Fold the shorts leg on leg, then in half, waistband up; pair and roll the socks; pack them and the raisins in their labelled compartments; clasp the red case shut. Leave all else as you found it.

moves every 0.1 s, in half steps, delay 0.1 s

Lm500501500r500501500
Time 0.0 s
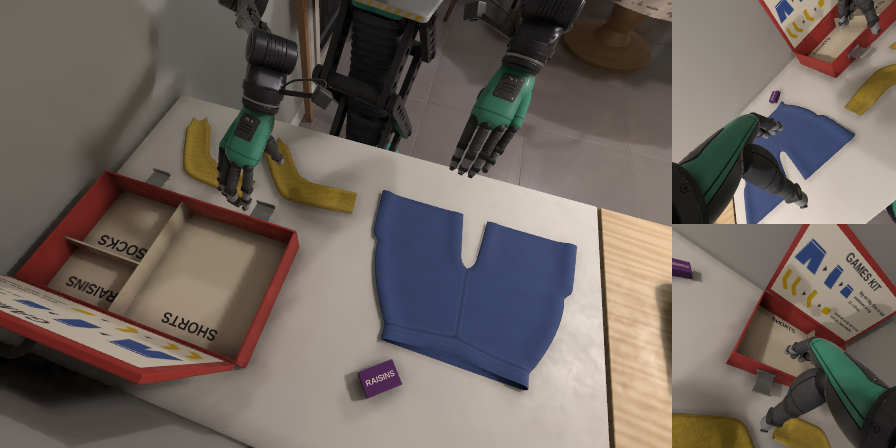C561 R465627347500600501450501413096t515488623i521606624m504606625r487607622l472604602e450593448 L560611358500600499550501587096t515512623i521394624m504394625r487393622l472396602e615600441

R504496509500494500500t500506501i500494501m500494500r500494500l500496502 L493498490500504500500t500494501i500506501m500506500r500506500l500504502
R512492521500486500500t500511501i500489501m500488500r500488500l500491504 L484496474499512498500t500489501i500511501m500512500r500512500l500509504
R518490531500480500500t500511501i500488501m500488500r500488500 L476492460497518499500t500489501i500512501m500512500r500512500
R522490534500476500500t500512500i500488500m500488500r500488500 L470492456497522497500t500488500i500512500m500512500r500512500
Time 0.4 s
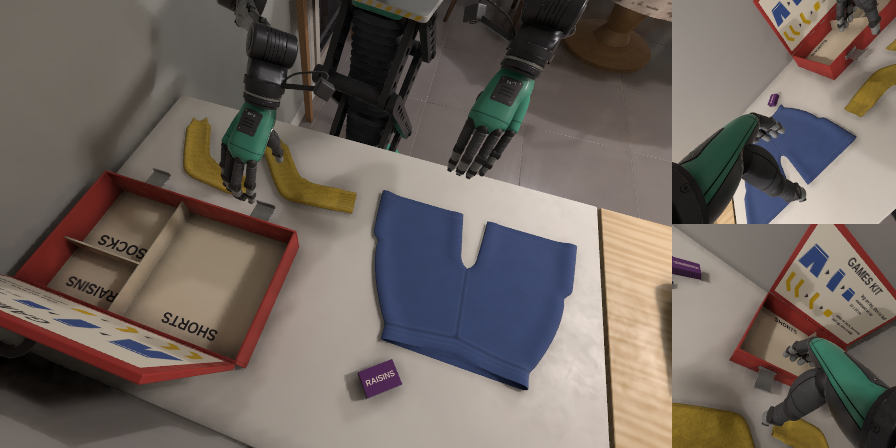C561 R467625351500600501458501409082t515498624i521595626m504596625r488596622l472596606e448595451 L558610353501600499556501583082t515502624i521405626m504405625r488404622l472404606e615600434

R522488536500474500500t500512500i500489500m500488500r500488500l501495503 L465492454497524497500t500488500i500511500m500512500r500512500l501505503
R526488539500472500500t500512500i500489500m500488500r500488500l501490503 L462492453497524497500t500488500i500511500m500512500r500512500l501510503
R527486541500470500500t500512500i500489500m500488500r500488500l500485502 L459492452497526499500t500488500i500511500m500512500r500512500l500515502
R527488541500468500500t500501500i500498500m500497500r500495500l500490501 L457492451497528499500t500499500i500502500m500503500r500505500l500510501
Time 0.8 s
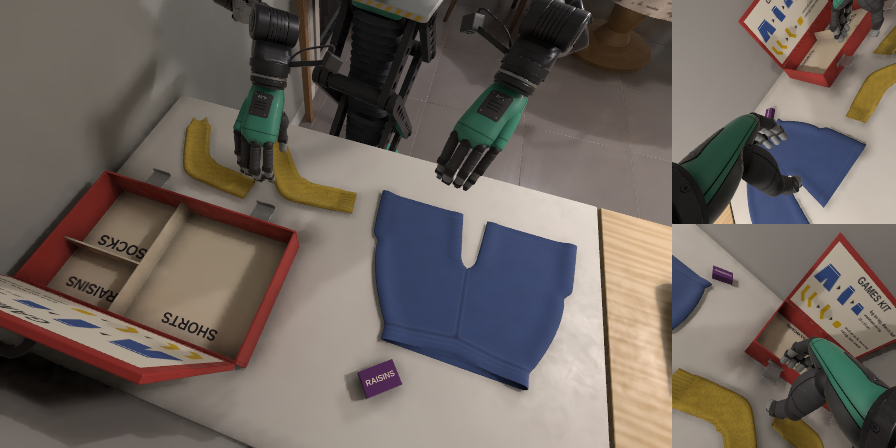C561 R473623359500600500477500403053t515513624i521580626m504581625r488580622l473585609e444597457 L550609343503600497570500572052t515487624i521420626m504420625r488420622l473415609e615598419

R528486538502468499500t500510499i500495499m500498499r500495500l500493500 L454492450496530500500t500490499i500505499m500502499r500505500l500507500
R530486537502468499500t500501500i500496500m500497500l500498500 L450494450495530498500t500499500i500504500m500503500l500503500
R530486537500466500500t500503500m500495500r500497500l500497500 L449494453495532498500t500497500m500505500r500503500l500503500
R529486535500464500500t500501500i500499500m500500501l500498500 L445494454495532498500t500493499i500504500m500502500
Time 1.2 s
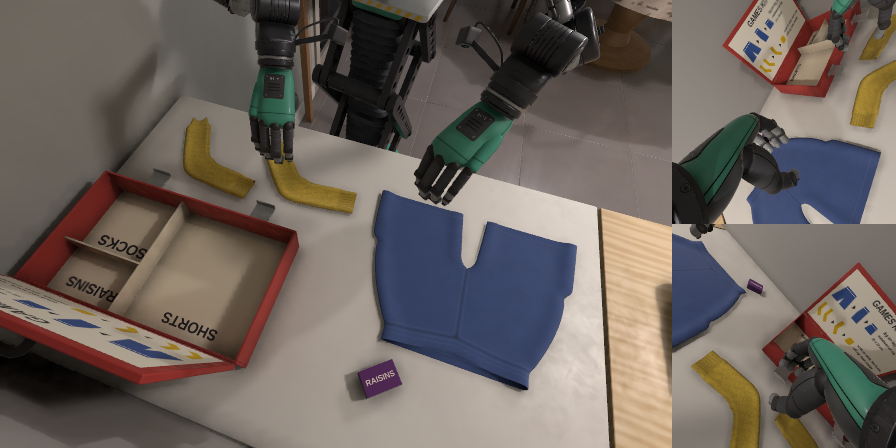C561 R479620366499600500500500400044t515517624i521575626m504576625r488576622l473579609e440597462 L540608333504600494584500555043t515483624i521425626m504424625r488424622l472422609e611594404

R530486533502464499500t501518497i500492498m500497499 L444496457496532500500t501477495i500511498m500505499l500501500
R530486528502464499500t500502500i500499500m500498500 L445498459497532499500t500497500i500502500m500501500
R532488523500464500500t500507499i500496500m500495499 L443498464496534500500t500507501i500497500
R539488518499462498500t499492501i500504501m500500501 L440500468494534501500i500494501
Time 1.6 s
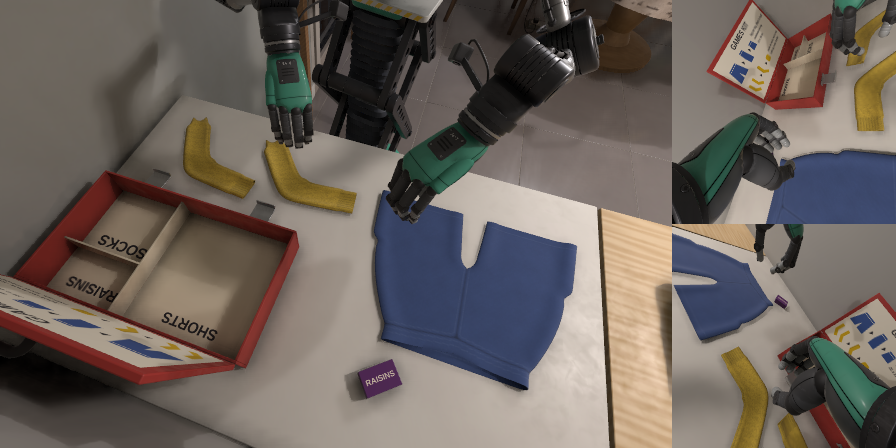C561 R485617372499600500526500404033t515525624i521572625m504573625r488575622l473577609e437597464 L529607324504600491594500534032t515475623i521429625m504426625r488425622l472423609e602590392

R550488509500462500500m500501500 L436500474494534501500
R564488500502462499500t500494501i500503500 L433500477494532501500
R575490491502462499500 L429502483492532501500
R582490483500464500500 L427504488492532501500
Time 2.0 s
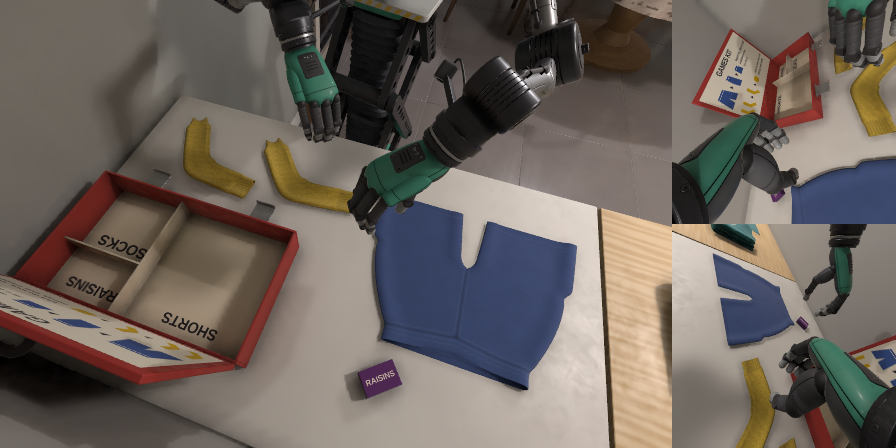C561 R497615373500600500552501414040t515519624i521574625m504574625r488575622l473577609e440595458 L515608319501599486599500510039t515481624i521426625m504426625r488425622l472423609e590588384

R587490479500466500500 L427504493494530501500
R588490476499468498500 L428502495494528501500
R586492473499470498500 L429504498494528501500
R584494472500472500500 L433504501496526502500
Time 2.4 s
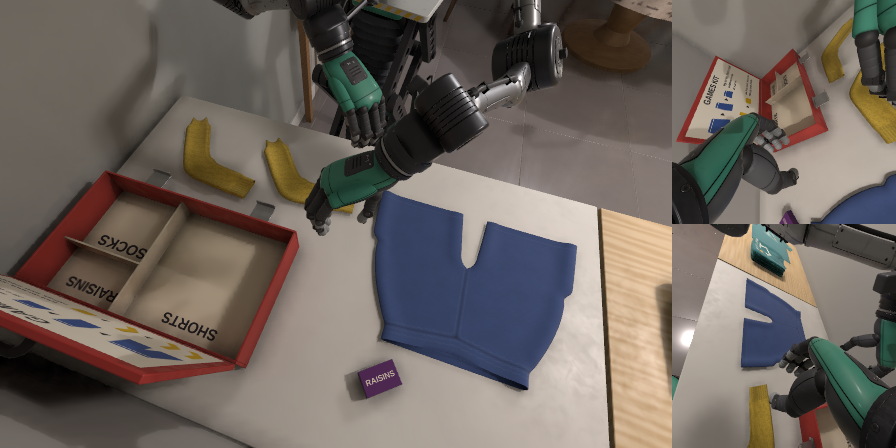C561 R513613369500600500569500427040t515519624i521574625m504574625r488575622l473577609e446593449 L502609317498598482600500492040t515481624i521426625m504426625r488425622l472423609e580586380

R579494472500474500500e542464446 L437504501496522502500
R573494472499476498500e527452447 L444504503496520500500
R550494480497482499500e513458461 L460502503496516500500
R522496490 L481500502
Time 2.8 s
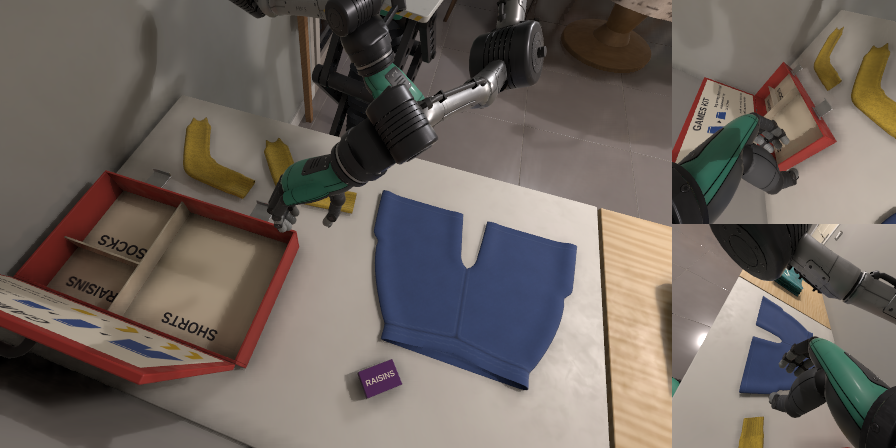C561 R529612363499600501581501441040t515519624i521574625m504574625r488575622l473577609e455585438 L489610318496598481597500476040t515481624i521426626m504426625r488425622l472423609e569583377

hold
hold
hold
R500500500
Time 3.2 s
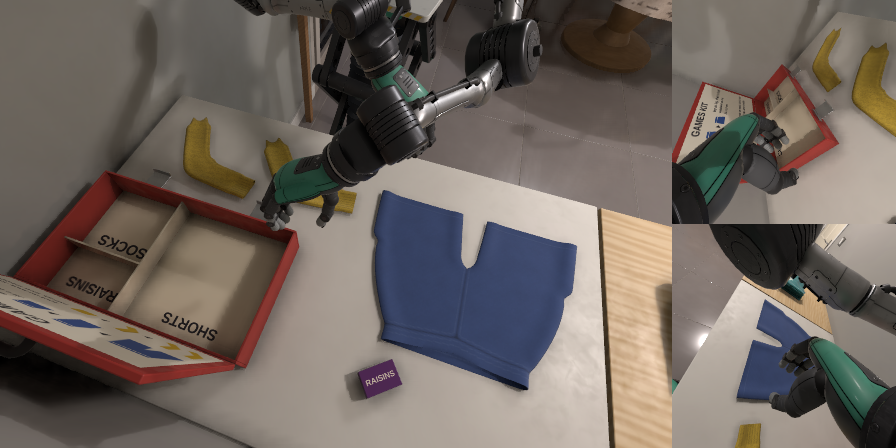C561 R531612362500600500582500443040t515519624i521574625m504574625r488575622l473577609e456583436 L488610318495598480597500474040t515481624i521426626m504426625r488425622l472423609e567582377

hold
B500505502
B501514505
B502524508
B502532512
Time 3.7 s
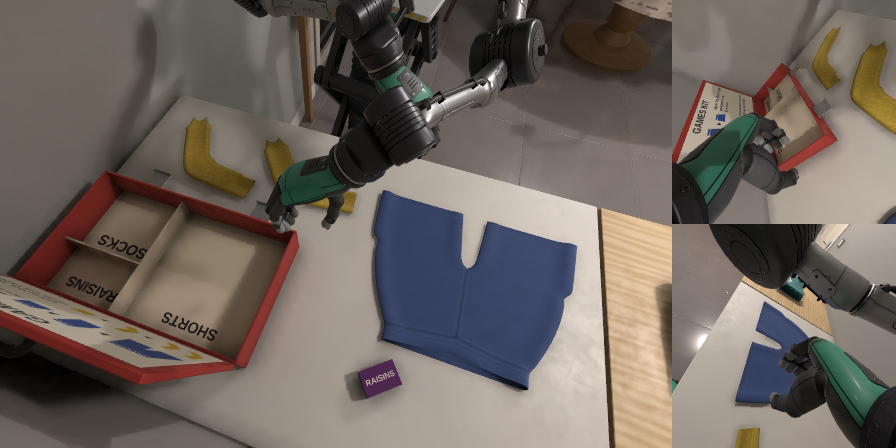C561 R535612360500600499583499444040t515519624i521574625m504574625r488575622l473577609e461583432 L493609315496598479597499475040t515481624i521426626m504426625r488425622l472423609e572582374

B503540515
B503547517
B503552519
B503556520
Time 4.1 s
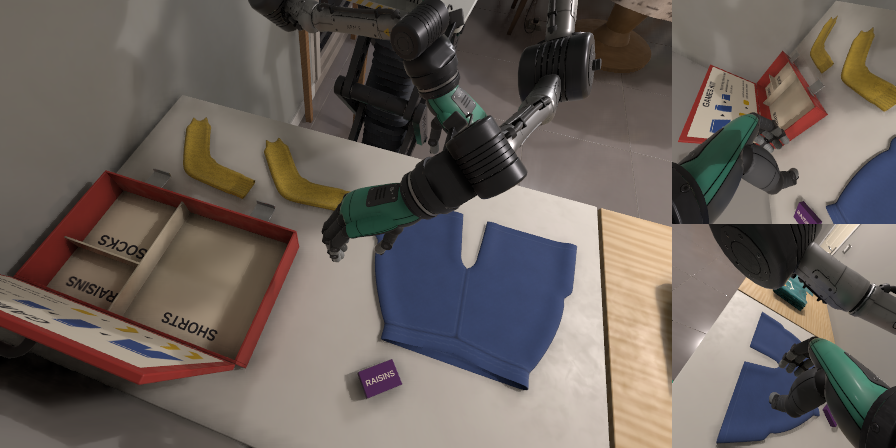C561 R554612351500600500585500447040t515519624i521574625m504574625r488575622l473577609e473583422 L513610304496598480598500479040t515481624i521426626m504426625r488425622l472423609e586582369

B504559521
B504560522
B503559522
B503556521
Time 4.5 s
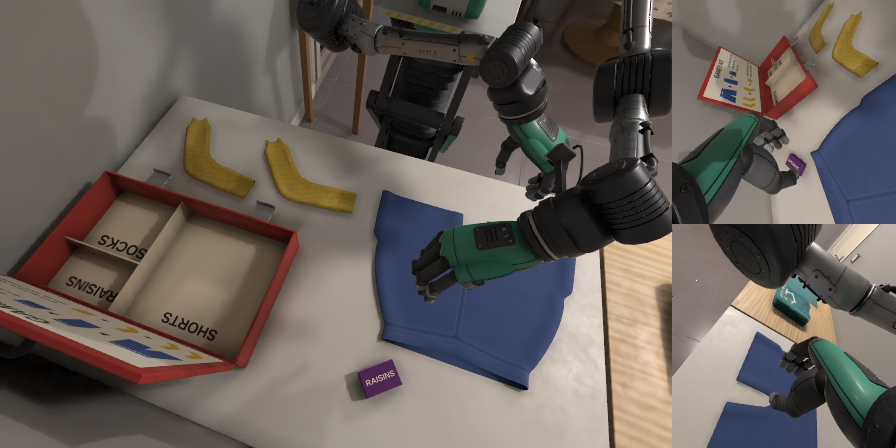C561 R586612338500600500588500453040t515519624i521574625m504574625r488575622l473577609e503583402 L548610289497598480599500486040t515481624i521426626m504426625r488425622l472423609e619582358

B503552519
B503547517
B503540514
B502532512
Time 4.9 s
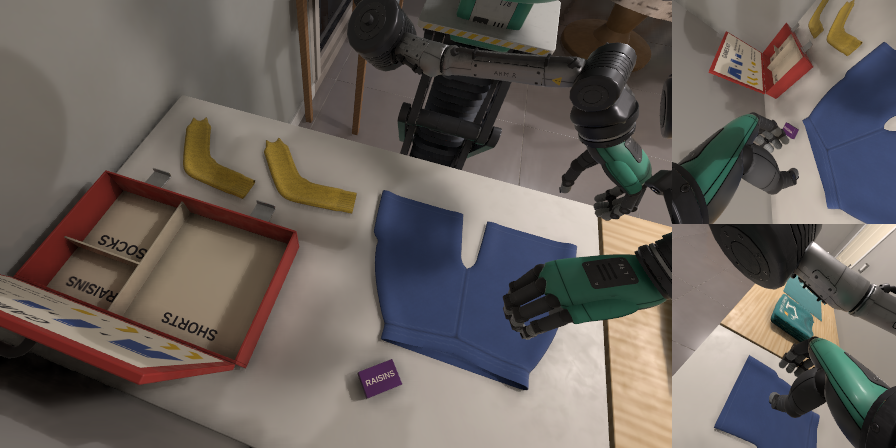C561 R609612331500600500591500458040t515519624i521574625m504574625r488575622l473577609e523583390 L574610279498598479600500491040t515481624i521426626m504426625r488425622l472423609e642582352

B502523509
B501514505
hold
hold
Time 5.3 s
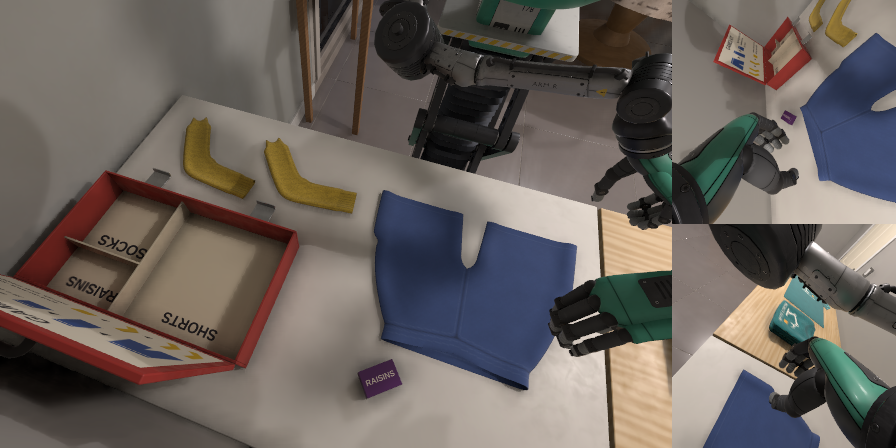C561 R617612328499600500591500459040t515519624i521574625m504574625r488575622l473577609e529583387 L583610276498598479600500493040t515481624i521426626m504426625r488425622l472423609e649582350

hold
hold
hold
hold
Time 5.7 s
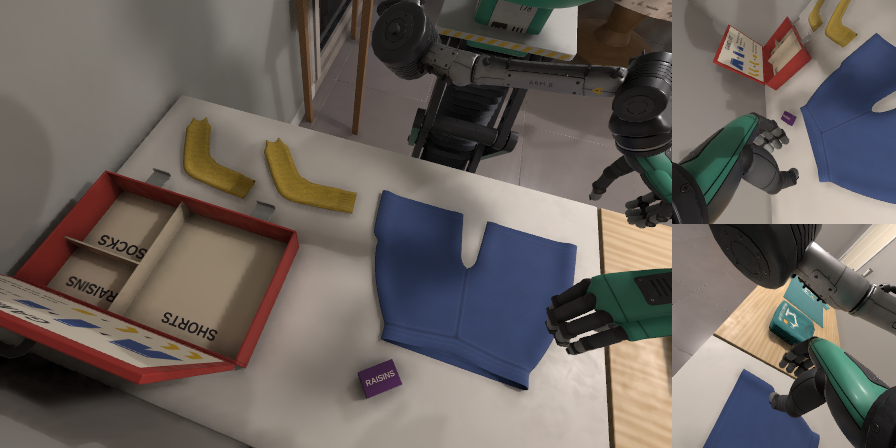C561 R616612328500600500591500459040t515519624i521574625m504574625r488575622l473577609e529583387 L582610277499598479600500493040t515481624i521426626m504426625r488425622l472423609e649582350

R500506500e503510501 L500506500e500508500
R498520501e505530502 L498522501e499524498
R498538501e505550502 L498540501e499544498
R500552500e504560500 L500554500502500499500e501554497
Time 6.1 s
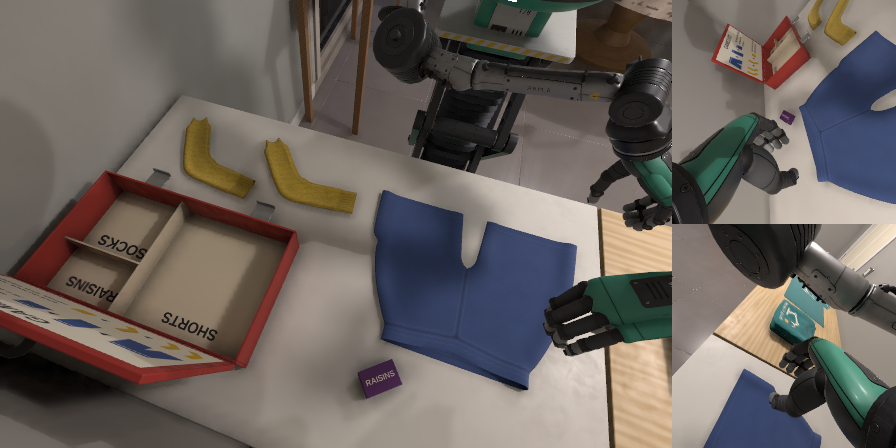C561 R616615328500600500591500459040t515519624i521574625m504574625r488575622l473577609e530585387 L582613277499598479600500493040t515481624i521426626m504426625r488425622l472423609e649584350

R500556500e503562501 L502558499e503556497
R500548500502500499500e501556497 L502550499e503554497
R500544500e500554496 L500542500e503552497
R500542500500500500500e502552495 L498540501e504550494
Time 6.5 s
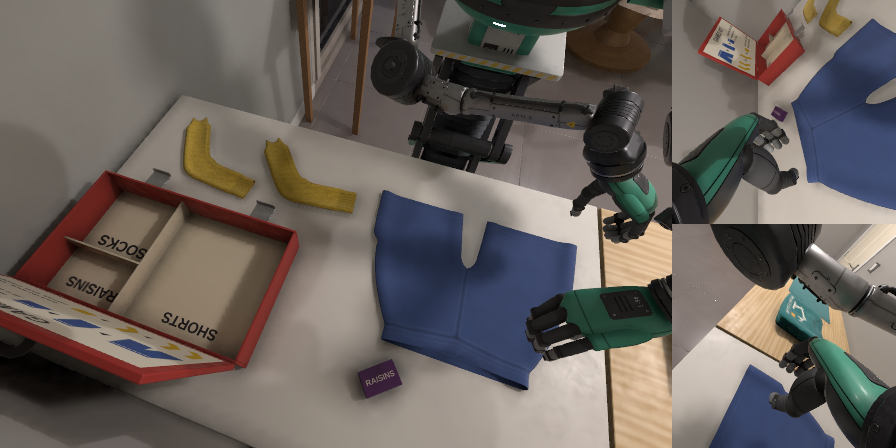C561 R616628328500600501591500459040t515519624i521574625m504574625r488575622l473577609e530600387 L582626277499598480600499493040t515481624i521426626m504426625r488425622l472423609e649598349

R500540500e500554496 L500540500e506550493
R500540500e500554496 L500540500e507552495
R500536500e501554493 L502534499e506550493
R501524502498500501500e500548491 L500520500498500501500e507544490
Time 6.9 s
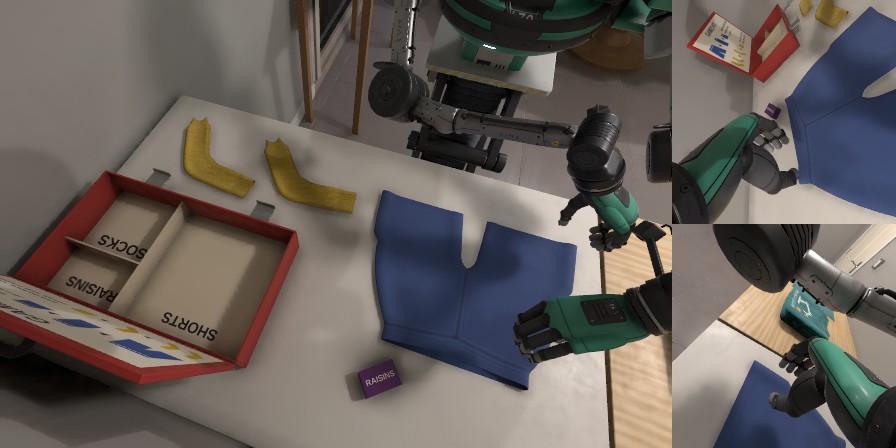C561 R616635328500600500591500459040t515519624i521574625m504574625r488575622l473577609e530609386 L582633277499598480600499493040t515481624i521426626m504426625r488425622l472423609e650606348

Re501526493
hold
L501494502
hold
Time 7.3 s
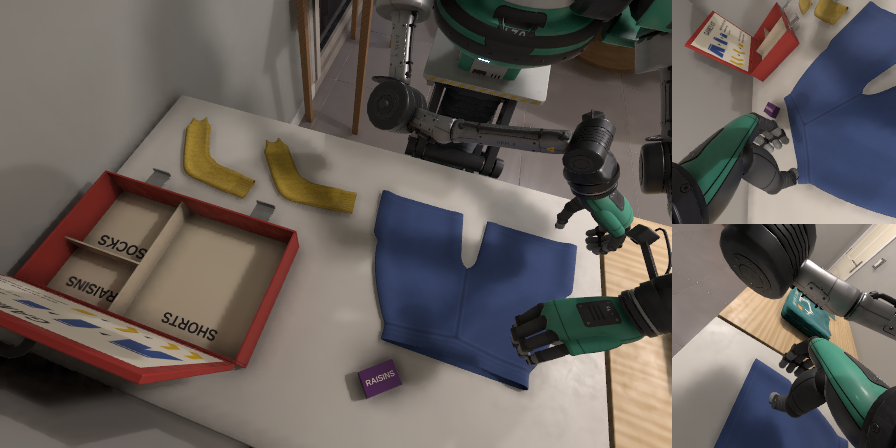C561 R616637328500600499591500459040t515519624i521574625m504574625r488575622l473577609e531615385 L582634277499598479600500493040t515481624i521426626m504426625r488425622l472423609e651612347

hold
R512512497e501492493 L502516486502504499500
R524522496500498500500e502482486 L504530474504508498500
R533528496500496500500e508478483 L505538467504510500500
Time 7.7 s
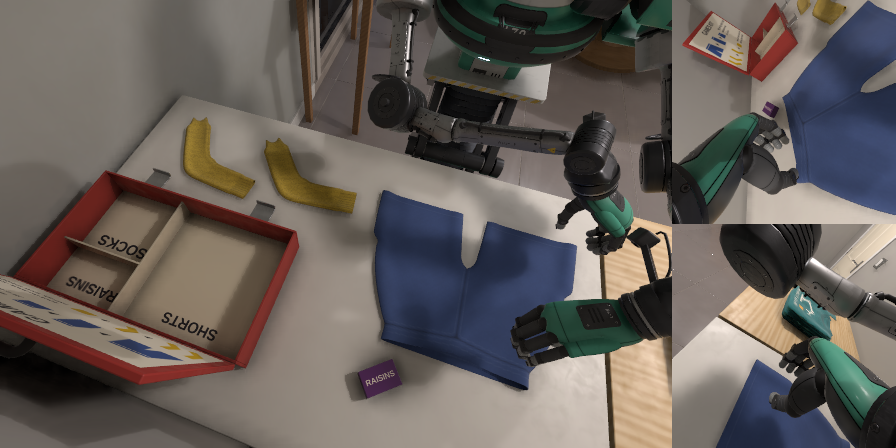C561 R619639328500600500592500460040t515519624i521574625m504574625r488575622l473577609e531613384 L583637274499598480599499490040t515481624i521426626m504426625r488425622l472423609e649611346

R536532497500494500500e511478484 L506538464504512500500
R534534498e512480484 L509540465506512499500
R530534498500496500500e511482484 L506540469506512499500
R521536497502496499500e505484487 L503542477504512498500
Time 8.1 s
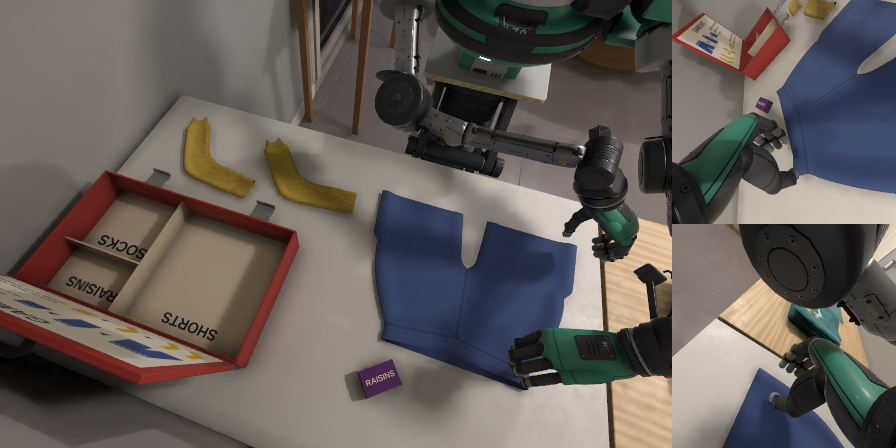C561 R626646327499600500593501463040t515519624i521574625m504574625r488575622l473577609e533609380 L584646267497599485598500481040t515481624i521426626m504426625r488425622l472423609e642605342

R513536499501496497500e500484491 L502538484502512499500
R504532500e494486492 L500534491
R501530502e492488492 L500530496
R498530501500500500500e495492493 L499530498
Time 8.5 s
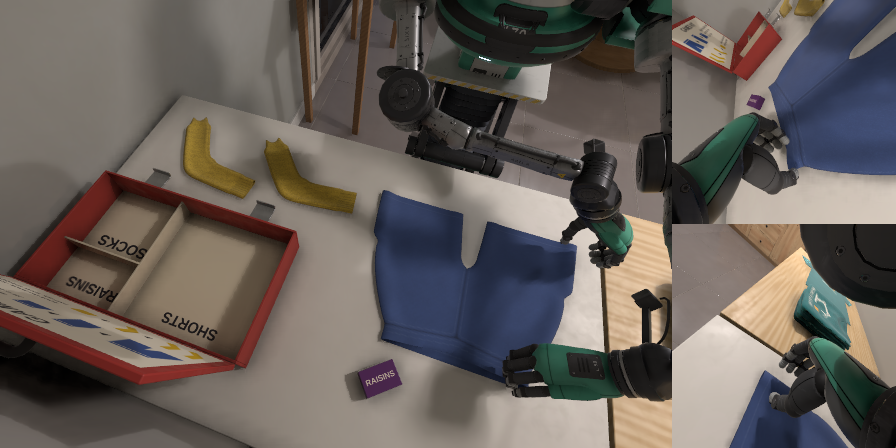C561 R627652327500600500594500465040t515519624i521574625m504574625r488575622l473577609e533606379 L584653265496599487597500476040t515481624i521426626m504426625r488425622l472423609e638601340

R500526500e498494496 L498524496
R500524500e499496498 L499520498
R500520500e499496498 L500516500
R500510500 L500508500
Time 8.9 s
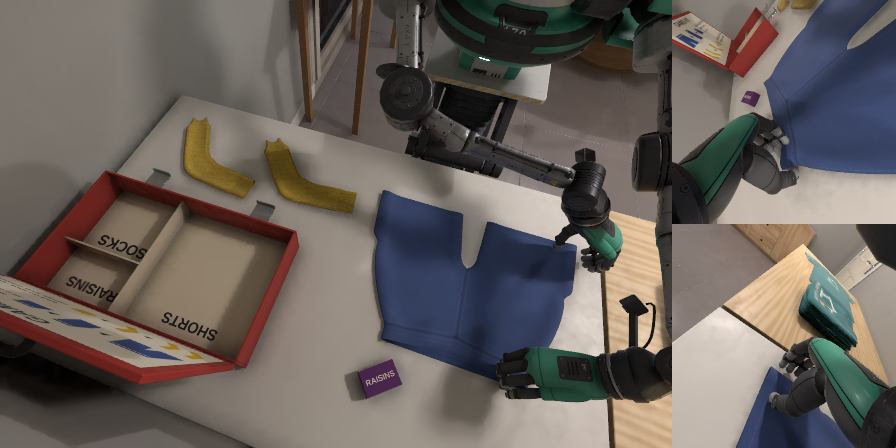C561 R627658327500600500594500465040t515519624i521574625m504574625r488575622l473577609e533605377 L584658264496599486597500476039t515481624i521426625m504426625r488425622l472423609e635601339

L500504500502500499500
hold
hold
R500502500 Li500499500
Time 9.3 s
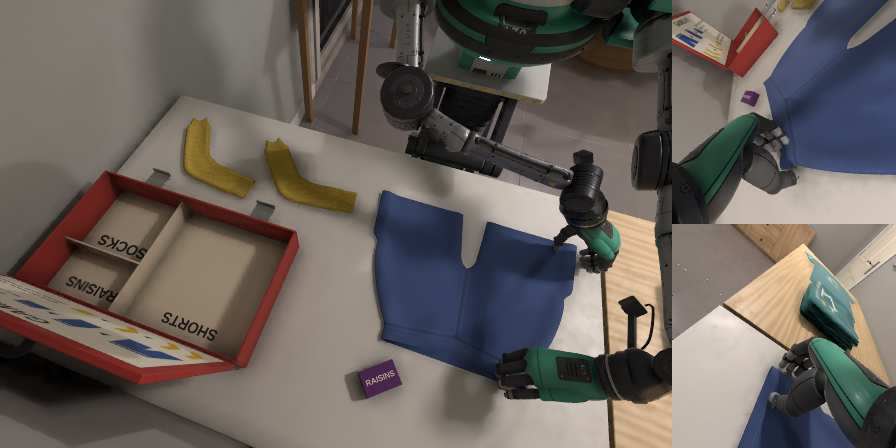C561 R627659327500600500594500465040t515519624i521574625m504574625r488575622l473577609e533604377 L584658264496599487597500476039t515481624i521426625m504426625r488425622l472423609e634600339

R500504500 L501506502
R500506500 L500508500
R500506500 L502508499
Li500498500
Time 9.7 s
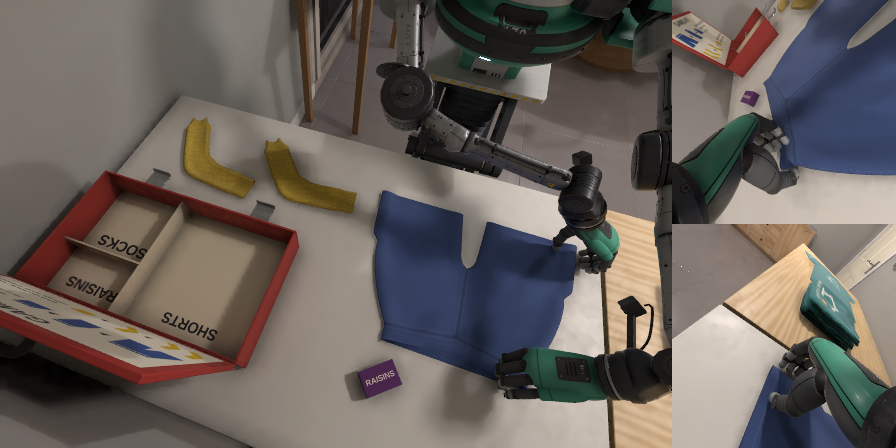C561 R627659327500600500594500465040t515519624i521574625m504574625r488575622l473577609e533605378 L584658264496599487597501476039t515481624i521427625m504426625r488425622l472423609e634600339

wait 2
Rt500506500i500496500m500496500r500495500l500495500 Lt500496500i500503500m500505500r500505500l500505500
hold
Ri500496500m500496500r500495500l500495500 Lt500496500m500505500r500505500l500505500
Rt501506500i500496500m500496500r500495500l500495500 Lt500497500i500503500m500505500r500505500l500505500
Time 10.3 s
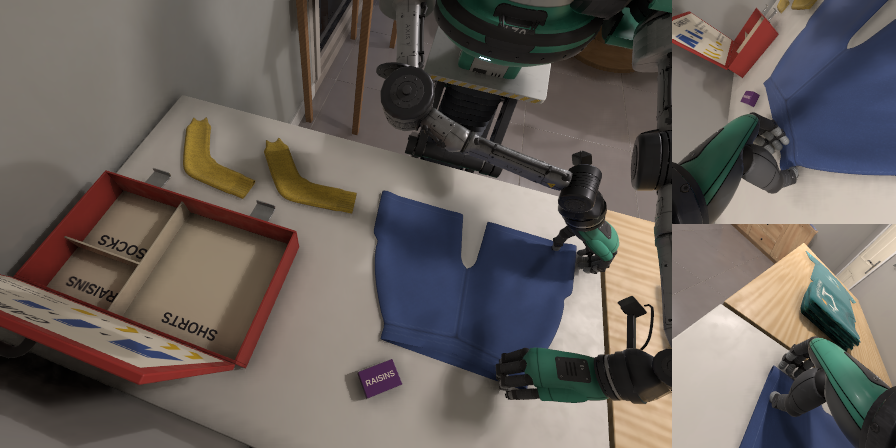C561 R627659327500600500594500465034t514522625i521571625m504571625r488571622l472573609e533605378 L584658264496599487597501476033t515477624i521428625m504430625r488429622l472427609e634600339

Ri500496500m500496500r500495500l500495500 Lt500497500m500505500r500505500l500505500
Rt501506499i500496500m500496500r500495500l500495500 Lm500505500r500505500l500505500
Rt500507499i500496500m500496500r500495500l500495500 Lt499497500m500505500r500505500l500505500
Ri500496500m500496500r500495500l500495500 Lt499497500m500505500r500505500l500505500
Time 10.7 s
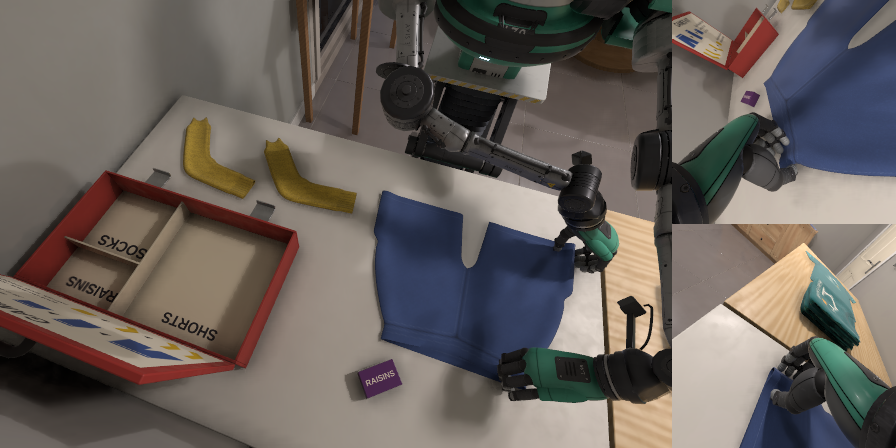C561 R627659327500600500594500465026t515525625i521566625m504566625r488565622l472567609e533605378 L584658264496599487597501476028t516475624i521428625m504436625r488436622l472433609e634600339

Ri500495500m500495500r500494500l500495500 Lt500496500i500503501m500505500r500505500l500505500
Rt501505500i500495500m500495500r500494500l500495500 Li500498501m500505500r500505500l500505500
Rt501505500i500495500m500495500r500494500l500495500 Lt500496500m500505500r500505500l501505500
Rt501506500i500495500m500495500r500494500l500495500 Lt500496500m500505500r500505500l501505500
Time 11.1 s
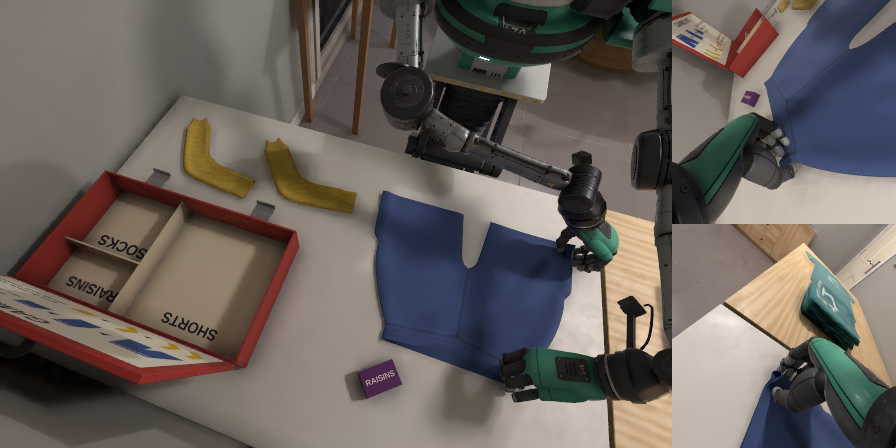C561 R627659327500600500594500465018t514528624i521561625m504562625r488558622l472561609e533605378 L584658264496599487597501476022t515472624i521429626m504441626r488441622l472439609e634600339

Rt501507500i500495500m500495500r500494500l500495500 Lt500496500m500506500r500506500l500505500
Rt501508500i500495500m500494500r500494500l500495500 Lt500496500m500506500r500506500l500505500
Rt501509499i500495500m500494500r500494499l500495500 Lt499495500m500506499r500506500l500505500
Rt501504499i500494500m500494500l500495500 Lt499495500m500507499r500505500l500505500
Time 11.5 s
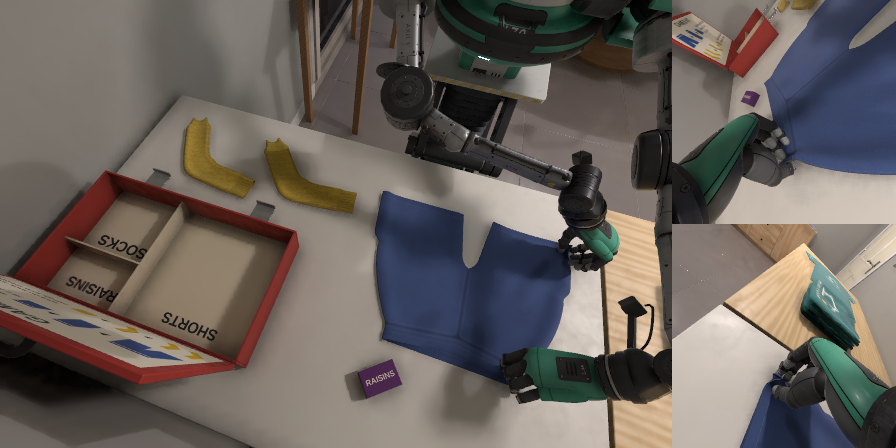C561 R627659327500600500594500465008t514532626i521554626m504555626r487550622l472554609e533605378 L584658264496599487597501476015t516467624i521428625m504448626r487449622l472446609e634600339

Ri500494499m500494499 Lt500495500l500504500
Ri500494498m500493499 Lt500494500
Rt502519495i499493497m500496498 Lt500493500
Rt504533487i498487494m501494496 Lt500492499
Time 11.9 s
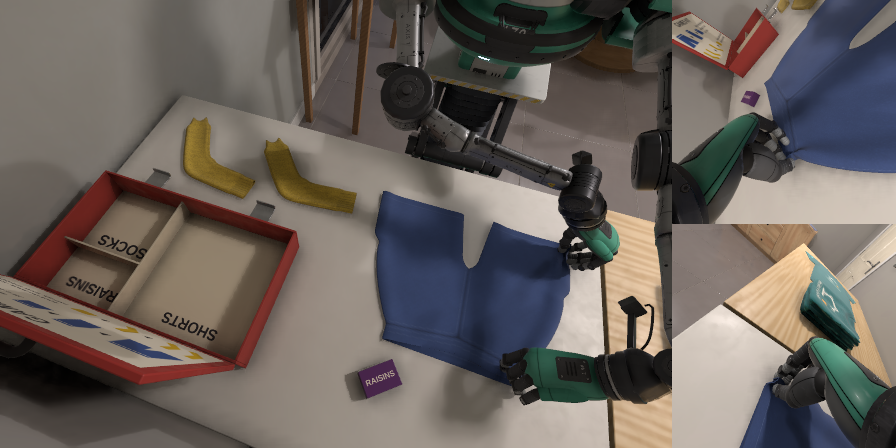C561 R627659327500600500594500465002t514532625i521549625m504549626r487547621l472550609e533605378 L584658264496599487597501476009t515464625i521428625m504451627r487453622l472451609e634600339

Rt506542479i498481491m501491494 Lt500491499
Ri500480490 Lt500489496i500504499m500505497r500493500l500494500
Rt507540479i501479490m501489494 Lt502475490i500512498m501509496
Lt504464481i499519495m502512493r500495500
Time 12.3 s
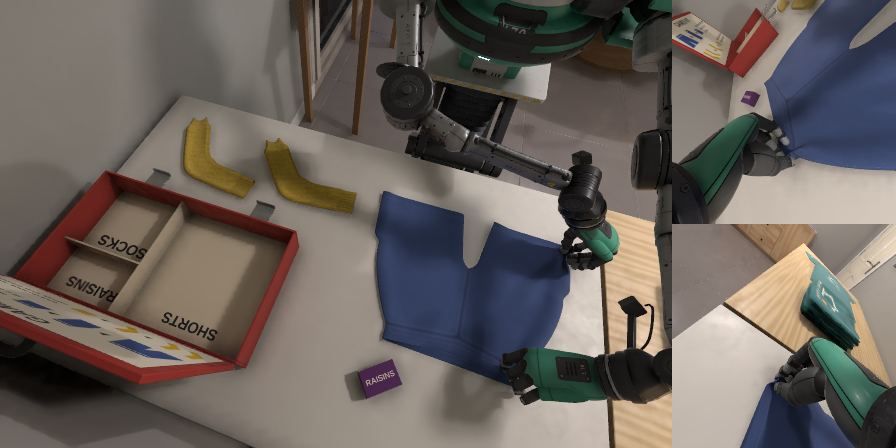C561 R627659327500600500594500465000t513537625i520551626m503551626r487547621l472549609e533605378 L584658264496599487597501476006t516461626i521428625m503450627r487452622l472450609e634600339

L503508501t504463479i499519495m502513493
R500504500 Lt502471482
Lt502474484m502507496
hold
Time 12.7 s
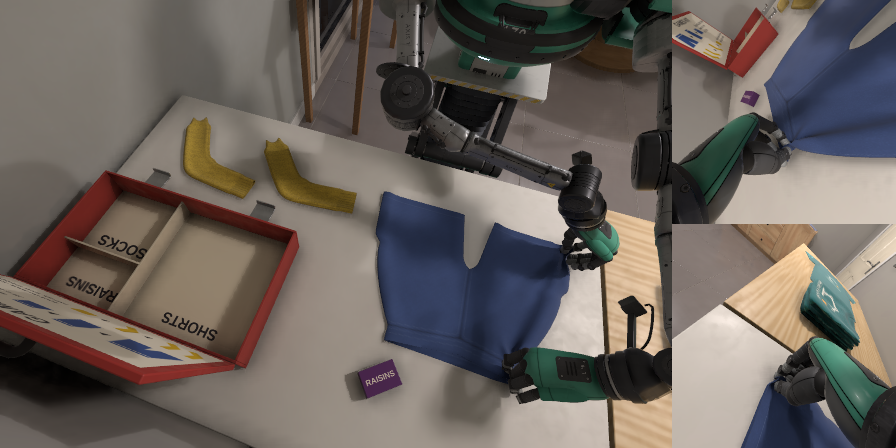C561 R627659327500600500594500465000t514538624i521551626m503551626r487547621l472549609e533605378 L584658264496599487597501476000t518446620i520432625m505462621r487447622l472445609e634600339

Lt502477485i500517495
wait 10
L500506500
hold
hold
R500496500 L500502500
R498488501 L498498501
R496480500e490486493 L496494502
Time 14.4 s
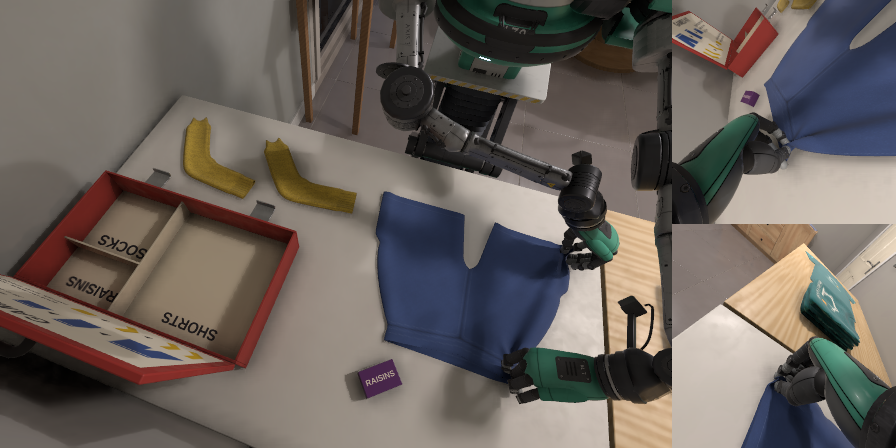C561 R627659327500600500594500465000t513538624i521551626m503551626r487547621l472549609e533605378 L584658264496599487597500476000t518445620i520432625m505463620r487447622l472445609e634600339

R495476502e486478489 L495488502
R495470502e485472485 L493482503
R493468503e484476489 L491480504
R491464504 L491480504
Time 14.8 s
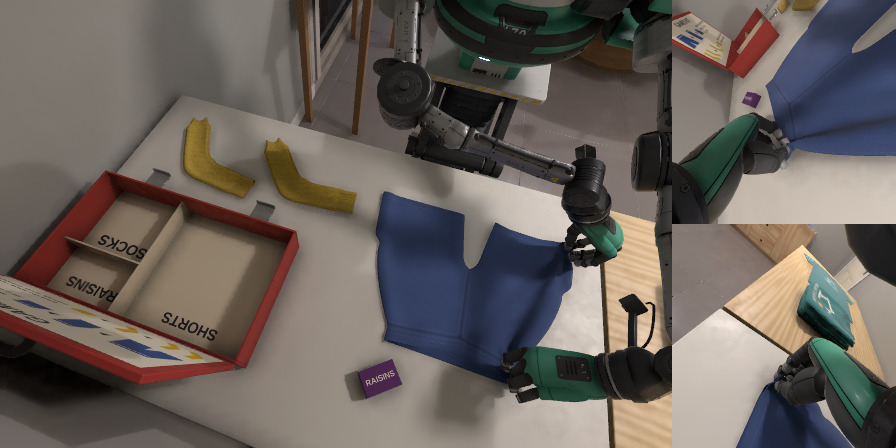C561 R626654328500600500594500465000t513538624i521551626m502551626r487547621l472549609e529600375 L583655265497599487597500476000t517444619i521431625m505463620r487447622l472445609e635601339

R487462506 L489480505
R484462507e476476491 L489480505
R482462508e473464488 L488478503
R479464507e472466491 L488478503
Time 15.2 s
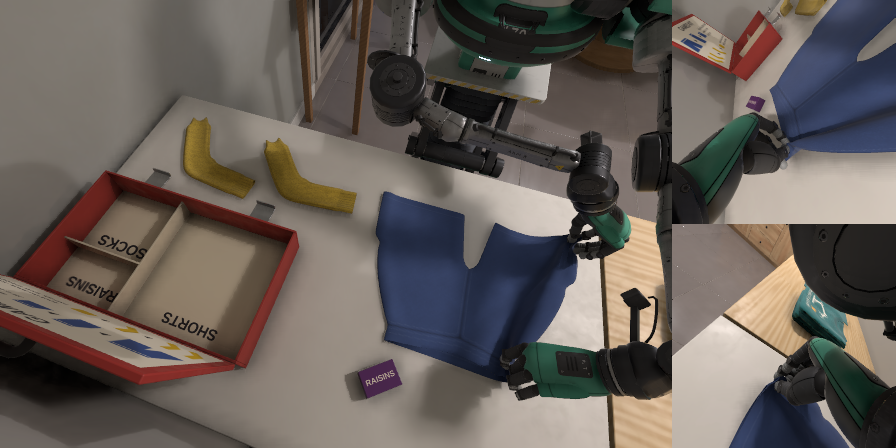C561 R623646329500600500594500465000t513538624i521551626m502551626r487547621l472549609e524595373 L581651266497599487597500476000t517443619i521431625m505463620r487447622l472445609e635601339

R480464509 L486480504
R482466508 L487482506
R483470505 L489484505
R488484503 L495490502
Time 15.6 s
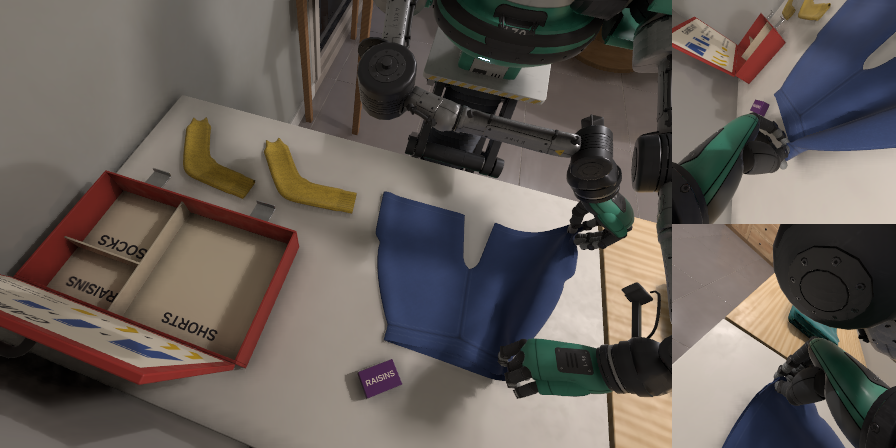C561 R619639330500600500593500464000t513538624i521551626m502551626r487547621l472549609e520591373 L578648266497599487597500476000t517443619i521431625m505463620r487447622l472445609e635601339

R496494502
hold
hold
hold
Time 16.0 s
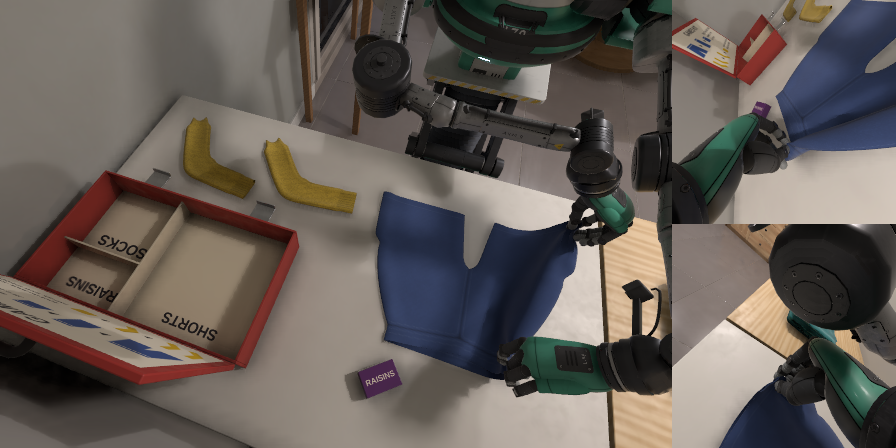C561 R618637330500600500594500465000t513538624i522551626m502551626r487547621l472549609e519591373 L578646267497599487597500476000t517443619i521431625m505463620r487447622l472445609e635601339

hold
hold
R491488504499500498500 L498494501497500499500
R479476507498500496500 L497488503
R472468510498500496500 L493484505497498499500
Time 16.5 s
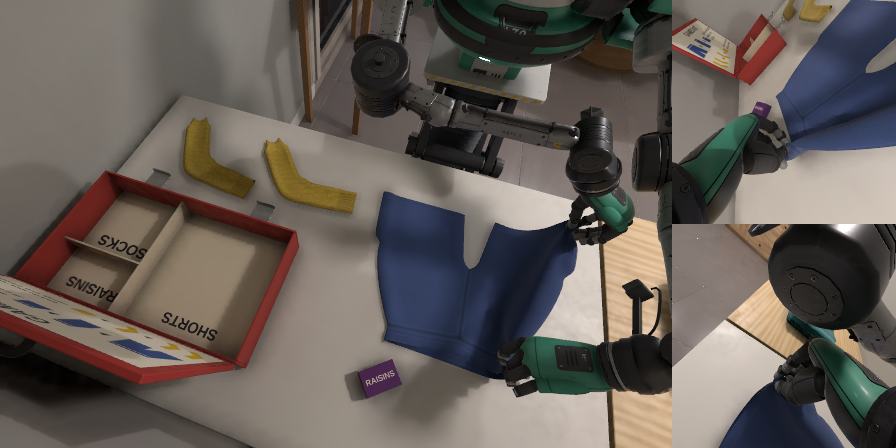C561 R616635331501600500594499465000t513538624i522551626m502551626r487547621l472549609e516590374 L577645267497599486597499476000t517443619i521431625m505463620r487447622l472445609e636601339

R470468511498500496500 L491484504497498499500
R468470512498500495500 L489484505
R464470514499500494500 L487486506497500499500
R461472515499500494500 L485486506497498497500
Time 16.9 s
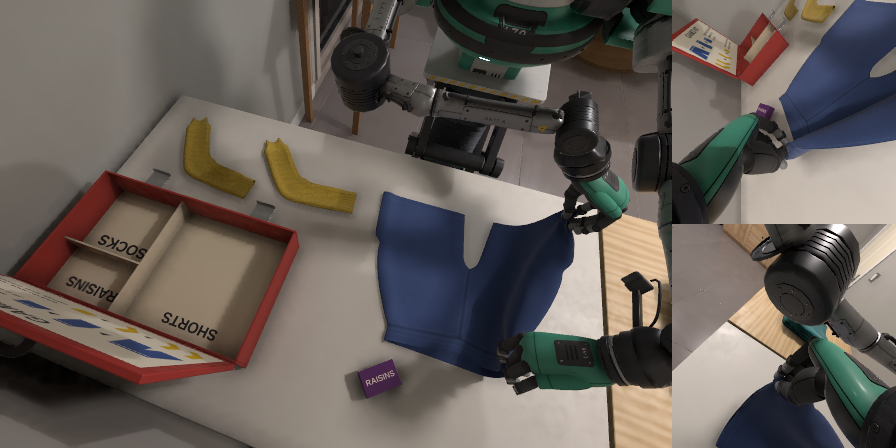C561 R610629333505600498593495465000t513538624i522551626m502551626r487547621l472549609e508589376 L575642268498599484597498477000t517443619i521431625m505463620r487447622l472445609e636602340

R458472514498500495500 L484486507497498497500
R454474516498498495500 L480484509497498497500
R453474517499498494500 L475484509
R449478518499500494500e448494532 L472486510497500497500
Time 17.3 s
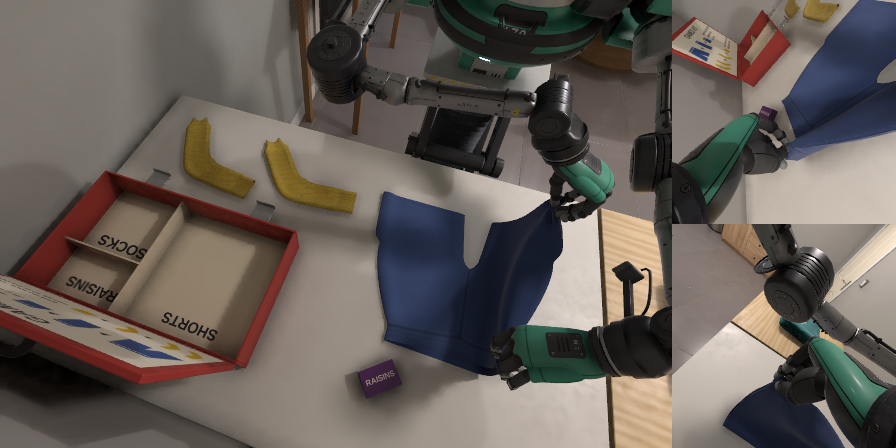C561 R602624336509600496593490465000t513538624i522551626m502551626r487547621l472549609e501589380 L572640269500598482598496479000t517443619i521431625m505463620r487447622l472445609e636602340

R447480519499500494500e446494537 L470488511497500497500
R443484519497500493500e447500543 L468490512495498498500
R443488519497500493500e447502548 L466492513
R439492520499500492500 L466496513497498497500
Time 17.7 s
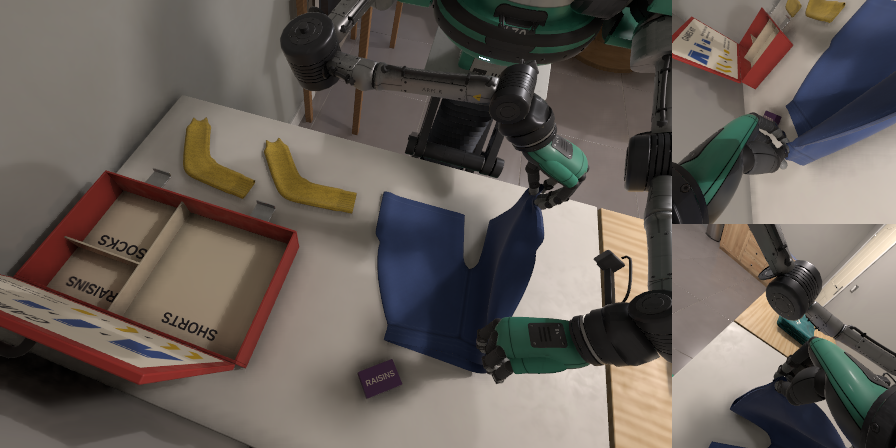C561 R590620340514599494592485465000t513538624i522551626m502551626r487547621l472549609e490589388 L566637271502598479598494479000t517443619i521431625m505463620r487447622l472445609e633602340

R439494520499500494500 L466496513497498497500
R437496521499500494500 L466496513495500498500
R438498523497500493500 L466498513495500498500
R437502521497500493500 L466500513497498497500
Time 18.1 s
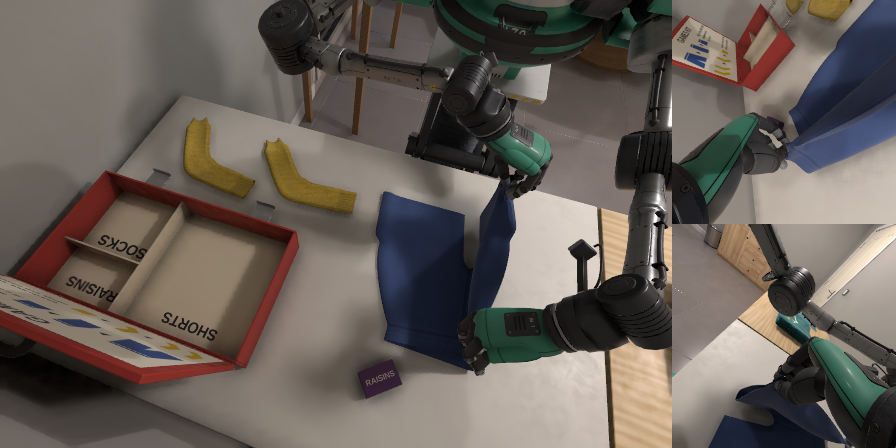C561 R576619344520598492591478465000t513538624i522551626m502551626r487547621l472549609e477589403 L558637274504597476598491480000t517443619i521431625m505463620r487447622l472445609e629602341

R437508521499498494500 L466502513497498497500
R437512521499500492500 L466506513495500498500
R439516520499500492500 L467508510495500498500
R441518520498500495500 L468510512497498497500
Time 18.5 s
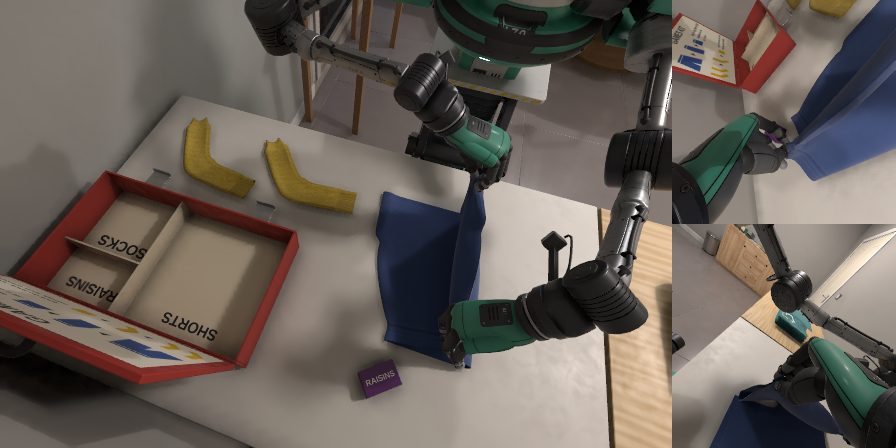C561 R563621349526596490590472466000t513538624i522551626m502551626r487547621l472549609e469590418 L551638276506596474598489481000t517443619i521431625m505463620r487447622l472445609e625602342

R444520521498500495500 L470510511497498497500
R447524519497500493500 L470512511
R448528516499500492500e487488554 L474514509495500498500
R452530515499500494500 L475514509495498498500
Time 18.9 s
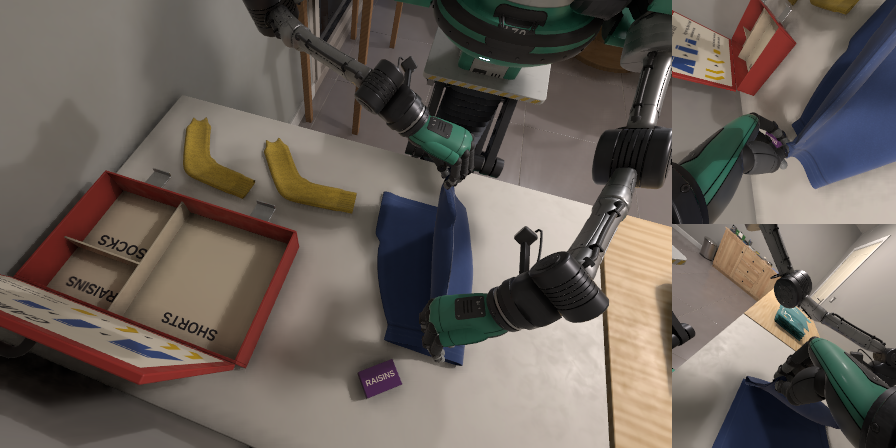C561 R554625352530595488589468467000t513539624i522551626m502551626r487547621l472549609e467589428 L545640278508596472598487483000t517443619i521431625m505463620r487447622l472445609e622602343

R456530513499500494500 L476516511
R460530513498498495500 L480516509497500499500
R466530513498500495500 L482516508497500497500
R470528511498500496500 L485514506
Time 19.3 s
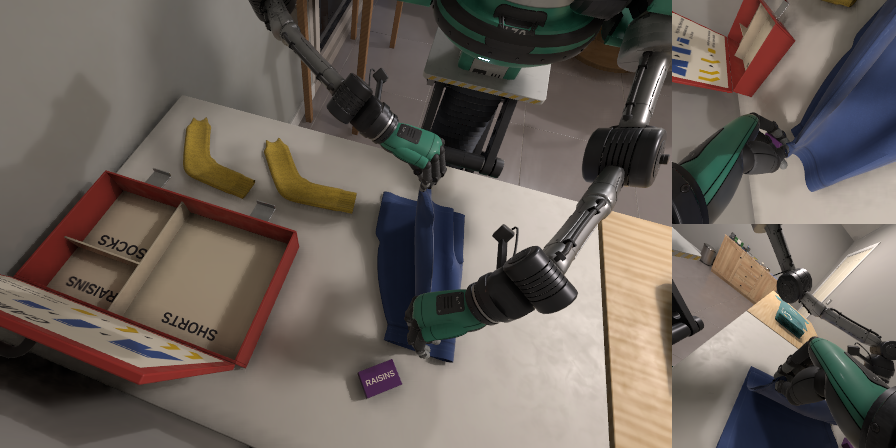C561 R544632355535593487587463467000t513539624i522551626m502551626r487547621l472549609e465587439 L540644280510595470597485484000t517443619i521431625m505463620r487447622l472445609e618603344

R474528509500500496500 L486514504497498499500
R477526508500500496500 L486514504497498499500
R479526507498500496500 L489514505497500499500
R483524505498500496500 L491512504497500499500
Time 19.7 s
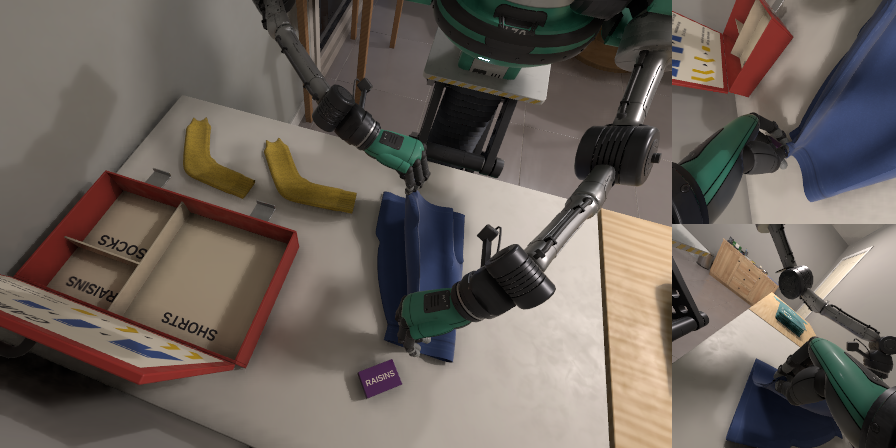C561 R540637357538592486586460467000t513539624i522551626m502551626r487547621l472549609e465587442 L538647280511594469597483485000t517443619i521431625m505463620r487447622l472445609e616603345

R485522506498500496500 L493512503497500499500
hold
R496504502
hold
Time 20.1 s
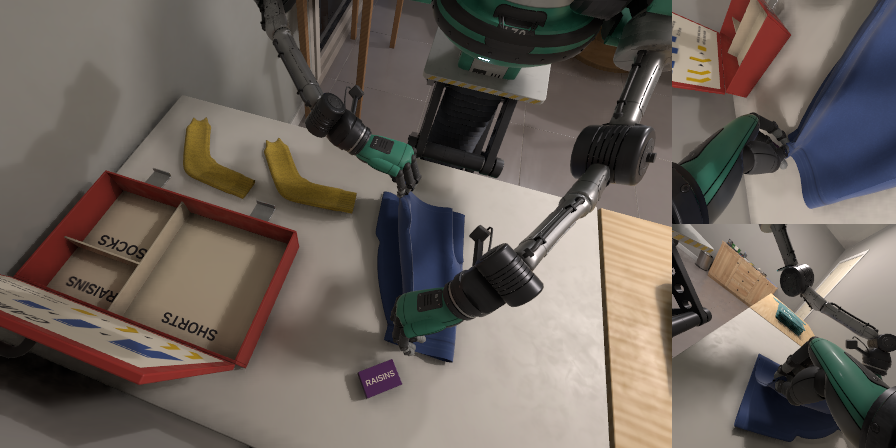C561 R537641358539591485585458468000t513539624i522551626m502551626r487547621l472549609e465587444 L536649281512594467597483485000t517443619i521431625m505463620r487447622l472445609e615603346

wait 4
R496506502 L498504501
R491512504 L495508502
R485518506 L491510504
R483520505 L491508504
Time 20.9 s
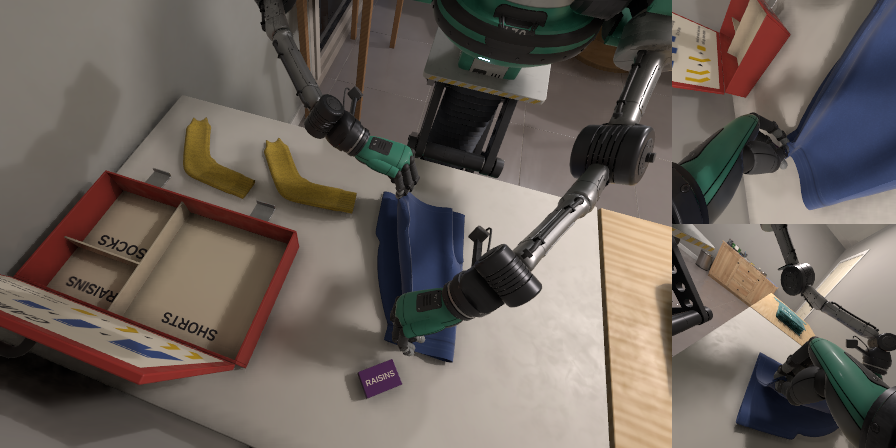C561 R536642358539591485585458468000t513539624i522551626m502551626r487547621l472549609e465587445 L536650281512594467597483485000t517443619i521431625m505463620r487447622l472445609e614604346

R485524505 L493508503
R486524504 L495510502
R489526505499500498500 L495512502499500498500
R489526505498500496500 L493510503e494488496
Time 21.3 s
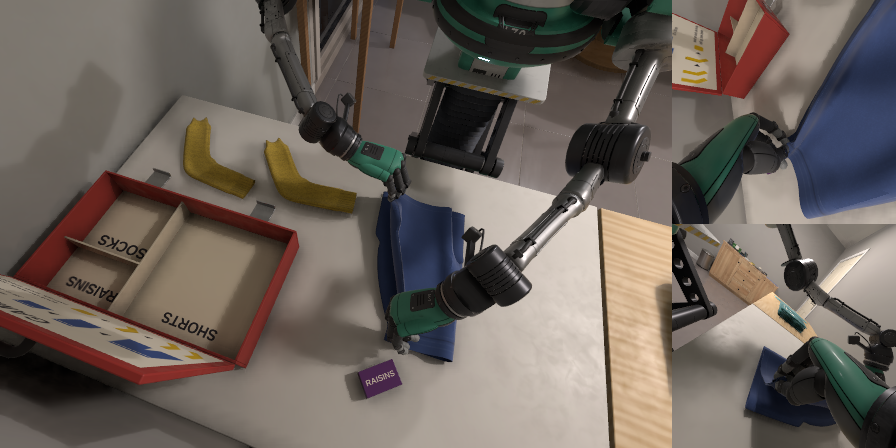C561 R533647359539591485585458468000t513539624i522551626m502551626r487547621l472549609e465588445 L534652282512594467597483485000t517443619i521431625m505463620r487447622l472445609e613603346

R489526505497500493500 L492508501498500496500e493484494
R490524502496500491500 L496508500499500494500e491484495
R493524503498500490500 L496510502499500494500e488488499
R495522502498500490500i497478489 L496506502499500494500e490488498
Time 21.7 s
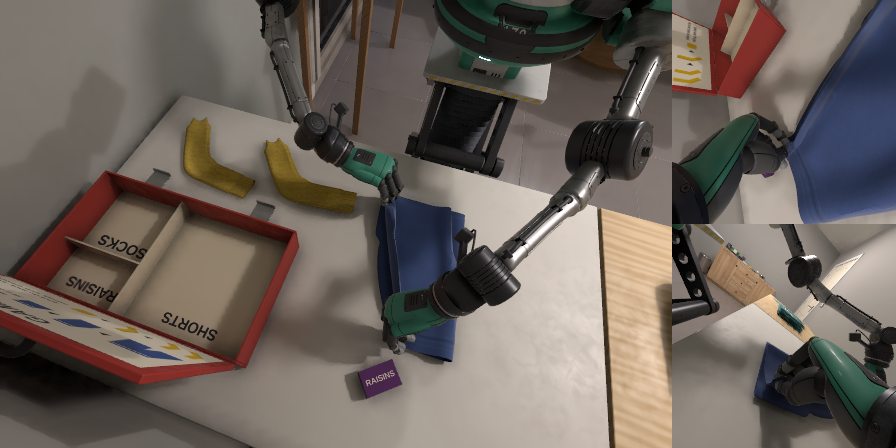C561 R531653360545588483582452469000t513539624i522551626m502551626r487547621l472549609e467592446 L533655282515593467597479485000t517443619i521431625m505463620r487447622l472445609e611600346

R495520502497500493500 L498504501e493488499
R497518503498500495500 L501508502500500496500e495492498
R500508500 L500502500e496492500
R500504500
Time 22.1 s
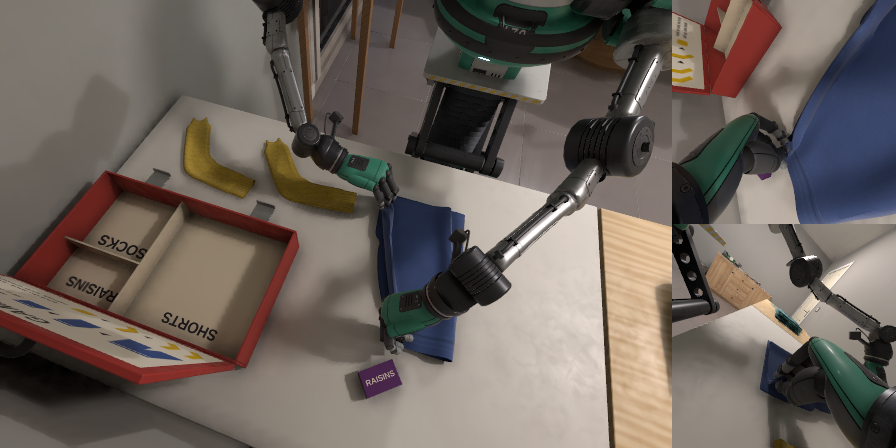C561 R530657360549585481580447470000t513539624i522551626m502552626r487547621l472549609e467594446 L533656282518592466596476485000t517443619i521431625m505463620r487447622l472445609e609598345

hold
hold
hold
R505500498 L502500499
R510500498
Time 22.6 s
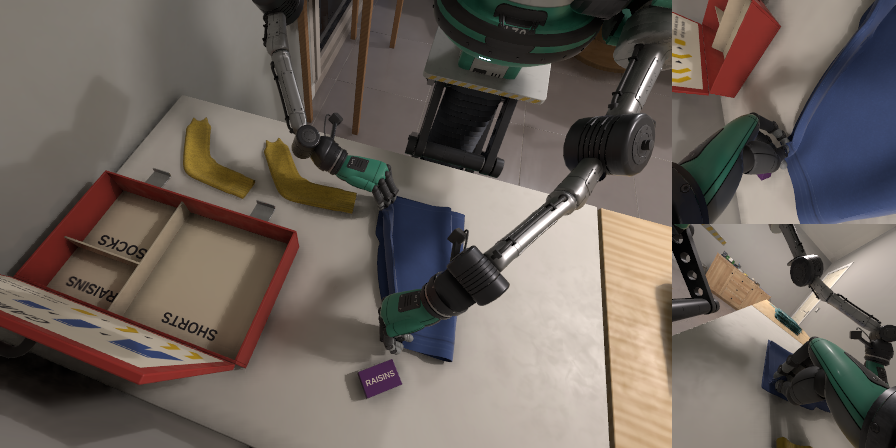C561 R530657360549585482580448470000t513539624i522551626m502552626r487547621l472549609e468594446 L533656282518592467596476485000t517443619i521431625m505463620r487447622l472445609e609598345

R514498496 L504500498e510496493
R515498495 L505500498e511496491
R517498495 L507500497e510498493
R517500495 L505498498e506500499
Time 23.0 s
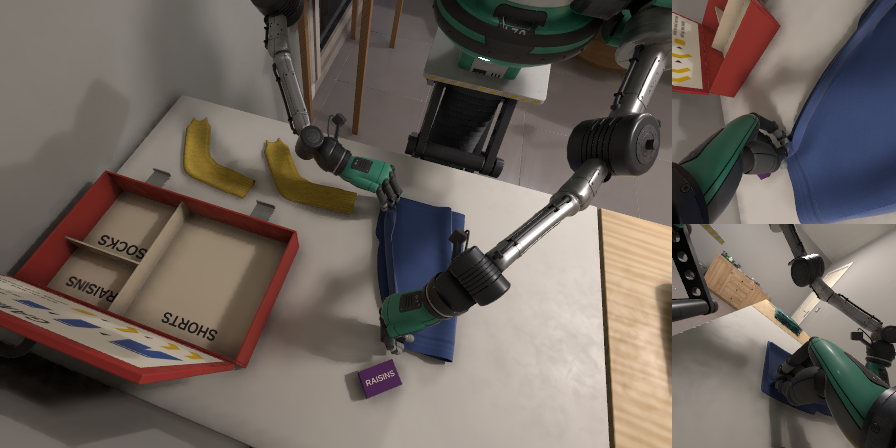C561 R533657359549585482580448470000t513539624i522551626m502552626r487547621l472549609e468595445 L533656282518592467596476485000t517443619i521430625m505463620r487447622l472445609e611598344

R515500495 L505498498
R512500497499500498500 L505500498
hold
R504500498
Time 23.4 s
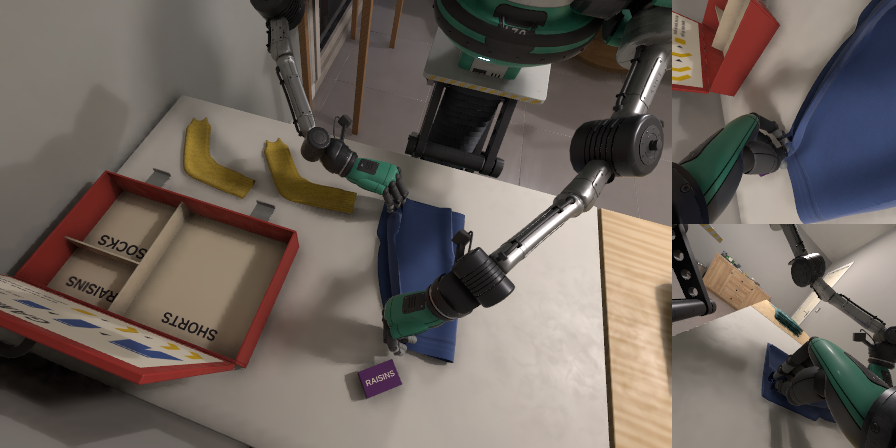C561 R536657358550585481579447470000t513539624i522551626m502552626r487547621l472549609e468596444 L534656282518592467596476485000t517443619i521430625m505463620r487447622l472445609e612598344

hold
hold
R500498500t507536481 Lt502481488m500499500
R498496501t505525488i498488494m502496496r499506501l499505501 Lt501493495i500513497m499492503r500495500l500495501
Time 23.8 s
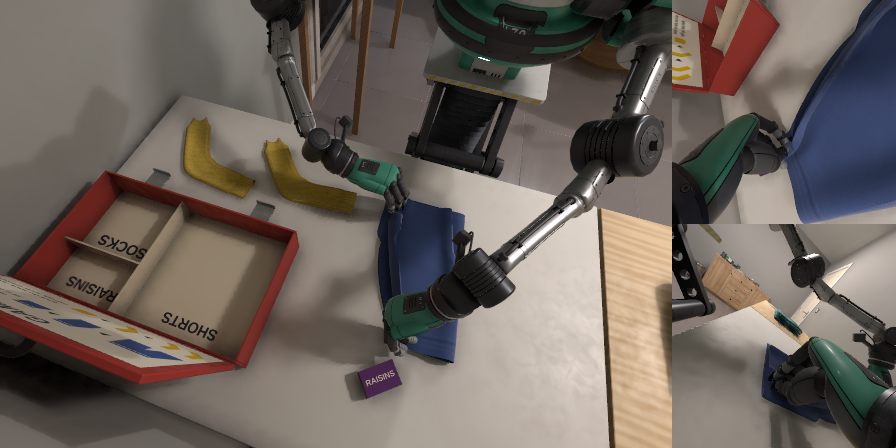C561 R536656358550585481579447470000t513539624i522551626m502552626r487547621l472549609e468596444 L534656282518592467596476485000t517442619i521430625m505463620r487447622l472445609e612598344

R498496501t503501498i499506500m501510500r499514501l499513501 L500498500t499519504i500503499m498476505r500485500l499490501
R500496500t502484501i499519500m501515500r499524502l500524500 Lt498537506i500496500m499468505r500482500l500481500
R500496500t502480501i499518500m501513499r500516500l501519499 Lt498536506i500494501m500476503r500488500l501487500
R498494501t501482501i500516499m501513499r501508499l501510499 L500498500t499525502i500492501m501485501r500492500l501492499
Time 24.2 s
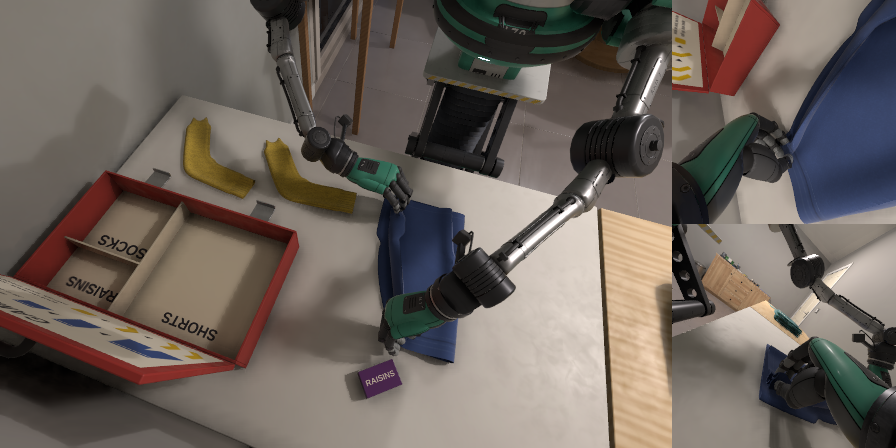C561 R536656358550585481579447470023t515528624i521567626m504565626r486568623l471571610e468596444 L534656281518592467596476485027t515473624i521427625m504433625r487430622l472428610e612598344

R499494503t500493500i500506499m500507499r501504499l501503499 Lt500509500m501490500l501495499
R499494503t500499500i500501500m500503500 L500496500t500502500m500492500l500496499
R498494501 Lm500494500
Rl500501500 Lt500499500
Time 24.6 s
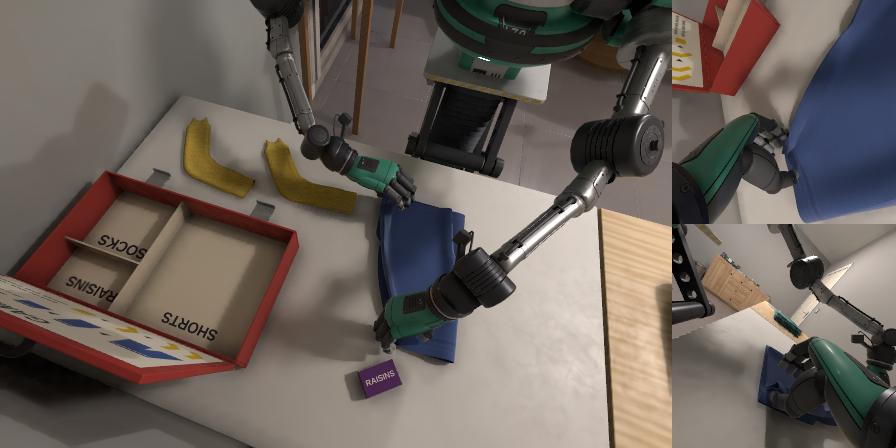C561 R535655358550585481579447470035t515521624i521572625m504572625r487572622l472574609e468595445 L534655281518592467596476485043t515481625i521423626m504423625r487426622l472423609e612598344

R500494500 L501498502i500501500
Lm500500499
R498496501 L502498499i499502500m500501500
R498496501 Lm500502500
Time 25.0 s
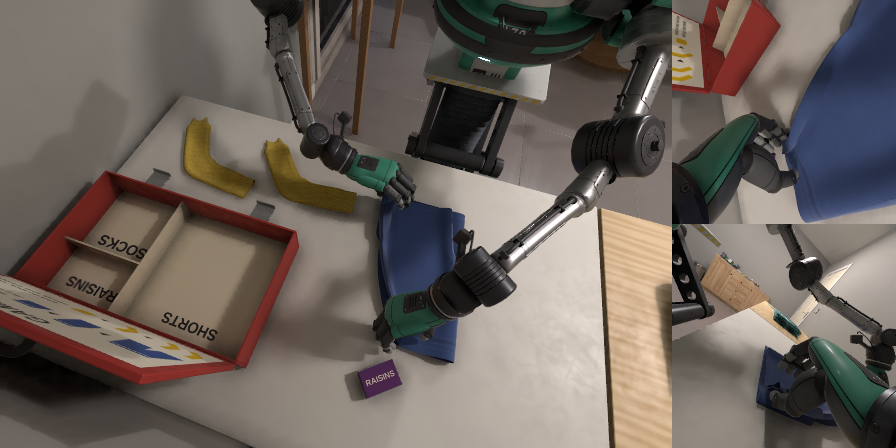C561 R535654358550585481579447470035t515522624i521572626m504572625r487572622l472574609e468595445 L534655282518592467596476485043t515481625i521424626m504422625r487426622l472423609e612598344

L500498500i499502500m500502500
Lm500502500
hold
Li500501499m500502500
hold
R500498500t500497500i500503500m500503500r500503500l500503500 L500498500t500503500i501497500m500498500r500497500l500497500
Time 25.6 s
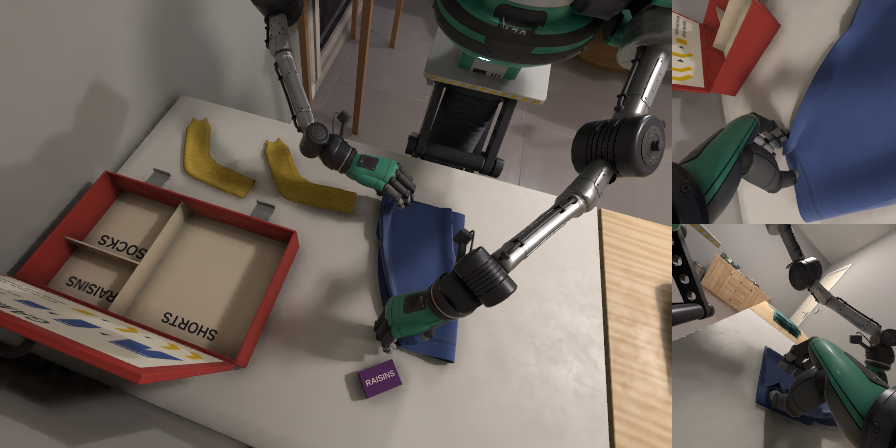C561 R535653358550585481579447470035t515522624i521572626m504572625r487572622l472574609e468594445 L534655282518592467596476485040t515481625i520426625m504425625r487426622l472423609e612598344

R495494502501500502500t500495500i500505500m500505500r500505500l500505500 L496492502501498502500t500507500i501491500m500492500r500492500l501495500
R489486505502502505500 L493484503t500507500i501490500m501491500
R485482506503502507500 L492480506502498504500m500494500l500496500
R484480507503502507500 L492478506502498504500i500499500m500499500l499497500
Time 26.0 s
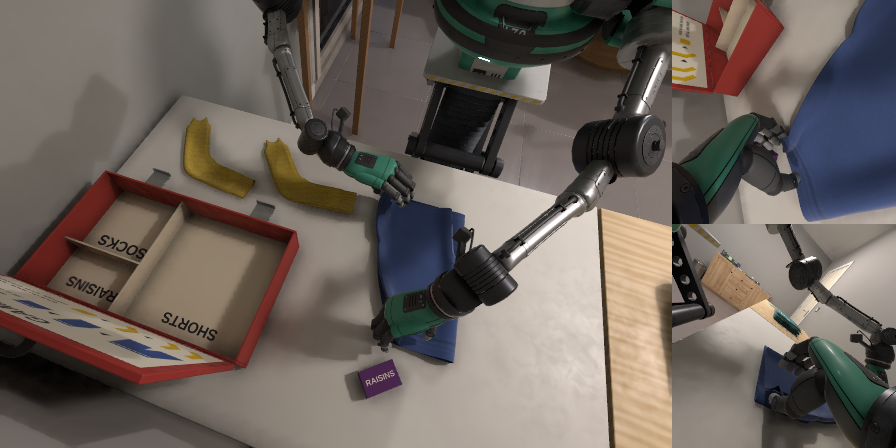C561 R533652359547586482580449469044t515517624i521576626m504576625r487577622l472579609e467593446 L533653282518593467596477486054t515487625i522417625m504418625r487418622l473418609e612597344

R484480507502504505500 L493478505502496504500
R483478505503504507500 L495474502504496505500l500499500
R479478507503504507500 L495476502504498505500i499501500
R479478507502504510500 L496476502502496505500
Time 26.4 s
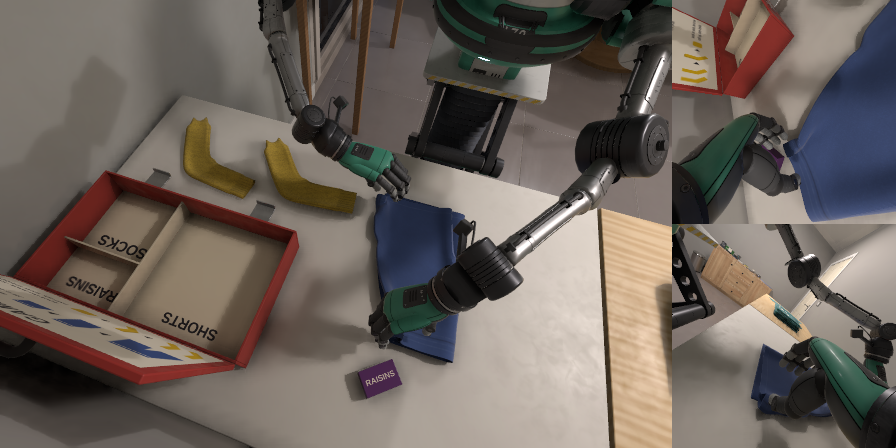C561 R529647361542589483582455465045t515517624i521577626m504577625r487577622l472579609e465586449 L532647283515594470597481488056t515488625i521418625m504418625r487418622l472416609e613596343

R479478507504508509500 L498478501502488505500
R481478506506514508500 L503480501505478507500
R481478506508518508500 L507480501506470508500
R481478506509520509500 L512480501505464511500
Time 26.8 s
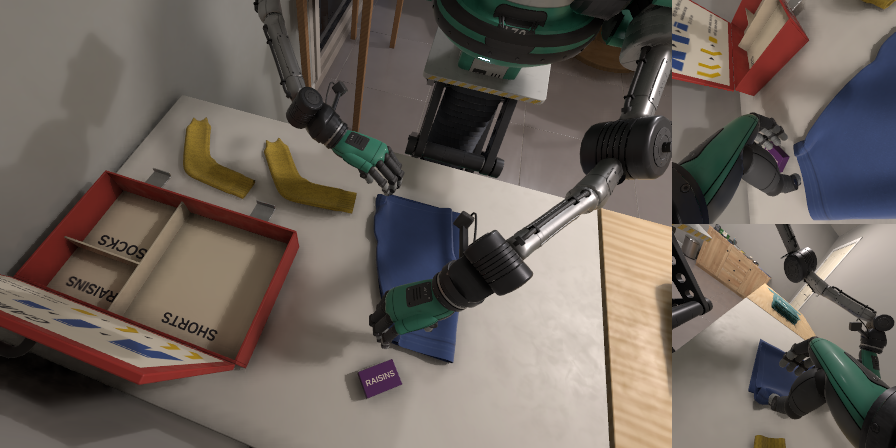C561 R524643362534592483581462456045t515517624i521577626m504577625r487577622l472579609e464579453 L532643283514596475599485501055t515488625i521418625m504418625r487418622l472416609e616598342

R479476507509522509500 L515478504505464511500
R479476507509522509500 L520482506506464508500
R481478506509522509500 L525480507506462508500
R481480506509522509500 L528482509506462508500
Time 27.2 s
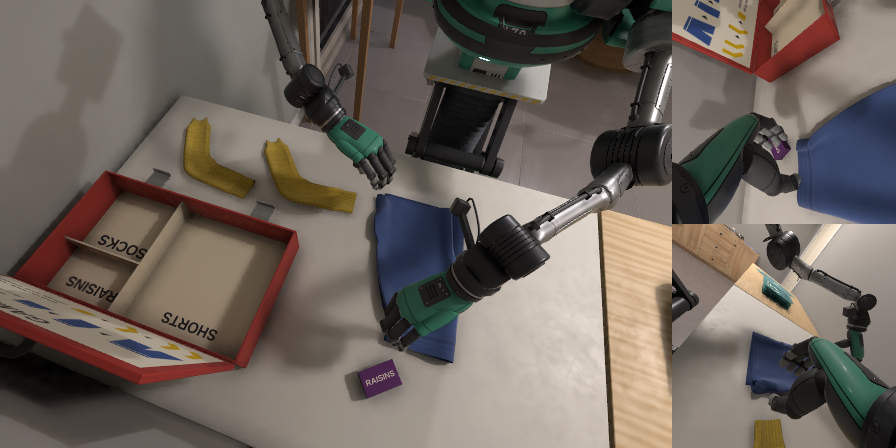C561 R520638363525596484576471442045t515517624i521577626m504577625r487577622l472579609e464571458 L536639285513597482596492527055t515488625i521418625m504418625r487418622l472416609e623602342

R482480504507520510500 L533482510504464509500
R482480504507520510500 L535484511506466508500e542514501
R482482504508520508500 L537486510506466508500
R482482504508520508500 L540486511506466508500
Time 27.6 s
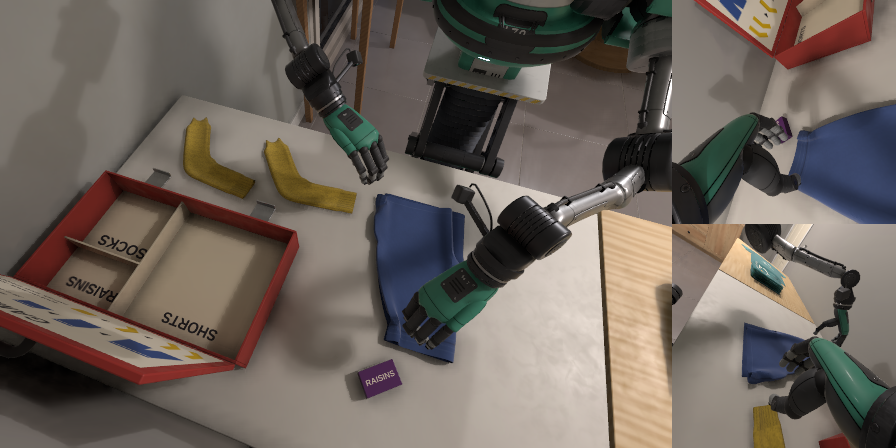C561 R515635364516598487568479429045t515517624i521577626m504577625r487577622l472579609e465565461 L543636287510599489587497550055t515488625i521418625m504418625r487418622l472416609e631605342

R485484505508518508500 L542490510505468507500
R486484504506518508500 L543490509505470507500
R488486503508518508500 L542492510505472507500
R487488501508516508500 L541492508505474507500
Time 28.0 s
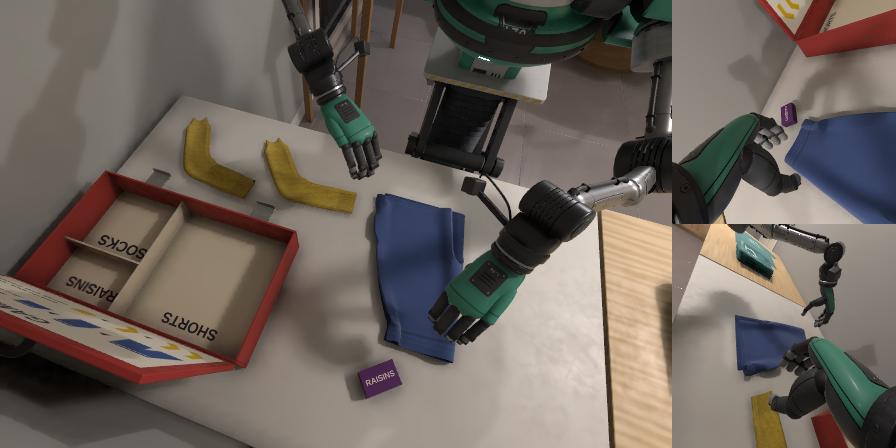C561 R512632365510599489560485421045t515517624i521577626m504577625r487577622l472579609e466562463 L551634289507600493575499566055t515488625i521418625m504418625r487418622l472416609e637608344

R487490501505514507500e502498510 L538494507504476505500
R489490500502512505500e503498507 L535496509503478503500
R494494501502508504500 L522496506
R498498501
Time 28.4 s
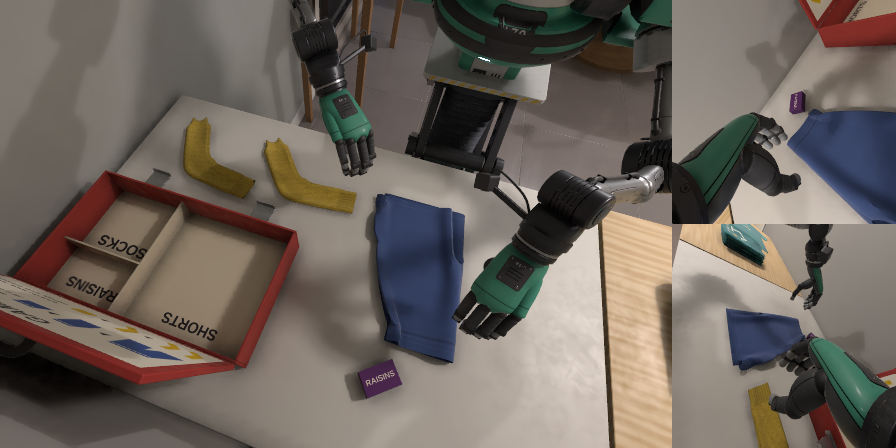C561 R510630365504600492552491415045t515517624i521577626m504577625r487577622l472579609e467561464 L558633291504600497563500578055t515488625i521418625m504418625r487418622l472416609e644612346

L500498500500500500500
hold
L497500499
L487506490503494501500
L472512482503490501500
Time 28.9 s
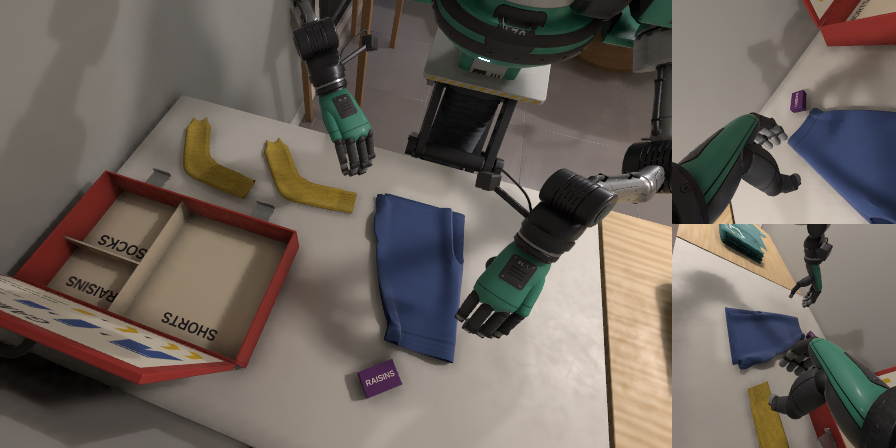C561 R509630365504600492552491415045t515517624i521577626m504577625r487577622l472579609e467561464 L558633290504600497562500578055t515488625i521418625m504418625r487418622l472416609e643612346

L462516478503486501500
R500500500 L458518475501484502500
L459520472501482502500
L460524474501482502500
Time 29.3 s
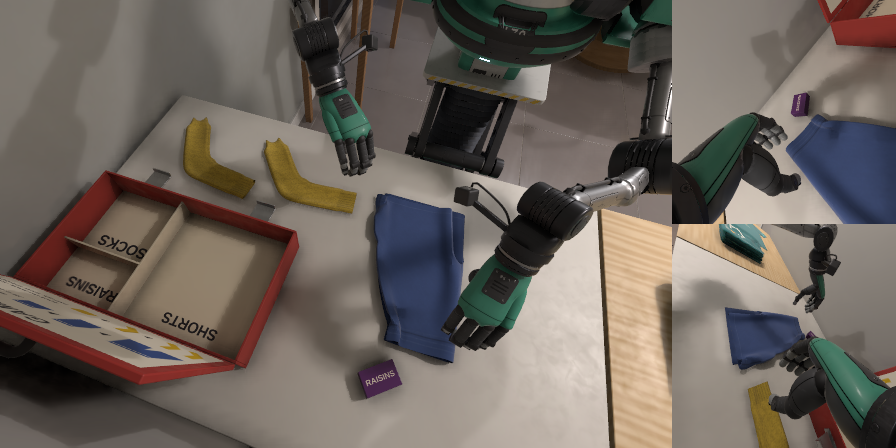C561 R509630365504600492552491415045t515517624i521577626m504577625r487577622l472579609e467561464 L551636286503600499555499583055t515488625i521418625m504418625r487418622l472416609e636611345

L463526477501480502500
L467528480503478501500
L472530482503478501500
L478530486501480502500
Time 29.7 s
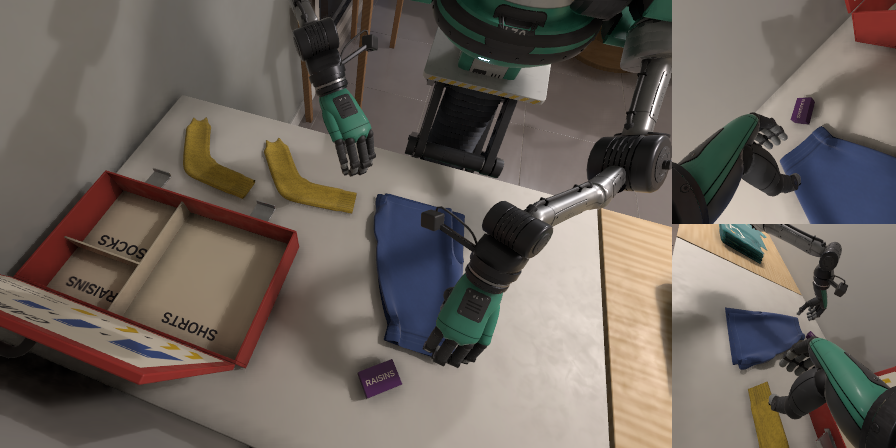C561 R510630365504600492552491415045t515517624i521577626m504577625r487577622l472579609e467561464 L543642281502600503541497591055t515488625i521418625m504418625r487418622l472416609e623608346

L488532492501486502500
L494532496501492502500
L498534496
L497534499
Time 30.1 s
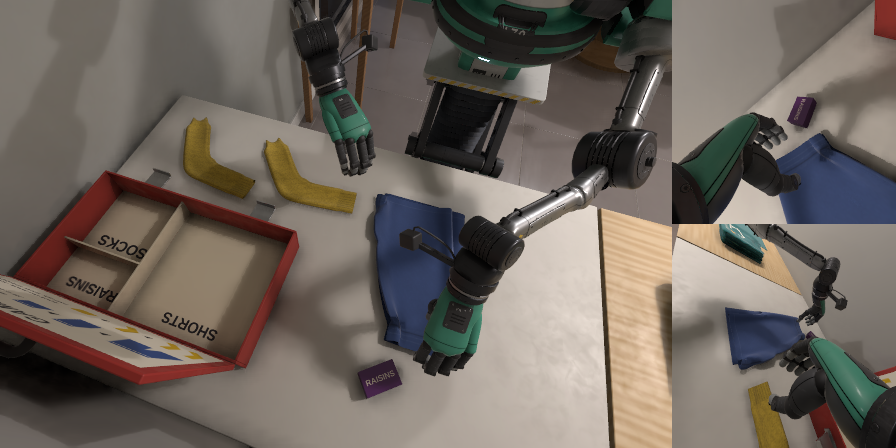C561 R509630365504600492552491415045t515517624i521577626m504577625r487577622l472579609e467561464 L540649279501600504532496595055t515488625i521418625m504418625r487418622l472416609e619608347

L497532499
L497530499
L500528500
L500524500
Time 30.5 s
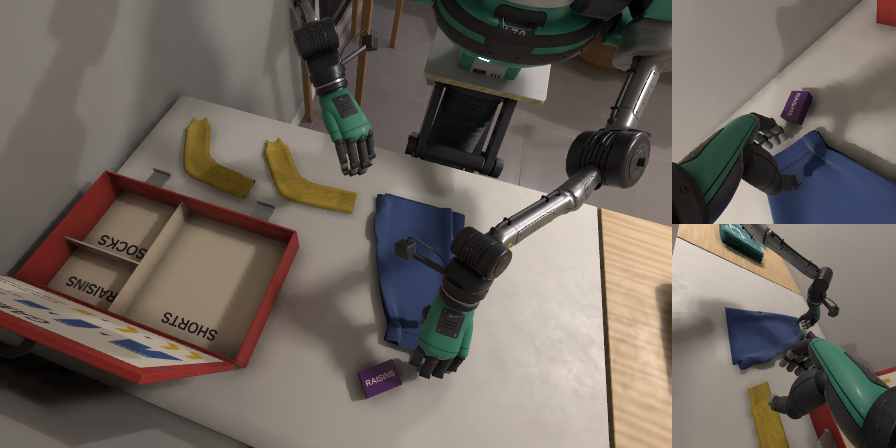C561 R509630365504600492552491415045t515517624i521577626m504577625r487577622l472579609e467561464 L540655279501600504532496595055t515488625i521418625m504418625r487418622l472416609e618609348

L502514499
L500504500
hold
hold
L501504502t500495500i500505500m500505500r500505500l500506500
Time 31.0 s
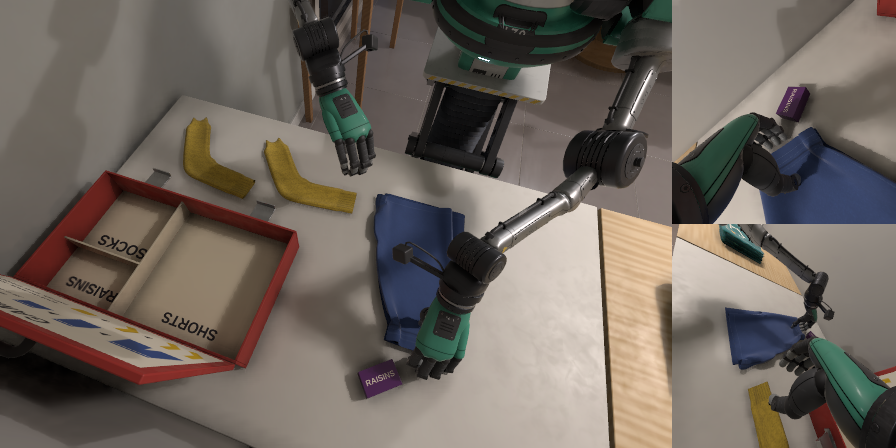C561 R509630365504600492552491415045t515517624i521577626m504577625r487577622l472579609e467561464 L540658279501600504532496595056t515489625i521418625m504418625r487418622l472416609e618610349

hold
L500504500t500495500i500505500m500505500r500505500l500505500
Li500505500m500505500r500506500l500505500
Lt500495500m500505500r500506500l500505500
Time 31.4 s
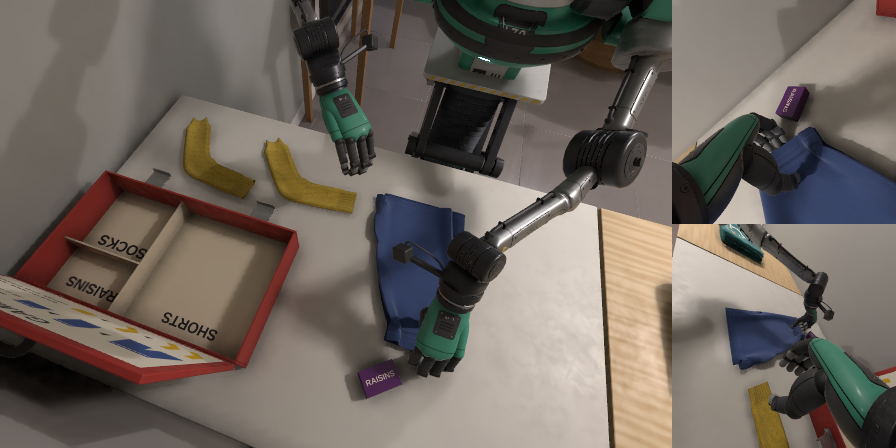C561 R510630365504600492552491415045t515517624i521577626m504577625r487577622l472579609e467561464 L540658279501600504532496594049t515487625i521423625m504423625r487423622l472422609e618610349

Li500504500m500505500r500506500l500505500
L502504499t500494500i500504500m500505500r500506500l500505500
Li500504500m500505500r500506500l500505500
Lt501494499i500504500m500505500r500506500l500505500
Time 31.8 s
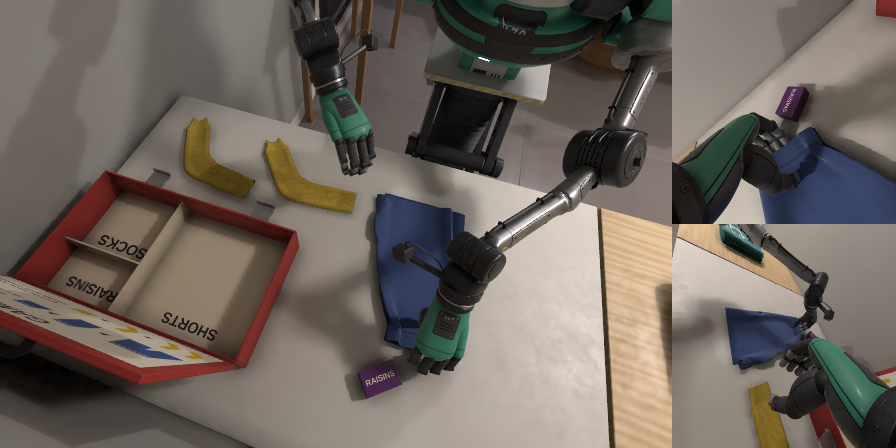C561 R510630365504600492552491415045t515517624i521577626m504577625r487577622l472579609e467561464 L540658279501600504533496594042t514486625i521429625m504430625r487431622l472429609e618610349

Lt501493499i500504500m500505500r500506500l500505500
Li500504500m500505500r500506500l500505500
Lt500497500i500504500m500505500r500506499l500505500
Lt500498500i500504500m500505500r500506499l500505500
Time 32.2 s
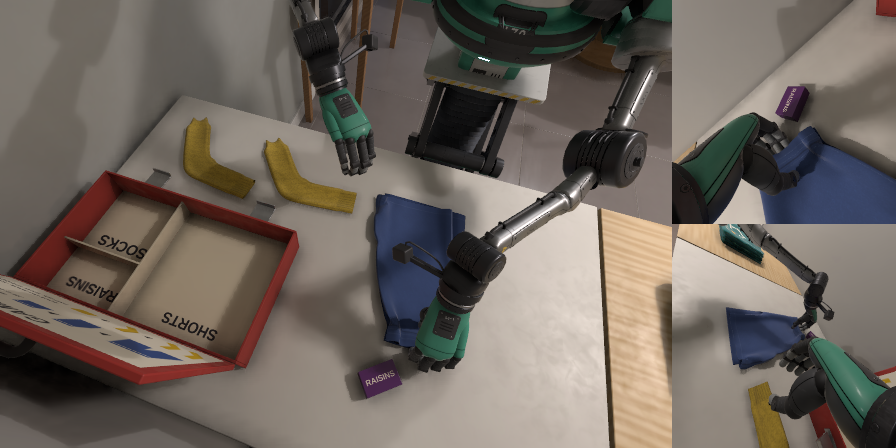C561 R510630365504600492552491415045t515517624i521577626m504577625r487577622l472579609e467561464 L540659279501600504532496594034t515484624i521433625m504436625r487439622l472435609e618610349

Li500504500m500505500r500506500l500505500
Lt500498500i500504500m500505500l500505500
Li500504500m500506500r500505500l500505500
Li500505500m500506500r500506500l501505500
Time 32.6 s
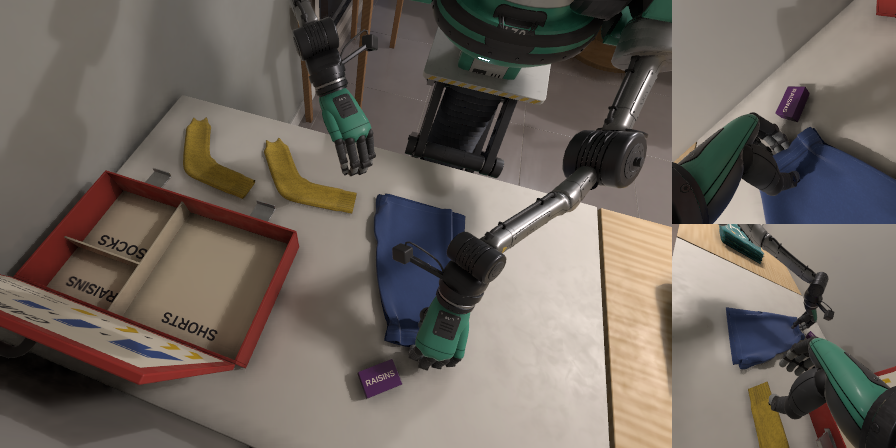C561 R510630365504600492552491415045t515517624i521577626m504577625r487577622l472579609e467561464 L540658279501600504532496594029t515485624i521438625m504442626r487446622l472442609e618610349

Li500505500m500506499r500506500l501505500
Li500505500m500507499r500505500l500505500
Li500505500m500506499l500505500
Li500506500m500506500l500504500
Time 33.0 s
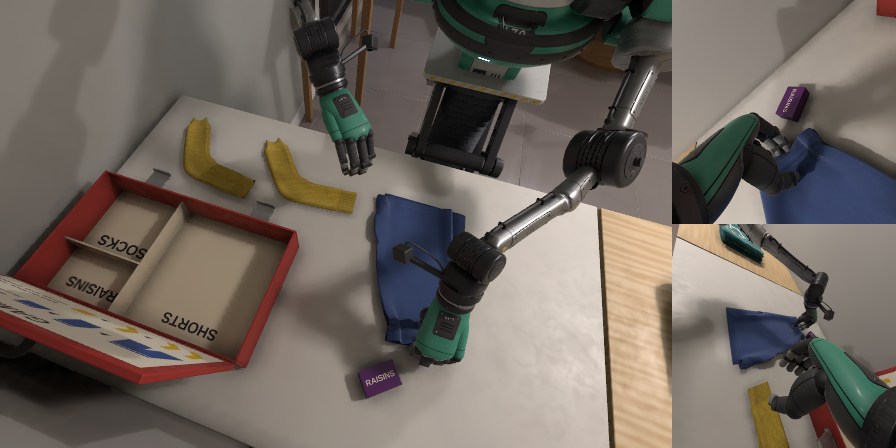C561 R510630365504600492552491415045t515517624i521577626m504577625r487577622l472579609e467561464 L540658279501600504532496594024t515485625i521443626m504448626r487452622l472448609e618610349

Li500506500
Li500507499
Lt500491500i500505499m500502499
Lt501476496i500509496m501506497
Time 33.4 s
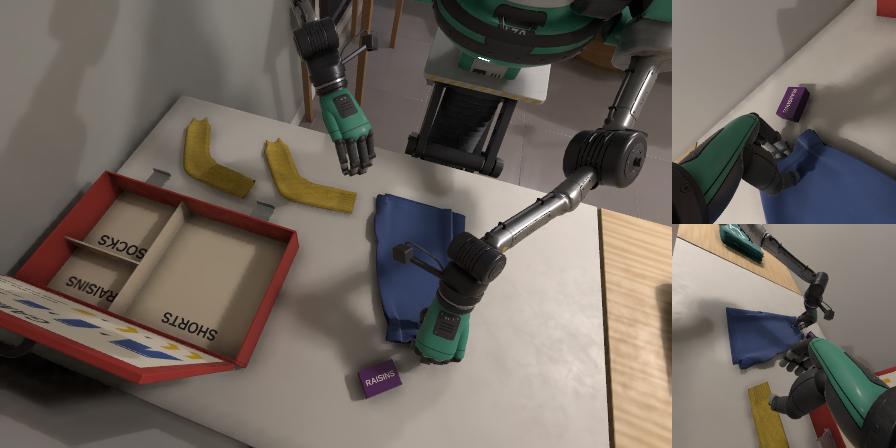C561 R510630365504600492552491415045t515517624i521577626m504577625r487577622l472579609e467561464 L540658279501600504532496594018t515484625i521450626m504452626r487453622l472451609e618610349

Lt503463490i499516493m501509495
Lt505456483i498520490m501510494
hold
Lt505460484
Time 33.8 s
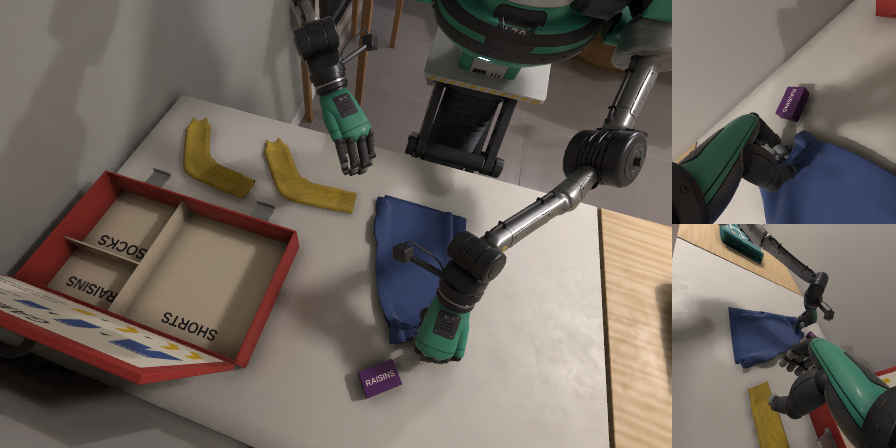C561 R510630365504600492552491415045t515517624i521577626m504577625r487577622l472579609e467561464 L540658279501600504533496594004t514474624i520455624m504455624r487453622l472451609e618610349

Lt505460483i498518490
Lt505460483
Lt505460483
hold
hold
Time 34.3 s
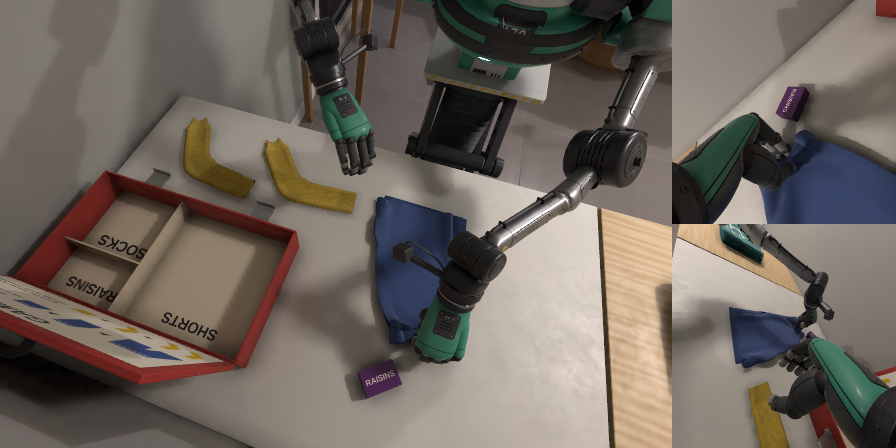C561 R510630365504600492552491415045t515517624i521577626m504577625r487577622l472579609e467561464 L540658279501600504533496594003t515472624i521453625m504454625r487453622l472451609e618610349

L501504497
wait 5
L500502500
hold
hold
L502498499498500501500
L502492499
L500488500498498501500
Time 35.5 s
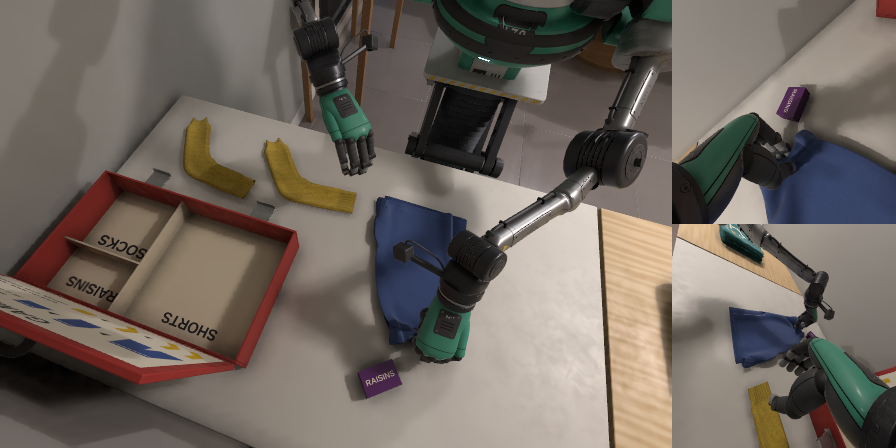C561 R510630365504600492552491415045t515517624i521577626m504577625r487577622l472579609e467561464 L540658279501600503532497595003t515471624i521453625m504453625r487453622l472451609e618610349

L501484502496498502500e509496496
L502480505496500502500
L503478507
L502476510498500501500
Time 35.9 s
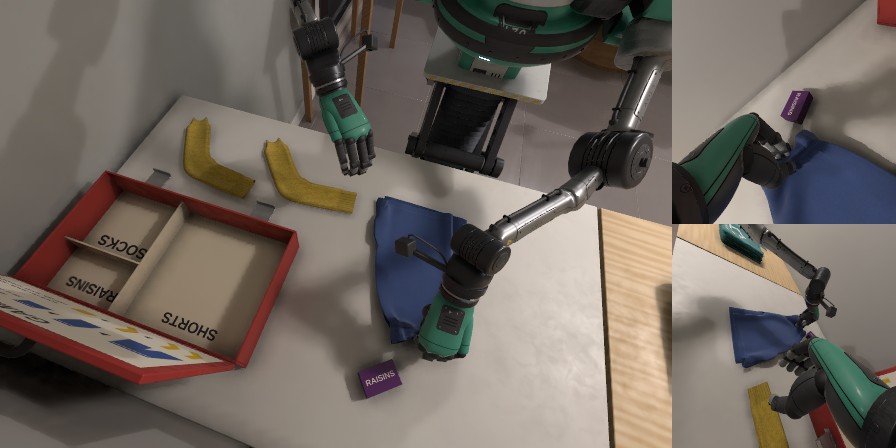C561 R510630365504600492552491415045t515517624i521577626m504577625r487577622l472579609e467561464 L540654280500600501532499595003t515471624i521452625m504453625r487453622l472451609e620610348

L501474508496500502500
L503474512494500501500
L505472515494500501500
L504470520495500502500
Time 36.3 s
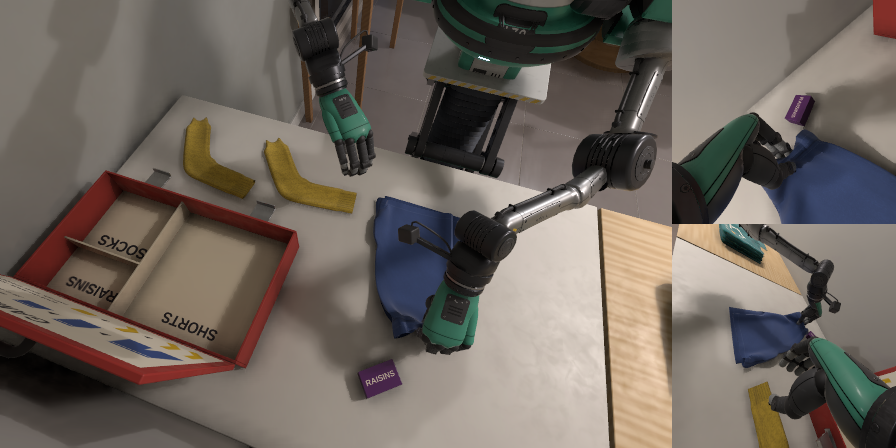C561 R509630365504600492552491415045t515517624i521577626m504577625r487577622l472579609e467561464 L541648282499600497532503595003t515471624i521452625m504453625r487453622l472451609e623611348

L508470523495500502500
L509474525496500502500
L508474523496500502500
L507476521496500502500
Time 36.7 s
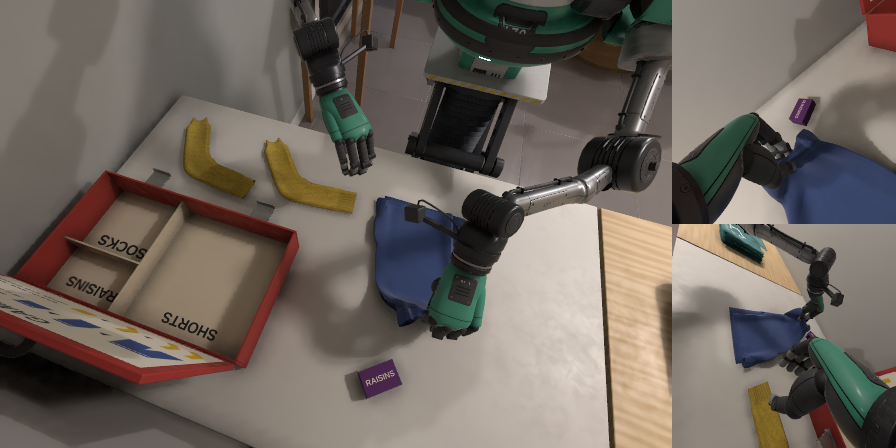C561 R510630365504600492552491415045t515517624i521577626m504577625r487577622l472579609e467561464 L542643287497600494532507595003t515471624i522452625m504453625r487453622l472451609e627613349

L505478522
L504488514498500501500
L502494504
hold
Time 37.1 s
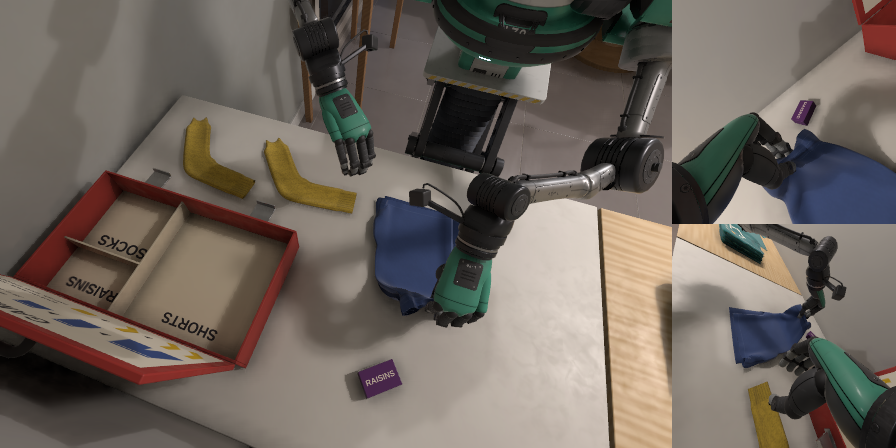C561 R509630365504600492552491415045t515517624i521577626m504577625r487577622l472579609e467561464 L543640289496600492532509594003t515471624i522452625m504453625r487453622l472451609e629614349

hold
hold
L504492509497500499500
L506484519496500500500
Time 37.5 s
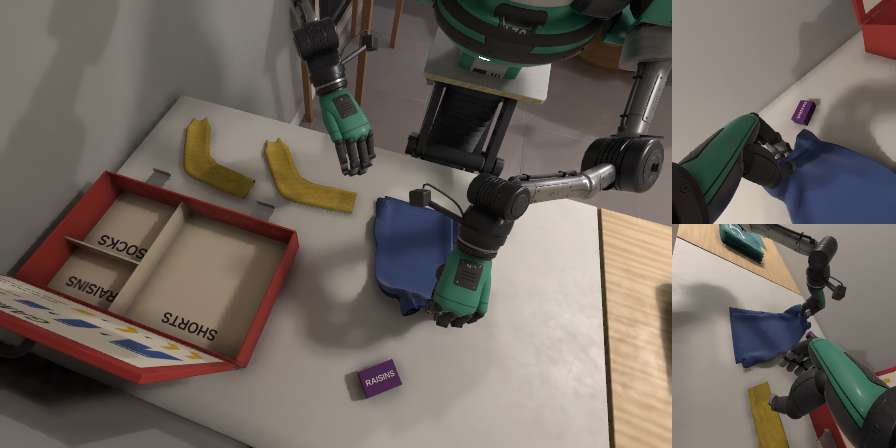C561 R509630365504600492552491415045t515517624i521577626m504577625r487577622l472579609e467561464 L543640289497600492532509594003t515471624i522452625m504453625r487453622l472451609e629614349

L509482525495500502500
L508482529495500502500
L509482531495500502500
L510482533495500502500
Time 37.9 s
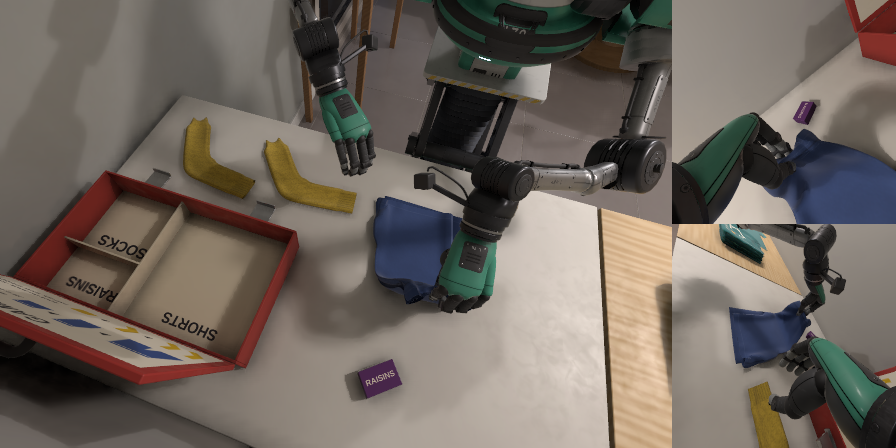C561 R510630365504600492552491415045t515517624i521577626m504577625r487577622l472579609e467561464 L545635295495599487531514594003t515470624i522452625m504453626r487453622l472451609e633616350

L512486536494500501500e521508504
L513488538492500501500e524508505
L513490540493500503500
L512492543493500503500
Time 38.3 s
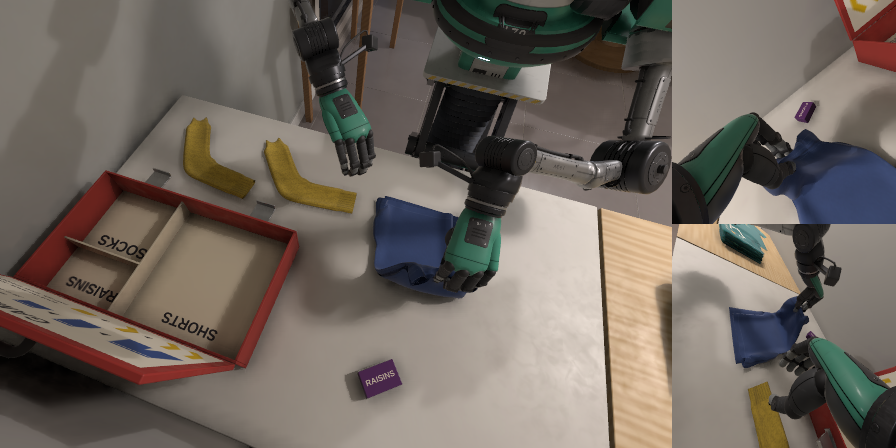C561 R509630365504600492552491415045t515517624i521577626m504577625r487577622l472579609e467561464 L547633303493598481531520593003t515470624i522452625m504453626r487453622l472451609e637618352

L514496546490500502500
L514496546490500502500
L514498546490500502500
L514500546491500504500
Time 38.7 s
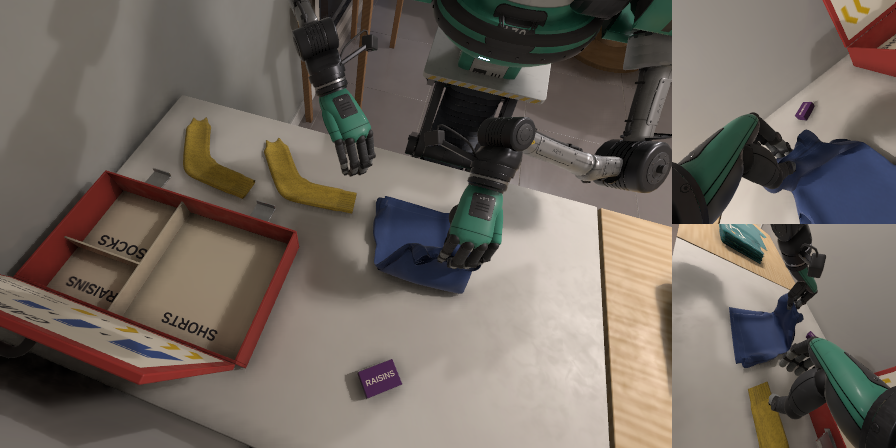C561 R509630365504600492552491415045t515517624i521577626m504577625r487577622l472579609e467561464 L550632311492597475531526592003t515470624i522451625m504452626r487453622l472451609e641621354

L514506546491500504500
L514512546491500504500
L513516544490500502500e524510515
L512518543490500502500e524508514
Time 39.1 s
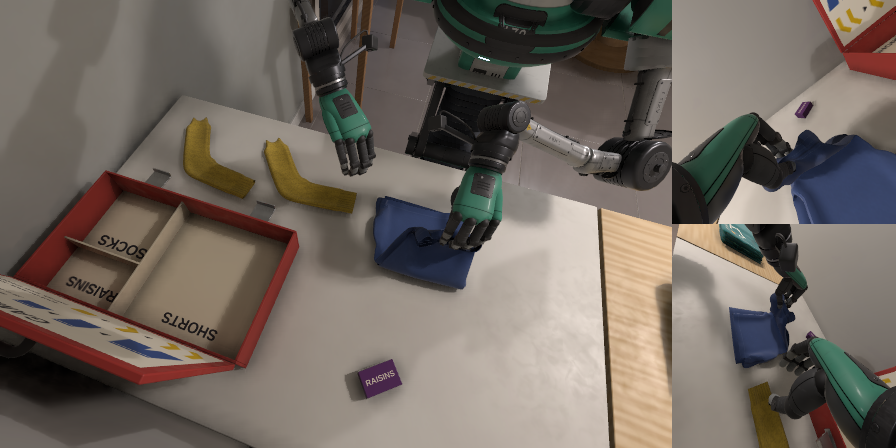C561 R510630365504600492552491415045t515517624i521577626m504577625r487577622l472579609e467561464 L552634321488594469530533589003t515470624i522451625m504452626r487453622l472451609e646624358

L511518539490500502500
L512520536488500503500
L510522533489500505500
L509524531491500504500
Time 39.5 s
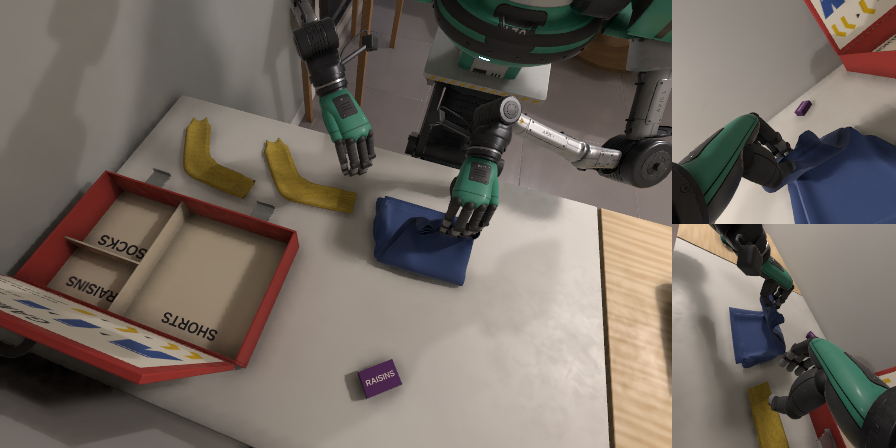C561 R509630365504600492552491415045t515517624i521577626m504577625r487577622l472579609e467561464 L555638328487591461529541586003t515470624i522451625m504452626r487453622l472451609e650626362

L508526527491500504500m501512493
L506526524490500502500
L504526520492500501500
L505522517495500502500
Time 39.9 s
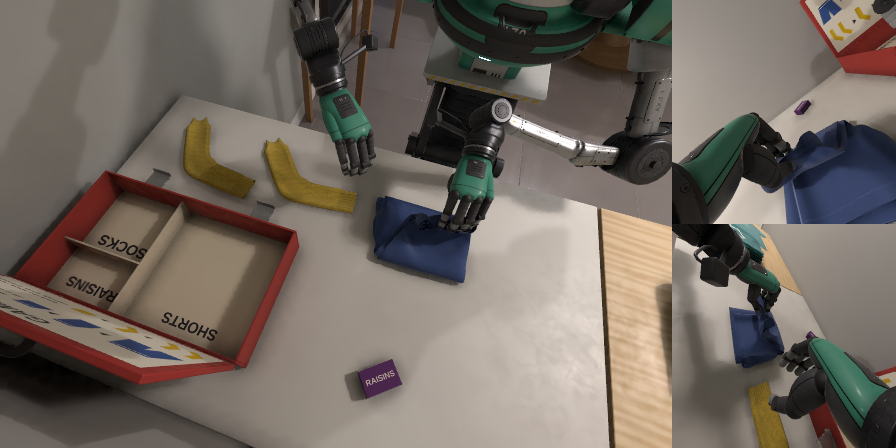C561 R510630365504600492552491415045t515517624i521577626m504577625r487577622l472579609e467561464 L556643334484588454528548583003t515470624i522451625m503452626r487453622l472451609e655628367

L503514512496500502500
hold
hold
hold
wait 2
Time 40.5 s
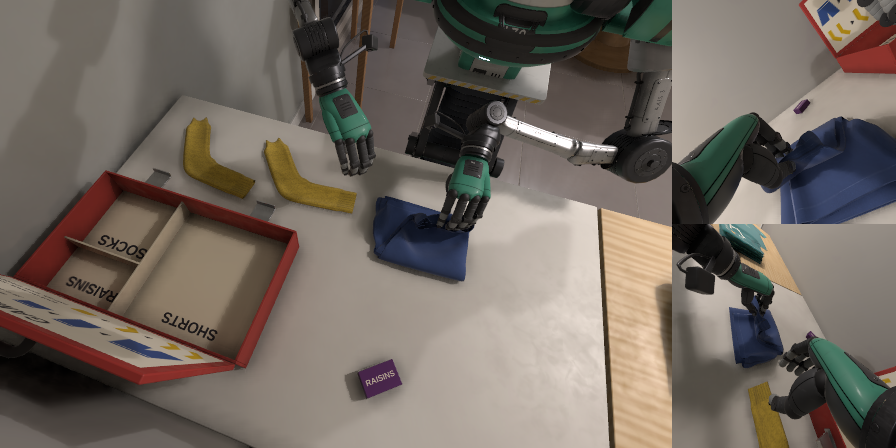C561 R509630365504600492552491415045t515517624i521577626m504577625r487577622l472579609e467561464 L556645335484587453528550582003t515470624i522451625m503452626r487453622l472451609e655629368

L503504507496500502500
L504508514493500503500
L505512517491500504500
L505514515490500502500e506500504
L505516515490500502500
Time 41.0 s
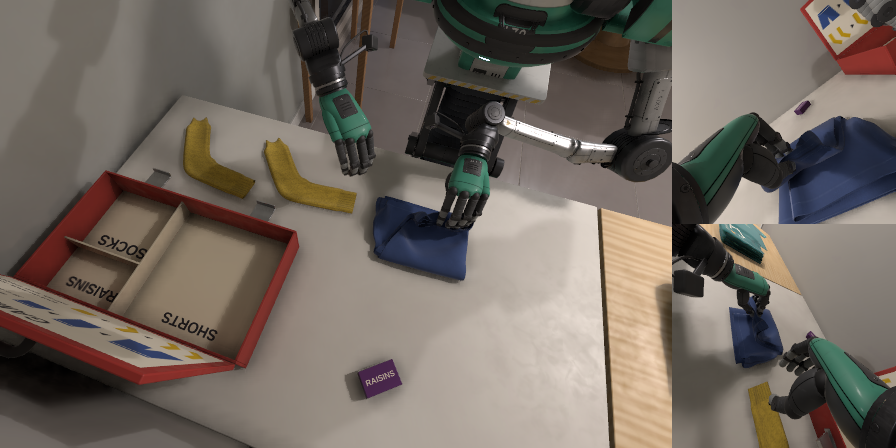C561 R509630365504600492552491415045t515517624i521577626m504577625r487577622l472579609e467561464 L557647338482584449527554580003t515470624i522451625m503452626r487453622l472451609e657629369

L504516514490500502500
L505516511489500505500
L504516509489500505500
L503518507491500504500
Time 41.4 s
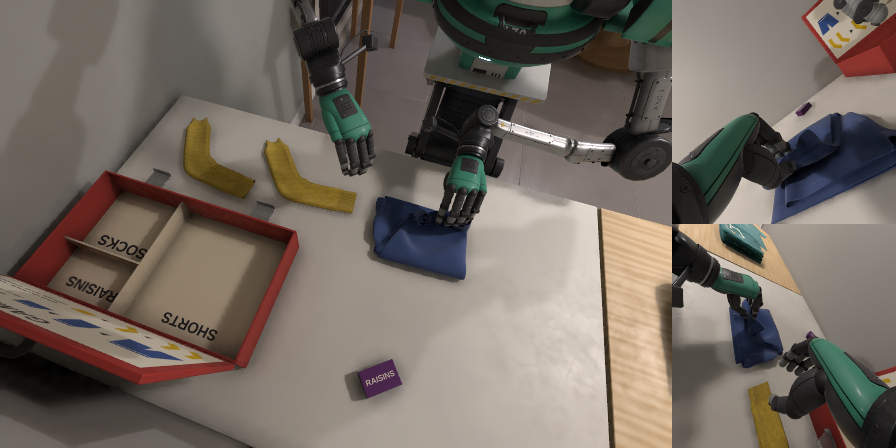C561 R509630365504600492552491415045t515517624i521577626m504577625r487577622l472579609e467561464 L558650340481580444526560576003t515469624i522451625m503452626r487453622l472451609e658630370

L501516506491500504500
L502514504490500502500
L501512502492500501500
hold
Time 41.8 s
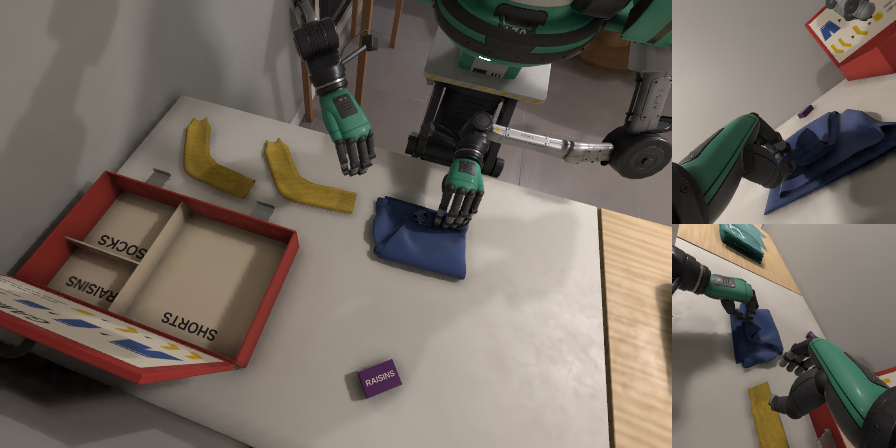C561 R510630365504600492552491415045t515517624i521577626m504577625r487577622l472579609e467561464 L558653341479576438525566571003t515469624i522451625m503452626r487453622l472451609e659630372

L500502500
hold
hold
Lt504466486i497519491m501509495r500498500l500498500
Lt502481494i499504497m501497498r499489501l499493501
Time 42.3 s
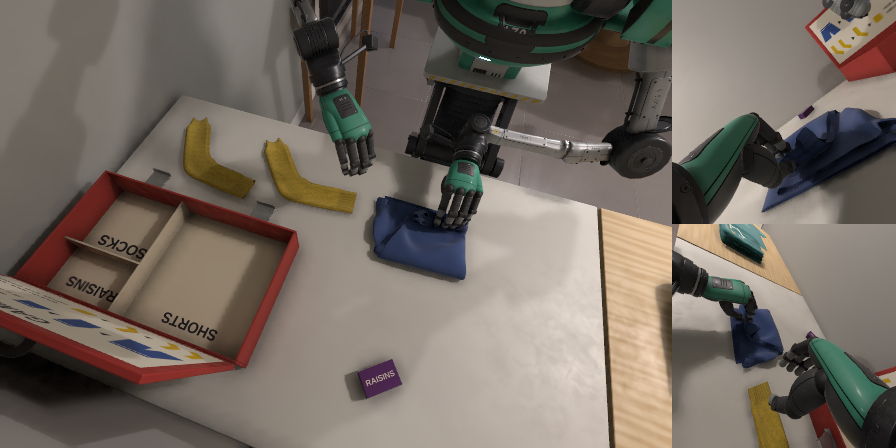C561 R510630365504600492552491415045t515517624i521577626m504577625r487577622l472579609e467561464 L558654341478574437524567570003t515469624i522451625m503452626r487453622l472451609e659631372

Lt500500499i499487500m500485500r499478502l499481501
Lt500508501i499482500m502478502r500484500l500480500
Lt500511501i499483499m502483499r501492499l501487499
Li500489499m501491499r501495498l501494499
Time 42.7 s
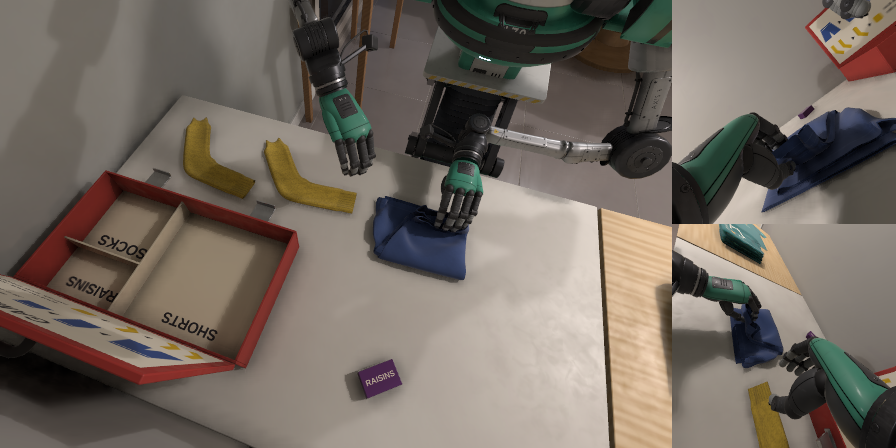C561 R510630365504600492552491415045t515517624i521577626m504577625r487577622l472579609e467561464 L558654341478574437524567570022t515472624i521436626m503434627r487434623l472432610e659631372

Lt500502500i500497500m500499499
Lr500497500
hold
Li500501500
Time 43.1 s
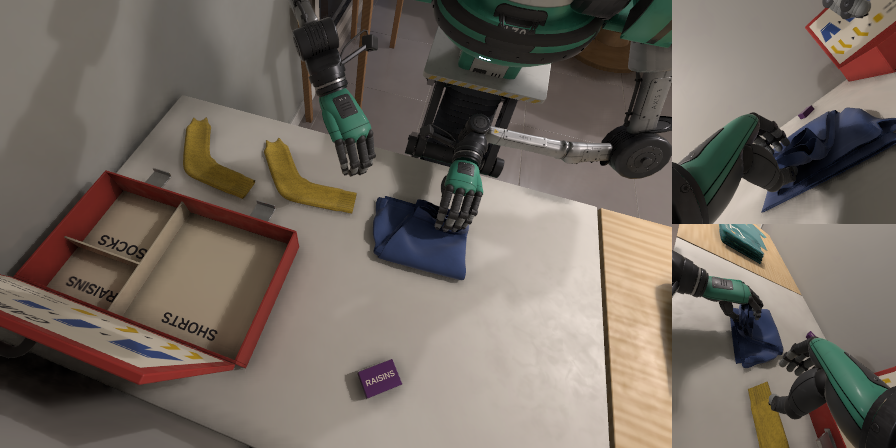C561 R510630365504600492552491415045t515517624i521577626m504577625r487577622l472579609e467561464 L558654341478574437524567570031t515476624i521430625m504430625r487430622l472428609e659631372

L500498500
hold
hold
L500498500
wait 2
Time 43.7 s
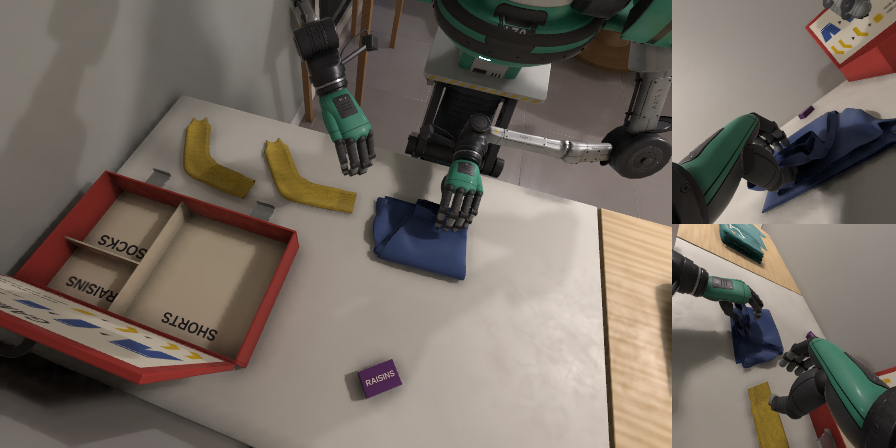C561 R510630365504600492552491415045t515517624i521577626m504577625r487577622l472579609e467561464 L558654341478574437524567570031t515476624i521430625m504431625r487430622l472428609e659631372

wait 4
L505498511505500498500
L509496525512500497500
L512496532515500495500
L510494533515500495500e502504505
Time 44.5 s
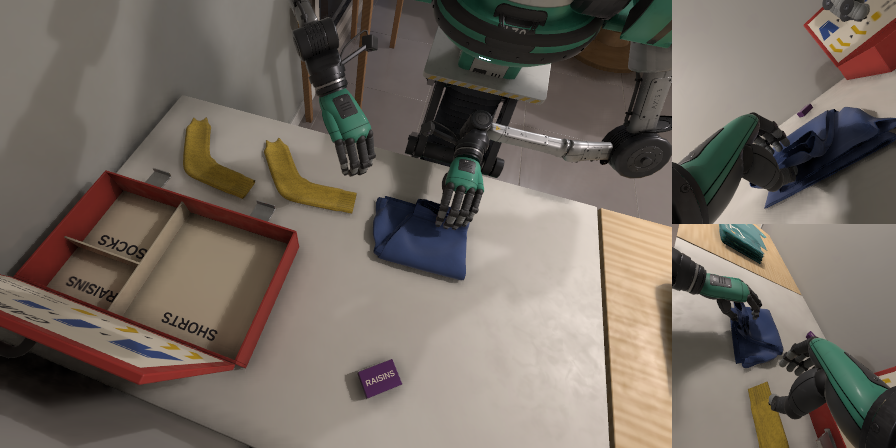C561 R509630365504600492552491415045t515517624i521577626m504577625r487577622l472579609e467561464 L559654343479577440525564573031t515476624i521430625m504431625r487430622l472428609e659631373

L510494533517500495500e500504504
L513494534519500494500e501504508
L513492534521500493500e500504511
L514490536520500491500
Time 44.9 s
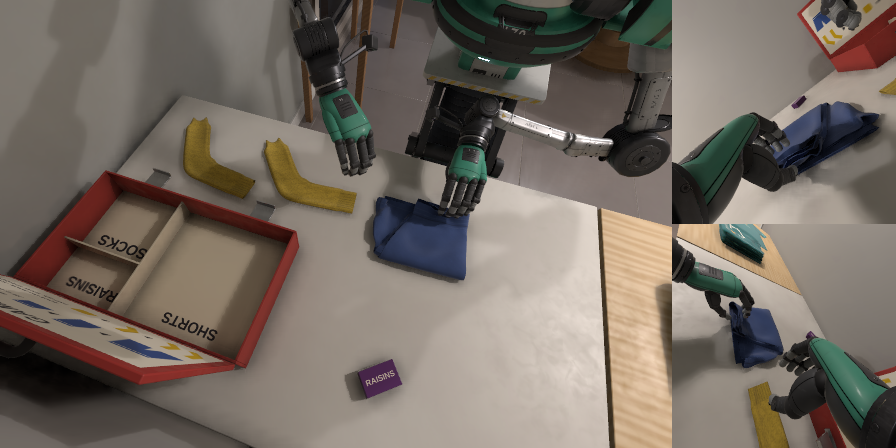C561 R509630365504600492552491415045t515517624i521577626m504577625r487577622l472579609e467561464 L562653351483586452528551581031t515476624i521430625m504431625r487430622l472428609e660632375

L512488532520500491500
L511486526521500493500
L509486516521506493500
L505484507516512493500
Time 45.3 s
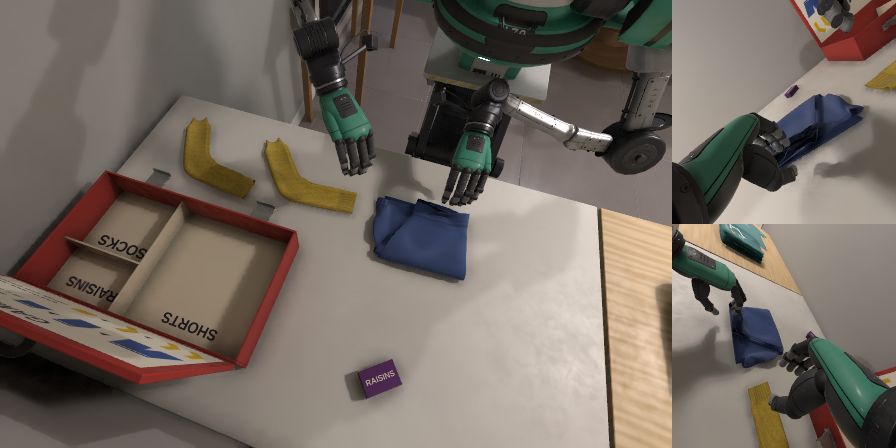C561 R509630365504600492552491415045t515517624i521577626m504577625r487577622l472579609e467561464 L564651358487592463530539587031t515476624i521430625m504431625r487430622l472428609e660633377

L504480498512516493500
L505478496512518493500
L508476494512520493500
L509474491510520493500
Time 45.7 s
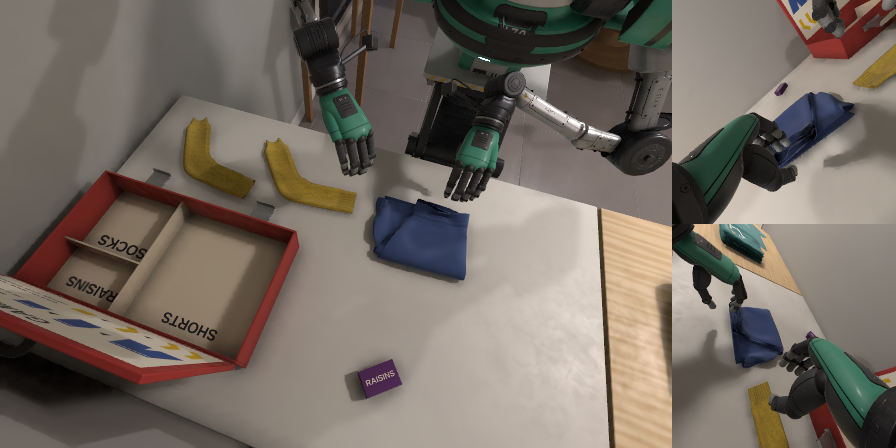C561 R510630365504600492552491415045t515517624i521577626m504577625r487577622l472579609e467561464 L565647359489596475541528587031t515476624i521430625m504431625r487430622l472428609e661631375

L509474491510520493500e518478472
L509476491508518494500e515478474
L506484493505512498500
L501494497
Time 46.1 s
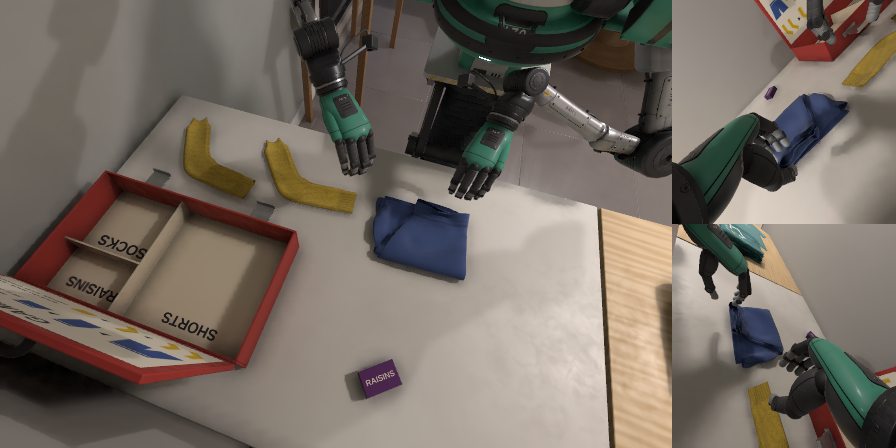C561 R510630365504600492552491415045t515517624i521577626m504577625r487577622l472579609e467561464 L567642357491598483555519581031t515476624i521430625m504431625r487430622l472428609e665626369

hold
hold
hold
R488500507501504502500 L498494495502506499500t500505500i500495500m500495500r500495500l500495500
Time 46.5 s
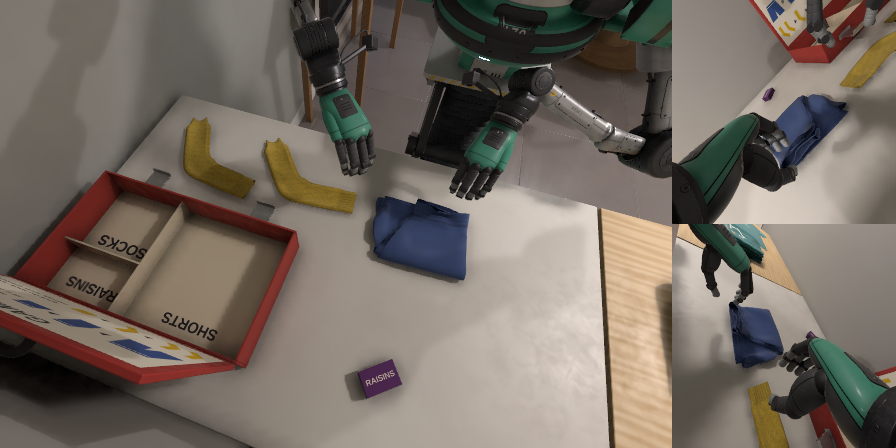C561 R510630365504600492552491415045t515517624i521577626m504577625r487577622l472579609e467561464 L567641357490598484556519581031t515476624i521430625m504431625r487430622l472428609e665626369

R476502515501508502500 L493488488503514497500
R468504521503512501500 L487484481503520497500
R464504522503514501500 L483484481503522497500t500501500
R460504522502516504500 L480482480504524498500
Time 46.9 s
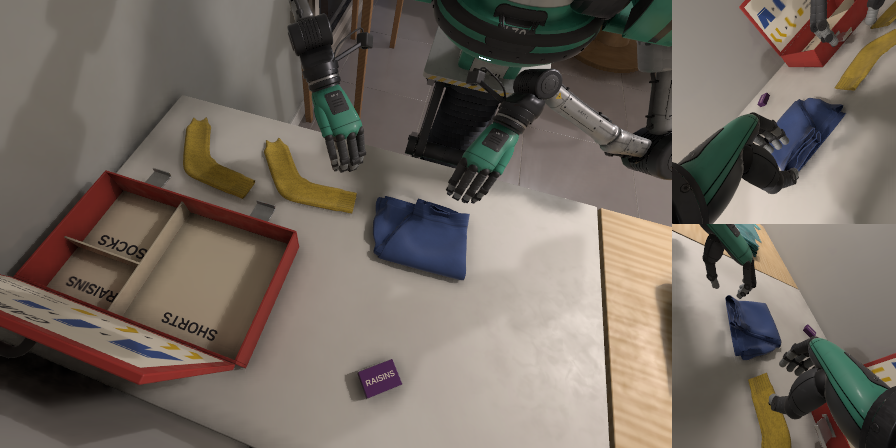C561 R503631369503600493545493411045t515517624i521577626m504577625r487577622l472579609e469555469 L565639354491599487566515574040t515481624i521426625m504426625r487425622l472423609e665624365

R460504522502516504500 L478482479504526498500
R460504524502516504500 L474484476503526497500
R460504524502516504500 L472484475505528496500
R460504524502518504500 L468484477505528498500
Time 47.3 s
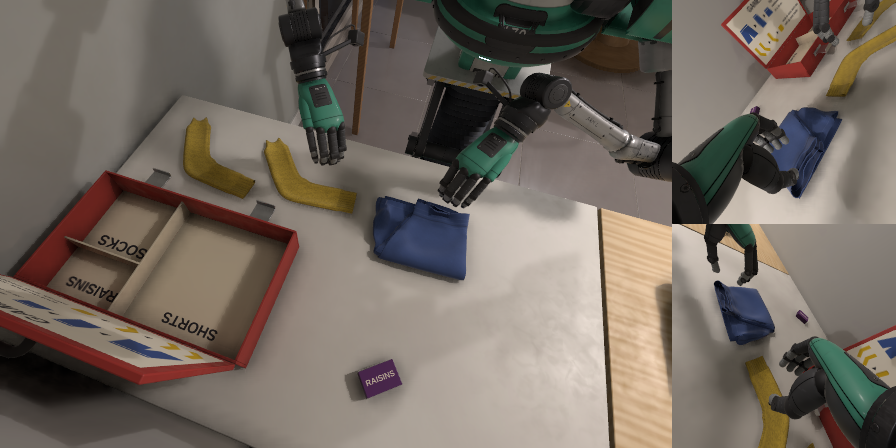C561 R495631374499600494534495406045t515517624i521577626m504577625r487577622l472579609e473548473 L560636349492599492579511560040t515481624i521425625m504426625r487425622l472423609e662621359

R460504522502518504500 L465486476505530498500
R461504521502518505500 L463490475503532497500
R463504521502516504500 L459494477503534497500
R465504520502514504500 L454496479501536497500
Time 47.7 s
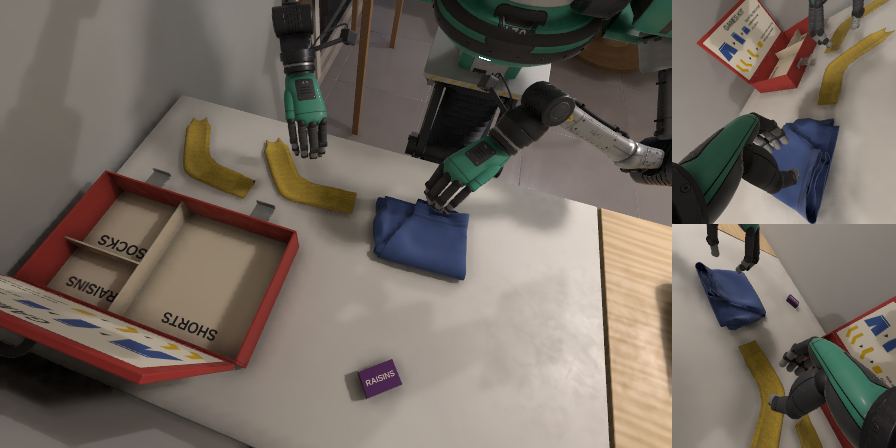C561 R487632378496600496522497403045t515517624i521577626m504577625r487577622l472579609e476543476 L552633345493600496591508541040t515481624i521425625m504426625r487425622l472423609e657617353

R465504520502512504500 L447496480501536497500
R467506519502512504500 L440496483500536496500
R467504519502512504500 L435496487500536496500
R471504517502512504500 L430496489501536497500
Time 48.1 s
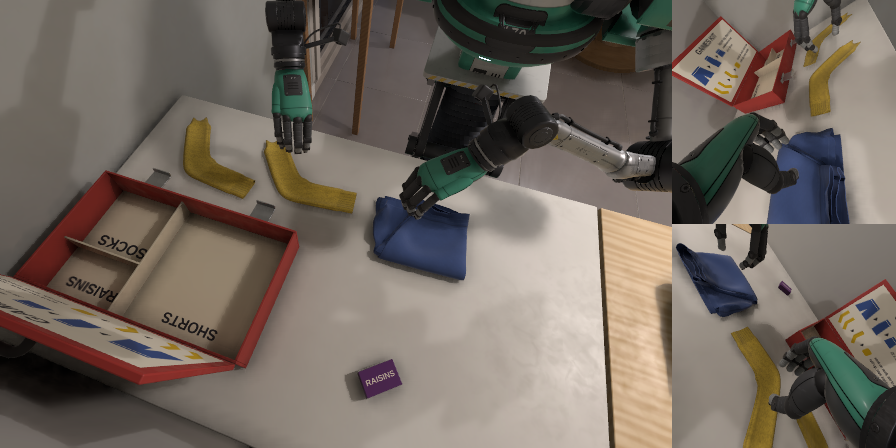C561 R480633382493600497514498401045t515517624i521577626m504577625r487577622l472579609e479539478 L540633341496600498599504515040t515481624i521425625m504426625r487425622l472423609e645613348

R472504515501512502500 L428498490501534497500
R475502513501510502500 L427498493499532498500
R477502512501510502500 L428498495499530498500
R481502511503510503500 L429498497499528498500
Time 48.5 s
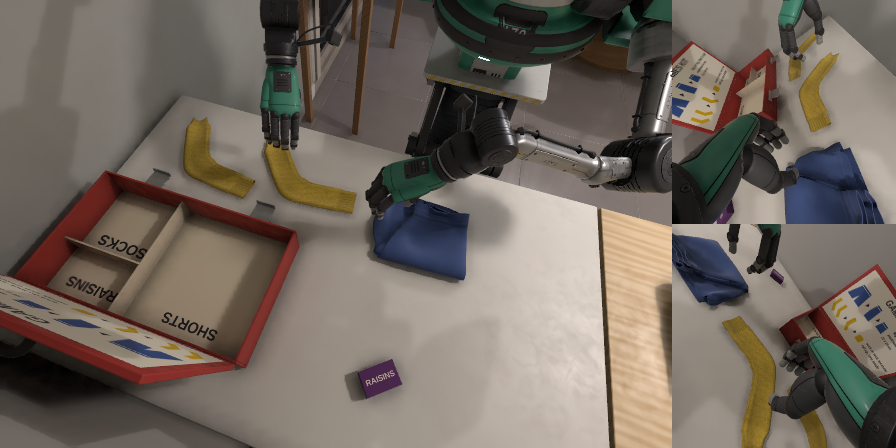C561 R474634385491600498506499400045t515517624i521577626m504577625r487577622l472579609e480538478 L525632339498600500600502492040t515481624i521425625m504426625r487425622l472423609e629609345

R483502510503510501500 L430498496499528498500
R484502509501508502500 L435498496499526498500
R488502507499506503500 L444498496499520498500
R493500503501504502500 L467500499500512500500
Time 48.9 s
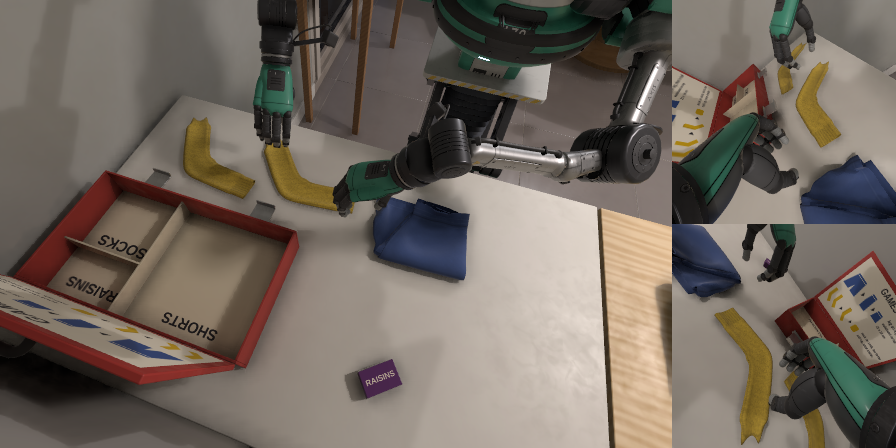C561 R471635387490599500500500400045t515517624i521577626m504577625r487577622l472579609e481537479 L511632339501600500596499473040t515481624i521425625m504426625r487425622l472423609e613602346

L489500500
hold
L502498499
hold
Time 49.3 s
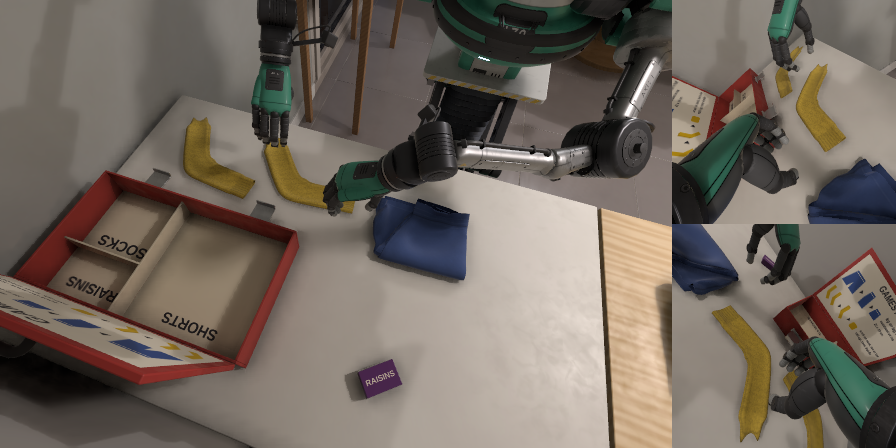C561 R470635387490599501499500400045t515517624i521577626m504577625r487577622l472579609e481537479 L510632339500600500596500471040t515481624i521425625m504426625r487425622l472423609e611602347

hold
Re501516513
Re501536526
Re501548532
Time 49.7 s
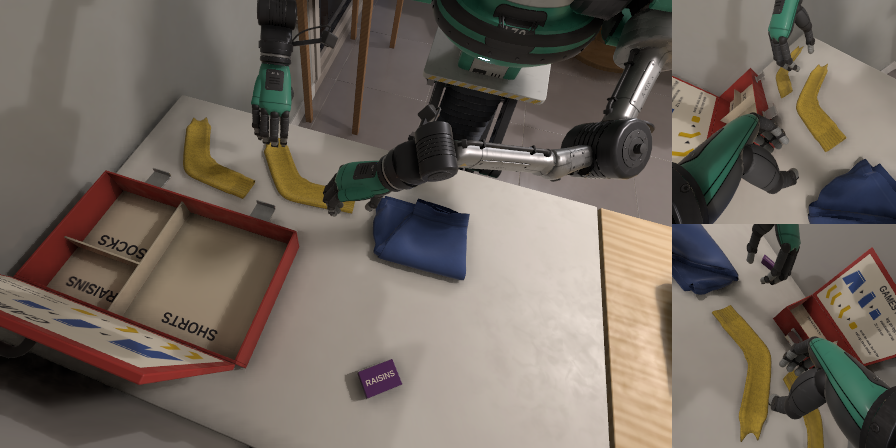C561 R470635387490599501499501400045t515517624i521577626m504577625r487577622l472579609e481538480 L509632339500600500596500472040t515481624i521425625m504426625r487425622l472423609e611602347

Re500550530
Re501552528
Re503552527
Re505552526
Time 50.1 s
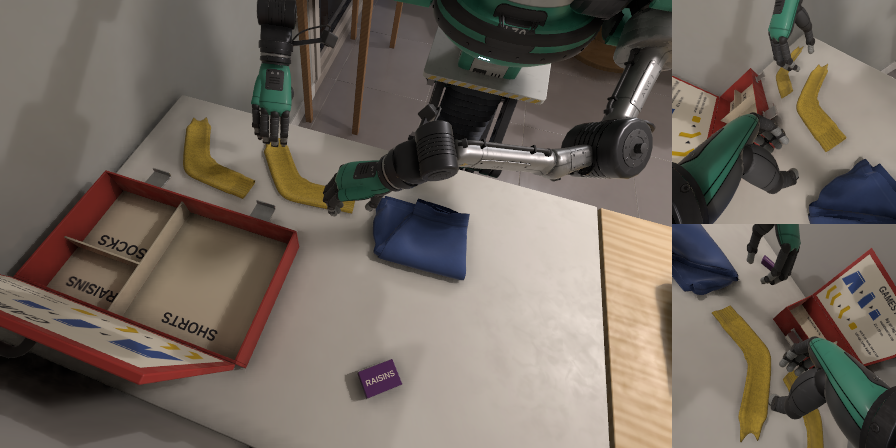C561 R470635387490599500499500400045t515517624i521577626m504577625r487577622l472579609e481552487 L510632339500600500596500472040t515481624i521425625m504426625r487425622l472423609e611602347

Re506552524
Re507552521
Re508552518
Re510554517
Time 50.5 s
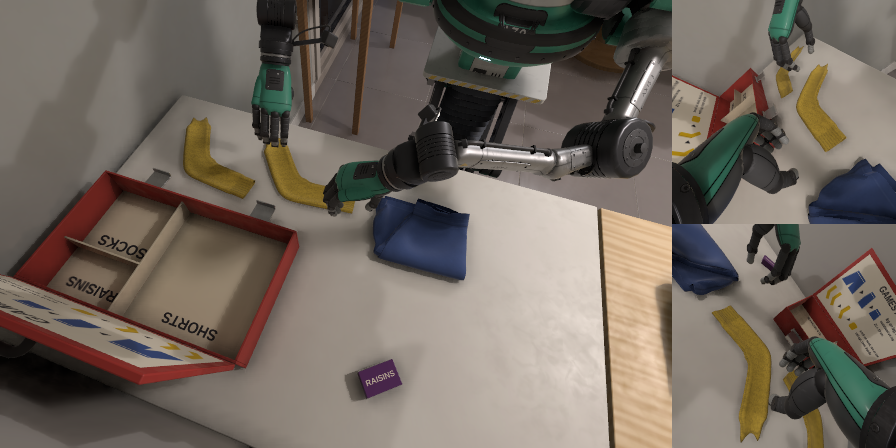C561 R470635387490599500499500400045t515517624i521577626m504577625r487577622l472579609e483563491 L510632339500600500596500472040t515481624i521425625m504426625r487425622l472423609e611602347

Re510554513
Re512556512
Re513558510
Re518562507
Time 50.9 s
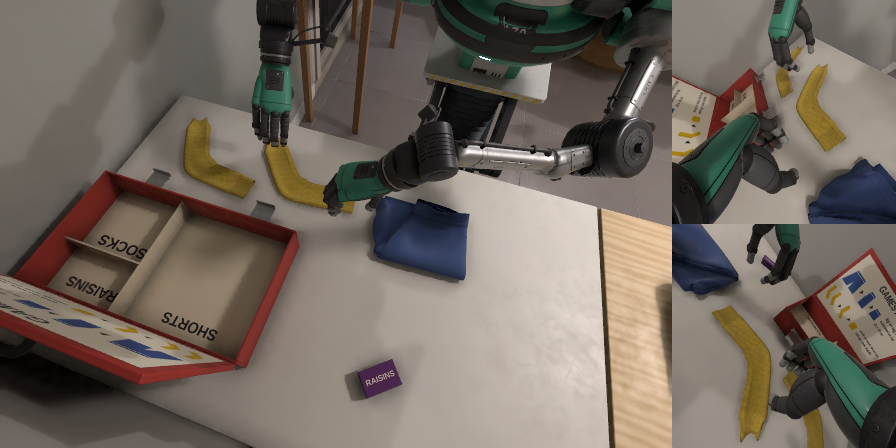C561 R470635387490599500499500400045t515517624i521577626m504577625r487577622l472579609e484571493 L510632339500600500596500472040t515481624i521425625m504426625r487425622l472423609e611602347

R498500501e519566503
R499500503e525584502
Re527586497
Re525572491
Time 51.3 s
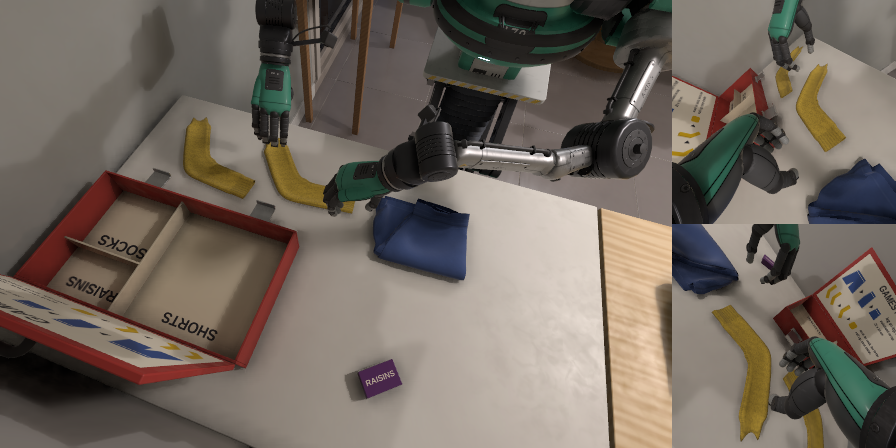C561 R470635387490599500499500400045t515517624i521577626m504577625r487577622l472579609e488585494 L509632339500600500596500472040t515481624i521425625m504426625r487425622l472423609e611602347

Re527574486
Re529576481
Re533578475
R500500500e535576469
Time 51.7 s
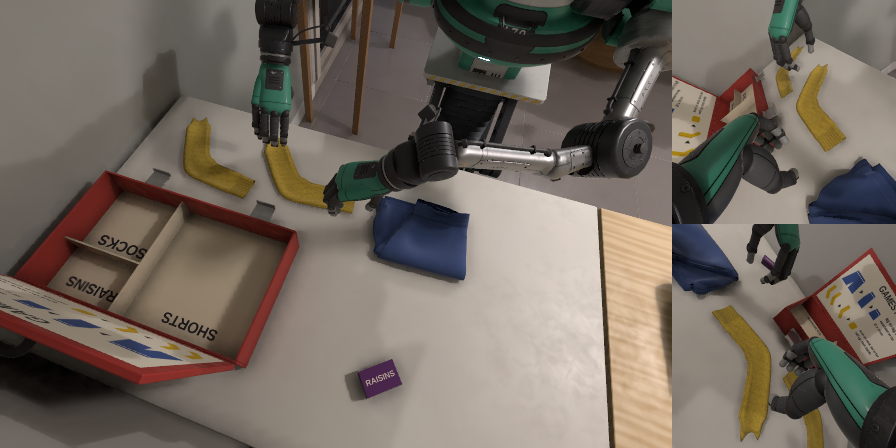C561 R470635387490599500499500400045t515517624i521577626m504577625r487577622l472579609e496604490 L510632339500600500596500472040t515481624i521425625m504426625r487425622l472423609e611602347

Re538576463
Re537570460
Re526548469
hold
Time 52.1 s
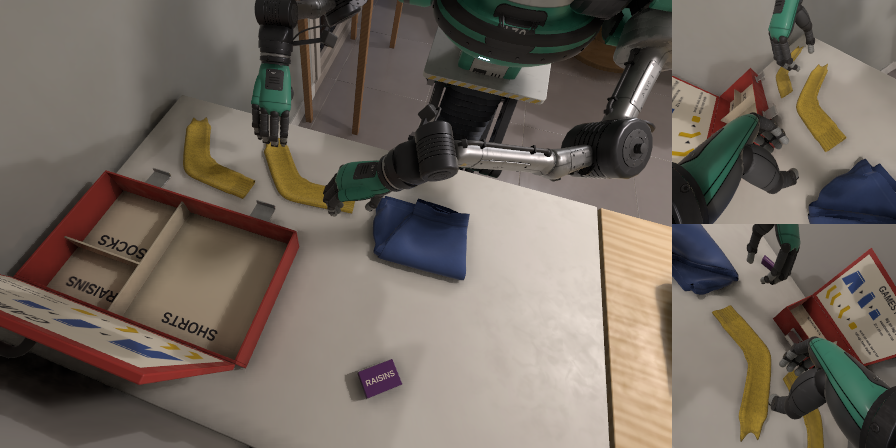C561 R470635387490599500499500400045t515517624i521577626m504577625r487577622l472579609e503618482 L510632339500600500596500472040t515481624i521425625m504426625r487425622l472423609e611602347

hold
hold
B500499500
B499494500
B498487500
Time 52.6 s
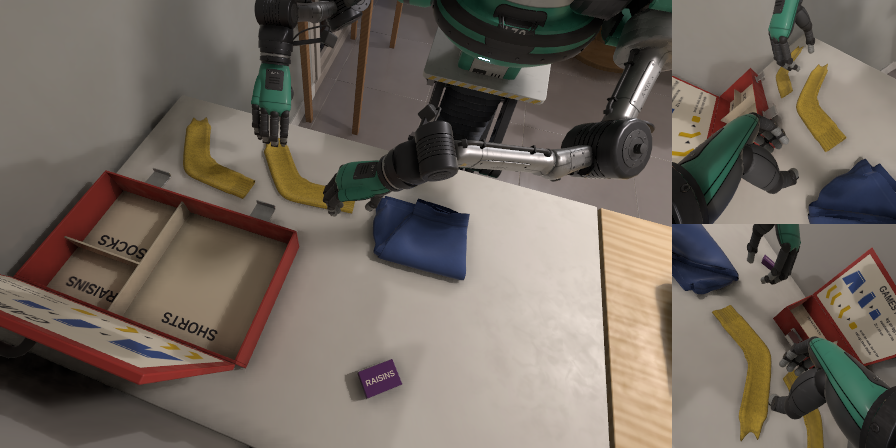C561 R470635387490599500499500400045t515517624i521577626m504577625r487577622l472579609e502618482 L509632339500600500596500472040t515481624i521425625m504426625r487425622l472423609e610602347

B497479501
L495500504499500498500 B497471501
B496464501
B495459501
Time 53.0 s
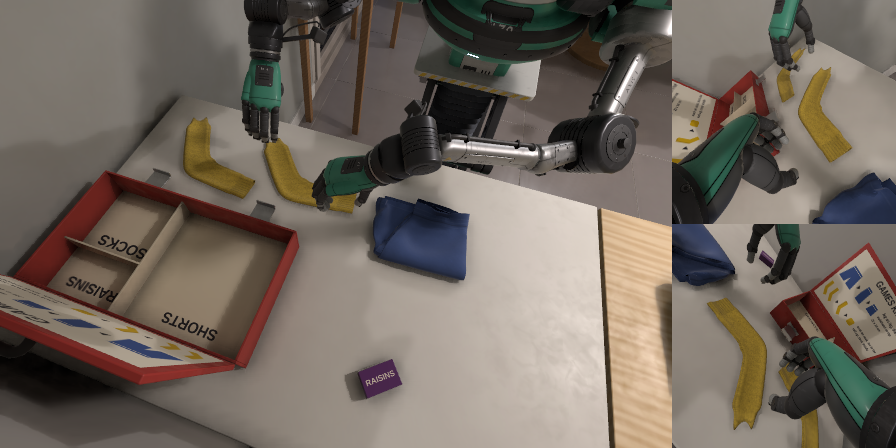C561 R462635391490599500500500400045t515517624i521577626m504577625r487577622l472579609e492618487 L501632343500600500596500472040t515481624i521425625m504426625r487425622l472423609e600602352

B494455501
B494451501
B493449501
B493447502
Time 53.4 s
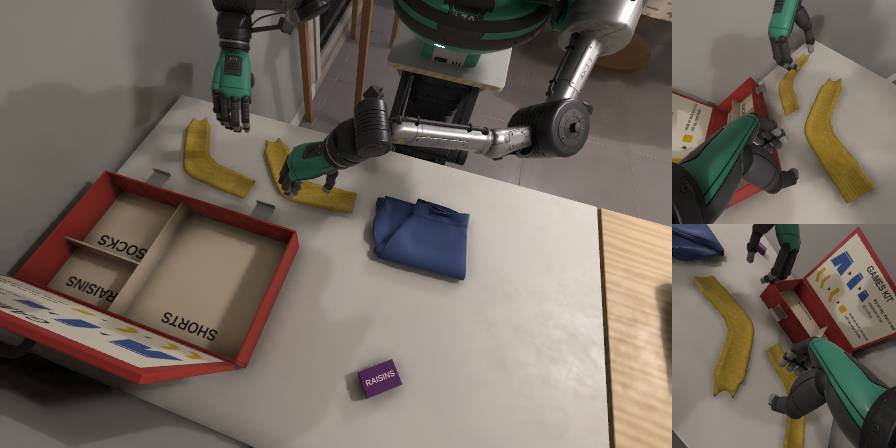C561 R447635398490599500500500400045t515517624i521577626m504577625r487577622l472579609e478618493 L486632350500600500596500472040t515481624i521425625m504426625r487425622l472423609e588602358

B494448502
B494450501
B494453501
B494457501
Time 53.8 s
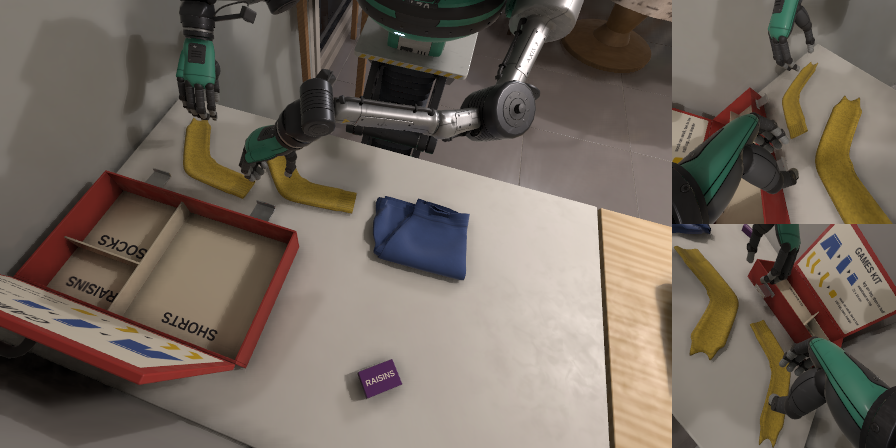C561 R425635409490599500500500400045t515517624i521577626m504577625r487577622l472579609e454618505 L464632360501600500596499472040t515481624i521425625m504426625r487425622l472423609e564602370

B495463501
B496470501
B498476501
B498484500
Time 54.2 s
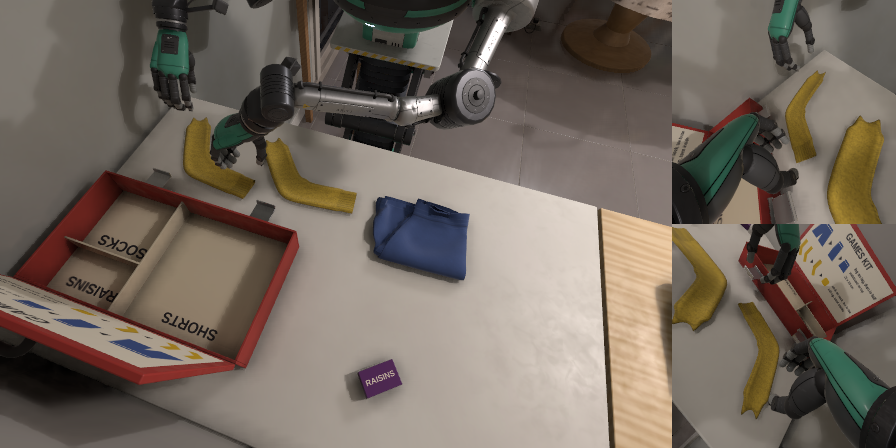C561 R412635415490600500501500400045t515517624i521577626m504577625r487577622l472579609e442618510 L452632367501600500596499473040t515481624i521425625m504426625r487425622l472423609e552602376

hold
hold
hold
hold
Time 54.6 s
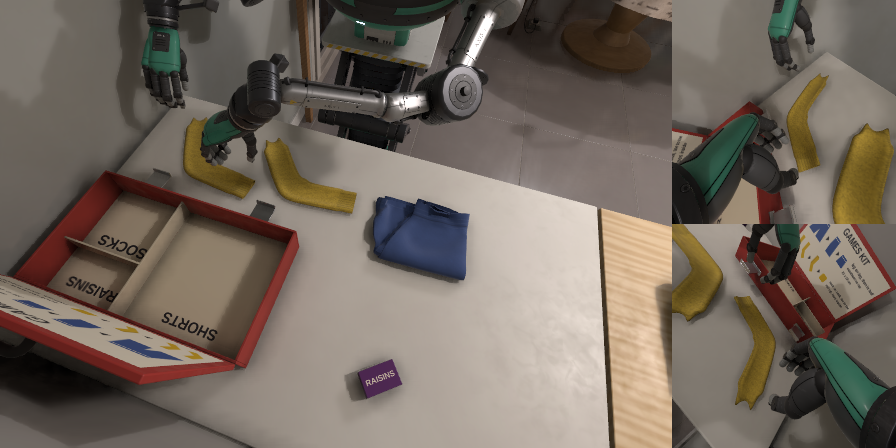C561 R410635416490599500501500400045t515517624i521577626m504577625r487577622l472579609e441618511 L449632368500600500596499473040t515481624i521425625m504426625r487425622l472423609e551602377

hold
hold
hold
hold
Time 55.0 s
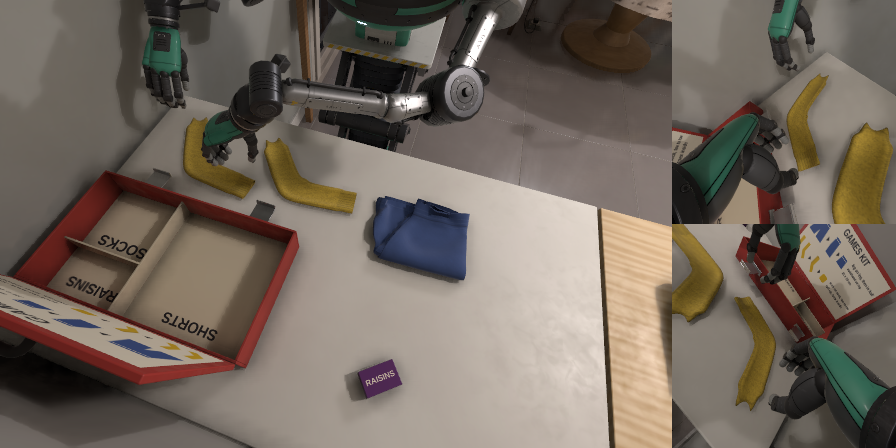C561 R409635416490599500501500400045t515517624i521577626m504577625r487577622l472579609e441618511 L449632368501600500596499473040t515481624i521425625m504426625r487425622l472423609e551602377

hold
B502506492
B506518475
B510531458
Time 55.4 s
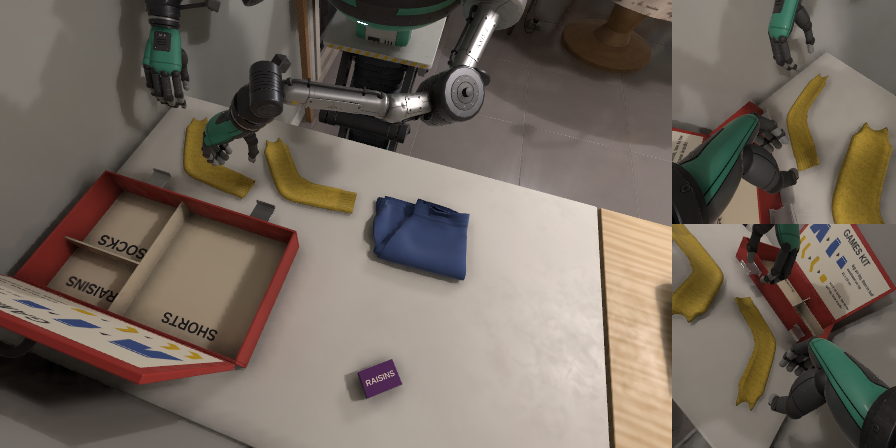C561 R409635417490600500499500400045t515517624i521577626m504577625r487577622l472579609e445618512 L449632368501600500596499471040t515481624i521425625m504426625r487425622l472423609e551602374

B512537450
B512535452
B509526463
B505513481
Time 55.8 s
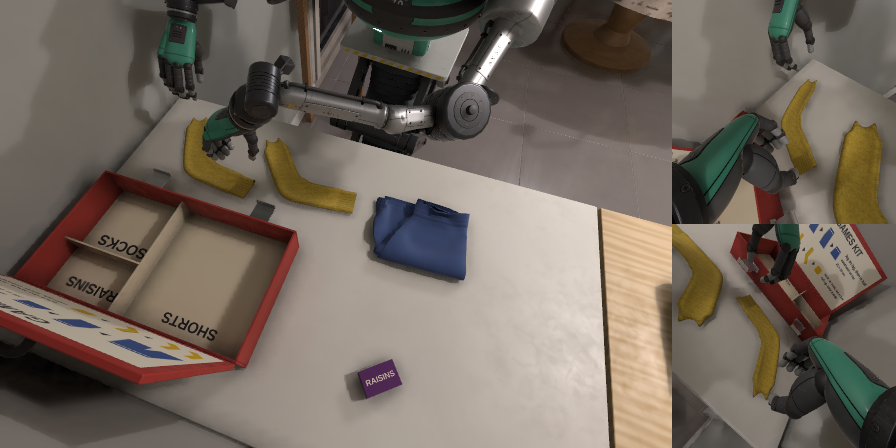C561 R418634423489599502486500401045t515517624i521577626m504577625r487577622l472579609e463618513 L450632370500600500591500459040t515481624i521425625m504426625r487425622l472423609e550602363

hold
hold
hold
hold
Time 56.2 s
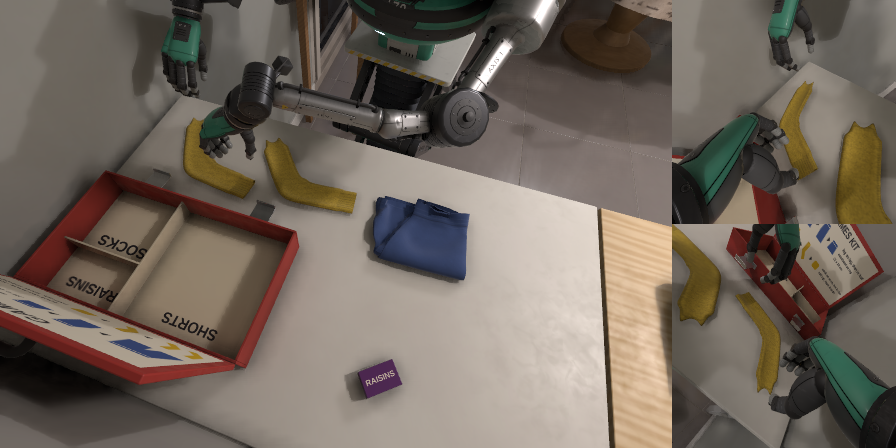C561 R417635425490600502484500401045t515517624i521577626m504577625r487577622l472579609e464618514 L448632371501600500590499457040t515481624i521425625m504426625r487425622l472423609e550602363

hold
hold
hold
hold
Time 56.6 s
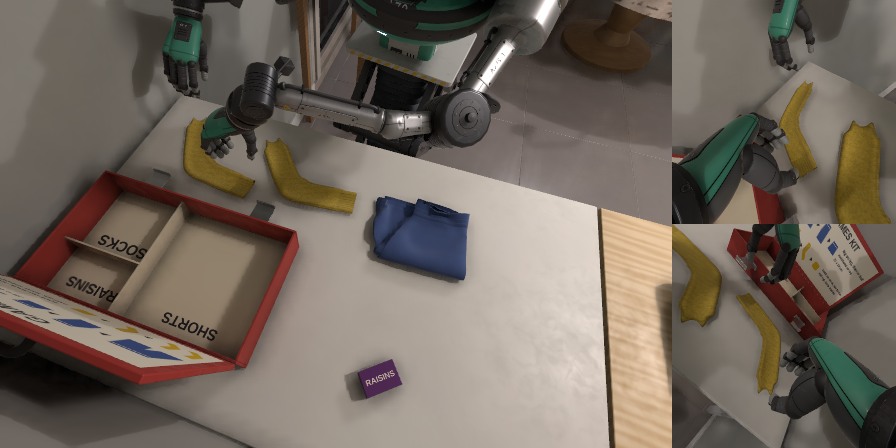C561 R418635425490599502484500401045t515517624i521577626m504577625r487577622l472579609e464618513 L449632371500600500590500457040t515481624i521425625m504426625r487425622l472423609e550602362

hold
hold
R493510494500496500500e488486507 L498512496
R484522489499492498500e473472514 L495528493e502500499
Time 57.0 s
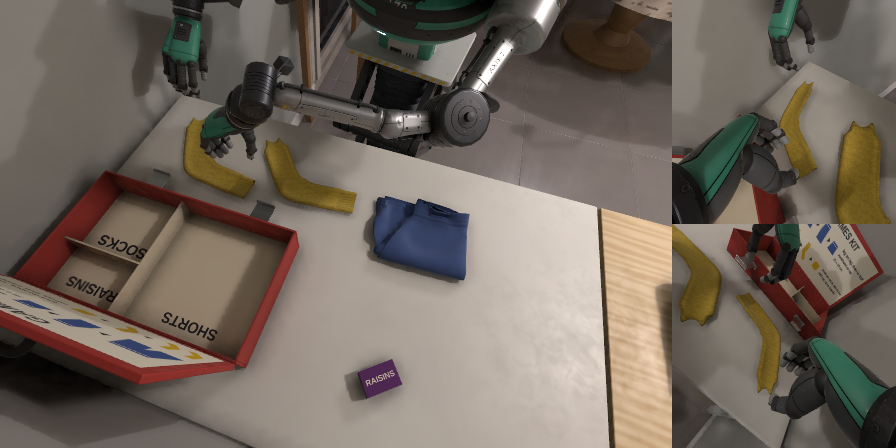C561 R417635425490599502484500401045t515517624i521577626m504577625r487577622l472579609e463617514 L449632371500600500590500457040t515481624i521425625m504426625r487425622l472423609e550602363

R479530487501488497500e465464515 L492538492500498500500e502496495
R477532488499486498500e464464512 L493540488e501498497
R478532486499486498500e465462509 L495540489501496502500
R481534487498486496500e463462505 L494542492
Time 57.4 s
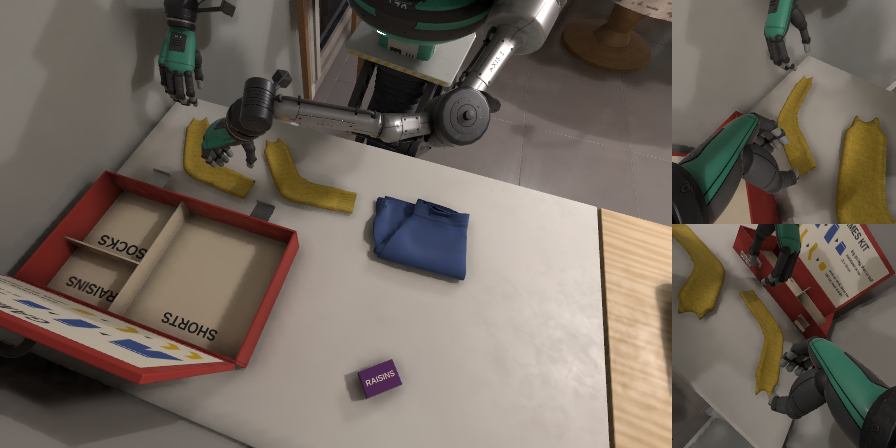C561 R413641422492600501493501400045t515517624i521577626m504577625r487577622l472579609e456610517 L447640369500600500591500458040t515481624i521425625m504426625r487425622l472423609e550602363

R483532490498484496500e464462503 L495540493e498504505
R486534493498484496500e468464501 L496538495500498500500e499498498
R491532495499488498500e473466503 L498534495e501498497
R497534497500492500500e480470504 L500532496
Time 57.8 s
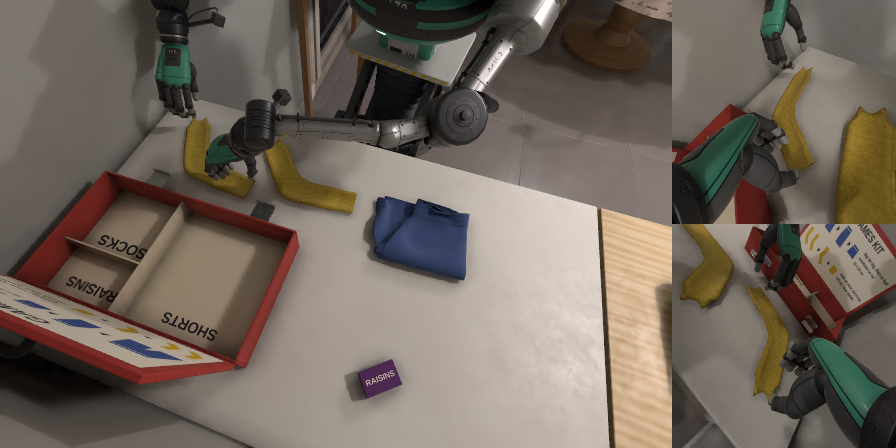C561 R410648420494600500503500400045t515517624i521577626m504577625r487577622l472579609e450604517 L446648368500600500591500459040t515481624i521425625m504426625r487425622l472423609e550602363

R499530498e486476504 L499528498
R500526500e490482502 L500526500e499502503
R502524499e492486501 L501524502e501498497
R500522500e491486500 L501518497e500496496
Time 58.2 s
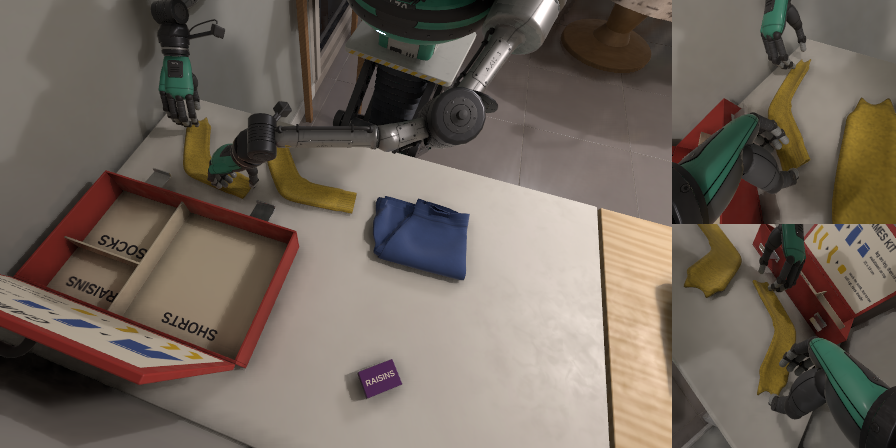C561 R410655420494600500506500400045t515517624i521577626m504577625r487577622l472579609e446598517 L446655367500600500592500460040t515481624i521425625m504426625r487425622l472423609e550603364

R500520500e489484500 L499514498e501496497
R500516500e491486500 L500512500e501496497
Re496492500
hold
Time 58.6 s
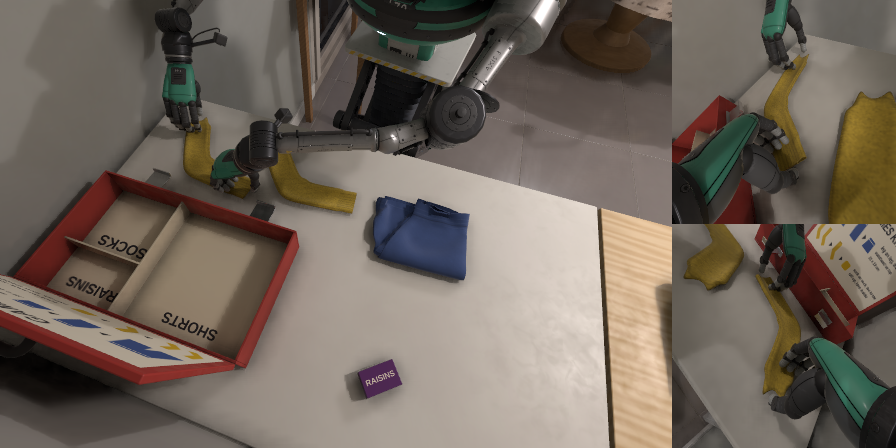C561 R410659420494600500506500400045t515517624i521577626m504577625r487577622l472579609e444595517 L446658367500600500592500460040t515481624i521425625m504426625r487425622l472423609e549602363

hold
hold
R500502500t500504500i500497500m500498500r500497500l500497500e496494500 L500502500t500497500i500503500m500503500r500503500l500502500
Rt500506500i500494500m500496500r500494500l500494500e493490499 L500504500t500495500i500505500m500505500r500505500l500504500
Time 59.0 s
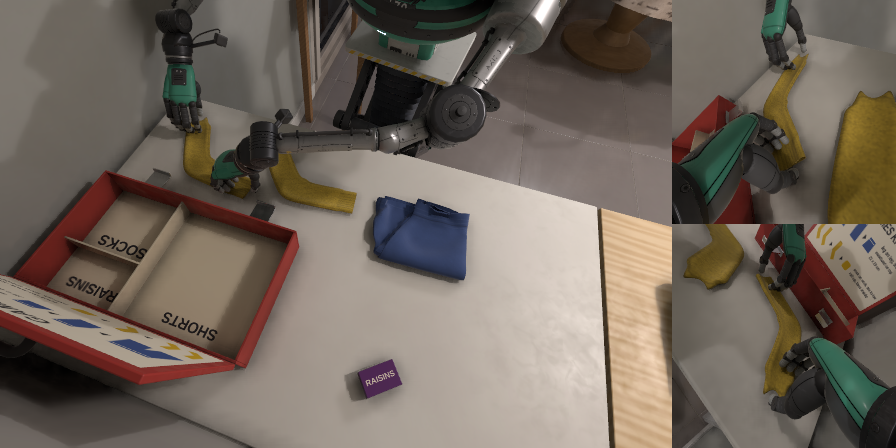C561 R410659420494600500506500400045t515517624i521577626m504577625r487577622l472579609e444594517 L446658367500600500592500460040t515481624i521426625m504426625r487425622l472423609e549602363

R502502499m500496500 Lt500495500i500505500m500505500r500505500l500505500
Rt500504500i500494500m500496500r500494500l500494500 Lt500496500i500505500m500505500r500505500l500505500
Rt500504500i500494500m500496500r500494500l500495500 Lt500496500i500505500m500505500r500505500l500505500
Ri500494500m500496500r500494500l500495500 Lt500496500i500505500m500505500r500506500l500505500
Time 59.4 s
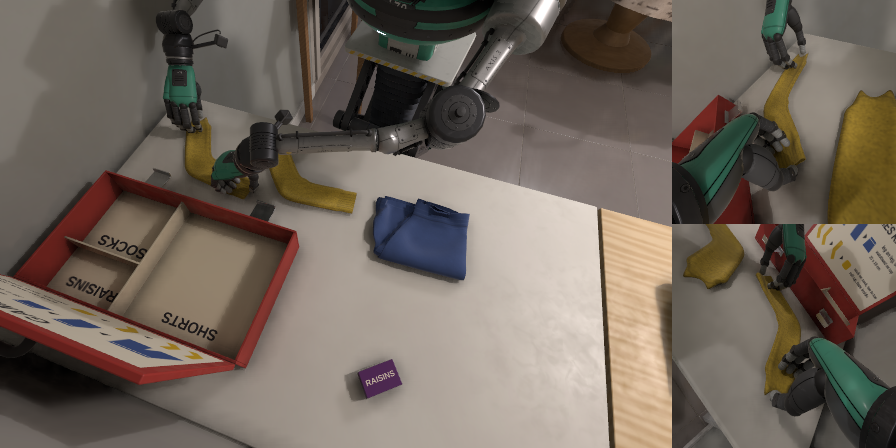C561 R410659420494600500506500400032t515523624i521569626m504572625r487570622l472572609e443594517 L446658367500600500592500460028t515475624i521432625m504432625r487432622l472429609e549602363

Rt500504500i500494499m500496500r500494500l500495500 Lt500496500i500505500m500505500r500506500l500505500
Rt500504500i500494499m500496500r500494500l500495500 Lt500496500i500505500m500505500r500506500l500506500
Rt500504500i500495500m500496500r500494500l500495500 Lt500496500i500506500m500506500r500506500l500506500
Rt500504500i500496500m500496500r500494500l500495500 Lt500496500i500506500m500506500r500506500l501506500
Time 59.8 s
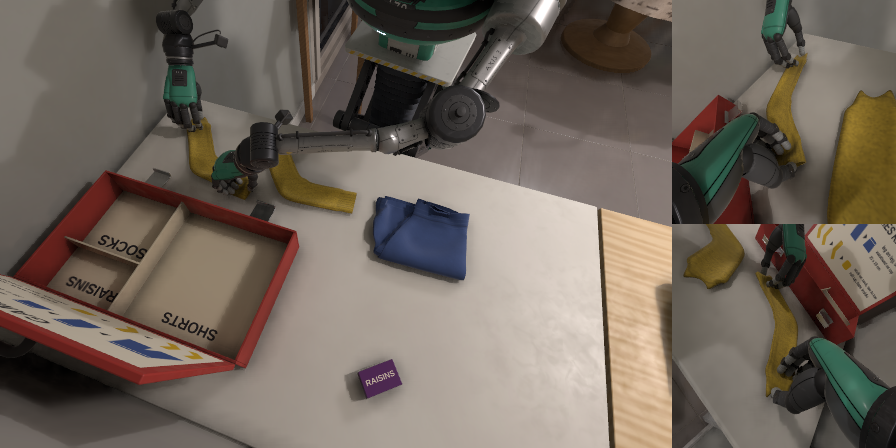C561 R410659420494600500506500400023t515527624i521563625m504567625r487563622l472566609e443594517 L446658367500600500592500460019t515471624i521437626m504437626r487439622l472435609e549602363

Rt500504500i500496500m500496500r500494500l500495500 Lt500496500i500506500m500506500r500506500l501506500
Rt500504500i500495500m500496500r500494500l500495500 Lt500496500i500506500m500506500r500506500l500506500
Rt500505500i500496500m500496500r500494499l501495500 Lt500495500i500506500m500506500r500506500l500506500
Rt500505500i500495500m500496500r500494499l501495500 Lt499495500i500507499m500506499r500506500l500506500
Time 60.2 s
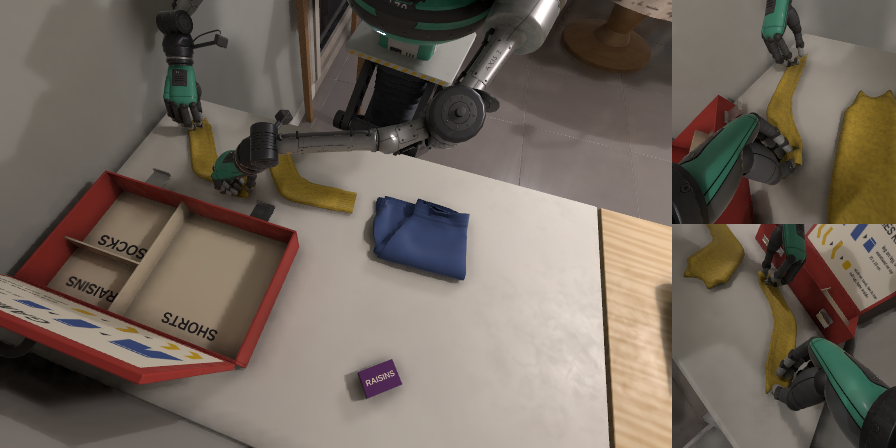C561 R410659420494600500506500400013t515532624i521558625m504562625r487555622l472560609e443594517 L446658367500600500592500460007t516466624i521444626m504444626r487446622l473443610e549602363

Rt500505500i500495500m500496500r500494500l500495500 Lt499495500i500507499m500506500r500505499l500506500
Rt500505500i500495500m500496500l500495500 Lt499494499i500506498m500506499
Rt500505500i500494499m500495500l500495500 Lt500493499
Rt500505500i500494499m500495500l500496500 Lt500490497i500505498
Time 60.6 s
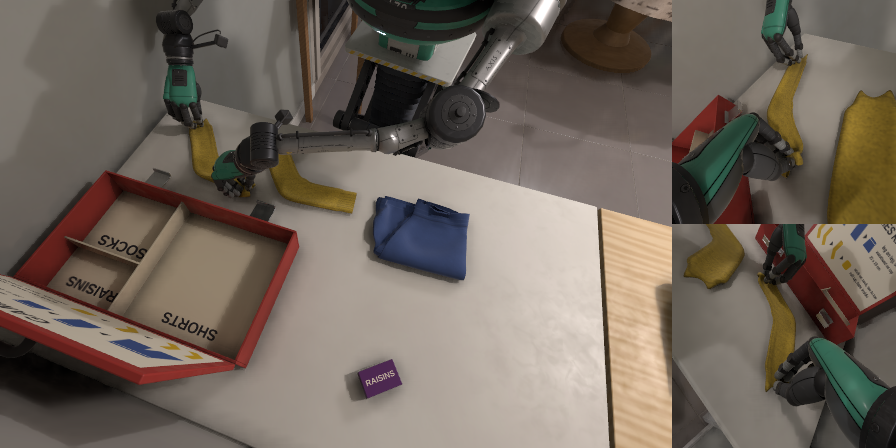C561 R410659420494600500506500400000t515539625i521552626m504556625r487548622l472553609e443594517 L446658367500600500592500460000t515464625i521450625m503451626r487453621l472451610e549602363

Rt500506500m500495500l500497500 Lt502474490i499512495m501506496
Rt500507500m500495500 Lt505462481i497519490m502510494
Rt500508499m500495500 Lt505458478i496521489m502511494
Rt500507498m500500499
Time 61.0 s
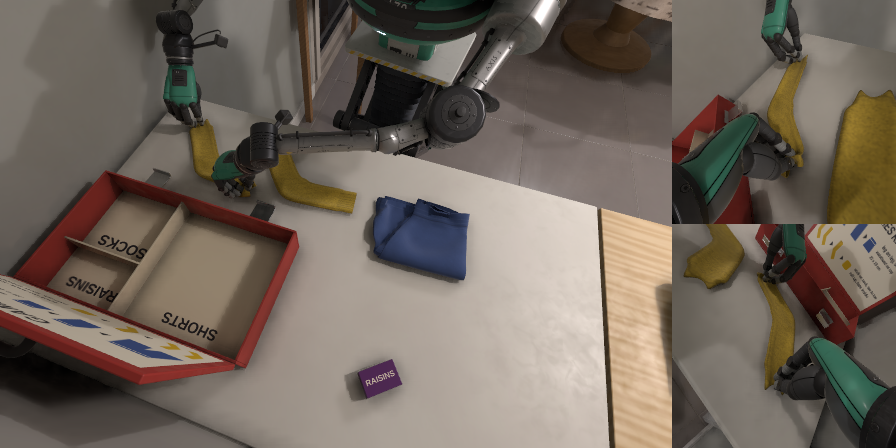C561 R410659420494600500506500400000t514540626i521549625m504550625r487547622l472549609e443594517 L446658367500600500592500460000t515462625i523451625m504452625r487453621l472451610e549602363

Rt502521493i499490496m500495498
Rt504534485i498483492m501492496
Rt506542478i496478489m501489495
hold
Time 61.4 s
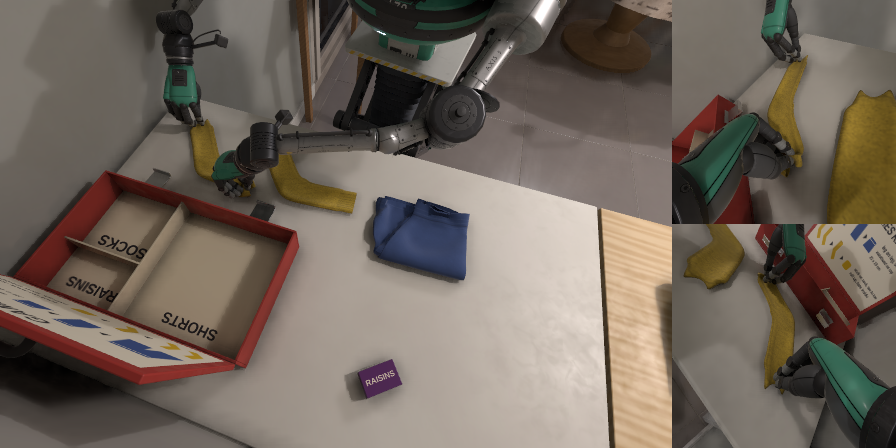C561 R410659420494600500506500400000t513545625i521549625m504549625r487547622l472549609e443594517 L446658367500600500592500460000t514461625i522450625m502452625r487453621l472451610e549602363

Rm501489494
hold
Ri496479489
hold
hold
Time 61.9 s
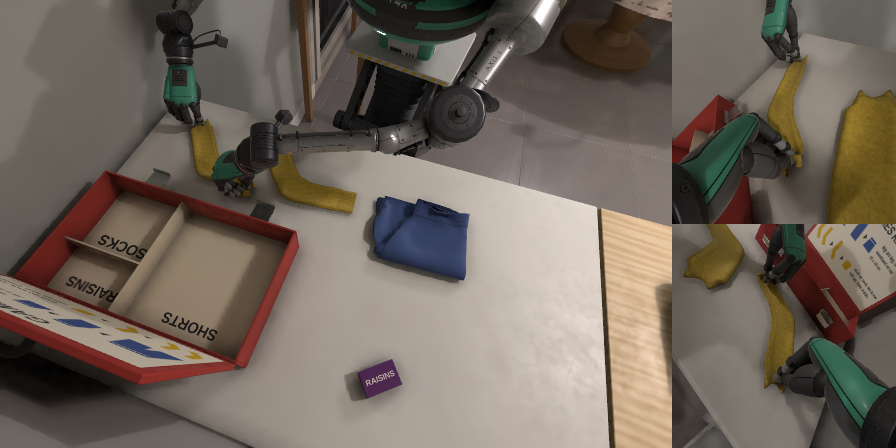C561 R410659420494600500506500400000t513549624i522548625m504550626r487547622l472549609e443594517 L446658367500600500592500460000t514461625i522450625m502452625r487453621l472451610e549602363

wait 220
R500492500500498500500t507534481i496480490m501489494l500501500e493488499
R501486497500496500500t505518491i499494498m501499498r499508501l498506501e491484500
R502482495500496500500t503488500i500511500m501514500r499521502l498518501e488480499 L500498500
R504482494499496498500t503476501i499524500m501521500r500527501l500524500e490484498
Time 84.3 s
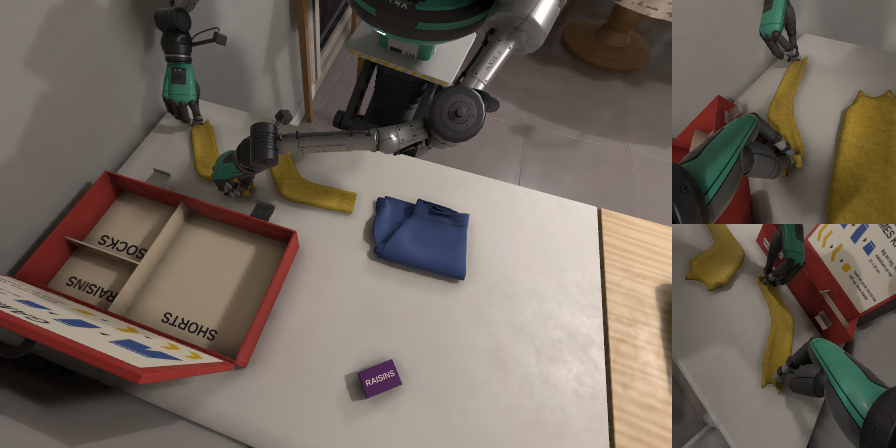C561 R410657419494600500508500400000t513550623i523550626m502551625r487552622l471553610e442592517 L446658367500600500592500460000t514461625i522450625m502452625r487453621l472451610e549602363

R504484494500494500500t502472502i499521500m500517500r501517499l501518499e488480497 L500498500
R504490494500494500500t500478501i499516500m501513500r501508498e487480495
R505492491500492500500r501503499l501505499e486482493 L500498500
R507496490500492500500t500495500e485482491
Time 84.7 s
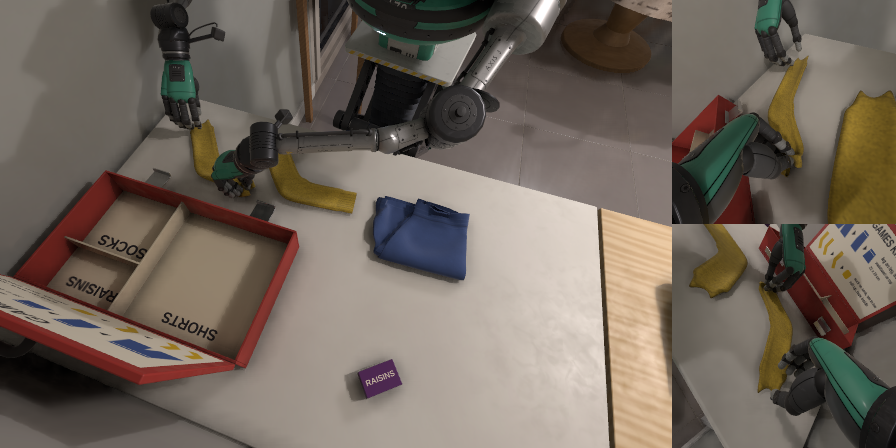C561 R411655418495600499513500401037t515521624i521574626m504573625r487574622l472575609e439587516 L446658367500600500592500460000t514461625i522450626m502452625r487453621l472451610e549602363

R508498488500492500500l501502500e484484489 L498498501
R510498487500492500500e484482488 Le498490495
R508498488500490500500e484482488 L496498502
R508498488500490500500e484482488 Le498488495
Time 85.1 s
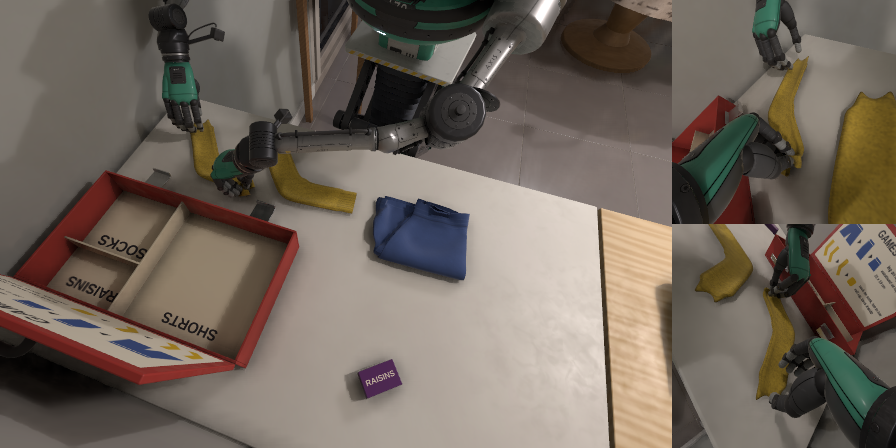C561 R412654415495600499519500402040t515519624i521574626m504574625r488575622l473577609e436583514 L445658367500600500592500460000t514461625i522450626m502452625r487453621l472451610e549601363

R505500491500492500500e486484489 L497498503
R504500494500494500500e490486491 L496498502e496488495
R503504497e492488492 L496498502e496486495
R502510499e492488492 L497500499e496488495
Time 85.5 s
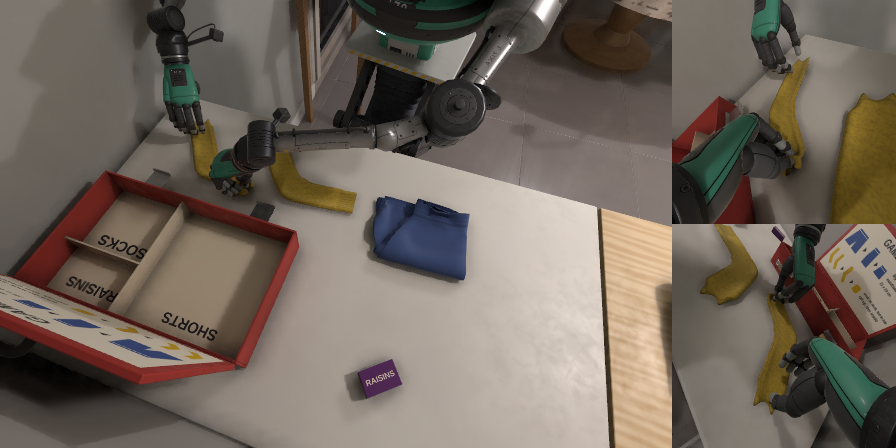C561 R413654414495600499523500403040t515519624i521574626m504574625r488575622l473577609e434581512 L445657367500600500592500460000t514461625i522450626m502452625r487453621l472451610e548599362

R500514500e492488492 L496500502e497490497
R500518500e491488491 L496500502e495490498
R500518500e491490491 L498500501e497490497
R502516499e491490491 L497498499e497490497
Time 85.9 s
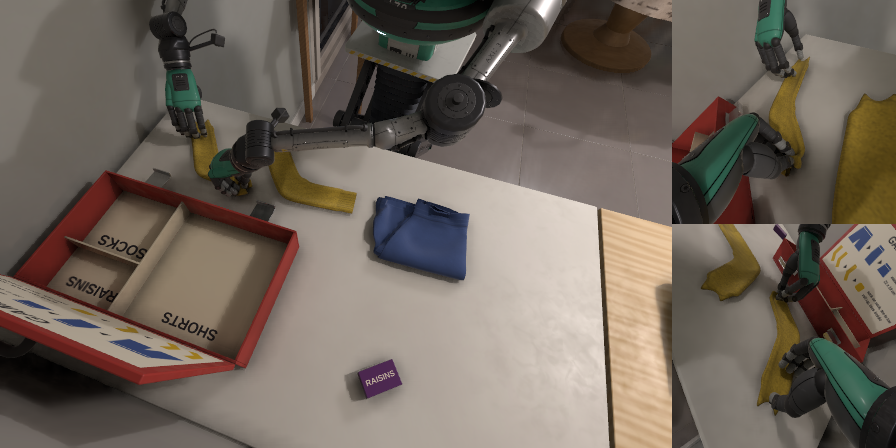C561 R413658413495600499523500403040t515519624i521574626m504574625r488575622l473577609e432578511 L444658368500600500592500460000t514461625i522450625m502452625r487453621l472451610e547597362

R500510500
hold
R500500500
hold
hold
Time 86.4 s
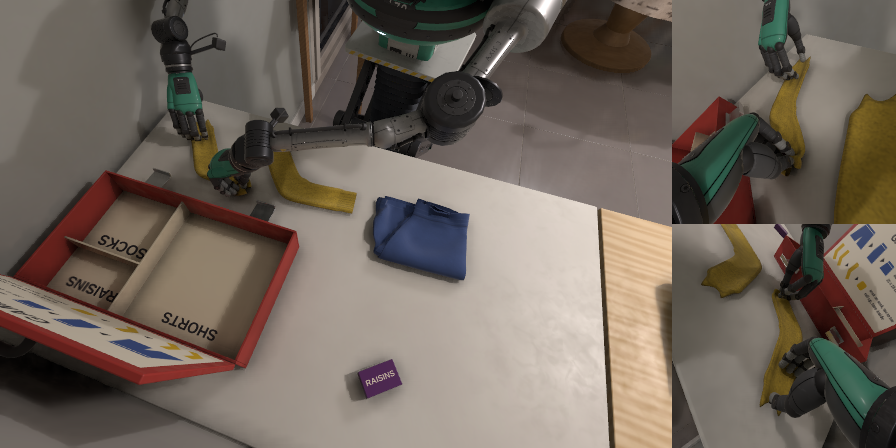C561 R413659413495600499523500403040t515519624i521574625m504574625r488575622l473577609e431577509 L444657368500600500592500460000t514461625i522450626m502452625r487453621l472451610e547596361

hold
R500502500
R500504500e497492497
Re493486494
R500504500
hold
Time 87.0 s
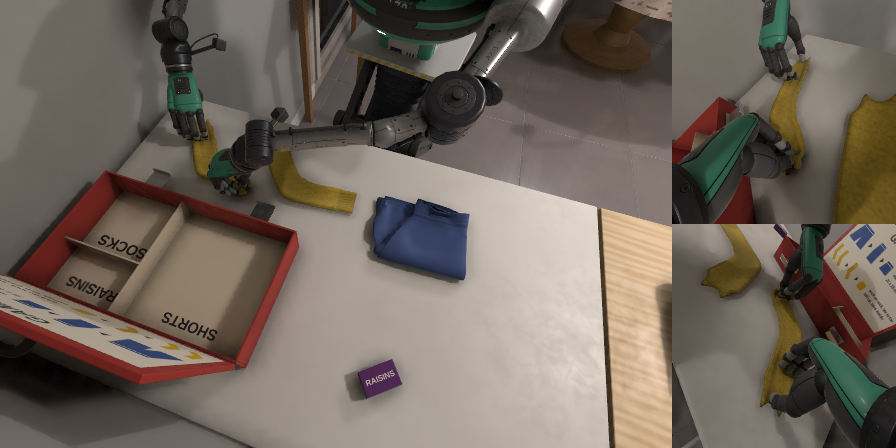C561 R413660413495600498523500403040t515519624i521574625m504574625r488575622l473577609e430575509 L444658368500600500592500460000t514461625i522450626m502452625r487453621l472451610e547596361

Rt500501500
hold
Rt500504500i500497500m500497500r500497500l500497500
R500504500503500501500t500506500i500495500m500495500r500494500l500495500
R500502500504500500500m500495500l500495500
Rt500505500i500495500m500495500r500494500l500495500
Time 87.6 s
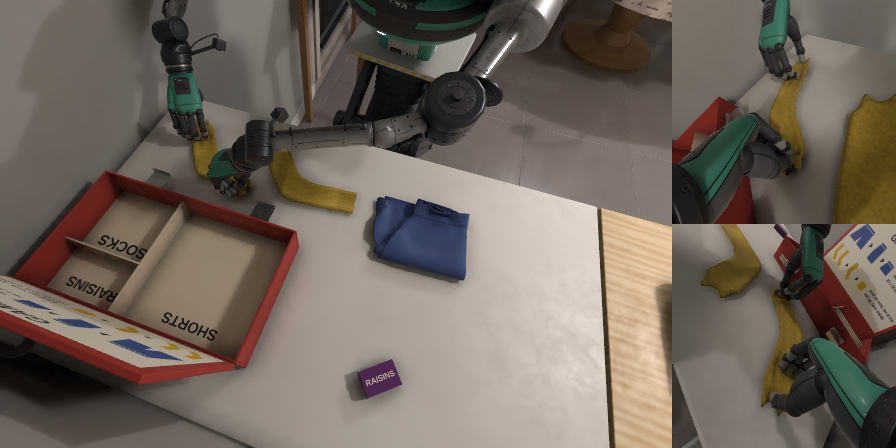C561 R413660413494600499523500403036t515521625i521573625m504572625r488572622l472574609e430575508 L444657368500600500592500460000t514461625i522450626m502452625r487453621l472451610e547596361

Rt500505500i500495500m500495500r500494500l500495500 L498500501
Rt500505500i500495500m500495500r500494500l500495500
Rt500505500i500494500m500495500r500494500l500495500
Rt500505500i500494500m500495500r500494500l500495500
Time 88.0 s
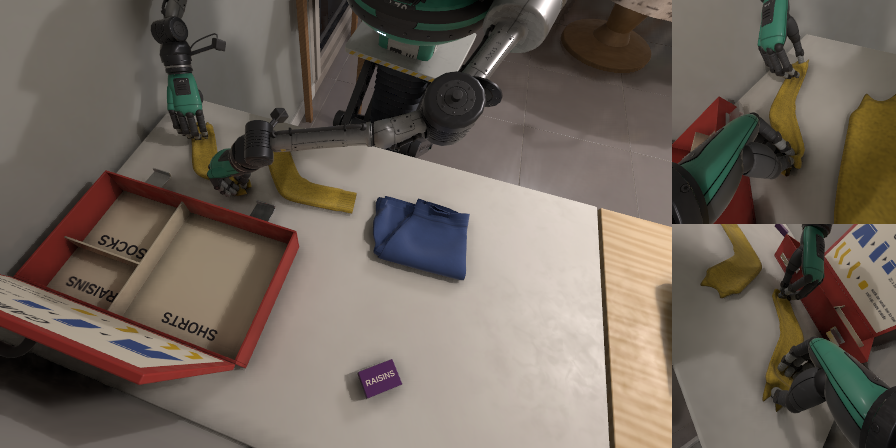C561 R413659413495600500523501403023t515528625i521567626m504565625r488564622l472567609e430575508 L444657368500600500592500460000t514461625i522450626m502452625r487453621l472451610e547596361

Rt500505500i500494500m500495500r500494500l500495500 L499500503
Rt500505500i500493500m500495500r500494500l500495500
Rt500505500i500493500m500495500r500494499l500495500 L497500503
Rt500505500i500492500m500495500r500494499l500495500
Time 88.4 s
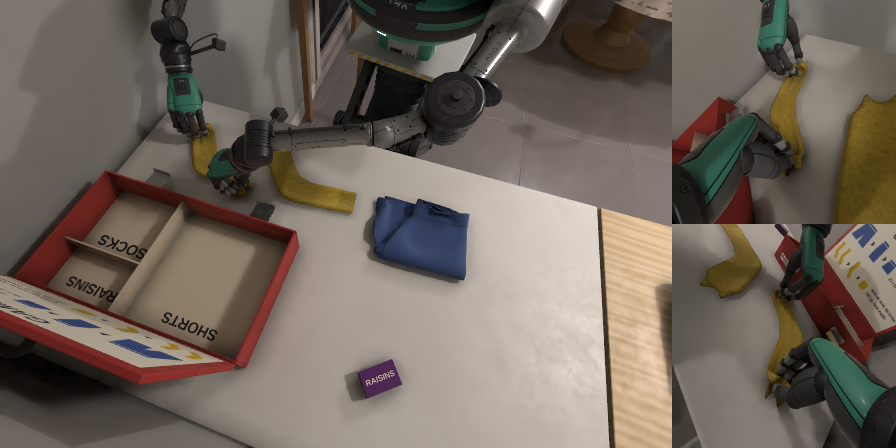C561 R413659413495600500523501403012t515534625i521562626m504559626r488557622l472561609e430575508 L443658368500600500592500460000t514461625i522450626m502452625r487453621l472451610e547596361

Rt500505500i500492499m500494500r500495500l500495500 L496498502
Rt500505500i500491499m500494500r500496500l500495500 L497498503
Rt500506500i500492499m500494500r500495500l500495500 L497498503
Rt500507499i500496499m500494499l500494500 L497500503
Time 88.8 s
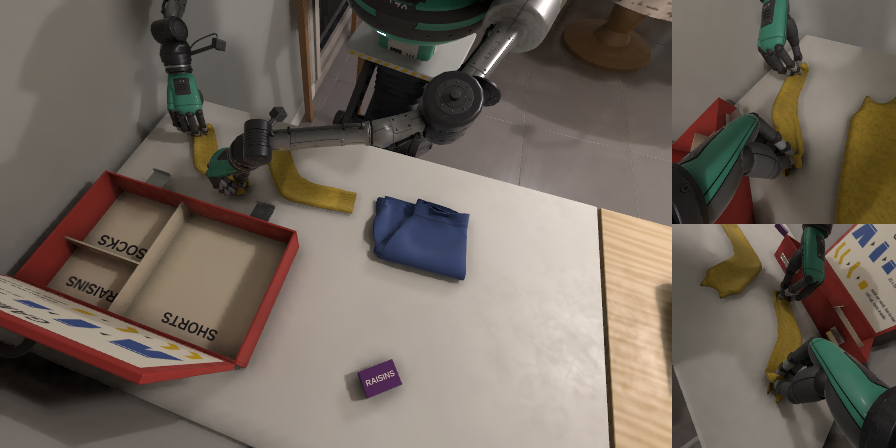C561 R413659413495600500523501403000t515538625i521554627m504552626r488550622l472554609e430575508 L443657368500600500592500460000t514461625i522450626m502452625r487453621l472451610e546596362

Ri500498499 L496500502
Rt501518494i499488496m500495497 L497500503
Rt503531486i498481492m501491495 L497498503
Rt505541477i497475488m501489493
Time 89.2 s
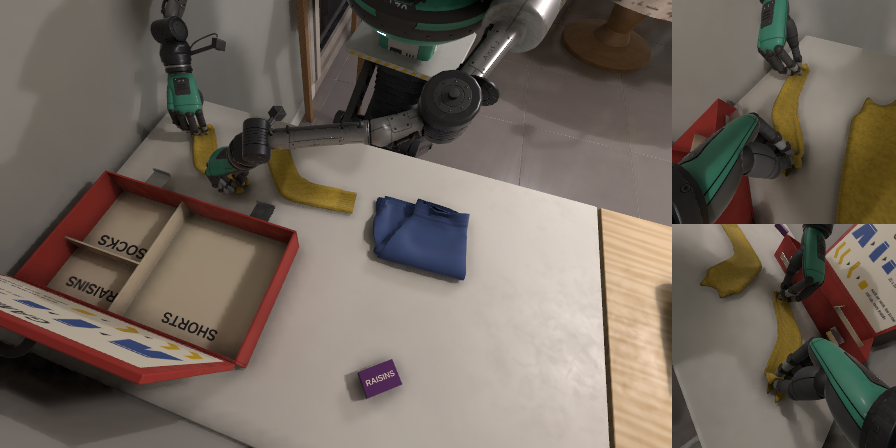C561 R413659413495600500523501403000t515539626i522553626m504550626r488547622l472549609e430575508 L442657369500600500592500460000t514461625i522450626m502452625r487453621l472451610e545596362

Rm501489493
Ri499474488
Rm503490495
hold
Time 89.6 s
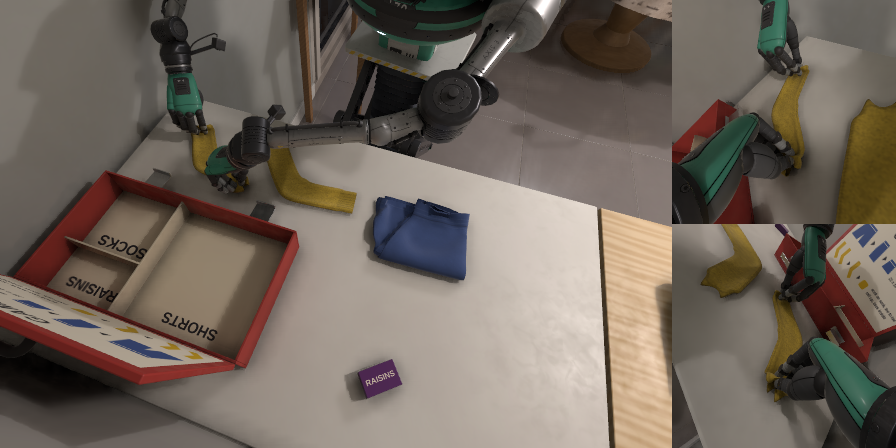C561 R413659413494600500523501403000t515541625i522553627m502548624r488546621l472549609e430575508 L442657369500600500592500460000t514461625i522450626m502452625r487453621l472451610e545595362

L500500500
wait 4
R503492503e502494504 L501490502500498500500
R504478505500498500500e504490509 L503478503
R504468505t505539478e507492512 L506470504500498500500
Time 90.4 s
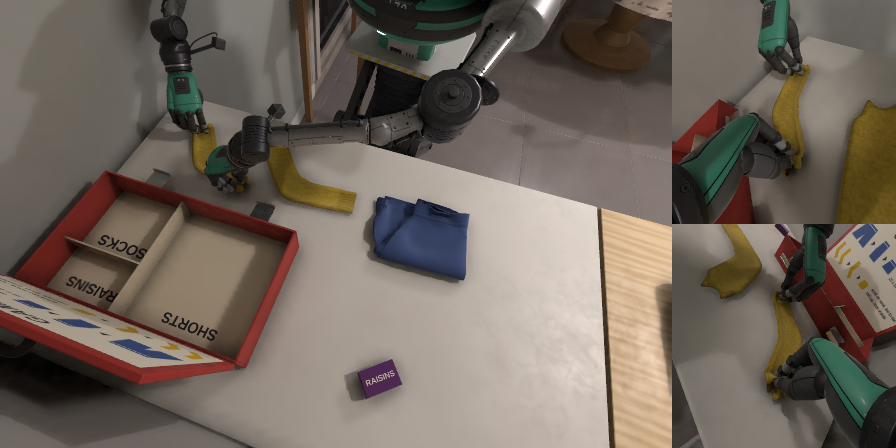C561 R413658413495600500523502403000t516541625i522553626m502547625r488546621l472549609e430575508 L442656369500600500592500461000t514461625i522450626m502452625r487453621l472451610e545595362

R506466504499498498500e505490511 L509470505500498500500
R507464501499498498500e507494510 L510468502
R509466500499498498500 L512470503500498500500
R511468500499498498500 L514472502500496500500
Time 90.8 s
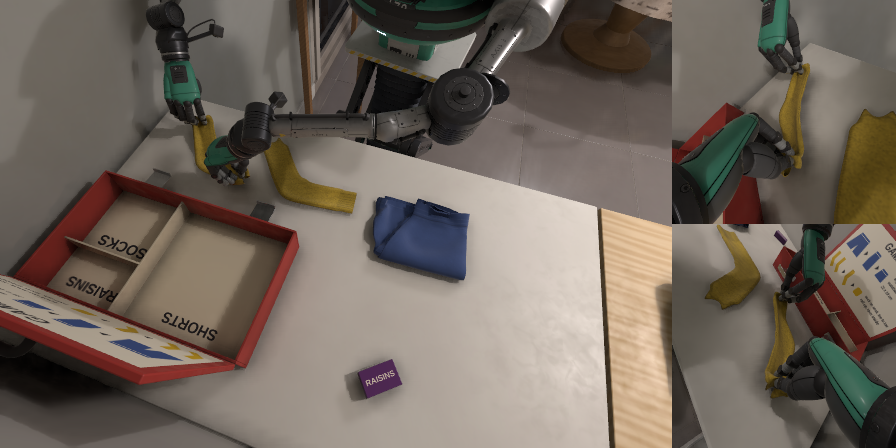C561 R415651414495600499525501403000t516542625i522553626m502547625r488546621l472549609e432573512 L444649370500600500592500462000t514461625i522450626m502452625r487453621l472451610e549592358

R513470499499496498500 L517472503
R514474498 L521476504500496500500
R520478496501496497500 L527480501
R530482489501496497500 L540482496502496499500
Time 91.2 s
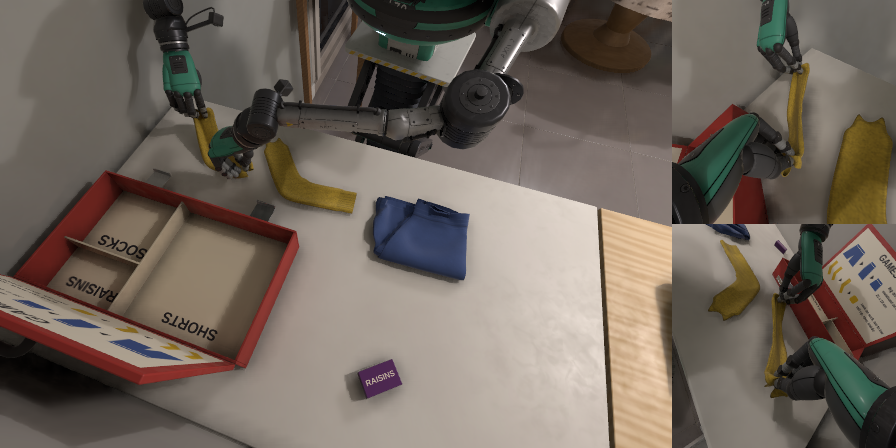C561 R418645414497600499527500404000t516542625i522553626m502547625r488546621l472549609e433573513 L449644371499600500593501464000t514461625i522450626m502452625r487453621l472451610e554590354

R542482481500496500500 L549482492502494499500
R553484477500496500500 L560484487500494500500e560486471
R560484473501496497500e491498489 L570486485499494498500
R563486470501494497500e486500484 L575488482501494497500
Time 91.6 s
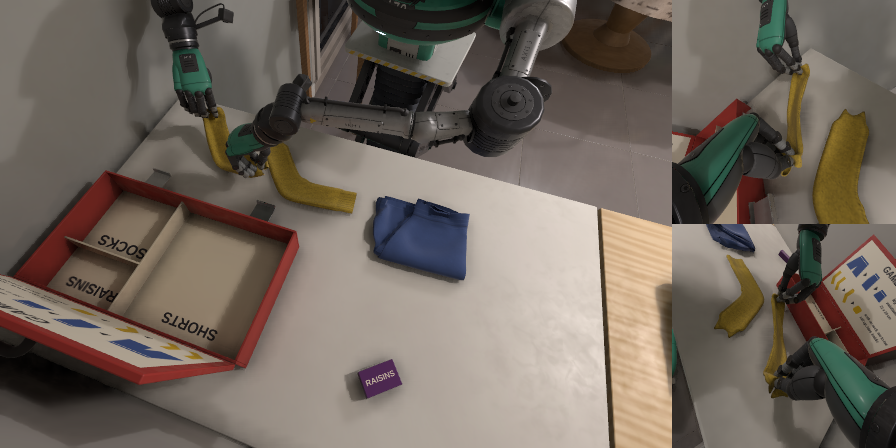C561 R428642409497600499530500405000t516542625i522553626m502547625r488546621l472549609e432572512 L460640368499600499595501468000t514461625i522450626m502452625r487453621l472451610e566588348

R563492470 L575492482502496499500
R561494471499496498500 L570494480500496500500
R558498472499496498500 L564498482501494497500
R554500474499494498500 L561500484501494497500
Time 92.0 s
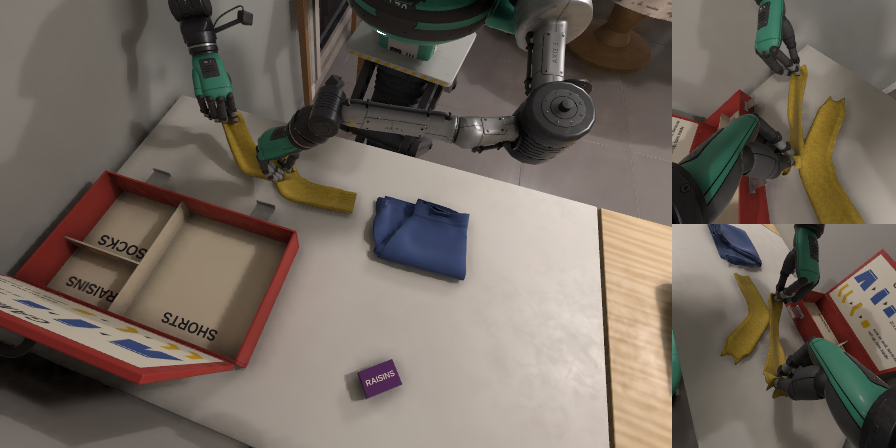C561 R439640404498600499533500406000t515542625i522553626m502547625r488546621l472549609e429572508 L474639365499600499596501471000t514461625i522450626m502452625r487453621l472451610e578588345

R550502476 L557504486502496499500
R549504476500496500500 L554506485500496500500
R549508476500496500500 L553508485500494500500
R547510477499496498500 L551510486e549492502
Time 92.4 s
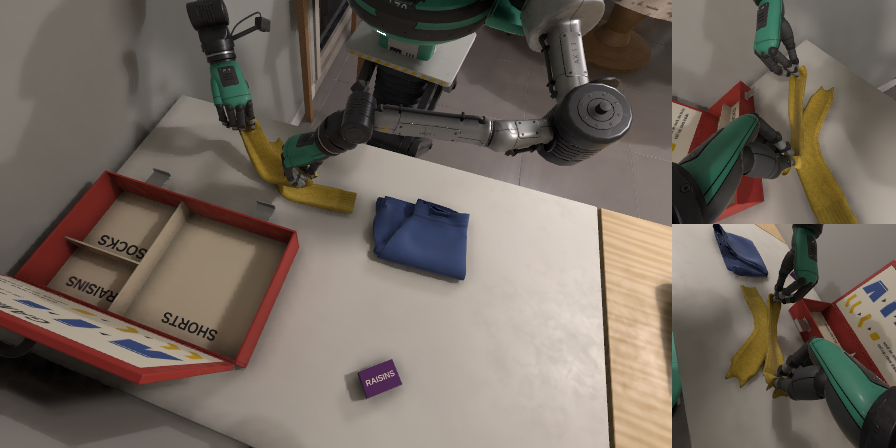C561 R451642398498600500536500407000t515542625i522553626m502547625r488546621l472549609e424570499 L487640362499600500597501476000t514461625i522450626m502452626r487453621l472451610e593588345

R544510481499496498500 L546512486502496499500
R542512481499496498500 L544512487502496499500
R540514482502496499500 L543512488499496498500
R536512482 L536512488499496498500
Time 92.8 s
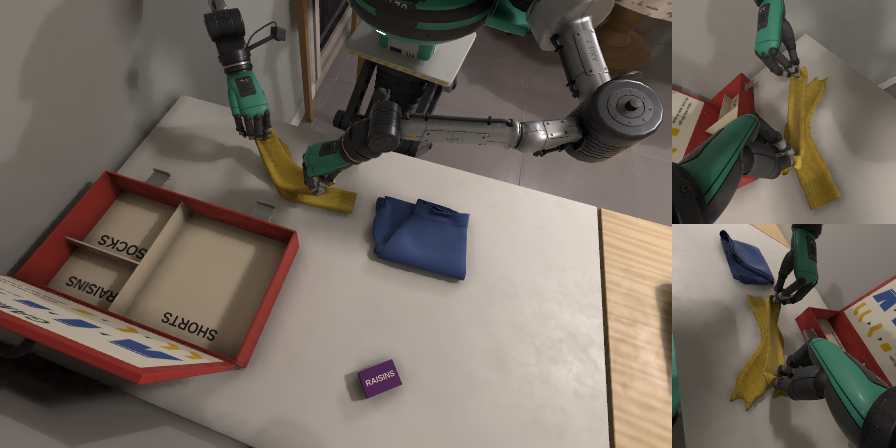C561 R460644394500600500539500408000t515542625i522553626m502547625r488546621l472549609e421570490 L496643359500600500598500479000t514461625i522450626m502452626r487453621l472451610e603587346

R530510484500498500500 L530512489
R518508492 L519508494
hold
hold
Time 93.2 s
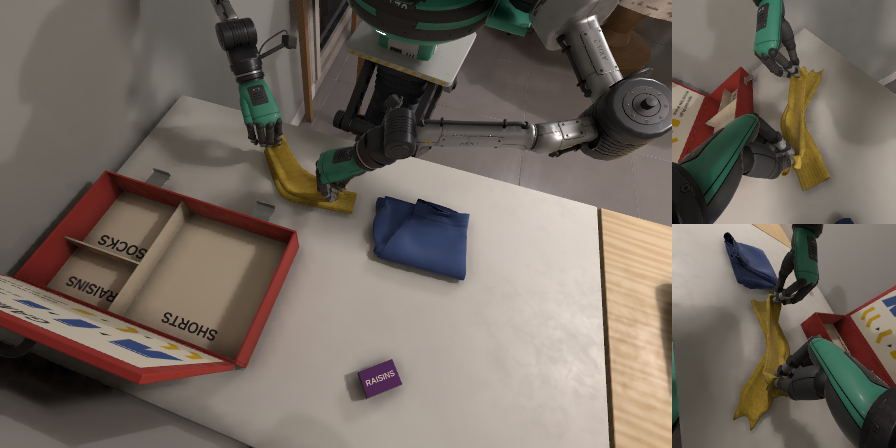C561 R464646392500600500540501408000t515542625i522553626m502547625r488546621l472549609e419570485 L501645357500600500598500480000t514461625i522450626m502452626r487453621l472451610e607587347

hold
hold
hold
R500506500 L503508501
R500516500 L503516501
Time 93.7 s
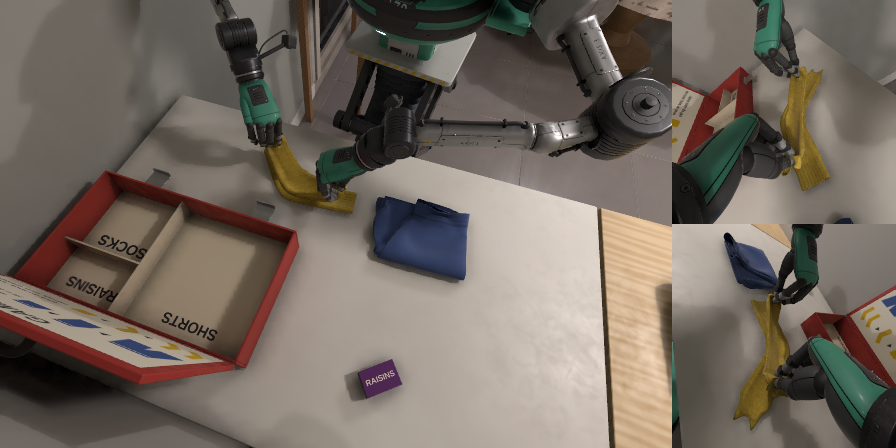C561 R464646392500600500540500408000t515542625i522553626m502547625r488546621l472549609e419570485 L501645357500600500598500480000t514461625i522450626m502452626r487453621l472451610e607587347

R501522502 L504522500
R501522502 L504522500
R501522502 L505522502
R502522504e498498490 L503522503
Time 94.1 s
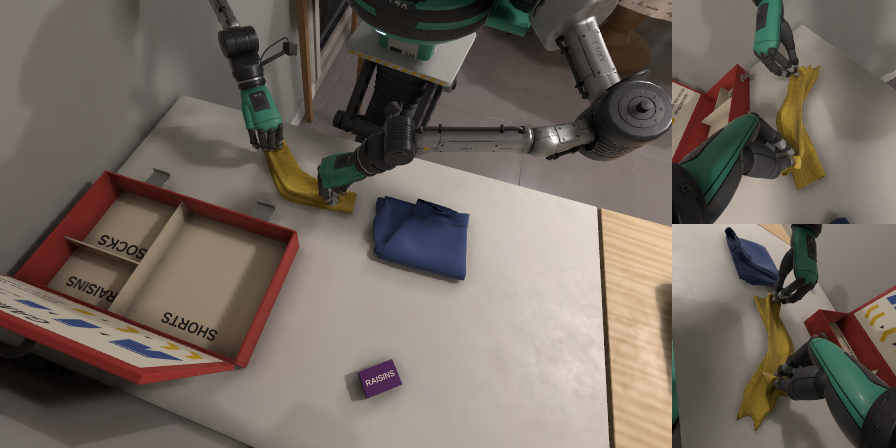C561 R464651392500600500540500408000t515542625i522553626m502547625r488546621l472549609e419571484 L501650357500600500598500480000t514461625i522450626m502452626r487453621l472451610e607589348

R502522505 L504522505
R502518504 L504520505
R502518505 L504516505
R504514505 L504514505
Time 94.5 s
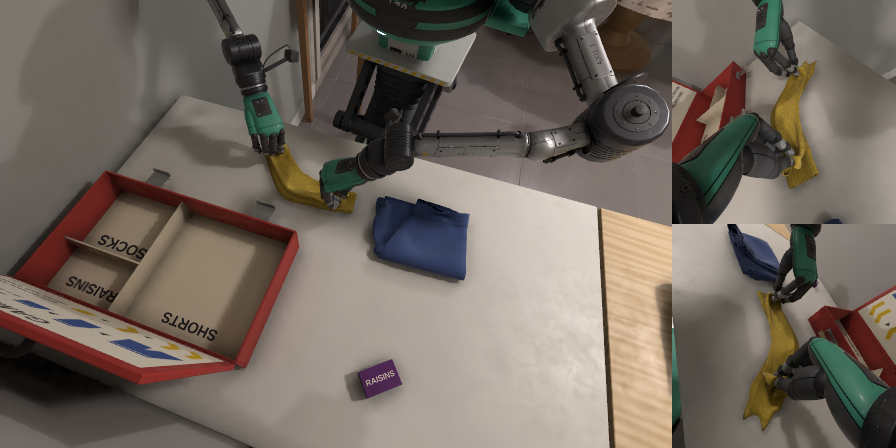C561 R465655393500600500540500408000t515542625i522553626m502547625r488546621l472549609e419571482 L502654358500600500598500480000t514461625i522450626m502452626r487453621l472451610e607590348

R504512505 L504512505
R503510503 L502510504
hold
hold
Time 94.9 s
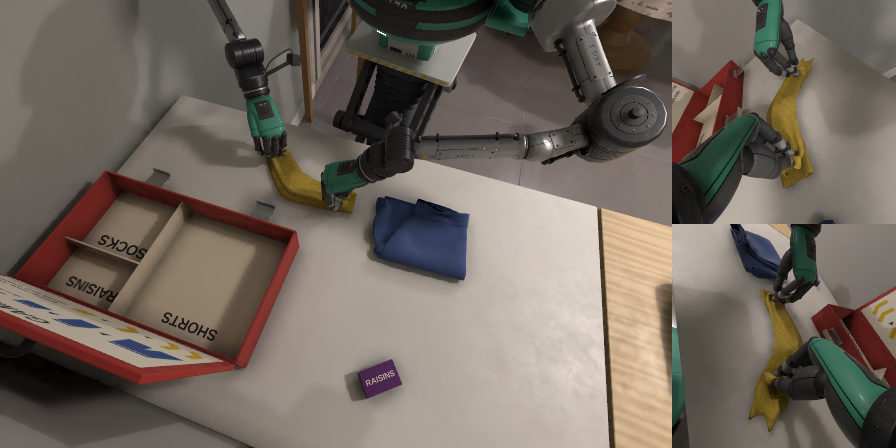C561 R465657393500600500540500408000t515542625i522553626m502547625r488546621l472549609e418572482 L503656359500600500598500480000t514461625i522450626m502452626r487453621l472451610e608591349

hold
hold
Re502512510
Re504520514
Re505520515
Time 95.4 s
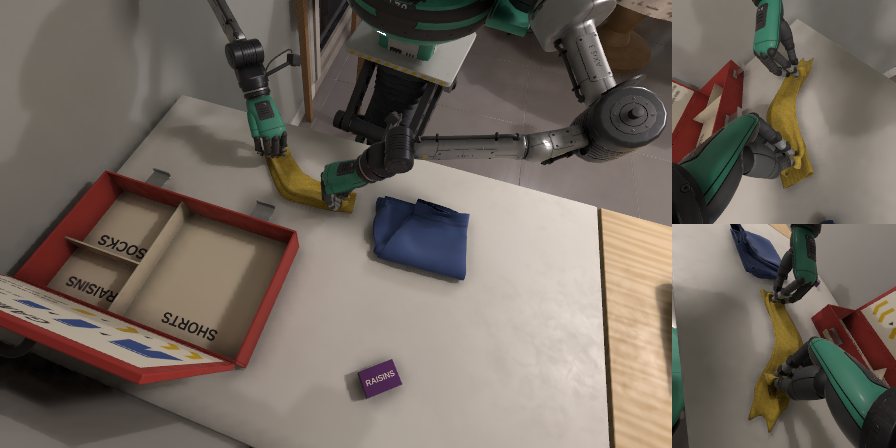C561 R465657393500600500540500408000t515542625i522553626m502547625r488546621l472549609e419574483 L503656359500600500598500480000t514461625i522450626m502452626r487453621l472451610e608591349

hold
Re505518511
R500500500
Re506520513
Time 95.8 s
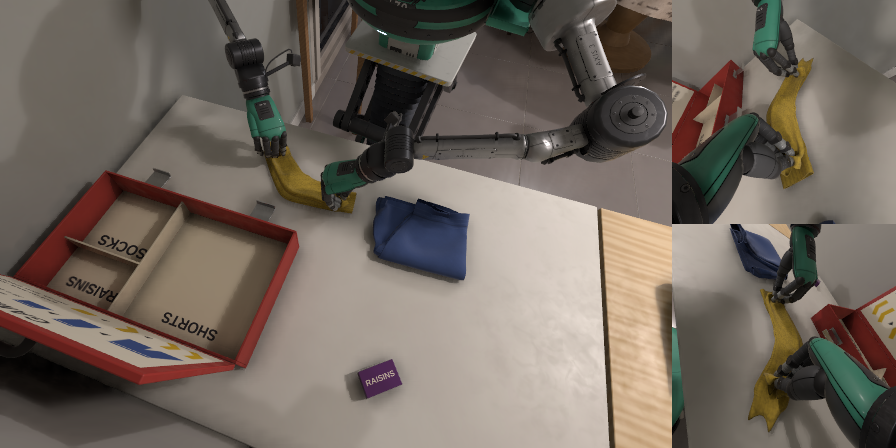C561 R465657393500600500540500408000t515542625i522553626m502547625r488546621l472549609e420577484 L503656359500600500598500480000t514461625i522450626m502452626r487453621l472451610e608591349

hold
Re507520510
hold
Re507520512
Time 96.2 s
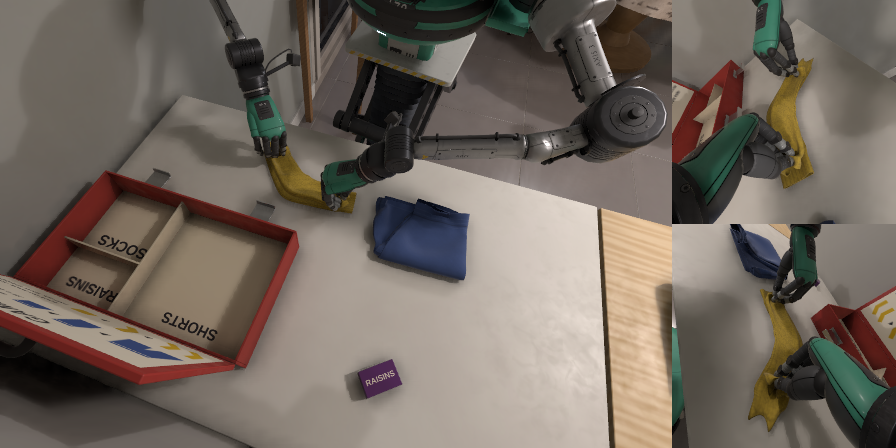C561 R465658394500600500540501408000t515542625i522553626m502547625r488546621l472549609e421581487 L503656359500600500598500480000t514461625i522450626m502452626r487453621l472451610e608591349

Re507520512
Re509522509
Re507522512
Re510524513
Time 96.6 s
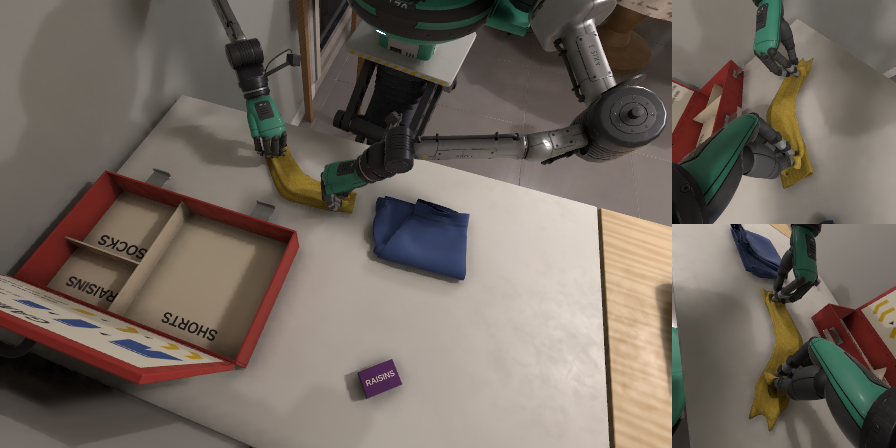C561 R465657393500600500540500408000t515542625i522553626m502547625r488546621l472549609e422584489 L503656359500600500598500480000t514461625i522450626m502452626r487453621l472451610e608591349

Re513528514
Re515532513
Re518536516
Re523542516
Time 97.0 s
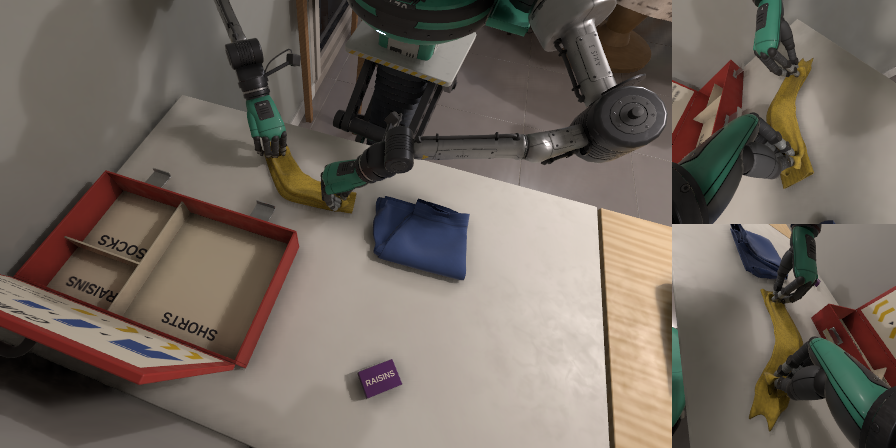C561 R465657393500600500540500408000t515542625i522553626m502547625r488546621l472549609e425590491 L503656359500600500598500480000t514461625i522450626m502452626r487453621l472451610e608591349

Re528550518
Re536558517
Re545564517
Re553570516
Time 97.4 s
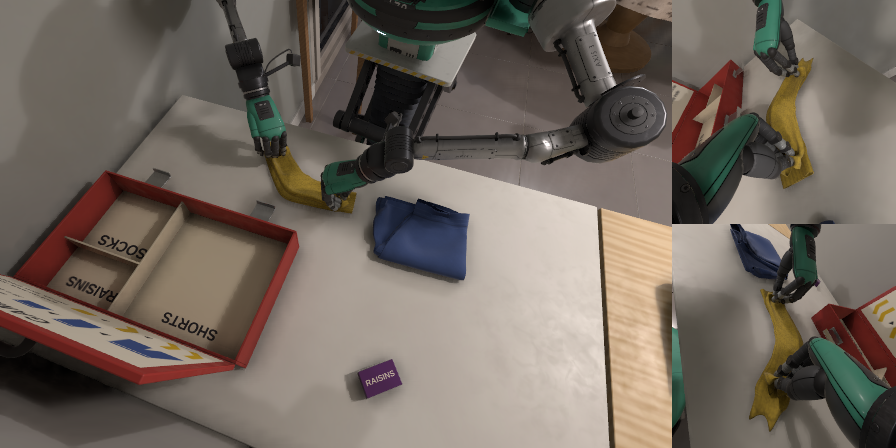C561 R465657393500600500540500408000t515542625i522553626m502547625r488546621l472549609e430600495 L503656359500600500598500480000t514461625i522450626m502452626r487453621l472451610e608591349

Re559574511
R500500500e569576507
Re554554503
hold
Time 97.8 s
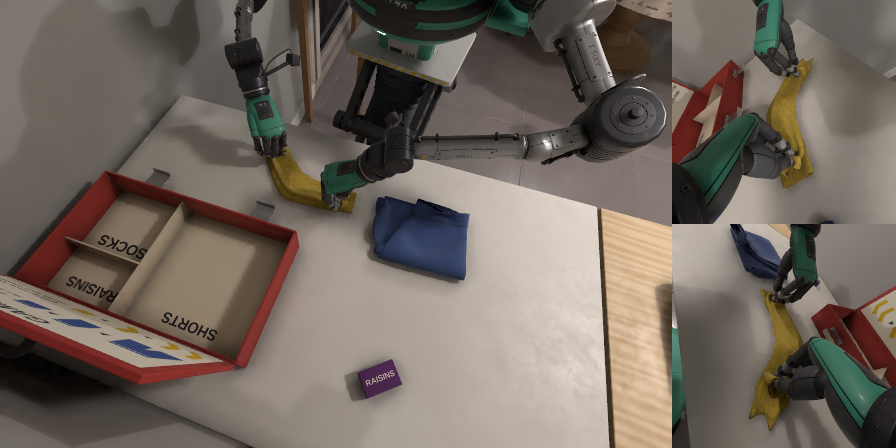C561 R465657393500600500540500408000t515542625i522553626m502547625r488546621l472549609e443615497 L503656359500600500598500480000t514461625i522450626m502452626r487453621l472451610e608591349

hold
L501500502
hold
Rt505539479i496475488r500501500 Lt506462479
R499500503t503527486i498485493m502498497r499505501l499506501 L502500499t504472486i498513493m502504496r500494501l499495501
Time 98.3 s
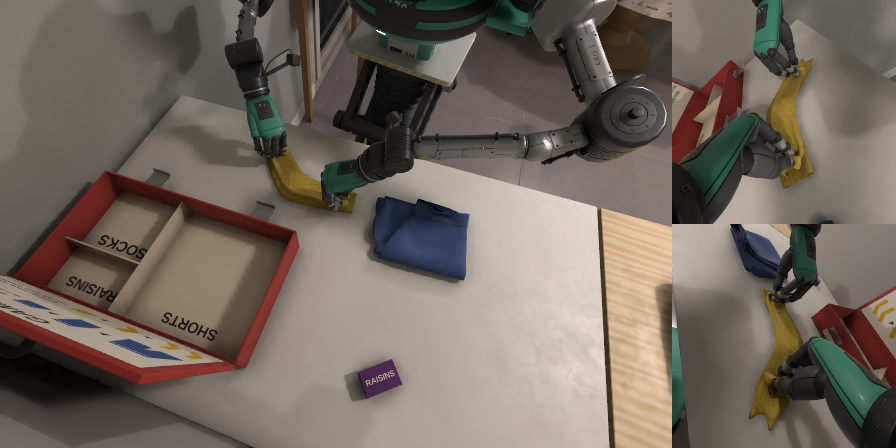C561 R465657393500600500540500408000t516542625i522553626m502547625r488547621l472549609e446617497 L503656359500600500598500480000t514461625i522450626m502452626r487453621l472451610e608591349

R498500505t500500497i499505499m501513501r497520502l498515502 Lt502498497i499493500m501488500r499487501l498486501
R498500505t499477500i498520499m501524501r499526502l500523501 L504500498t500520500i498478500m501475500r498474501l500474500
R498500505t499472500i497522499m501525501r500524500l501521499 L504500498t499525501i495473501m501480500r500480500l501480499
R498500505t500475501i498519499m501518500r502512498 L505500498t500522501i497481499m502485500r502489499
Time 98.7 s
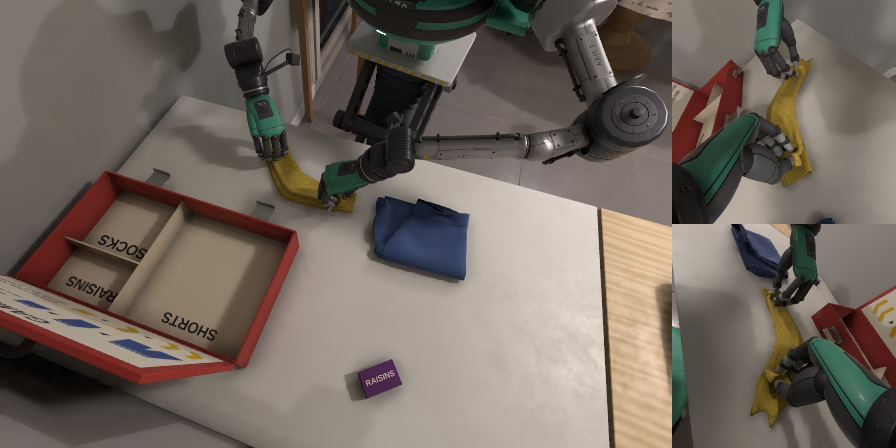C561 R465657394500600500540500408029t515525624i522570626m504569626r486572623l471571611e446617498 L503656359500600500598500480028t515474624i522431626m503431625r486430622l471428610e608591349

R498500505t500490500i499508500r501505498l501508499 L505500498t500508500i499493499m501493500r502494499l501494499
R498500505t500498500i500502500m500502500 L506500499
R498500505t500501500 L504500500i500501500
R498500505i500499500 L506500499
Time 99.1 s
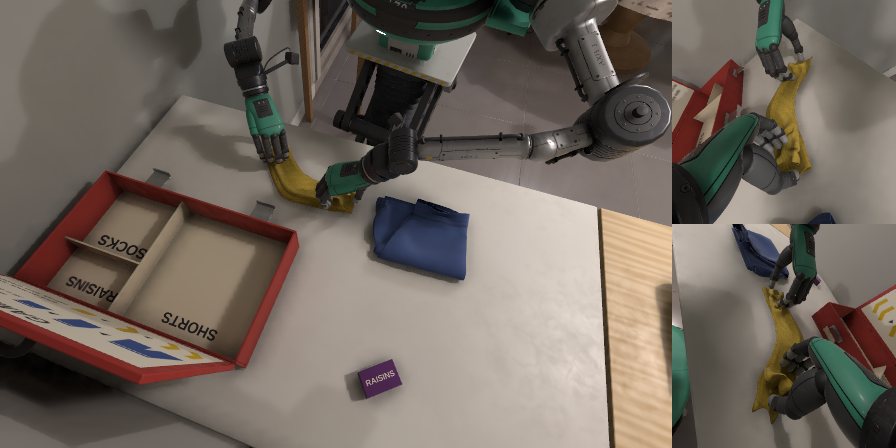C561 R464658395500600500540500408047t515516624i521578626m504577625r487577621l472579610e446616499 L504656358500600500598500480043t515482624i521424625m504425625r488425621l472422609e609591349

R498500505 L505500498
R499500507 L507500497
R499500507 L507500497
R496498506 L508498499
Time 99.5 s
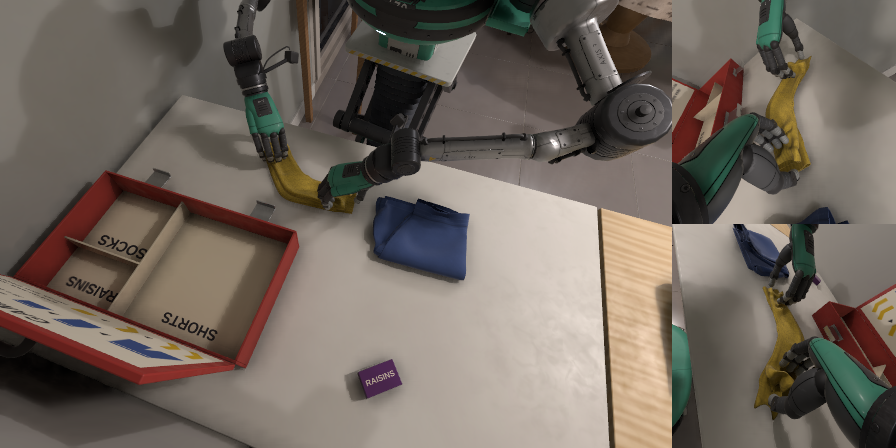C561 R464658397500600500540500408045t515516624i521577626m504577625r487577621l472579610e446615501 L506656358500600500598500480042t515482624i521425625m504424625r488424621l472422609e611591350

R496498506 L508498499
R499500507 L507500497
R499498507 L507498497
R497490508 L509492496
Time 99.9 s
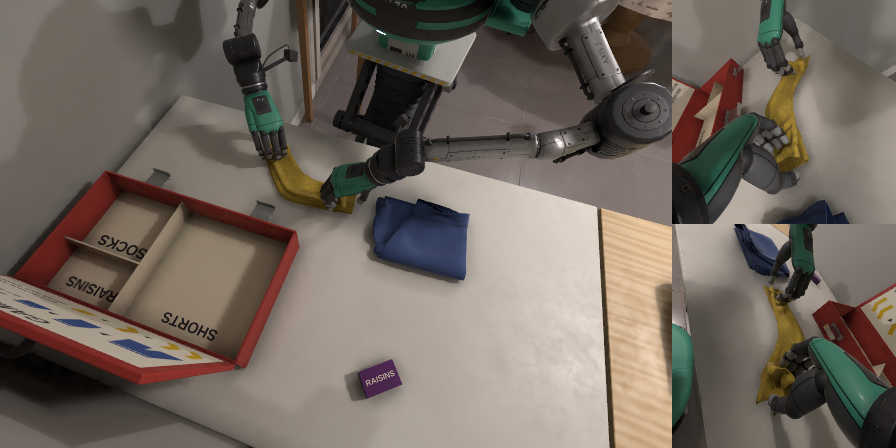C561 R463658398500600500540500408045t515516624i521577626m504577625r487577621l472579610e446614502 L507656357500600500598500480042t515482624i521425625m504424625r488424621l472422609e612590350

R497482508 L510484498
R497478508 L510476498
R498476505 L508472499
R500478504 L505470498
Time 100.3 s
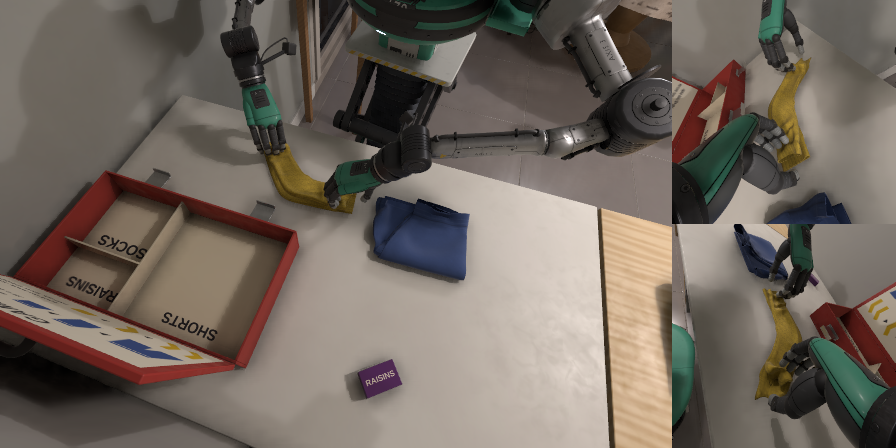C561 R463654399500600500540500408045t515516624i521577626m504577625r487577621l472579610e445612504 L509653357500600500598500480042t515482624i521425625m504424625r488424621l472422609e614589350

R499480503 L502468499e505482496
R499480503 L502464499e505480496
R499480503 L502464499
R500486500 L500474500
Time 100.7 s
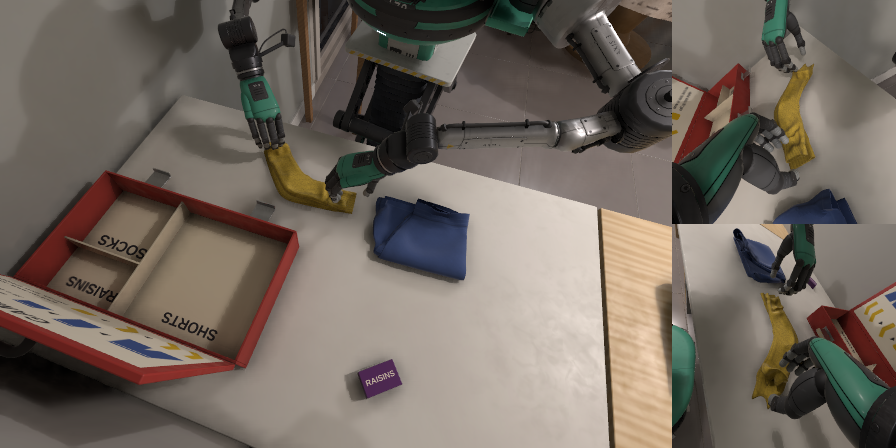C561 R463649400500600500540500408045t515516624i521577626m504577625r487577621l472579610e444611504 L510645357500600500598500480042t515482624i521425625m504424625r488424621l472422609e616585350

hold
hold
hold
R502504499t500502500i500499500m500499500r500499500l500499499 L512492497
R503508497497502499500t500508499i500495499m500498499 L524482494
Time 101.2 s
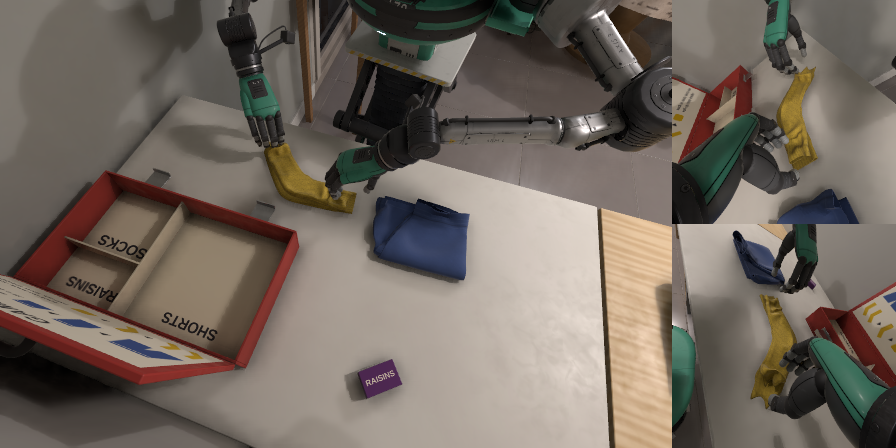C561 R463649400500600500540500408045t515516624i521577626m504577625r487577621l472579610e443611504 L510644357500600500598500480042t515482624i521425625m504424625r488424621l472422609e616584350

R505512496t500504500i500498500m500499500 L531476491
R505514496497502499500t500499500 L535476489
R505514496497502499500i500502500 L538476487
R505516496497502499500e515512504 L540476487
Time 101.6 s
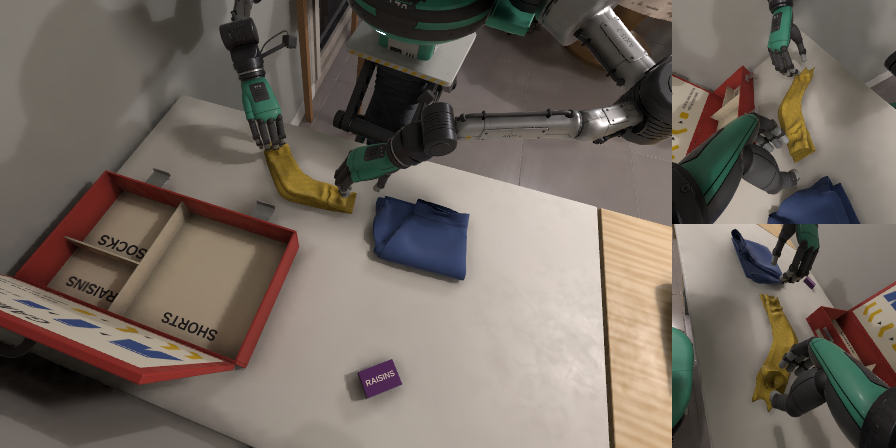C561 R463651399500600498539498408040t515520624i521574625m504575625r487576621l472578609e445612504 L517639355500600500598500480042t515482624i521425625m504424625r488424621l472422609e624581353

R504516498497500499500 L543480483501498502500
R502516499 L545482482502496505500
R500518500 L545484482502496505500
R500518500 L544486481502496505500
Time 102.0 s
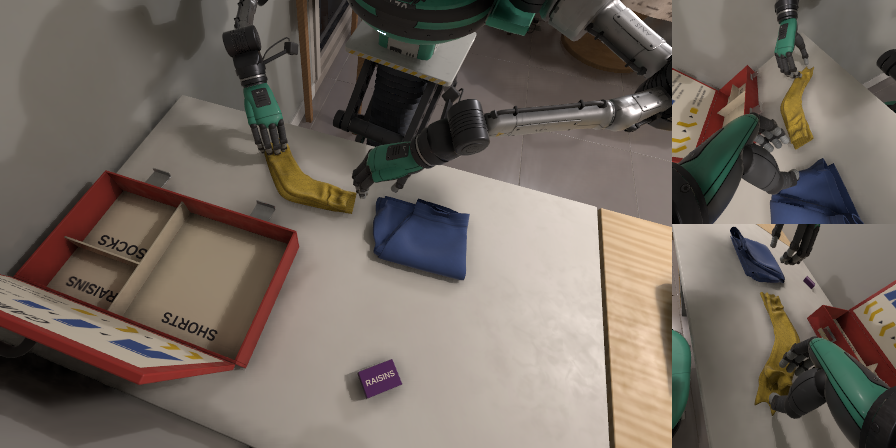C561 R464654398501600497538497408042t515518624i521575625m504575625r487576621l472578609e447614504 L524635352498600500598502481042t515482624i521425625m504424625r488424621l472422609e631578357

R500516500 L542490481501496506500
R502514499 L539492480501496506500
R502512499 L534494483502496505500
R500512500 L530496484502498504500
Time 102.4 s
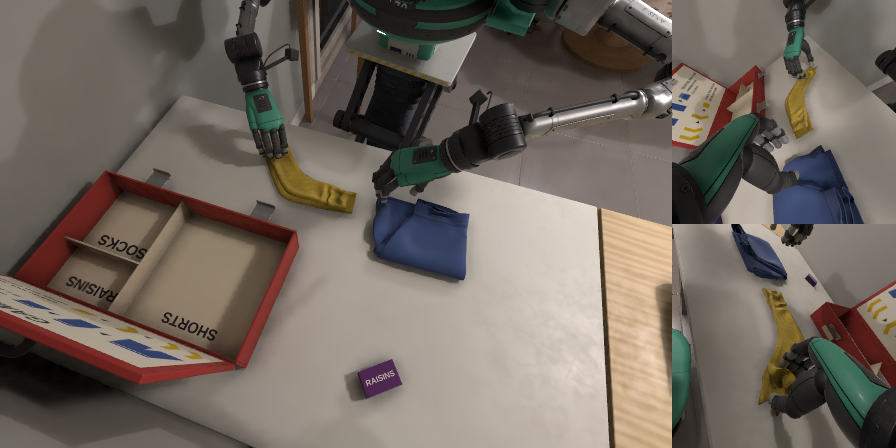C561 R464658398501600497538497408042t515518624i521575625m504575625r487576621l472578609e448614504 L533633348493600500598507484042t515482624i521425625m504424625r488424621l472422609e639575363

L518498492501498502500
L505498498
hold
hold
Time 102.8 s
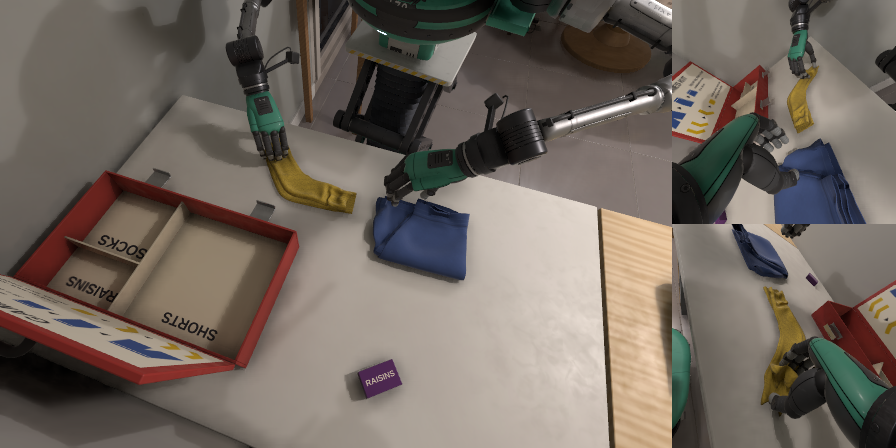C561 R464659398501600497538497408042t515518624i521575625m504575625r487576621l472578609e448615504 L537632346491600501599509486042t515482624i521425625m504424625r488424621l472422609e642574366

hold
R502502499t500502500i500498500m500497500r500497500l500496500
R503502497t500505500i500496500m500495500r500495500l500494500
R502502495r500495500l500494500
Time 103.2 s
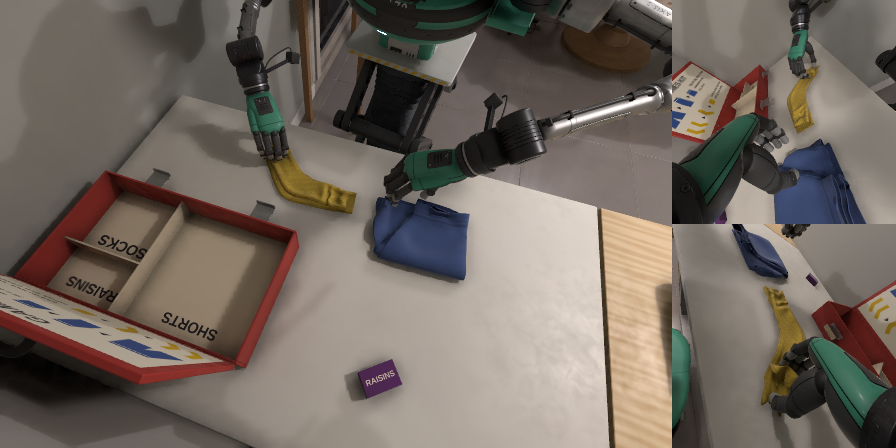C561 R465659398501600497538497408038t515520624i521573625m504573625r487573621l472574609e448615504 L537632346491600501599509486042t515482624i521425625m504424625r488424621l472422609e642574366

R502502495t500504500i500496500m500495500r500495500l500494500
R502502495t500504500i500496500m500495500r500495500l500495500
R502502495m500495500r500495500l500495500
R502502495t500504500i500497500m500495500r500495500l500495500
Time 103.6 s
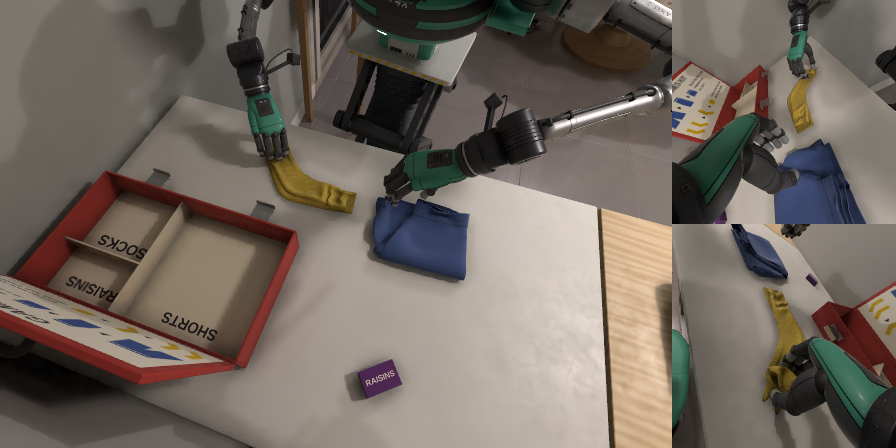C561 R465659397501600497538497408030t515524624i521569625m504568625r487568621l472568609e448616503 L537632346491600501599509486042t515482624i521425625m504424625r488424621l472422609e642574366

Rt500504500i500497500m500495500r500495500l500495500
R501502497t500504500i500497500m500495500r500495500l500495500
R501502497t500504500i500497501m500495500r500495500l500496500
R501502497t499504500i500497501m500495500r500495500l501496500
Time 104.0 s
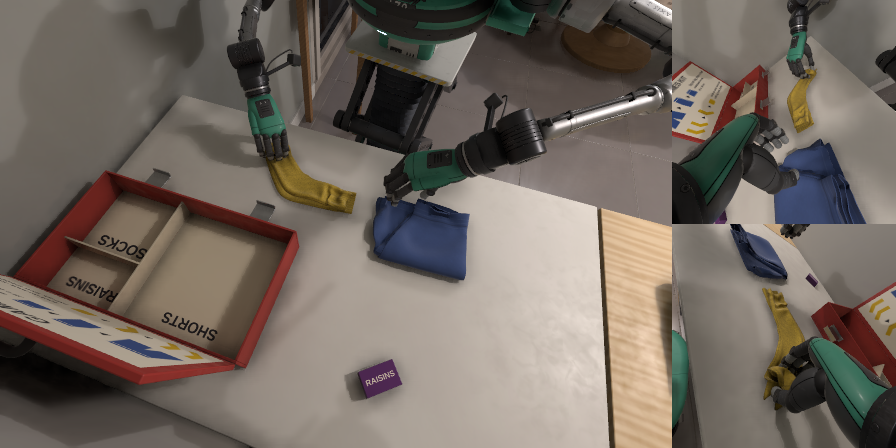C561 R465659396501600497538497408020t516529624i521565625m504563625r487561622l472561609e448616502 L537632346491600501599509486042t515482624i521425625m504424625r488424621l472422609e642574366

Rt499504500i500496500m500495500r500495500l501496500
R500502500t500505500i501494500m500495500r500495500l500496500
Rt500505500i501494500m500494500r500495500l500496500
Rt500505500i500495500m500494500r500495500l500496500
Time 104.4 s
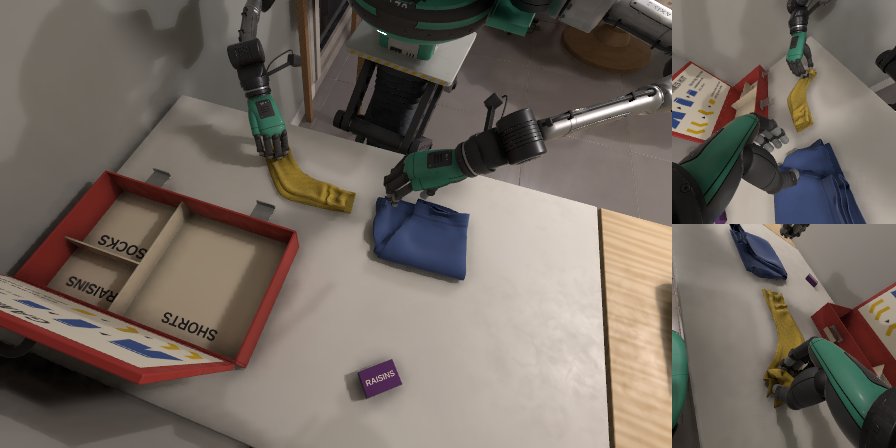C561 R465659396501600497538496408010t515533625i521559626m504558626r487555622l472556609e448617502 L537632346491600501599509486042t515482624i521425625m504424625r488424621l472422609e642574366

Rt500506500i500494500m500494500r500495500l500496500
Rt500506500i500494500m500494500r500494500l500496500
Rt500507499i500493499m500493499l500496500
Rt500509499i500492498m500499499l500496500
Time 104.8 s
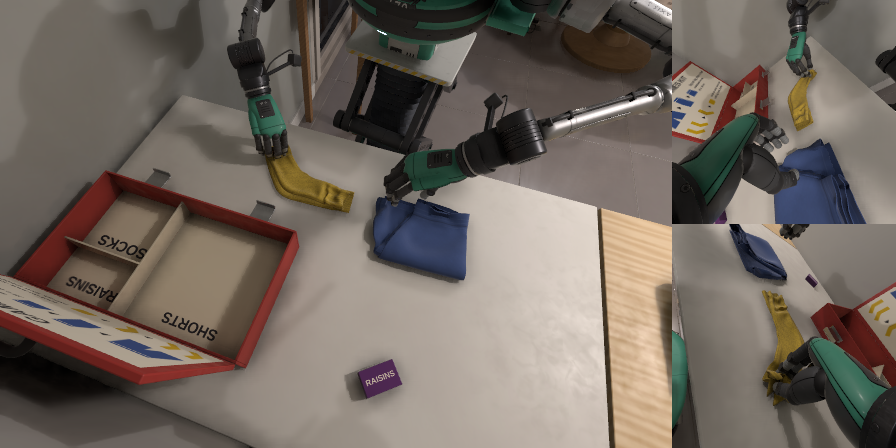C561 R466659395501600496538496408003t515535626i521554626m504553627r487548622l472551609e448617502 L537632346491600501599509486042t515482624i521425625m504424625r488424621l472422609e642574366

Rt501512497i499493498m500496498
Rt502527490i498486495m501491496
Rt504538480i497479490m501487494
Rt505542477i498476488m501486493
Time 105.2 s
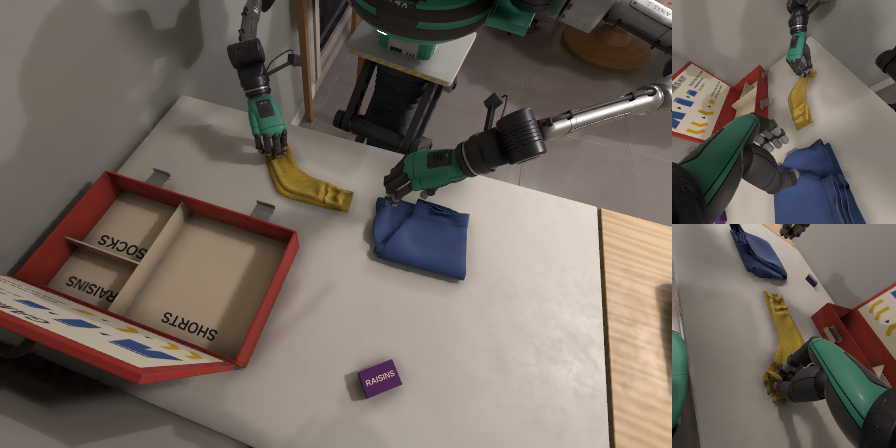C561 R466659396501600497538496408000t515538626i521553626m503553626r487547622l472548609e448617502 L537632346491600501599509486042t515482624i521425625m504424625r488424621l472422609e642574366

hold
hold
hold
R501500497508500503500
R500496496516500506500
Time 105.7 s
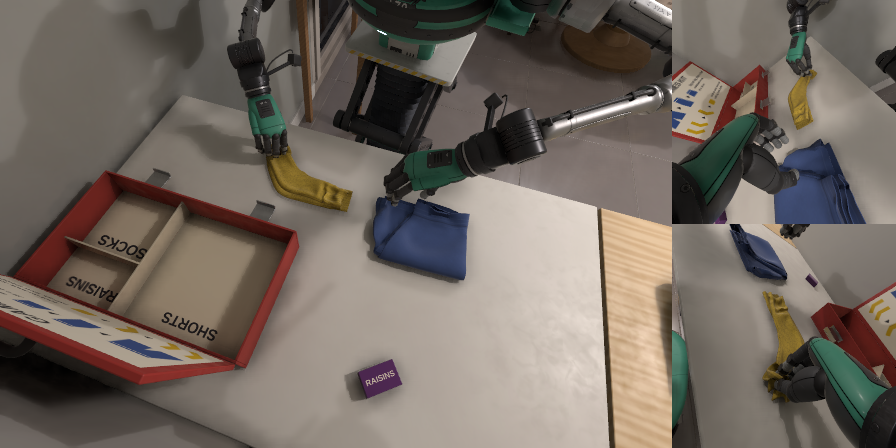C561 R466659396501600497538497408000t515539625i521553626m501551626r487547622l472548609e448616502 L537632346491600501599509486042t515482624i521425625m504424625r488424621l472422609e642574366

R501494493522500510500
R503490492525500511500
R504488489526500510500
R504490489529500511500
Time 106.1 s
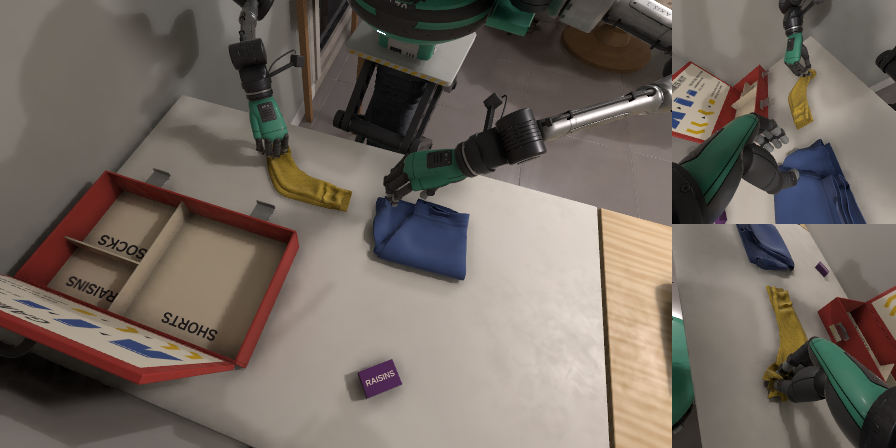C561 R466658395494599513538514409000t515540625i521553626m501550625r487547622l472548609e443619489 L537632346492600501599509486042t515482624i521425625m504424625r488424621l472422609e642574366

R504492489530500513500
R504492489532502512500
R506492489532500512500
R506494489532500514500
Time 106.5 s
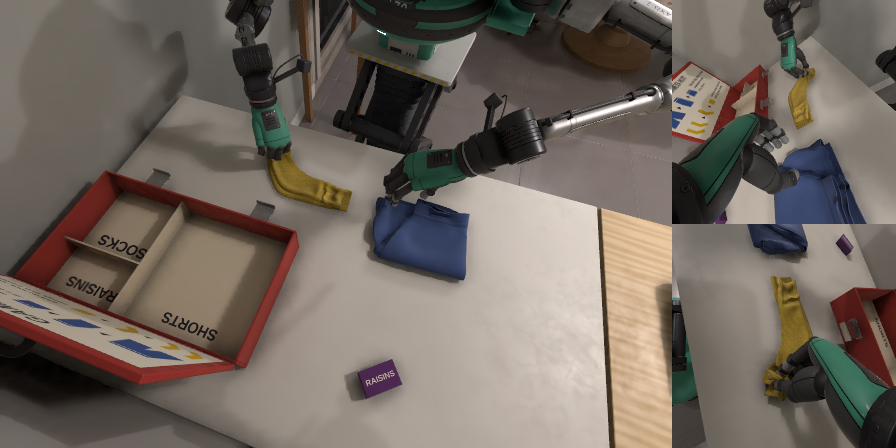C561 R466656394487594532536534413000t515539625i521553626m502550625r487547622l472548609e442622477 L537632346492600501599509486042t515482624i521425625m504424625r488424621l472422609e642574366

R506496489532500514500e499500418
R506498489532500514500e491490421
R506500489532500512500e491482425
R504502489532498512500e493478431
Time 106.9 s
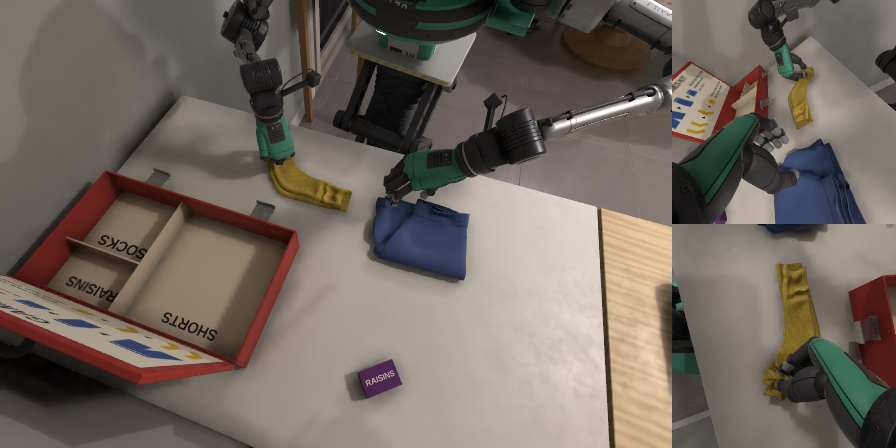C561 R467655392477580555531560426000t515539625i521553626m502550625r487547622l472548609e441621457 L537632346492600501599509486042t515482624i521425625m504424625r488424621l472422609e642574366

R505502491530498513500e495476434
R505502491530498513500i497476489e490468437
R505502491527498512500e487458440
R503502492525500511500e485452446
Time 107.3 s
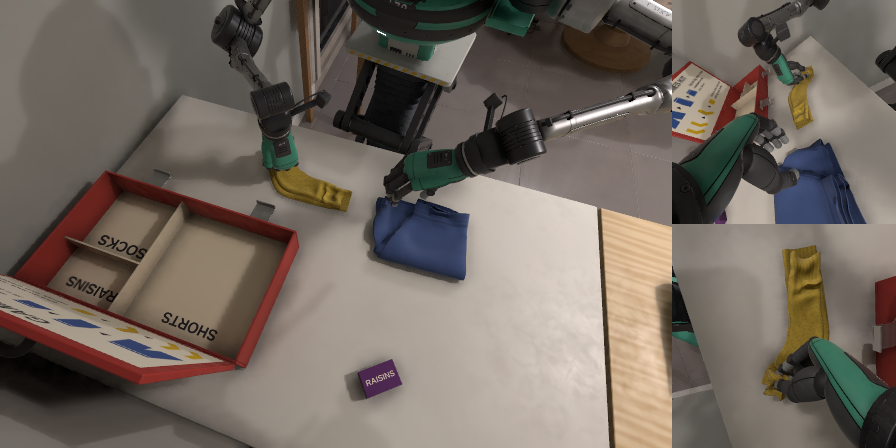C561 R467655391470566569526575439000t515540625i522553626m502550625r487547622l472548609e440617446 L537632346492600501599509486042t515482624i521425625m504424625r488424621l472422609e642574366

R504504494521500508500e489456450
R503504497518500507500e495466459
R501500497511500504500
hold
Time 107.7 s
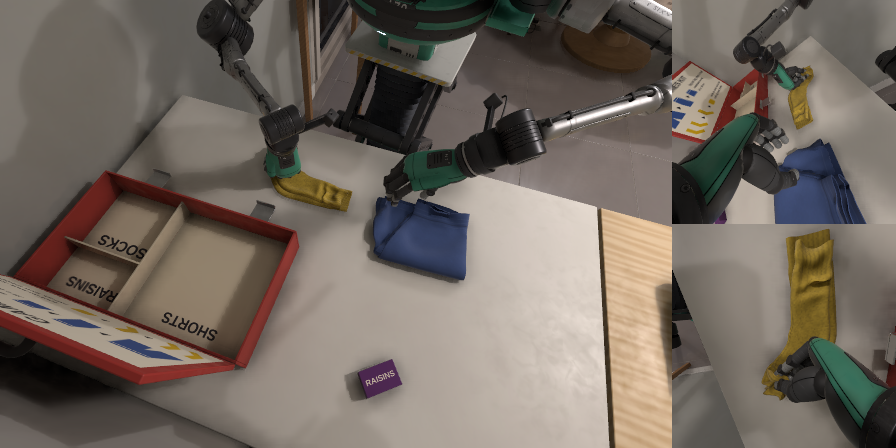C561 R468655390465550579520586454000t515540625i522553626m502550625r487547622l472548609e438607435 L537632346492600501599509486042t515482624i521425625m504424625r488424621l472422609e642574366

hold
hold
hold
hold
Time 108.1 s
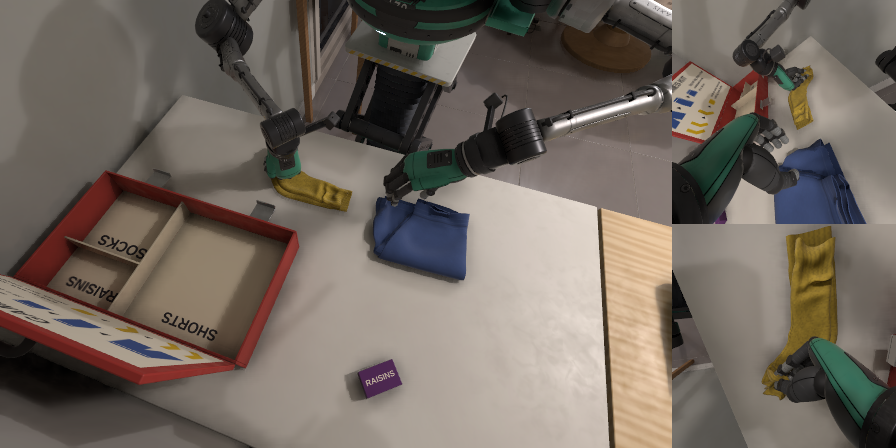C561 R468655390465550579520586454000t515540625i523553626m502550625r487547622l472548609e438607435 L537632346492600501599509486042t515482624i521425625m504424625r488424621l472422609e642574366

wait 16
R501500497497500499500e495490498
R502500495495498498500e490486498
R502498490492498497500e490486498
R504500489491498495500e492488501
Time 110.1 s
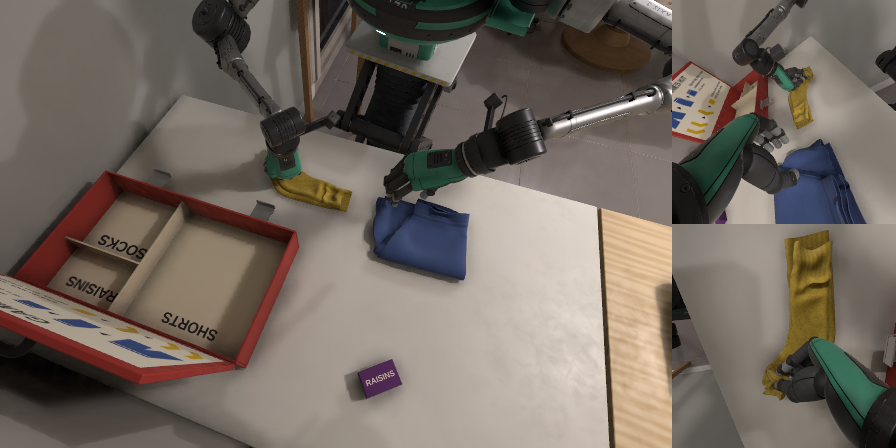C561 R468655389465553578521585452000t515540625i523553626m502550625r487547622l472548609e437606435 L537632346492600501599509486042t515482624i521425625m504424625r488424621l472422609e642574366

R504500489489500496500e490486502
R505500491489500496500e490486502
R505500491491500495500e490488502
R503498492491498495500e492488501
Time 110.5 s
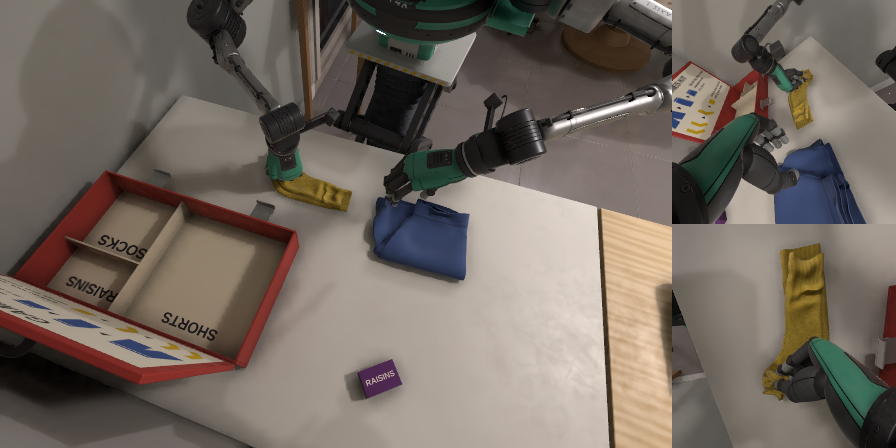C561 R469655387467560573525580446000t515540625i523553626m502550625r487547622l472548609e435603435 L537632346492600501599509486042t515482624i521425625m504424625r488424621l472422609e642574366

R502500495
hold
R500500500
hold
Rt506539479l500501500
R500498500t504529486i497484493m503494497r500504500l499504501
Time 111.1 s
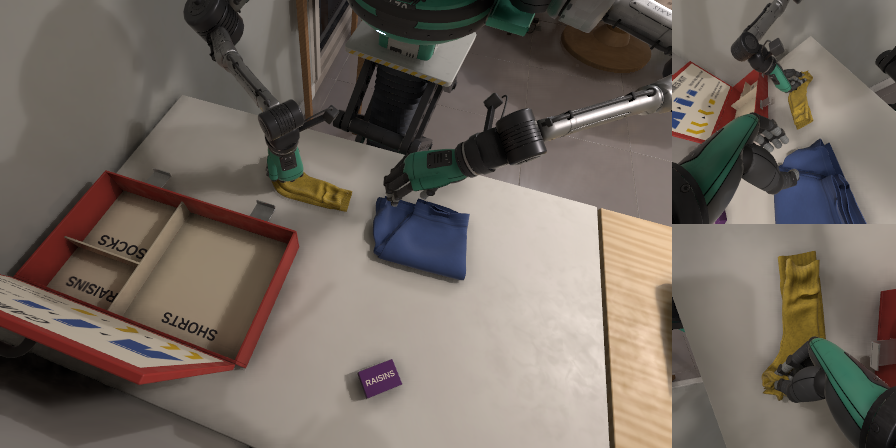C561 R469656386467562571526579444000t515540625i523553626m502550625r487547622l472548609e434602435 L537632346492600501599509486042t515482624i521425625m504424625r488424621l472422609e642574366

Rt502508496i498499498m502505500r500510500l501507500
R500496500t500492499i499509499m501512500r500514500l500516501
R502496499t500489500i500512500m501512500r501509500l500513500
R501494497t500488501i500509499m501510500r500508500l500508500
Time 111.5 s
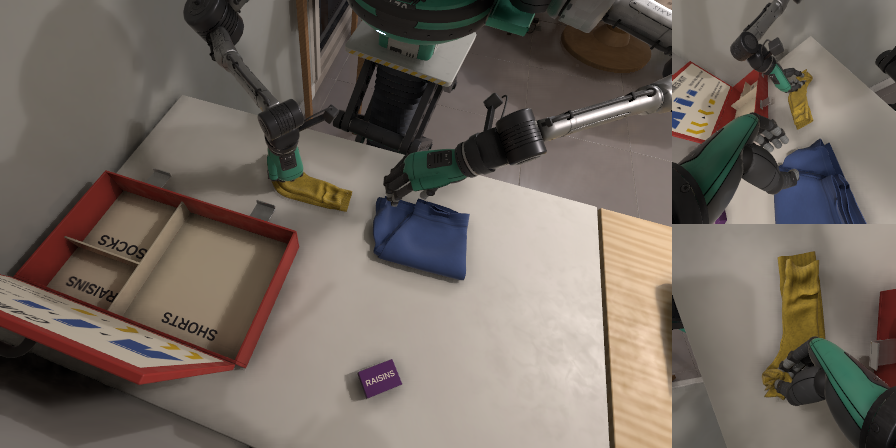C561 R469655386467562571526579444011t515535624i521561626m503560625r487560622l472563610e434602435 L537632346492600501599509486042t515482624i521425625m504424625r488424621l472422609e642574366

Rt500494500i500504499m501504500r500504500l500503499e495486493
R500496500t500499500i500499499
R500496500l500501500e494484496
Rt501506499r500497500l500497500e497490497
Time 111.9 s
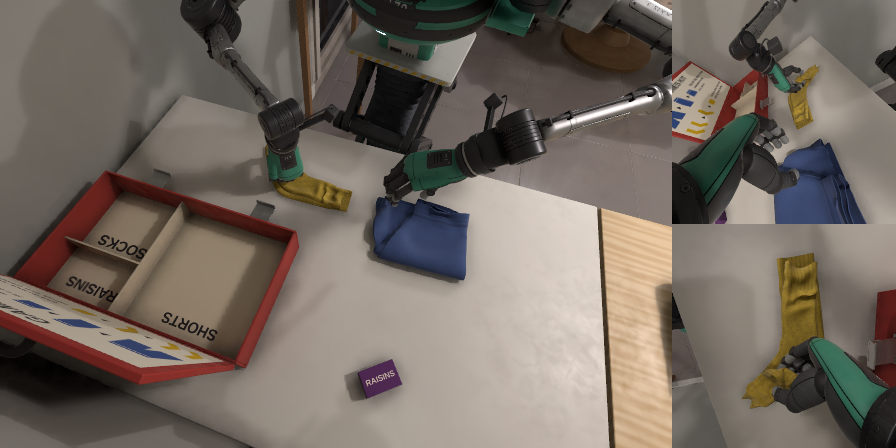C561 R470654385467561572526579444020t515529624i521564625m504564625r487564622l472566609e433599434 L537632346492600501599509486042t515482624i521425625m504424625r488424621l472422609e642574366

Rt501512497i500497499m500498499
Rt502518495i499493498m500496499
Rt501513496
R500498500t500506498r500499500l500499500
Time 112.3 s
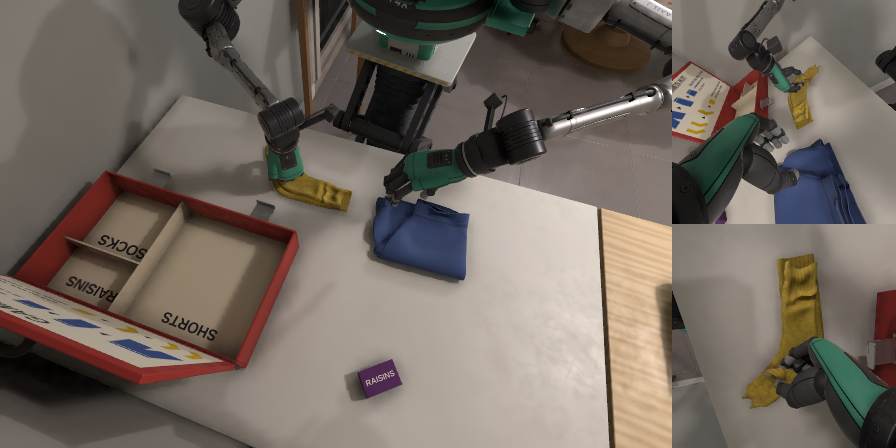C561 R470654385467562572526579444001t516544621i521559624m504561624r487561622l472563609e433599434 L537632346492600501599509486042t515482624i521425625m504424625r488424621l472422609e642574366

Rt500500501i500499500r500498500l500498500
R501498497t500498501i500500501
R507488486492500497500t499491502i500505501m500505501r500505501l500504501
R511476475483500492500t499478503i501515501m500514501r500514501l500514501
R508470479475500489500t499472503i501520501m500519501r500518500l501517501
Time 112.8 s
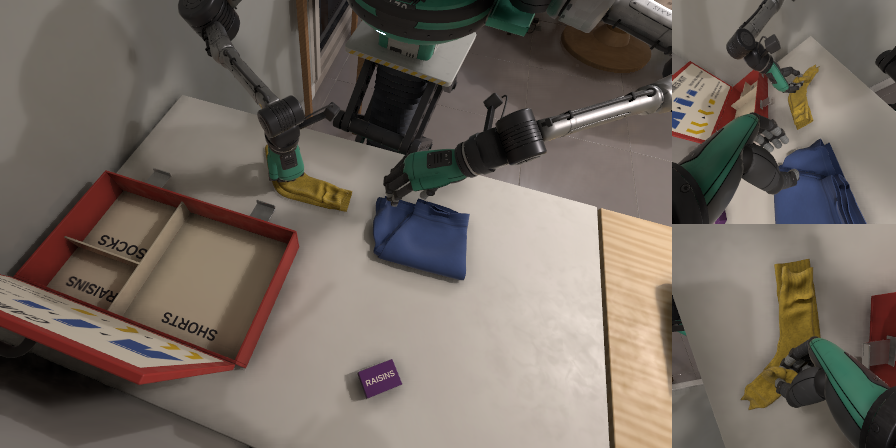C561 R471652383469566568528575440017t515534623i521565625m504566625r487565622l472567610e433598434 L537632346492600501599509486042t515482624i521425625m504424625r488424621l472422609e642574366

R502472490473500488500t500477501i500516500m500515500l500516499
R498476501472500486500r500511499l500511499
R497478508472500486500i500503500l500506499
R496478511469500485500
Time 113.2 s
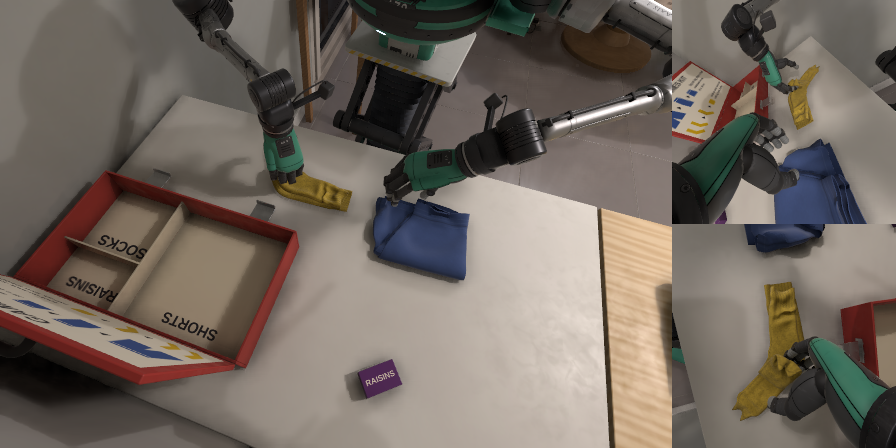C561 R471647381475581553534559426054t515512624i521581625m504581625r487582622l472584609e428596443 L537632346491600501599509486042t515482624i521425625m504424625r488424621l472422609e642574366

R496480511467502484500r500501500
R495486513467502484500
R495492513467500484500
R493494514465500485500
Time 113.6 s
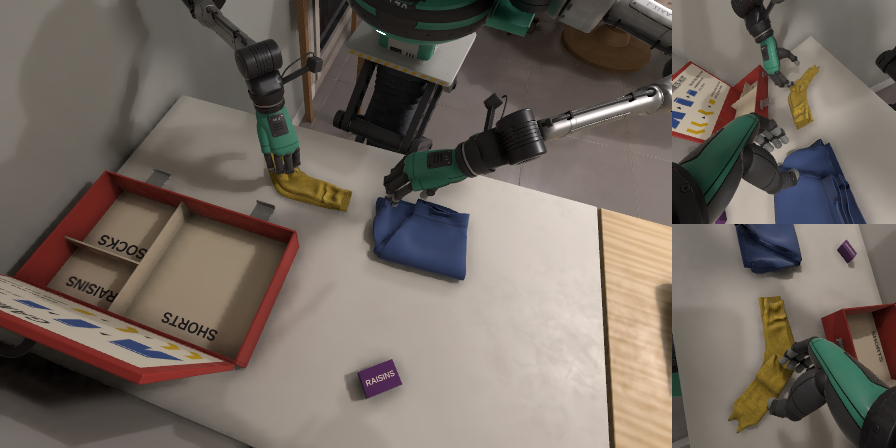C561 R471645383485594532539535415055t515511624i521582625m504581625r487583622l472585609e423594459 L537632346491600501599509486042t515482624i521425625m504424625r488424621l472422609e642574366

R493496514465500485500
R492498517467500484500
R491500519467500484500
R492500521467500484500
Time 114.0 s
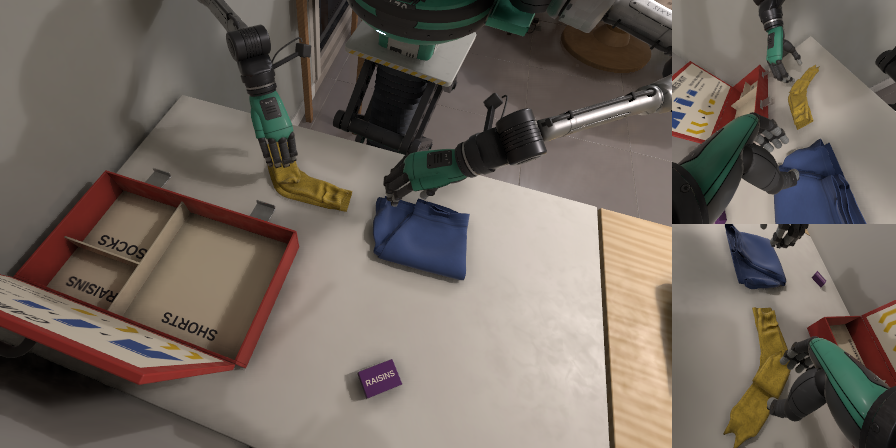C561 R470645385496600507541508409055t515511624i521582625m504581625r487583622l472585609e421588477 L537632346491600501599509486042t515482624i521425625m504424625r488424621l472422609e642574366

R492500521469500485500
R491500519472500486500
R493500518472500486500
R493502518475500487500
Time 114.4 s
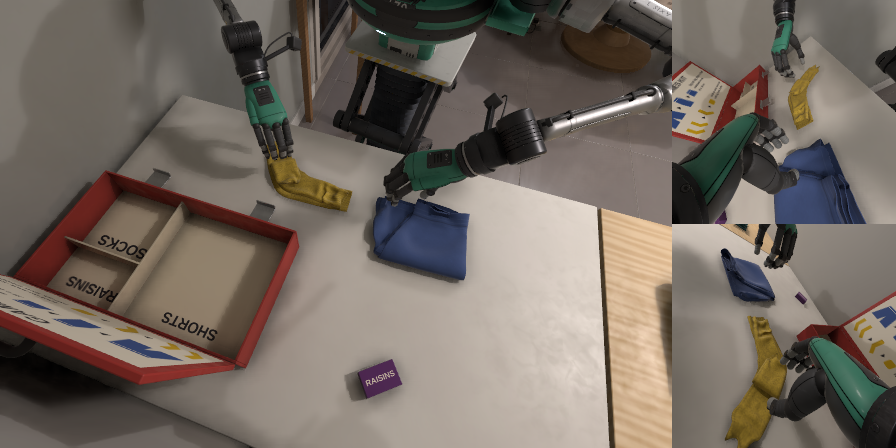C561 R468644388505599489541488410055t515511624i521582625m504581625r487583622l472585609e421581488 L537632346491600501599509486042t515482624i521425625m504424625r488424621l472422609e642574366

R494502516478500490500
R495500509
hold
hold
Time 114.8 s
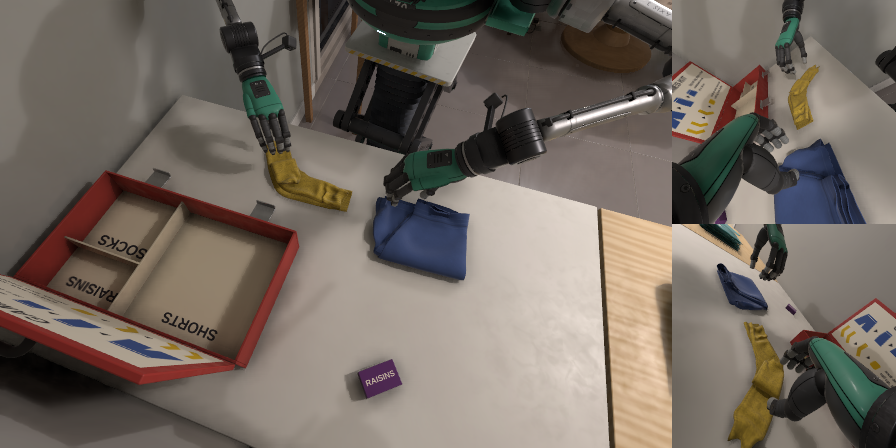C561 R467645390510597476540474412055t515511624i521582625m504581625r487583622l472585609e423574495 L537632346491600501599509486042t515482624i521425625m504424625r488424621l472422609e642574366

hold
hold
hold
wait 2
Re502504504
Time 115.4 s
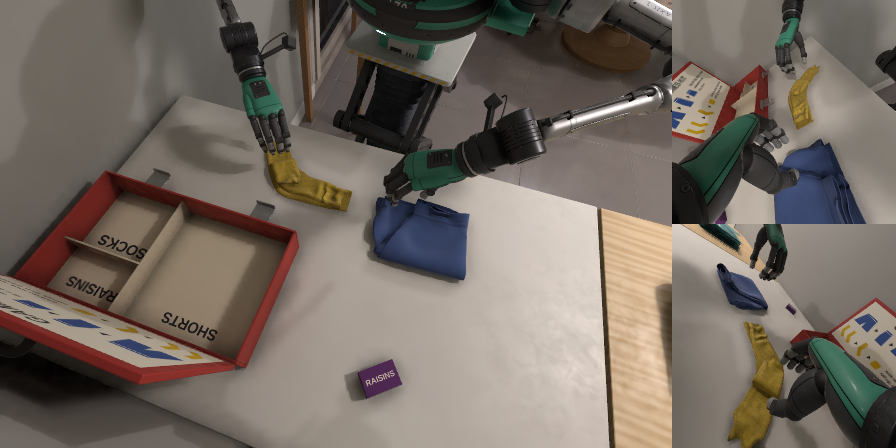C561 R467645390510597477540475412055t515511624i521582625m504581625r487583622l472585609e423574495 L537632346492600501599509486042t515482624i521425625m504424625r488424621l472422609e642574366

Re503512507
hold
Re503512507
hold
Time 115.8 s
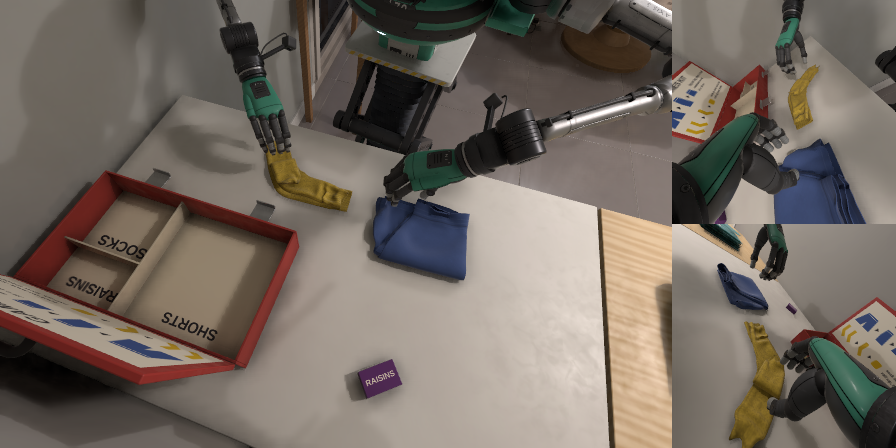C561 R467644390510597477540474412055t515511624i521582625m504581625r487583622l472585609e423576496 L537632346491600501599509486042t515482624i521425625m504424625r488424621l472422609e642574366

Re506518508
Re509526511
R501502502e514534516
Re519544518
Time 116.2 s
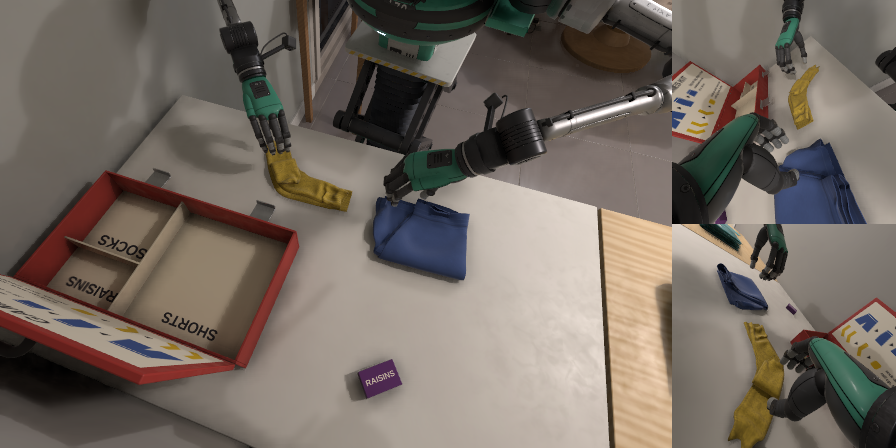C561 R468645390510597477540475412055t515511624i521582625m504581625r487583622l472585609e425581498 L537632346492600501599509486042t515482624i521425625m504424625r488424621l472422609e642574366

Re528560523
Re537574525
Re545582524
Re555586520
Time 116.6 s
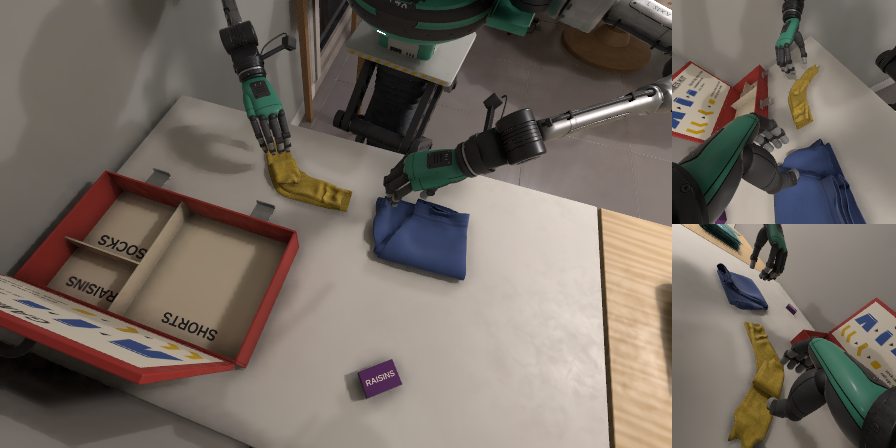C561 R468645390511597477540474412055t515511624i521582625m504581625r487583622l472585609e430591502 L537632346492600501599509486042t515482624i521425625m504424625r488424621l472422609e642574366

R500500500e561586515
Re567584508
Re570582500
Re575580491
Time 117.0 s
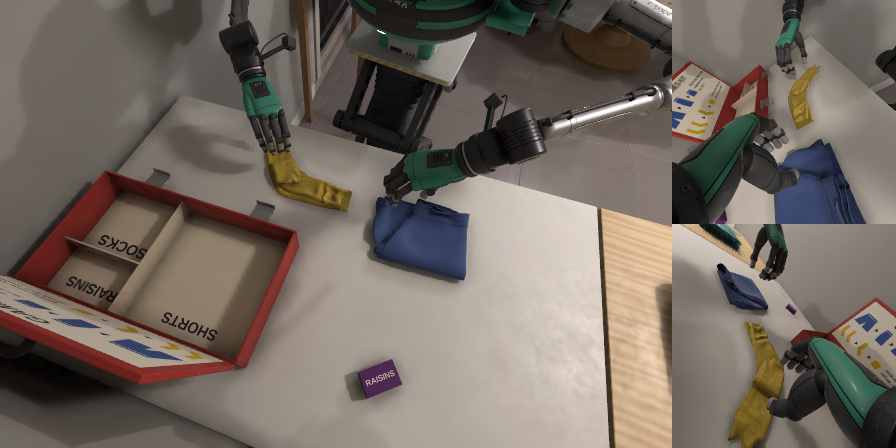C561 R468645390511597476540474412055t515511624i521582625m504581625r487583622l472585609e446612504 L537632346492600501599509486042t515482624i521425625m504424625r488424621l472422609e642574366

Re579574487
Re582568479
Re582562473
Re560544478
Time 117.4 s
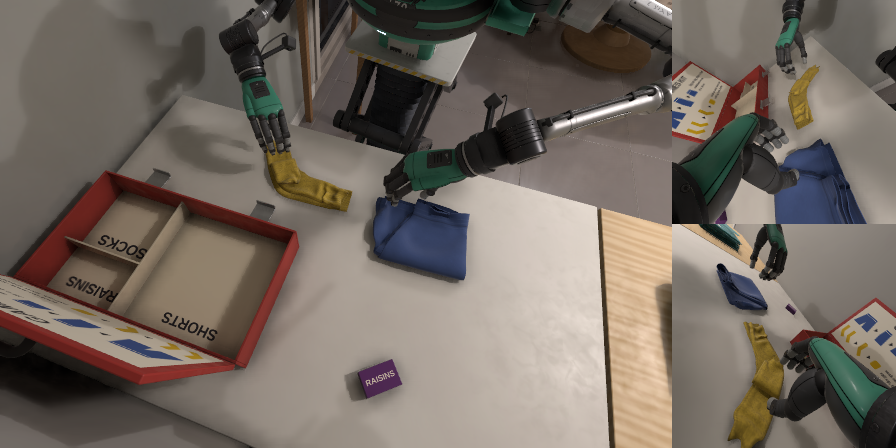C561 R468645390511597476540474412055t515511624i521582625m504581625r487583622l472585609e458624502 L537632346492600501599509486042t515482624i521425625m504424625r488424621l472422609e642574366

hold
hold
hold
R496502511503502501500t500503500i500498500m500498500r500498500l500498500
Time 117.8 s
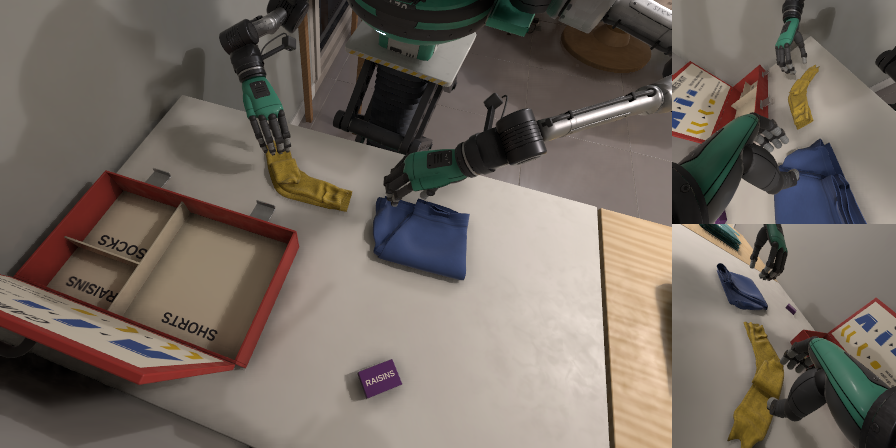C561 R468645390510597476540474412055t515511624i521582625m504581625r487583622l472585609e466629499 L537632346492600501599509486042t515482624i521425625m504424625r488424621l472422609e642574366

R495504519505504502500t500508500i500492500m500493500r500492500l500492500
R493506525508504503500t500504500i500495500m500496500r500494500l500494500
R493508525511504504500t500510499i500495499r500494500l500495500
R493512525512506503500t500501500i500498500m500499500r500498500
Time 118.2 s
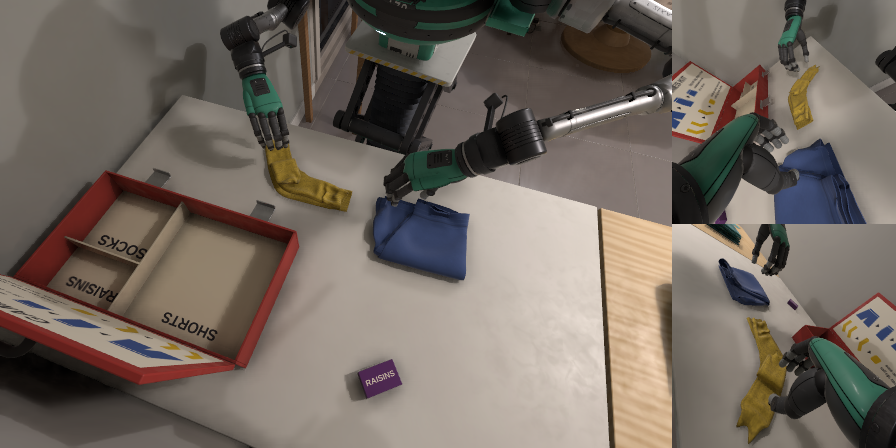C561 R466646394508598481538480410043t515518624i521575625m504577625r487576622l472578609e466628502 L537632346491600501599509486042t515482624i521425625m504424625r488424621l472422609e642574366

R493516523513506505500t500503500i500496500m500496500r500495500l500495500
R494520520513506505500t500502500i500496500
R496522515511506506500t500503500m500496500
R499524512511506504500t500509499i500496500m500498500
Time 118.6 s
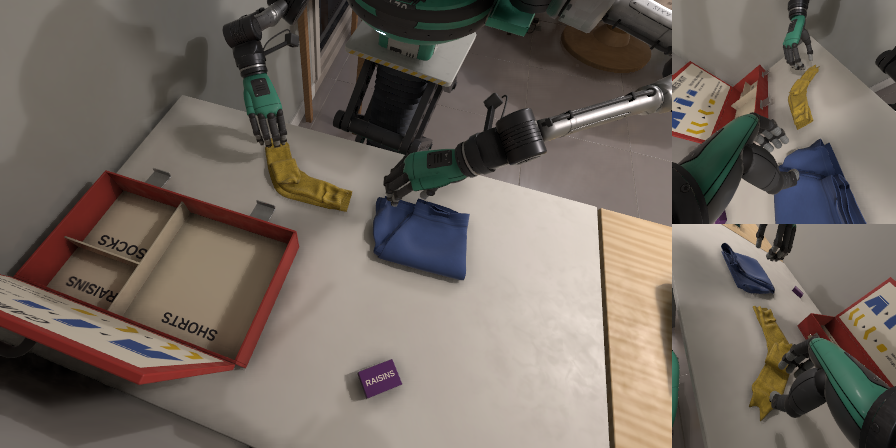C561 R465649399504599489535488407036t515521624i521571625m504573625r487571622l472573609e466626504 L537632346492600501599509486042t515482624i521425625m504424625r488424621l472422609e642574366

R499526507511506504500t502522495i499489498m500495499
R499528503511504504500t500501500i500499500m499500500
R499530498511502504500t499493502i500504501m500500501
R499530498508500503500m500501501
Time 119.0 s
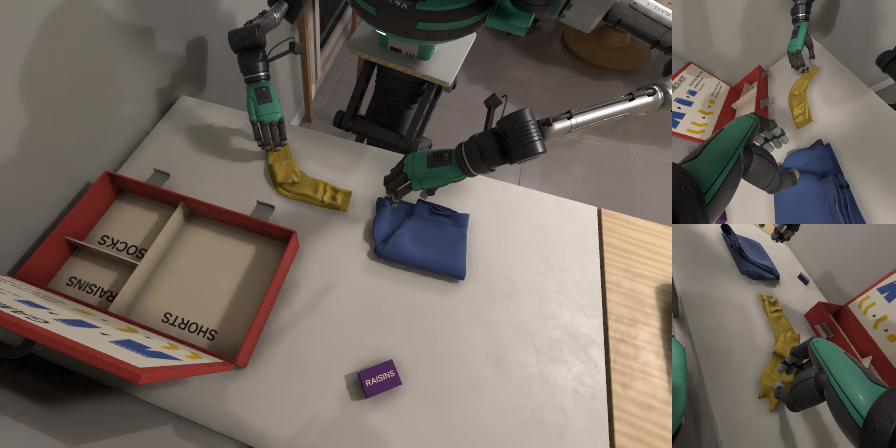C561 R465656400501600497532497405026t515529623i521568625m504571625r487571622l472573609e466627504 L537632346492600501599509486042t515482624i521425625m504424625r488424621l472422609e642574366

R502526499505500502500e506506493
R502516499t500498500
hold
hold
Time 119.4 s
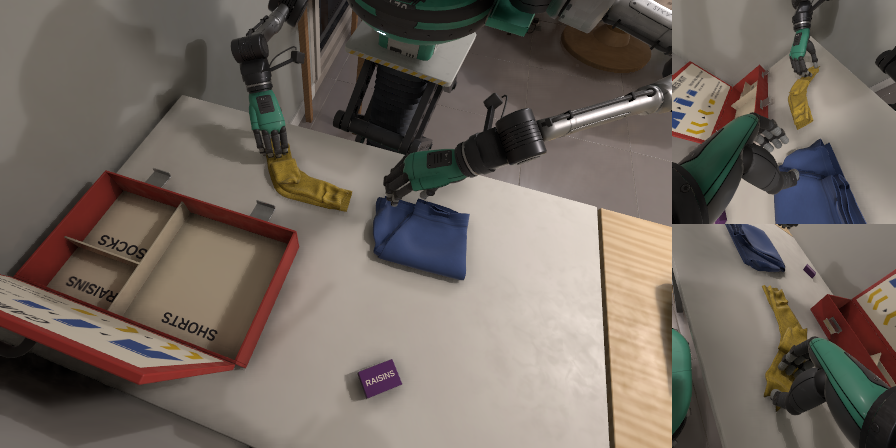C561 R465659400500600500532500405032t515523624i521570626m504570625r487571622l472573609e467627503 L537632346491600501599509486042t515482624i521425625m504424625r488424621l472422609e642574366

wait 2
R499502498t500503500i500497500m500497500r500497500l500497500
R500502496t500505500i500495500m500495500r500495500l500495500
R502502495i500495500m500495500r500495500l500495500
Rt500504500i500494500m500495500r500495500l500495500
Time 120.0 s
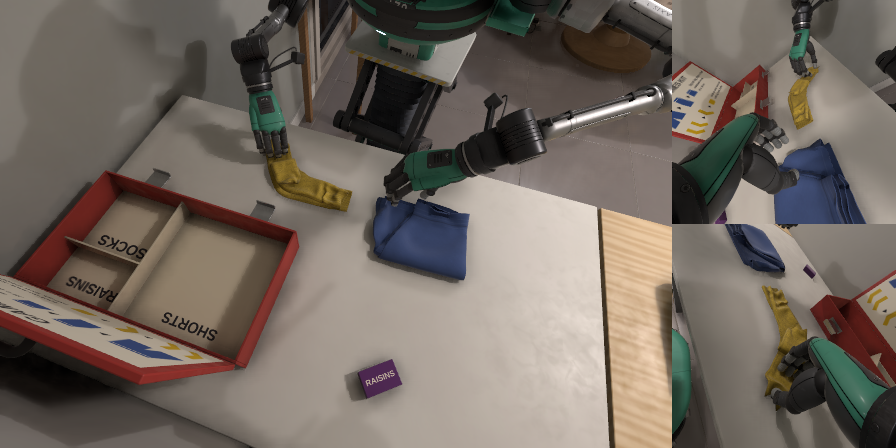C561 R465659399500600499532499405025t515527624i521567626m504567625r487567622l472569609e467628502 L537632346491600501599509486042t515482624i521425625m504424625r488424621l472422609e642574366

R501502497t500504500i500494500m500495500r500495500l500495500
R500502496t500504500i500494500m500495500r500495500l500495500
R502502495t500504500i500494500m500495500r500495500l500495500
Rt500504500i500494500m500495500r500495500l500495500
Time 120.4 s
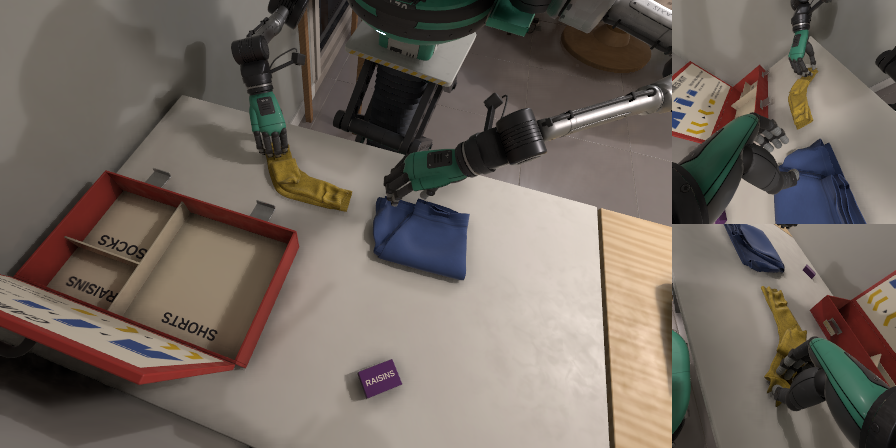C561 R465659398500600499532500405013t515532624i521559626m504560625r487560622l472562609e466628501 L537632346491600501599509486042t515482624i521425625m504424625r488424621l472422609e642574366

R501502497t500504500i500493500m500495500r500495500l500495500
Rt500505500i500493499m500495500r500495500l500495500
Rt500505500i500492499m500495500r500495500l501494500
R500502500t500505500i500493499m500495500r500494500l501494500
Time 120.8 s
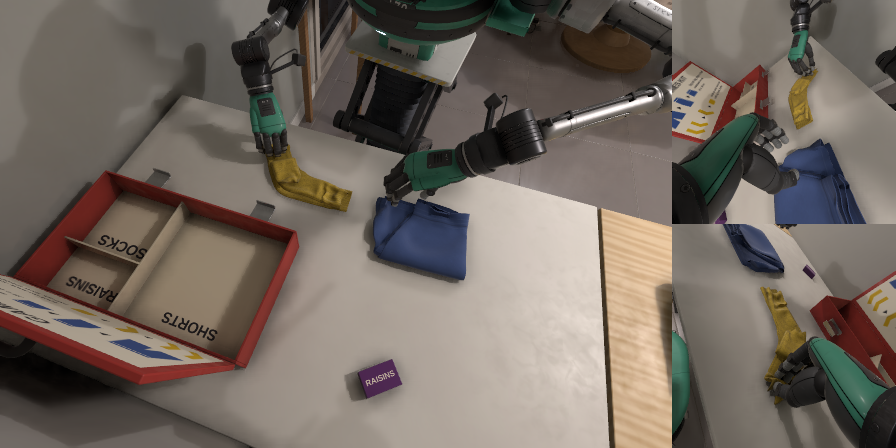C561 R465659398500600499532500405003t515536625i521553626m504555625r487555622l472556609e466628501 L537632346491600501599509486042t515482624i521425625m504424625r488424621l472422609e642574366

Rt500506500m500495500r500494500l500494500
Rt500508499m500494499r500495500
Rt501511497i499494498m500497499l500497500
Rt502526490i498486494m500494497
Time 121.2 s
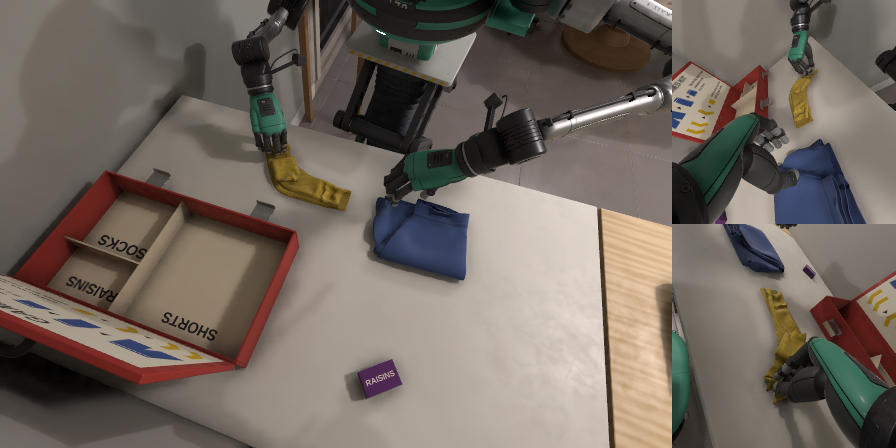C561 R466659398500600500532500405000t515536626i521551626m504550626r487548622l472549609e466628500 L537632346491600501599509486042t515482624i521425625m504424625r488424621l472422609e642574366

Rt505538481i497479490m501491495
Rt506541478i498476488m501490494
hold
hold
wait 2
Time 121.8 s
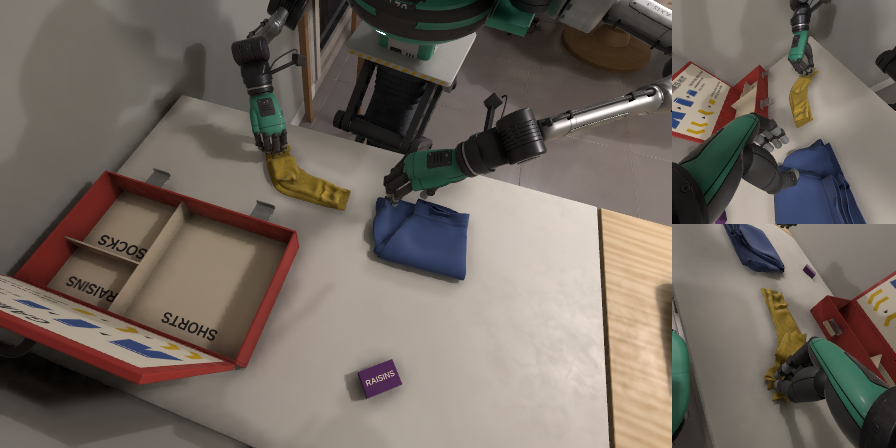C561 R465659398500600500532500405000t515539625i522551626m503549625r487547622l472549609e466628500 L537632346491600501599509486042t515482624i521425625m504424625r488424621l472422609e642574366

R501496497504500500500
R502490495508500503500
R503484492510500502500
R503482492510500502500
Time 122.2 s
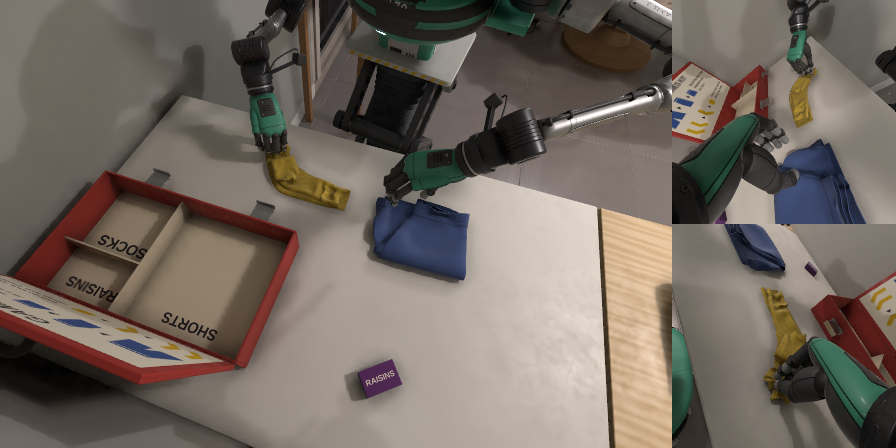C561 R466658397498600504532505405000t515539625i522551626m503549625r487547622l472549609e464629497 L537632346492600501599509486042t515482624i521425625m504424625r488424621l472422609e642574366

R505482491511500504500
R504482489513500505500
R503484488513500505500
R504486485513498505500
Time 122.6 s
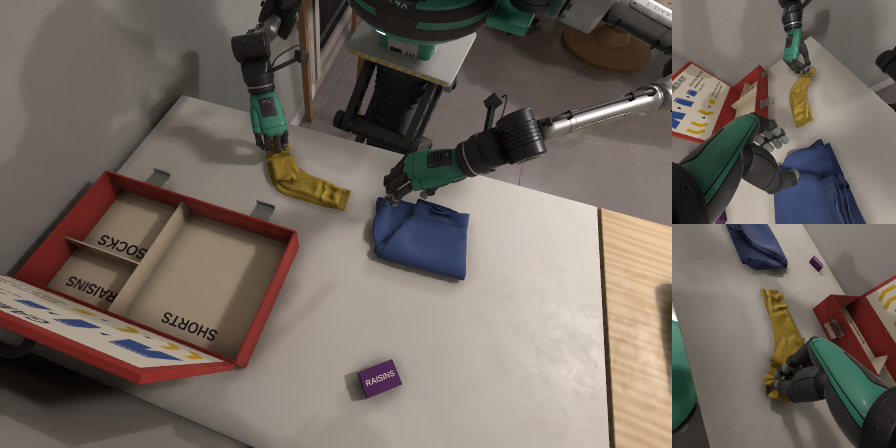C561 R466654395495599513531514406000t515539625i522551626m503549625r487547622l472549609e459630489 L537632346492600501599509486042t515482624i521425625m504424625r488424621l472422609e642574366

R506488484513498505500
R506488484512498503500
R506490484512496503500
R507492482513496505500
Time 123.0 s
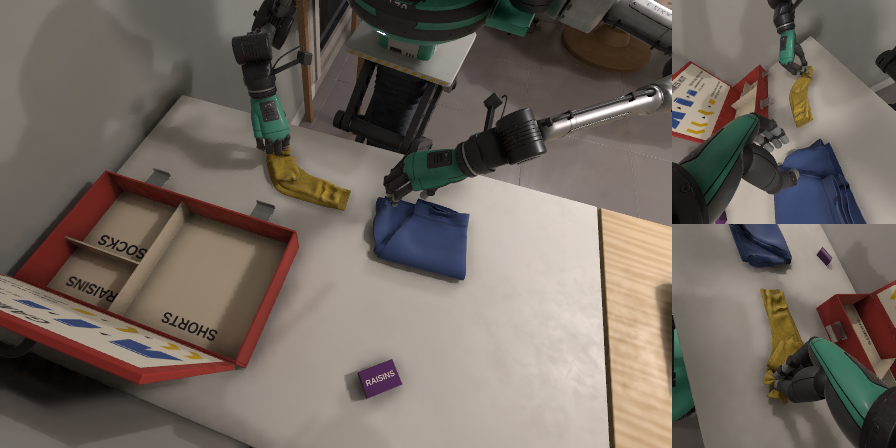C561 R467652392492598521532522408000t515539625i522551626m503549625r487547622l472549609e457631482 L537632346492600501599509486042t515482624i521425625m504424625r488424621l472422609e642574366

R508494479513498505500
R508496479512498503500
R509502476511498504500
R510506474508498503500
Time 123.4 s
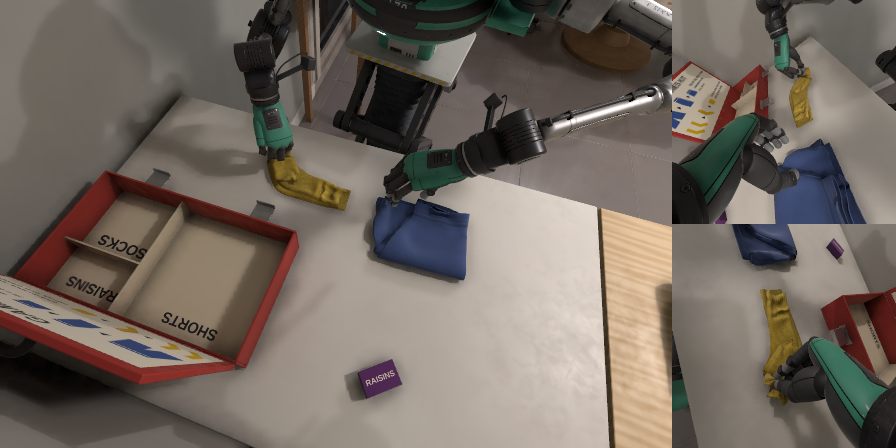C561 R469651388488594530533533412000t515539625i522551626m503549625r487547622l472549609e455632469 L537632346492600501599509486042t515482624i521425625m504424625r488424621l472422609e642574366

R509508472508498503500
R508508474508498503500
R505504482
hold
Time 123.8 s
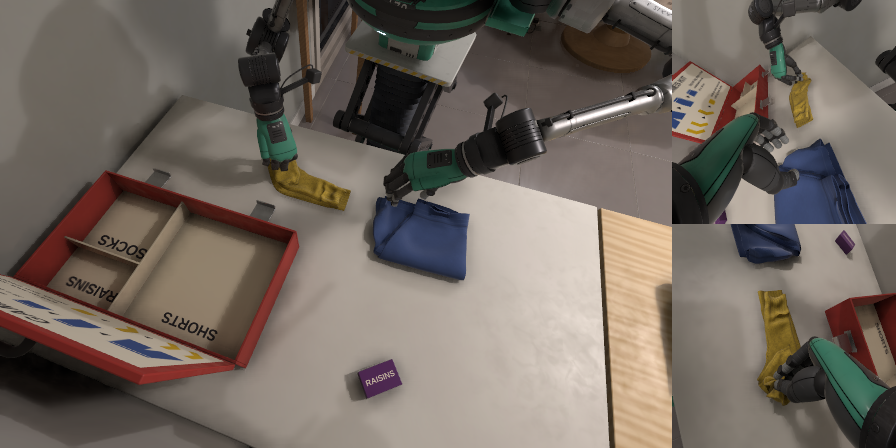C561 R470653383486593535534538414000t515539625i522551626m503549625r487547622l472549609e455632462 L537632346492600501599509486042t515482624i521425625m504424625r488424621l472422609e642574366

R500500500
R501500502
hold
hold
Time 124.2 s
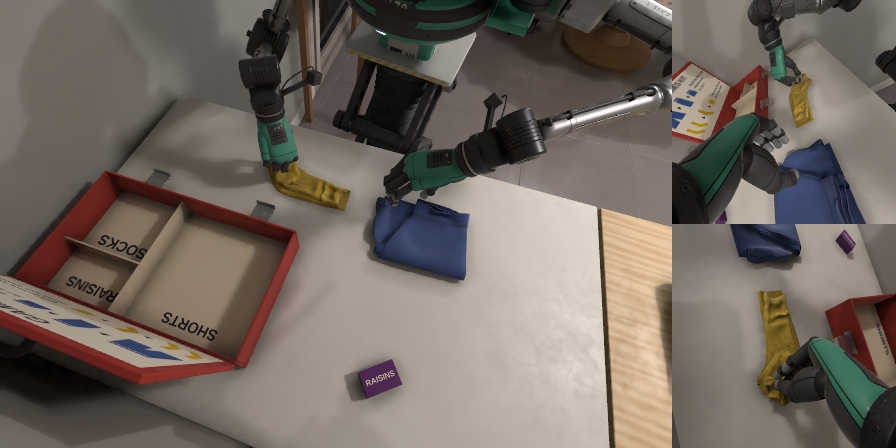C561 R471653383486593535534538414000t515540625i522551626m503549625r487547622l472549609e455632461 L537632346492600501599509486042t515482624i521425625m504424625r488424621l472422609e642574366

R501500497492500497500
R502500495482500493500
R502502495476500491500
R503502497474500490500
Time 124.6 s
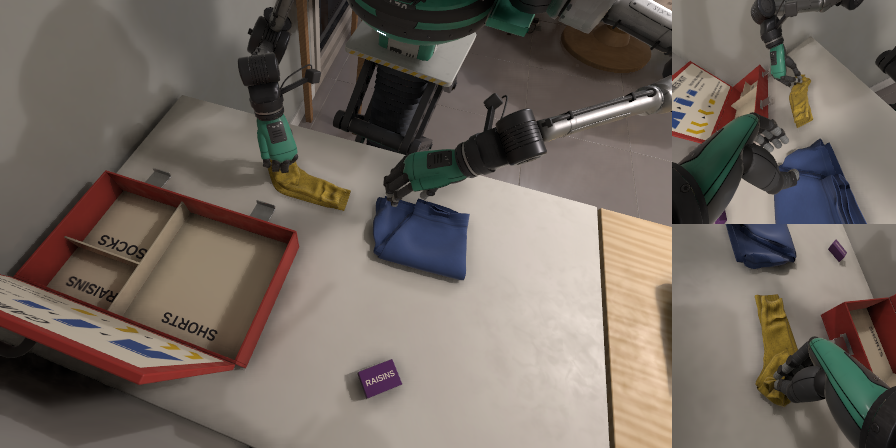C561 R471653382490596525535527410000t515539625i522551626m503549625r487547622l472549609e456632466 L537632346491600501599509486042t515482624i521425625m504424625r488424621l472422609e642574366

R501504497470500487500
R501504497468500488500
R499504498468500488500
R500504500468500488500
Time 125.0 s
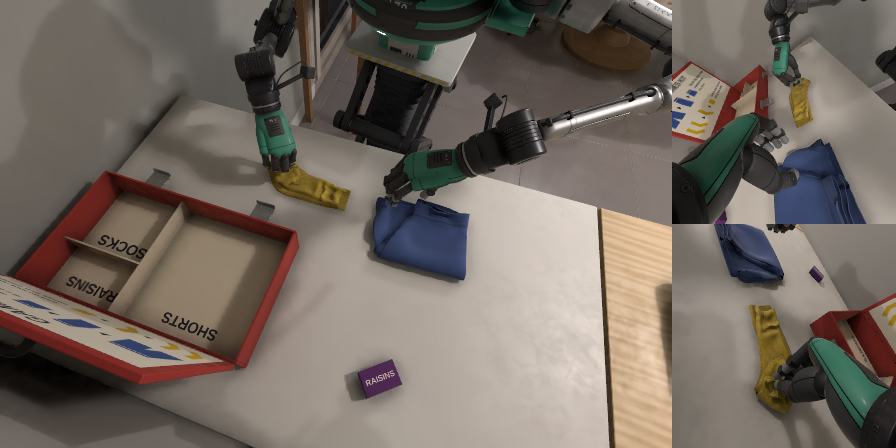C561 R472654380498600504536504407000t515539625i522551626m503549625r487547622l472549609e459633478 L537632346491600501599509486042t515482624i521425625m504424625r488424621l472422609e642574366

R499506503468500488500
R499506503471500489500
R497506503474500492500
R499506503479500492500e526498534
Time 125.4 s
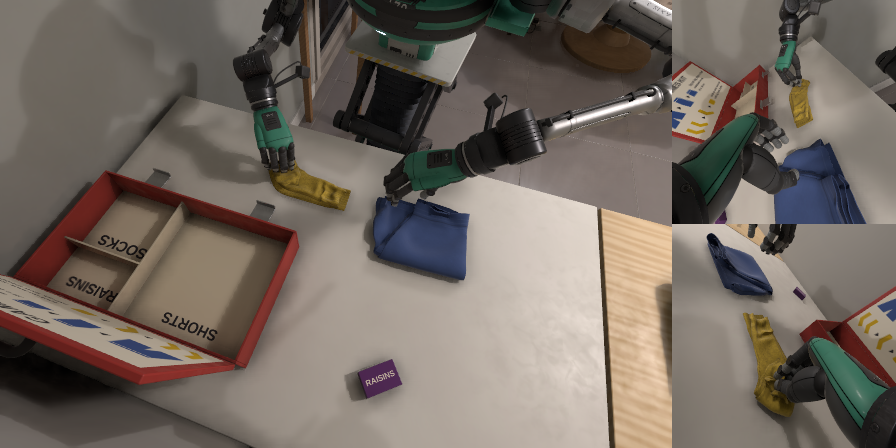C561 R472655380506598483536482409000t515540625i522551626m503549625r487547622l472549609e464632490 L537632346491600501599509486042t515482624i521425625m504424625r488424621l472422609e642574366

R498504501487500495500
hold
hold
hold
hold
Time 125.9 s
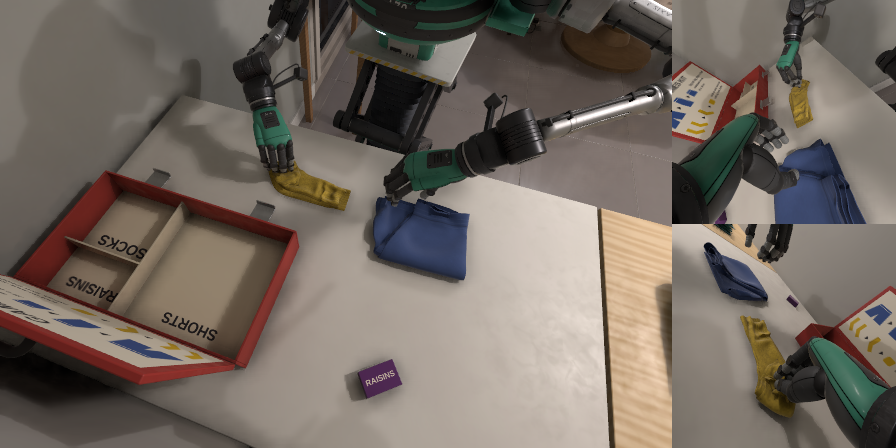C561 R472656380508597477536476410000t514540625i522551626m503549625r487547622l472549609e466632492 L537632346492600501599509486042t515482624i521425625m504424625r488424621l472422609e642574366

R502500499t505535482i497479490m501493496r500502500l500502500
R503500497t503516492i499497498m501503498r500508500l498509501
R504498494t501494499i499510500m501512500r500518500l499519500
R504498494t501485500i499514500m501516501r500519500l500518500
R502498495t501482501i499518500m500516501
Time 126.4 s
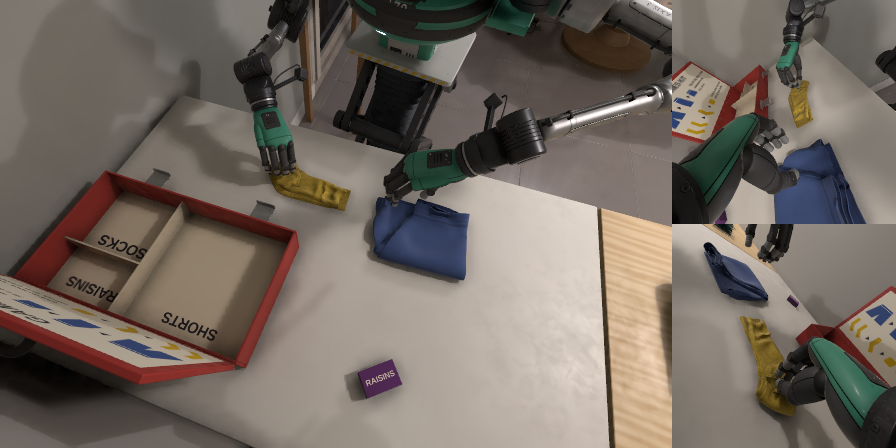C561 R472656379508597477536476410009t515536624i521560626m504560625r487563622l471565610e466633491 L537632346492600501599509486042t515482624i521425625m504424625r488424621l472422609e642574366

R502498495t500484500i500510499m500509500l501506499
R502498495t500490500i500502499m500503500
R503498497t500493500
R503498497t500497500m500499500
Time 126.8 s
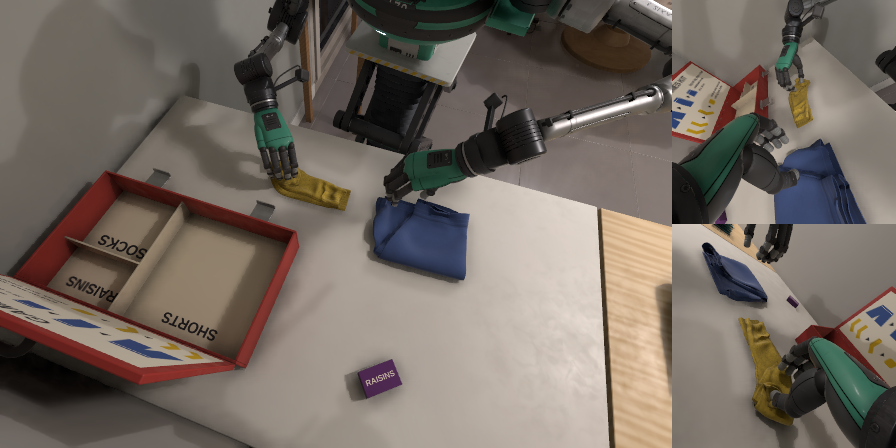C561 R473655378508597477536476410033t515521624i521569625m504569625r487569622l472571609e466633490 L537632346492600501599509486042t515482624i521425625m504424625r488424621l472422609e642574366

R502498495
R502498495t500501501
R502498495t500502501
Rt500504501
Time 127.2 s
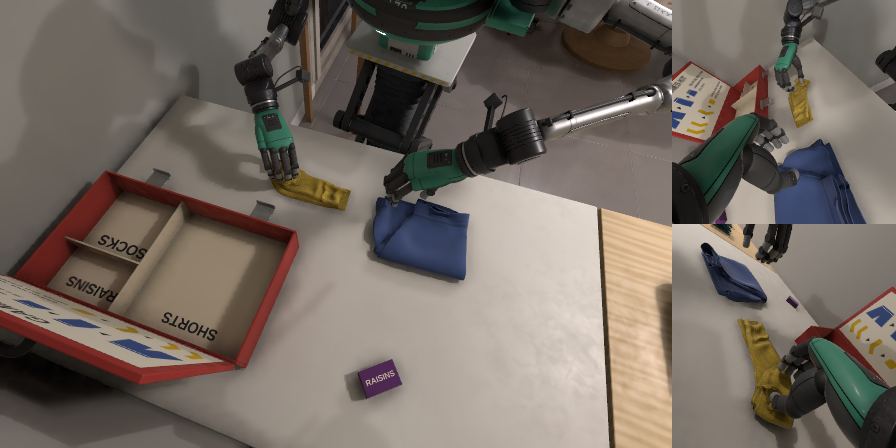C561 R473655377508597477536476410033t515520624i521568625m504568625r487569622l472571609e466633489 L537632346492600501599509486042t515482624i521425625m504424625r488424621l472422609e642574366

Rt500504500
Rt500504500
Rt500503500
Rt500503500
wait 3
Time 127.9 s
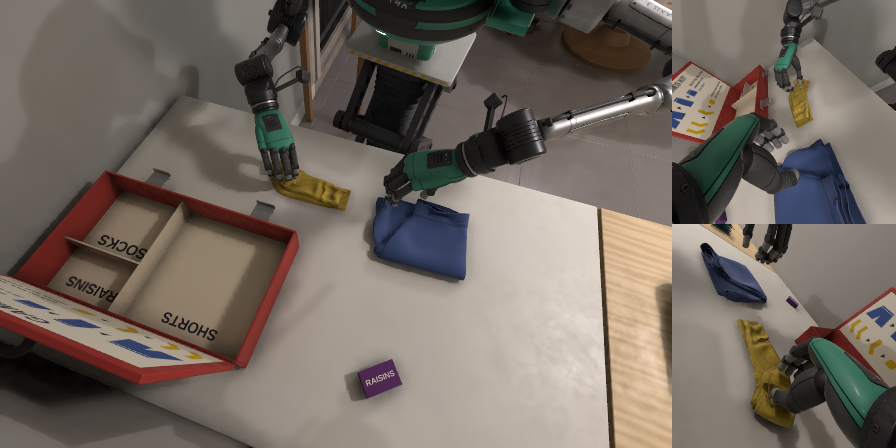C561 R473655377508597477536476410027t515526625i521568625m504568625r487569622l472571609e466633489 L537632346492600501599509486042t515482624i521425625m504424625r488424621l472422609e642574366

hold
R501500497t500500499
R503500492
R506500489500498500500
R505498487t500499500
R505498487
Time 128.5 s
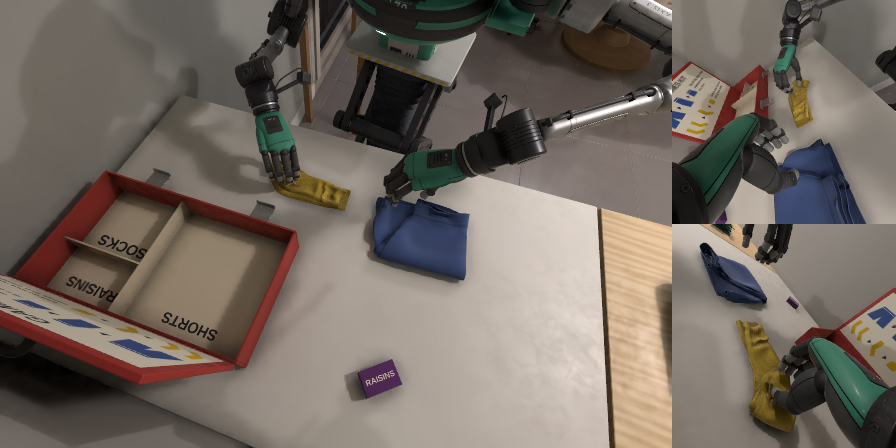C561 R474655374508597477536476410027t515526624i521568625m504568625r487569622l472571609e466634487 L537632346492600501599509486042t515482624i521425625m504424625r488424621l472422609e642574366

R505500487500498500500
R507500486
R506498484
R506500484
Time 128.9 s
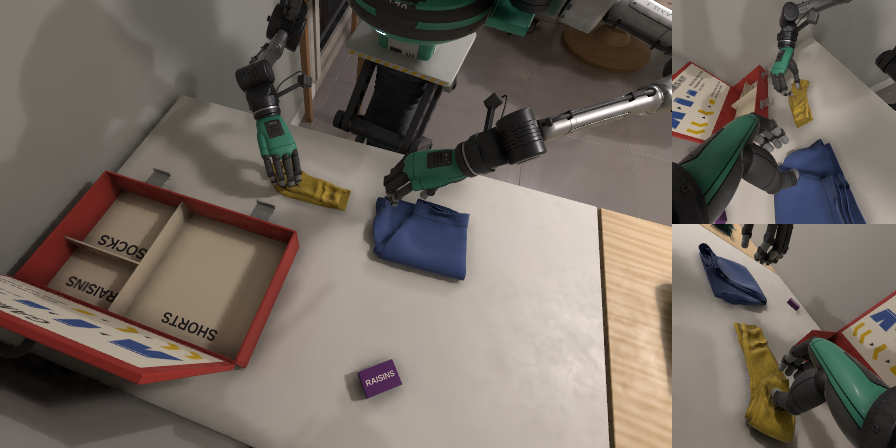C561 R475655371509597478537476410028t515525624i521568625m504568625r487569622l472571609e466635483 L537632346492600501599509486042t515482624i521425625m504424625r488424621l472422609e642574366

R504500485500498500500
R505498487
R506498489
R506500489499498498500
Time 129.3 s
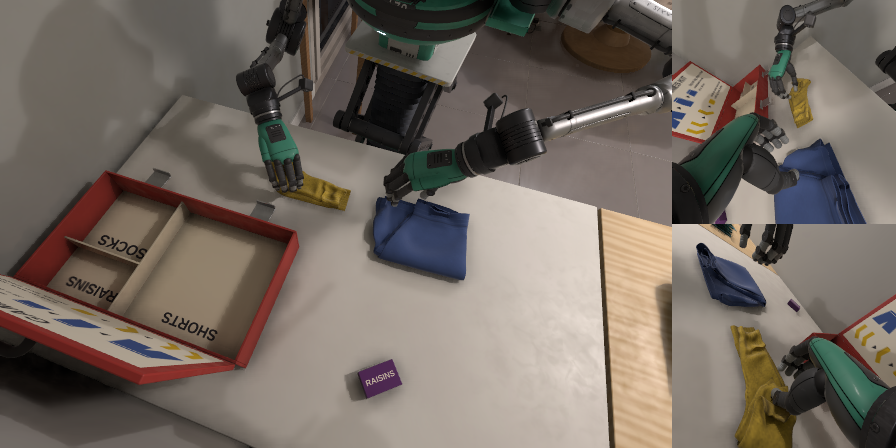C561 R476655369509597478538476411028t515525624i521568625m504568625r487569622l472571609e465635480 L537632346492600501599509486042t515482624i521425625m504424625r488424621l472422609e642574366

R504500489
hold
hold
hold
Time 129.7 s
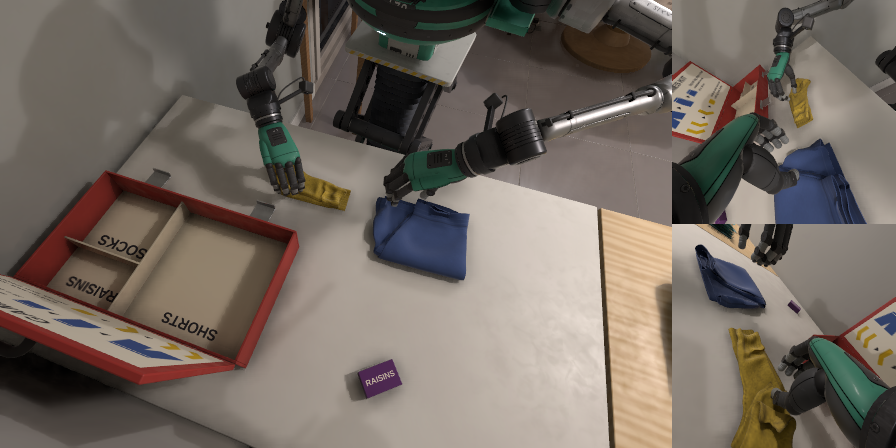C561 R477655367510597478539476411028t515525624i521568625m504568625r487569622l472571609e465636479 L537632346492600501599509486042t515482624i521425625m504424625r488424621l472422609e642574366

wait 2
R500490500503500501500t500493500i500506500m500506500r500506500l500506500
R501480502505500502500t500488500i500512500m500512500r500511500l500511500
R501476502506498504500t500484500i500516500m500516500r500516500l500516500
R501480502506498504500t500483500i500517500m500517500r500517500l500516499
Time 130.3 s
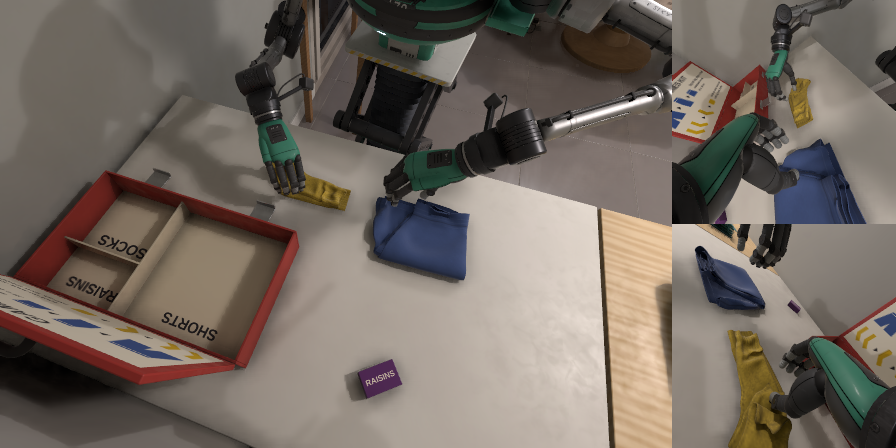C561 R477652368508598480539479411050t515514624i521580625m504580625r487580622l472583609e464635477 L537632346492600501599509486042t515482624i521425625m504424625r488424621l472422609e642574366

R499482503505498502500t500482500i500517500m500517500r500518500l500514497
R500486504505498502500t500483500i500514501m500517500r500517499l500512495
R499490507505498502500t500486499i500512499m500513499l500509495
R499494507505498502500i500507499m500508500r500507500
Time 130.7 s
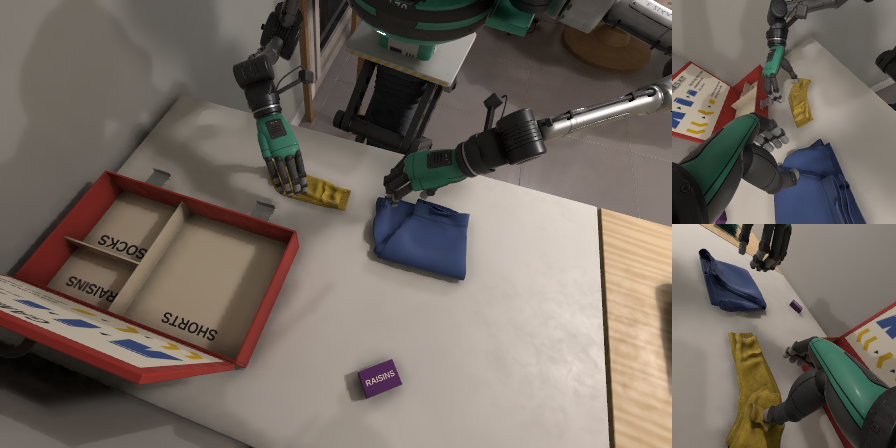C561 R477649368507598484541482410090t515494624i521599626m504599626r487600622l472598606e462635475 L537632346492600501599509486042t515482624i521425625m504424625r488424621l472422609e642574366

R498498510505498502500
R497498512l499504498
R497498517503498503500
R495498519505498502500
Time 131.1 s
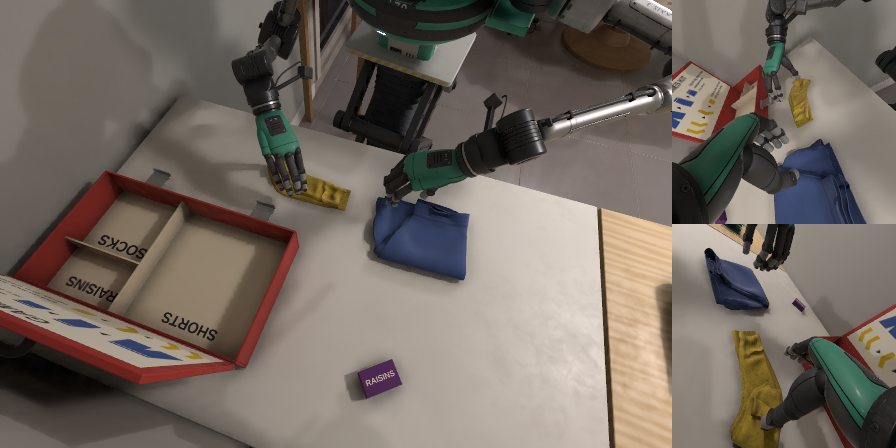C561 R476649371506599487542486411096t515489623i521603625m504605626r487604622l472601604e461634476 L537632346492600501599509486042t515482624i521425625m504424625r488424621l472422609e642574366

R494498520505498502500
R493498518503498501500
R493498518503496501500
R493498518505496502500
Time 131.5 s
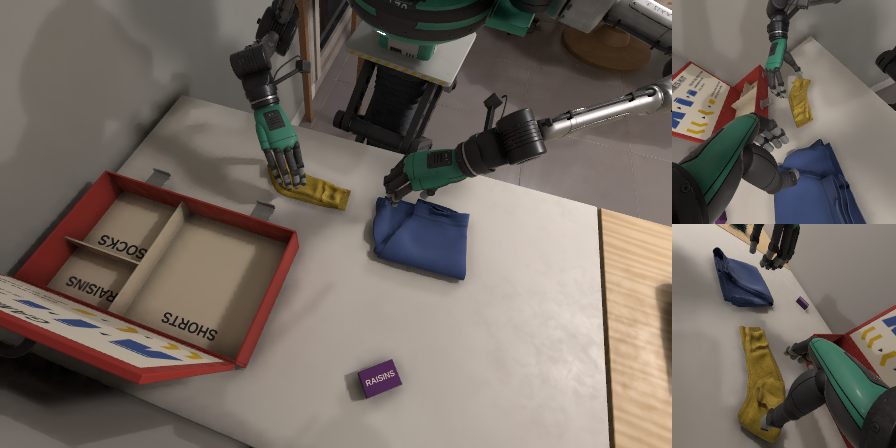C561 R475648375505599489544488411096t515489623i521603625m504605626r487604622l472602603e459633477 L537632346491600501599509486042t515482624i521425625m504424625r488424621l472422609e642574366

R495500518505498502500
R494500516505498502500e501500506
R495500513
R495500509503498501500
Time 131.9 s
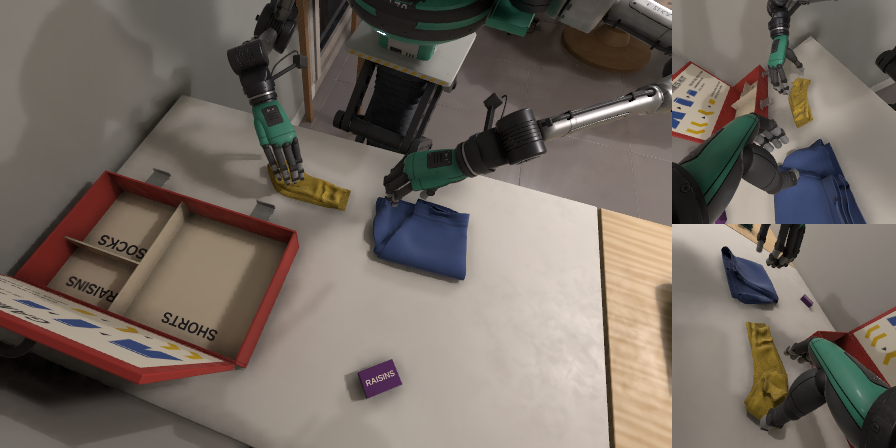C561 R473648379504600493546492411096t515489623i521603625m504605626r487604622l472602603e458633479 L537632346492600501599509486042t515482624i521425625m504424625r488424621l472422609e642574366

R497504508503500503500
R497508508
R499510507503500501500
R498512505
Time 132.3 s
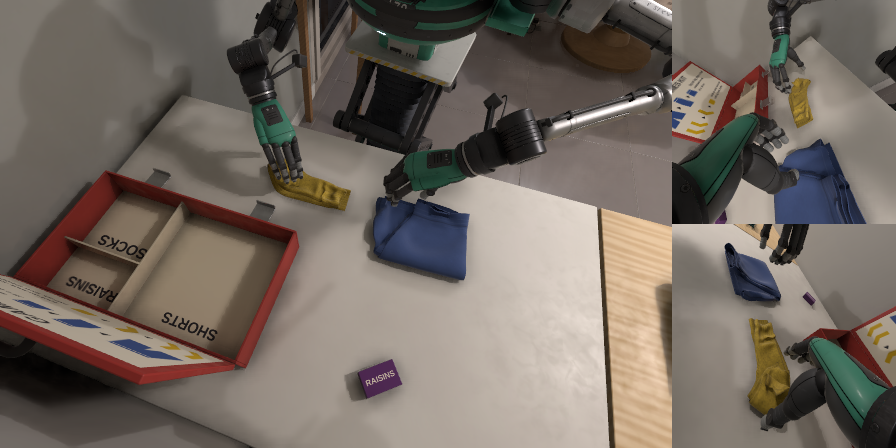C561 R473650380502600495546494411096t515489623i521603625m504605626r487604622l472602603e458632481 L537632346492600501599509486042t515482624i521425625m504424625r488424621l472422609e642574366

R497514503503500501500
R499516503
R500516500
R500516500
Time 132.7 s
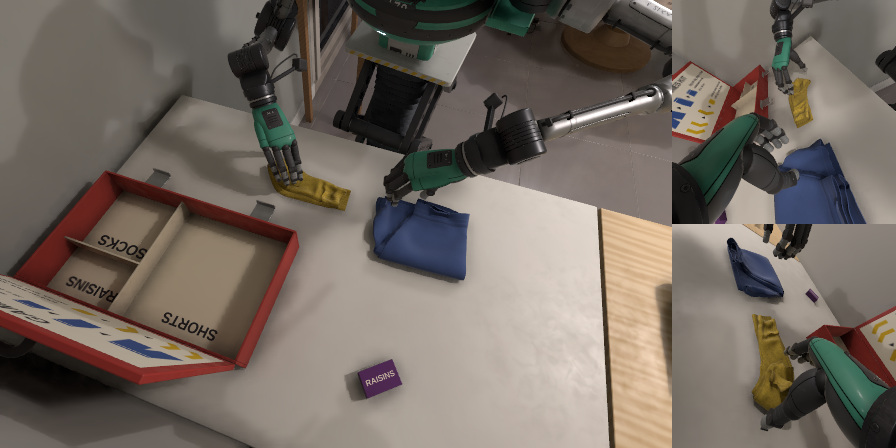C561 R472653381502600496546496411096t515489623i521603625m504605626r487604622l472602603e459632482 L537632346492600501599509486042t515482624i521425625m504424625r488424621l472422609e642574366

R500516500
R500518500
R500520500
R500520500
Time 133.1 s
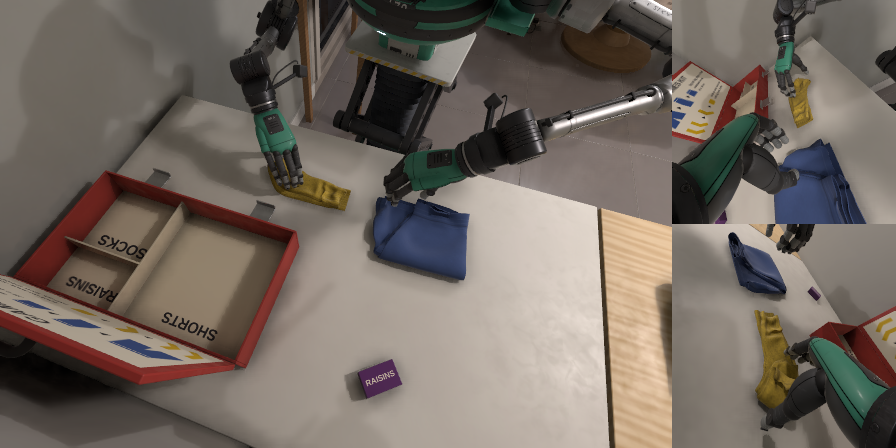C561 R472657381502600496546496411096t515489623i521603625m504605626r487604622l472602603e459632483 L537632346492600501599509486042t515482624i521425625m504424625r488424621l472422609e642574366

R500512500
R500504500
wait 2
R499498503t500506501i500498500m500498500r500498500l500498501
R498500505t500512501i500493500m500492500r500493500l500493503
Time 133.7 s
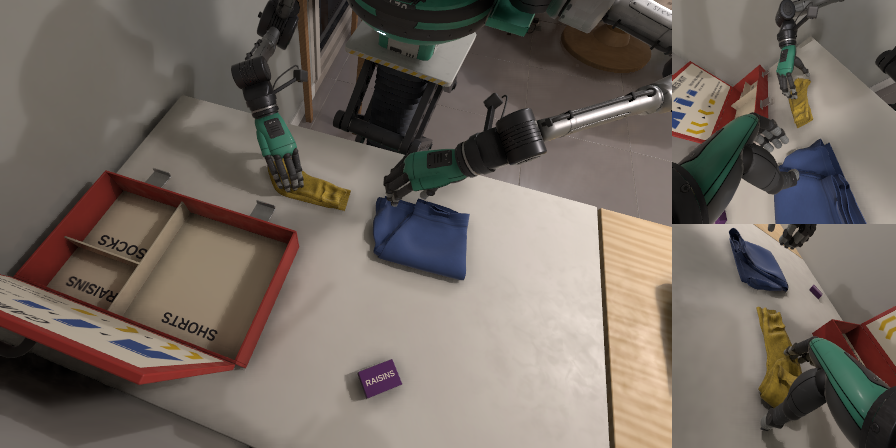C561 R472659381502600496546495411096t515490623i521603625m504605626r487604622l472602603e460632483 L537632346492600501599509486042t515482624i521425625m504424625r488424621l472422609e642574366

R496500506t500515501i500490500m500489500r500489500l501490505
R496500506t500512500i500492499m500489500r500489500l500489504
R496498506t500511500i500491500m500488500r500489500l500489502
R498500505499500498500t500505500i500489500m500488500r500489500l500494501
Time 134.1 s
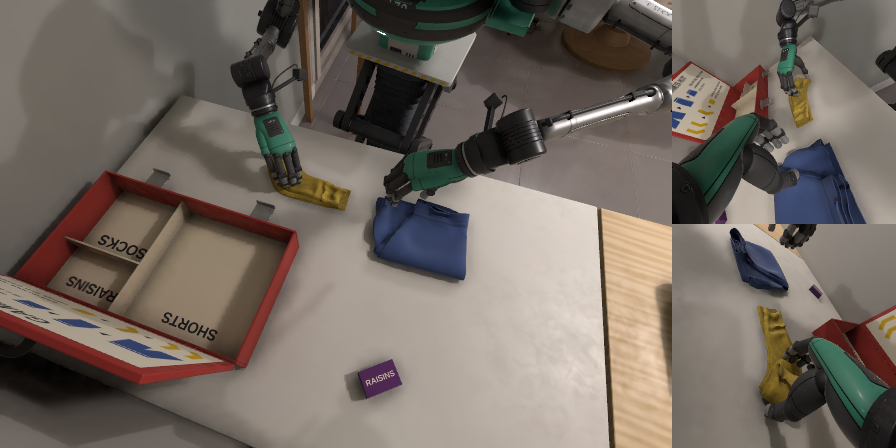C561 R472659382502600496546495411071t515506625i521591625m504592626r487592622l473589609e459632485 L537632346492600501599509486042t515482624i521425625m504424625r488424621l472422609e642574366

R498500505t500506500i500490500m500490500r500491500l500496500
R498500505t500510500i500498500m500499500r500496500l500501500
R496500506498500501500t500501500i500499500m500498500l500500499
R496500506t500503500i500496500m500497500r500496500l500497500
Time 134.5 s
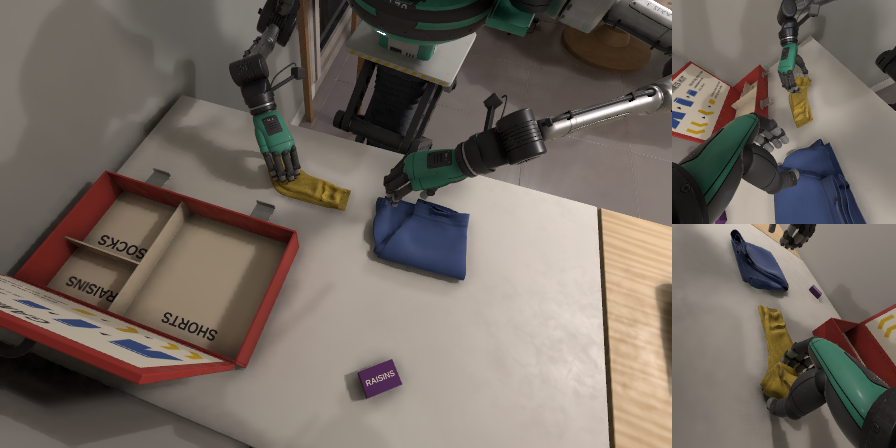C561 R471659383503600495546495411052t515515625i521583626m504583626r487582622l473584610e459631486 L537632346492600501599509486042t515482624i521425625m504424625r488424621l472422609e642574366

R496500506t501514498i500489499m500492499r500493500l500493500
Rt500502500i500499500m500499500r500498500l500498500
R498500505t500495500r500502500l500503500
R498500505m500503500l500504500
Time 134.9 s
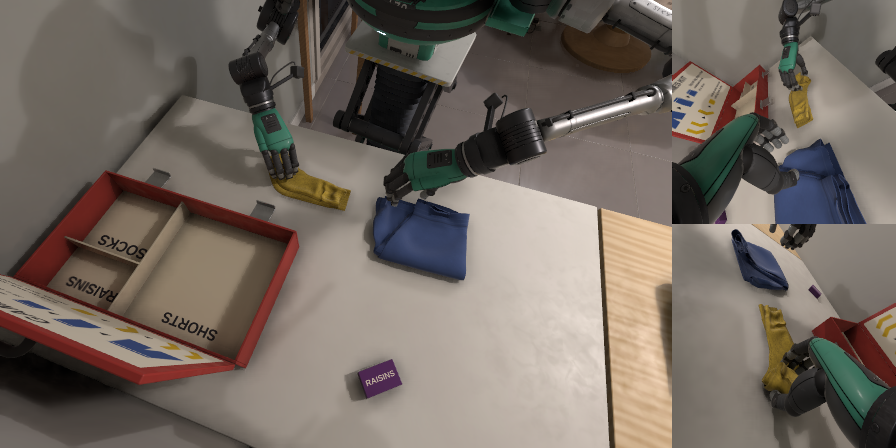C561 R471659384502600495546494411039t516523624i521575625m504577625r487577622l473579609e460631487 L537632346492600501599509486042t515482624i521425625m504424625r488424621l472422609e642574366

R496500506499500498500
R496500506
R496500506
R498500505498500501500
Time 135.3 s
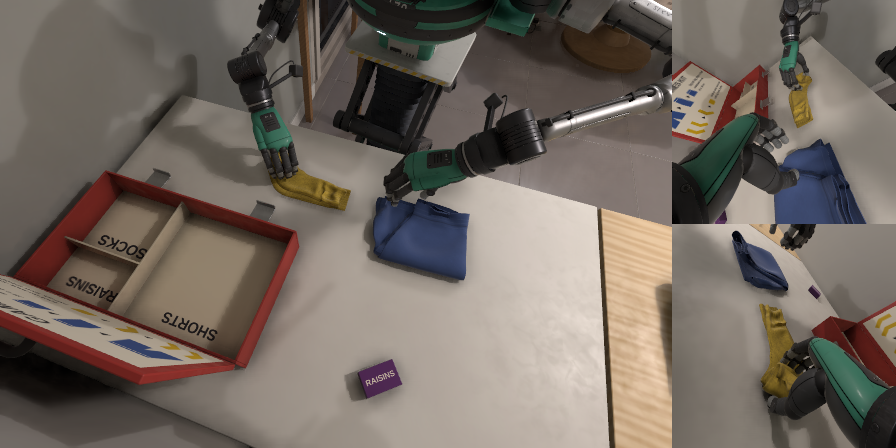C561 R470659385503600494546493411052t515514624i521580626m504580625r487580622l473583609e459631489 L537632346492600501599509486042t515482624i521425625m504424625r488424621l472422609e642574366

hold
hold
hold
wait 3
R499498503499500498500t500506500i500495500m500495500r500495500l500496500
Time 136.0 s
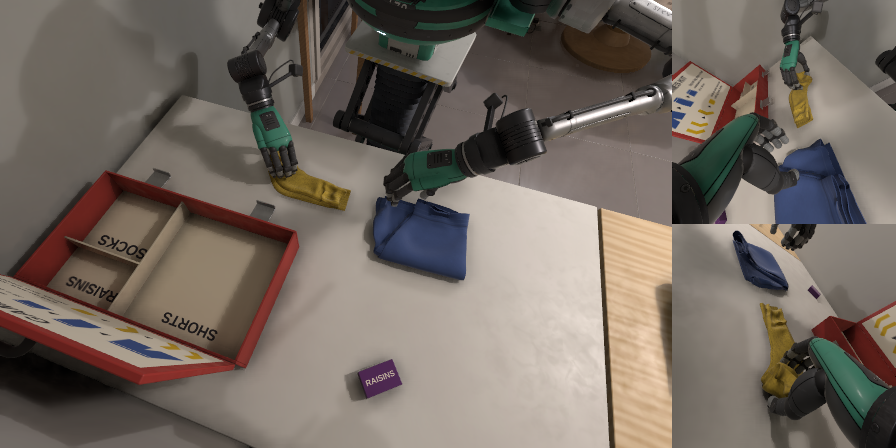C561 R470659386503600493546493411052t515514624i521580626m504580625r487580622l473583609e460630490 L537632346492600501599509486042t515482624i521425625m504424625r488424621l472422609e642574366

R497498503497500497500
R497500503494500496500t500506500i500495500m500495500r500495500l500496500
R499500503494500496500t500504500i500494500m500495500r500494500l500496500
R499500503495500498500t500504500i500494500m500495500r500494500l500496500
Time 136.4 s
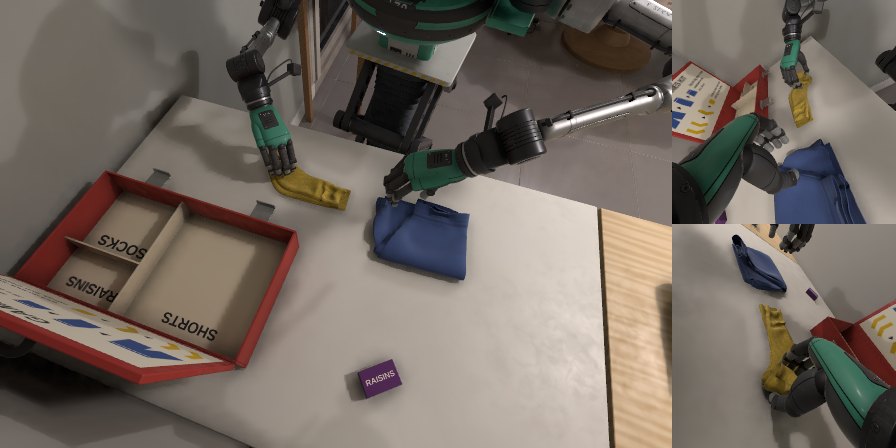C561 R469659386505599490546489412039t515520624i521574626m504574625r487574622l472578609e460630492 L537632346492600501599509486042t515482624i521425625m504424625r488424621l472422609e642574366

R499498503495500498500t500504500i500494500m500495500r500494500l500496500
R499500503495500498500t500504500i500494500m500495500r500494500l500496500
R499500503494500496500t500504500i500494500m500495500r500494500l500496500
R499500503494500496500t500504500i500494500m500495500r500494500l500495500
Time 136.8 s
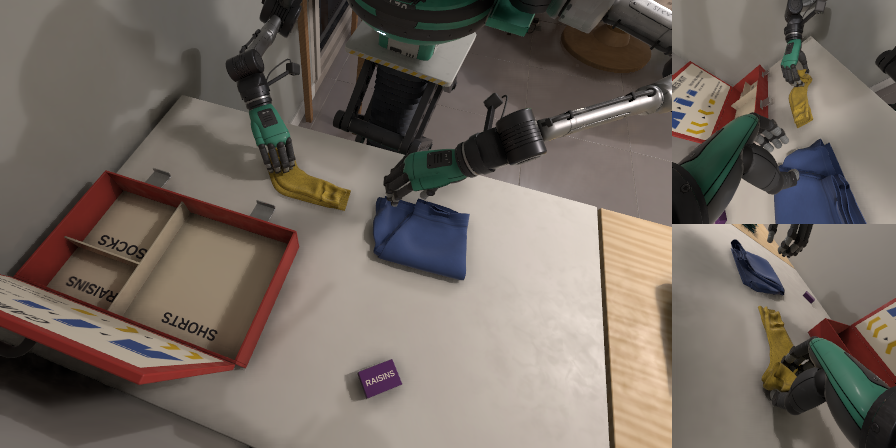C561 R469659386507599487546485412029t515524625i521567626m504568625r487567622l472573609e461630494 L537632346491600501599509486042t515482624i521425625m504424625r488424621l472422609e642574366

R499500503495500498500t500505500i500493500m500495500r500494500l500495500
R499500503495500498500t500505500i500493500m500495500r500494500l500495500
R499500503494500496500t500505500i500493500m500495500r500494499l500494500
R499500503494500496500t500505500i500493499m500495500r500494499l500494500
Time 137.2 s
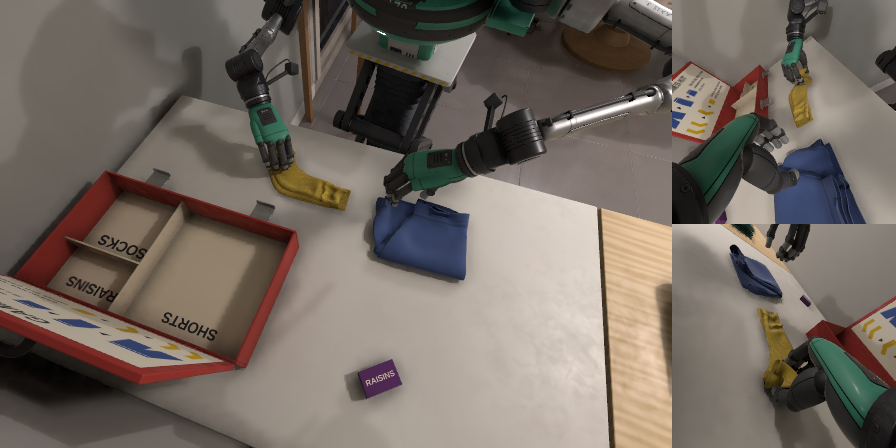C561 R469659387509598482545480413015t515530625i521558626m504561625r487558622l472566609e463629496 L537632346491600501599509486042t515482624i521425625m504424625r488424621l472422609e642574366

R499500503495500498500t500505500i500493499m500495500r500494500l500494500
R498500501495500498500t500506500i500493499m500495500r500495500l500494500
R498500501494500496500t500506500m500495500r500495500l500494500
Rt500508499i500493498m500494499r500494500l500494500
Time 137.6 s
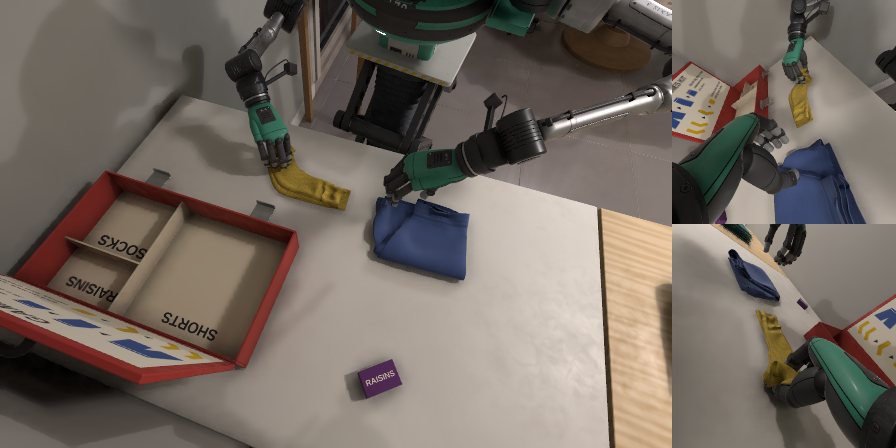C561 R469658387511597478545476414007t515533625i521553626m504556626r487552622l472559610e464629498 L537632346491600501599509486042t515482624i521425625m504424625r488424621l472422609e642574366

R501500502497500499500t500504499m500494499l500494500
Ri500497499m500494500l500494500
Rm500494500l501495500
Rt500508498i499496499m500499499
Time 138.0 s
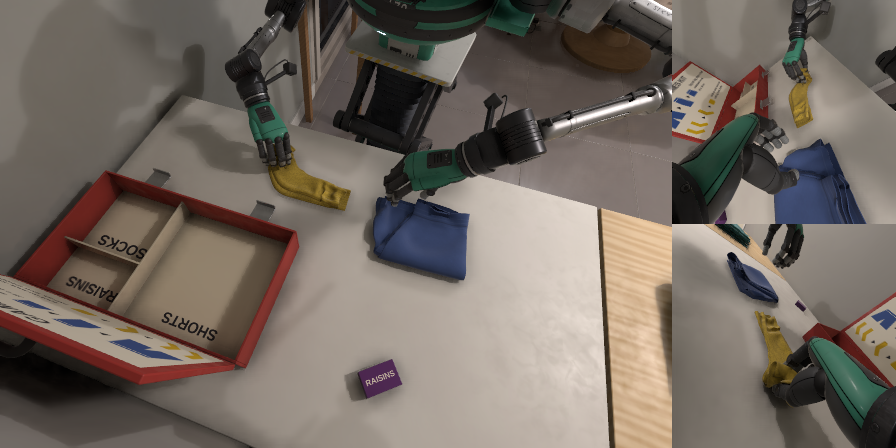C561 R469658387512597477544474414004t515533626i522553626m504551627r487547622l472550610e464629499 L537632346492600501599509486042t515482624i521425625m504424625r488424621l472422609e642574366

Rt500514497i499492498m500498498
Rt501519494i499489496m501496497
Rt501520494i499488496
Rt501520493m501494497
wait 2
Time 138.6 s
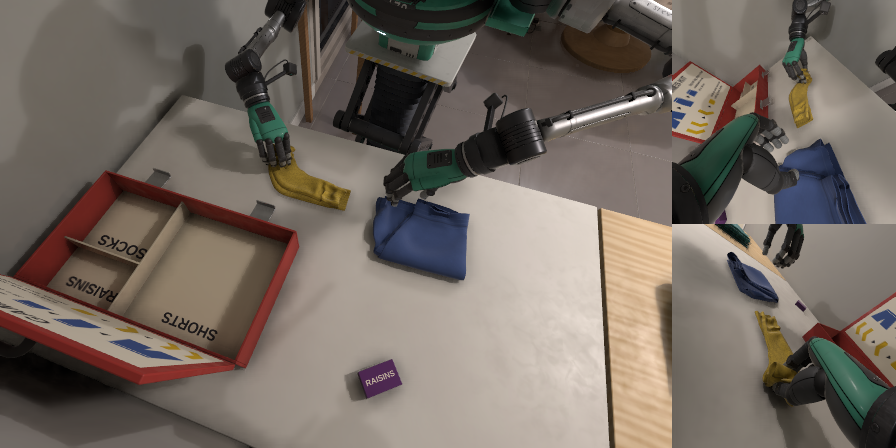C561 R469658387512597477544474414002t515535625i522553626m504552626r487547622l473549610e464629499 L537632346492600501599509486042t515482624i521425625m504424625r488424621l472422609e642574366

hold
R501498497506498504500
R502496495515498509500
R502492495520496511500
R504492494520496511500e478506460
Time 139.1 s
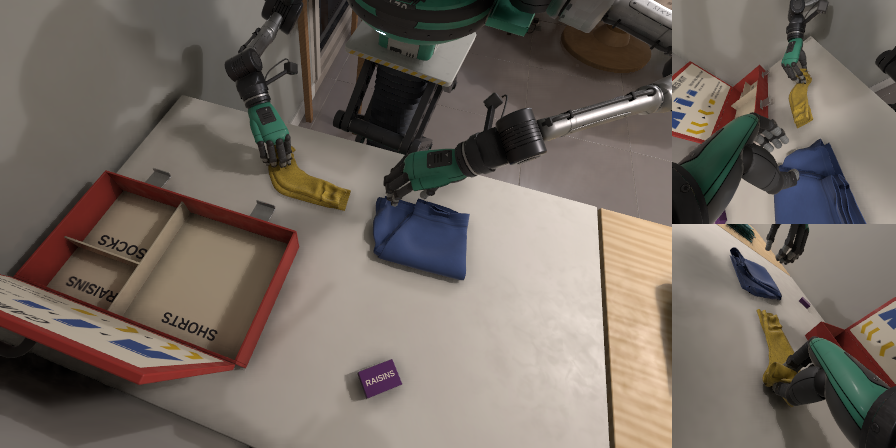C561 R469658387508598483546481413002t515535625i522553626m504552626r487547622l473549610e462629496 L537632346492600501599509486042t515482624i521425625m504424625r488424621l472422609e642574366

R504492494523498512500
R504492494524498514500
R503492492526496515500
R505494491526496515500
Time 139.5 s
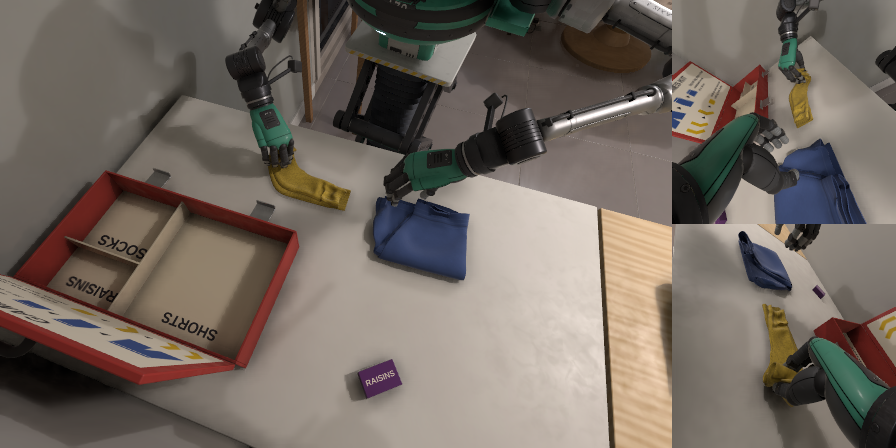C561 R470657386498600502549503413002t515535625i522553626m504552626r487547622l473549610e456630484 L537632346492600501599509486042t515482624i521425625m504424625r488424621l472422609e642574366

R505494491527496517500
R507494490527494517500
R507492490528494518500
R507494490528494518500
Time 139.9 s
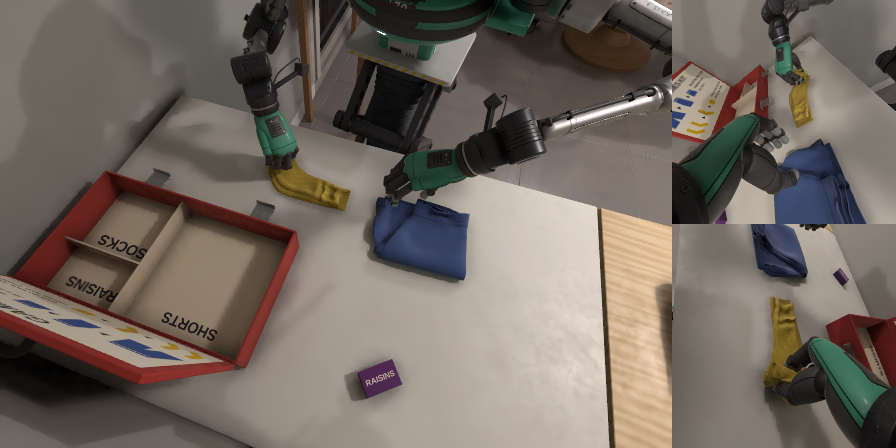C561 R470655385486597522551526418002t515535625i522553626m504552626r487547622l473549610e451630470 L537632346492600501599509486042t515482624i521425625m504424625r488424621l472422609e642574366

R506496489528494518500
R508496488528494518500
R510496489527494517500e493486431
R509498490527494517500e486476434
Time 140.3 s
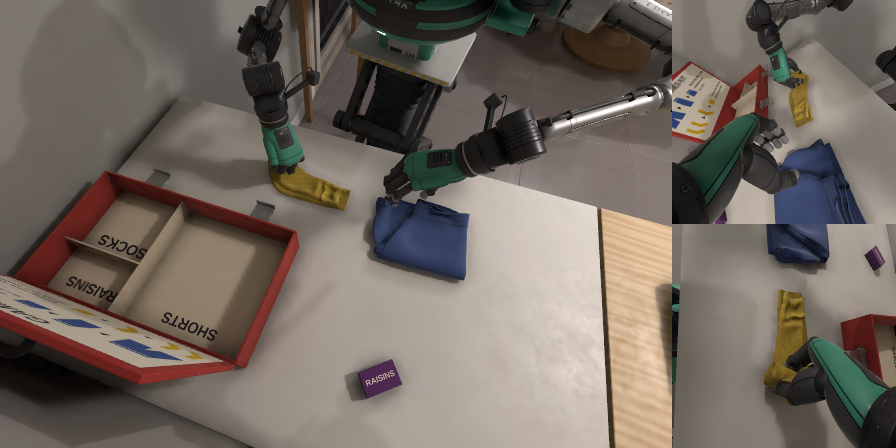C561 R471654383472588539549548427002t515535625i522552626m504552626r487547622l473549610e450628456 L537632346492600501599509486042t515482624i521425625m504424625r488424621l472422609e642574366

R507500490527494517500e483472437
R507502490525494517500e489470439
R509504490523494518500e492470442
R507504490521494517500e495470445
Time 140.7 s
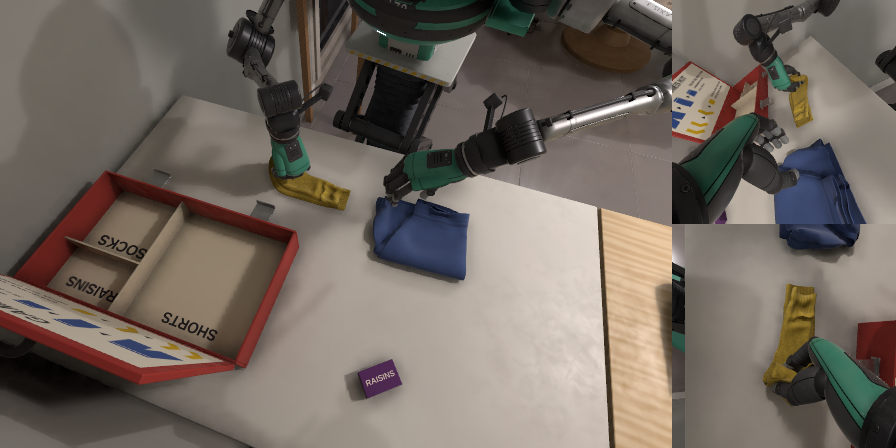C561 R472654382461576552546565439002t515535625i522552626m504551626r487547622l473549610e448623446 L537632346492600501599509486042t515482624i521425625m504424625r488424621l472422609e642574366

R507504490520494515500e493468449
R507504490519496513500e489462450
R506506493517496514500e491460454
R504506494514496511500e496466460
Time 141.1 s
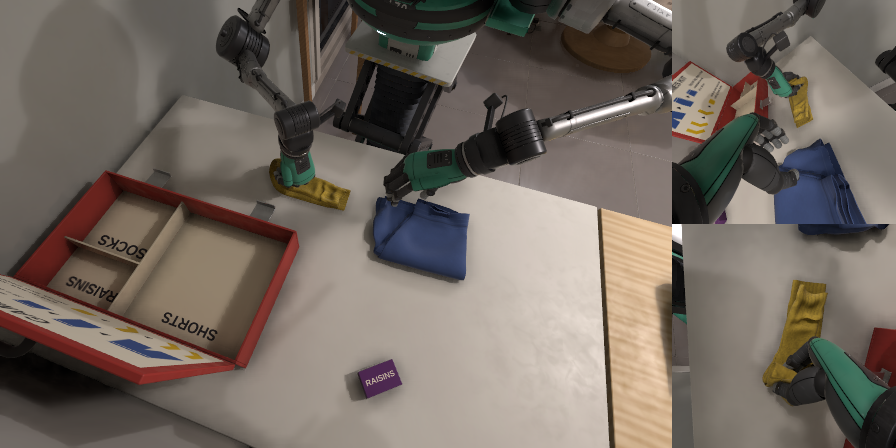C561 R473655380450561561539579452002t515535625i522552626m504551626r487547622l473549610e446614432 L537632346492600501599509486042t515482624i521425625m504424625r488424621l472422609e642574366

R503502497508498508500
hold
hold
hold
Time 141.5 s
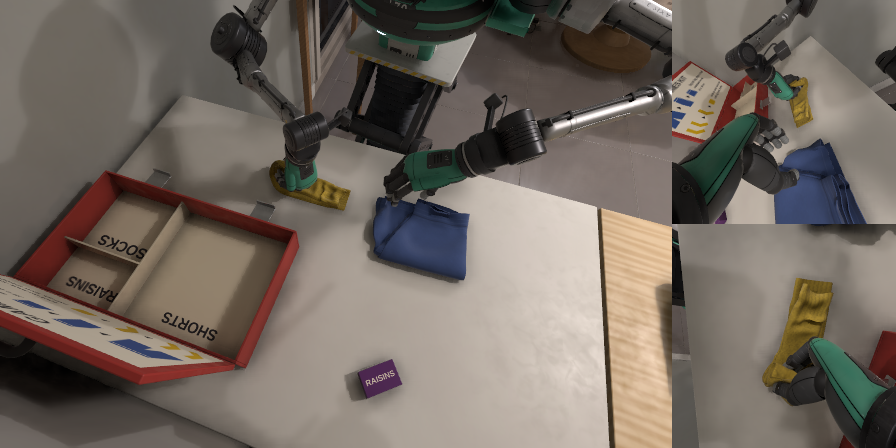C561 R473655380447557563536582456002t515535625i522552626m504551626r487547622l473549610e446612430 L537632346492600501599509486042t515482624i521425625m504424625r488424621l472422609e642574366

hold
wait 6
R500498500498500496500e494492501
R502496499496498495500t501515495i499493497m500499498r500503500l499503500e486488504
R502496499493498494500t500504497i499503499m499506499r500508500l499510500e485486505
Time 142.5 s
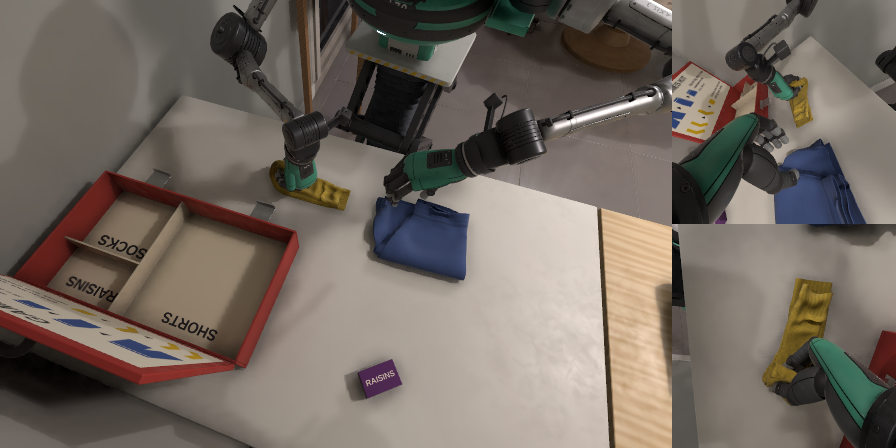C561 R473655380448559562537581455002t515535625i522552626m504551626r487547622l473549610e444611430 L537632346491600501599509486042t515482624i521425625m504424625r488424621l472422609e642574366

R502498499493498494500t500497499i499511500m500511500r500511500l499517501
R499496498493498494500t500494499i499513500m500510500r500514501l500511500e485488505
R502496499493498494500t500493500i500508499m500507500r501509500l501506499
R502496499493498494500t500497500i500502499m500502500l501502499e485486505
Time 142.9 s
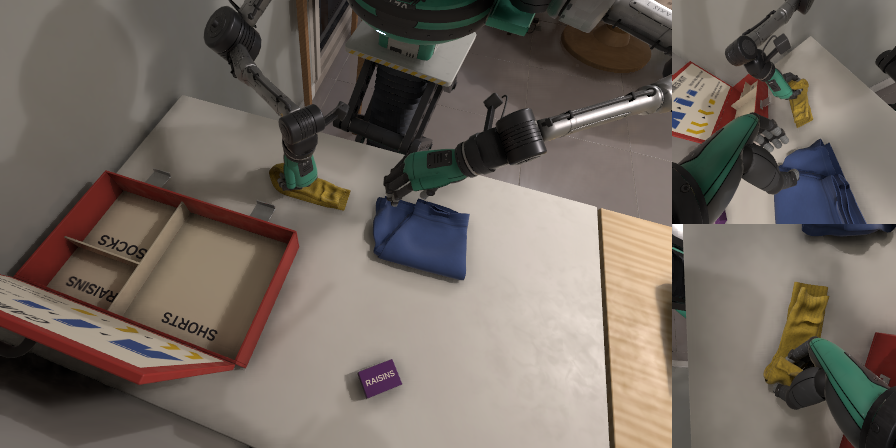C561 R473655379449564558541577452016t515532624i521564626m504562625r487561622l472564610e441609431 L537632346492600501599509486042t515482624i521425625m504424625r488424621l472422609e642574366

R502496499495498493500r500502499
R501496497493498494500i500499500
R502498499493500494500t500504500r500496500l500496500
R500498500t500509498i500497499m500499499
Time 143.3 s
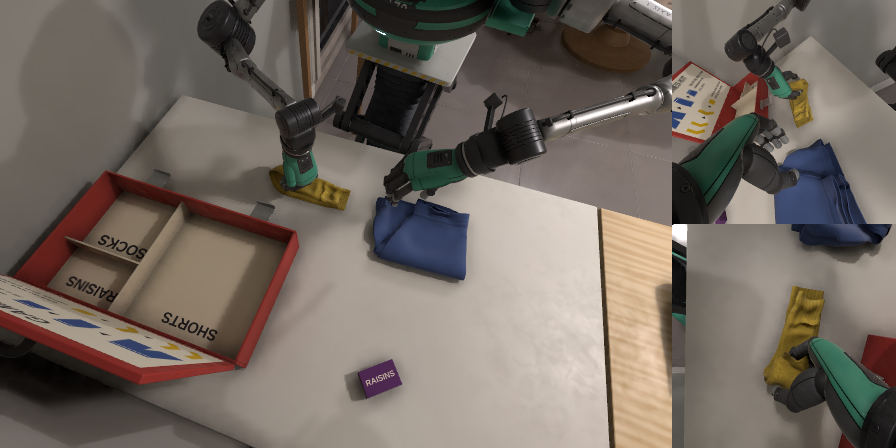C561 R474654379451568554545573449019t515530624i521564625m504563625r487564621l473565609e439607433 L537632346491600501599509486042t515482624i521425625m504424625r488424621l472422609e642574366

R500498500499500498500t501513496i500494498m500497499
Rt501509498i500495499r500498500
Rt500502500i500498500m500499500l500499500
Rt500499500r500499500
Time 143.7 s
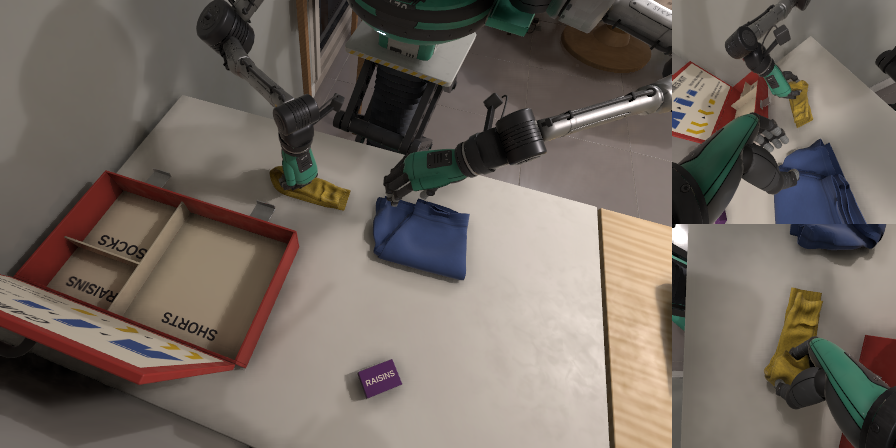C561 R474654379452570554546572448007t516538622i521560624m504561624r488559622l473560609e439607433 L537632346492600501599509486042t515482624i521425625m504424625r488424621l472422609e642574366

Rt500498500r500498500l500498500
R502500499t500498500i500500501
R512500488497496497500t500497501i500501500r500501500l500501500
R523500477493494494500t500495502i500503501m500502501r500505500l500505500e507496486
R527498473491492491500t500493502i500504500m500503501r500507500l500507500
R526498475490492491500
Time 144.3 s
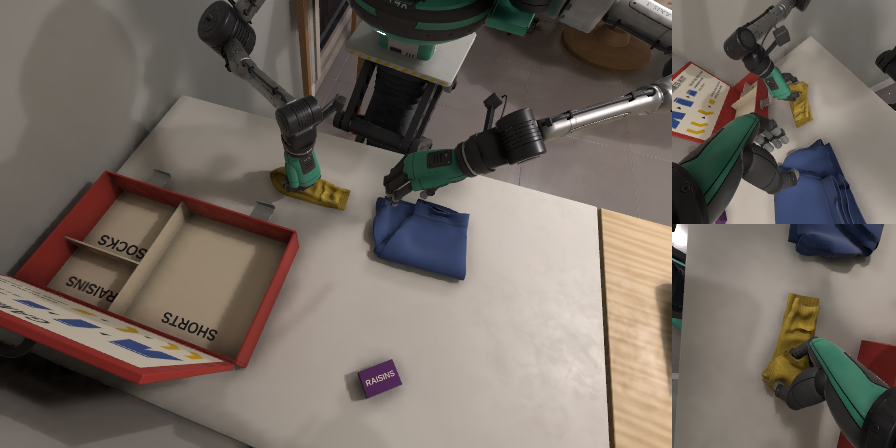C561 R477654375453572550549569447013t515534624i521562625m504562625r488561622l473563609e440607431 L537632346492600501599509486042t515482624i521425625m504424625r488424621l472422609e642574366

R519498483489492490500
R511498491488494488500
R507496495487496486500
R505492498485496485500
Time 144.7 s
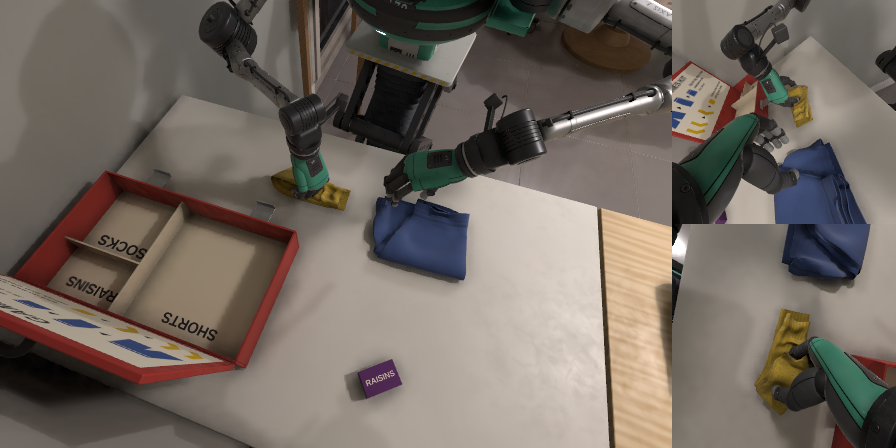C561 R481654372457580542557560445020t515530625i521565625m504564625r488565622l473567609e440608433 L537632346491600501599509486042t515482624i521425625m504424625r488424621l472422609e642574366

R504492498485496485500
R504492498486496482500
R502490499486496482500
R500488500486498482500
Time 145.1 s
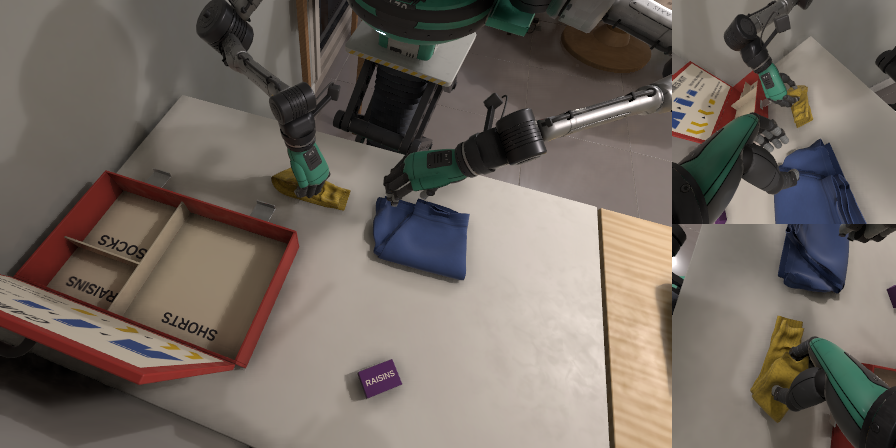C561 R482653371465588532565547441020t515530625i521565625m504564625r488565622l473567609e437609439 L537632346491600501599509486042t515482624i521425625m504424625r488424621l472422609e642574366

R501488502484496483500
R501490502484496483500
R499490503484496483500
R497492503486496482500
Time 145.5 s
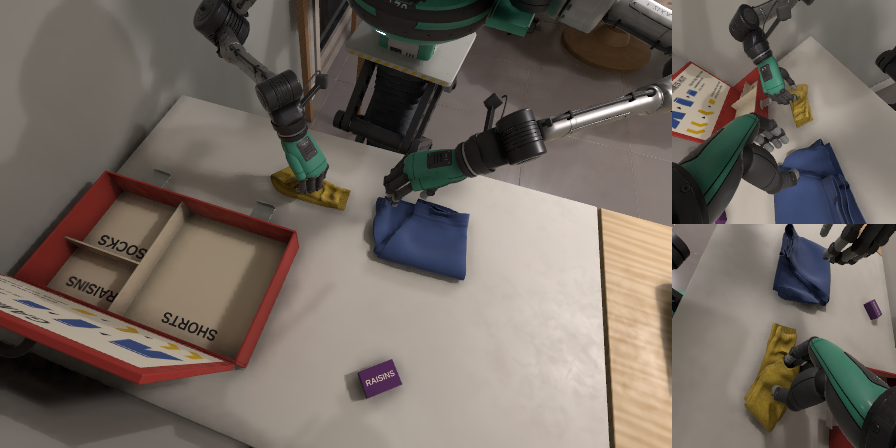C561 R483651370476595520572531438020t515530625i521565625m504564625r488565622l473567609e434609446 L537632346491600501599509486042t515482624i521425625m504424625r488424621l472422609e642574366

R495492502486496482500
R493492505486498482500
R492492508486498482500
R492494508486496482500
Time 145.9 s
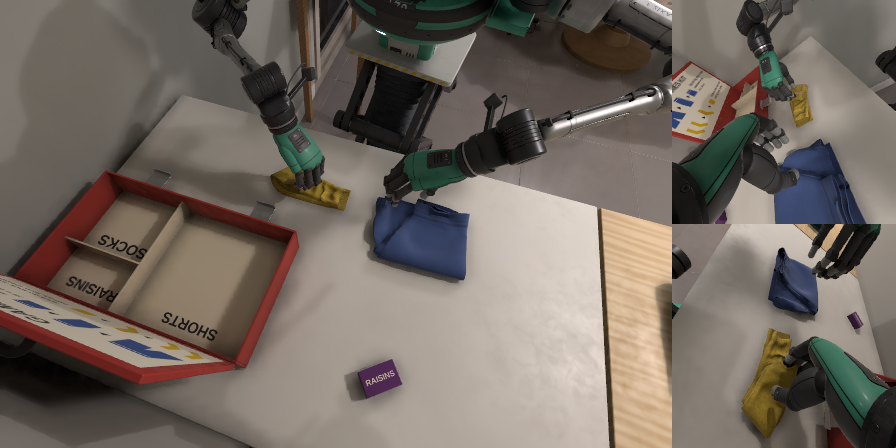C561 R482649371488599509576515437020t515530625i521565625m504564625r488565622l473567609e431609455 L537632346491600501599509486042t515482624i521425625m504424625r488424621l472422609e642574366

R491494509488496483500
R489494509488496483500
R490494511488496483500
R490496511489498485500
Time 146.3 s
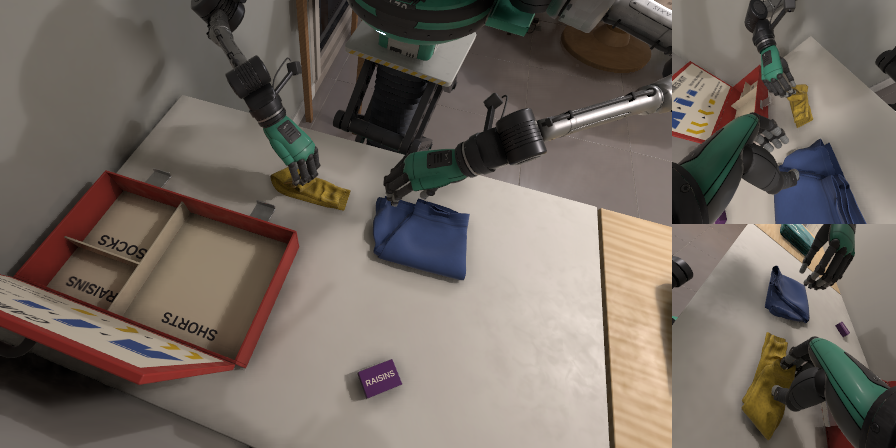C561 R481648372499600501579502438020t515530625i521565625m504564625r488565622l473567609e430608461 L537632346491600501599509486042t515482624i521425625m504424625r488424621l472422609e642574366

R490496511490498487500
R490496511490498487500
R489496509490498487500
R489498509491498491500
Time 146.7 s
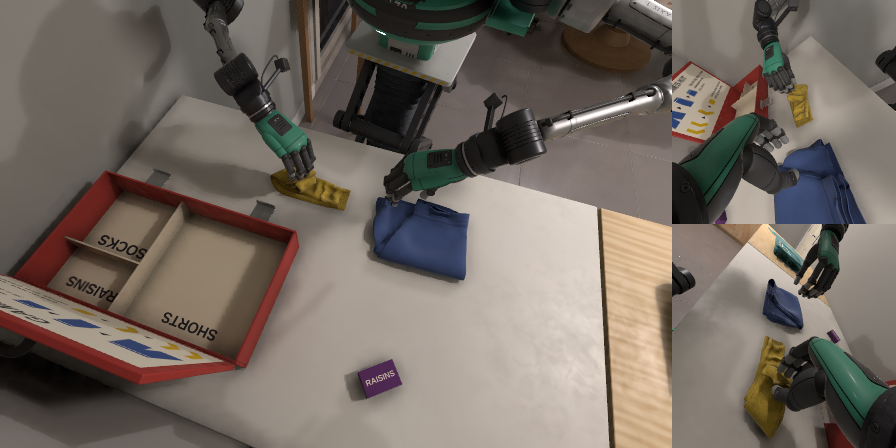C561 R479647374510599492579487440020t515530625i521565625m504564625r488565622l473567609e428607470 L537632346491600501599509486042t515482624i521425625m504424625r488424621l472422609e642574366

R492498506495498493500
hold
hold
hold
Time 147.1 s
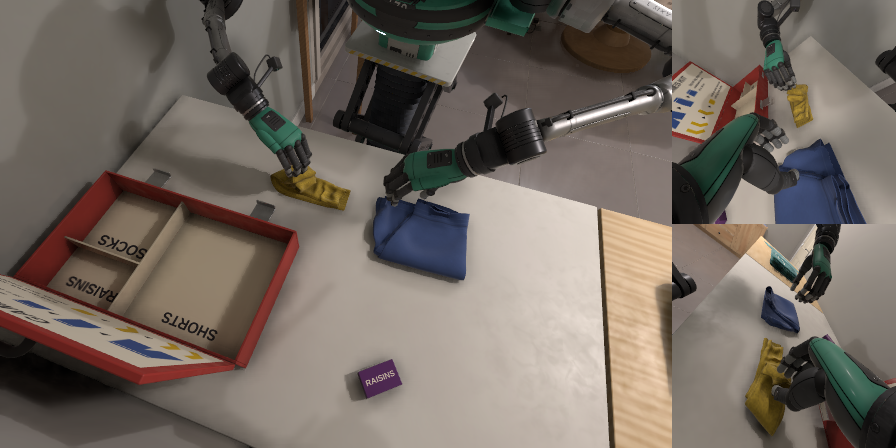C561 R478647375514598489579482441020t515530625i521565625m504564625r488565622l473567609e428606472 L537632346492600501599509486042t515482624i521425625m504424625r488424621l472422609e642574366

hold
hold
hold
R507500495503504503500t500495500i500505500m500505500r500505500l500505500
R512500493505508507500t500489500i500510500m500511500r500511500l500511500
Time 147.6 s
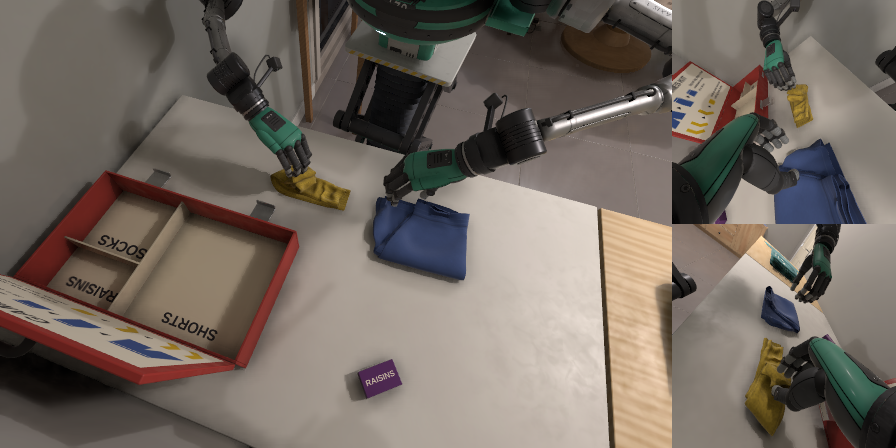C561 R478647375514598489579483441020t515529625i521565625m504564625r488565622l473567609e428606472 L537632346492600501599509486042t515482624i521425625m504424625r488424621l472422609e642574366

R513500490505510507500t500484500i500515500m500515500r500511500l500513500
R512500493505510507500t500485500i500514500m500514500r500512500l500512500
R511500491505510507500r500510500
R510502493505510507500l500505500
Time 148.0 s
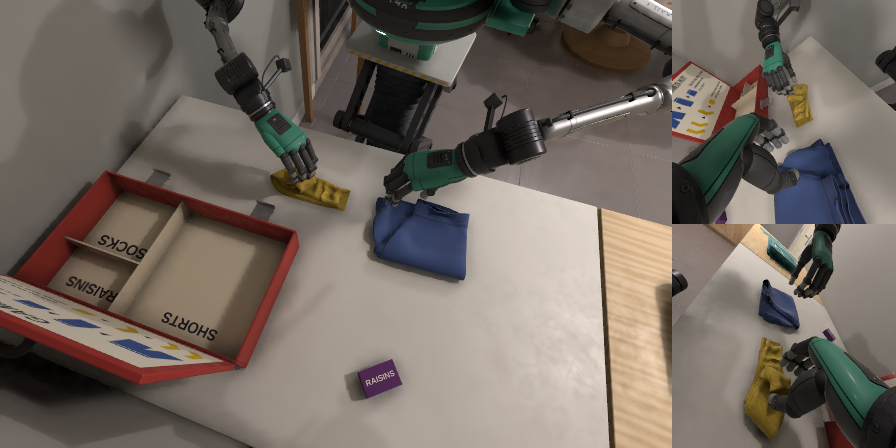C561 R480647373509599492576488436050t515514625i521580625m504579625r488577622l472581609e429607469 L537632346492600501599509486042t515482624i521425625m504424625r488424621l472422609e642574366

R510504493505510507500
R508502494505510507500
R506502493505508507500
R505506496507508506500
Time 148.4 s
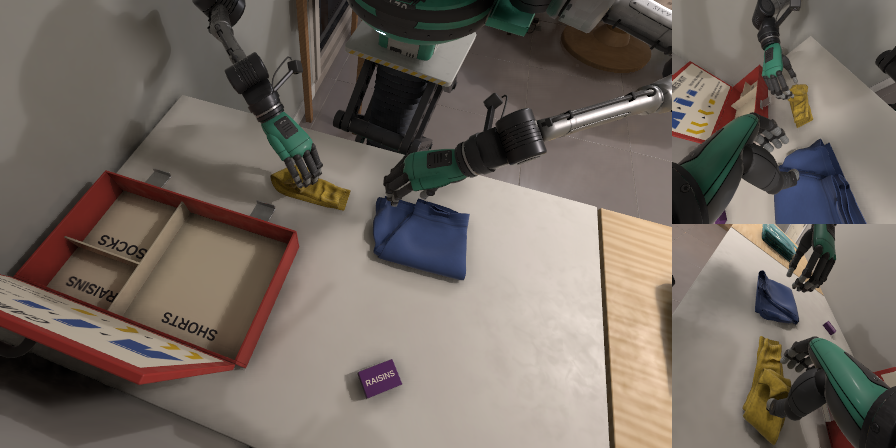C561 R482648372503600496571495430058t515510625i521583625m504583625r488584622l472586609e430609465 L537632346492600501599509486042t515482624i521425625m504424625r488424621l472422609e642574366

R505510496507506506500
R505512496507506506500
R505514496506506508500
R503516497505506507500
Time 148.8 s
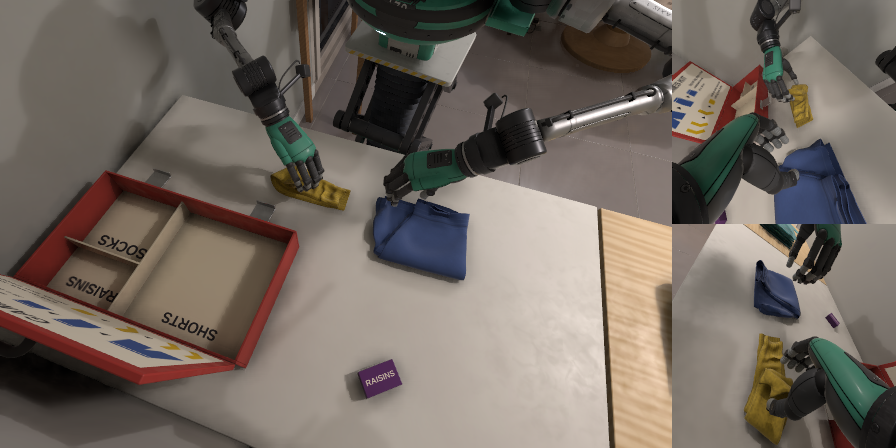C561 R483650371499600501568502426058t515510625i521583625m504583625r488584622l472586609e431610462 L537632346492600501599509486042t515482624i521425625m504424625r488424621l472422609e642574366

R502516499504504505500
R503516501
R500518500
R498518501
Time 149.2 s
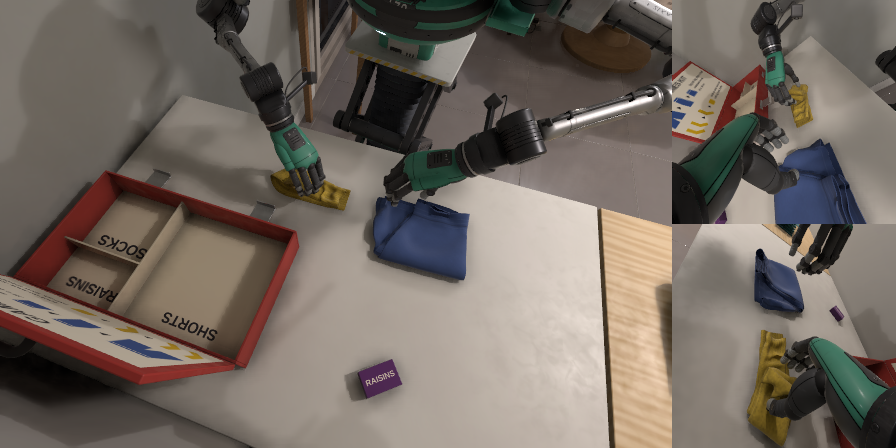C561 R483654371496600504566506425058t515510625i521583625m504583625r488584622l472586609e432611461 L537632346492600501599509486042t515482624i521425625m504424625r488424621l472422609e642574366

R500518500
R500516500
R500512500
hold
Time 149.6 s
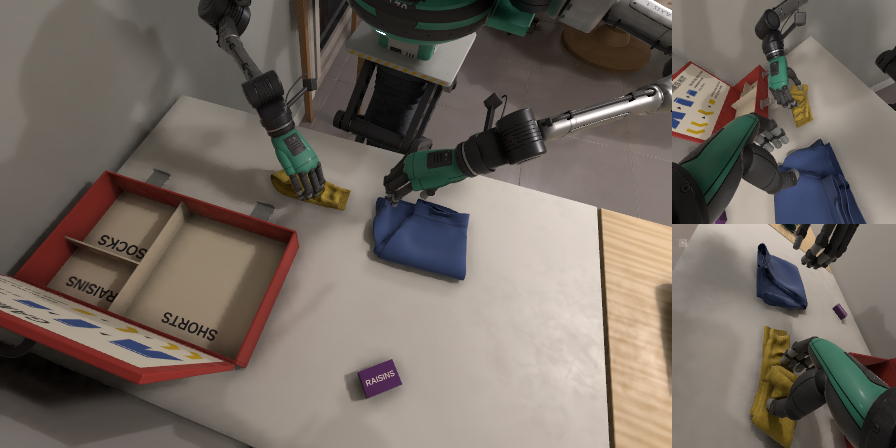C561 R483657371496600504566505425058t515510625i521583625m504583625r488584622l472586609e432612461 L537632346492600501599509486042t515482624i521425625m504424625r488424621l472422609e642574366

hold
hold
R499498503t500506500i500495500m500495500r500495500l500496500
R495498504
R494498507i500495500m500495500r500495500l500496500
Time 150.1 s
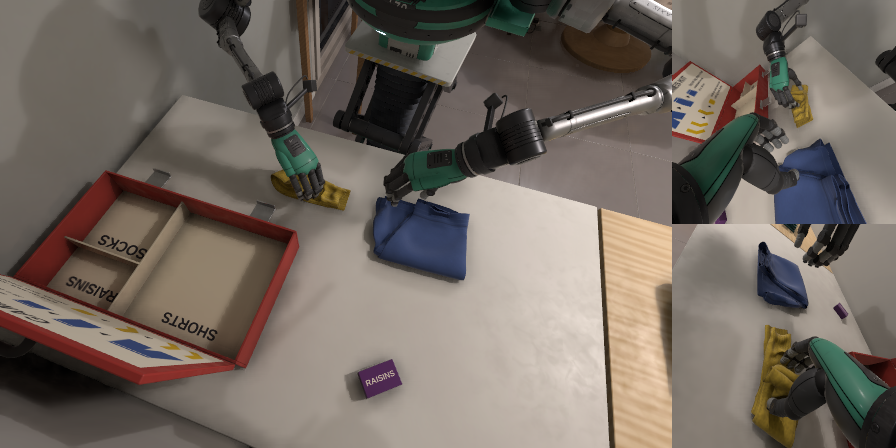C561 R482658371496600504566505425051t515514625i521580625m504580625r488580622l473582609e432612462 L537632346492600501599509486042t515482624i521425625m504424625r488424621l472422609e642574366

R496500506t500504500i500495500m500495500r500495500l500496500
R496500506t500504500i500495500m500495500r500495500l500496500
R495498504t500504500i500495500m500495500r500495500l500496500
R495498504t500504500i500496500m500495500r500495500l500496500
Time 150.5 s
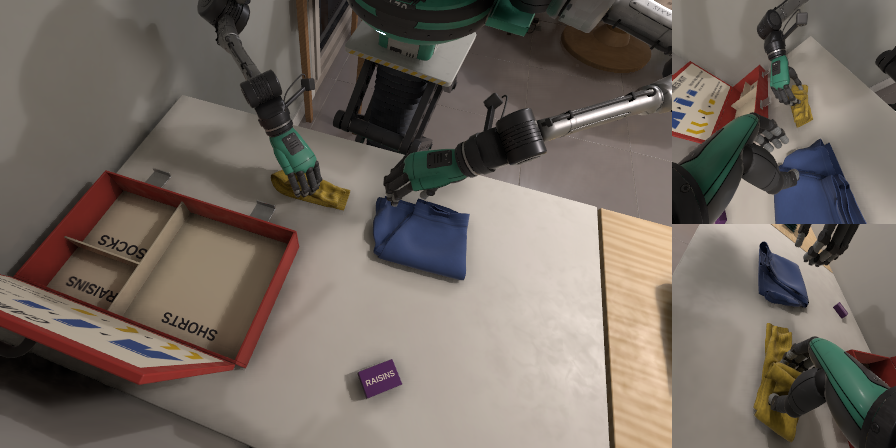C561 R482658372496600504566505425042t515518625i521575625m504574625r488575622l472578609e432612463 L537632346491600501599509486042t515482624i521425625m504424625r488424621l472422609e642574366

R495500504t500505500i500496500m500495500r500495500l500496500
R496500506t500505500i500496500m500495500r500495500l500496500
Rt500505500i500496500m500495500r500495500l500496500
R497498503t500506500i500496500m500495500r500495500l500495500
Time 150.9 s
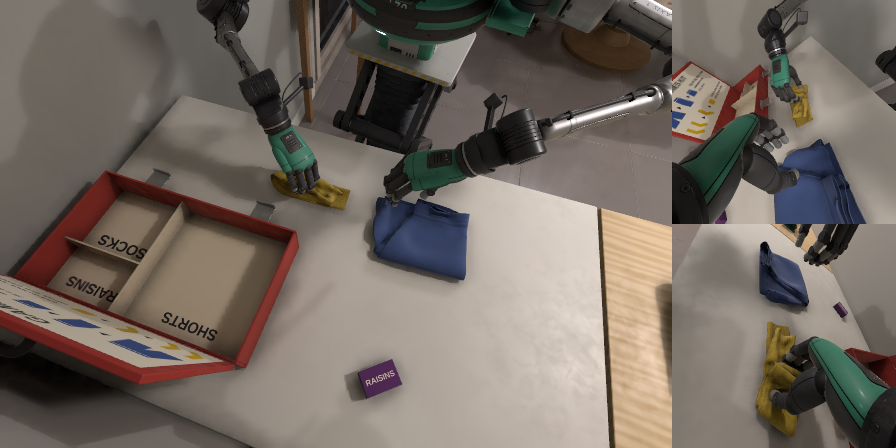C561 R481658373496600504566505425030t515524625i521569625m504568626r488568622l472572609e431611465 L537632346492600501599509486042t515482624i521425625m504424625r488424621l472422609e642574366

R497500503t500506500i500496500m500494500r500495500l500495500
R497500503t500506499i500495500m500494499r500495500l500495500
R497500503t500506499i500495500m500494499r500495500l500494500
Rt500505500i500495500m500495500r500495500l500494500
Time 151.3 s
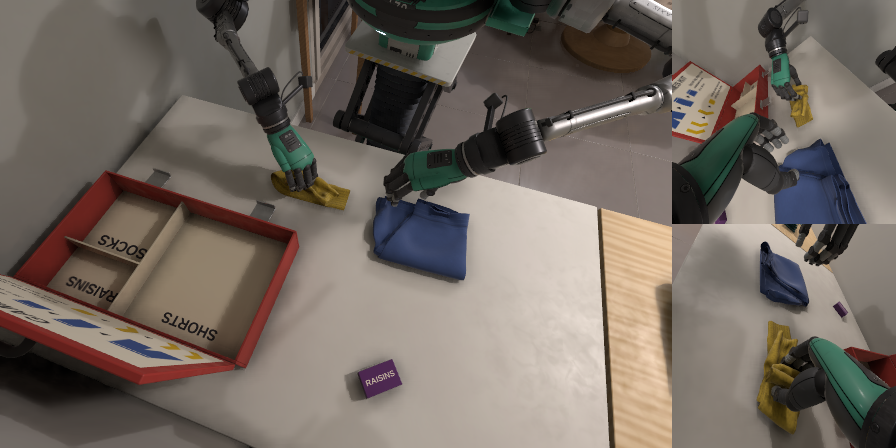C561 R480658374496600504566505425016t515530624i521563625m504561625r488562622l472566610e431610465 L537632346492600501599509486042t515482624i521425625m504424625r488424621l472422609e642574366

Ri500495500m500496500r500495500l500494500
R498500501t500504500i500495500m500495500r500495500l500494500
Rt500506500i500495500m500495500r500494500l500494500
Rt500506500i500494500m500495500r500494500l500494500
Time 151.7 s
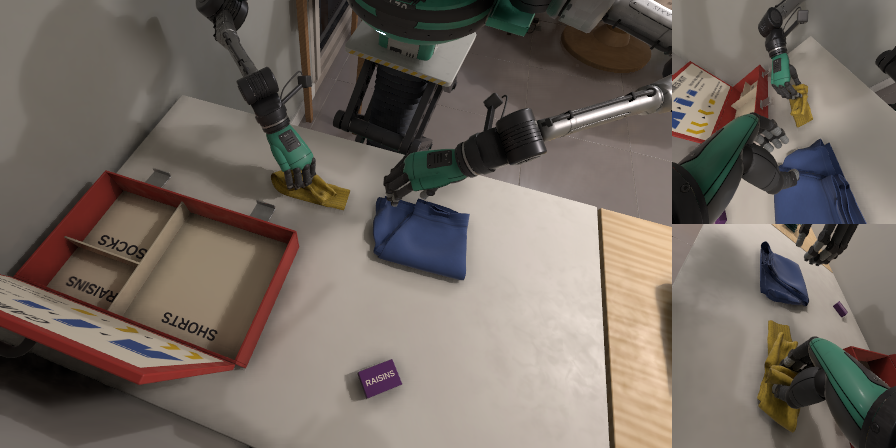C561 R480658374496600504566505425009t516533625i521559626m504556625r488556622l472559610e431610465 L537632346492600501599509486042t515482624i521425625m504424625r488424621l472422609e642574366

Rt499507500i500494500m500494500r500494500l500494500
Rt500509499i500493499m500494499r500494500l501494500
Rt500504499i500492499m500493499l501495500
Ri500491498r500497499
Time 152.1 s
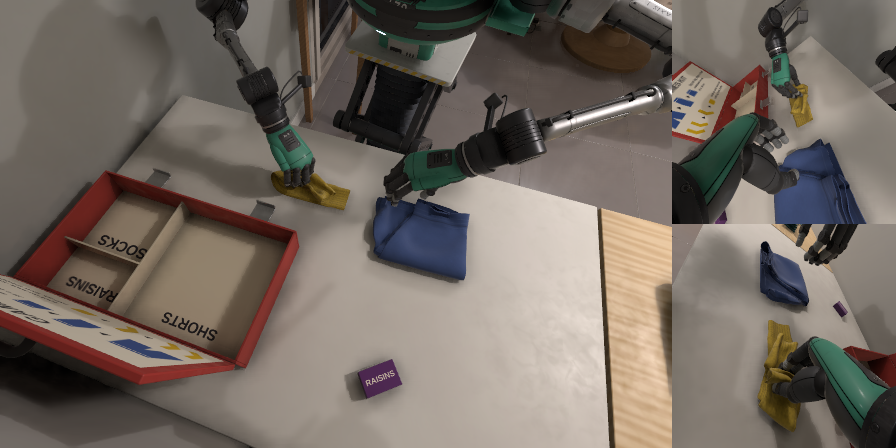C561 R480658374496600504566505425005t515534626i522555627m504552627r488548622l472550610e431610465 L537632346491600501599509486042t515482624i521425625m504424625r488424621l472422609e642574366

Rt501517495i499492497m500495497
Rt502532488i498486494m501492495
Rt504544479i497480490m501489493
Rt505545477i497477489m502487493
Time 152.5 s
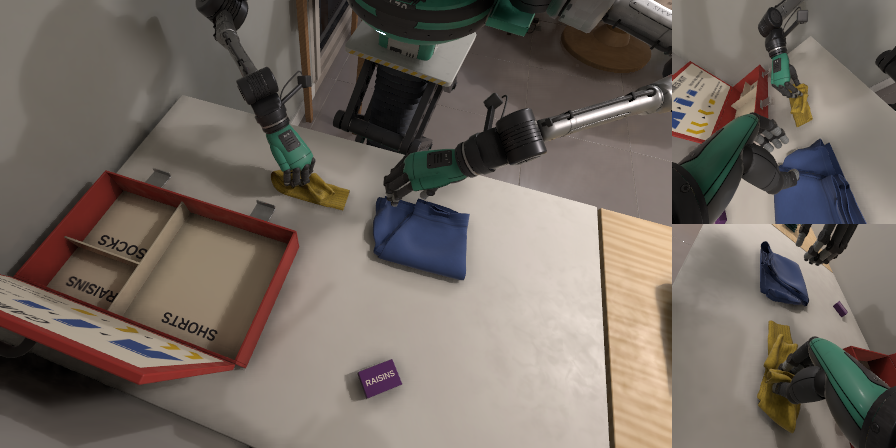C561 R480658374496600504566505425002t515536626i522553626m503552627r487547622l473549610e431610465 L537632346492600501599509486042t515482624i521425625m504424625r488424621l472422609e642574366

Ri497477489
hold
R501500502
hold
hold
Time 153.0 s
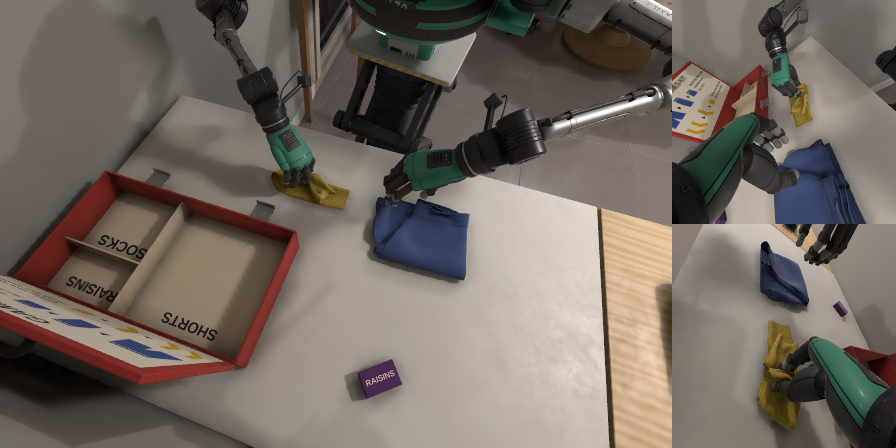C561 R480658374496600504566505425002t517536626i522554626m509552627r487547621l473549610e431610466 L537632346492600501599509486042t515482624i521425625m504424625r488424621l472422609e642574366

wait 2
R498492501497500497500
R499484503496500495500
R497480503493500494500
R497478503492498492500
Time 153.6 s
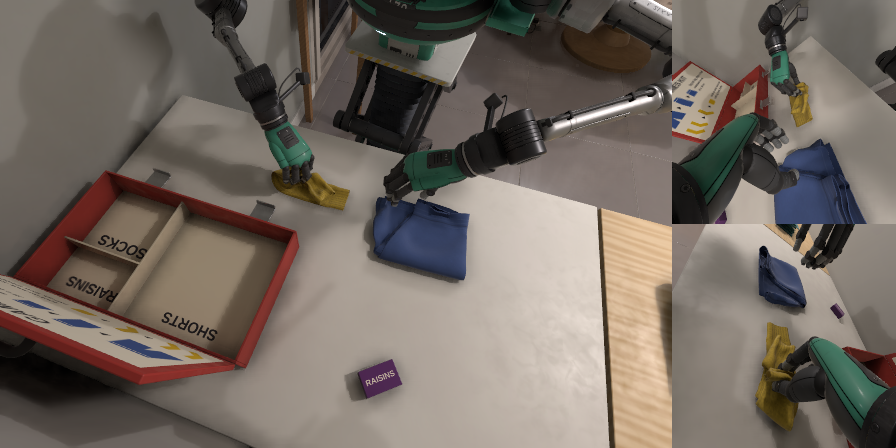C561 R480656374498600502566502425001t517537626i522554627m509552627r487547621l473549610e430610467 L537632346491600501599509486042t515482624i521425625m504424625r488424621l472422609e642574366

R495474504492498492500
R496470506492500492500e487478519
R494470507492500492500
R494468507492500492500
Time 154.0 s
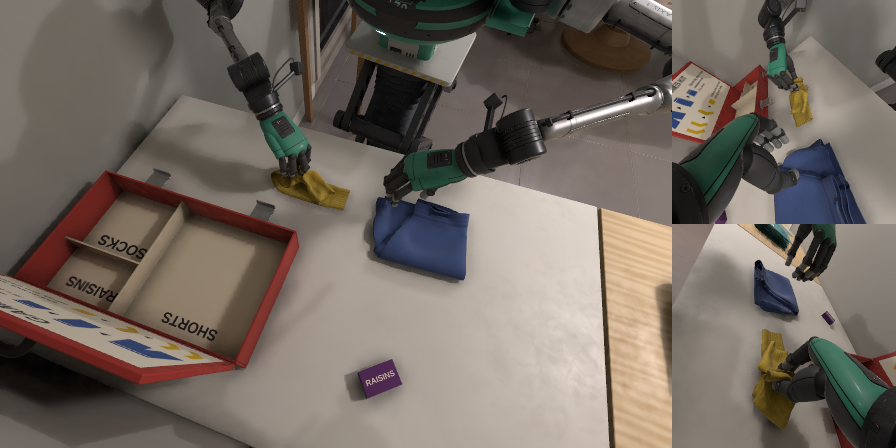C561 R479649375504600495566494425001t517537626i522554627m509552627r487547621l473549610e428605472 L537632346491600501599509486042t515482624i521425625m504424625r488424621l472422609e642574366

R492468508492500492500
R491468510493500494500
R491470510493500494500
R491472510495500493500
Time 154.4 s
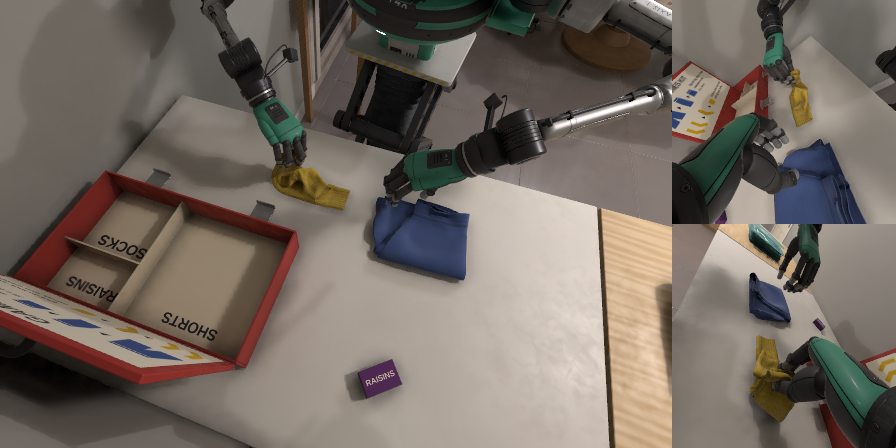C561 R478644377508599490566487426001t517537626i522554627m509552627r487547621l473549610e426602475 L537632346491600501599509486042t515482624i521425625m504424625r488424621l472422609e642574366

R491474510496500495500
R492476508497500497500
hold
R499494503499500498500
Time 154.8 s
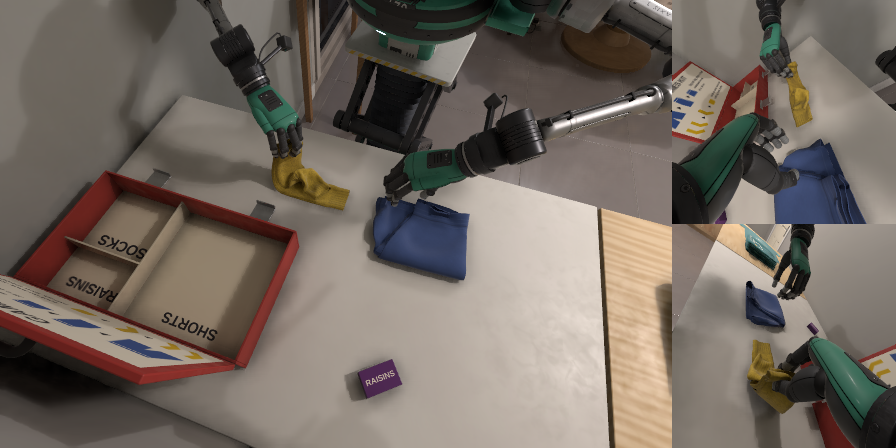C561 R476638378511599487565483426001t517537626i522554627m509553627r487547621l473549610e425598479 L537632346491600501599509486042t515482624i521425625m504424625r488424621l472422609e642574366

hold
R500500500
hold
hold
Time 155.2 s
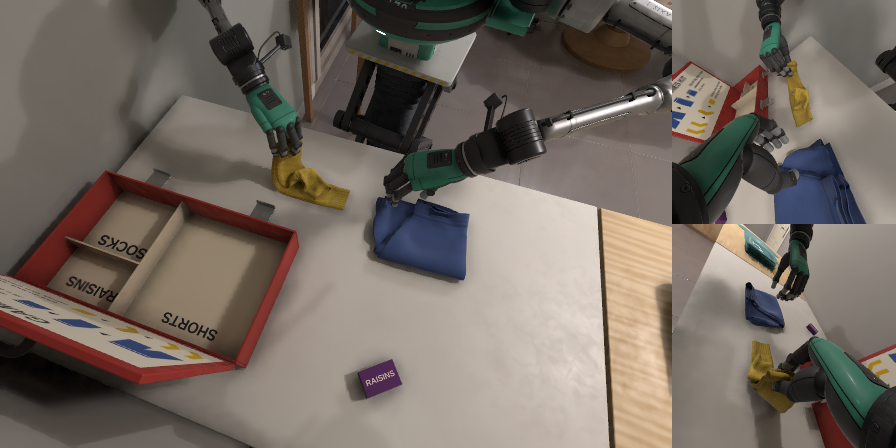C561 R476638378511598487565483426001t517537626i522554627m509553627r487547621l473549610e425598480 L537632346492600501599509486042t515482624i521425625m504424625r488424621l472422609e642574366

hold
R497486503497500499500
R492474506496498495500
R489466509493498494500
R488462507493498494500
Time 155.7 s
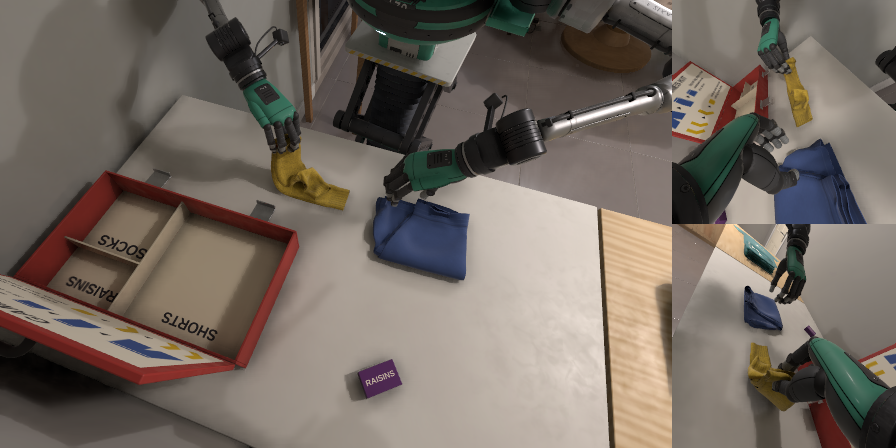C561 R475634379514598484565479427001t517537626i522554627m509553627r487547621l473549610e424594482 L537632346491600501599509486042t515482624i521425625m504424625r488424621l472422609e642574366

R486460508493496494500
R486458508495496493500
R485456511494496492500
R483452512492496492500
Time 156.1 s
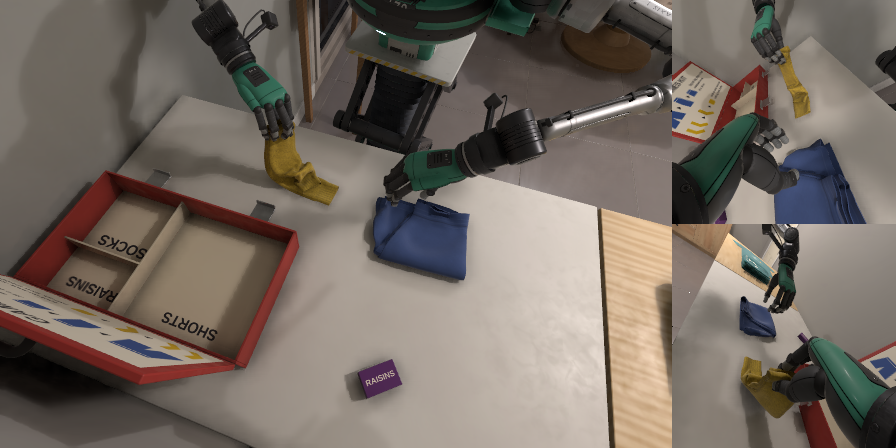C561 R472625381519596480566473430001t517537626i522554627m509553627r487547621l473549610e423588486 L537632346491600501599509486042t515482624i521425625m504424625r488424621l472422609e642574366

R481452511492496492500
R481452511492496492500
R479452512491496491500
R478450514491496491500
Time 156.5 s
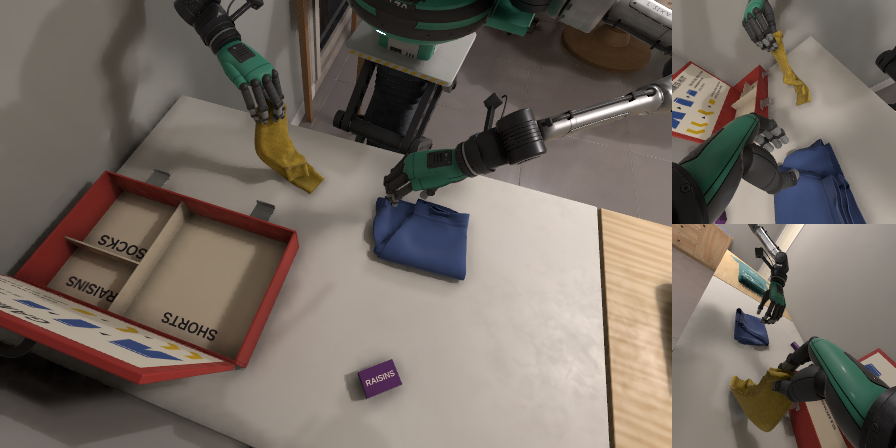C561 R468615383525594475566465434001t517537626i522554627m509553627r487547621l473549610e422580491 L537632346491600501599509486042t515482624i521425625m504424625r488424621l472422609e642574366

R478450514491496491500
R477452512491494491500
R477454512493494490500
R476454511494494492500
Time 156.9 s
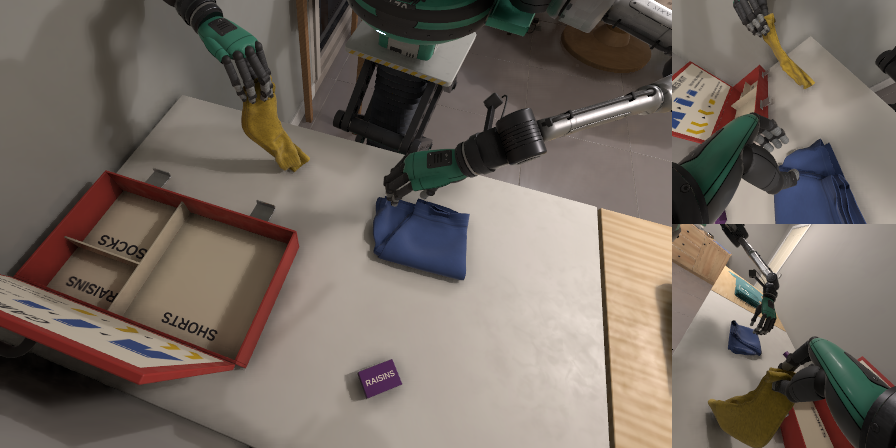C561 R464606385531590471566457438001t517537626i522554627m509553627r487547621l473549610e422571495 L537632346491600501599509486042t515482624i521425625m504424625r488424621l472422609e642574366

R476454511492494492500
R474456511491494491500
R474458511493496490500
R476460511494496492500e505492507
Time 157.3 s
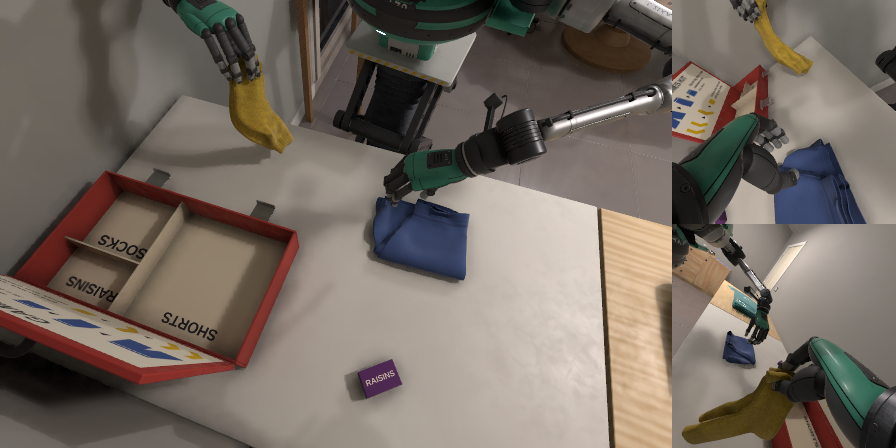C561 R459595388538586467565449444001t517537626i522554627m509553627r487547621l473549610e424559498 L537632346491600501599509486042t515482624i521425625m504424625r488424621l472422609e642574366

R478462510495496493500e503504507
R480466509495494493500e501508508
R480470509495496493500e501514506
R484476507496496495500
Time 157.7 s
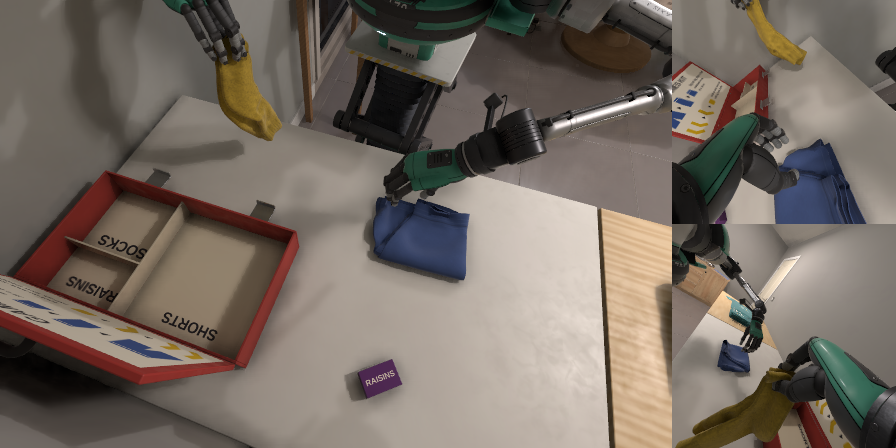C561 R454588389543583464564444448001t517537626i522554627m509553627r487547621l473549610e425560499 L537632346491600501599509486042t515482624i521425625m504424625r488424621l472422609e642574366

R491484504
R496496502501498497500
hold
hold
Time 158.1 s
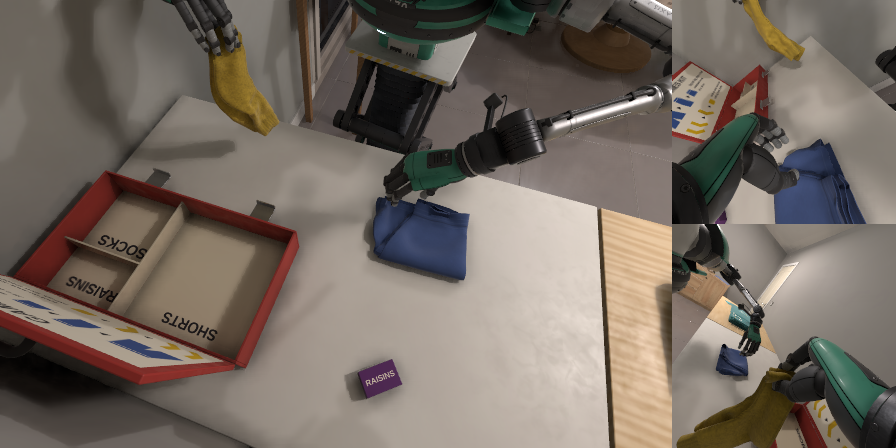C561 R453586390545582464564443449001t517537626i522555627m509553627r487547621l473549610e425561499 L537632346492600501599509486042t515482624i521425625m504424625r488424621l472422609e642574366

hold
hold
hold
hold
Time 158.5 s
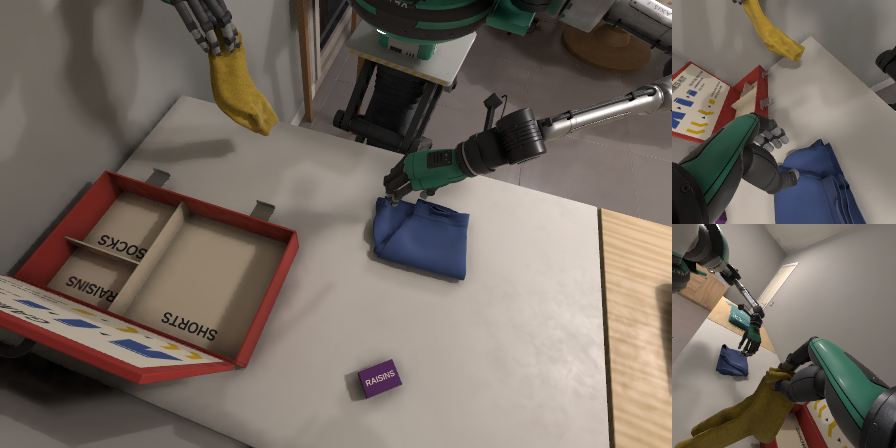C561 R453586390545582464564443449001t517537626i522555627m509553627r487547621l473549610e424561499 L537632346492600501599509486042t515482624i521425625m504424625r488424621l472422609e642574366

hold
hold
hold
hold
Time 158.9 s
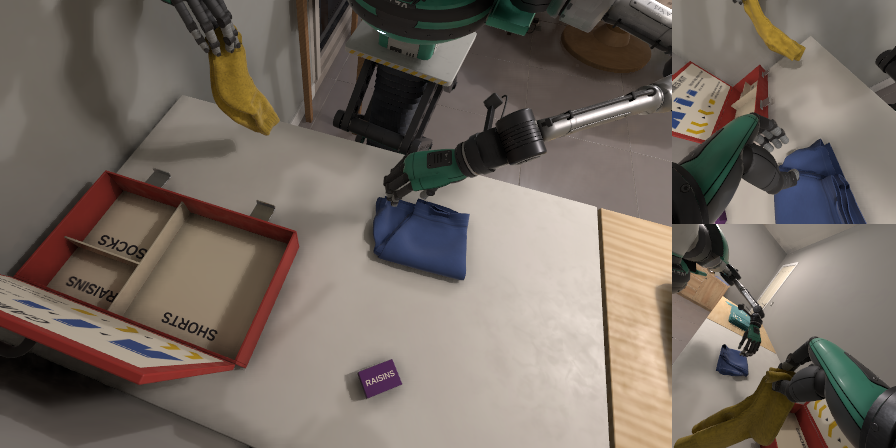C561 R453586390545582465564443449001t517537626i522555627m509553627r487547621l473549610e424561499 L537632346492600501599509486042t515482624i521425625m504424625r488424621l472422609e642574366

hold
R493502503501500502500 L502500499
R485506505502498504500 L504500500
R483510505502498505500 L506500499
R484514503504498505500 L506500499
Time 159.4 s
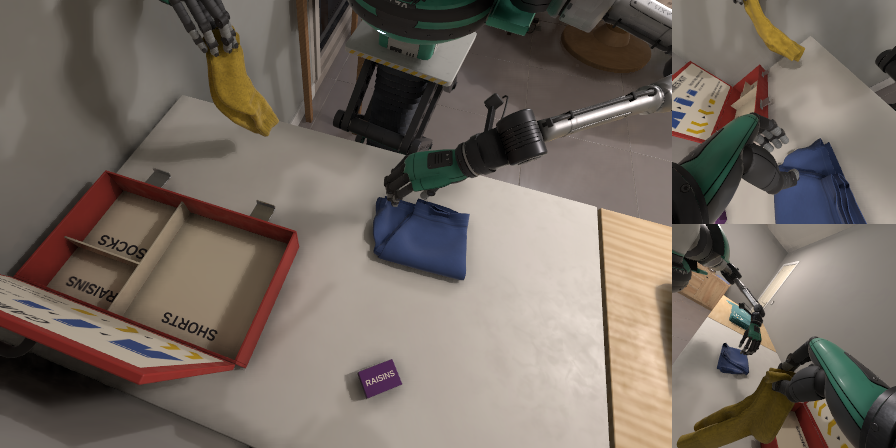C561 R451587391544583465565444449001t517537626i522555627m509553627r487547621l473549610e424561499 L537632346492600501599509486042t515482624i521425625m504424625r488424621l472422609e642573367

R487514501504498505500 L507498497
R491516500504496505500 L507498497
R496516500505496507500 L507500497
R499518498505496507500 L507500497
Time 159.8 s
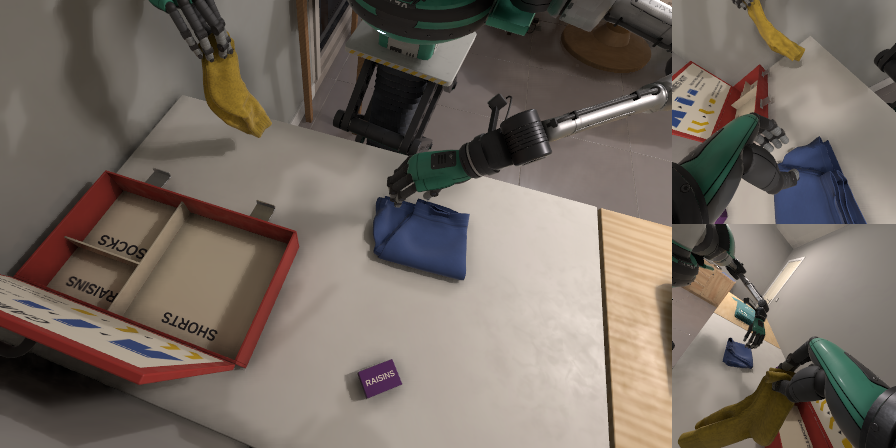C561 R449590391541586469568448449001t517537626i522554627m509553627r487547621l473549610e423564497 L539632345491600501599509486042t515482624i521425625m504424625r488424621l472422609e643573368

R508520492502496505500 L508498494
R517524488502496505500 L508498492
R528526483502496505500 L507498490
R537528479502494505500 L507498490
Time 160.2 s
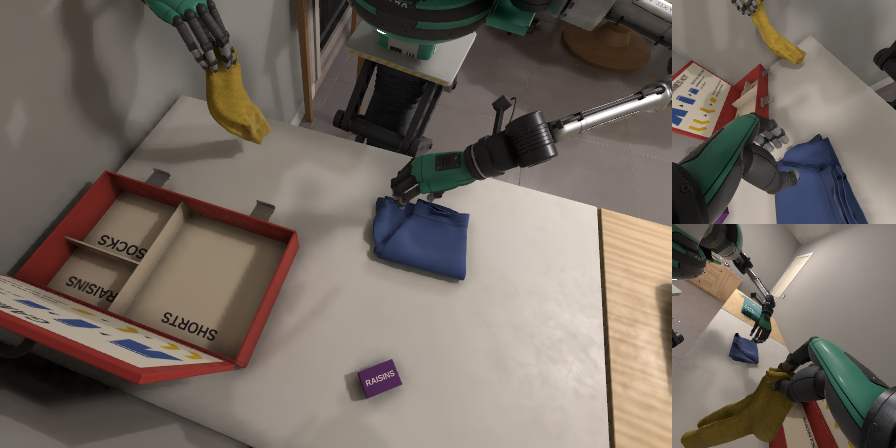C561 R450595390539588472571452449001t518537626i522554627m509553627r487547621l473549610e422568495 L540632344491600501599509486042t515482624i521425625m504424625r488424621l472422609e644573368

R540528476502494504500 L508496488
R540530476504494505500 L508496488
R538532477504494505500 L509498490
R537534479502494505500 L509498491
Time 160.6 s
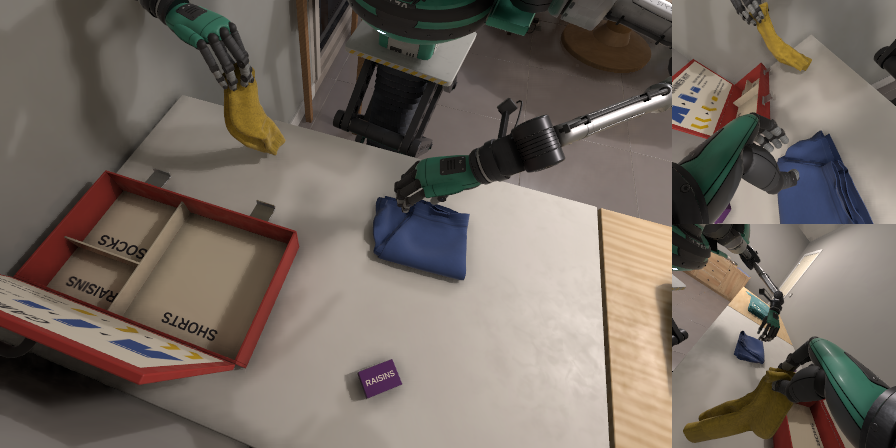C561 R459602385537590477576456451001t518537626i522554627m509553627r487547621l473549610e420579486 L542631342492600501599509486042t515482624i521425625m504424625r488424621l472422609e644572369

R533534481502496505500 L509498491
R532536479503496507500 L509498491
R534538478503494507500 L509498491
R534538478503494507500 L509498491
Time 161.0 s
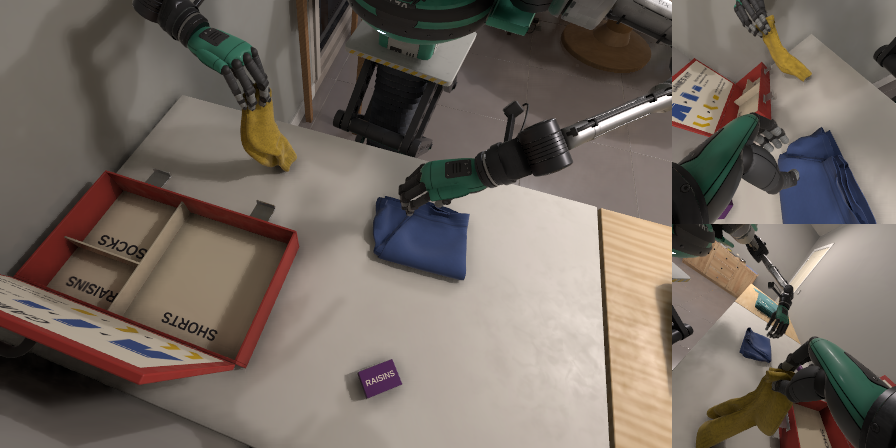C561 R466610380534592480579461453001t518537626i522554627m509553627r488547621l473549610e421586479 L544631340491600501599509486042t515482624i521425625m504424625r488424621l472422609e645572369

R534538478503494507500 L510498493
R534540478503496507500 L510498493
R535540480503496507500 L510498493
R535538480502494505500 L509498491
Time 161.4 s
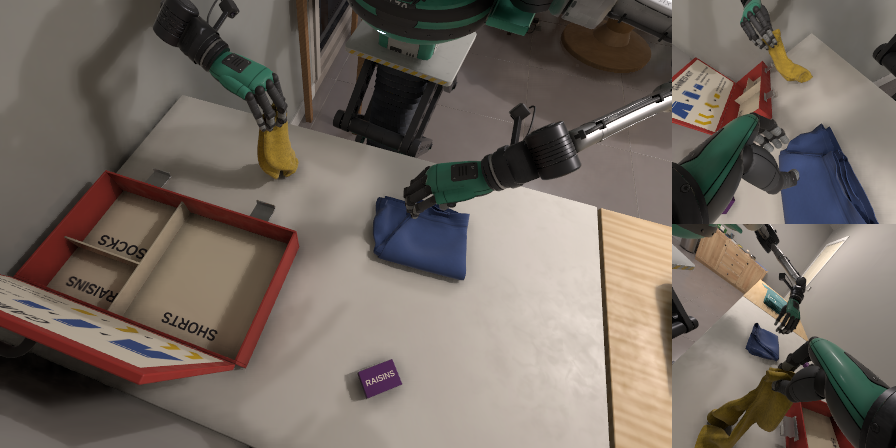C561 R473618376530594484583466456001t518537626i522554627m509553627r488547621l473549610e422593472 L546631338492600501599509486042t515482624i521425625m504424625r488424621l472422609e646571370

R532536479502494505500e505518463 L509498491
R532536479503492507500 L509498491501496497500
R532536479501492508500 L508498494500494496500
R533534481501492506500 L508498494498494496500
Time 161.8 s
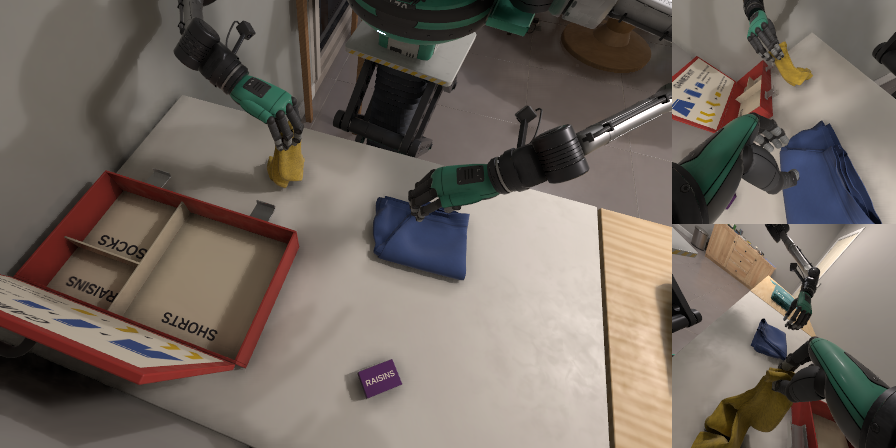C561 R479626372526596488587471459001t518537626i522554627m509552627r488547621l473549610e423597463 L548631336493600501599507487042t515482624i521425625m504424625r488424621l472422609e646571371

R533534481502492505500 L508498494498494496500
R531534482503492507500 L508498492500492496500
R529532483501492508500 L508498492500494496500
R529530483501494506500 L508498494500494496500
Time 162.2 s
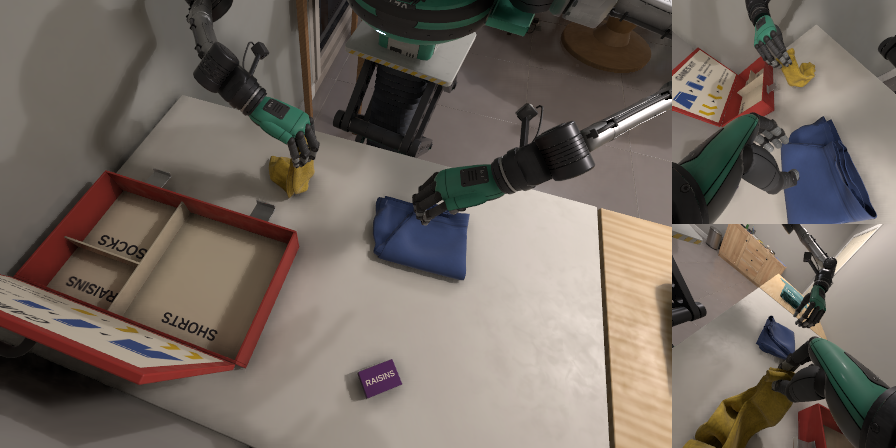C561 R485633368523597490590475464001t518537626i522554627m509552627r488547621l473549610e426600457 L549630335495600501599505491042t515482624i521425625m504424625r488424621l472422609e646571371

R528528483502494504500 L507498495498494496500
R526528484502494505500 L507498495499494498500
R526526484501492506500 L507498495501494497500
R526524484500494504500 L507498495500496496500
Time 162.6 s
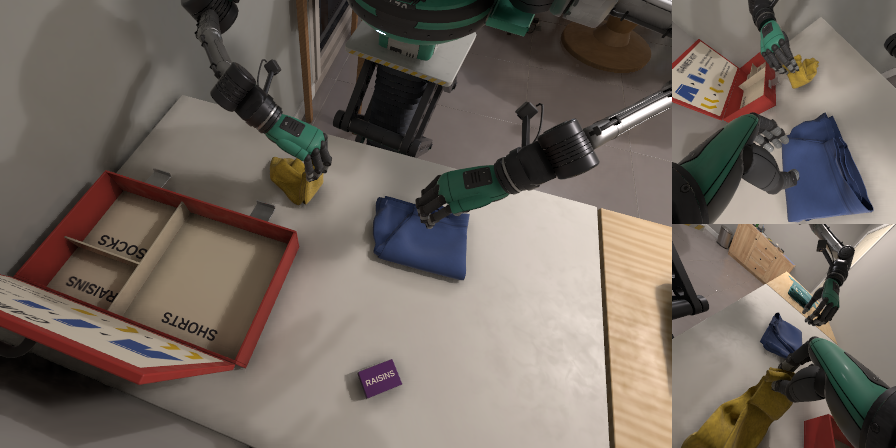C561 R491639365520598493592479468001t518537626i522554627m509552627r488547621l473549610e429604450 L551630334497600500600503496042t515482624i521425625m504424625r488424621l472422609e647570372

R522524486502494504500 L505498496498496496500
R519520489502496504500 L503498497499496498500
R512512493 L503498497
L502498499
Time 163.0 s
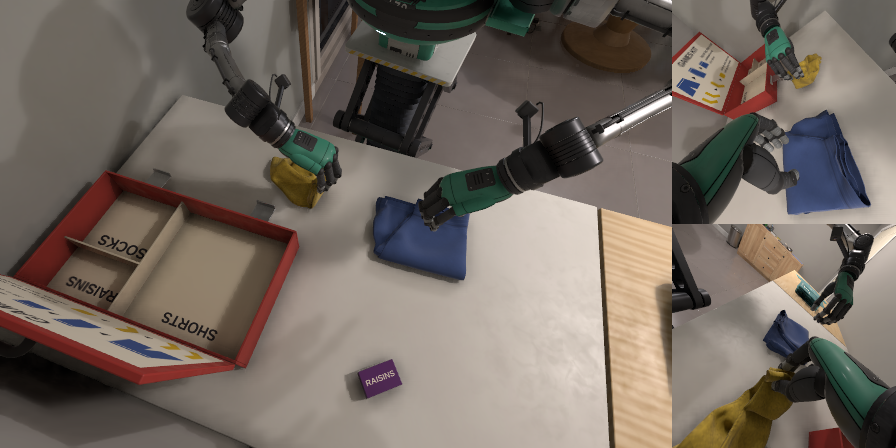C561 R496645362517598495594482472001t518537626i522554627m509552627r488547621l473549610e432606444 L552630333500600500600500499042t515482624i521425625m504424625r488424621l472422609e647570372

hold
hold
hold
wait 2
R492482508
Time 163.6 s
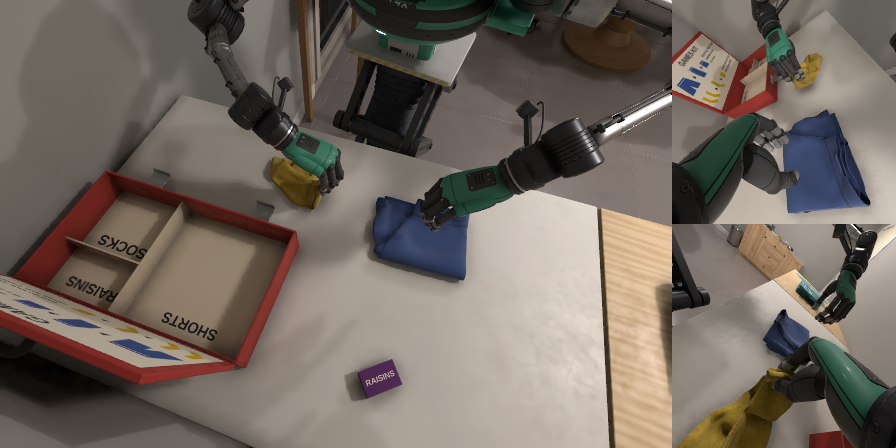C561 R496645361517598495594482471001t518537626i522554627m509552627r488547621l473549610e432606444 L552630333500600500600500499042t515482624i521425625m504424625r488424621l472422609e647570372

R486464513499504498500
R480452515499506498500
R477450517499508498500
R473446518499508498500e476472526
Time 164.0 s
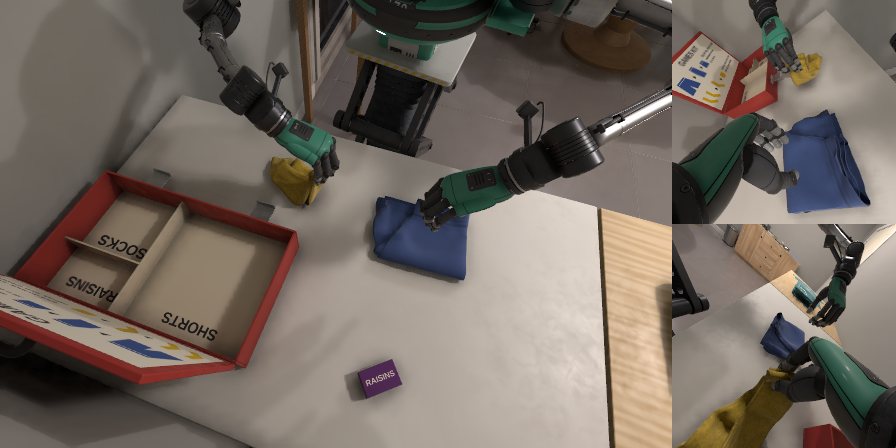C561 R493637364518598493593481469001t518537626i522554627m509552627r488547621l473549610e430604447 L552630333500600500600500499042t515482624i521425625m504424625r488424621l472422609e647570372

R469444520498508496500
R466444522498508496500
R465446524500508496500
R461446526500508496500
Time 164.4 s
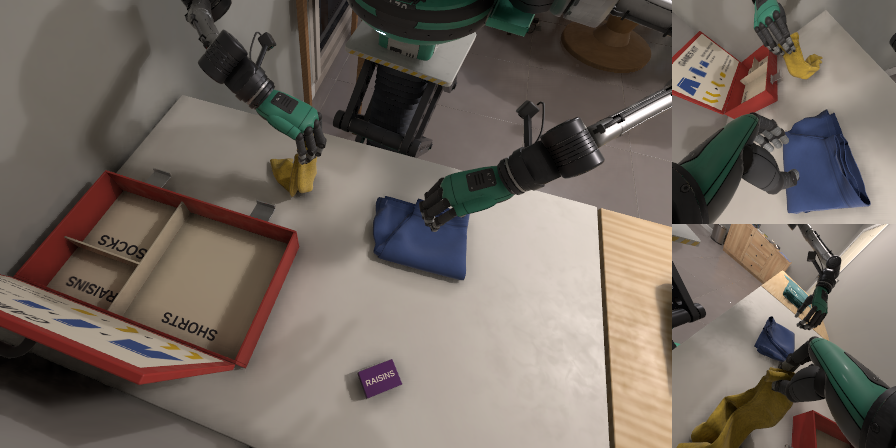C561 R486624369520598491590478463001t518537626i522554627m509552627r488547621l473549610e424597456 L552630333500600500600500499042t515482624i521425625m504424625r488424621l472422609e647570372

R459448527500510496500
R455452527498510496500
R453456527498510496500
R449460529499510498500
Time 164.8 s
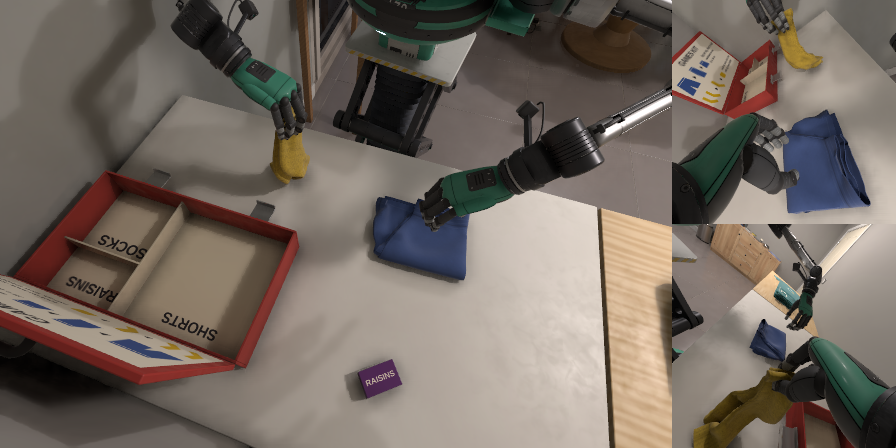C561 R477614374522597488586475456001t518537626i522554627m509552627r488547621l473549610e421592465 L552630333500600500600500499042t515482624i521425625m504424625r488424621l472422609e647570372

R448462530499510498500
R446464531498510496500
R444466531500510496500
R444468531499510498500e497456554
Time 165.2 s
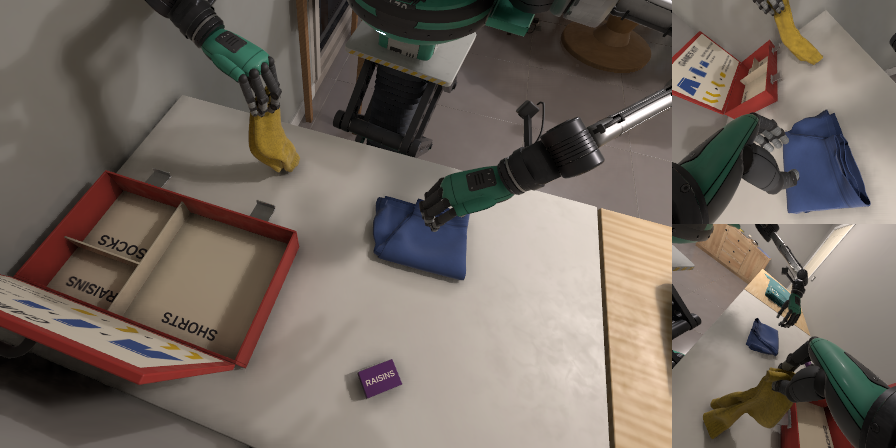C561 R465607380523596485582473450001t518537626i522554627m509553627r488547621l473549610e420585477 L552630333500600500600500499042t515482624i521425625m504424625r488424621l472422609e647570372

R441472530499510498500
R441474530498510496500
R443478530498508496500
R447482528499508498500
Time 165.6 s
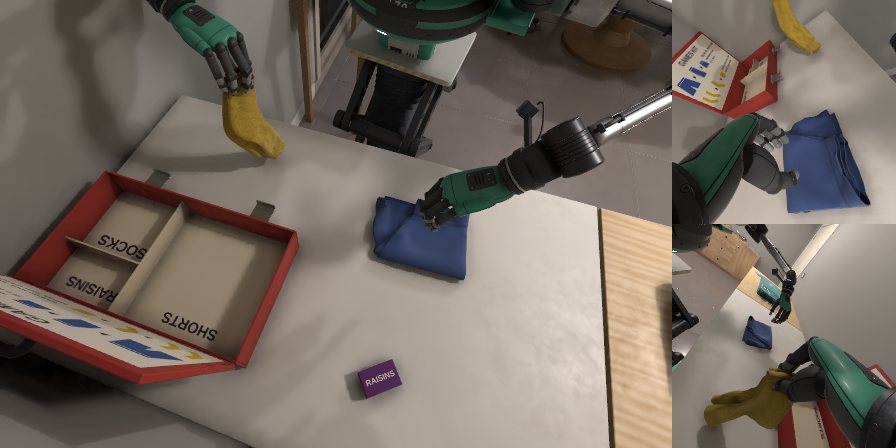C561 R453601386524596482578470445001t517537626i522554627m509553627r488547621l473549610e420575488 L552630333500600500600500499042t515482624i521425625m504424625r488424621l472422609e647570372

R449486527499508498500
R451488524499508498500
R459490520499506498500
R475494513
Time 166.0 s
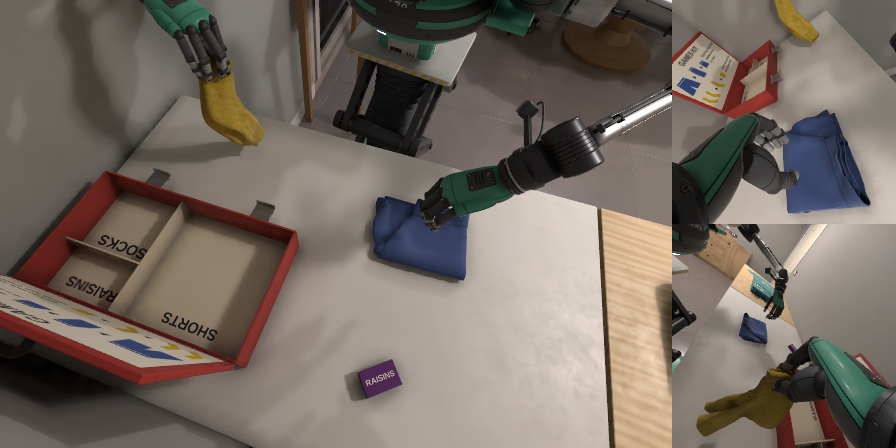C561 R443598391524595480575469441001t517537626i522554627m509553627r488547621l473549610e422568495 L552630333500600500600500499042t515482624i521425625m504424625r488424621l472422609e647570372

hold
hold
R500500500
hold
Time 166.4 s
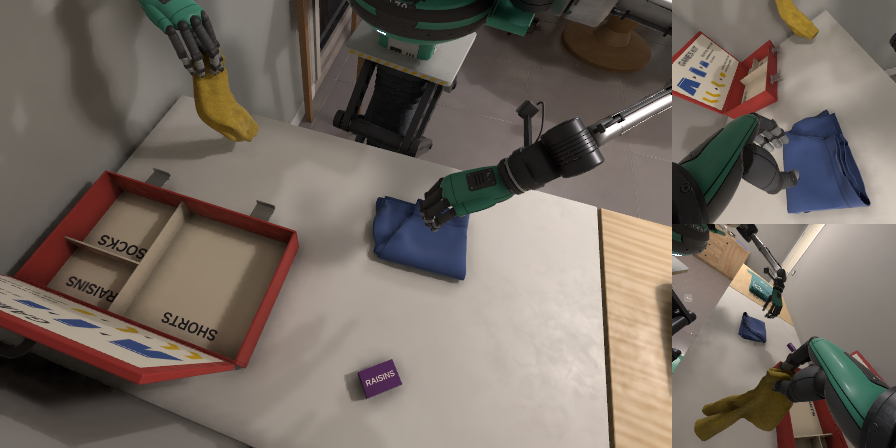C561 R442598392524595480575469441001t517537626i522554627m509553627r488547621l473549610e422567495 L552630333500600500600500499042t515482624i521425625m504424625r488424621l472422609e647570372

hold
hold
hold
hold
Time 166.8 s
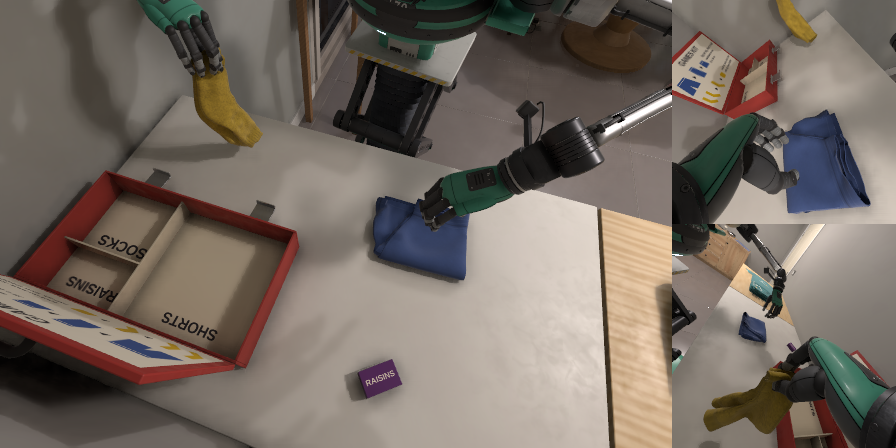C561 R442598392524595480575469441001t517537626i522554627m509553627r488547621l473549610e422567495 L552630333500600500600500499042t515482624i521425625m504424625r488424621l472422609e647570372

hold
hold
hold
hold
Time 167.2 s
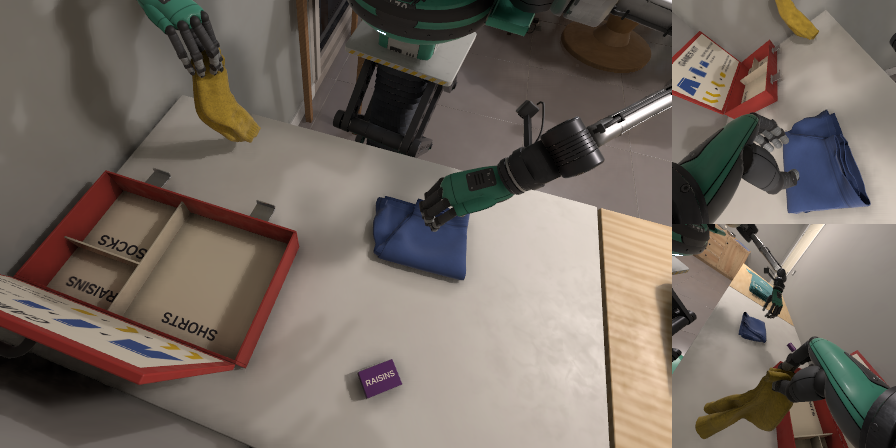C561 R442598392524595480575469441001t517537626i522554627m509553627r488547621l473549610e422567495 L552630333500600500600500499042t515482624i521425625m504424625r488424621l472422609e647570372

hold
hold
hold
hold
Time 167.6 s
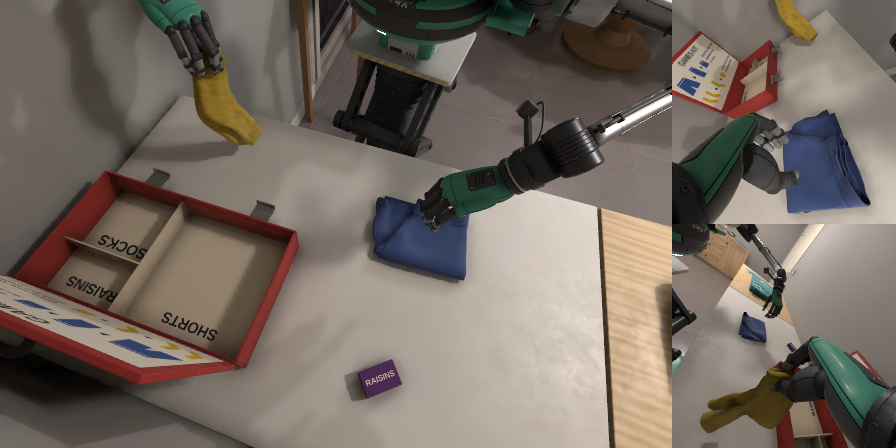C561 R442598392524595480575469441001t517537626i522554627m509553627r488547621l473549610e422567495 L552630333500600500600500499042t515482624i521425625m504424625r488424621l472422609e647570372

hold
hold
hold
hold
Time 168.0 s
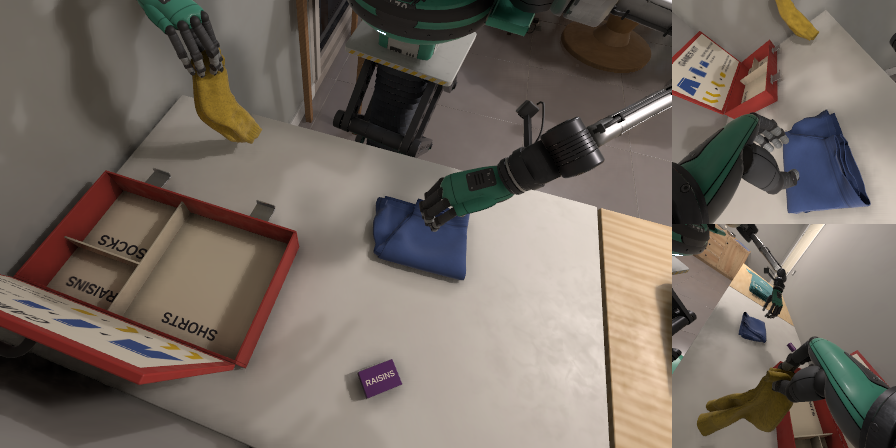C561 R442598392524595480575469441001t517537626i522554627m509553627r488547621l473549610e422567495 L552630333500600500600500499042t515482624i521425625m504424625r488424621l472422609e647570372

hold
hold
hold
hold
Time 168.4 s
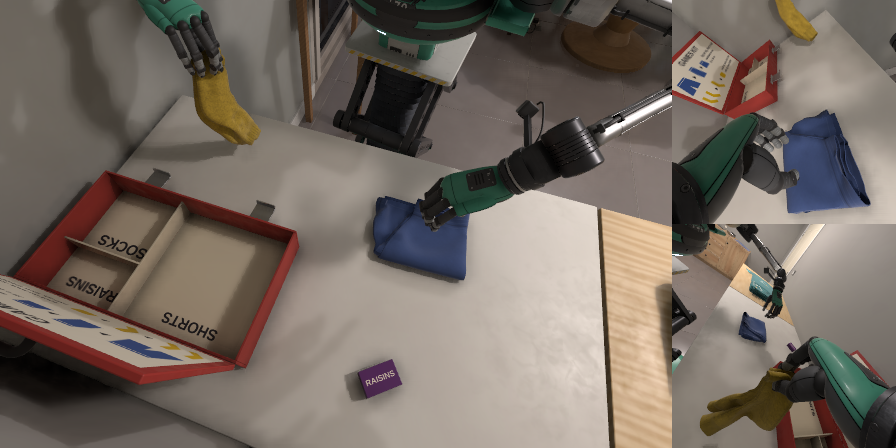C561 R442598392524595480575469441001t517537626i522554627m509553627r488547621l473549610e422567495 L552630333500600500600500499042t515482624i521425625m504424625r488424621l472422609e647570372

hold
hold
hold
hold
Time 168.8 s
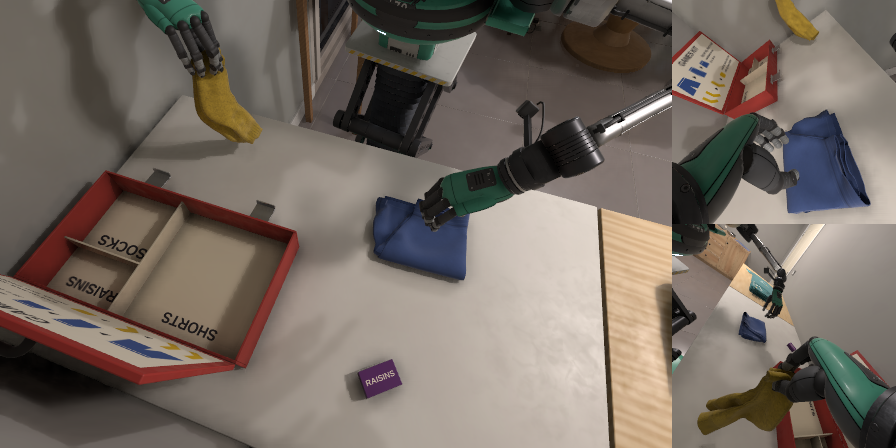C561 R442598392524595480575469441001t517537626i522554627m509553627r488547621l473549610e422567495 L552630333500600500600500499042t515482624i521425625m504424625r488424621l472422609e647570372

hold
hold
hold
hold
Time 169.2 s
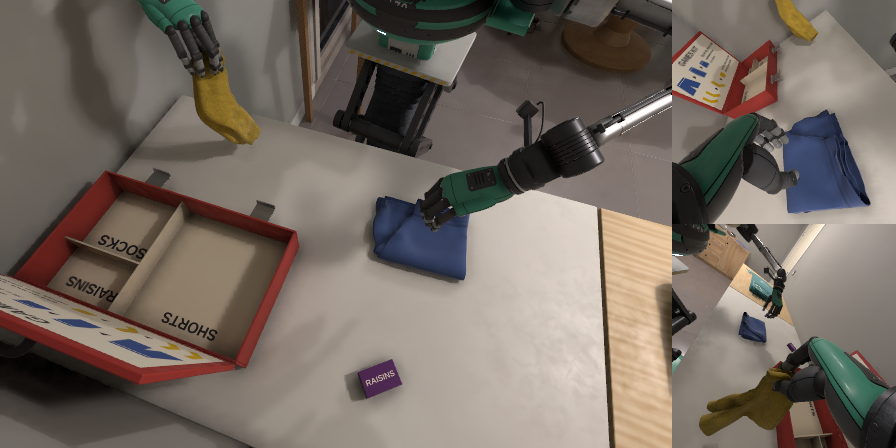C561 R442598392524595480575469441001t517537626i522554627m509553627r488547621l473549610e422567495 L552630333500600500600500499042t515482624i521425625m504424625r488424621l472422609e647570372

hold
hold
hold
R496504502508502508500
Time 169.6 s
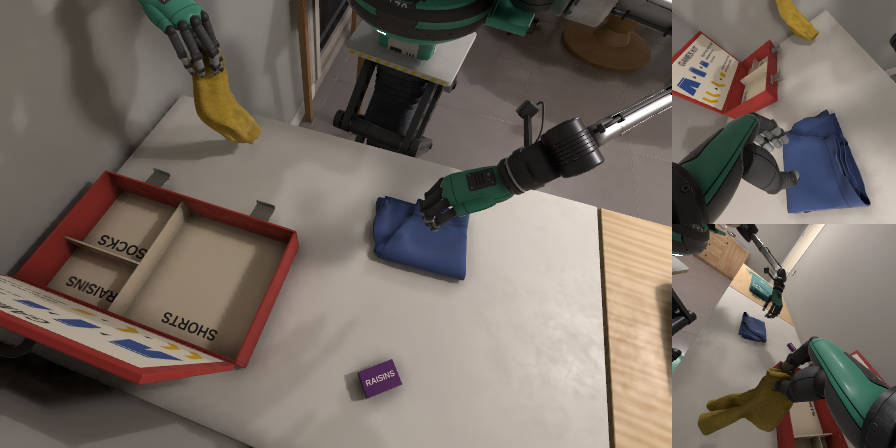C561 R442598392524595480575469441001t517537626i522554627m509553627r488547621l473549610e422567495 L552630333500600500600500499042t515482624i521425625m504424625r488424621l472422609e647570372

R492508506514502516500
R492510506516500521500
R492510506519500522500
R493512505519500524500
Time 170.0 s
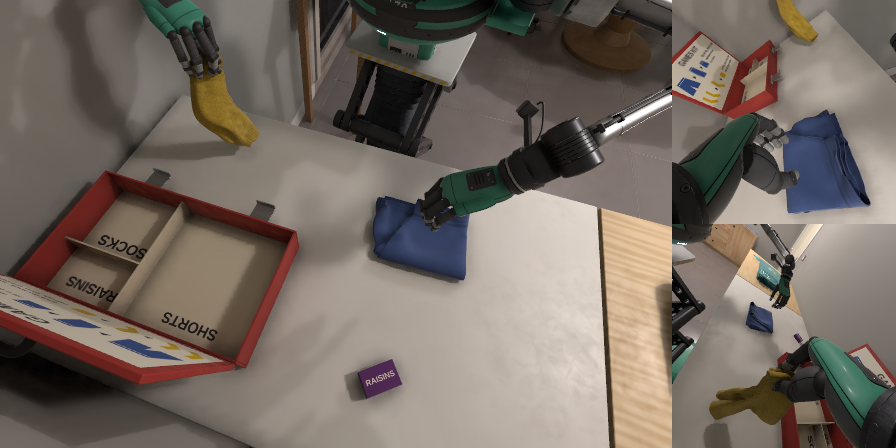C561 R440601394511599491577486438001t517537626i522554627m509553627r488547621l473549610e421571492 L552630333500600500600500499042t515482624i521425625m504424625r488424621l472422609e647570372

R493514503520500526500
R496518502524500529500
R500518500524500529500
R503518497520500526500
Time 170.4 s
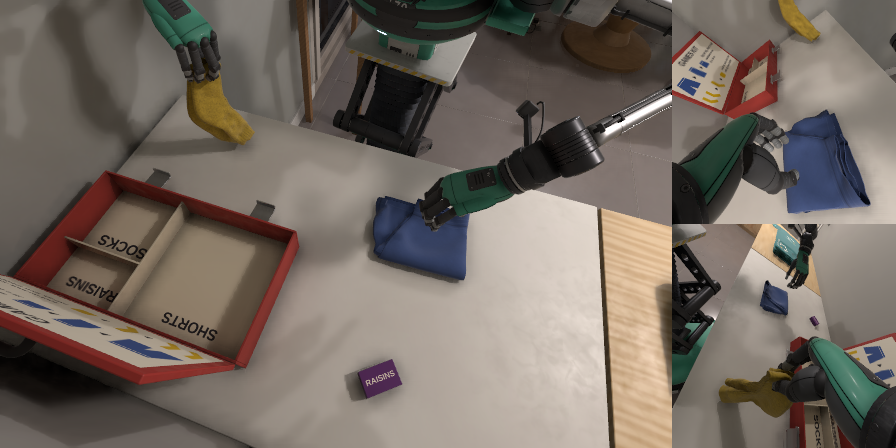C561 R438604395494600505578507438001t517537626i522554627m509552627r488547621l473549610e420575486 L552630333500600500600500499042t515482624i521425625m504424625r488424621l472422609e647570372

R505520496518500525500
R509522496517498523500
R511522495516498521500
R514524492516498521500
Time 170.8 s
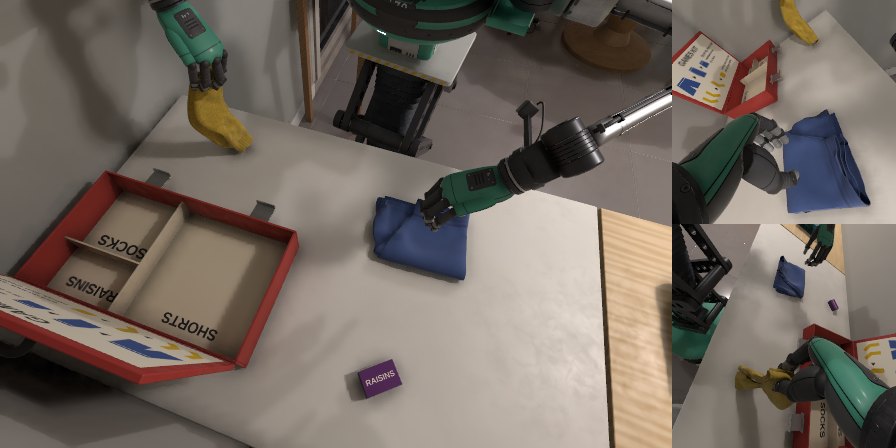C561 R439608394477596517575528441001t517537626i522554627m509552627r488547621l473549610e419580477 L552630333500600500600500499042t515482624i521425625m504424625r488424621l472422609e647570372

R516522491516498521500
R523520488511496515500
R529518483506496508500
R538516477504496505500e504512459
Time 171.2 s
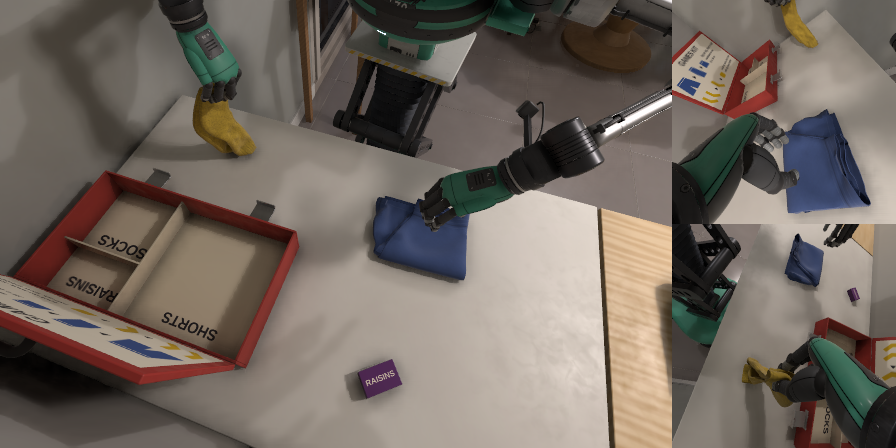C561 R442613392466590525572543446001t517537626i522554627m509552627r488547621l473549610e419584467 L552630333500600500600500499042t515482624i521425625m504424625r488424621l472422609e647570372

R545514473502496504500
R544512472501496502500
R543510474500496500500
R540508476500496500500
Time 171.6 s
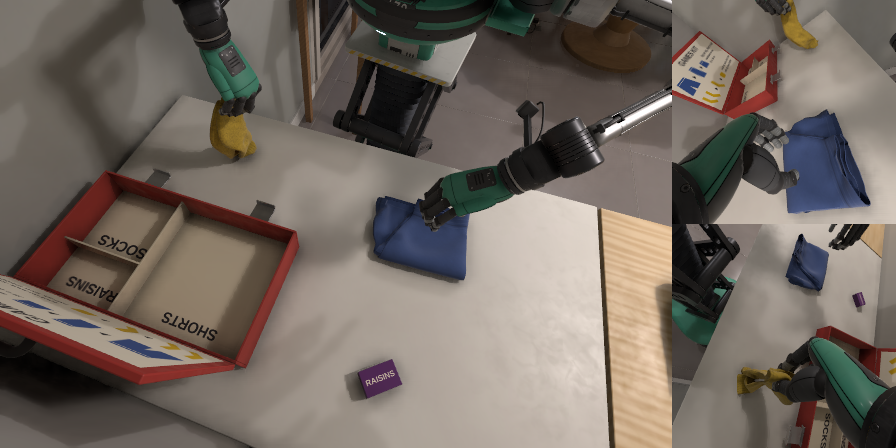C561 R452616386463589526573545449001t517537626i522554627m509552627r488547621l473549610e421588456 L552630333500600500600500499042t515482624i521425625m504424625r488424621l472422609e647570372

R539506479500496500500
R536504478500496500500
R531504482
R519502489500498500500
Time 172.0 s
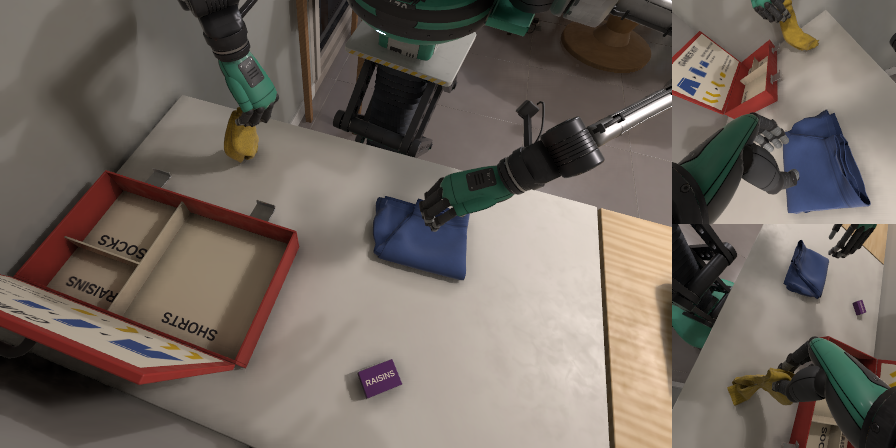C561 R459617382462589525574545450001t517537626i522554627m509552627r488547621l473549610e422590450 L552630333500600500600500499042t515482624i521425625m504424625r488424621l472422609e647570372

hold
hold
hold
R500500500
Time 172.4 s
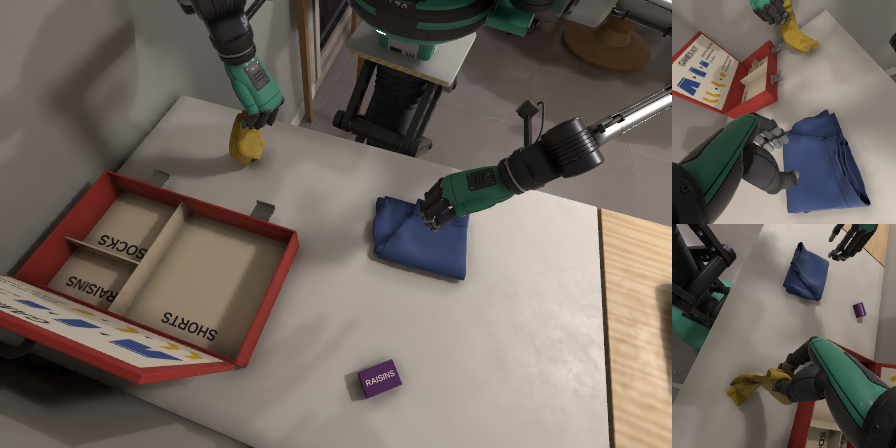C561 R460617381462589525574545451001t517537626i522554627m509552627r488547621l473549610e423590448 L552630333500600500600500499042t515482624i521425625m504424625r488424621l472422609e647570372

hold
hold
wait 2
R512506493499498498500
R525514487498496496500
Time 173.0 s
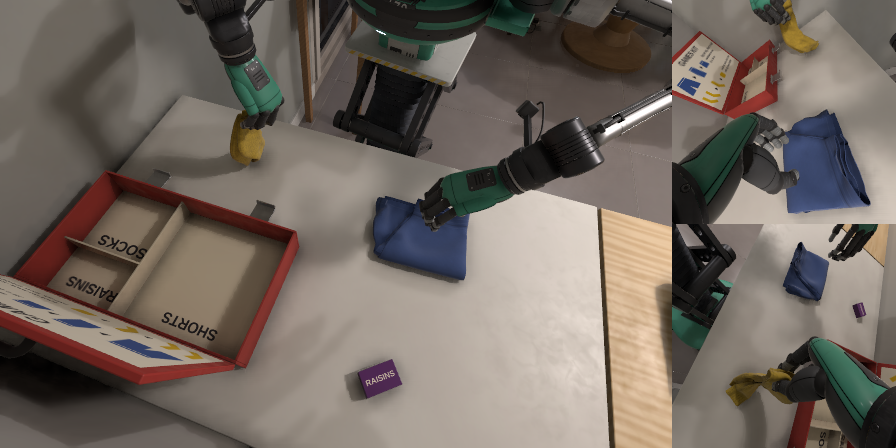C561 R460617381462589525574545451001t517537626i522554627m509552627r488547621l473549610e423590448 L552630333500600500600500499042t515482624i521425625m504424625r488424621l472422609e647570372

R531520482498496496500
R535522480497494497500
R539526479496494495500
R540526478496494495500
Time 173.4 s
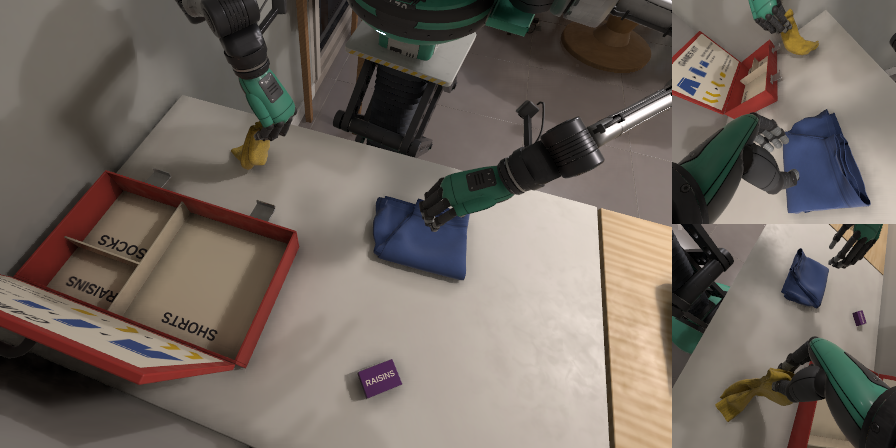C561 R468622376464591521578542453001t517537626i522554627m509552627r488547621l473549610e426594443 L552630333500600500600500499042t515482624i521425625m504424625r488424621l472422609e647570372

R542528477498494495500
R544530476497492493500
R546534475494492492500
R546534475493492490500
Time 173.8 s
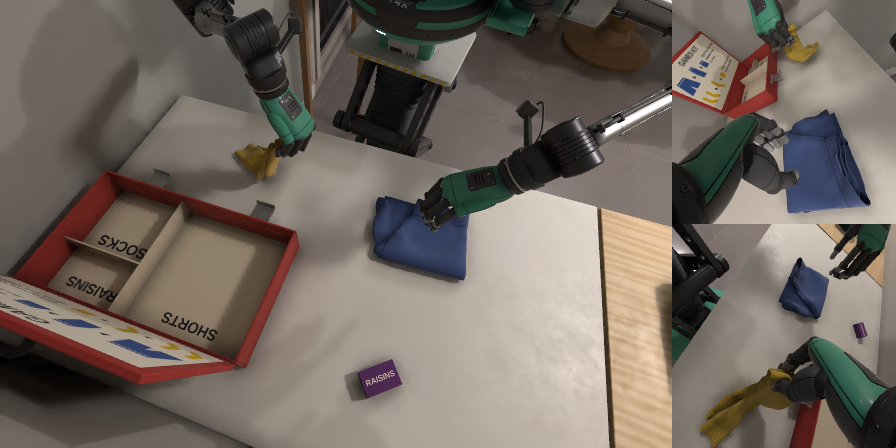C561 R477629371468593517582537456001t517537626i522554627m509552627r488547621l473549610e430598439 L552630333500600500600500499042t515482624i521425625m504424625r488424621l472422609e647570372

R546534475493492488500
R546536475494490485500
R544538476494490485500
R543536479492490486500
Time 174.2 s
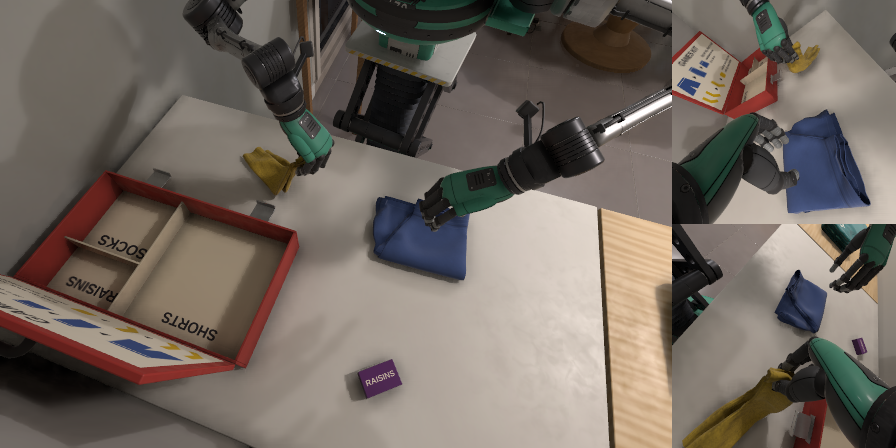C561 R487637365476596511588527460001t518537626i522554627m509552627r488547621l473549610e434603436 L552630333500600500600500499042t515482624i521425625m504424625r488424621l472422609e647570372

R539534480492492486500
R538532481493492484500
R534530483493490484500
R533528485493490484500
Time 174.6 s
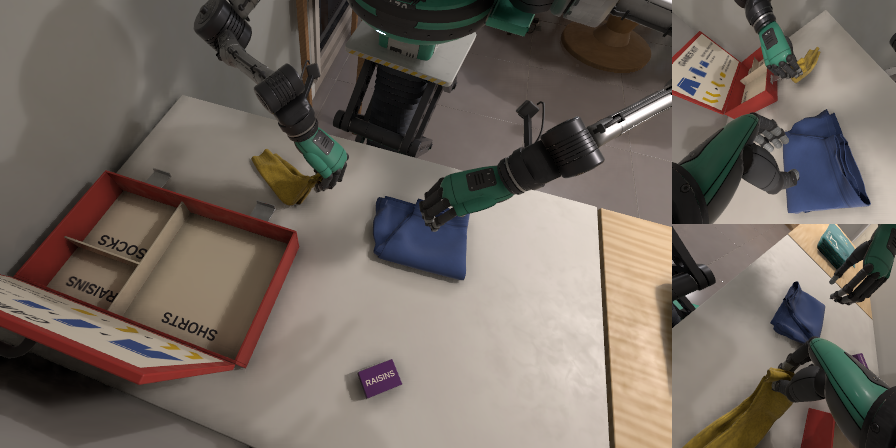C561 R495643362485599506592516464001t518537626i522554627m509552627r488547621l473549610e437607435 L552630333500600500600500499042t515482624i521425625m504424625r488424621l472422609e647570372

R527524488493492484500
R526522489495492485500
R521518488494492487500
R518518492495494489500
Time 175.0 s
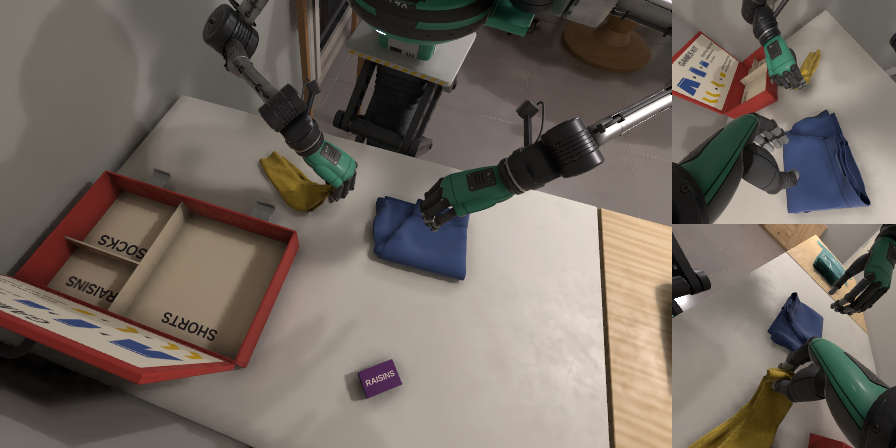C561 R501648359495600501595505470001t518537626i522554627m509552627r488547621l473549610e441611435 L552630333500600500600500499042t515482624i521425625m504424625r488424621l472422609e647570372

R511510495497498493500
hold
R500498500499500498500
hold
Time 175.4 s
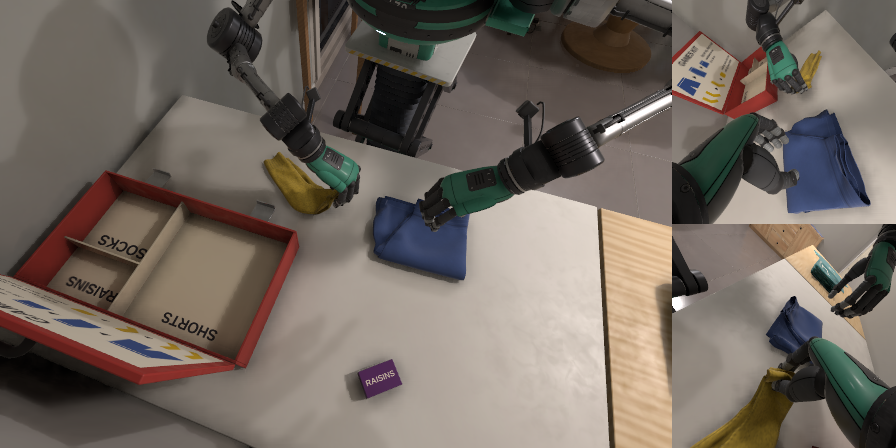C561 R503650358500600500596500471001t518537626i522554627m509552627r488547621l473549610e442613435 L552630333500600500600500499042t515482624i521425625m504424625r488424621l472422609e647570372

hold
hold
R500506500499500494500
R502512499496500486500
R500516500495500483500
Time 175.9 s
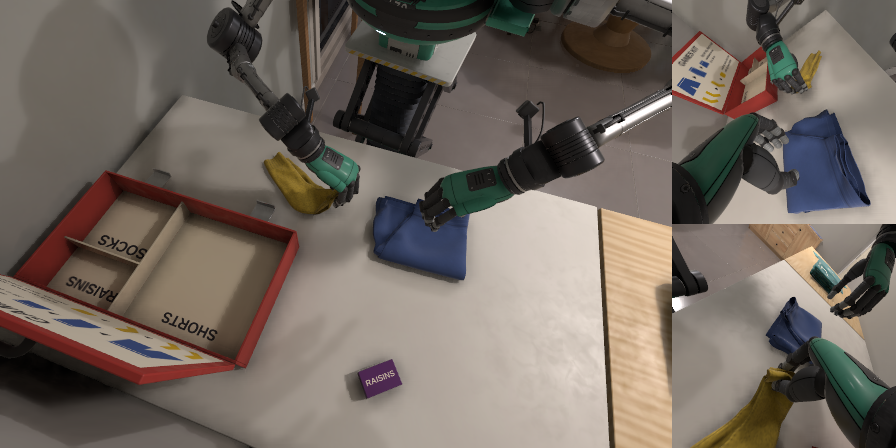C561 R503650358502600499596498471001t518537626i522554627m509552627r488547621l473549610e442613436 L552630333500600500600500499042t515482624i521425625m504424625r488424621l472422609e647570372

R499516498494500481500
R497514499493500479500e497512523
R496510502492500477500
R494506501491502475500
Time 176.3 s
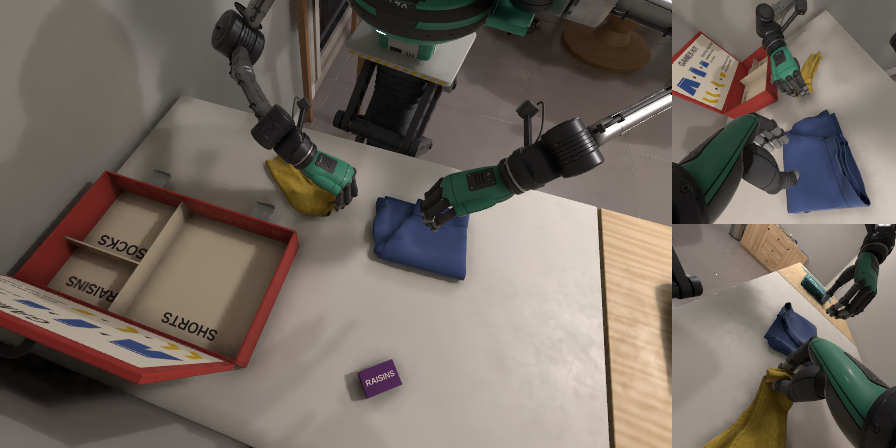C561 R504654357515599495595484472001t518537626i522555627m509553627r488547621l473549610e442616440 L552630333500600500600500499042t515482624i521425625m504424625r488424621l472422609e647570372

R492506501492504473500
R488506503492506473500
R486504504491506474500
R486504504491506474500
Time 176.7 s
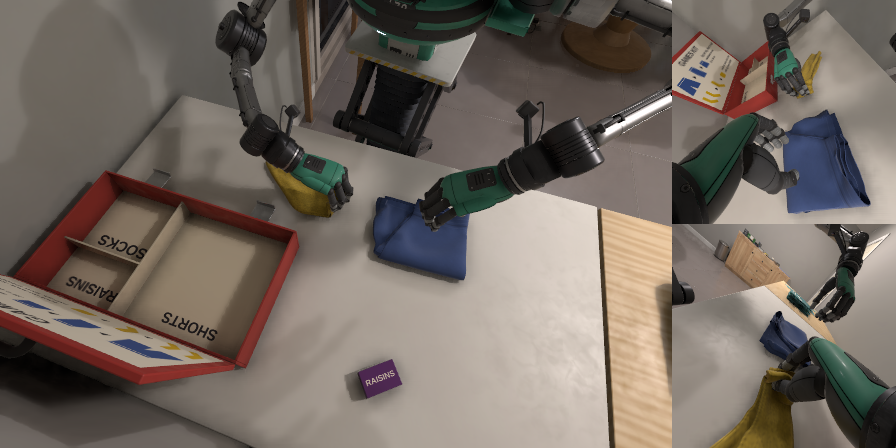C561 R502655357535593488588463470001t518538626i522555627m509553627r488547621l473549610e443621449 L552630333500600500600500499042t515482624i521425625m504424625r488424621l472422609e647570372

R486506504491506474500
R486506504491506475500
R486504504491506475500
R487504506491508475500
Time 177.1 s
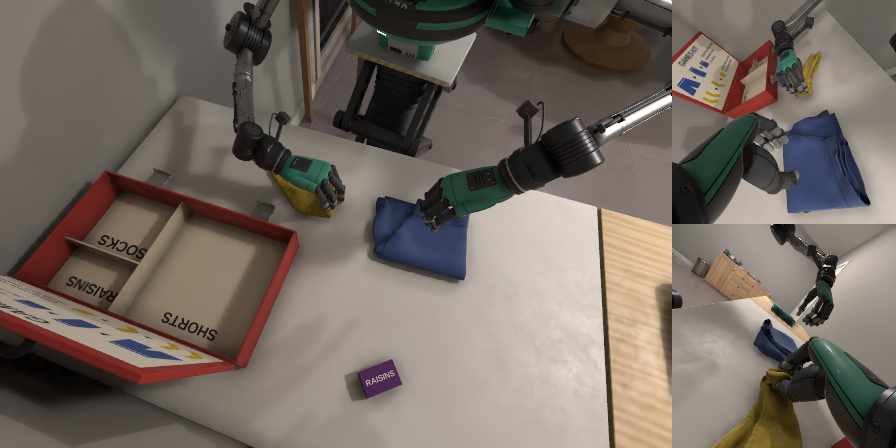C561 R500655358551584480578446470001t518538626i522555627m509553627r488547621l473549610e446625454 L552630333500600500600500499042t515482624i521425625m504424625r488424621l472422609e647570372

R485504506490508478500
R487504506491508480500
R486504504492508482500
R486504504493506484500
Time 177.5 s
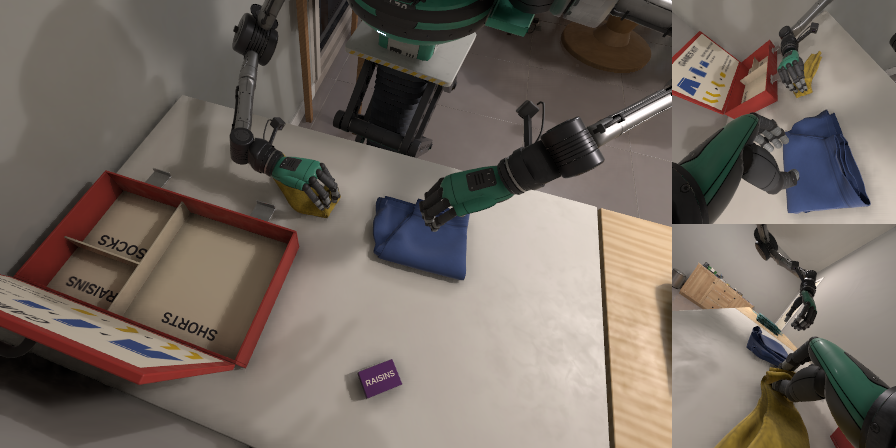C561 R498656359562573471567432470001t518538626i522555627m509553627r488547621l473549610e450628459 L552630333500600500600500499042t515482624i521425625m504424625r488424621l472422609e647570372

R488502503494506485500
hold
hold
hold
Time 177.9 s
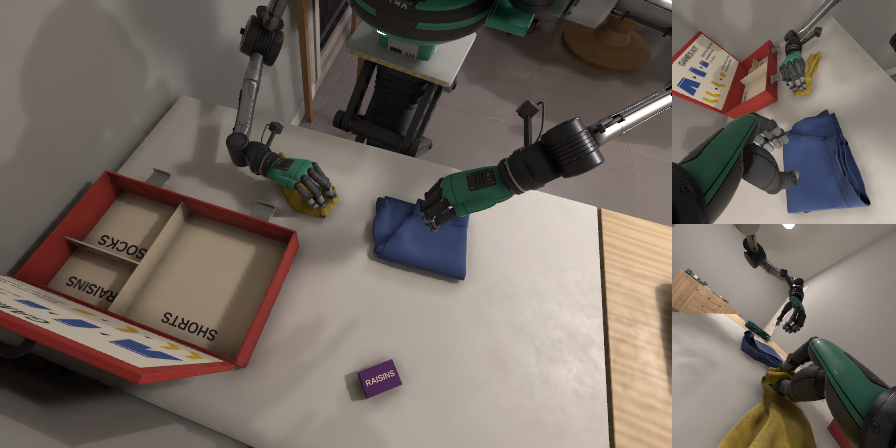C561 R496656359566567466560426470001t517538626i522555627m509553627r488547621l473549610e452630460 L552630333500600500600500499042t515482624i521425625m504424625r488424621l472422609e647570372

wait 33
R498498501t502536482i497481492m496488494r500502500l499502500
R498498501501500502500t500518492i498492496m496497497r500508501l499508500
R499498503t498499498i499503498m496506498r500513501l499513500
R499498503501500502500t498494499i500506499m498507498r500509500l500510500
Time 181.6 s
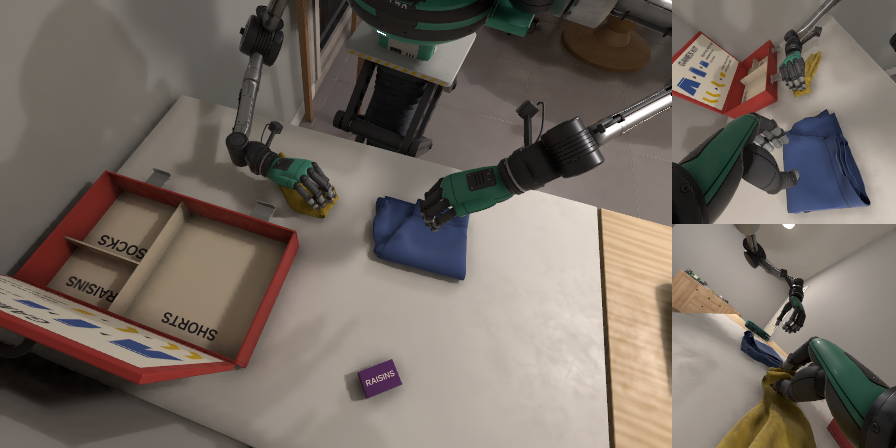C561 R496656359566568467561427470002t516539625i521557627m506555627r487552622l472554610e451629461 L552630333500600500600500499042t515482624i521425625m504424625r488424621l472422609e647570372

R498498501501500502500t499493499i500505498m498507498r500507499
R498498501502500504500t499494500l501504500
Rt500498500i500501500m500501500r500503500
Ri500499501
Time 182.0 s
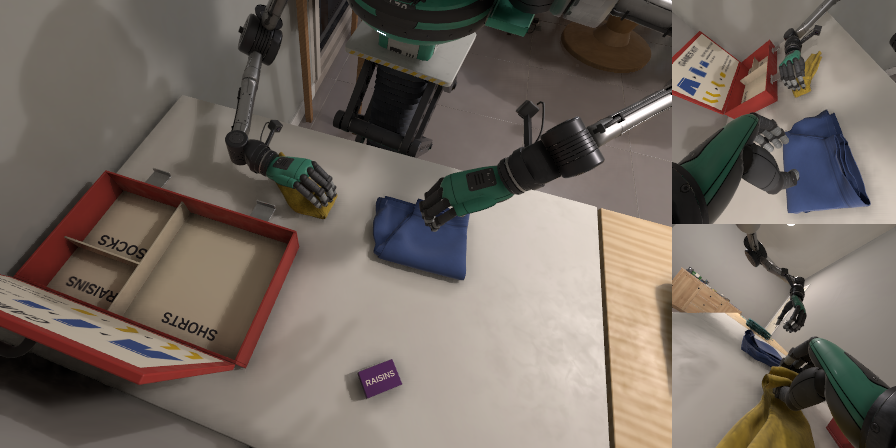C561 R495655359564569467562428469016t515531624i521562625m503563625r487561621l473563610e450629461 L552630333500600500600500499042t515482624i521425625m504424625r488424621l472422609e647570372

Rt500501500
Rm500499500
hold
R498498501t500497500i500504500m500503500r500503500l500503500
R493498505502502505500t500492500i500509500m500509500r500509500l500508500
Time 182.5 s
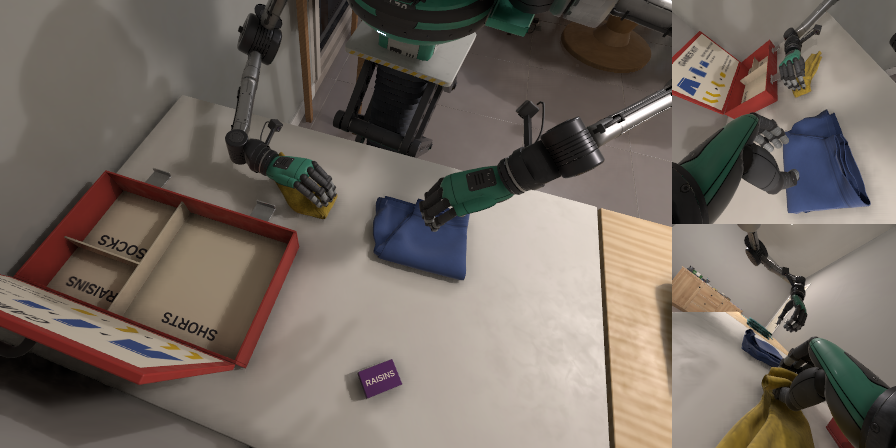C561 R495655359564569467562428469016t515531624i521562626m504562625r487563621l473565610e450629461 L552630333500600500600500499042t515482624i521425625m504424625r488424621l472422609e647570372

R486496508504504509500t500492500l500508500
R483496512507504510500
R484498509507504510500
R488498507505504511500e478484510
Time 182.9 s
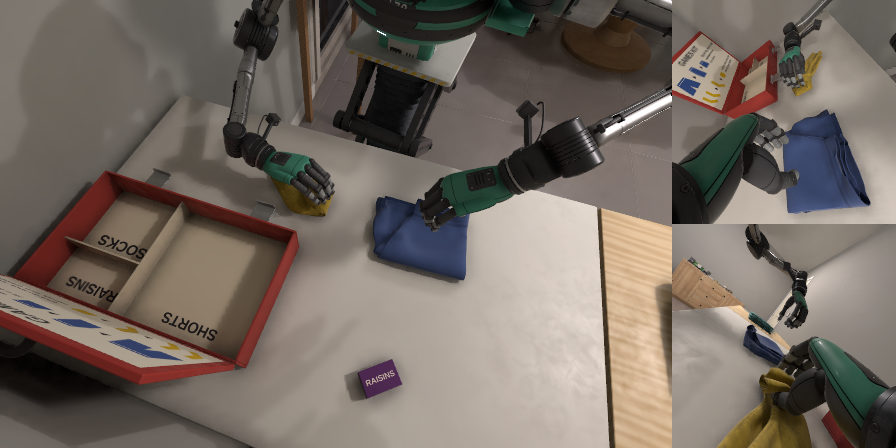C561 R492655361559574469565433465031t515524624i521570626m504570625r487571621l473573610e448627463 L552630333500600500600500499042t515482624i521425625m504424625r488424621l472422609e647570372

R492498506505502511500
R493498505507502510500
R495498502507502510500
R495498502506502513500
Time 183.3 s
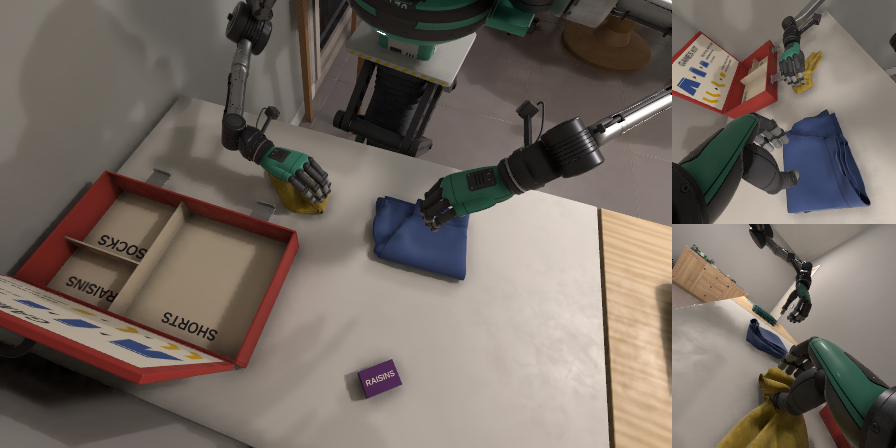C561 R490655362553580471570440461032t515524624i521570626m504570625r487571621l473573610e444624465 L552630333500600500600500499042t515482624i521425625m504424625r488424621l472422609e647570372

R495498504506500513500
R497498503507500510500
R496498502507502510500
R496500502506502513500
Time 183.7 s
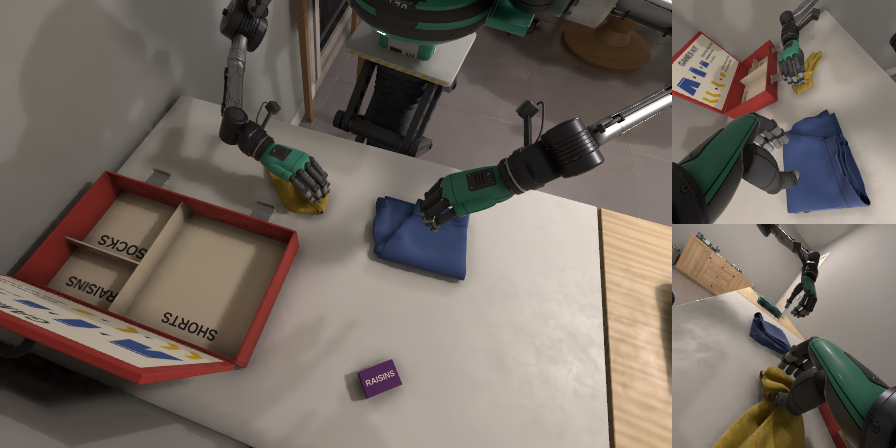C561 R489655363545586475575449457032t515523624i521570626m504570625r487571621l473573610e441621465 L552630333500600500600500499042t515482624i521425625m504424625r488424621l472422609e647570372

R498500501506502513500
R500498500507502510500
R498500501507502510500
R501500502507502510500
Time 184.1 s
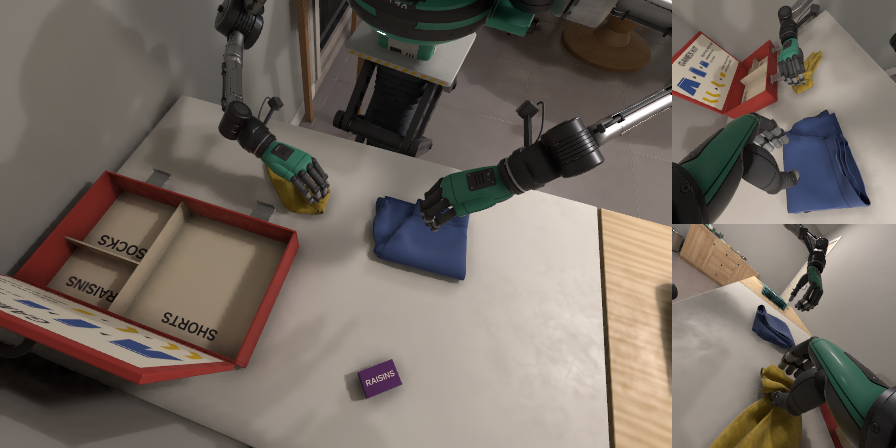C561 R488656363537590478578457454032t515523624i521570626m504570625r487571621l473573610e438619464 L552630333500600500600500499042t515482624i521425625m504424625r488424621l472422609e647570372

R501500502505500511500
R500500500503500507500
hold
hold
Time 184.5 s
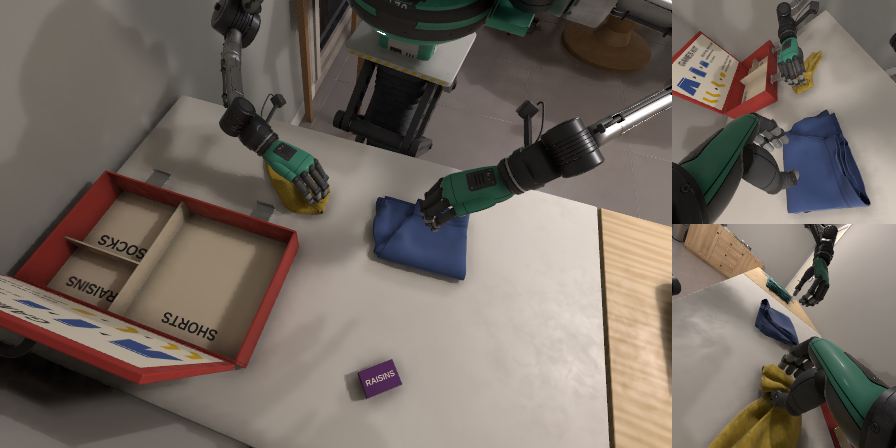C561 R488656363532593480580463453032t515523624i521570626m504570625r487571621l473573610e437618463 L552630333500600500600500499042t515482624i521425625m504424625r488424621l472422609e647570372

R501498502501500502500t500497500i500503500m500503500r500503500l500503500
R499498503504502505500t500492500i500508500m500508500r500508500l500508500
R497498503505502507500t500486500i500513500m500513500r500513500l500513500
R495500504502502505500t500488500i500512500m500511500r500511500l500511499
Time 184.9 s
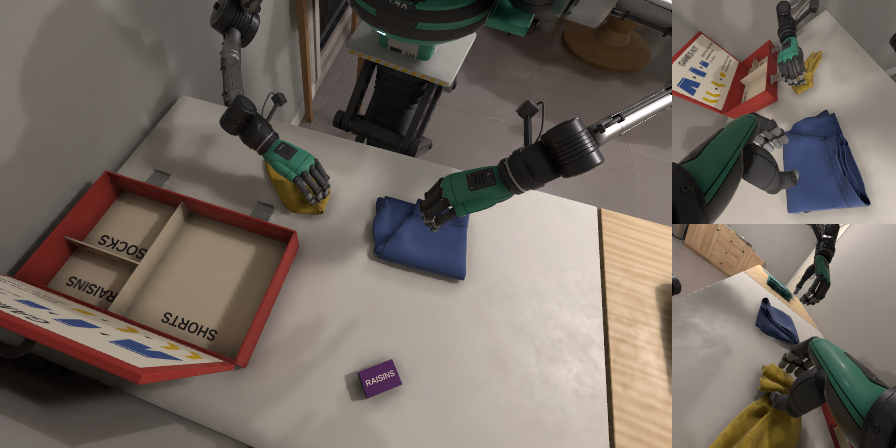C561 R488656364530594482580465452042t515519624i521576626m504576625r487576622l473579610e437618463 L552630333500600500600500499042t515482624i521425625m504424625r488424621l472422609e647570372

R495500504502502505500r500507500
R495500504504502505500
R496498502505502507500l500501500
R496498502503502507500
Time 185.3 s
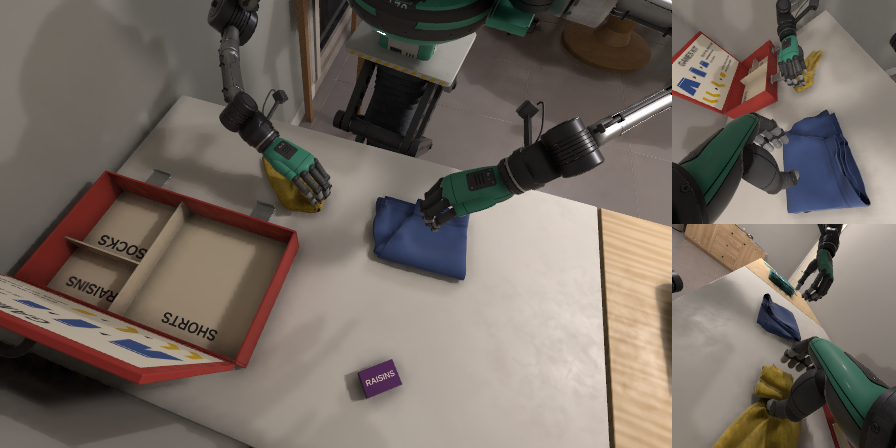C561 R487656365525595484581470449061t515509624i521585626m504585625r487586622l473588609e436616463 L552630333500600500600500499042t515482624i521425625m504424625r488424621l472422609e647570372

R497498503502502505500
R497498503502502505500
R497498503504502505500
R497498503504502505500
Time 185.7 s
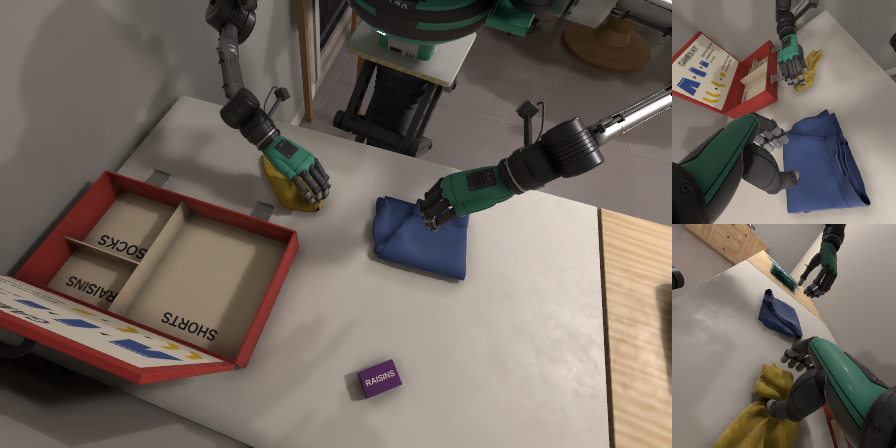C561 R486656365521597486581474448061t515509624i521585626m504585625r487586622l473588609e435616463 L552630333500600500600500499042t515482624i521425625m504424625r488424621l472422609e647570372

R495500504503502507500
R495500502503502507500
R496500502
hold
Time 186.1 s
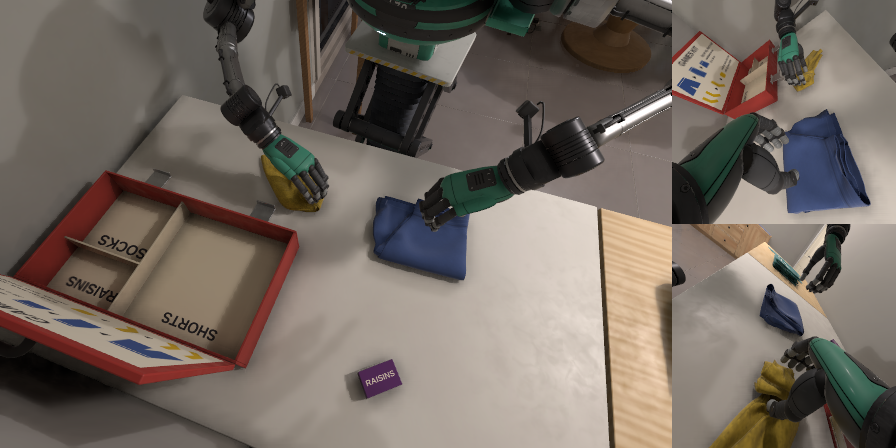C561 R485656366517598488582479446061t515509624i521585626m504585625r487586622l473588609e434615462 L552630333500600500600500499042t515482624i521425625m504424625r488424621l472422609e647570372

hold
hold
R502494499504502505500t500494500i500505499m500506500r500505500l500504499
R502488499509504511500t500489500i500511499m500511500r500511500l500509497
R504488498507506512500t500484500i500515500m500516500r500515500l500512495
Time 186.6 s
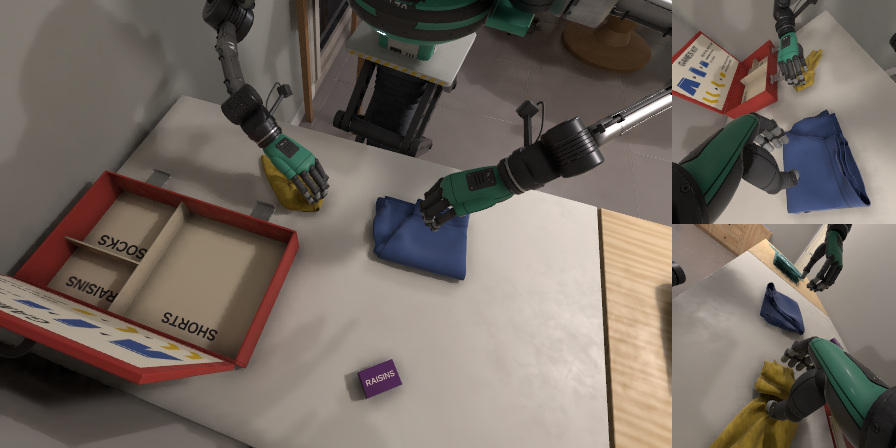C561 R485655366513599491582484444072t515503624i521591625m504591625r487591622l473592608e434614461 L552630333500600500600500499042t515482624i521425625m504424625r488424621l472422609e647570372

R502492499507506510500t501487500i500512500m500513500l499510495
R501496502505506507500r500507500l500505498
R500496504l500501500
R498498505501504502500
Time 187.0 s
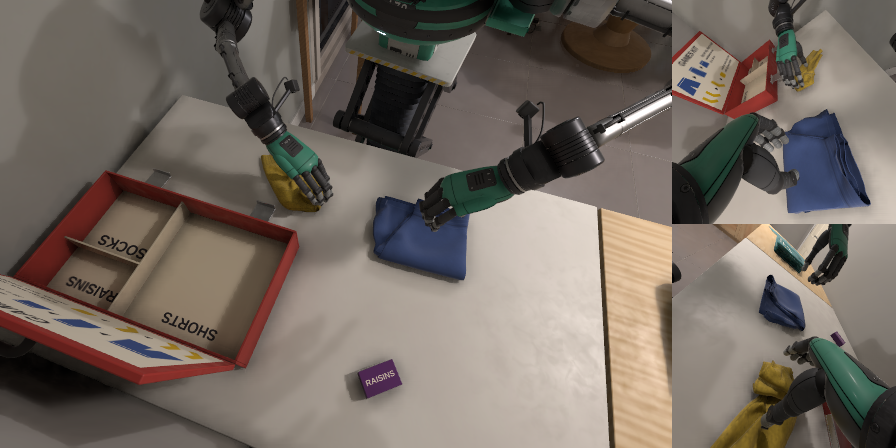C561 R485654366508600494580490441096t515491624i521603625m504603625r487603622l472602604e433613460 L552630333500600500600500499042t515482624i521425625m504424625r488424621l472422609e647570372

R498500505501504502500l500501500
R496500506501504502500
R497498508501504502500
R497498508501504502500
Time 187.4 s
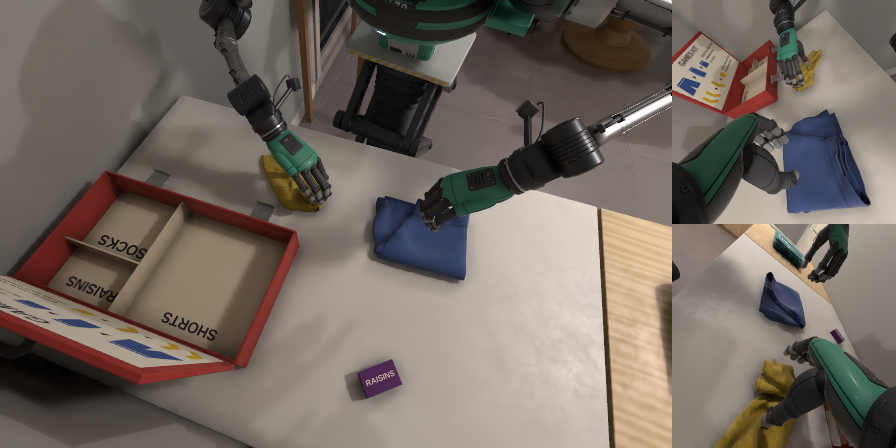C561 R484654367506600494578492438096t515491624i521603625m504603625r487604622l472601604e433612461 L552630333500600500600500499042t515482624i521425625m504424625r488424621l472422609e647570372

R498500505503504501500
R498500505503504501500
R498498505501504502500
hold
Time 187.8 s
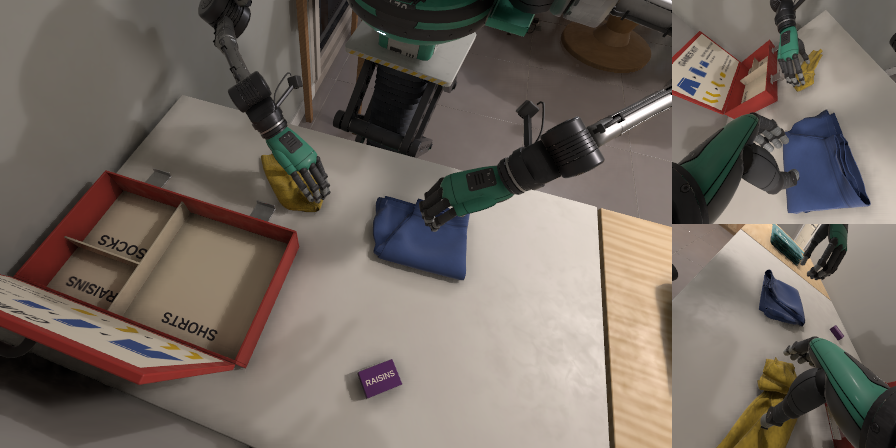C561 R484654368505600495577493436096t515491624i521603625m504603625r487604622l472601604e432612462 L552630333500600500600500499042t515482624i521425625m504424625r488424621l472422609e647570372

R499500503500502500500
R498504501
R500508500
R500510500
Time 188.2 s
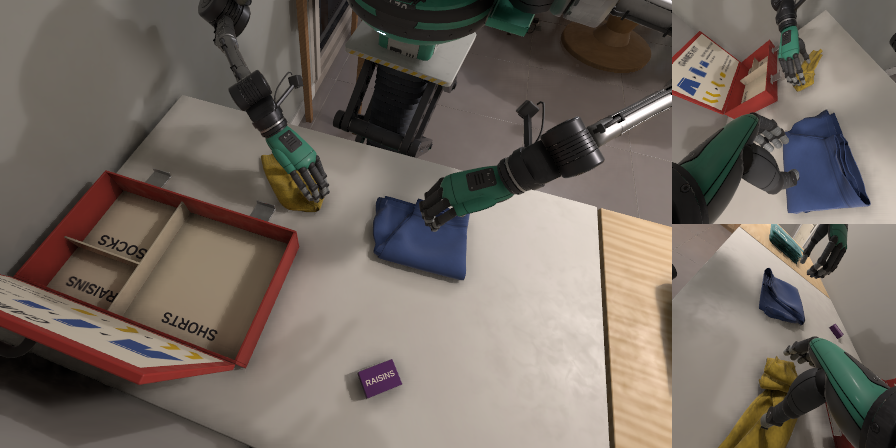C561 R484654369505600495576493435096t515491624i521603625m504603625r487604622l472601604e432612463 L552630333500600500600500499042t515482624i521425625m504424625r488424621l472422609e647570372

R500512500499500498500
R500514500
R500514500497500499500
R501510502
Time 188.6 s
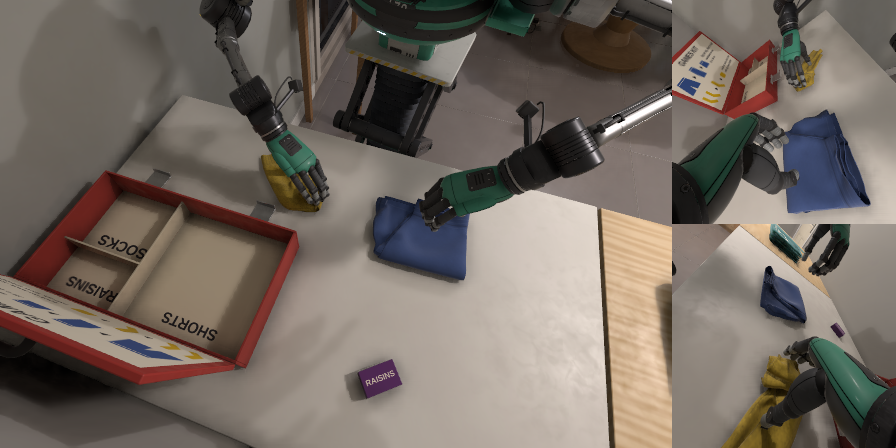C561 R484657369506600494576492436096t515491624i521603625m504603625r487604622l472601604e433613463 L552630333500600500600500499042t515482624i521425625m504424625r488424621l472422609e647570372

hold
R500500500
hold
Rt500505500i500496500m500497500r500498500l500497501
R497500503499500498500t500510500i500490500m500492500r500492500l500493503
R495498504t499513500i500488500m500488500r500489500l500489504
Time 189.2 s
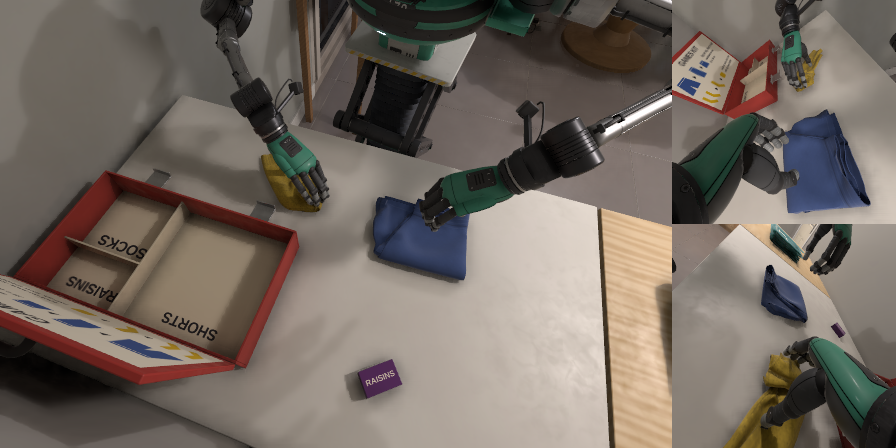C561 R484658369506600494576492436092t516494624i521599625m504602625r487602622l473597606e433613464 L552630333500600500600500499042t515482624i521425625m504424625r488424621l472422609e647570372

R493498505499500498500t499513500i500488500m500488500r500489500l499488502
R495498504499500498500t500513500i500488500m500488500r500489500l499490500
R495500504498500496500t500512500i500488500m500488500r500489500l500496499
R493500505497500497500t500505500i500495500m500490500r500489500l500498500
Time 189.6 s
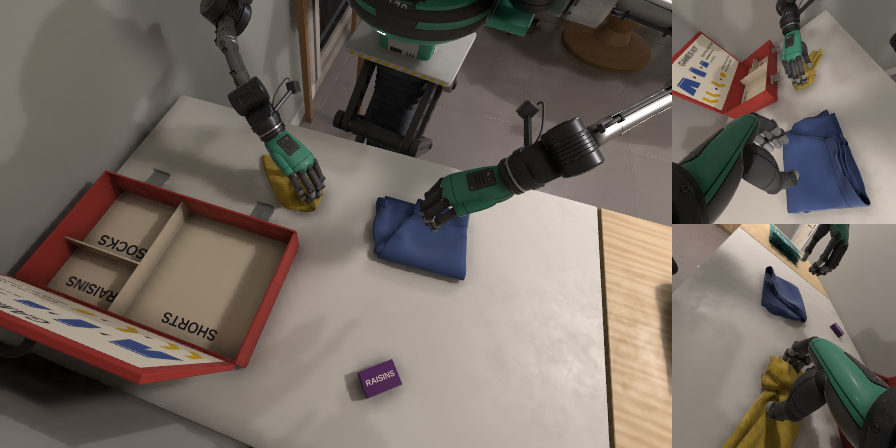C561 R483658370508599493576490436059t515510624i521583625m504586625r487587622l473581609e432612466 L552630333500600500600500499042t515482624i521425625m504424625r488424621l472422609e647570372

R492500506497500497500t500503500i500496500m500495500r500495500l500499500
R493498505497500497500t500502500m500499500r500494500l500495500
R496498506498500496500t501514498i500491499m500497499r500494500l500495500
R494498507498500496500t500501500i500499500m500499500r500498500l499500500e493490510
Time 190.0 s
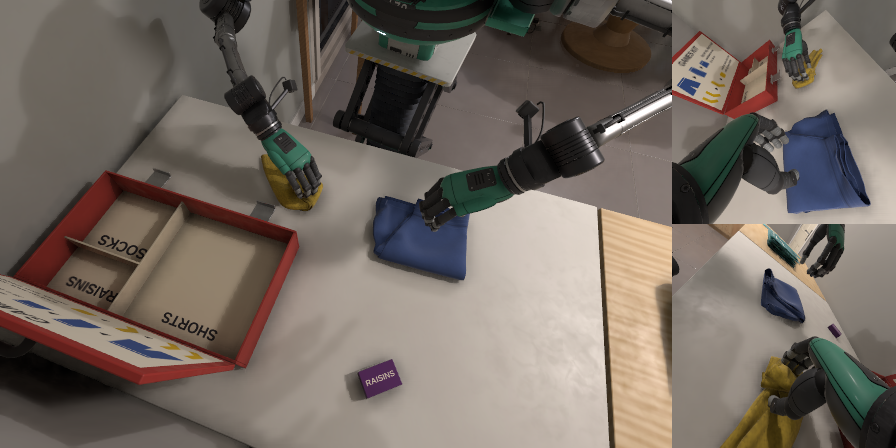C561 R481657370510599491575487436049t515515624i521578625m504579625r487579622l473579609e432612468 L552630333500600500600500499042t515482624i521425625m504424625r488424621l472422609e647570372

R493500505497500497500i500502500r500502500l500503500
R493500505497500497500
R493500505496500495500
R493498505496500495500
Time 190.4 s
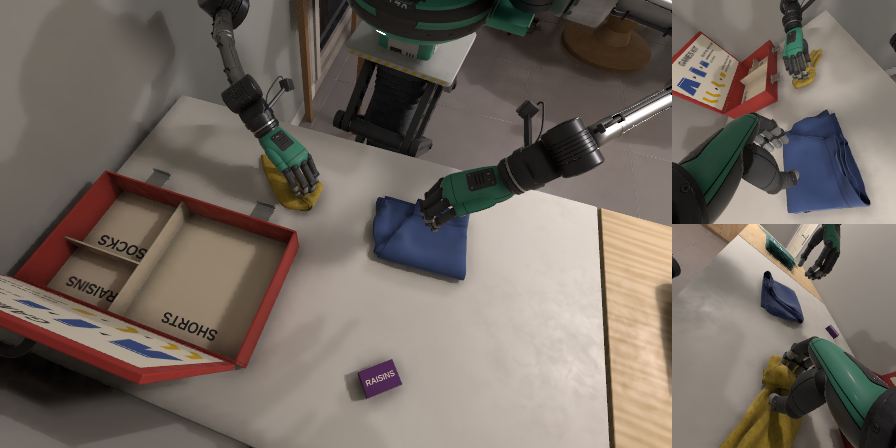C561 R480657372512599489575483436046t515516624i521578625m504578625r487578622l472580609e431610471 L552630333500600500600500499042t515482624i521425625m504424625r488424621l472422609e647570372

R493500505496500495500
R493498505496500495500
R494500507
R494500507498500496500
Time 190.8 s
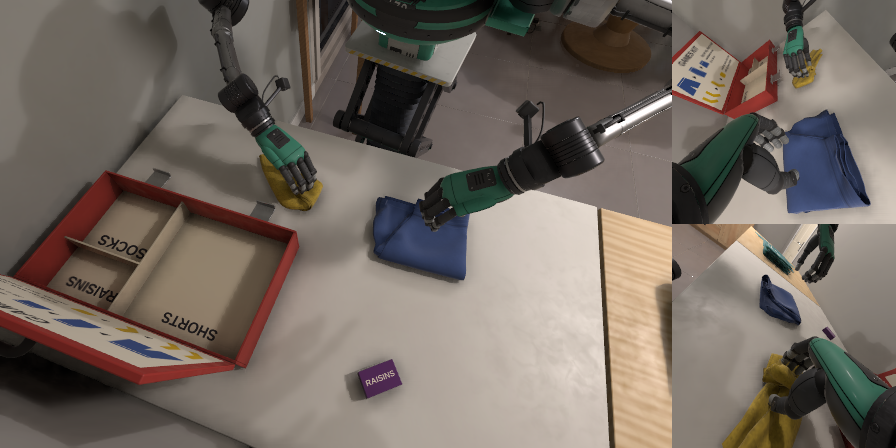C561 R479657373516598486574479437047t515516624i521578625m504578625r487578622l473580609e430610473 L552630333500600500600500499042t515482624i521425625m504424625r488424621l472422609e647570372

hold
hold
hold
hold
R498500501497500497500t500506500i500495500m500494500r500494500l500495500
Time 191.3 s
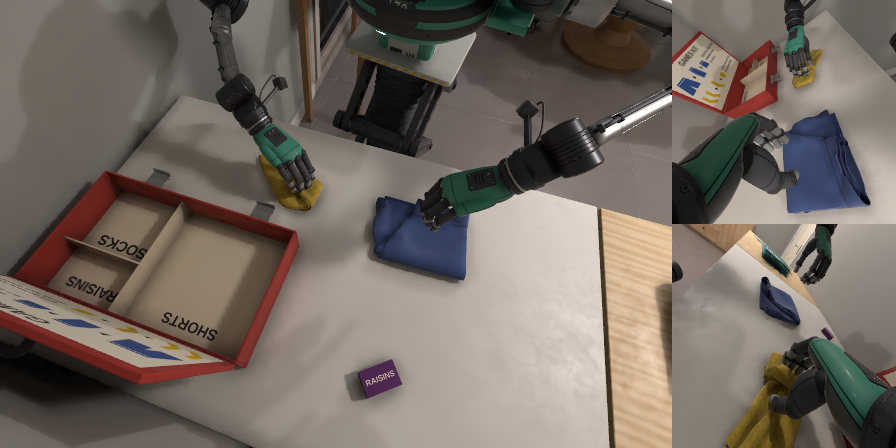C561 R478657373517597485574478437047t515516624i521578625m504578625r487578622l473580609e430609474 L552630333500600500600500499042t515482624i521425625m504424625r488424621l472422609e647570372

R495500504496500495500t500511500i500489500m500489500r500488500l500489500
R493500505496500495500t500508500i500492500m500492500r500492500l500493500
R495500504496500495500t501514497i499494499m500497499r500495500l500495500
R495500504496500495500t503527491i499487496m501493497r500496500l500496500
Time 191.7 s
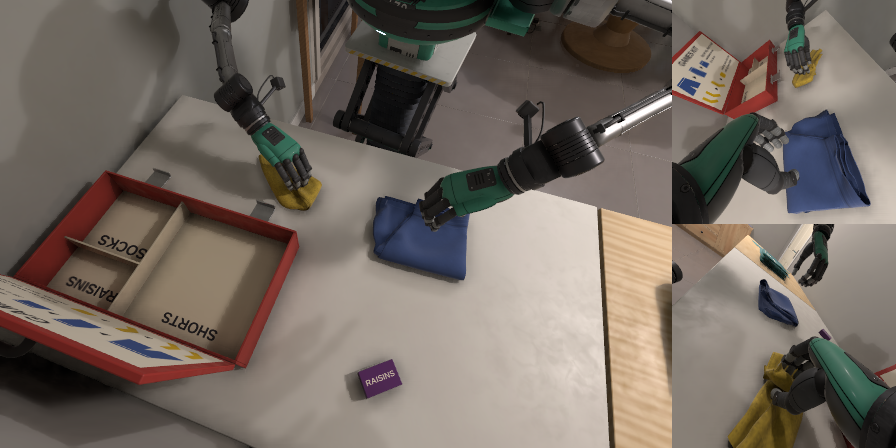C561 R478657374520596482573473437026t515527624i521568625m504569625r487569622l472571609e431609476 L552630333500600500600500499042t515482624i521425625m504424625r488424621l472422609e647570372

R493500505496500495500t504534485i499482494m501490496l500496500
R493500505496500495500t499492503i501501501m500498501r500499500l500499500
R494500507495500493500t499493504i500501502m500501502r500497500l500496500
R493500505495500493500t501505499i500493499m500498500r500496500l500495500
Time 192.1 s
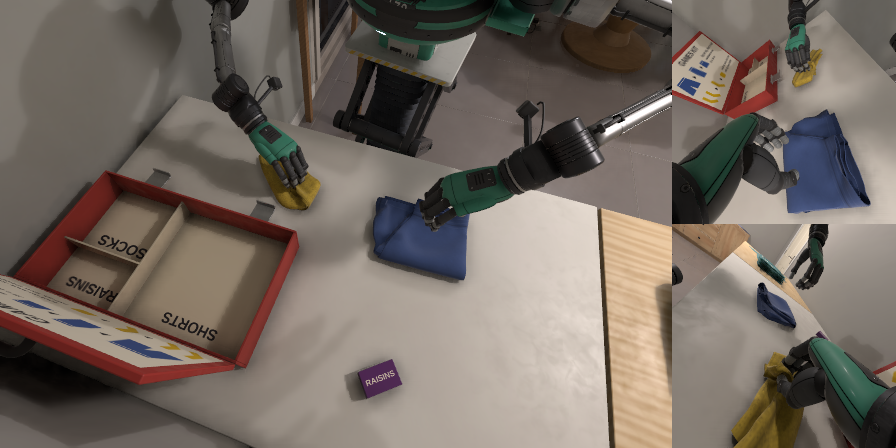C561 R477657375524595479572468439010t516538622i521562624m504564625r487565622l472567609e431609479 L552630333500600500600500499042t515482624i521425625m504424625r488424621l472422609e647570372

R493502505495500493500r500495500l500495500
Rt500505499i500496499m500497500r500496500l500496500
Rt499499501i500499500r500497500
Rt499496502i500500501m500501501
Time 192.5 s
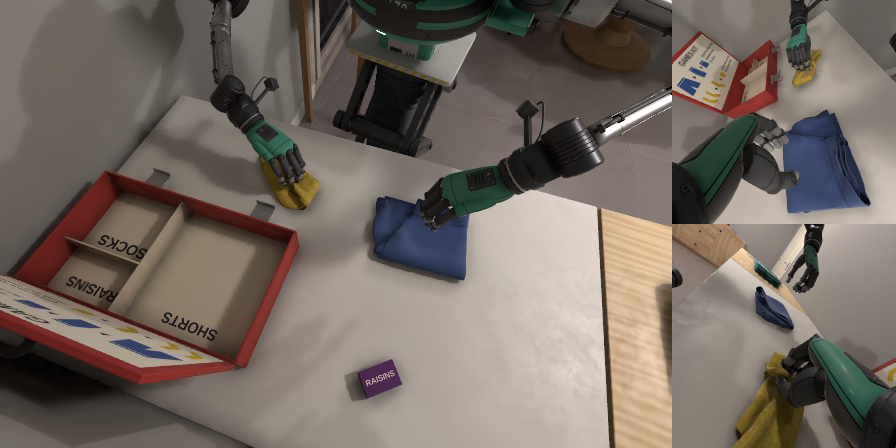C561 R476657375527594477571465439001t516544620i521559624m504561624r487560622l472561609e431609480 L552630333500600500600500499042t515482624i521425625m504424625r488424621l472422609e647570372

Rt499495502r500498500l500498500
Rt500495502i500501501m500500501r500498500
Rl500498500
Rt500497501r500498500
Rl500499500
R500498500501500502500t500498501i500501500r500500499
R502498499505498507500t500495501i500503500m500502500r500504500l500504500
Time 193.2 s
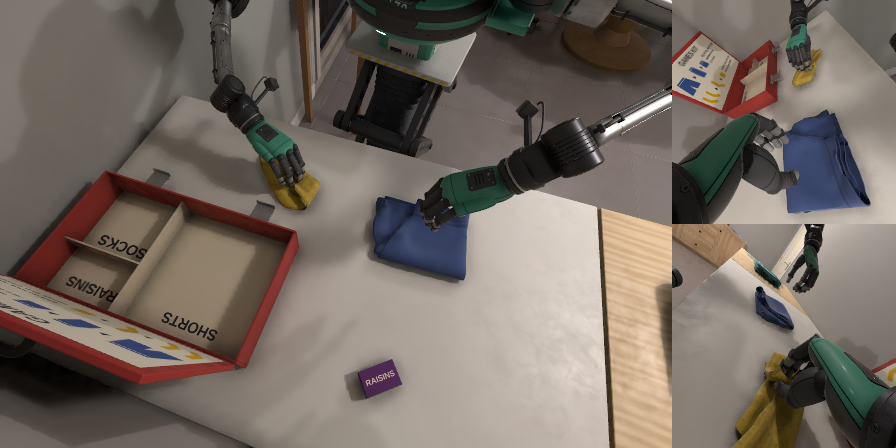C561 R476657375526594477571465439009t515536623i521559625m504561625r487556622l472558609e431609480 L552630333500600500600500499042t515482624i521425625m504424625r488424621l472422609e647570372

R504500498509498509500t500492501i500506500m500505500r500509500l500508500
R504500498509496509500t500492500i500506500m500505500r500509500l499510500
R502500499509496509500r500507500l500507500
R502498499509498511500
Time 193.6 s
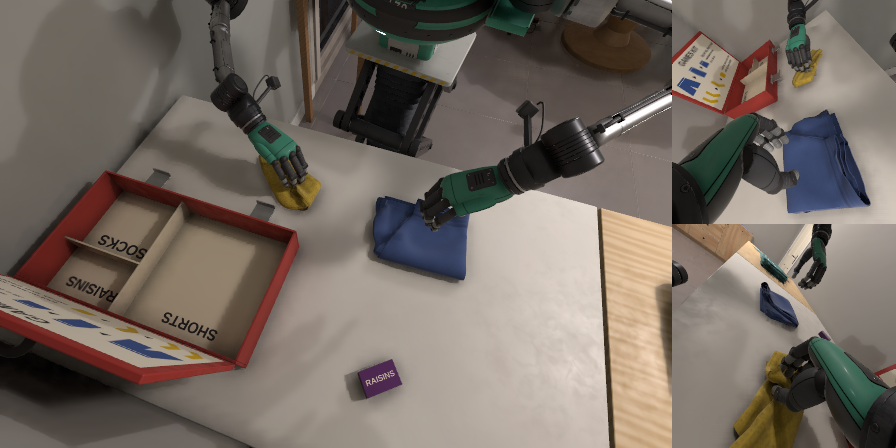C561 R476658375520596483575474439023t515528624i521566625m504566625r487566622l472568609e430608477 L552630333500600500600500499042t515482624i521425625m504424625r488424621l472422609e647570372

R502498499509498511500
R501498497509498511500
R502500499506498508500
R502500499502498505500
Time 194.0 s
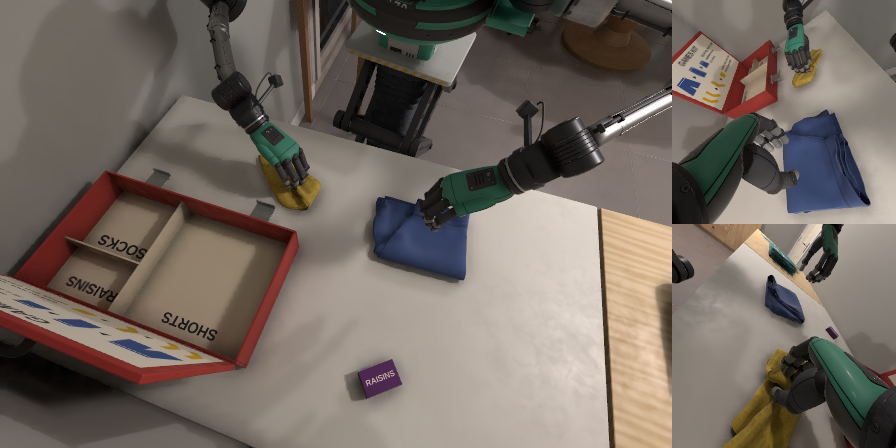C561 R476658375513599489577483439024t515527624i521566625m504566625r487567622l472569609e430608473 L552630333500600500600500499042t515482624i521425625m504424625r488424621l472422609e647570372

R502500499502498504500
hold
hold
hold
R500500500498500496500t500504500i500496500m500495500r500495500l500494500
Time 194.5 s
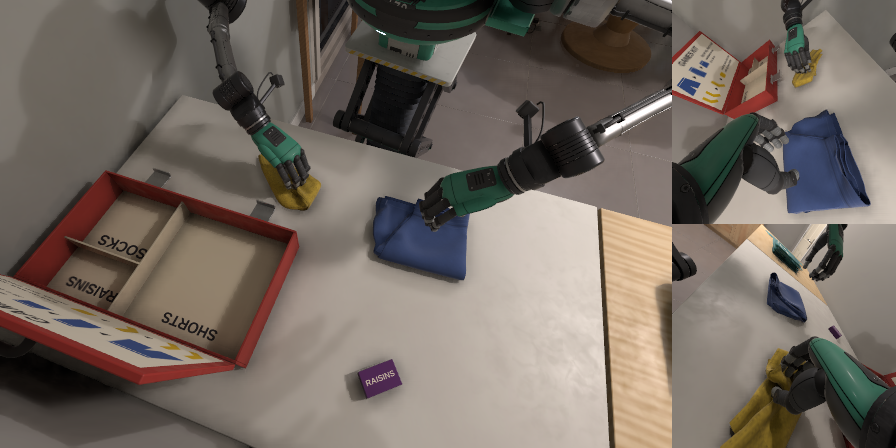C561 R476658375512599490578485439024t515527624i521566625m504566625r487567622l472569609e430608473 L552630333500600500600500499042t515482624i521425625m504424625r488424621l472422609e647570372

R502500499498500495500
R502500499496500495500t500504500i500496500m500495500r500494500l500494500
R504500498496500495500t500503500i500496500m500495500r500494500l501494500
R502500499495500493500t500503500i500496500m500495500r500494500l500494500
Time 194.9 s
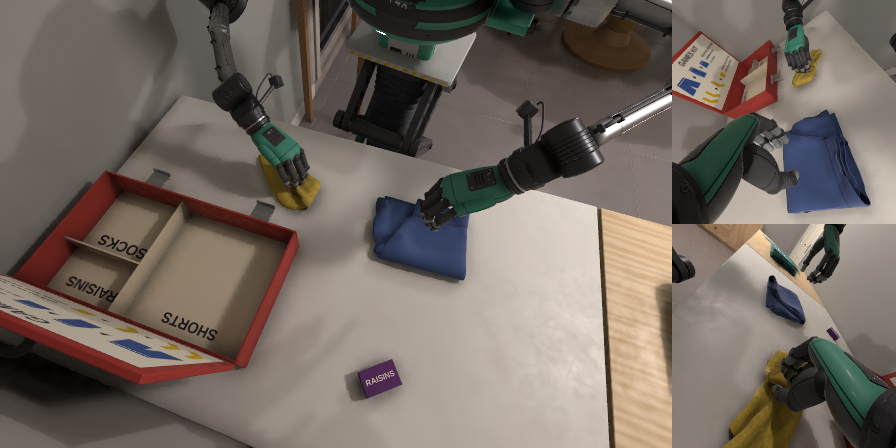C561 R477658375515598488578481440015t515531624i521562625m504561625r487561622l472562609e430609473 L552630333500600500600500499042t515482624i521425625m504424625r488424621l472422609e647570372

R501500497495500493500t500503500i500496500m500495500r500494500l500494500
R499500498495500493500t499503500i500496500m500495499r500494500l500494500
R502500499496500495500t499503500i500496500m500495499r500494500l500494500
R500500500496500495500t500504500i500495500m500495500r500494500l500494500
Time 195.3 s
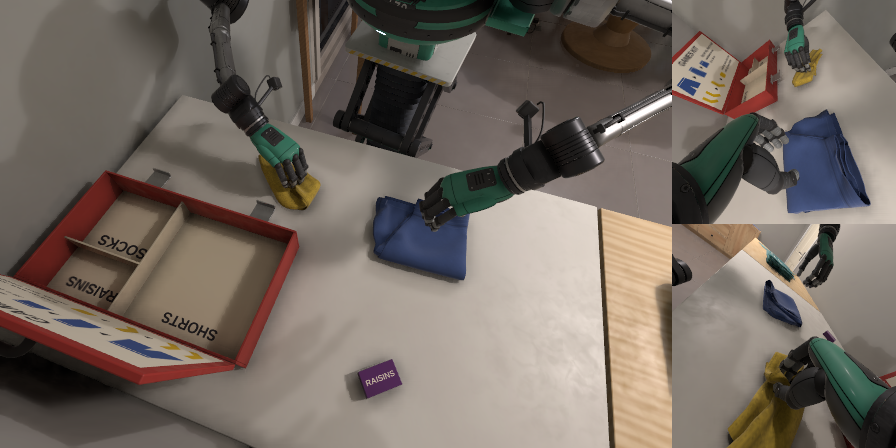C561 R477658374519597484577475441005t515535624i521556625m504554625r487552622l472553610e431609475 L552630333500600500600500499042t515482624i521425625m504424625r488424621l472422609e647570372

R500500500496500495500t500504500i500495500m500496500r500494500
R500500500496500495500t500504500i500495500m500496500
R500500500498500495500t500505500i500494499m500495500
Rt500506500i500494499
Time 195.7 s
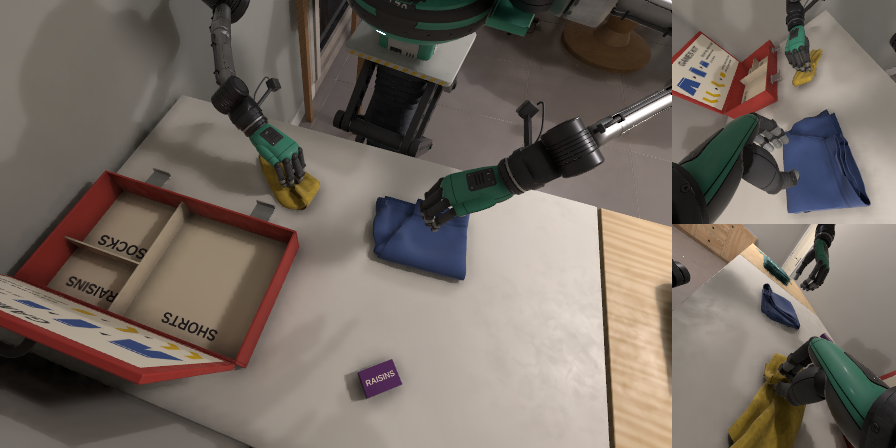C561 R477658374523596482576471441000t515537625i521552626m504550626r487547622l472550610e431610476 L552630333500600500600500499042t515482624i521425625m504424625r488424621l472422609e647570372

Rt500505499m500498499
Rt502519494i499490496m500494497
Rt504533485i498483492m501490494
Rt506542477i497478489m501487493
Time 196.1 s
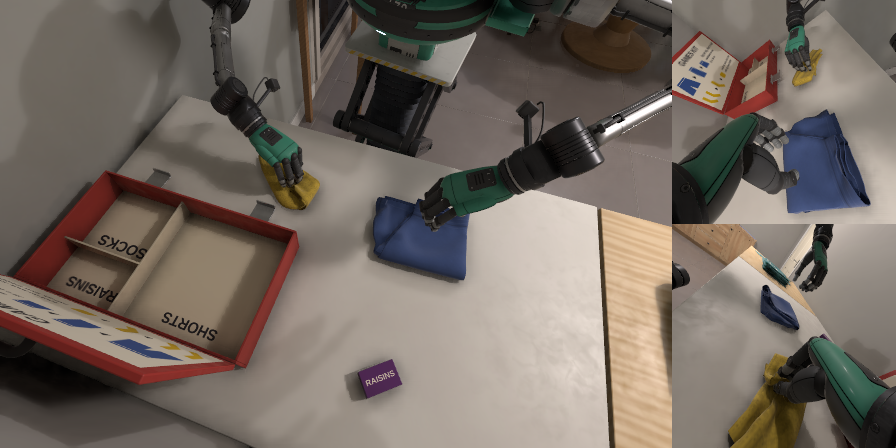C561 R477658374523596482575470441000t515537626i521550626m504549626r487547622l472549610e431610476 L552630333500600500600500499042t515482624i521425625m504424625r488424621l472422609e647570372

hold
Rt505541478
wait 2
R502496499502500504500
R504490498502498505500
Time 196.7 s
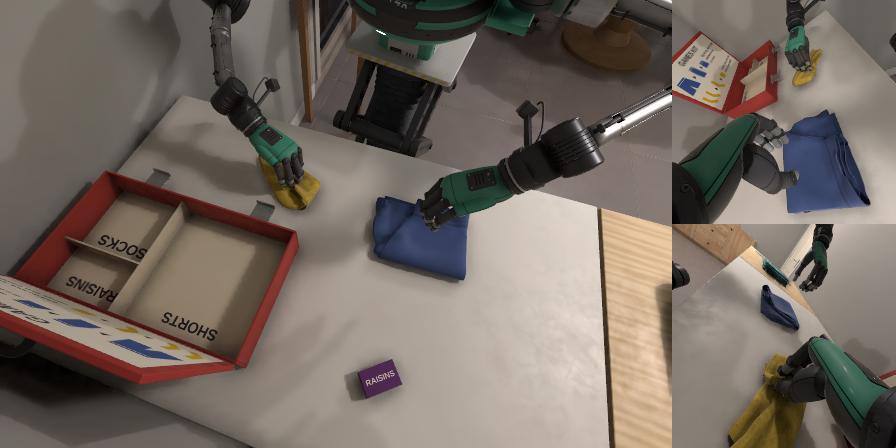C561 R477658374523596482575471441000t515538625i522550626m505549626r487547622l472549610e431610476 L552630333500600500600500499042t515482624i521425625m504424625r488424621l472422609e647570372

R505486496505498507500
R507484495506496508500
R508482492506496508500
R509482491506496508500
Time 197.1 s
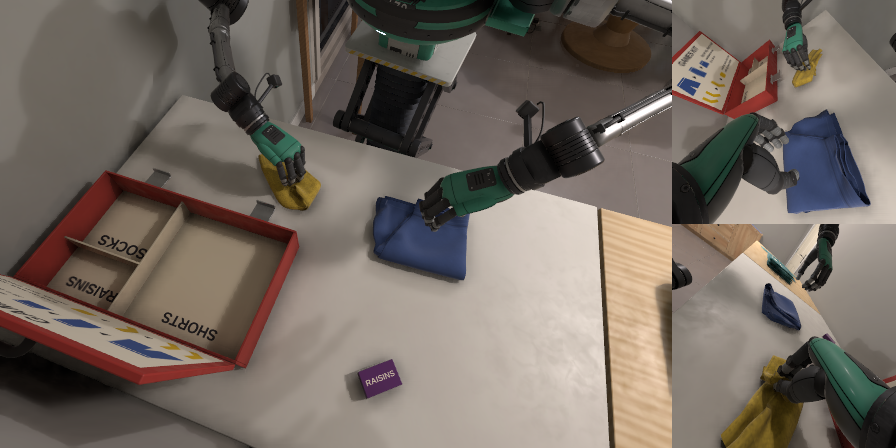C561 R478654373518597486578478442000t515538625i522550626m505549626r487547622l472549610e430609472 L552630333500600500600500499042t515482624i521425625m504424625r488424621l472422609e647570372

R511480491506496508500
R515478489506494508500
R518478486506492508500
R518478486506492508500
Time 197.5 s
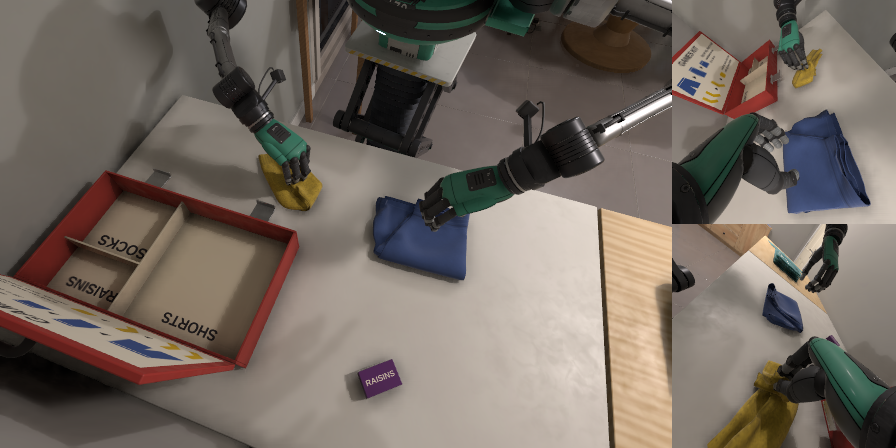C561 R481651371512599491582485445000t515538625i522550626m505549626r487547622l472549610e430609466 L552630333500600500600500499042t515482624i521425625m504424625r488424621l472422609e647570372

R520478485505494507500
R521480484504494505500
R521482484504494505500
R518484486502494504500
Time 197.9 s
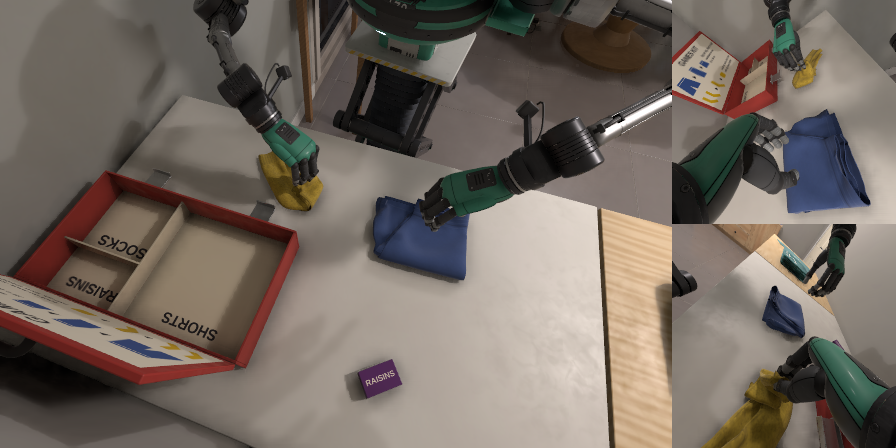C561 R485647368509599494585489448000t515538625i522550626m505549626r487547622l472549610e431610460 L552630333500600500600500499042t515482624i521425625m504424625r488424621l472422609e647570372

R512490493
hold
hold
hold
R510498493502498504500
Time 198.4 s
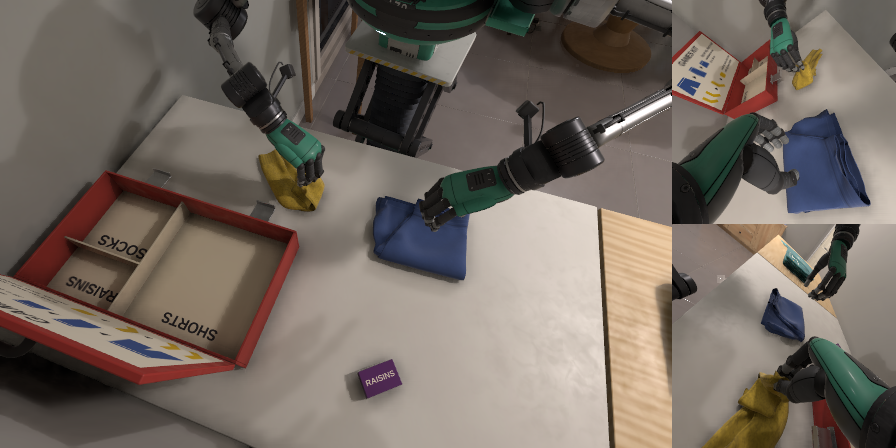C561 R487645367508600495586491449000t515538625i522550626m505549626r487547622l472549610e432610456 L552630333500600500600500499042t515482624i521425625m504424625r488424621l472422609e647570372

R522498486502494505500
R531496482502492505500
R532498484502490505500
R534496483503490507500
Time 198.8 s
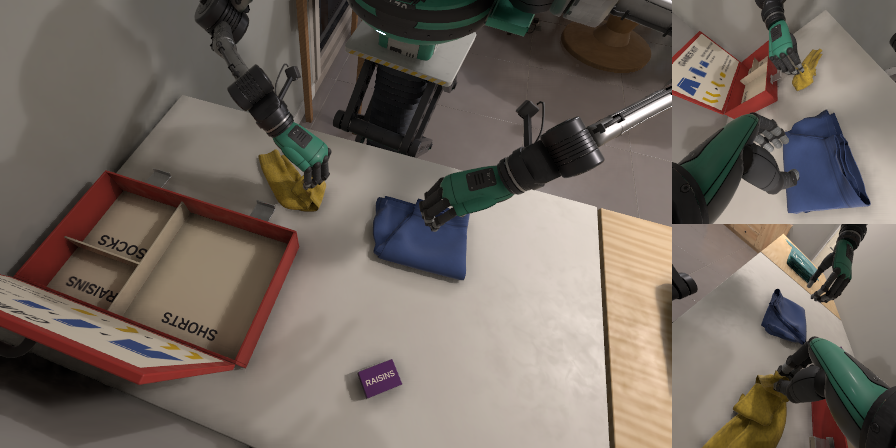C561 R491645364505600497588495453000t515538625i522550626m505549626r487547622l472549610e434611449 L552630333500600500600500499042t515482624i521425625m504424625r488424621l472422609e647570372

R536500482503488507500
R537502479502488505500
R539506480502488504500
R539514480501486502500
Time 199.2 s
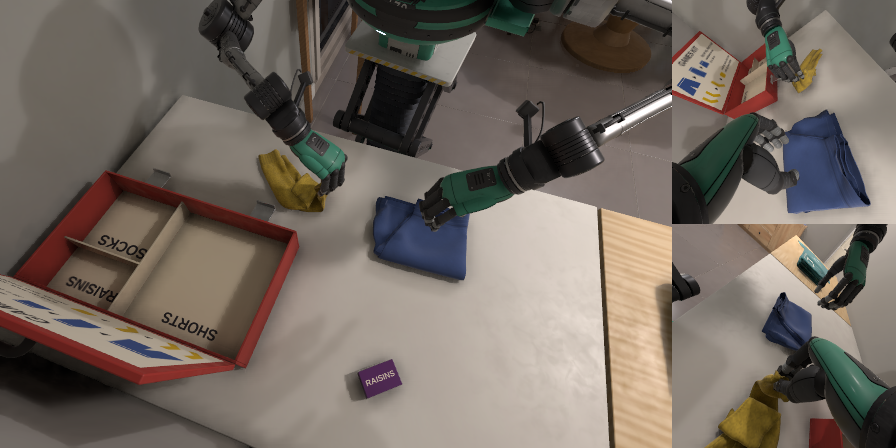C561 R498645360500600499592499461000t515538625i522550626m505549626r487547622l472549610e439611439 L552630333500600500600500499042t515482624i521425625m504424625r488424621l472422609e647570372

R538522481500486500500e522502466
R533526485500488500500
R527526488499488498500
R520524491497492493500
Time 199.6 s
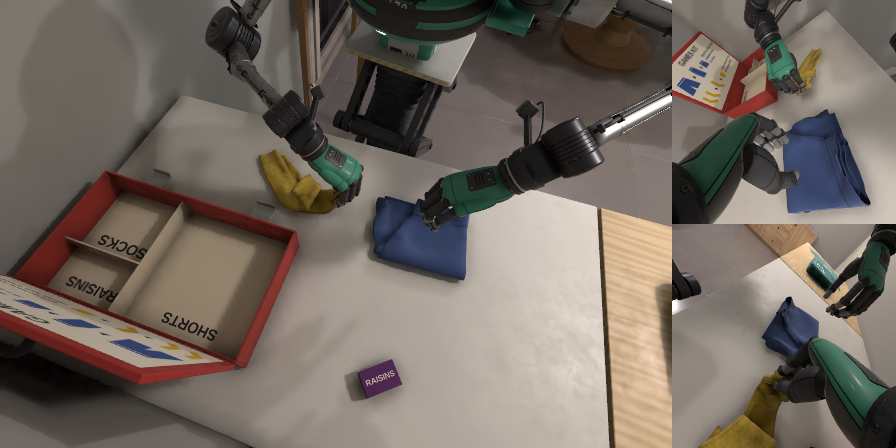C561 R506650356500600500595500470000t515538625i522550626m505549626r487547622l472549610e443612433 L552630333500600500600500499042t515482624i521425625m504424625r488424621l472422609e647570372

R515522494495496489500
R509518496494498487500
R508518499497496488500
R504514500497496488500
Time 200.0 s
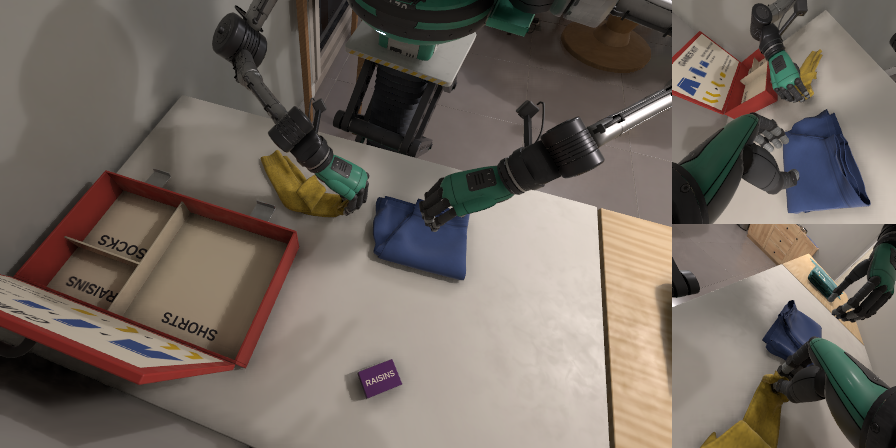C561 R509654355507600498596493473000t515538625i522550626m505549626r487547622l472549610e445615434 L552630333500600500600500499042t515482624i521425625m504424625r488424621l472422609e647570372

R503512501498498490500
R500508500498500495500
hold
hold
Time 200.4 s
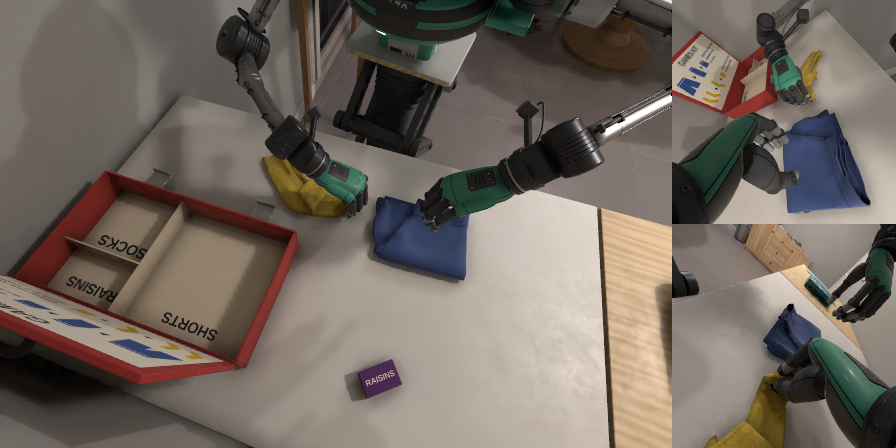C561 R510657355513599496596486475000t515538625i522550626m505549626r487547622l472549610e446617436 L552630333500600500600500499042t515482624i521425625m504424625r488424621l472422609e647570372

hold
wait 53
R498500501499498492500
R496500502496498482500
R493502503494500476500
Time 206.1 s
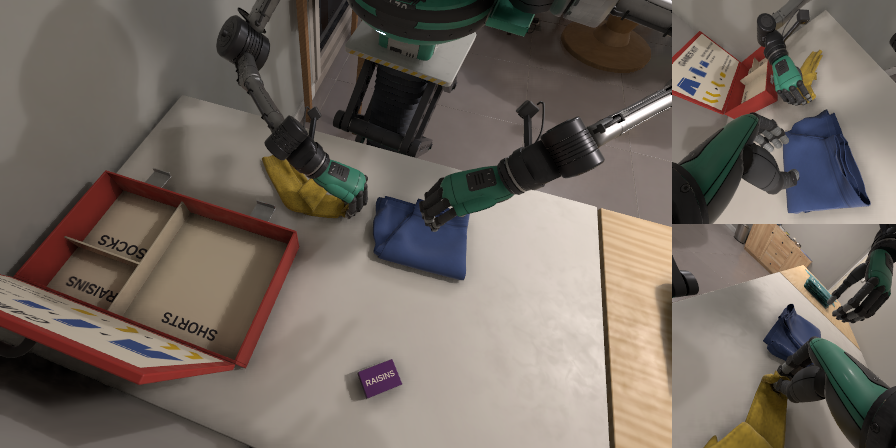C561 R510657355515599496596484475000t515539625i522550626m505549626r487547622l472549610e446617436 L552630333500600500600500499042t515482624i521425625m504424625r488424621l472422609e647570372

R492502501492502473500
R492502501492500471500
R490502502493500468500
R488502503492500466500
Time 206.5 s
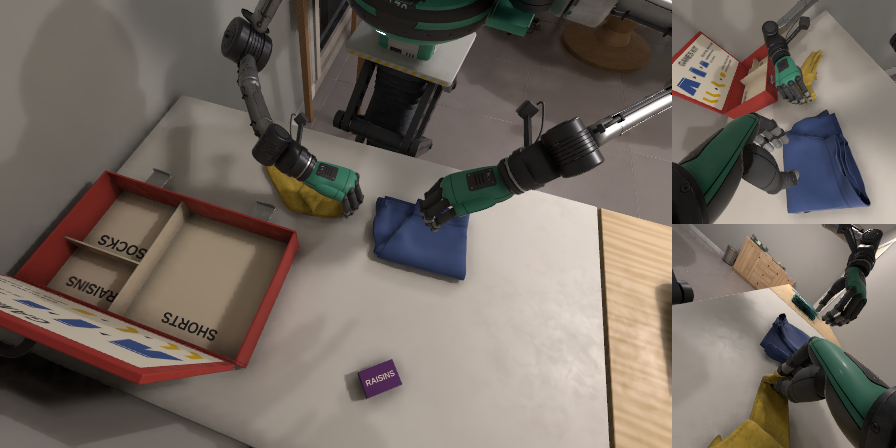C561 R509657355536593490590463477000t515539625i522550626m505549626r487547622l472549610e447622443 L552630333500600500600500499042t515482624i521425625m504424625r488424621l472422609e647570372

R489504505492500466500
R489504505492500466500
R488504503493502468500
R486504504492502471500
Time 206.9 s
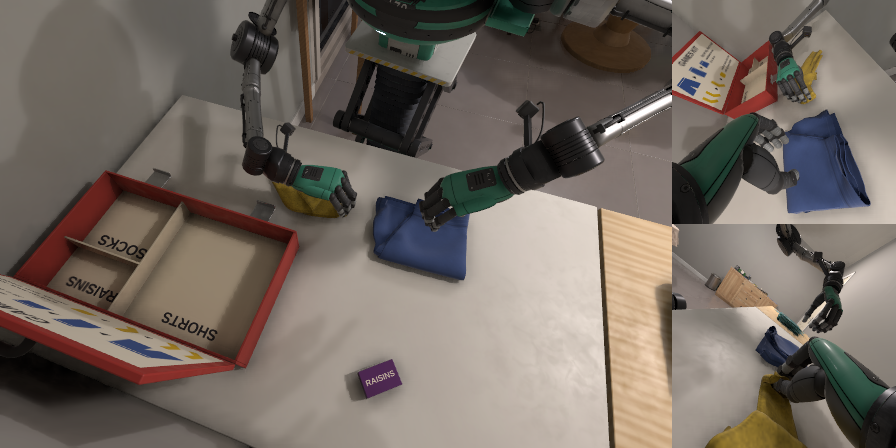C561 R507657356557581485578441479000t515539625i522550626m505549626r487547622l472549610e451626447 L552630333500600500600500499042t515482624i521425625m504424625r488424621l472422609e647570372

R486504504492500473500
R488504503493500475500
R490504502495502478500
R495502502496500486500
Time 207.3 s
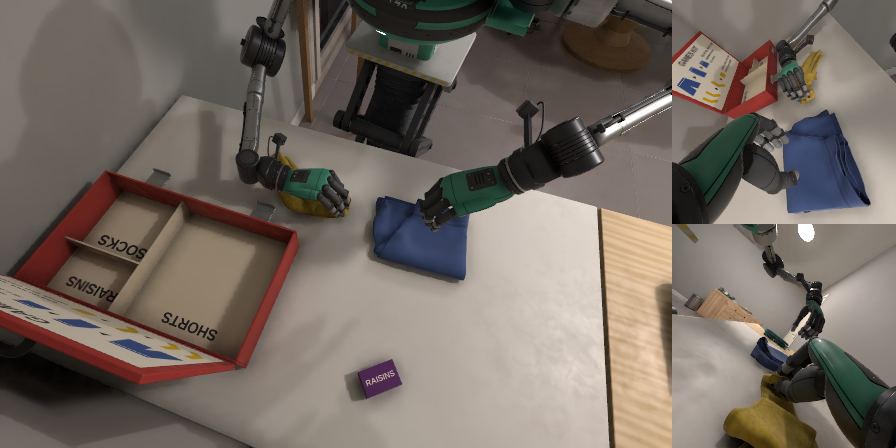C561 R505657356571567480565426482000t515539625i522550626m505549626r487547622l472549610e455629448 L552630333500600500600500499042t515482624i521425625m504424625r488424621l472422609e647570372

hold
R500500500500500500500
hold
hold
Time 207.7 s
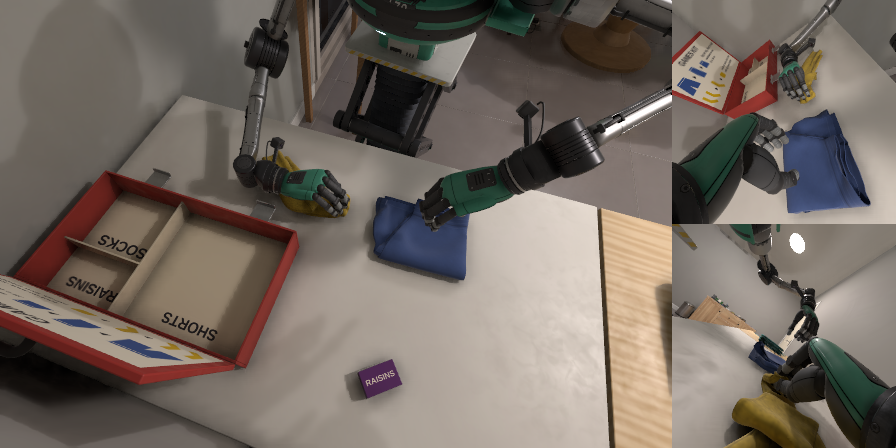C561 R505657356574564479562423483000t515539625i522550626m505549626r487547622l472549610e456629448 L552630333500600500600500499042t515482624i521425625m504424625r488424621l472422609e647570372

hold
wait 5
R500498500503500512500
R500496500506500524500t504532484i497484492m500493495r500504500l500503500
R500496500509500531500t501511494i499500498m499506499r499513500l499508500e466480502
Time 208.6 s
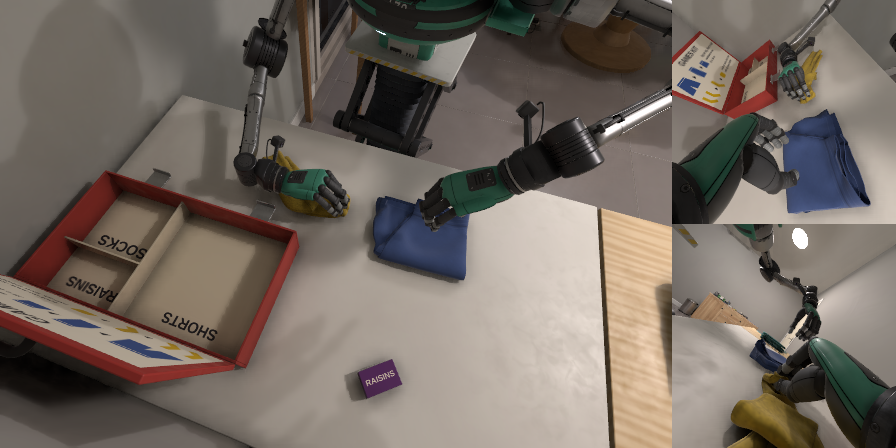C561 R505657356570568480566427482000t515539625i522550626m505549626r487547622l472550610e455629448 L552630333500600500600500499042t515482624i521425625m504424625r488424621l472422609e647570372

R500496500509502531500t500491499i499513500m499512499r500515500l499519501
R498496501508502529500t500486500i499516500m499517500r500515500l500515500
R498496501508500529500t500483501i499516499m500514500r501509500
R500496500507500530500t500492501i499507500m500507500r501506500l501504499
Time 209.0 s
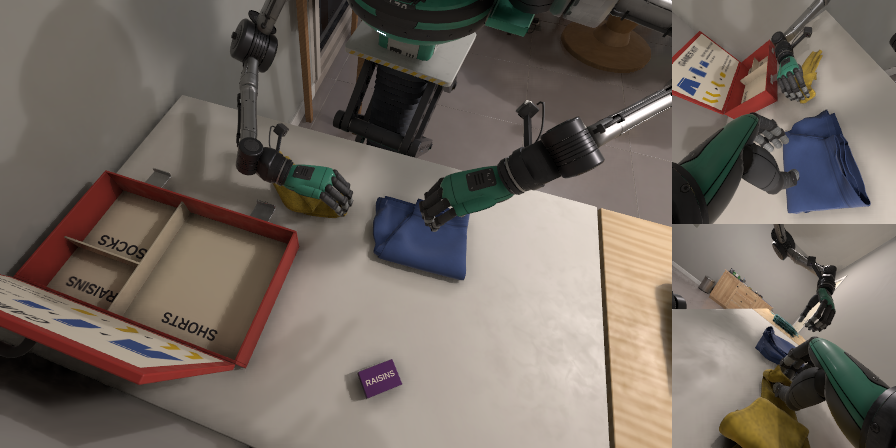C561 R504657357554583485580444477018t515531624i521564626m504564625r487564622l471567610e449625448 L552630333500600500600500499042t515482624i521425625m504424625r488424621l472422609e647570372

R500498500507502530500t500495501i500501500m500501500
R498500501508502529500
R496500502509502531500
R498500501508502529500t500497500
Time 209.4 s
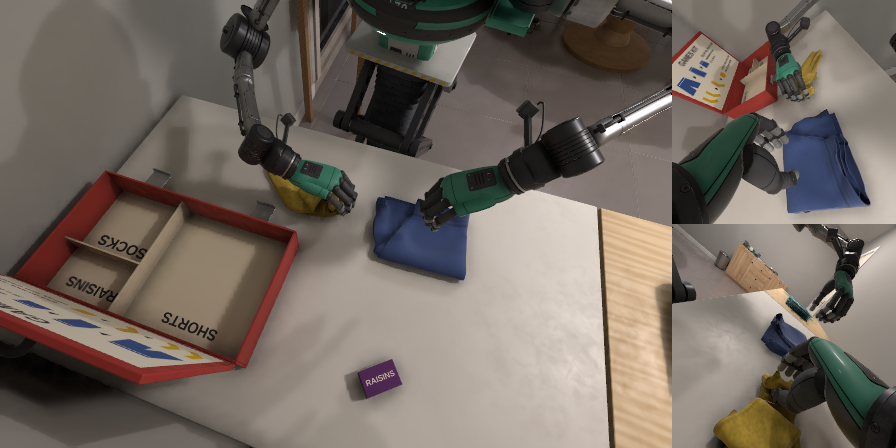C561 R503658357531594490591467473026t515527624i521567625m504567625r488568622l472569609e444620445 L552630333500600500600500499042t515482624i521425625m504424625r488424621l472422609e647570372

R498500501507500525500
R498500501506498524500
R498500501506498524500
R498500501508498523500t500501500
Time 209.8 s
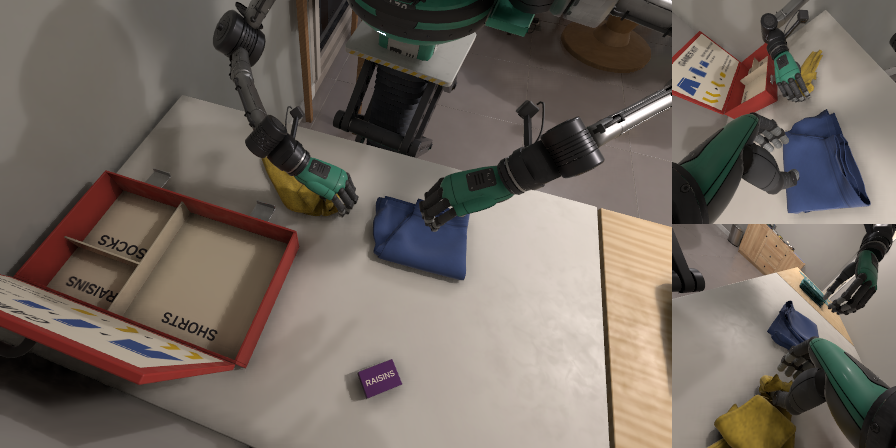C561 R501658357514599495595486473028t515525624i521567625m504567625r488568622l472569609e443617441 L552630333500600500600500499042t515482624i521425625m504424625r488424621l472422609e647570372

R498500501507498521500
R498500501504500514500t500502500
hold
hold
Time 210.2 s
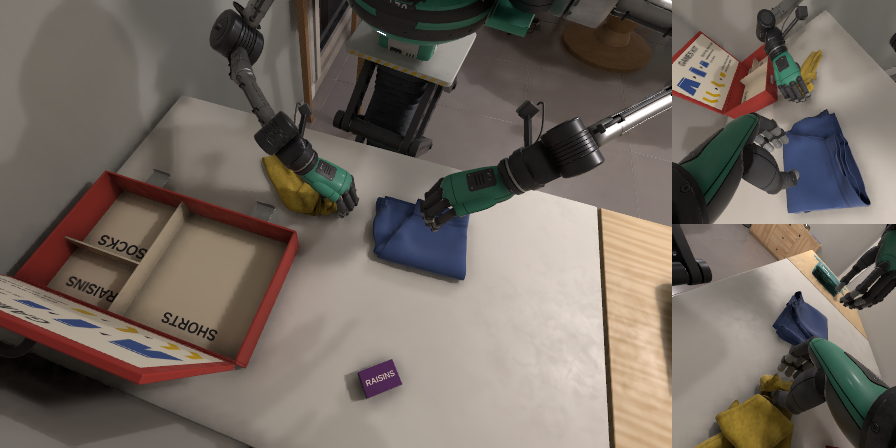C561 R501658358503600499596496473025t515527624i521567625m504567625r488568622l472569609e442615438 L552630333500600500600500499042t515482624i521425625m504424625r488424621l472422609e647570372

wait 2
R500496500500500504500
R500492500502498510500
R502490499504498514500
R503490501505500515500
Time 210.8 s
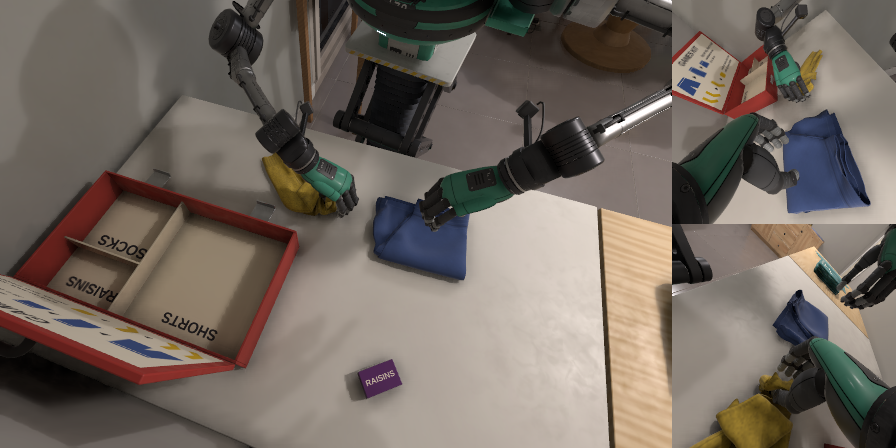C561 R500657357499600500596501473025t515527624i521567625m504567625r488568622l472569609e442613436 L552630333500600500600500499042t515482624i521425625m504424625r488424621l472422609e647570372

R504490500505500515500e499482478
R503492501505498515500
R502492499505498517500
R502494499504498520500
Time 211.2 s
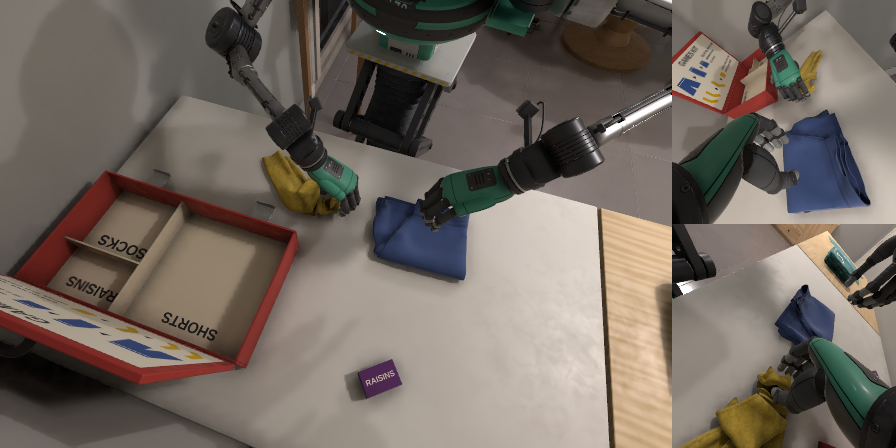C561 R501656358489599502596511474025t515527624i521567625m504567625r488568622l472569609e442611433 L552630333500600500600500499042t515482624i521425625m504424625r488424621l472422609e647570372

R504494498504498520500
R504496500504498520500
R504496500506500519500
R506498499505500517500
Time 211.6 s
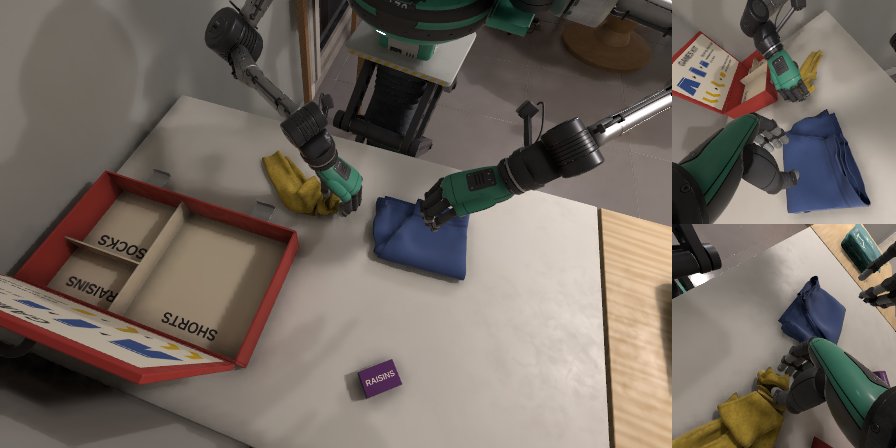C561 R501655358473596506593527476025t515527624i521567625m504567625r488568622l472569609e445608426 L552630333500600500600500499042t515482624i521425625m504424625r488424621l472422609e647570372

R528500494503498512500
R548502490
R542504492498500495500
R518504496497500488500
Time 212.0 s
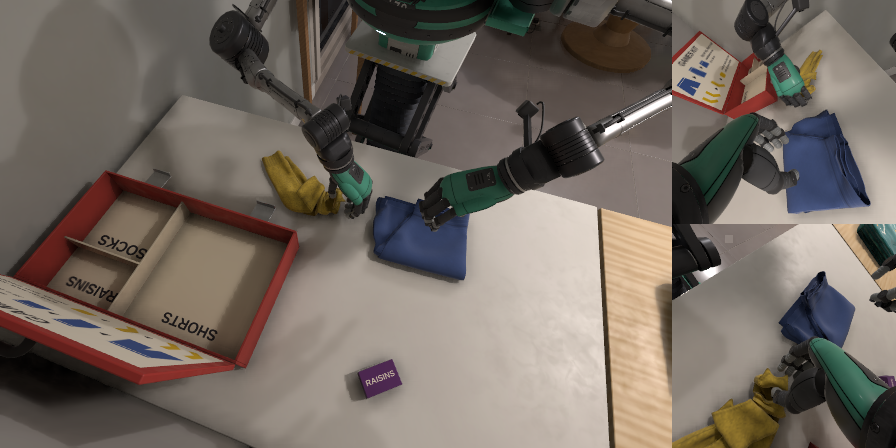C561 R505655356467594508591534478025t515527624i521567625m504567625r488568622l472569609e449607421 L552630333500600500600500499042t515482624i521425625m504424625r488424621l472422609e647570372

R500506500495500483500
R495506502494500481500
R495508502496500480500
R495508502496500482500
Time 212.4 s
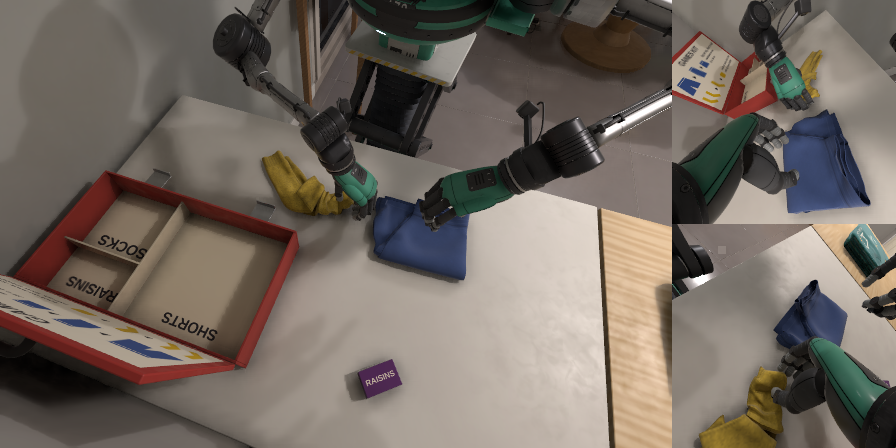C561 R508656356479598504595522476025t515527624i521567625m504567625r488568622l472570609e448610426 L552630333500600500600500499042t515482624i521425625m504424625r488424621l472422609e647570372

R492508501496502486500
R488508503497502488500
R477508508498500490500
R468508512499500492500
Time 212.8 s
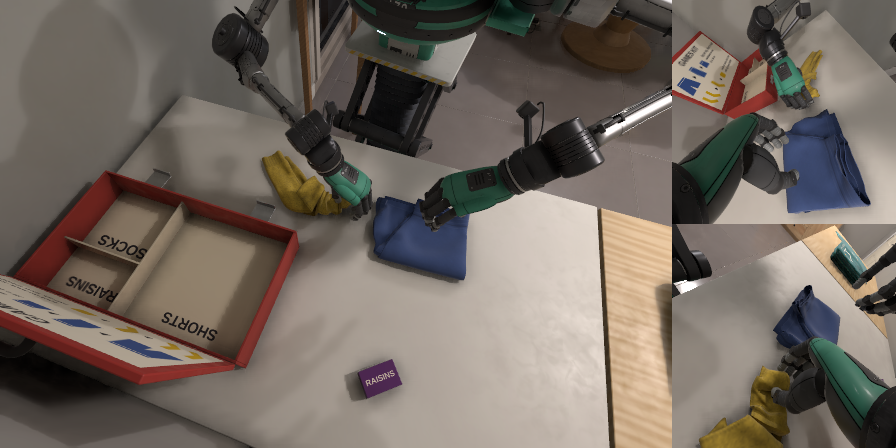C561 R506658356489599502596512475025t515527624i521567625m504567625r488568622l472570609e446612431 L552630333500600500600500499042t515482624i521425625m504424625r488424621l472422609e647570372

R475504509
hold
hold
hold
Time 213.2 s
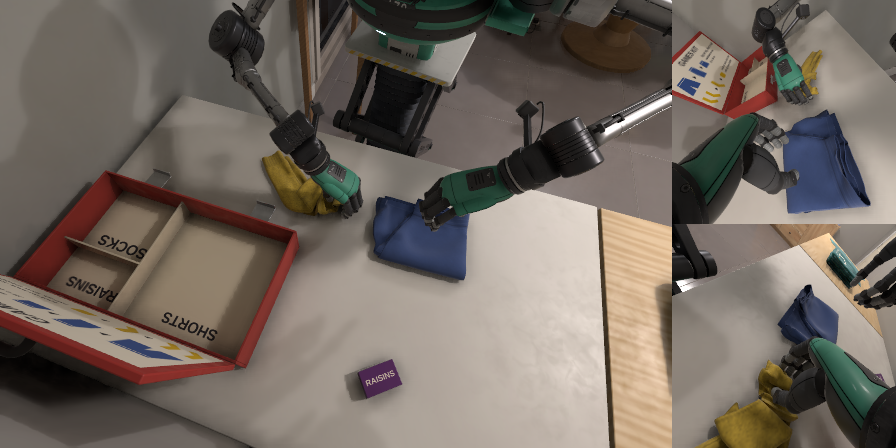C561 R502659358491600502596509475025t515527624i521567625m504567625r488568622l472569609e444613433 L552630333500600500600500499042t515482624i521425625m504424625r488424621l472422609e647570372

hold
hold
R498500501498500496500t500504500i500496500m500495500r500494500l500495500
R496500502498500495500
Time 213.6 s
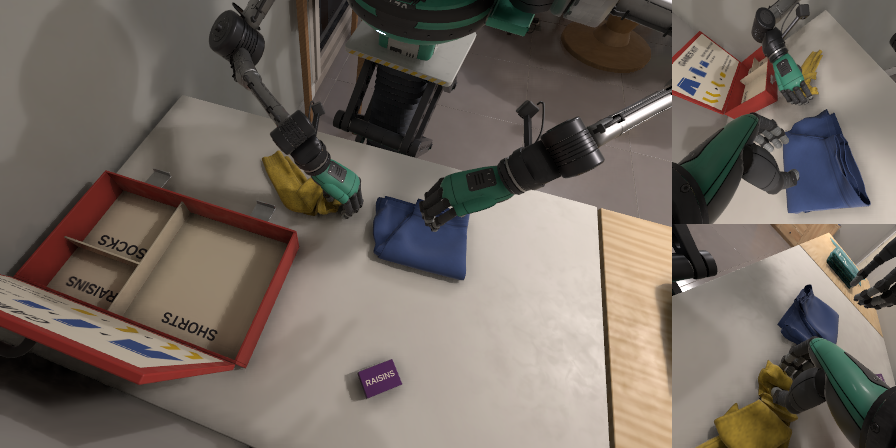C561 R502659358492600502597508475024t515528624i521566625m504566625r488566622l472568609e444613433 L552630333500600500600500499042t515482624i521425625m504424625r488424621l472422609e647570372

R495498502499500492500t500504500i500495500m500495500r500494500l501495500
R495498502499500492500t500504500i500495500m500495500r500494500l501494500
R495500502499500492500i500495500m500495500r500494500
R495500502498500495500t500504500i500495500m500495500r500494500l500495500
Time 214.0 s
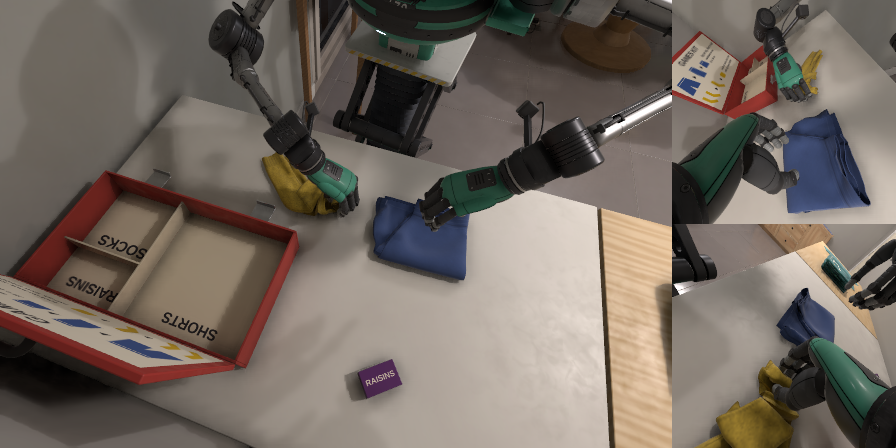C561 R502659358497600501597503475013t515532624i521561625m504560625r488559622l473562609e443613435 L552630333500600500600500499042t515482624i521425625m504424625r488424621l472422609e647570372

R496498502498500495500t500504500i500495500m500495500r500494499l500495500
R497496503499500492500t500504500i500495500m500495500r500494499l500495500
R495496504499500492500t500504500i500495500m500495500r500495500l500495500
R495498504499500492500t499504500i500494500m500495500r500496500l500495500
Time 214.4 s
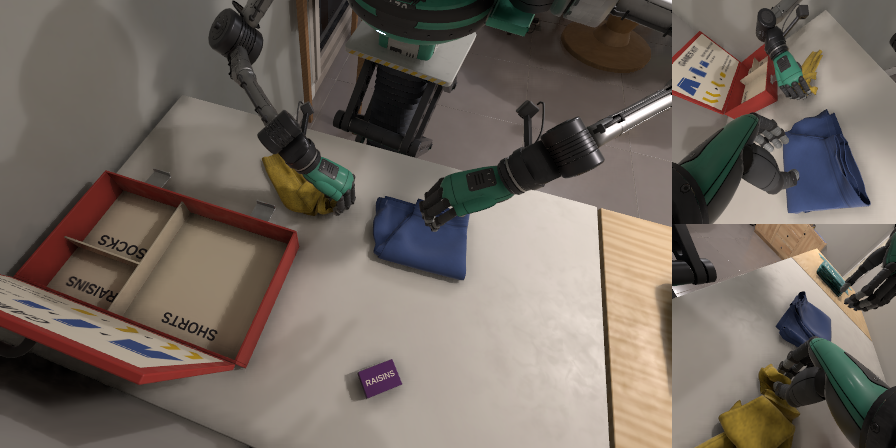C561 R501658359503600499597497475002t515537624i521555626m504553626r488551622l473555609e442614438 L552630333500600500600500499042t515482624i521425625m504424625r488424621l472422609e647570372

R495498502497500493500t500505500i500494499m500494500r500496500l500495500
R495496502497500493500t500506500i499492498m500495500l500496500
R496496502499500492500i499495498m500498499
R498498501499500494500t502519494i498488496m501494497
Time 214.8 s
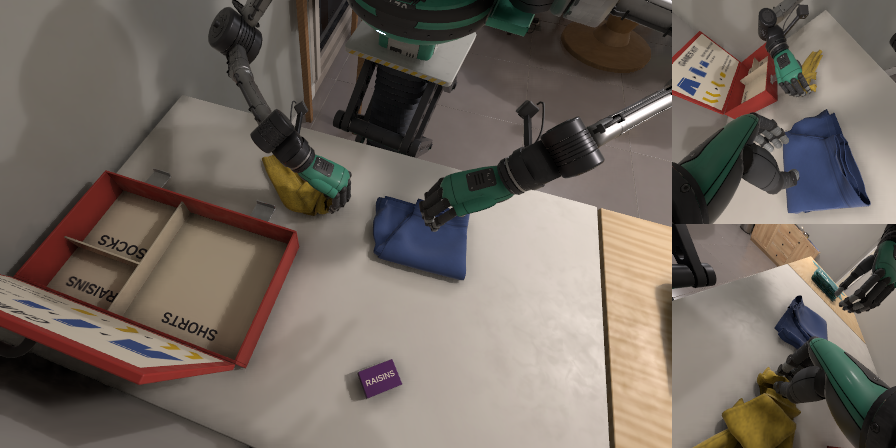C561 R500658359508600497596491475000t515536626i521552626m504550627r488547622l472550610e441615440 L552630333500600500600500499042t515482624i521425625m504424625r488424621l472422609e647570372

Rt504533485i498481492m501490494
R501500502499500498500t506542477i497476488m501487493
hold
hold
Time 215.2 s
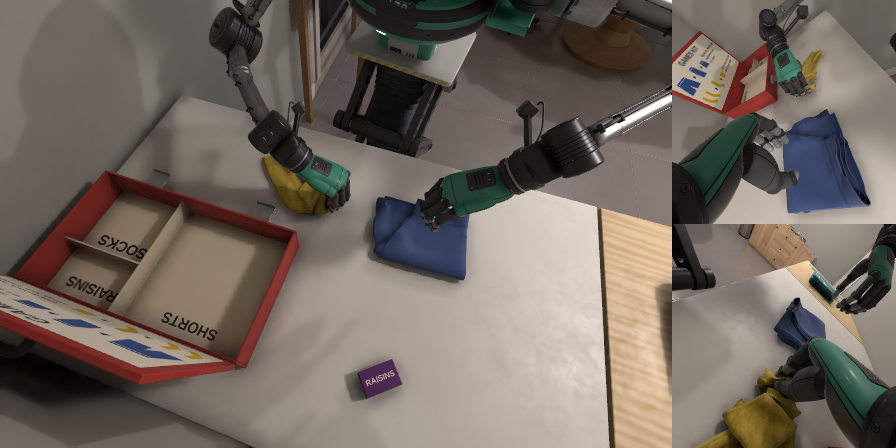C561 R500658359510599497596489475000t515539625i522551626m506549626r488547622l472549609e441615441 L552630333500600500600500499042t515482624i521425625m504424625r488424621l472422609e647570372

hold
Ri496476488
R497498499
R494494501499500492500
R490490502495502485500
R487486506493502479500
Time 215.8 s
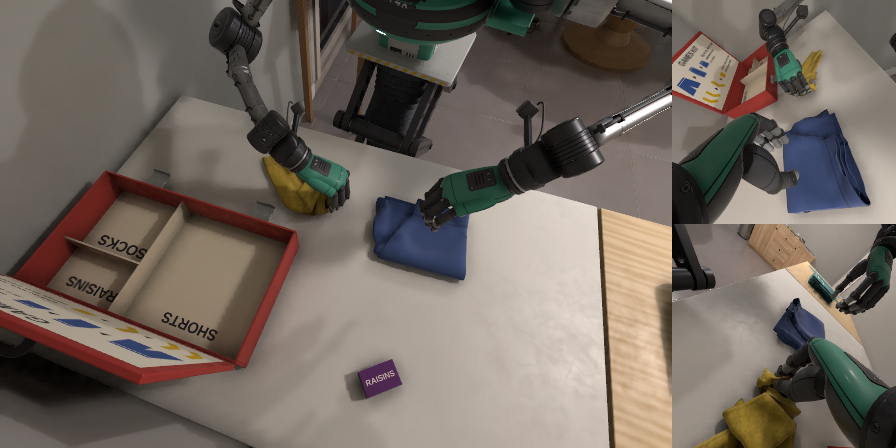C561 R500657359514599496596486475000t515539625i522551626m506550626r488547622l472549609e441616443 L552630333500600500600500499042t515482624i521425625m504424625r488424621l472422609e647570372

R487484506494502476500
R485484505493502475500
R486486504493502475500
R488488503494502476500
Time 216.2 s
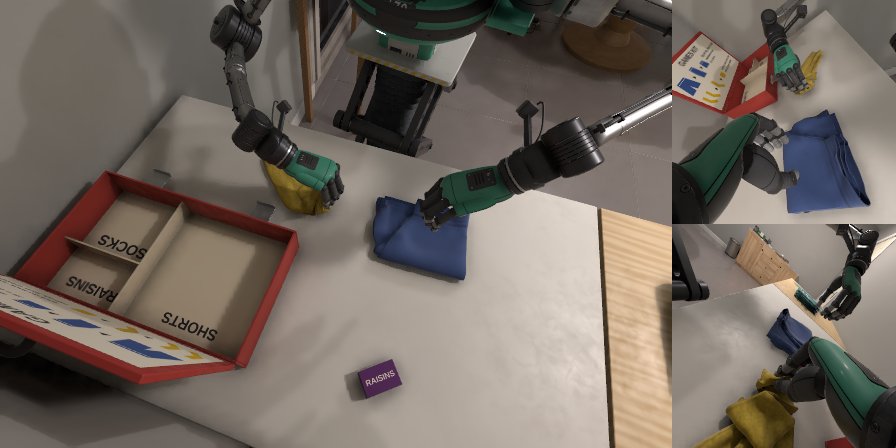C561 R498654360528596491592471474000t515539625i522551626m506550627r488547622l472549609e440617447 L552630333500600500600500499042t515482624i521425625m504424625r488424621l472422609e647570372

R488490503496502482500
R492492501497502488500
hold
hold
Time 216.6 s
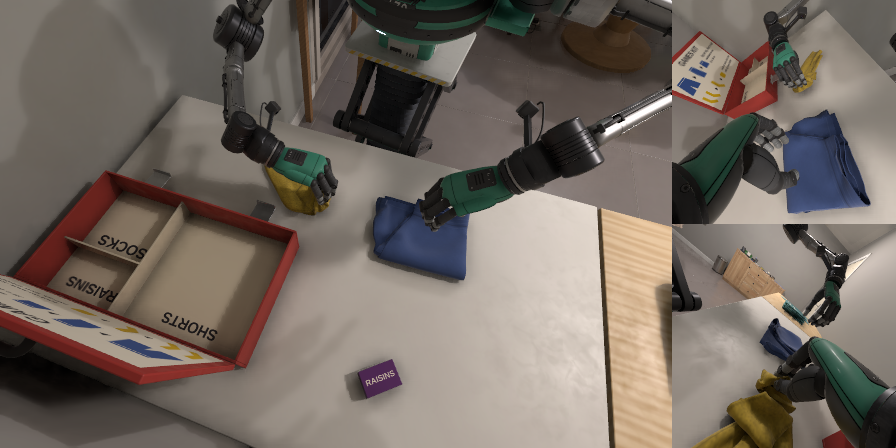C561 R496652360541590487587457474000t515539625i522552626m507550627r488547622l472549609e441619451 L552630333500600500600500499042t515482624i521425625m504424625r488424621l472422609e647570372

hold
hold
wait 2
R496494502499500498500
R491488504498502496500
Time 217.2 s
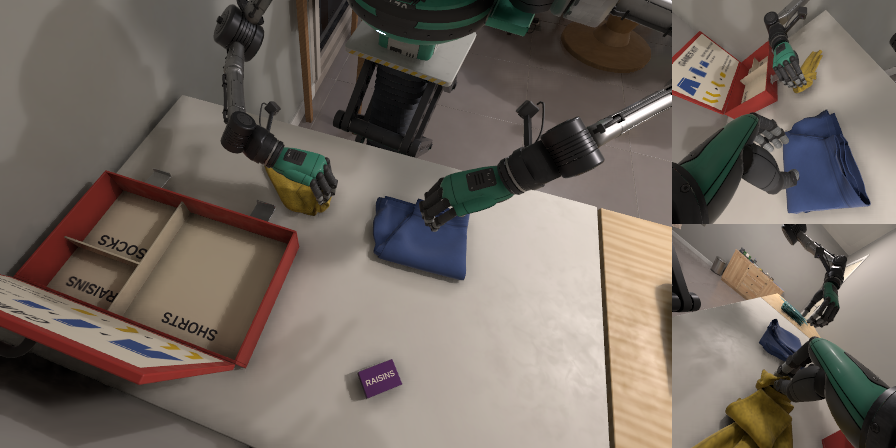C561 R496652360541590487587457474000t515539625i522552626m507550627r488547622l472549609e441619451 L552630333500600500600500499042t515482624i521425625m504424625r488424621l472422609e647570372

R487484506499502494500
R486482508499502494500
R485482506499502494500e489492514
R485482506498502495500
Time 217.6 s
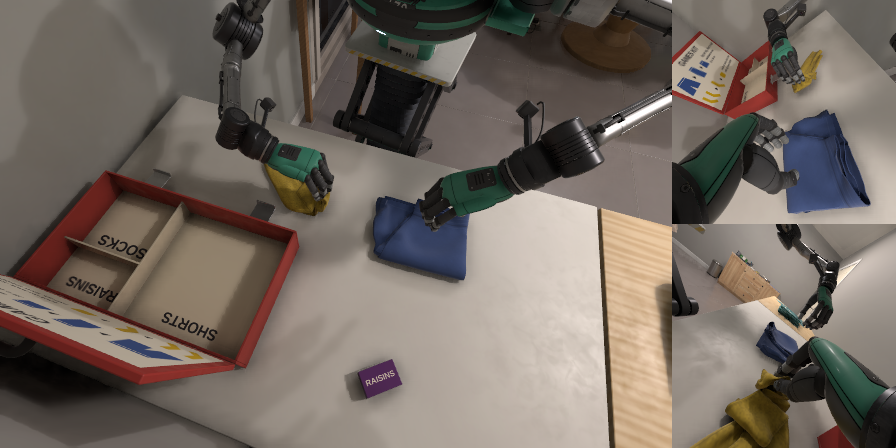C561 R494649361544589486585454474000t515539625i522552626m507550627r488547622l472549609e440619453 L552630333500600500600500499042t515482624i521425625m504424625r488424621l472422609e647570372

R487482506498502495500
R489486505498502495500
R493492503
hold
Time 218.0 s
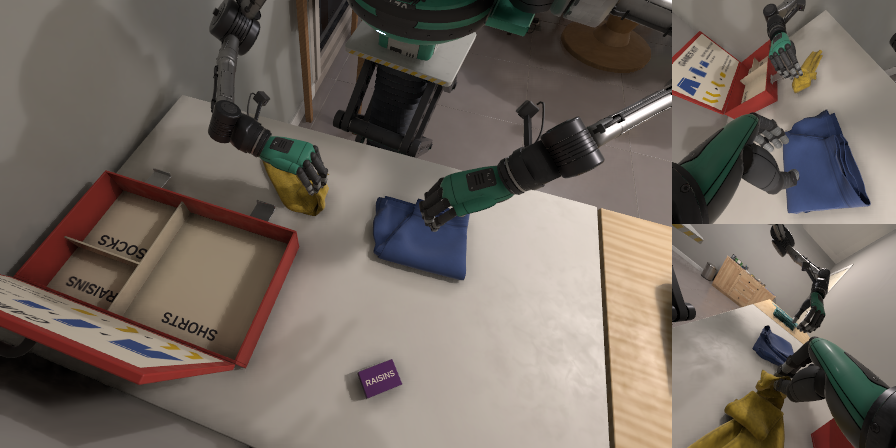C561 R491645362547587484583451473000t515539625i522552626m507550627r488547622l472549609e438618455 L552630333500600500600500499042t515482624i521425625m504424625r488424621l472422609e647570372

hold
hold
R493500503500502496500
R486500508499506492500
R480502513496508491500
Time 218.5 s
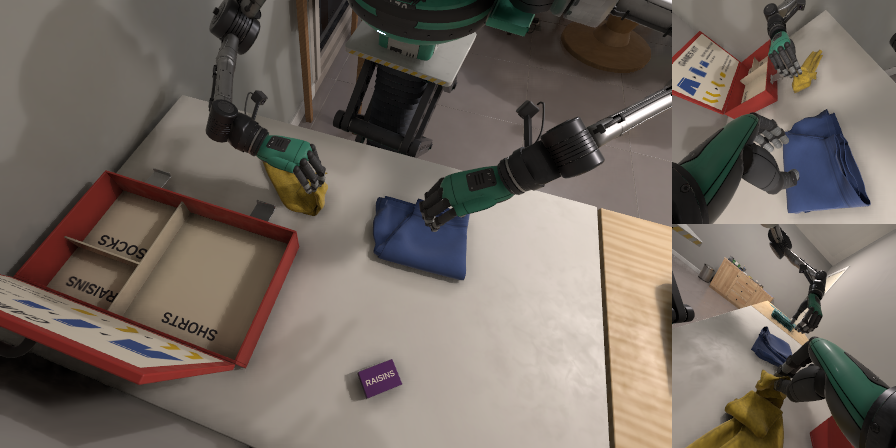C561 R489645363549585483580448471000t515539625i522552626m507550627r488547622l472549609e438618457 L552630333500600500600500499042t515482624i521425625m504424625r488424621l472422609e647570372

R478504514495508489500
R474506516494508487500
R473508514494508487500
R472510517495510489500
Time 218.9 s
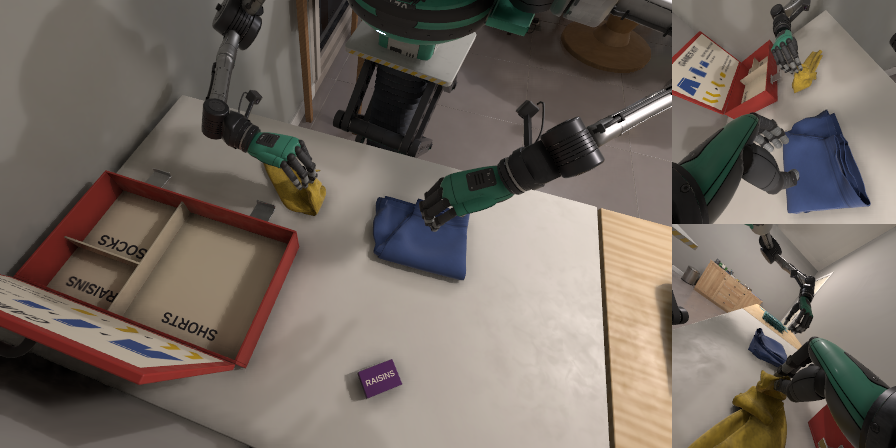C561 R485646366555580476574440469000t515539625i522552626m507550627r488547622l472549609e438619464 L552630333500600500600500499042t515482624i521425625m504424625r488424621l472422609e647570372

R473514518496512491500
R476520519497512493500
R477526517497512493500
R479528516498512495500
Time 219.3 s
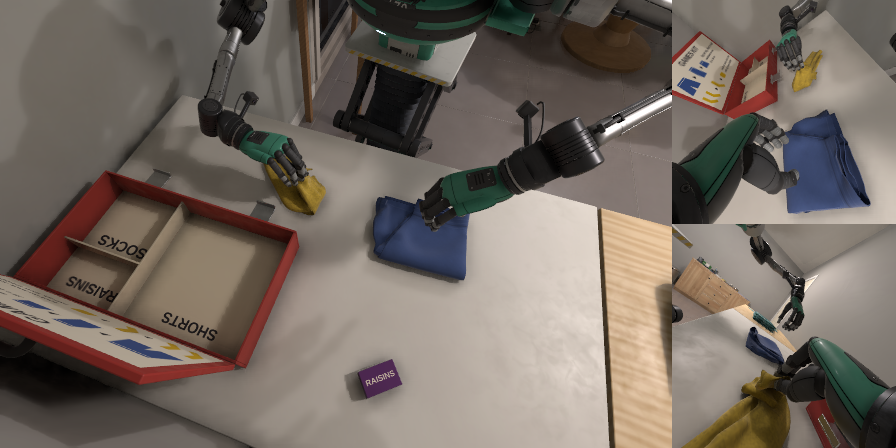C561 R479650369557576469567435465000t515539625i522552626m507550627r488547622l472549609e440620471 L552630333500600500600500499042t515482624i521425625m504424625r488424621l472422609e647570372

R482524514498510495500
R489514509
hold
hold
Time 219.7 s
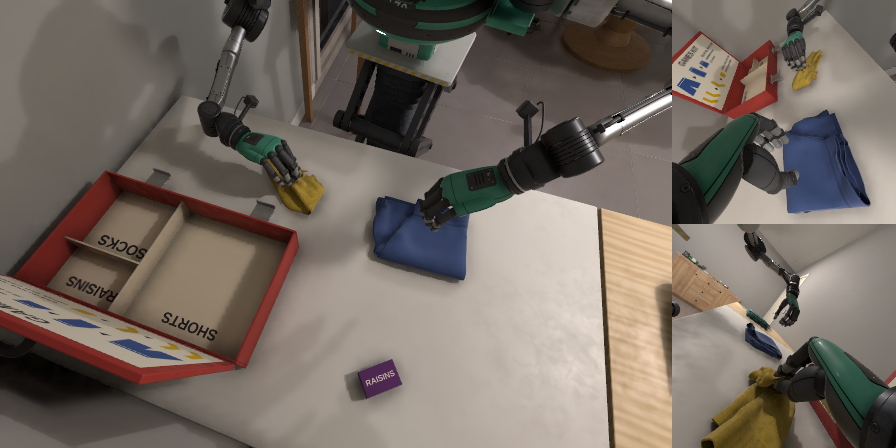C561 R477653371557574466564433462000t515539625i522552626m507550627r488547622l472549609e441621475 L552630333500600500600500499042t515482624i521425625m504424625r488424621l472422609e647570372

hold
R498500501505500507500t504536481i497479490m498489493r499502500l500502500
R496502502509500516500t502517492i498494497m498501497r499511501l499509501
R495502502511500519500t501493498i499511500m499515500r500516501l498517501e474476501
R497502503511500519500t501484500i500516500m501516500r500516500l500516500
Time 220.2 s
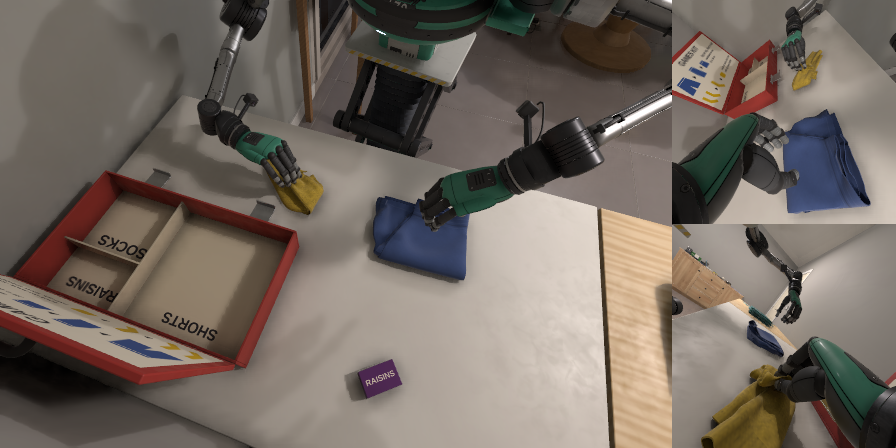C561 R476653371552579469569439460000t514540624i521554626m503551625r487553622l472555610e438619475 L552630333500600500600500499042t515482624i521425625m504424625r488424621l472422609e647570372

R497502503510500517500t501481501i500518500m501518500r501509499
R496502502510502517500t500488501i500510499m501509500r500508499l501507499
R496502502511500519500t500497500i500502499m501504500r500505500
R498500501511500519500
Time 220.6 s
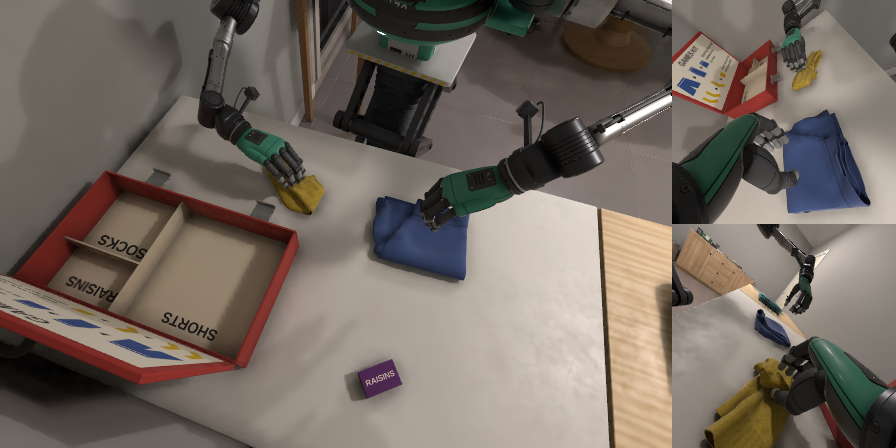C561 R475655372541588475575452455032t515523624i521571626m504570625r487568621l472570610e434615474 L552630333500600500600500499042t515482624i521425625m504424625r488424621l472422609e647570372

R500500500511500519500
R500500500511500519500
R500498500510500517500
R502498499512500517500
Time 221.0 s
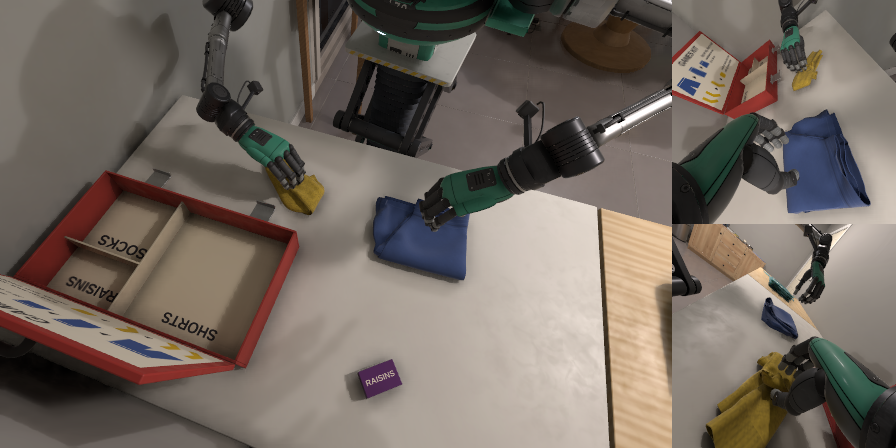C561 R474655372530594482581465453031t515524624i521570625m504570625r487569622l472571609e432612472 L552630333500600500600500499042t515482624i521425625m504424625r488424621l472422609e647570372

R502498499511500519500
R502498499510500517500
R502498499507500510500
hold
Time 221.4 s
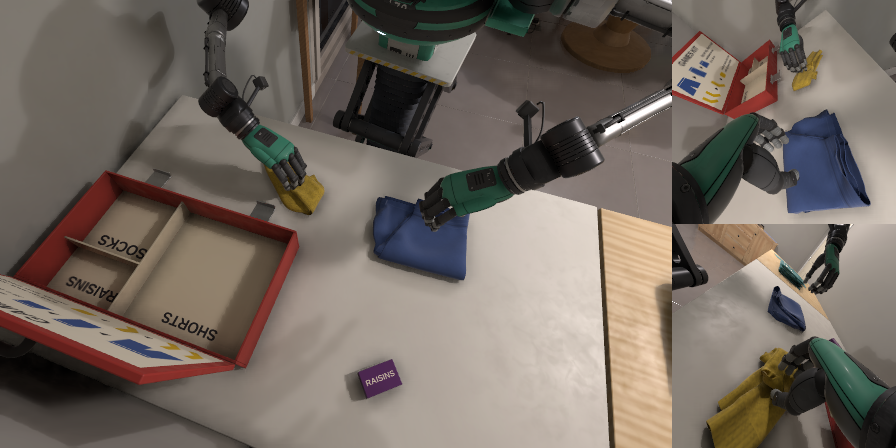C561 R474655372517598489584480451031t515524624i521570625m504570625r487570622l472571609e431610469 L552630333500600500600500499042t515482624i521425625m504424625r488424621l472422609e647570372

hold
hold
R500486500502500505500
R501474497505500511500
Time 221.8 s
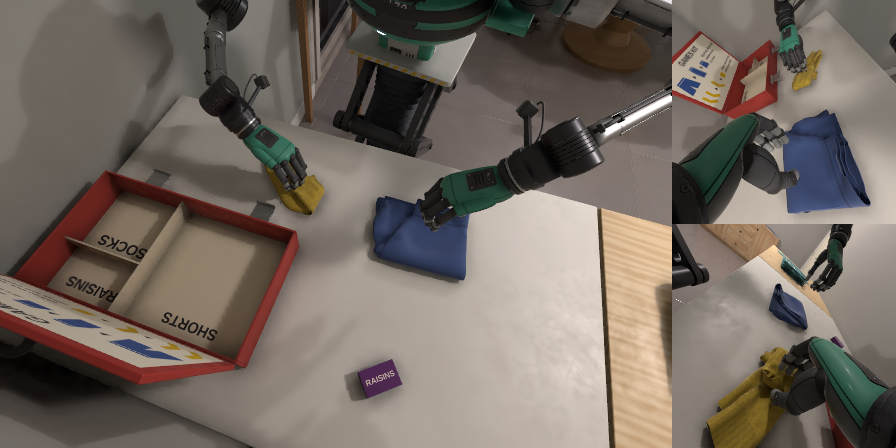C561 R474654372515599491585483450031t515524624i521570625m504570625r487570622l472571609e430610468 L552630333500600500600500499042t515482624i521425625m504424625r488424621l472422609e647570372

R505470496506500513500
R508476494508498514500
R514482492509496516500
R522488486510496517500
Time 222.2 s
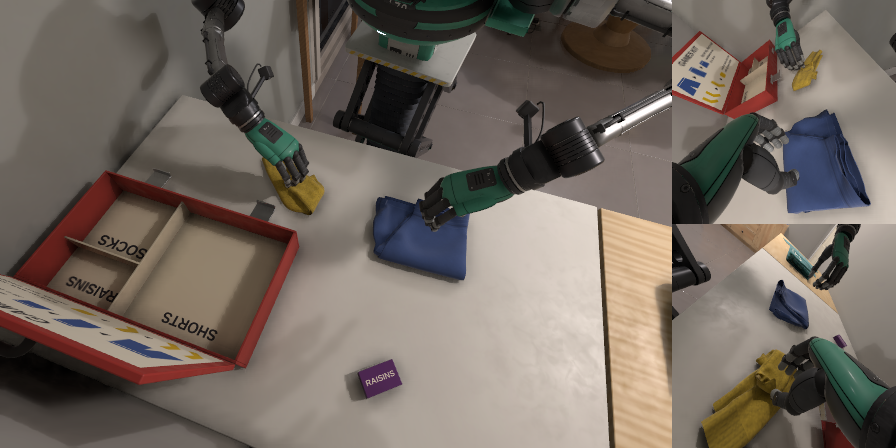C561 R475649371505600497587494451031t515524624i521570625m504570625r487570622l472571609e429608462 L552630333500600500600500499042t515482624i521425625m504424625r488424621l472422609e647570372

R531490482510496517500
R540492478509496516500
R546494475507496516500
R550496474507496516500
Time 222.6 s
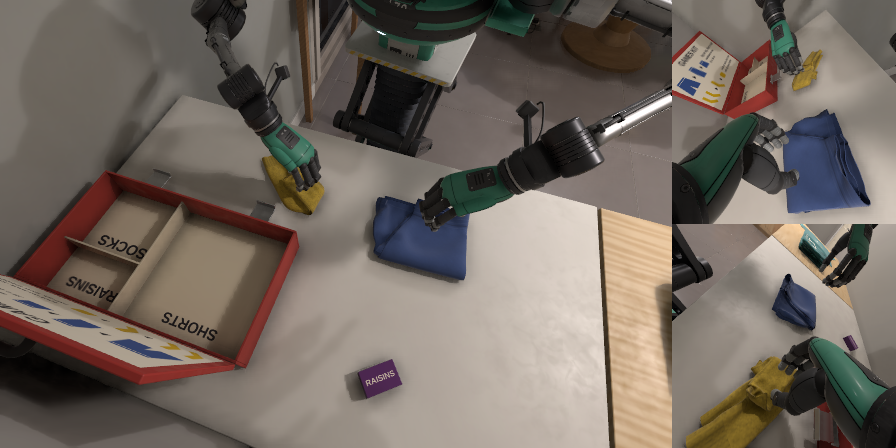C561 R483648367492600503588508453031t515524624i521570625m504570625r487570622l472571609e432609450 L552630333500600500600500499042t515482624i521425625m504424625r488424621l472422609e647570372

R547496473506496515500
R542498477507496510500
R527498486
R511500495501500502500
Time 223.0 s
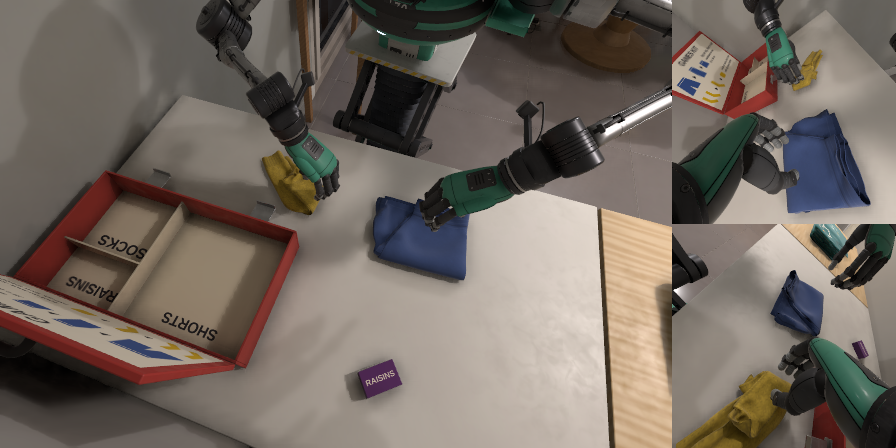C561 R491648363485598508588517456031t515524624i521570625m504570625r487570622l472571609e437610439 L552630333500600500600500499042t515482624i521425625m504424625r488424621l472422609e647570372

hold
hold
R496508500t500497500i500503500m500503500r500504500l500504500
R493516499501500502500t500491500i500508500m500508500r500509500l500509500
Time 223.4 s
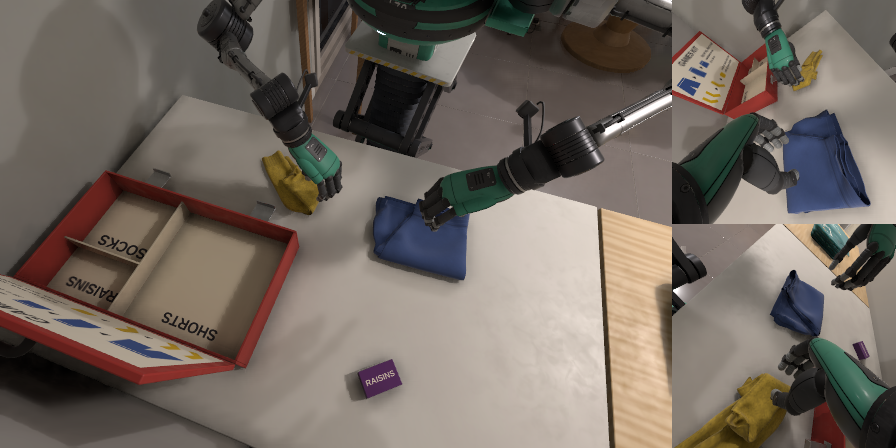C561 R490648363484598507588517456032t515524624i521570625m504571625r487570622l472572609e437610439 L552630333500600500600500499042t515482624i521425625m504424625r488424621l472422609e647570372

R491522500502500504500t500491500i500509500m500509500r500509500l501509500
R491524500r500506500
R491524500502500504500
R493522499l500501500
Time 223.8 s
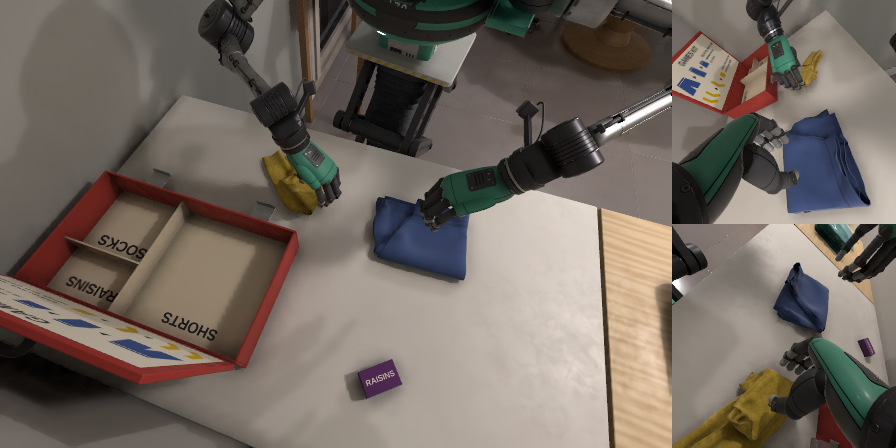C561 R488653362482598509588520456049t515515624i521579625m504579625r487579622l473581609e438611440 L552630333500600500600500499042t515482624i521425625m504424625r488424621l472422609e647570372

R496520500500500500500
R498518501498500495500
R498514501495500493500
R498510501495500493500
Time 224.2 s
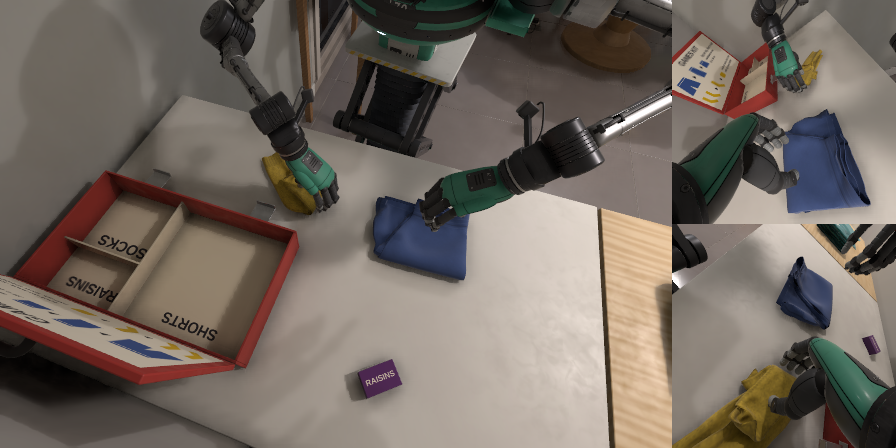C561 R488657362484598507588517456050t515515624i521579625m504580625r487580622l473582609e438612442 L552630333500600500600500499042t515482624i521425625m504424625r488424621l472422609e647570372

R498508501497500493500
R498508501497500493500
hold
hold
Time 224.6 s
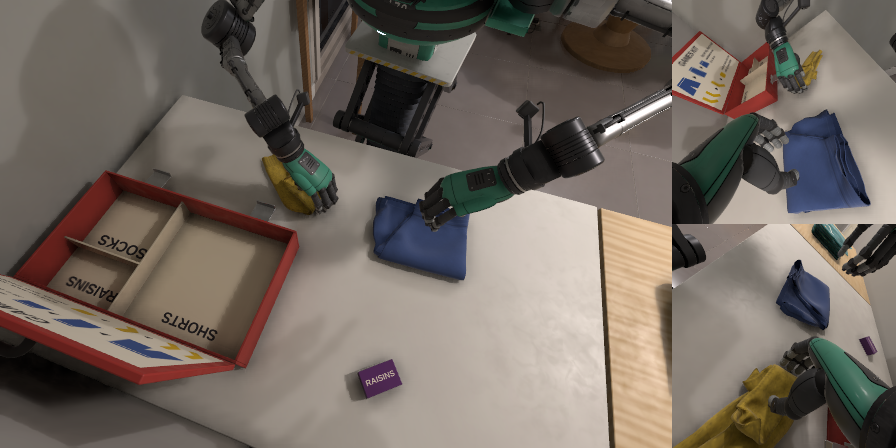C561 R488659362488599505589513456050t515515624i521579625m504580625r487580622l473582609e437613444 L552630333500600500600500499042t515482624i521425625m504424625r488424621l472422609e647570372

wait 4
R504500498t500505500i500495500m500495500r500495500l500496500
R509500496501500502500
R511500495t500505500i500495500m500495500r500495500l500496500
R509500496t500504500i500495500m500495500r500495500l500496500
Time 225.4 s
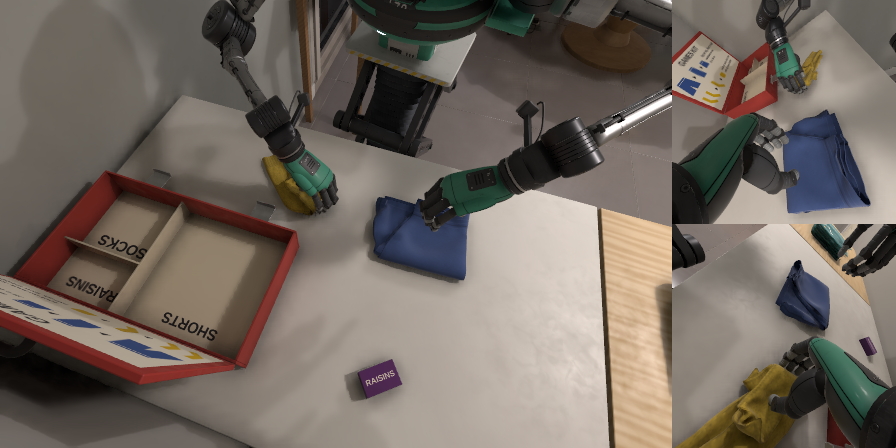C561 R489659362488599506589514456042t515518624i521575625m504575625r487575622l473578609e438613443 L552630333500600500600500499042t515482624i521425625m504424625r488424621l472422609e647570372

R505500498t500504500i500495500m500495500r500495500l500496500
R504500498501500502500t500504500i500495500m500495500r500495500l500496500
R504500498t500505500i500495500m500495500r500495500l500496500
Rt500505500i500495500m500495500r500495500l500496500
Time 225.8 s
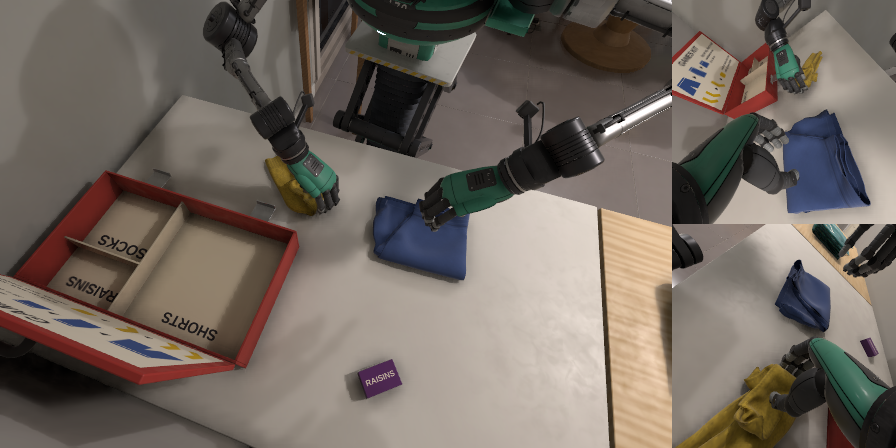C561 R490659361487599506588515456033t515521625i521569625m504569625r487569622l473573609e439613441 L552630333500600500600500499042t515482624i521425625m504424625r488424621l472422609e647570372

R500502500t500505500i500495500m500495500r500495500l500496500
R498502501t500506500i500495500m500495500r500495500l500495500
R496502502501500502500t500506500i500495500m500495500r500495500l500495500
R495502502t500507500i500495500m500495500r500495500l500495500
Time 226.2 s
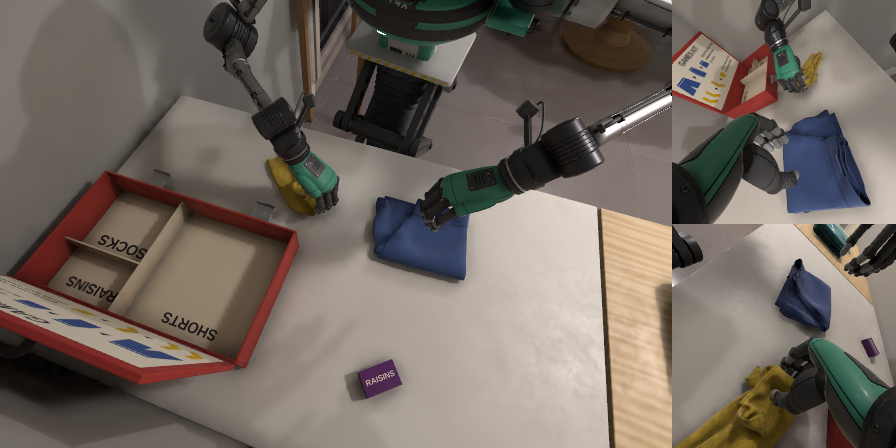C561 R490659361486599506588515456023t515524625i521563625m504563625r487563622l473567609e439613441 L552630333500600500600500499042t515482624i521425625m504424625r488424621l472422609e647570372

R495502502t500508499i500494500m500495500r500495500l500495500
R493502505t500508499i500494500m500495500r500494500l500494500
R493502505502500505500t500508499i500494500m500495500r500494500l500494500
R495502502506500508500i500494500m500494500r500494500l500494500e497490488
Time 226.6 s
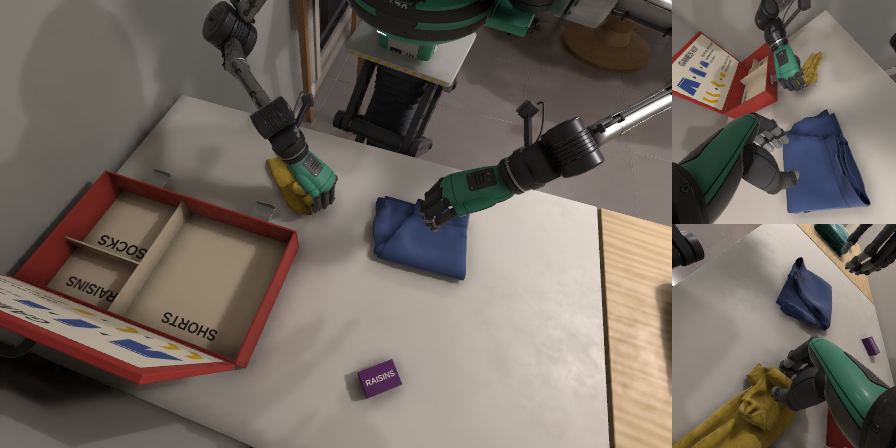C561 R489659362485599506588516456012t515530625i521556626m504557626r487556622l472560610e438613442 L552630333500600500600500499042t515482624i521425625m504424625r488424621l472422609e647570372

R496502502507500510500t500507499i500493499m500494499r500494500l500494500
R496504502505498511500t500507499i500492498m500494499r500494500l500494500
R496502502504498509500t500502499m500494499l500494500
R497502503503500507500t500504499i499497499m500496499l500495500
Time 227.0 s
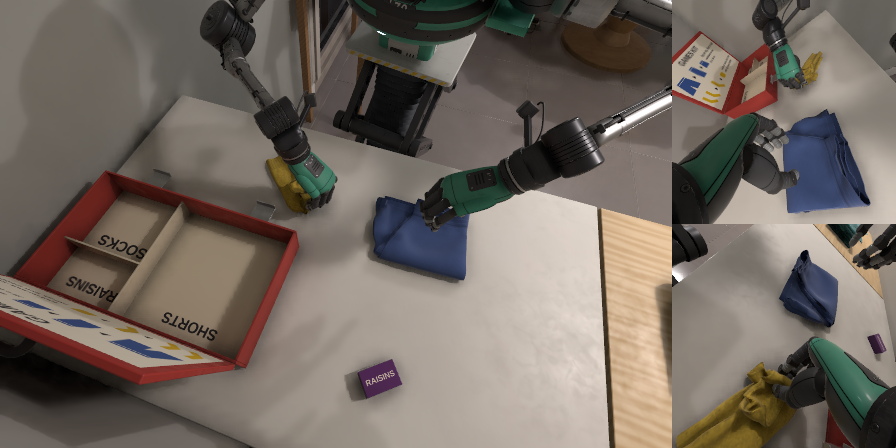C561 R488659362478597510587524457005t515532625i522552626m504552626r487549622l472553610e438611439 L552630333500600500600500499042t515482624i521425625m504424625r488424621l472422609e647570372

Rt501519494i498490496m500495497
Rt503533487i498483492m501493495
Rt505542480i498477489m501490494
hold
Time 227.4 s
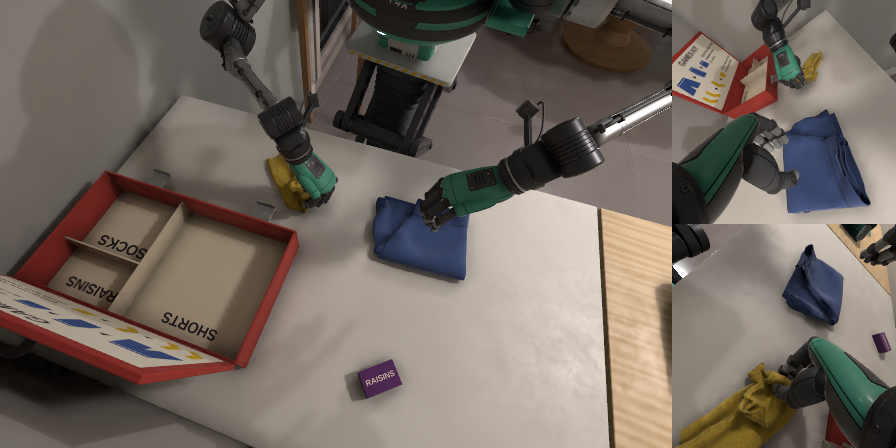C561 R487659363475596511586527457003t515533625i520551626m504551626r487548622l472549610e438611438 L552630333500600500600500499042t515482624i521425625m504424625r488424621l472422609e647570372

hold
Rm500488494
Ri497476488
Rt505540480m502487494
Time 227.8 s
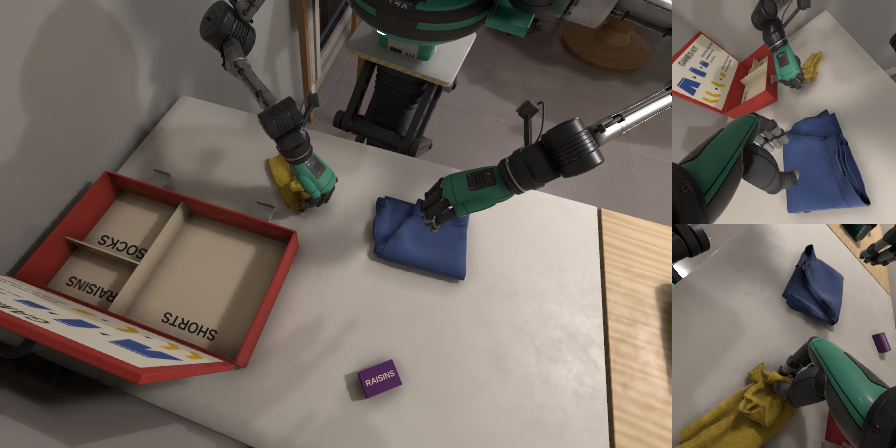C561 R487659363475596511586527457002t515535625i521551626m502552626r487548622l472549610e438611438 L552630333500600500600500499042t515482624i521425625m504424625r488424621l472422609e647570372

hold
Rm502487493
R500502500
hold
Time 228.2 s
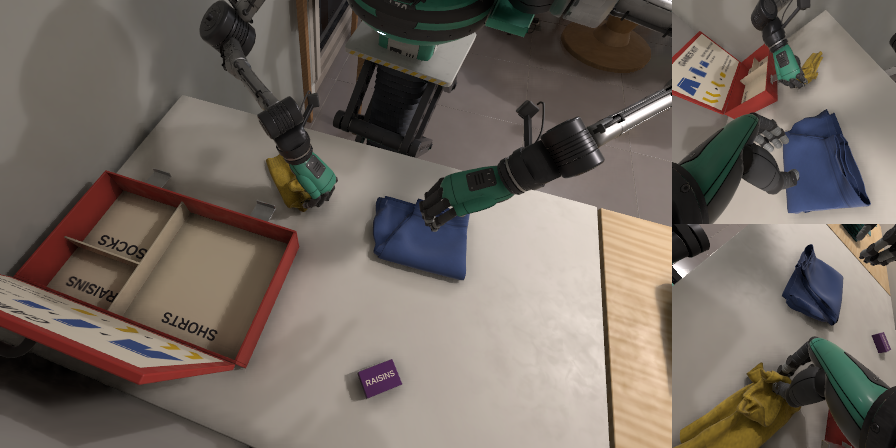C561 R487659363475596511586527457002t516535625i522551626m508552627r487548622l472549610e438611438 L552630333500600500600500499042t515482624i521425625m504424625r488424621l472422609e647570372

hold
hold
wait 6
R498490501496502491500
R495478504492504482500
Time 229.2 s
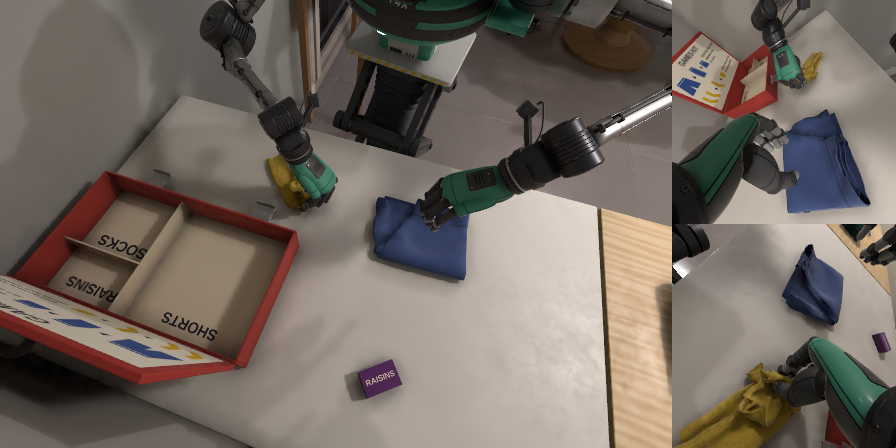C561 R487658363477597511587525457002t516535625i522552626m505552627r487548622l472549610e438611439 L552630333500600500600500499042t515482624i521425625m504424625r488424621l472422609e647570372

R490470507488506477500
R491468509486508473500i496475488
R489468509485510472500
R488472512483510471500
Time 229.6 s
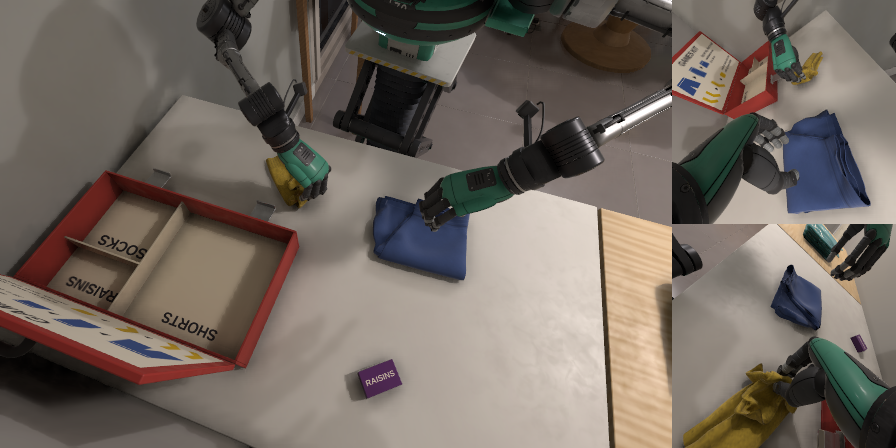C561 R486653364493600503587508451002t515535625i522552626m505552627r487548622l472549610e435611446 L552630333500600500600500499042t515482624i521425625m504424625r488424621l472422609e647570372

R485474515481512471500
R481478517482512473500
R478480519484512474500
R478484519484512474500
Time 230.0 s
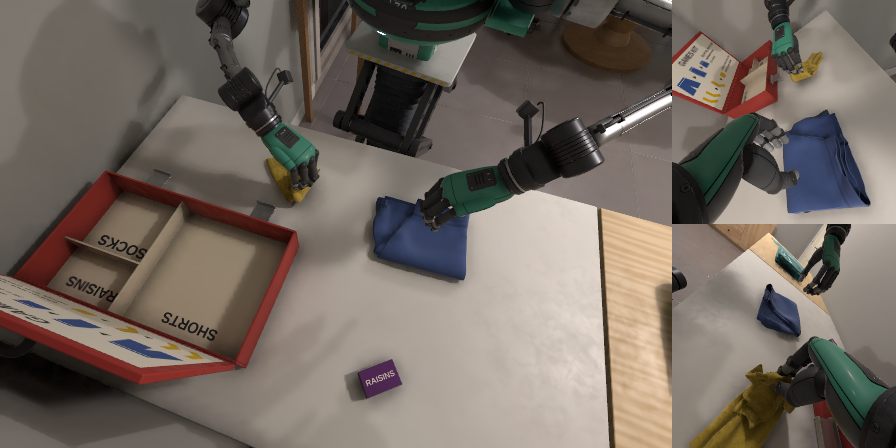C561 R483647367515598488581481444002t515535625i522552626m505553627r487548622l472549610e431611463 L552630333500600500600500499042t515482624i521425625m504424625r488424621l472422609e647570372

R479490518486510478500
R483494516487508481500
R489496509493506488500
hold
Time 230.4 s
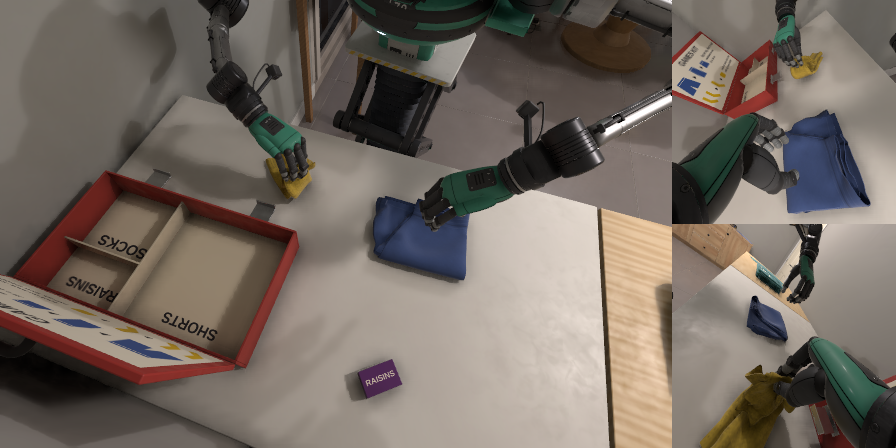C561 R480645369526594479574466441001t515536625i522552626m505553627r487548622l472549610e431610473 L552630333500600500600500499042t515482624i521425625m504424625r488424621l472422609e647570372

R500500500500500500500
hold
hold
R497496503495502493500
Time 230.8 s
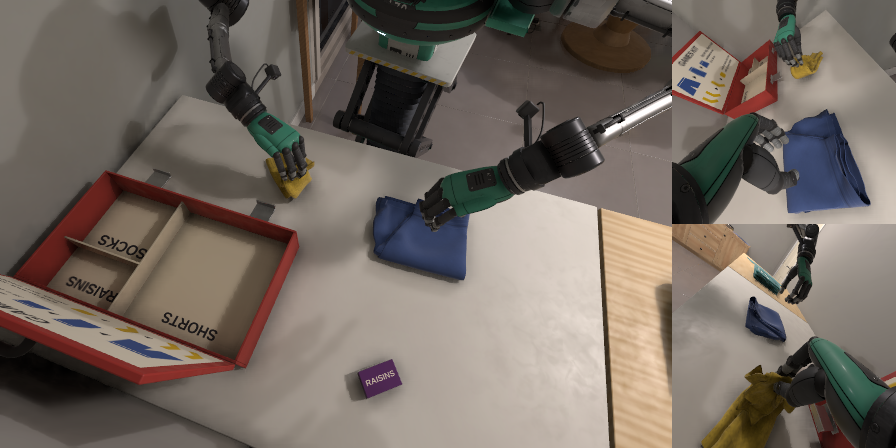C561 R480645369526594479574466441001t515536625i522552626m505553627r487548622l472549610e431610473 L552630333500600500600500499042t515482624i521425625m504424625r488424621l472422609e647570372

R494492507491506489500
R490494511487508486500
R487494515485508485500
R484496518483508481500
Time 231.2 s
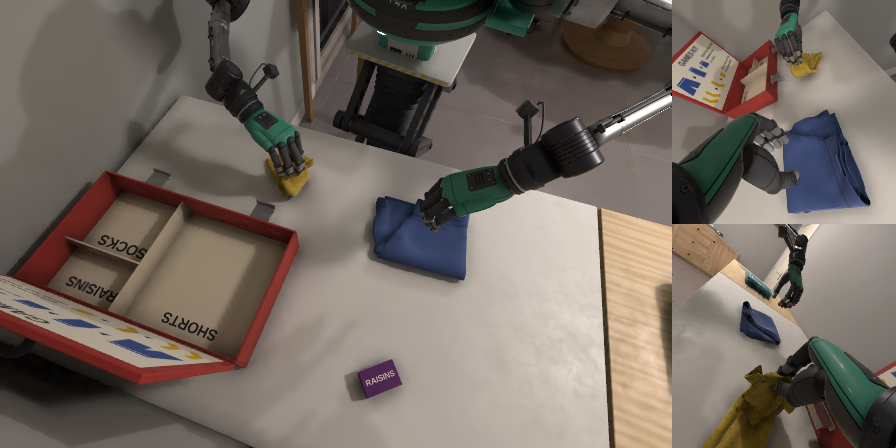C561 R479644371534589469567455441001t515536625i522552626m505553627r487548622l472549610e431610480 L552630333500600500600500499042t515482624i521425625m504424625r488424621l472422609e647570372

R481498521483510481500m500485492
R480502524483510481500
R478504525483510481500
R477510528484512483500e533512549
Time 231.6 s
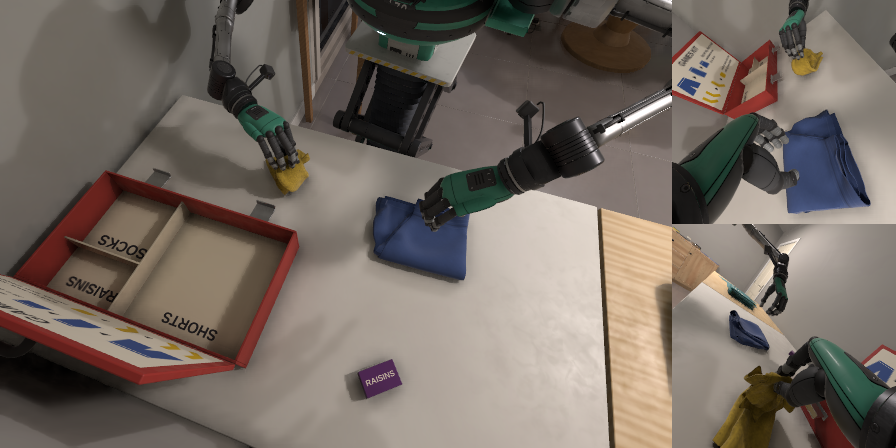C561 R475643375541581458557441443002t515536625i522552626m507553628r487548622l472549610e434610488 L552630333500600500600500499042t515482624i521425625m504424625r488424621l472422609e647570372

R475514528485514485500
R477518528488512488500
R481518526489510490500
R488512516493506494500
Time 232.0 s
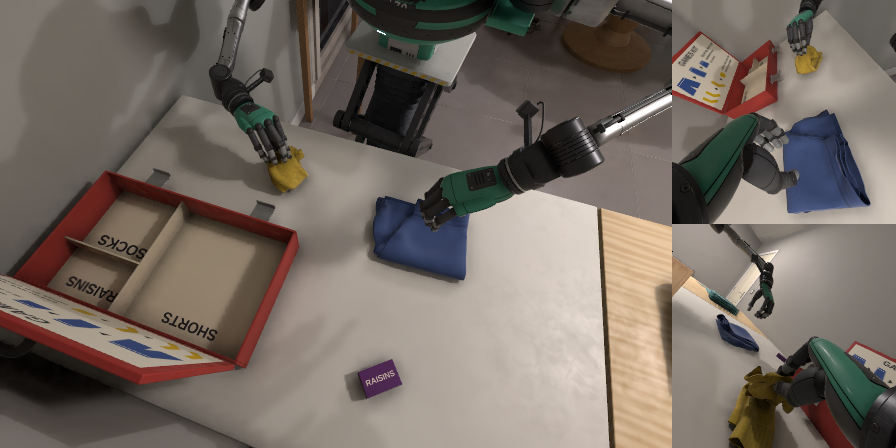C561 R471646380545571446546430445001t514536624i522552626m507553628r487548622l472549610e442614498 L552630333500600500600500499042t515482624i521425625m504424625r488424621l472422609e647570372

hold
hold
hold
hold
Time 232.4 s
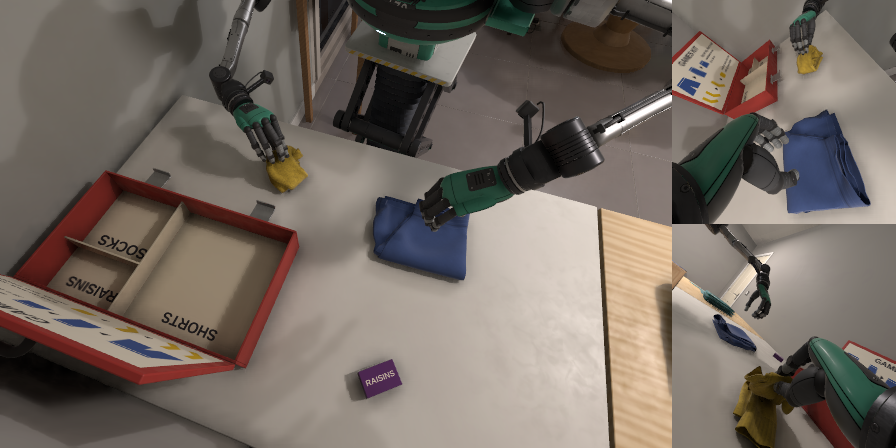C561 R469647381545569444543428446001t514536624i522552626m507554628r487548622l472549610e445615500 L552630333500600500600500499042t515482624i521425625m504424625r488424621l472422609e647570372

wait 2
R496506506
R492514512
R490520513
R491520510
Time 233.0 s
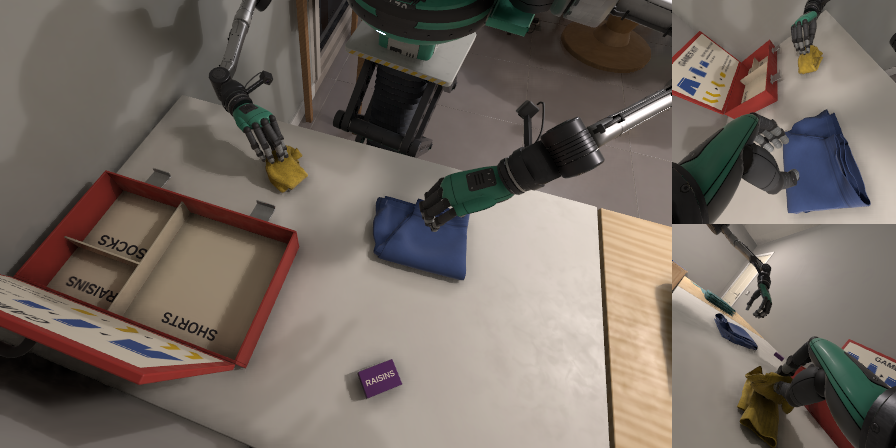C561 R468649383545569444544428446001t514536624i522552626m507554628r487548622l472549610e447616501 L552630333500600500600500499042t515482624i521425625m504424625r488424621l472422609e647570372

R494520507
R497520503
R502520499503500501500
R506520493503500503500e492500492
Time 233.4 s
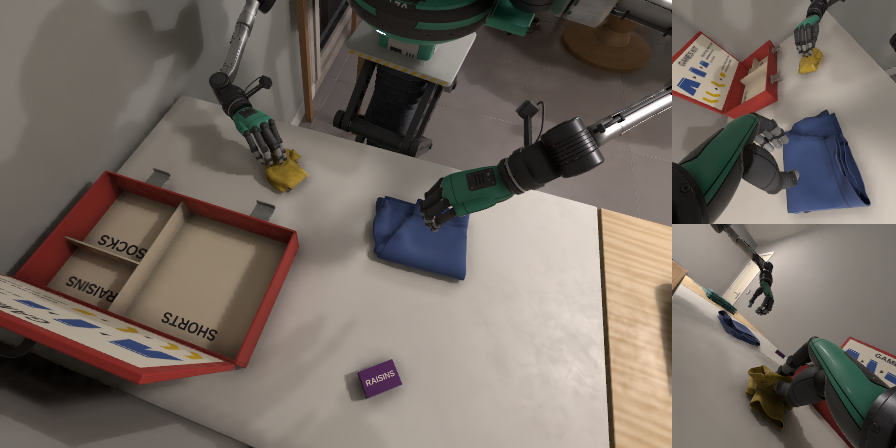C561 R467653384545569444543428446001t514536624i522552626m507554628r487548622l472549610e448617501 L552630333500600500600500499042t515482624i521425625m504424625r488424621l472422609e647570372

R510514487506500504500e487496490
R511508484507502506500
R514502483507502506500
R515500485505500507500
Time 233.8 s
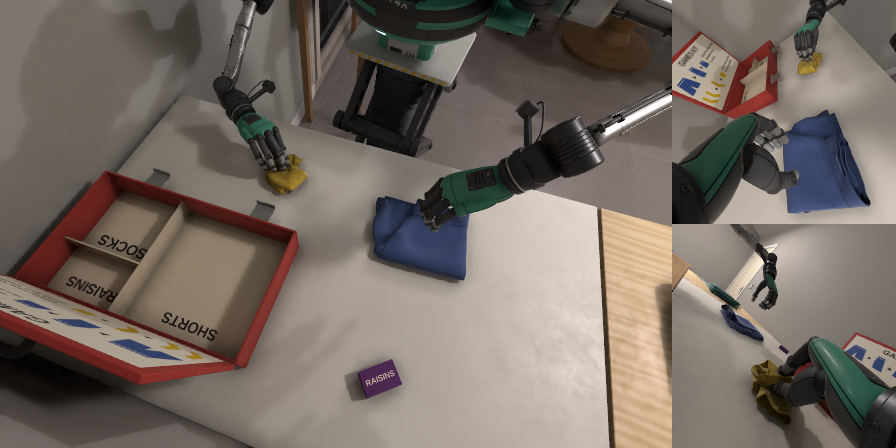C561 R470656381542574447546433442001t514536624i522552626m507554628r487548622l472549610e445617498 L552630333500600500600500499042t515482624i521425625m504424625r488424621l472422609e647570372

R511498486504500505500
R510500487503500503500
R506500493503500501500
hold
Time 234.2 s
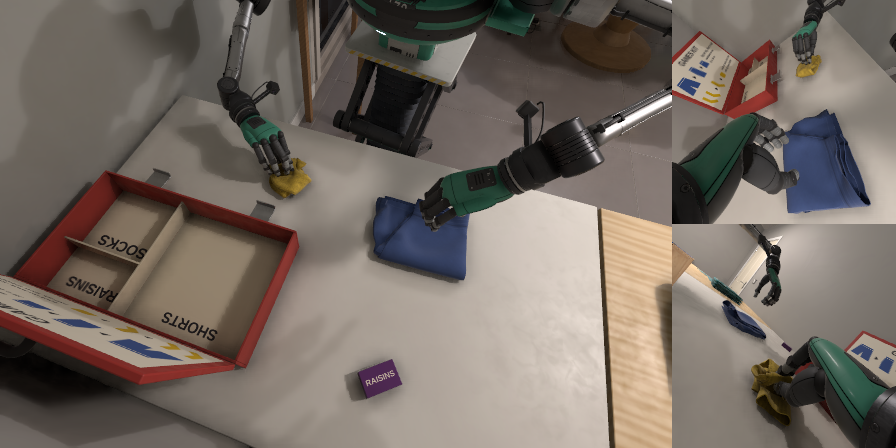C561 R472656379540576449547435440001t514536624i522552626m507554628r487548622l472549610e444616497 L552630333500600500600500499042t515482624i521425625m504424625r488424621l472422609e647570372

hold
hold
R500504500503500503500
R496508502507500506500t504530487i498483493m498490494r500503500l500504500
R495508504510500509500t502511496i499498498m498500497r500509500l499509500
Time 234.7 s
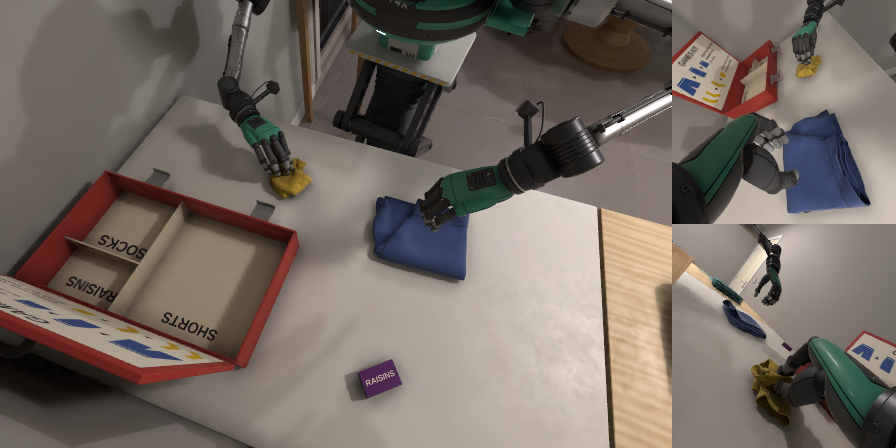C561 R472656379539578450548437439002t514536624i521552626m507554628r487548622l472549610e442615496 L552630333500600500600500499042t515482624i521425625m504424625r488424621l472422609e647570372

R497506503510502509500t501498500i501508500m498508499r500509500l499516501
R498506501510502507500t502496500i502509500m498507498r500511500l500511500
R498506501510500507500t502495500i502512499m498506498
R498502501510500507500i501507497l501501499
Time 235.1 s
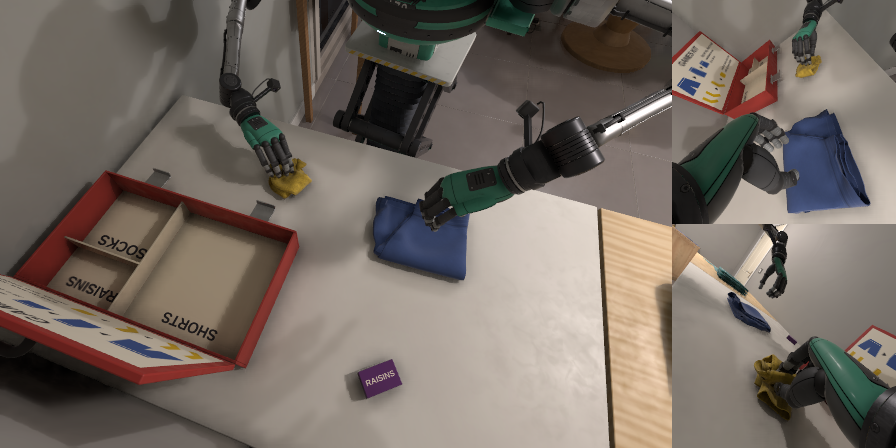C561 R471658380534583456551444435010t514536624i521560626m504561626r487560622l472563610e438611495 L552630333500600500600500499042t515482624i521425625m504424625r488424621l472422609e647570372

R500502500508500508500t501494501
Ri500499500
Rt501504499i499498500m501500500r500498500l500498500
Rt502518494i499491498m501496499
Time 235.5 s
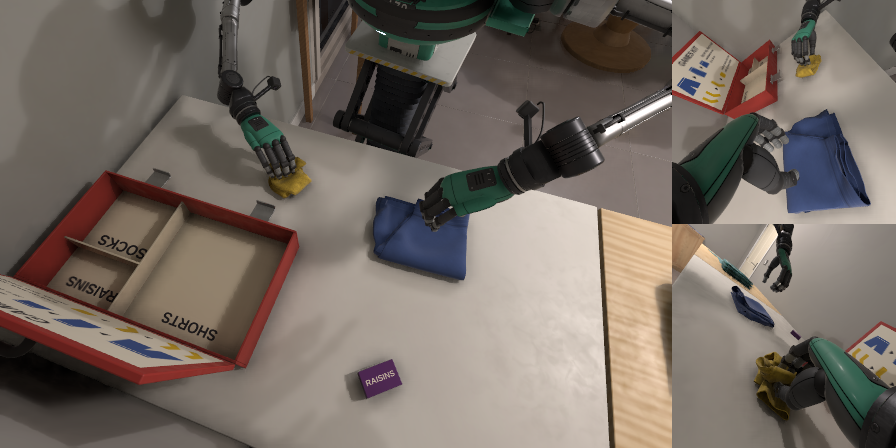C561 R471658380531586460553449432014t516535623i522565624m503563624r487562622l472564609e436609494 L552630333500600500600500499042t515482624i521425625m504424625r488424621l472422609e647570372

Rt503529486i499485495m501492497l500499500
Rt503526487i499485495
Rt503520490i499487496
R500498500503500501500t502515493i500490497m500495498
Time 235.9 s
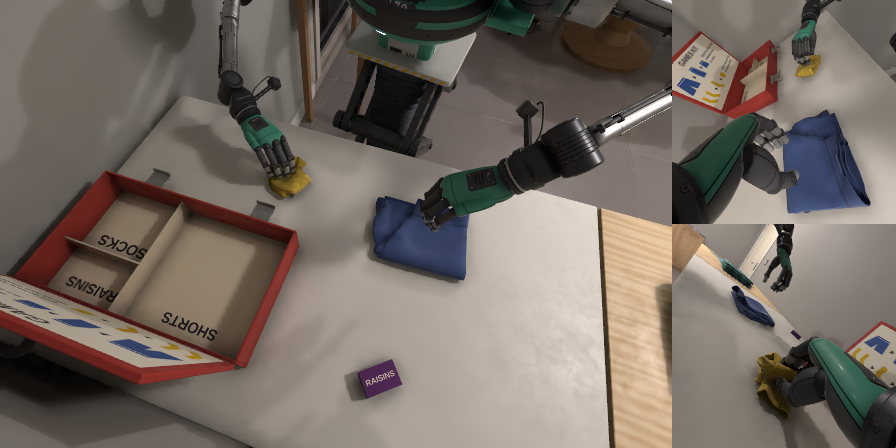C561 R471658380531586460553449432004t516543621i520562624m504562624r487560622l472562609e436609494 L552630333500600500600500499042t515482624i521425625m504424625r488424621l472422609e647570372

R503498497510500507500t501506497i500495498m500499499r500504500l500503500
R506498493516500512500t500489502i500506501m500508501r500510500l500511500
R509496490517498514500t499476503i500513501m500513501r501511500l500515500
R509496490517498514500t499475503i500514501m500513501r501510500
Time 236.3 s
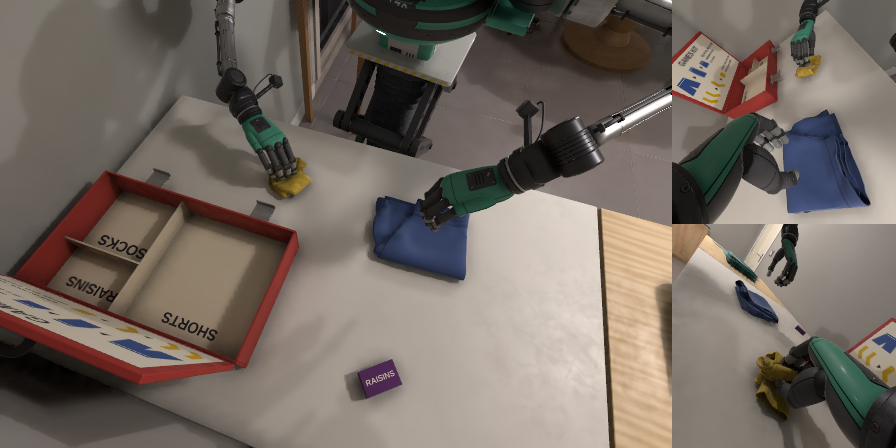C561 R471658379525591468557460428020t516534623i521568625m504569625r487569622l472572609e431605490 L552630333500600500600500499042t515482624i521425625m504424625r488424621l472422609e647570372

R508498492517500514500t499478501r500508499l500506500e482488469
R506500493516500512500t500481501i500503500m500503500e486492473
R506502493513500510500t500483500l500501500
R506504493510500507500t500485500r500501500
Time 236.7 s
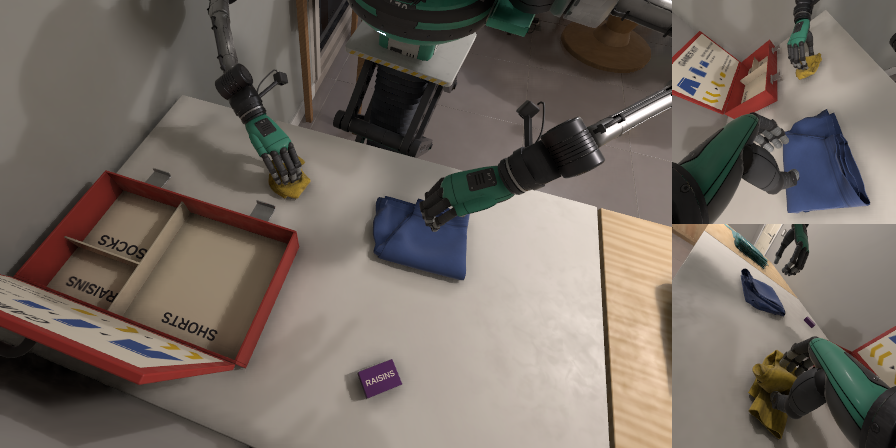C561 R472657377517596478560472425043t515519624i521577625m504577625r487576621l472578609e429603485 L552630333500600500600500499042t515482624i521425625m504424625r488424621l472422609e647570372

R507504495507500506500t500488500
R505504496506500504500t500502501i500497500m500499500r500496500l500496500
R504504498505500502500t501518499i500492499m500496499r500495500l500495500
R502504499503500503500t503532494i500486497m500492498
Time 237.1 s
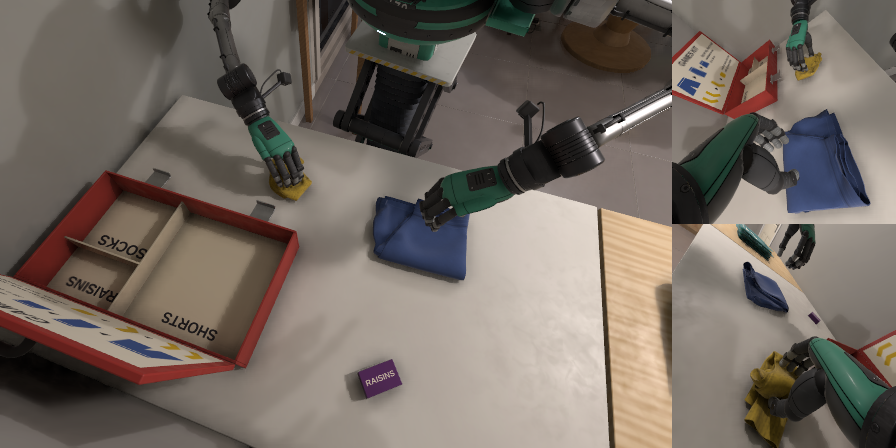C561 R473658376513598483561479423041t515518624i521573625m504575625r487574621l472575609e429605481 L552630333500600500600500499042t515482624i521425625m504424625r488424621l472422609e647570372

Rt503533491i500485497m500491498r500497500l500497500
Rt501517495i500490498m500493499r500495500l500495500
Rt500500501i500496500m500496500r500493500l500493500
Rt500495503i500497500m500498501r500493500l500494500
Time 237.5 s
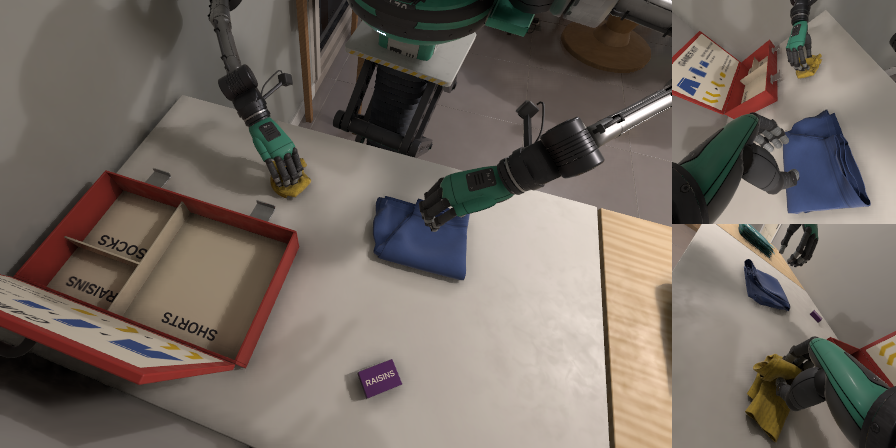C561 R473658376512598484561480423010t516540620i521565624m504567623r487568621l472569609e429605481 L552630333500600500600500499042t515482624i521425625m504424625r488424621l472422609e647570372

Rt499494503m500498501r500495500l500495500
Rt499495502i500499501r500496500l500496500
Rt499496502r500497500
Rt500497501r500497500l501498500
Rt500498501m500499501l501498500
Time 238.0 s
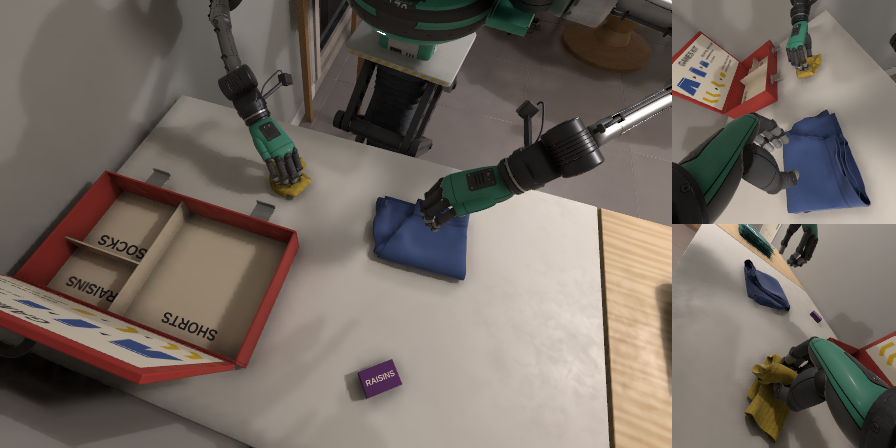C561 R473658376512598484561480423017t515532624i521564625m504565625r487561621l472563609e429605481 L552630333500600500600500499042t515482624i521425625m504424625r488424621l472422609e647570372

Rt500498500r500498500l500498500
Rm500499500
Rt500499500m500499500l500499500
R499496503496500495500t500497501i500502500m500501500r500501501l500501500
R496486506486500489500t500487502i500513502m500512502r500513502l499514502
R495480509480498485500t500474501i500525501m500520501r500524502l499525501
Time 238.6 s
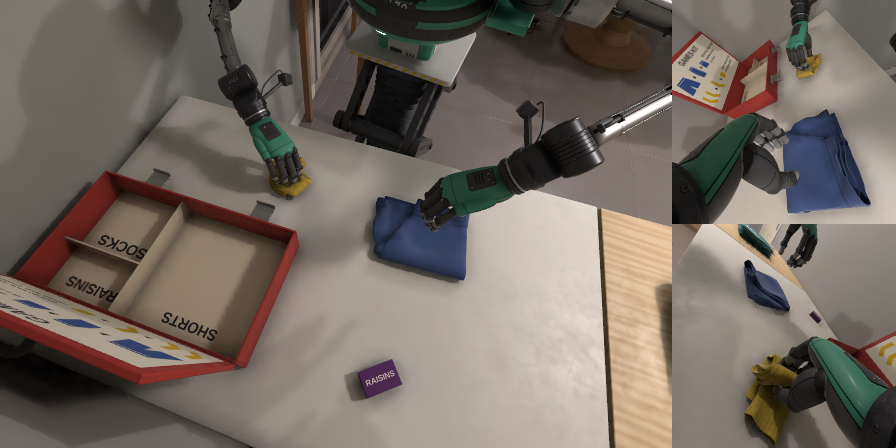C561 R473657377514597482560477424021t515529624i521565625m504565625r487561622l472562610e429604483 L552630333500600500600500499042t515482624i521425625m504424625r488424621l472422609e647570372

R495480509477500482500t500472500i500527500m500523500r500527500l500525498
R495488504483500486500m500517499l500518496
R497496499493502494500i500508499m500511499r500513498l502509497
R502498495503500501500m500506499l500508497
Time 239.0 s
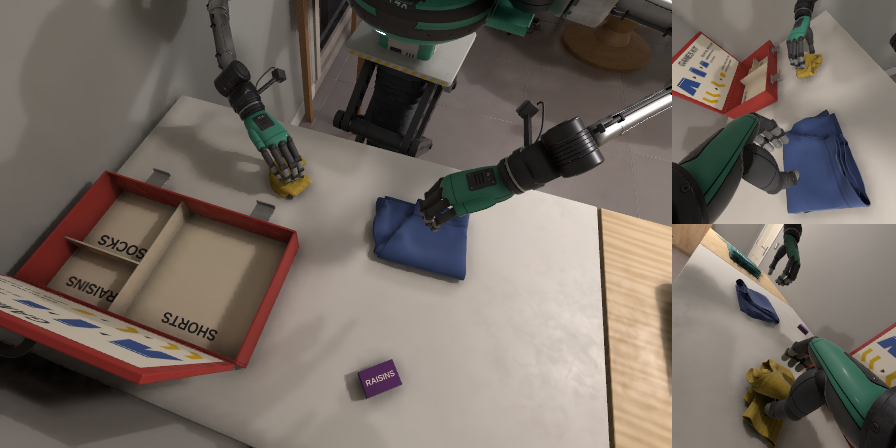C561 R473654377524592469557461428077t515500625i521594626m504591626r487589623l472590609e429602488 L552630333500600500600500499042t515482624i521425625m504424625r488424621l472422609e647570372

R507500495506500504500
R508498492507500506500l500502499
R509500490507500506500r500501500
R509500490507500506500
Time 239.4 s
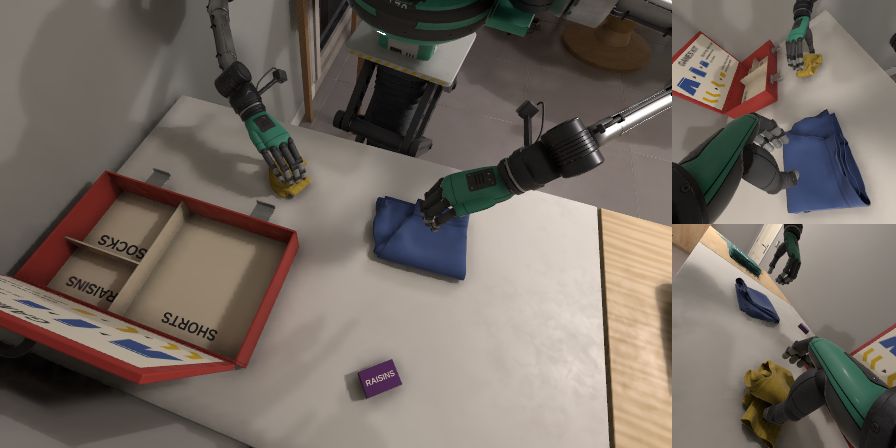C561 R474654376521594473558465427081t515499625i521595626m504595625r487595622l472596607e429603485 L552630333500600500600500499042t515482624i521425625m504424625r488424621l472422609e647570372

R507500490507500506500
R508500492507500506500
R506500493507500506500
R506500493508500508500
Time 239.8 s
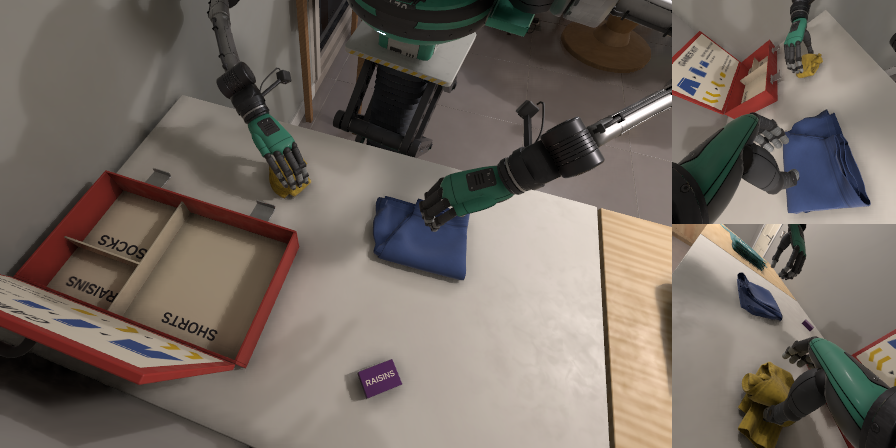C561 R475654375518596477560471425081t515499625i521595626m504595625r487595622l472596606e429605482 L552630333500600500600500499042t515482624i521425625m504424625r488424621l472422609e647570372

R505502496513500510500
R507502495516500512500
R504504494517500514500
R504508494518500516500
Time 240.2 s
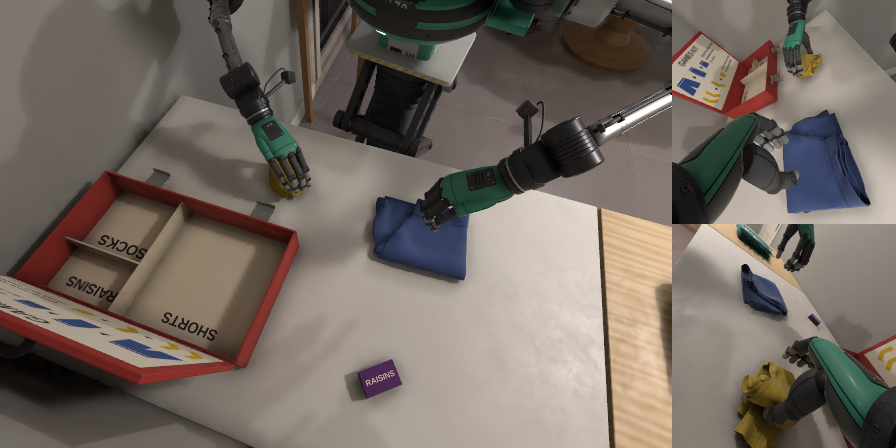C561 R476655374511598485561481423081t515499625i521595626m504595625r487595622l472596606e429606477 L552630333500600500600500499042t515482624i521425625m504424625r488424621l472422609e647570372

R502510495518500516500
R503512497520500515500
R503512497519500513500
R503510497514500511500
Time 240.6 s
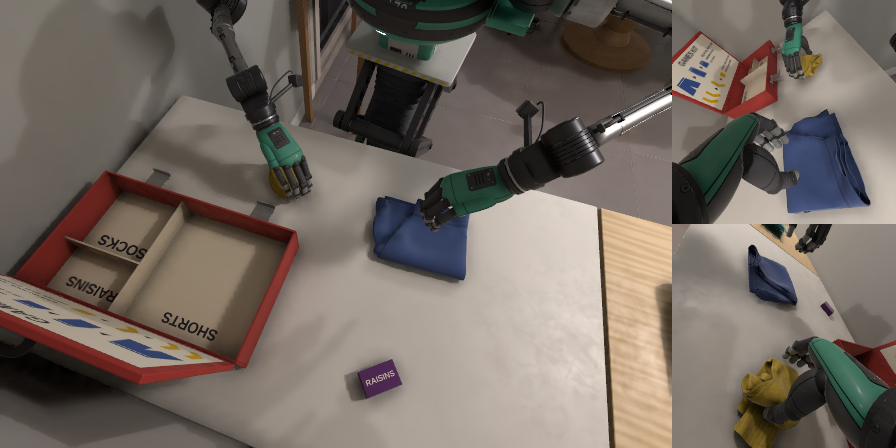C561 R476658373499600501562501422081t515499625i521595626m504595625r487595622l472596606e430610467 L552630333500600500600500499042t515482624i521425625m504424625r488424621l472422609e647570372

R502504499508500508500
hold
hold
hold
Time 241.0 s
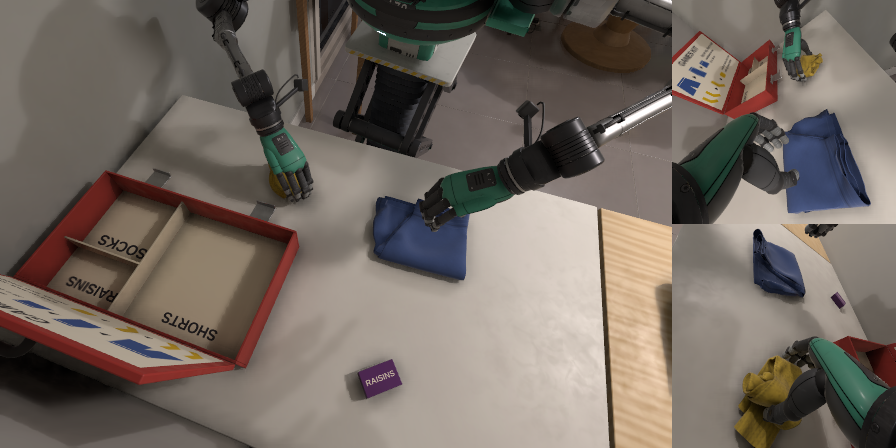C561 R476658373495600506562508422081t515499625i521595626m504595625r487595622l472596606e431610465 L552630333500600500600500499042t515482624i521425625m504424625r488424621l472422609e647570372

R503500497t500504500i500496500m500495500r500495500l500488503
R506500493501500502500
R506500493503500503500t500504500i500496500m500495500r500495500l500490502
R507498495t500504500i500496500m500495500r500495500l500494500
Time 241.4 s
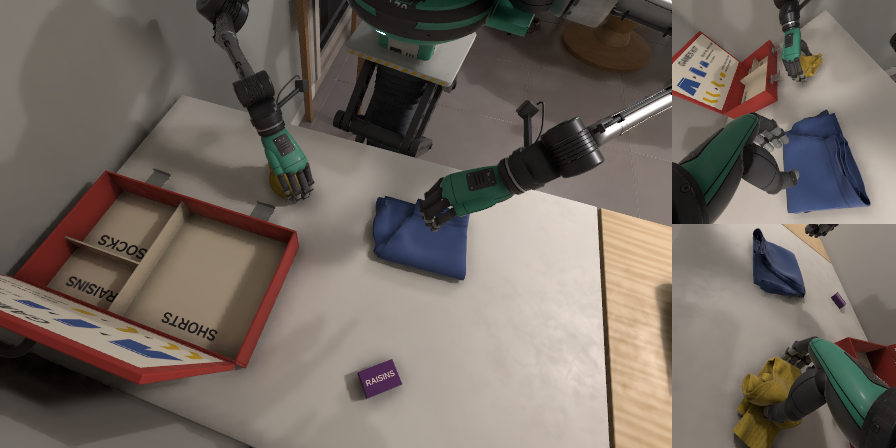C561 R477658372494600507562509422073t515502625i521591626m504590625r487590622l472584609e431611463 L552630333500600500600500499042t515482624i521425625m504424625r488424621l472422609e647570372

R505500496503500501500t500504500i500496500m500495500r500495500
R503500497503500501500t500504500i500496500m500495500r500495500l500496500
R503500497503500503500t500504500i500496500m500495500r500495500l500495500
R503498497t500504500i500496500m500495500r500495500l500495500
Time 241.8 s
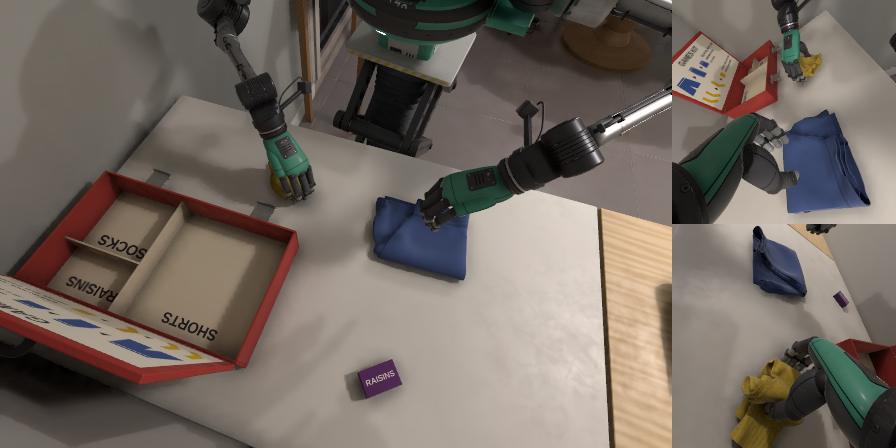C561 R477659371493599509562512422063t515507625i521586626m504584625r487584622l472578609e432612461 L552630333500600500600500499042t515482624i521425625m504424625r488424621l472422609e647570372

R503498497502500504500t500504500i500496500m500495500r500495500l500495500
R501498497503500503500t500504500i500495500m500495500r500495500l500495500
Rt500504500i500495500m500495500r500495500l500495500
R500500500503500501500t500505500i500495500m500495500r500495500l500495500
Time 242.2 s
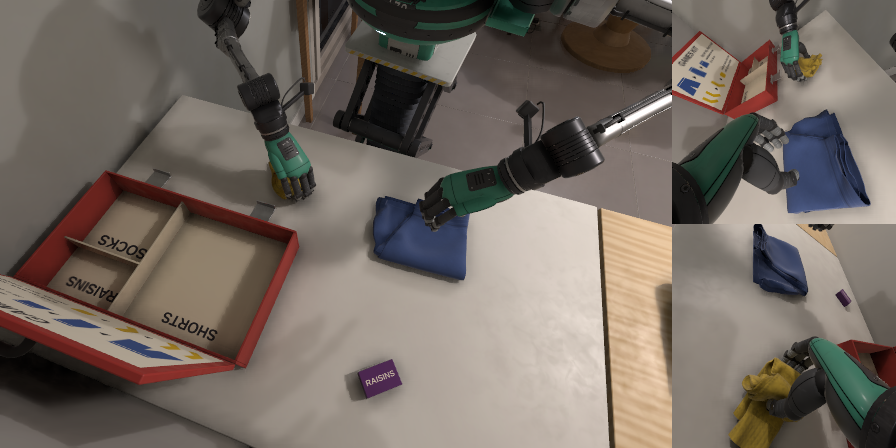C561 R478658371491599511562514423054t515511625i521581626m504578625r487579622l472572609e432612460 L552630333500600500600500499042t515482624i521425625m504424625r488424621l472422609e647570372

R501500502503500503500t500505500i500495500m500495500r500495500l500495500
R501500502503500503500t500505500i500495500m500495500r500495500l500495500
R499500503503500503500t500505500i500495500m500495500r500495500l500495500
R496500502503500503500t500505500i500494500m500495500r500495500l500495500
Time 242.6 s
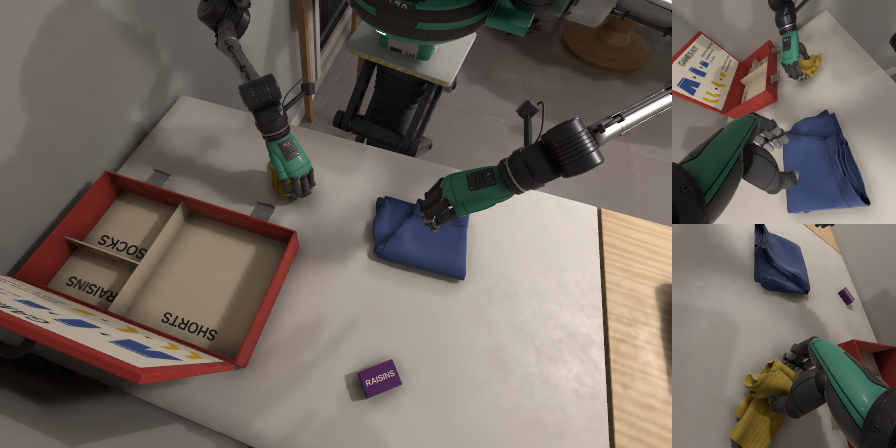C561 R478658371489599513561517423041t515517625i521574626m504571625r487571622l472565609e433612458 L552630333500600500600500499042t515482624i521425625m504424625r488424621l472422609e647570372

R497500503504500505500t500506500i500494500m500495500r500495500l500495500
R497500503504500505500t500506500i500494500m500495500r500495500l500495500
R498500505503500503500t500506500i500494500m500495500r500494500l500495500
R495500504503500501500t500506500i500494500m500495500r500494500l500495500
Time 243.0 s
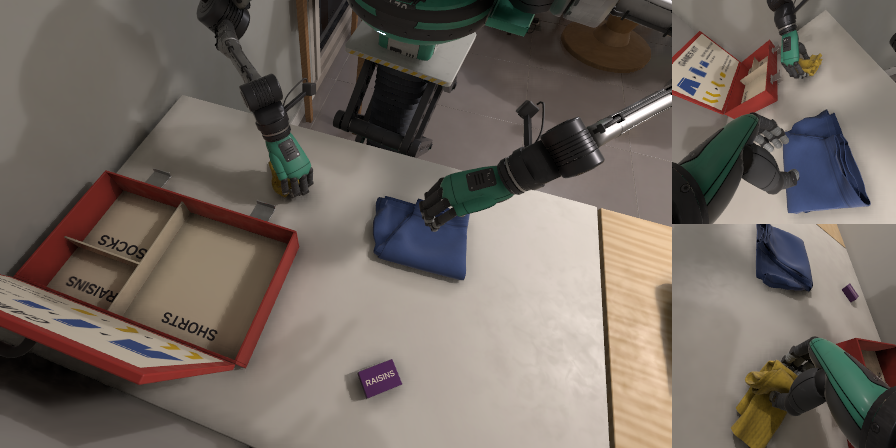C561 R477658372486598516561521424028t515523625i521567626m504565625r487565622l472559609e433612457 L552630333500600500600500499042t515482624i521425625m504424625r488424621l472422609e647570372

R496500506t500507500i500494500m500495500r500494500l501495500
R495498504t500507500i500494500m500495500r500494500l501494500
R496498506497500497500t500507500i500493500m500495500r500494500l500494500
R494496507494500496500t500508499i500493499m500494499r500494500l500495500
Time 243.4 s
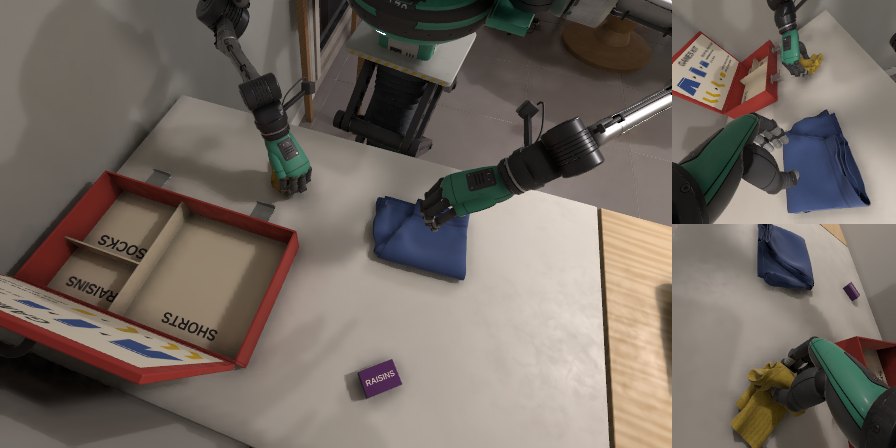C561 R476658373486598516561521424018t515528625i521561626m504560626r487558622l473553609e432611458 L552630333500600500600500499042t515482624i521425625m504424625r488424621l472422609e647570372

R493496510493500494500t500509499i500492499m500494499r500494499
R493496510492500492500t500509499i500492499m500494500r500494499
R492494508487500490500t500504499i500492499m500494500r500494500
R492492508484500488500i500497499m500493499r500495500
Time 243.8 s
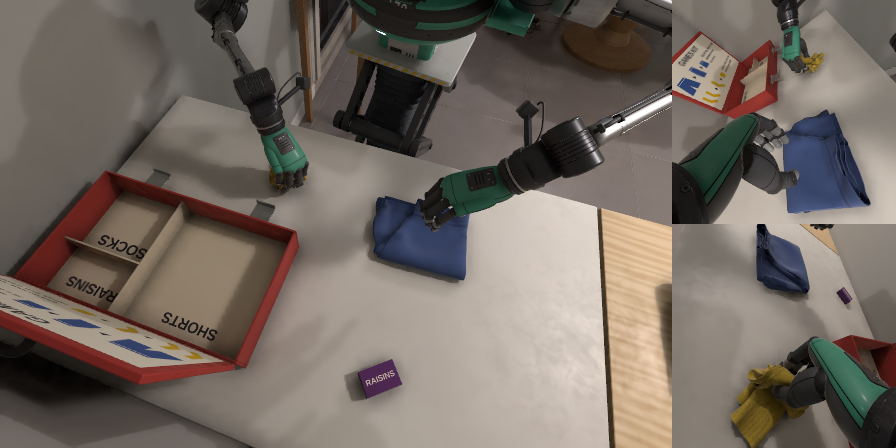C561 R475657374492599509562512422011t515530626i521556627m504556627r487551622l472549609e430610464 L552630333500600500600500499042t515482624i521425625m504424625r488424621l472422609e647570372

R495494509484500488500m500492499
R496496506486500489500t500508499i500497499m500494499
Rt501522494i499488496m501495496
R498500501t503536487i498480493m501491494
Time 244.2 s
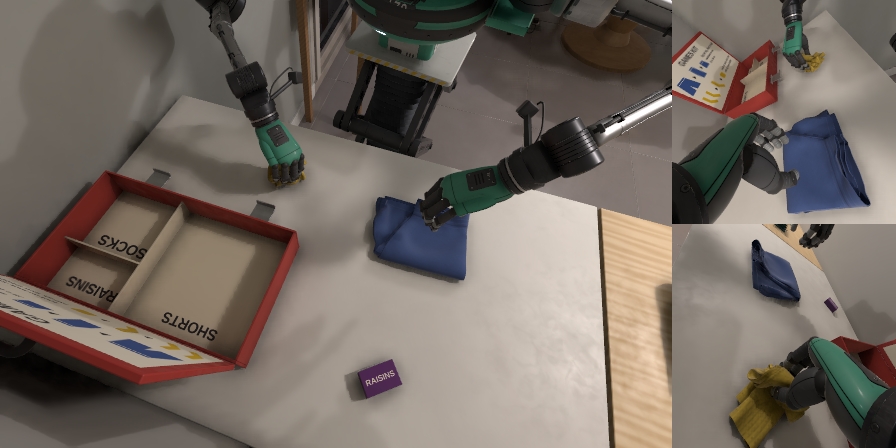C561 R474656375499600500562500422009t515530626i522554626m503553627r487548622l472549609e429608471 L552630333500600500600500499042t515482624i521425625m504424625r488424621l472422609e647570372

Rt505544478i497475488m502487492
Rt505543479
hold
Ri497476489
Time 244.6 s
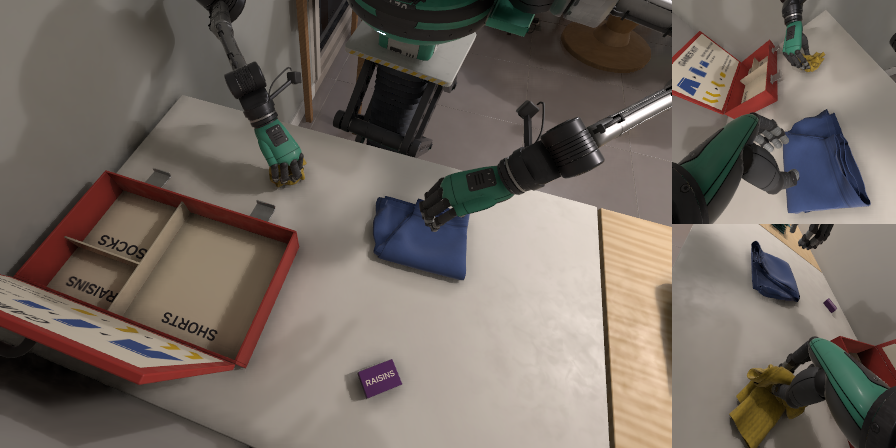C561 R474656375499600500562500422006t516532625i522553626m509553627r487548622l472549609e429608471 L552630333500600500600500499042t515482624i521425625m504424625r488424621l472422609e647570372

hold
hold
hold
Ri498475488
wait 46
R499496503493502494500
R496492506484502489500
R495490509480502485500
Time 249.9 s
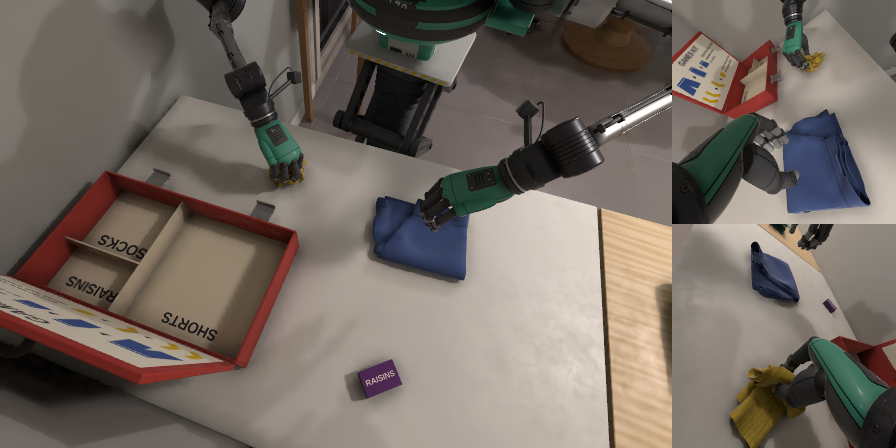C561 R474656375502600497562496421007t516532625i521553626m509554627r487548622l472549609e429607474 L552630333500600500600500499042t515482624i521425625m504424625r488424621l472422609e647570372

R493490510477502482500
R493490510476502480500
R492492512473504479500
R492494512473504479500i498475488
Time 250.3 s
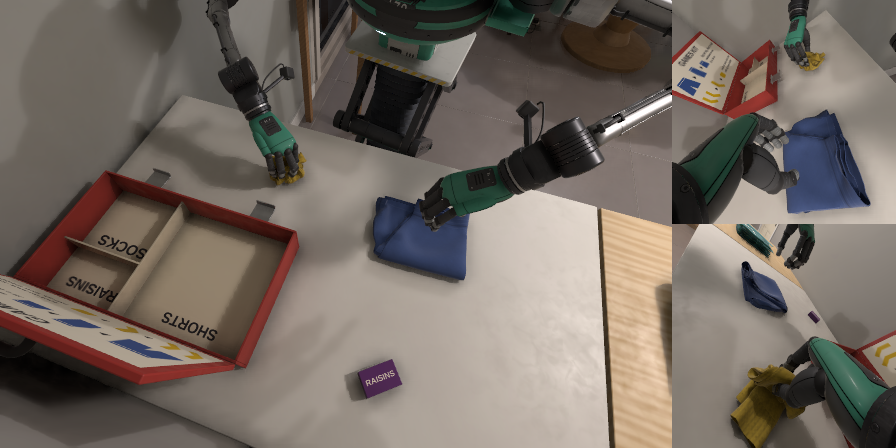C561 R474654376513598482559478423006t516532625i521554627m509554627r487548622l472549609e428603482 L552630333500600500600500499042t515482624i521425625m504424625r488424621l472422609e647570372

R490498513471504480500
R490502513471504478500
R490506513471506478500
R490506513471506480500e549546546
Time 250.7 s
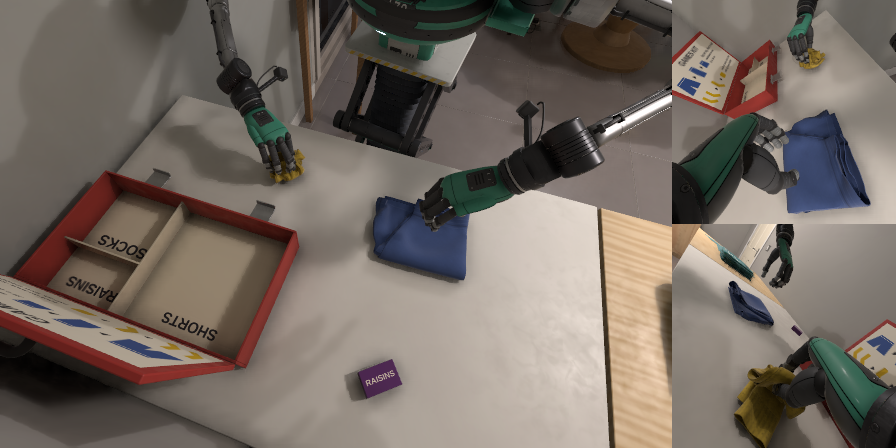C561 R472653379528588460551452429006t516533625i521554627m509554627r487548622l472549609e431602494 L552630333500600500600500499042t515482624i521425625m504424625r488424621l472422609e647570372

R490508513472506482500e563558544
R491510515473506483500
R491512515475506483500
R493512514477504484500
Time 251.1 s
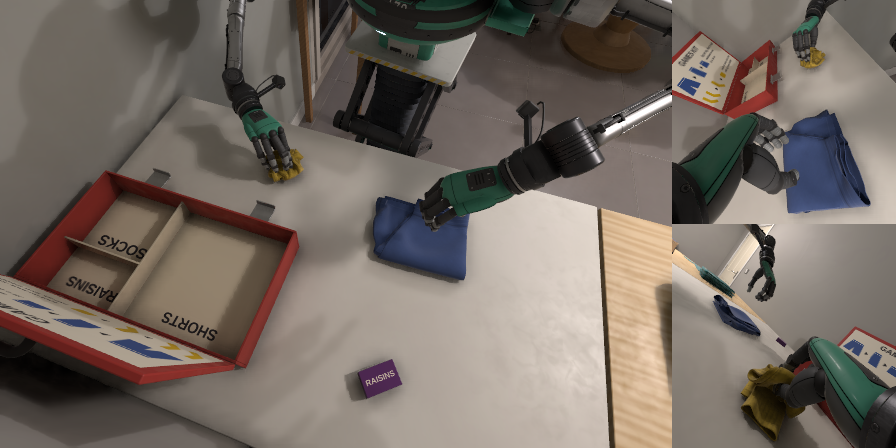C561 R470654381536574443540433438006t515533625i521554627m509555627r487549622l472549609e445614502 L552630333500600500600500499042t515482624i521425625m504424625r488424621l472422609e647570372

R494510511481504487500
R496506506488502492500
hold
hold
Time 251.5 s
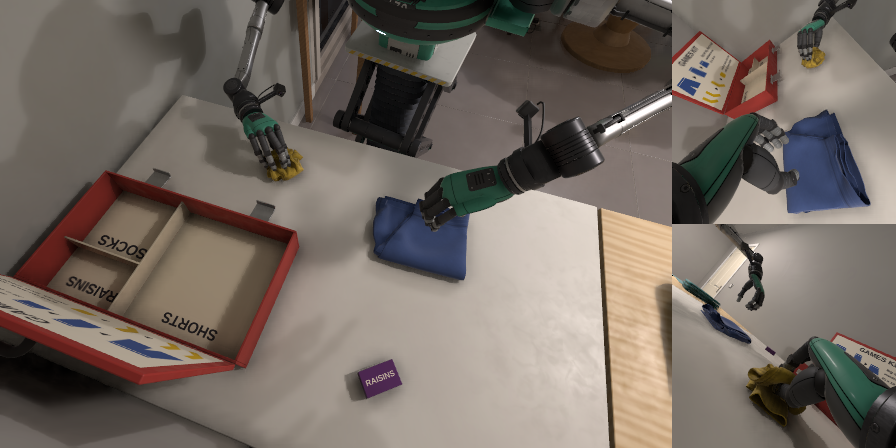C561 R470655382540564434533423445006t515533625i521554627m510555627r487549622l472549609e453620503 L552630333500600500600500499042t515482624i521425625m504424625r488424621l472422609e647570372

hold
hold
hold
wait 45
R499498503512500508500t504538481i498477489m495486492r501500500l499501500
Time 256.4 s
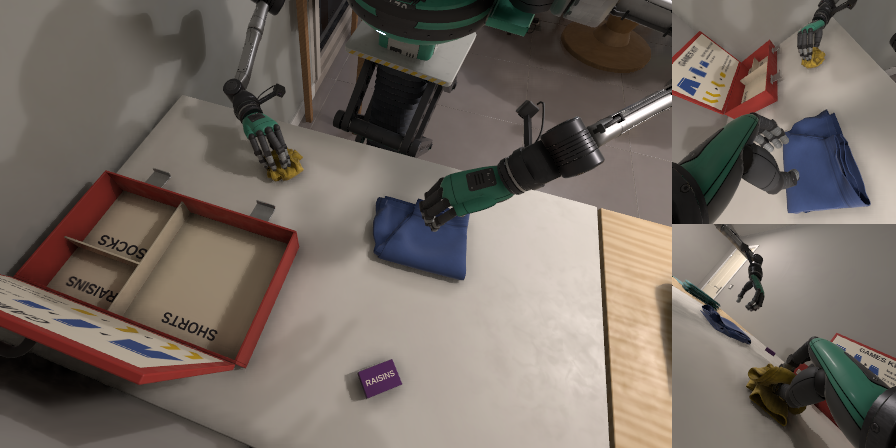C561 R470655382540564434533423445006t515533625i521554627m510555627r487549622l472549609e453620503 L552630333500600500600500499042t515482624i521425625m504424625r488424621l472422609e647570372

R499498503522500514500t502521491i499494497m495497497r500509501l498507501
R497496503527500517500t501495499i500515500m498516499r500524501l498525501
R498498505527500517500t500480500i500522499m500519499r499527500l500527500e420424487
R498496505528500518500t500476500i500521498m500517498r501519499
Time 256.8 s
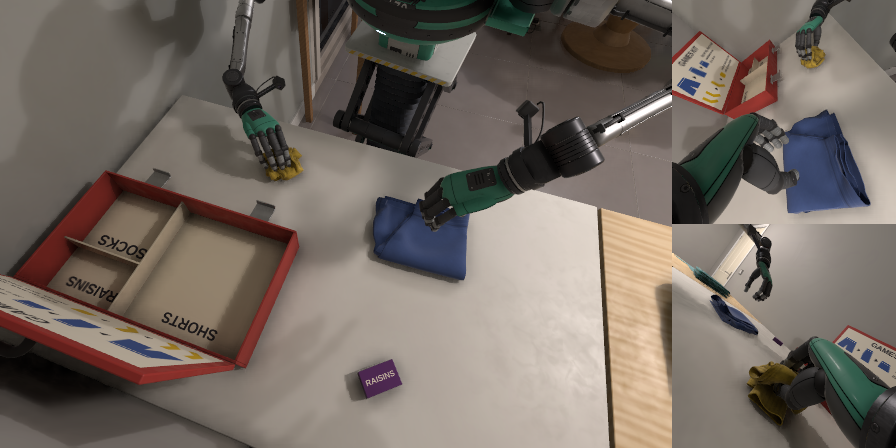C561 R469655383532579447541438433024t515529624i521568627m505568627r487570623l470570611e440608503 L552630333500600500600500499042t515482624i521425625m504424625r488424621l472422609e647570372

R498498505528500518500i500514498m499512498r501509498l501510499
R496498506527500517500i500505499m500506499r501504499l501506499
R494498507527500517500t500492500i500501500
R494498507526500515500i500499500
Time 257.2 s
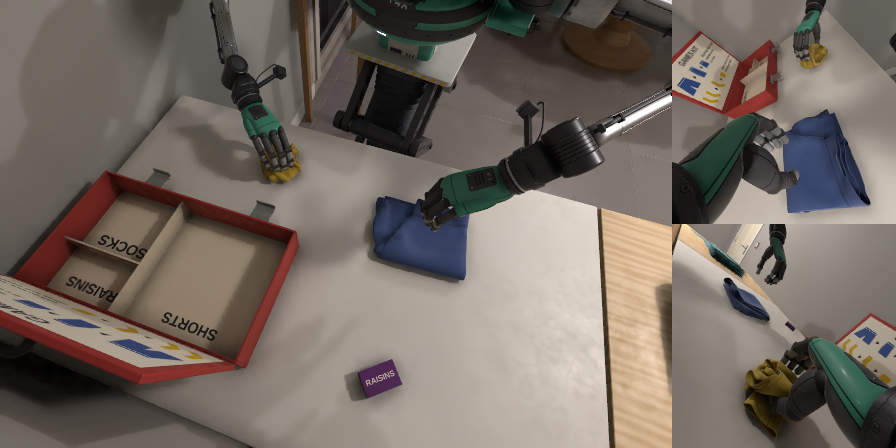C561 R468656385523590462547456424050t515515624i521581625m504579625r488579622l472581609e428594497 L552630333500600500600500499042t515482624i521425625m504424625r488424621l472422609e647570372

R496498506526500515500
R497500508523500512500
R494500507516502511500t500501501
R497500508512500508500t500504500i500499500r500499500l500498500
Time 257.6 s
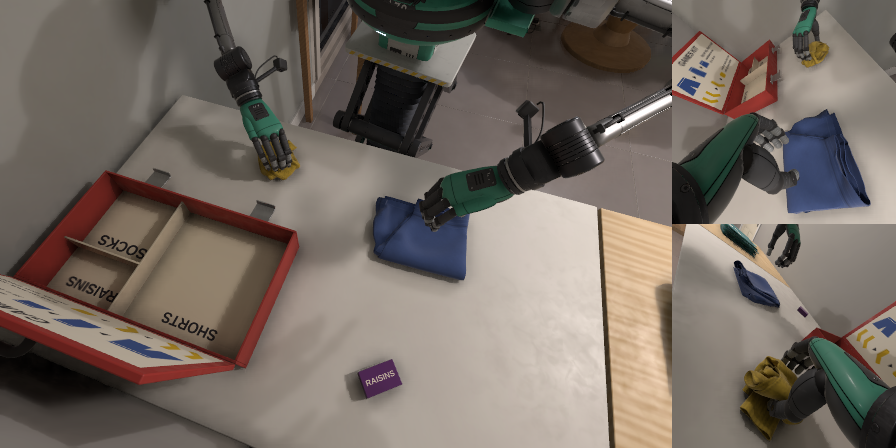C561 R466656387513597478551475418055t515510624i521580625m504579625r488580622l472582609e424587492 L552630333500600500600500499042t515482624i521425625m504424625r488424621l472422609e647570372

R497498508512500508500t501513500i500495500m500498500r500495500l500495500
R496498506512500508500t501521497i500490499m500495499
R497500503512500508500t501520497i500489499m500494499r500495500l500495500
R499500503512500508500t501510498m500494499r500494500l501494500
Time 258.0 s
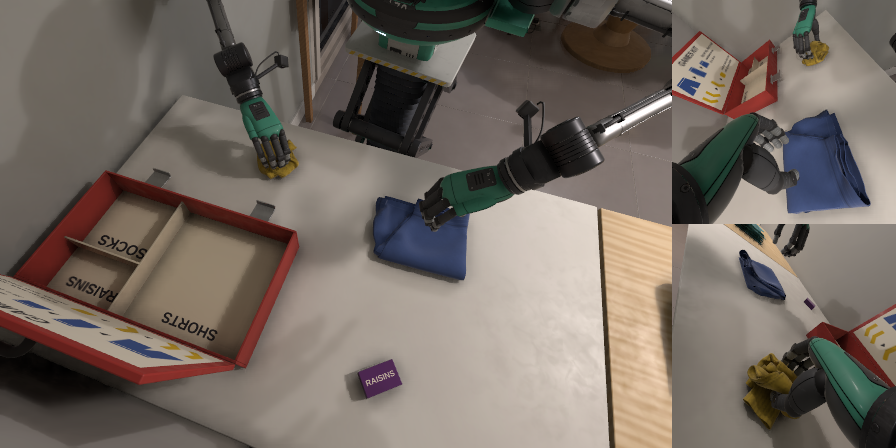C561 R465656389507599486552485416033t516526623i521573624m504576624r488575622l472577609e424587491 L552630333500600500600500499042t515482624i521425625m504424625r488424621l472422609e647570372

R501498502511500506500t500501500i500497500m500495500r500493500l501493500
R501498502508500503500t499496502r500494500l500494500
Rt499495502i500500501m500498501r500496500l500496500
Rr500497500l500497500
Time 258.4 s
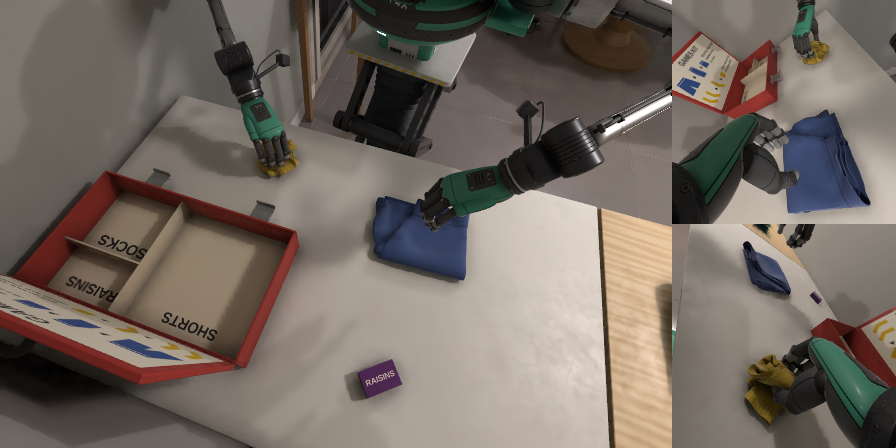C561 R465656389504600493552492415027t515528623i521568625m504570625r488567622l473569609e424589489 L552630333500600500600500499042t515482624i521425625m504424625r488424621l472422609e647570372

Rm500498501r500497500l500497500
Rt500499500i500499500r500497500
Rl500498500
Rm500499500r500498500
Rt499488501l500499500
Rt496475501
Rt496478501
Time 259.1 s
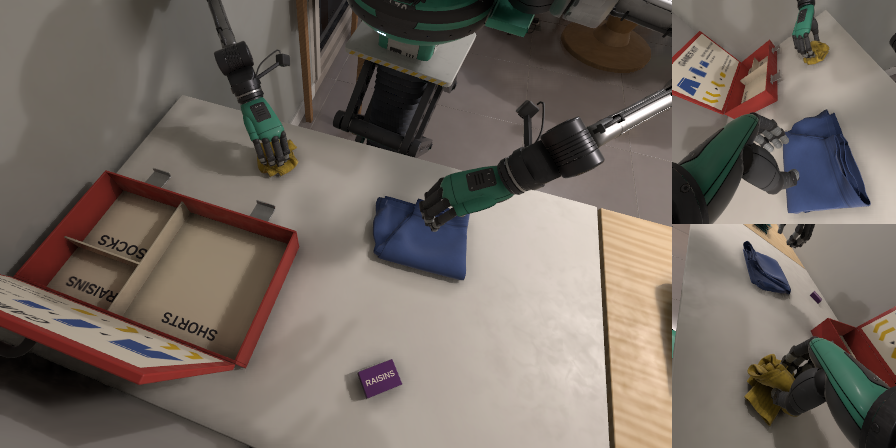C561 R465656389504600493552492415033t514520624i521568625m504568625r488563622l472565609e424589489 L552630333500600500600500499042t515482624i521425625m504424625r488424621l472422609e647570372

Rt497483500
Rt497487499
Rt498488498
Rt499491498
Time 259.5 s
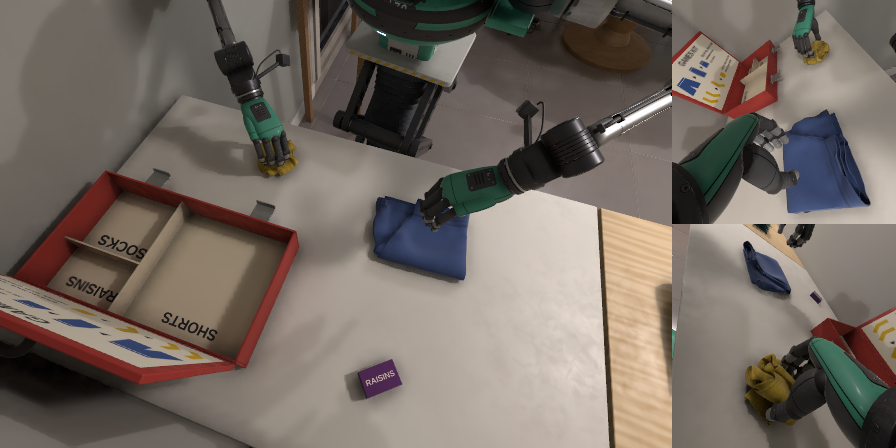C561 R465656389504600493552492415056t510497625i521568625m504568625r488563622l472565609e424589489 L552630333500600500600500499042t515482624i521425625m504424625r488424621l472422609e647570372

hold
hold
R500500500
hold
hold
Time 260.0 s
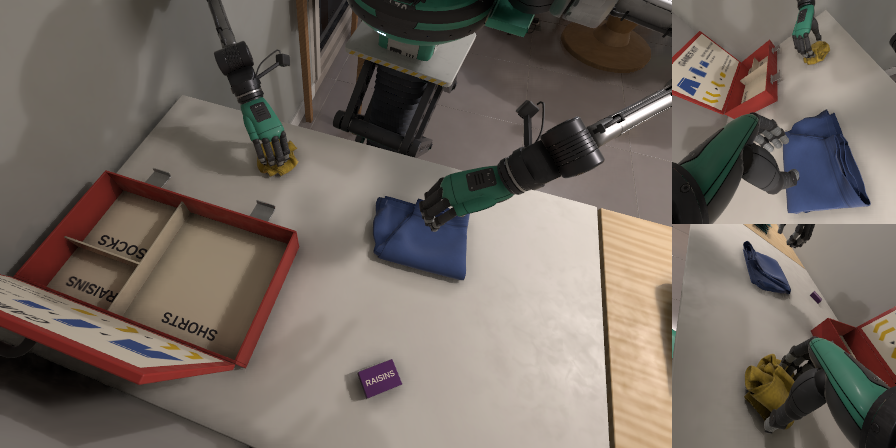C561 R465656389504600493552492415064t509489623i521568625m504568625r488563622l472565609e424589489 L552630333500600500600500499042t515482624i521425625m504424625r488424621l472422609e647570372

R503498497512504508500
R505494496526506515500
R506492493532508519500
R503492492535508520500
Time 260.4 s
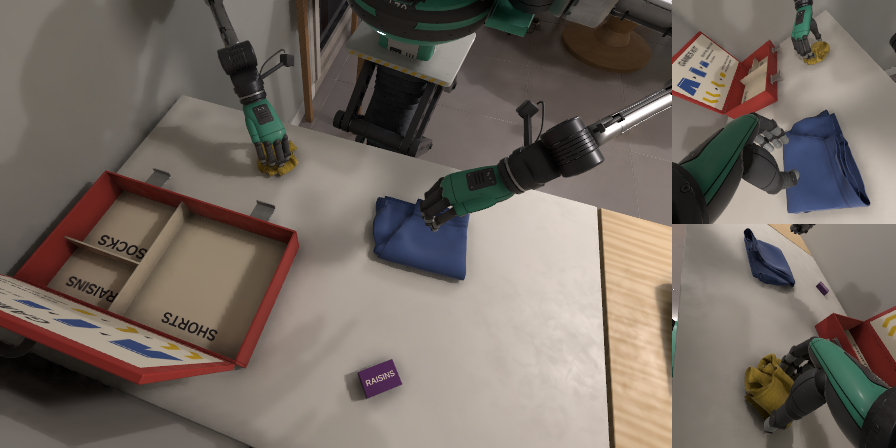C561 R466655389496600508549509413064t509489623i521568625m504568625r488563622l472565609e424595483 L552630333500600500600500499042t515482624i521425625m504424625r488424621l472422609e647570372

R505492491535508520500
R506492493530508518500
R503494497518506512500
hold
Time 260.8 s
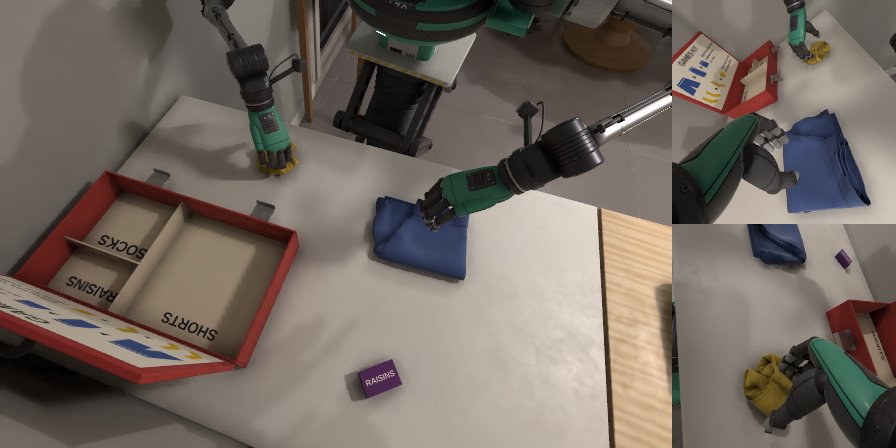C561 R466654389485595528542532415064t509489623i521568625m504568625r488563622l472565609e426603471 L552630333500600500600500499042t515482624i521425625m504424625r488424621l472422609e647570372

hold
hold
hold
Rt506509502i500501500r500506500l500506500
Rt506515502
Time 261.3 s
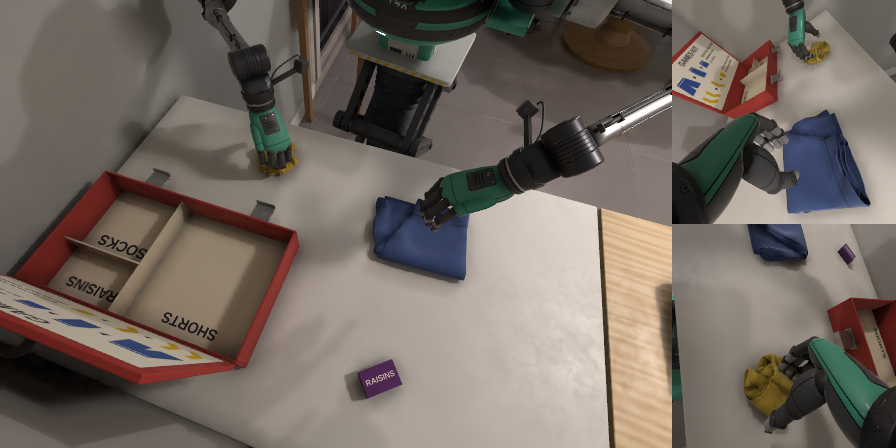C561 R466654389485595528542532415064t509489623i521568625m504568625r488563622l472565609e426603471 L552630333500600500600500499042t515482624i521425625m504424625r488424621l472422609e647570372

R500500500500502500500t504514501
Rt501511500
R500500500500502500500t500510500
R500500500500502500500t500512500
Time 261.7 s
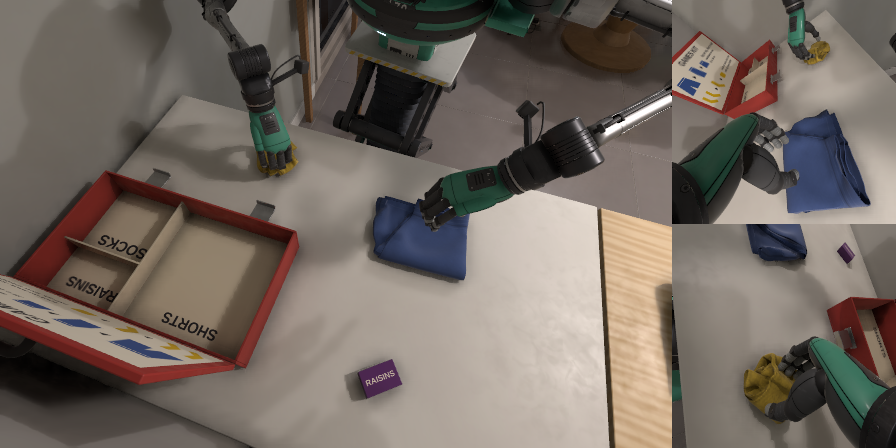C561 R466654389485595529541532415047t515506625i521569625m504568625r488568622l472571609e426603471 L552630333500600500600500499042t515482624i521425625m504424625r488424621l472422609e647570372

R501498502500502500500t500513500
R501498502500502500500t500510500l500499500
R501500502497502499500t501515498i500492499m500494499r500494500l500494500
R500500500492502497500t502527492i500483496m500489497r500491500l500491500
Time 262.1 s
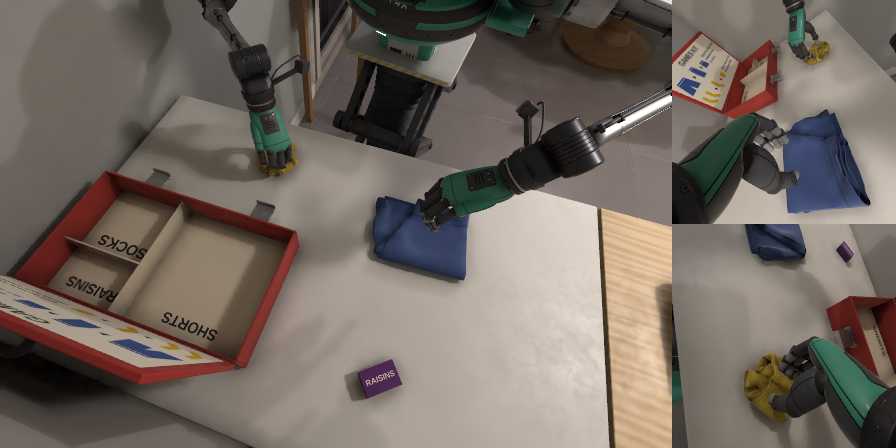C561 R466654389486595529540532414032t515520625i521568625m504568625r488568622l472570609e426603471 L552630333500600500600500499042t515482624i521425625m504424625r488424621l472422609e647570372

R499500503486502493500t503531489i499480494m500487496r500491500l500491500
R498500505481502491500t501516495i499489497m500492498r500493500l500493500
R498502505481502491500t500501501i500496500m500497501r500494500l500494500
R498504505481502491500t500497501i500497500r500495499l500495500
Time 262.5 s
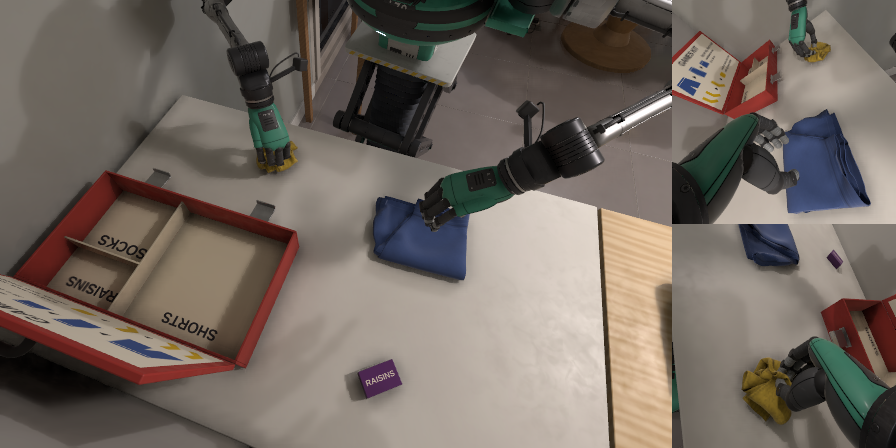C561 R466654389491598519540521411001t516540620i520556623m504556623r488558622l472559609e425599479 L552630333500600500600500499042t515482624i521425625m504424625r488424621l472422609e647570372

R498506505481500491500t500496502i500497500m500498501r500495499l500495500
R498504505481500491500t500496502r500496500
R500502504487500495500t499496502i500499501l501497500
Rm500498501r500497500l501497500
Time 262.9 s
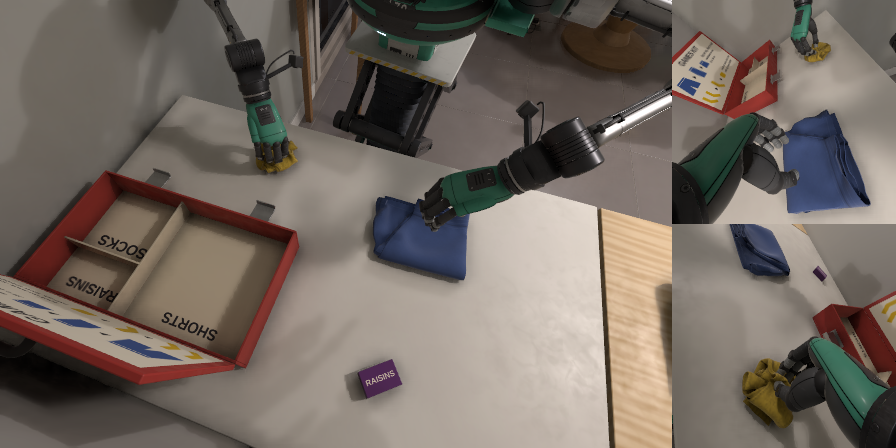C561 R466655389496600507540508409004t516536622i520554624m504555624r488552622l472554609e424595485 L552630333500600500600500499042t515482624i521425625m504424625r488424621l472422609e647570372

Rt500497501
Rr500498500l500498500
Ri500499501m500499500r500498500l500498500
hold
hold
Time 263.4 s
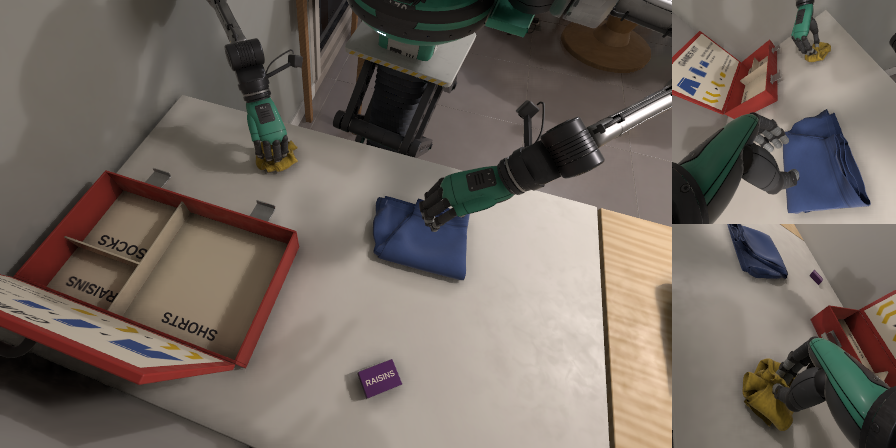C561 R466655389497600505540505409006t516532624i520554625m504553625r488549622l473551609e424594486 L552630333500600500600500499042t515482624i521425625m504424625r488424621l472422609e647570372

R500500500499500498500t500498500i501503500m500503500r499504500l499504500
R498500501497500497500t499496501i501509500m500510501r499514501l498511501
Rt499495501i500514500m500513500r500517500l499517500
R499500503496500500500i500511500m500511500r501511500l500513500
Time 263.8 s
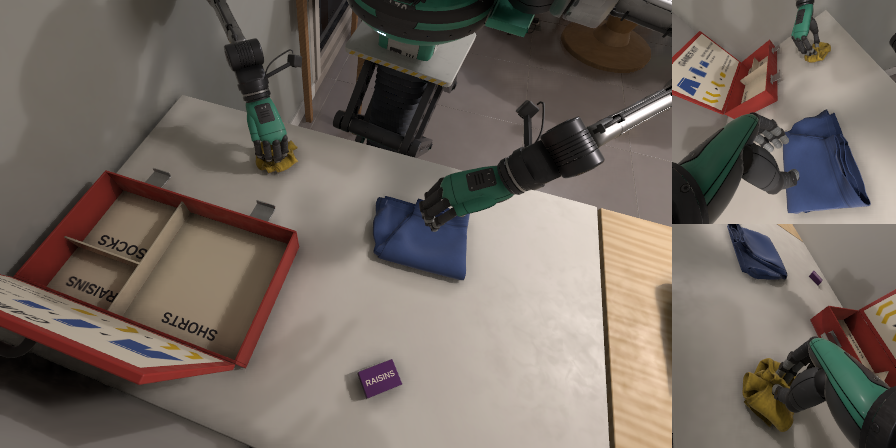C561 R466655390498600503540504409014t515529624i521559626m504559626r487557622l471557610e424593487 L552630333500600500600500499042t515482624i521425625m504424625r488424621l472422609e647570372

R501500502496500500500r501508499
R501500502497500497500t500499500l501505500
R500500500497500497500r500503500
hold
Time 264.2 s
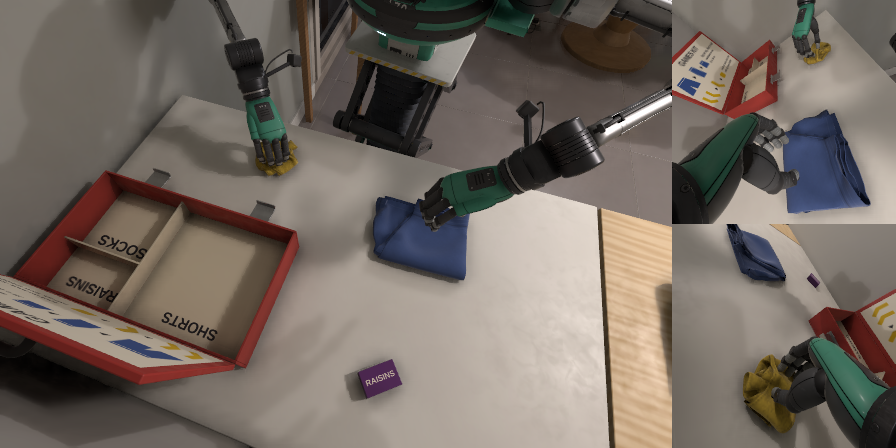C561 R466655390499600501540501408025t515527625i521567626m504567625r488567621l472568610e424592488 L552630333500600500600500499042t515482624i521425625m504424625r488424621l472422609e647570372

R500504500
R500506500
R500508500
R500508500t500499500
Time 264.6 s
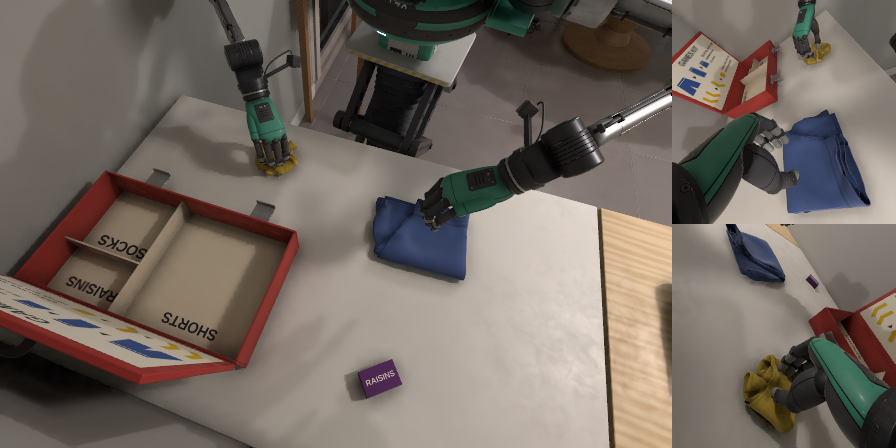C561 R466656390500600500540500408025t515527625i521567626m504567625r488568622l472570610e424592488 L552630333500600500600500499042t515482624i521425625m504424625r488424621l472422609e647570372

R500506500
hold
hold
hold
R500506500t500505500i500494500m500495500r500495500l500495500
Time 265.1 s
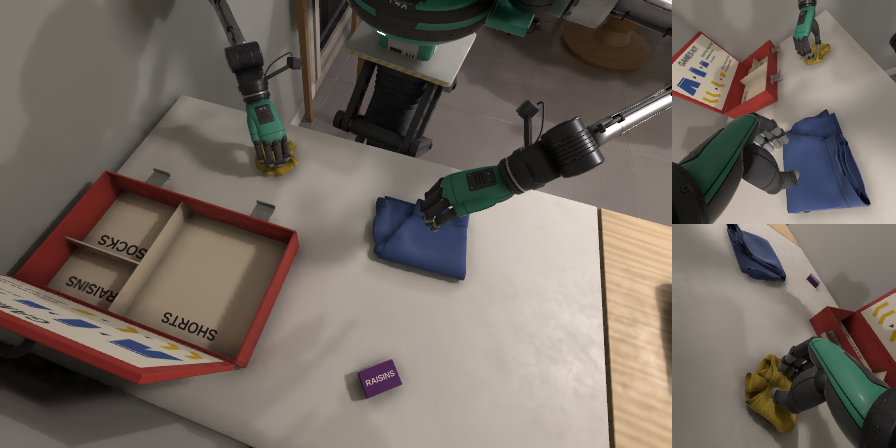C561 R466657390499600500540500408026t515526624i521567626m504567625r488568622l472570610e424593488 L552630333500600500600500499042t515482624i521425625m504424625r488424621l472422609e647570372

R500508500
Rt500505500i500494500m500495500r500495500l500494500
Rt500506500i500494500m500495500r500495500l500494500
Rt500506500i500494500m500495500r500495500l500494500
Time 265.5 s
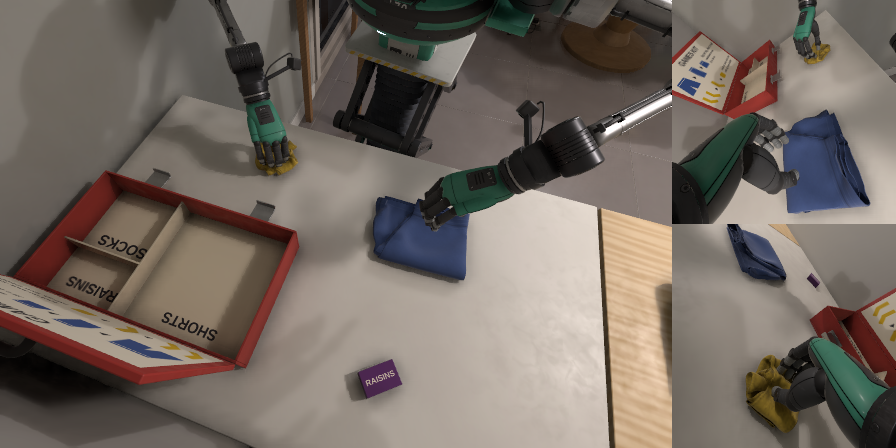C561 R466657390499600500540500408018t515529625i521561626m504562625r488563622l472564610e424593488 L552630333500600500600500499042t515482624i521425625m504424625r488424621l472422609e647570372

Rt500504500i500493500m500495500r500495500l500494499
Rt500501499i500493499m500494499r500495500l500494499
Ri500492499m500494500r500495500l500494500
Rt500502499i500493499m500494500r500494500
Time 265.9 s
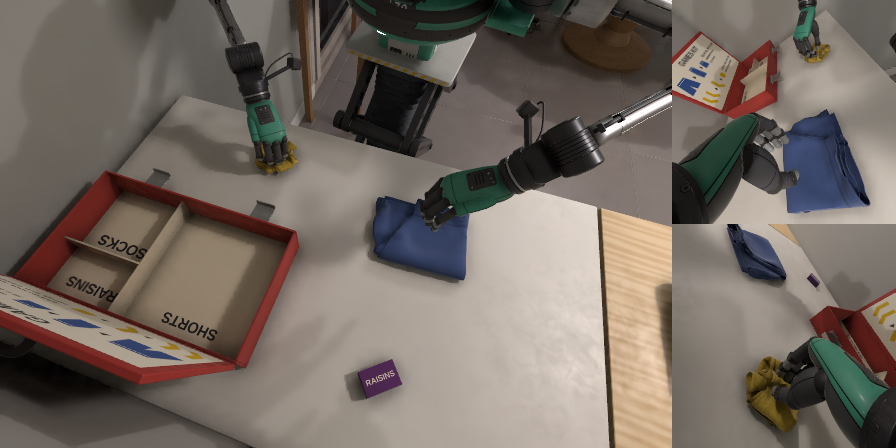C561 R466657390499600500540500408010t515529625i521554626m504556625r488556622l472556609e424593488 L552630333500600500600500499042t515482624i521425625m504424625r488424621l472422609e647570372

Ri500494499m500494500r500494500l501495500
Ri500495498m500493499r500494500l501495500
Rt501511498i499495498m500497498r500495499
Rt502526492i498488495m501494496
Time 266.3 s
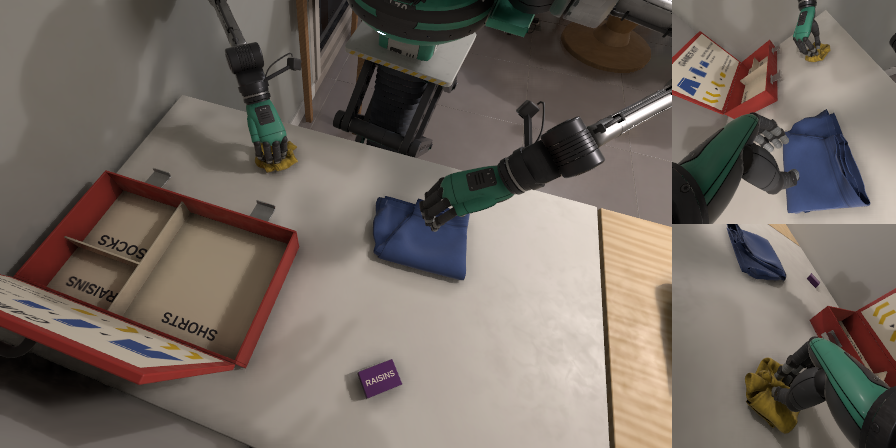C561 R466657389499600500540500408005t515529625i522549625m504550626r487548622l473549610e424593488 L552630333500600500600500499042t515482624i521425625m504424625r488424621l472422609e647570372

Rt504538483i497482491m501491494
Rt505539481i497479489m501490494
Rt505538481i497478489m501489494
Rt505538481
Rm501488494
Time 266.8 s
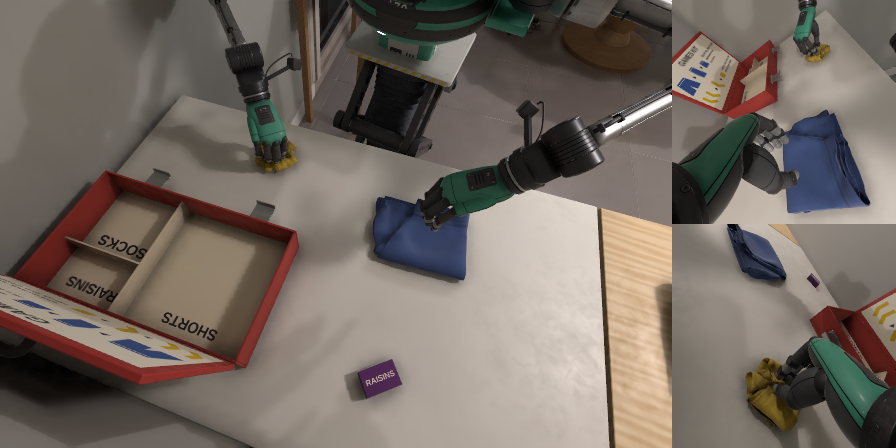C561 R466657390499600500540500408001t515533624i522549625m504550625r487547621l473549609e424593488 L552630333500600500600500499042t515482624i521425625m504424625r488424621l472422609e647570372

Rt505539481
hold
Rm503489495
R500498500497500499500t505539481
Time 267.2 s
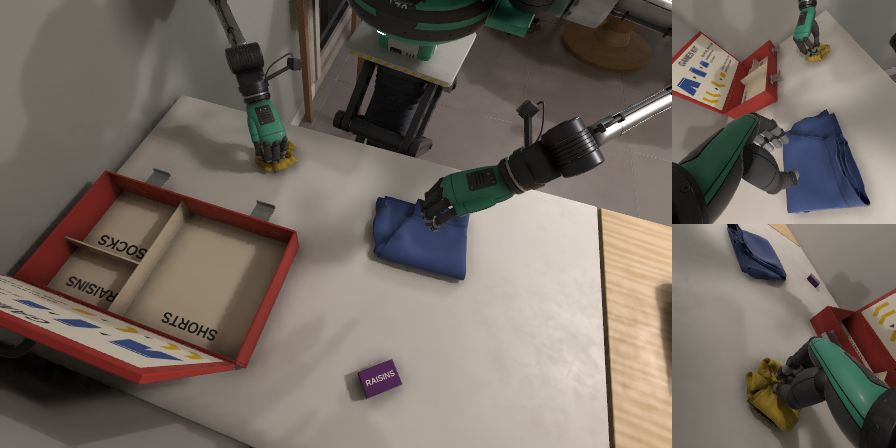C561 R466657390499600500540500408000t515534624i521549625m502549625r488547621l473549609e424593488 L552630333500600500600500499042t515482624i521425625m504424625r488424621l472422609e647570372

R502486495489500496500m502488494
R505474491483500492500
R504468489478500490500
R505468491475500489500
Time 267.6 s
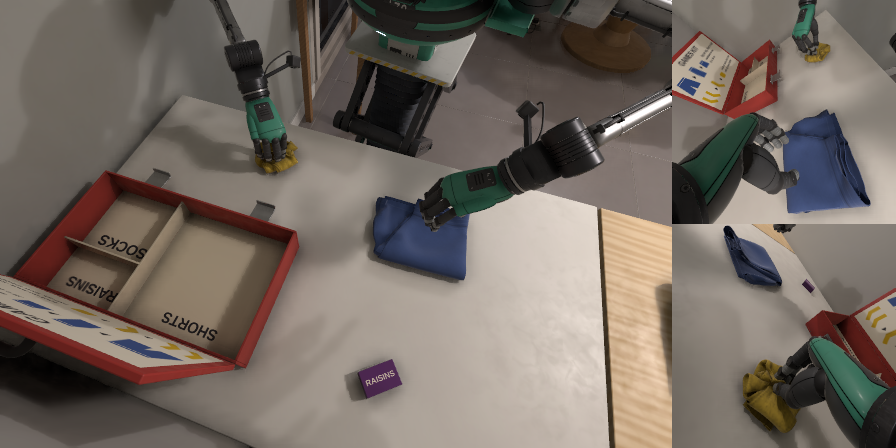C561 R467654388503600492540491409000t515534624i521549625m505549626r488547621l473549609e424589490 L552630333500600500600500499042t515482624i521425625m504424625r488424621l472422609e647570372

R505472491473500488500
R503476492473500488500
R502482495475500489500
R501488497478500490500
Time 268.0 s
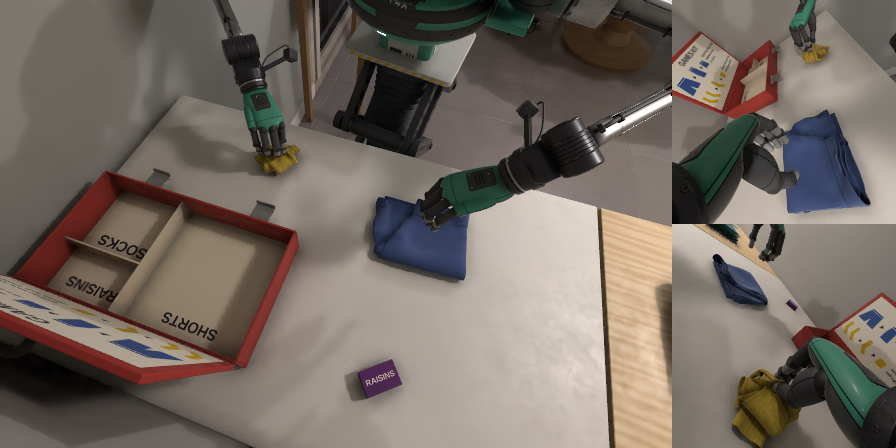C561 R468648385511596473538471412000t515534624i521549625m505550626r488547621l473549609e423582494 L552630333500600500600500499042t515482624i521425625m504424625r488424621l472422609e647570372

R502492499479500492500
R501496502483500492500
hold
R500500500
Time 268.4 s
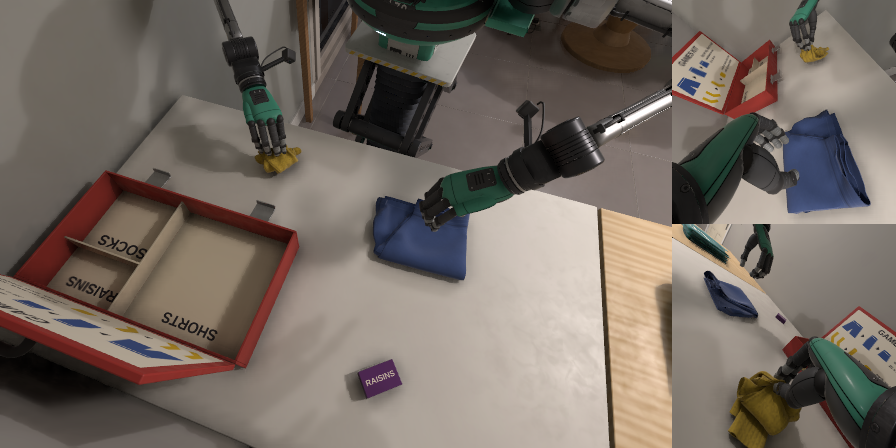C561 R468646385516591461536458417000t515535624i521549625m505550627r488547621l473549609e423579495 L552630333500600500600500499042t515482624i521425625m504424625r488424621l472422609e647570372

hold
hold
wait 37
R500500500
Re507514506
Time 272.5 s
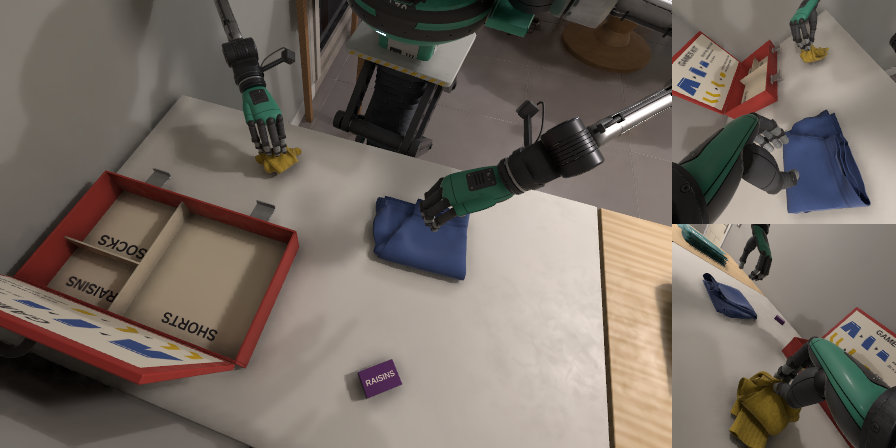C561 R468646385517591461536458417000t515535624i521550625m505550627r488547621l473549609e423580495 L552630333500600500600500499042t515482624i521425625m504424625r488424621l472422609e647570372

Re509520511
Re512524517
Re513528514
Re516532517
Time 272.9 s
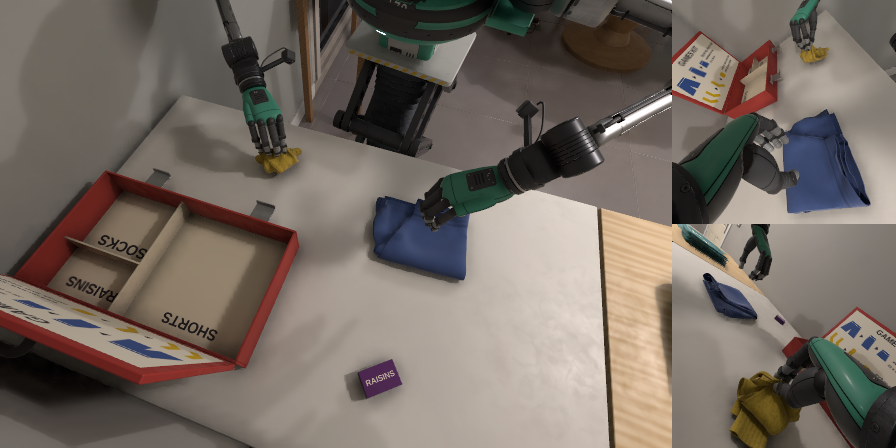C561 R468646385517591461536458417000t515535624i521550625m505550627r488547621l473549609e426585498 L552630333500600500600500499042t515482624i521425625m504424625r488424621l472422609e647570372

Re523542518
Re532552523
Rt505538481e542564525
Re553574525
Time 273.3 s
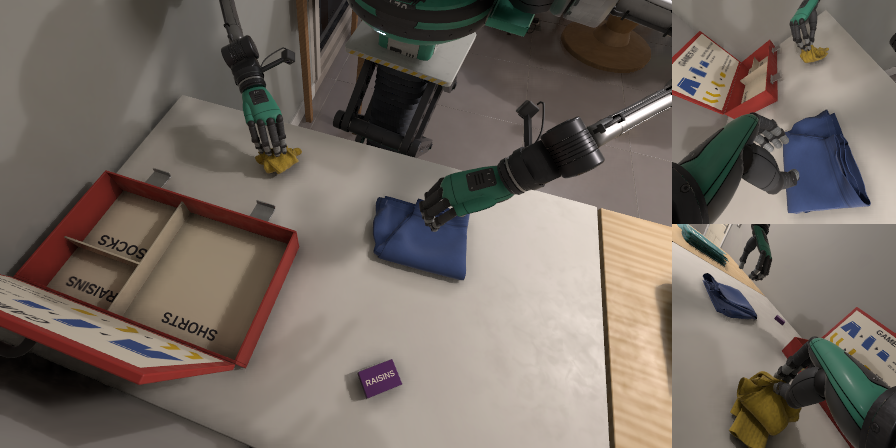C561 R468646385517591461536458417000t515535624i521550625m505550627r488547621l473549609e432595502 L552630333500600500600500499042t515482624i521425625m504424625r488424621l472422609e647570372

Re562580521
Ri497477488e558570514
R500500500
hold
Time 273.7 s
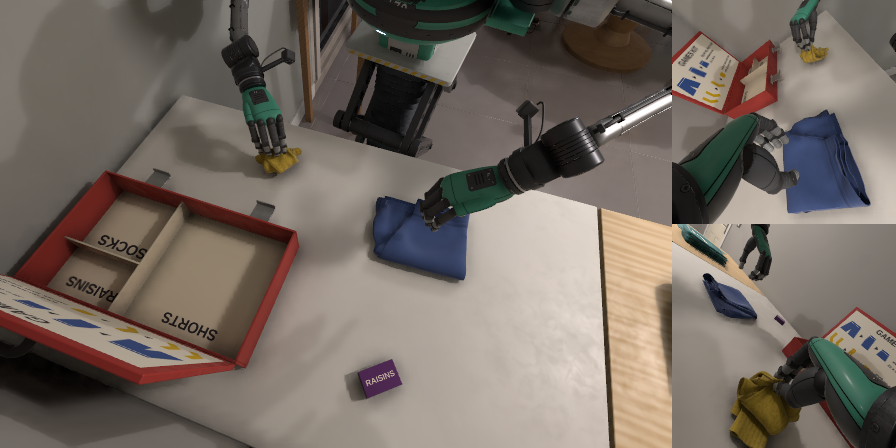C561 R468646385517590461536457417000t515535624i521550626m505550627r488547621l473549609e442608506 L552630333500600500600500499042t515482624i521425625m504424625r488424621l472422609e647570372

hold
hold
R499496503492504497500
R500494504482506493500
R500492509474508492500e537508534
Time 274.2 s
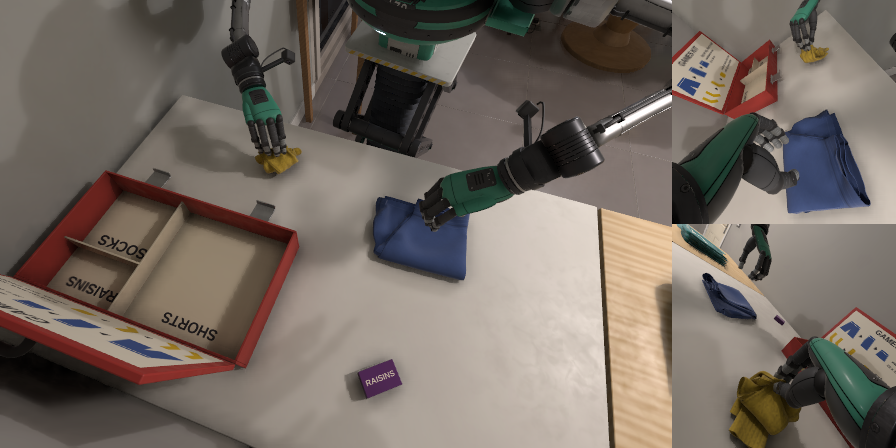C561 R468646385517589457534454418000t515535624i521550626m505550627r488547621l473549609e444607508 L552630333500600500600500499042t515482624i521425625m504424625r488424621l472422609e647570372

R498492510472510491500e555520535
R497492508471510489500
R497492508471510489500
R499494507472508491500
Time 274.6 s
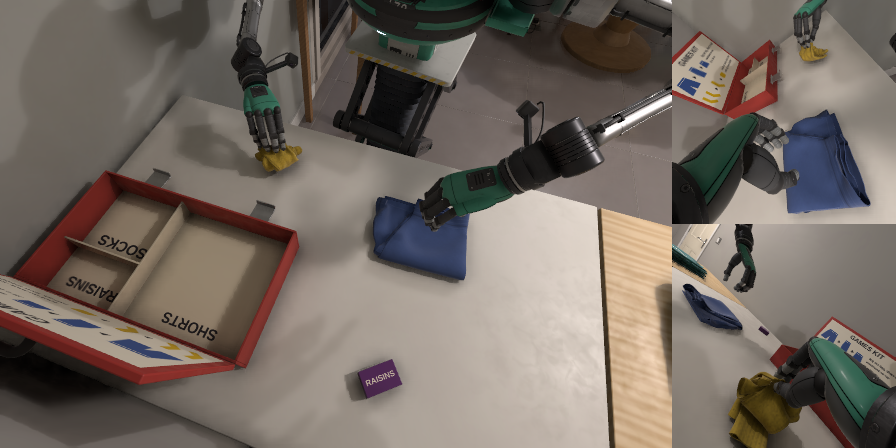C561 R468644386520577439525436427000t515536624i521550626m505551627r488547621l473549609e459615515 L552630333500600500600500499042t515482624i521425625m504424625r488424621l472422609e647570372

R501494506477508493500m501486492
R499496503486504498500
hold
R500500500500500500500
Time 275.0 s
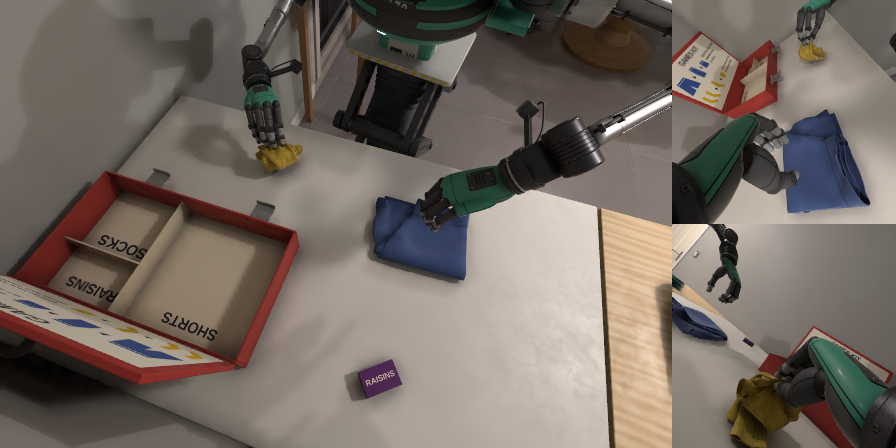C561 R468642386520567428519426436000t514537624i521551626m502549626r488547621l473549609e473621515 L552630333500600500600500499042t515482624i521425625m504424625r488424621l472422609e647570372

R500500500
hold
hold
R502502495497500499500
R503506488497502499500
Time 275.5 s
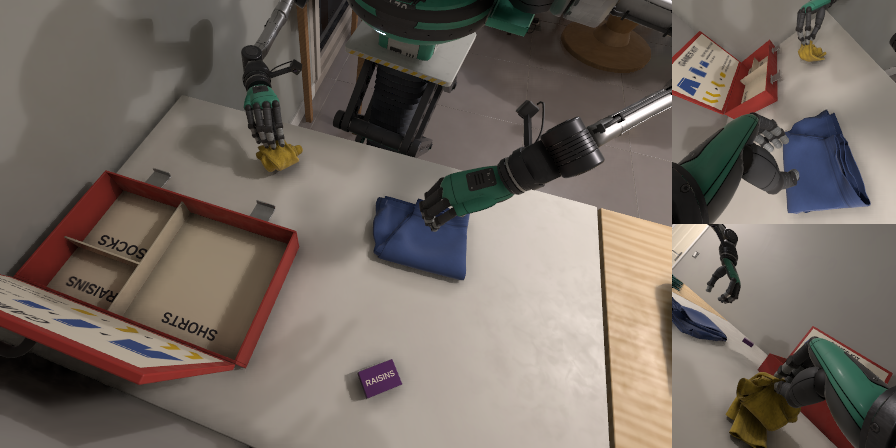C561 R468642386520567428519426436000t514537624i521551626m502549626r488547621l473549609e473621515 L552630333500600500600500499042t515482624i521425625m504424625r488424621l472422609e647570372

R503508483497504499500
R503510483497504499500
R503510483497504499500
R505510482497502499500
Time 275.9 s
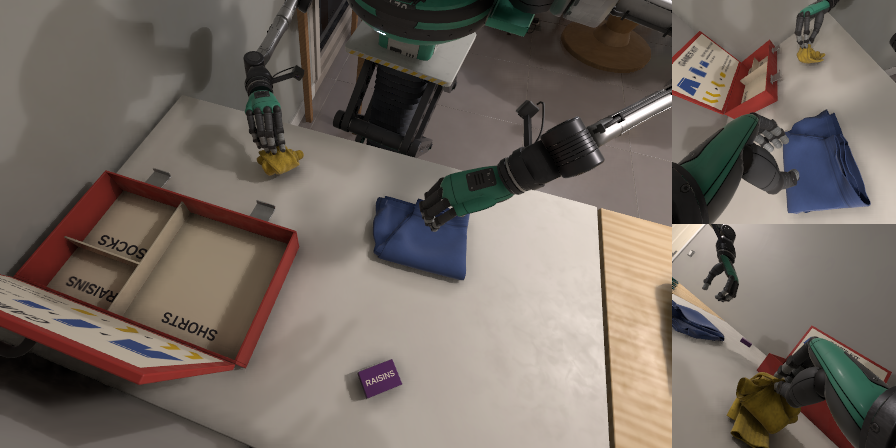C561 R469644383519565427517424437000t514537624i521551626m502549626r488547621l473549609e475624512 L552630333500600500600500499042t515482624i521425625m504424625r488424621l472422609e647570372

R503508483
R502508486
hold
R501502497
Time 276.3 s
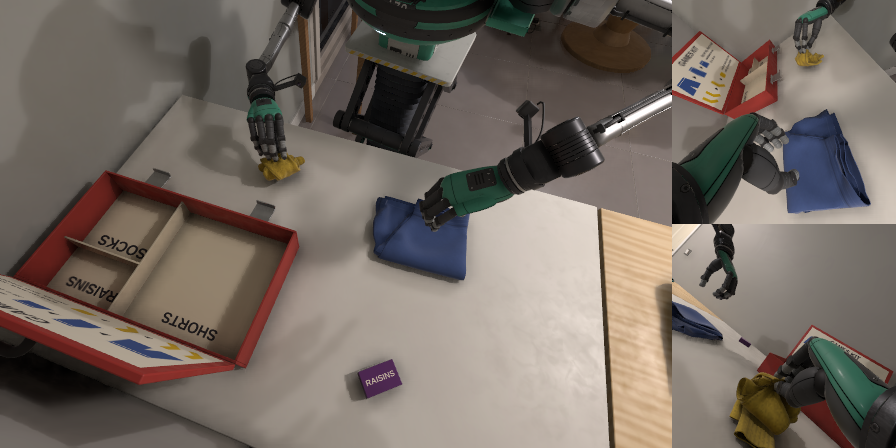C561 R469646380519564426516423438000t514537624i521551626m502549626r488547621l473549609e475626509 L552630333500600500600500499042t515482624i521425625m504424625r488424621l472422609e647570372

hold
hold
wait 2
R502498495497494499500
R502498490492488497500
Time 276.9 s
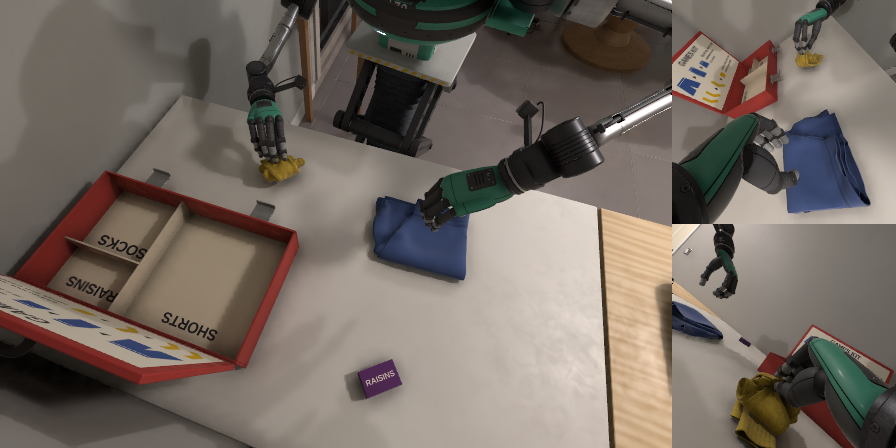C561 R469646379519564426516423438000t514537624i521551626m502549626r488547621l473549609e475626509 L552630333500600500600500499042t515482624i521425625m504424625r488424621l472422609e647570372

R502498484489484496500
R503498481489482496500
R504498479489480496500
R502498479489478494500
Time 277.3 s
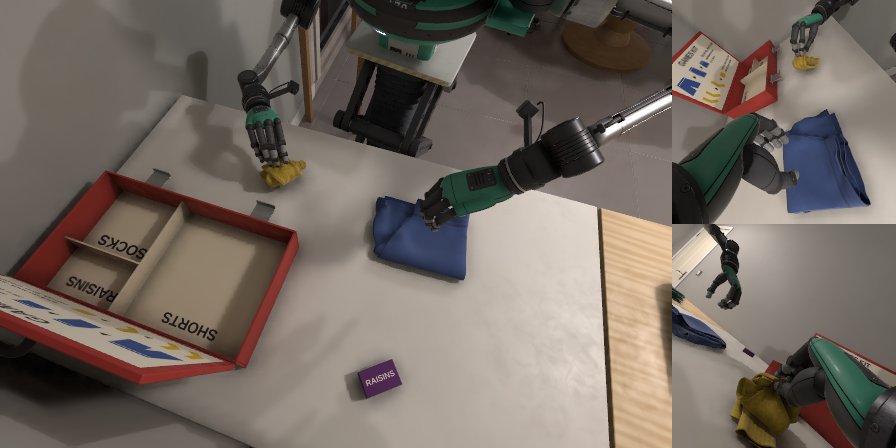C561 R470646376530558424521419446000t514537624i521551626m502549626r488547621l473549609e475630503 L552630333500600500600500499042t515482624i521425625m504424625r488424621l472422609e647570372

R502496479489478494500
R502496479491480495500e475512459
R503498481492482497500e477508462
R502500486492484497500e484506468
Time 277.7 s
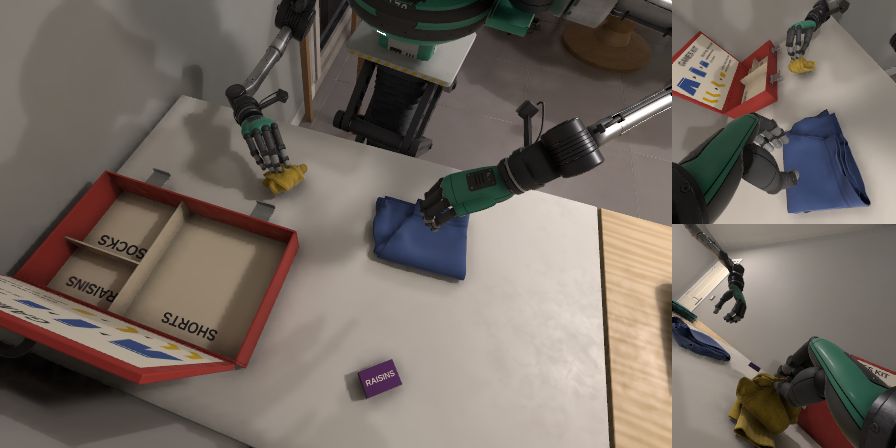C561 R471645371545551426526414457000t514537624i522551626m502549626r488547621l473549609e470634492 L552630333500600500600500499042t515482624i521425625m504424625r488424621l472422609e647570372

hold
R501500497
hold
hold
hold
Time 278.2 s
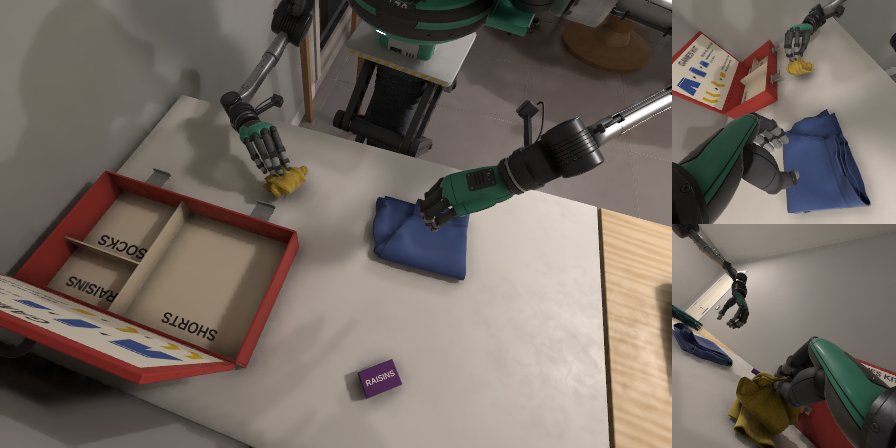C561 R472645370548549427527413459000t514537624i522551626m502549626r488547621l473549609e469634490 L552630333500600500600500499042t515482624i521425625m504424625r488424621l472422609e647570372

R498504505
R494508511
R492508517
R491504519
R489502520
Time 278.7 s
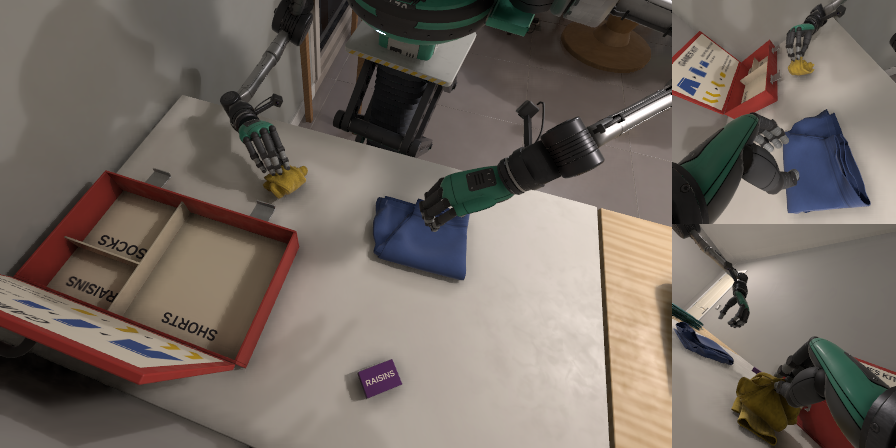C561 R471646372548549427527413459000t514537624i522551626m502549626r488547621l473549609e470634492 L552630333500600500600500499042t515482624i521425625m504424625r488424621l472422609e647570372

R490502522
R488500523
R488500523
R490500522
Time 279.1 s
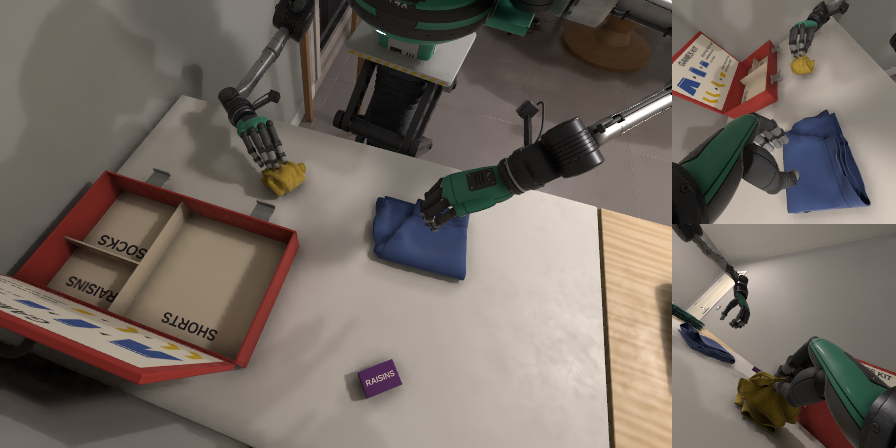C561 R469646376548549427527413459000t514537624i522551626m502549626r488547621l473549609e470633494 L552630333500600500600500499042t515482624i521425625m504424625r488424621l472422609e647570372

R492500517
R496500511
hold
hold
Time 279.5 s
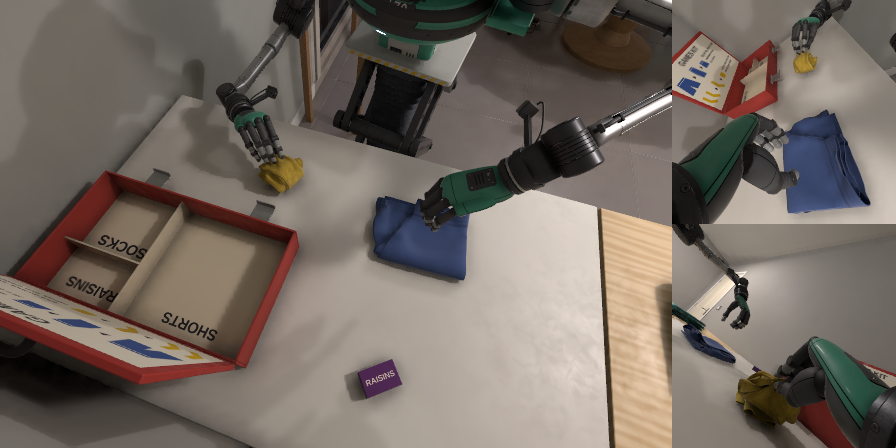C561 R467646380548549427527413459000t514537624i522551626m502549626r488547621l473549609e470632496 L552630333500600500600500499042t515482624i521425625m504424625r488424621l472422609e647570372

hold
R496504506503500501500
R493510514506500504500
R492514517510500507500
R492516517510500507500
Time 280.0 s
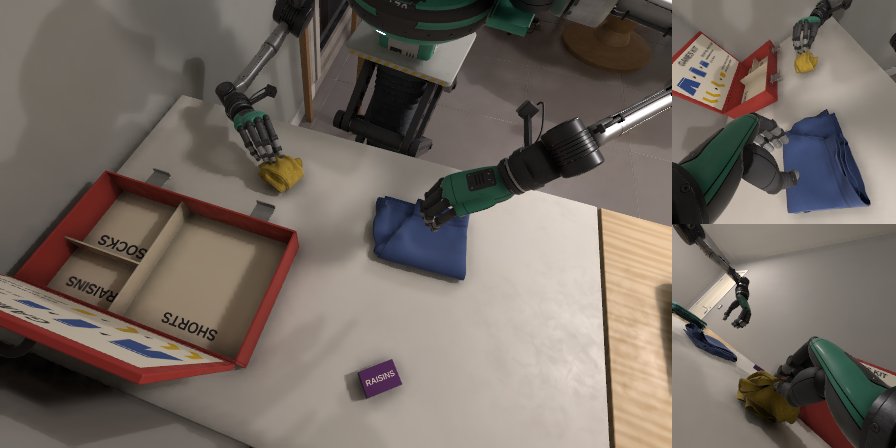C561 R466647381547551428528414458000t514537624i522551626m502549626r488547621l473549609e470631497 L552630333500600500600500499042t515482624i521425625m504424625r488424621l472422609e647570372

R493516514510500507500
R493516510512500508500
R494514507512500508500
R496514506510500507500
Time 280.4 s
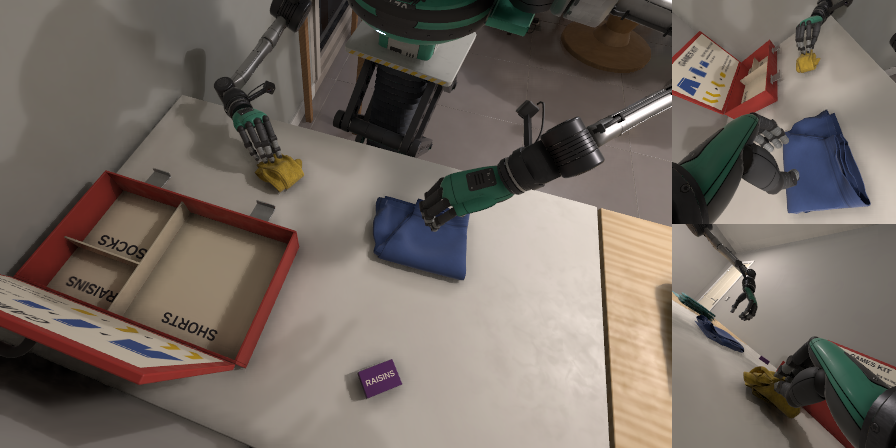C561 R464652384544560433533420450000t514537624i522551626m502549626r488547621l473549609e467628501 L552630333500600500600500499042t515482624i521425625m504424625r488424621l472422609e647570372

R498512505510500507500e482488508
R499508503509500505500
R500504500
R500502500501500502500
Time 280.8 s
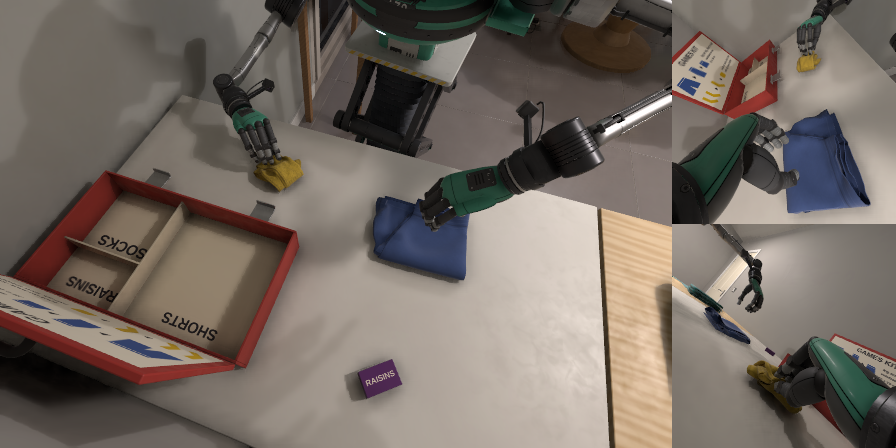C561 R464654386541565437536424445000t514537624i522551626m502549626r488547621l473549609e464627502 L552630333500600500600500499042t515482624i521425625m504424625r488424621l472422609e647570372

hold
hold
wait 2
R500498500503500503500t505535482i497476488
R502498499506500504500t504525489i498485493m503494496r499505501l498505501
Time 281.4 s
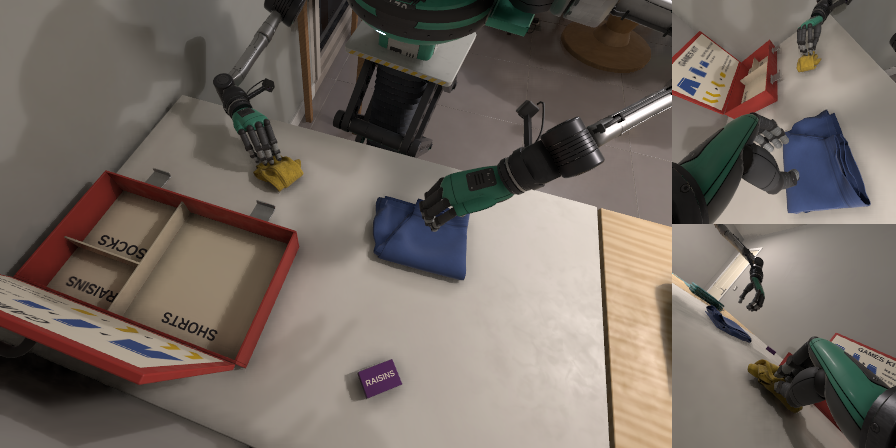C561 R464654386541565437536424445000t514537624i522551626m502549626r488547621l473549609e464627502 L552630333500600500600500499042t515482624i521425625m504424625r488424621l472422609e647570372

R502500499509500505500t501505498i499503499m502508499r499511501l498512501
R500500500509500505500t500490501i500515500m501515500r500516501l500518500
R500498500509500505500t500487501i499516500m501517499r500517500
R500498500509500505500t500485501i500515499m501514499r501511499l501506499
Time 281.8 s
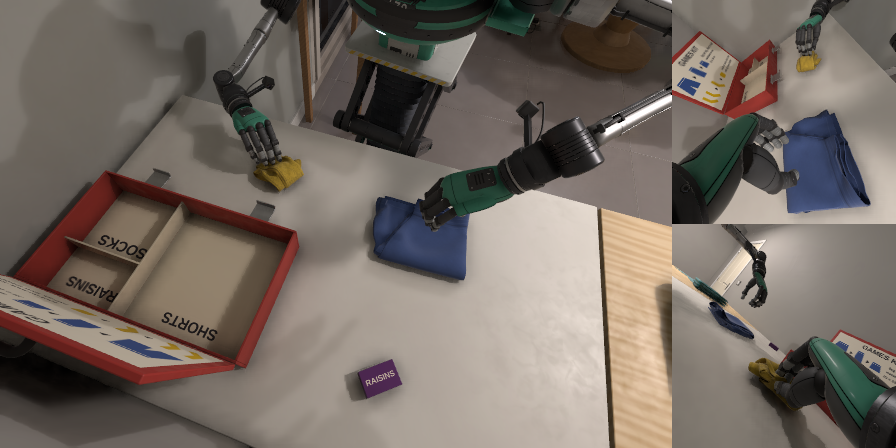C561 R464654385539570440538429441006t515536624i521557626m503557626r487557622l471560610e461625503 L552630333500600500600500499042t515482624i521425625m504424625r488424621l472422609e647570372

R500498500510500507500t500494500i500506499m501506499l500505499
R499498503510500509500t500499500i500500499m500501500
R496498506513500510500i500498500r500501500
R495496509515500509500
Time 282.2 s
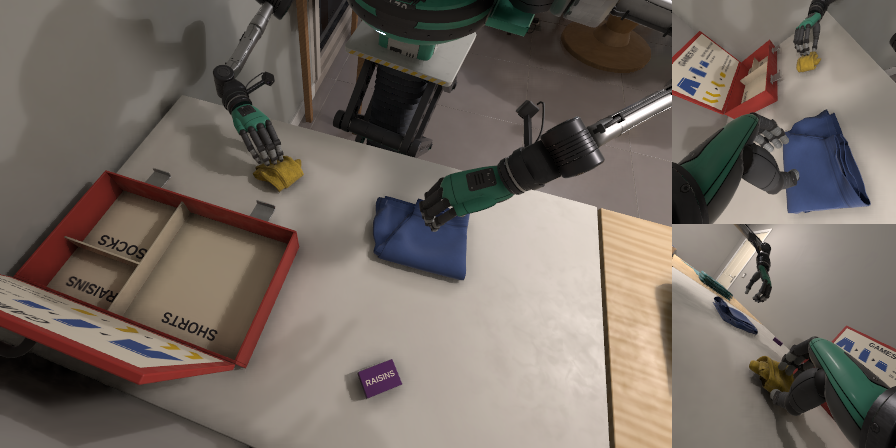C561 R464655386535576445542435437030t515524624i521570625m504569625r488568621l472570609e457622504 L552630333500600500600500499042t515482624i521425625m504424625r488424621l472422609e647570372

R493496510516500511500t500501500
R494496511516500511500
R492494512516500511500
R492490512515500509500e461460506
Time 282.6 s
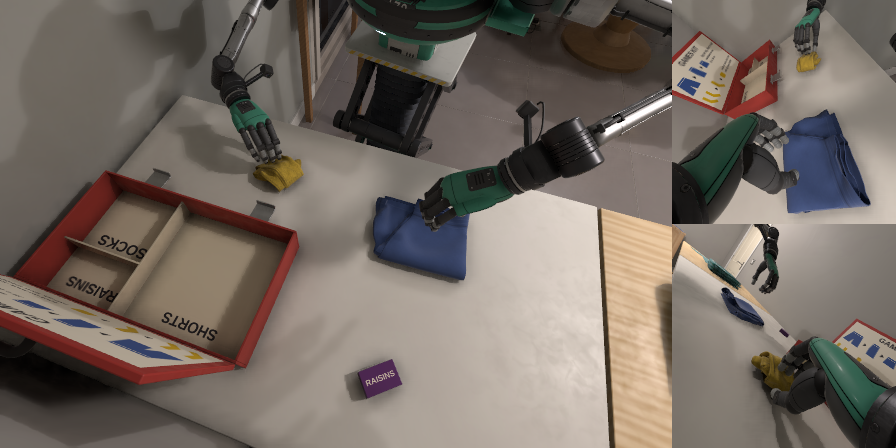C561 R462654388530584454546446430028t515525625i521568625m504569625r488569621l472571609e451616506 L552630333500600500600500499042t515482624i521425625m504424625r488424621l472422609e647570372

R490486511513500510500
R492486512513500510500
R495488509
hold
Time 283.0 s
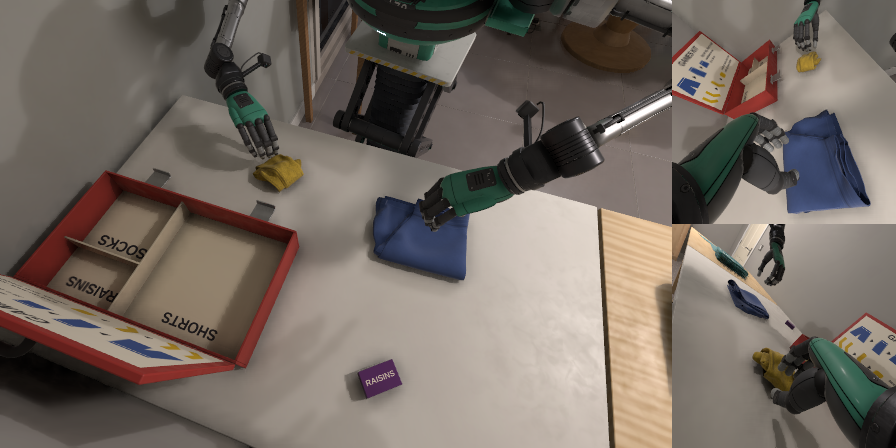C561 R460652391524590463550456425028t515525625i521568625m504569625r488569621l472571609e444608507 L552630333500600500600500499042t515482624i521425625m504424625r488424621l472422609e647570372

hold
hold
R504488494509500505500
R508476488517500510500
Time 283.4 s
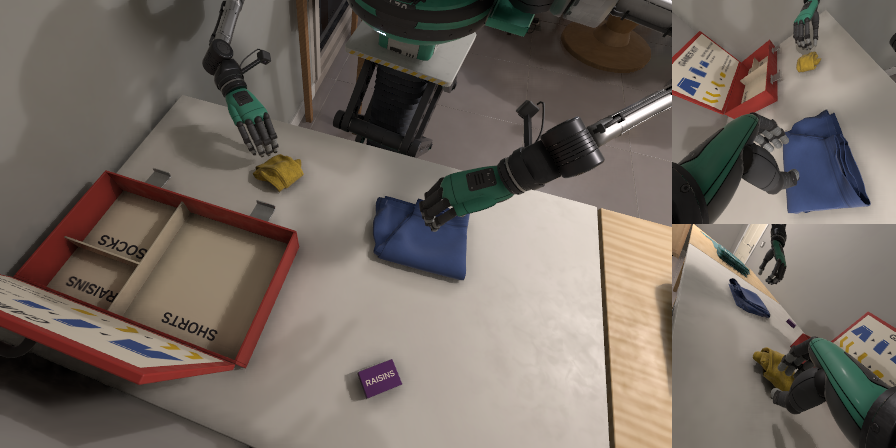C561 R460652391523591465550458424028t515525625i521568625m504569625r488569621l472571609e443607507 L552630333500600500600500499042t515482624i521425625m504424625r488424621l472422609e647570372

R509470485519500513500
R509472485519500513500
R510472487519500513500
R506472489519500513500
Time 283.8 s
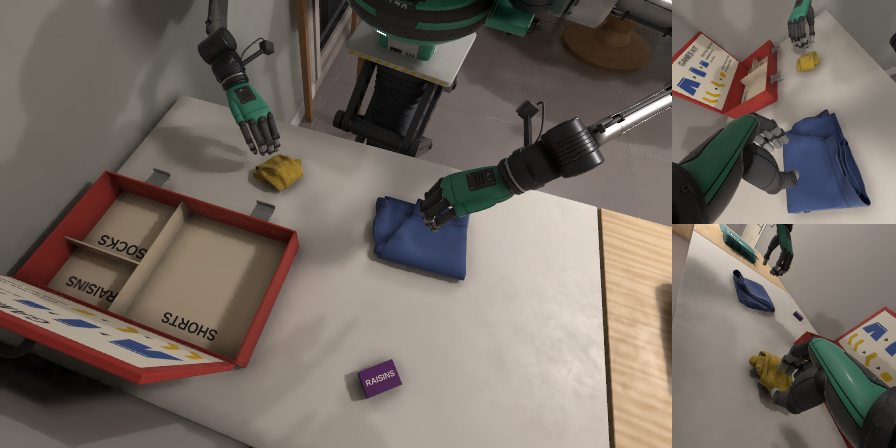C561 R462646389513597480554476419028t515525625i521568625m504569625r488569621l472571609e431598499 L552630333500600500600500499042t515482624i521425625m504424625r488424621l472422609e647570372

R504482494512500508500
R501492497
hold
hold
R504500494501496502500t500497500i500503500m500503500r500503500l501503500
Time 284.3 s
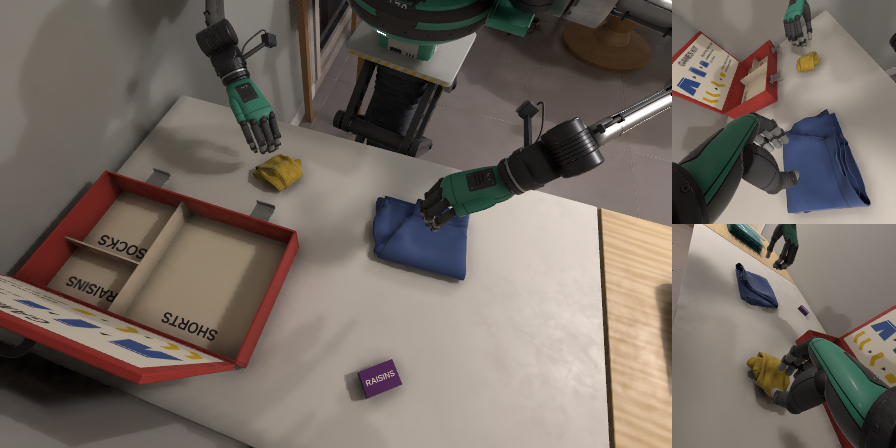C561 R462643388509598485554483418028t515525625i521568625m504569625r488569621l472571609e430597496 L552630333500600500600500499042t515482624i521425625m504424625r488424621l472422609e647570372

R507500490503494503500t500491500i500509500m500508500r500509500l501509500
R508500488506492504500t500486500i500514500m500513500r500513500l500512500
R506500489506492504500t500484500i500516500m500516500r500515501l500516500
R506500489504492505500t500483500i500517500m500517500r500517500l500515498
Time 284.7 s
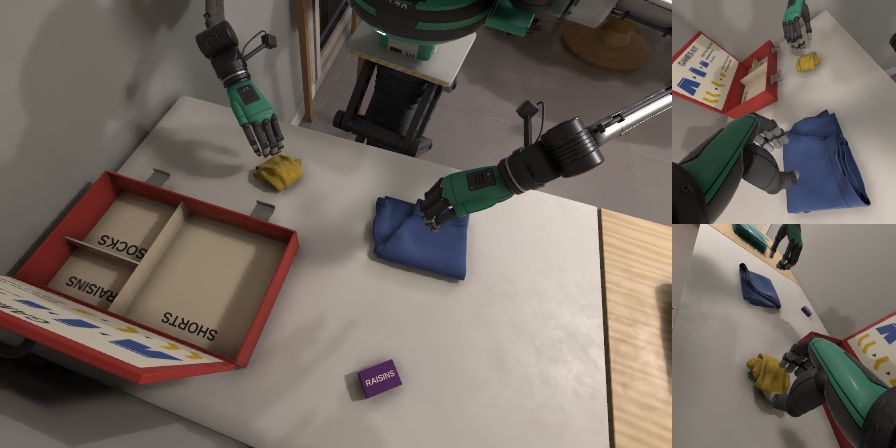C561 R463644386508599489558486420050t515515625i521580625m504579625r488580621l472582609e430601491 L552630333500600500600500499042t515482624i521425625m504424625r488424621l472422609e647570372

R509502490504492505500t500482500i500514500m500517500r500517500l500514496
R509502490504492505500t500486500i500513500m500514500r500514500l500509496
R509500490506492504500t500492499r500508500
R507500490506492504500i500504500l500504498
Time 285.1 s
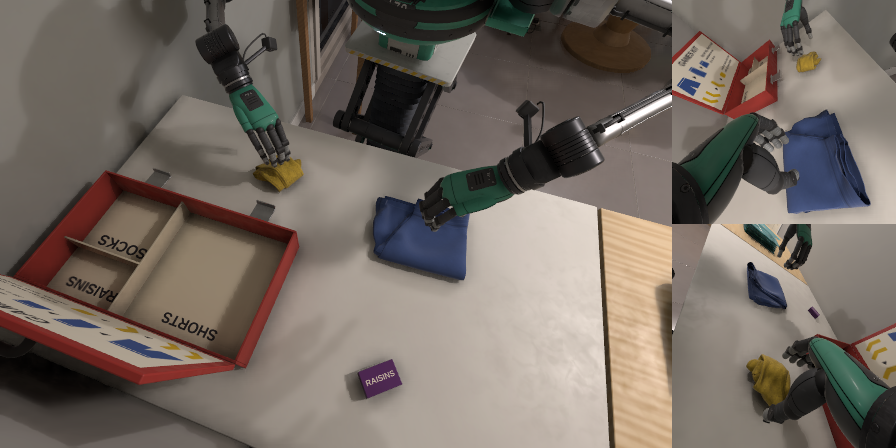C561 R464644384505600492563491423091t515494625i521599625m504600626r487600622l472598606e430605486 L552630333500600500600500499042t515482624i521425625m504424625r488424621l472422609e647570372

R507502490504492505500
R508504492504492505500
R508504492504492505500
R508502492503494503500
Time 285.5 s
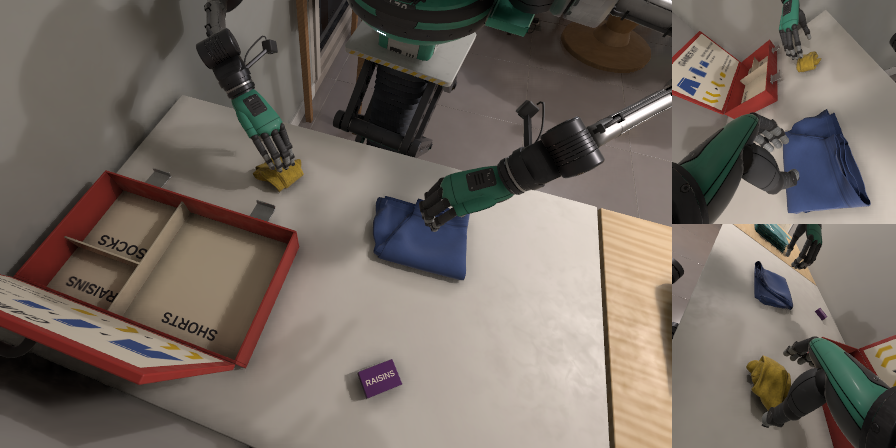C561 R466645382502600496568496427094t515493624i521601625m504602625r487602622l473600605e430607480 L552630333500600500600500499042t515482624i521425625m504424625r488424621l472422609e647570372

R508504492503496503500
R506506493503498503500
R508508492503498503500
R508510492503498503500
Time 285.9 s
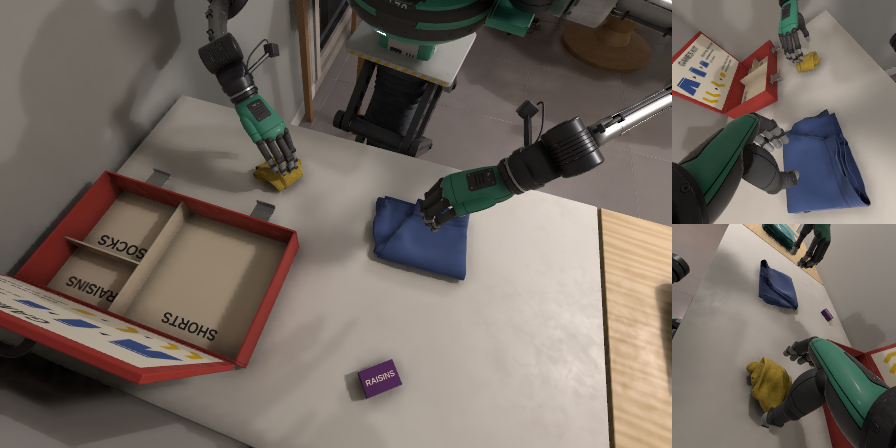C561 R467646381500600499570499429094t515493624i521601625m504602625r487602622l473600605e430609478 L552630333500600500600500499042t515482624i521425625m504424625r488424621l472422609e647570372

R508512492503496503500
R504514494
R505516496502496504500
R504516498
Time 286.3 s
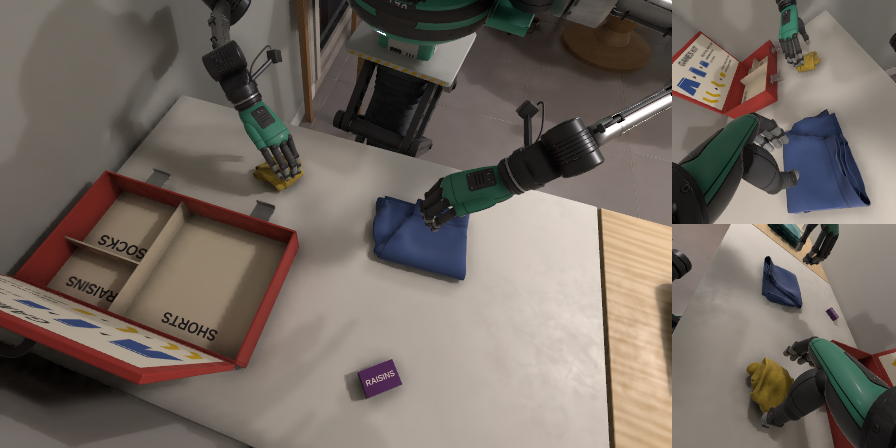C561 R468649380499600501572502430094t515493624i521601625m504602625r487602622l473600605e432611474 L552630333500600500600500499042t515482624i521425625m504424625r488424621l472422609e647570372

R502514499501498502500
R500518500
R500520500
R500524500
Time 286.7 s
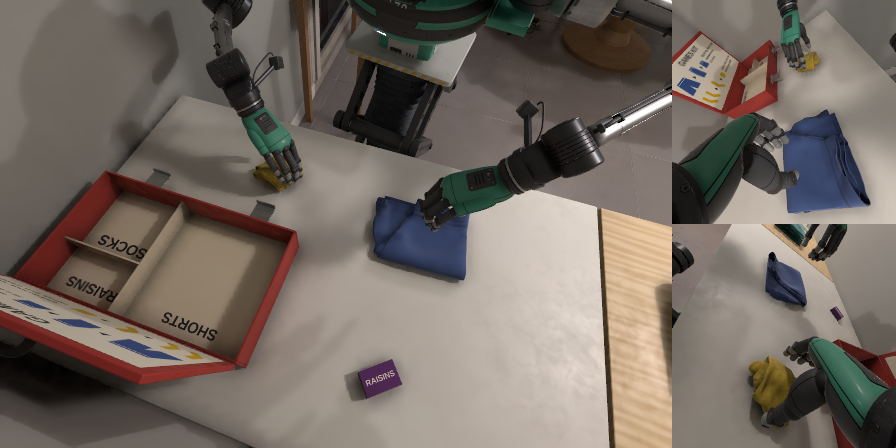C561 R469652379497600502573503431094t515493624i521601625m504602625r487602622l473600605e432612474 L552630333500600500600500499042t515482624i521425625m504424625r488424621l472422609e647570372

R500524500
R500526500
R500526500
R501518502
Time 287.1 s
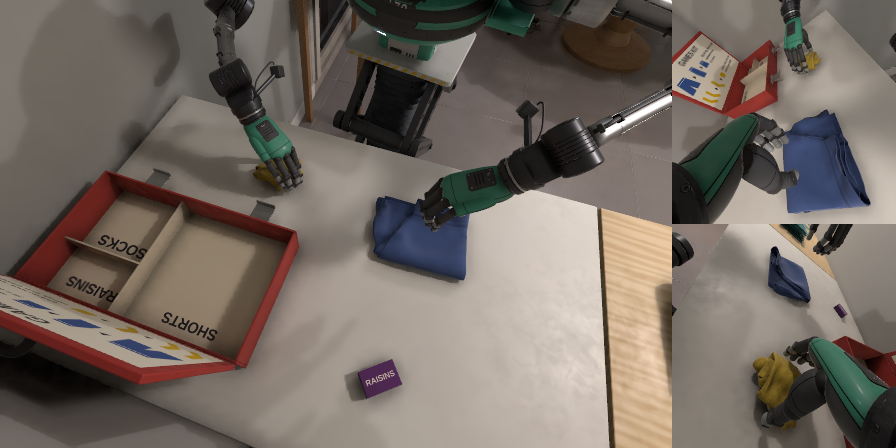C561 R469657379497600502573503431094t515493624i521601625m504602625r487602622l473600605e433613474 L552630333500600500600500499042t515482624i521425625m504424625r488424621l472422609e647570372

hold
hold
R500498500
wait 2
R502496499504500505500t500507500i500494500m500495500r500495500l500495502
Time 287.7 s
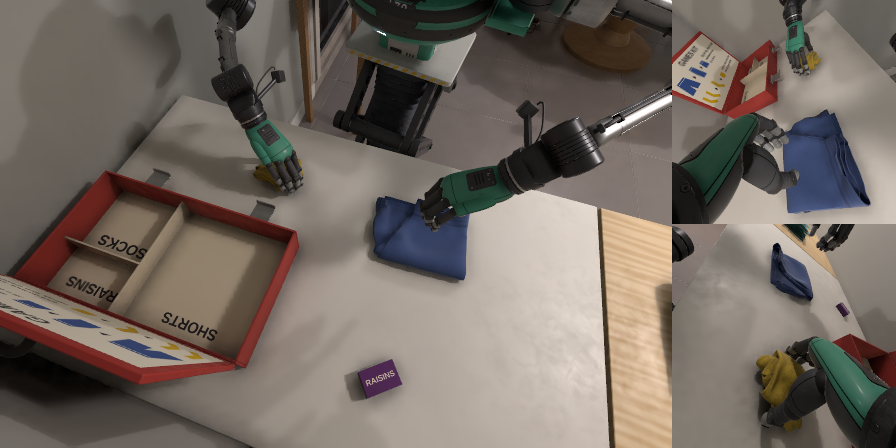C561 R469659379497600502573503431094t515493624i521601625m504602625r487602622l473600605e434614475 L552630333500600500600500499042t515482624i521425625m504424625r488424621l472422609e647570372

R501494497508500508500t500513500i500489500m500489500r500490500l500491504
R501492497509500509500t500513500i500489500m500488500r500489500l500489504
R501494497509500509500t500512500i500489500m500488500r500489500l500488502
R502496499509500509500t500513500i500489500m500488500r500489500l500489500
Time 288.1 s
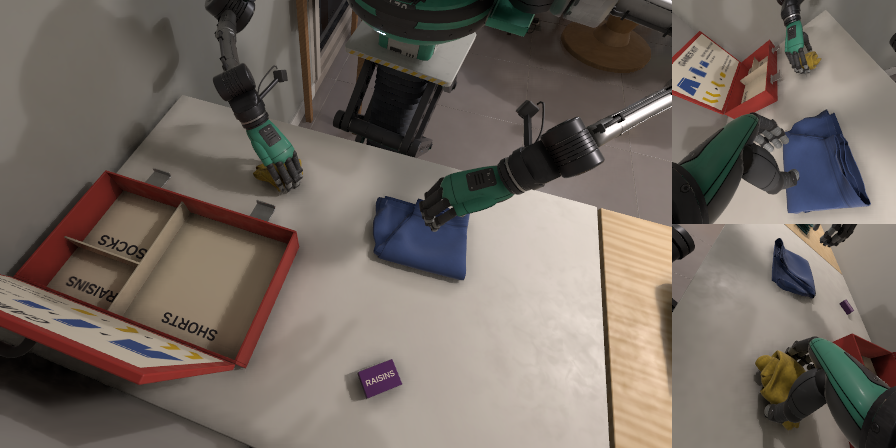C561 R469658379492599507572510432069t515506624i521589626m504590625r487591622l473588610e434614471 L552630333500600500600500499042t515482624i521425625m504424625r488424621l472422609e647570372

R502498499508500508500t500513500i500489500m500488500r500488500
Rt500511500i500489500m500488500r500488500l499493499
R502500499503500503500t501505499i500496499m500498499r500494500l499498500
Rt502520496i500489498m500494499r500494500l500496500
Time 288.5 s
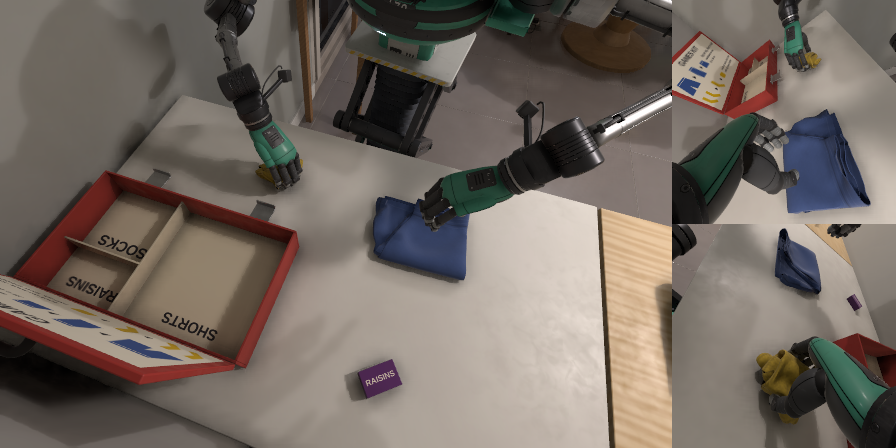C561 R469658379488599511572516432040t515520624i521576626m504575625r487576622l473576609e434614468 L552630333500600500600500499042t515482624i521425625m504424625r488424621l472422609e647570372

R500500500501500502500t503533489i500482495m500491497r500495500l500496500
R500500500501500502500t503533488i499481496m500489498r500495500
R502500499503500503500t502518493m500491498r500494500l500494500
Rt501506499i500492499m500495500r500494500l500494500
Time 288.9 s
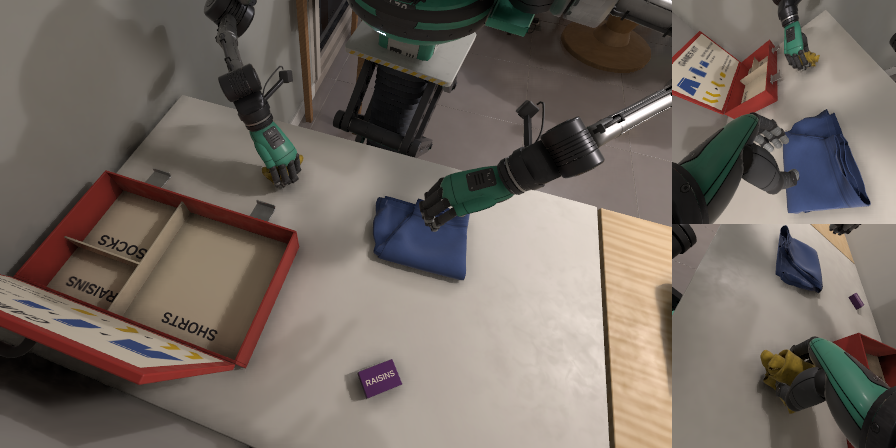C561 R469658379486598512571519432009t516542619i521566624m504568623r488570622l472572609e434615467 L552630333500600500600500499042t515482624i521425625m504424625r488424621l472422609e647570372

Rt500499502i500494500m500497501r500494500l500494500
R500500500502500504500t500493503i500498500m500499501r500495500l500495500
Rt499489503i500501501m500500501r500496500l500496500
Rr500497500l500497500
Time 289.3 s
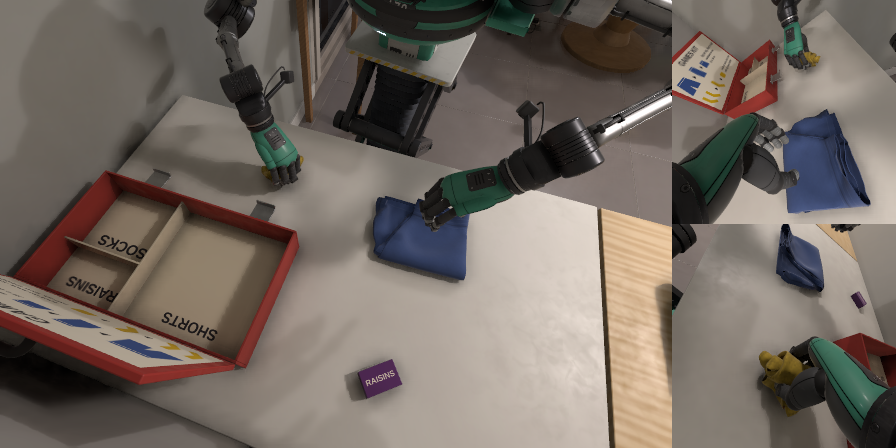C561 R469658379484598514571521433014t516535622i521564625m504565625r487563622l472565609e434615466 L552630333500600500600500499042t515482624i521425625m504424625r488424621l472422609e647570372

R500500500503500501500
R500500500503500503500
hold
hold
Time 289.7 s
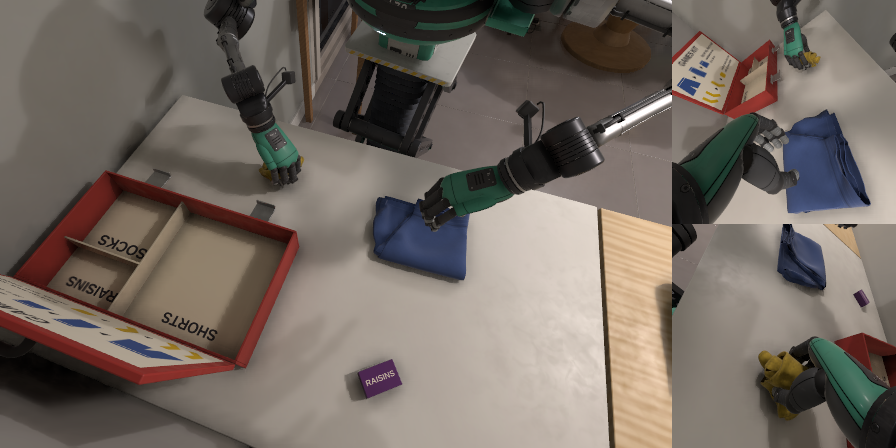C561 R469658379483597515571523433022t515529624i521566625m504566625r487561622l472562609e434615465 L552630333500600500600500499042t515482624i521425625m504424625r488424621l472422609e647570372

hold
hold
R498486501500504500500
R497472499499508498500
R497464499497508499500
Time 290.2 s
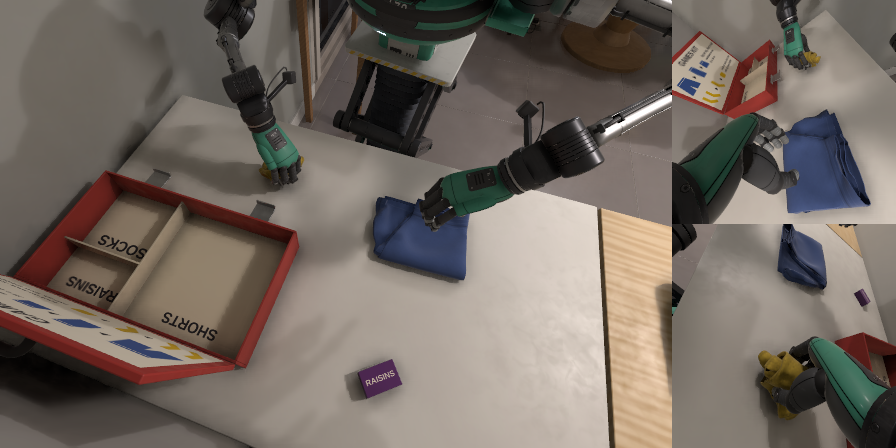C561 R469657379483597516570523433022t515529624i521566625m504566625r487561622l472562609e434615465 L552630333500600500600500499042t515482624i521425625m504424625r488424621l472422609e647570372

R497464499497508499500
R496464500499508498500
R496466500499508498500
R497478499
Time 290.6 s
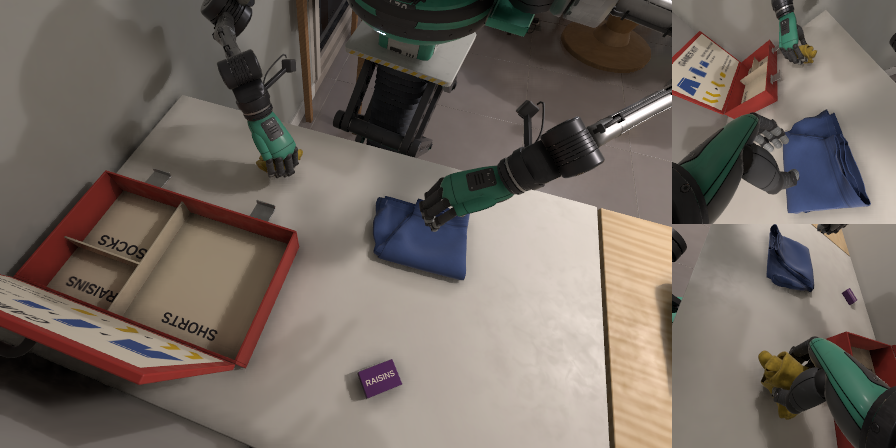C561 R468649379485598515566521428022t515529624i521566625m504566625r487561622l472562609e432613465 L552630333500600500600500499042t515482624i521425625m504424625r488424621l472422609e647570372

R500492500
hold
hold
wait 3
R490480498497508499500
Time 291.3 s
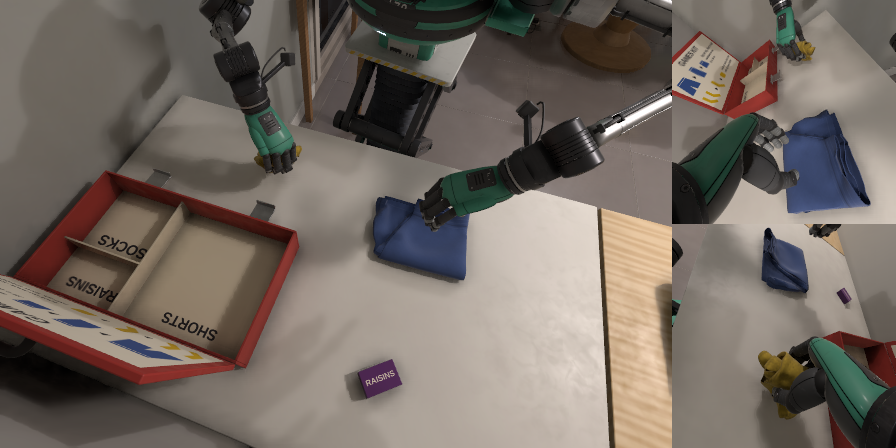C561 R468647379485598515565521427022t515529624i521566625m504566625r487561622l472562609e432612465 L552630333500600500600500499042t515482624i521425625m504424625r488424621l472422609e647570372

R480460494497518497500
R470448491496524495500
R467450490494526496500
R465460489494528496500
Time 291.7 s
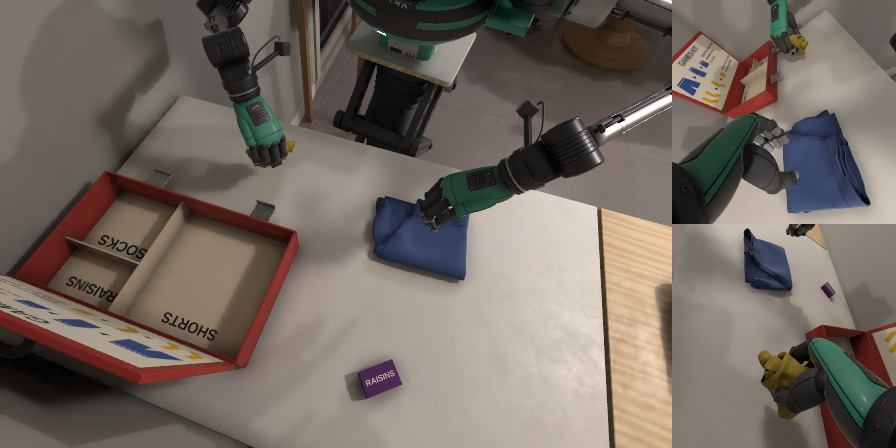C561 R464639377490598514555518419022t515529624i521566625m504566625r487561622l472562609e431611465 L552630333500600500600500499042t515482624i521425625m504424625r488424621l472422609e647570372

R463470486497530497500
R458476484497532499500
R455478483496534500500
R453480482496536500500
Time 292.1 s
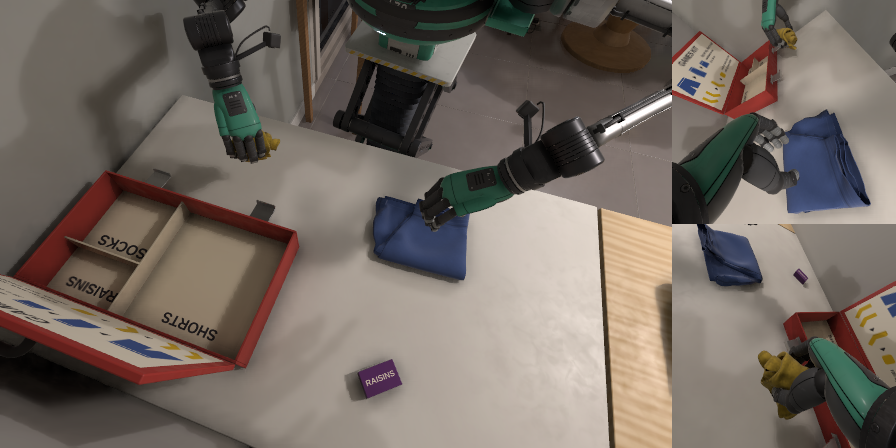C561 R456633374494599513536514408022t515529624i521566625m504566625r487561622l472562609e429608466 L552630333500600500600500499042t515482624i521425625m504424625r488424621l472422609e647570372

R449482479496536500500
R447484475496536500500
R447486475496536500500
R445488474496538500500
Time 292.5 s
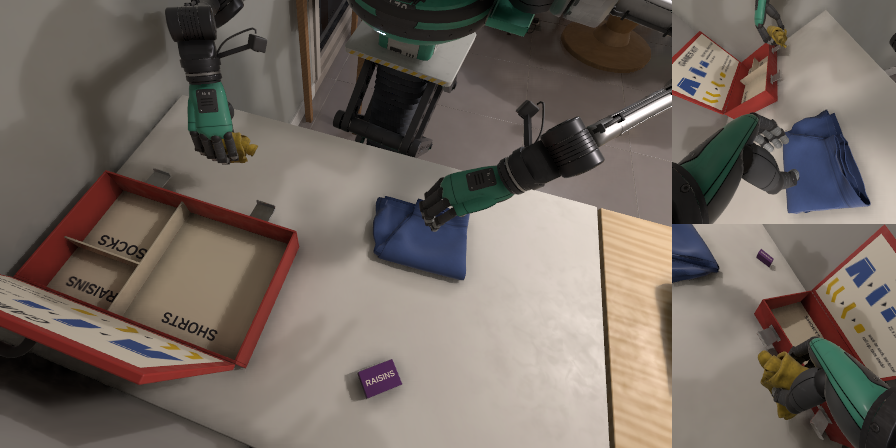C561 R445630369498599511511511401022t515528624i521566625m504566625r487561622l472562609e429607466 L552630333500600500600500499042t515482624i521425625m504424625r488424621l472422609e647570372

R442492473496540500500
R441496471496540500500
R441498471497538499500
R441500469498538501500
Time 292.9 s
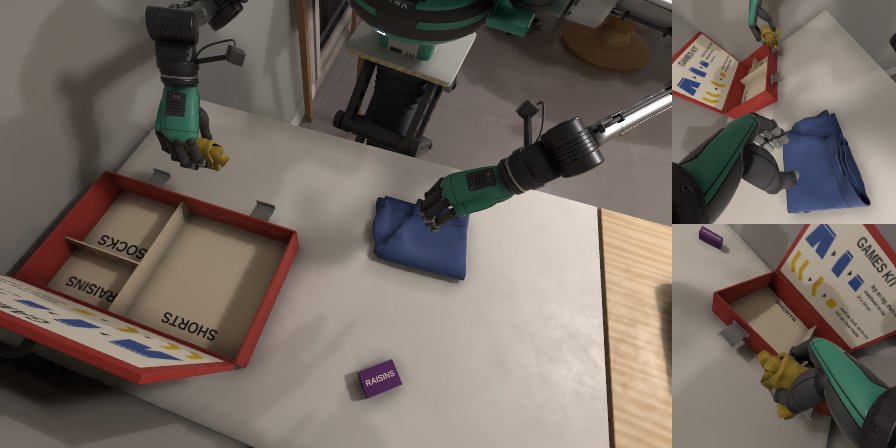C561 R432629363502600509479509403022t515528624i521566625m504566625r487561622l472562609e429607461 L552630333500600500600500499042t515482624i521425625m504424625r488424621l472422609e647570372

R440500468499538503500
R442502467499538503500
R442504467498538501500
R442504467498536501500
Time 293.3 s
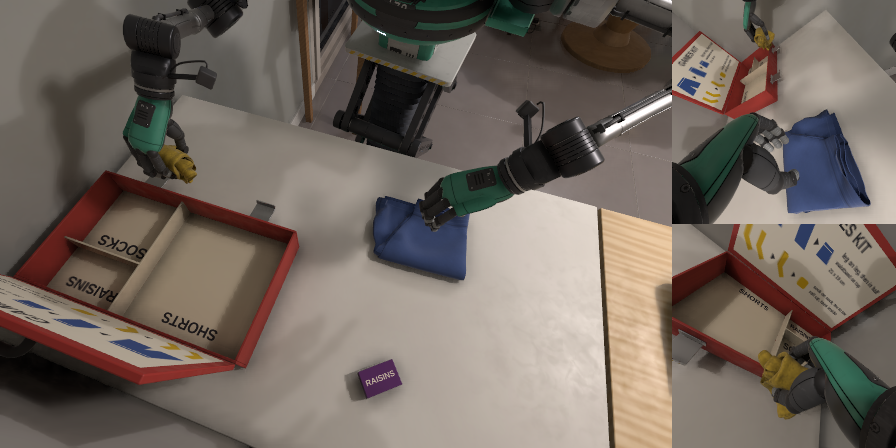C561 R419629356504600508453508412022t515528624i521566625m504566625r487561622l472562609e430607454 L552630333500600500600500499042t515482624i521425625m504424625r488424621l472422609e647570372

R442504467499534503500
R444506468499532503500
R447510469498532501500
R451516469500530500500
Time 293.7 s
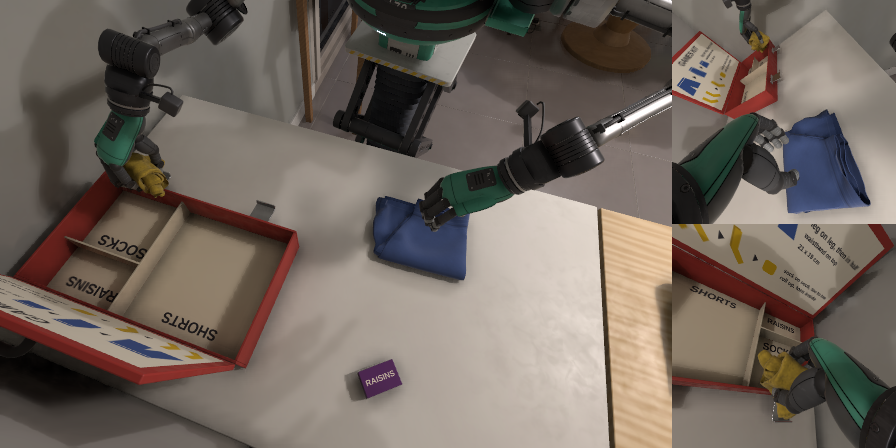C561 R409630350505600506436508424022t515528624i521566625m504566625r487561622l472562609e431606447 L552630333500600500600500499042t515482624i521425625m504424625r488424621l472422609e647570372

R454522470500528500500
R457534471500524500500
R461540476500522500500
R476528485
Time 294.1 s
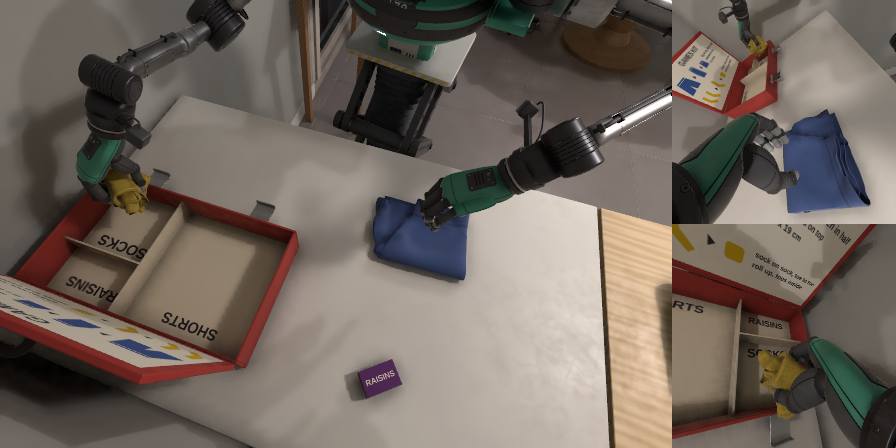C561 R398637343507600506421509439022t515528624i521566625m504566625r487561622l472562609e435604436 L552630333500600500600500499042t515482624i521425625m504424625r488424621l472422609e647570372

R490508493501504502500
R500500500
hold
hold
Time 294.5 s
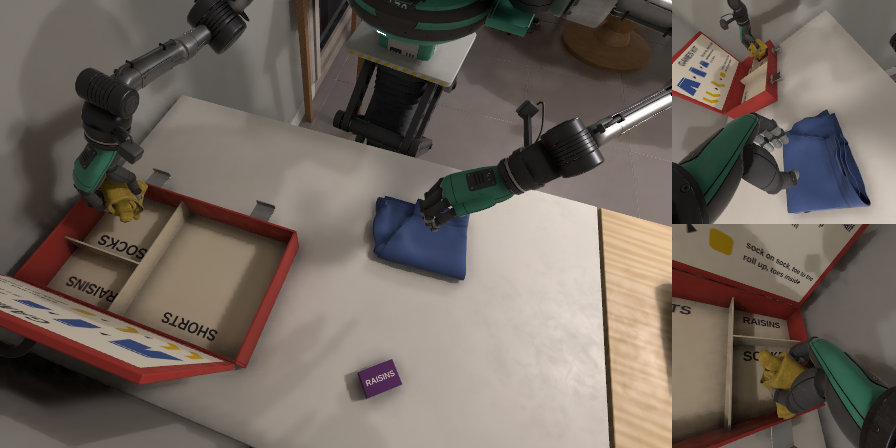C561 R397638342507600506420509441022t515528624i521566625m504566625r487561622l472562609e435604435 L552630333500600500600500499042t515482624i521425625m504424625r488424621l472422609e647570372

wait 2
R503506497
R507514490
R508522488
R508524488499500498500
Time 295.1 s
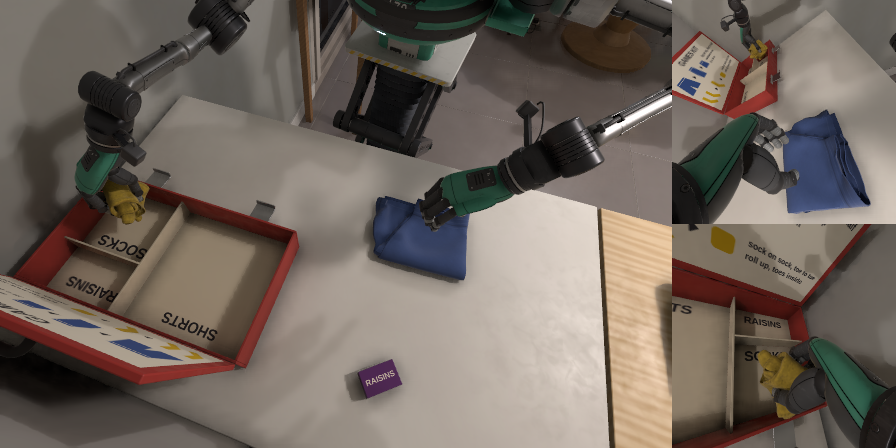C561 R398640341507600506420509441022t515528624i521566625m504566625r487561622l472562609e436604434 L552630333500600500600500499042t515482624i521425625m504424625r488424621l472422609e647570372

R506528489501500497500
R505530491
R499532494
R498532495
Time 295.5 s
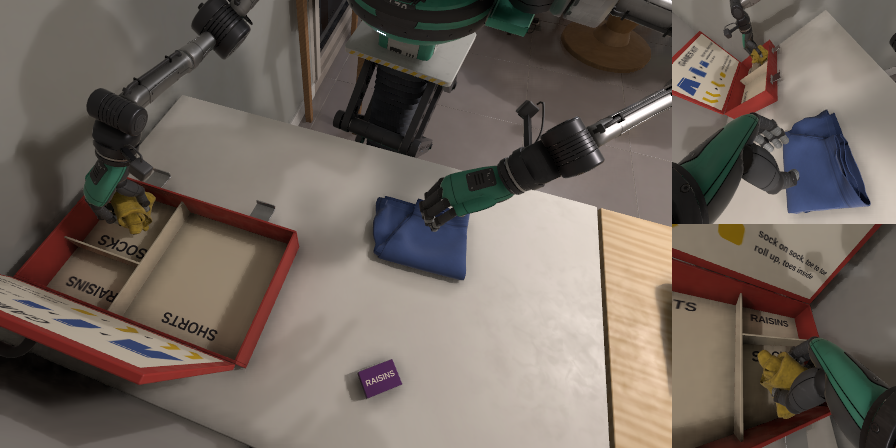C561 R399646339508599507420510441022t515528624i521566625m504566625r487561622l472562609e438605432 L552630333500600500600500499042t515482624i521425625m504424625r488424621l472422609e647570372

R498532495
R496530495
R492526492
R490522491
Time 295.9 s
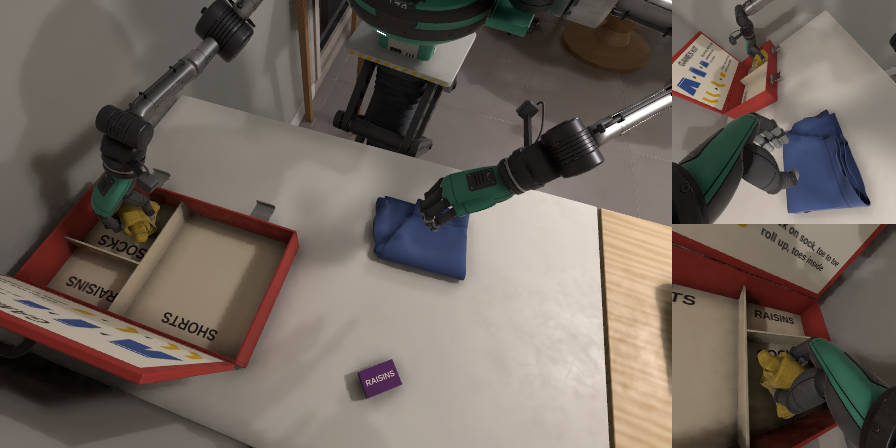C561 R398652338508599507420510441022t515528624i521566625m504566625r487561622l472562609e439606431 L552630333500600500600500499042t515482624i521425625m504424625r488424621l472422609e647570372

R486518489
R484512489
R490506493
hold
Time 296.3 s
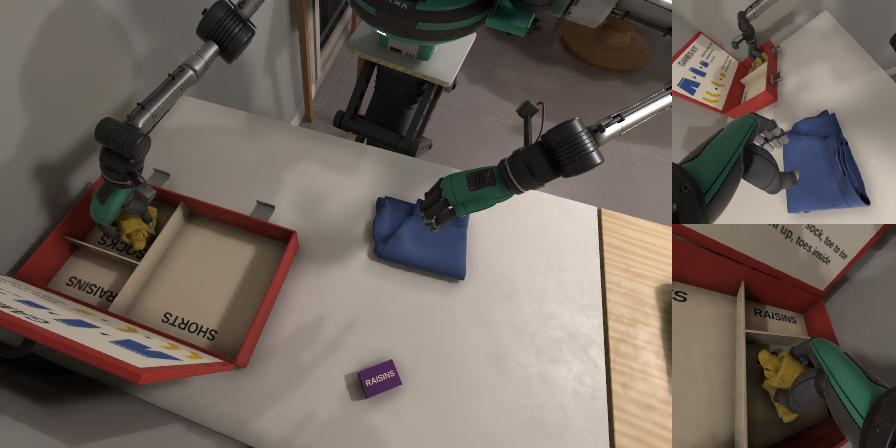C561 R395657336508599507420510441022t515528624i521566625m504566625r487561622l472562609e441604427 L552630333500600500600500499042t515482624i521425625m504424625r488424621l472422609e647570372

hold
hold
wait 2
R503500503
R506498504t500494501i500506501m500506501r500507501l499507502
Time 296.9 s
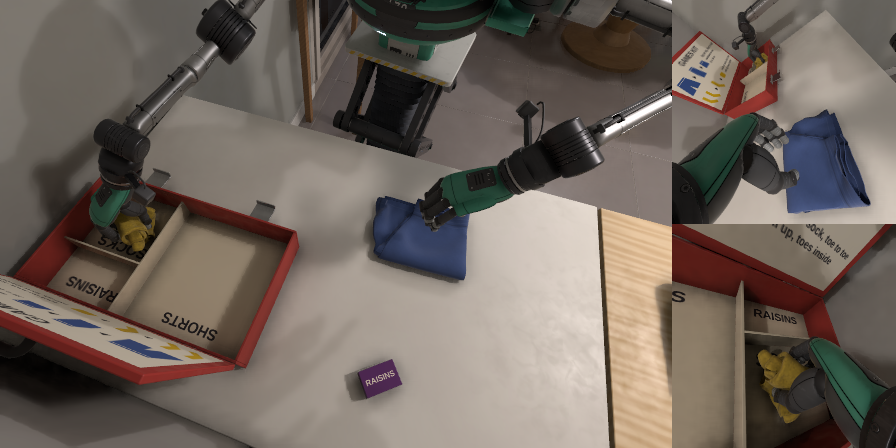C561 R395657336508599507420510441023t515528624i521566625m504566625r487561622l472562609e441604427 L552630333500600500600500499042t515482624i521425625m504424625r488424621l472422609e647570372

R507498506t500482501i500517501m500517501r500516501l498520502
R507500506498500501500t500476501i500523500m500523500r500528500l498527499
R507500506t500480500i500518499m500519499l499521497
R504500505499500503500t500489499r500515498l502512496
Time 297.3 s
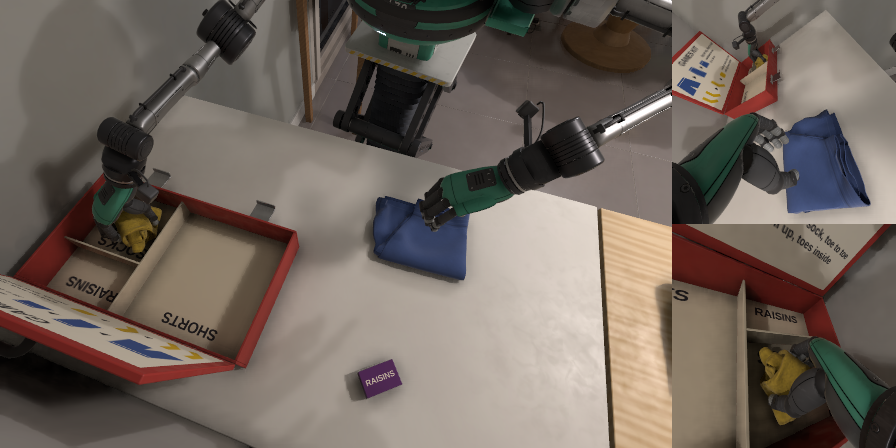C561 R397657337507600506420509441062t515509625i521586626m504586626r487583623l470586610e441606430 L552630333500600500600500499042t515482624i521425625m504424625r488424621l472422609e647570372

R504500505
R504500505499500503500l502502499
R503498503
R503498503498500501500
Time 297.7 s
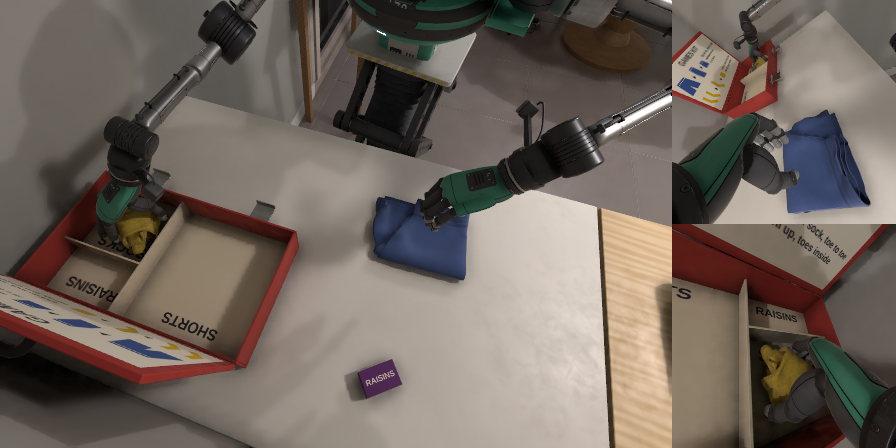C561 R397657337506600505420508441074t515502624i521591626m504592625r487592621l473591609e440607431 L552630333500600500600500499042t515482624i521425625m504424625r488424621l472422609e647570372

R503500501498500501500
R501500502
R501500502499500503500
hold
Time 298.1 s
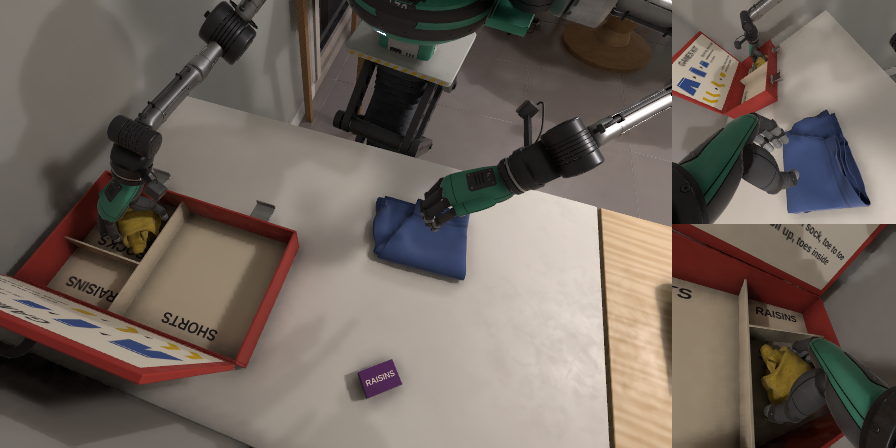C561 R398657338505600504420507440075t515502624i521591626m504592625r487593621l473591608e440608432 L552630333500600500600500499042t515482624i521425625m504424625r488424621l472422609e647570372

R503498501498500501500
R500496500498500501500
R500498500499500503500
R500498500499500503500
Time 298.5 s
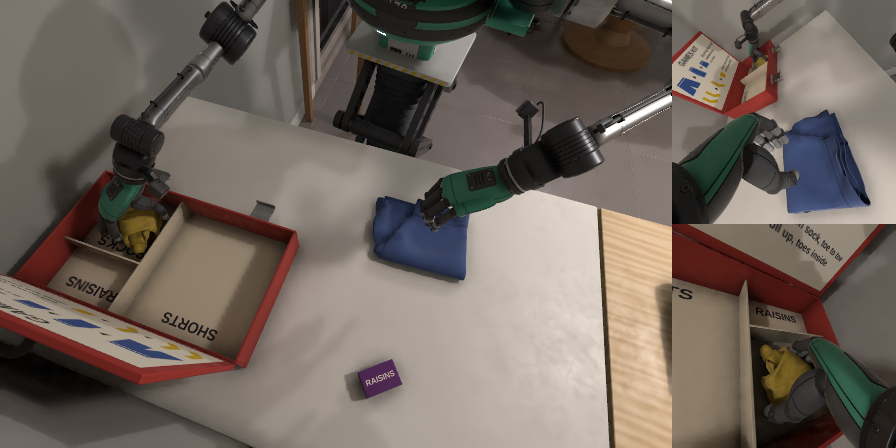C561 R398657338504600503420505440075t515502624i521591626m504592625r487593621l473591608e440609433 L552630333500600500600500499042t515482624i521425625m504424625r488424621l472422609e647570372

hold
hold
hold
R500482500
R498462501
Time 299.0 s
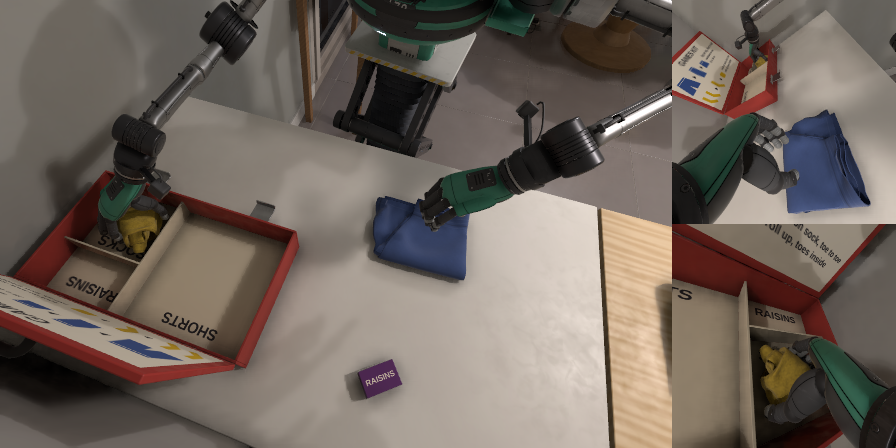C561 R398657338503600503420504440075t515502624i521591626m504592625r487593621l473591608e440609433 L552630333500600500600500499042t515482624i521425625m504424625r488424621l472422609e647570372

R498446501e486482502
R500442500
R502442499498498501500
R504442500497494503500
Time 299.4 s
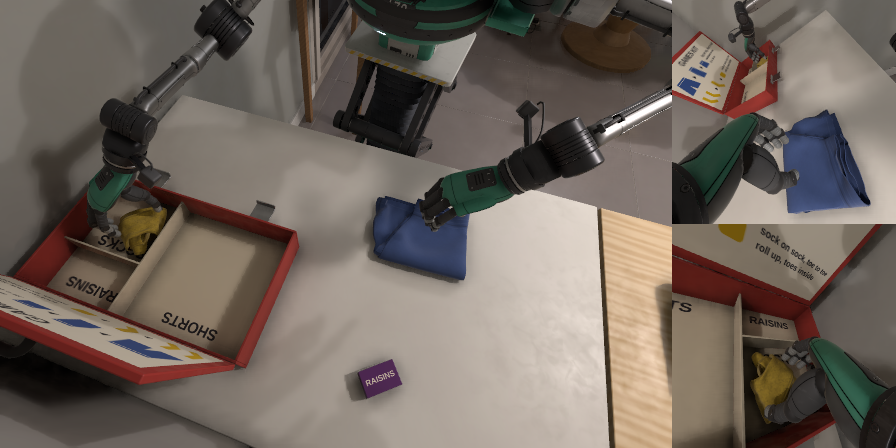C561 R398646338503600503420504440075t515502624i521591626m504592625r487593621l473591608e437605434 L552630333500600500600500499042t515482624i521425625m504424625r488424621l472422609e647570372

R515444504496490506500
R527448506496486506500
R533456505495486504500
R532464503497488503500
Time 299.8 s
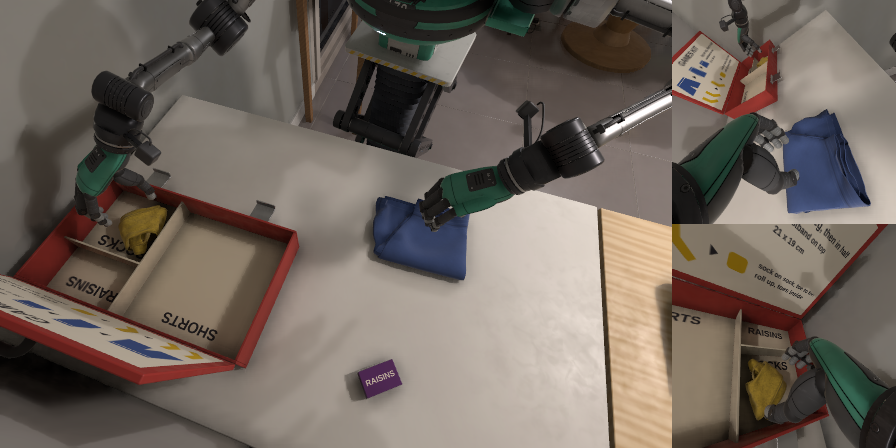C561 R401634338498600499425498434075t515502624i521591626m504592625r487593621l473591608e435605437 L552630333500600500600500499042t515482624i521425625m504424625r488424621l472422609e647570372

R521480504
R507494501500498500500
R500500500
hold
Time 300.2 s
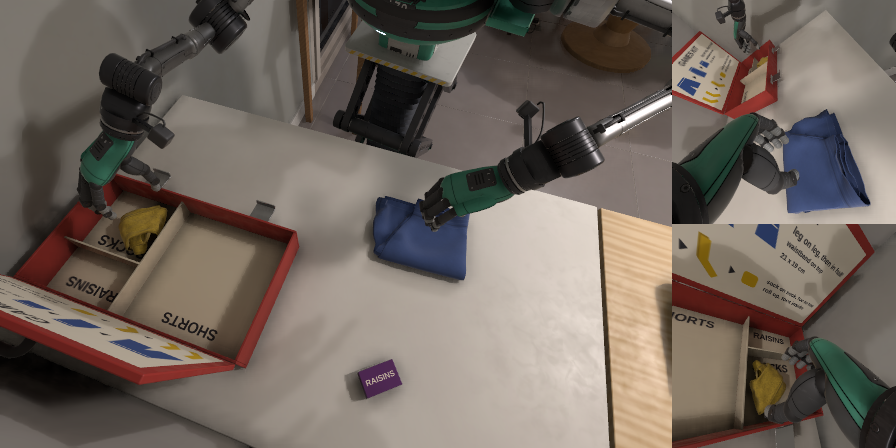C561 R405631339497600498427497431075t515502624i521591626m504592625r487593621l473591608e435605438 L552630333500600500600500499042t515482624i521425625m504424625r488424621l472422609e647570372

B500500501
B500502508
B500507522
B501511538
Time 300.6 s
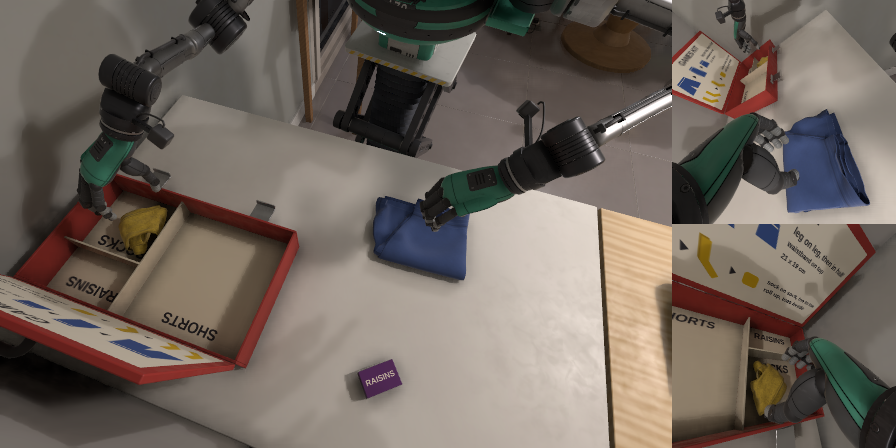C561 R406631338497600498428497431075t515502624i521591626m504592625r487593621l473591608e435605437 L553630333500600500600500500042t515482624i521425625m504424625r488424621l472422609e648570373

B501515552
B500518563
B500521570
B500521574
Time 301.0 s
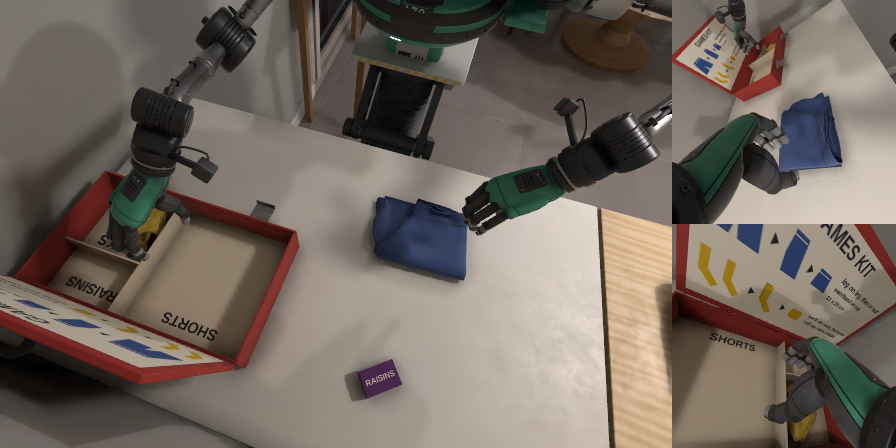C561 R433631313498600498440497420075t515502624i521591626m504592625r487593621l473591608e447605413 L579630332500600500599500516042t515482624i521425625m504424625r488424621l472422609e668570390

B500521573
B500519568
B500517558
B500513546
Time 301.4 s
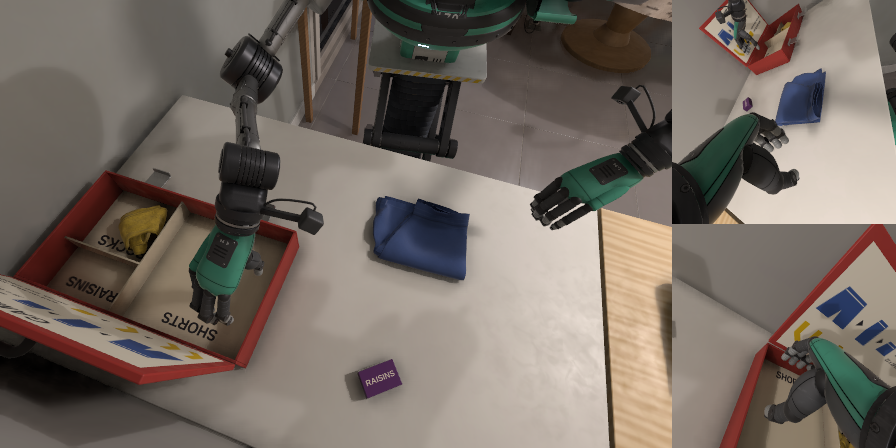C561 R471631289498600497458497409075t515502624i521591626m504592625r487593621l473591608e463605391 L610630338499600500593501536042t515482624i521425625m504424625r488424621l472422609e685570412

B500509531
B500504515
hold
hold
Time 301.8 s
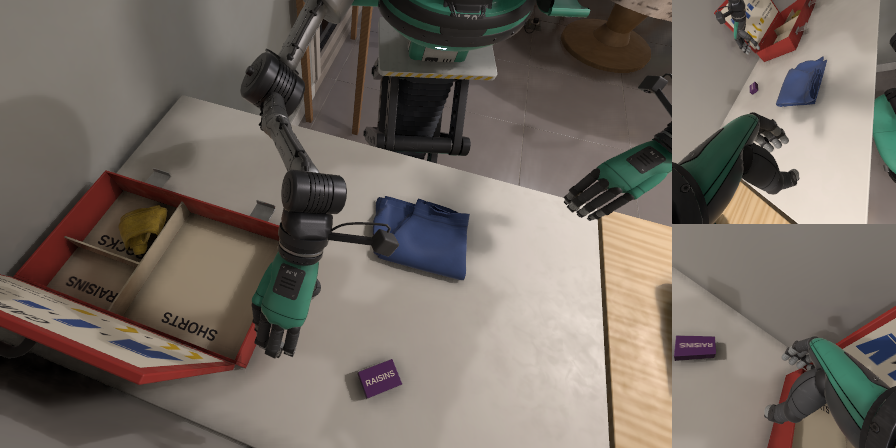C561 R486631283498600497465497407075t515502624i521591626m504592625r487593621l473591608e469605386 L621630342499600500590501543042t515482624i521425625m504424625r488424621l472422609e689570419

hold
hold
hold
hold
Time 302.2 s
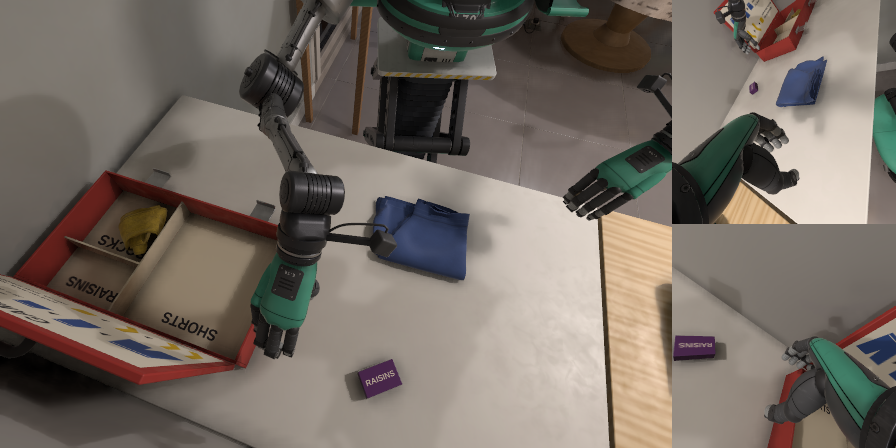C561 R486631283498600497465497407075t515502624i521591626m504592625r487593621l473591608e469605386 L621630342500600500590500543042t515482624i521425625m504424625r488424621l472422609e689570419

hold
R511500495500494500500t500503500i500498500m500498500r500497500l500498501
R522500490498486501500t500504500i500499500m500499500r500495500
R531500486497482499500t501517500i500492500m500496500
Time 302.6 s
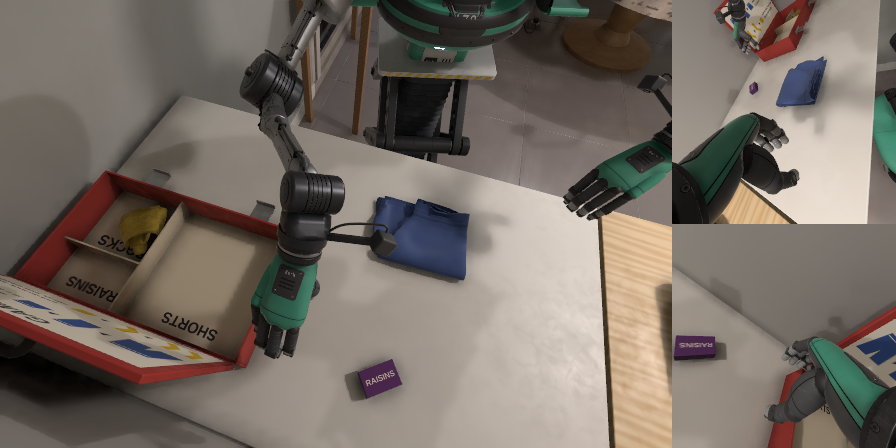C561 R486631283498600497466497406074t515502624i521591625m504592625r487592621l473591609e469605385 L621630342500600500590500543042t515482624i521425625m504424625r488424621l472422609e689570419

R535502485496480500500t500502500i500499500m500499500
R538502483496478500500t501513499i500493500m500495500
R540504482496476500500t500494500i500501500m500498500
R541504480496476500500
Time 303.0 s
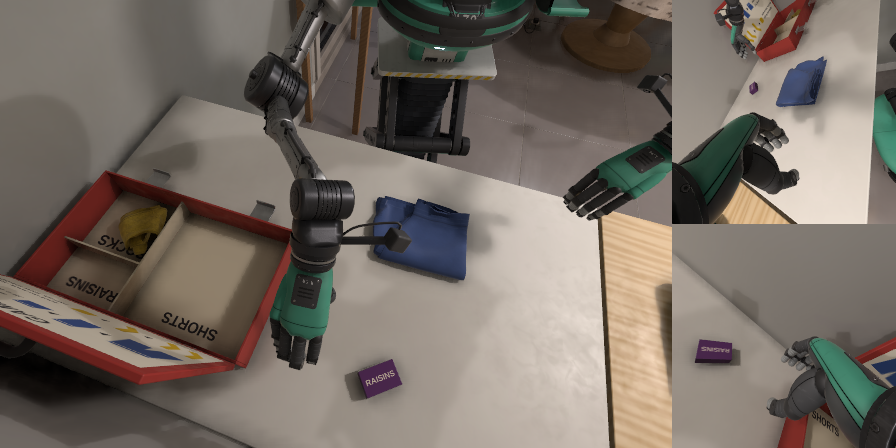C561 R494632279499600494482494402056t516515624i521585626m504587625r487588621l473590609e472605383 L621630342500600500590500543042t515482624i521425625m504424625r488424621l472422609e689570419

R545506478496474502500t499492500
R547508477496474502500
R549512476496472500500
R552518475495472498500
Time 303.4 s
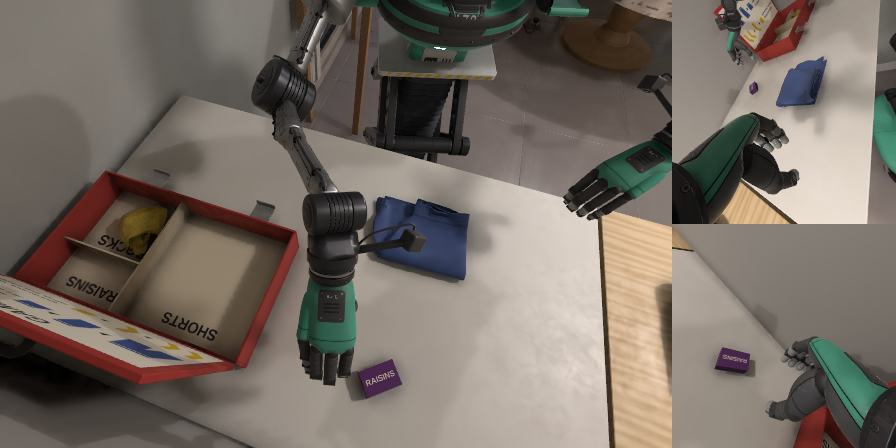C561 R504633274500600492501492400065t515507624i521587626m504587625r487588621l473590609e477605380 L621630342500600500590500543042t515482624i521425625m504424625r488424621l472422609e689570419

R556526473497472499500
R554534474497474499500
R550538476496474500500
R538546481496478500500
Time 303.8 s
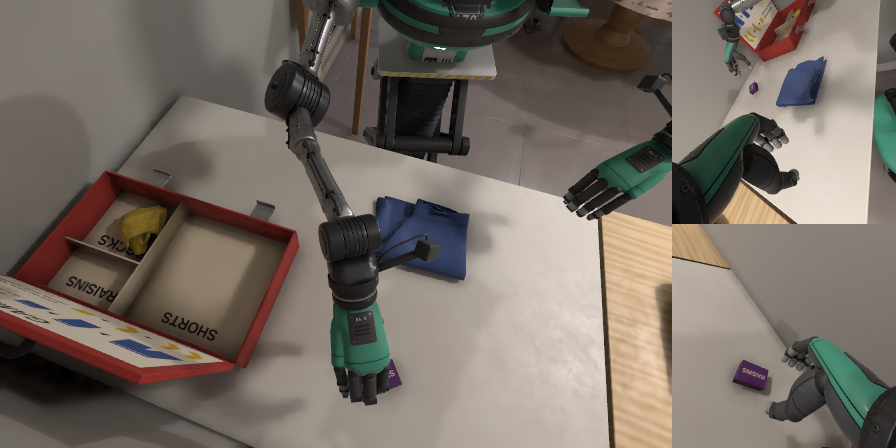C561 R515639268502599490520490403065t515507624i521587626m504587625r487588621l473590609e485603376 L621630342500600500590500543042t515482624i521425625m504424625r488424621l472422609e689570419

R525550487496482500500
R512554493497488499500
R505558496499492498500
R504554498
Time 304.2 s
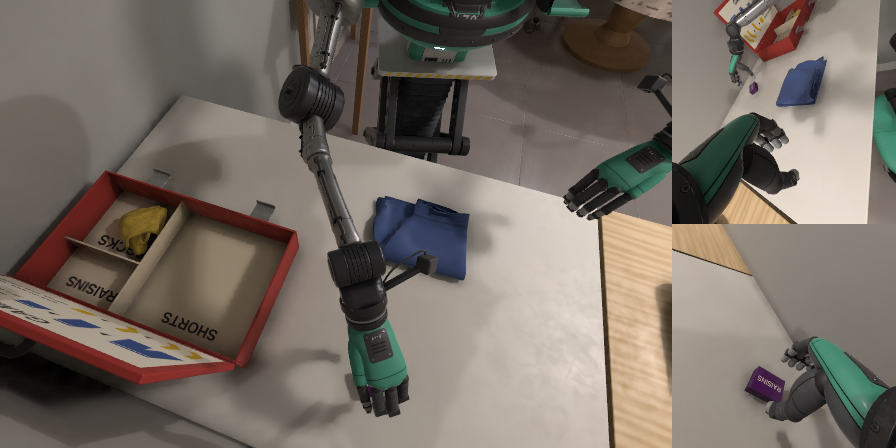C561 R520649266504599489531488406065t515507624i521587626m504587625r487588621l473590609e489604375 L621630342500600500590500543042t515482624i521425625m504424625r488424621l472422609e689570419

R500546500
R501528502
hold
hold
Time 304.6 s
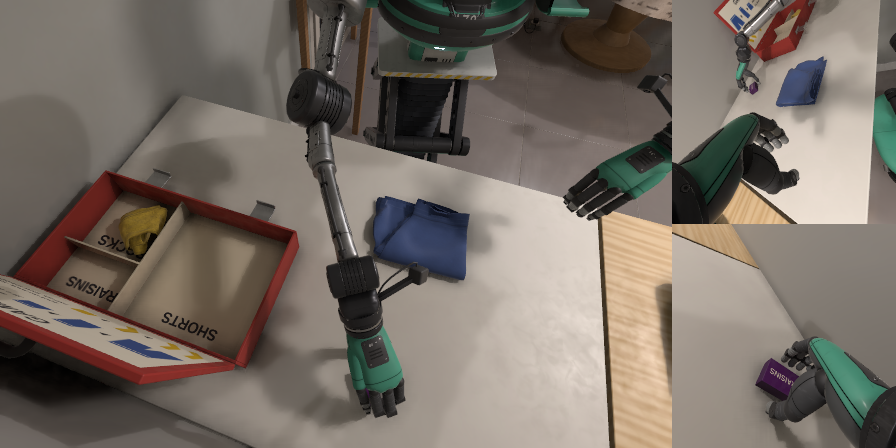C561 R520658266505599489533488406065t515507624i521587626m504587625r487588621l473590609e492605375 L621630342500600500590500543042t515482624i521425625m504424625r488424621l472422609e689570419

hold
Rt500506500i500496500m500495500r500495500l500496500
hold
Rt500506500i500496500m500495500r500495500l499496500
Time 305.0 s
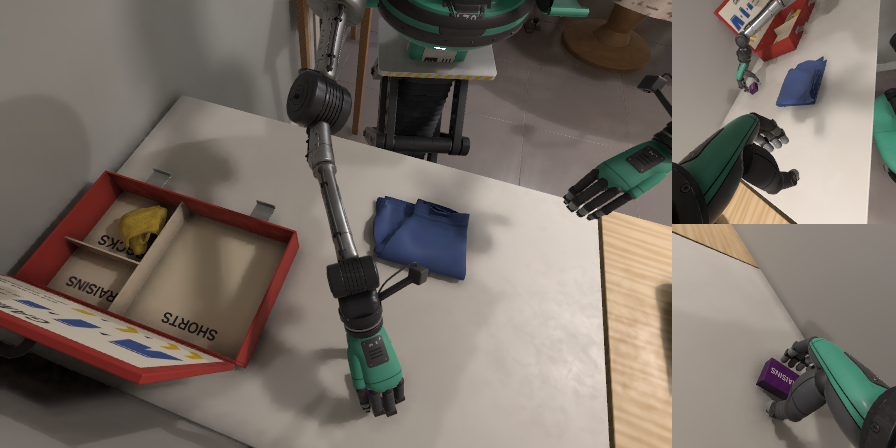C561 R520658266505599489533488406060t515509624i521585626m504584625r487585621l473586610e492605375 L621630342500600500590500543042t515482624i521425625m504424625r488424621l472422609e689570419

Rt500505500i500496500m500495500r500495500l499496500
Rt500504500i500495500m500495500r500495500l500495500
Rt500504500i500495500m500495500r500495500l500496500
Rt500504500i500495500m500495500r500495500l500496500
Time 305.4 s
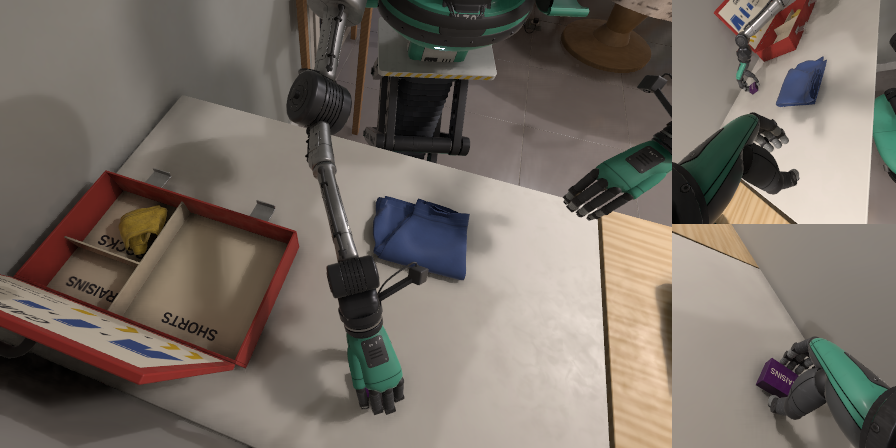C561 R520658266505599489533488406048t515515624i521579626m504578625r487579621l472581609e492605375 L621630342500600500590500543042t515482624i521425625m504424625r488424621l472422609e689570419

Ri500495500m500495500r500495500l500496500
Rt500503500i500495500m500495500r500495500l500496500
Rt500499500i500494500m500501500r500495500l500496500
Rt500502500i500498500m500499500r500501500l500494500
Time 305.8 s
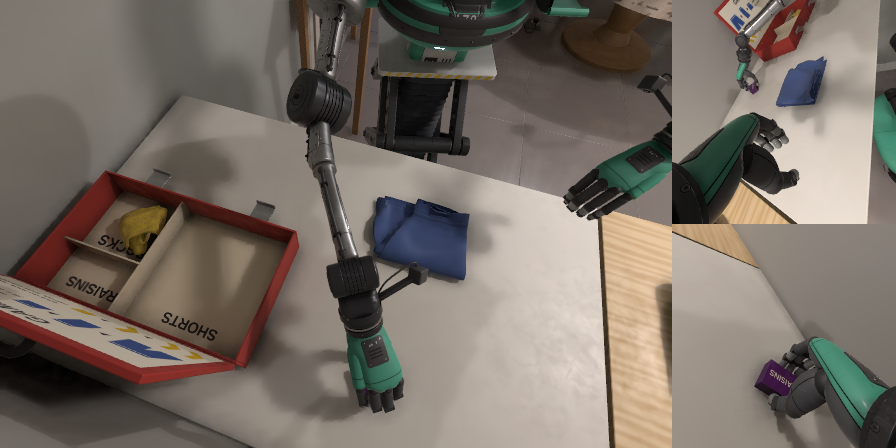C561 R520658266505599489533488406042t515517624i521574626m504574626r487573621l472576609e492605375 L621630342500600500590500543042t515482624i521425625m504424625r488424621l472422609e689570419

Rt500508499i500497499m500498499r501500500
Rt501514498i500496499m500496499r500499500
Rt501514498i500494499
Rt501514498i500493499m500496499l500499500
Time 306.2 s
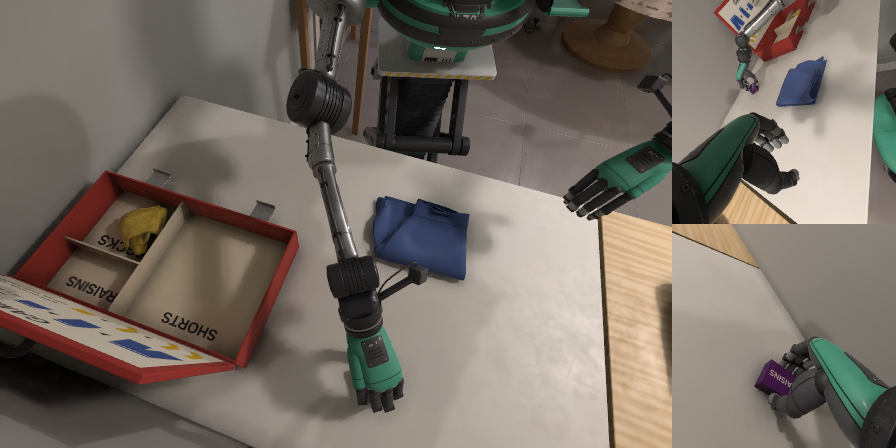C561 R520658266505599489533488406040t515518624i521574626m504573625r487573622l472571609e492605375 L621630342500600500590500543042t515482624i521425625m504424625r488424621l472422609e689570419

hold
Rt500513498l500499500
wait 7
R498488501
R499478503498502501500
R497472503
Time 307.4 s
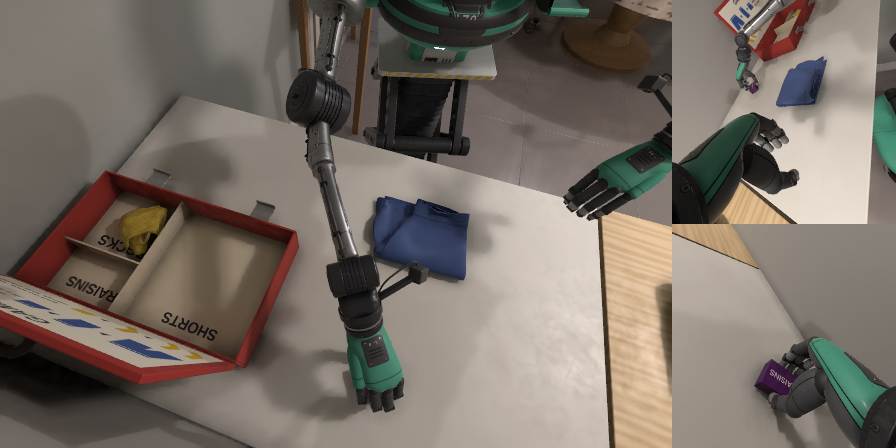C561 R520656266504599488532487406040t515518624i521573626m504573625r487573622l472570609e490605375 L621630342500600500590500543042t515482624i521425625m504424625r488424621l472422609e689570419

R498474505497502499500
R499470503
R499474503499502498500
R499482503500502500500
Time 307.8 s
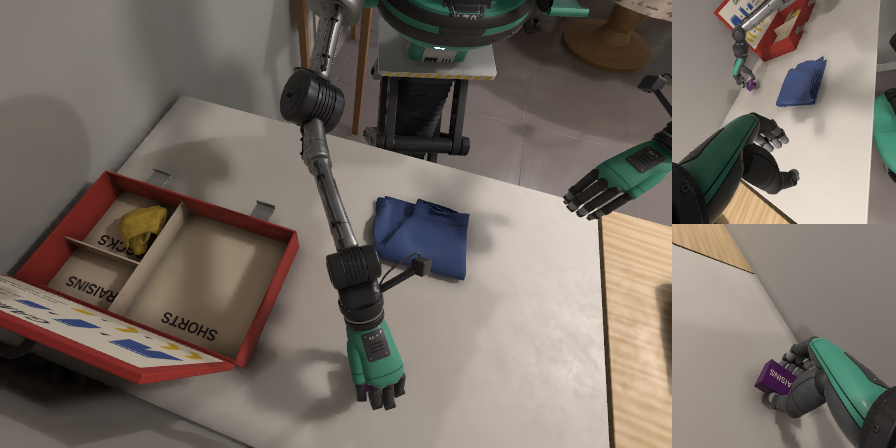C561 R520650266505599487531486406040t515518624i521573626m504573625r487573622l472570609e488606376 L621630342500600500590500543042t515482624i521425625m504424625r488424621l472422609e689570419

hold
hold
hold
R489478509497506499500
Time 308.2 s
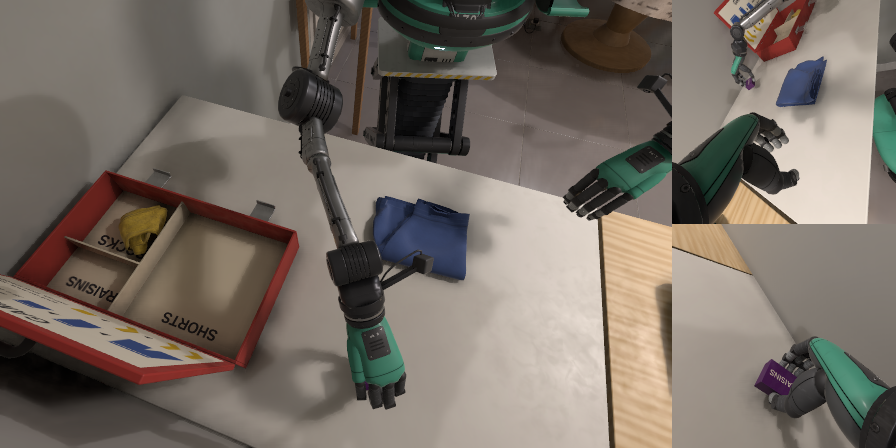C561 R519650267504599487530486406040t515518624i521573626m504573625r487573622l472570609e488606377 L621630342500600500590500543042t515482624i521425625m504424625r488424621l472422609e689570419

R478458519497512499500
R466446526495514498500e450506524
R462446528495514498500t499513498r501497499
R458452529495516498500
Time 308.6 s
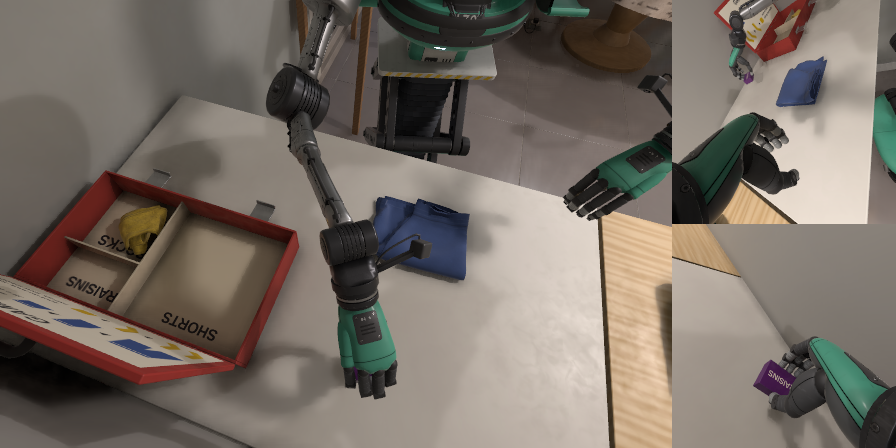C561 R514641270504599483523483404032t515524624i521570625m504571625r487572622l472570609e481607380 L621630342500600500590500543042t515482624i521425625m504424625r488424621l472422609e689570419

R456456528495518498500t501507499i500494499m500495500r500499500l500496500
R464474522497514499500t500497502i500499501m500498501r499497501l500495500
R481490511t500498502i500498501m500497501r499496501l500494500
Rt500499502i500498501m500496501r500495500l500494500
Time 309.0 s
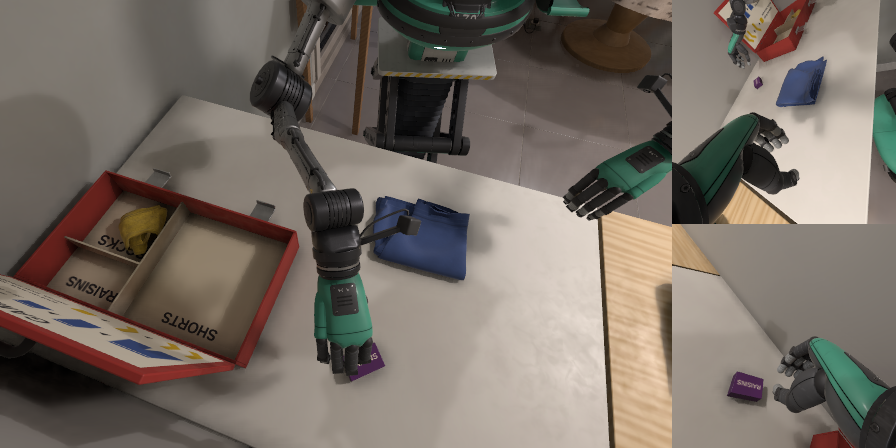C561 R506634275503598480512480403021t515530624i521565625m504567625r487569622l472565609e473609386 L621630342500600500590500543042t515482624i521425625m504424625r488424621l472422609e689570419

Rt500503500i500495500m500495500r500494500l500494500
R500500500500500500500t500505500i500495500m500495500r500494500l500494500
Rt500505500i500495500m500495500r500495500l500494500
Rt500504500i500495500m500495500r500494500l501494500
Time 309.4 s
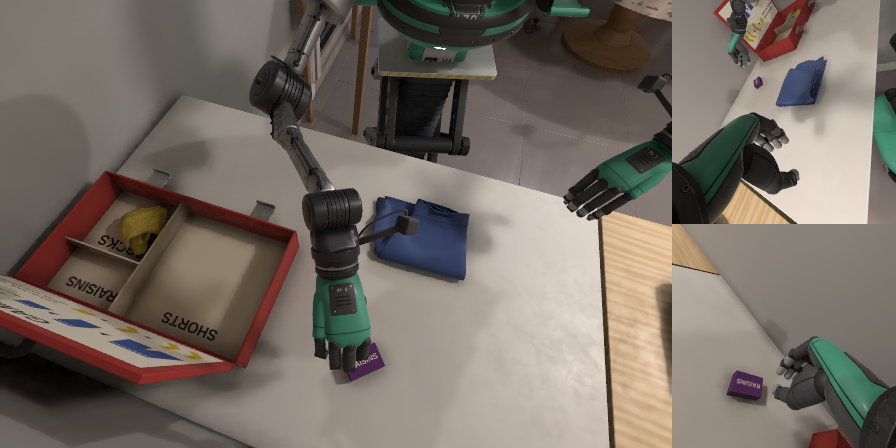C561 R506634275503598480512480403013t515533624i521560625m504561625r487562622l472558610e473609386 L621630342500600500590500543042t515482624i521425625m504424625r488424621l472422609e689570419

Rt500505500i500495500m500495500r500494500
Rt500505500i500494500m500494500r500494500
Rt500499500i500499500m500501500r500502500l500504500
R507504497503496501500t500491500i500510500m500509500r500508499l499514500
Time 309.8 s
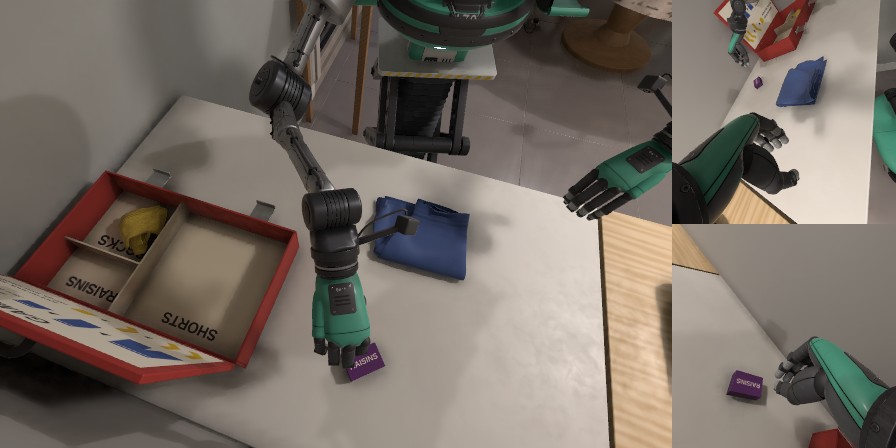C561 R506634275503598480512480403001t515539625i521554626m504555626r487555622l473553610e473609386 L621630342500600500590500543042t515482624i521425625m504424625r488424621l472422609e689570419

R515510494507490501500t500485500i500519501m500515500r501510499l498516500
R518514492510486502500t500483500i500516500m500516500r501512500l500514500
R516516491511484504500t500482500i500518500m500517500r500514501l500515500
R516518491511486504500t500483500i500517499m500516500r500519501l500517500
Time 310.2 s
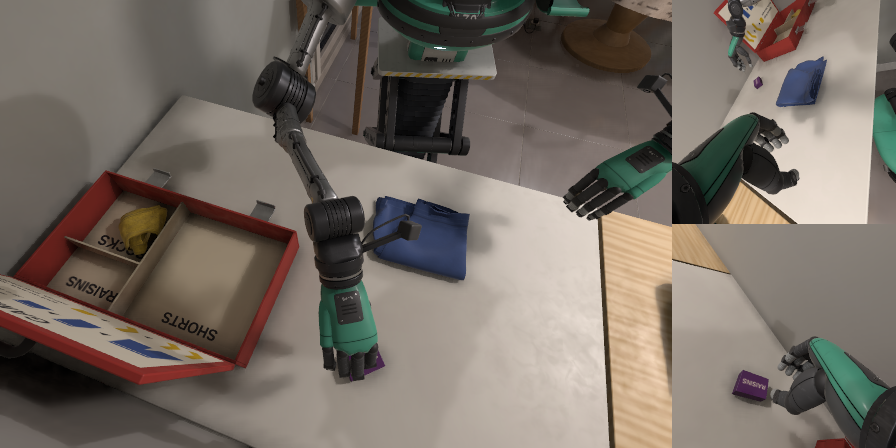C561 R509637274503599486521486403040t515519625i521574626m504575626r488571622l472574610e476607382 L621630342500600500590500543042t515482624i521425625m504424625r488424621l472422609e689570419

R514520492510486502500m500512500r500516500l501512500
R510520493509486500500
R507518495507488501500l501503499
R505522498505490502500l500503499
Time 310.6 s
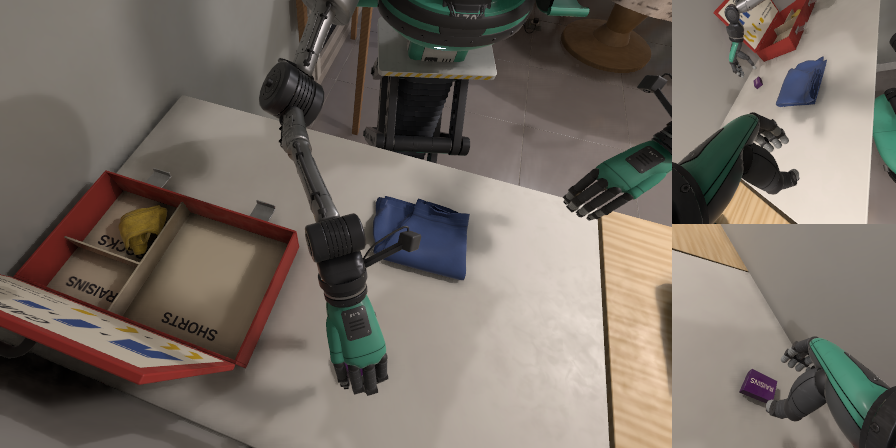C561 R512641273502600493531493405063t515508625i521586625m504586626r488586622l473586610e480604379 L621630342500600500590500543042t515482624i521425625m504424625r488424621l472422609e689570419

R505524498505492502500
R503526497505494502500
R503526497503494503500
R503530497503494503500
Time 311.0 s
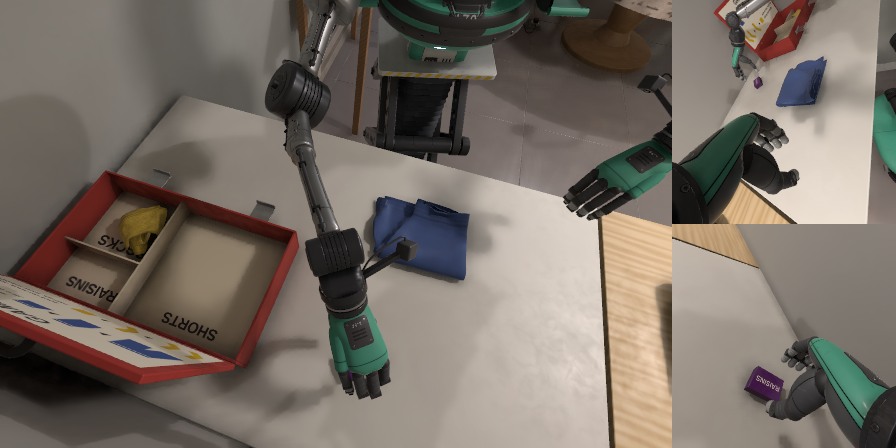C561 R512646272501600497535497406064t515508625i521587625m504586626r488587622l472588609e482604377 L621630342500600500590500543042t515482624i521425625m504424625r488424621l472422609e689570419

R501528497503494503500
R501526497503496501500
R500526500
R500526500
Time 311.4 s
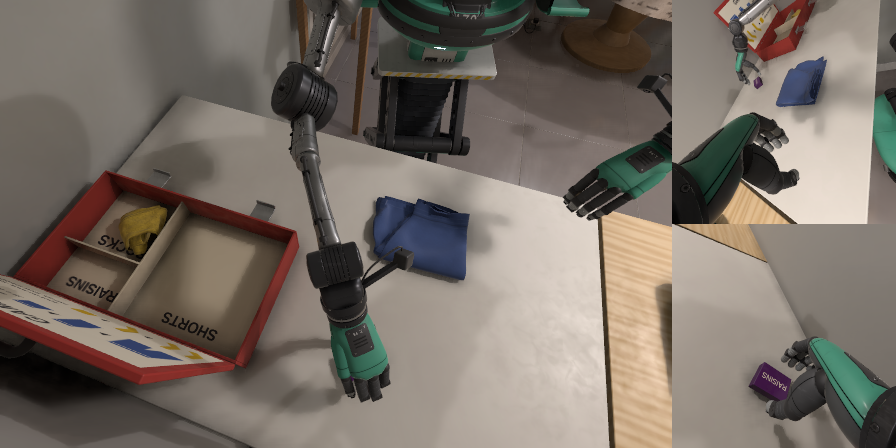C561 R513653272500600499539499408064t515508625i521587625m504586626r488587622l472588609e485603376 L621630342500600500590500543042t515482624i521425625m504424625r488424621l472422609e689570419

R500526500
R500526500
R498526501
R500516500
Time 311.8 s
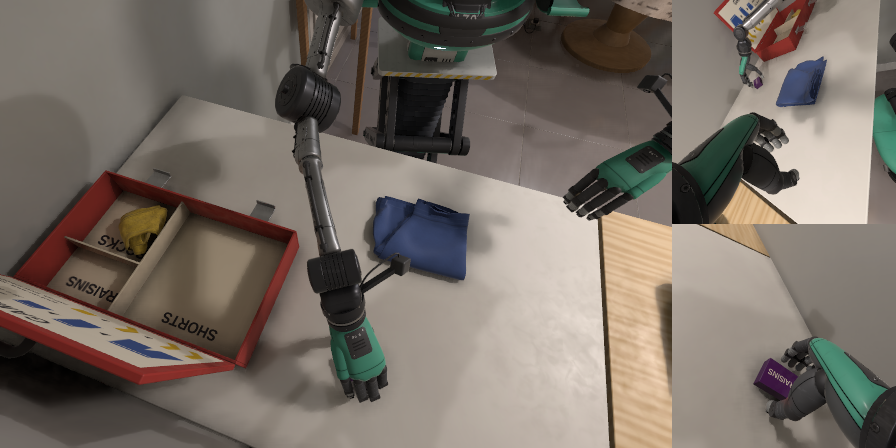C561 R513658272500600499539499408064t515508625i521587625m504586626r488587622l472588609e487604376 L621630342500600500590500543042t515482624i521425625m504424625r488424621l472422609e689570419

hold
R501500502
hold
Rt500501500i500498500m500498500r500499500l500497500
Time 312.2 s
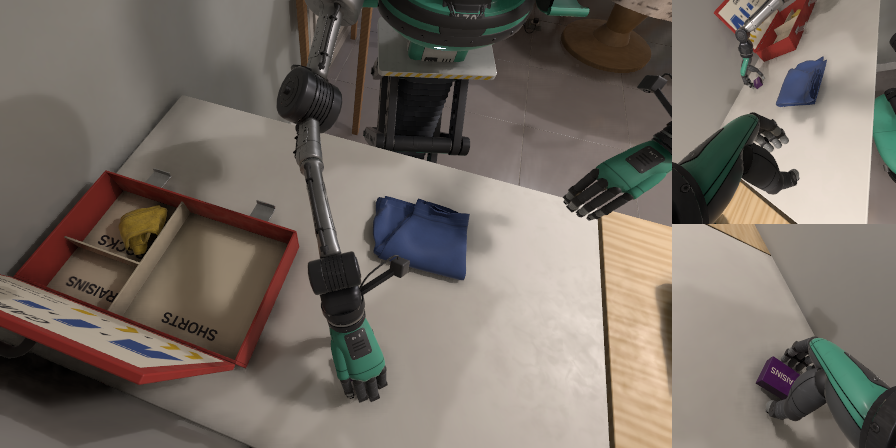C561 R513659272500600499539499408064t515508625i521587625m504586626r488587622l472588609e487605376 L621630342500600500590500543042t515482624i521425625m504424625r488424621l472422609e689570419

Rt500504500i500495500m500495500r500495500l500494500
R499500498i500495500m500495500l500494500
Rt500504500i500495500m500495500r500495500l500494500
R500500500t500503500i500495500m500495500r500495500l500494500
Rt500504500i500495500m500495500r500495500l500494500
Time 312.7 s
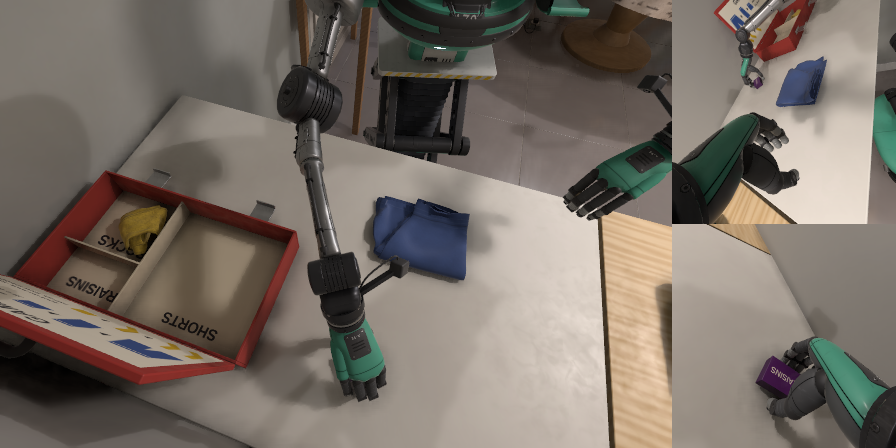C561 R513659272500600499538499408054t515512625i521580625m504580626r488581622l473580609e487605376 L621630342500600500590500543042t515482624i521425625m504424625r488424621l472422609e689570419

Rt500504500i500495500m500494500r500495500l500494500
Rt500504500i500495500m500494500r500495500l500494500
Rt500504500i500495500m500494500r500495500l500495500
Rt500505500i500495500m500494500r499495500l500495500
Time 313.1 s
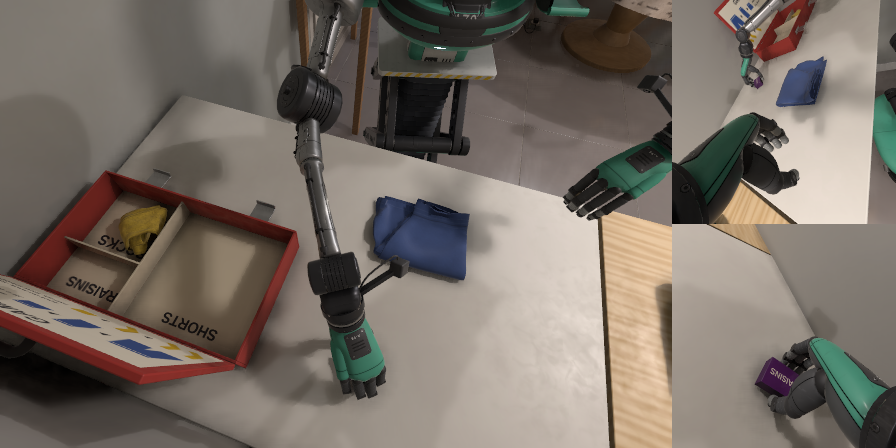C561 R513660272500600499538499408044t515516625i521575625m504574626r488575622l472573609e487605376 L621630342500600500590500543042t515482624i521425625m504424625r488424621l472422609e689570419

Rt500501500i500499500m500499500r499494500l500498500
Rt500508499i500497500m500498499r500495500
Rt501516497i500494499m500497498r500498499
Rt501523495i500490498m501495498r501497499
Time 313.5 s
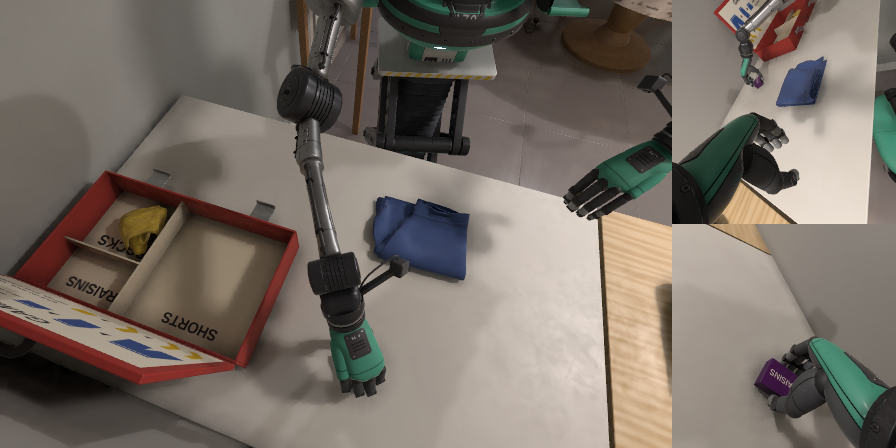C561 R513660272500600499538499408041t516516625i521572626m504572626r487570622l472569609e487605376 L621630342500600500590500543042t515482624i521425625m504424625r488424621l472422609e689570419

hold
Rt500522495i500488497m500492498r500497499l500498500
Rm500492498r500497499
hold
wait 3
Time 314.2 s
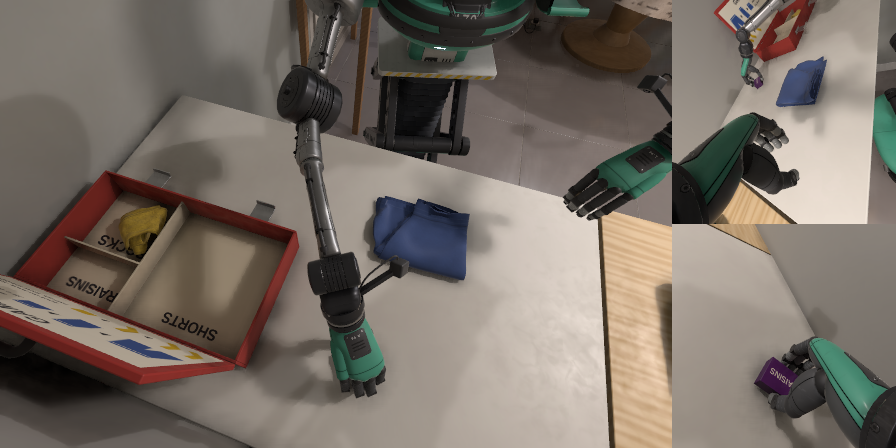C561 R513660272500600499538499408038t516518624i521572625m504571625r487571621l472567609e487605376 L621630342500600500590500543042t515482624i521425625m504424625r488424621l472422609e689570419

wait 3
R501492502
R499486503
R499482503497500499500
R497480503497502499500
R499478503
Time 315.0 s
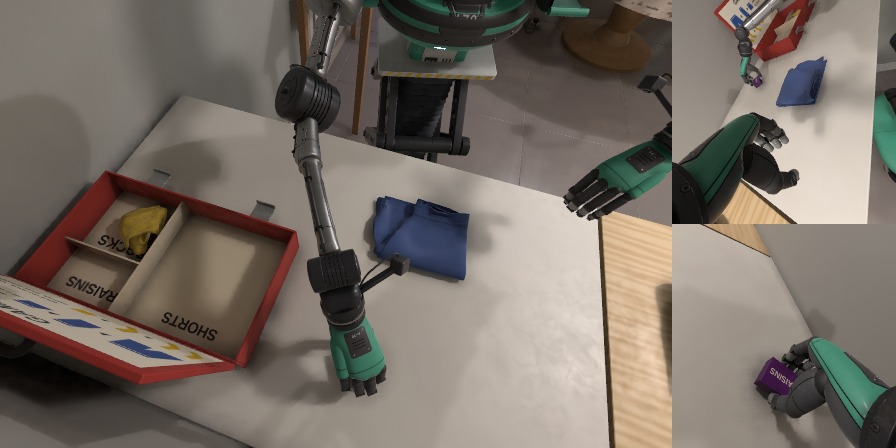C561 R513657272500600498538498408038t516518624i521572625m504571625r487571621l472567609e486605377 L621630342500600500590500543042t515482624i521425625m504424625r488424621l472422609e689570419

R499478503499502498500
R499482503
R499486503t499522495
R500490500
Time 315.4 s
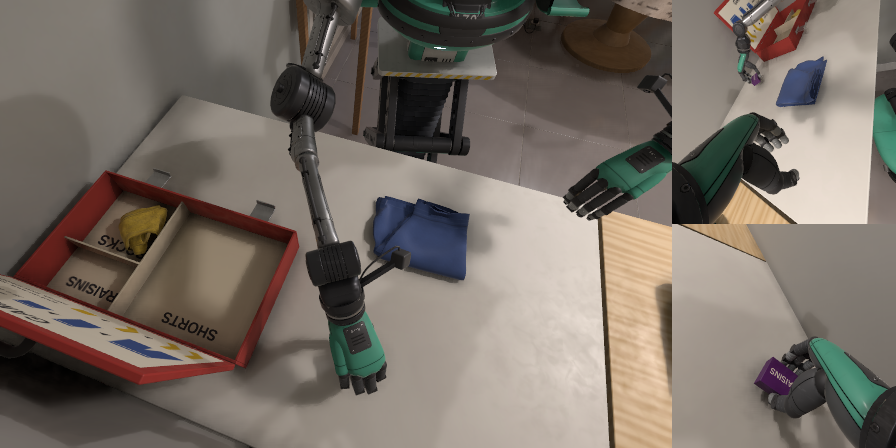C561 R512653273501600497537497407038t516518624i521572625m504571625r487571621l472567609e484605378 L621630342500600500590500543042t515482624i521425625m504424625r488424621l472422609e689570419

R500494500
hold
hold
R492484506496504500500
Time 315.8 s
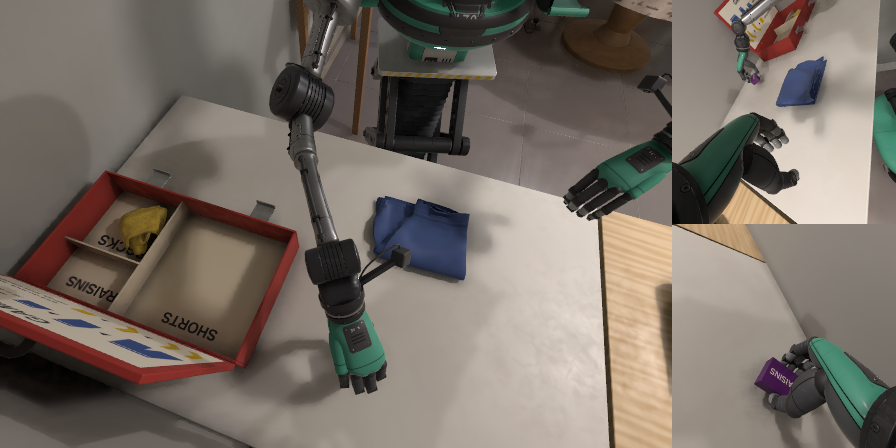C561 R512652273501600498537497407039t515518624i521572625m504571625r487571621l472567609e484605377 L621630342500600500590500543042t515482624i521425625m504424625r488424621l472422609e689570419

R481466513493510499500
R474458516492512497500
R472458517494512496500
R471460517493512499500
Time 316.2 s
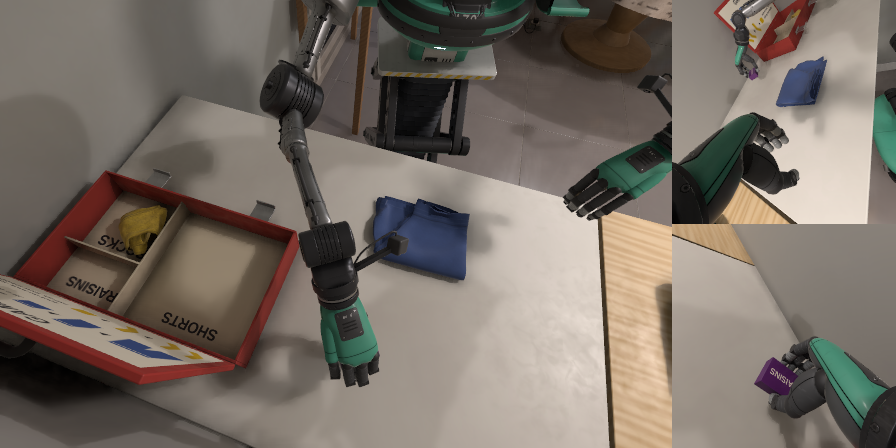C561 R508645275502600492530492405039t515518624i521572625m504571625r487571621l472567609e477607382 L621630342500600500590500543042t515482624i521425625m504424625r488424621l472422609e689570419

R469462518492514497500e461502526
R465472520492516497500e462502528
R463478521495516498500e466506528
R462484523496518500500e471508528
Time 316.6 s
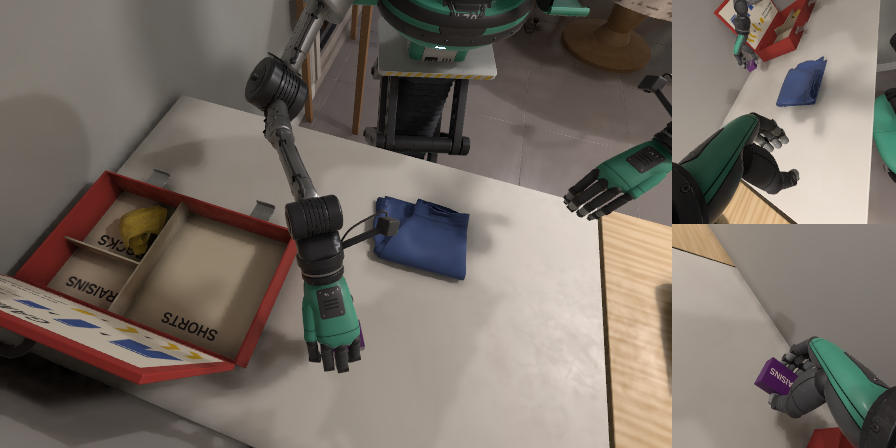C561 R502639278503599487520486403038t515518624i521572625m504571625r487571621l472567609e471608387 L621630342500600500590500543042t515482624i521425625m504424625r488424621l472422609e689570419

R458486523497520499500
R453486523496522500500
R452490525497524499500
R450492526497524499500
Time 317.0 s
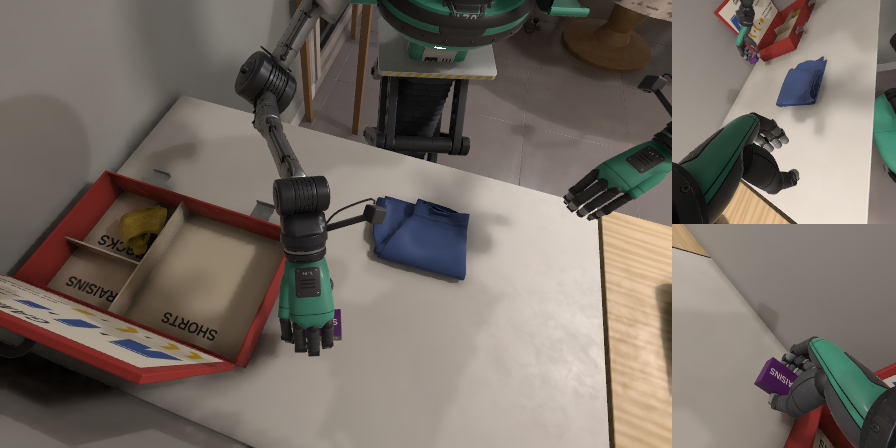C561 R491636284501599483503483402038t515518624i521572625m504571625r487571621l472567609e463610394 L621630342500600500590500543042t515482624i521425625m504424625r488424621l472422609e689570419

R448492525498524501500
R445494524496524502500
R444494527496524502500
R442496528497526499500
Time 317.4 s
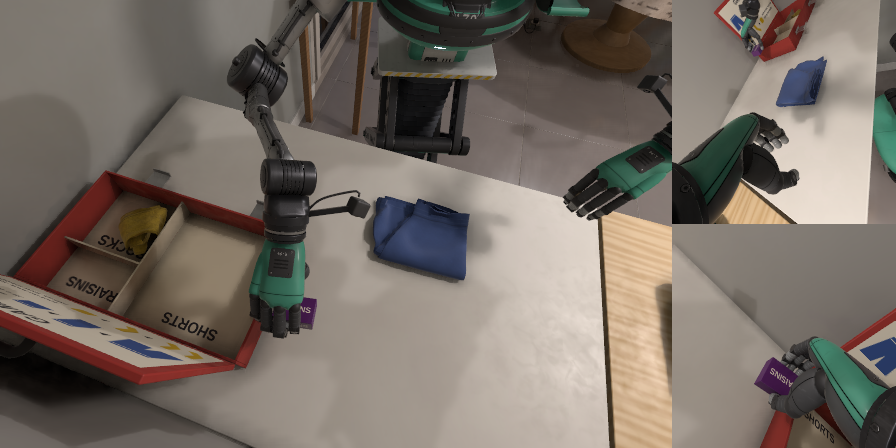C561 R480635289497598481486480403038t515518624i521572625m504571625r487571621l472567609e458610401 L621630342500600500590500543042t515482624i521425625m504424625r488424621l472422609e689570419

R441498526497526499500
R439500525498526501500
R439500525498526501500
R439500525500526500500
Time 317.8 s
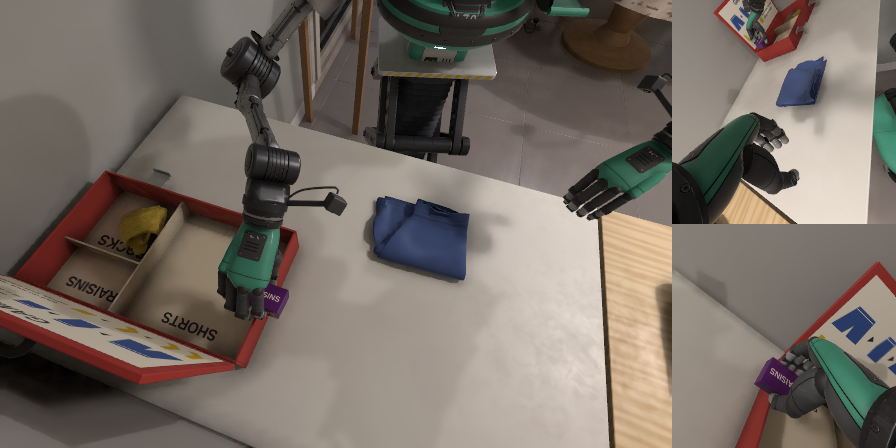C561 R467634294494598480468479408038t515518624i521572625m504571625r487571621l472567609e455610407 L621630342500600500590500543042t515482624i521425625m504424625r488424621l472422609e689570419

R438500523501526502500
R437500521501526502500e485492515
R435502520500526500500e485490515
R434502518500528500500e489492514
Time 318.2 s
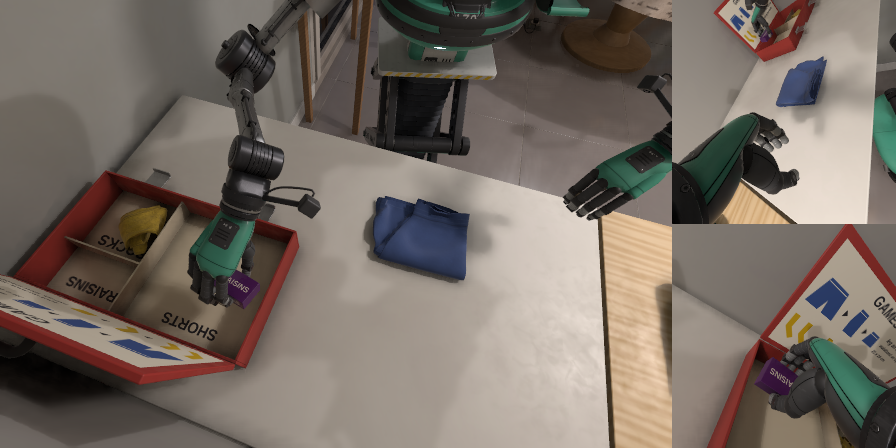C561 R456635298490598481453478414038t515518624i521572625m504571625r487571621l472567609e452610410 L621630342500600500590500543042t515482624i521425625m504424625r488424621l472422609e689570419

R435502520500528500500
R435504520501526502500
R434502518499526503500
R435502516498526501500
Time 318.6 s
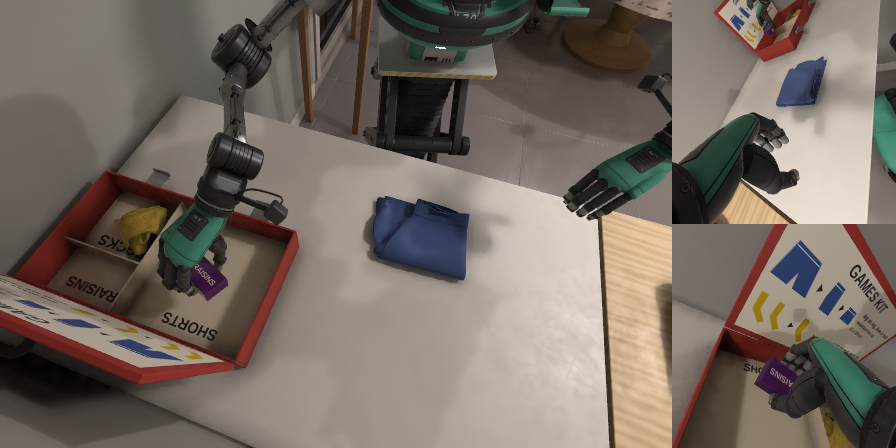C561 R440635303485597483436478426038t515518624i521572625m504571625r487571621l472567609e450608413 L621630342500600500590500543042t515482624i521425625m504424625r488424621l472422609e689570419

R433504517500524500500
R432504515500524500500
R431504513500524500500
R435504511500522500500
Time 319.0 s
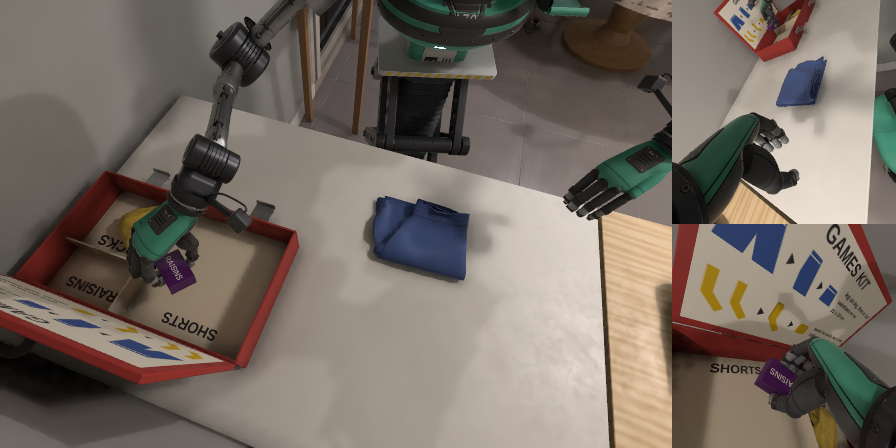C561 R428636306483597485425478437038t515518624i521572625m504571625r487571621l472567609e450608413 L621630342500600500590500543042t515482624i521425625m504424625r488424621l472422609e689570419

R437506510501522502500
R436506509501522502500
R438506508500520500500
R442506506500520500500
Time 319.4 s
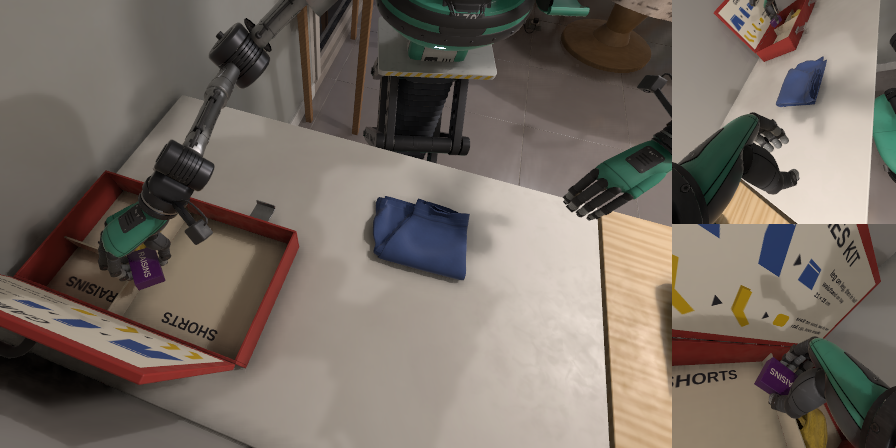C561 R412638308481598489416478451038t515518624i521572625m504571625r487571621l472567609e450607411 L621630342500600500590500543042t515482624i521425625m504424625r488424621l472422609e689570419

R445508505500520500500
R447510504500518500500
R449510503500516500500
R452510501500514500500
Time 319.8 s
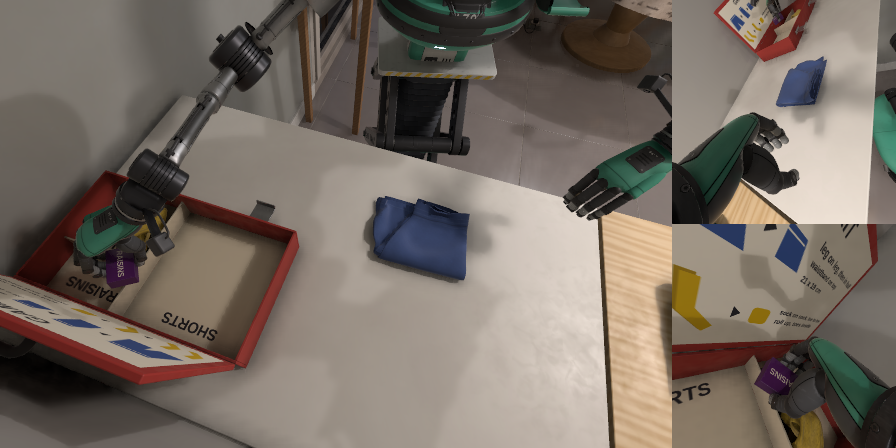C561 R401640309480598492410479463038t515518624i521572625m504571625r487571621l472567609e451605406 L621630342500600500590500543042t515482624i521425625m504424625r488424621l472422609e689570419

R456512500500512500500
R458512499502512499500
R462510499500512500500
R478506499500508500500
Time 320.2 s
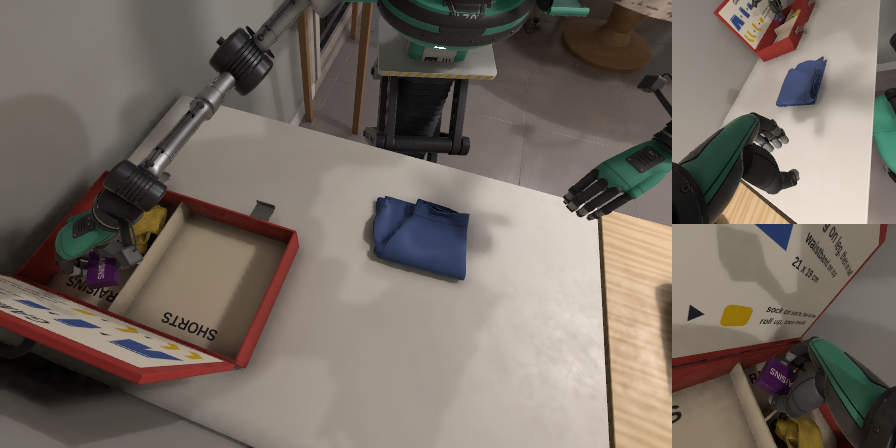C561 R392642309481598494407480471038t515518624i521572625m504571625r487571621l472567609e453603400 L621630342500600500590500543042t515482624i521425625m504424625r488424621l472422609e689570419

hold
hold
hold
R492502501
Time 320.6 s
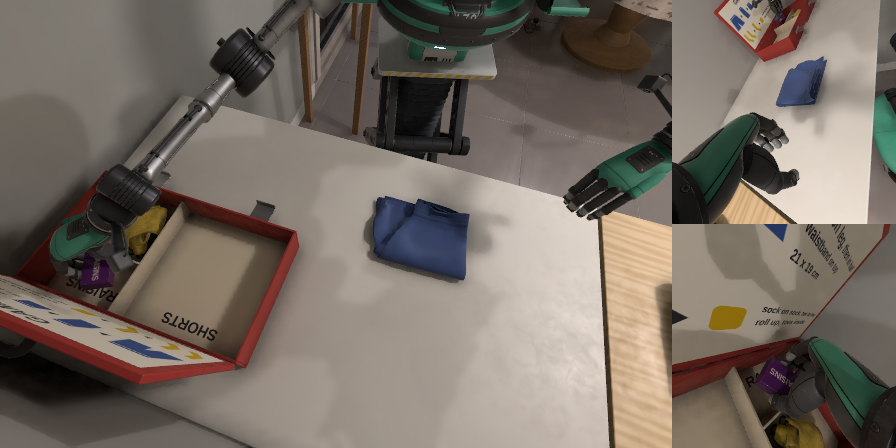C561 R391643309480598494406479472038t515518624i521572625m504571625r487571621l472567609e454603399 L621630342500600500590500543042t515482624i521425625m504424625r488424621l472422609e689570419

R484506498
R479508498499500498500
R481510497
R484514498501500497500
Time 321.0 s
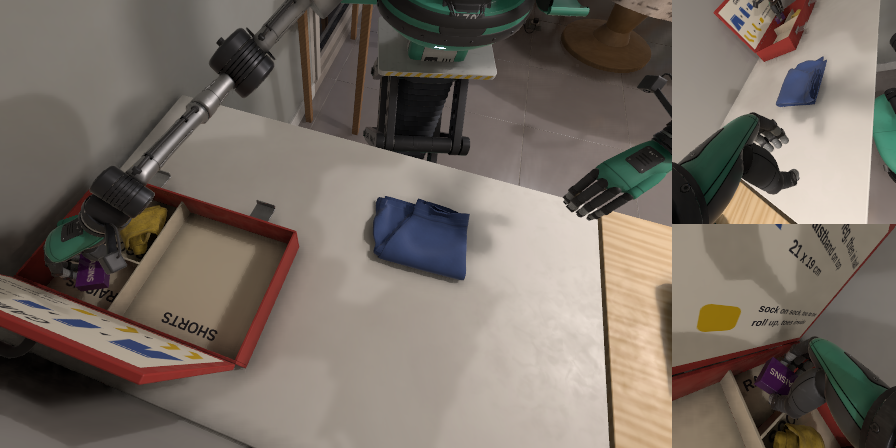C561 R387645309481598494406480472038t515518624i521572625m504571625r487571621l472567609e454601397 L621630342500600500590500543042t515482624i521425625m504424625r488424621l472422609e689570419

R488516499
R494520501501500497500
R496524500
R496526500
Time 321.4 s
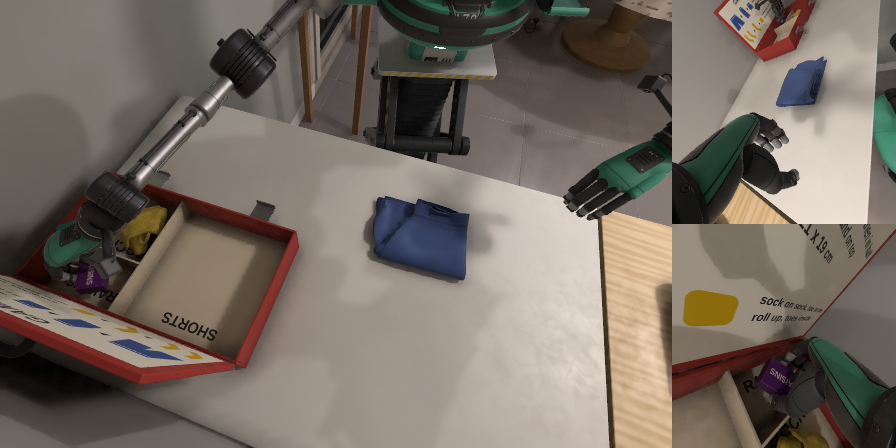C561 R386649308483598495406482472038t515518624i521572625m504571625r487571621l472567609e456600394 L621630342500600500590500543042t515482624i521425625m504424625r488424621l472422609e689570419

R498526501
R500524500500500500500
R500522500t498522495i499488497m500493499r501497499
R500518500
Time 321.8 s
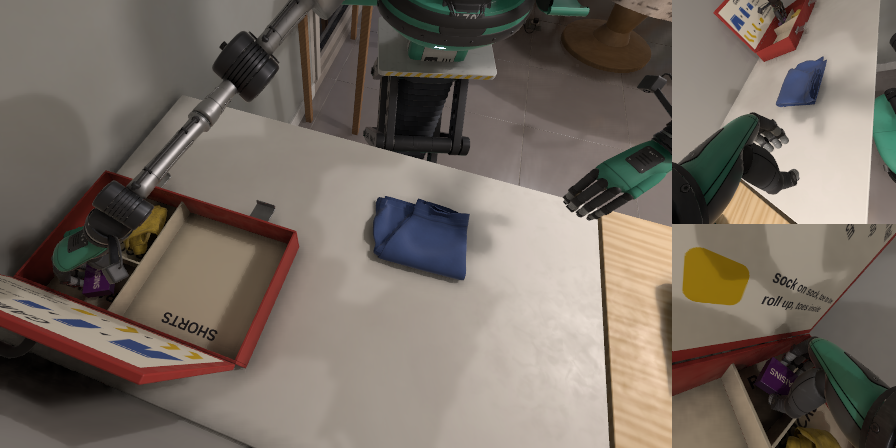C561 R385654308483598495406482472039t515518624i521572625m504571626r488571621l472567609e457600392 L621630342500600500590500543042t515482624i521425625m504424625r488424621l472422609e689570419

R501518502
hold
hold
hold
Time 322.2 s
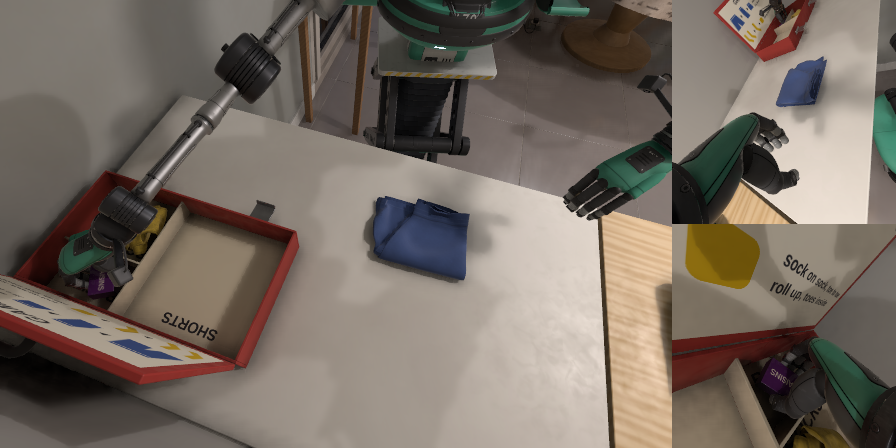C561 R385657308483598495406482472039t514518624i521572625m504572626r488571621l472567609e458600392 L621630342500600500590500543042t515482624i521425625m504424625r488424621l472422609e689570419

Rt501522495r501497499
R500500500t501517497i499491498m500495498r501498500
Rt500506499i500497499m500498499r500499500
R500498500t500499500i500501500m500501500r499500500l500501500
Rt500499500m500501500r499501500l500502500
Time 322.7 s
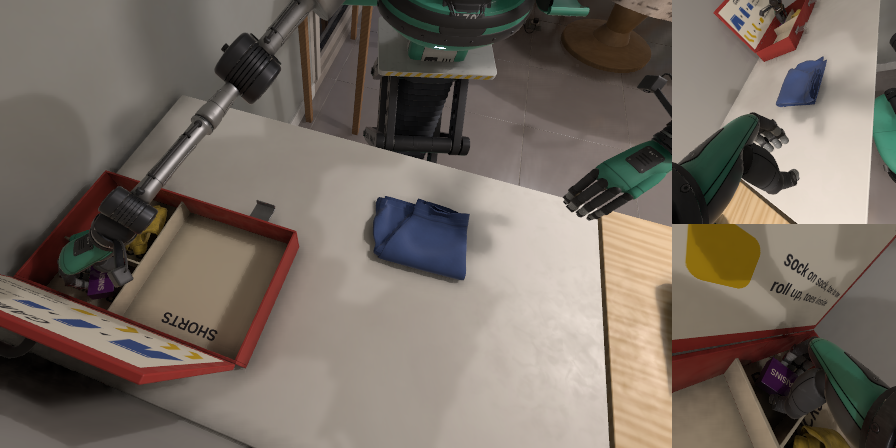C561 R385657308483598495406482472040t514517624i520572625m503572626r488572622l472567609e458600392 L621630342500600500590500543042t515482624i521425625m504424625r488424621l472422609e689570419

Rt500499500i500502500m500502500r500502500l500503500
Rt500498500i500502500m500503500r500503500l500503500
Rt500495500i500505500m500507500r500507500l500507500
Rt500495500i500507500m500508500r500508500l500512500
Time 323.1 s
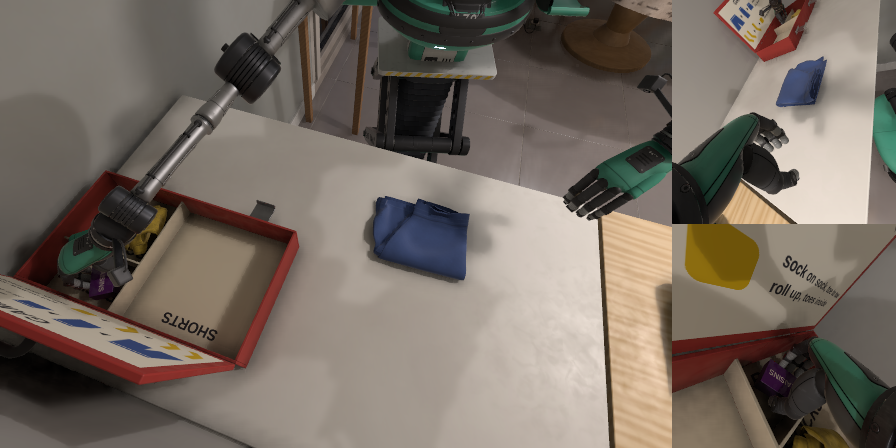C561 R385657308483598495406482472047t514514625i521576625m503576626r488576622l472572609e458600392 L621630342500600500590500543042t515482624i521425625m504424625r488424621l472422609e689570419

Rt501498500i500505500m501505500l500511500
Rt501501500
Rm500500499
hold
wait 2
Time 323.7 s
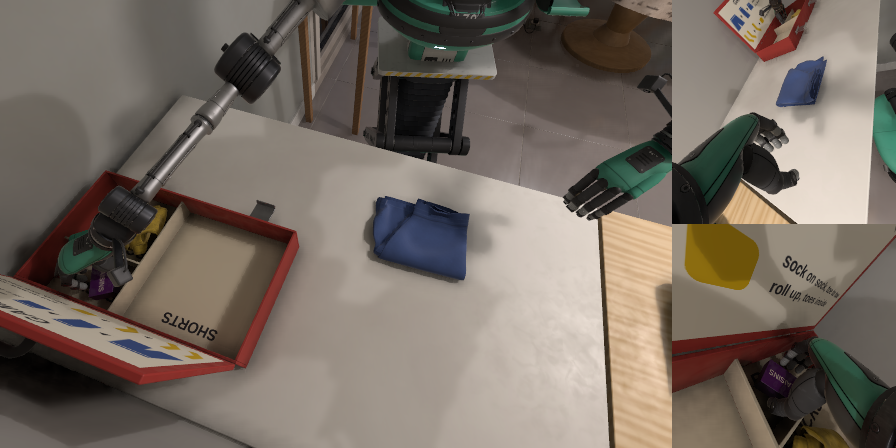C561 R385657308483598495406482472053t515512624i521580625m504581625r488581622l472583609e458600392 L621630342500600500590500543042t515482624i521425625m504424625r488424621l472422609e689570419

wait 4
R500480500
R500460500
R501448502
R503446503499498503500
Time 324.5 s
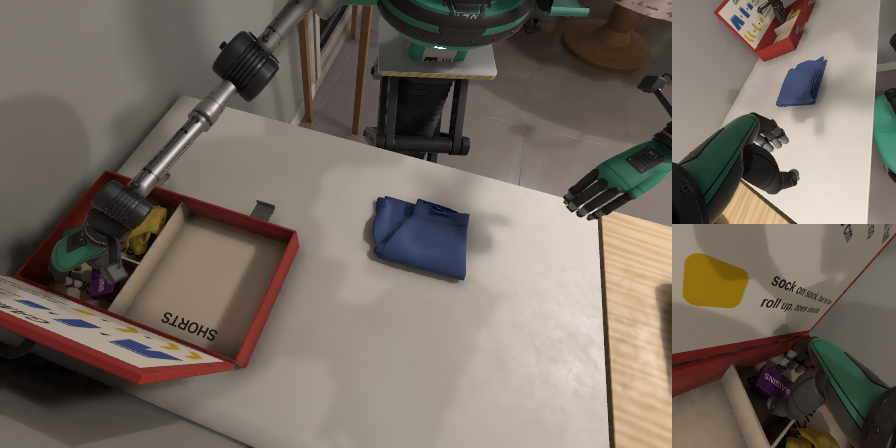C561 R385650308483598495406482472053t515512624i521580625m504581625r488581622l472583609e456600394 L621630342500600500590500543042t515482624i521425625m504424625r488424621l472422609e689570419

R508444503499496503500e476500530
R516448506499492503500e472500536
R528452509501488502500
R539456513500486500500
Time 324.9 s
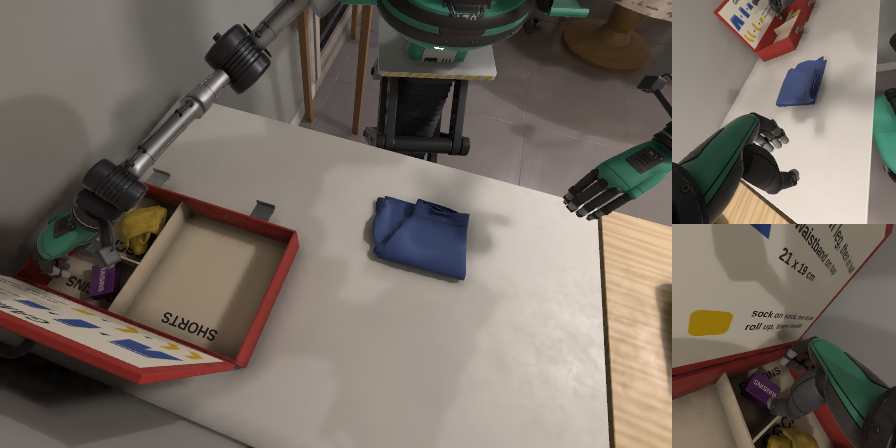C561 R389639309481598493408480467053t515512624i521581625m504581625r488582622l472583609e451601401 L621630342500600500590500543042t515482624i521425625m504424625r488424621l472422609e689570419

R543464514498488501500
R541474513500490500500
R527486508
hold
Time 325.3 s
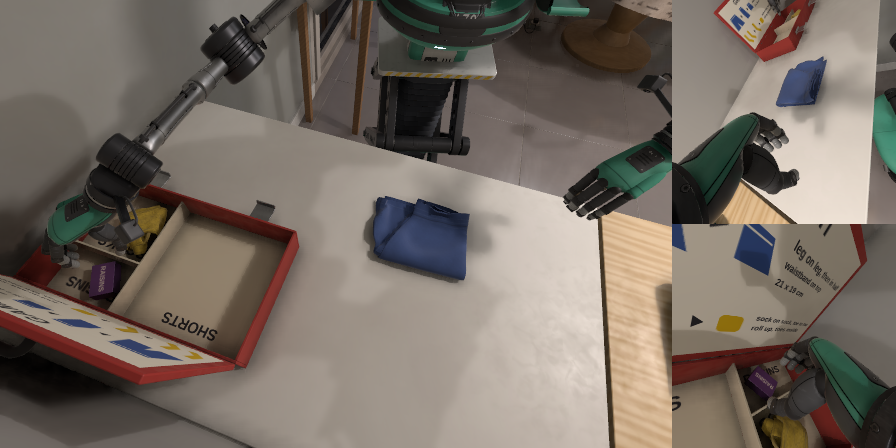C561 R396634312481598492410479461053t515512624i521581625m504581625r488582622l472583609e448602408 L621630342500600500590500543042t515482624i521425625m504424625r488424621l472422609e689570419

hold
R500500500500500500500
hold
hold
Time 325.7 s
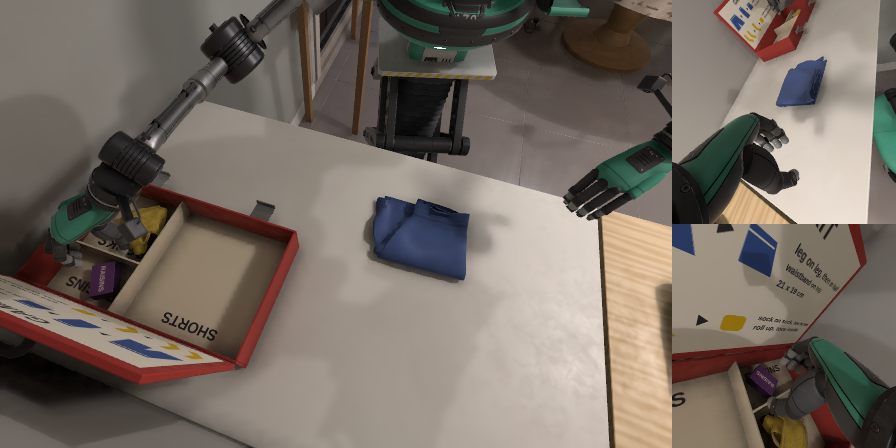C561 R397634312481598492410479461053t515512624i521581625m504581625r488582622l472583609e448602408 L621630342500600500590500543042t515482624i521425625m504424625r488424621l472422609e689570419

R521494504500494500500t500502500i500499500m500498500r500498500l500499500
R543488507499488498500t500506500i500497500m500499500
R557484510499484498500t500501500i500499500m500499500
R563484509501484497500
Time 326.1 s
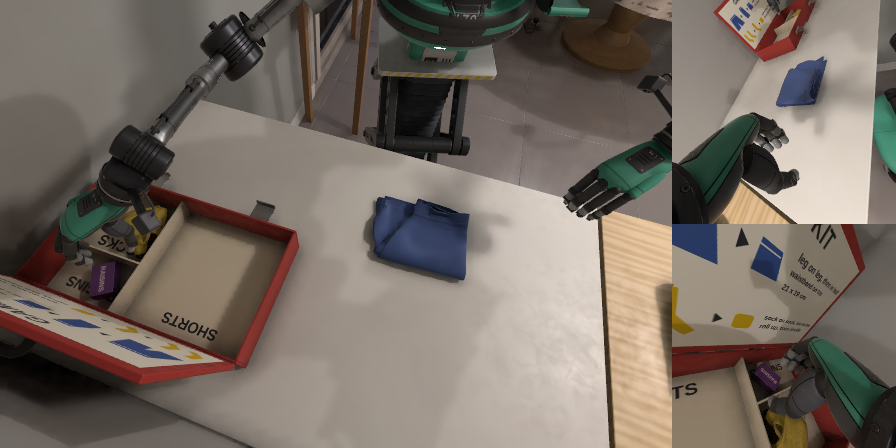C561 R404632313482598490413480454048t515516625i521579625m504580625r488580622l472582609e446603413 L621630342500600500590500543042t515482624i521425625m504424625r488424621l472422609e689570419

R568484509502482499500
R572486510502480499500
R577486510503480497500
R581488510503478497500
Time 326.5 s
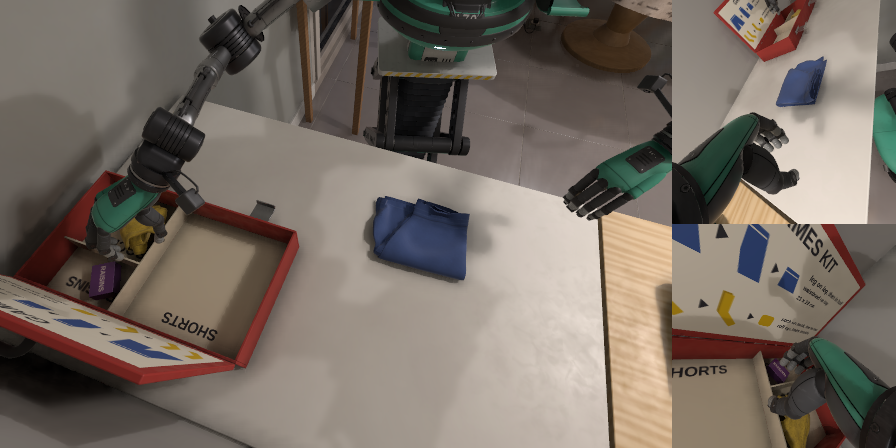C561 R419629315484598489420481443050t515514624i521579625m504580625r488580622l472582609e445604418 L621630342500600500590500543042t515482624i521425625m504424625r488424621l472422609e689570419

R585490509501478497500e493498518
R589494509501478497500
R591496508505480496500
R593498507507482495500
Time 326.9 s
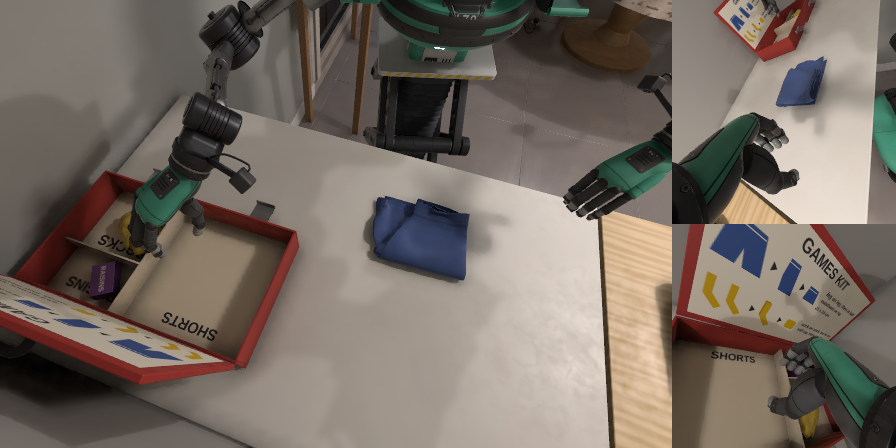C561 R435627316487598488428482433050t515514624i521579625m504580625r488580622l472582609e444604421 L621630342500600500590500543042t515482624i521425625m504424625r488424621l472422609e689570419

R596500505507484495500
R598502505507484495500
R598500505505484496500
R598502505505484496500
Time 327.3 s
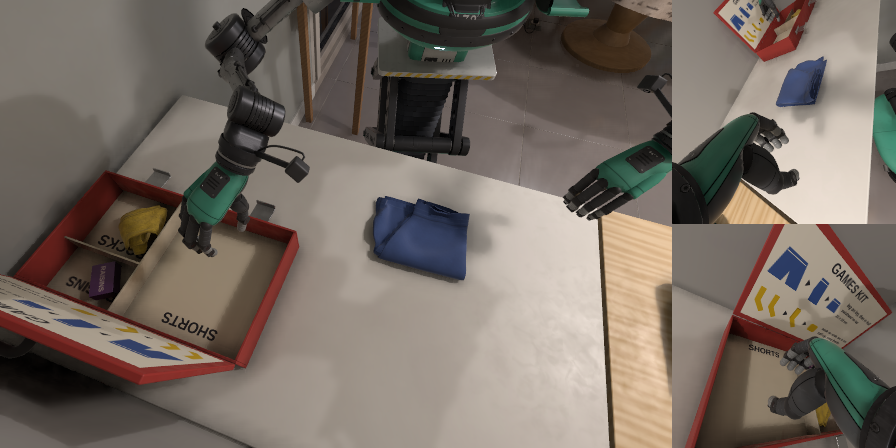C561 R458628318492599491437488423050t515514624i521579625m504580625r488580622l472582609e448608418 L621630342500600500590500543042t515482624i521425625m504424625r488424621l472422609e689570419

R600504504507484495500
R602502503507484495500
R602502503507484495500e530516463
R599504502507486495500e531514462
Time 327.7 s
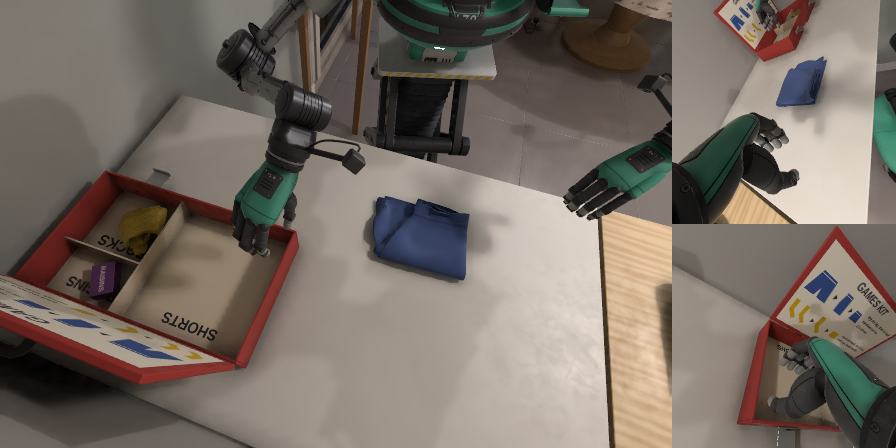C561 R479628319495600494446493416050t515514624i521579625m504580625r488580622l472582609e453612411 L621630342500600500590500543042t515482624i521425625m504424625r488424621l472422609e689570419

R597504501507486495500
R597506501507484495500
R596506499505484496500
R593506498505486496500
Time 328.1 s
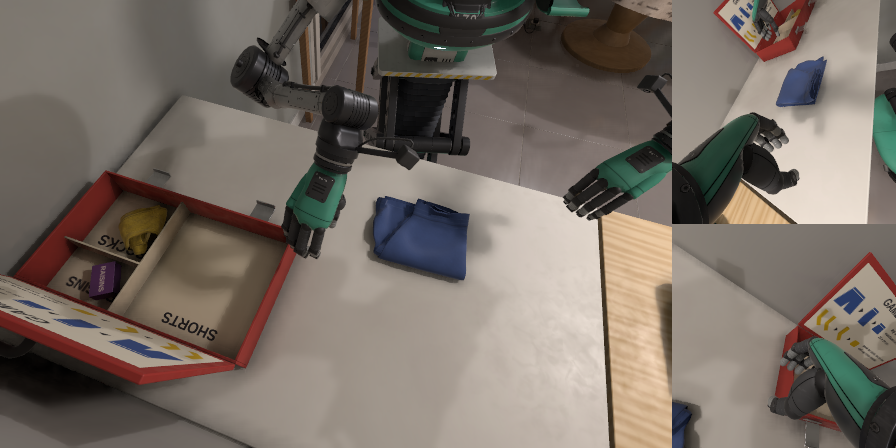C561 R499629319499600498455498411050t515514624i521579625m504580625r488580622l472582609e462615403 L621630342500600500590500543042t515482624i521425625m504424625r488424621l472422609e689570419

R591508499507488497500
R587510499509488496500
R584514498509490496500
R581520495507492497500
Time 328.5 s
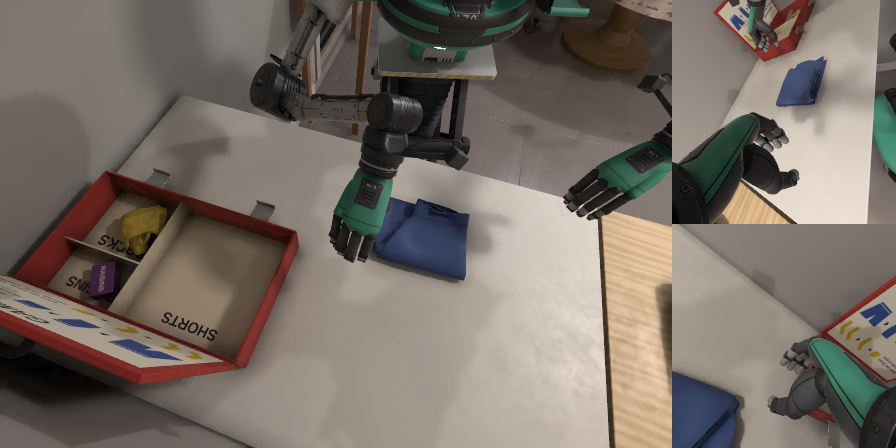C561 R518632319501600504463504407050t515514624i521579625m504580625r488580622l472582609e472618395 L621630342500600500590500543042t515482624i521425625m504424625r488424621l472422609e689570419

R577524497507492497500
R573524496507492497500e540502478
R568526496507492497500
R564524496505492498500
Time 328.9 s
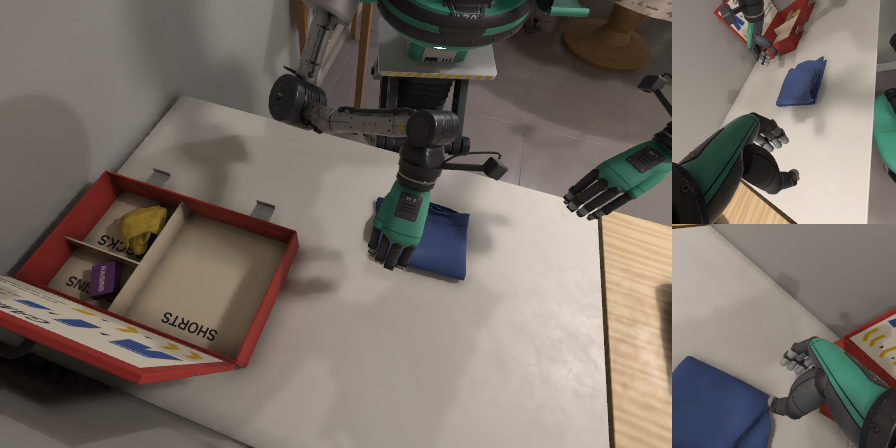C561 R532636318502600509468510406050t515514624i521579625m504580625r488580622l472582609e480619391 L621630342500600500590500543042t515482624i521425625m504424625r488424621l472422609e689570419

R557524496505494498500
R550520495505494498500
R531512497
hold
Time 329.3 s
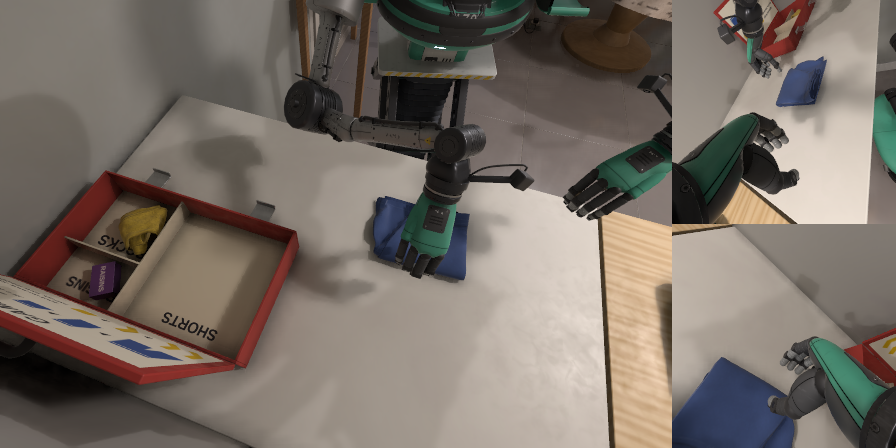C561 R543641317503599514472514405050t515514624i521579625m504580625r488580622l472582609e489619388 L621630342500600500590500543042t515482624i521425625m504424625r488424621l472422609e689570419

hold
hold
hold
R503514501497500499500
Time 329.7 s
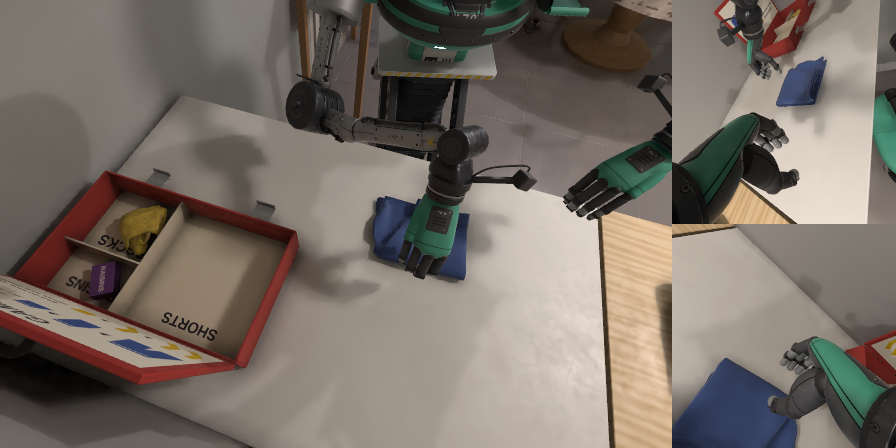C561 R543641317503599514472514405050t515514624i521579625m504580625r488580622l472582609e489619388 L621630342500600500590500543042t515482624i521425625m504424625r488424621l472422609e689570419

R505530502496500500500
R506542504495500502500
R503546503495500502500
R503548501494500501500
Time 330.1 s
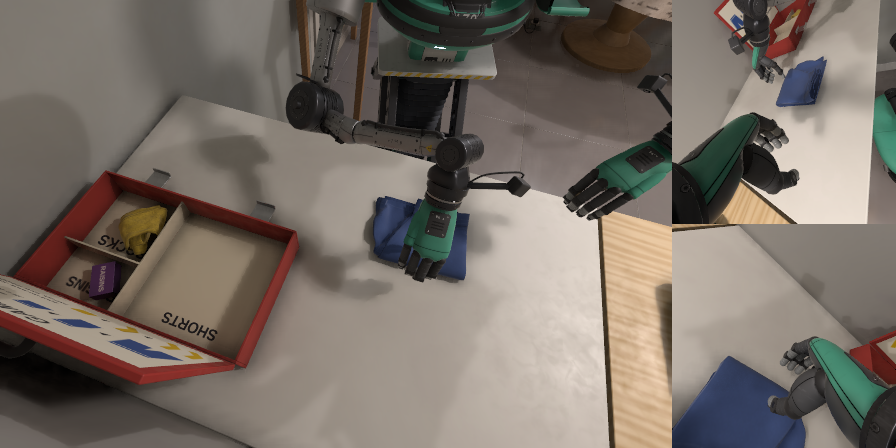C561 R545648318503599511472511405050t515514624i521579625m504580625r488580622l472582609e489621390 L621630342500600500590500543042t515482624i521425625m504424625r488424621l472422609e689570419

R501550502496500500500
R500544500
R500538500
R500520500
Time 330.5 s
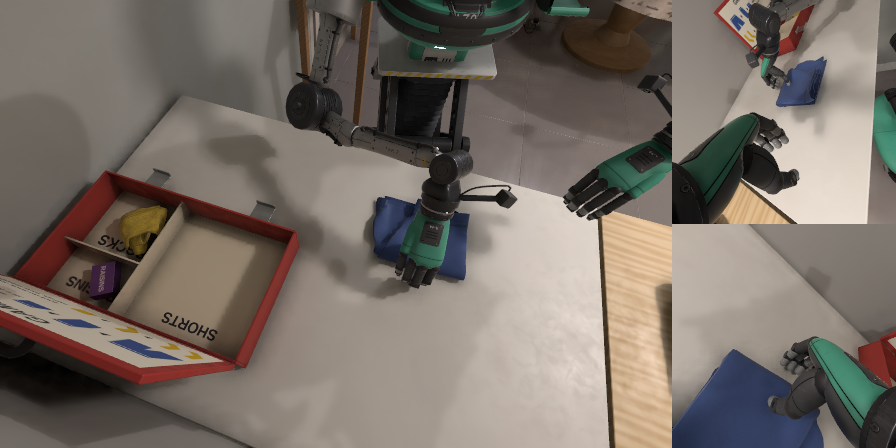C561 R545658318503600508472509404050t515514624i521579625m504580625r488580622l472582609e488624394 L621630342500600500590500543042t515482624i521425625m504424625r488424621l472422609e689570419

hold
hold
R499502503t500505500i500495500m500495500r500495500l500494500
R500504504
R502502505i500495500m500495500r500495500l500494500
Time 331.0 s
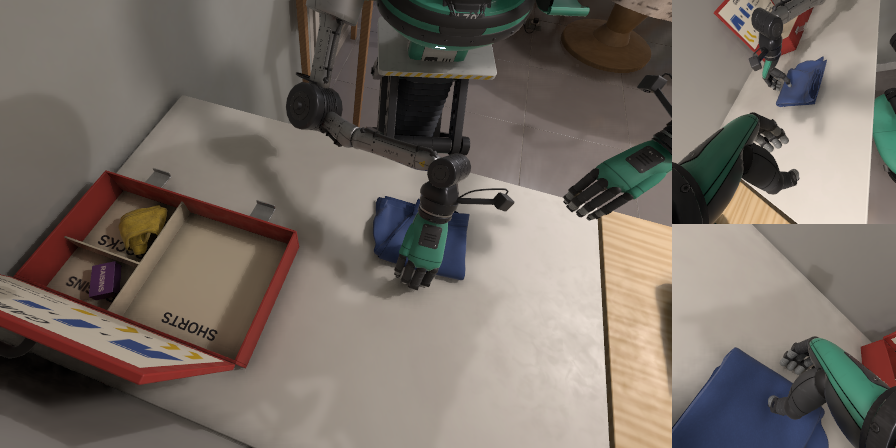C561 R545659318503600508472509404046t515516624i521577625m504577625r488577622l472579609e488625394 L621630342500600500590500543042t515482624i521425625m504424625r488424621l472422609e689570419

R502502505t500504500i500495500m500495500r500495500l500495500
Rt500504500i500495500m500496500r500495500l500494500
R500504504t500504500i500495500m500496500r500495500l500495500
R501504506t500505500i500495500m500496500r500495500l500495500
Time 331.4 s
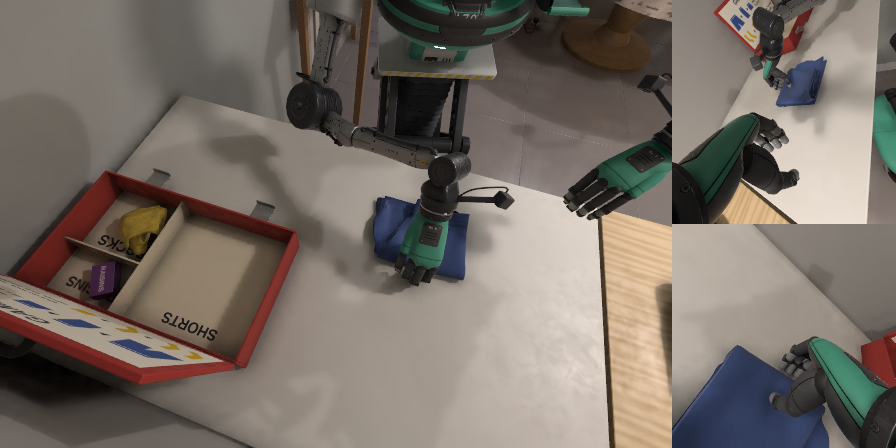C561 R545659319503600508472509404036t515520624i521570625m504571625r488571622l472571609e488625395 L621630342500600500590500543042t515482624i521425625m504424625r488424621l472422609e689570419

R501504506t500505500i500495500m500496500r500495500l500495500
R500504504t500505500i500495500m500496500r500495500l500495500
R500504504t500505500i500495500m500496500r500495500l500495500
R502504505503500501500t500506500i500495500m500496500r500495500l500495500
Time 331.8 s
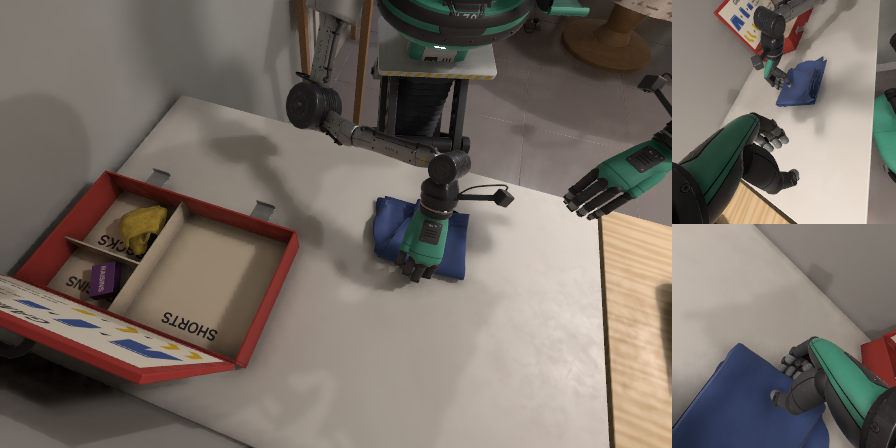C561 R545659320503600508472509404028t515523625i521565625m504567625r488565622l472566609e488625395 L621630342500600500590500543042t515482624i521425625m504424625r488424621l472422609e689570419

R502504505t500506500i500494500m500496500r500495500l500495500e497498497
R501504508502500499500t500506499i500493499m500495500r500495500l501495500
R501504508502500499500t500507499i500492499m500495500r500494500l501495500
R501506508504500498500t500507499i500492499m500495500r500494500l500495500
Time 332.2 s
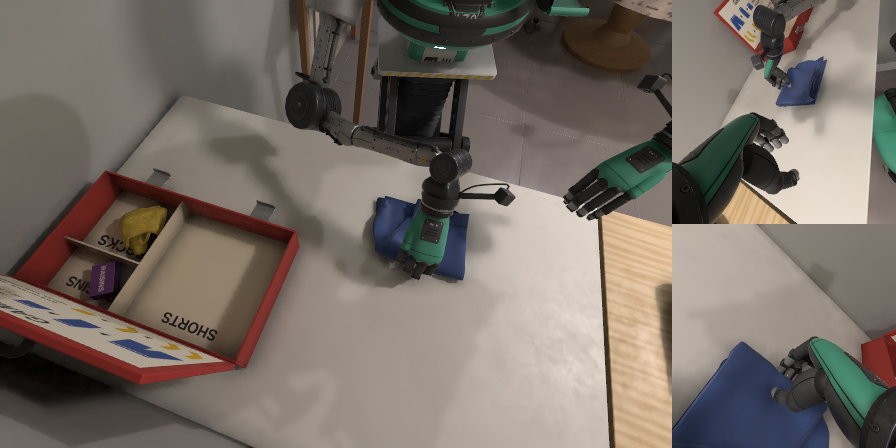C561 R546659321503599510472510404018t515528625i521561626m504561625r488559622l472559609e487625395 L621630342500600500590500543042t515482624i521425625m504424625r488424621l472422609e689570419

R501504508t500506500m500495500r500494500l500495500
R501504508504500500500t500506500i500499499m500495500r500494499l500495500
Rt500501500m500494500r500493499l500495500
Ri500499499m500494499r500493499l500496500
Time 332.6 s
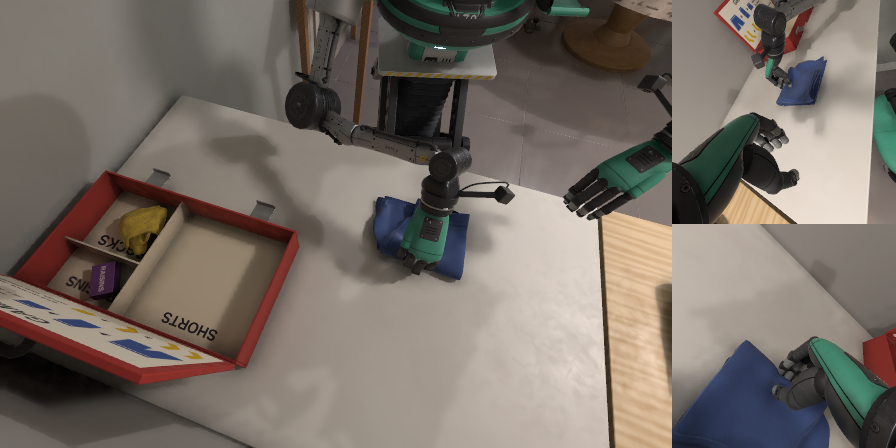C561 R546659322503599512472513405011t515531625i521559626m504557626r488553622l472552609e488625395 L621630342500600500590500543042t515482624i521425625m504424625r488424621l472422609e689570419

R502504504502500499500m500493499
Ri500499500m501493499
Rm501493499
R501504502t501513497i500495498m501496497r500500499l500501500
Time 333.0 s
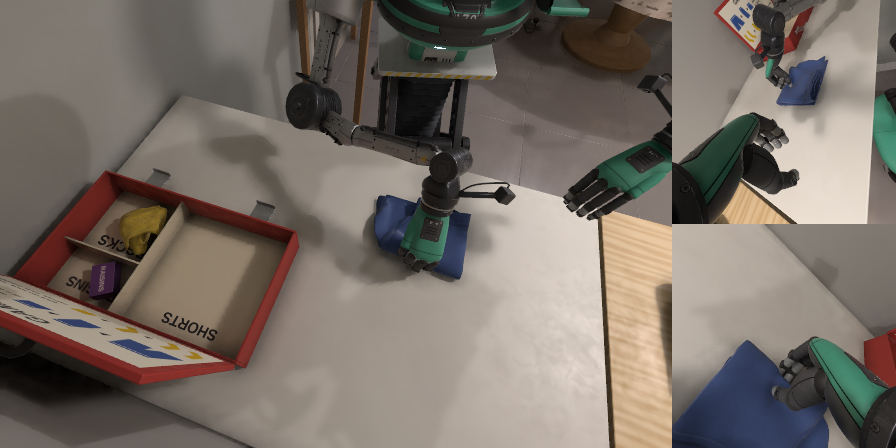C561 R546659322504599513473514405012t515529625i521559626m504553627r487548622l472549609e488625395 L621630342500600500590500543042t515482624i521425625m504424625r488424621l472422609e689570419

Rt502527491i499487495m501492495
Rt504539483i499481492m501489493
Rt505539481i499481492m501488493
hold
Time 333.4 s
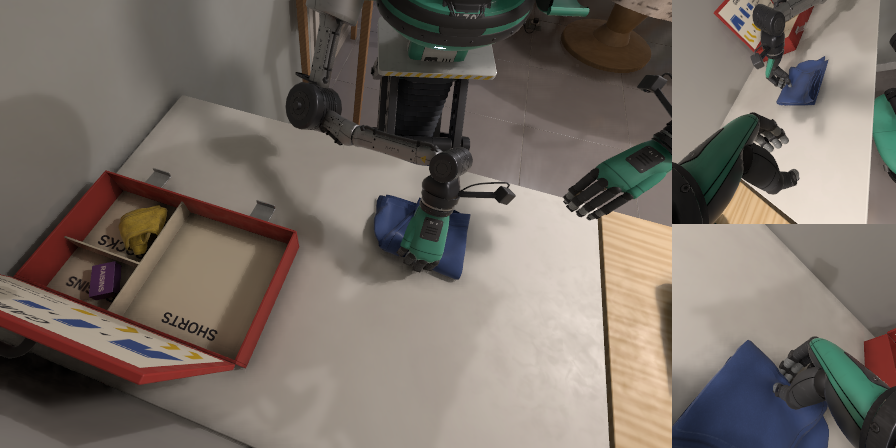C561 R546659322504599513473514405004t515535624i521556625m505553626r487549622l472550609e488625395 L621630342500600500590500543042t515482624i521425625m504424625r488424621l472422609e689570419

Rm500487493l500499500
R500502500m498486493r501497500
R501488502498500501500i496481491
R502472504495500502500
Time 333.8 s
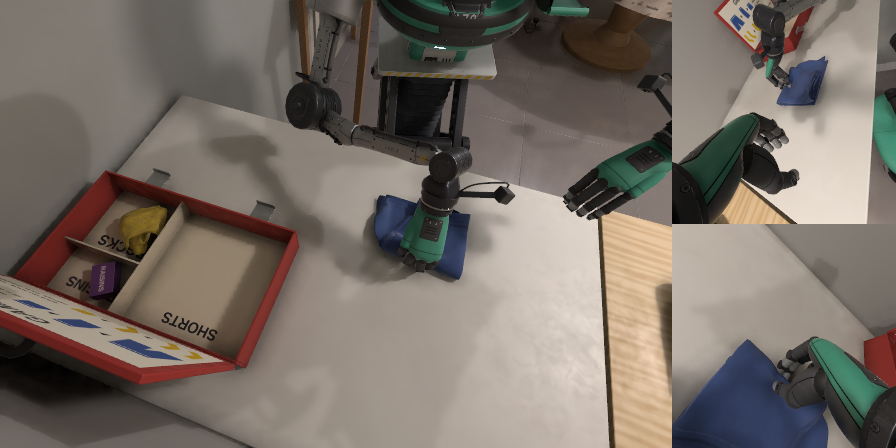C561 R546659323504599513473514405003t516536624i524555625m506553626r487550623l472549609e488625395 L621630342500600500590500543042t515482624i521425625m504424625r488424621l472422609e689570419

R502456505492500501500t504536481
R503448507492500501500r500498499
R502442510490502502500i501480491m502486493
R503440512490502502500
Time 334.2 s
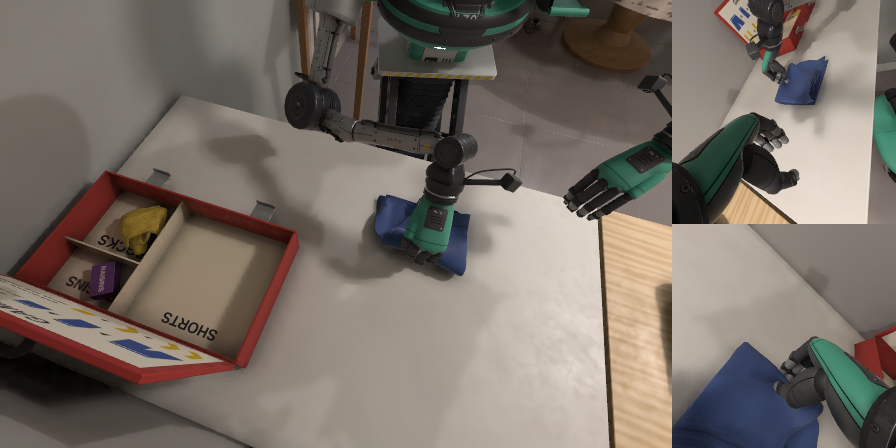C561 R546650324502600508472508404003t515537624i519556625m503552626r487548622l472549609e487624394 L621630342500600500590500543042t515482624i521425625m504424625r488424621l472422609e689570419

R504440514491502504500
R503442516489500505500t504537481
R503446521488500503500m504486493e495490489
R503450523490502502500e495490489
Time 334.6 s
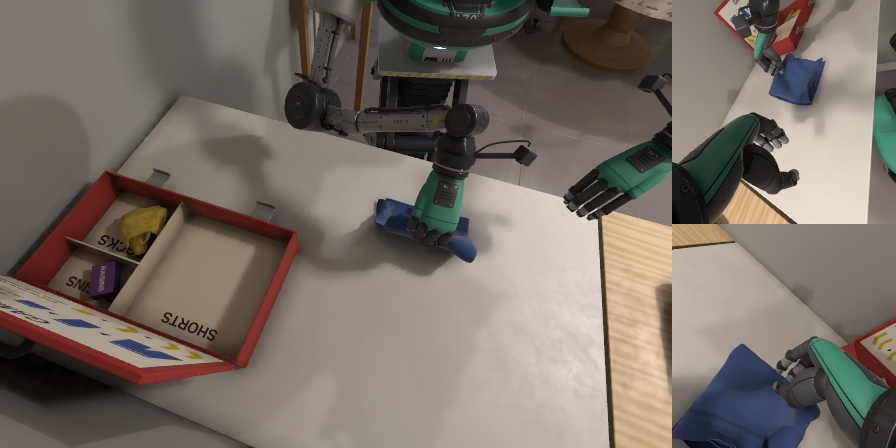C561 R547639326500600501471501404002t516536624i525554625m501552626r487548623l472549609e488623392 L621630342500600500590500543042t515482624i521425625m504424625r488424621l472422609e689570419

R503454523493502503500t504538481
R503462521493502503500
R501478513i495481492
hold
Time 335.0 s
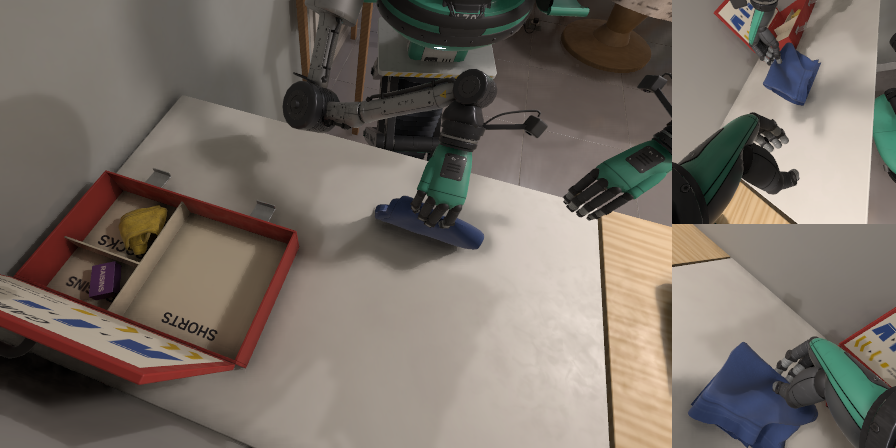C561 R547629331498600493470493405002t516536624i525555625m501551627r487548622l472549609e487621390 L621630342500600500590500543042t515482624i521425625m504424625r488424621l472422609e689570419

Ri497478491
Rt504536481i503476490m504485493
hold
Ri500475489m503485492
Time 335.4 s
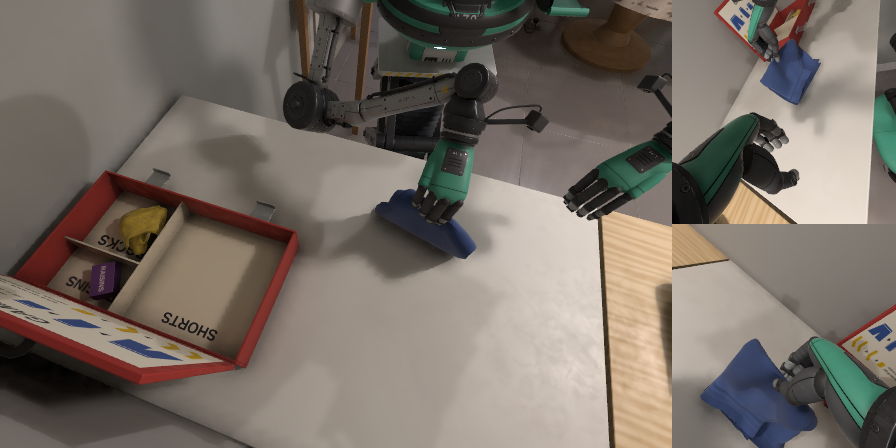C561 R547629331498600493470493405000t518539624i519557627m502551627r487547622l472549609e487621390 L621630342500600500590500543042t515482624i521425625m504424625r488424621l472422609e689570419

hold
hold
hold
hold
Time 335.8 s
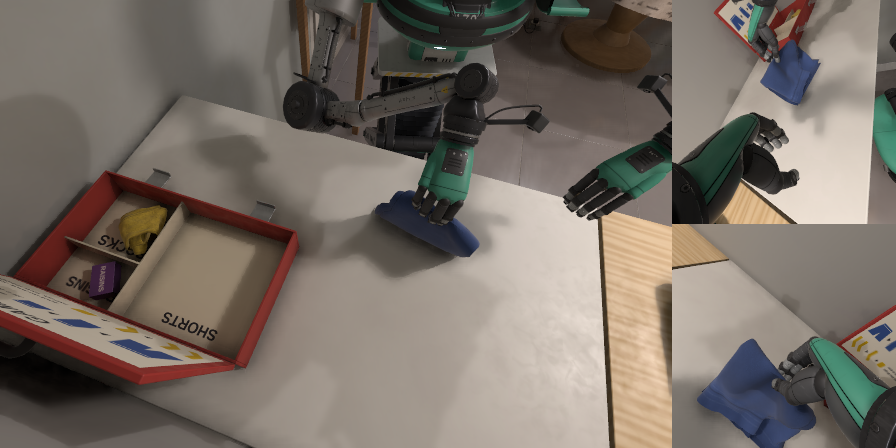C561 R547629331498600493470493405001t520539624i521557627m505551628r487547622l472549609e487621390 L621630342500600500590500543042t515482624i521425625m504424625r488424621l472422609e689570419

hold
hold
hold
hold
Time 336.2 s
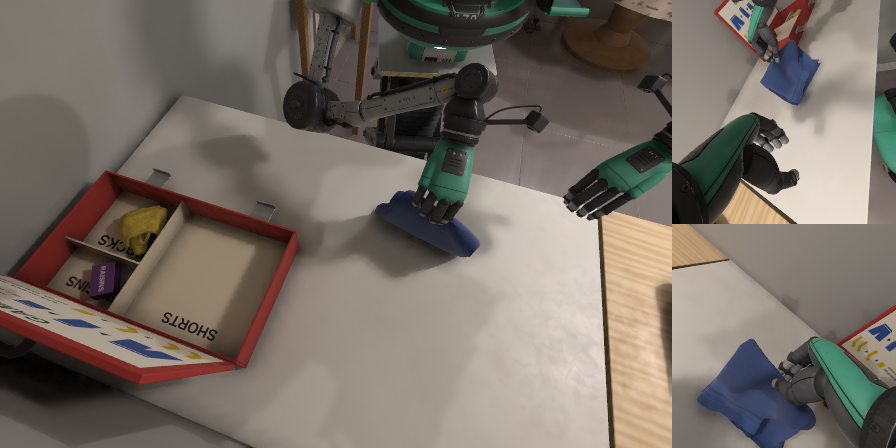C561 R547629331498600493470493405000t520539624i521557627m505551628r487547622l472549609e487621390 L621630342500600500590500543042t515482624i521425625m504424625r488424621l472422609e689570419

hold
hold
hold
hold
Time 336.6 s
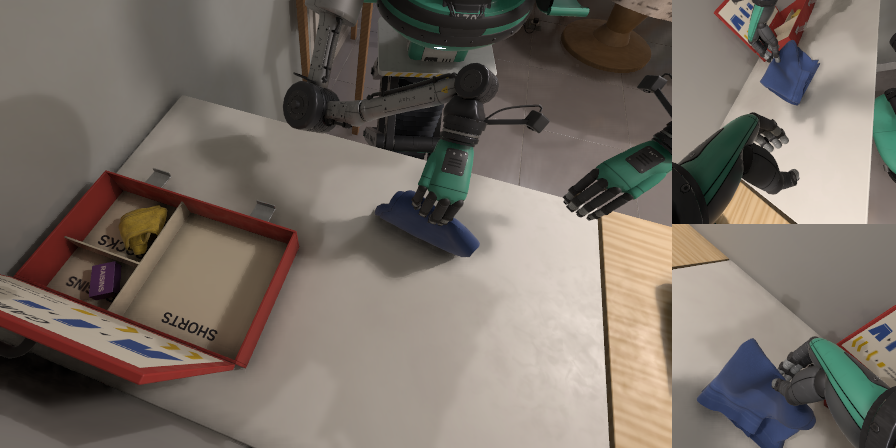C561 R547629331498600493470493405000t520539624i521557627m505551628r487547622l472549609e487621390 L621630342500600500590500543042t515482624i521425625m504424625r488424621l472422609e689570419

hold
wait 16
R494480501495500502500
R487462499490500502500
R479452498488500503500
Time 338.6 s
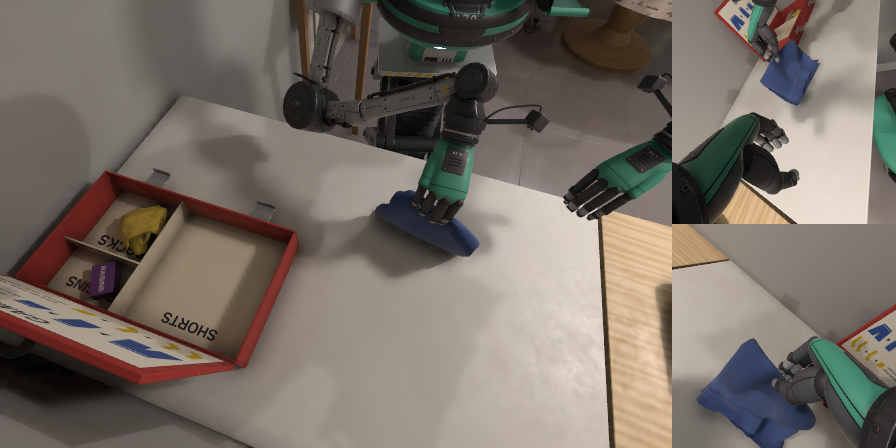C561 R546626330497600491470490405000t520539624i521557627m505551628r487547622l472549609e487620389 L621630342500600500590500543042t515482624i521425625m504424625r488424621l472422609e689570419

R476452500486502504500
R471452500485502505500
R469452499485502505500
R464458498485502506500
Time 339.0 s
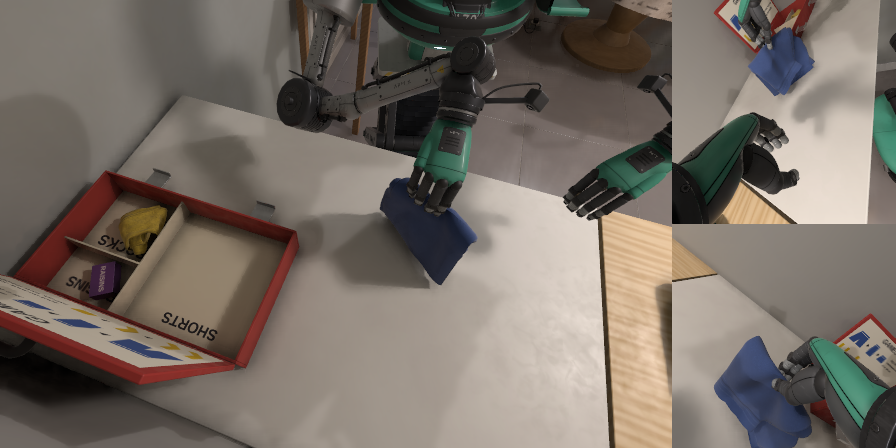C561 R541616330494598481470480407000t520539624i521557627m505551628r487547622l472549609e483618388 L621630342500600500590500543042t515482624i521425625m504424625r488424621l472422609e689570419

R461462500487500506500
R453466499489500505500e459484505
R448466497493500503500e457482510
R439468496495500502500e453484517
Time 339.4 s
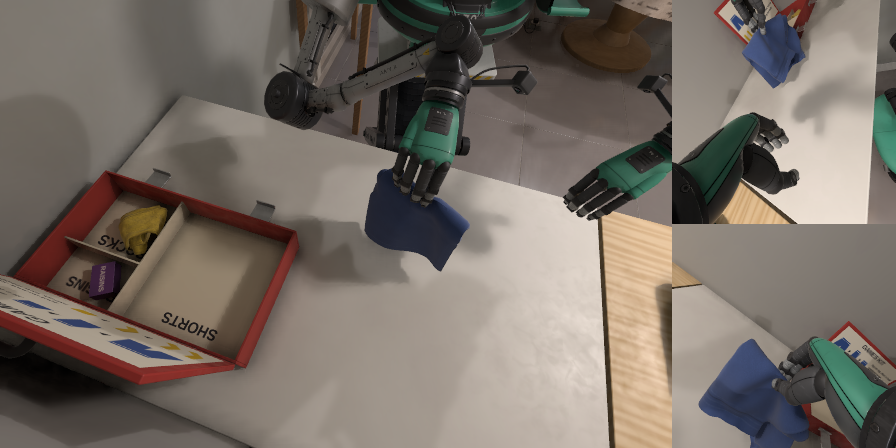C561 R534610329491596473470472409000t520539624i521557627m505551628r487547622l472549609e477616389 L621630342500600500590500543042t515482624i521425625m504424625r488424621l472422609e689570419

R434470499494500501500
R428474501495500502500
R425474498495502502500
R422478497495502502500
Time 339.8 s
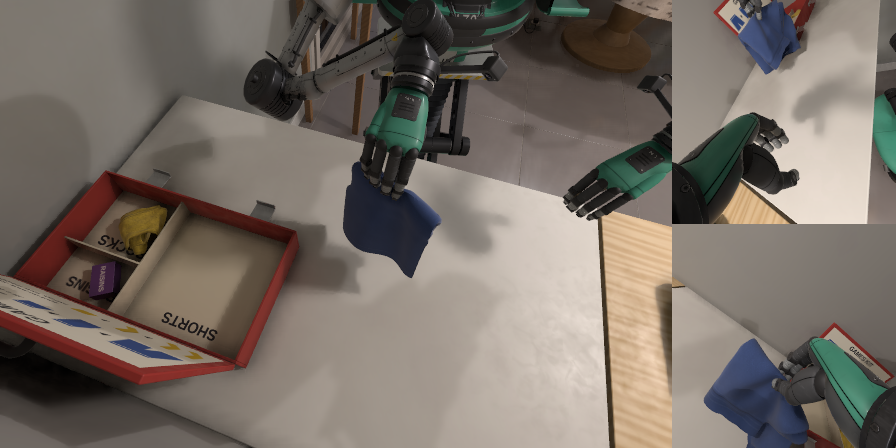C561 R518603328490594469471467410000t520539624i521557627m505551628r487547622l472549609e464612396 L621630342500600500590500543042t515482624i521425625m504424625r488424621l472422609e689570419

R423484499495500502500
R423490499495500502500e439478560
R422494497
R422496497
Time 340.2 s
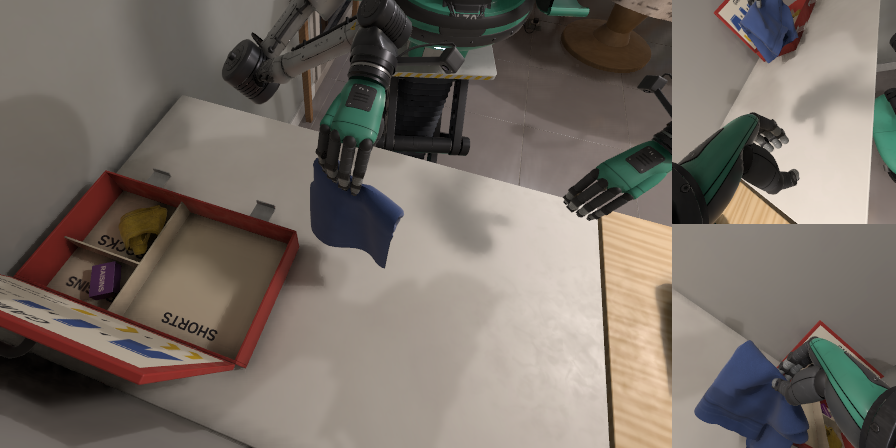C561 R504600328488593466471464411000t520539624i521557627m505551628r487547622l472549609e455609404 L621630342500600500590500543042t515482624i521425625m504424625r488424621l472422609e689570419

R424498496
R423498495
R423498495502500499500
R424498496
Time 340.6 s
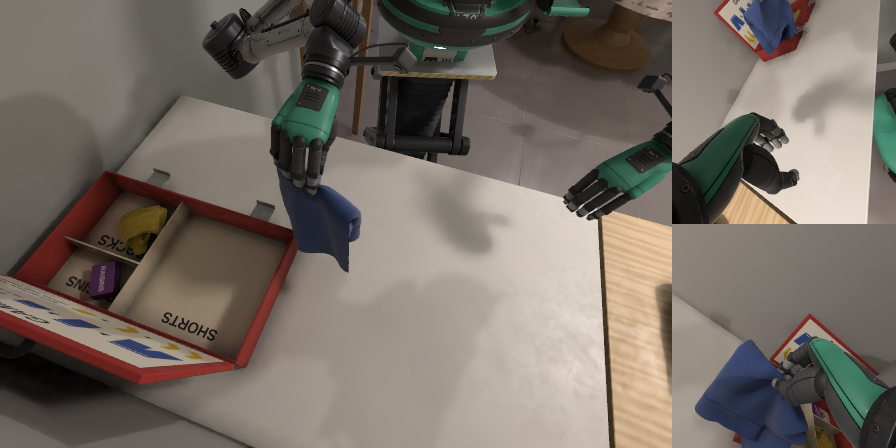C561 R486600326488593465471464412000t520539624i521557627m505551628r487547622l472549609e444603420 L621630342500600500590500543042t515482624i521425625m504424625r488424621l472422609e689570419

R426498496
R430500494
R431500493502502499500
R435498492
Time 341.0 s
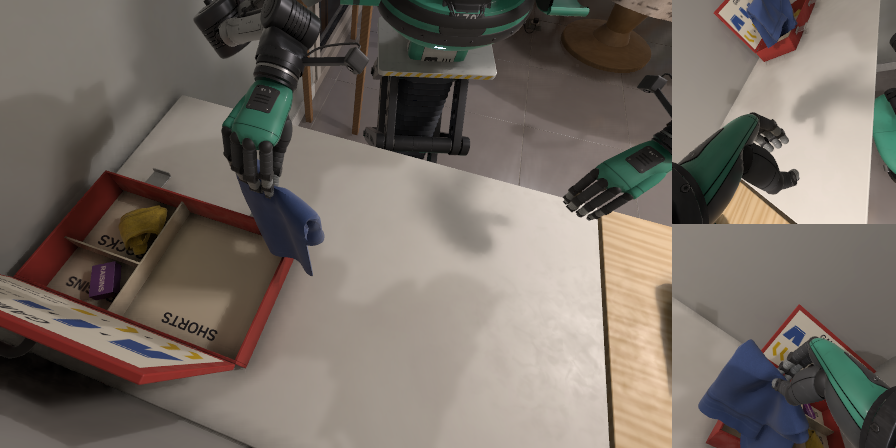C561 R471600325489594466471465411000t520539624i521557627m505551628r487547622l472549609e441600429 L621630342500600500590500543042t515482624i521425625m504424625r488424621l472422609e689570419

R438498488502500499500
R444504487504500500500
R448510486506500499500
R451514484506500499500
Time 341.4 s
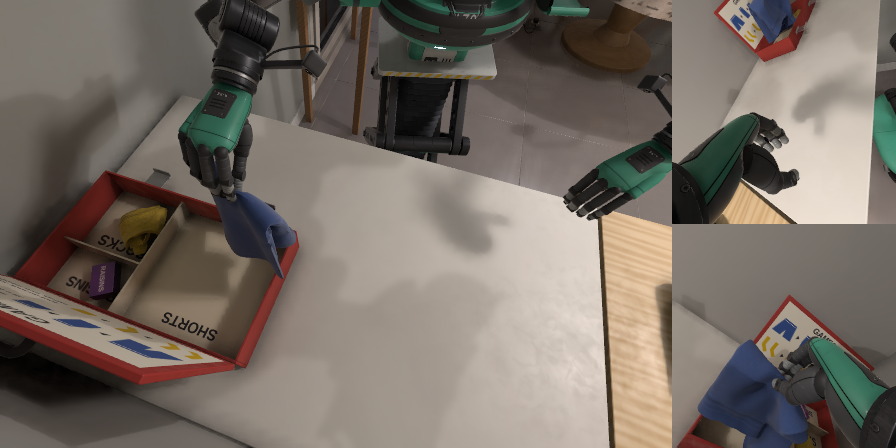C561 R458601323490595469470468410000t520539624i521557627m505551628r487547622l472549609e441600431 L621630342500600500590500543042t515482624i521425625m504424625r488424621l472422609e689570419

R455518483505500498500
R460520483504502498500e496492500
R465520485504502498500
R479514492
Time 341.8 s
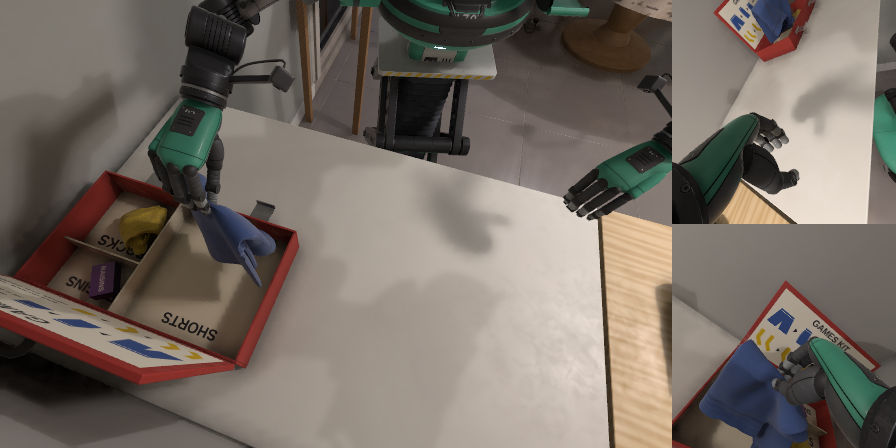C561 R449605319491596473470471409000t520539624i521557627m505551628r487547622l472549609e440599431 L621630342500600500590500543042t515482624i521425625m504424625r488424621l472422609e689570419

hold
hold
hold
hold
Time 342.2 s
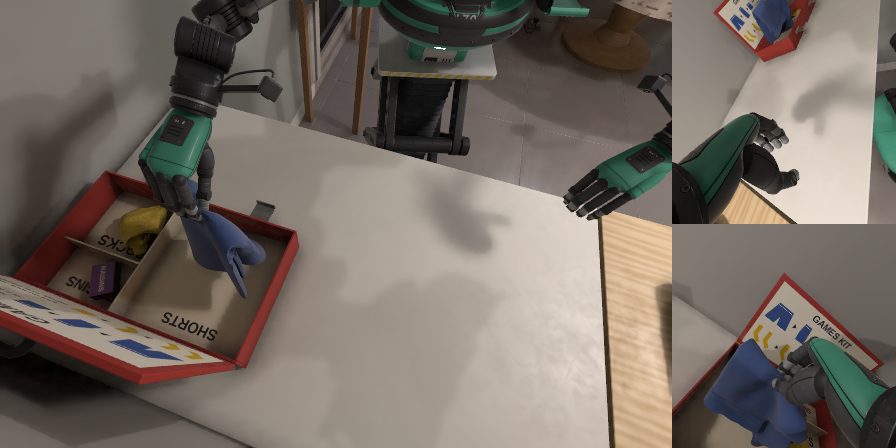C561 R447606319491596473469472409000t520539624i521557627m505551628r487547622l472549609e440599431 L621630342500600500590500543042t515482624i521425625m504424625r488424621l472422609e689570419

hold
hold
hold
hold
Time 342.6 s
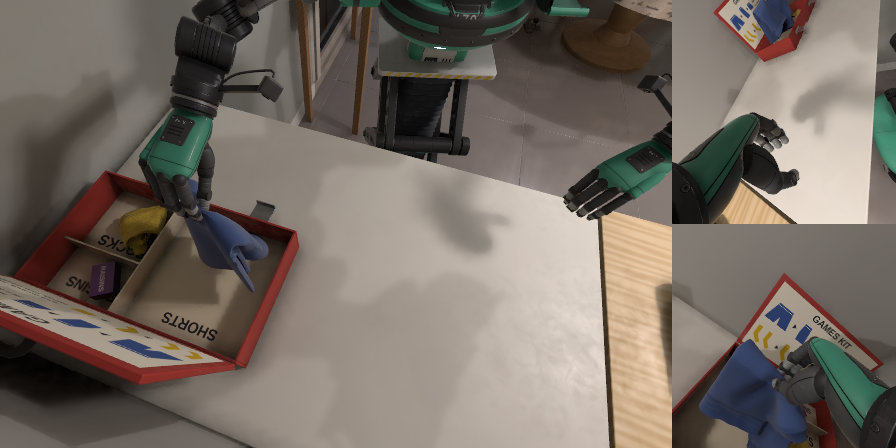C561 R447606319491596473469472409000t520539624i521557627m505551628r487547622l472549609e440599431 L621630342500600500590500543042t515482624i521425625m504424625r488424621l472422609e689570419

hold
hold
hold
hold
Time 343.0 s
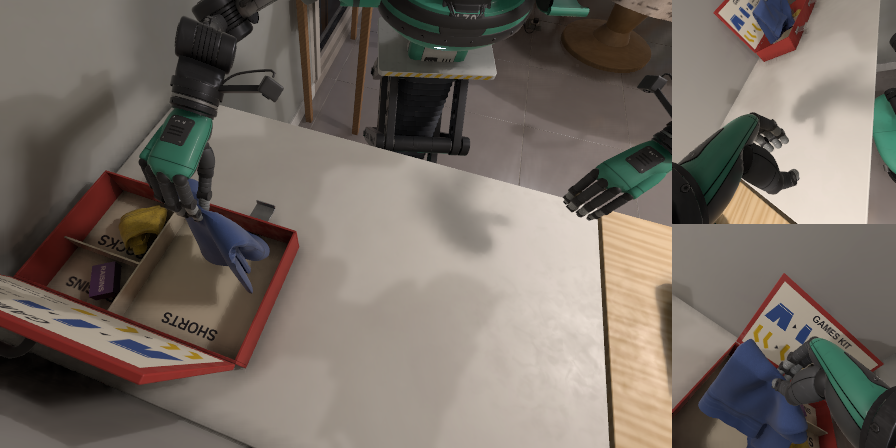C561 R448606319491596473469472409000t520539624i521557627m505551628r487547622l472549609e440599431 L621630342500600500590500543042t515482624i521425625m504424625r488424621l472422609e689570419

hold
hold
hold
hold
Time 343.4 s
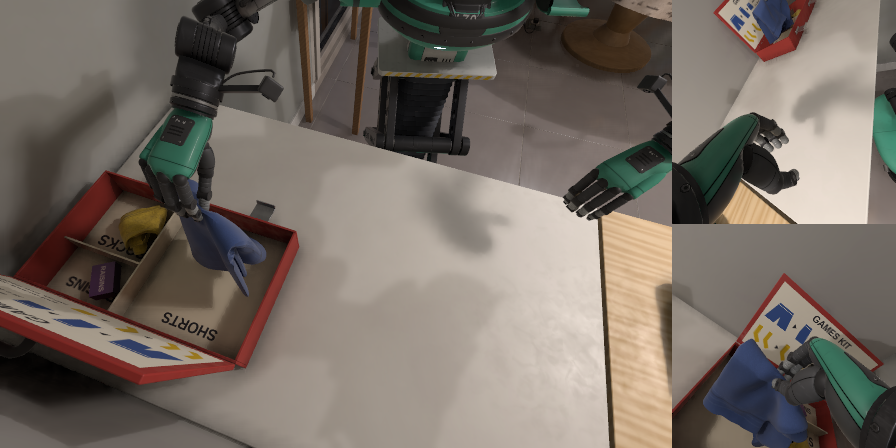C561 R448606319491596473469472409000t520539624i521557627m505551628r487547622l472549609e440599431 L621630342500600500590500543042t515482624i521425625m504424625r488424621l472422609e689570419

hold
hold
hold
hold
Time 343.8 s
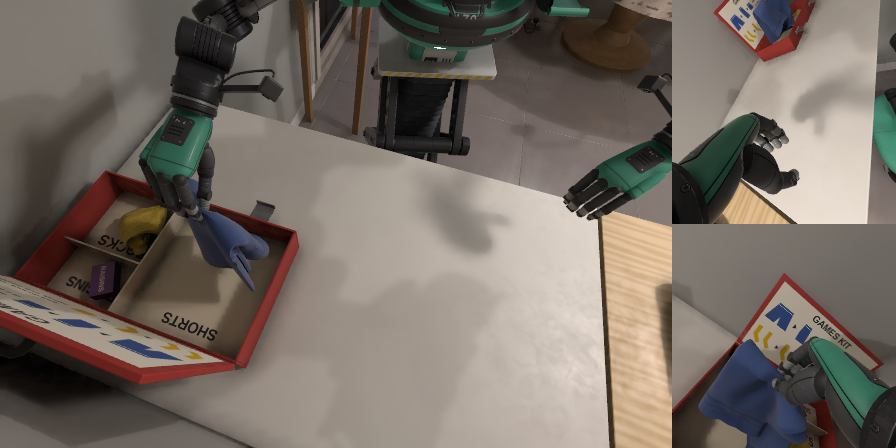C561 R448606319491596473469472409000t520539624i521557627m505551628r487547622l472549609e440599431 L621630342500600500590500543042t515482624i521425625m504424625r488424621l472422609e689570419

hold
hold
R500498500502498499500
hold
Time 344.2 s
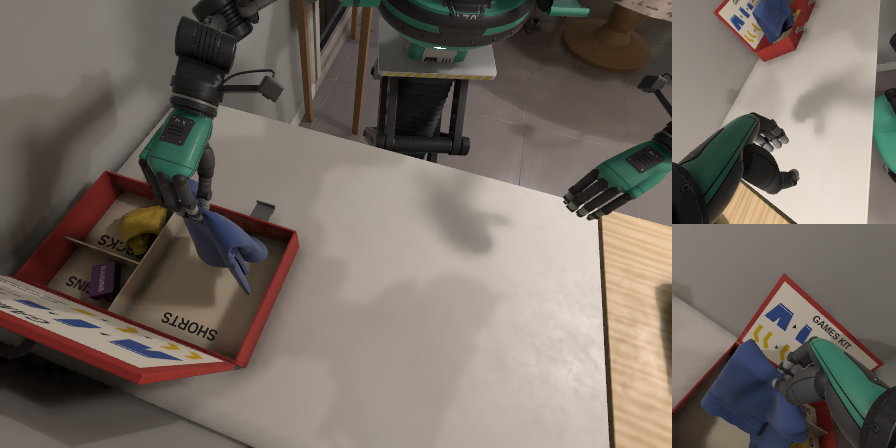C561 R448606319491596474469472409000t520539624i521557627m505551628r487547622l472549609e440599430 L621630342500600500590500543042t515482624i521425625m504424625r488424621l472422609e689570419

R500498500500500500500
hold
hold
hold
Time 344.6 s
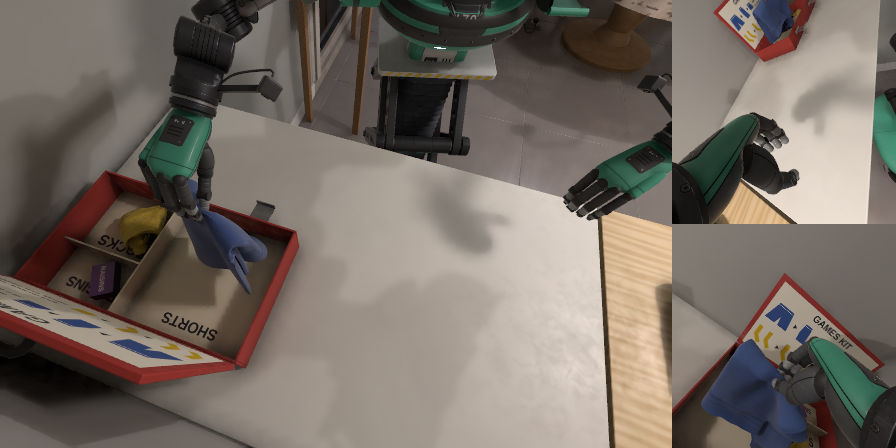C561 R448606319491596474470472409000t520539624i521557627m505551628r487547622l472549609e440599430 L621630342500600500590500543042t515482624i521425625m504424625r488424621l472422609e689570419

hold
hold
hold
hold
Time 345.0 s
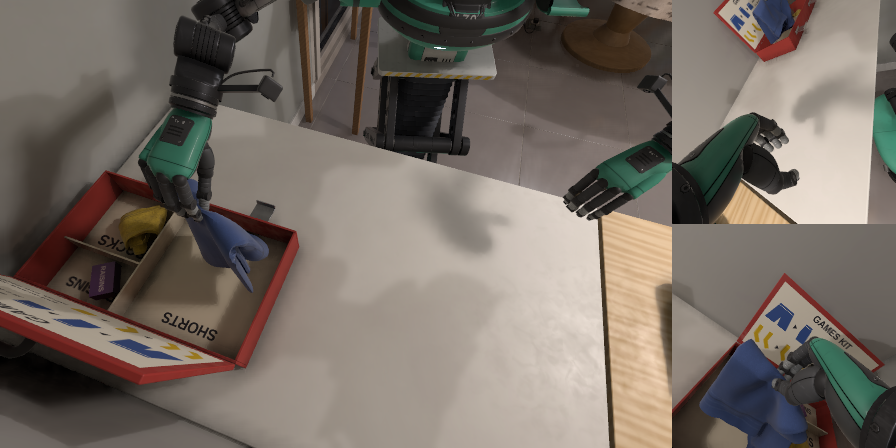C561 R448606319491596474470472409000t520539624i521557627m505551628r487547622l472549609e440599430 L621630342500600500590500543042t515482624i521425625m504424625r488424621l472422609e689570419

hold
hold
hold
hold
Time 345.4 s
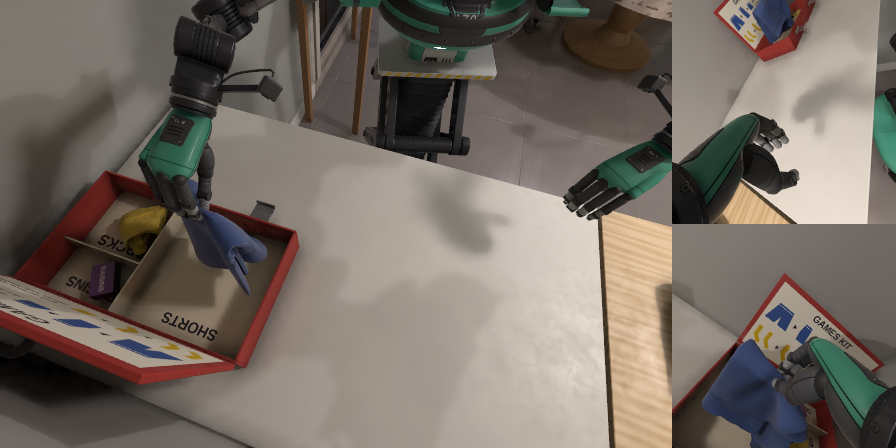C561 R448606319492596474470472409000t520539624i521557627m505551628r487547622l472549609e440599430 L621630342500600500590500543042t515482624i521425625m504424625r488424621l472422609e689570419

hold
hold
hold
hold
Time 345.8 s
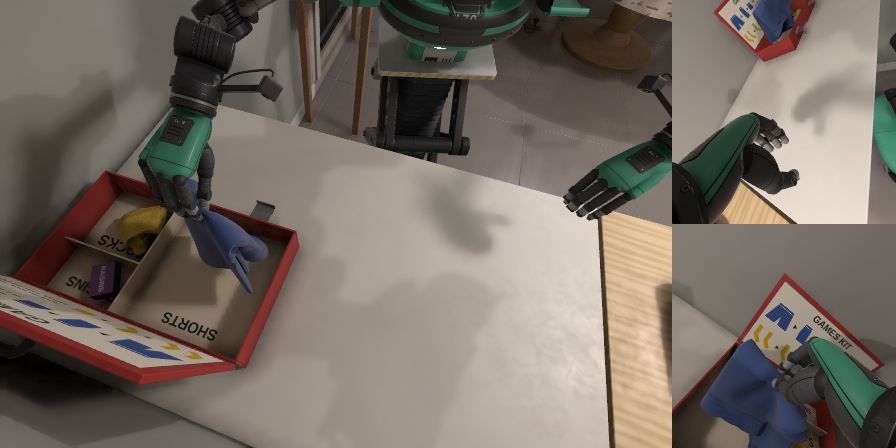C561 R448606319492596474470472409000t520539624i521557627m505551628r487547622l472549609e440599430 L621630342500600500590500543042t515482624i521425625m504424625r488424621l472422609e689570419

hold
hold
hold
hold
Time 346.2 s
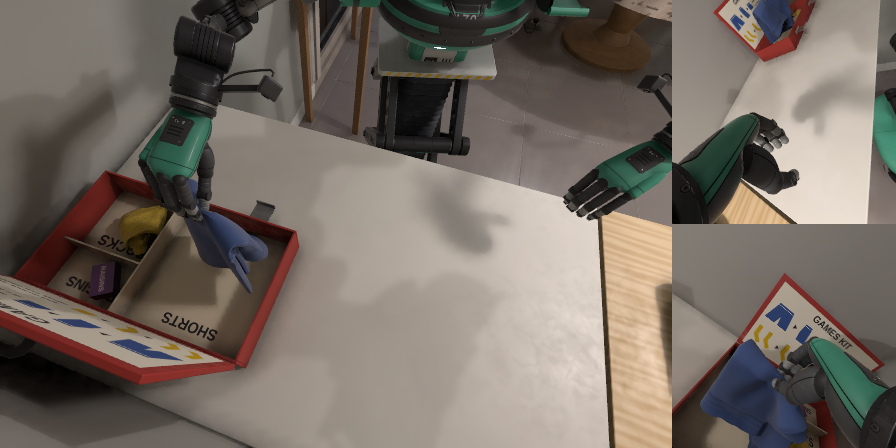C561 R448606319492596474470472409000t520539624i521557627m505551628r487547622l472549609e440599430 L621630342500600500590500543042t515482624i521425625m504424625r488424621l472422609e689570419

hold
hold
hold
hold
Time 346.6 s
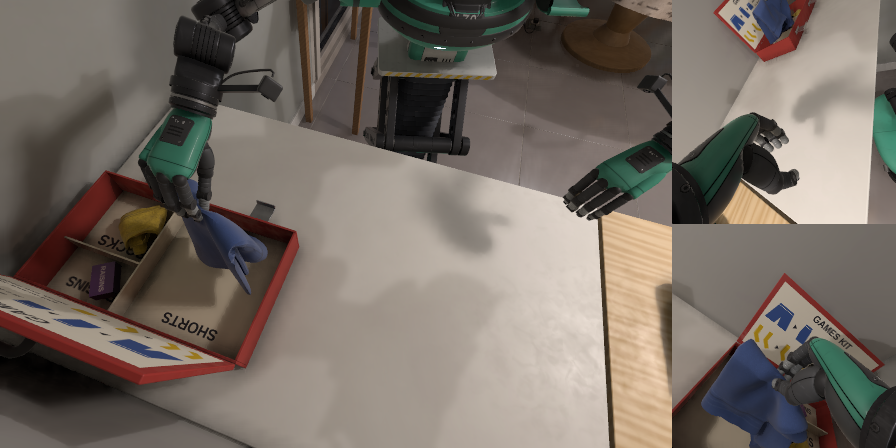C561 R448606319492596474470472409000t520539624i521557627m505551628r487547622l472549609e440599430 L621630342500600500590500543042t515482624i521425625m504424625r488424621l472422609e689570419

hold
hold
hold
hold
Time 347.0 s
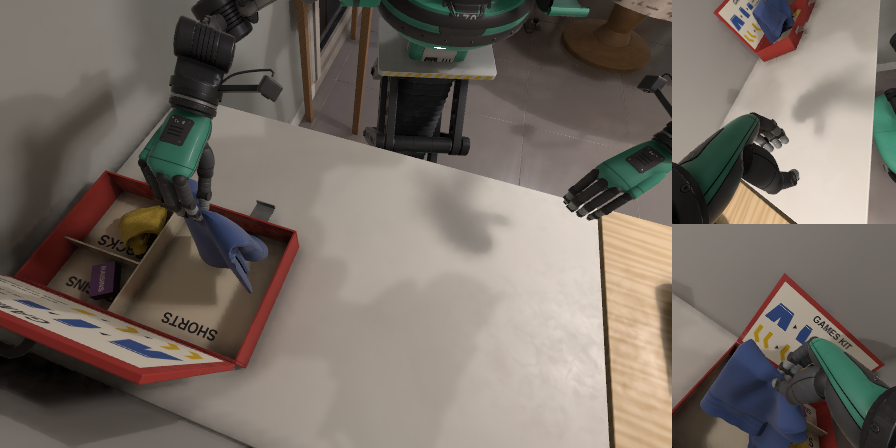C561 R448606319492596474470472409000t520539624i521557627m505551628r487547622l472549609e440599430 L621630342500600500590500543042t515482624i521425625m504424625r488424621l472422609e689570419

hold
hold
hold
hold
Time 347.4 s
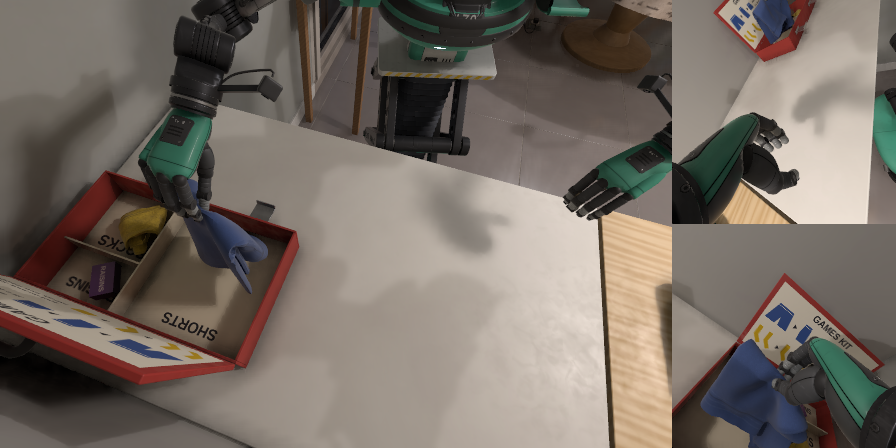C561 R448606319492596474470472409000t520539624i521557627m505551628r487547622l472549609e440599430 L621630342500600500590500543042t515482624i521425625m504424625r488424621l472422609e689570419

hold
R504490514502500499500
R507480525505500498500
R509476535508502499500
R509476540510502498500
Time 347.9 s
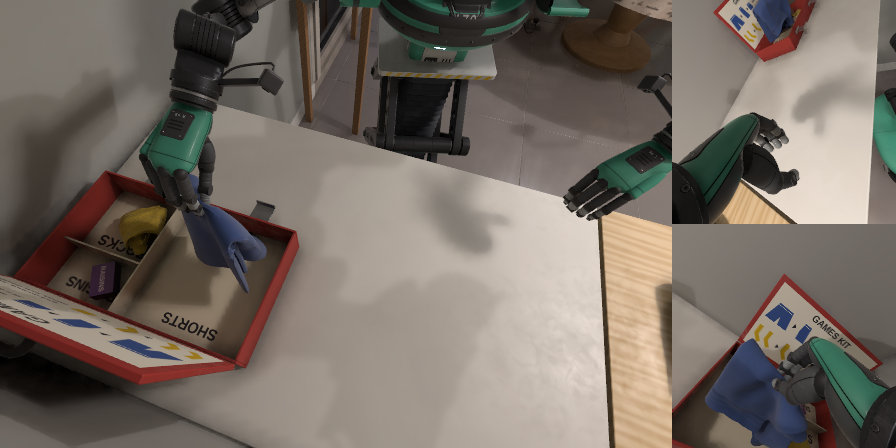C561 R448604322492597476469475408000t520539624i521557627m505551628r487547622l472549609e440598432 L621630342500600500590500543042t515482624i521425625m504424625r488424621l472422609e689570419

R512478543510502498500
R513482544511502495500
R514490551511502495500
R514498557512500497500
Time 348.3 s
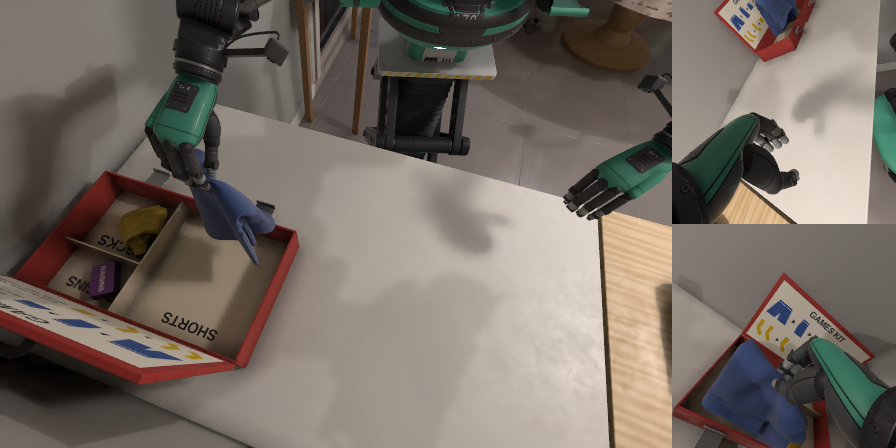C561 R451600331494598483467482407000t520539624i521557627m505551628r487547622l472549609e440599434 L621630342500600500590500543042t515482624i521425625m504424625r488424621l472422609e689570419

R517500563512500497500
R518502564511502495500
R517502563511502495500
R515504554514502496500
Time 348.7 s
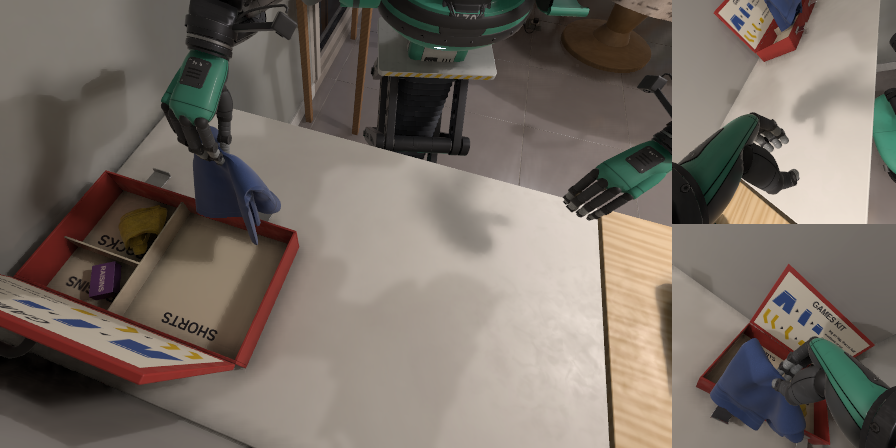C561 R454600344497599489466489407000t520539624i521557627m505551628r487547622l472549609e443605439 L621630342500600500590500543042t515482624i521425625m504424625r488424621l472422609e689570419

R512506543512500497500
R509510531510500498500
R507522521509500496500
R505536515507500497500
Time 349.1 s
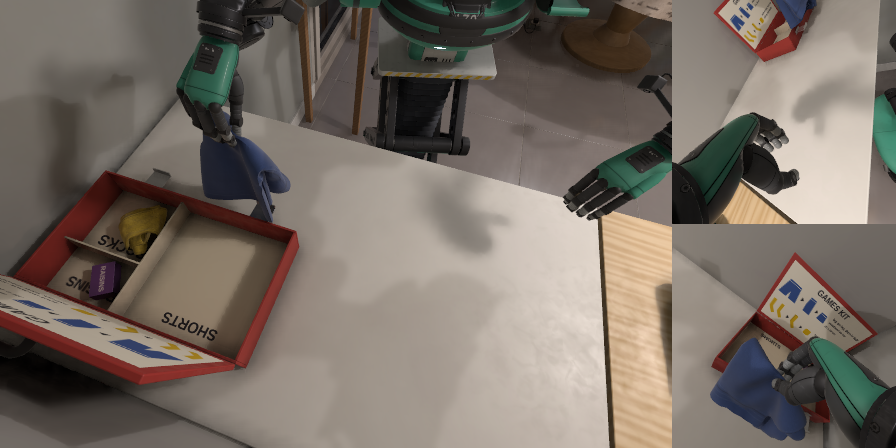C561 R457601352498600496466495406000t520539624i521557627m505551628r487547622l472549609e445607441 L621630342500600500590500543042t515482624i521425625m504424625r488424621l472422609e689570419

R504544509505500498500
R502542505
R501526502503500501500
hold
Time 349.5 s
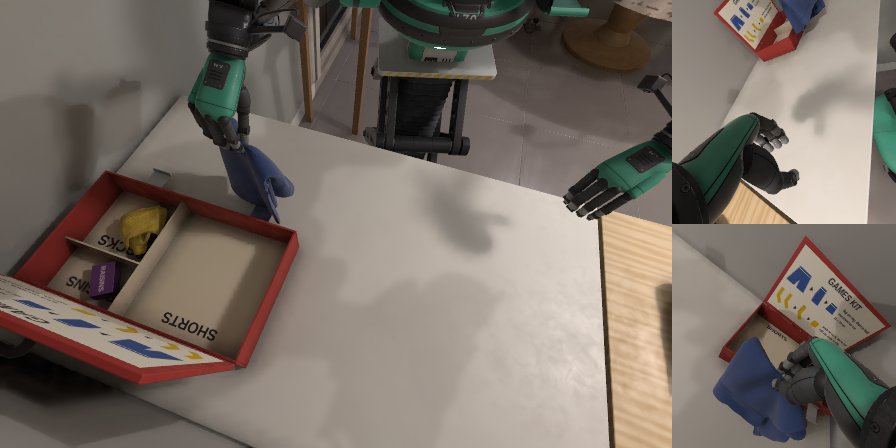C561 R457611355500600500466500406000t520539624i521557627m505551628r487547622l472549609e448611445 L621630342500600500590500543042t515482624i521425625m504424625r488424621l472422609e689570419

hold
hold
hold
hold
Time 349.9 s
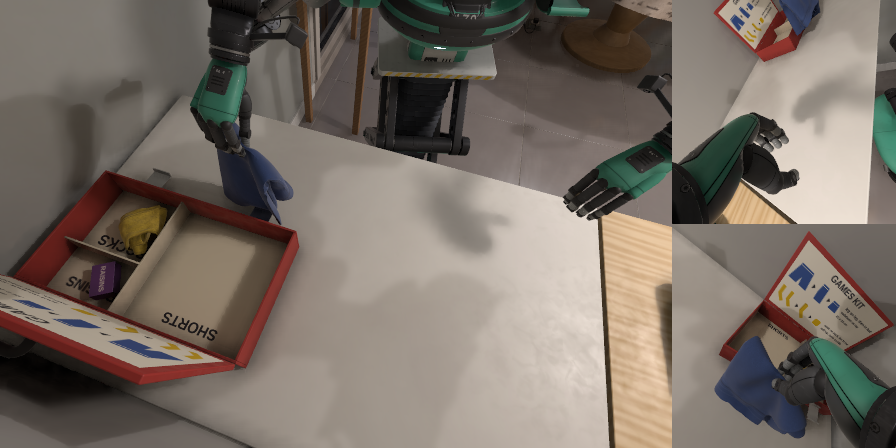C561 R457611355500600500466500406000t520539624i521557627m505551628r487547622l472549609e448611445 L621630342500600500590500543042t515482624i521425625m504424625r488424621l472422609e689570419

hold
hold
hold
hold
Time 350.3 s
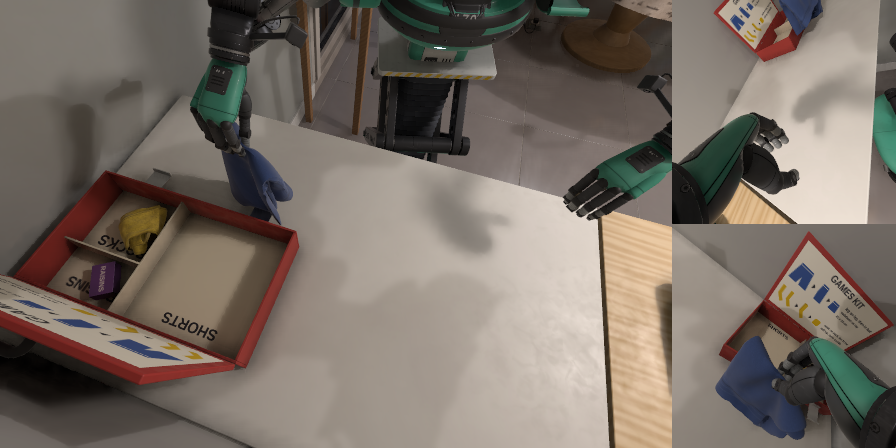C561 R457611355500600500466500406000t520539624i521557627m505551628r487547622l472549609e448611445 L621630342500600500590500543042t515482624i521425625m504424625r488424621l472422609e689570419

hold
R496504486
R492510471
R487514460
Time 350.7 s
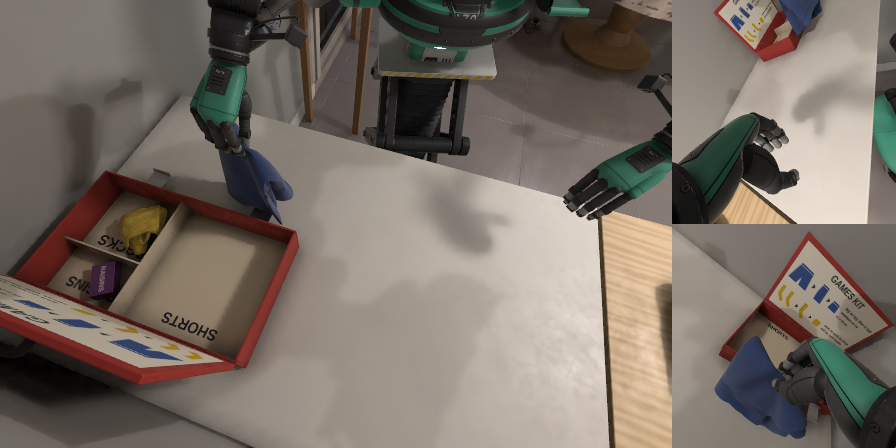C561 R457611354500600500466500406000t520539624i521557627m505551628r487547622l472549609e448611444 L621630342500600500590500543042t515482624i521425625m504424625r488424621l472422609e689570419

R484514454e483478481
R483516453
R483520451
R484522448497500499500
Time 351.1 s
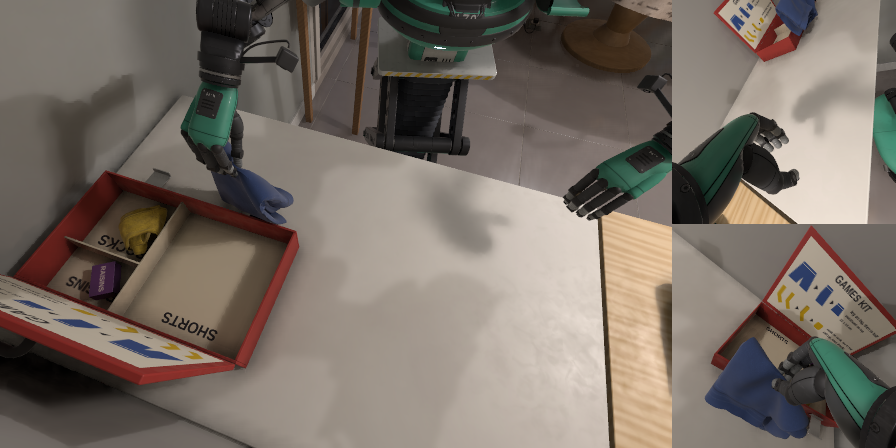C561 R454615345500600501466501406000t520539624i521557627m505551628r487547622l472549609e444606440 L621630342500600500590500543042t515482624i521425625m504424625r488424621l472422609e689570419

R484524448
R484526450496500502500
R484528450
R486526454496502502500
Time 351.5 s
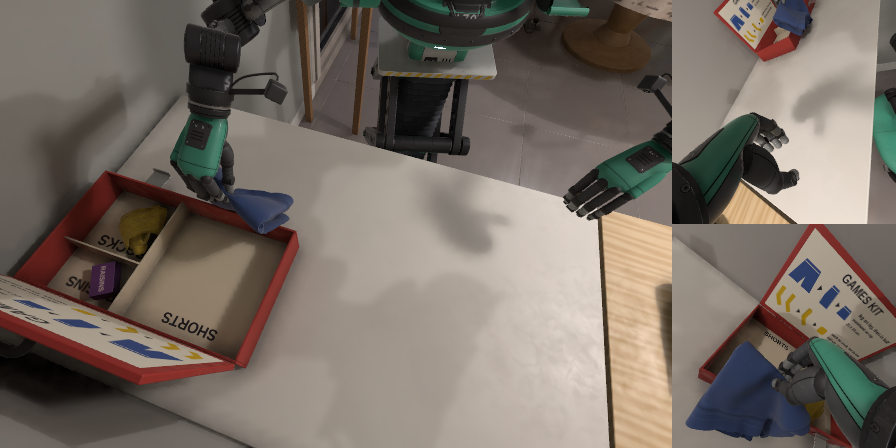C561 R451620334500600500466500406000t520539624i521557627m505551628r487547622l472549609e442603435 L621630342500600500590500543042t515482624i521425625m504424625r488424621l472422609e689570419

R486524458496502500500
R488524464496500500500
R491520469
R496512480
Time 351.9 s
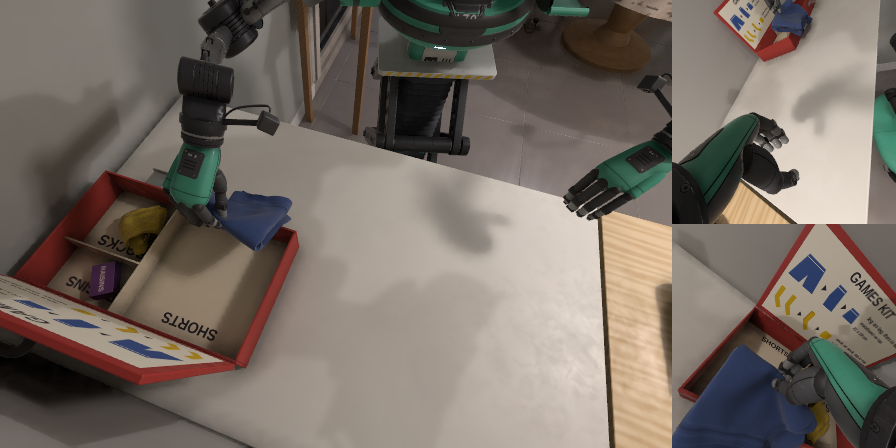C561 R448626325499600498465498406000t520539624i521557627m505551628r487547622l472549609e442603429 L621630342500600500590500543042t515482624i521425625m504424625r488424621l472422609e689570419

R499504492498500501500
R500500500
hold
hold
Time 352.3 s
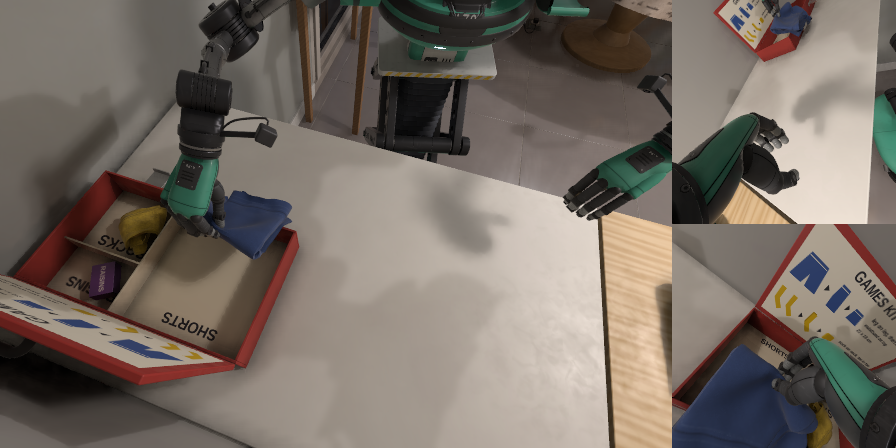C561 R447627323499600497466497406000t520539624i521557627m505551628r487547622l472549609e443603428 L621630342500600500590500543042t515482624i521425625m504424625r488424621l472422609e689570419

hold
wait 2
R499508492
R495518483
R491524475
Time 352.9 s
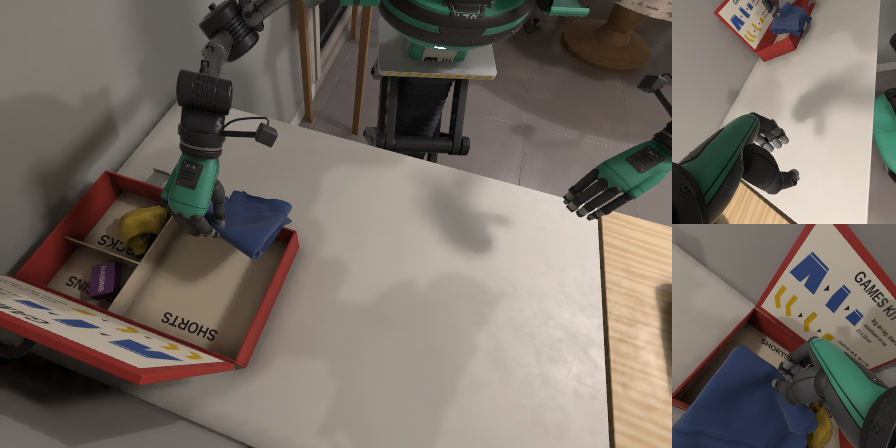C561 R447629322499600497466497406000t520539624i521557627m505551628r487547622l472549609e443604427 L621630342500600500590500543042t515482624i521425625m504424625r488424621l472422609e689570419

R491526474
R492528471
R491530469
R489530465
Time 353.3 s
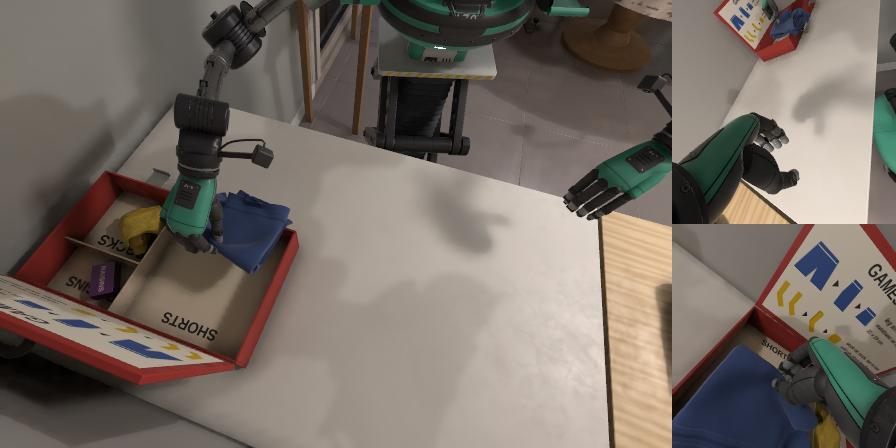C561 R445635316499600497466497406000t520539624i521557627m505551628r487547622l472549609e446606422 L621630342500600500590500543042t515482624i521425625m504424625r488424621l472422609e689570419

R489534465
R488534464496500502500
R488532464
R488530464496500500500
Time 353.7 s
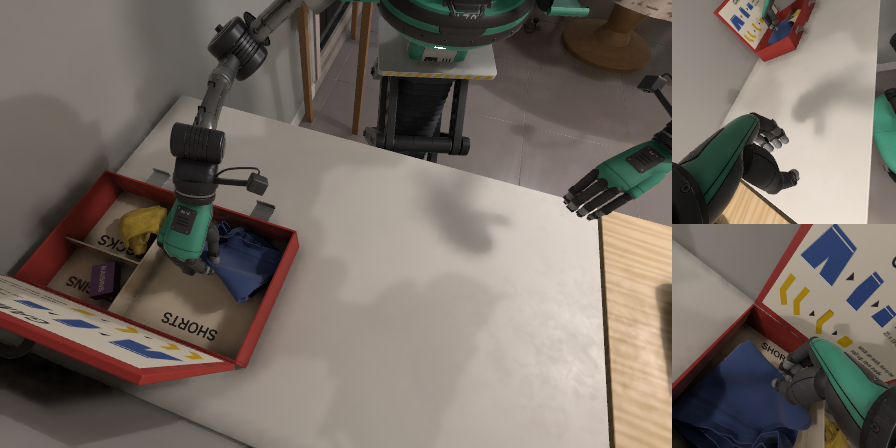C561 R442642308498600496466496406000t520539624i521557627m505551628r487547622l472549609e449609416 L621630342500600500590500543042t515482624i521425625m504424625r488424621l472422609e689570419

R488530464496500502500
R488530464495500502500
R489526465
R490526467495502502500
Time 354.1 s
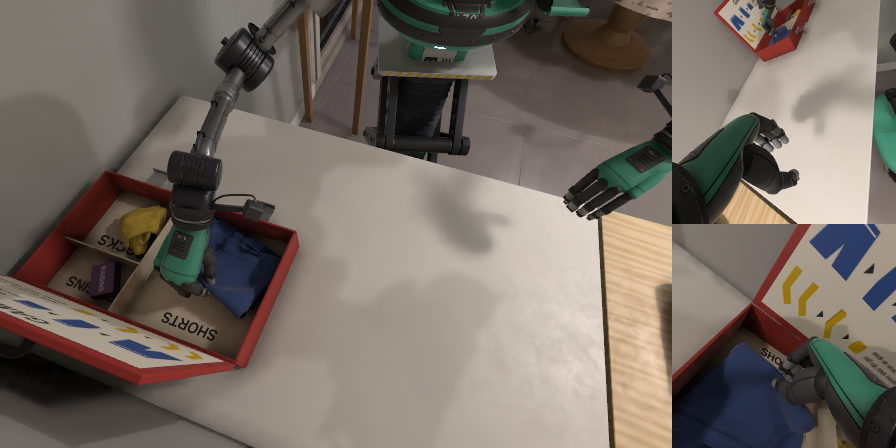C561 R440648301498600494466494406000t520539624i521557627m505551628r487547622l472549609e453610410 L621630342500600500590500543042t515482624i521425625m504424625r488424621l472422609e689570419

R491522469
R490520472495500502500
R491514475
R495508485
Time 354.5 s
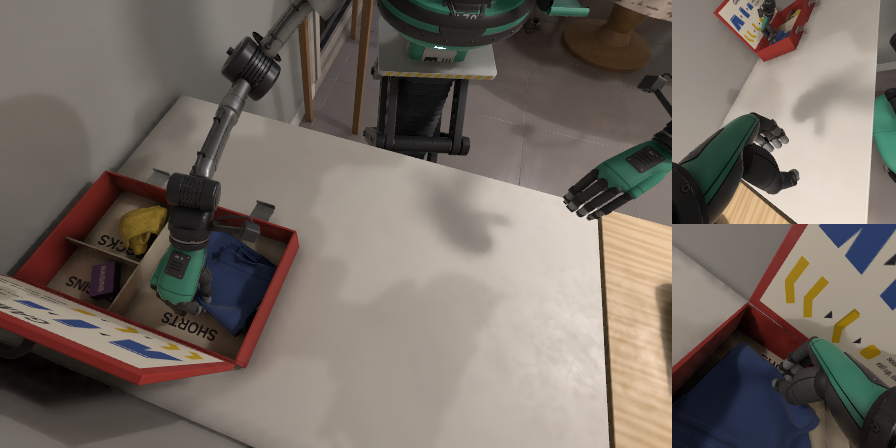C561 R438652295497600492466491407000t520539624i521557627m505551628r487547622l472549609e456611406 L621630342500600500590500543042t515482624i521425625m504424625r488424621l472422609e689570419

hold
hold
hold
hold
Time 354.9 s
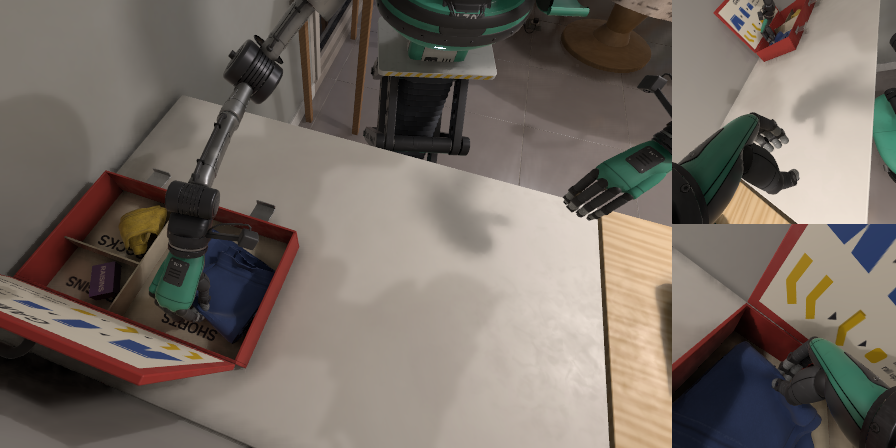C561 R437654293496599491466490407000t520539624i521557627m505551628r487547622l472549609e457611404 L621630342500600500590500543042t515482624i521425625m504424625r488424621l472422609e689570419

R498500501502496499500
R496502500505492498500
R493504499510488498500
R493508499512486497500
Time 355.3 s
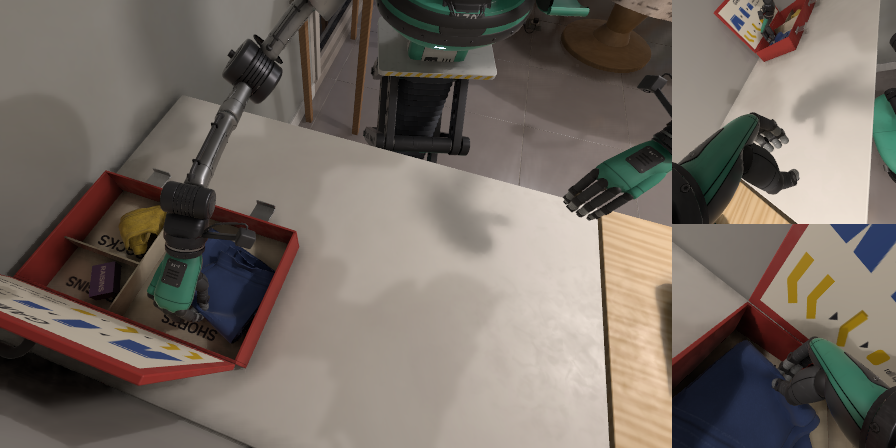C561 R437654293498600493469493405000t520539624i521557627m505551628r487547622l472549609e457610404 L621630342500600500590500543042t515482624i521425625m504424625r488424621l472422609e689570419

R495508498512486497500
R496510500510486498500
R495512502508486499500
R495514502505488498500
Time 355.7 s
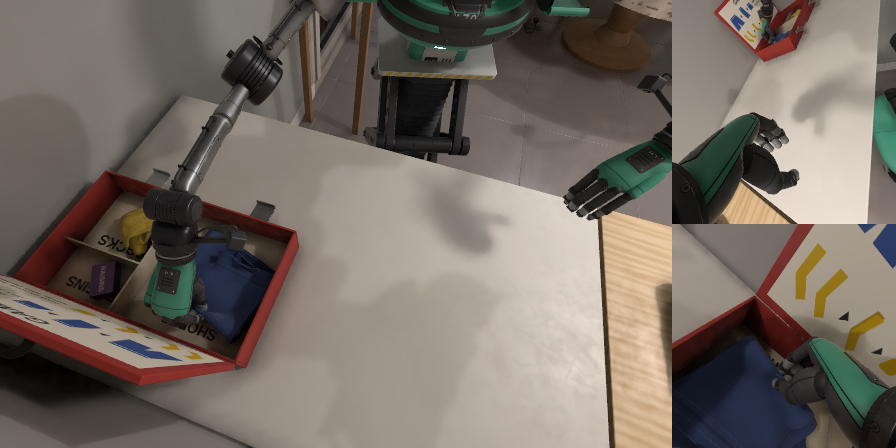C561 R436656293500600501481501402000t520539624i521557627m505551628r487547622l472549609e458607398 L621630342500600500590500543042t515482624i521425625m504424625r488424621l472422609e689570419

R496510502504492498500
hold
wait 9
R498508501t499528486i499481491m500490493r500504500l499503501
R499508498t496507496i500498497m499504497r499513501l499513501
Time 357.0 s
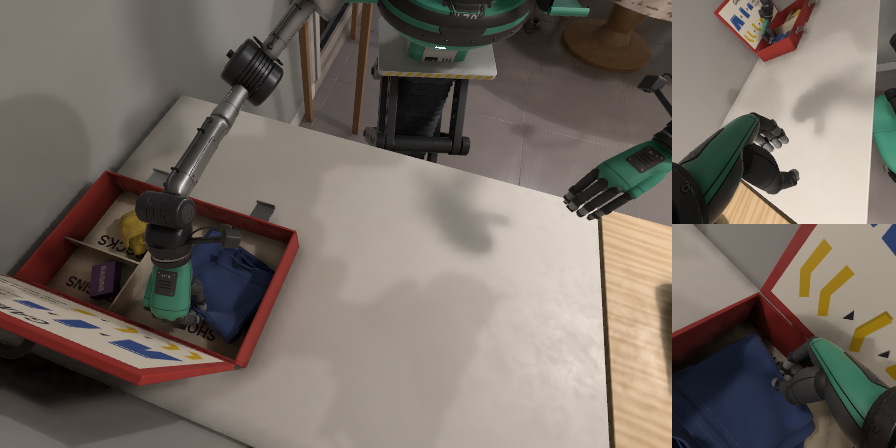C561 R435656293501600503484503401000t520539624i521557627m505551628r487547622l472549609e458606397 L621630342500600500590500543042t515482624i521425625m504424625r488424621l472422609e689570419

R499506498498500501500t495489500i499512500m499515498r499518501l500519500
Rt494484501i498511499m500514499r500519501l501517499
Rt495483501i498510499m500514499r501510499l501509499
R499500498498500501500t496486501i499504499m500507500r501505499l501505499
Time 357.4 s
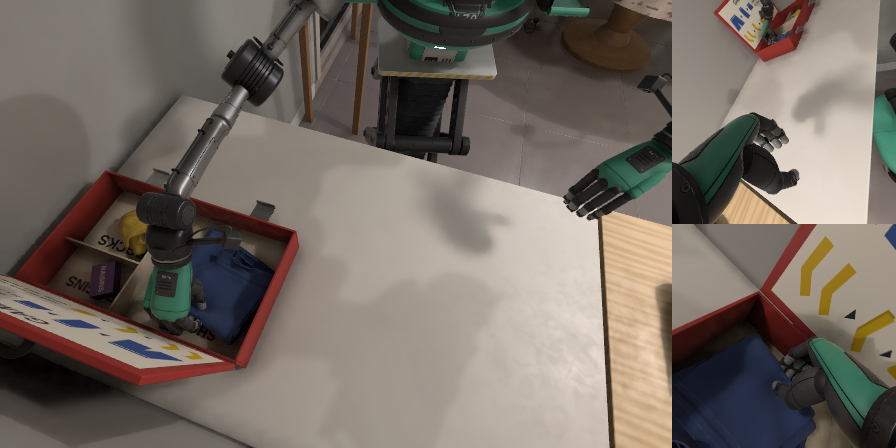C561 R435657293500600502484502401018t517533623i521567626m504564626r487565623l472567610e458606397 L621630342500600500590500543042t515482624i521425625m504424625r488424621l472422609e689570419

Rt496489501i500501500m500507500
R500500496497500499500i501499500m500507500
R500500496496500500500m500507500
R500498496i500499500m500508501
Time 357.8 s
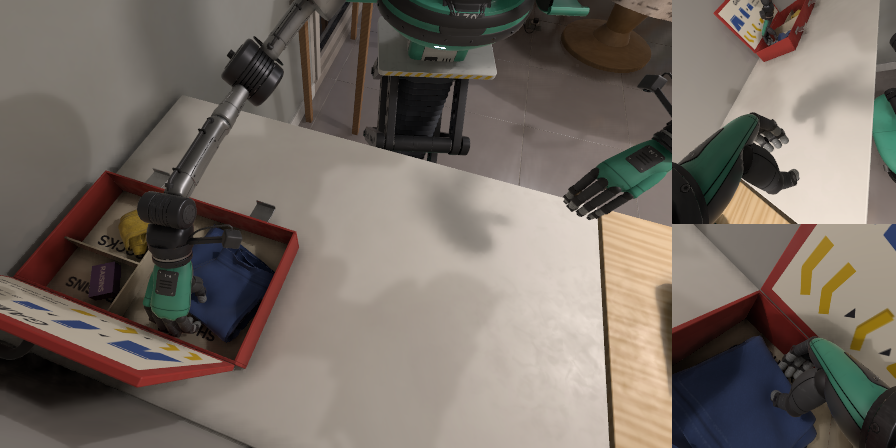C561 R435657293500600501484501401030t514522624i521570625m504566624r488570622l473572609e458607398 L621630342500600500590500543042t515482624i521425625m504424625r488424621l472422609e689570419

R499498498496500502500m500509501
R499496498494500501500t501503500i500498500m500502501r500495500l500495500
Rt502511498i500495499m500499500r500494500l500494500
R499496498t503517496i500493498m500496499
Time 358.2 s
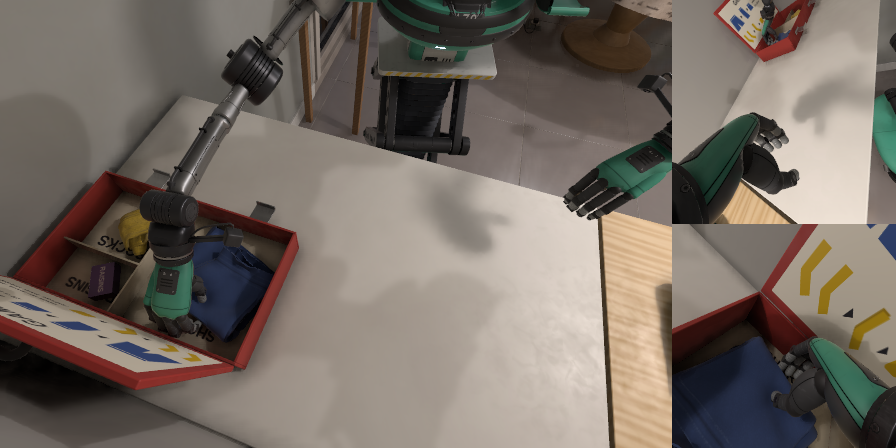C561 R435657293500600498484498401030t513523624i521568625m504568625r488567622l473569609e457608399 L621630342500600500590500543042t515482624i521425625m504424625r488424621l472422609e689570419

R499498498498500501500t502514497r500497500l500497500
Rt501504500i500498500m500498500r500498500l500498500
Rt500495502i500502501m500500501r500498500l500498500
Rt500494502i500501501m500500501r500497500l500498500
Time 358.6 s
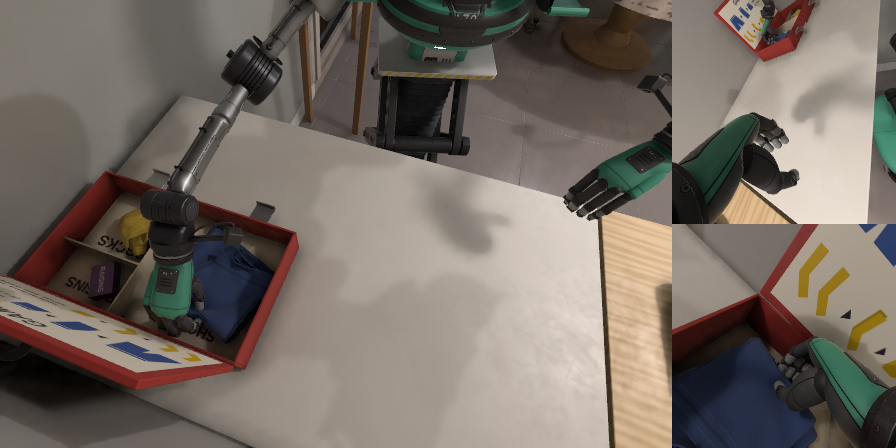C561 R435657292499600497484497401013t516536622i521563624m504565624r488563622l473565609e457608400 L621630342500600500590500543042t515482624i521425625m504424625r488424621l472422609e689570419

Rt499496501m500499500l500497500
Rm500499500r500498500
Rt500498500
R502492504498502501500t500497501
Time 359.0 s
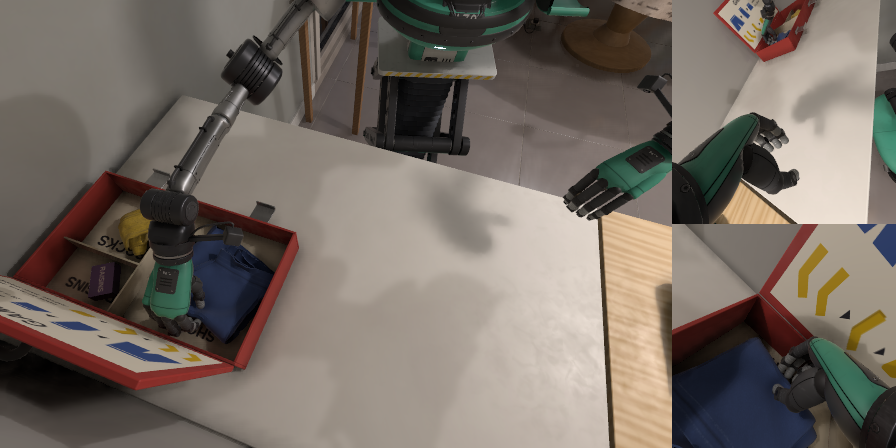C561 R435657292499600497484497401018t515532623i521564625m504564624r488560622l473562609e457608400 L621630342500600500590500543042t515482624i521425625m504424625r488424621l472422609e689570419

R501478508492504501500r500499500
R502462514487506501500
R504450520487508501500
R503442523488510503500t500496500i500505500m500505500r500509500l500510500
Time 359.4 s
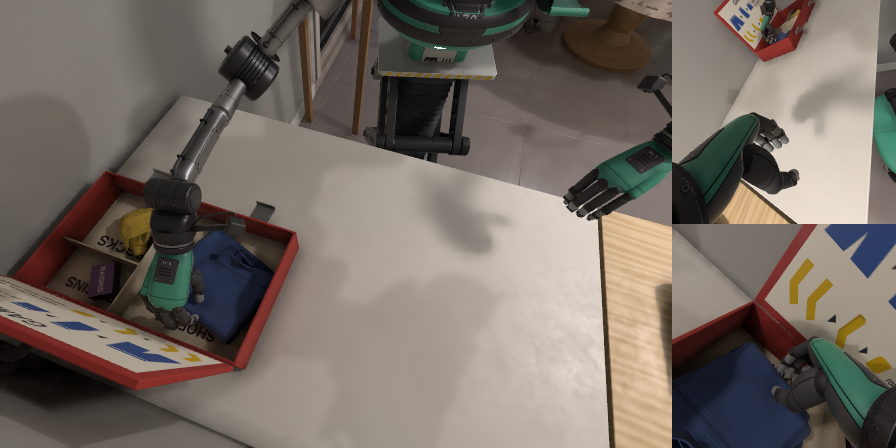C561 R435650295498599489480489403020t515529624i521564625m504564625r488559622l473562609e454609406 L621630342500600500590500543042t515482624i521425625m504424625r488424621l472422609e689570419

R503438523490510502500
R502434523492508501500r500509500e473486534
R498434525492508501500t500498500
R496436526492506501500
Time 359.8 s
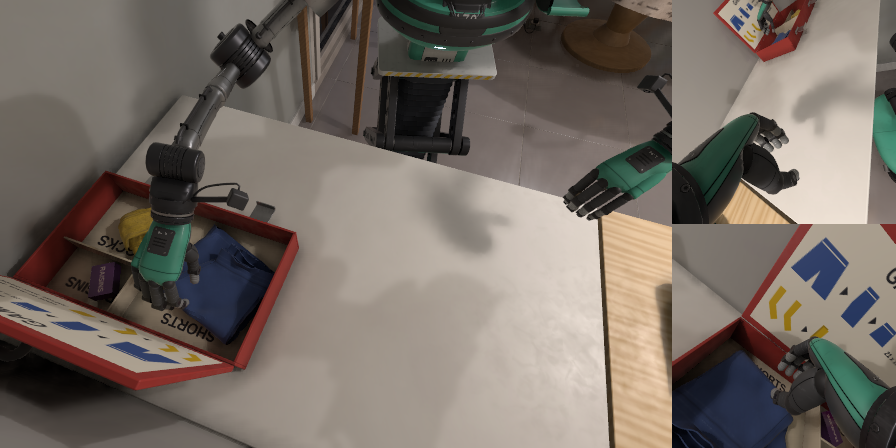C561 R436636299495598483474482405029t515525624i521569625m504569625r488570622l473571609e449607414 L621630342500600500590500543042t515482624i521425625m504424625r488424621l472422609e689570419

R493440525492506501500
R493444523495506502500
R494452520496504502500
R494464516496504502500
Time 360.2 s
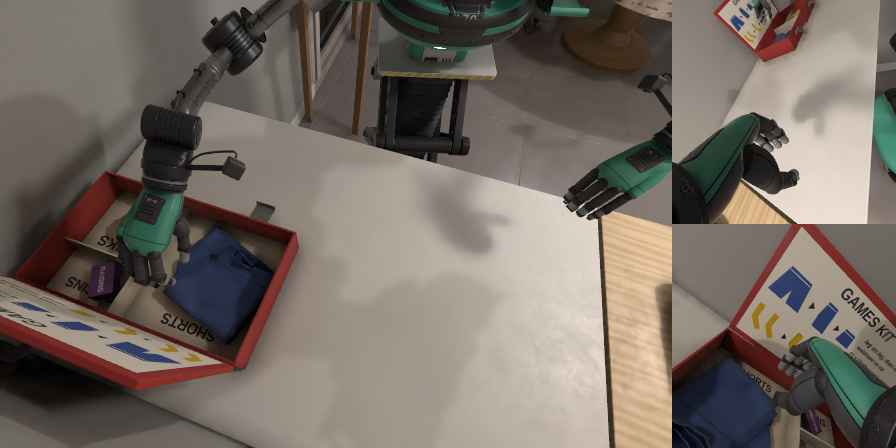C561 R434624304492597478470477407030t515524624i521569625m504569625r488570622l473571609e445604419 L621630342500600500590500543042t515482624i521425625m504424625r488424621l472422609e689570419

R497482508
hold
hold
hold
R507502506507502495500
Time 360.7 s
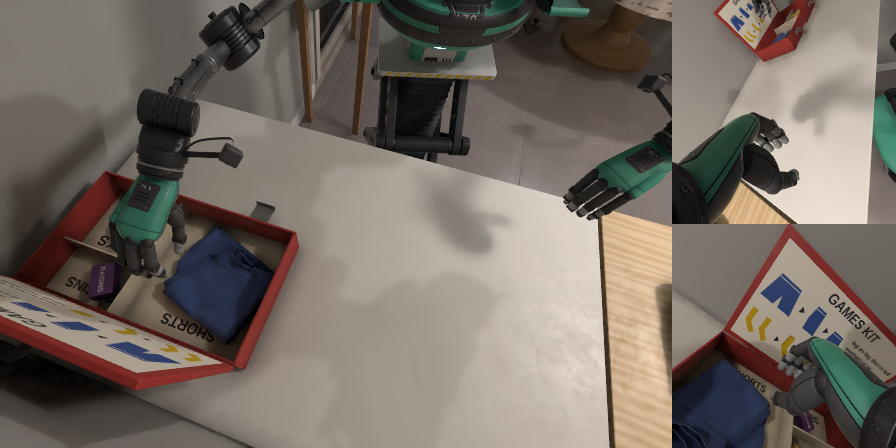C561 R434622305492597477469476408030t515524624i521569625m504569625r488570622l473571609e444604420 L621630342500600500590500543042t515482624i521425625m504424625r488424621l472422609e689570419

R515506509512504493500
R520508511516508493500
R521512513520510491500
R521520513522510490500
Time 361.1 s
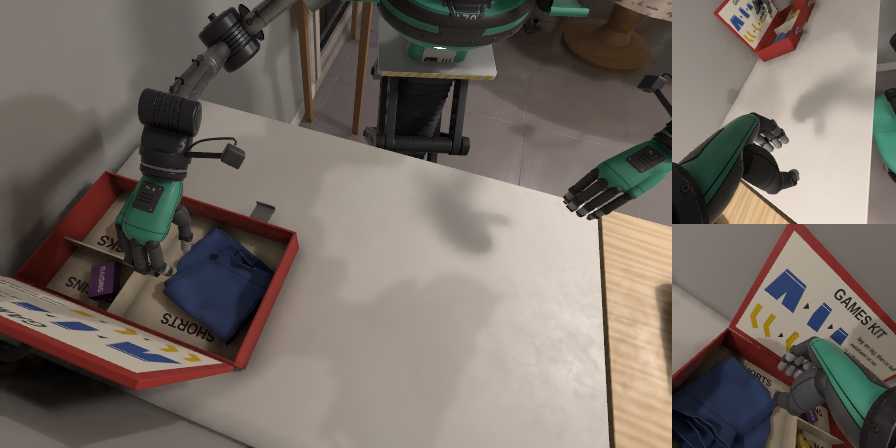C561 R437624307496599486465486408030t515524624i521569625m504569625r488570622l473572609e445603417 L621630342500600500590500543042t515482624i521425625m504424625r488424621l472422609e689570419

R521528513522510490500
R521534513524510489500
R521538513526510489500
R521542513526510489500
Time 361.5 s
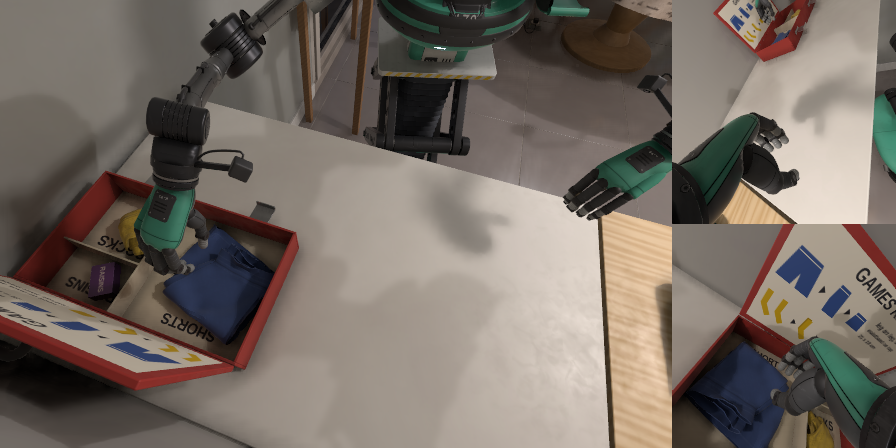C561 R441630310503600503457504410030t515524624i521569625m504569625r488570622l473572609e447604412 L621630342500600500590500543042t515482624i521425625m504424625r488424621l472422609e689570419

R518546512524512489500
R516548511524512489500
R515550509524510489500
R512556508521510488500
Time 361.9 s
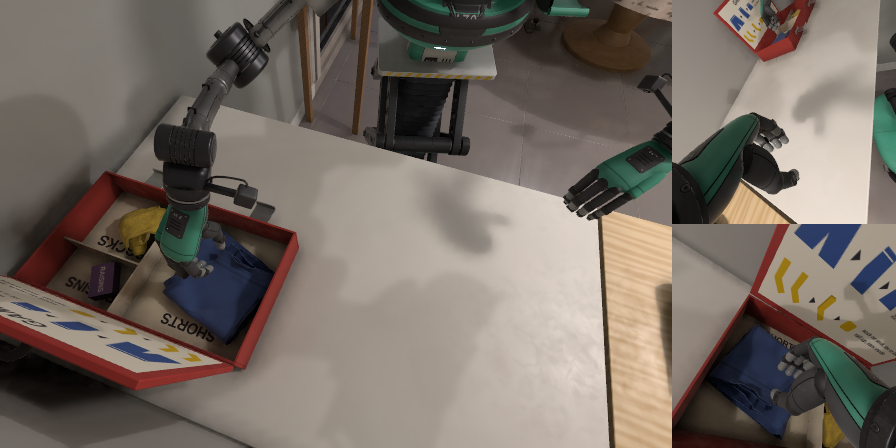C561 R445640314512597520451523416030t515524624i521569625m504569625r488570622l473572609e451606407 L621630342500600500590500543042t515482624i521425625m504424625r488424621l472422609e689570419

R510560509519510489500
R509556509514508492500
R509548509508506494500
R504530509
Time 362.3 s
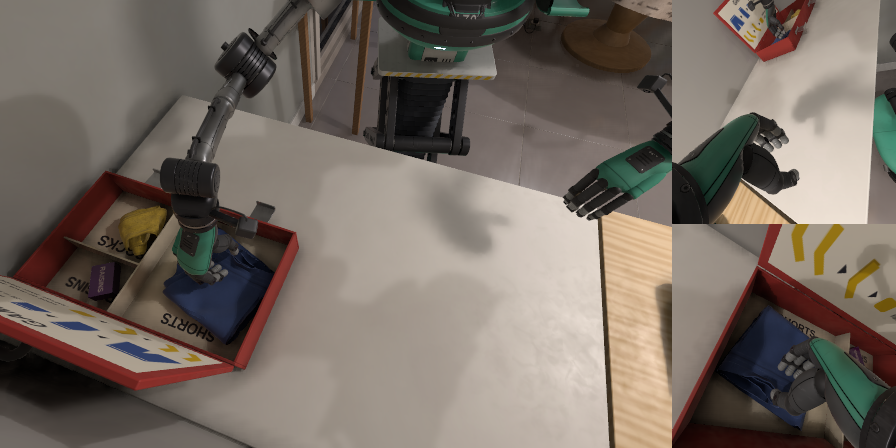C561 R448651316520593530448537423030t515524624i521569625m504569625r488570622l473572609e454608404 L621630342500600500590500543042t515482624i521425625m504424625r488424621l472422609e689570419

hold
hold
hold
R505500507
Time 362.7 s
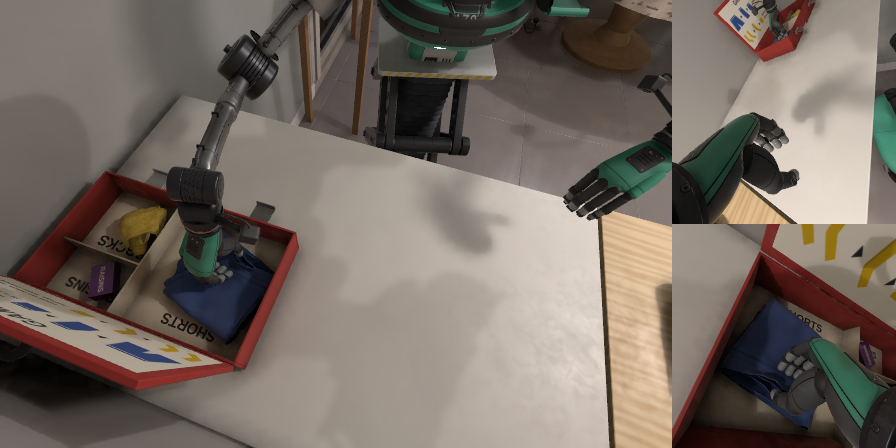C561 R448654317521593531448537423030t515524624i521569625m504569625r488570622l473572609e455609405 L621630342500600500590500543042t515482624i521425625m504424625r488424621l472422609e689570419

R509500511
R511498515
R508498514
R507500512
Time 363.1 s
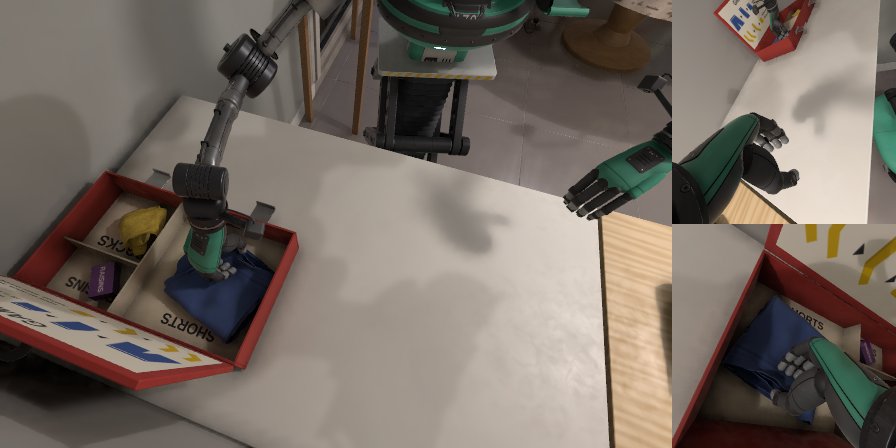C561 R450654319521593531448537423030t515524624i521570625m504569625r488570622l473572609e454610407 L621630342500600500590500543042t515482624i521425625m504424625r488424621l472422609e689570419

R507500510
R506500508
R503498507m500500501
R502490505
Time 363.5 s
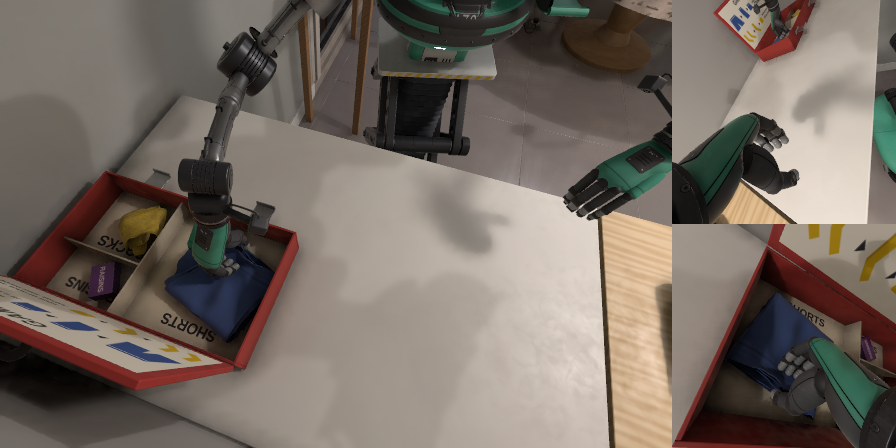C561 R451654321521593531448537423030t515524624i521570625m504569625r488570622l473572609e453610409 L621630342500600500590500543042t515482624i521425625m504424625r488424621l472422609e689570419

R502482505
R502470504
R501462502
R498472501
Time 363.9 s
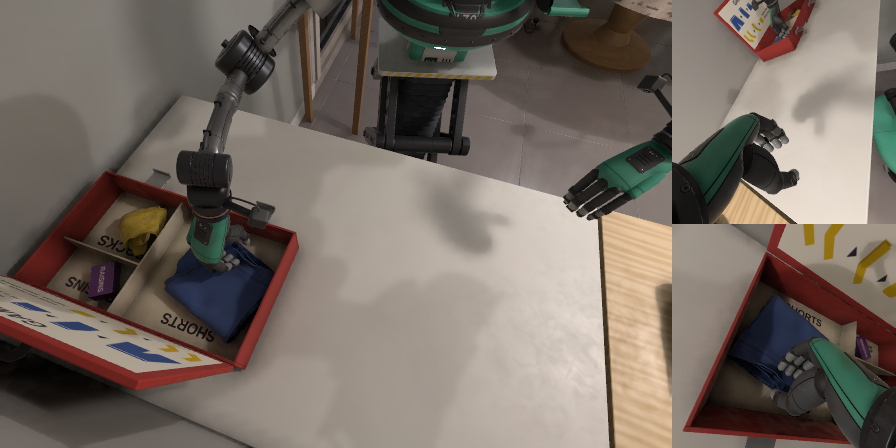C561 R452648321521593531448537423030t515524624i521570625m504569626r488570622l473572609e452609409 L621630342500600500590500543042t515482624i521425625m504424625r488424621l472422609e689570419

hold
hold
hold
R497480499495498504500
R495462498488496507500
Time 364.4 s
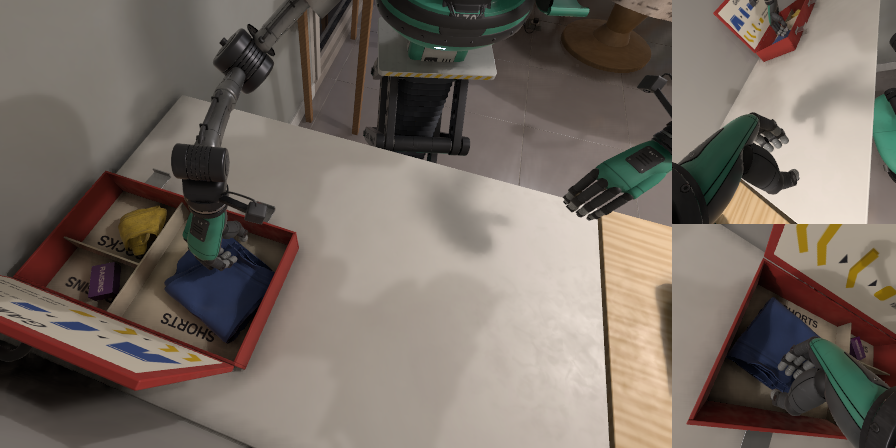C561 R451647322521593531448537423030t515524624i521570625m504569626r488570622l473572609e452608409 L621630342500600500590500543042t515482624i521425625m504424625r488424621l472422609e689570419

R490448498483496510500
R488444499481494511500e477482523
R485438496480494513500
R482436495478494514500
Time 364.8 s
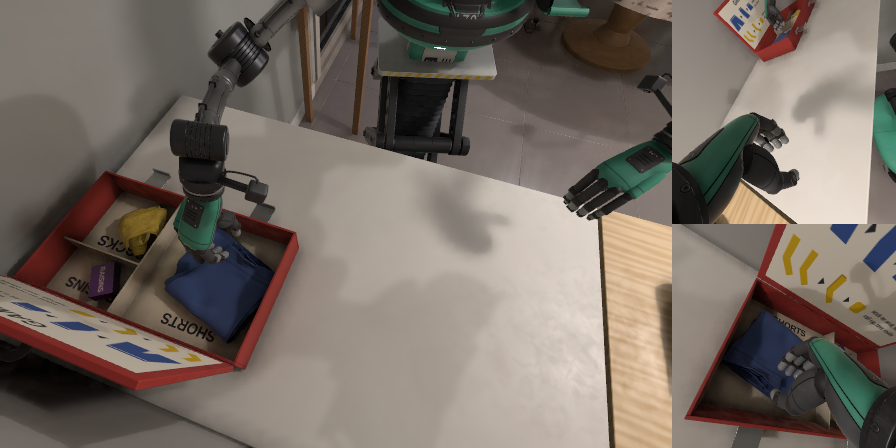C561 R450638321514597521448525418030t515524624i521570625m504569626r488570622l473572609e449606413 L621630342500600500590500543042t515482624i521425625m504424625r488424621l472422609e689570419

R479430492477494512500
R476428491479492512500
R471424489479492512500
R468422486479492512500
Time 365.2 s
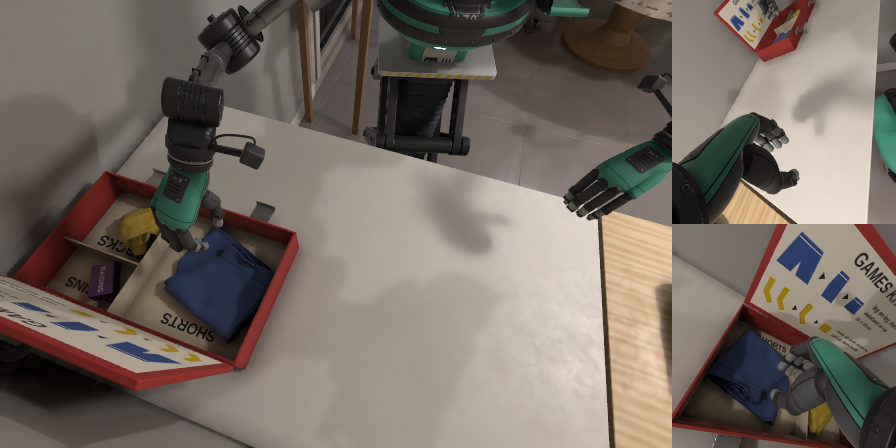C561 R444622318503600504452505413030t515524624i521570625m504569626r488570622l473572609e444601417 L621630342500600500590500543042t515482624i521425625m504424625r488424621l472422609e689570419

R465420485479492512500
R461420482478492510500
R459422481478492510500
R458424479479492512500
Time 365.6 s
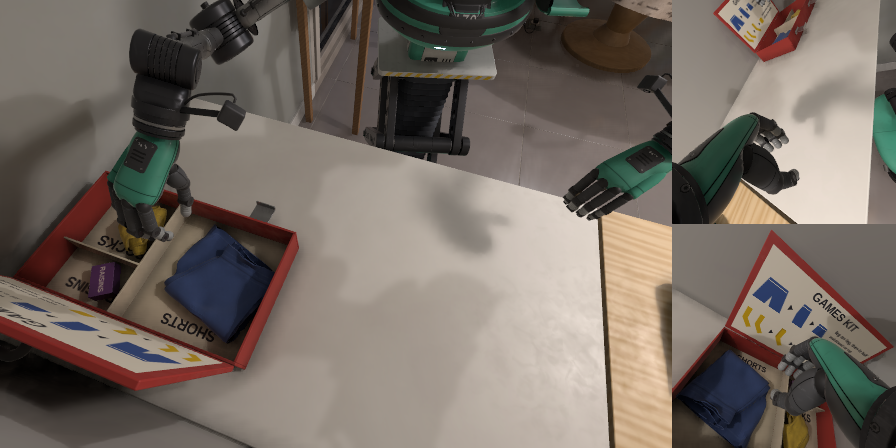C561 R437607314496599491456490411030t515524624i521570625m504569626r488570622l473572609e442598417 L621630342500600500590500543042t515482624i521425625m504424625r488424621l472422609e689570419

R459428477481492511500
R458434475484492507500
R459438472485492505500
R459442472486492504500
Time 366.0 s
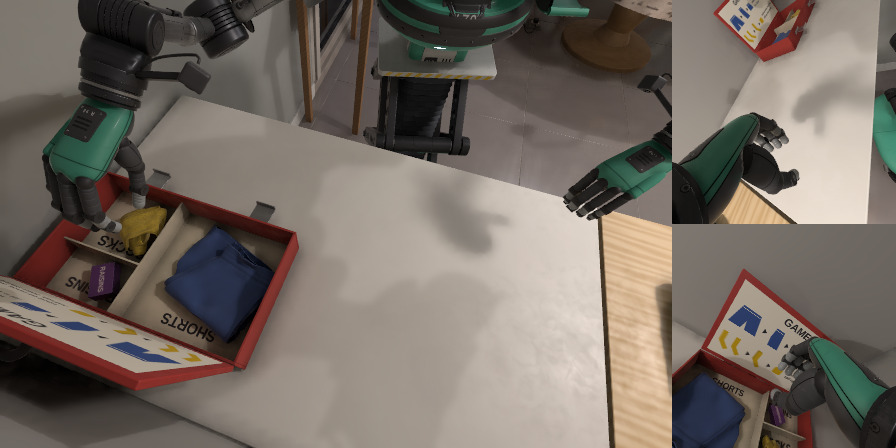C561 R427591308490596476464474411030t515524624i521570625m504569626r488570622l473572609e441593414 L621630342500600500590500543042t515482624i521425625m504424625r488424621l472422609e689570419

R461448471489494505500
R464452472489494505500
R466456473489494505500
R470464476491496504500
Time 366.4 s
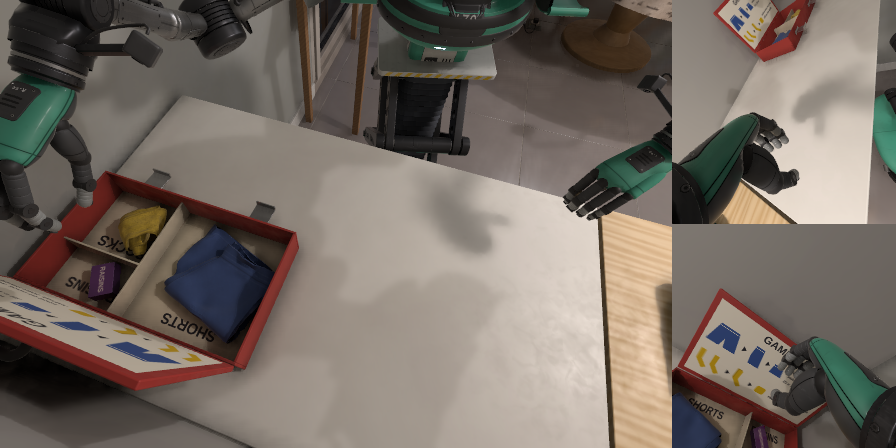C561 R420581302489594469468467411030t515524624i521570625m504569626r488570622l473572609e442590409 L621630342500600500590500543042t515482624i521425625m504424625r488424621l472422609e689570419

R481478487495498502500
hold
hold
R500500500
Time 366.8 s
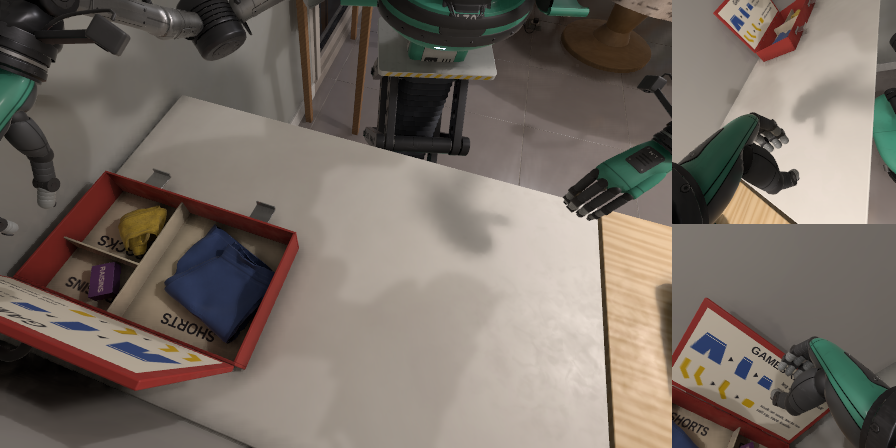C561 R416576299488593465471463412030t515524624i521570625m504569626r488570622l473572609e443588406 L621630342500600500590500543042t515482624i521425625m504424625r488424621l472422609e689570419

R499498498
R496498486
R491494474498500501500
R486494463496500502500
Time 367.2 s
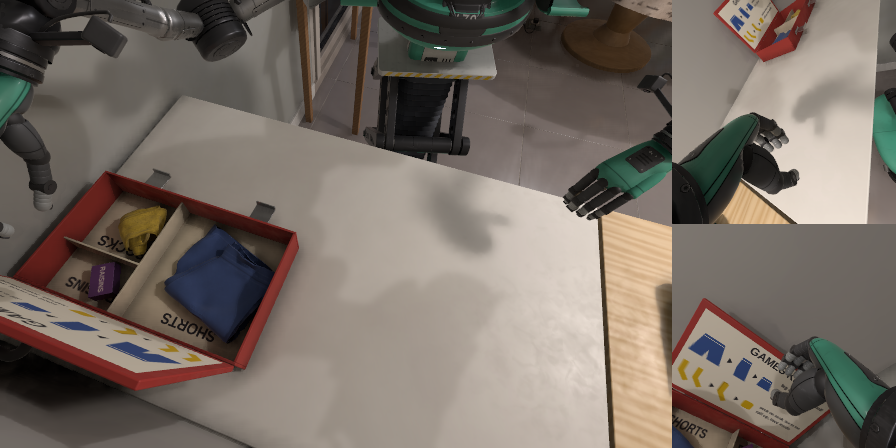C561 R415576297488593464471463412030t515524624i521570625m504569626r488570622l473572609e443587405 L621630342500600500590500543042t515482624i521425625m504424625r488424621l472422609e689570419

R483494457495500502500
R482498453
R481498452495500502500
R481500447
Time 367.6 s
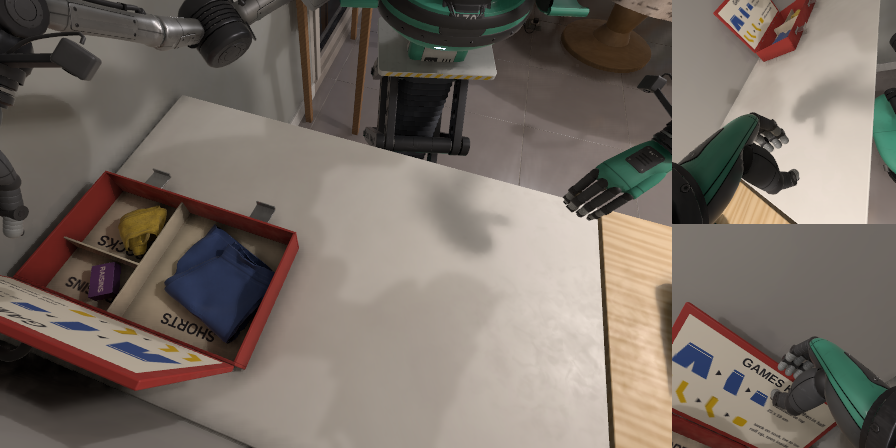C561 R412575288488592462472460413030t515524624i521570625m504569626r488570622l473572609e447584397 L621630342500600500590500543042t515482624i521425625m504424625r488424621l472422609e689570419

R480502445495500502500
R481506447
R483514457496502502500
R491524475496502502500
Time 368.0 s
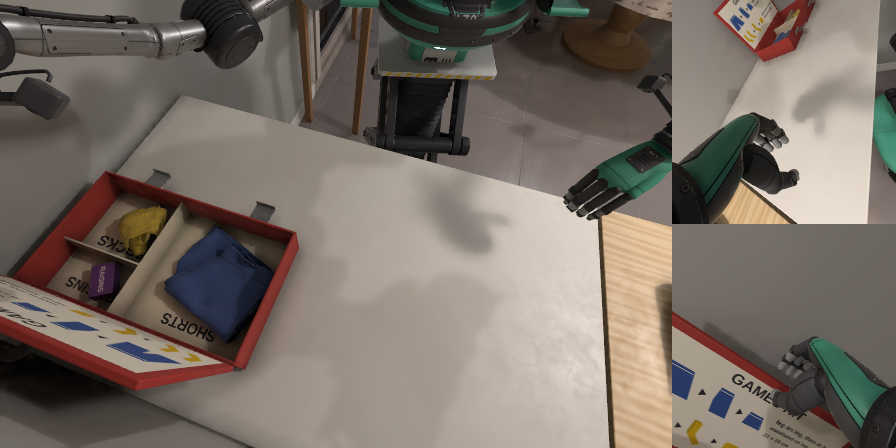C561 R408576277487591460472458414030t515524624i521570625m504569626r488570622l473572609e453578387 L621630342500600500590500543042t515482624i521425625m504424625r488424621l472422609e689570419

R497534493
R500542504
R501542506
R500528504
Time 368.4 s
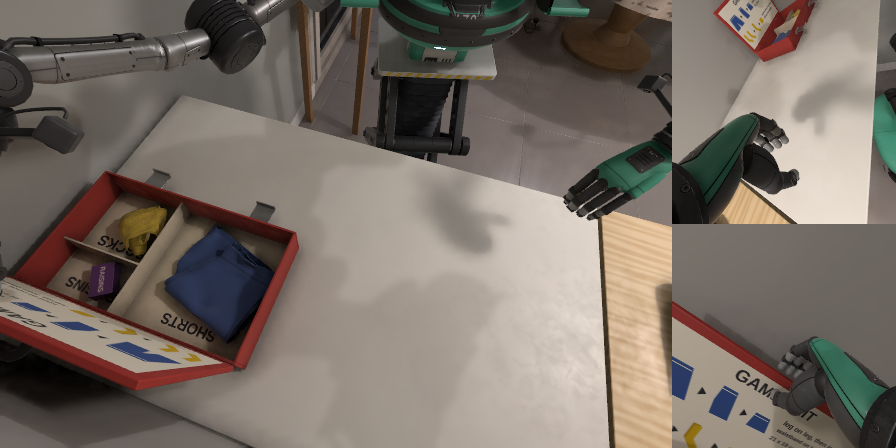C561 R407583276486590459472456415030t515524624i521570625m504569626r488570622l473572609e454580386 L621630342500600500590500543042t515482624i521425625m504424625r488424621l472422609e689570419

hold
R501498502
hold
hold
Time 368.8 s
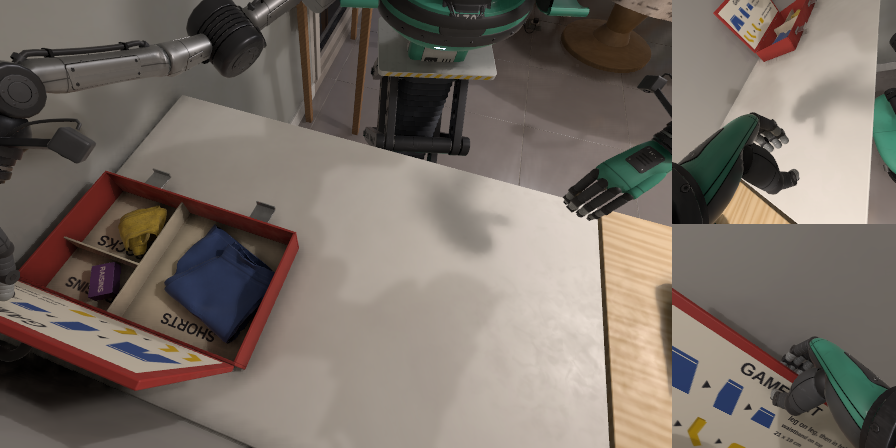C561 R407586276486590458472456415030t515524624i521570625m504569626r488570622l473572609e453582388 L621630342500600500590500543042t515482624i521425625m504424625r488424621l472422609e689570419

R500502504t500502500i500499500m500497499r500496500l500497500
R501506506498500501500t500504500i500496500m500496499r500495500l500496500
R503506512t500504500m500496500l500500501
R505504515498500501500i500497500l500501500
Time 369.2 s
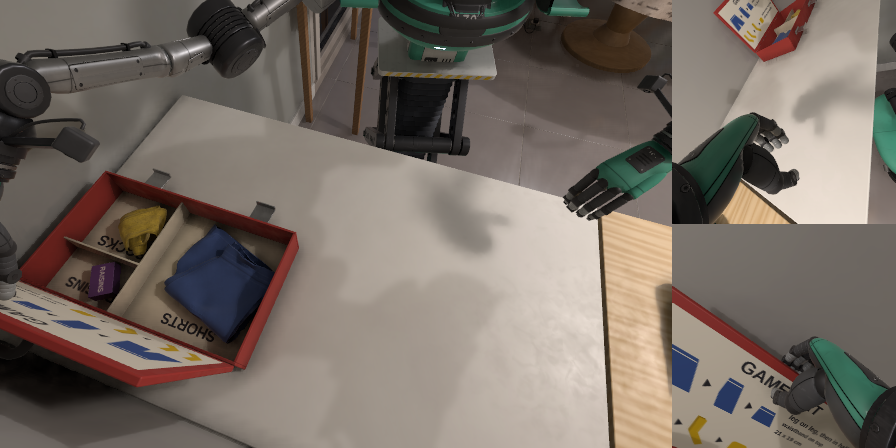C561 R407587277486590458472456415025t515527624i521567625m504566625r488566622l472569609e453584389 L621630342500600500590500543042t515482624i521425625m504424625r488424621l472422609e689570419

R507502521496500500500t500508498i500497499m500498499l500499500
R509500526494500501500t501519494i499492497m500495498l500499500
R510500533494500501500t502524492i499488497m500494498l500498500
R511500539493500503500t502516494i500492498r500495500
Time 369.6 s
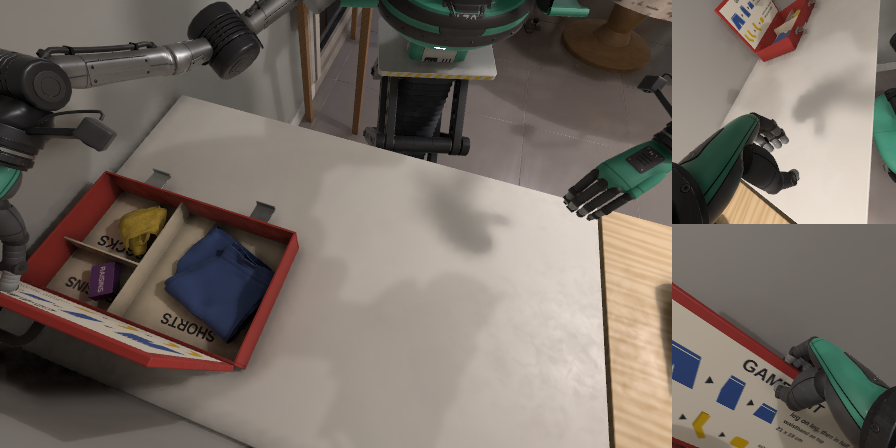C561 R409587282485588454472452417008t516539621i521562624m504562624r488565622l472571609e449590397 L621630342500600500590500543042t515482624i521425625m504424625r488424621l472422609e689570419

R514500546491500504500t501505499i500495500m500498500r500494500e472526565
R515504553490500502500t500499501i500498500m500499500e470524575
R516506556490500502500t499497501i500499500
R517510558488500503500
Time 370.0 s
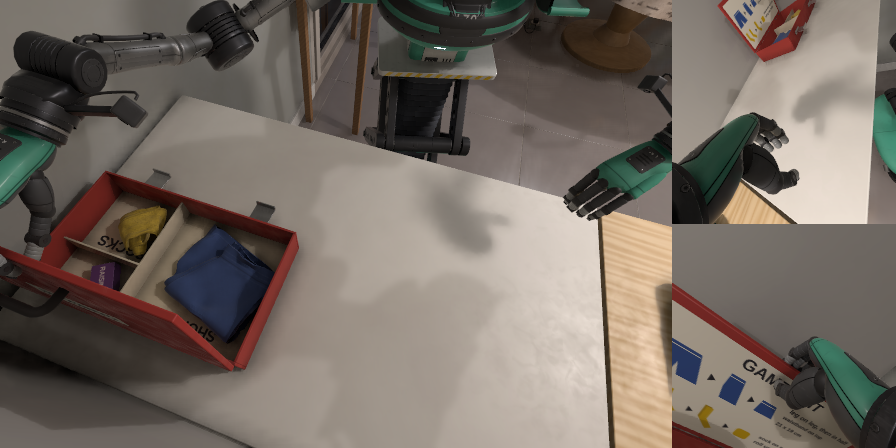C561 R412587291483584449474446420008t516538622i521561624m504562624r487561622l472569609e444594407 L621630342500600500590500543042t515482624i521425625m504424625r488424621l472422609e689570419

R519510557488500503500t499498501m500499500
R519514557490498502500t500498501i500501501m500500501r500498499
R519516557490498502500t500498501
R518520555488500503500t500496501i500502501m500503501r500505499
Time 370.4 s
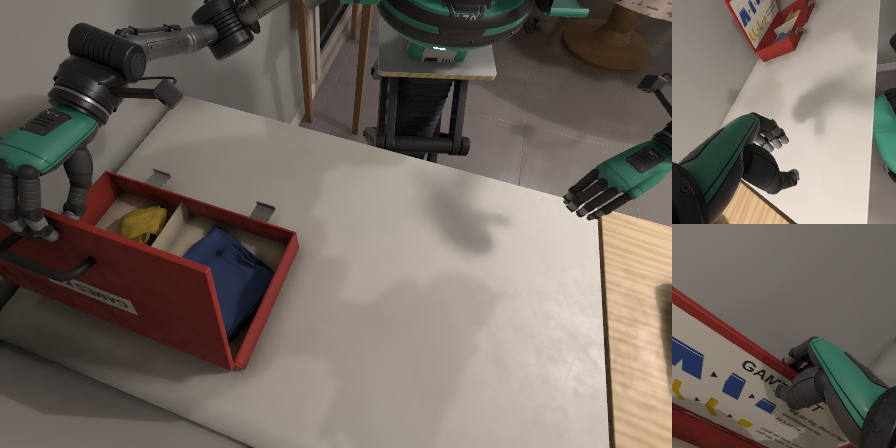C561 R417589304481579441476438425012t515534624i521562625m504561625r487560622l472569609e442602426 L621630342500600500590500543042t515482624i521425625m504424625r488424621l472422609e689570419

R515524554488500503500i500502500m500503500
R515526553489500505500t500496501i500502500l500498500
R515530553491500504500t500497500i500502500m500502500
R514534551490502502500m500501500
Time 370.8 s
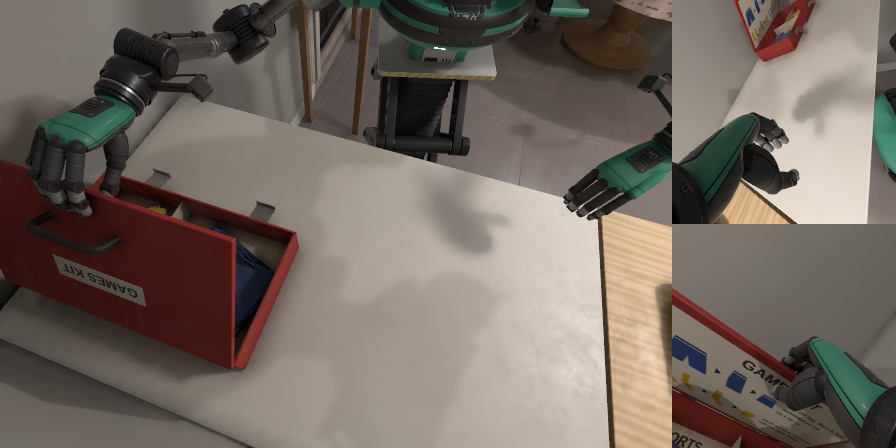C561 R420593313479573435478432430018t515531624i521564625m504564625r488565621l472568609e447610435 L621630342500600500590500543042t515482624i521425625m504424625r488424621l472422609e689570419

R513536549488502503500
R512538547488500503500
R513542544489500505500
R512544543489500505500
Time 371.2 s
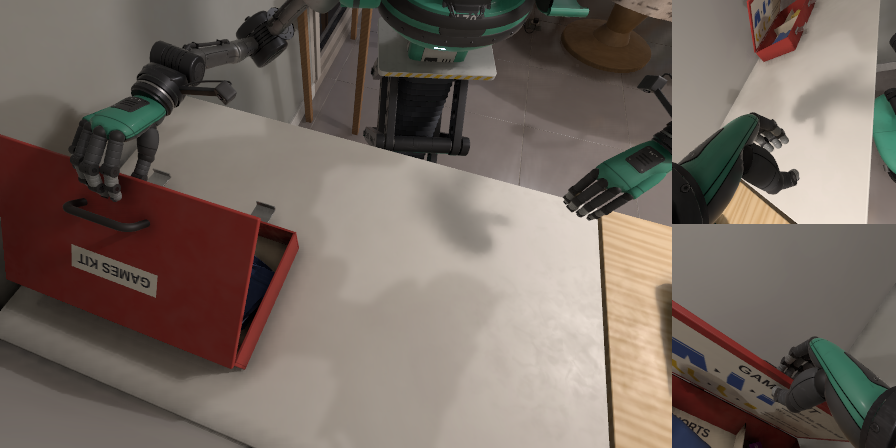C561 R423600323477567430479426436021t515529624i521565625m504565625r488565621l472567609e455620446 L621630342500600500590500543042t515482624i521425625m504424625r488424621l472422609e689570419

R511544541488500503500
R511546539490500502500
R512548536490500502500
R511550535488500503500
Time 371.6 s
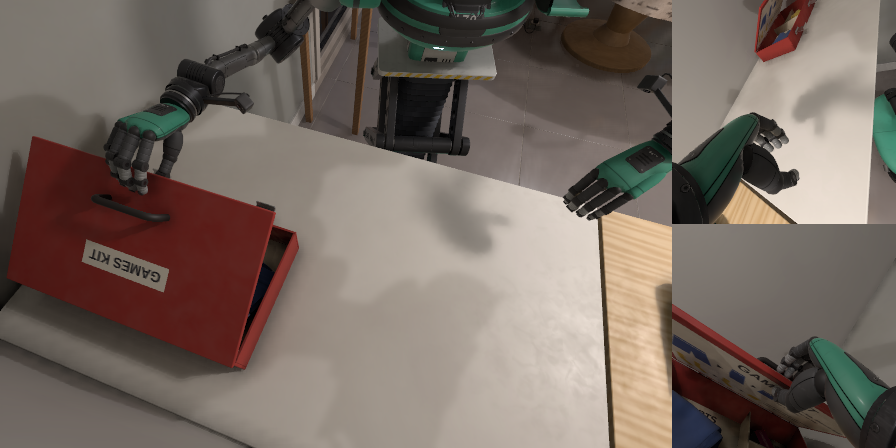C561 R425610331475561425481421442021t515528624i521565625m504565625r488565621l472567609e464624457 L621630342500600500590500543042t515482624i521425625m504424625r488424621l472422609e689570419

R509552531488500503500
R508554529488500503500
R509550525491500504500t500501500
R508548523491500504500
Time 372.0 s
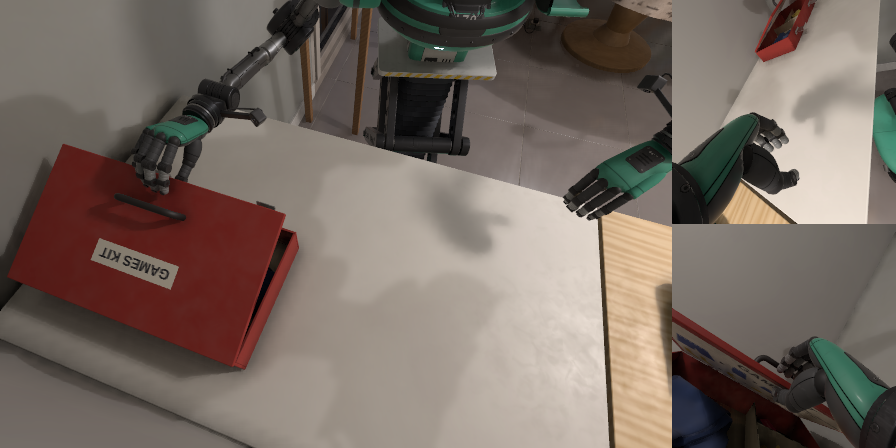C561 R428621338473553419483415450022t515528624i521565625m504565625r488565621l472567609e472624468 L621630342500600500590500543042t515482624i521425625m504424625r488424621l472422609e689570419

R505544517491500504500
R505540515492500501500t500501500
R503524507
R502510504
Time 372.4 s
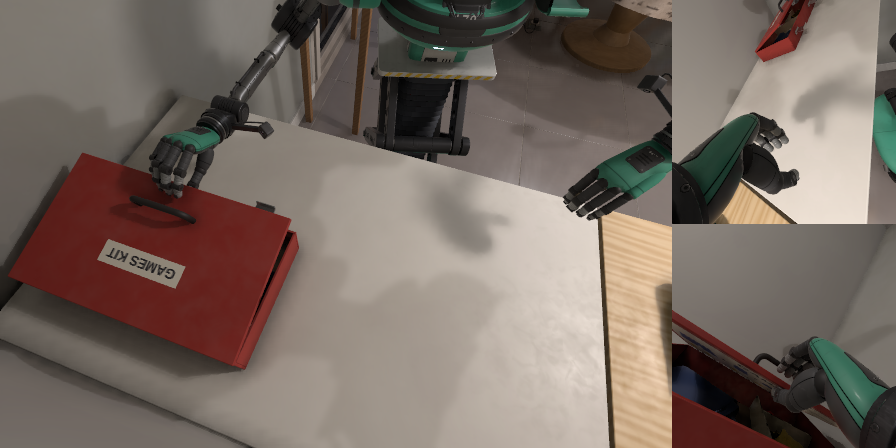C561 R429629341472548417485412455022t515528625i521565625m504565625r488565621l472567609e473623471 L621630342500600500590500543042t515482624i521425625m504424625r488424621l472422609e689570419

Rt500502500
R500498500
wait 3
R499496498t500503499
hold
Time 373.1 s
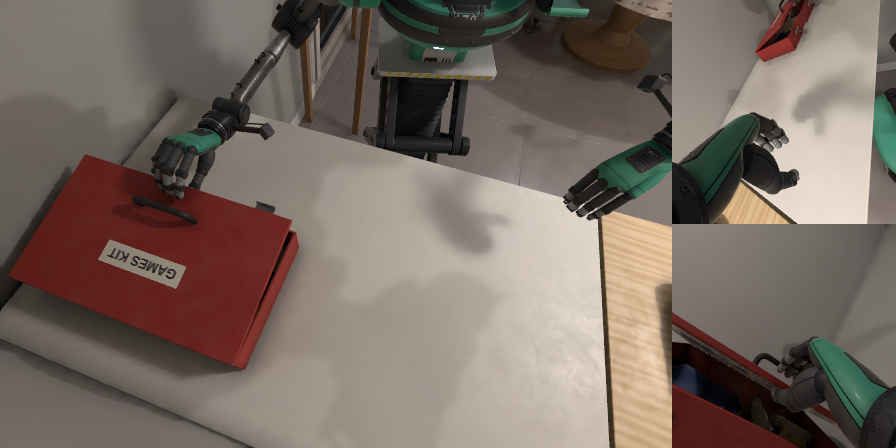C561 R429629341472548417484412454022t515528625i521565625m504565625r488565621l472567609e473623471 L621630342500600500590500543042t515482624i521425625m504424625r488424621l472422609e689570419

hold
Rt500503499
hold
R501506502t500503499
R502516505498500501500
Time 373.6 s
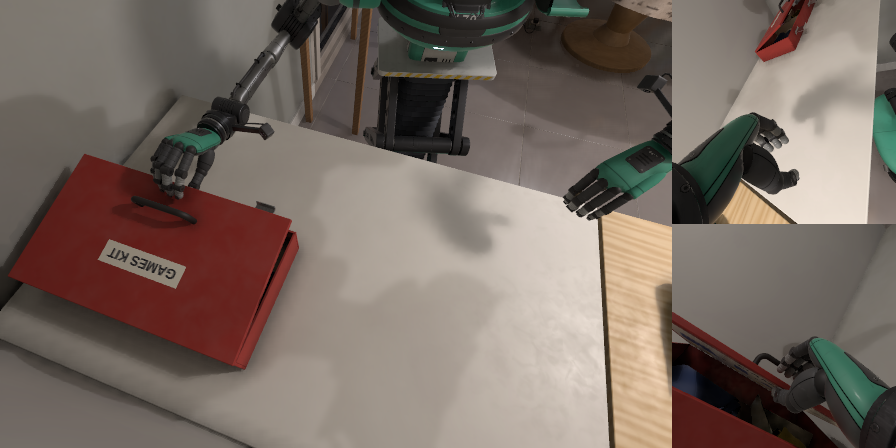C561 R428629341472548417485412455021t515529624i521565625m504565625r488565621l472567609e473623471 L621630342500600500590500543042t515482624i521425625m504424625r488424621l472422609e689570419

R503524507t500503500
R503526507
R504522509
R502520510t500501500
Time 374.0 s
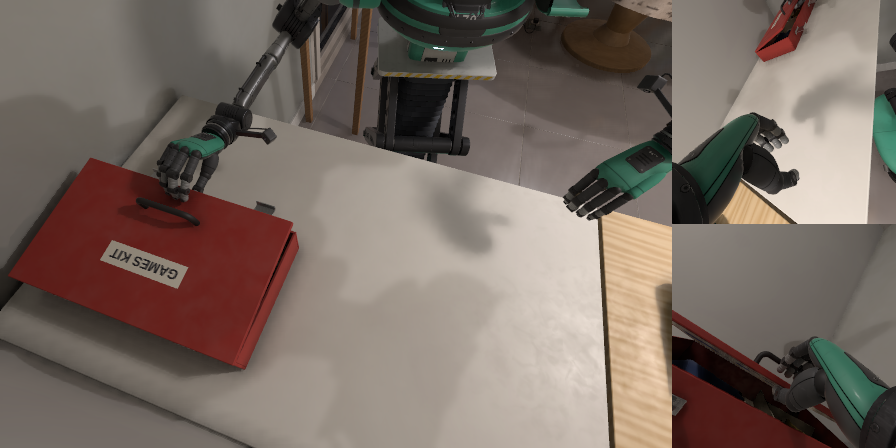C561 R429634343472547416485412455019t515530624i521565625m504565625r488565621l472567609e474623472 L621630342500600500590500543042t515482624i521425625m504424625r488424621l472422609e689570419

R502516510
R502514510
R504510509t500500499
R504506509t500500499
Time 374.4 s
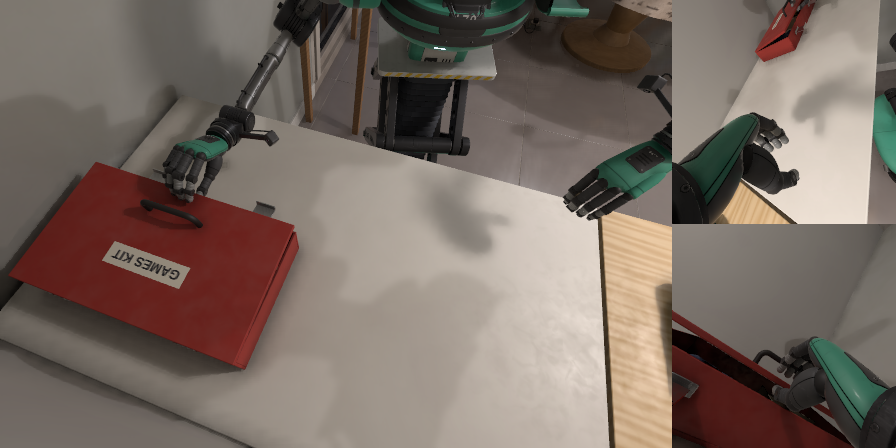C561 R430637345472547416485412455020t515530624i521565625m504565625r488565621l472567609e474622473 L621630342500600500590500543042t515482624i521425625m504424625r488424621l472422609e689570419

R504502509t500499500
R503500512
R503504512
R503506512
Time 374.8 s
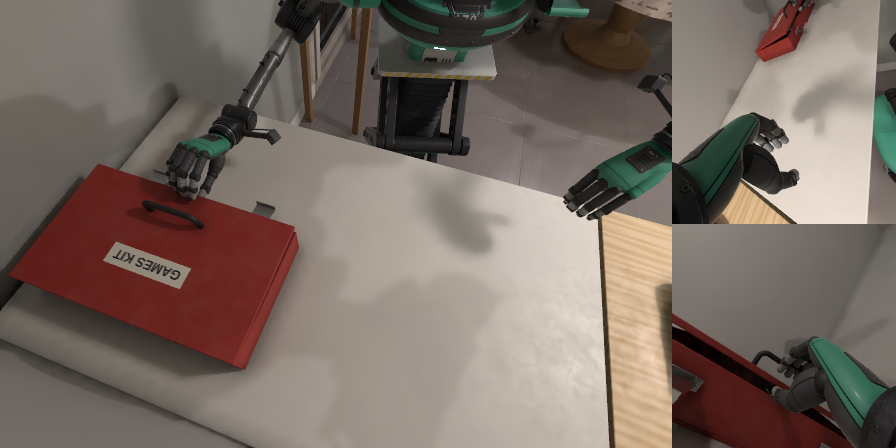C561 R430638347472547416485412455022t515528624i521565625m504565625r488565621l472567609e475622474 L621630342500600500590500543042t515482624i521425625m504424625r488424621l472422609e689570419

R505508511t501502500
R504508514
R506506519t501500500
R509504525t500499500
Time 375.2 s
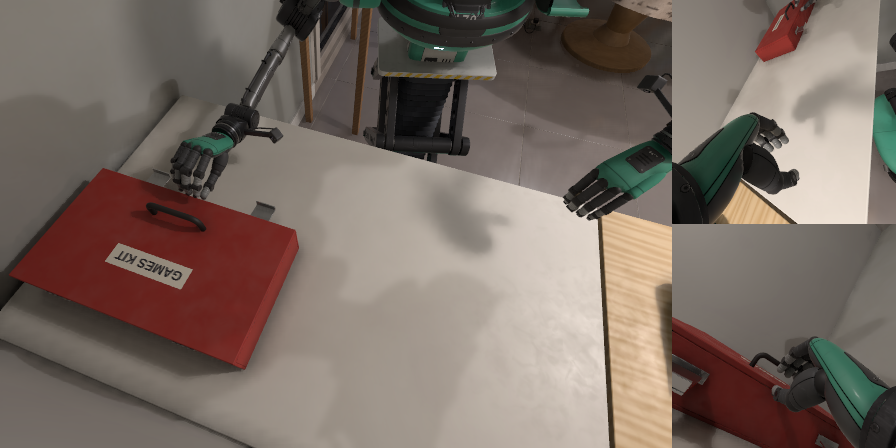C561 R431639350472547416485412455020t515530624i521565625m504565625r488565621l472567609e476620477 L621630342500600500590500543042t515482624i521425625m504424625r488424621l472422609e689570419

R508502523
hold
hold
hold
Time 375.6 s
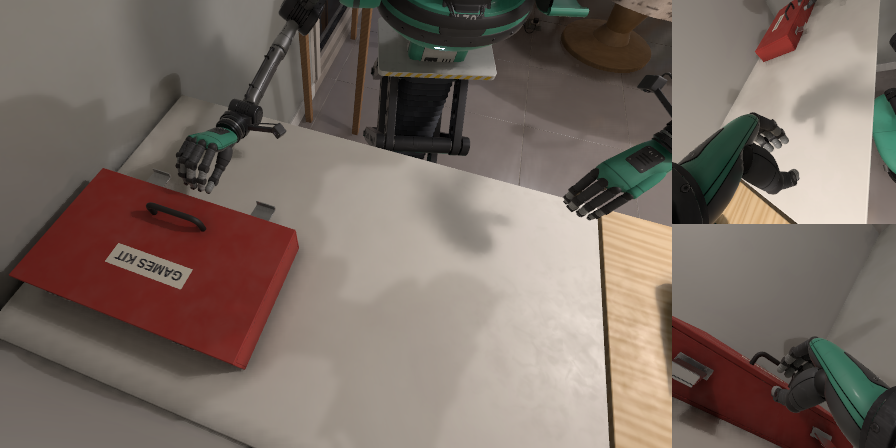C561 R432640353472547416485412455021t515529624i521565625m504565625r488565621l472567609e477619480 L621630342500600500590500543042t515482624i521425625m504424625r488424621l472422609e689570419

hold
hold
R501502502
hold
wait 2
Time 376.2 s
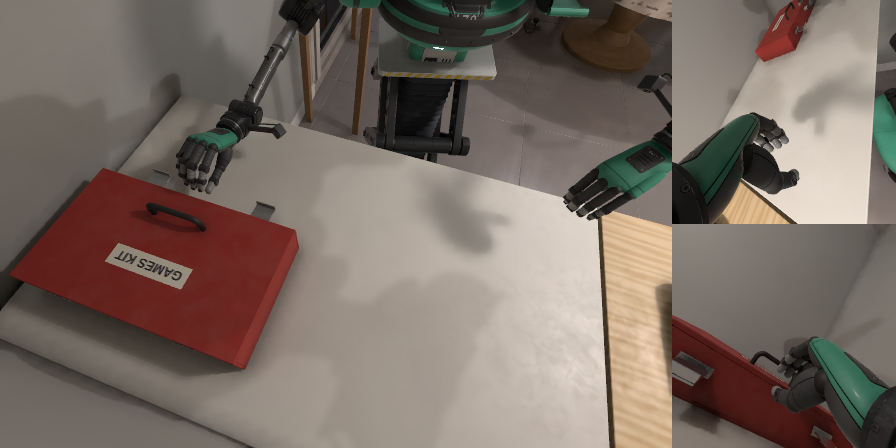C561 R432640353472547416485412455021t515529624i521565625m504565625r488565621l472567609e477619480 L621630342500600500590500543042t515482624i521425625m504424625r488424621l472422609e689570419

R507498501t500495500i500506500m500506500r500506500l500506500
R515498504t500489500i500511500m500511500r500512500l500511500
R523498507502500499500t500484500i500515500m500516500r500512501l500515500
R527496506t500483500i500517500m500517500r500514501l500516500
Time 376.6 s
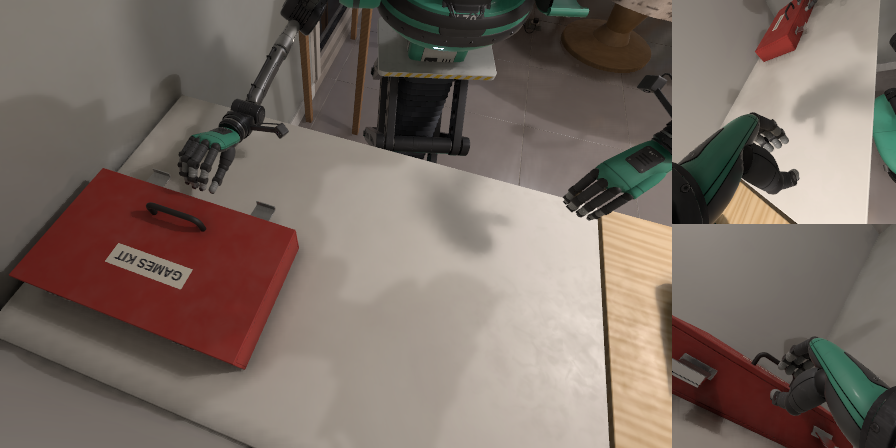C561 R434640354472548417485412455037t515521625i521573625m504573625r487574621l472576609e478619480 L621630342500600500590500543042t515482624i521425625m504424625r488424621l472422609e689570419

R528498505503498501500t500482500i500517500m500517500r500516500l501512499
R528498505503498501500t500484500i500515500m500515500r500517500l501510498
R528500505504500498500r500512499l500508497
R530500504l499507497
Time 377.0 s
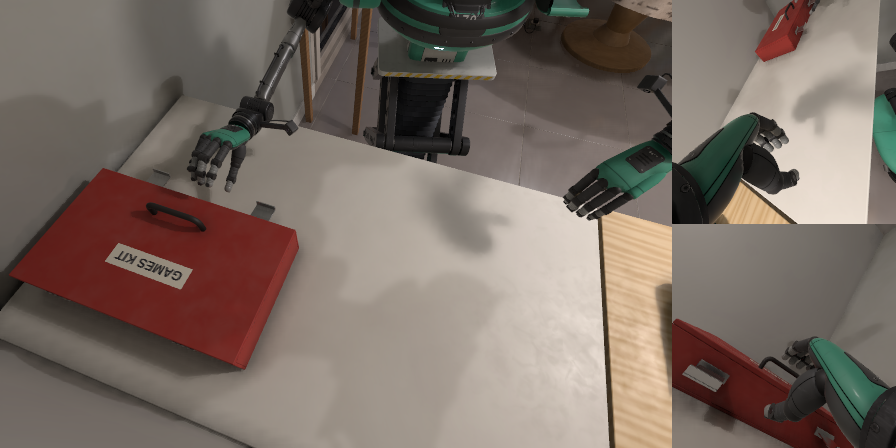C561 R440639355473549417485413453080t515500625i521594626m504594625r487593622l474591609e482619482 L621630342500600500590500543042t515482624i521425625m504424625r488424621l472422609e689570419

R531502501t500499500l499505498
R533504501
R533508501
R533512501
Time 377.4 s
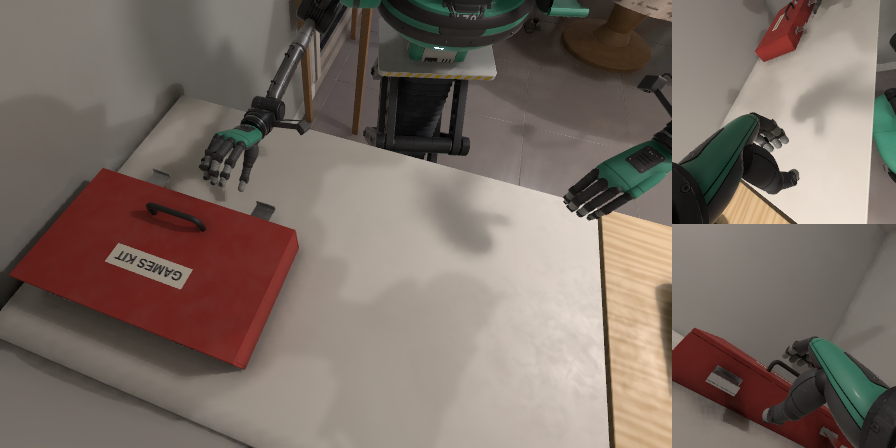C561 R448641355473550418484413453084t515497625i521596626m504596625r487597621l473597606e489621484 L621630342500600500590500543042t515482624i521425625m504424625r488424621l472422609e689570419

R533514501
R533514496
R530514493
R528514490
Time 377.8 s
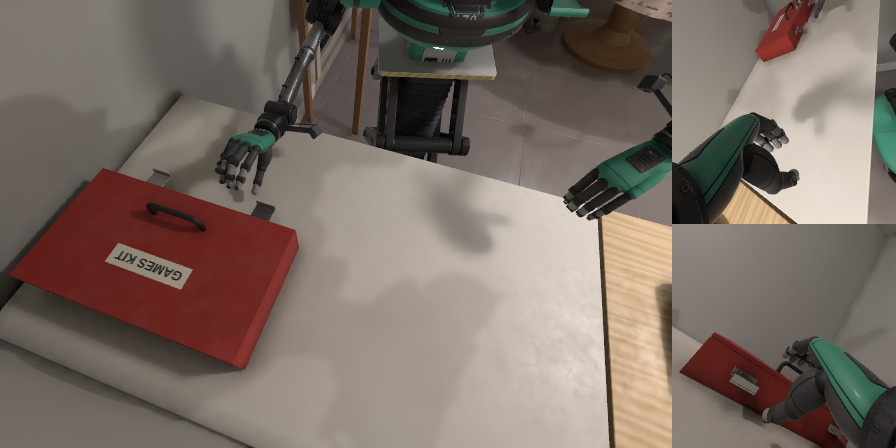C561 R454643355473550418484413453084t515497625i521596626m504596625r487597621l473597606e493622484 L621630342500600500590500543042t515482624i521425625m504424625r488424621l472422609e689570419

R526512489
R525508487
R522508486
R520506485
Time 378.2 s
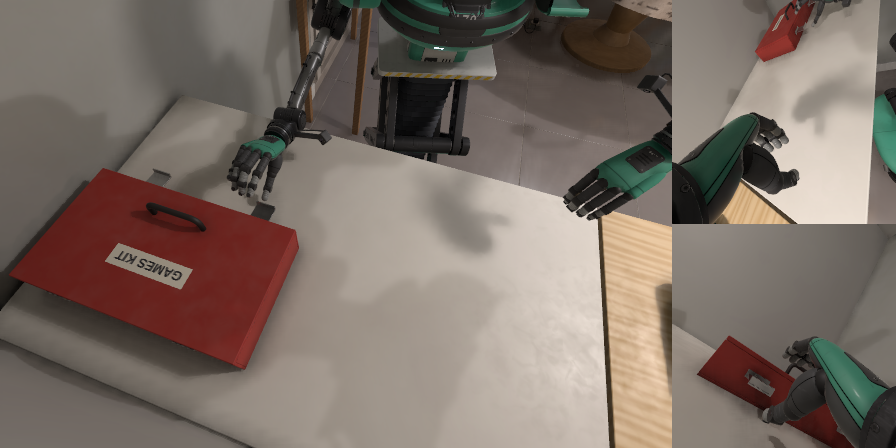C561 R459646352473550418484413453084t515497625i521596626m504596625r487597621l473597606e497624482 L621630342500600500590500543042t515482624i521425625m504424625r488424621l472422609e689570419

R518506486
R514504487
R509502491
hold
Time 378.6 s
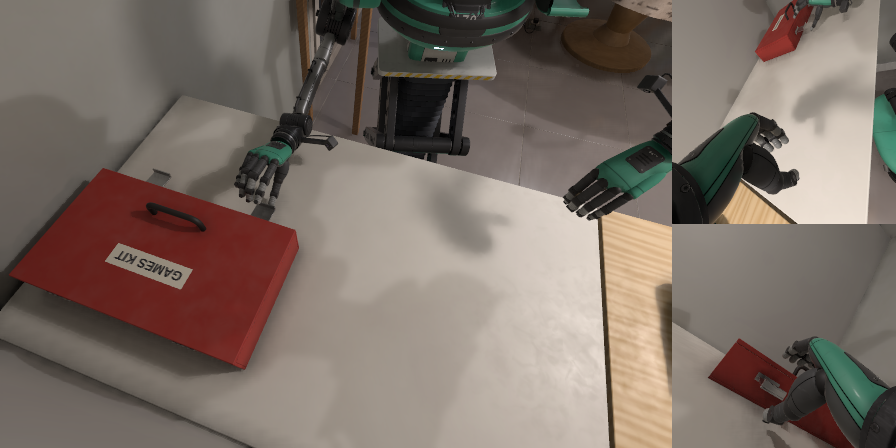C561 R463647349473550418484413453084t515497625i521596626m504596625r487597621l473597606e500627480 L621630342500600500590500543042t515482624i521425625m504424625r488424621l472422609e689570419

hold
hold
R498500496
R498502490
R496502486
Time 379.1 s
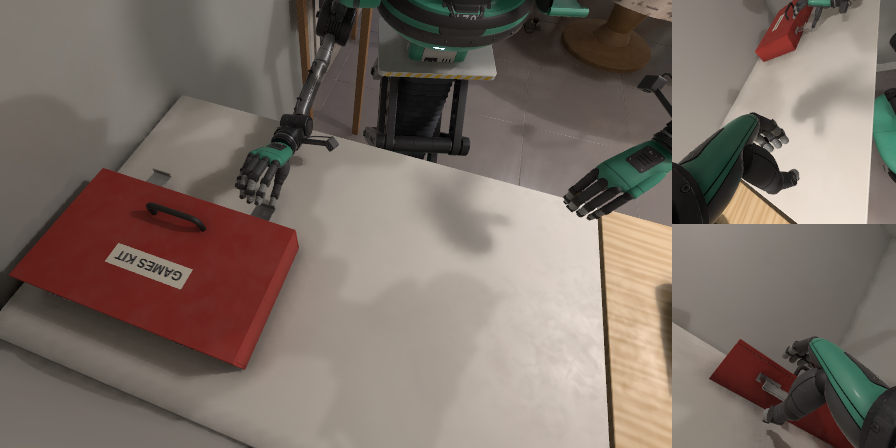C561 R463647349473550418484413453084t515497625i521596626m504596625r487597621l473597606e500627479 L621630342500600500590500543042t515482624i521425625m504424625r488424621l472422609e689570419

R496500486
R496500486
R496500486
R496498486
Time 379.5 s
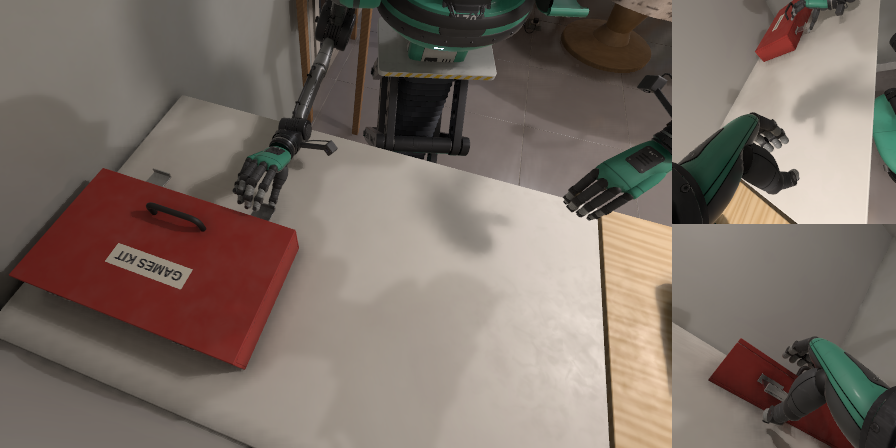C561 R462647346473550418484413453084t515497625i521596626m504596625r487597621l473597606e499629476 L621630342500600500590500543042t515482624i521425625m504424625r488424621l472422609e689570419

R496496486
R496494486
R496490486
R496486491
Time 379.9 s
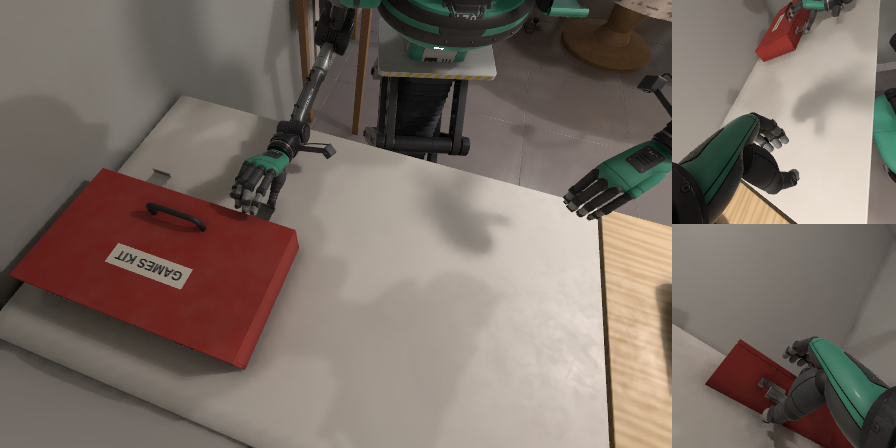C561 R461646342473550418484413453084t515497625i521596626m504596625r487597621l473597606e499631473 L621630342500600500590500543042t515482624i521425625m504424625r488424621l472422609e689570419

R498482496
R499480498
R499480498502500499500
R499480498
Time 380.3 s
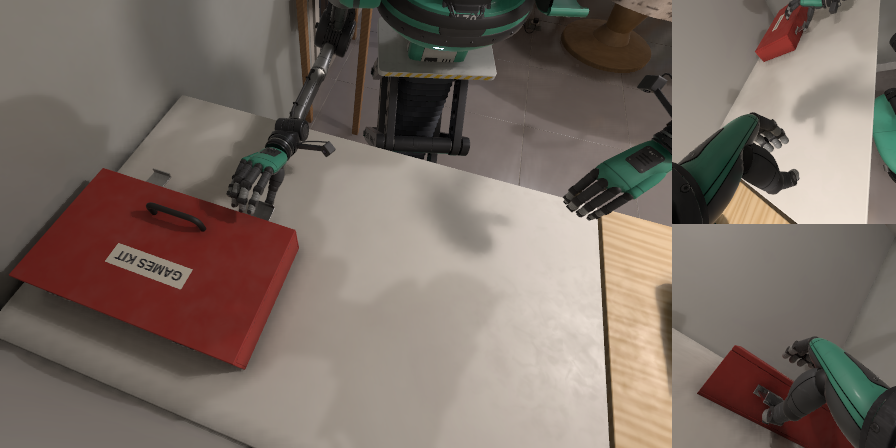C561 R461643342473550418484413452085t515496624i521596626m504596625r487597621l473597606e499631473 L621630342500600500590500543042t515482624i521425625m504424625r488424621l472422609e689570419

R499478498502500499500t500502500
R498480496504500498500
R499480494505500498500
R498482490505500498500t499501500
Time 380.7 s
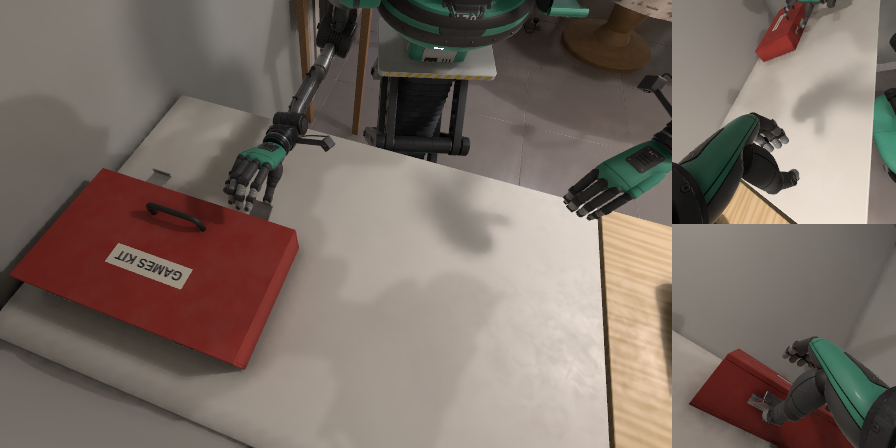C561 R461639341474553419483415450084t515497624i521596626m504596625r487597621l473597606e501632472 L621630342500600500590500543042t515482624i521425625m504424625r488424621l472422609e689570419

R497484488505500498500
R495486489506500499500
R495486489504500500500
R494488487504500498500
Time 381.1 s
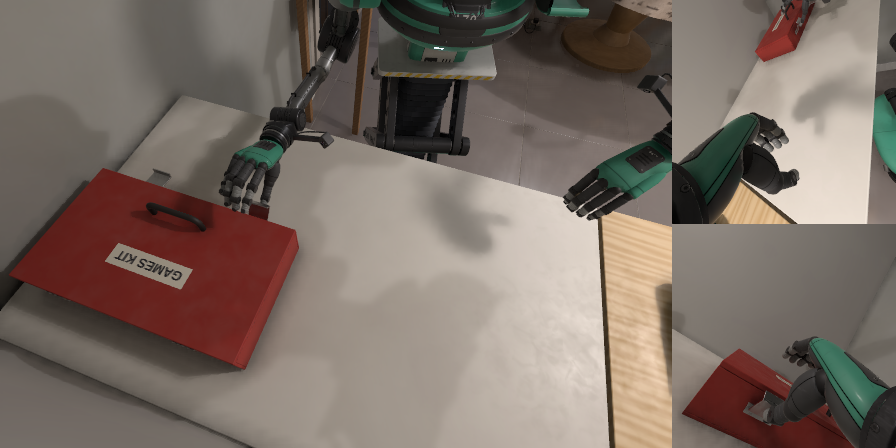C561 R460636339474556422483417446084t515497624i521596626m504596625r487597621l473597606e502633469 L621630342500600500590500543042t515482624i521425625m504424625r488424621l472422609e689570419

R496490486504500498500
R497492488
R497494488502500499500
R495494489
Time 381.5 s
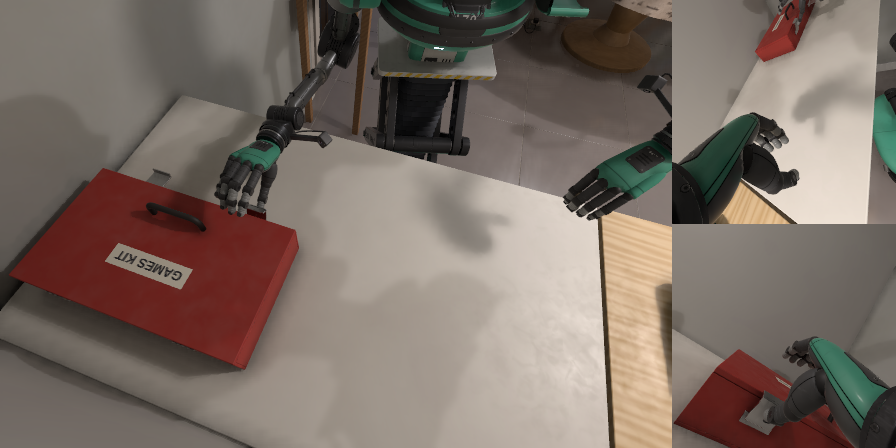C561 R459634336475558423482419445084t514497624i521596626m504596625r487597621l473597606e502635465 L621630342500600500590500543042t515482624i521425625m504424625r488424621l472422609e689570419

R496494491502500499500t501502500
R498496495
Rt501500500
hold
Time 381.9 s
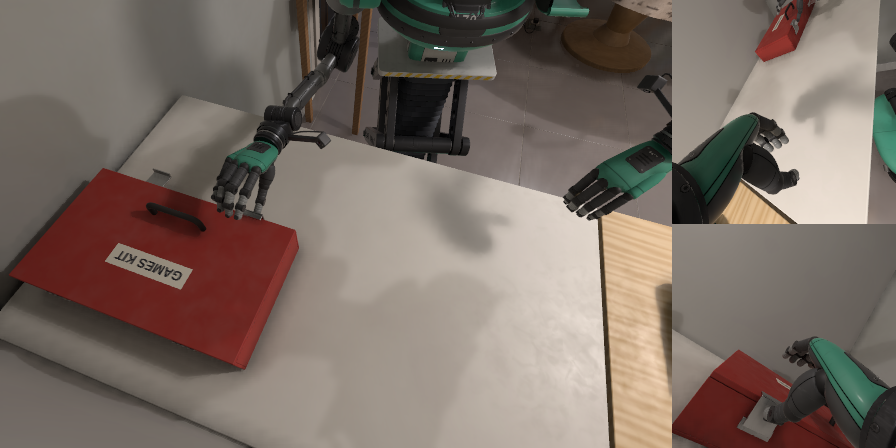C561 R458634335475559423482419444083t515498624i521596626m504596625r487597621l473597606e502636464 L621630342500600500590500543042t515482624i521425625m504424625r488424621l472422609e689570419

R500500500
Rt500499500
R499500498
R499500498
R499500498
R499500498
hold
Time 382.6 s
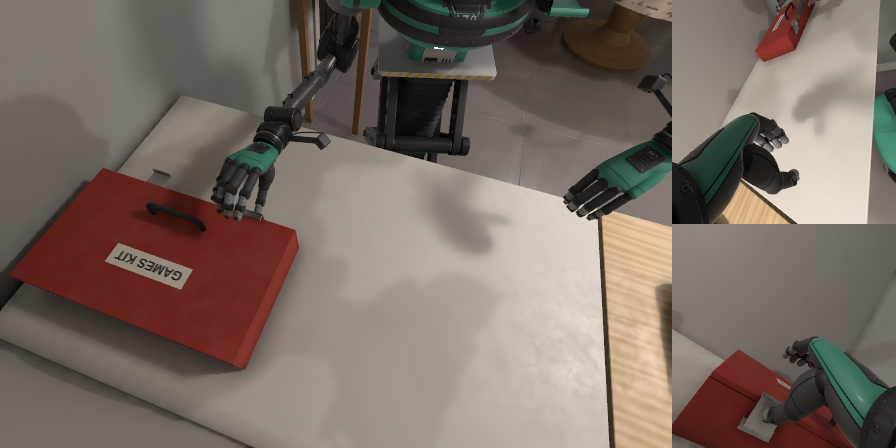C561 R458634334475559423482419444084t515497624i521596626m504596625r487597621l473597606e502636463 L621630342500600500590500543042t515482624i521425625m504424625r488424621l472422609e689570419

hold
R498500516
R495504533498500501500
R487506541496500502500
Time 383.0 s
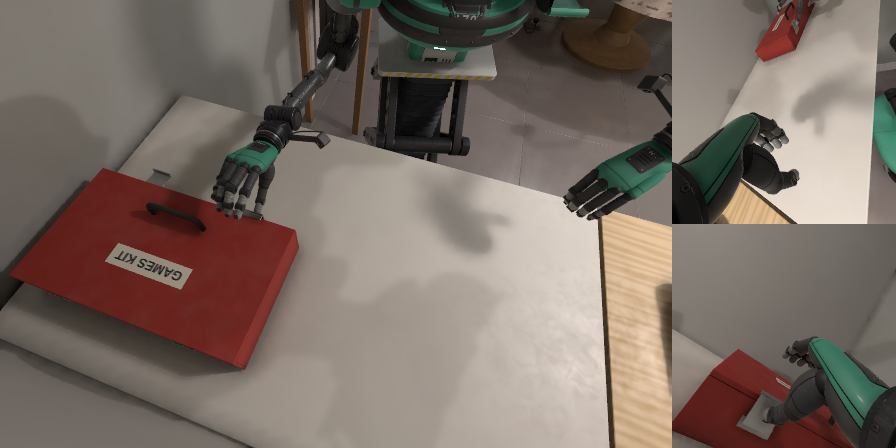C561 R458634337475559423482419444084t515497624i521596626m504596625r487597621l473597606e501634467 L621630342500600500590500543042t515482624i521425625m504424625r488424621l472422609e689570419

R478506540496502502500
R471508539
R464510538498502501500
R458512538498502501500
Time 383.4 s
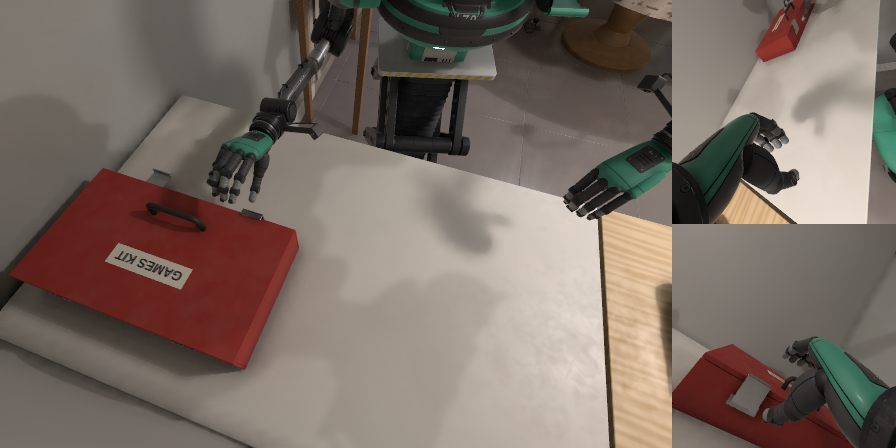C561 R453635345474557422482418446084t515497624i521596626m504596625r487597621l473597606e498630473 L621630342500600500590500543042t515482624i521425625m504424625r488424621l472422609e689570419

R452512539496502502500
R448512541496502502500
R443514540498504501500
R442514537498504501500
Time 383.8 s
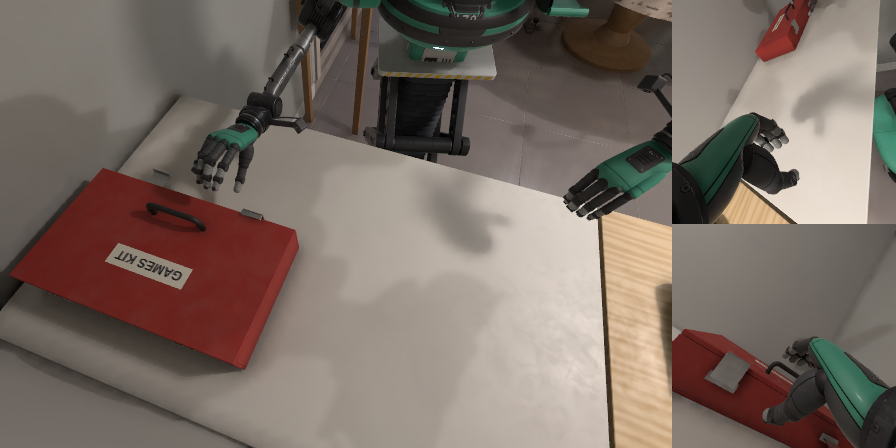C561 R443638353472555421482417448084t515497624i521596626m504596625r487597621l473597606e489623481 L621630342500600500590500543042t515482624i521425625m504424625r488424621l472422609e689570419

R441514535496504502500
R440514533e458466514
R439514531496504502500e458468510
R439514531496504502500e465474505
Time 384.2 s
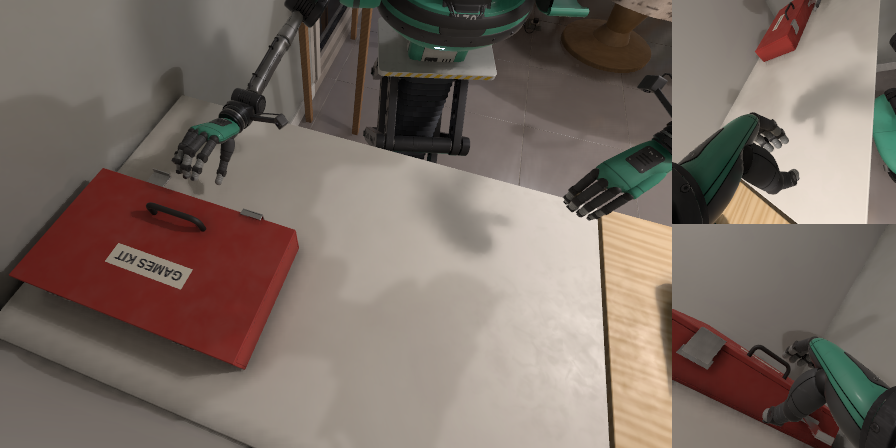C561 R429641361470553421481415451084t515497624i521596626m504596625r487597621l473597606e478615485 L621630342500600500590500543042t515482624i521425625m504424625r488424621l472422609e689570419

R441516530496504502500e472480501
R443514530498504501500e474482501
R446514526498504501500e475484498
R447512523498504501500e476488495
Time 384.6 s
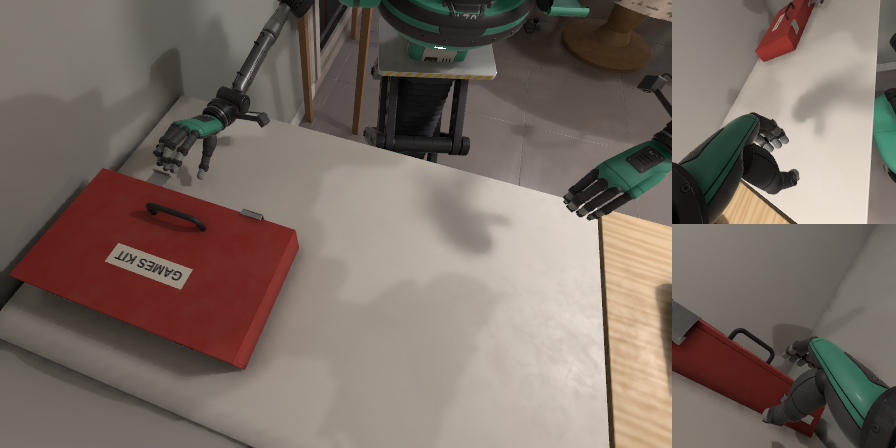C561 R417644367467551420480414453084t515497624i521596626m504596625r487597621l473597606e472611485 L621630342500600500590500543042t515482624i521425625m504424625r488424621l472422609e689570419

R449508518498504501500e476490491
R448508512
R450506505500502500500
R454508501500504500500
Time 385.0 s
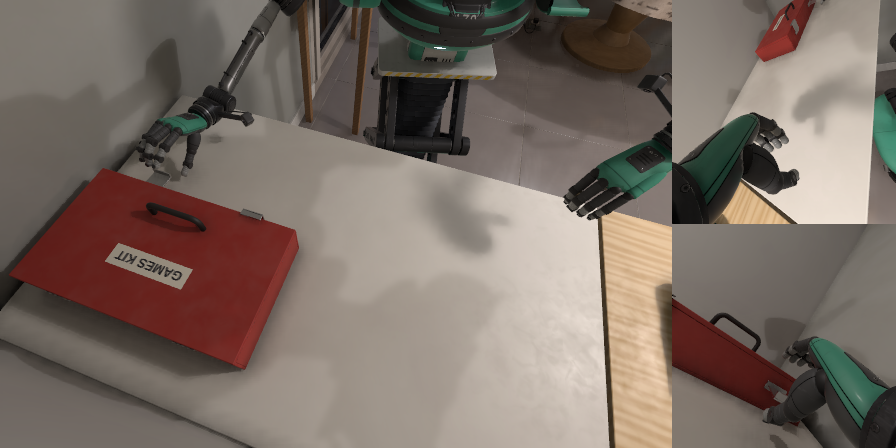C561 R407646370466550420480413454084t515497624i521596626m504596625r487597621l473597606e468609484 L621630342500600500590500543042t515482624i521425625m504424625r488424621l472422609e689570419

R461506500
R476504500
hold
hold
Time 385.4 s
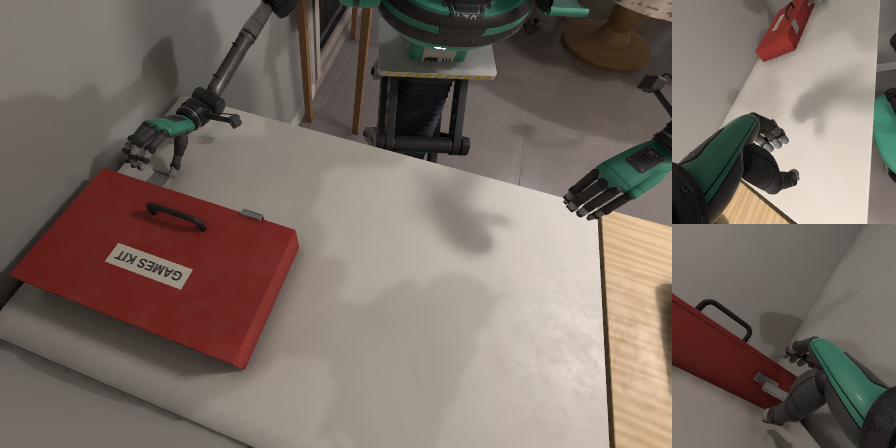C561 R401647370465550421479413455084t515497624i521596626m504596625r487597621l473597606e464608480 L621630342500600500590500543042t515482624i521425625m504424625r488424621l472422609e689570419

hold
R498500495
R496500491
R496500486
R496502486
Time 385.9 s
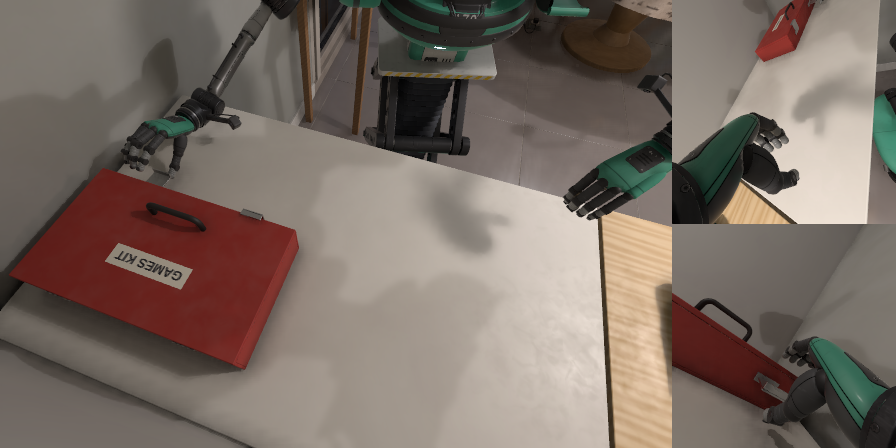C561 R400647368465550421479413455084t515497624i521596626m504596625r487597621l473597606e463609479 L621630342500600500590500543042t515482624i521425625m504424625r488424621l472422609e689570419

R494502487
R494500487
R496498486
R496496486
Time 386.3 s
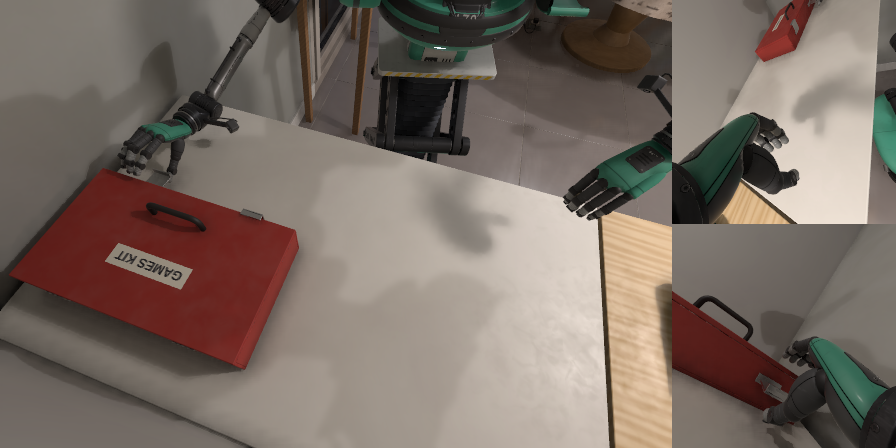C561 R399647365465550421479413455084t515497624i521596626m504596625r487597621l473597606e462610477 L621630342500600500590500543042t515482624i521425625m504424625r488424621l472422609e689570419

R494492487
R495488489
R497484493
R500482496
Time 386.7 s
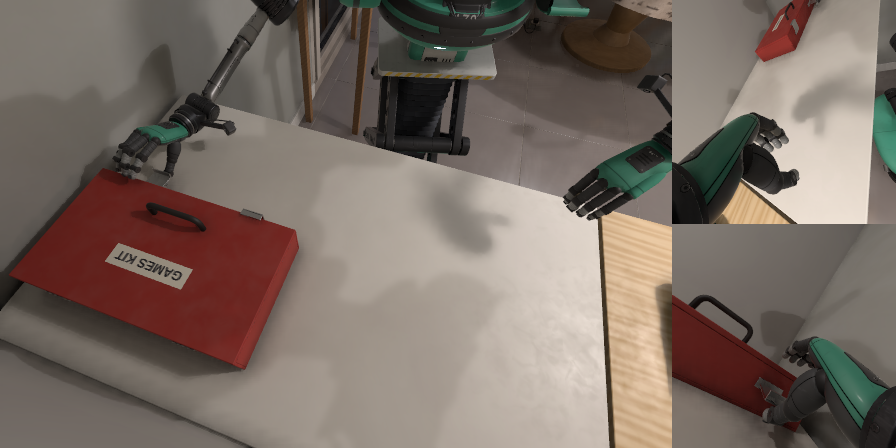C561 R398646363465550421479413454084t515497624i521596626m504596625r487597621l473597606e461610476 L621630342500600500590500543042t515482624i521425625m504424625r488424621l472422609e689570419

R501478497
R499478498502500499500
R499480498t500502501
R500480496502500499500
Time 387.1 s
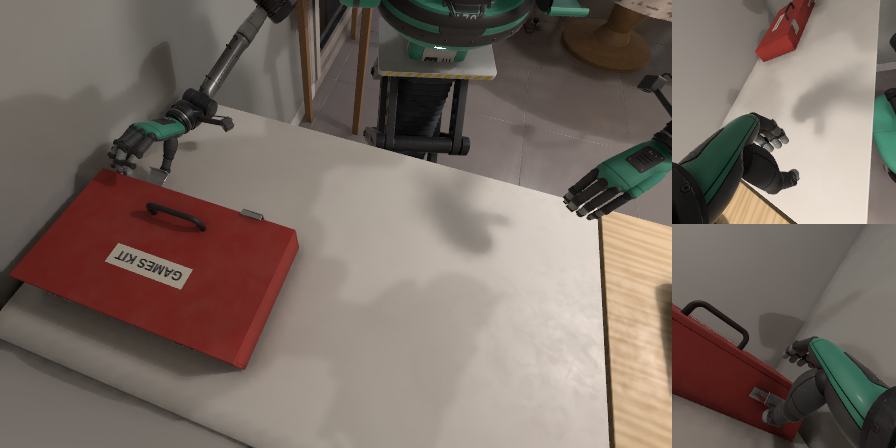C561 R398642363465551421479414454085t515496624i521596626m504596625r487597621l473597606e461609477 L621630342500600500590500543042t515482624i521425625m504424625r488424621l472422609e689570419

R498480495504500498500
R497480493505500498500t500502500
R496482491505500498500
R495484489505500498500
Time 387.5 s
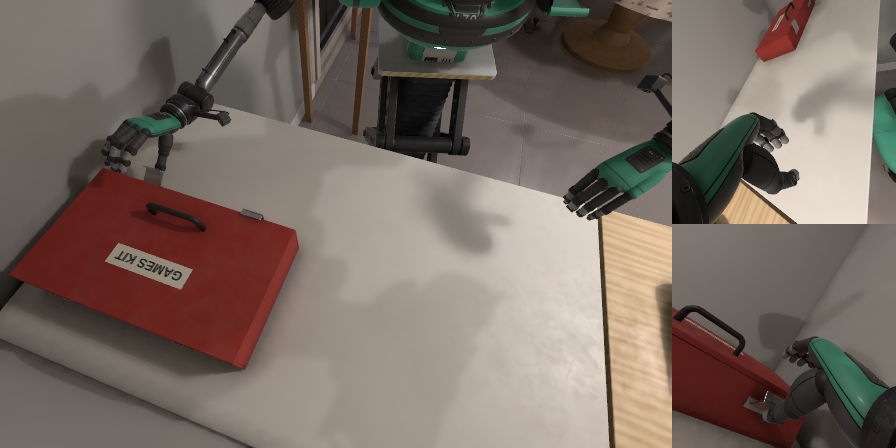C561 R398638361465553423478415452084t515497625i521596626m504596625r487597621l473597606e461608477 L621630342500600500590500543042t515482624i521425625m504424625r488424621l472422609e689570419

R496486486505500498500
R496488486505500498500
R496488486
R494490487502500499500
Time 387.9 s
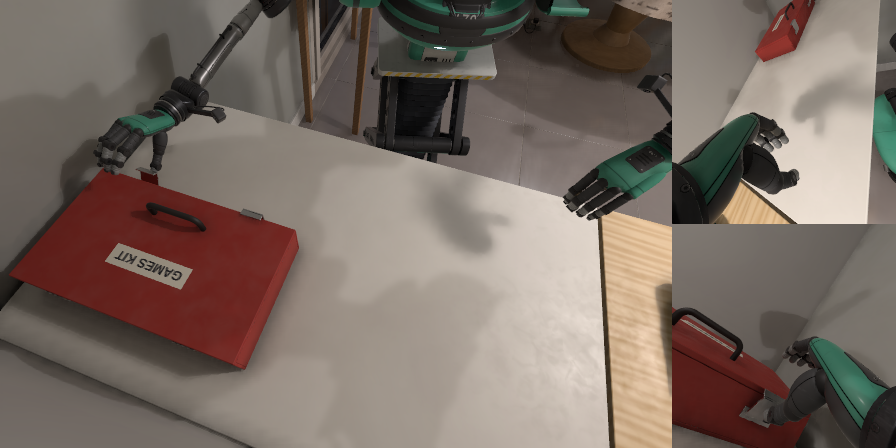C561 R397635359467557425476418448084t515497624i521596626m504596625r487597621l473597606e459606476 L621630342500600500590500543042t515482624i521425625m504424625r488424621l472422609e689570419

R494492487502500499500
R495494489
R497496488502500499500
R498498490t500499500
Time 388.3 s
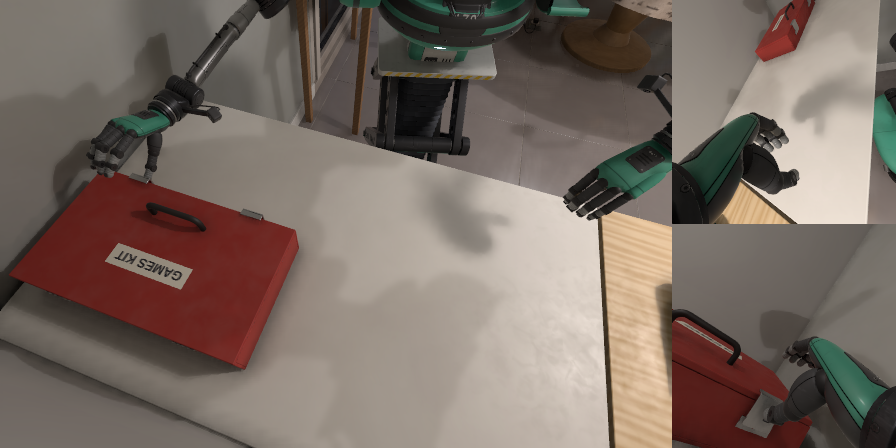C561 R396634356467558426476419447083t515498624i521596626m504596625r487597621l473597606e457606475 L621630342500600500590500543042t515482624i521425625m504424625r488424621l472422609e689570419

hold
R498500496t501501500
Rt501502500
Rt501503501
R500500500t501500501i500503500m500503500r500503500l500502499 Lt500503500i500497500m500497500r500497500l500497500
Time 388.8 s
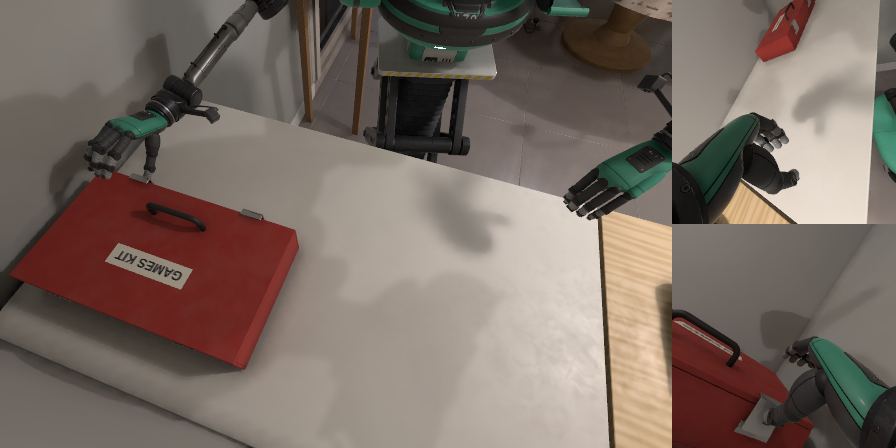C561 R396634355467559426476419446086t514495624i521596626m504596625r487597621l473597606e457606474 L621630342500600500590500543042t515482624i521425625m504424625r488424621l472422609e689570419

R507498510t501495500i500509499m500509500r500506500l499506497 Lt500508500i500491500m500492500r500491500l500491500
R512496523500498500500t501492499i500509499m500509500r500506500l499507496 Lt500513500i500486500m500487500r500486500l501490500
R517494534r500506500 Lt500516500i500484500m500484500r500484500l501489498
R520490541500496500500t500497499r500505500 Lt500518500i500485501m500483500r500486500l500489496
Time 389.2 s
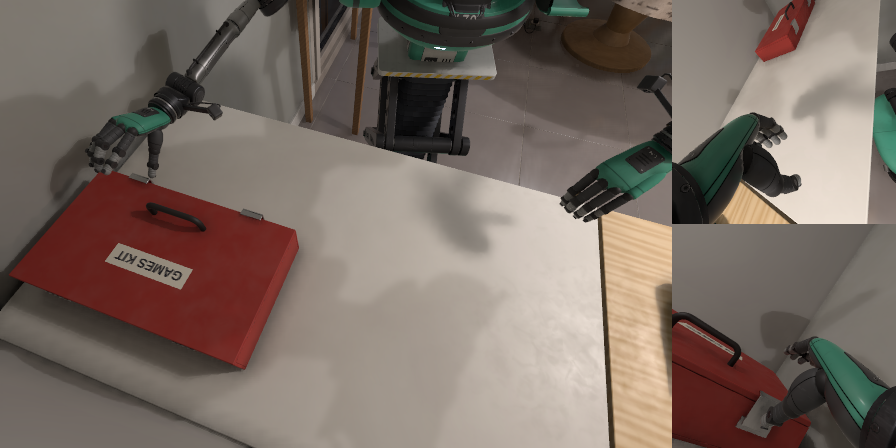C561 R398633359468559426476419446096t515488623i521605625m504606625r487604621l472602603e458604478 L621630342500600500590500543069t515495625i521411625m504411625r488410622l473410609e689570419

R525488541502496499500r500503500l500502499 Lt500517498i500484499m500483500r500483500l499485493
R525484541502496499500 Lt500511498r500488500
R527482541504494498500
R529480540504494498500
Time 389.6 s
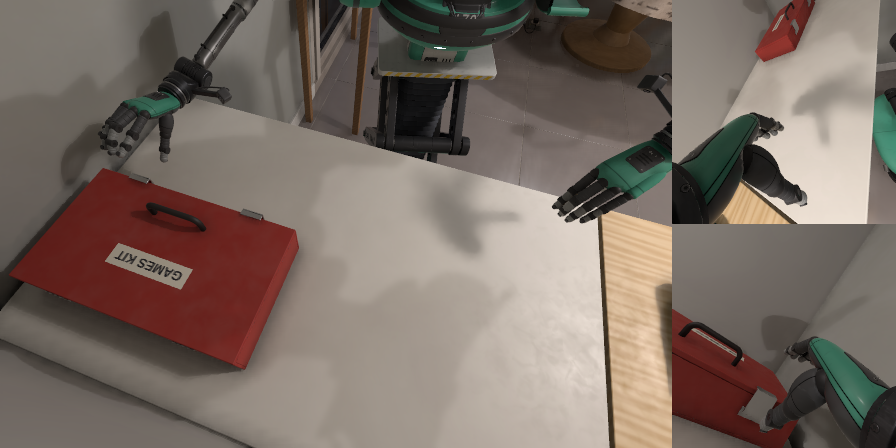C561 R402630367470560426477420445096t515487623i521604625m504606625r487607621l472604602e461599484 L621630342500600500590500543096t515511623i521395624m504395626r488394622l472396602e689570419

R532478538504494498500
R533476536504494498500e522460536
R532476532504494498500e529476531
R530476528504494498500e536492528
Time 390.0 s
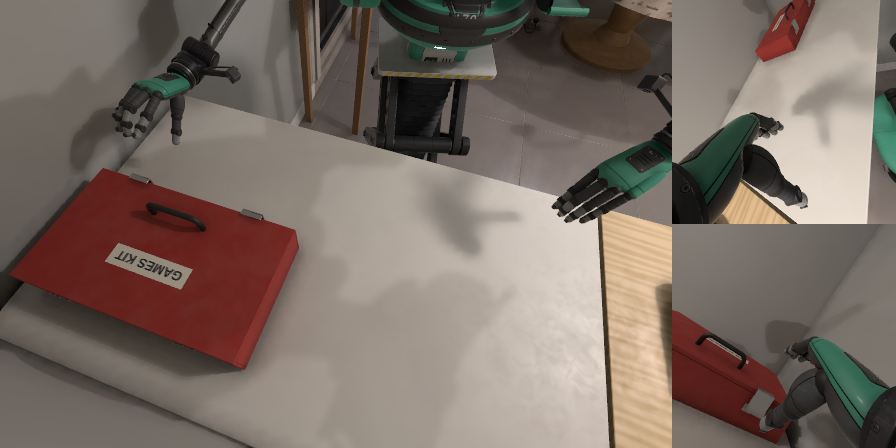C561 R409626375473563427479422441096t515487623i521604625m504606625r487607621l472604602e465590492 L621630342500600500590500543096t515512623i521395624m504394626r488393622l472396602e689570419

R528478525504496498500e537498523
R524480520502496499500e534498522
R515488513502498499500e519502509
hold
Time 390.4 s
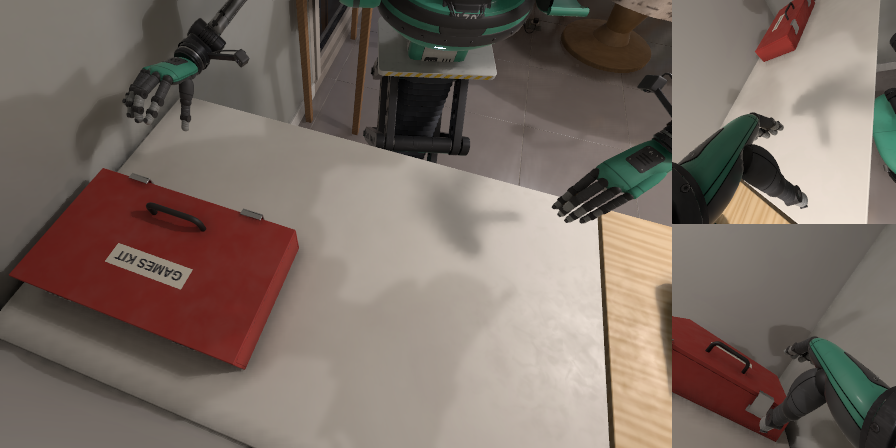C561 R415621380476564428480424439096t515487623i521604625m504606625r487607621l472604602e473589498 L621630342500600500590500543096t515512623i521395624m504394626r488393622l472396602e689570419

hold
hold
hold
hold
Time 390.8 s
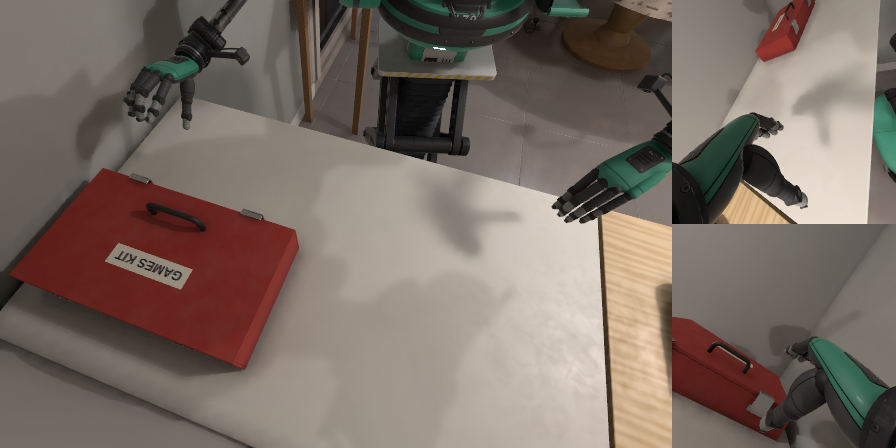C561 R415621380476565428480424439096t515487623i521604625m504606625r487607621l472604602e473589498 L621630342500600500590500543096t515512623i521395624m504394626r488393622l472396602e689570419

hold
hold
hold
hold
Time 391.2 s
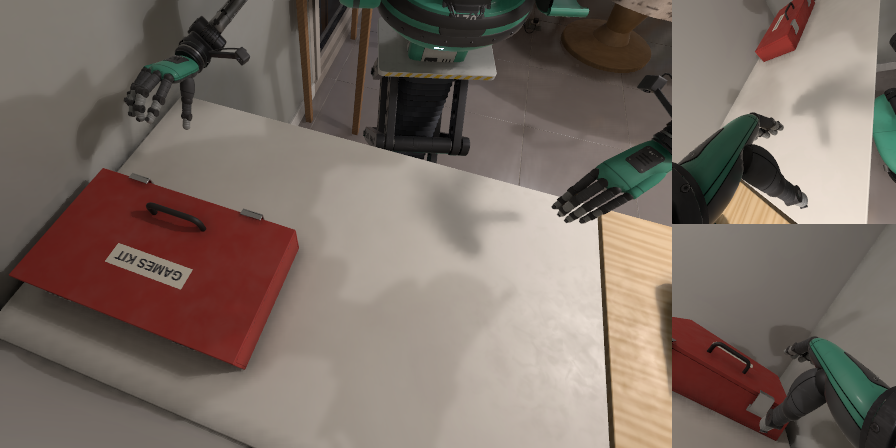C561 R415621380476565428480424439096t515487623i521604625m504606625r487607621l472604602e473589498 L621630342500600500590500543096t515512623i521395624m504394626r488393622l472396602e689570419

done
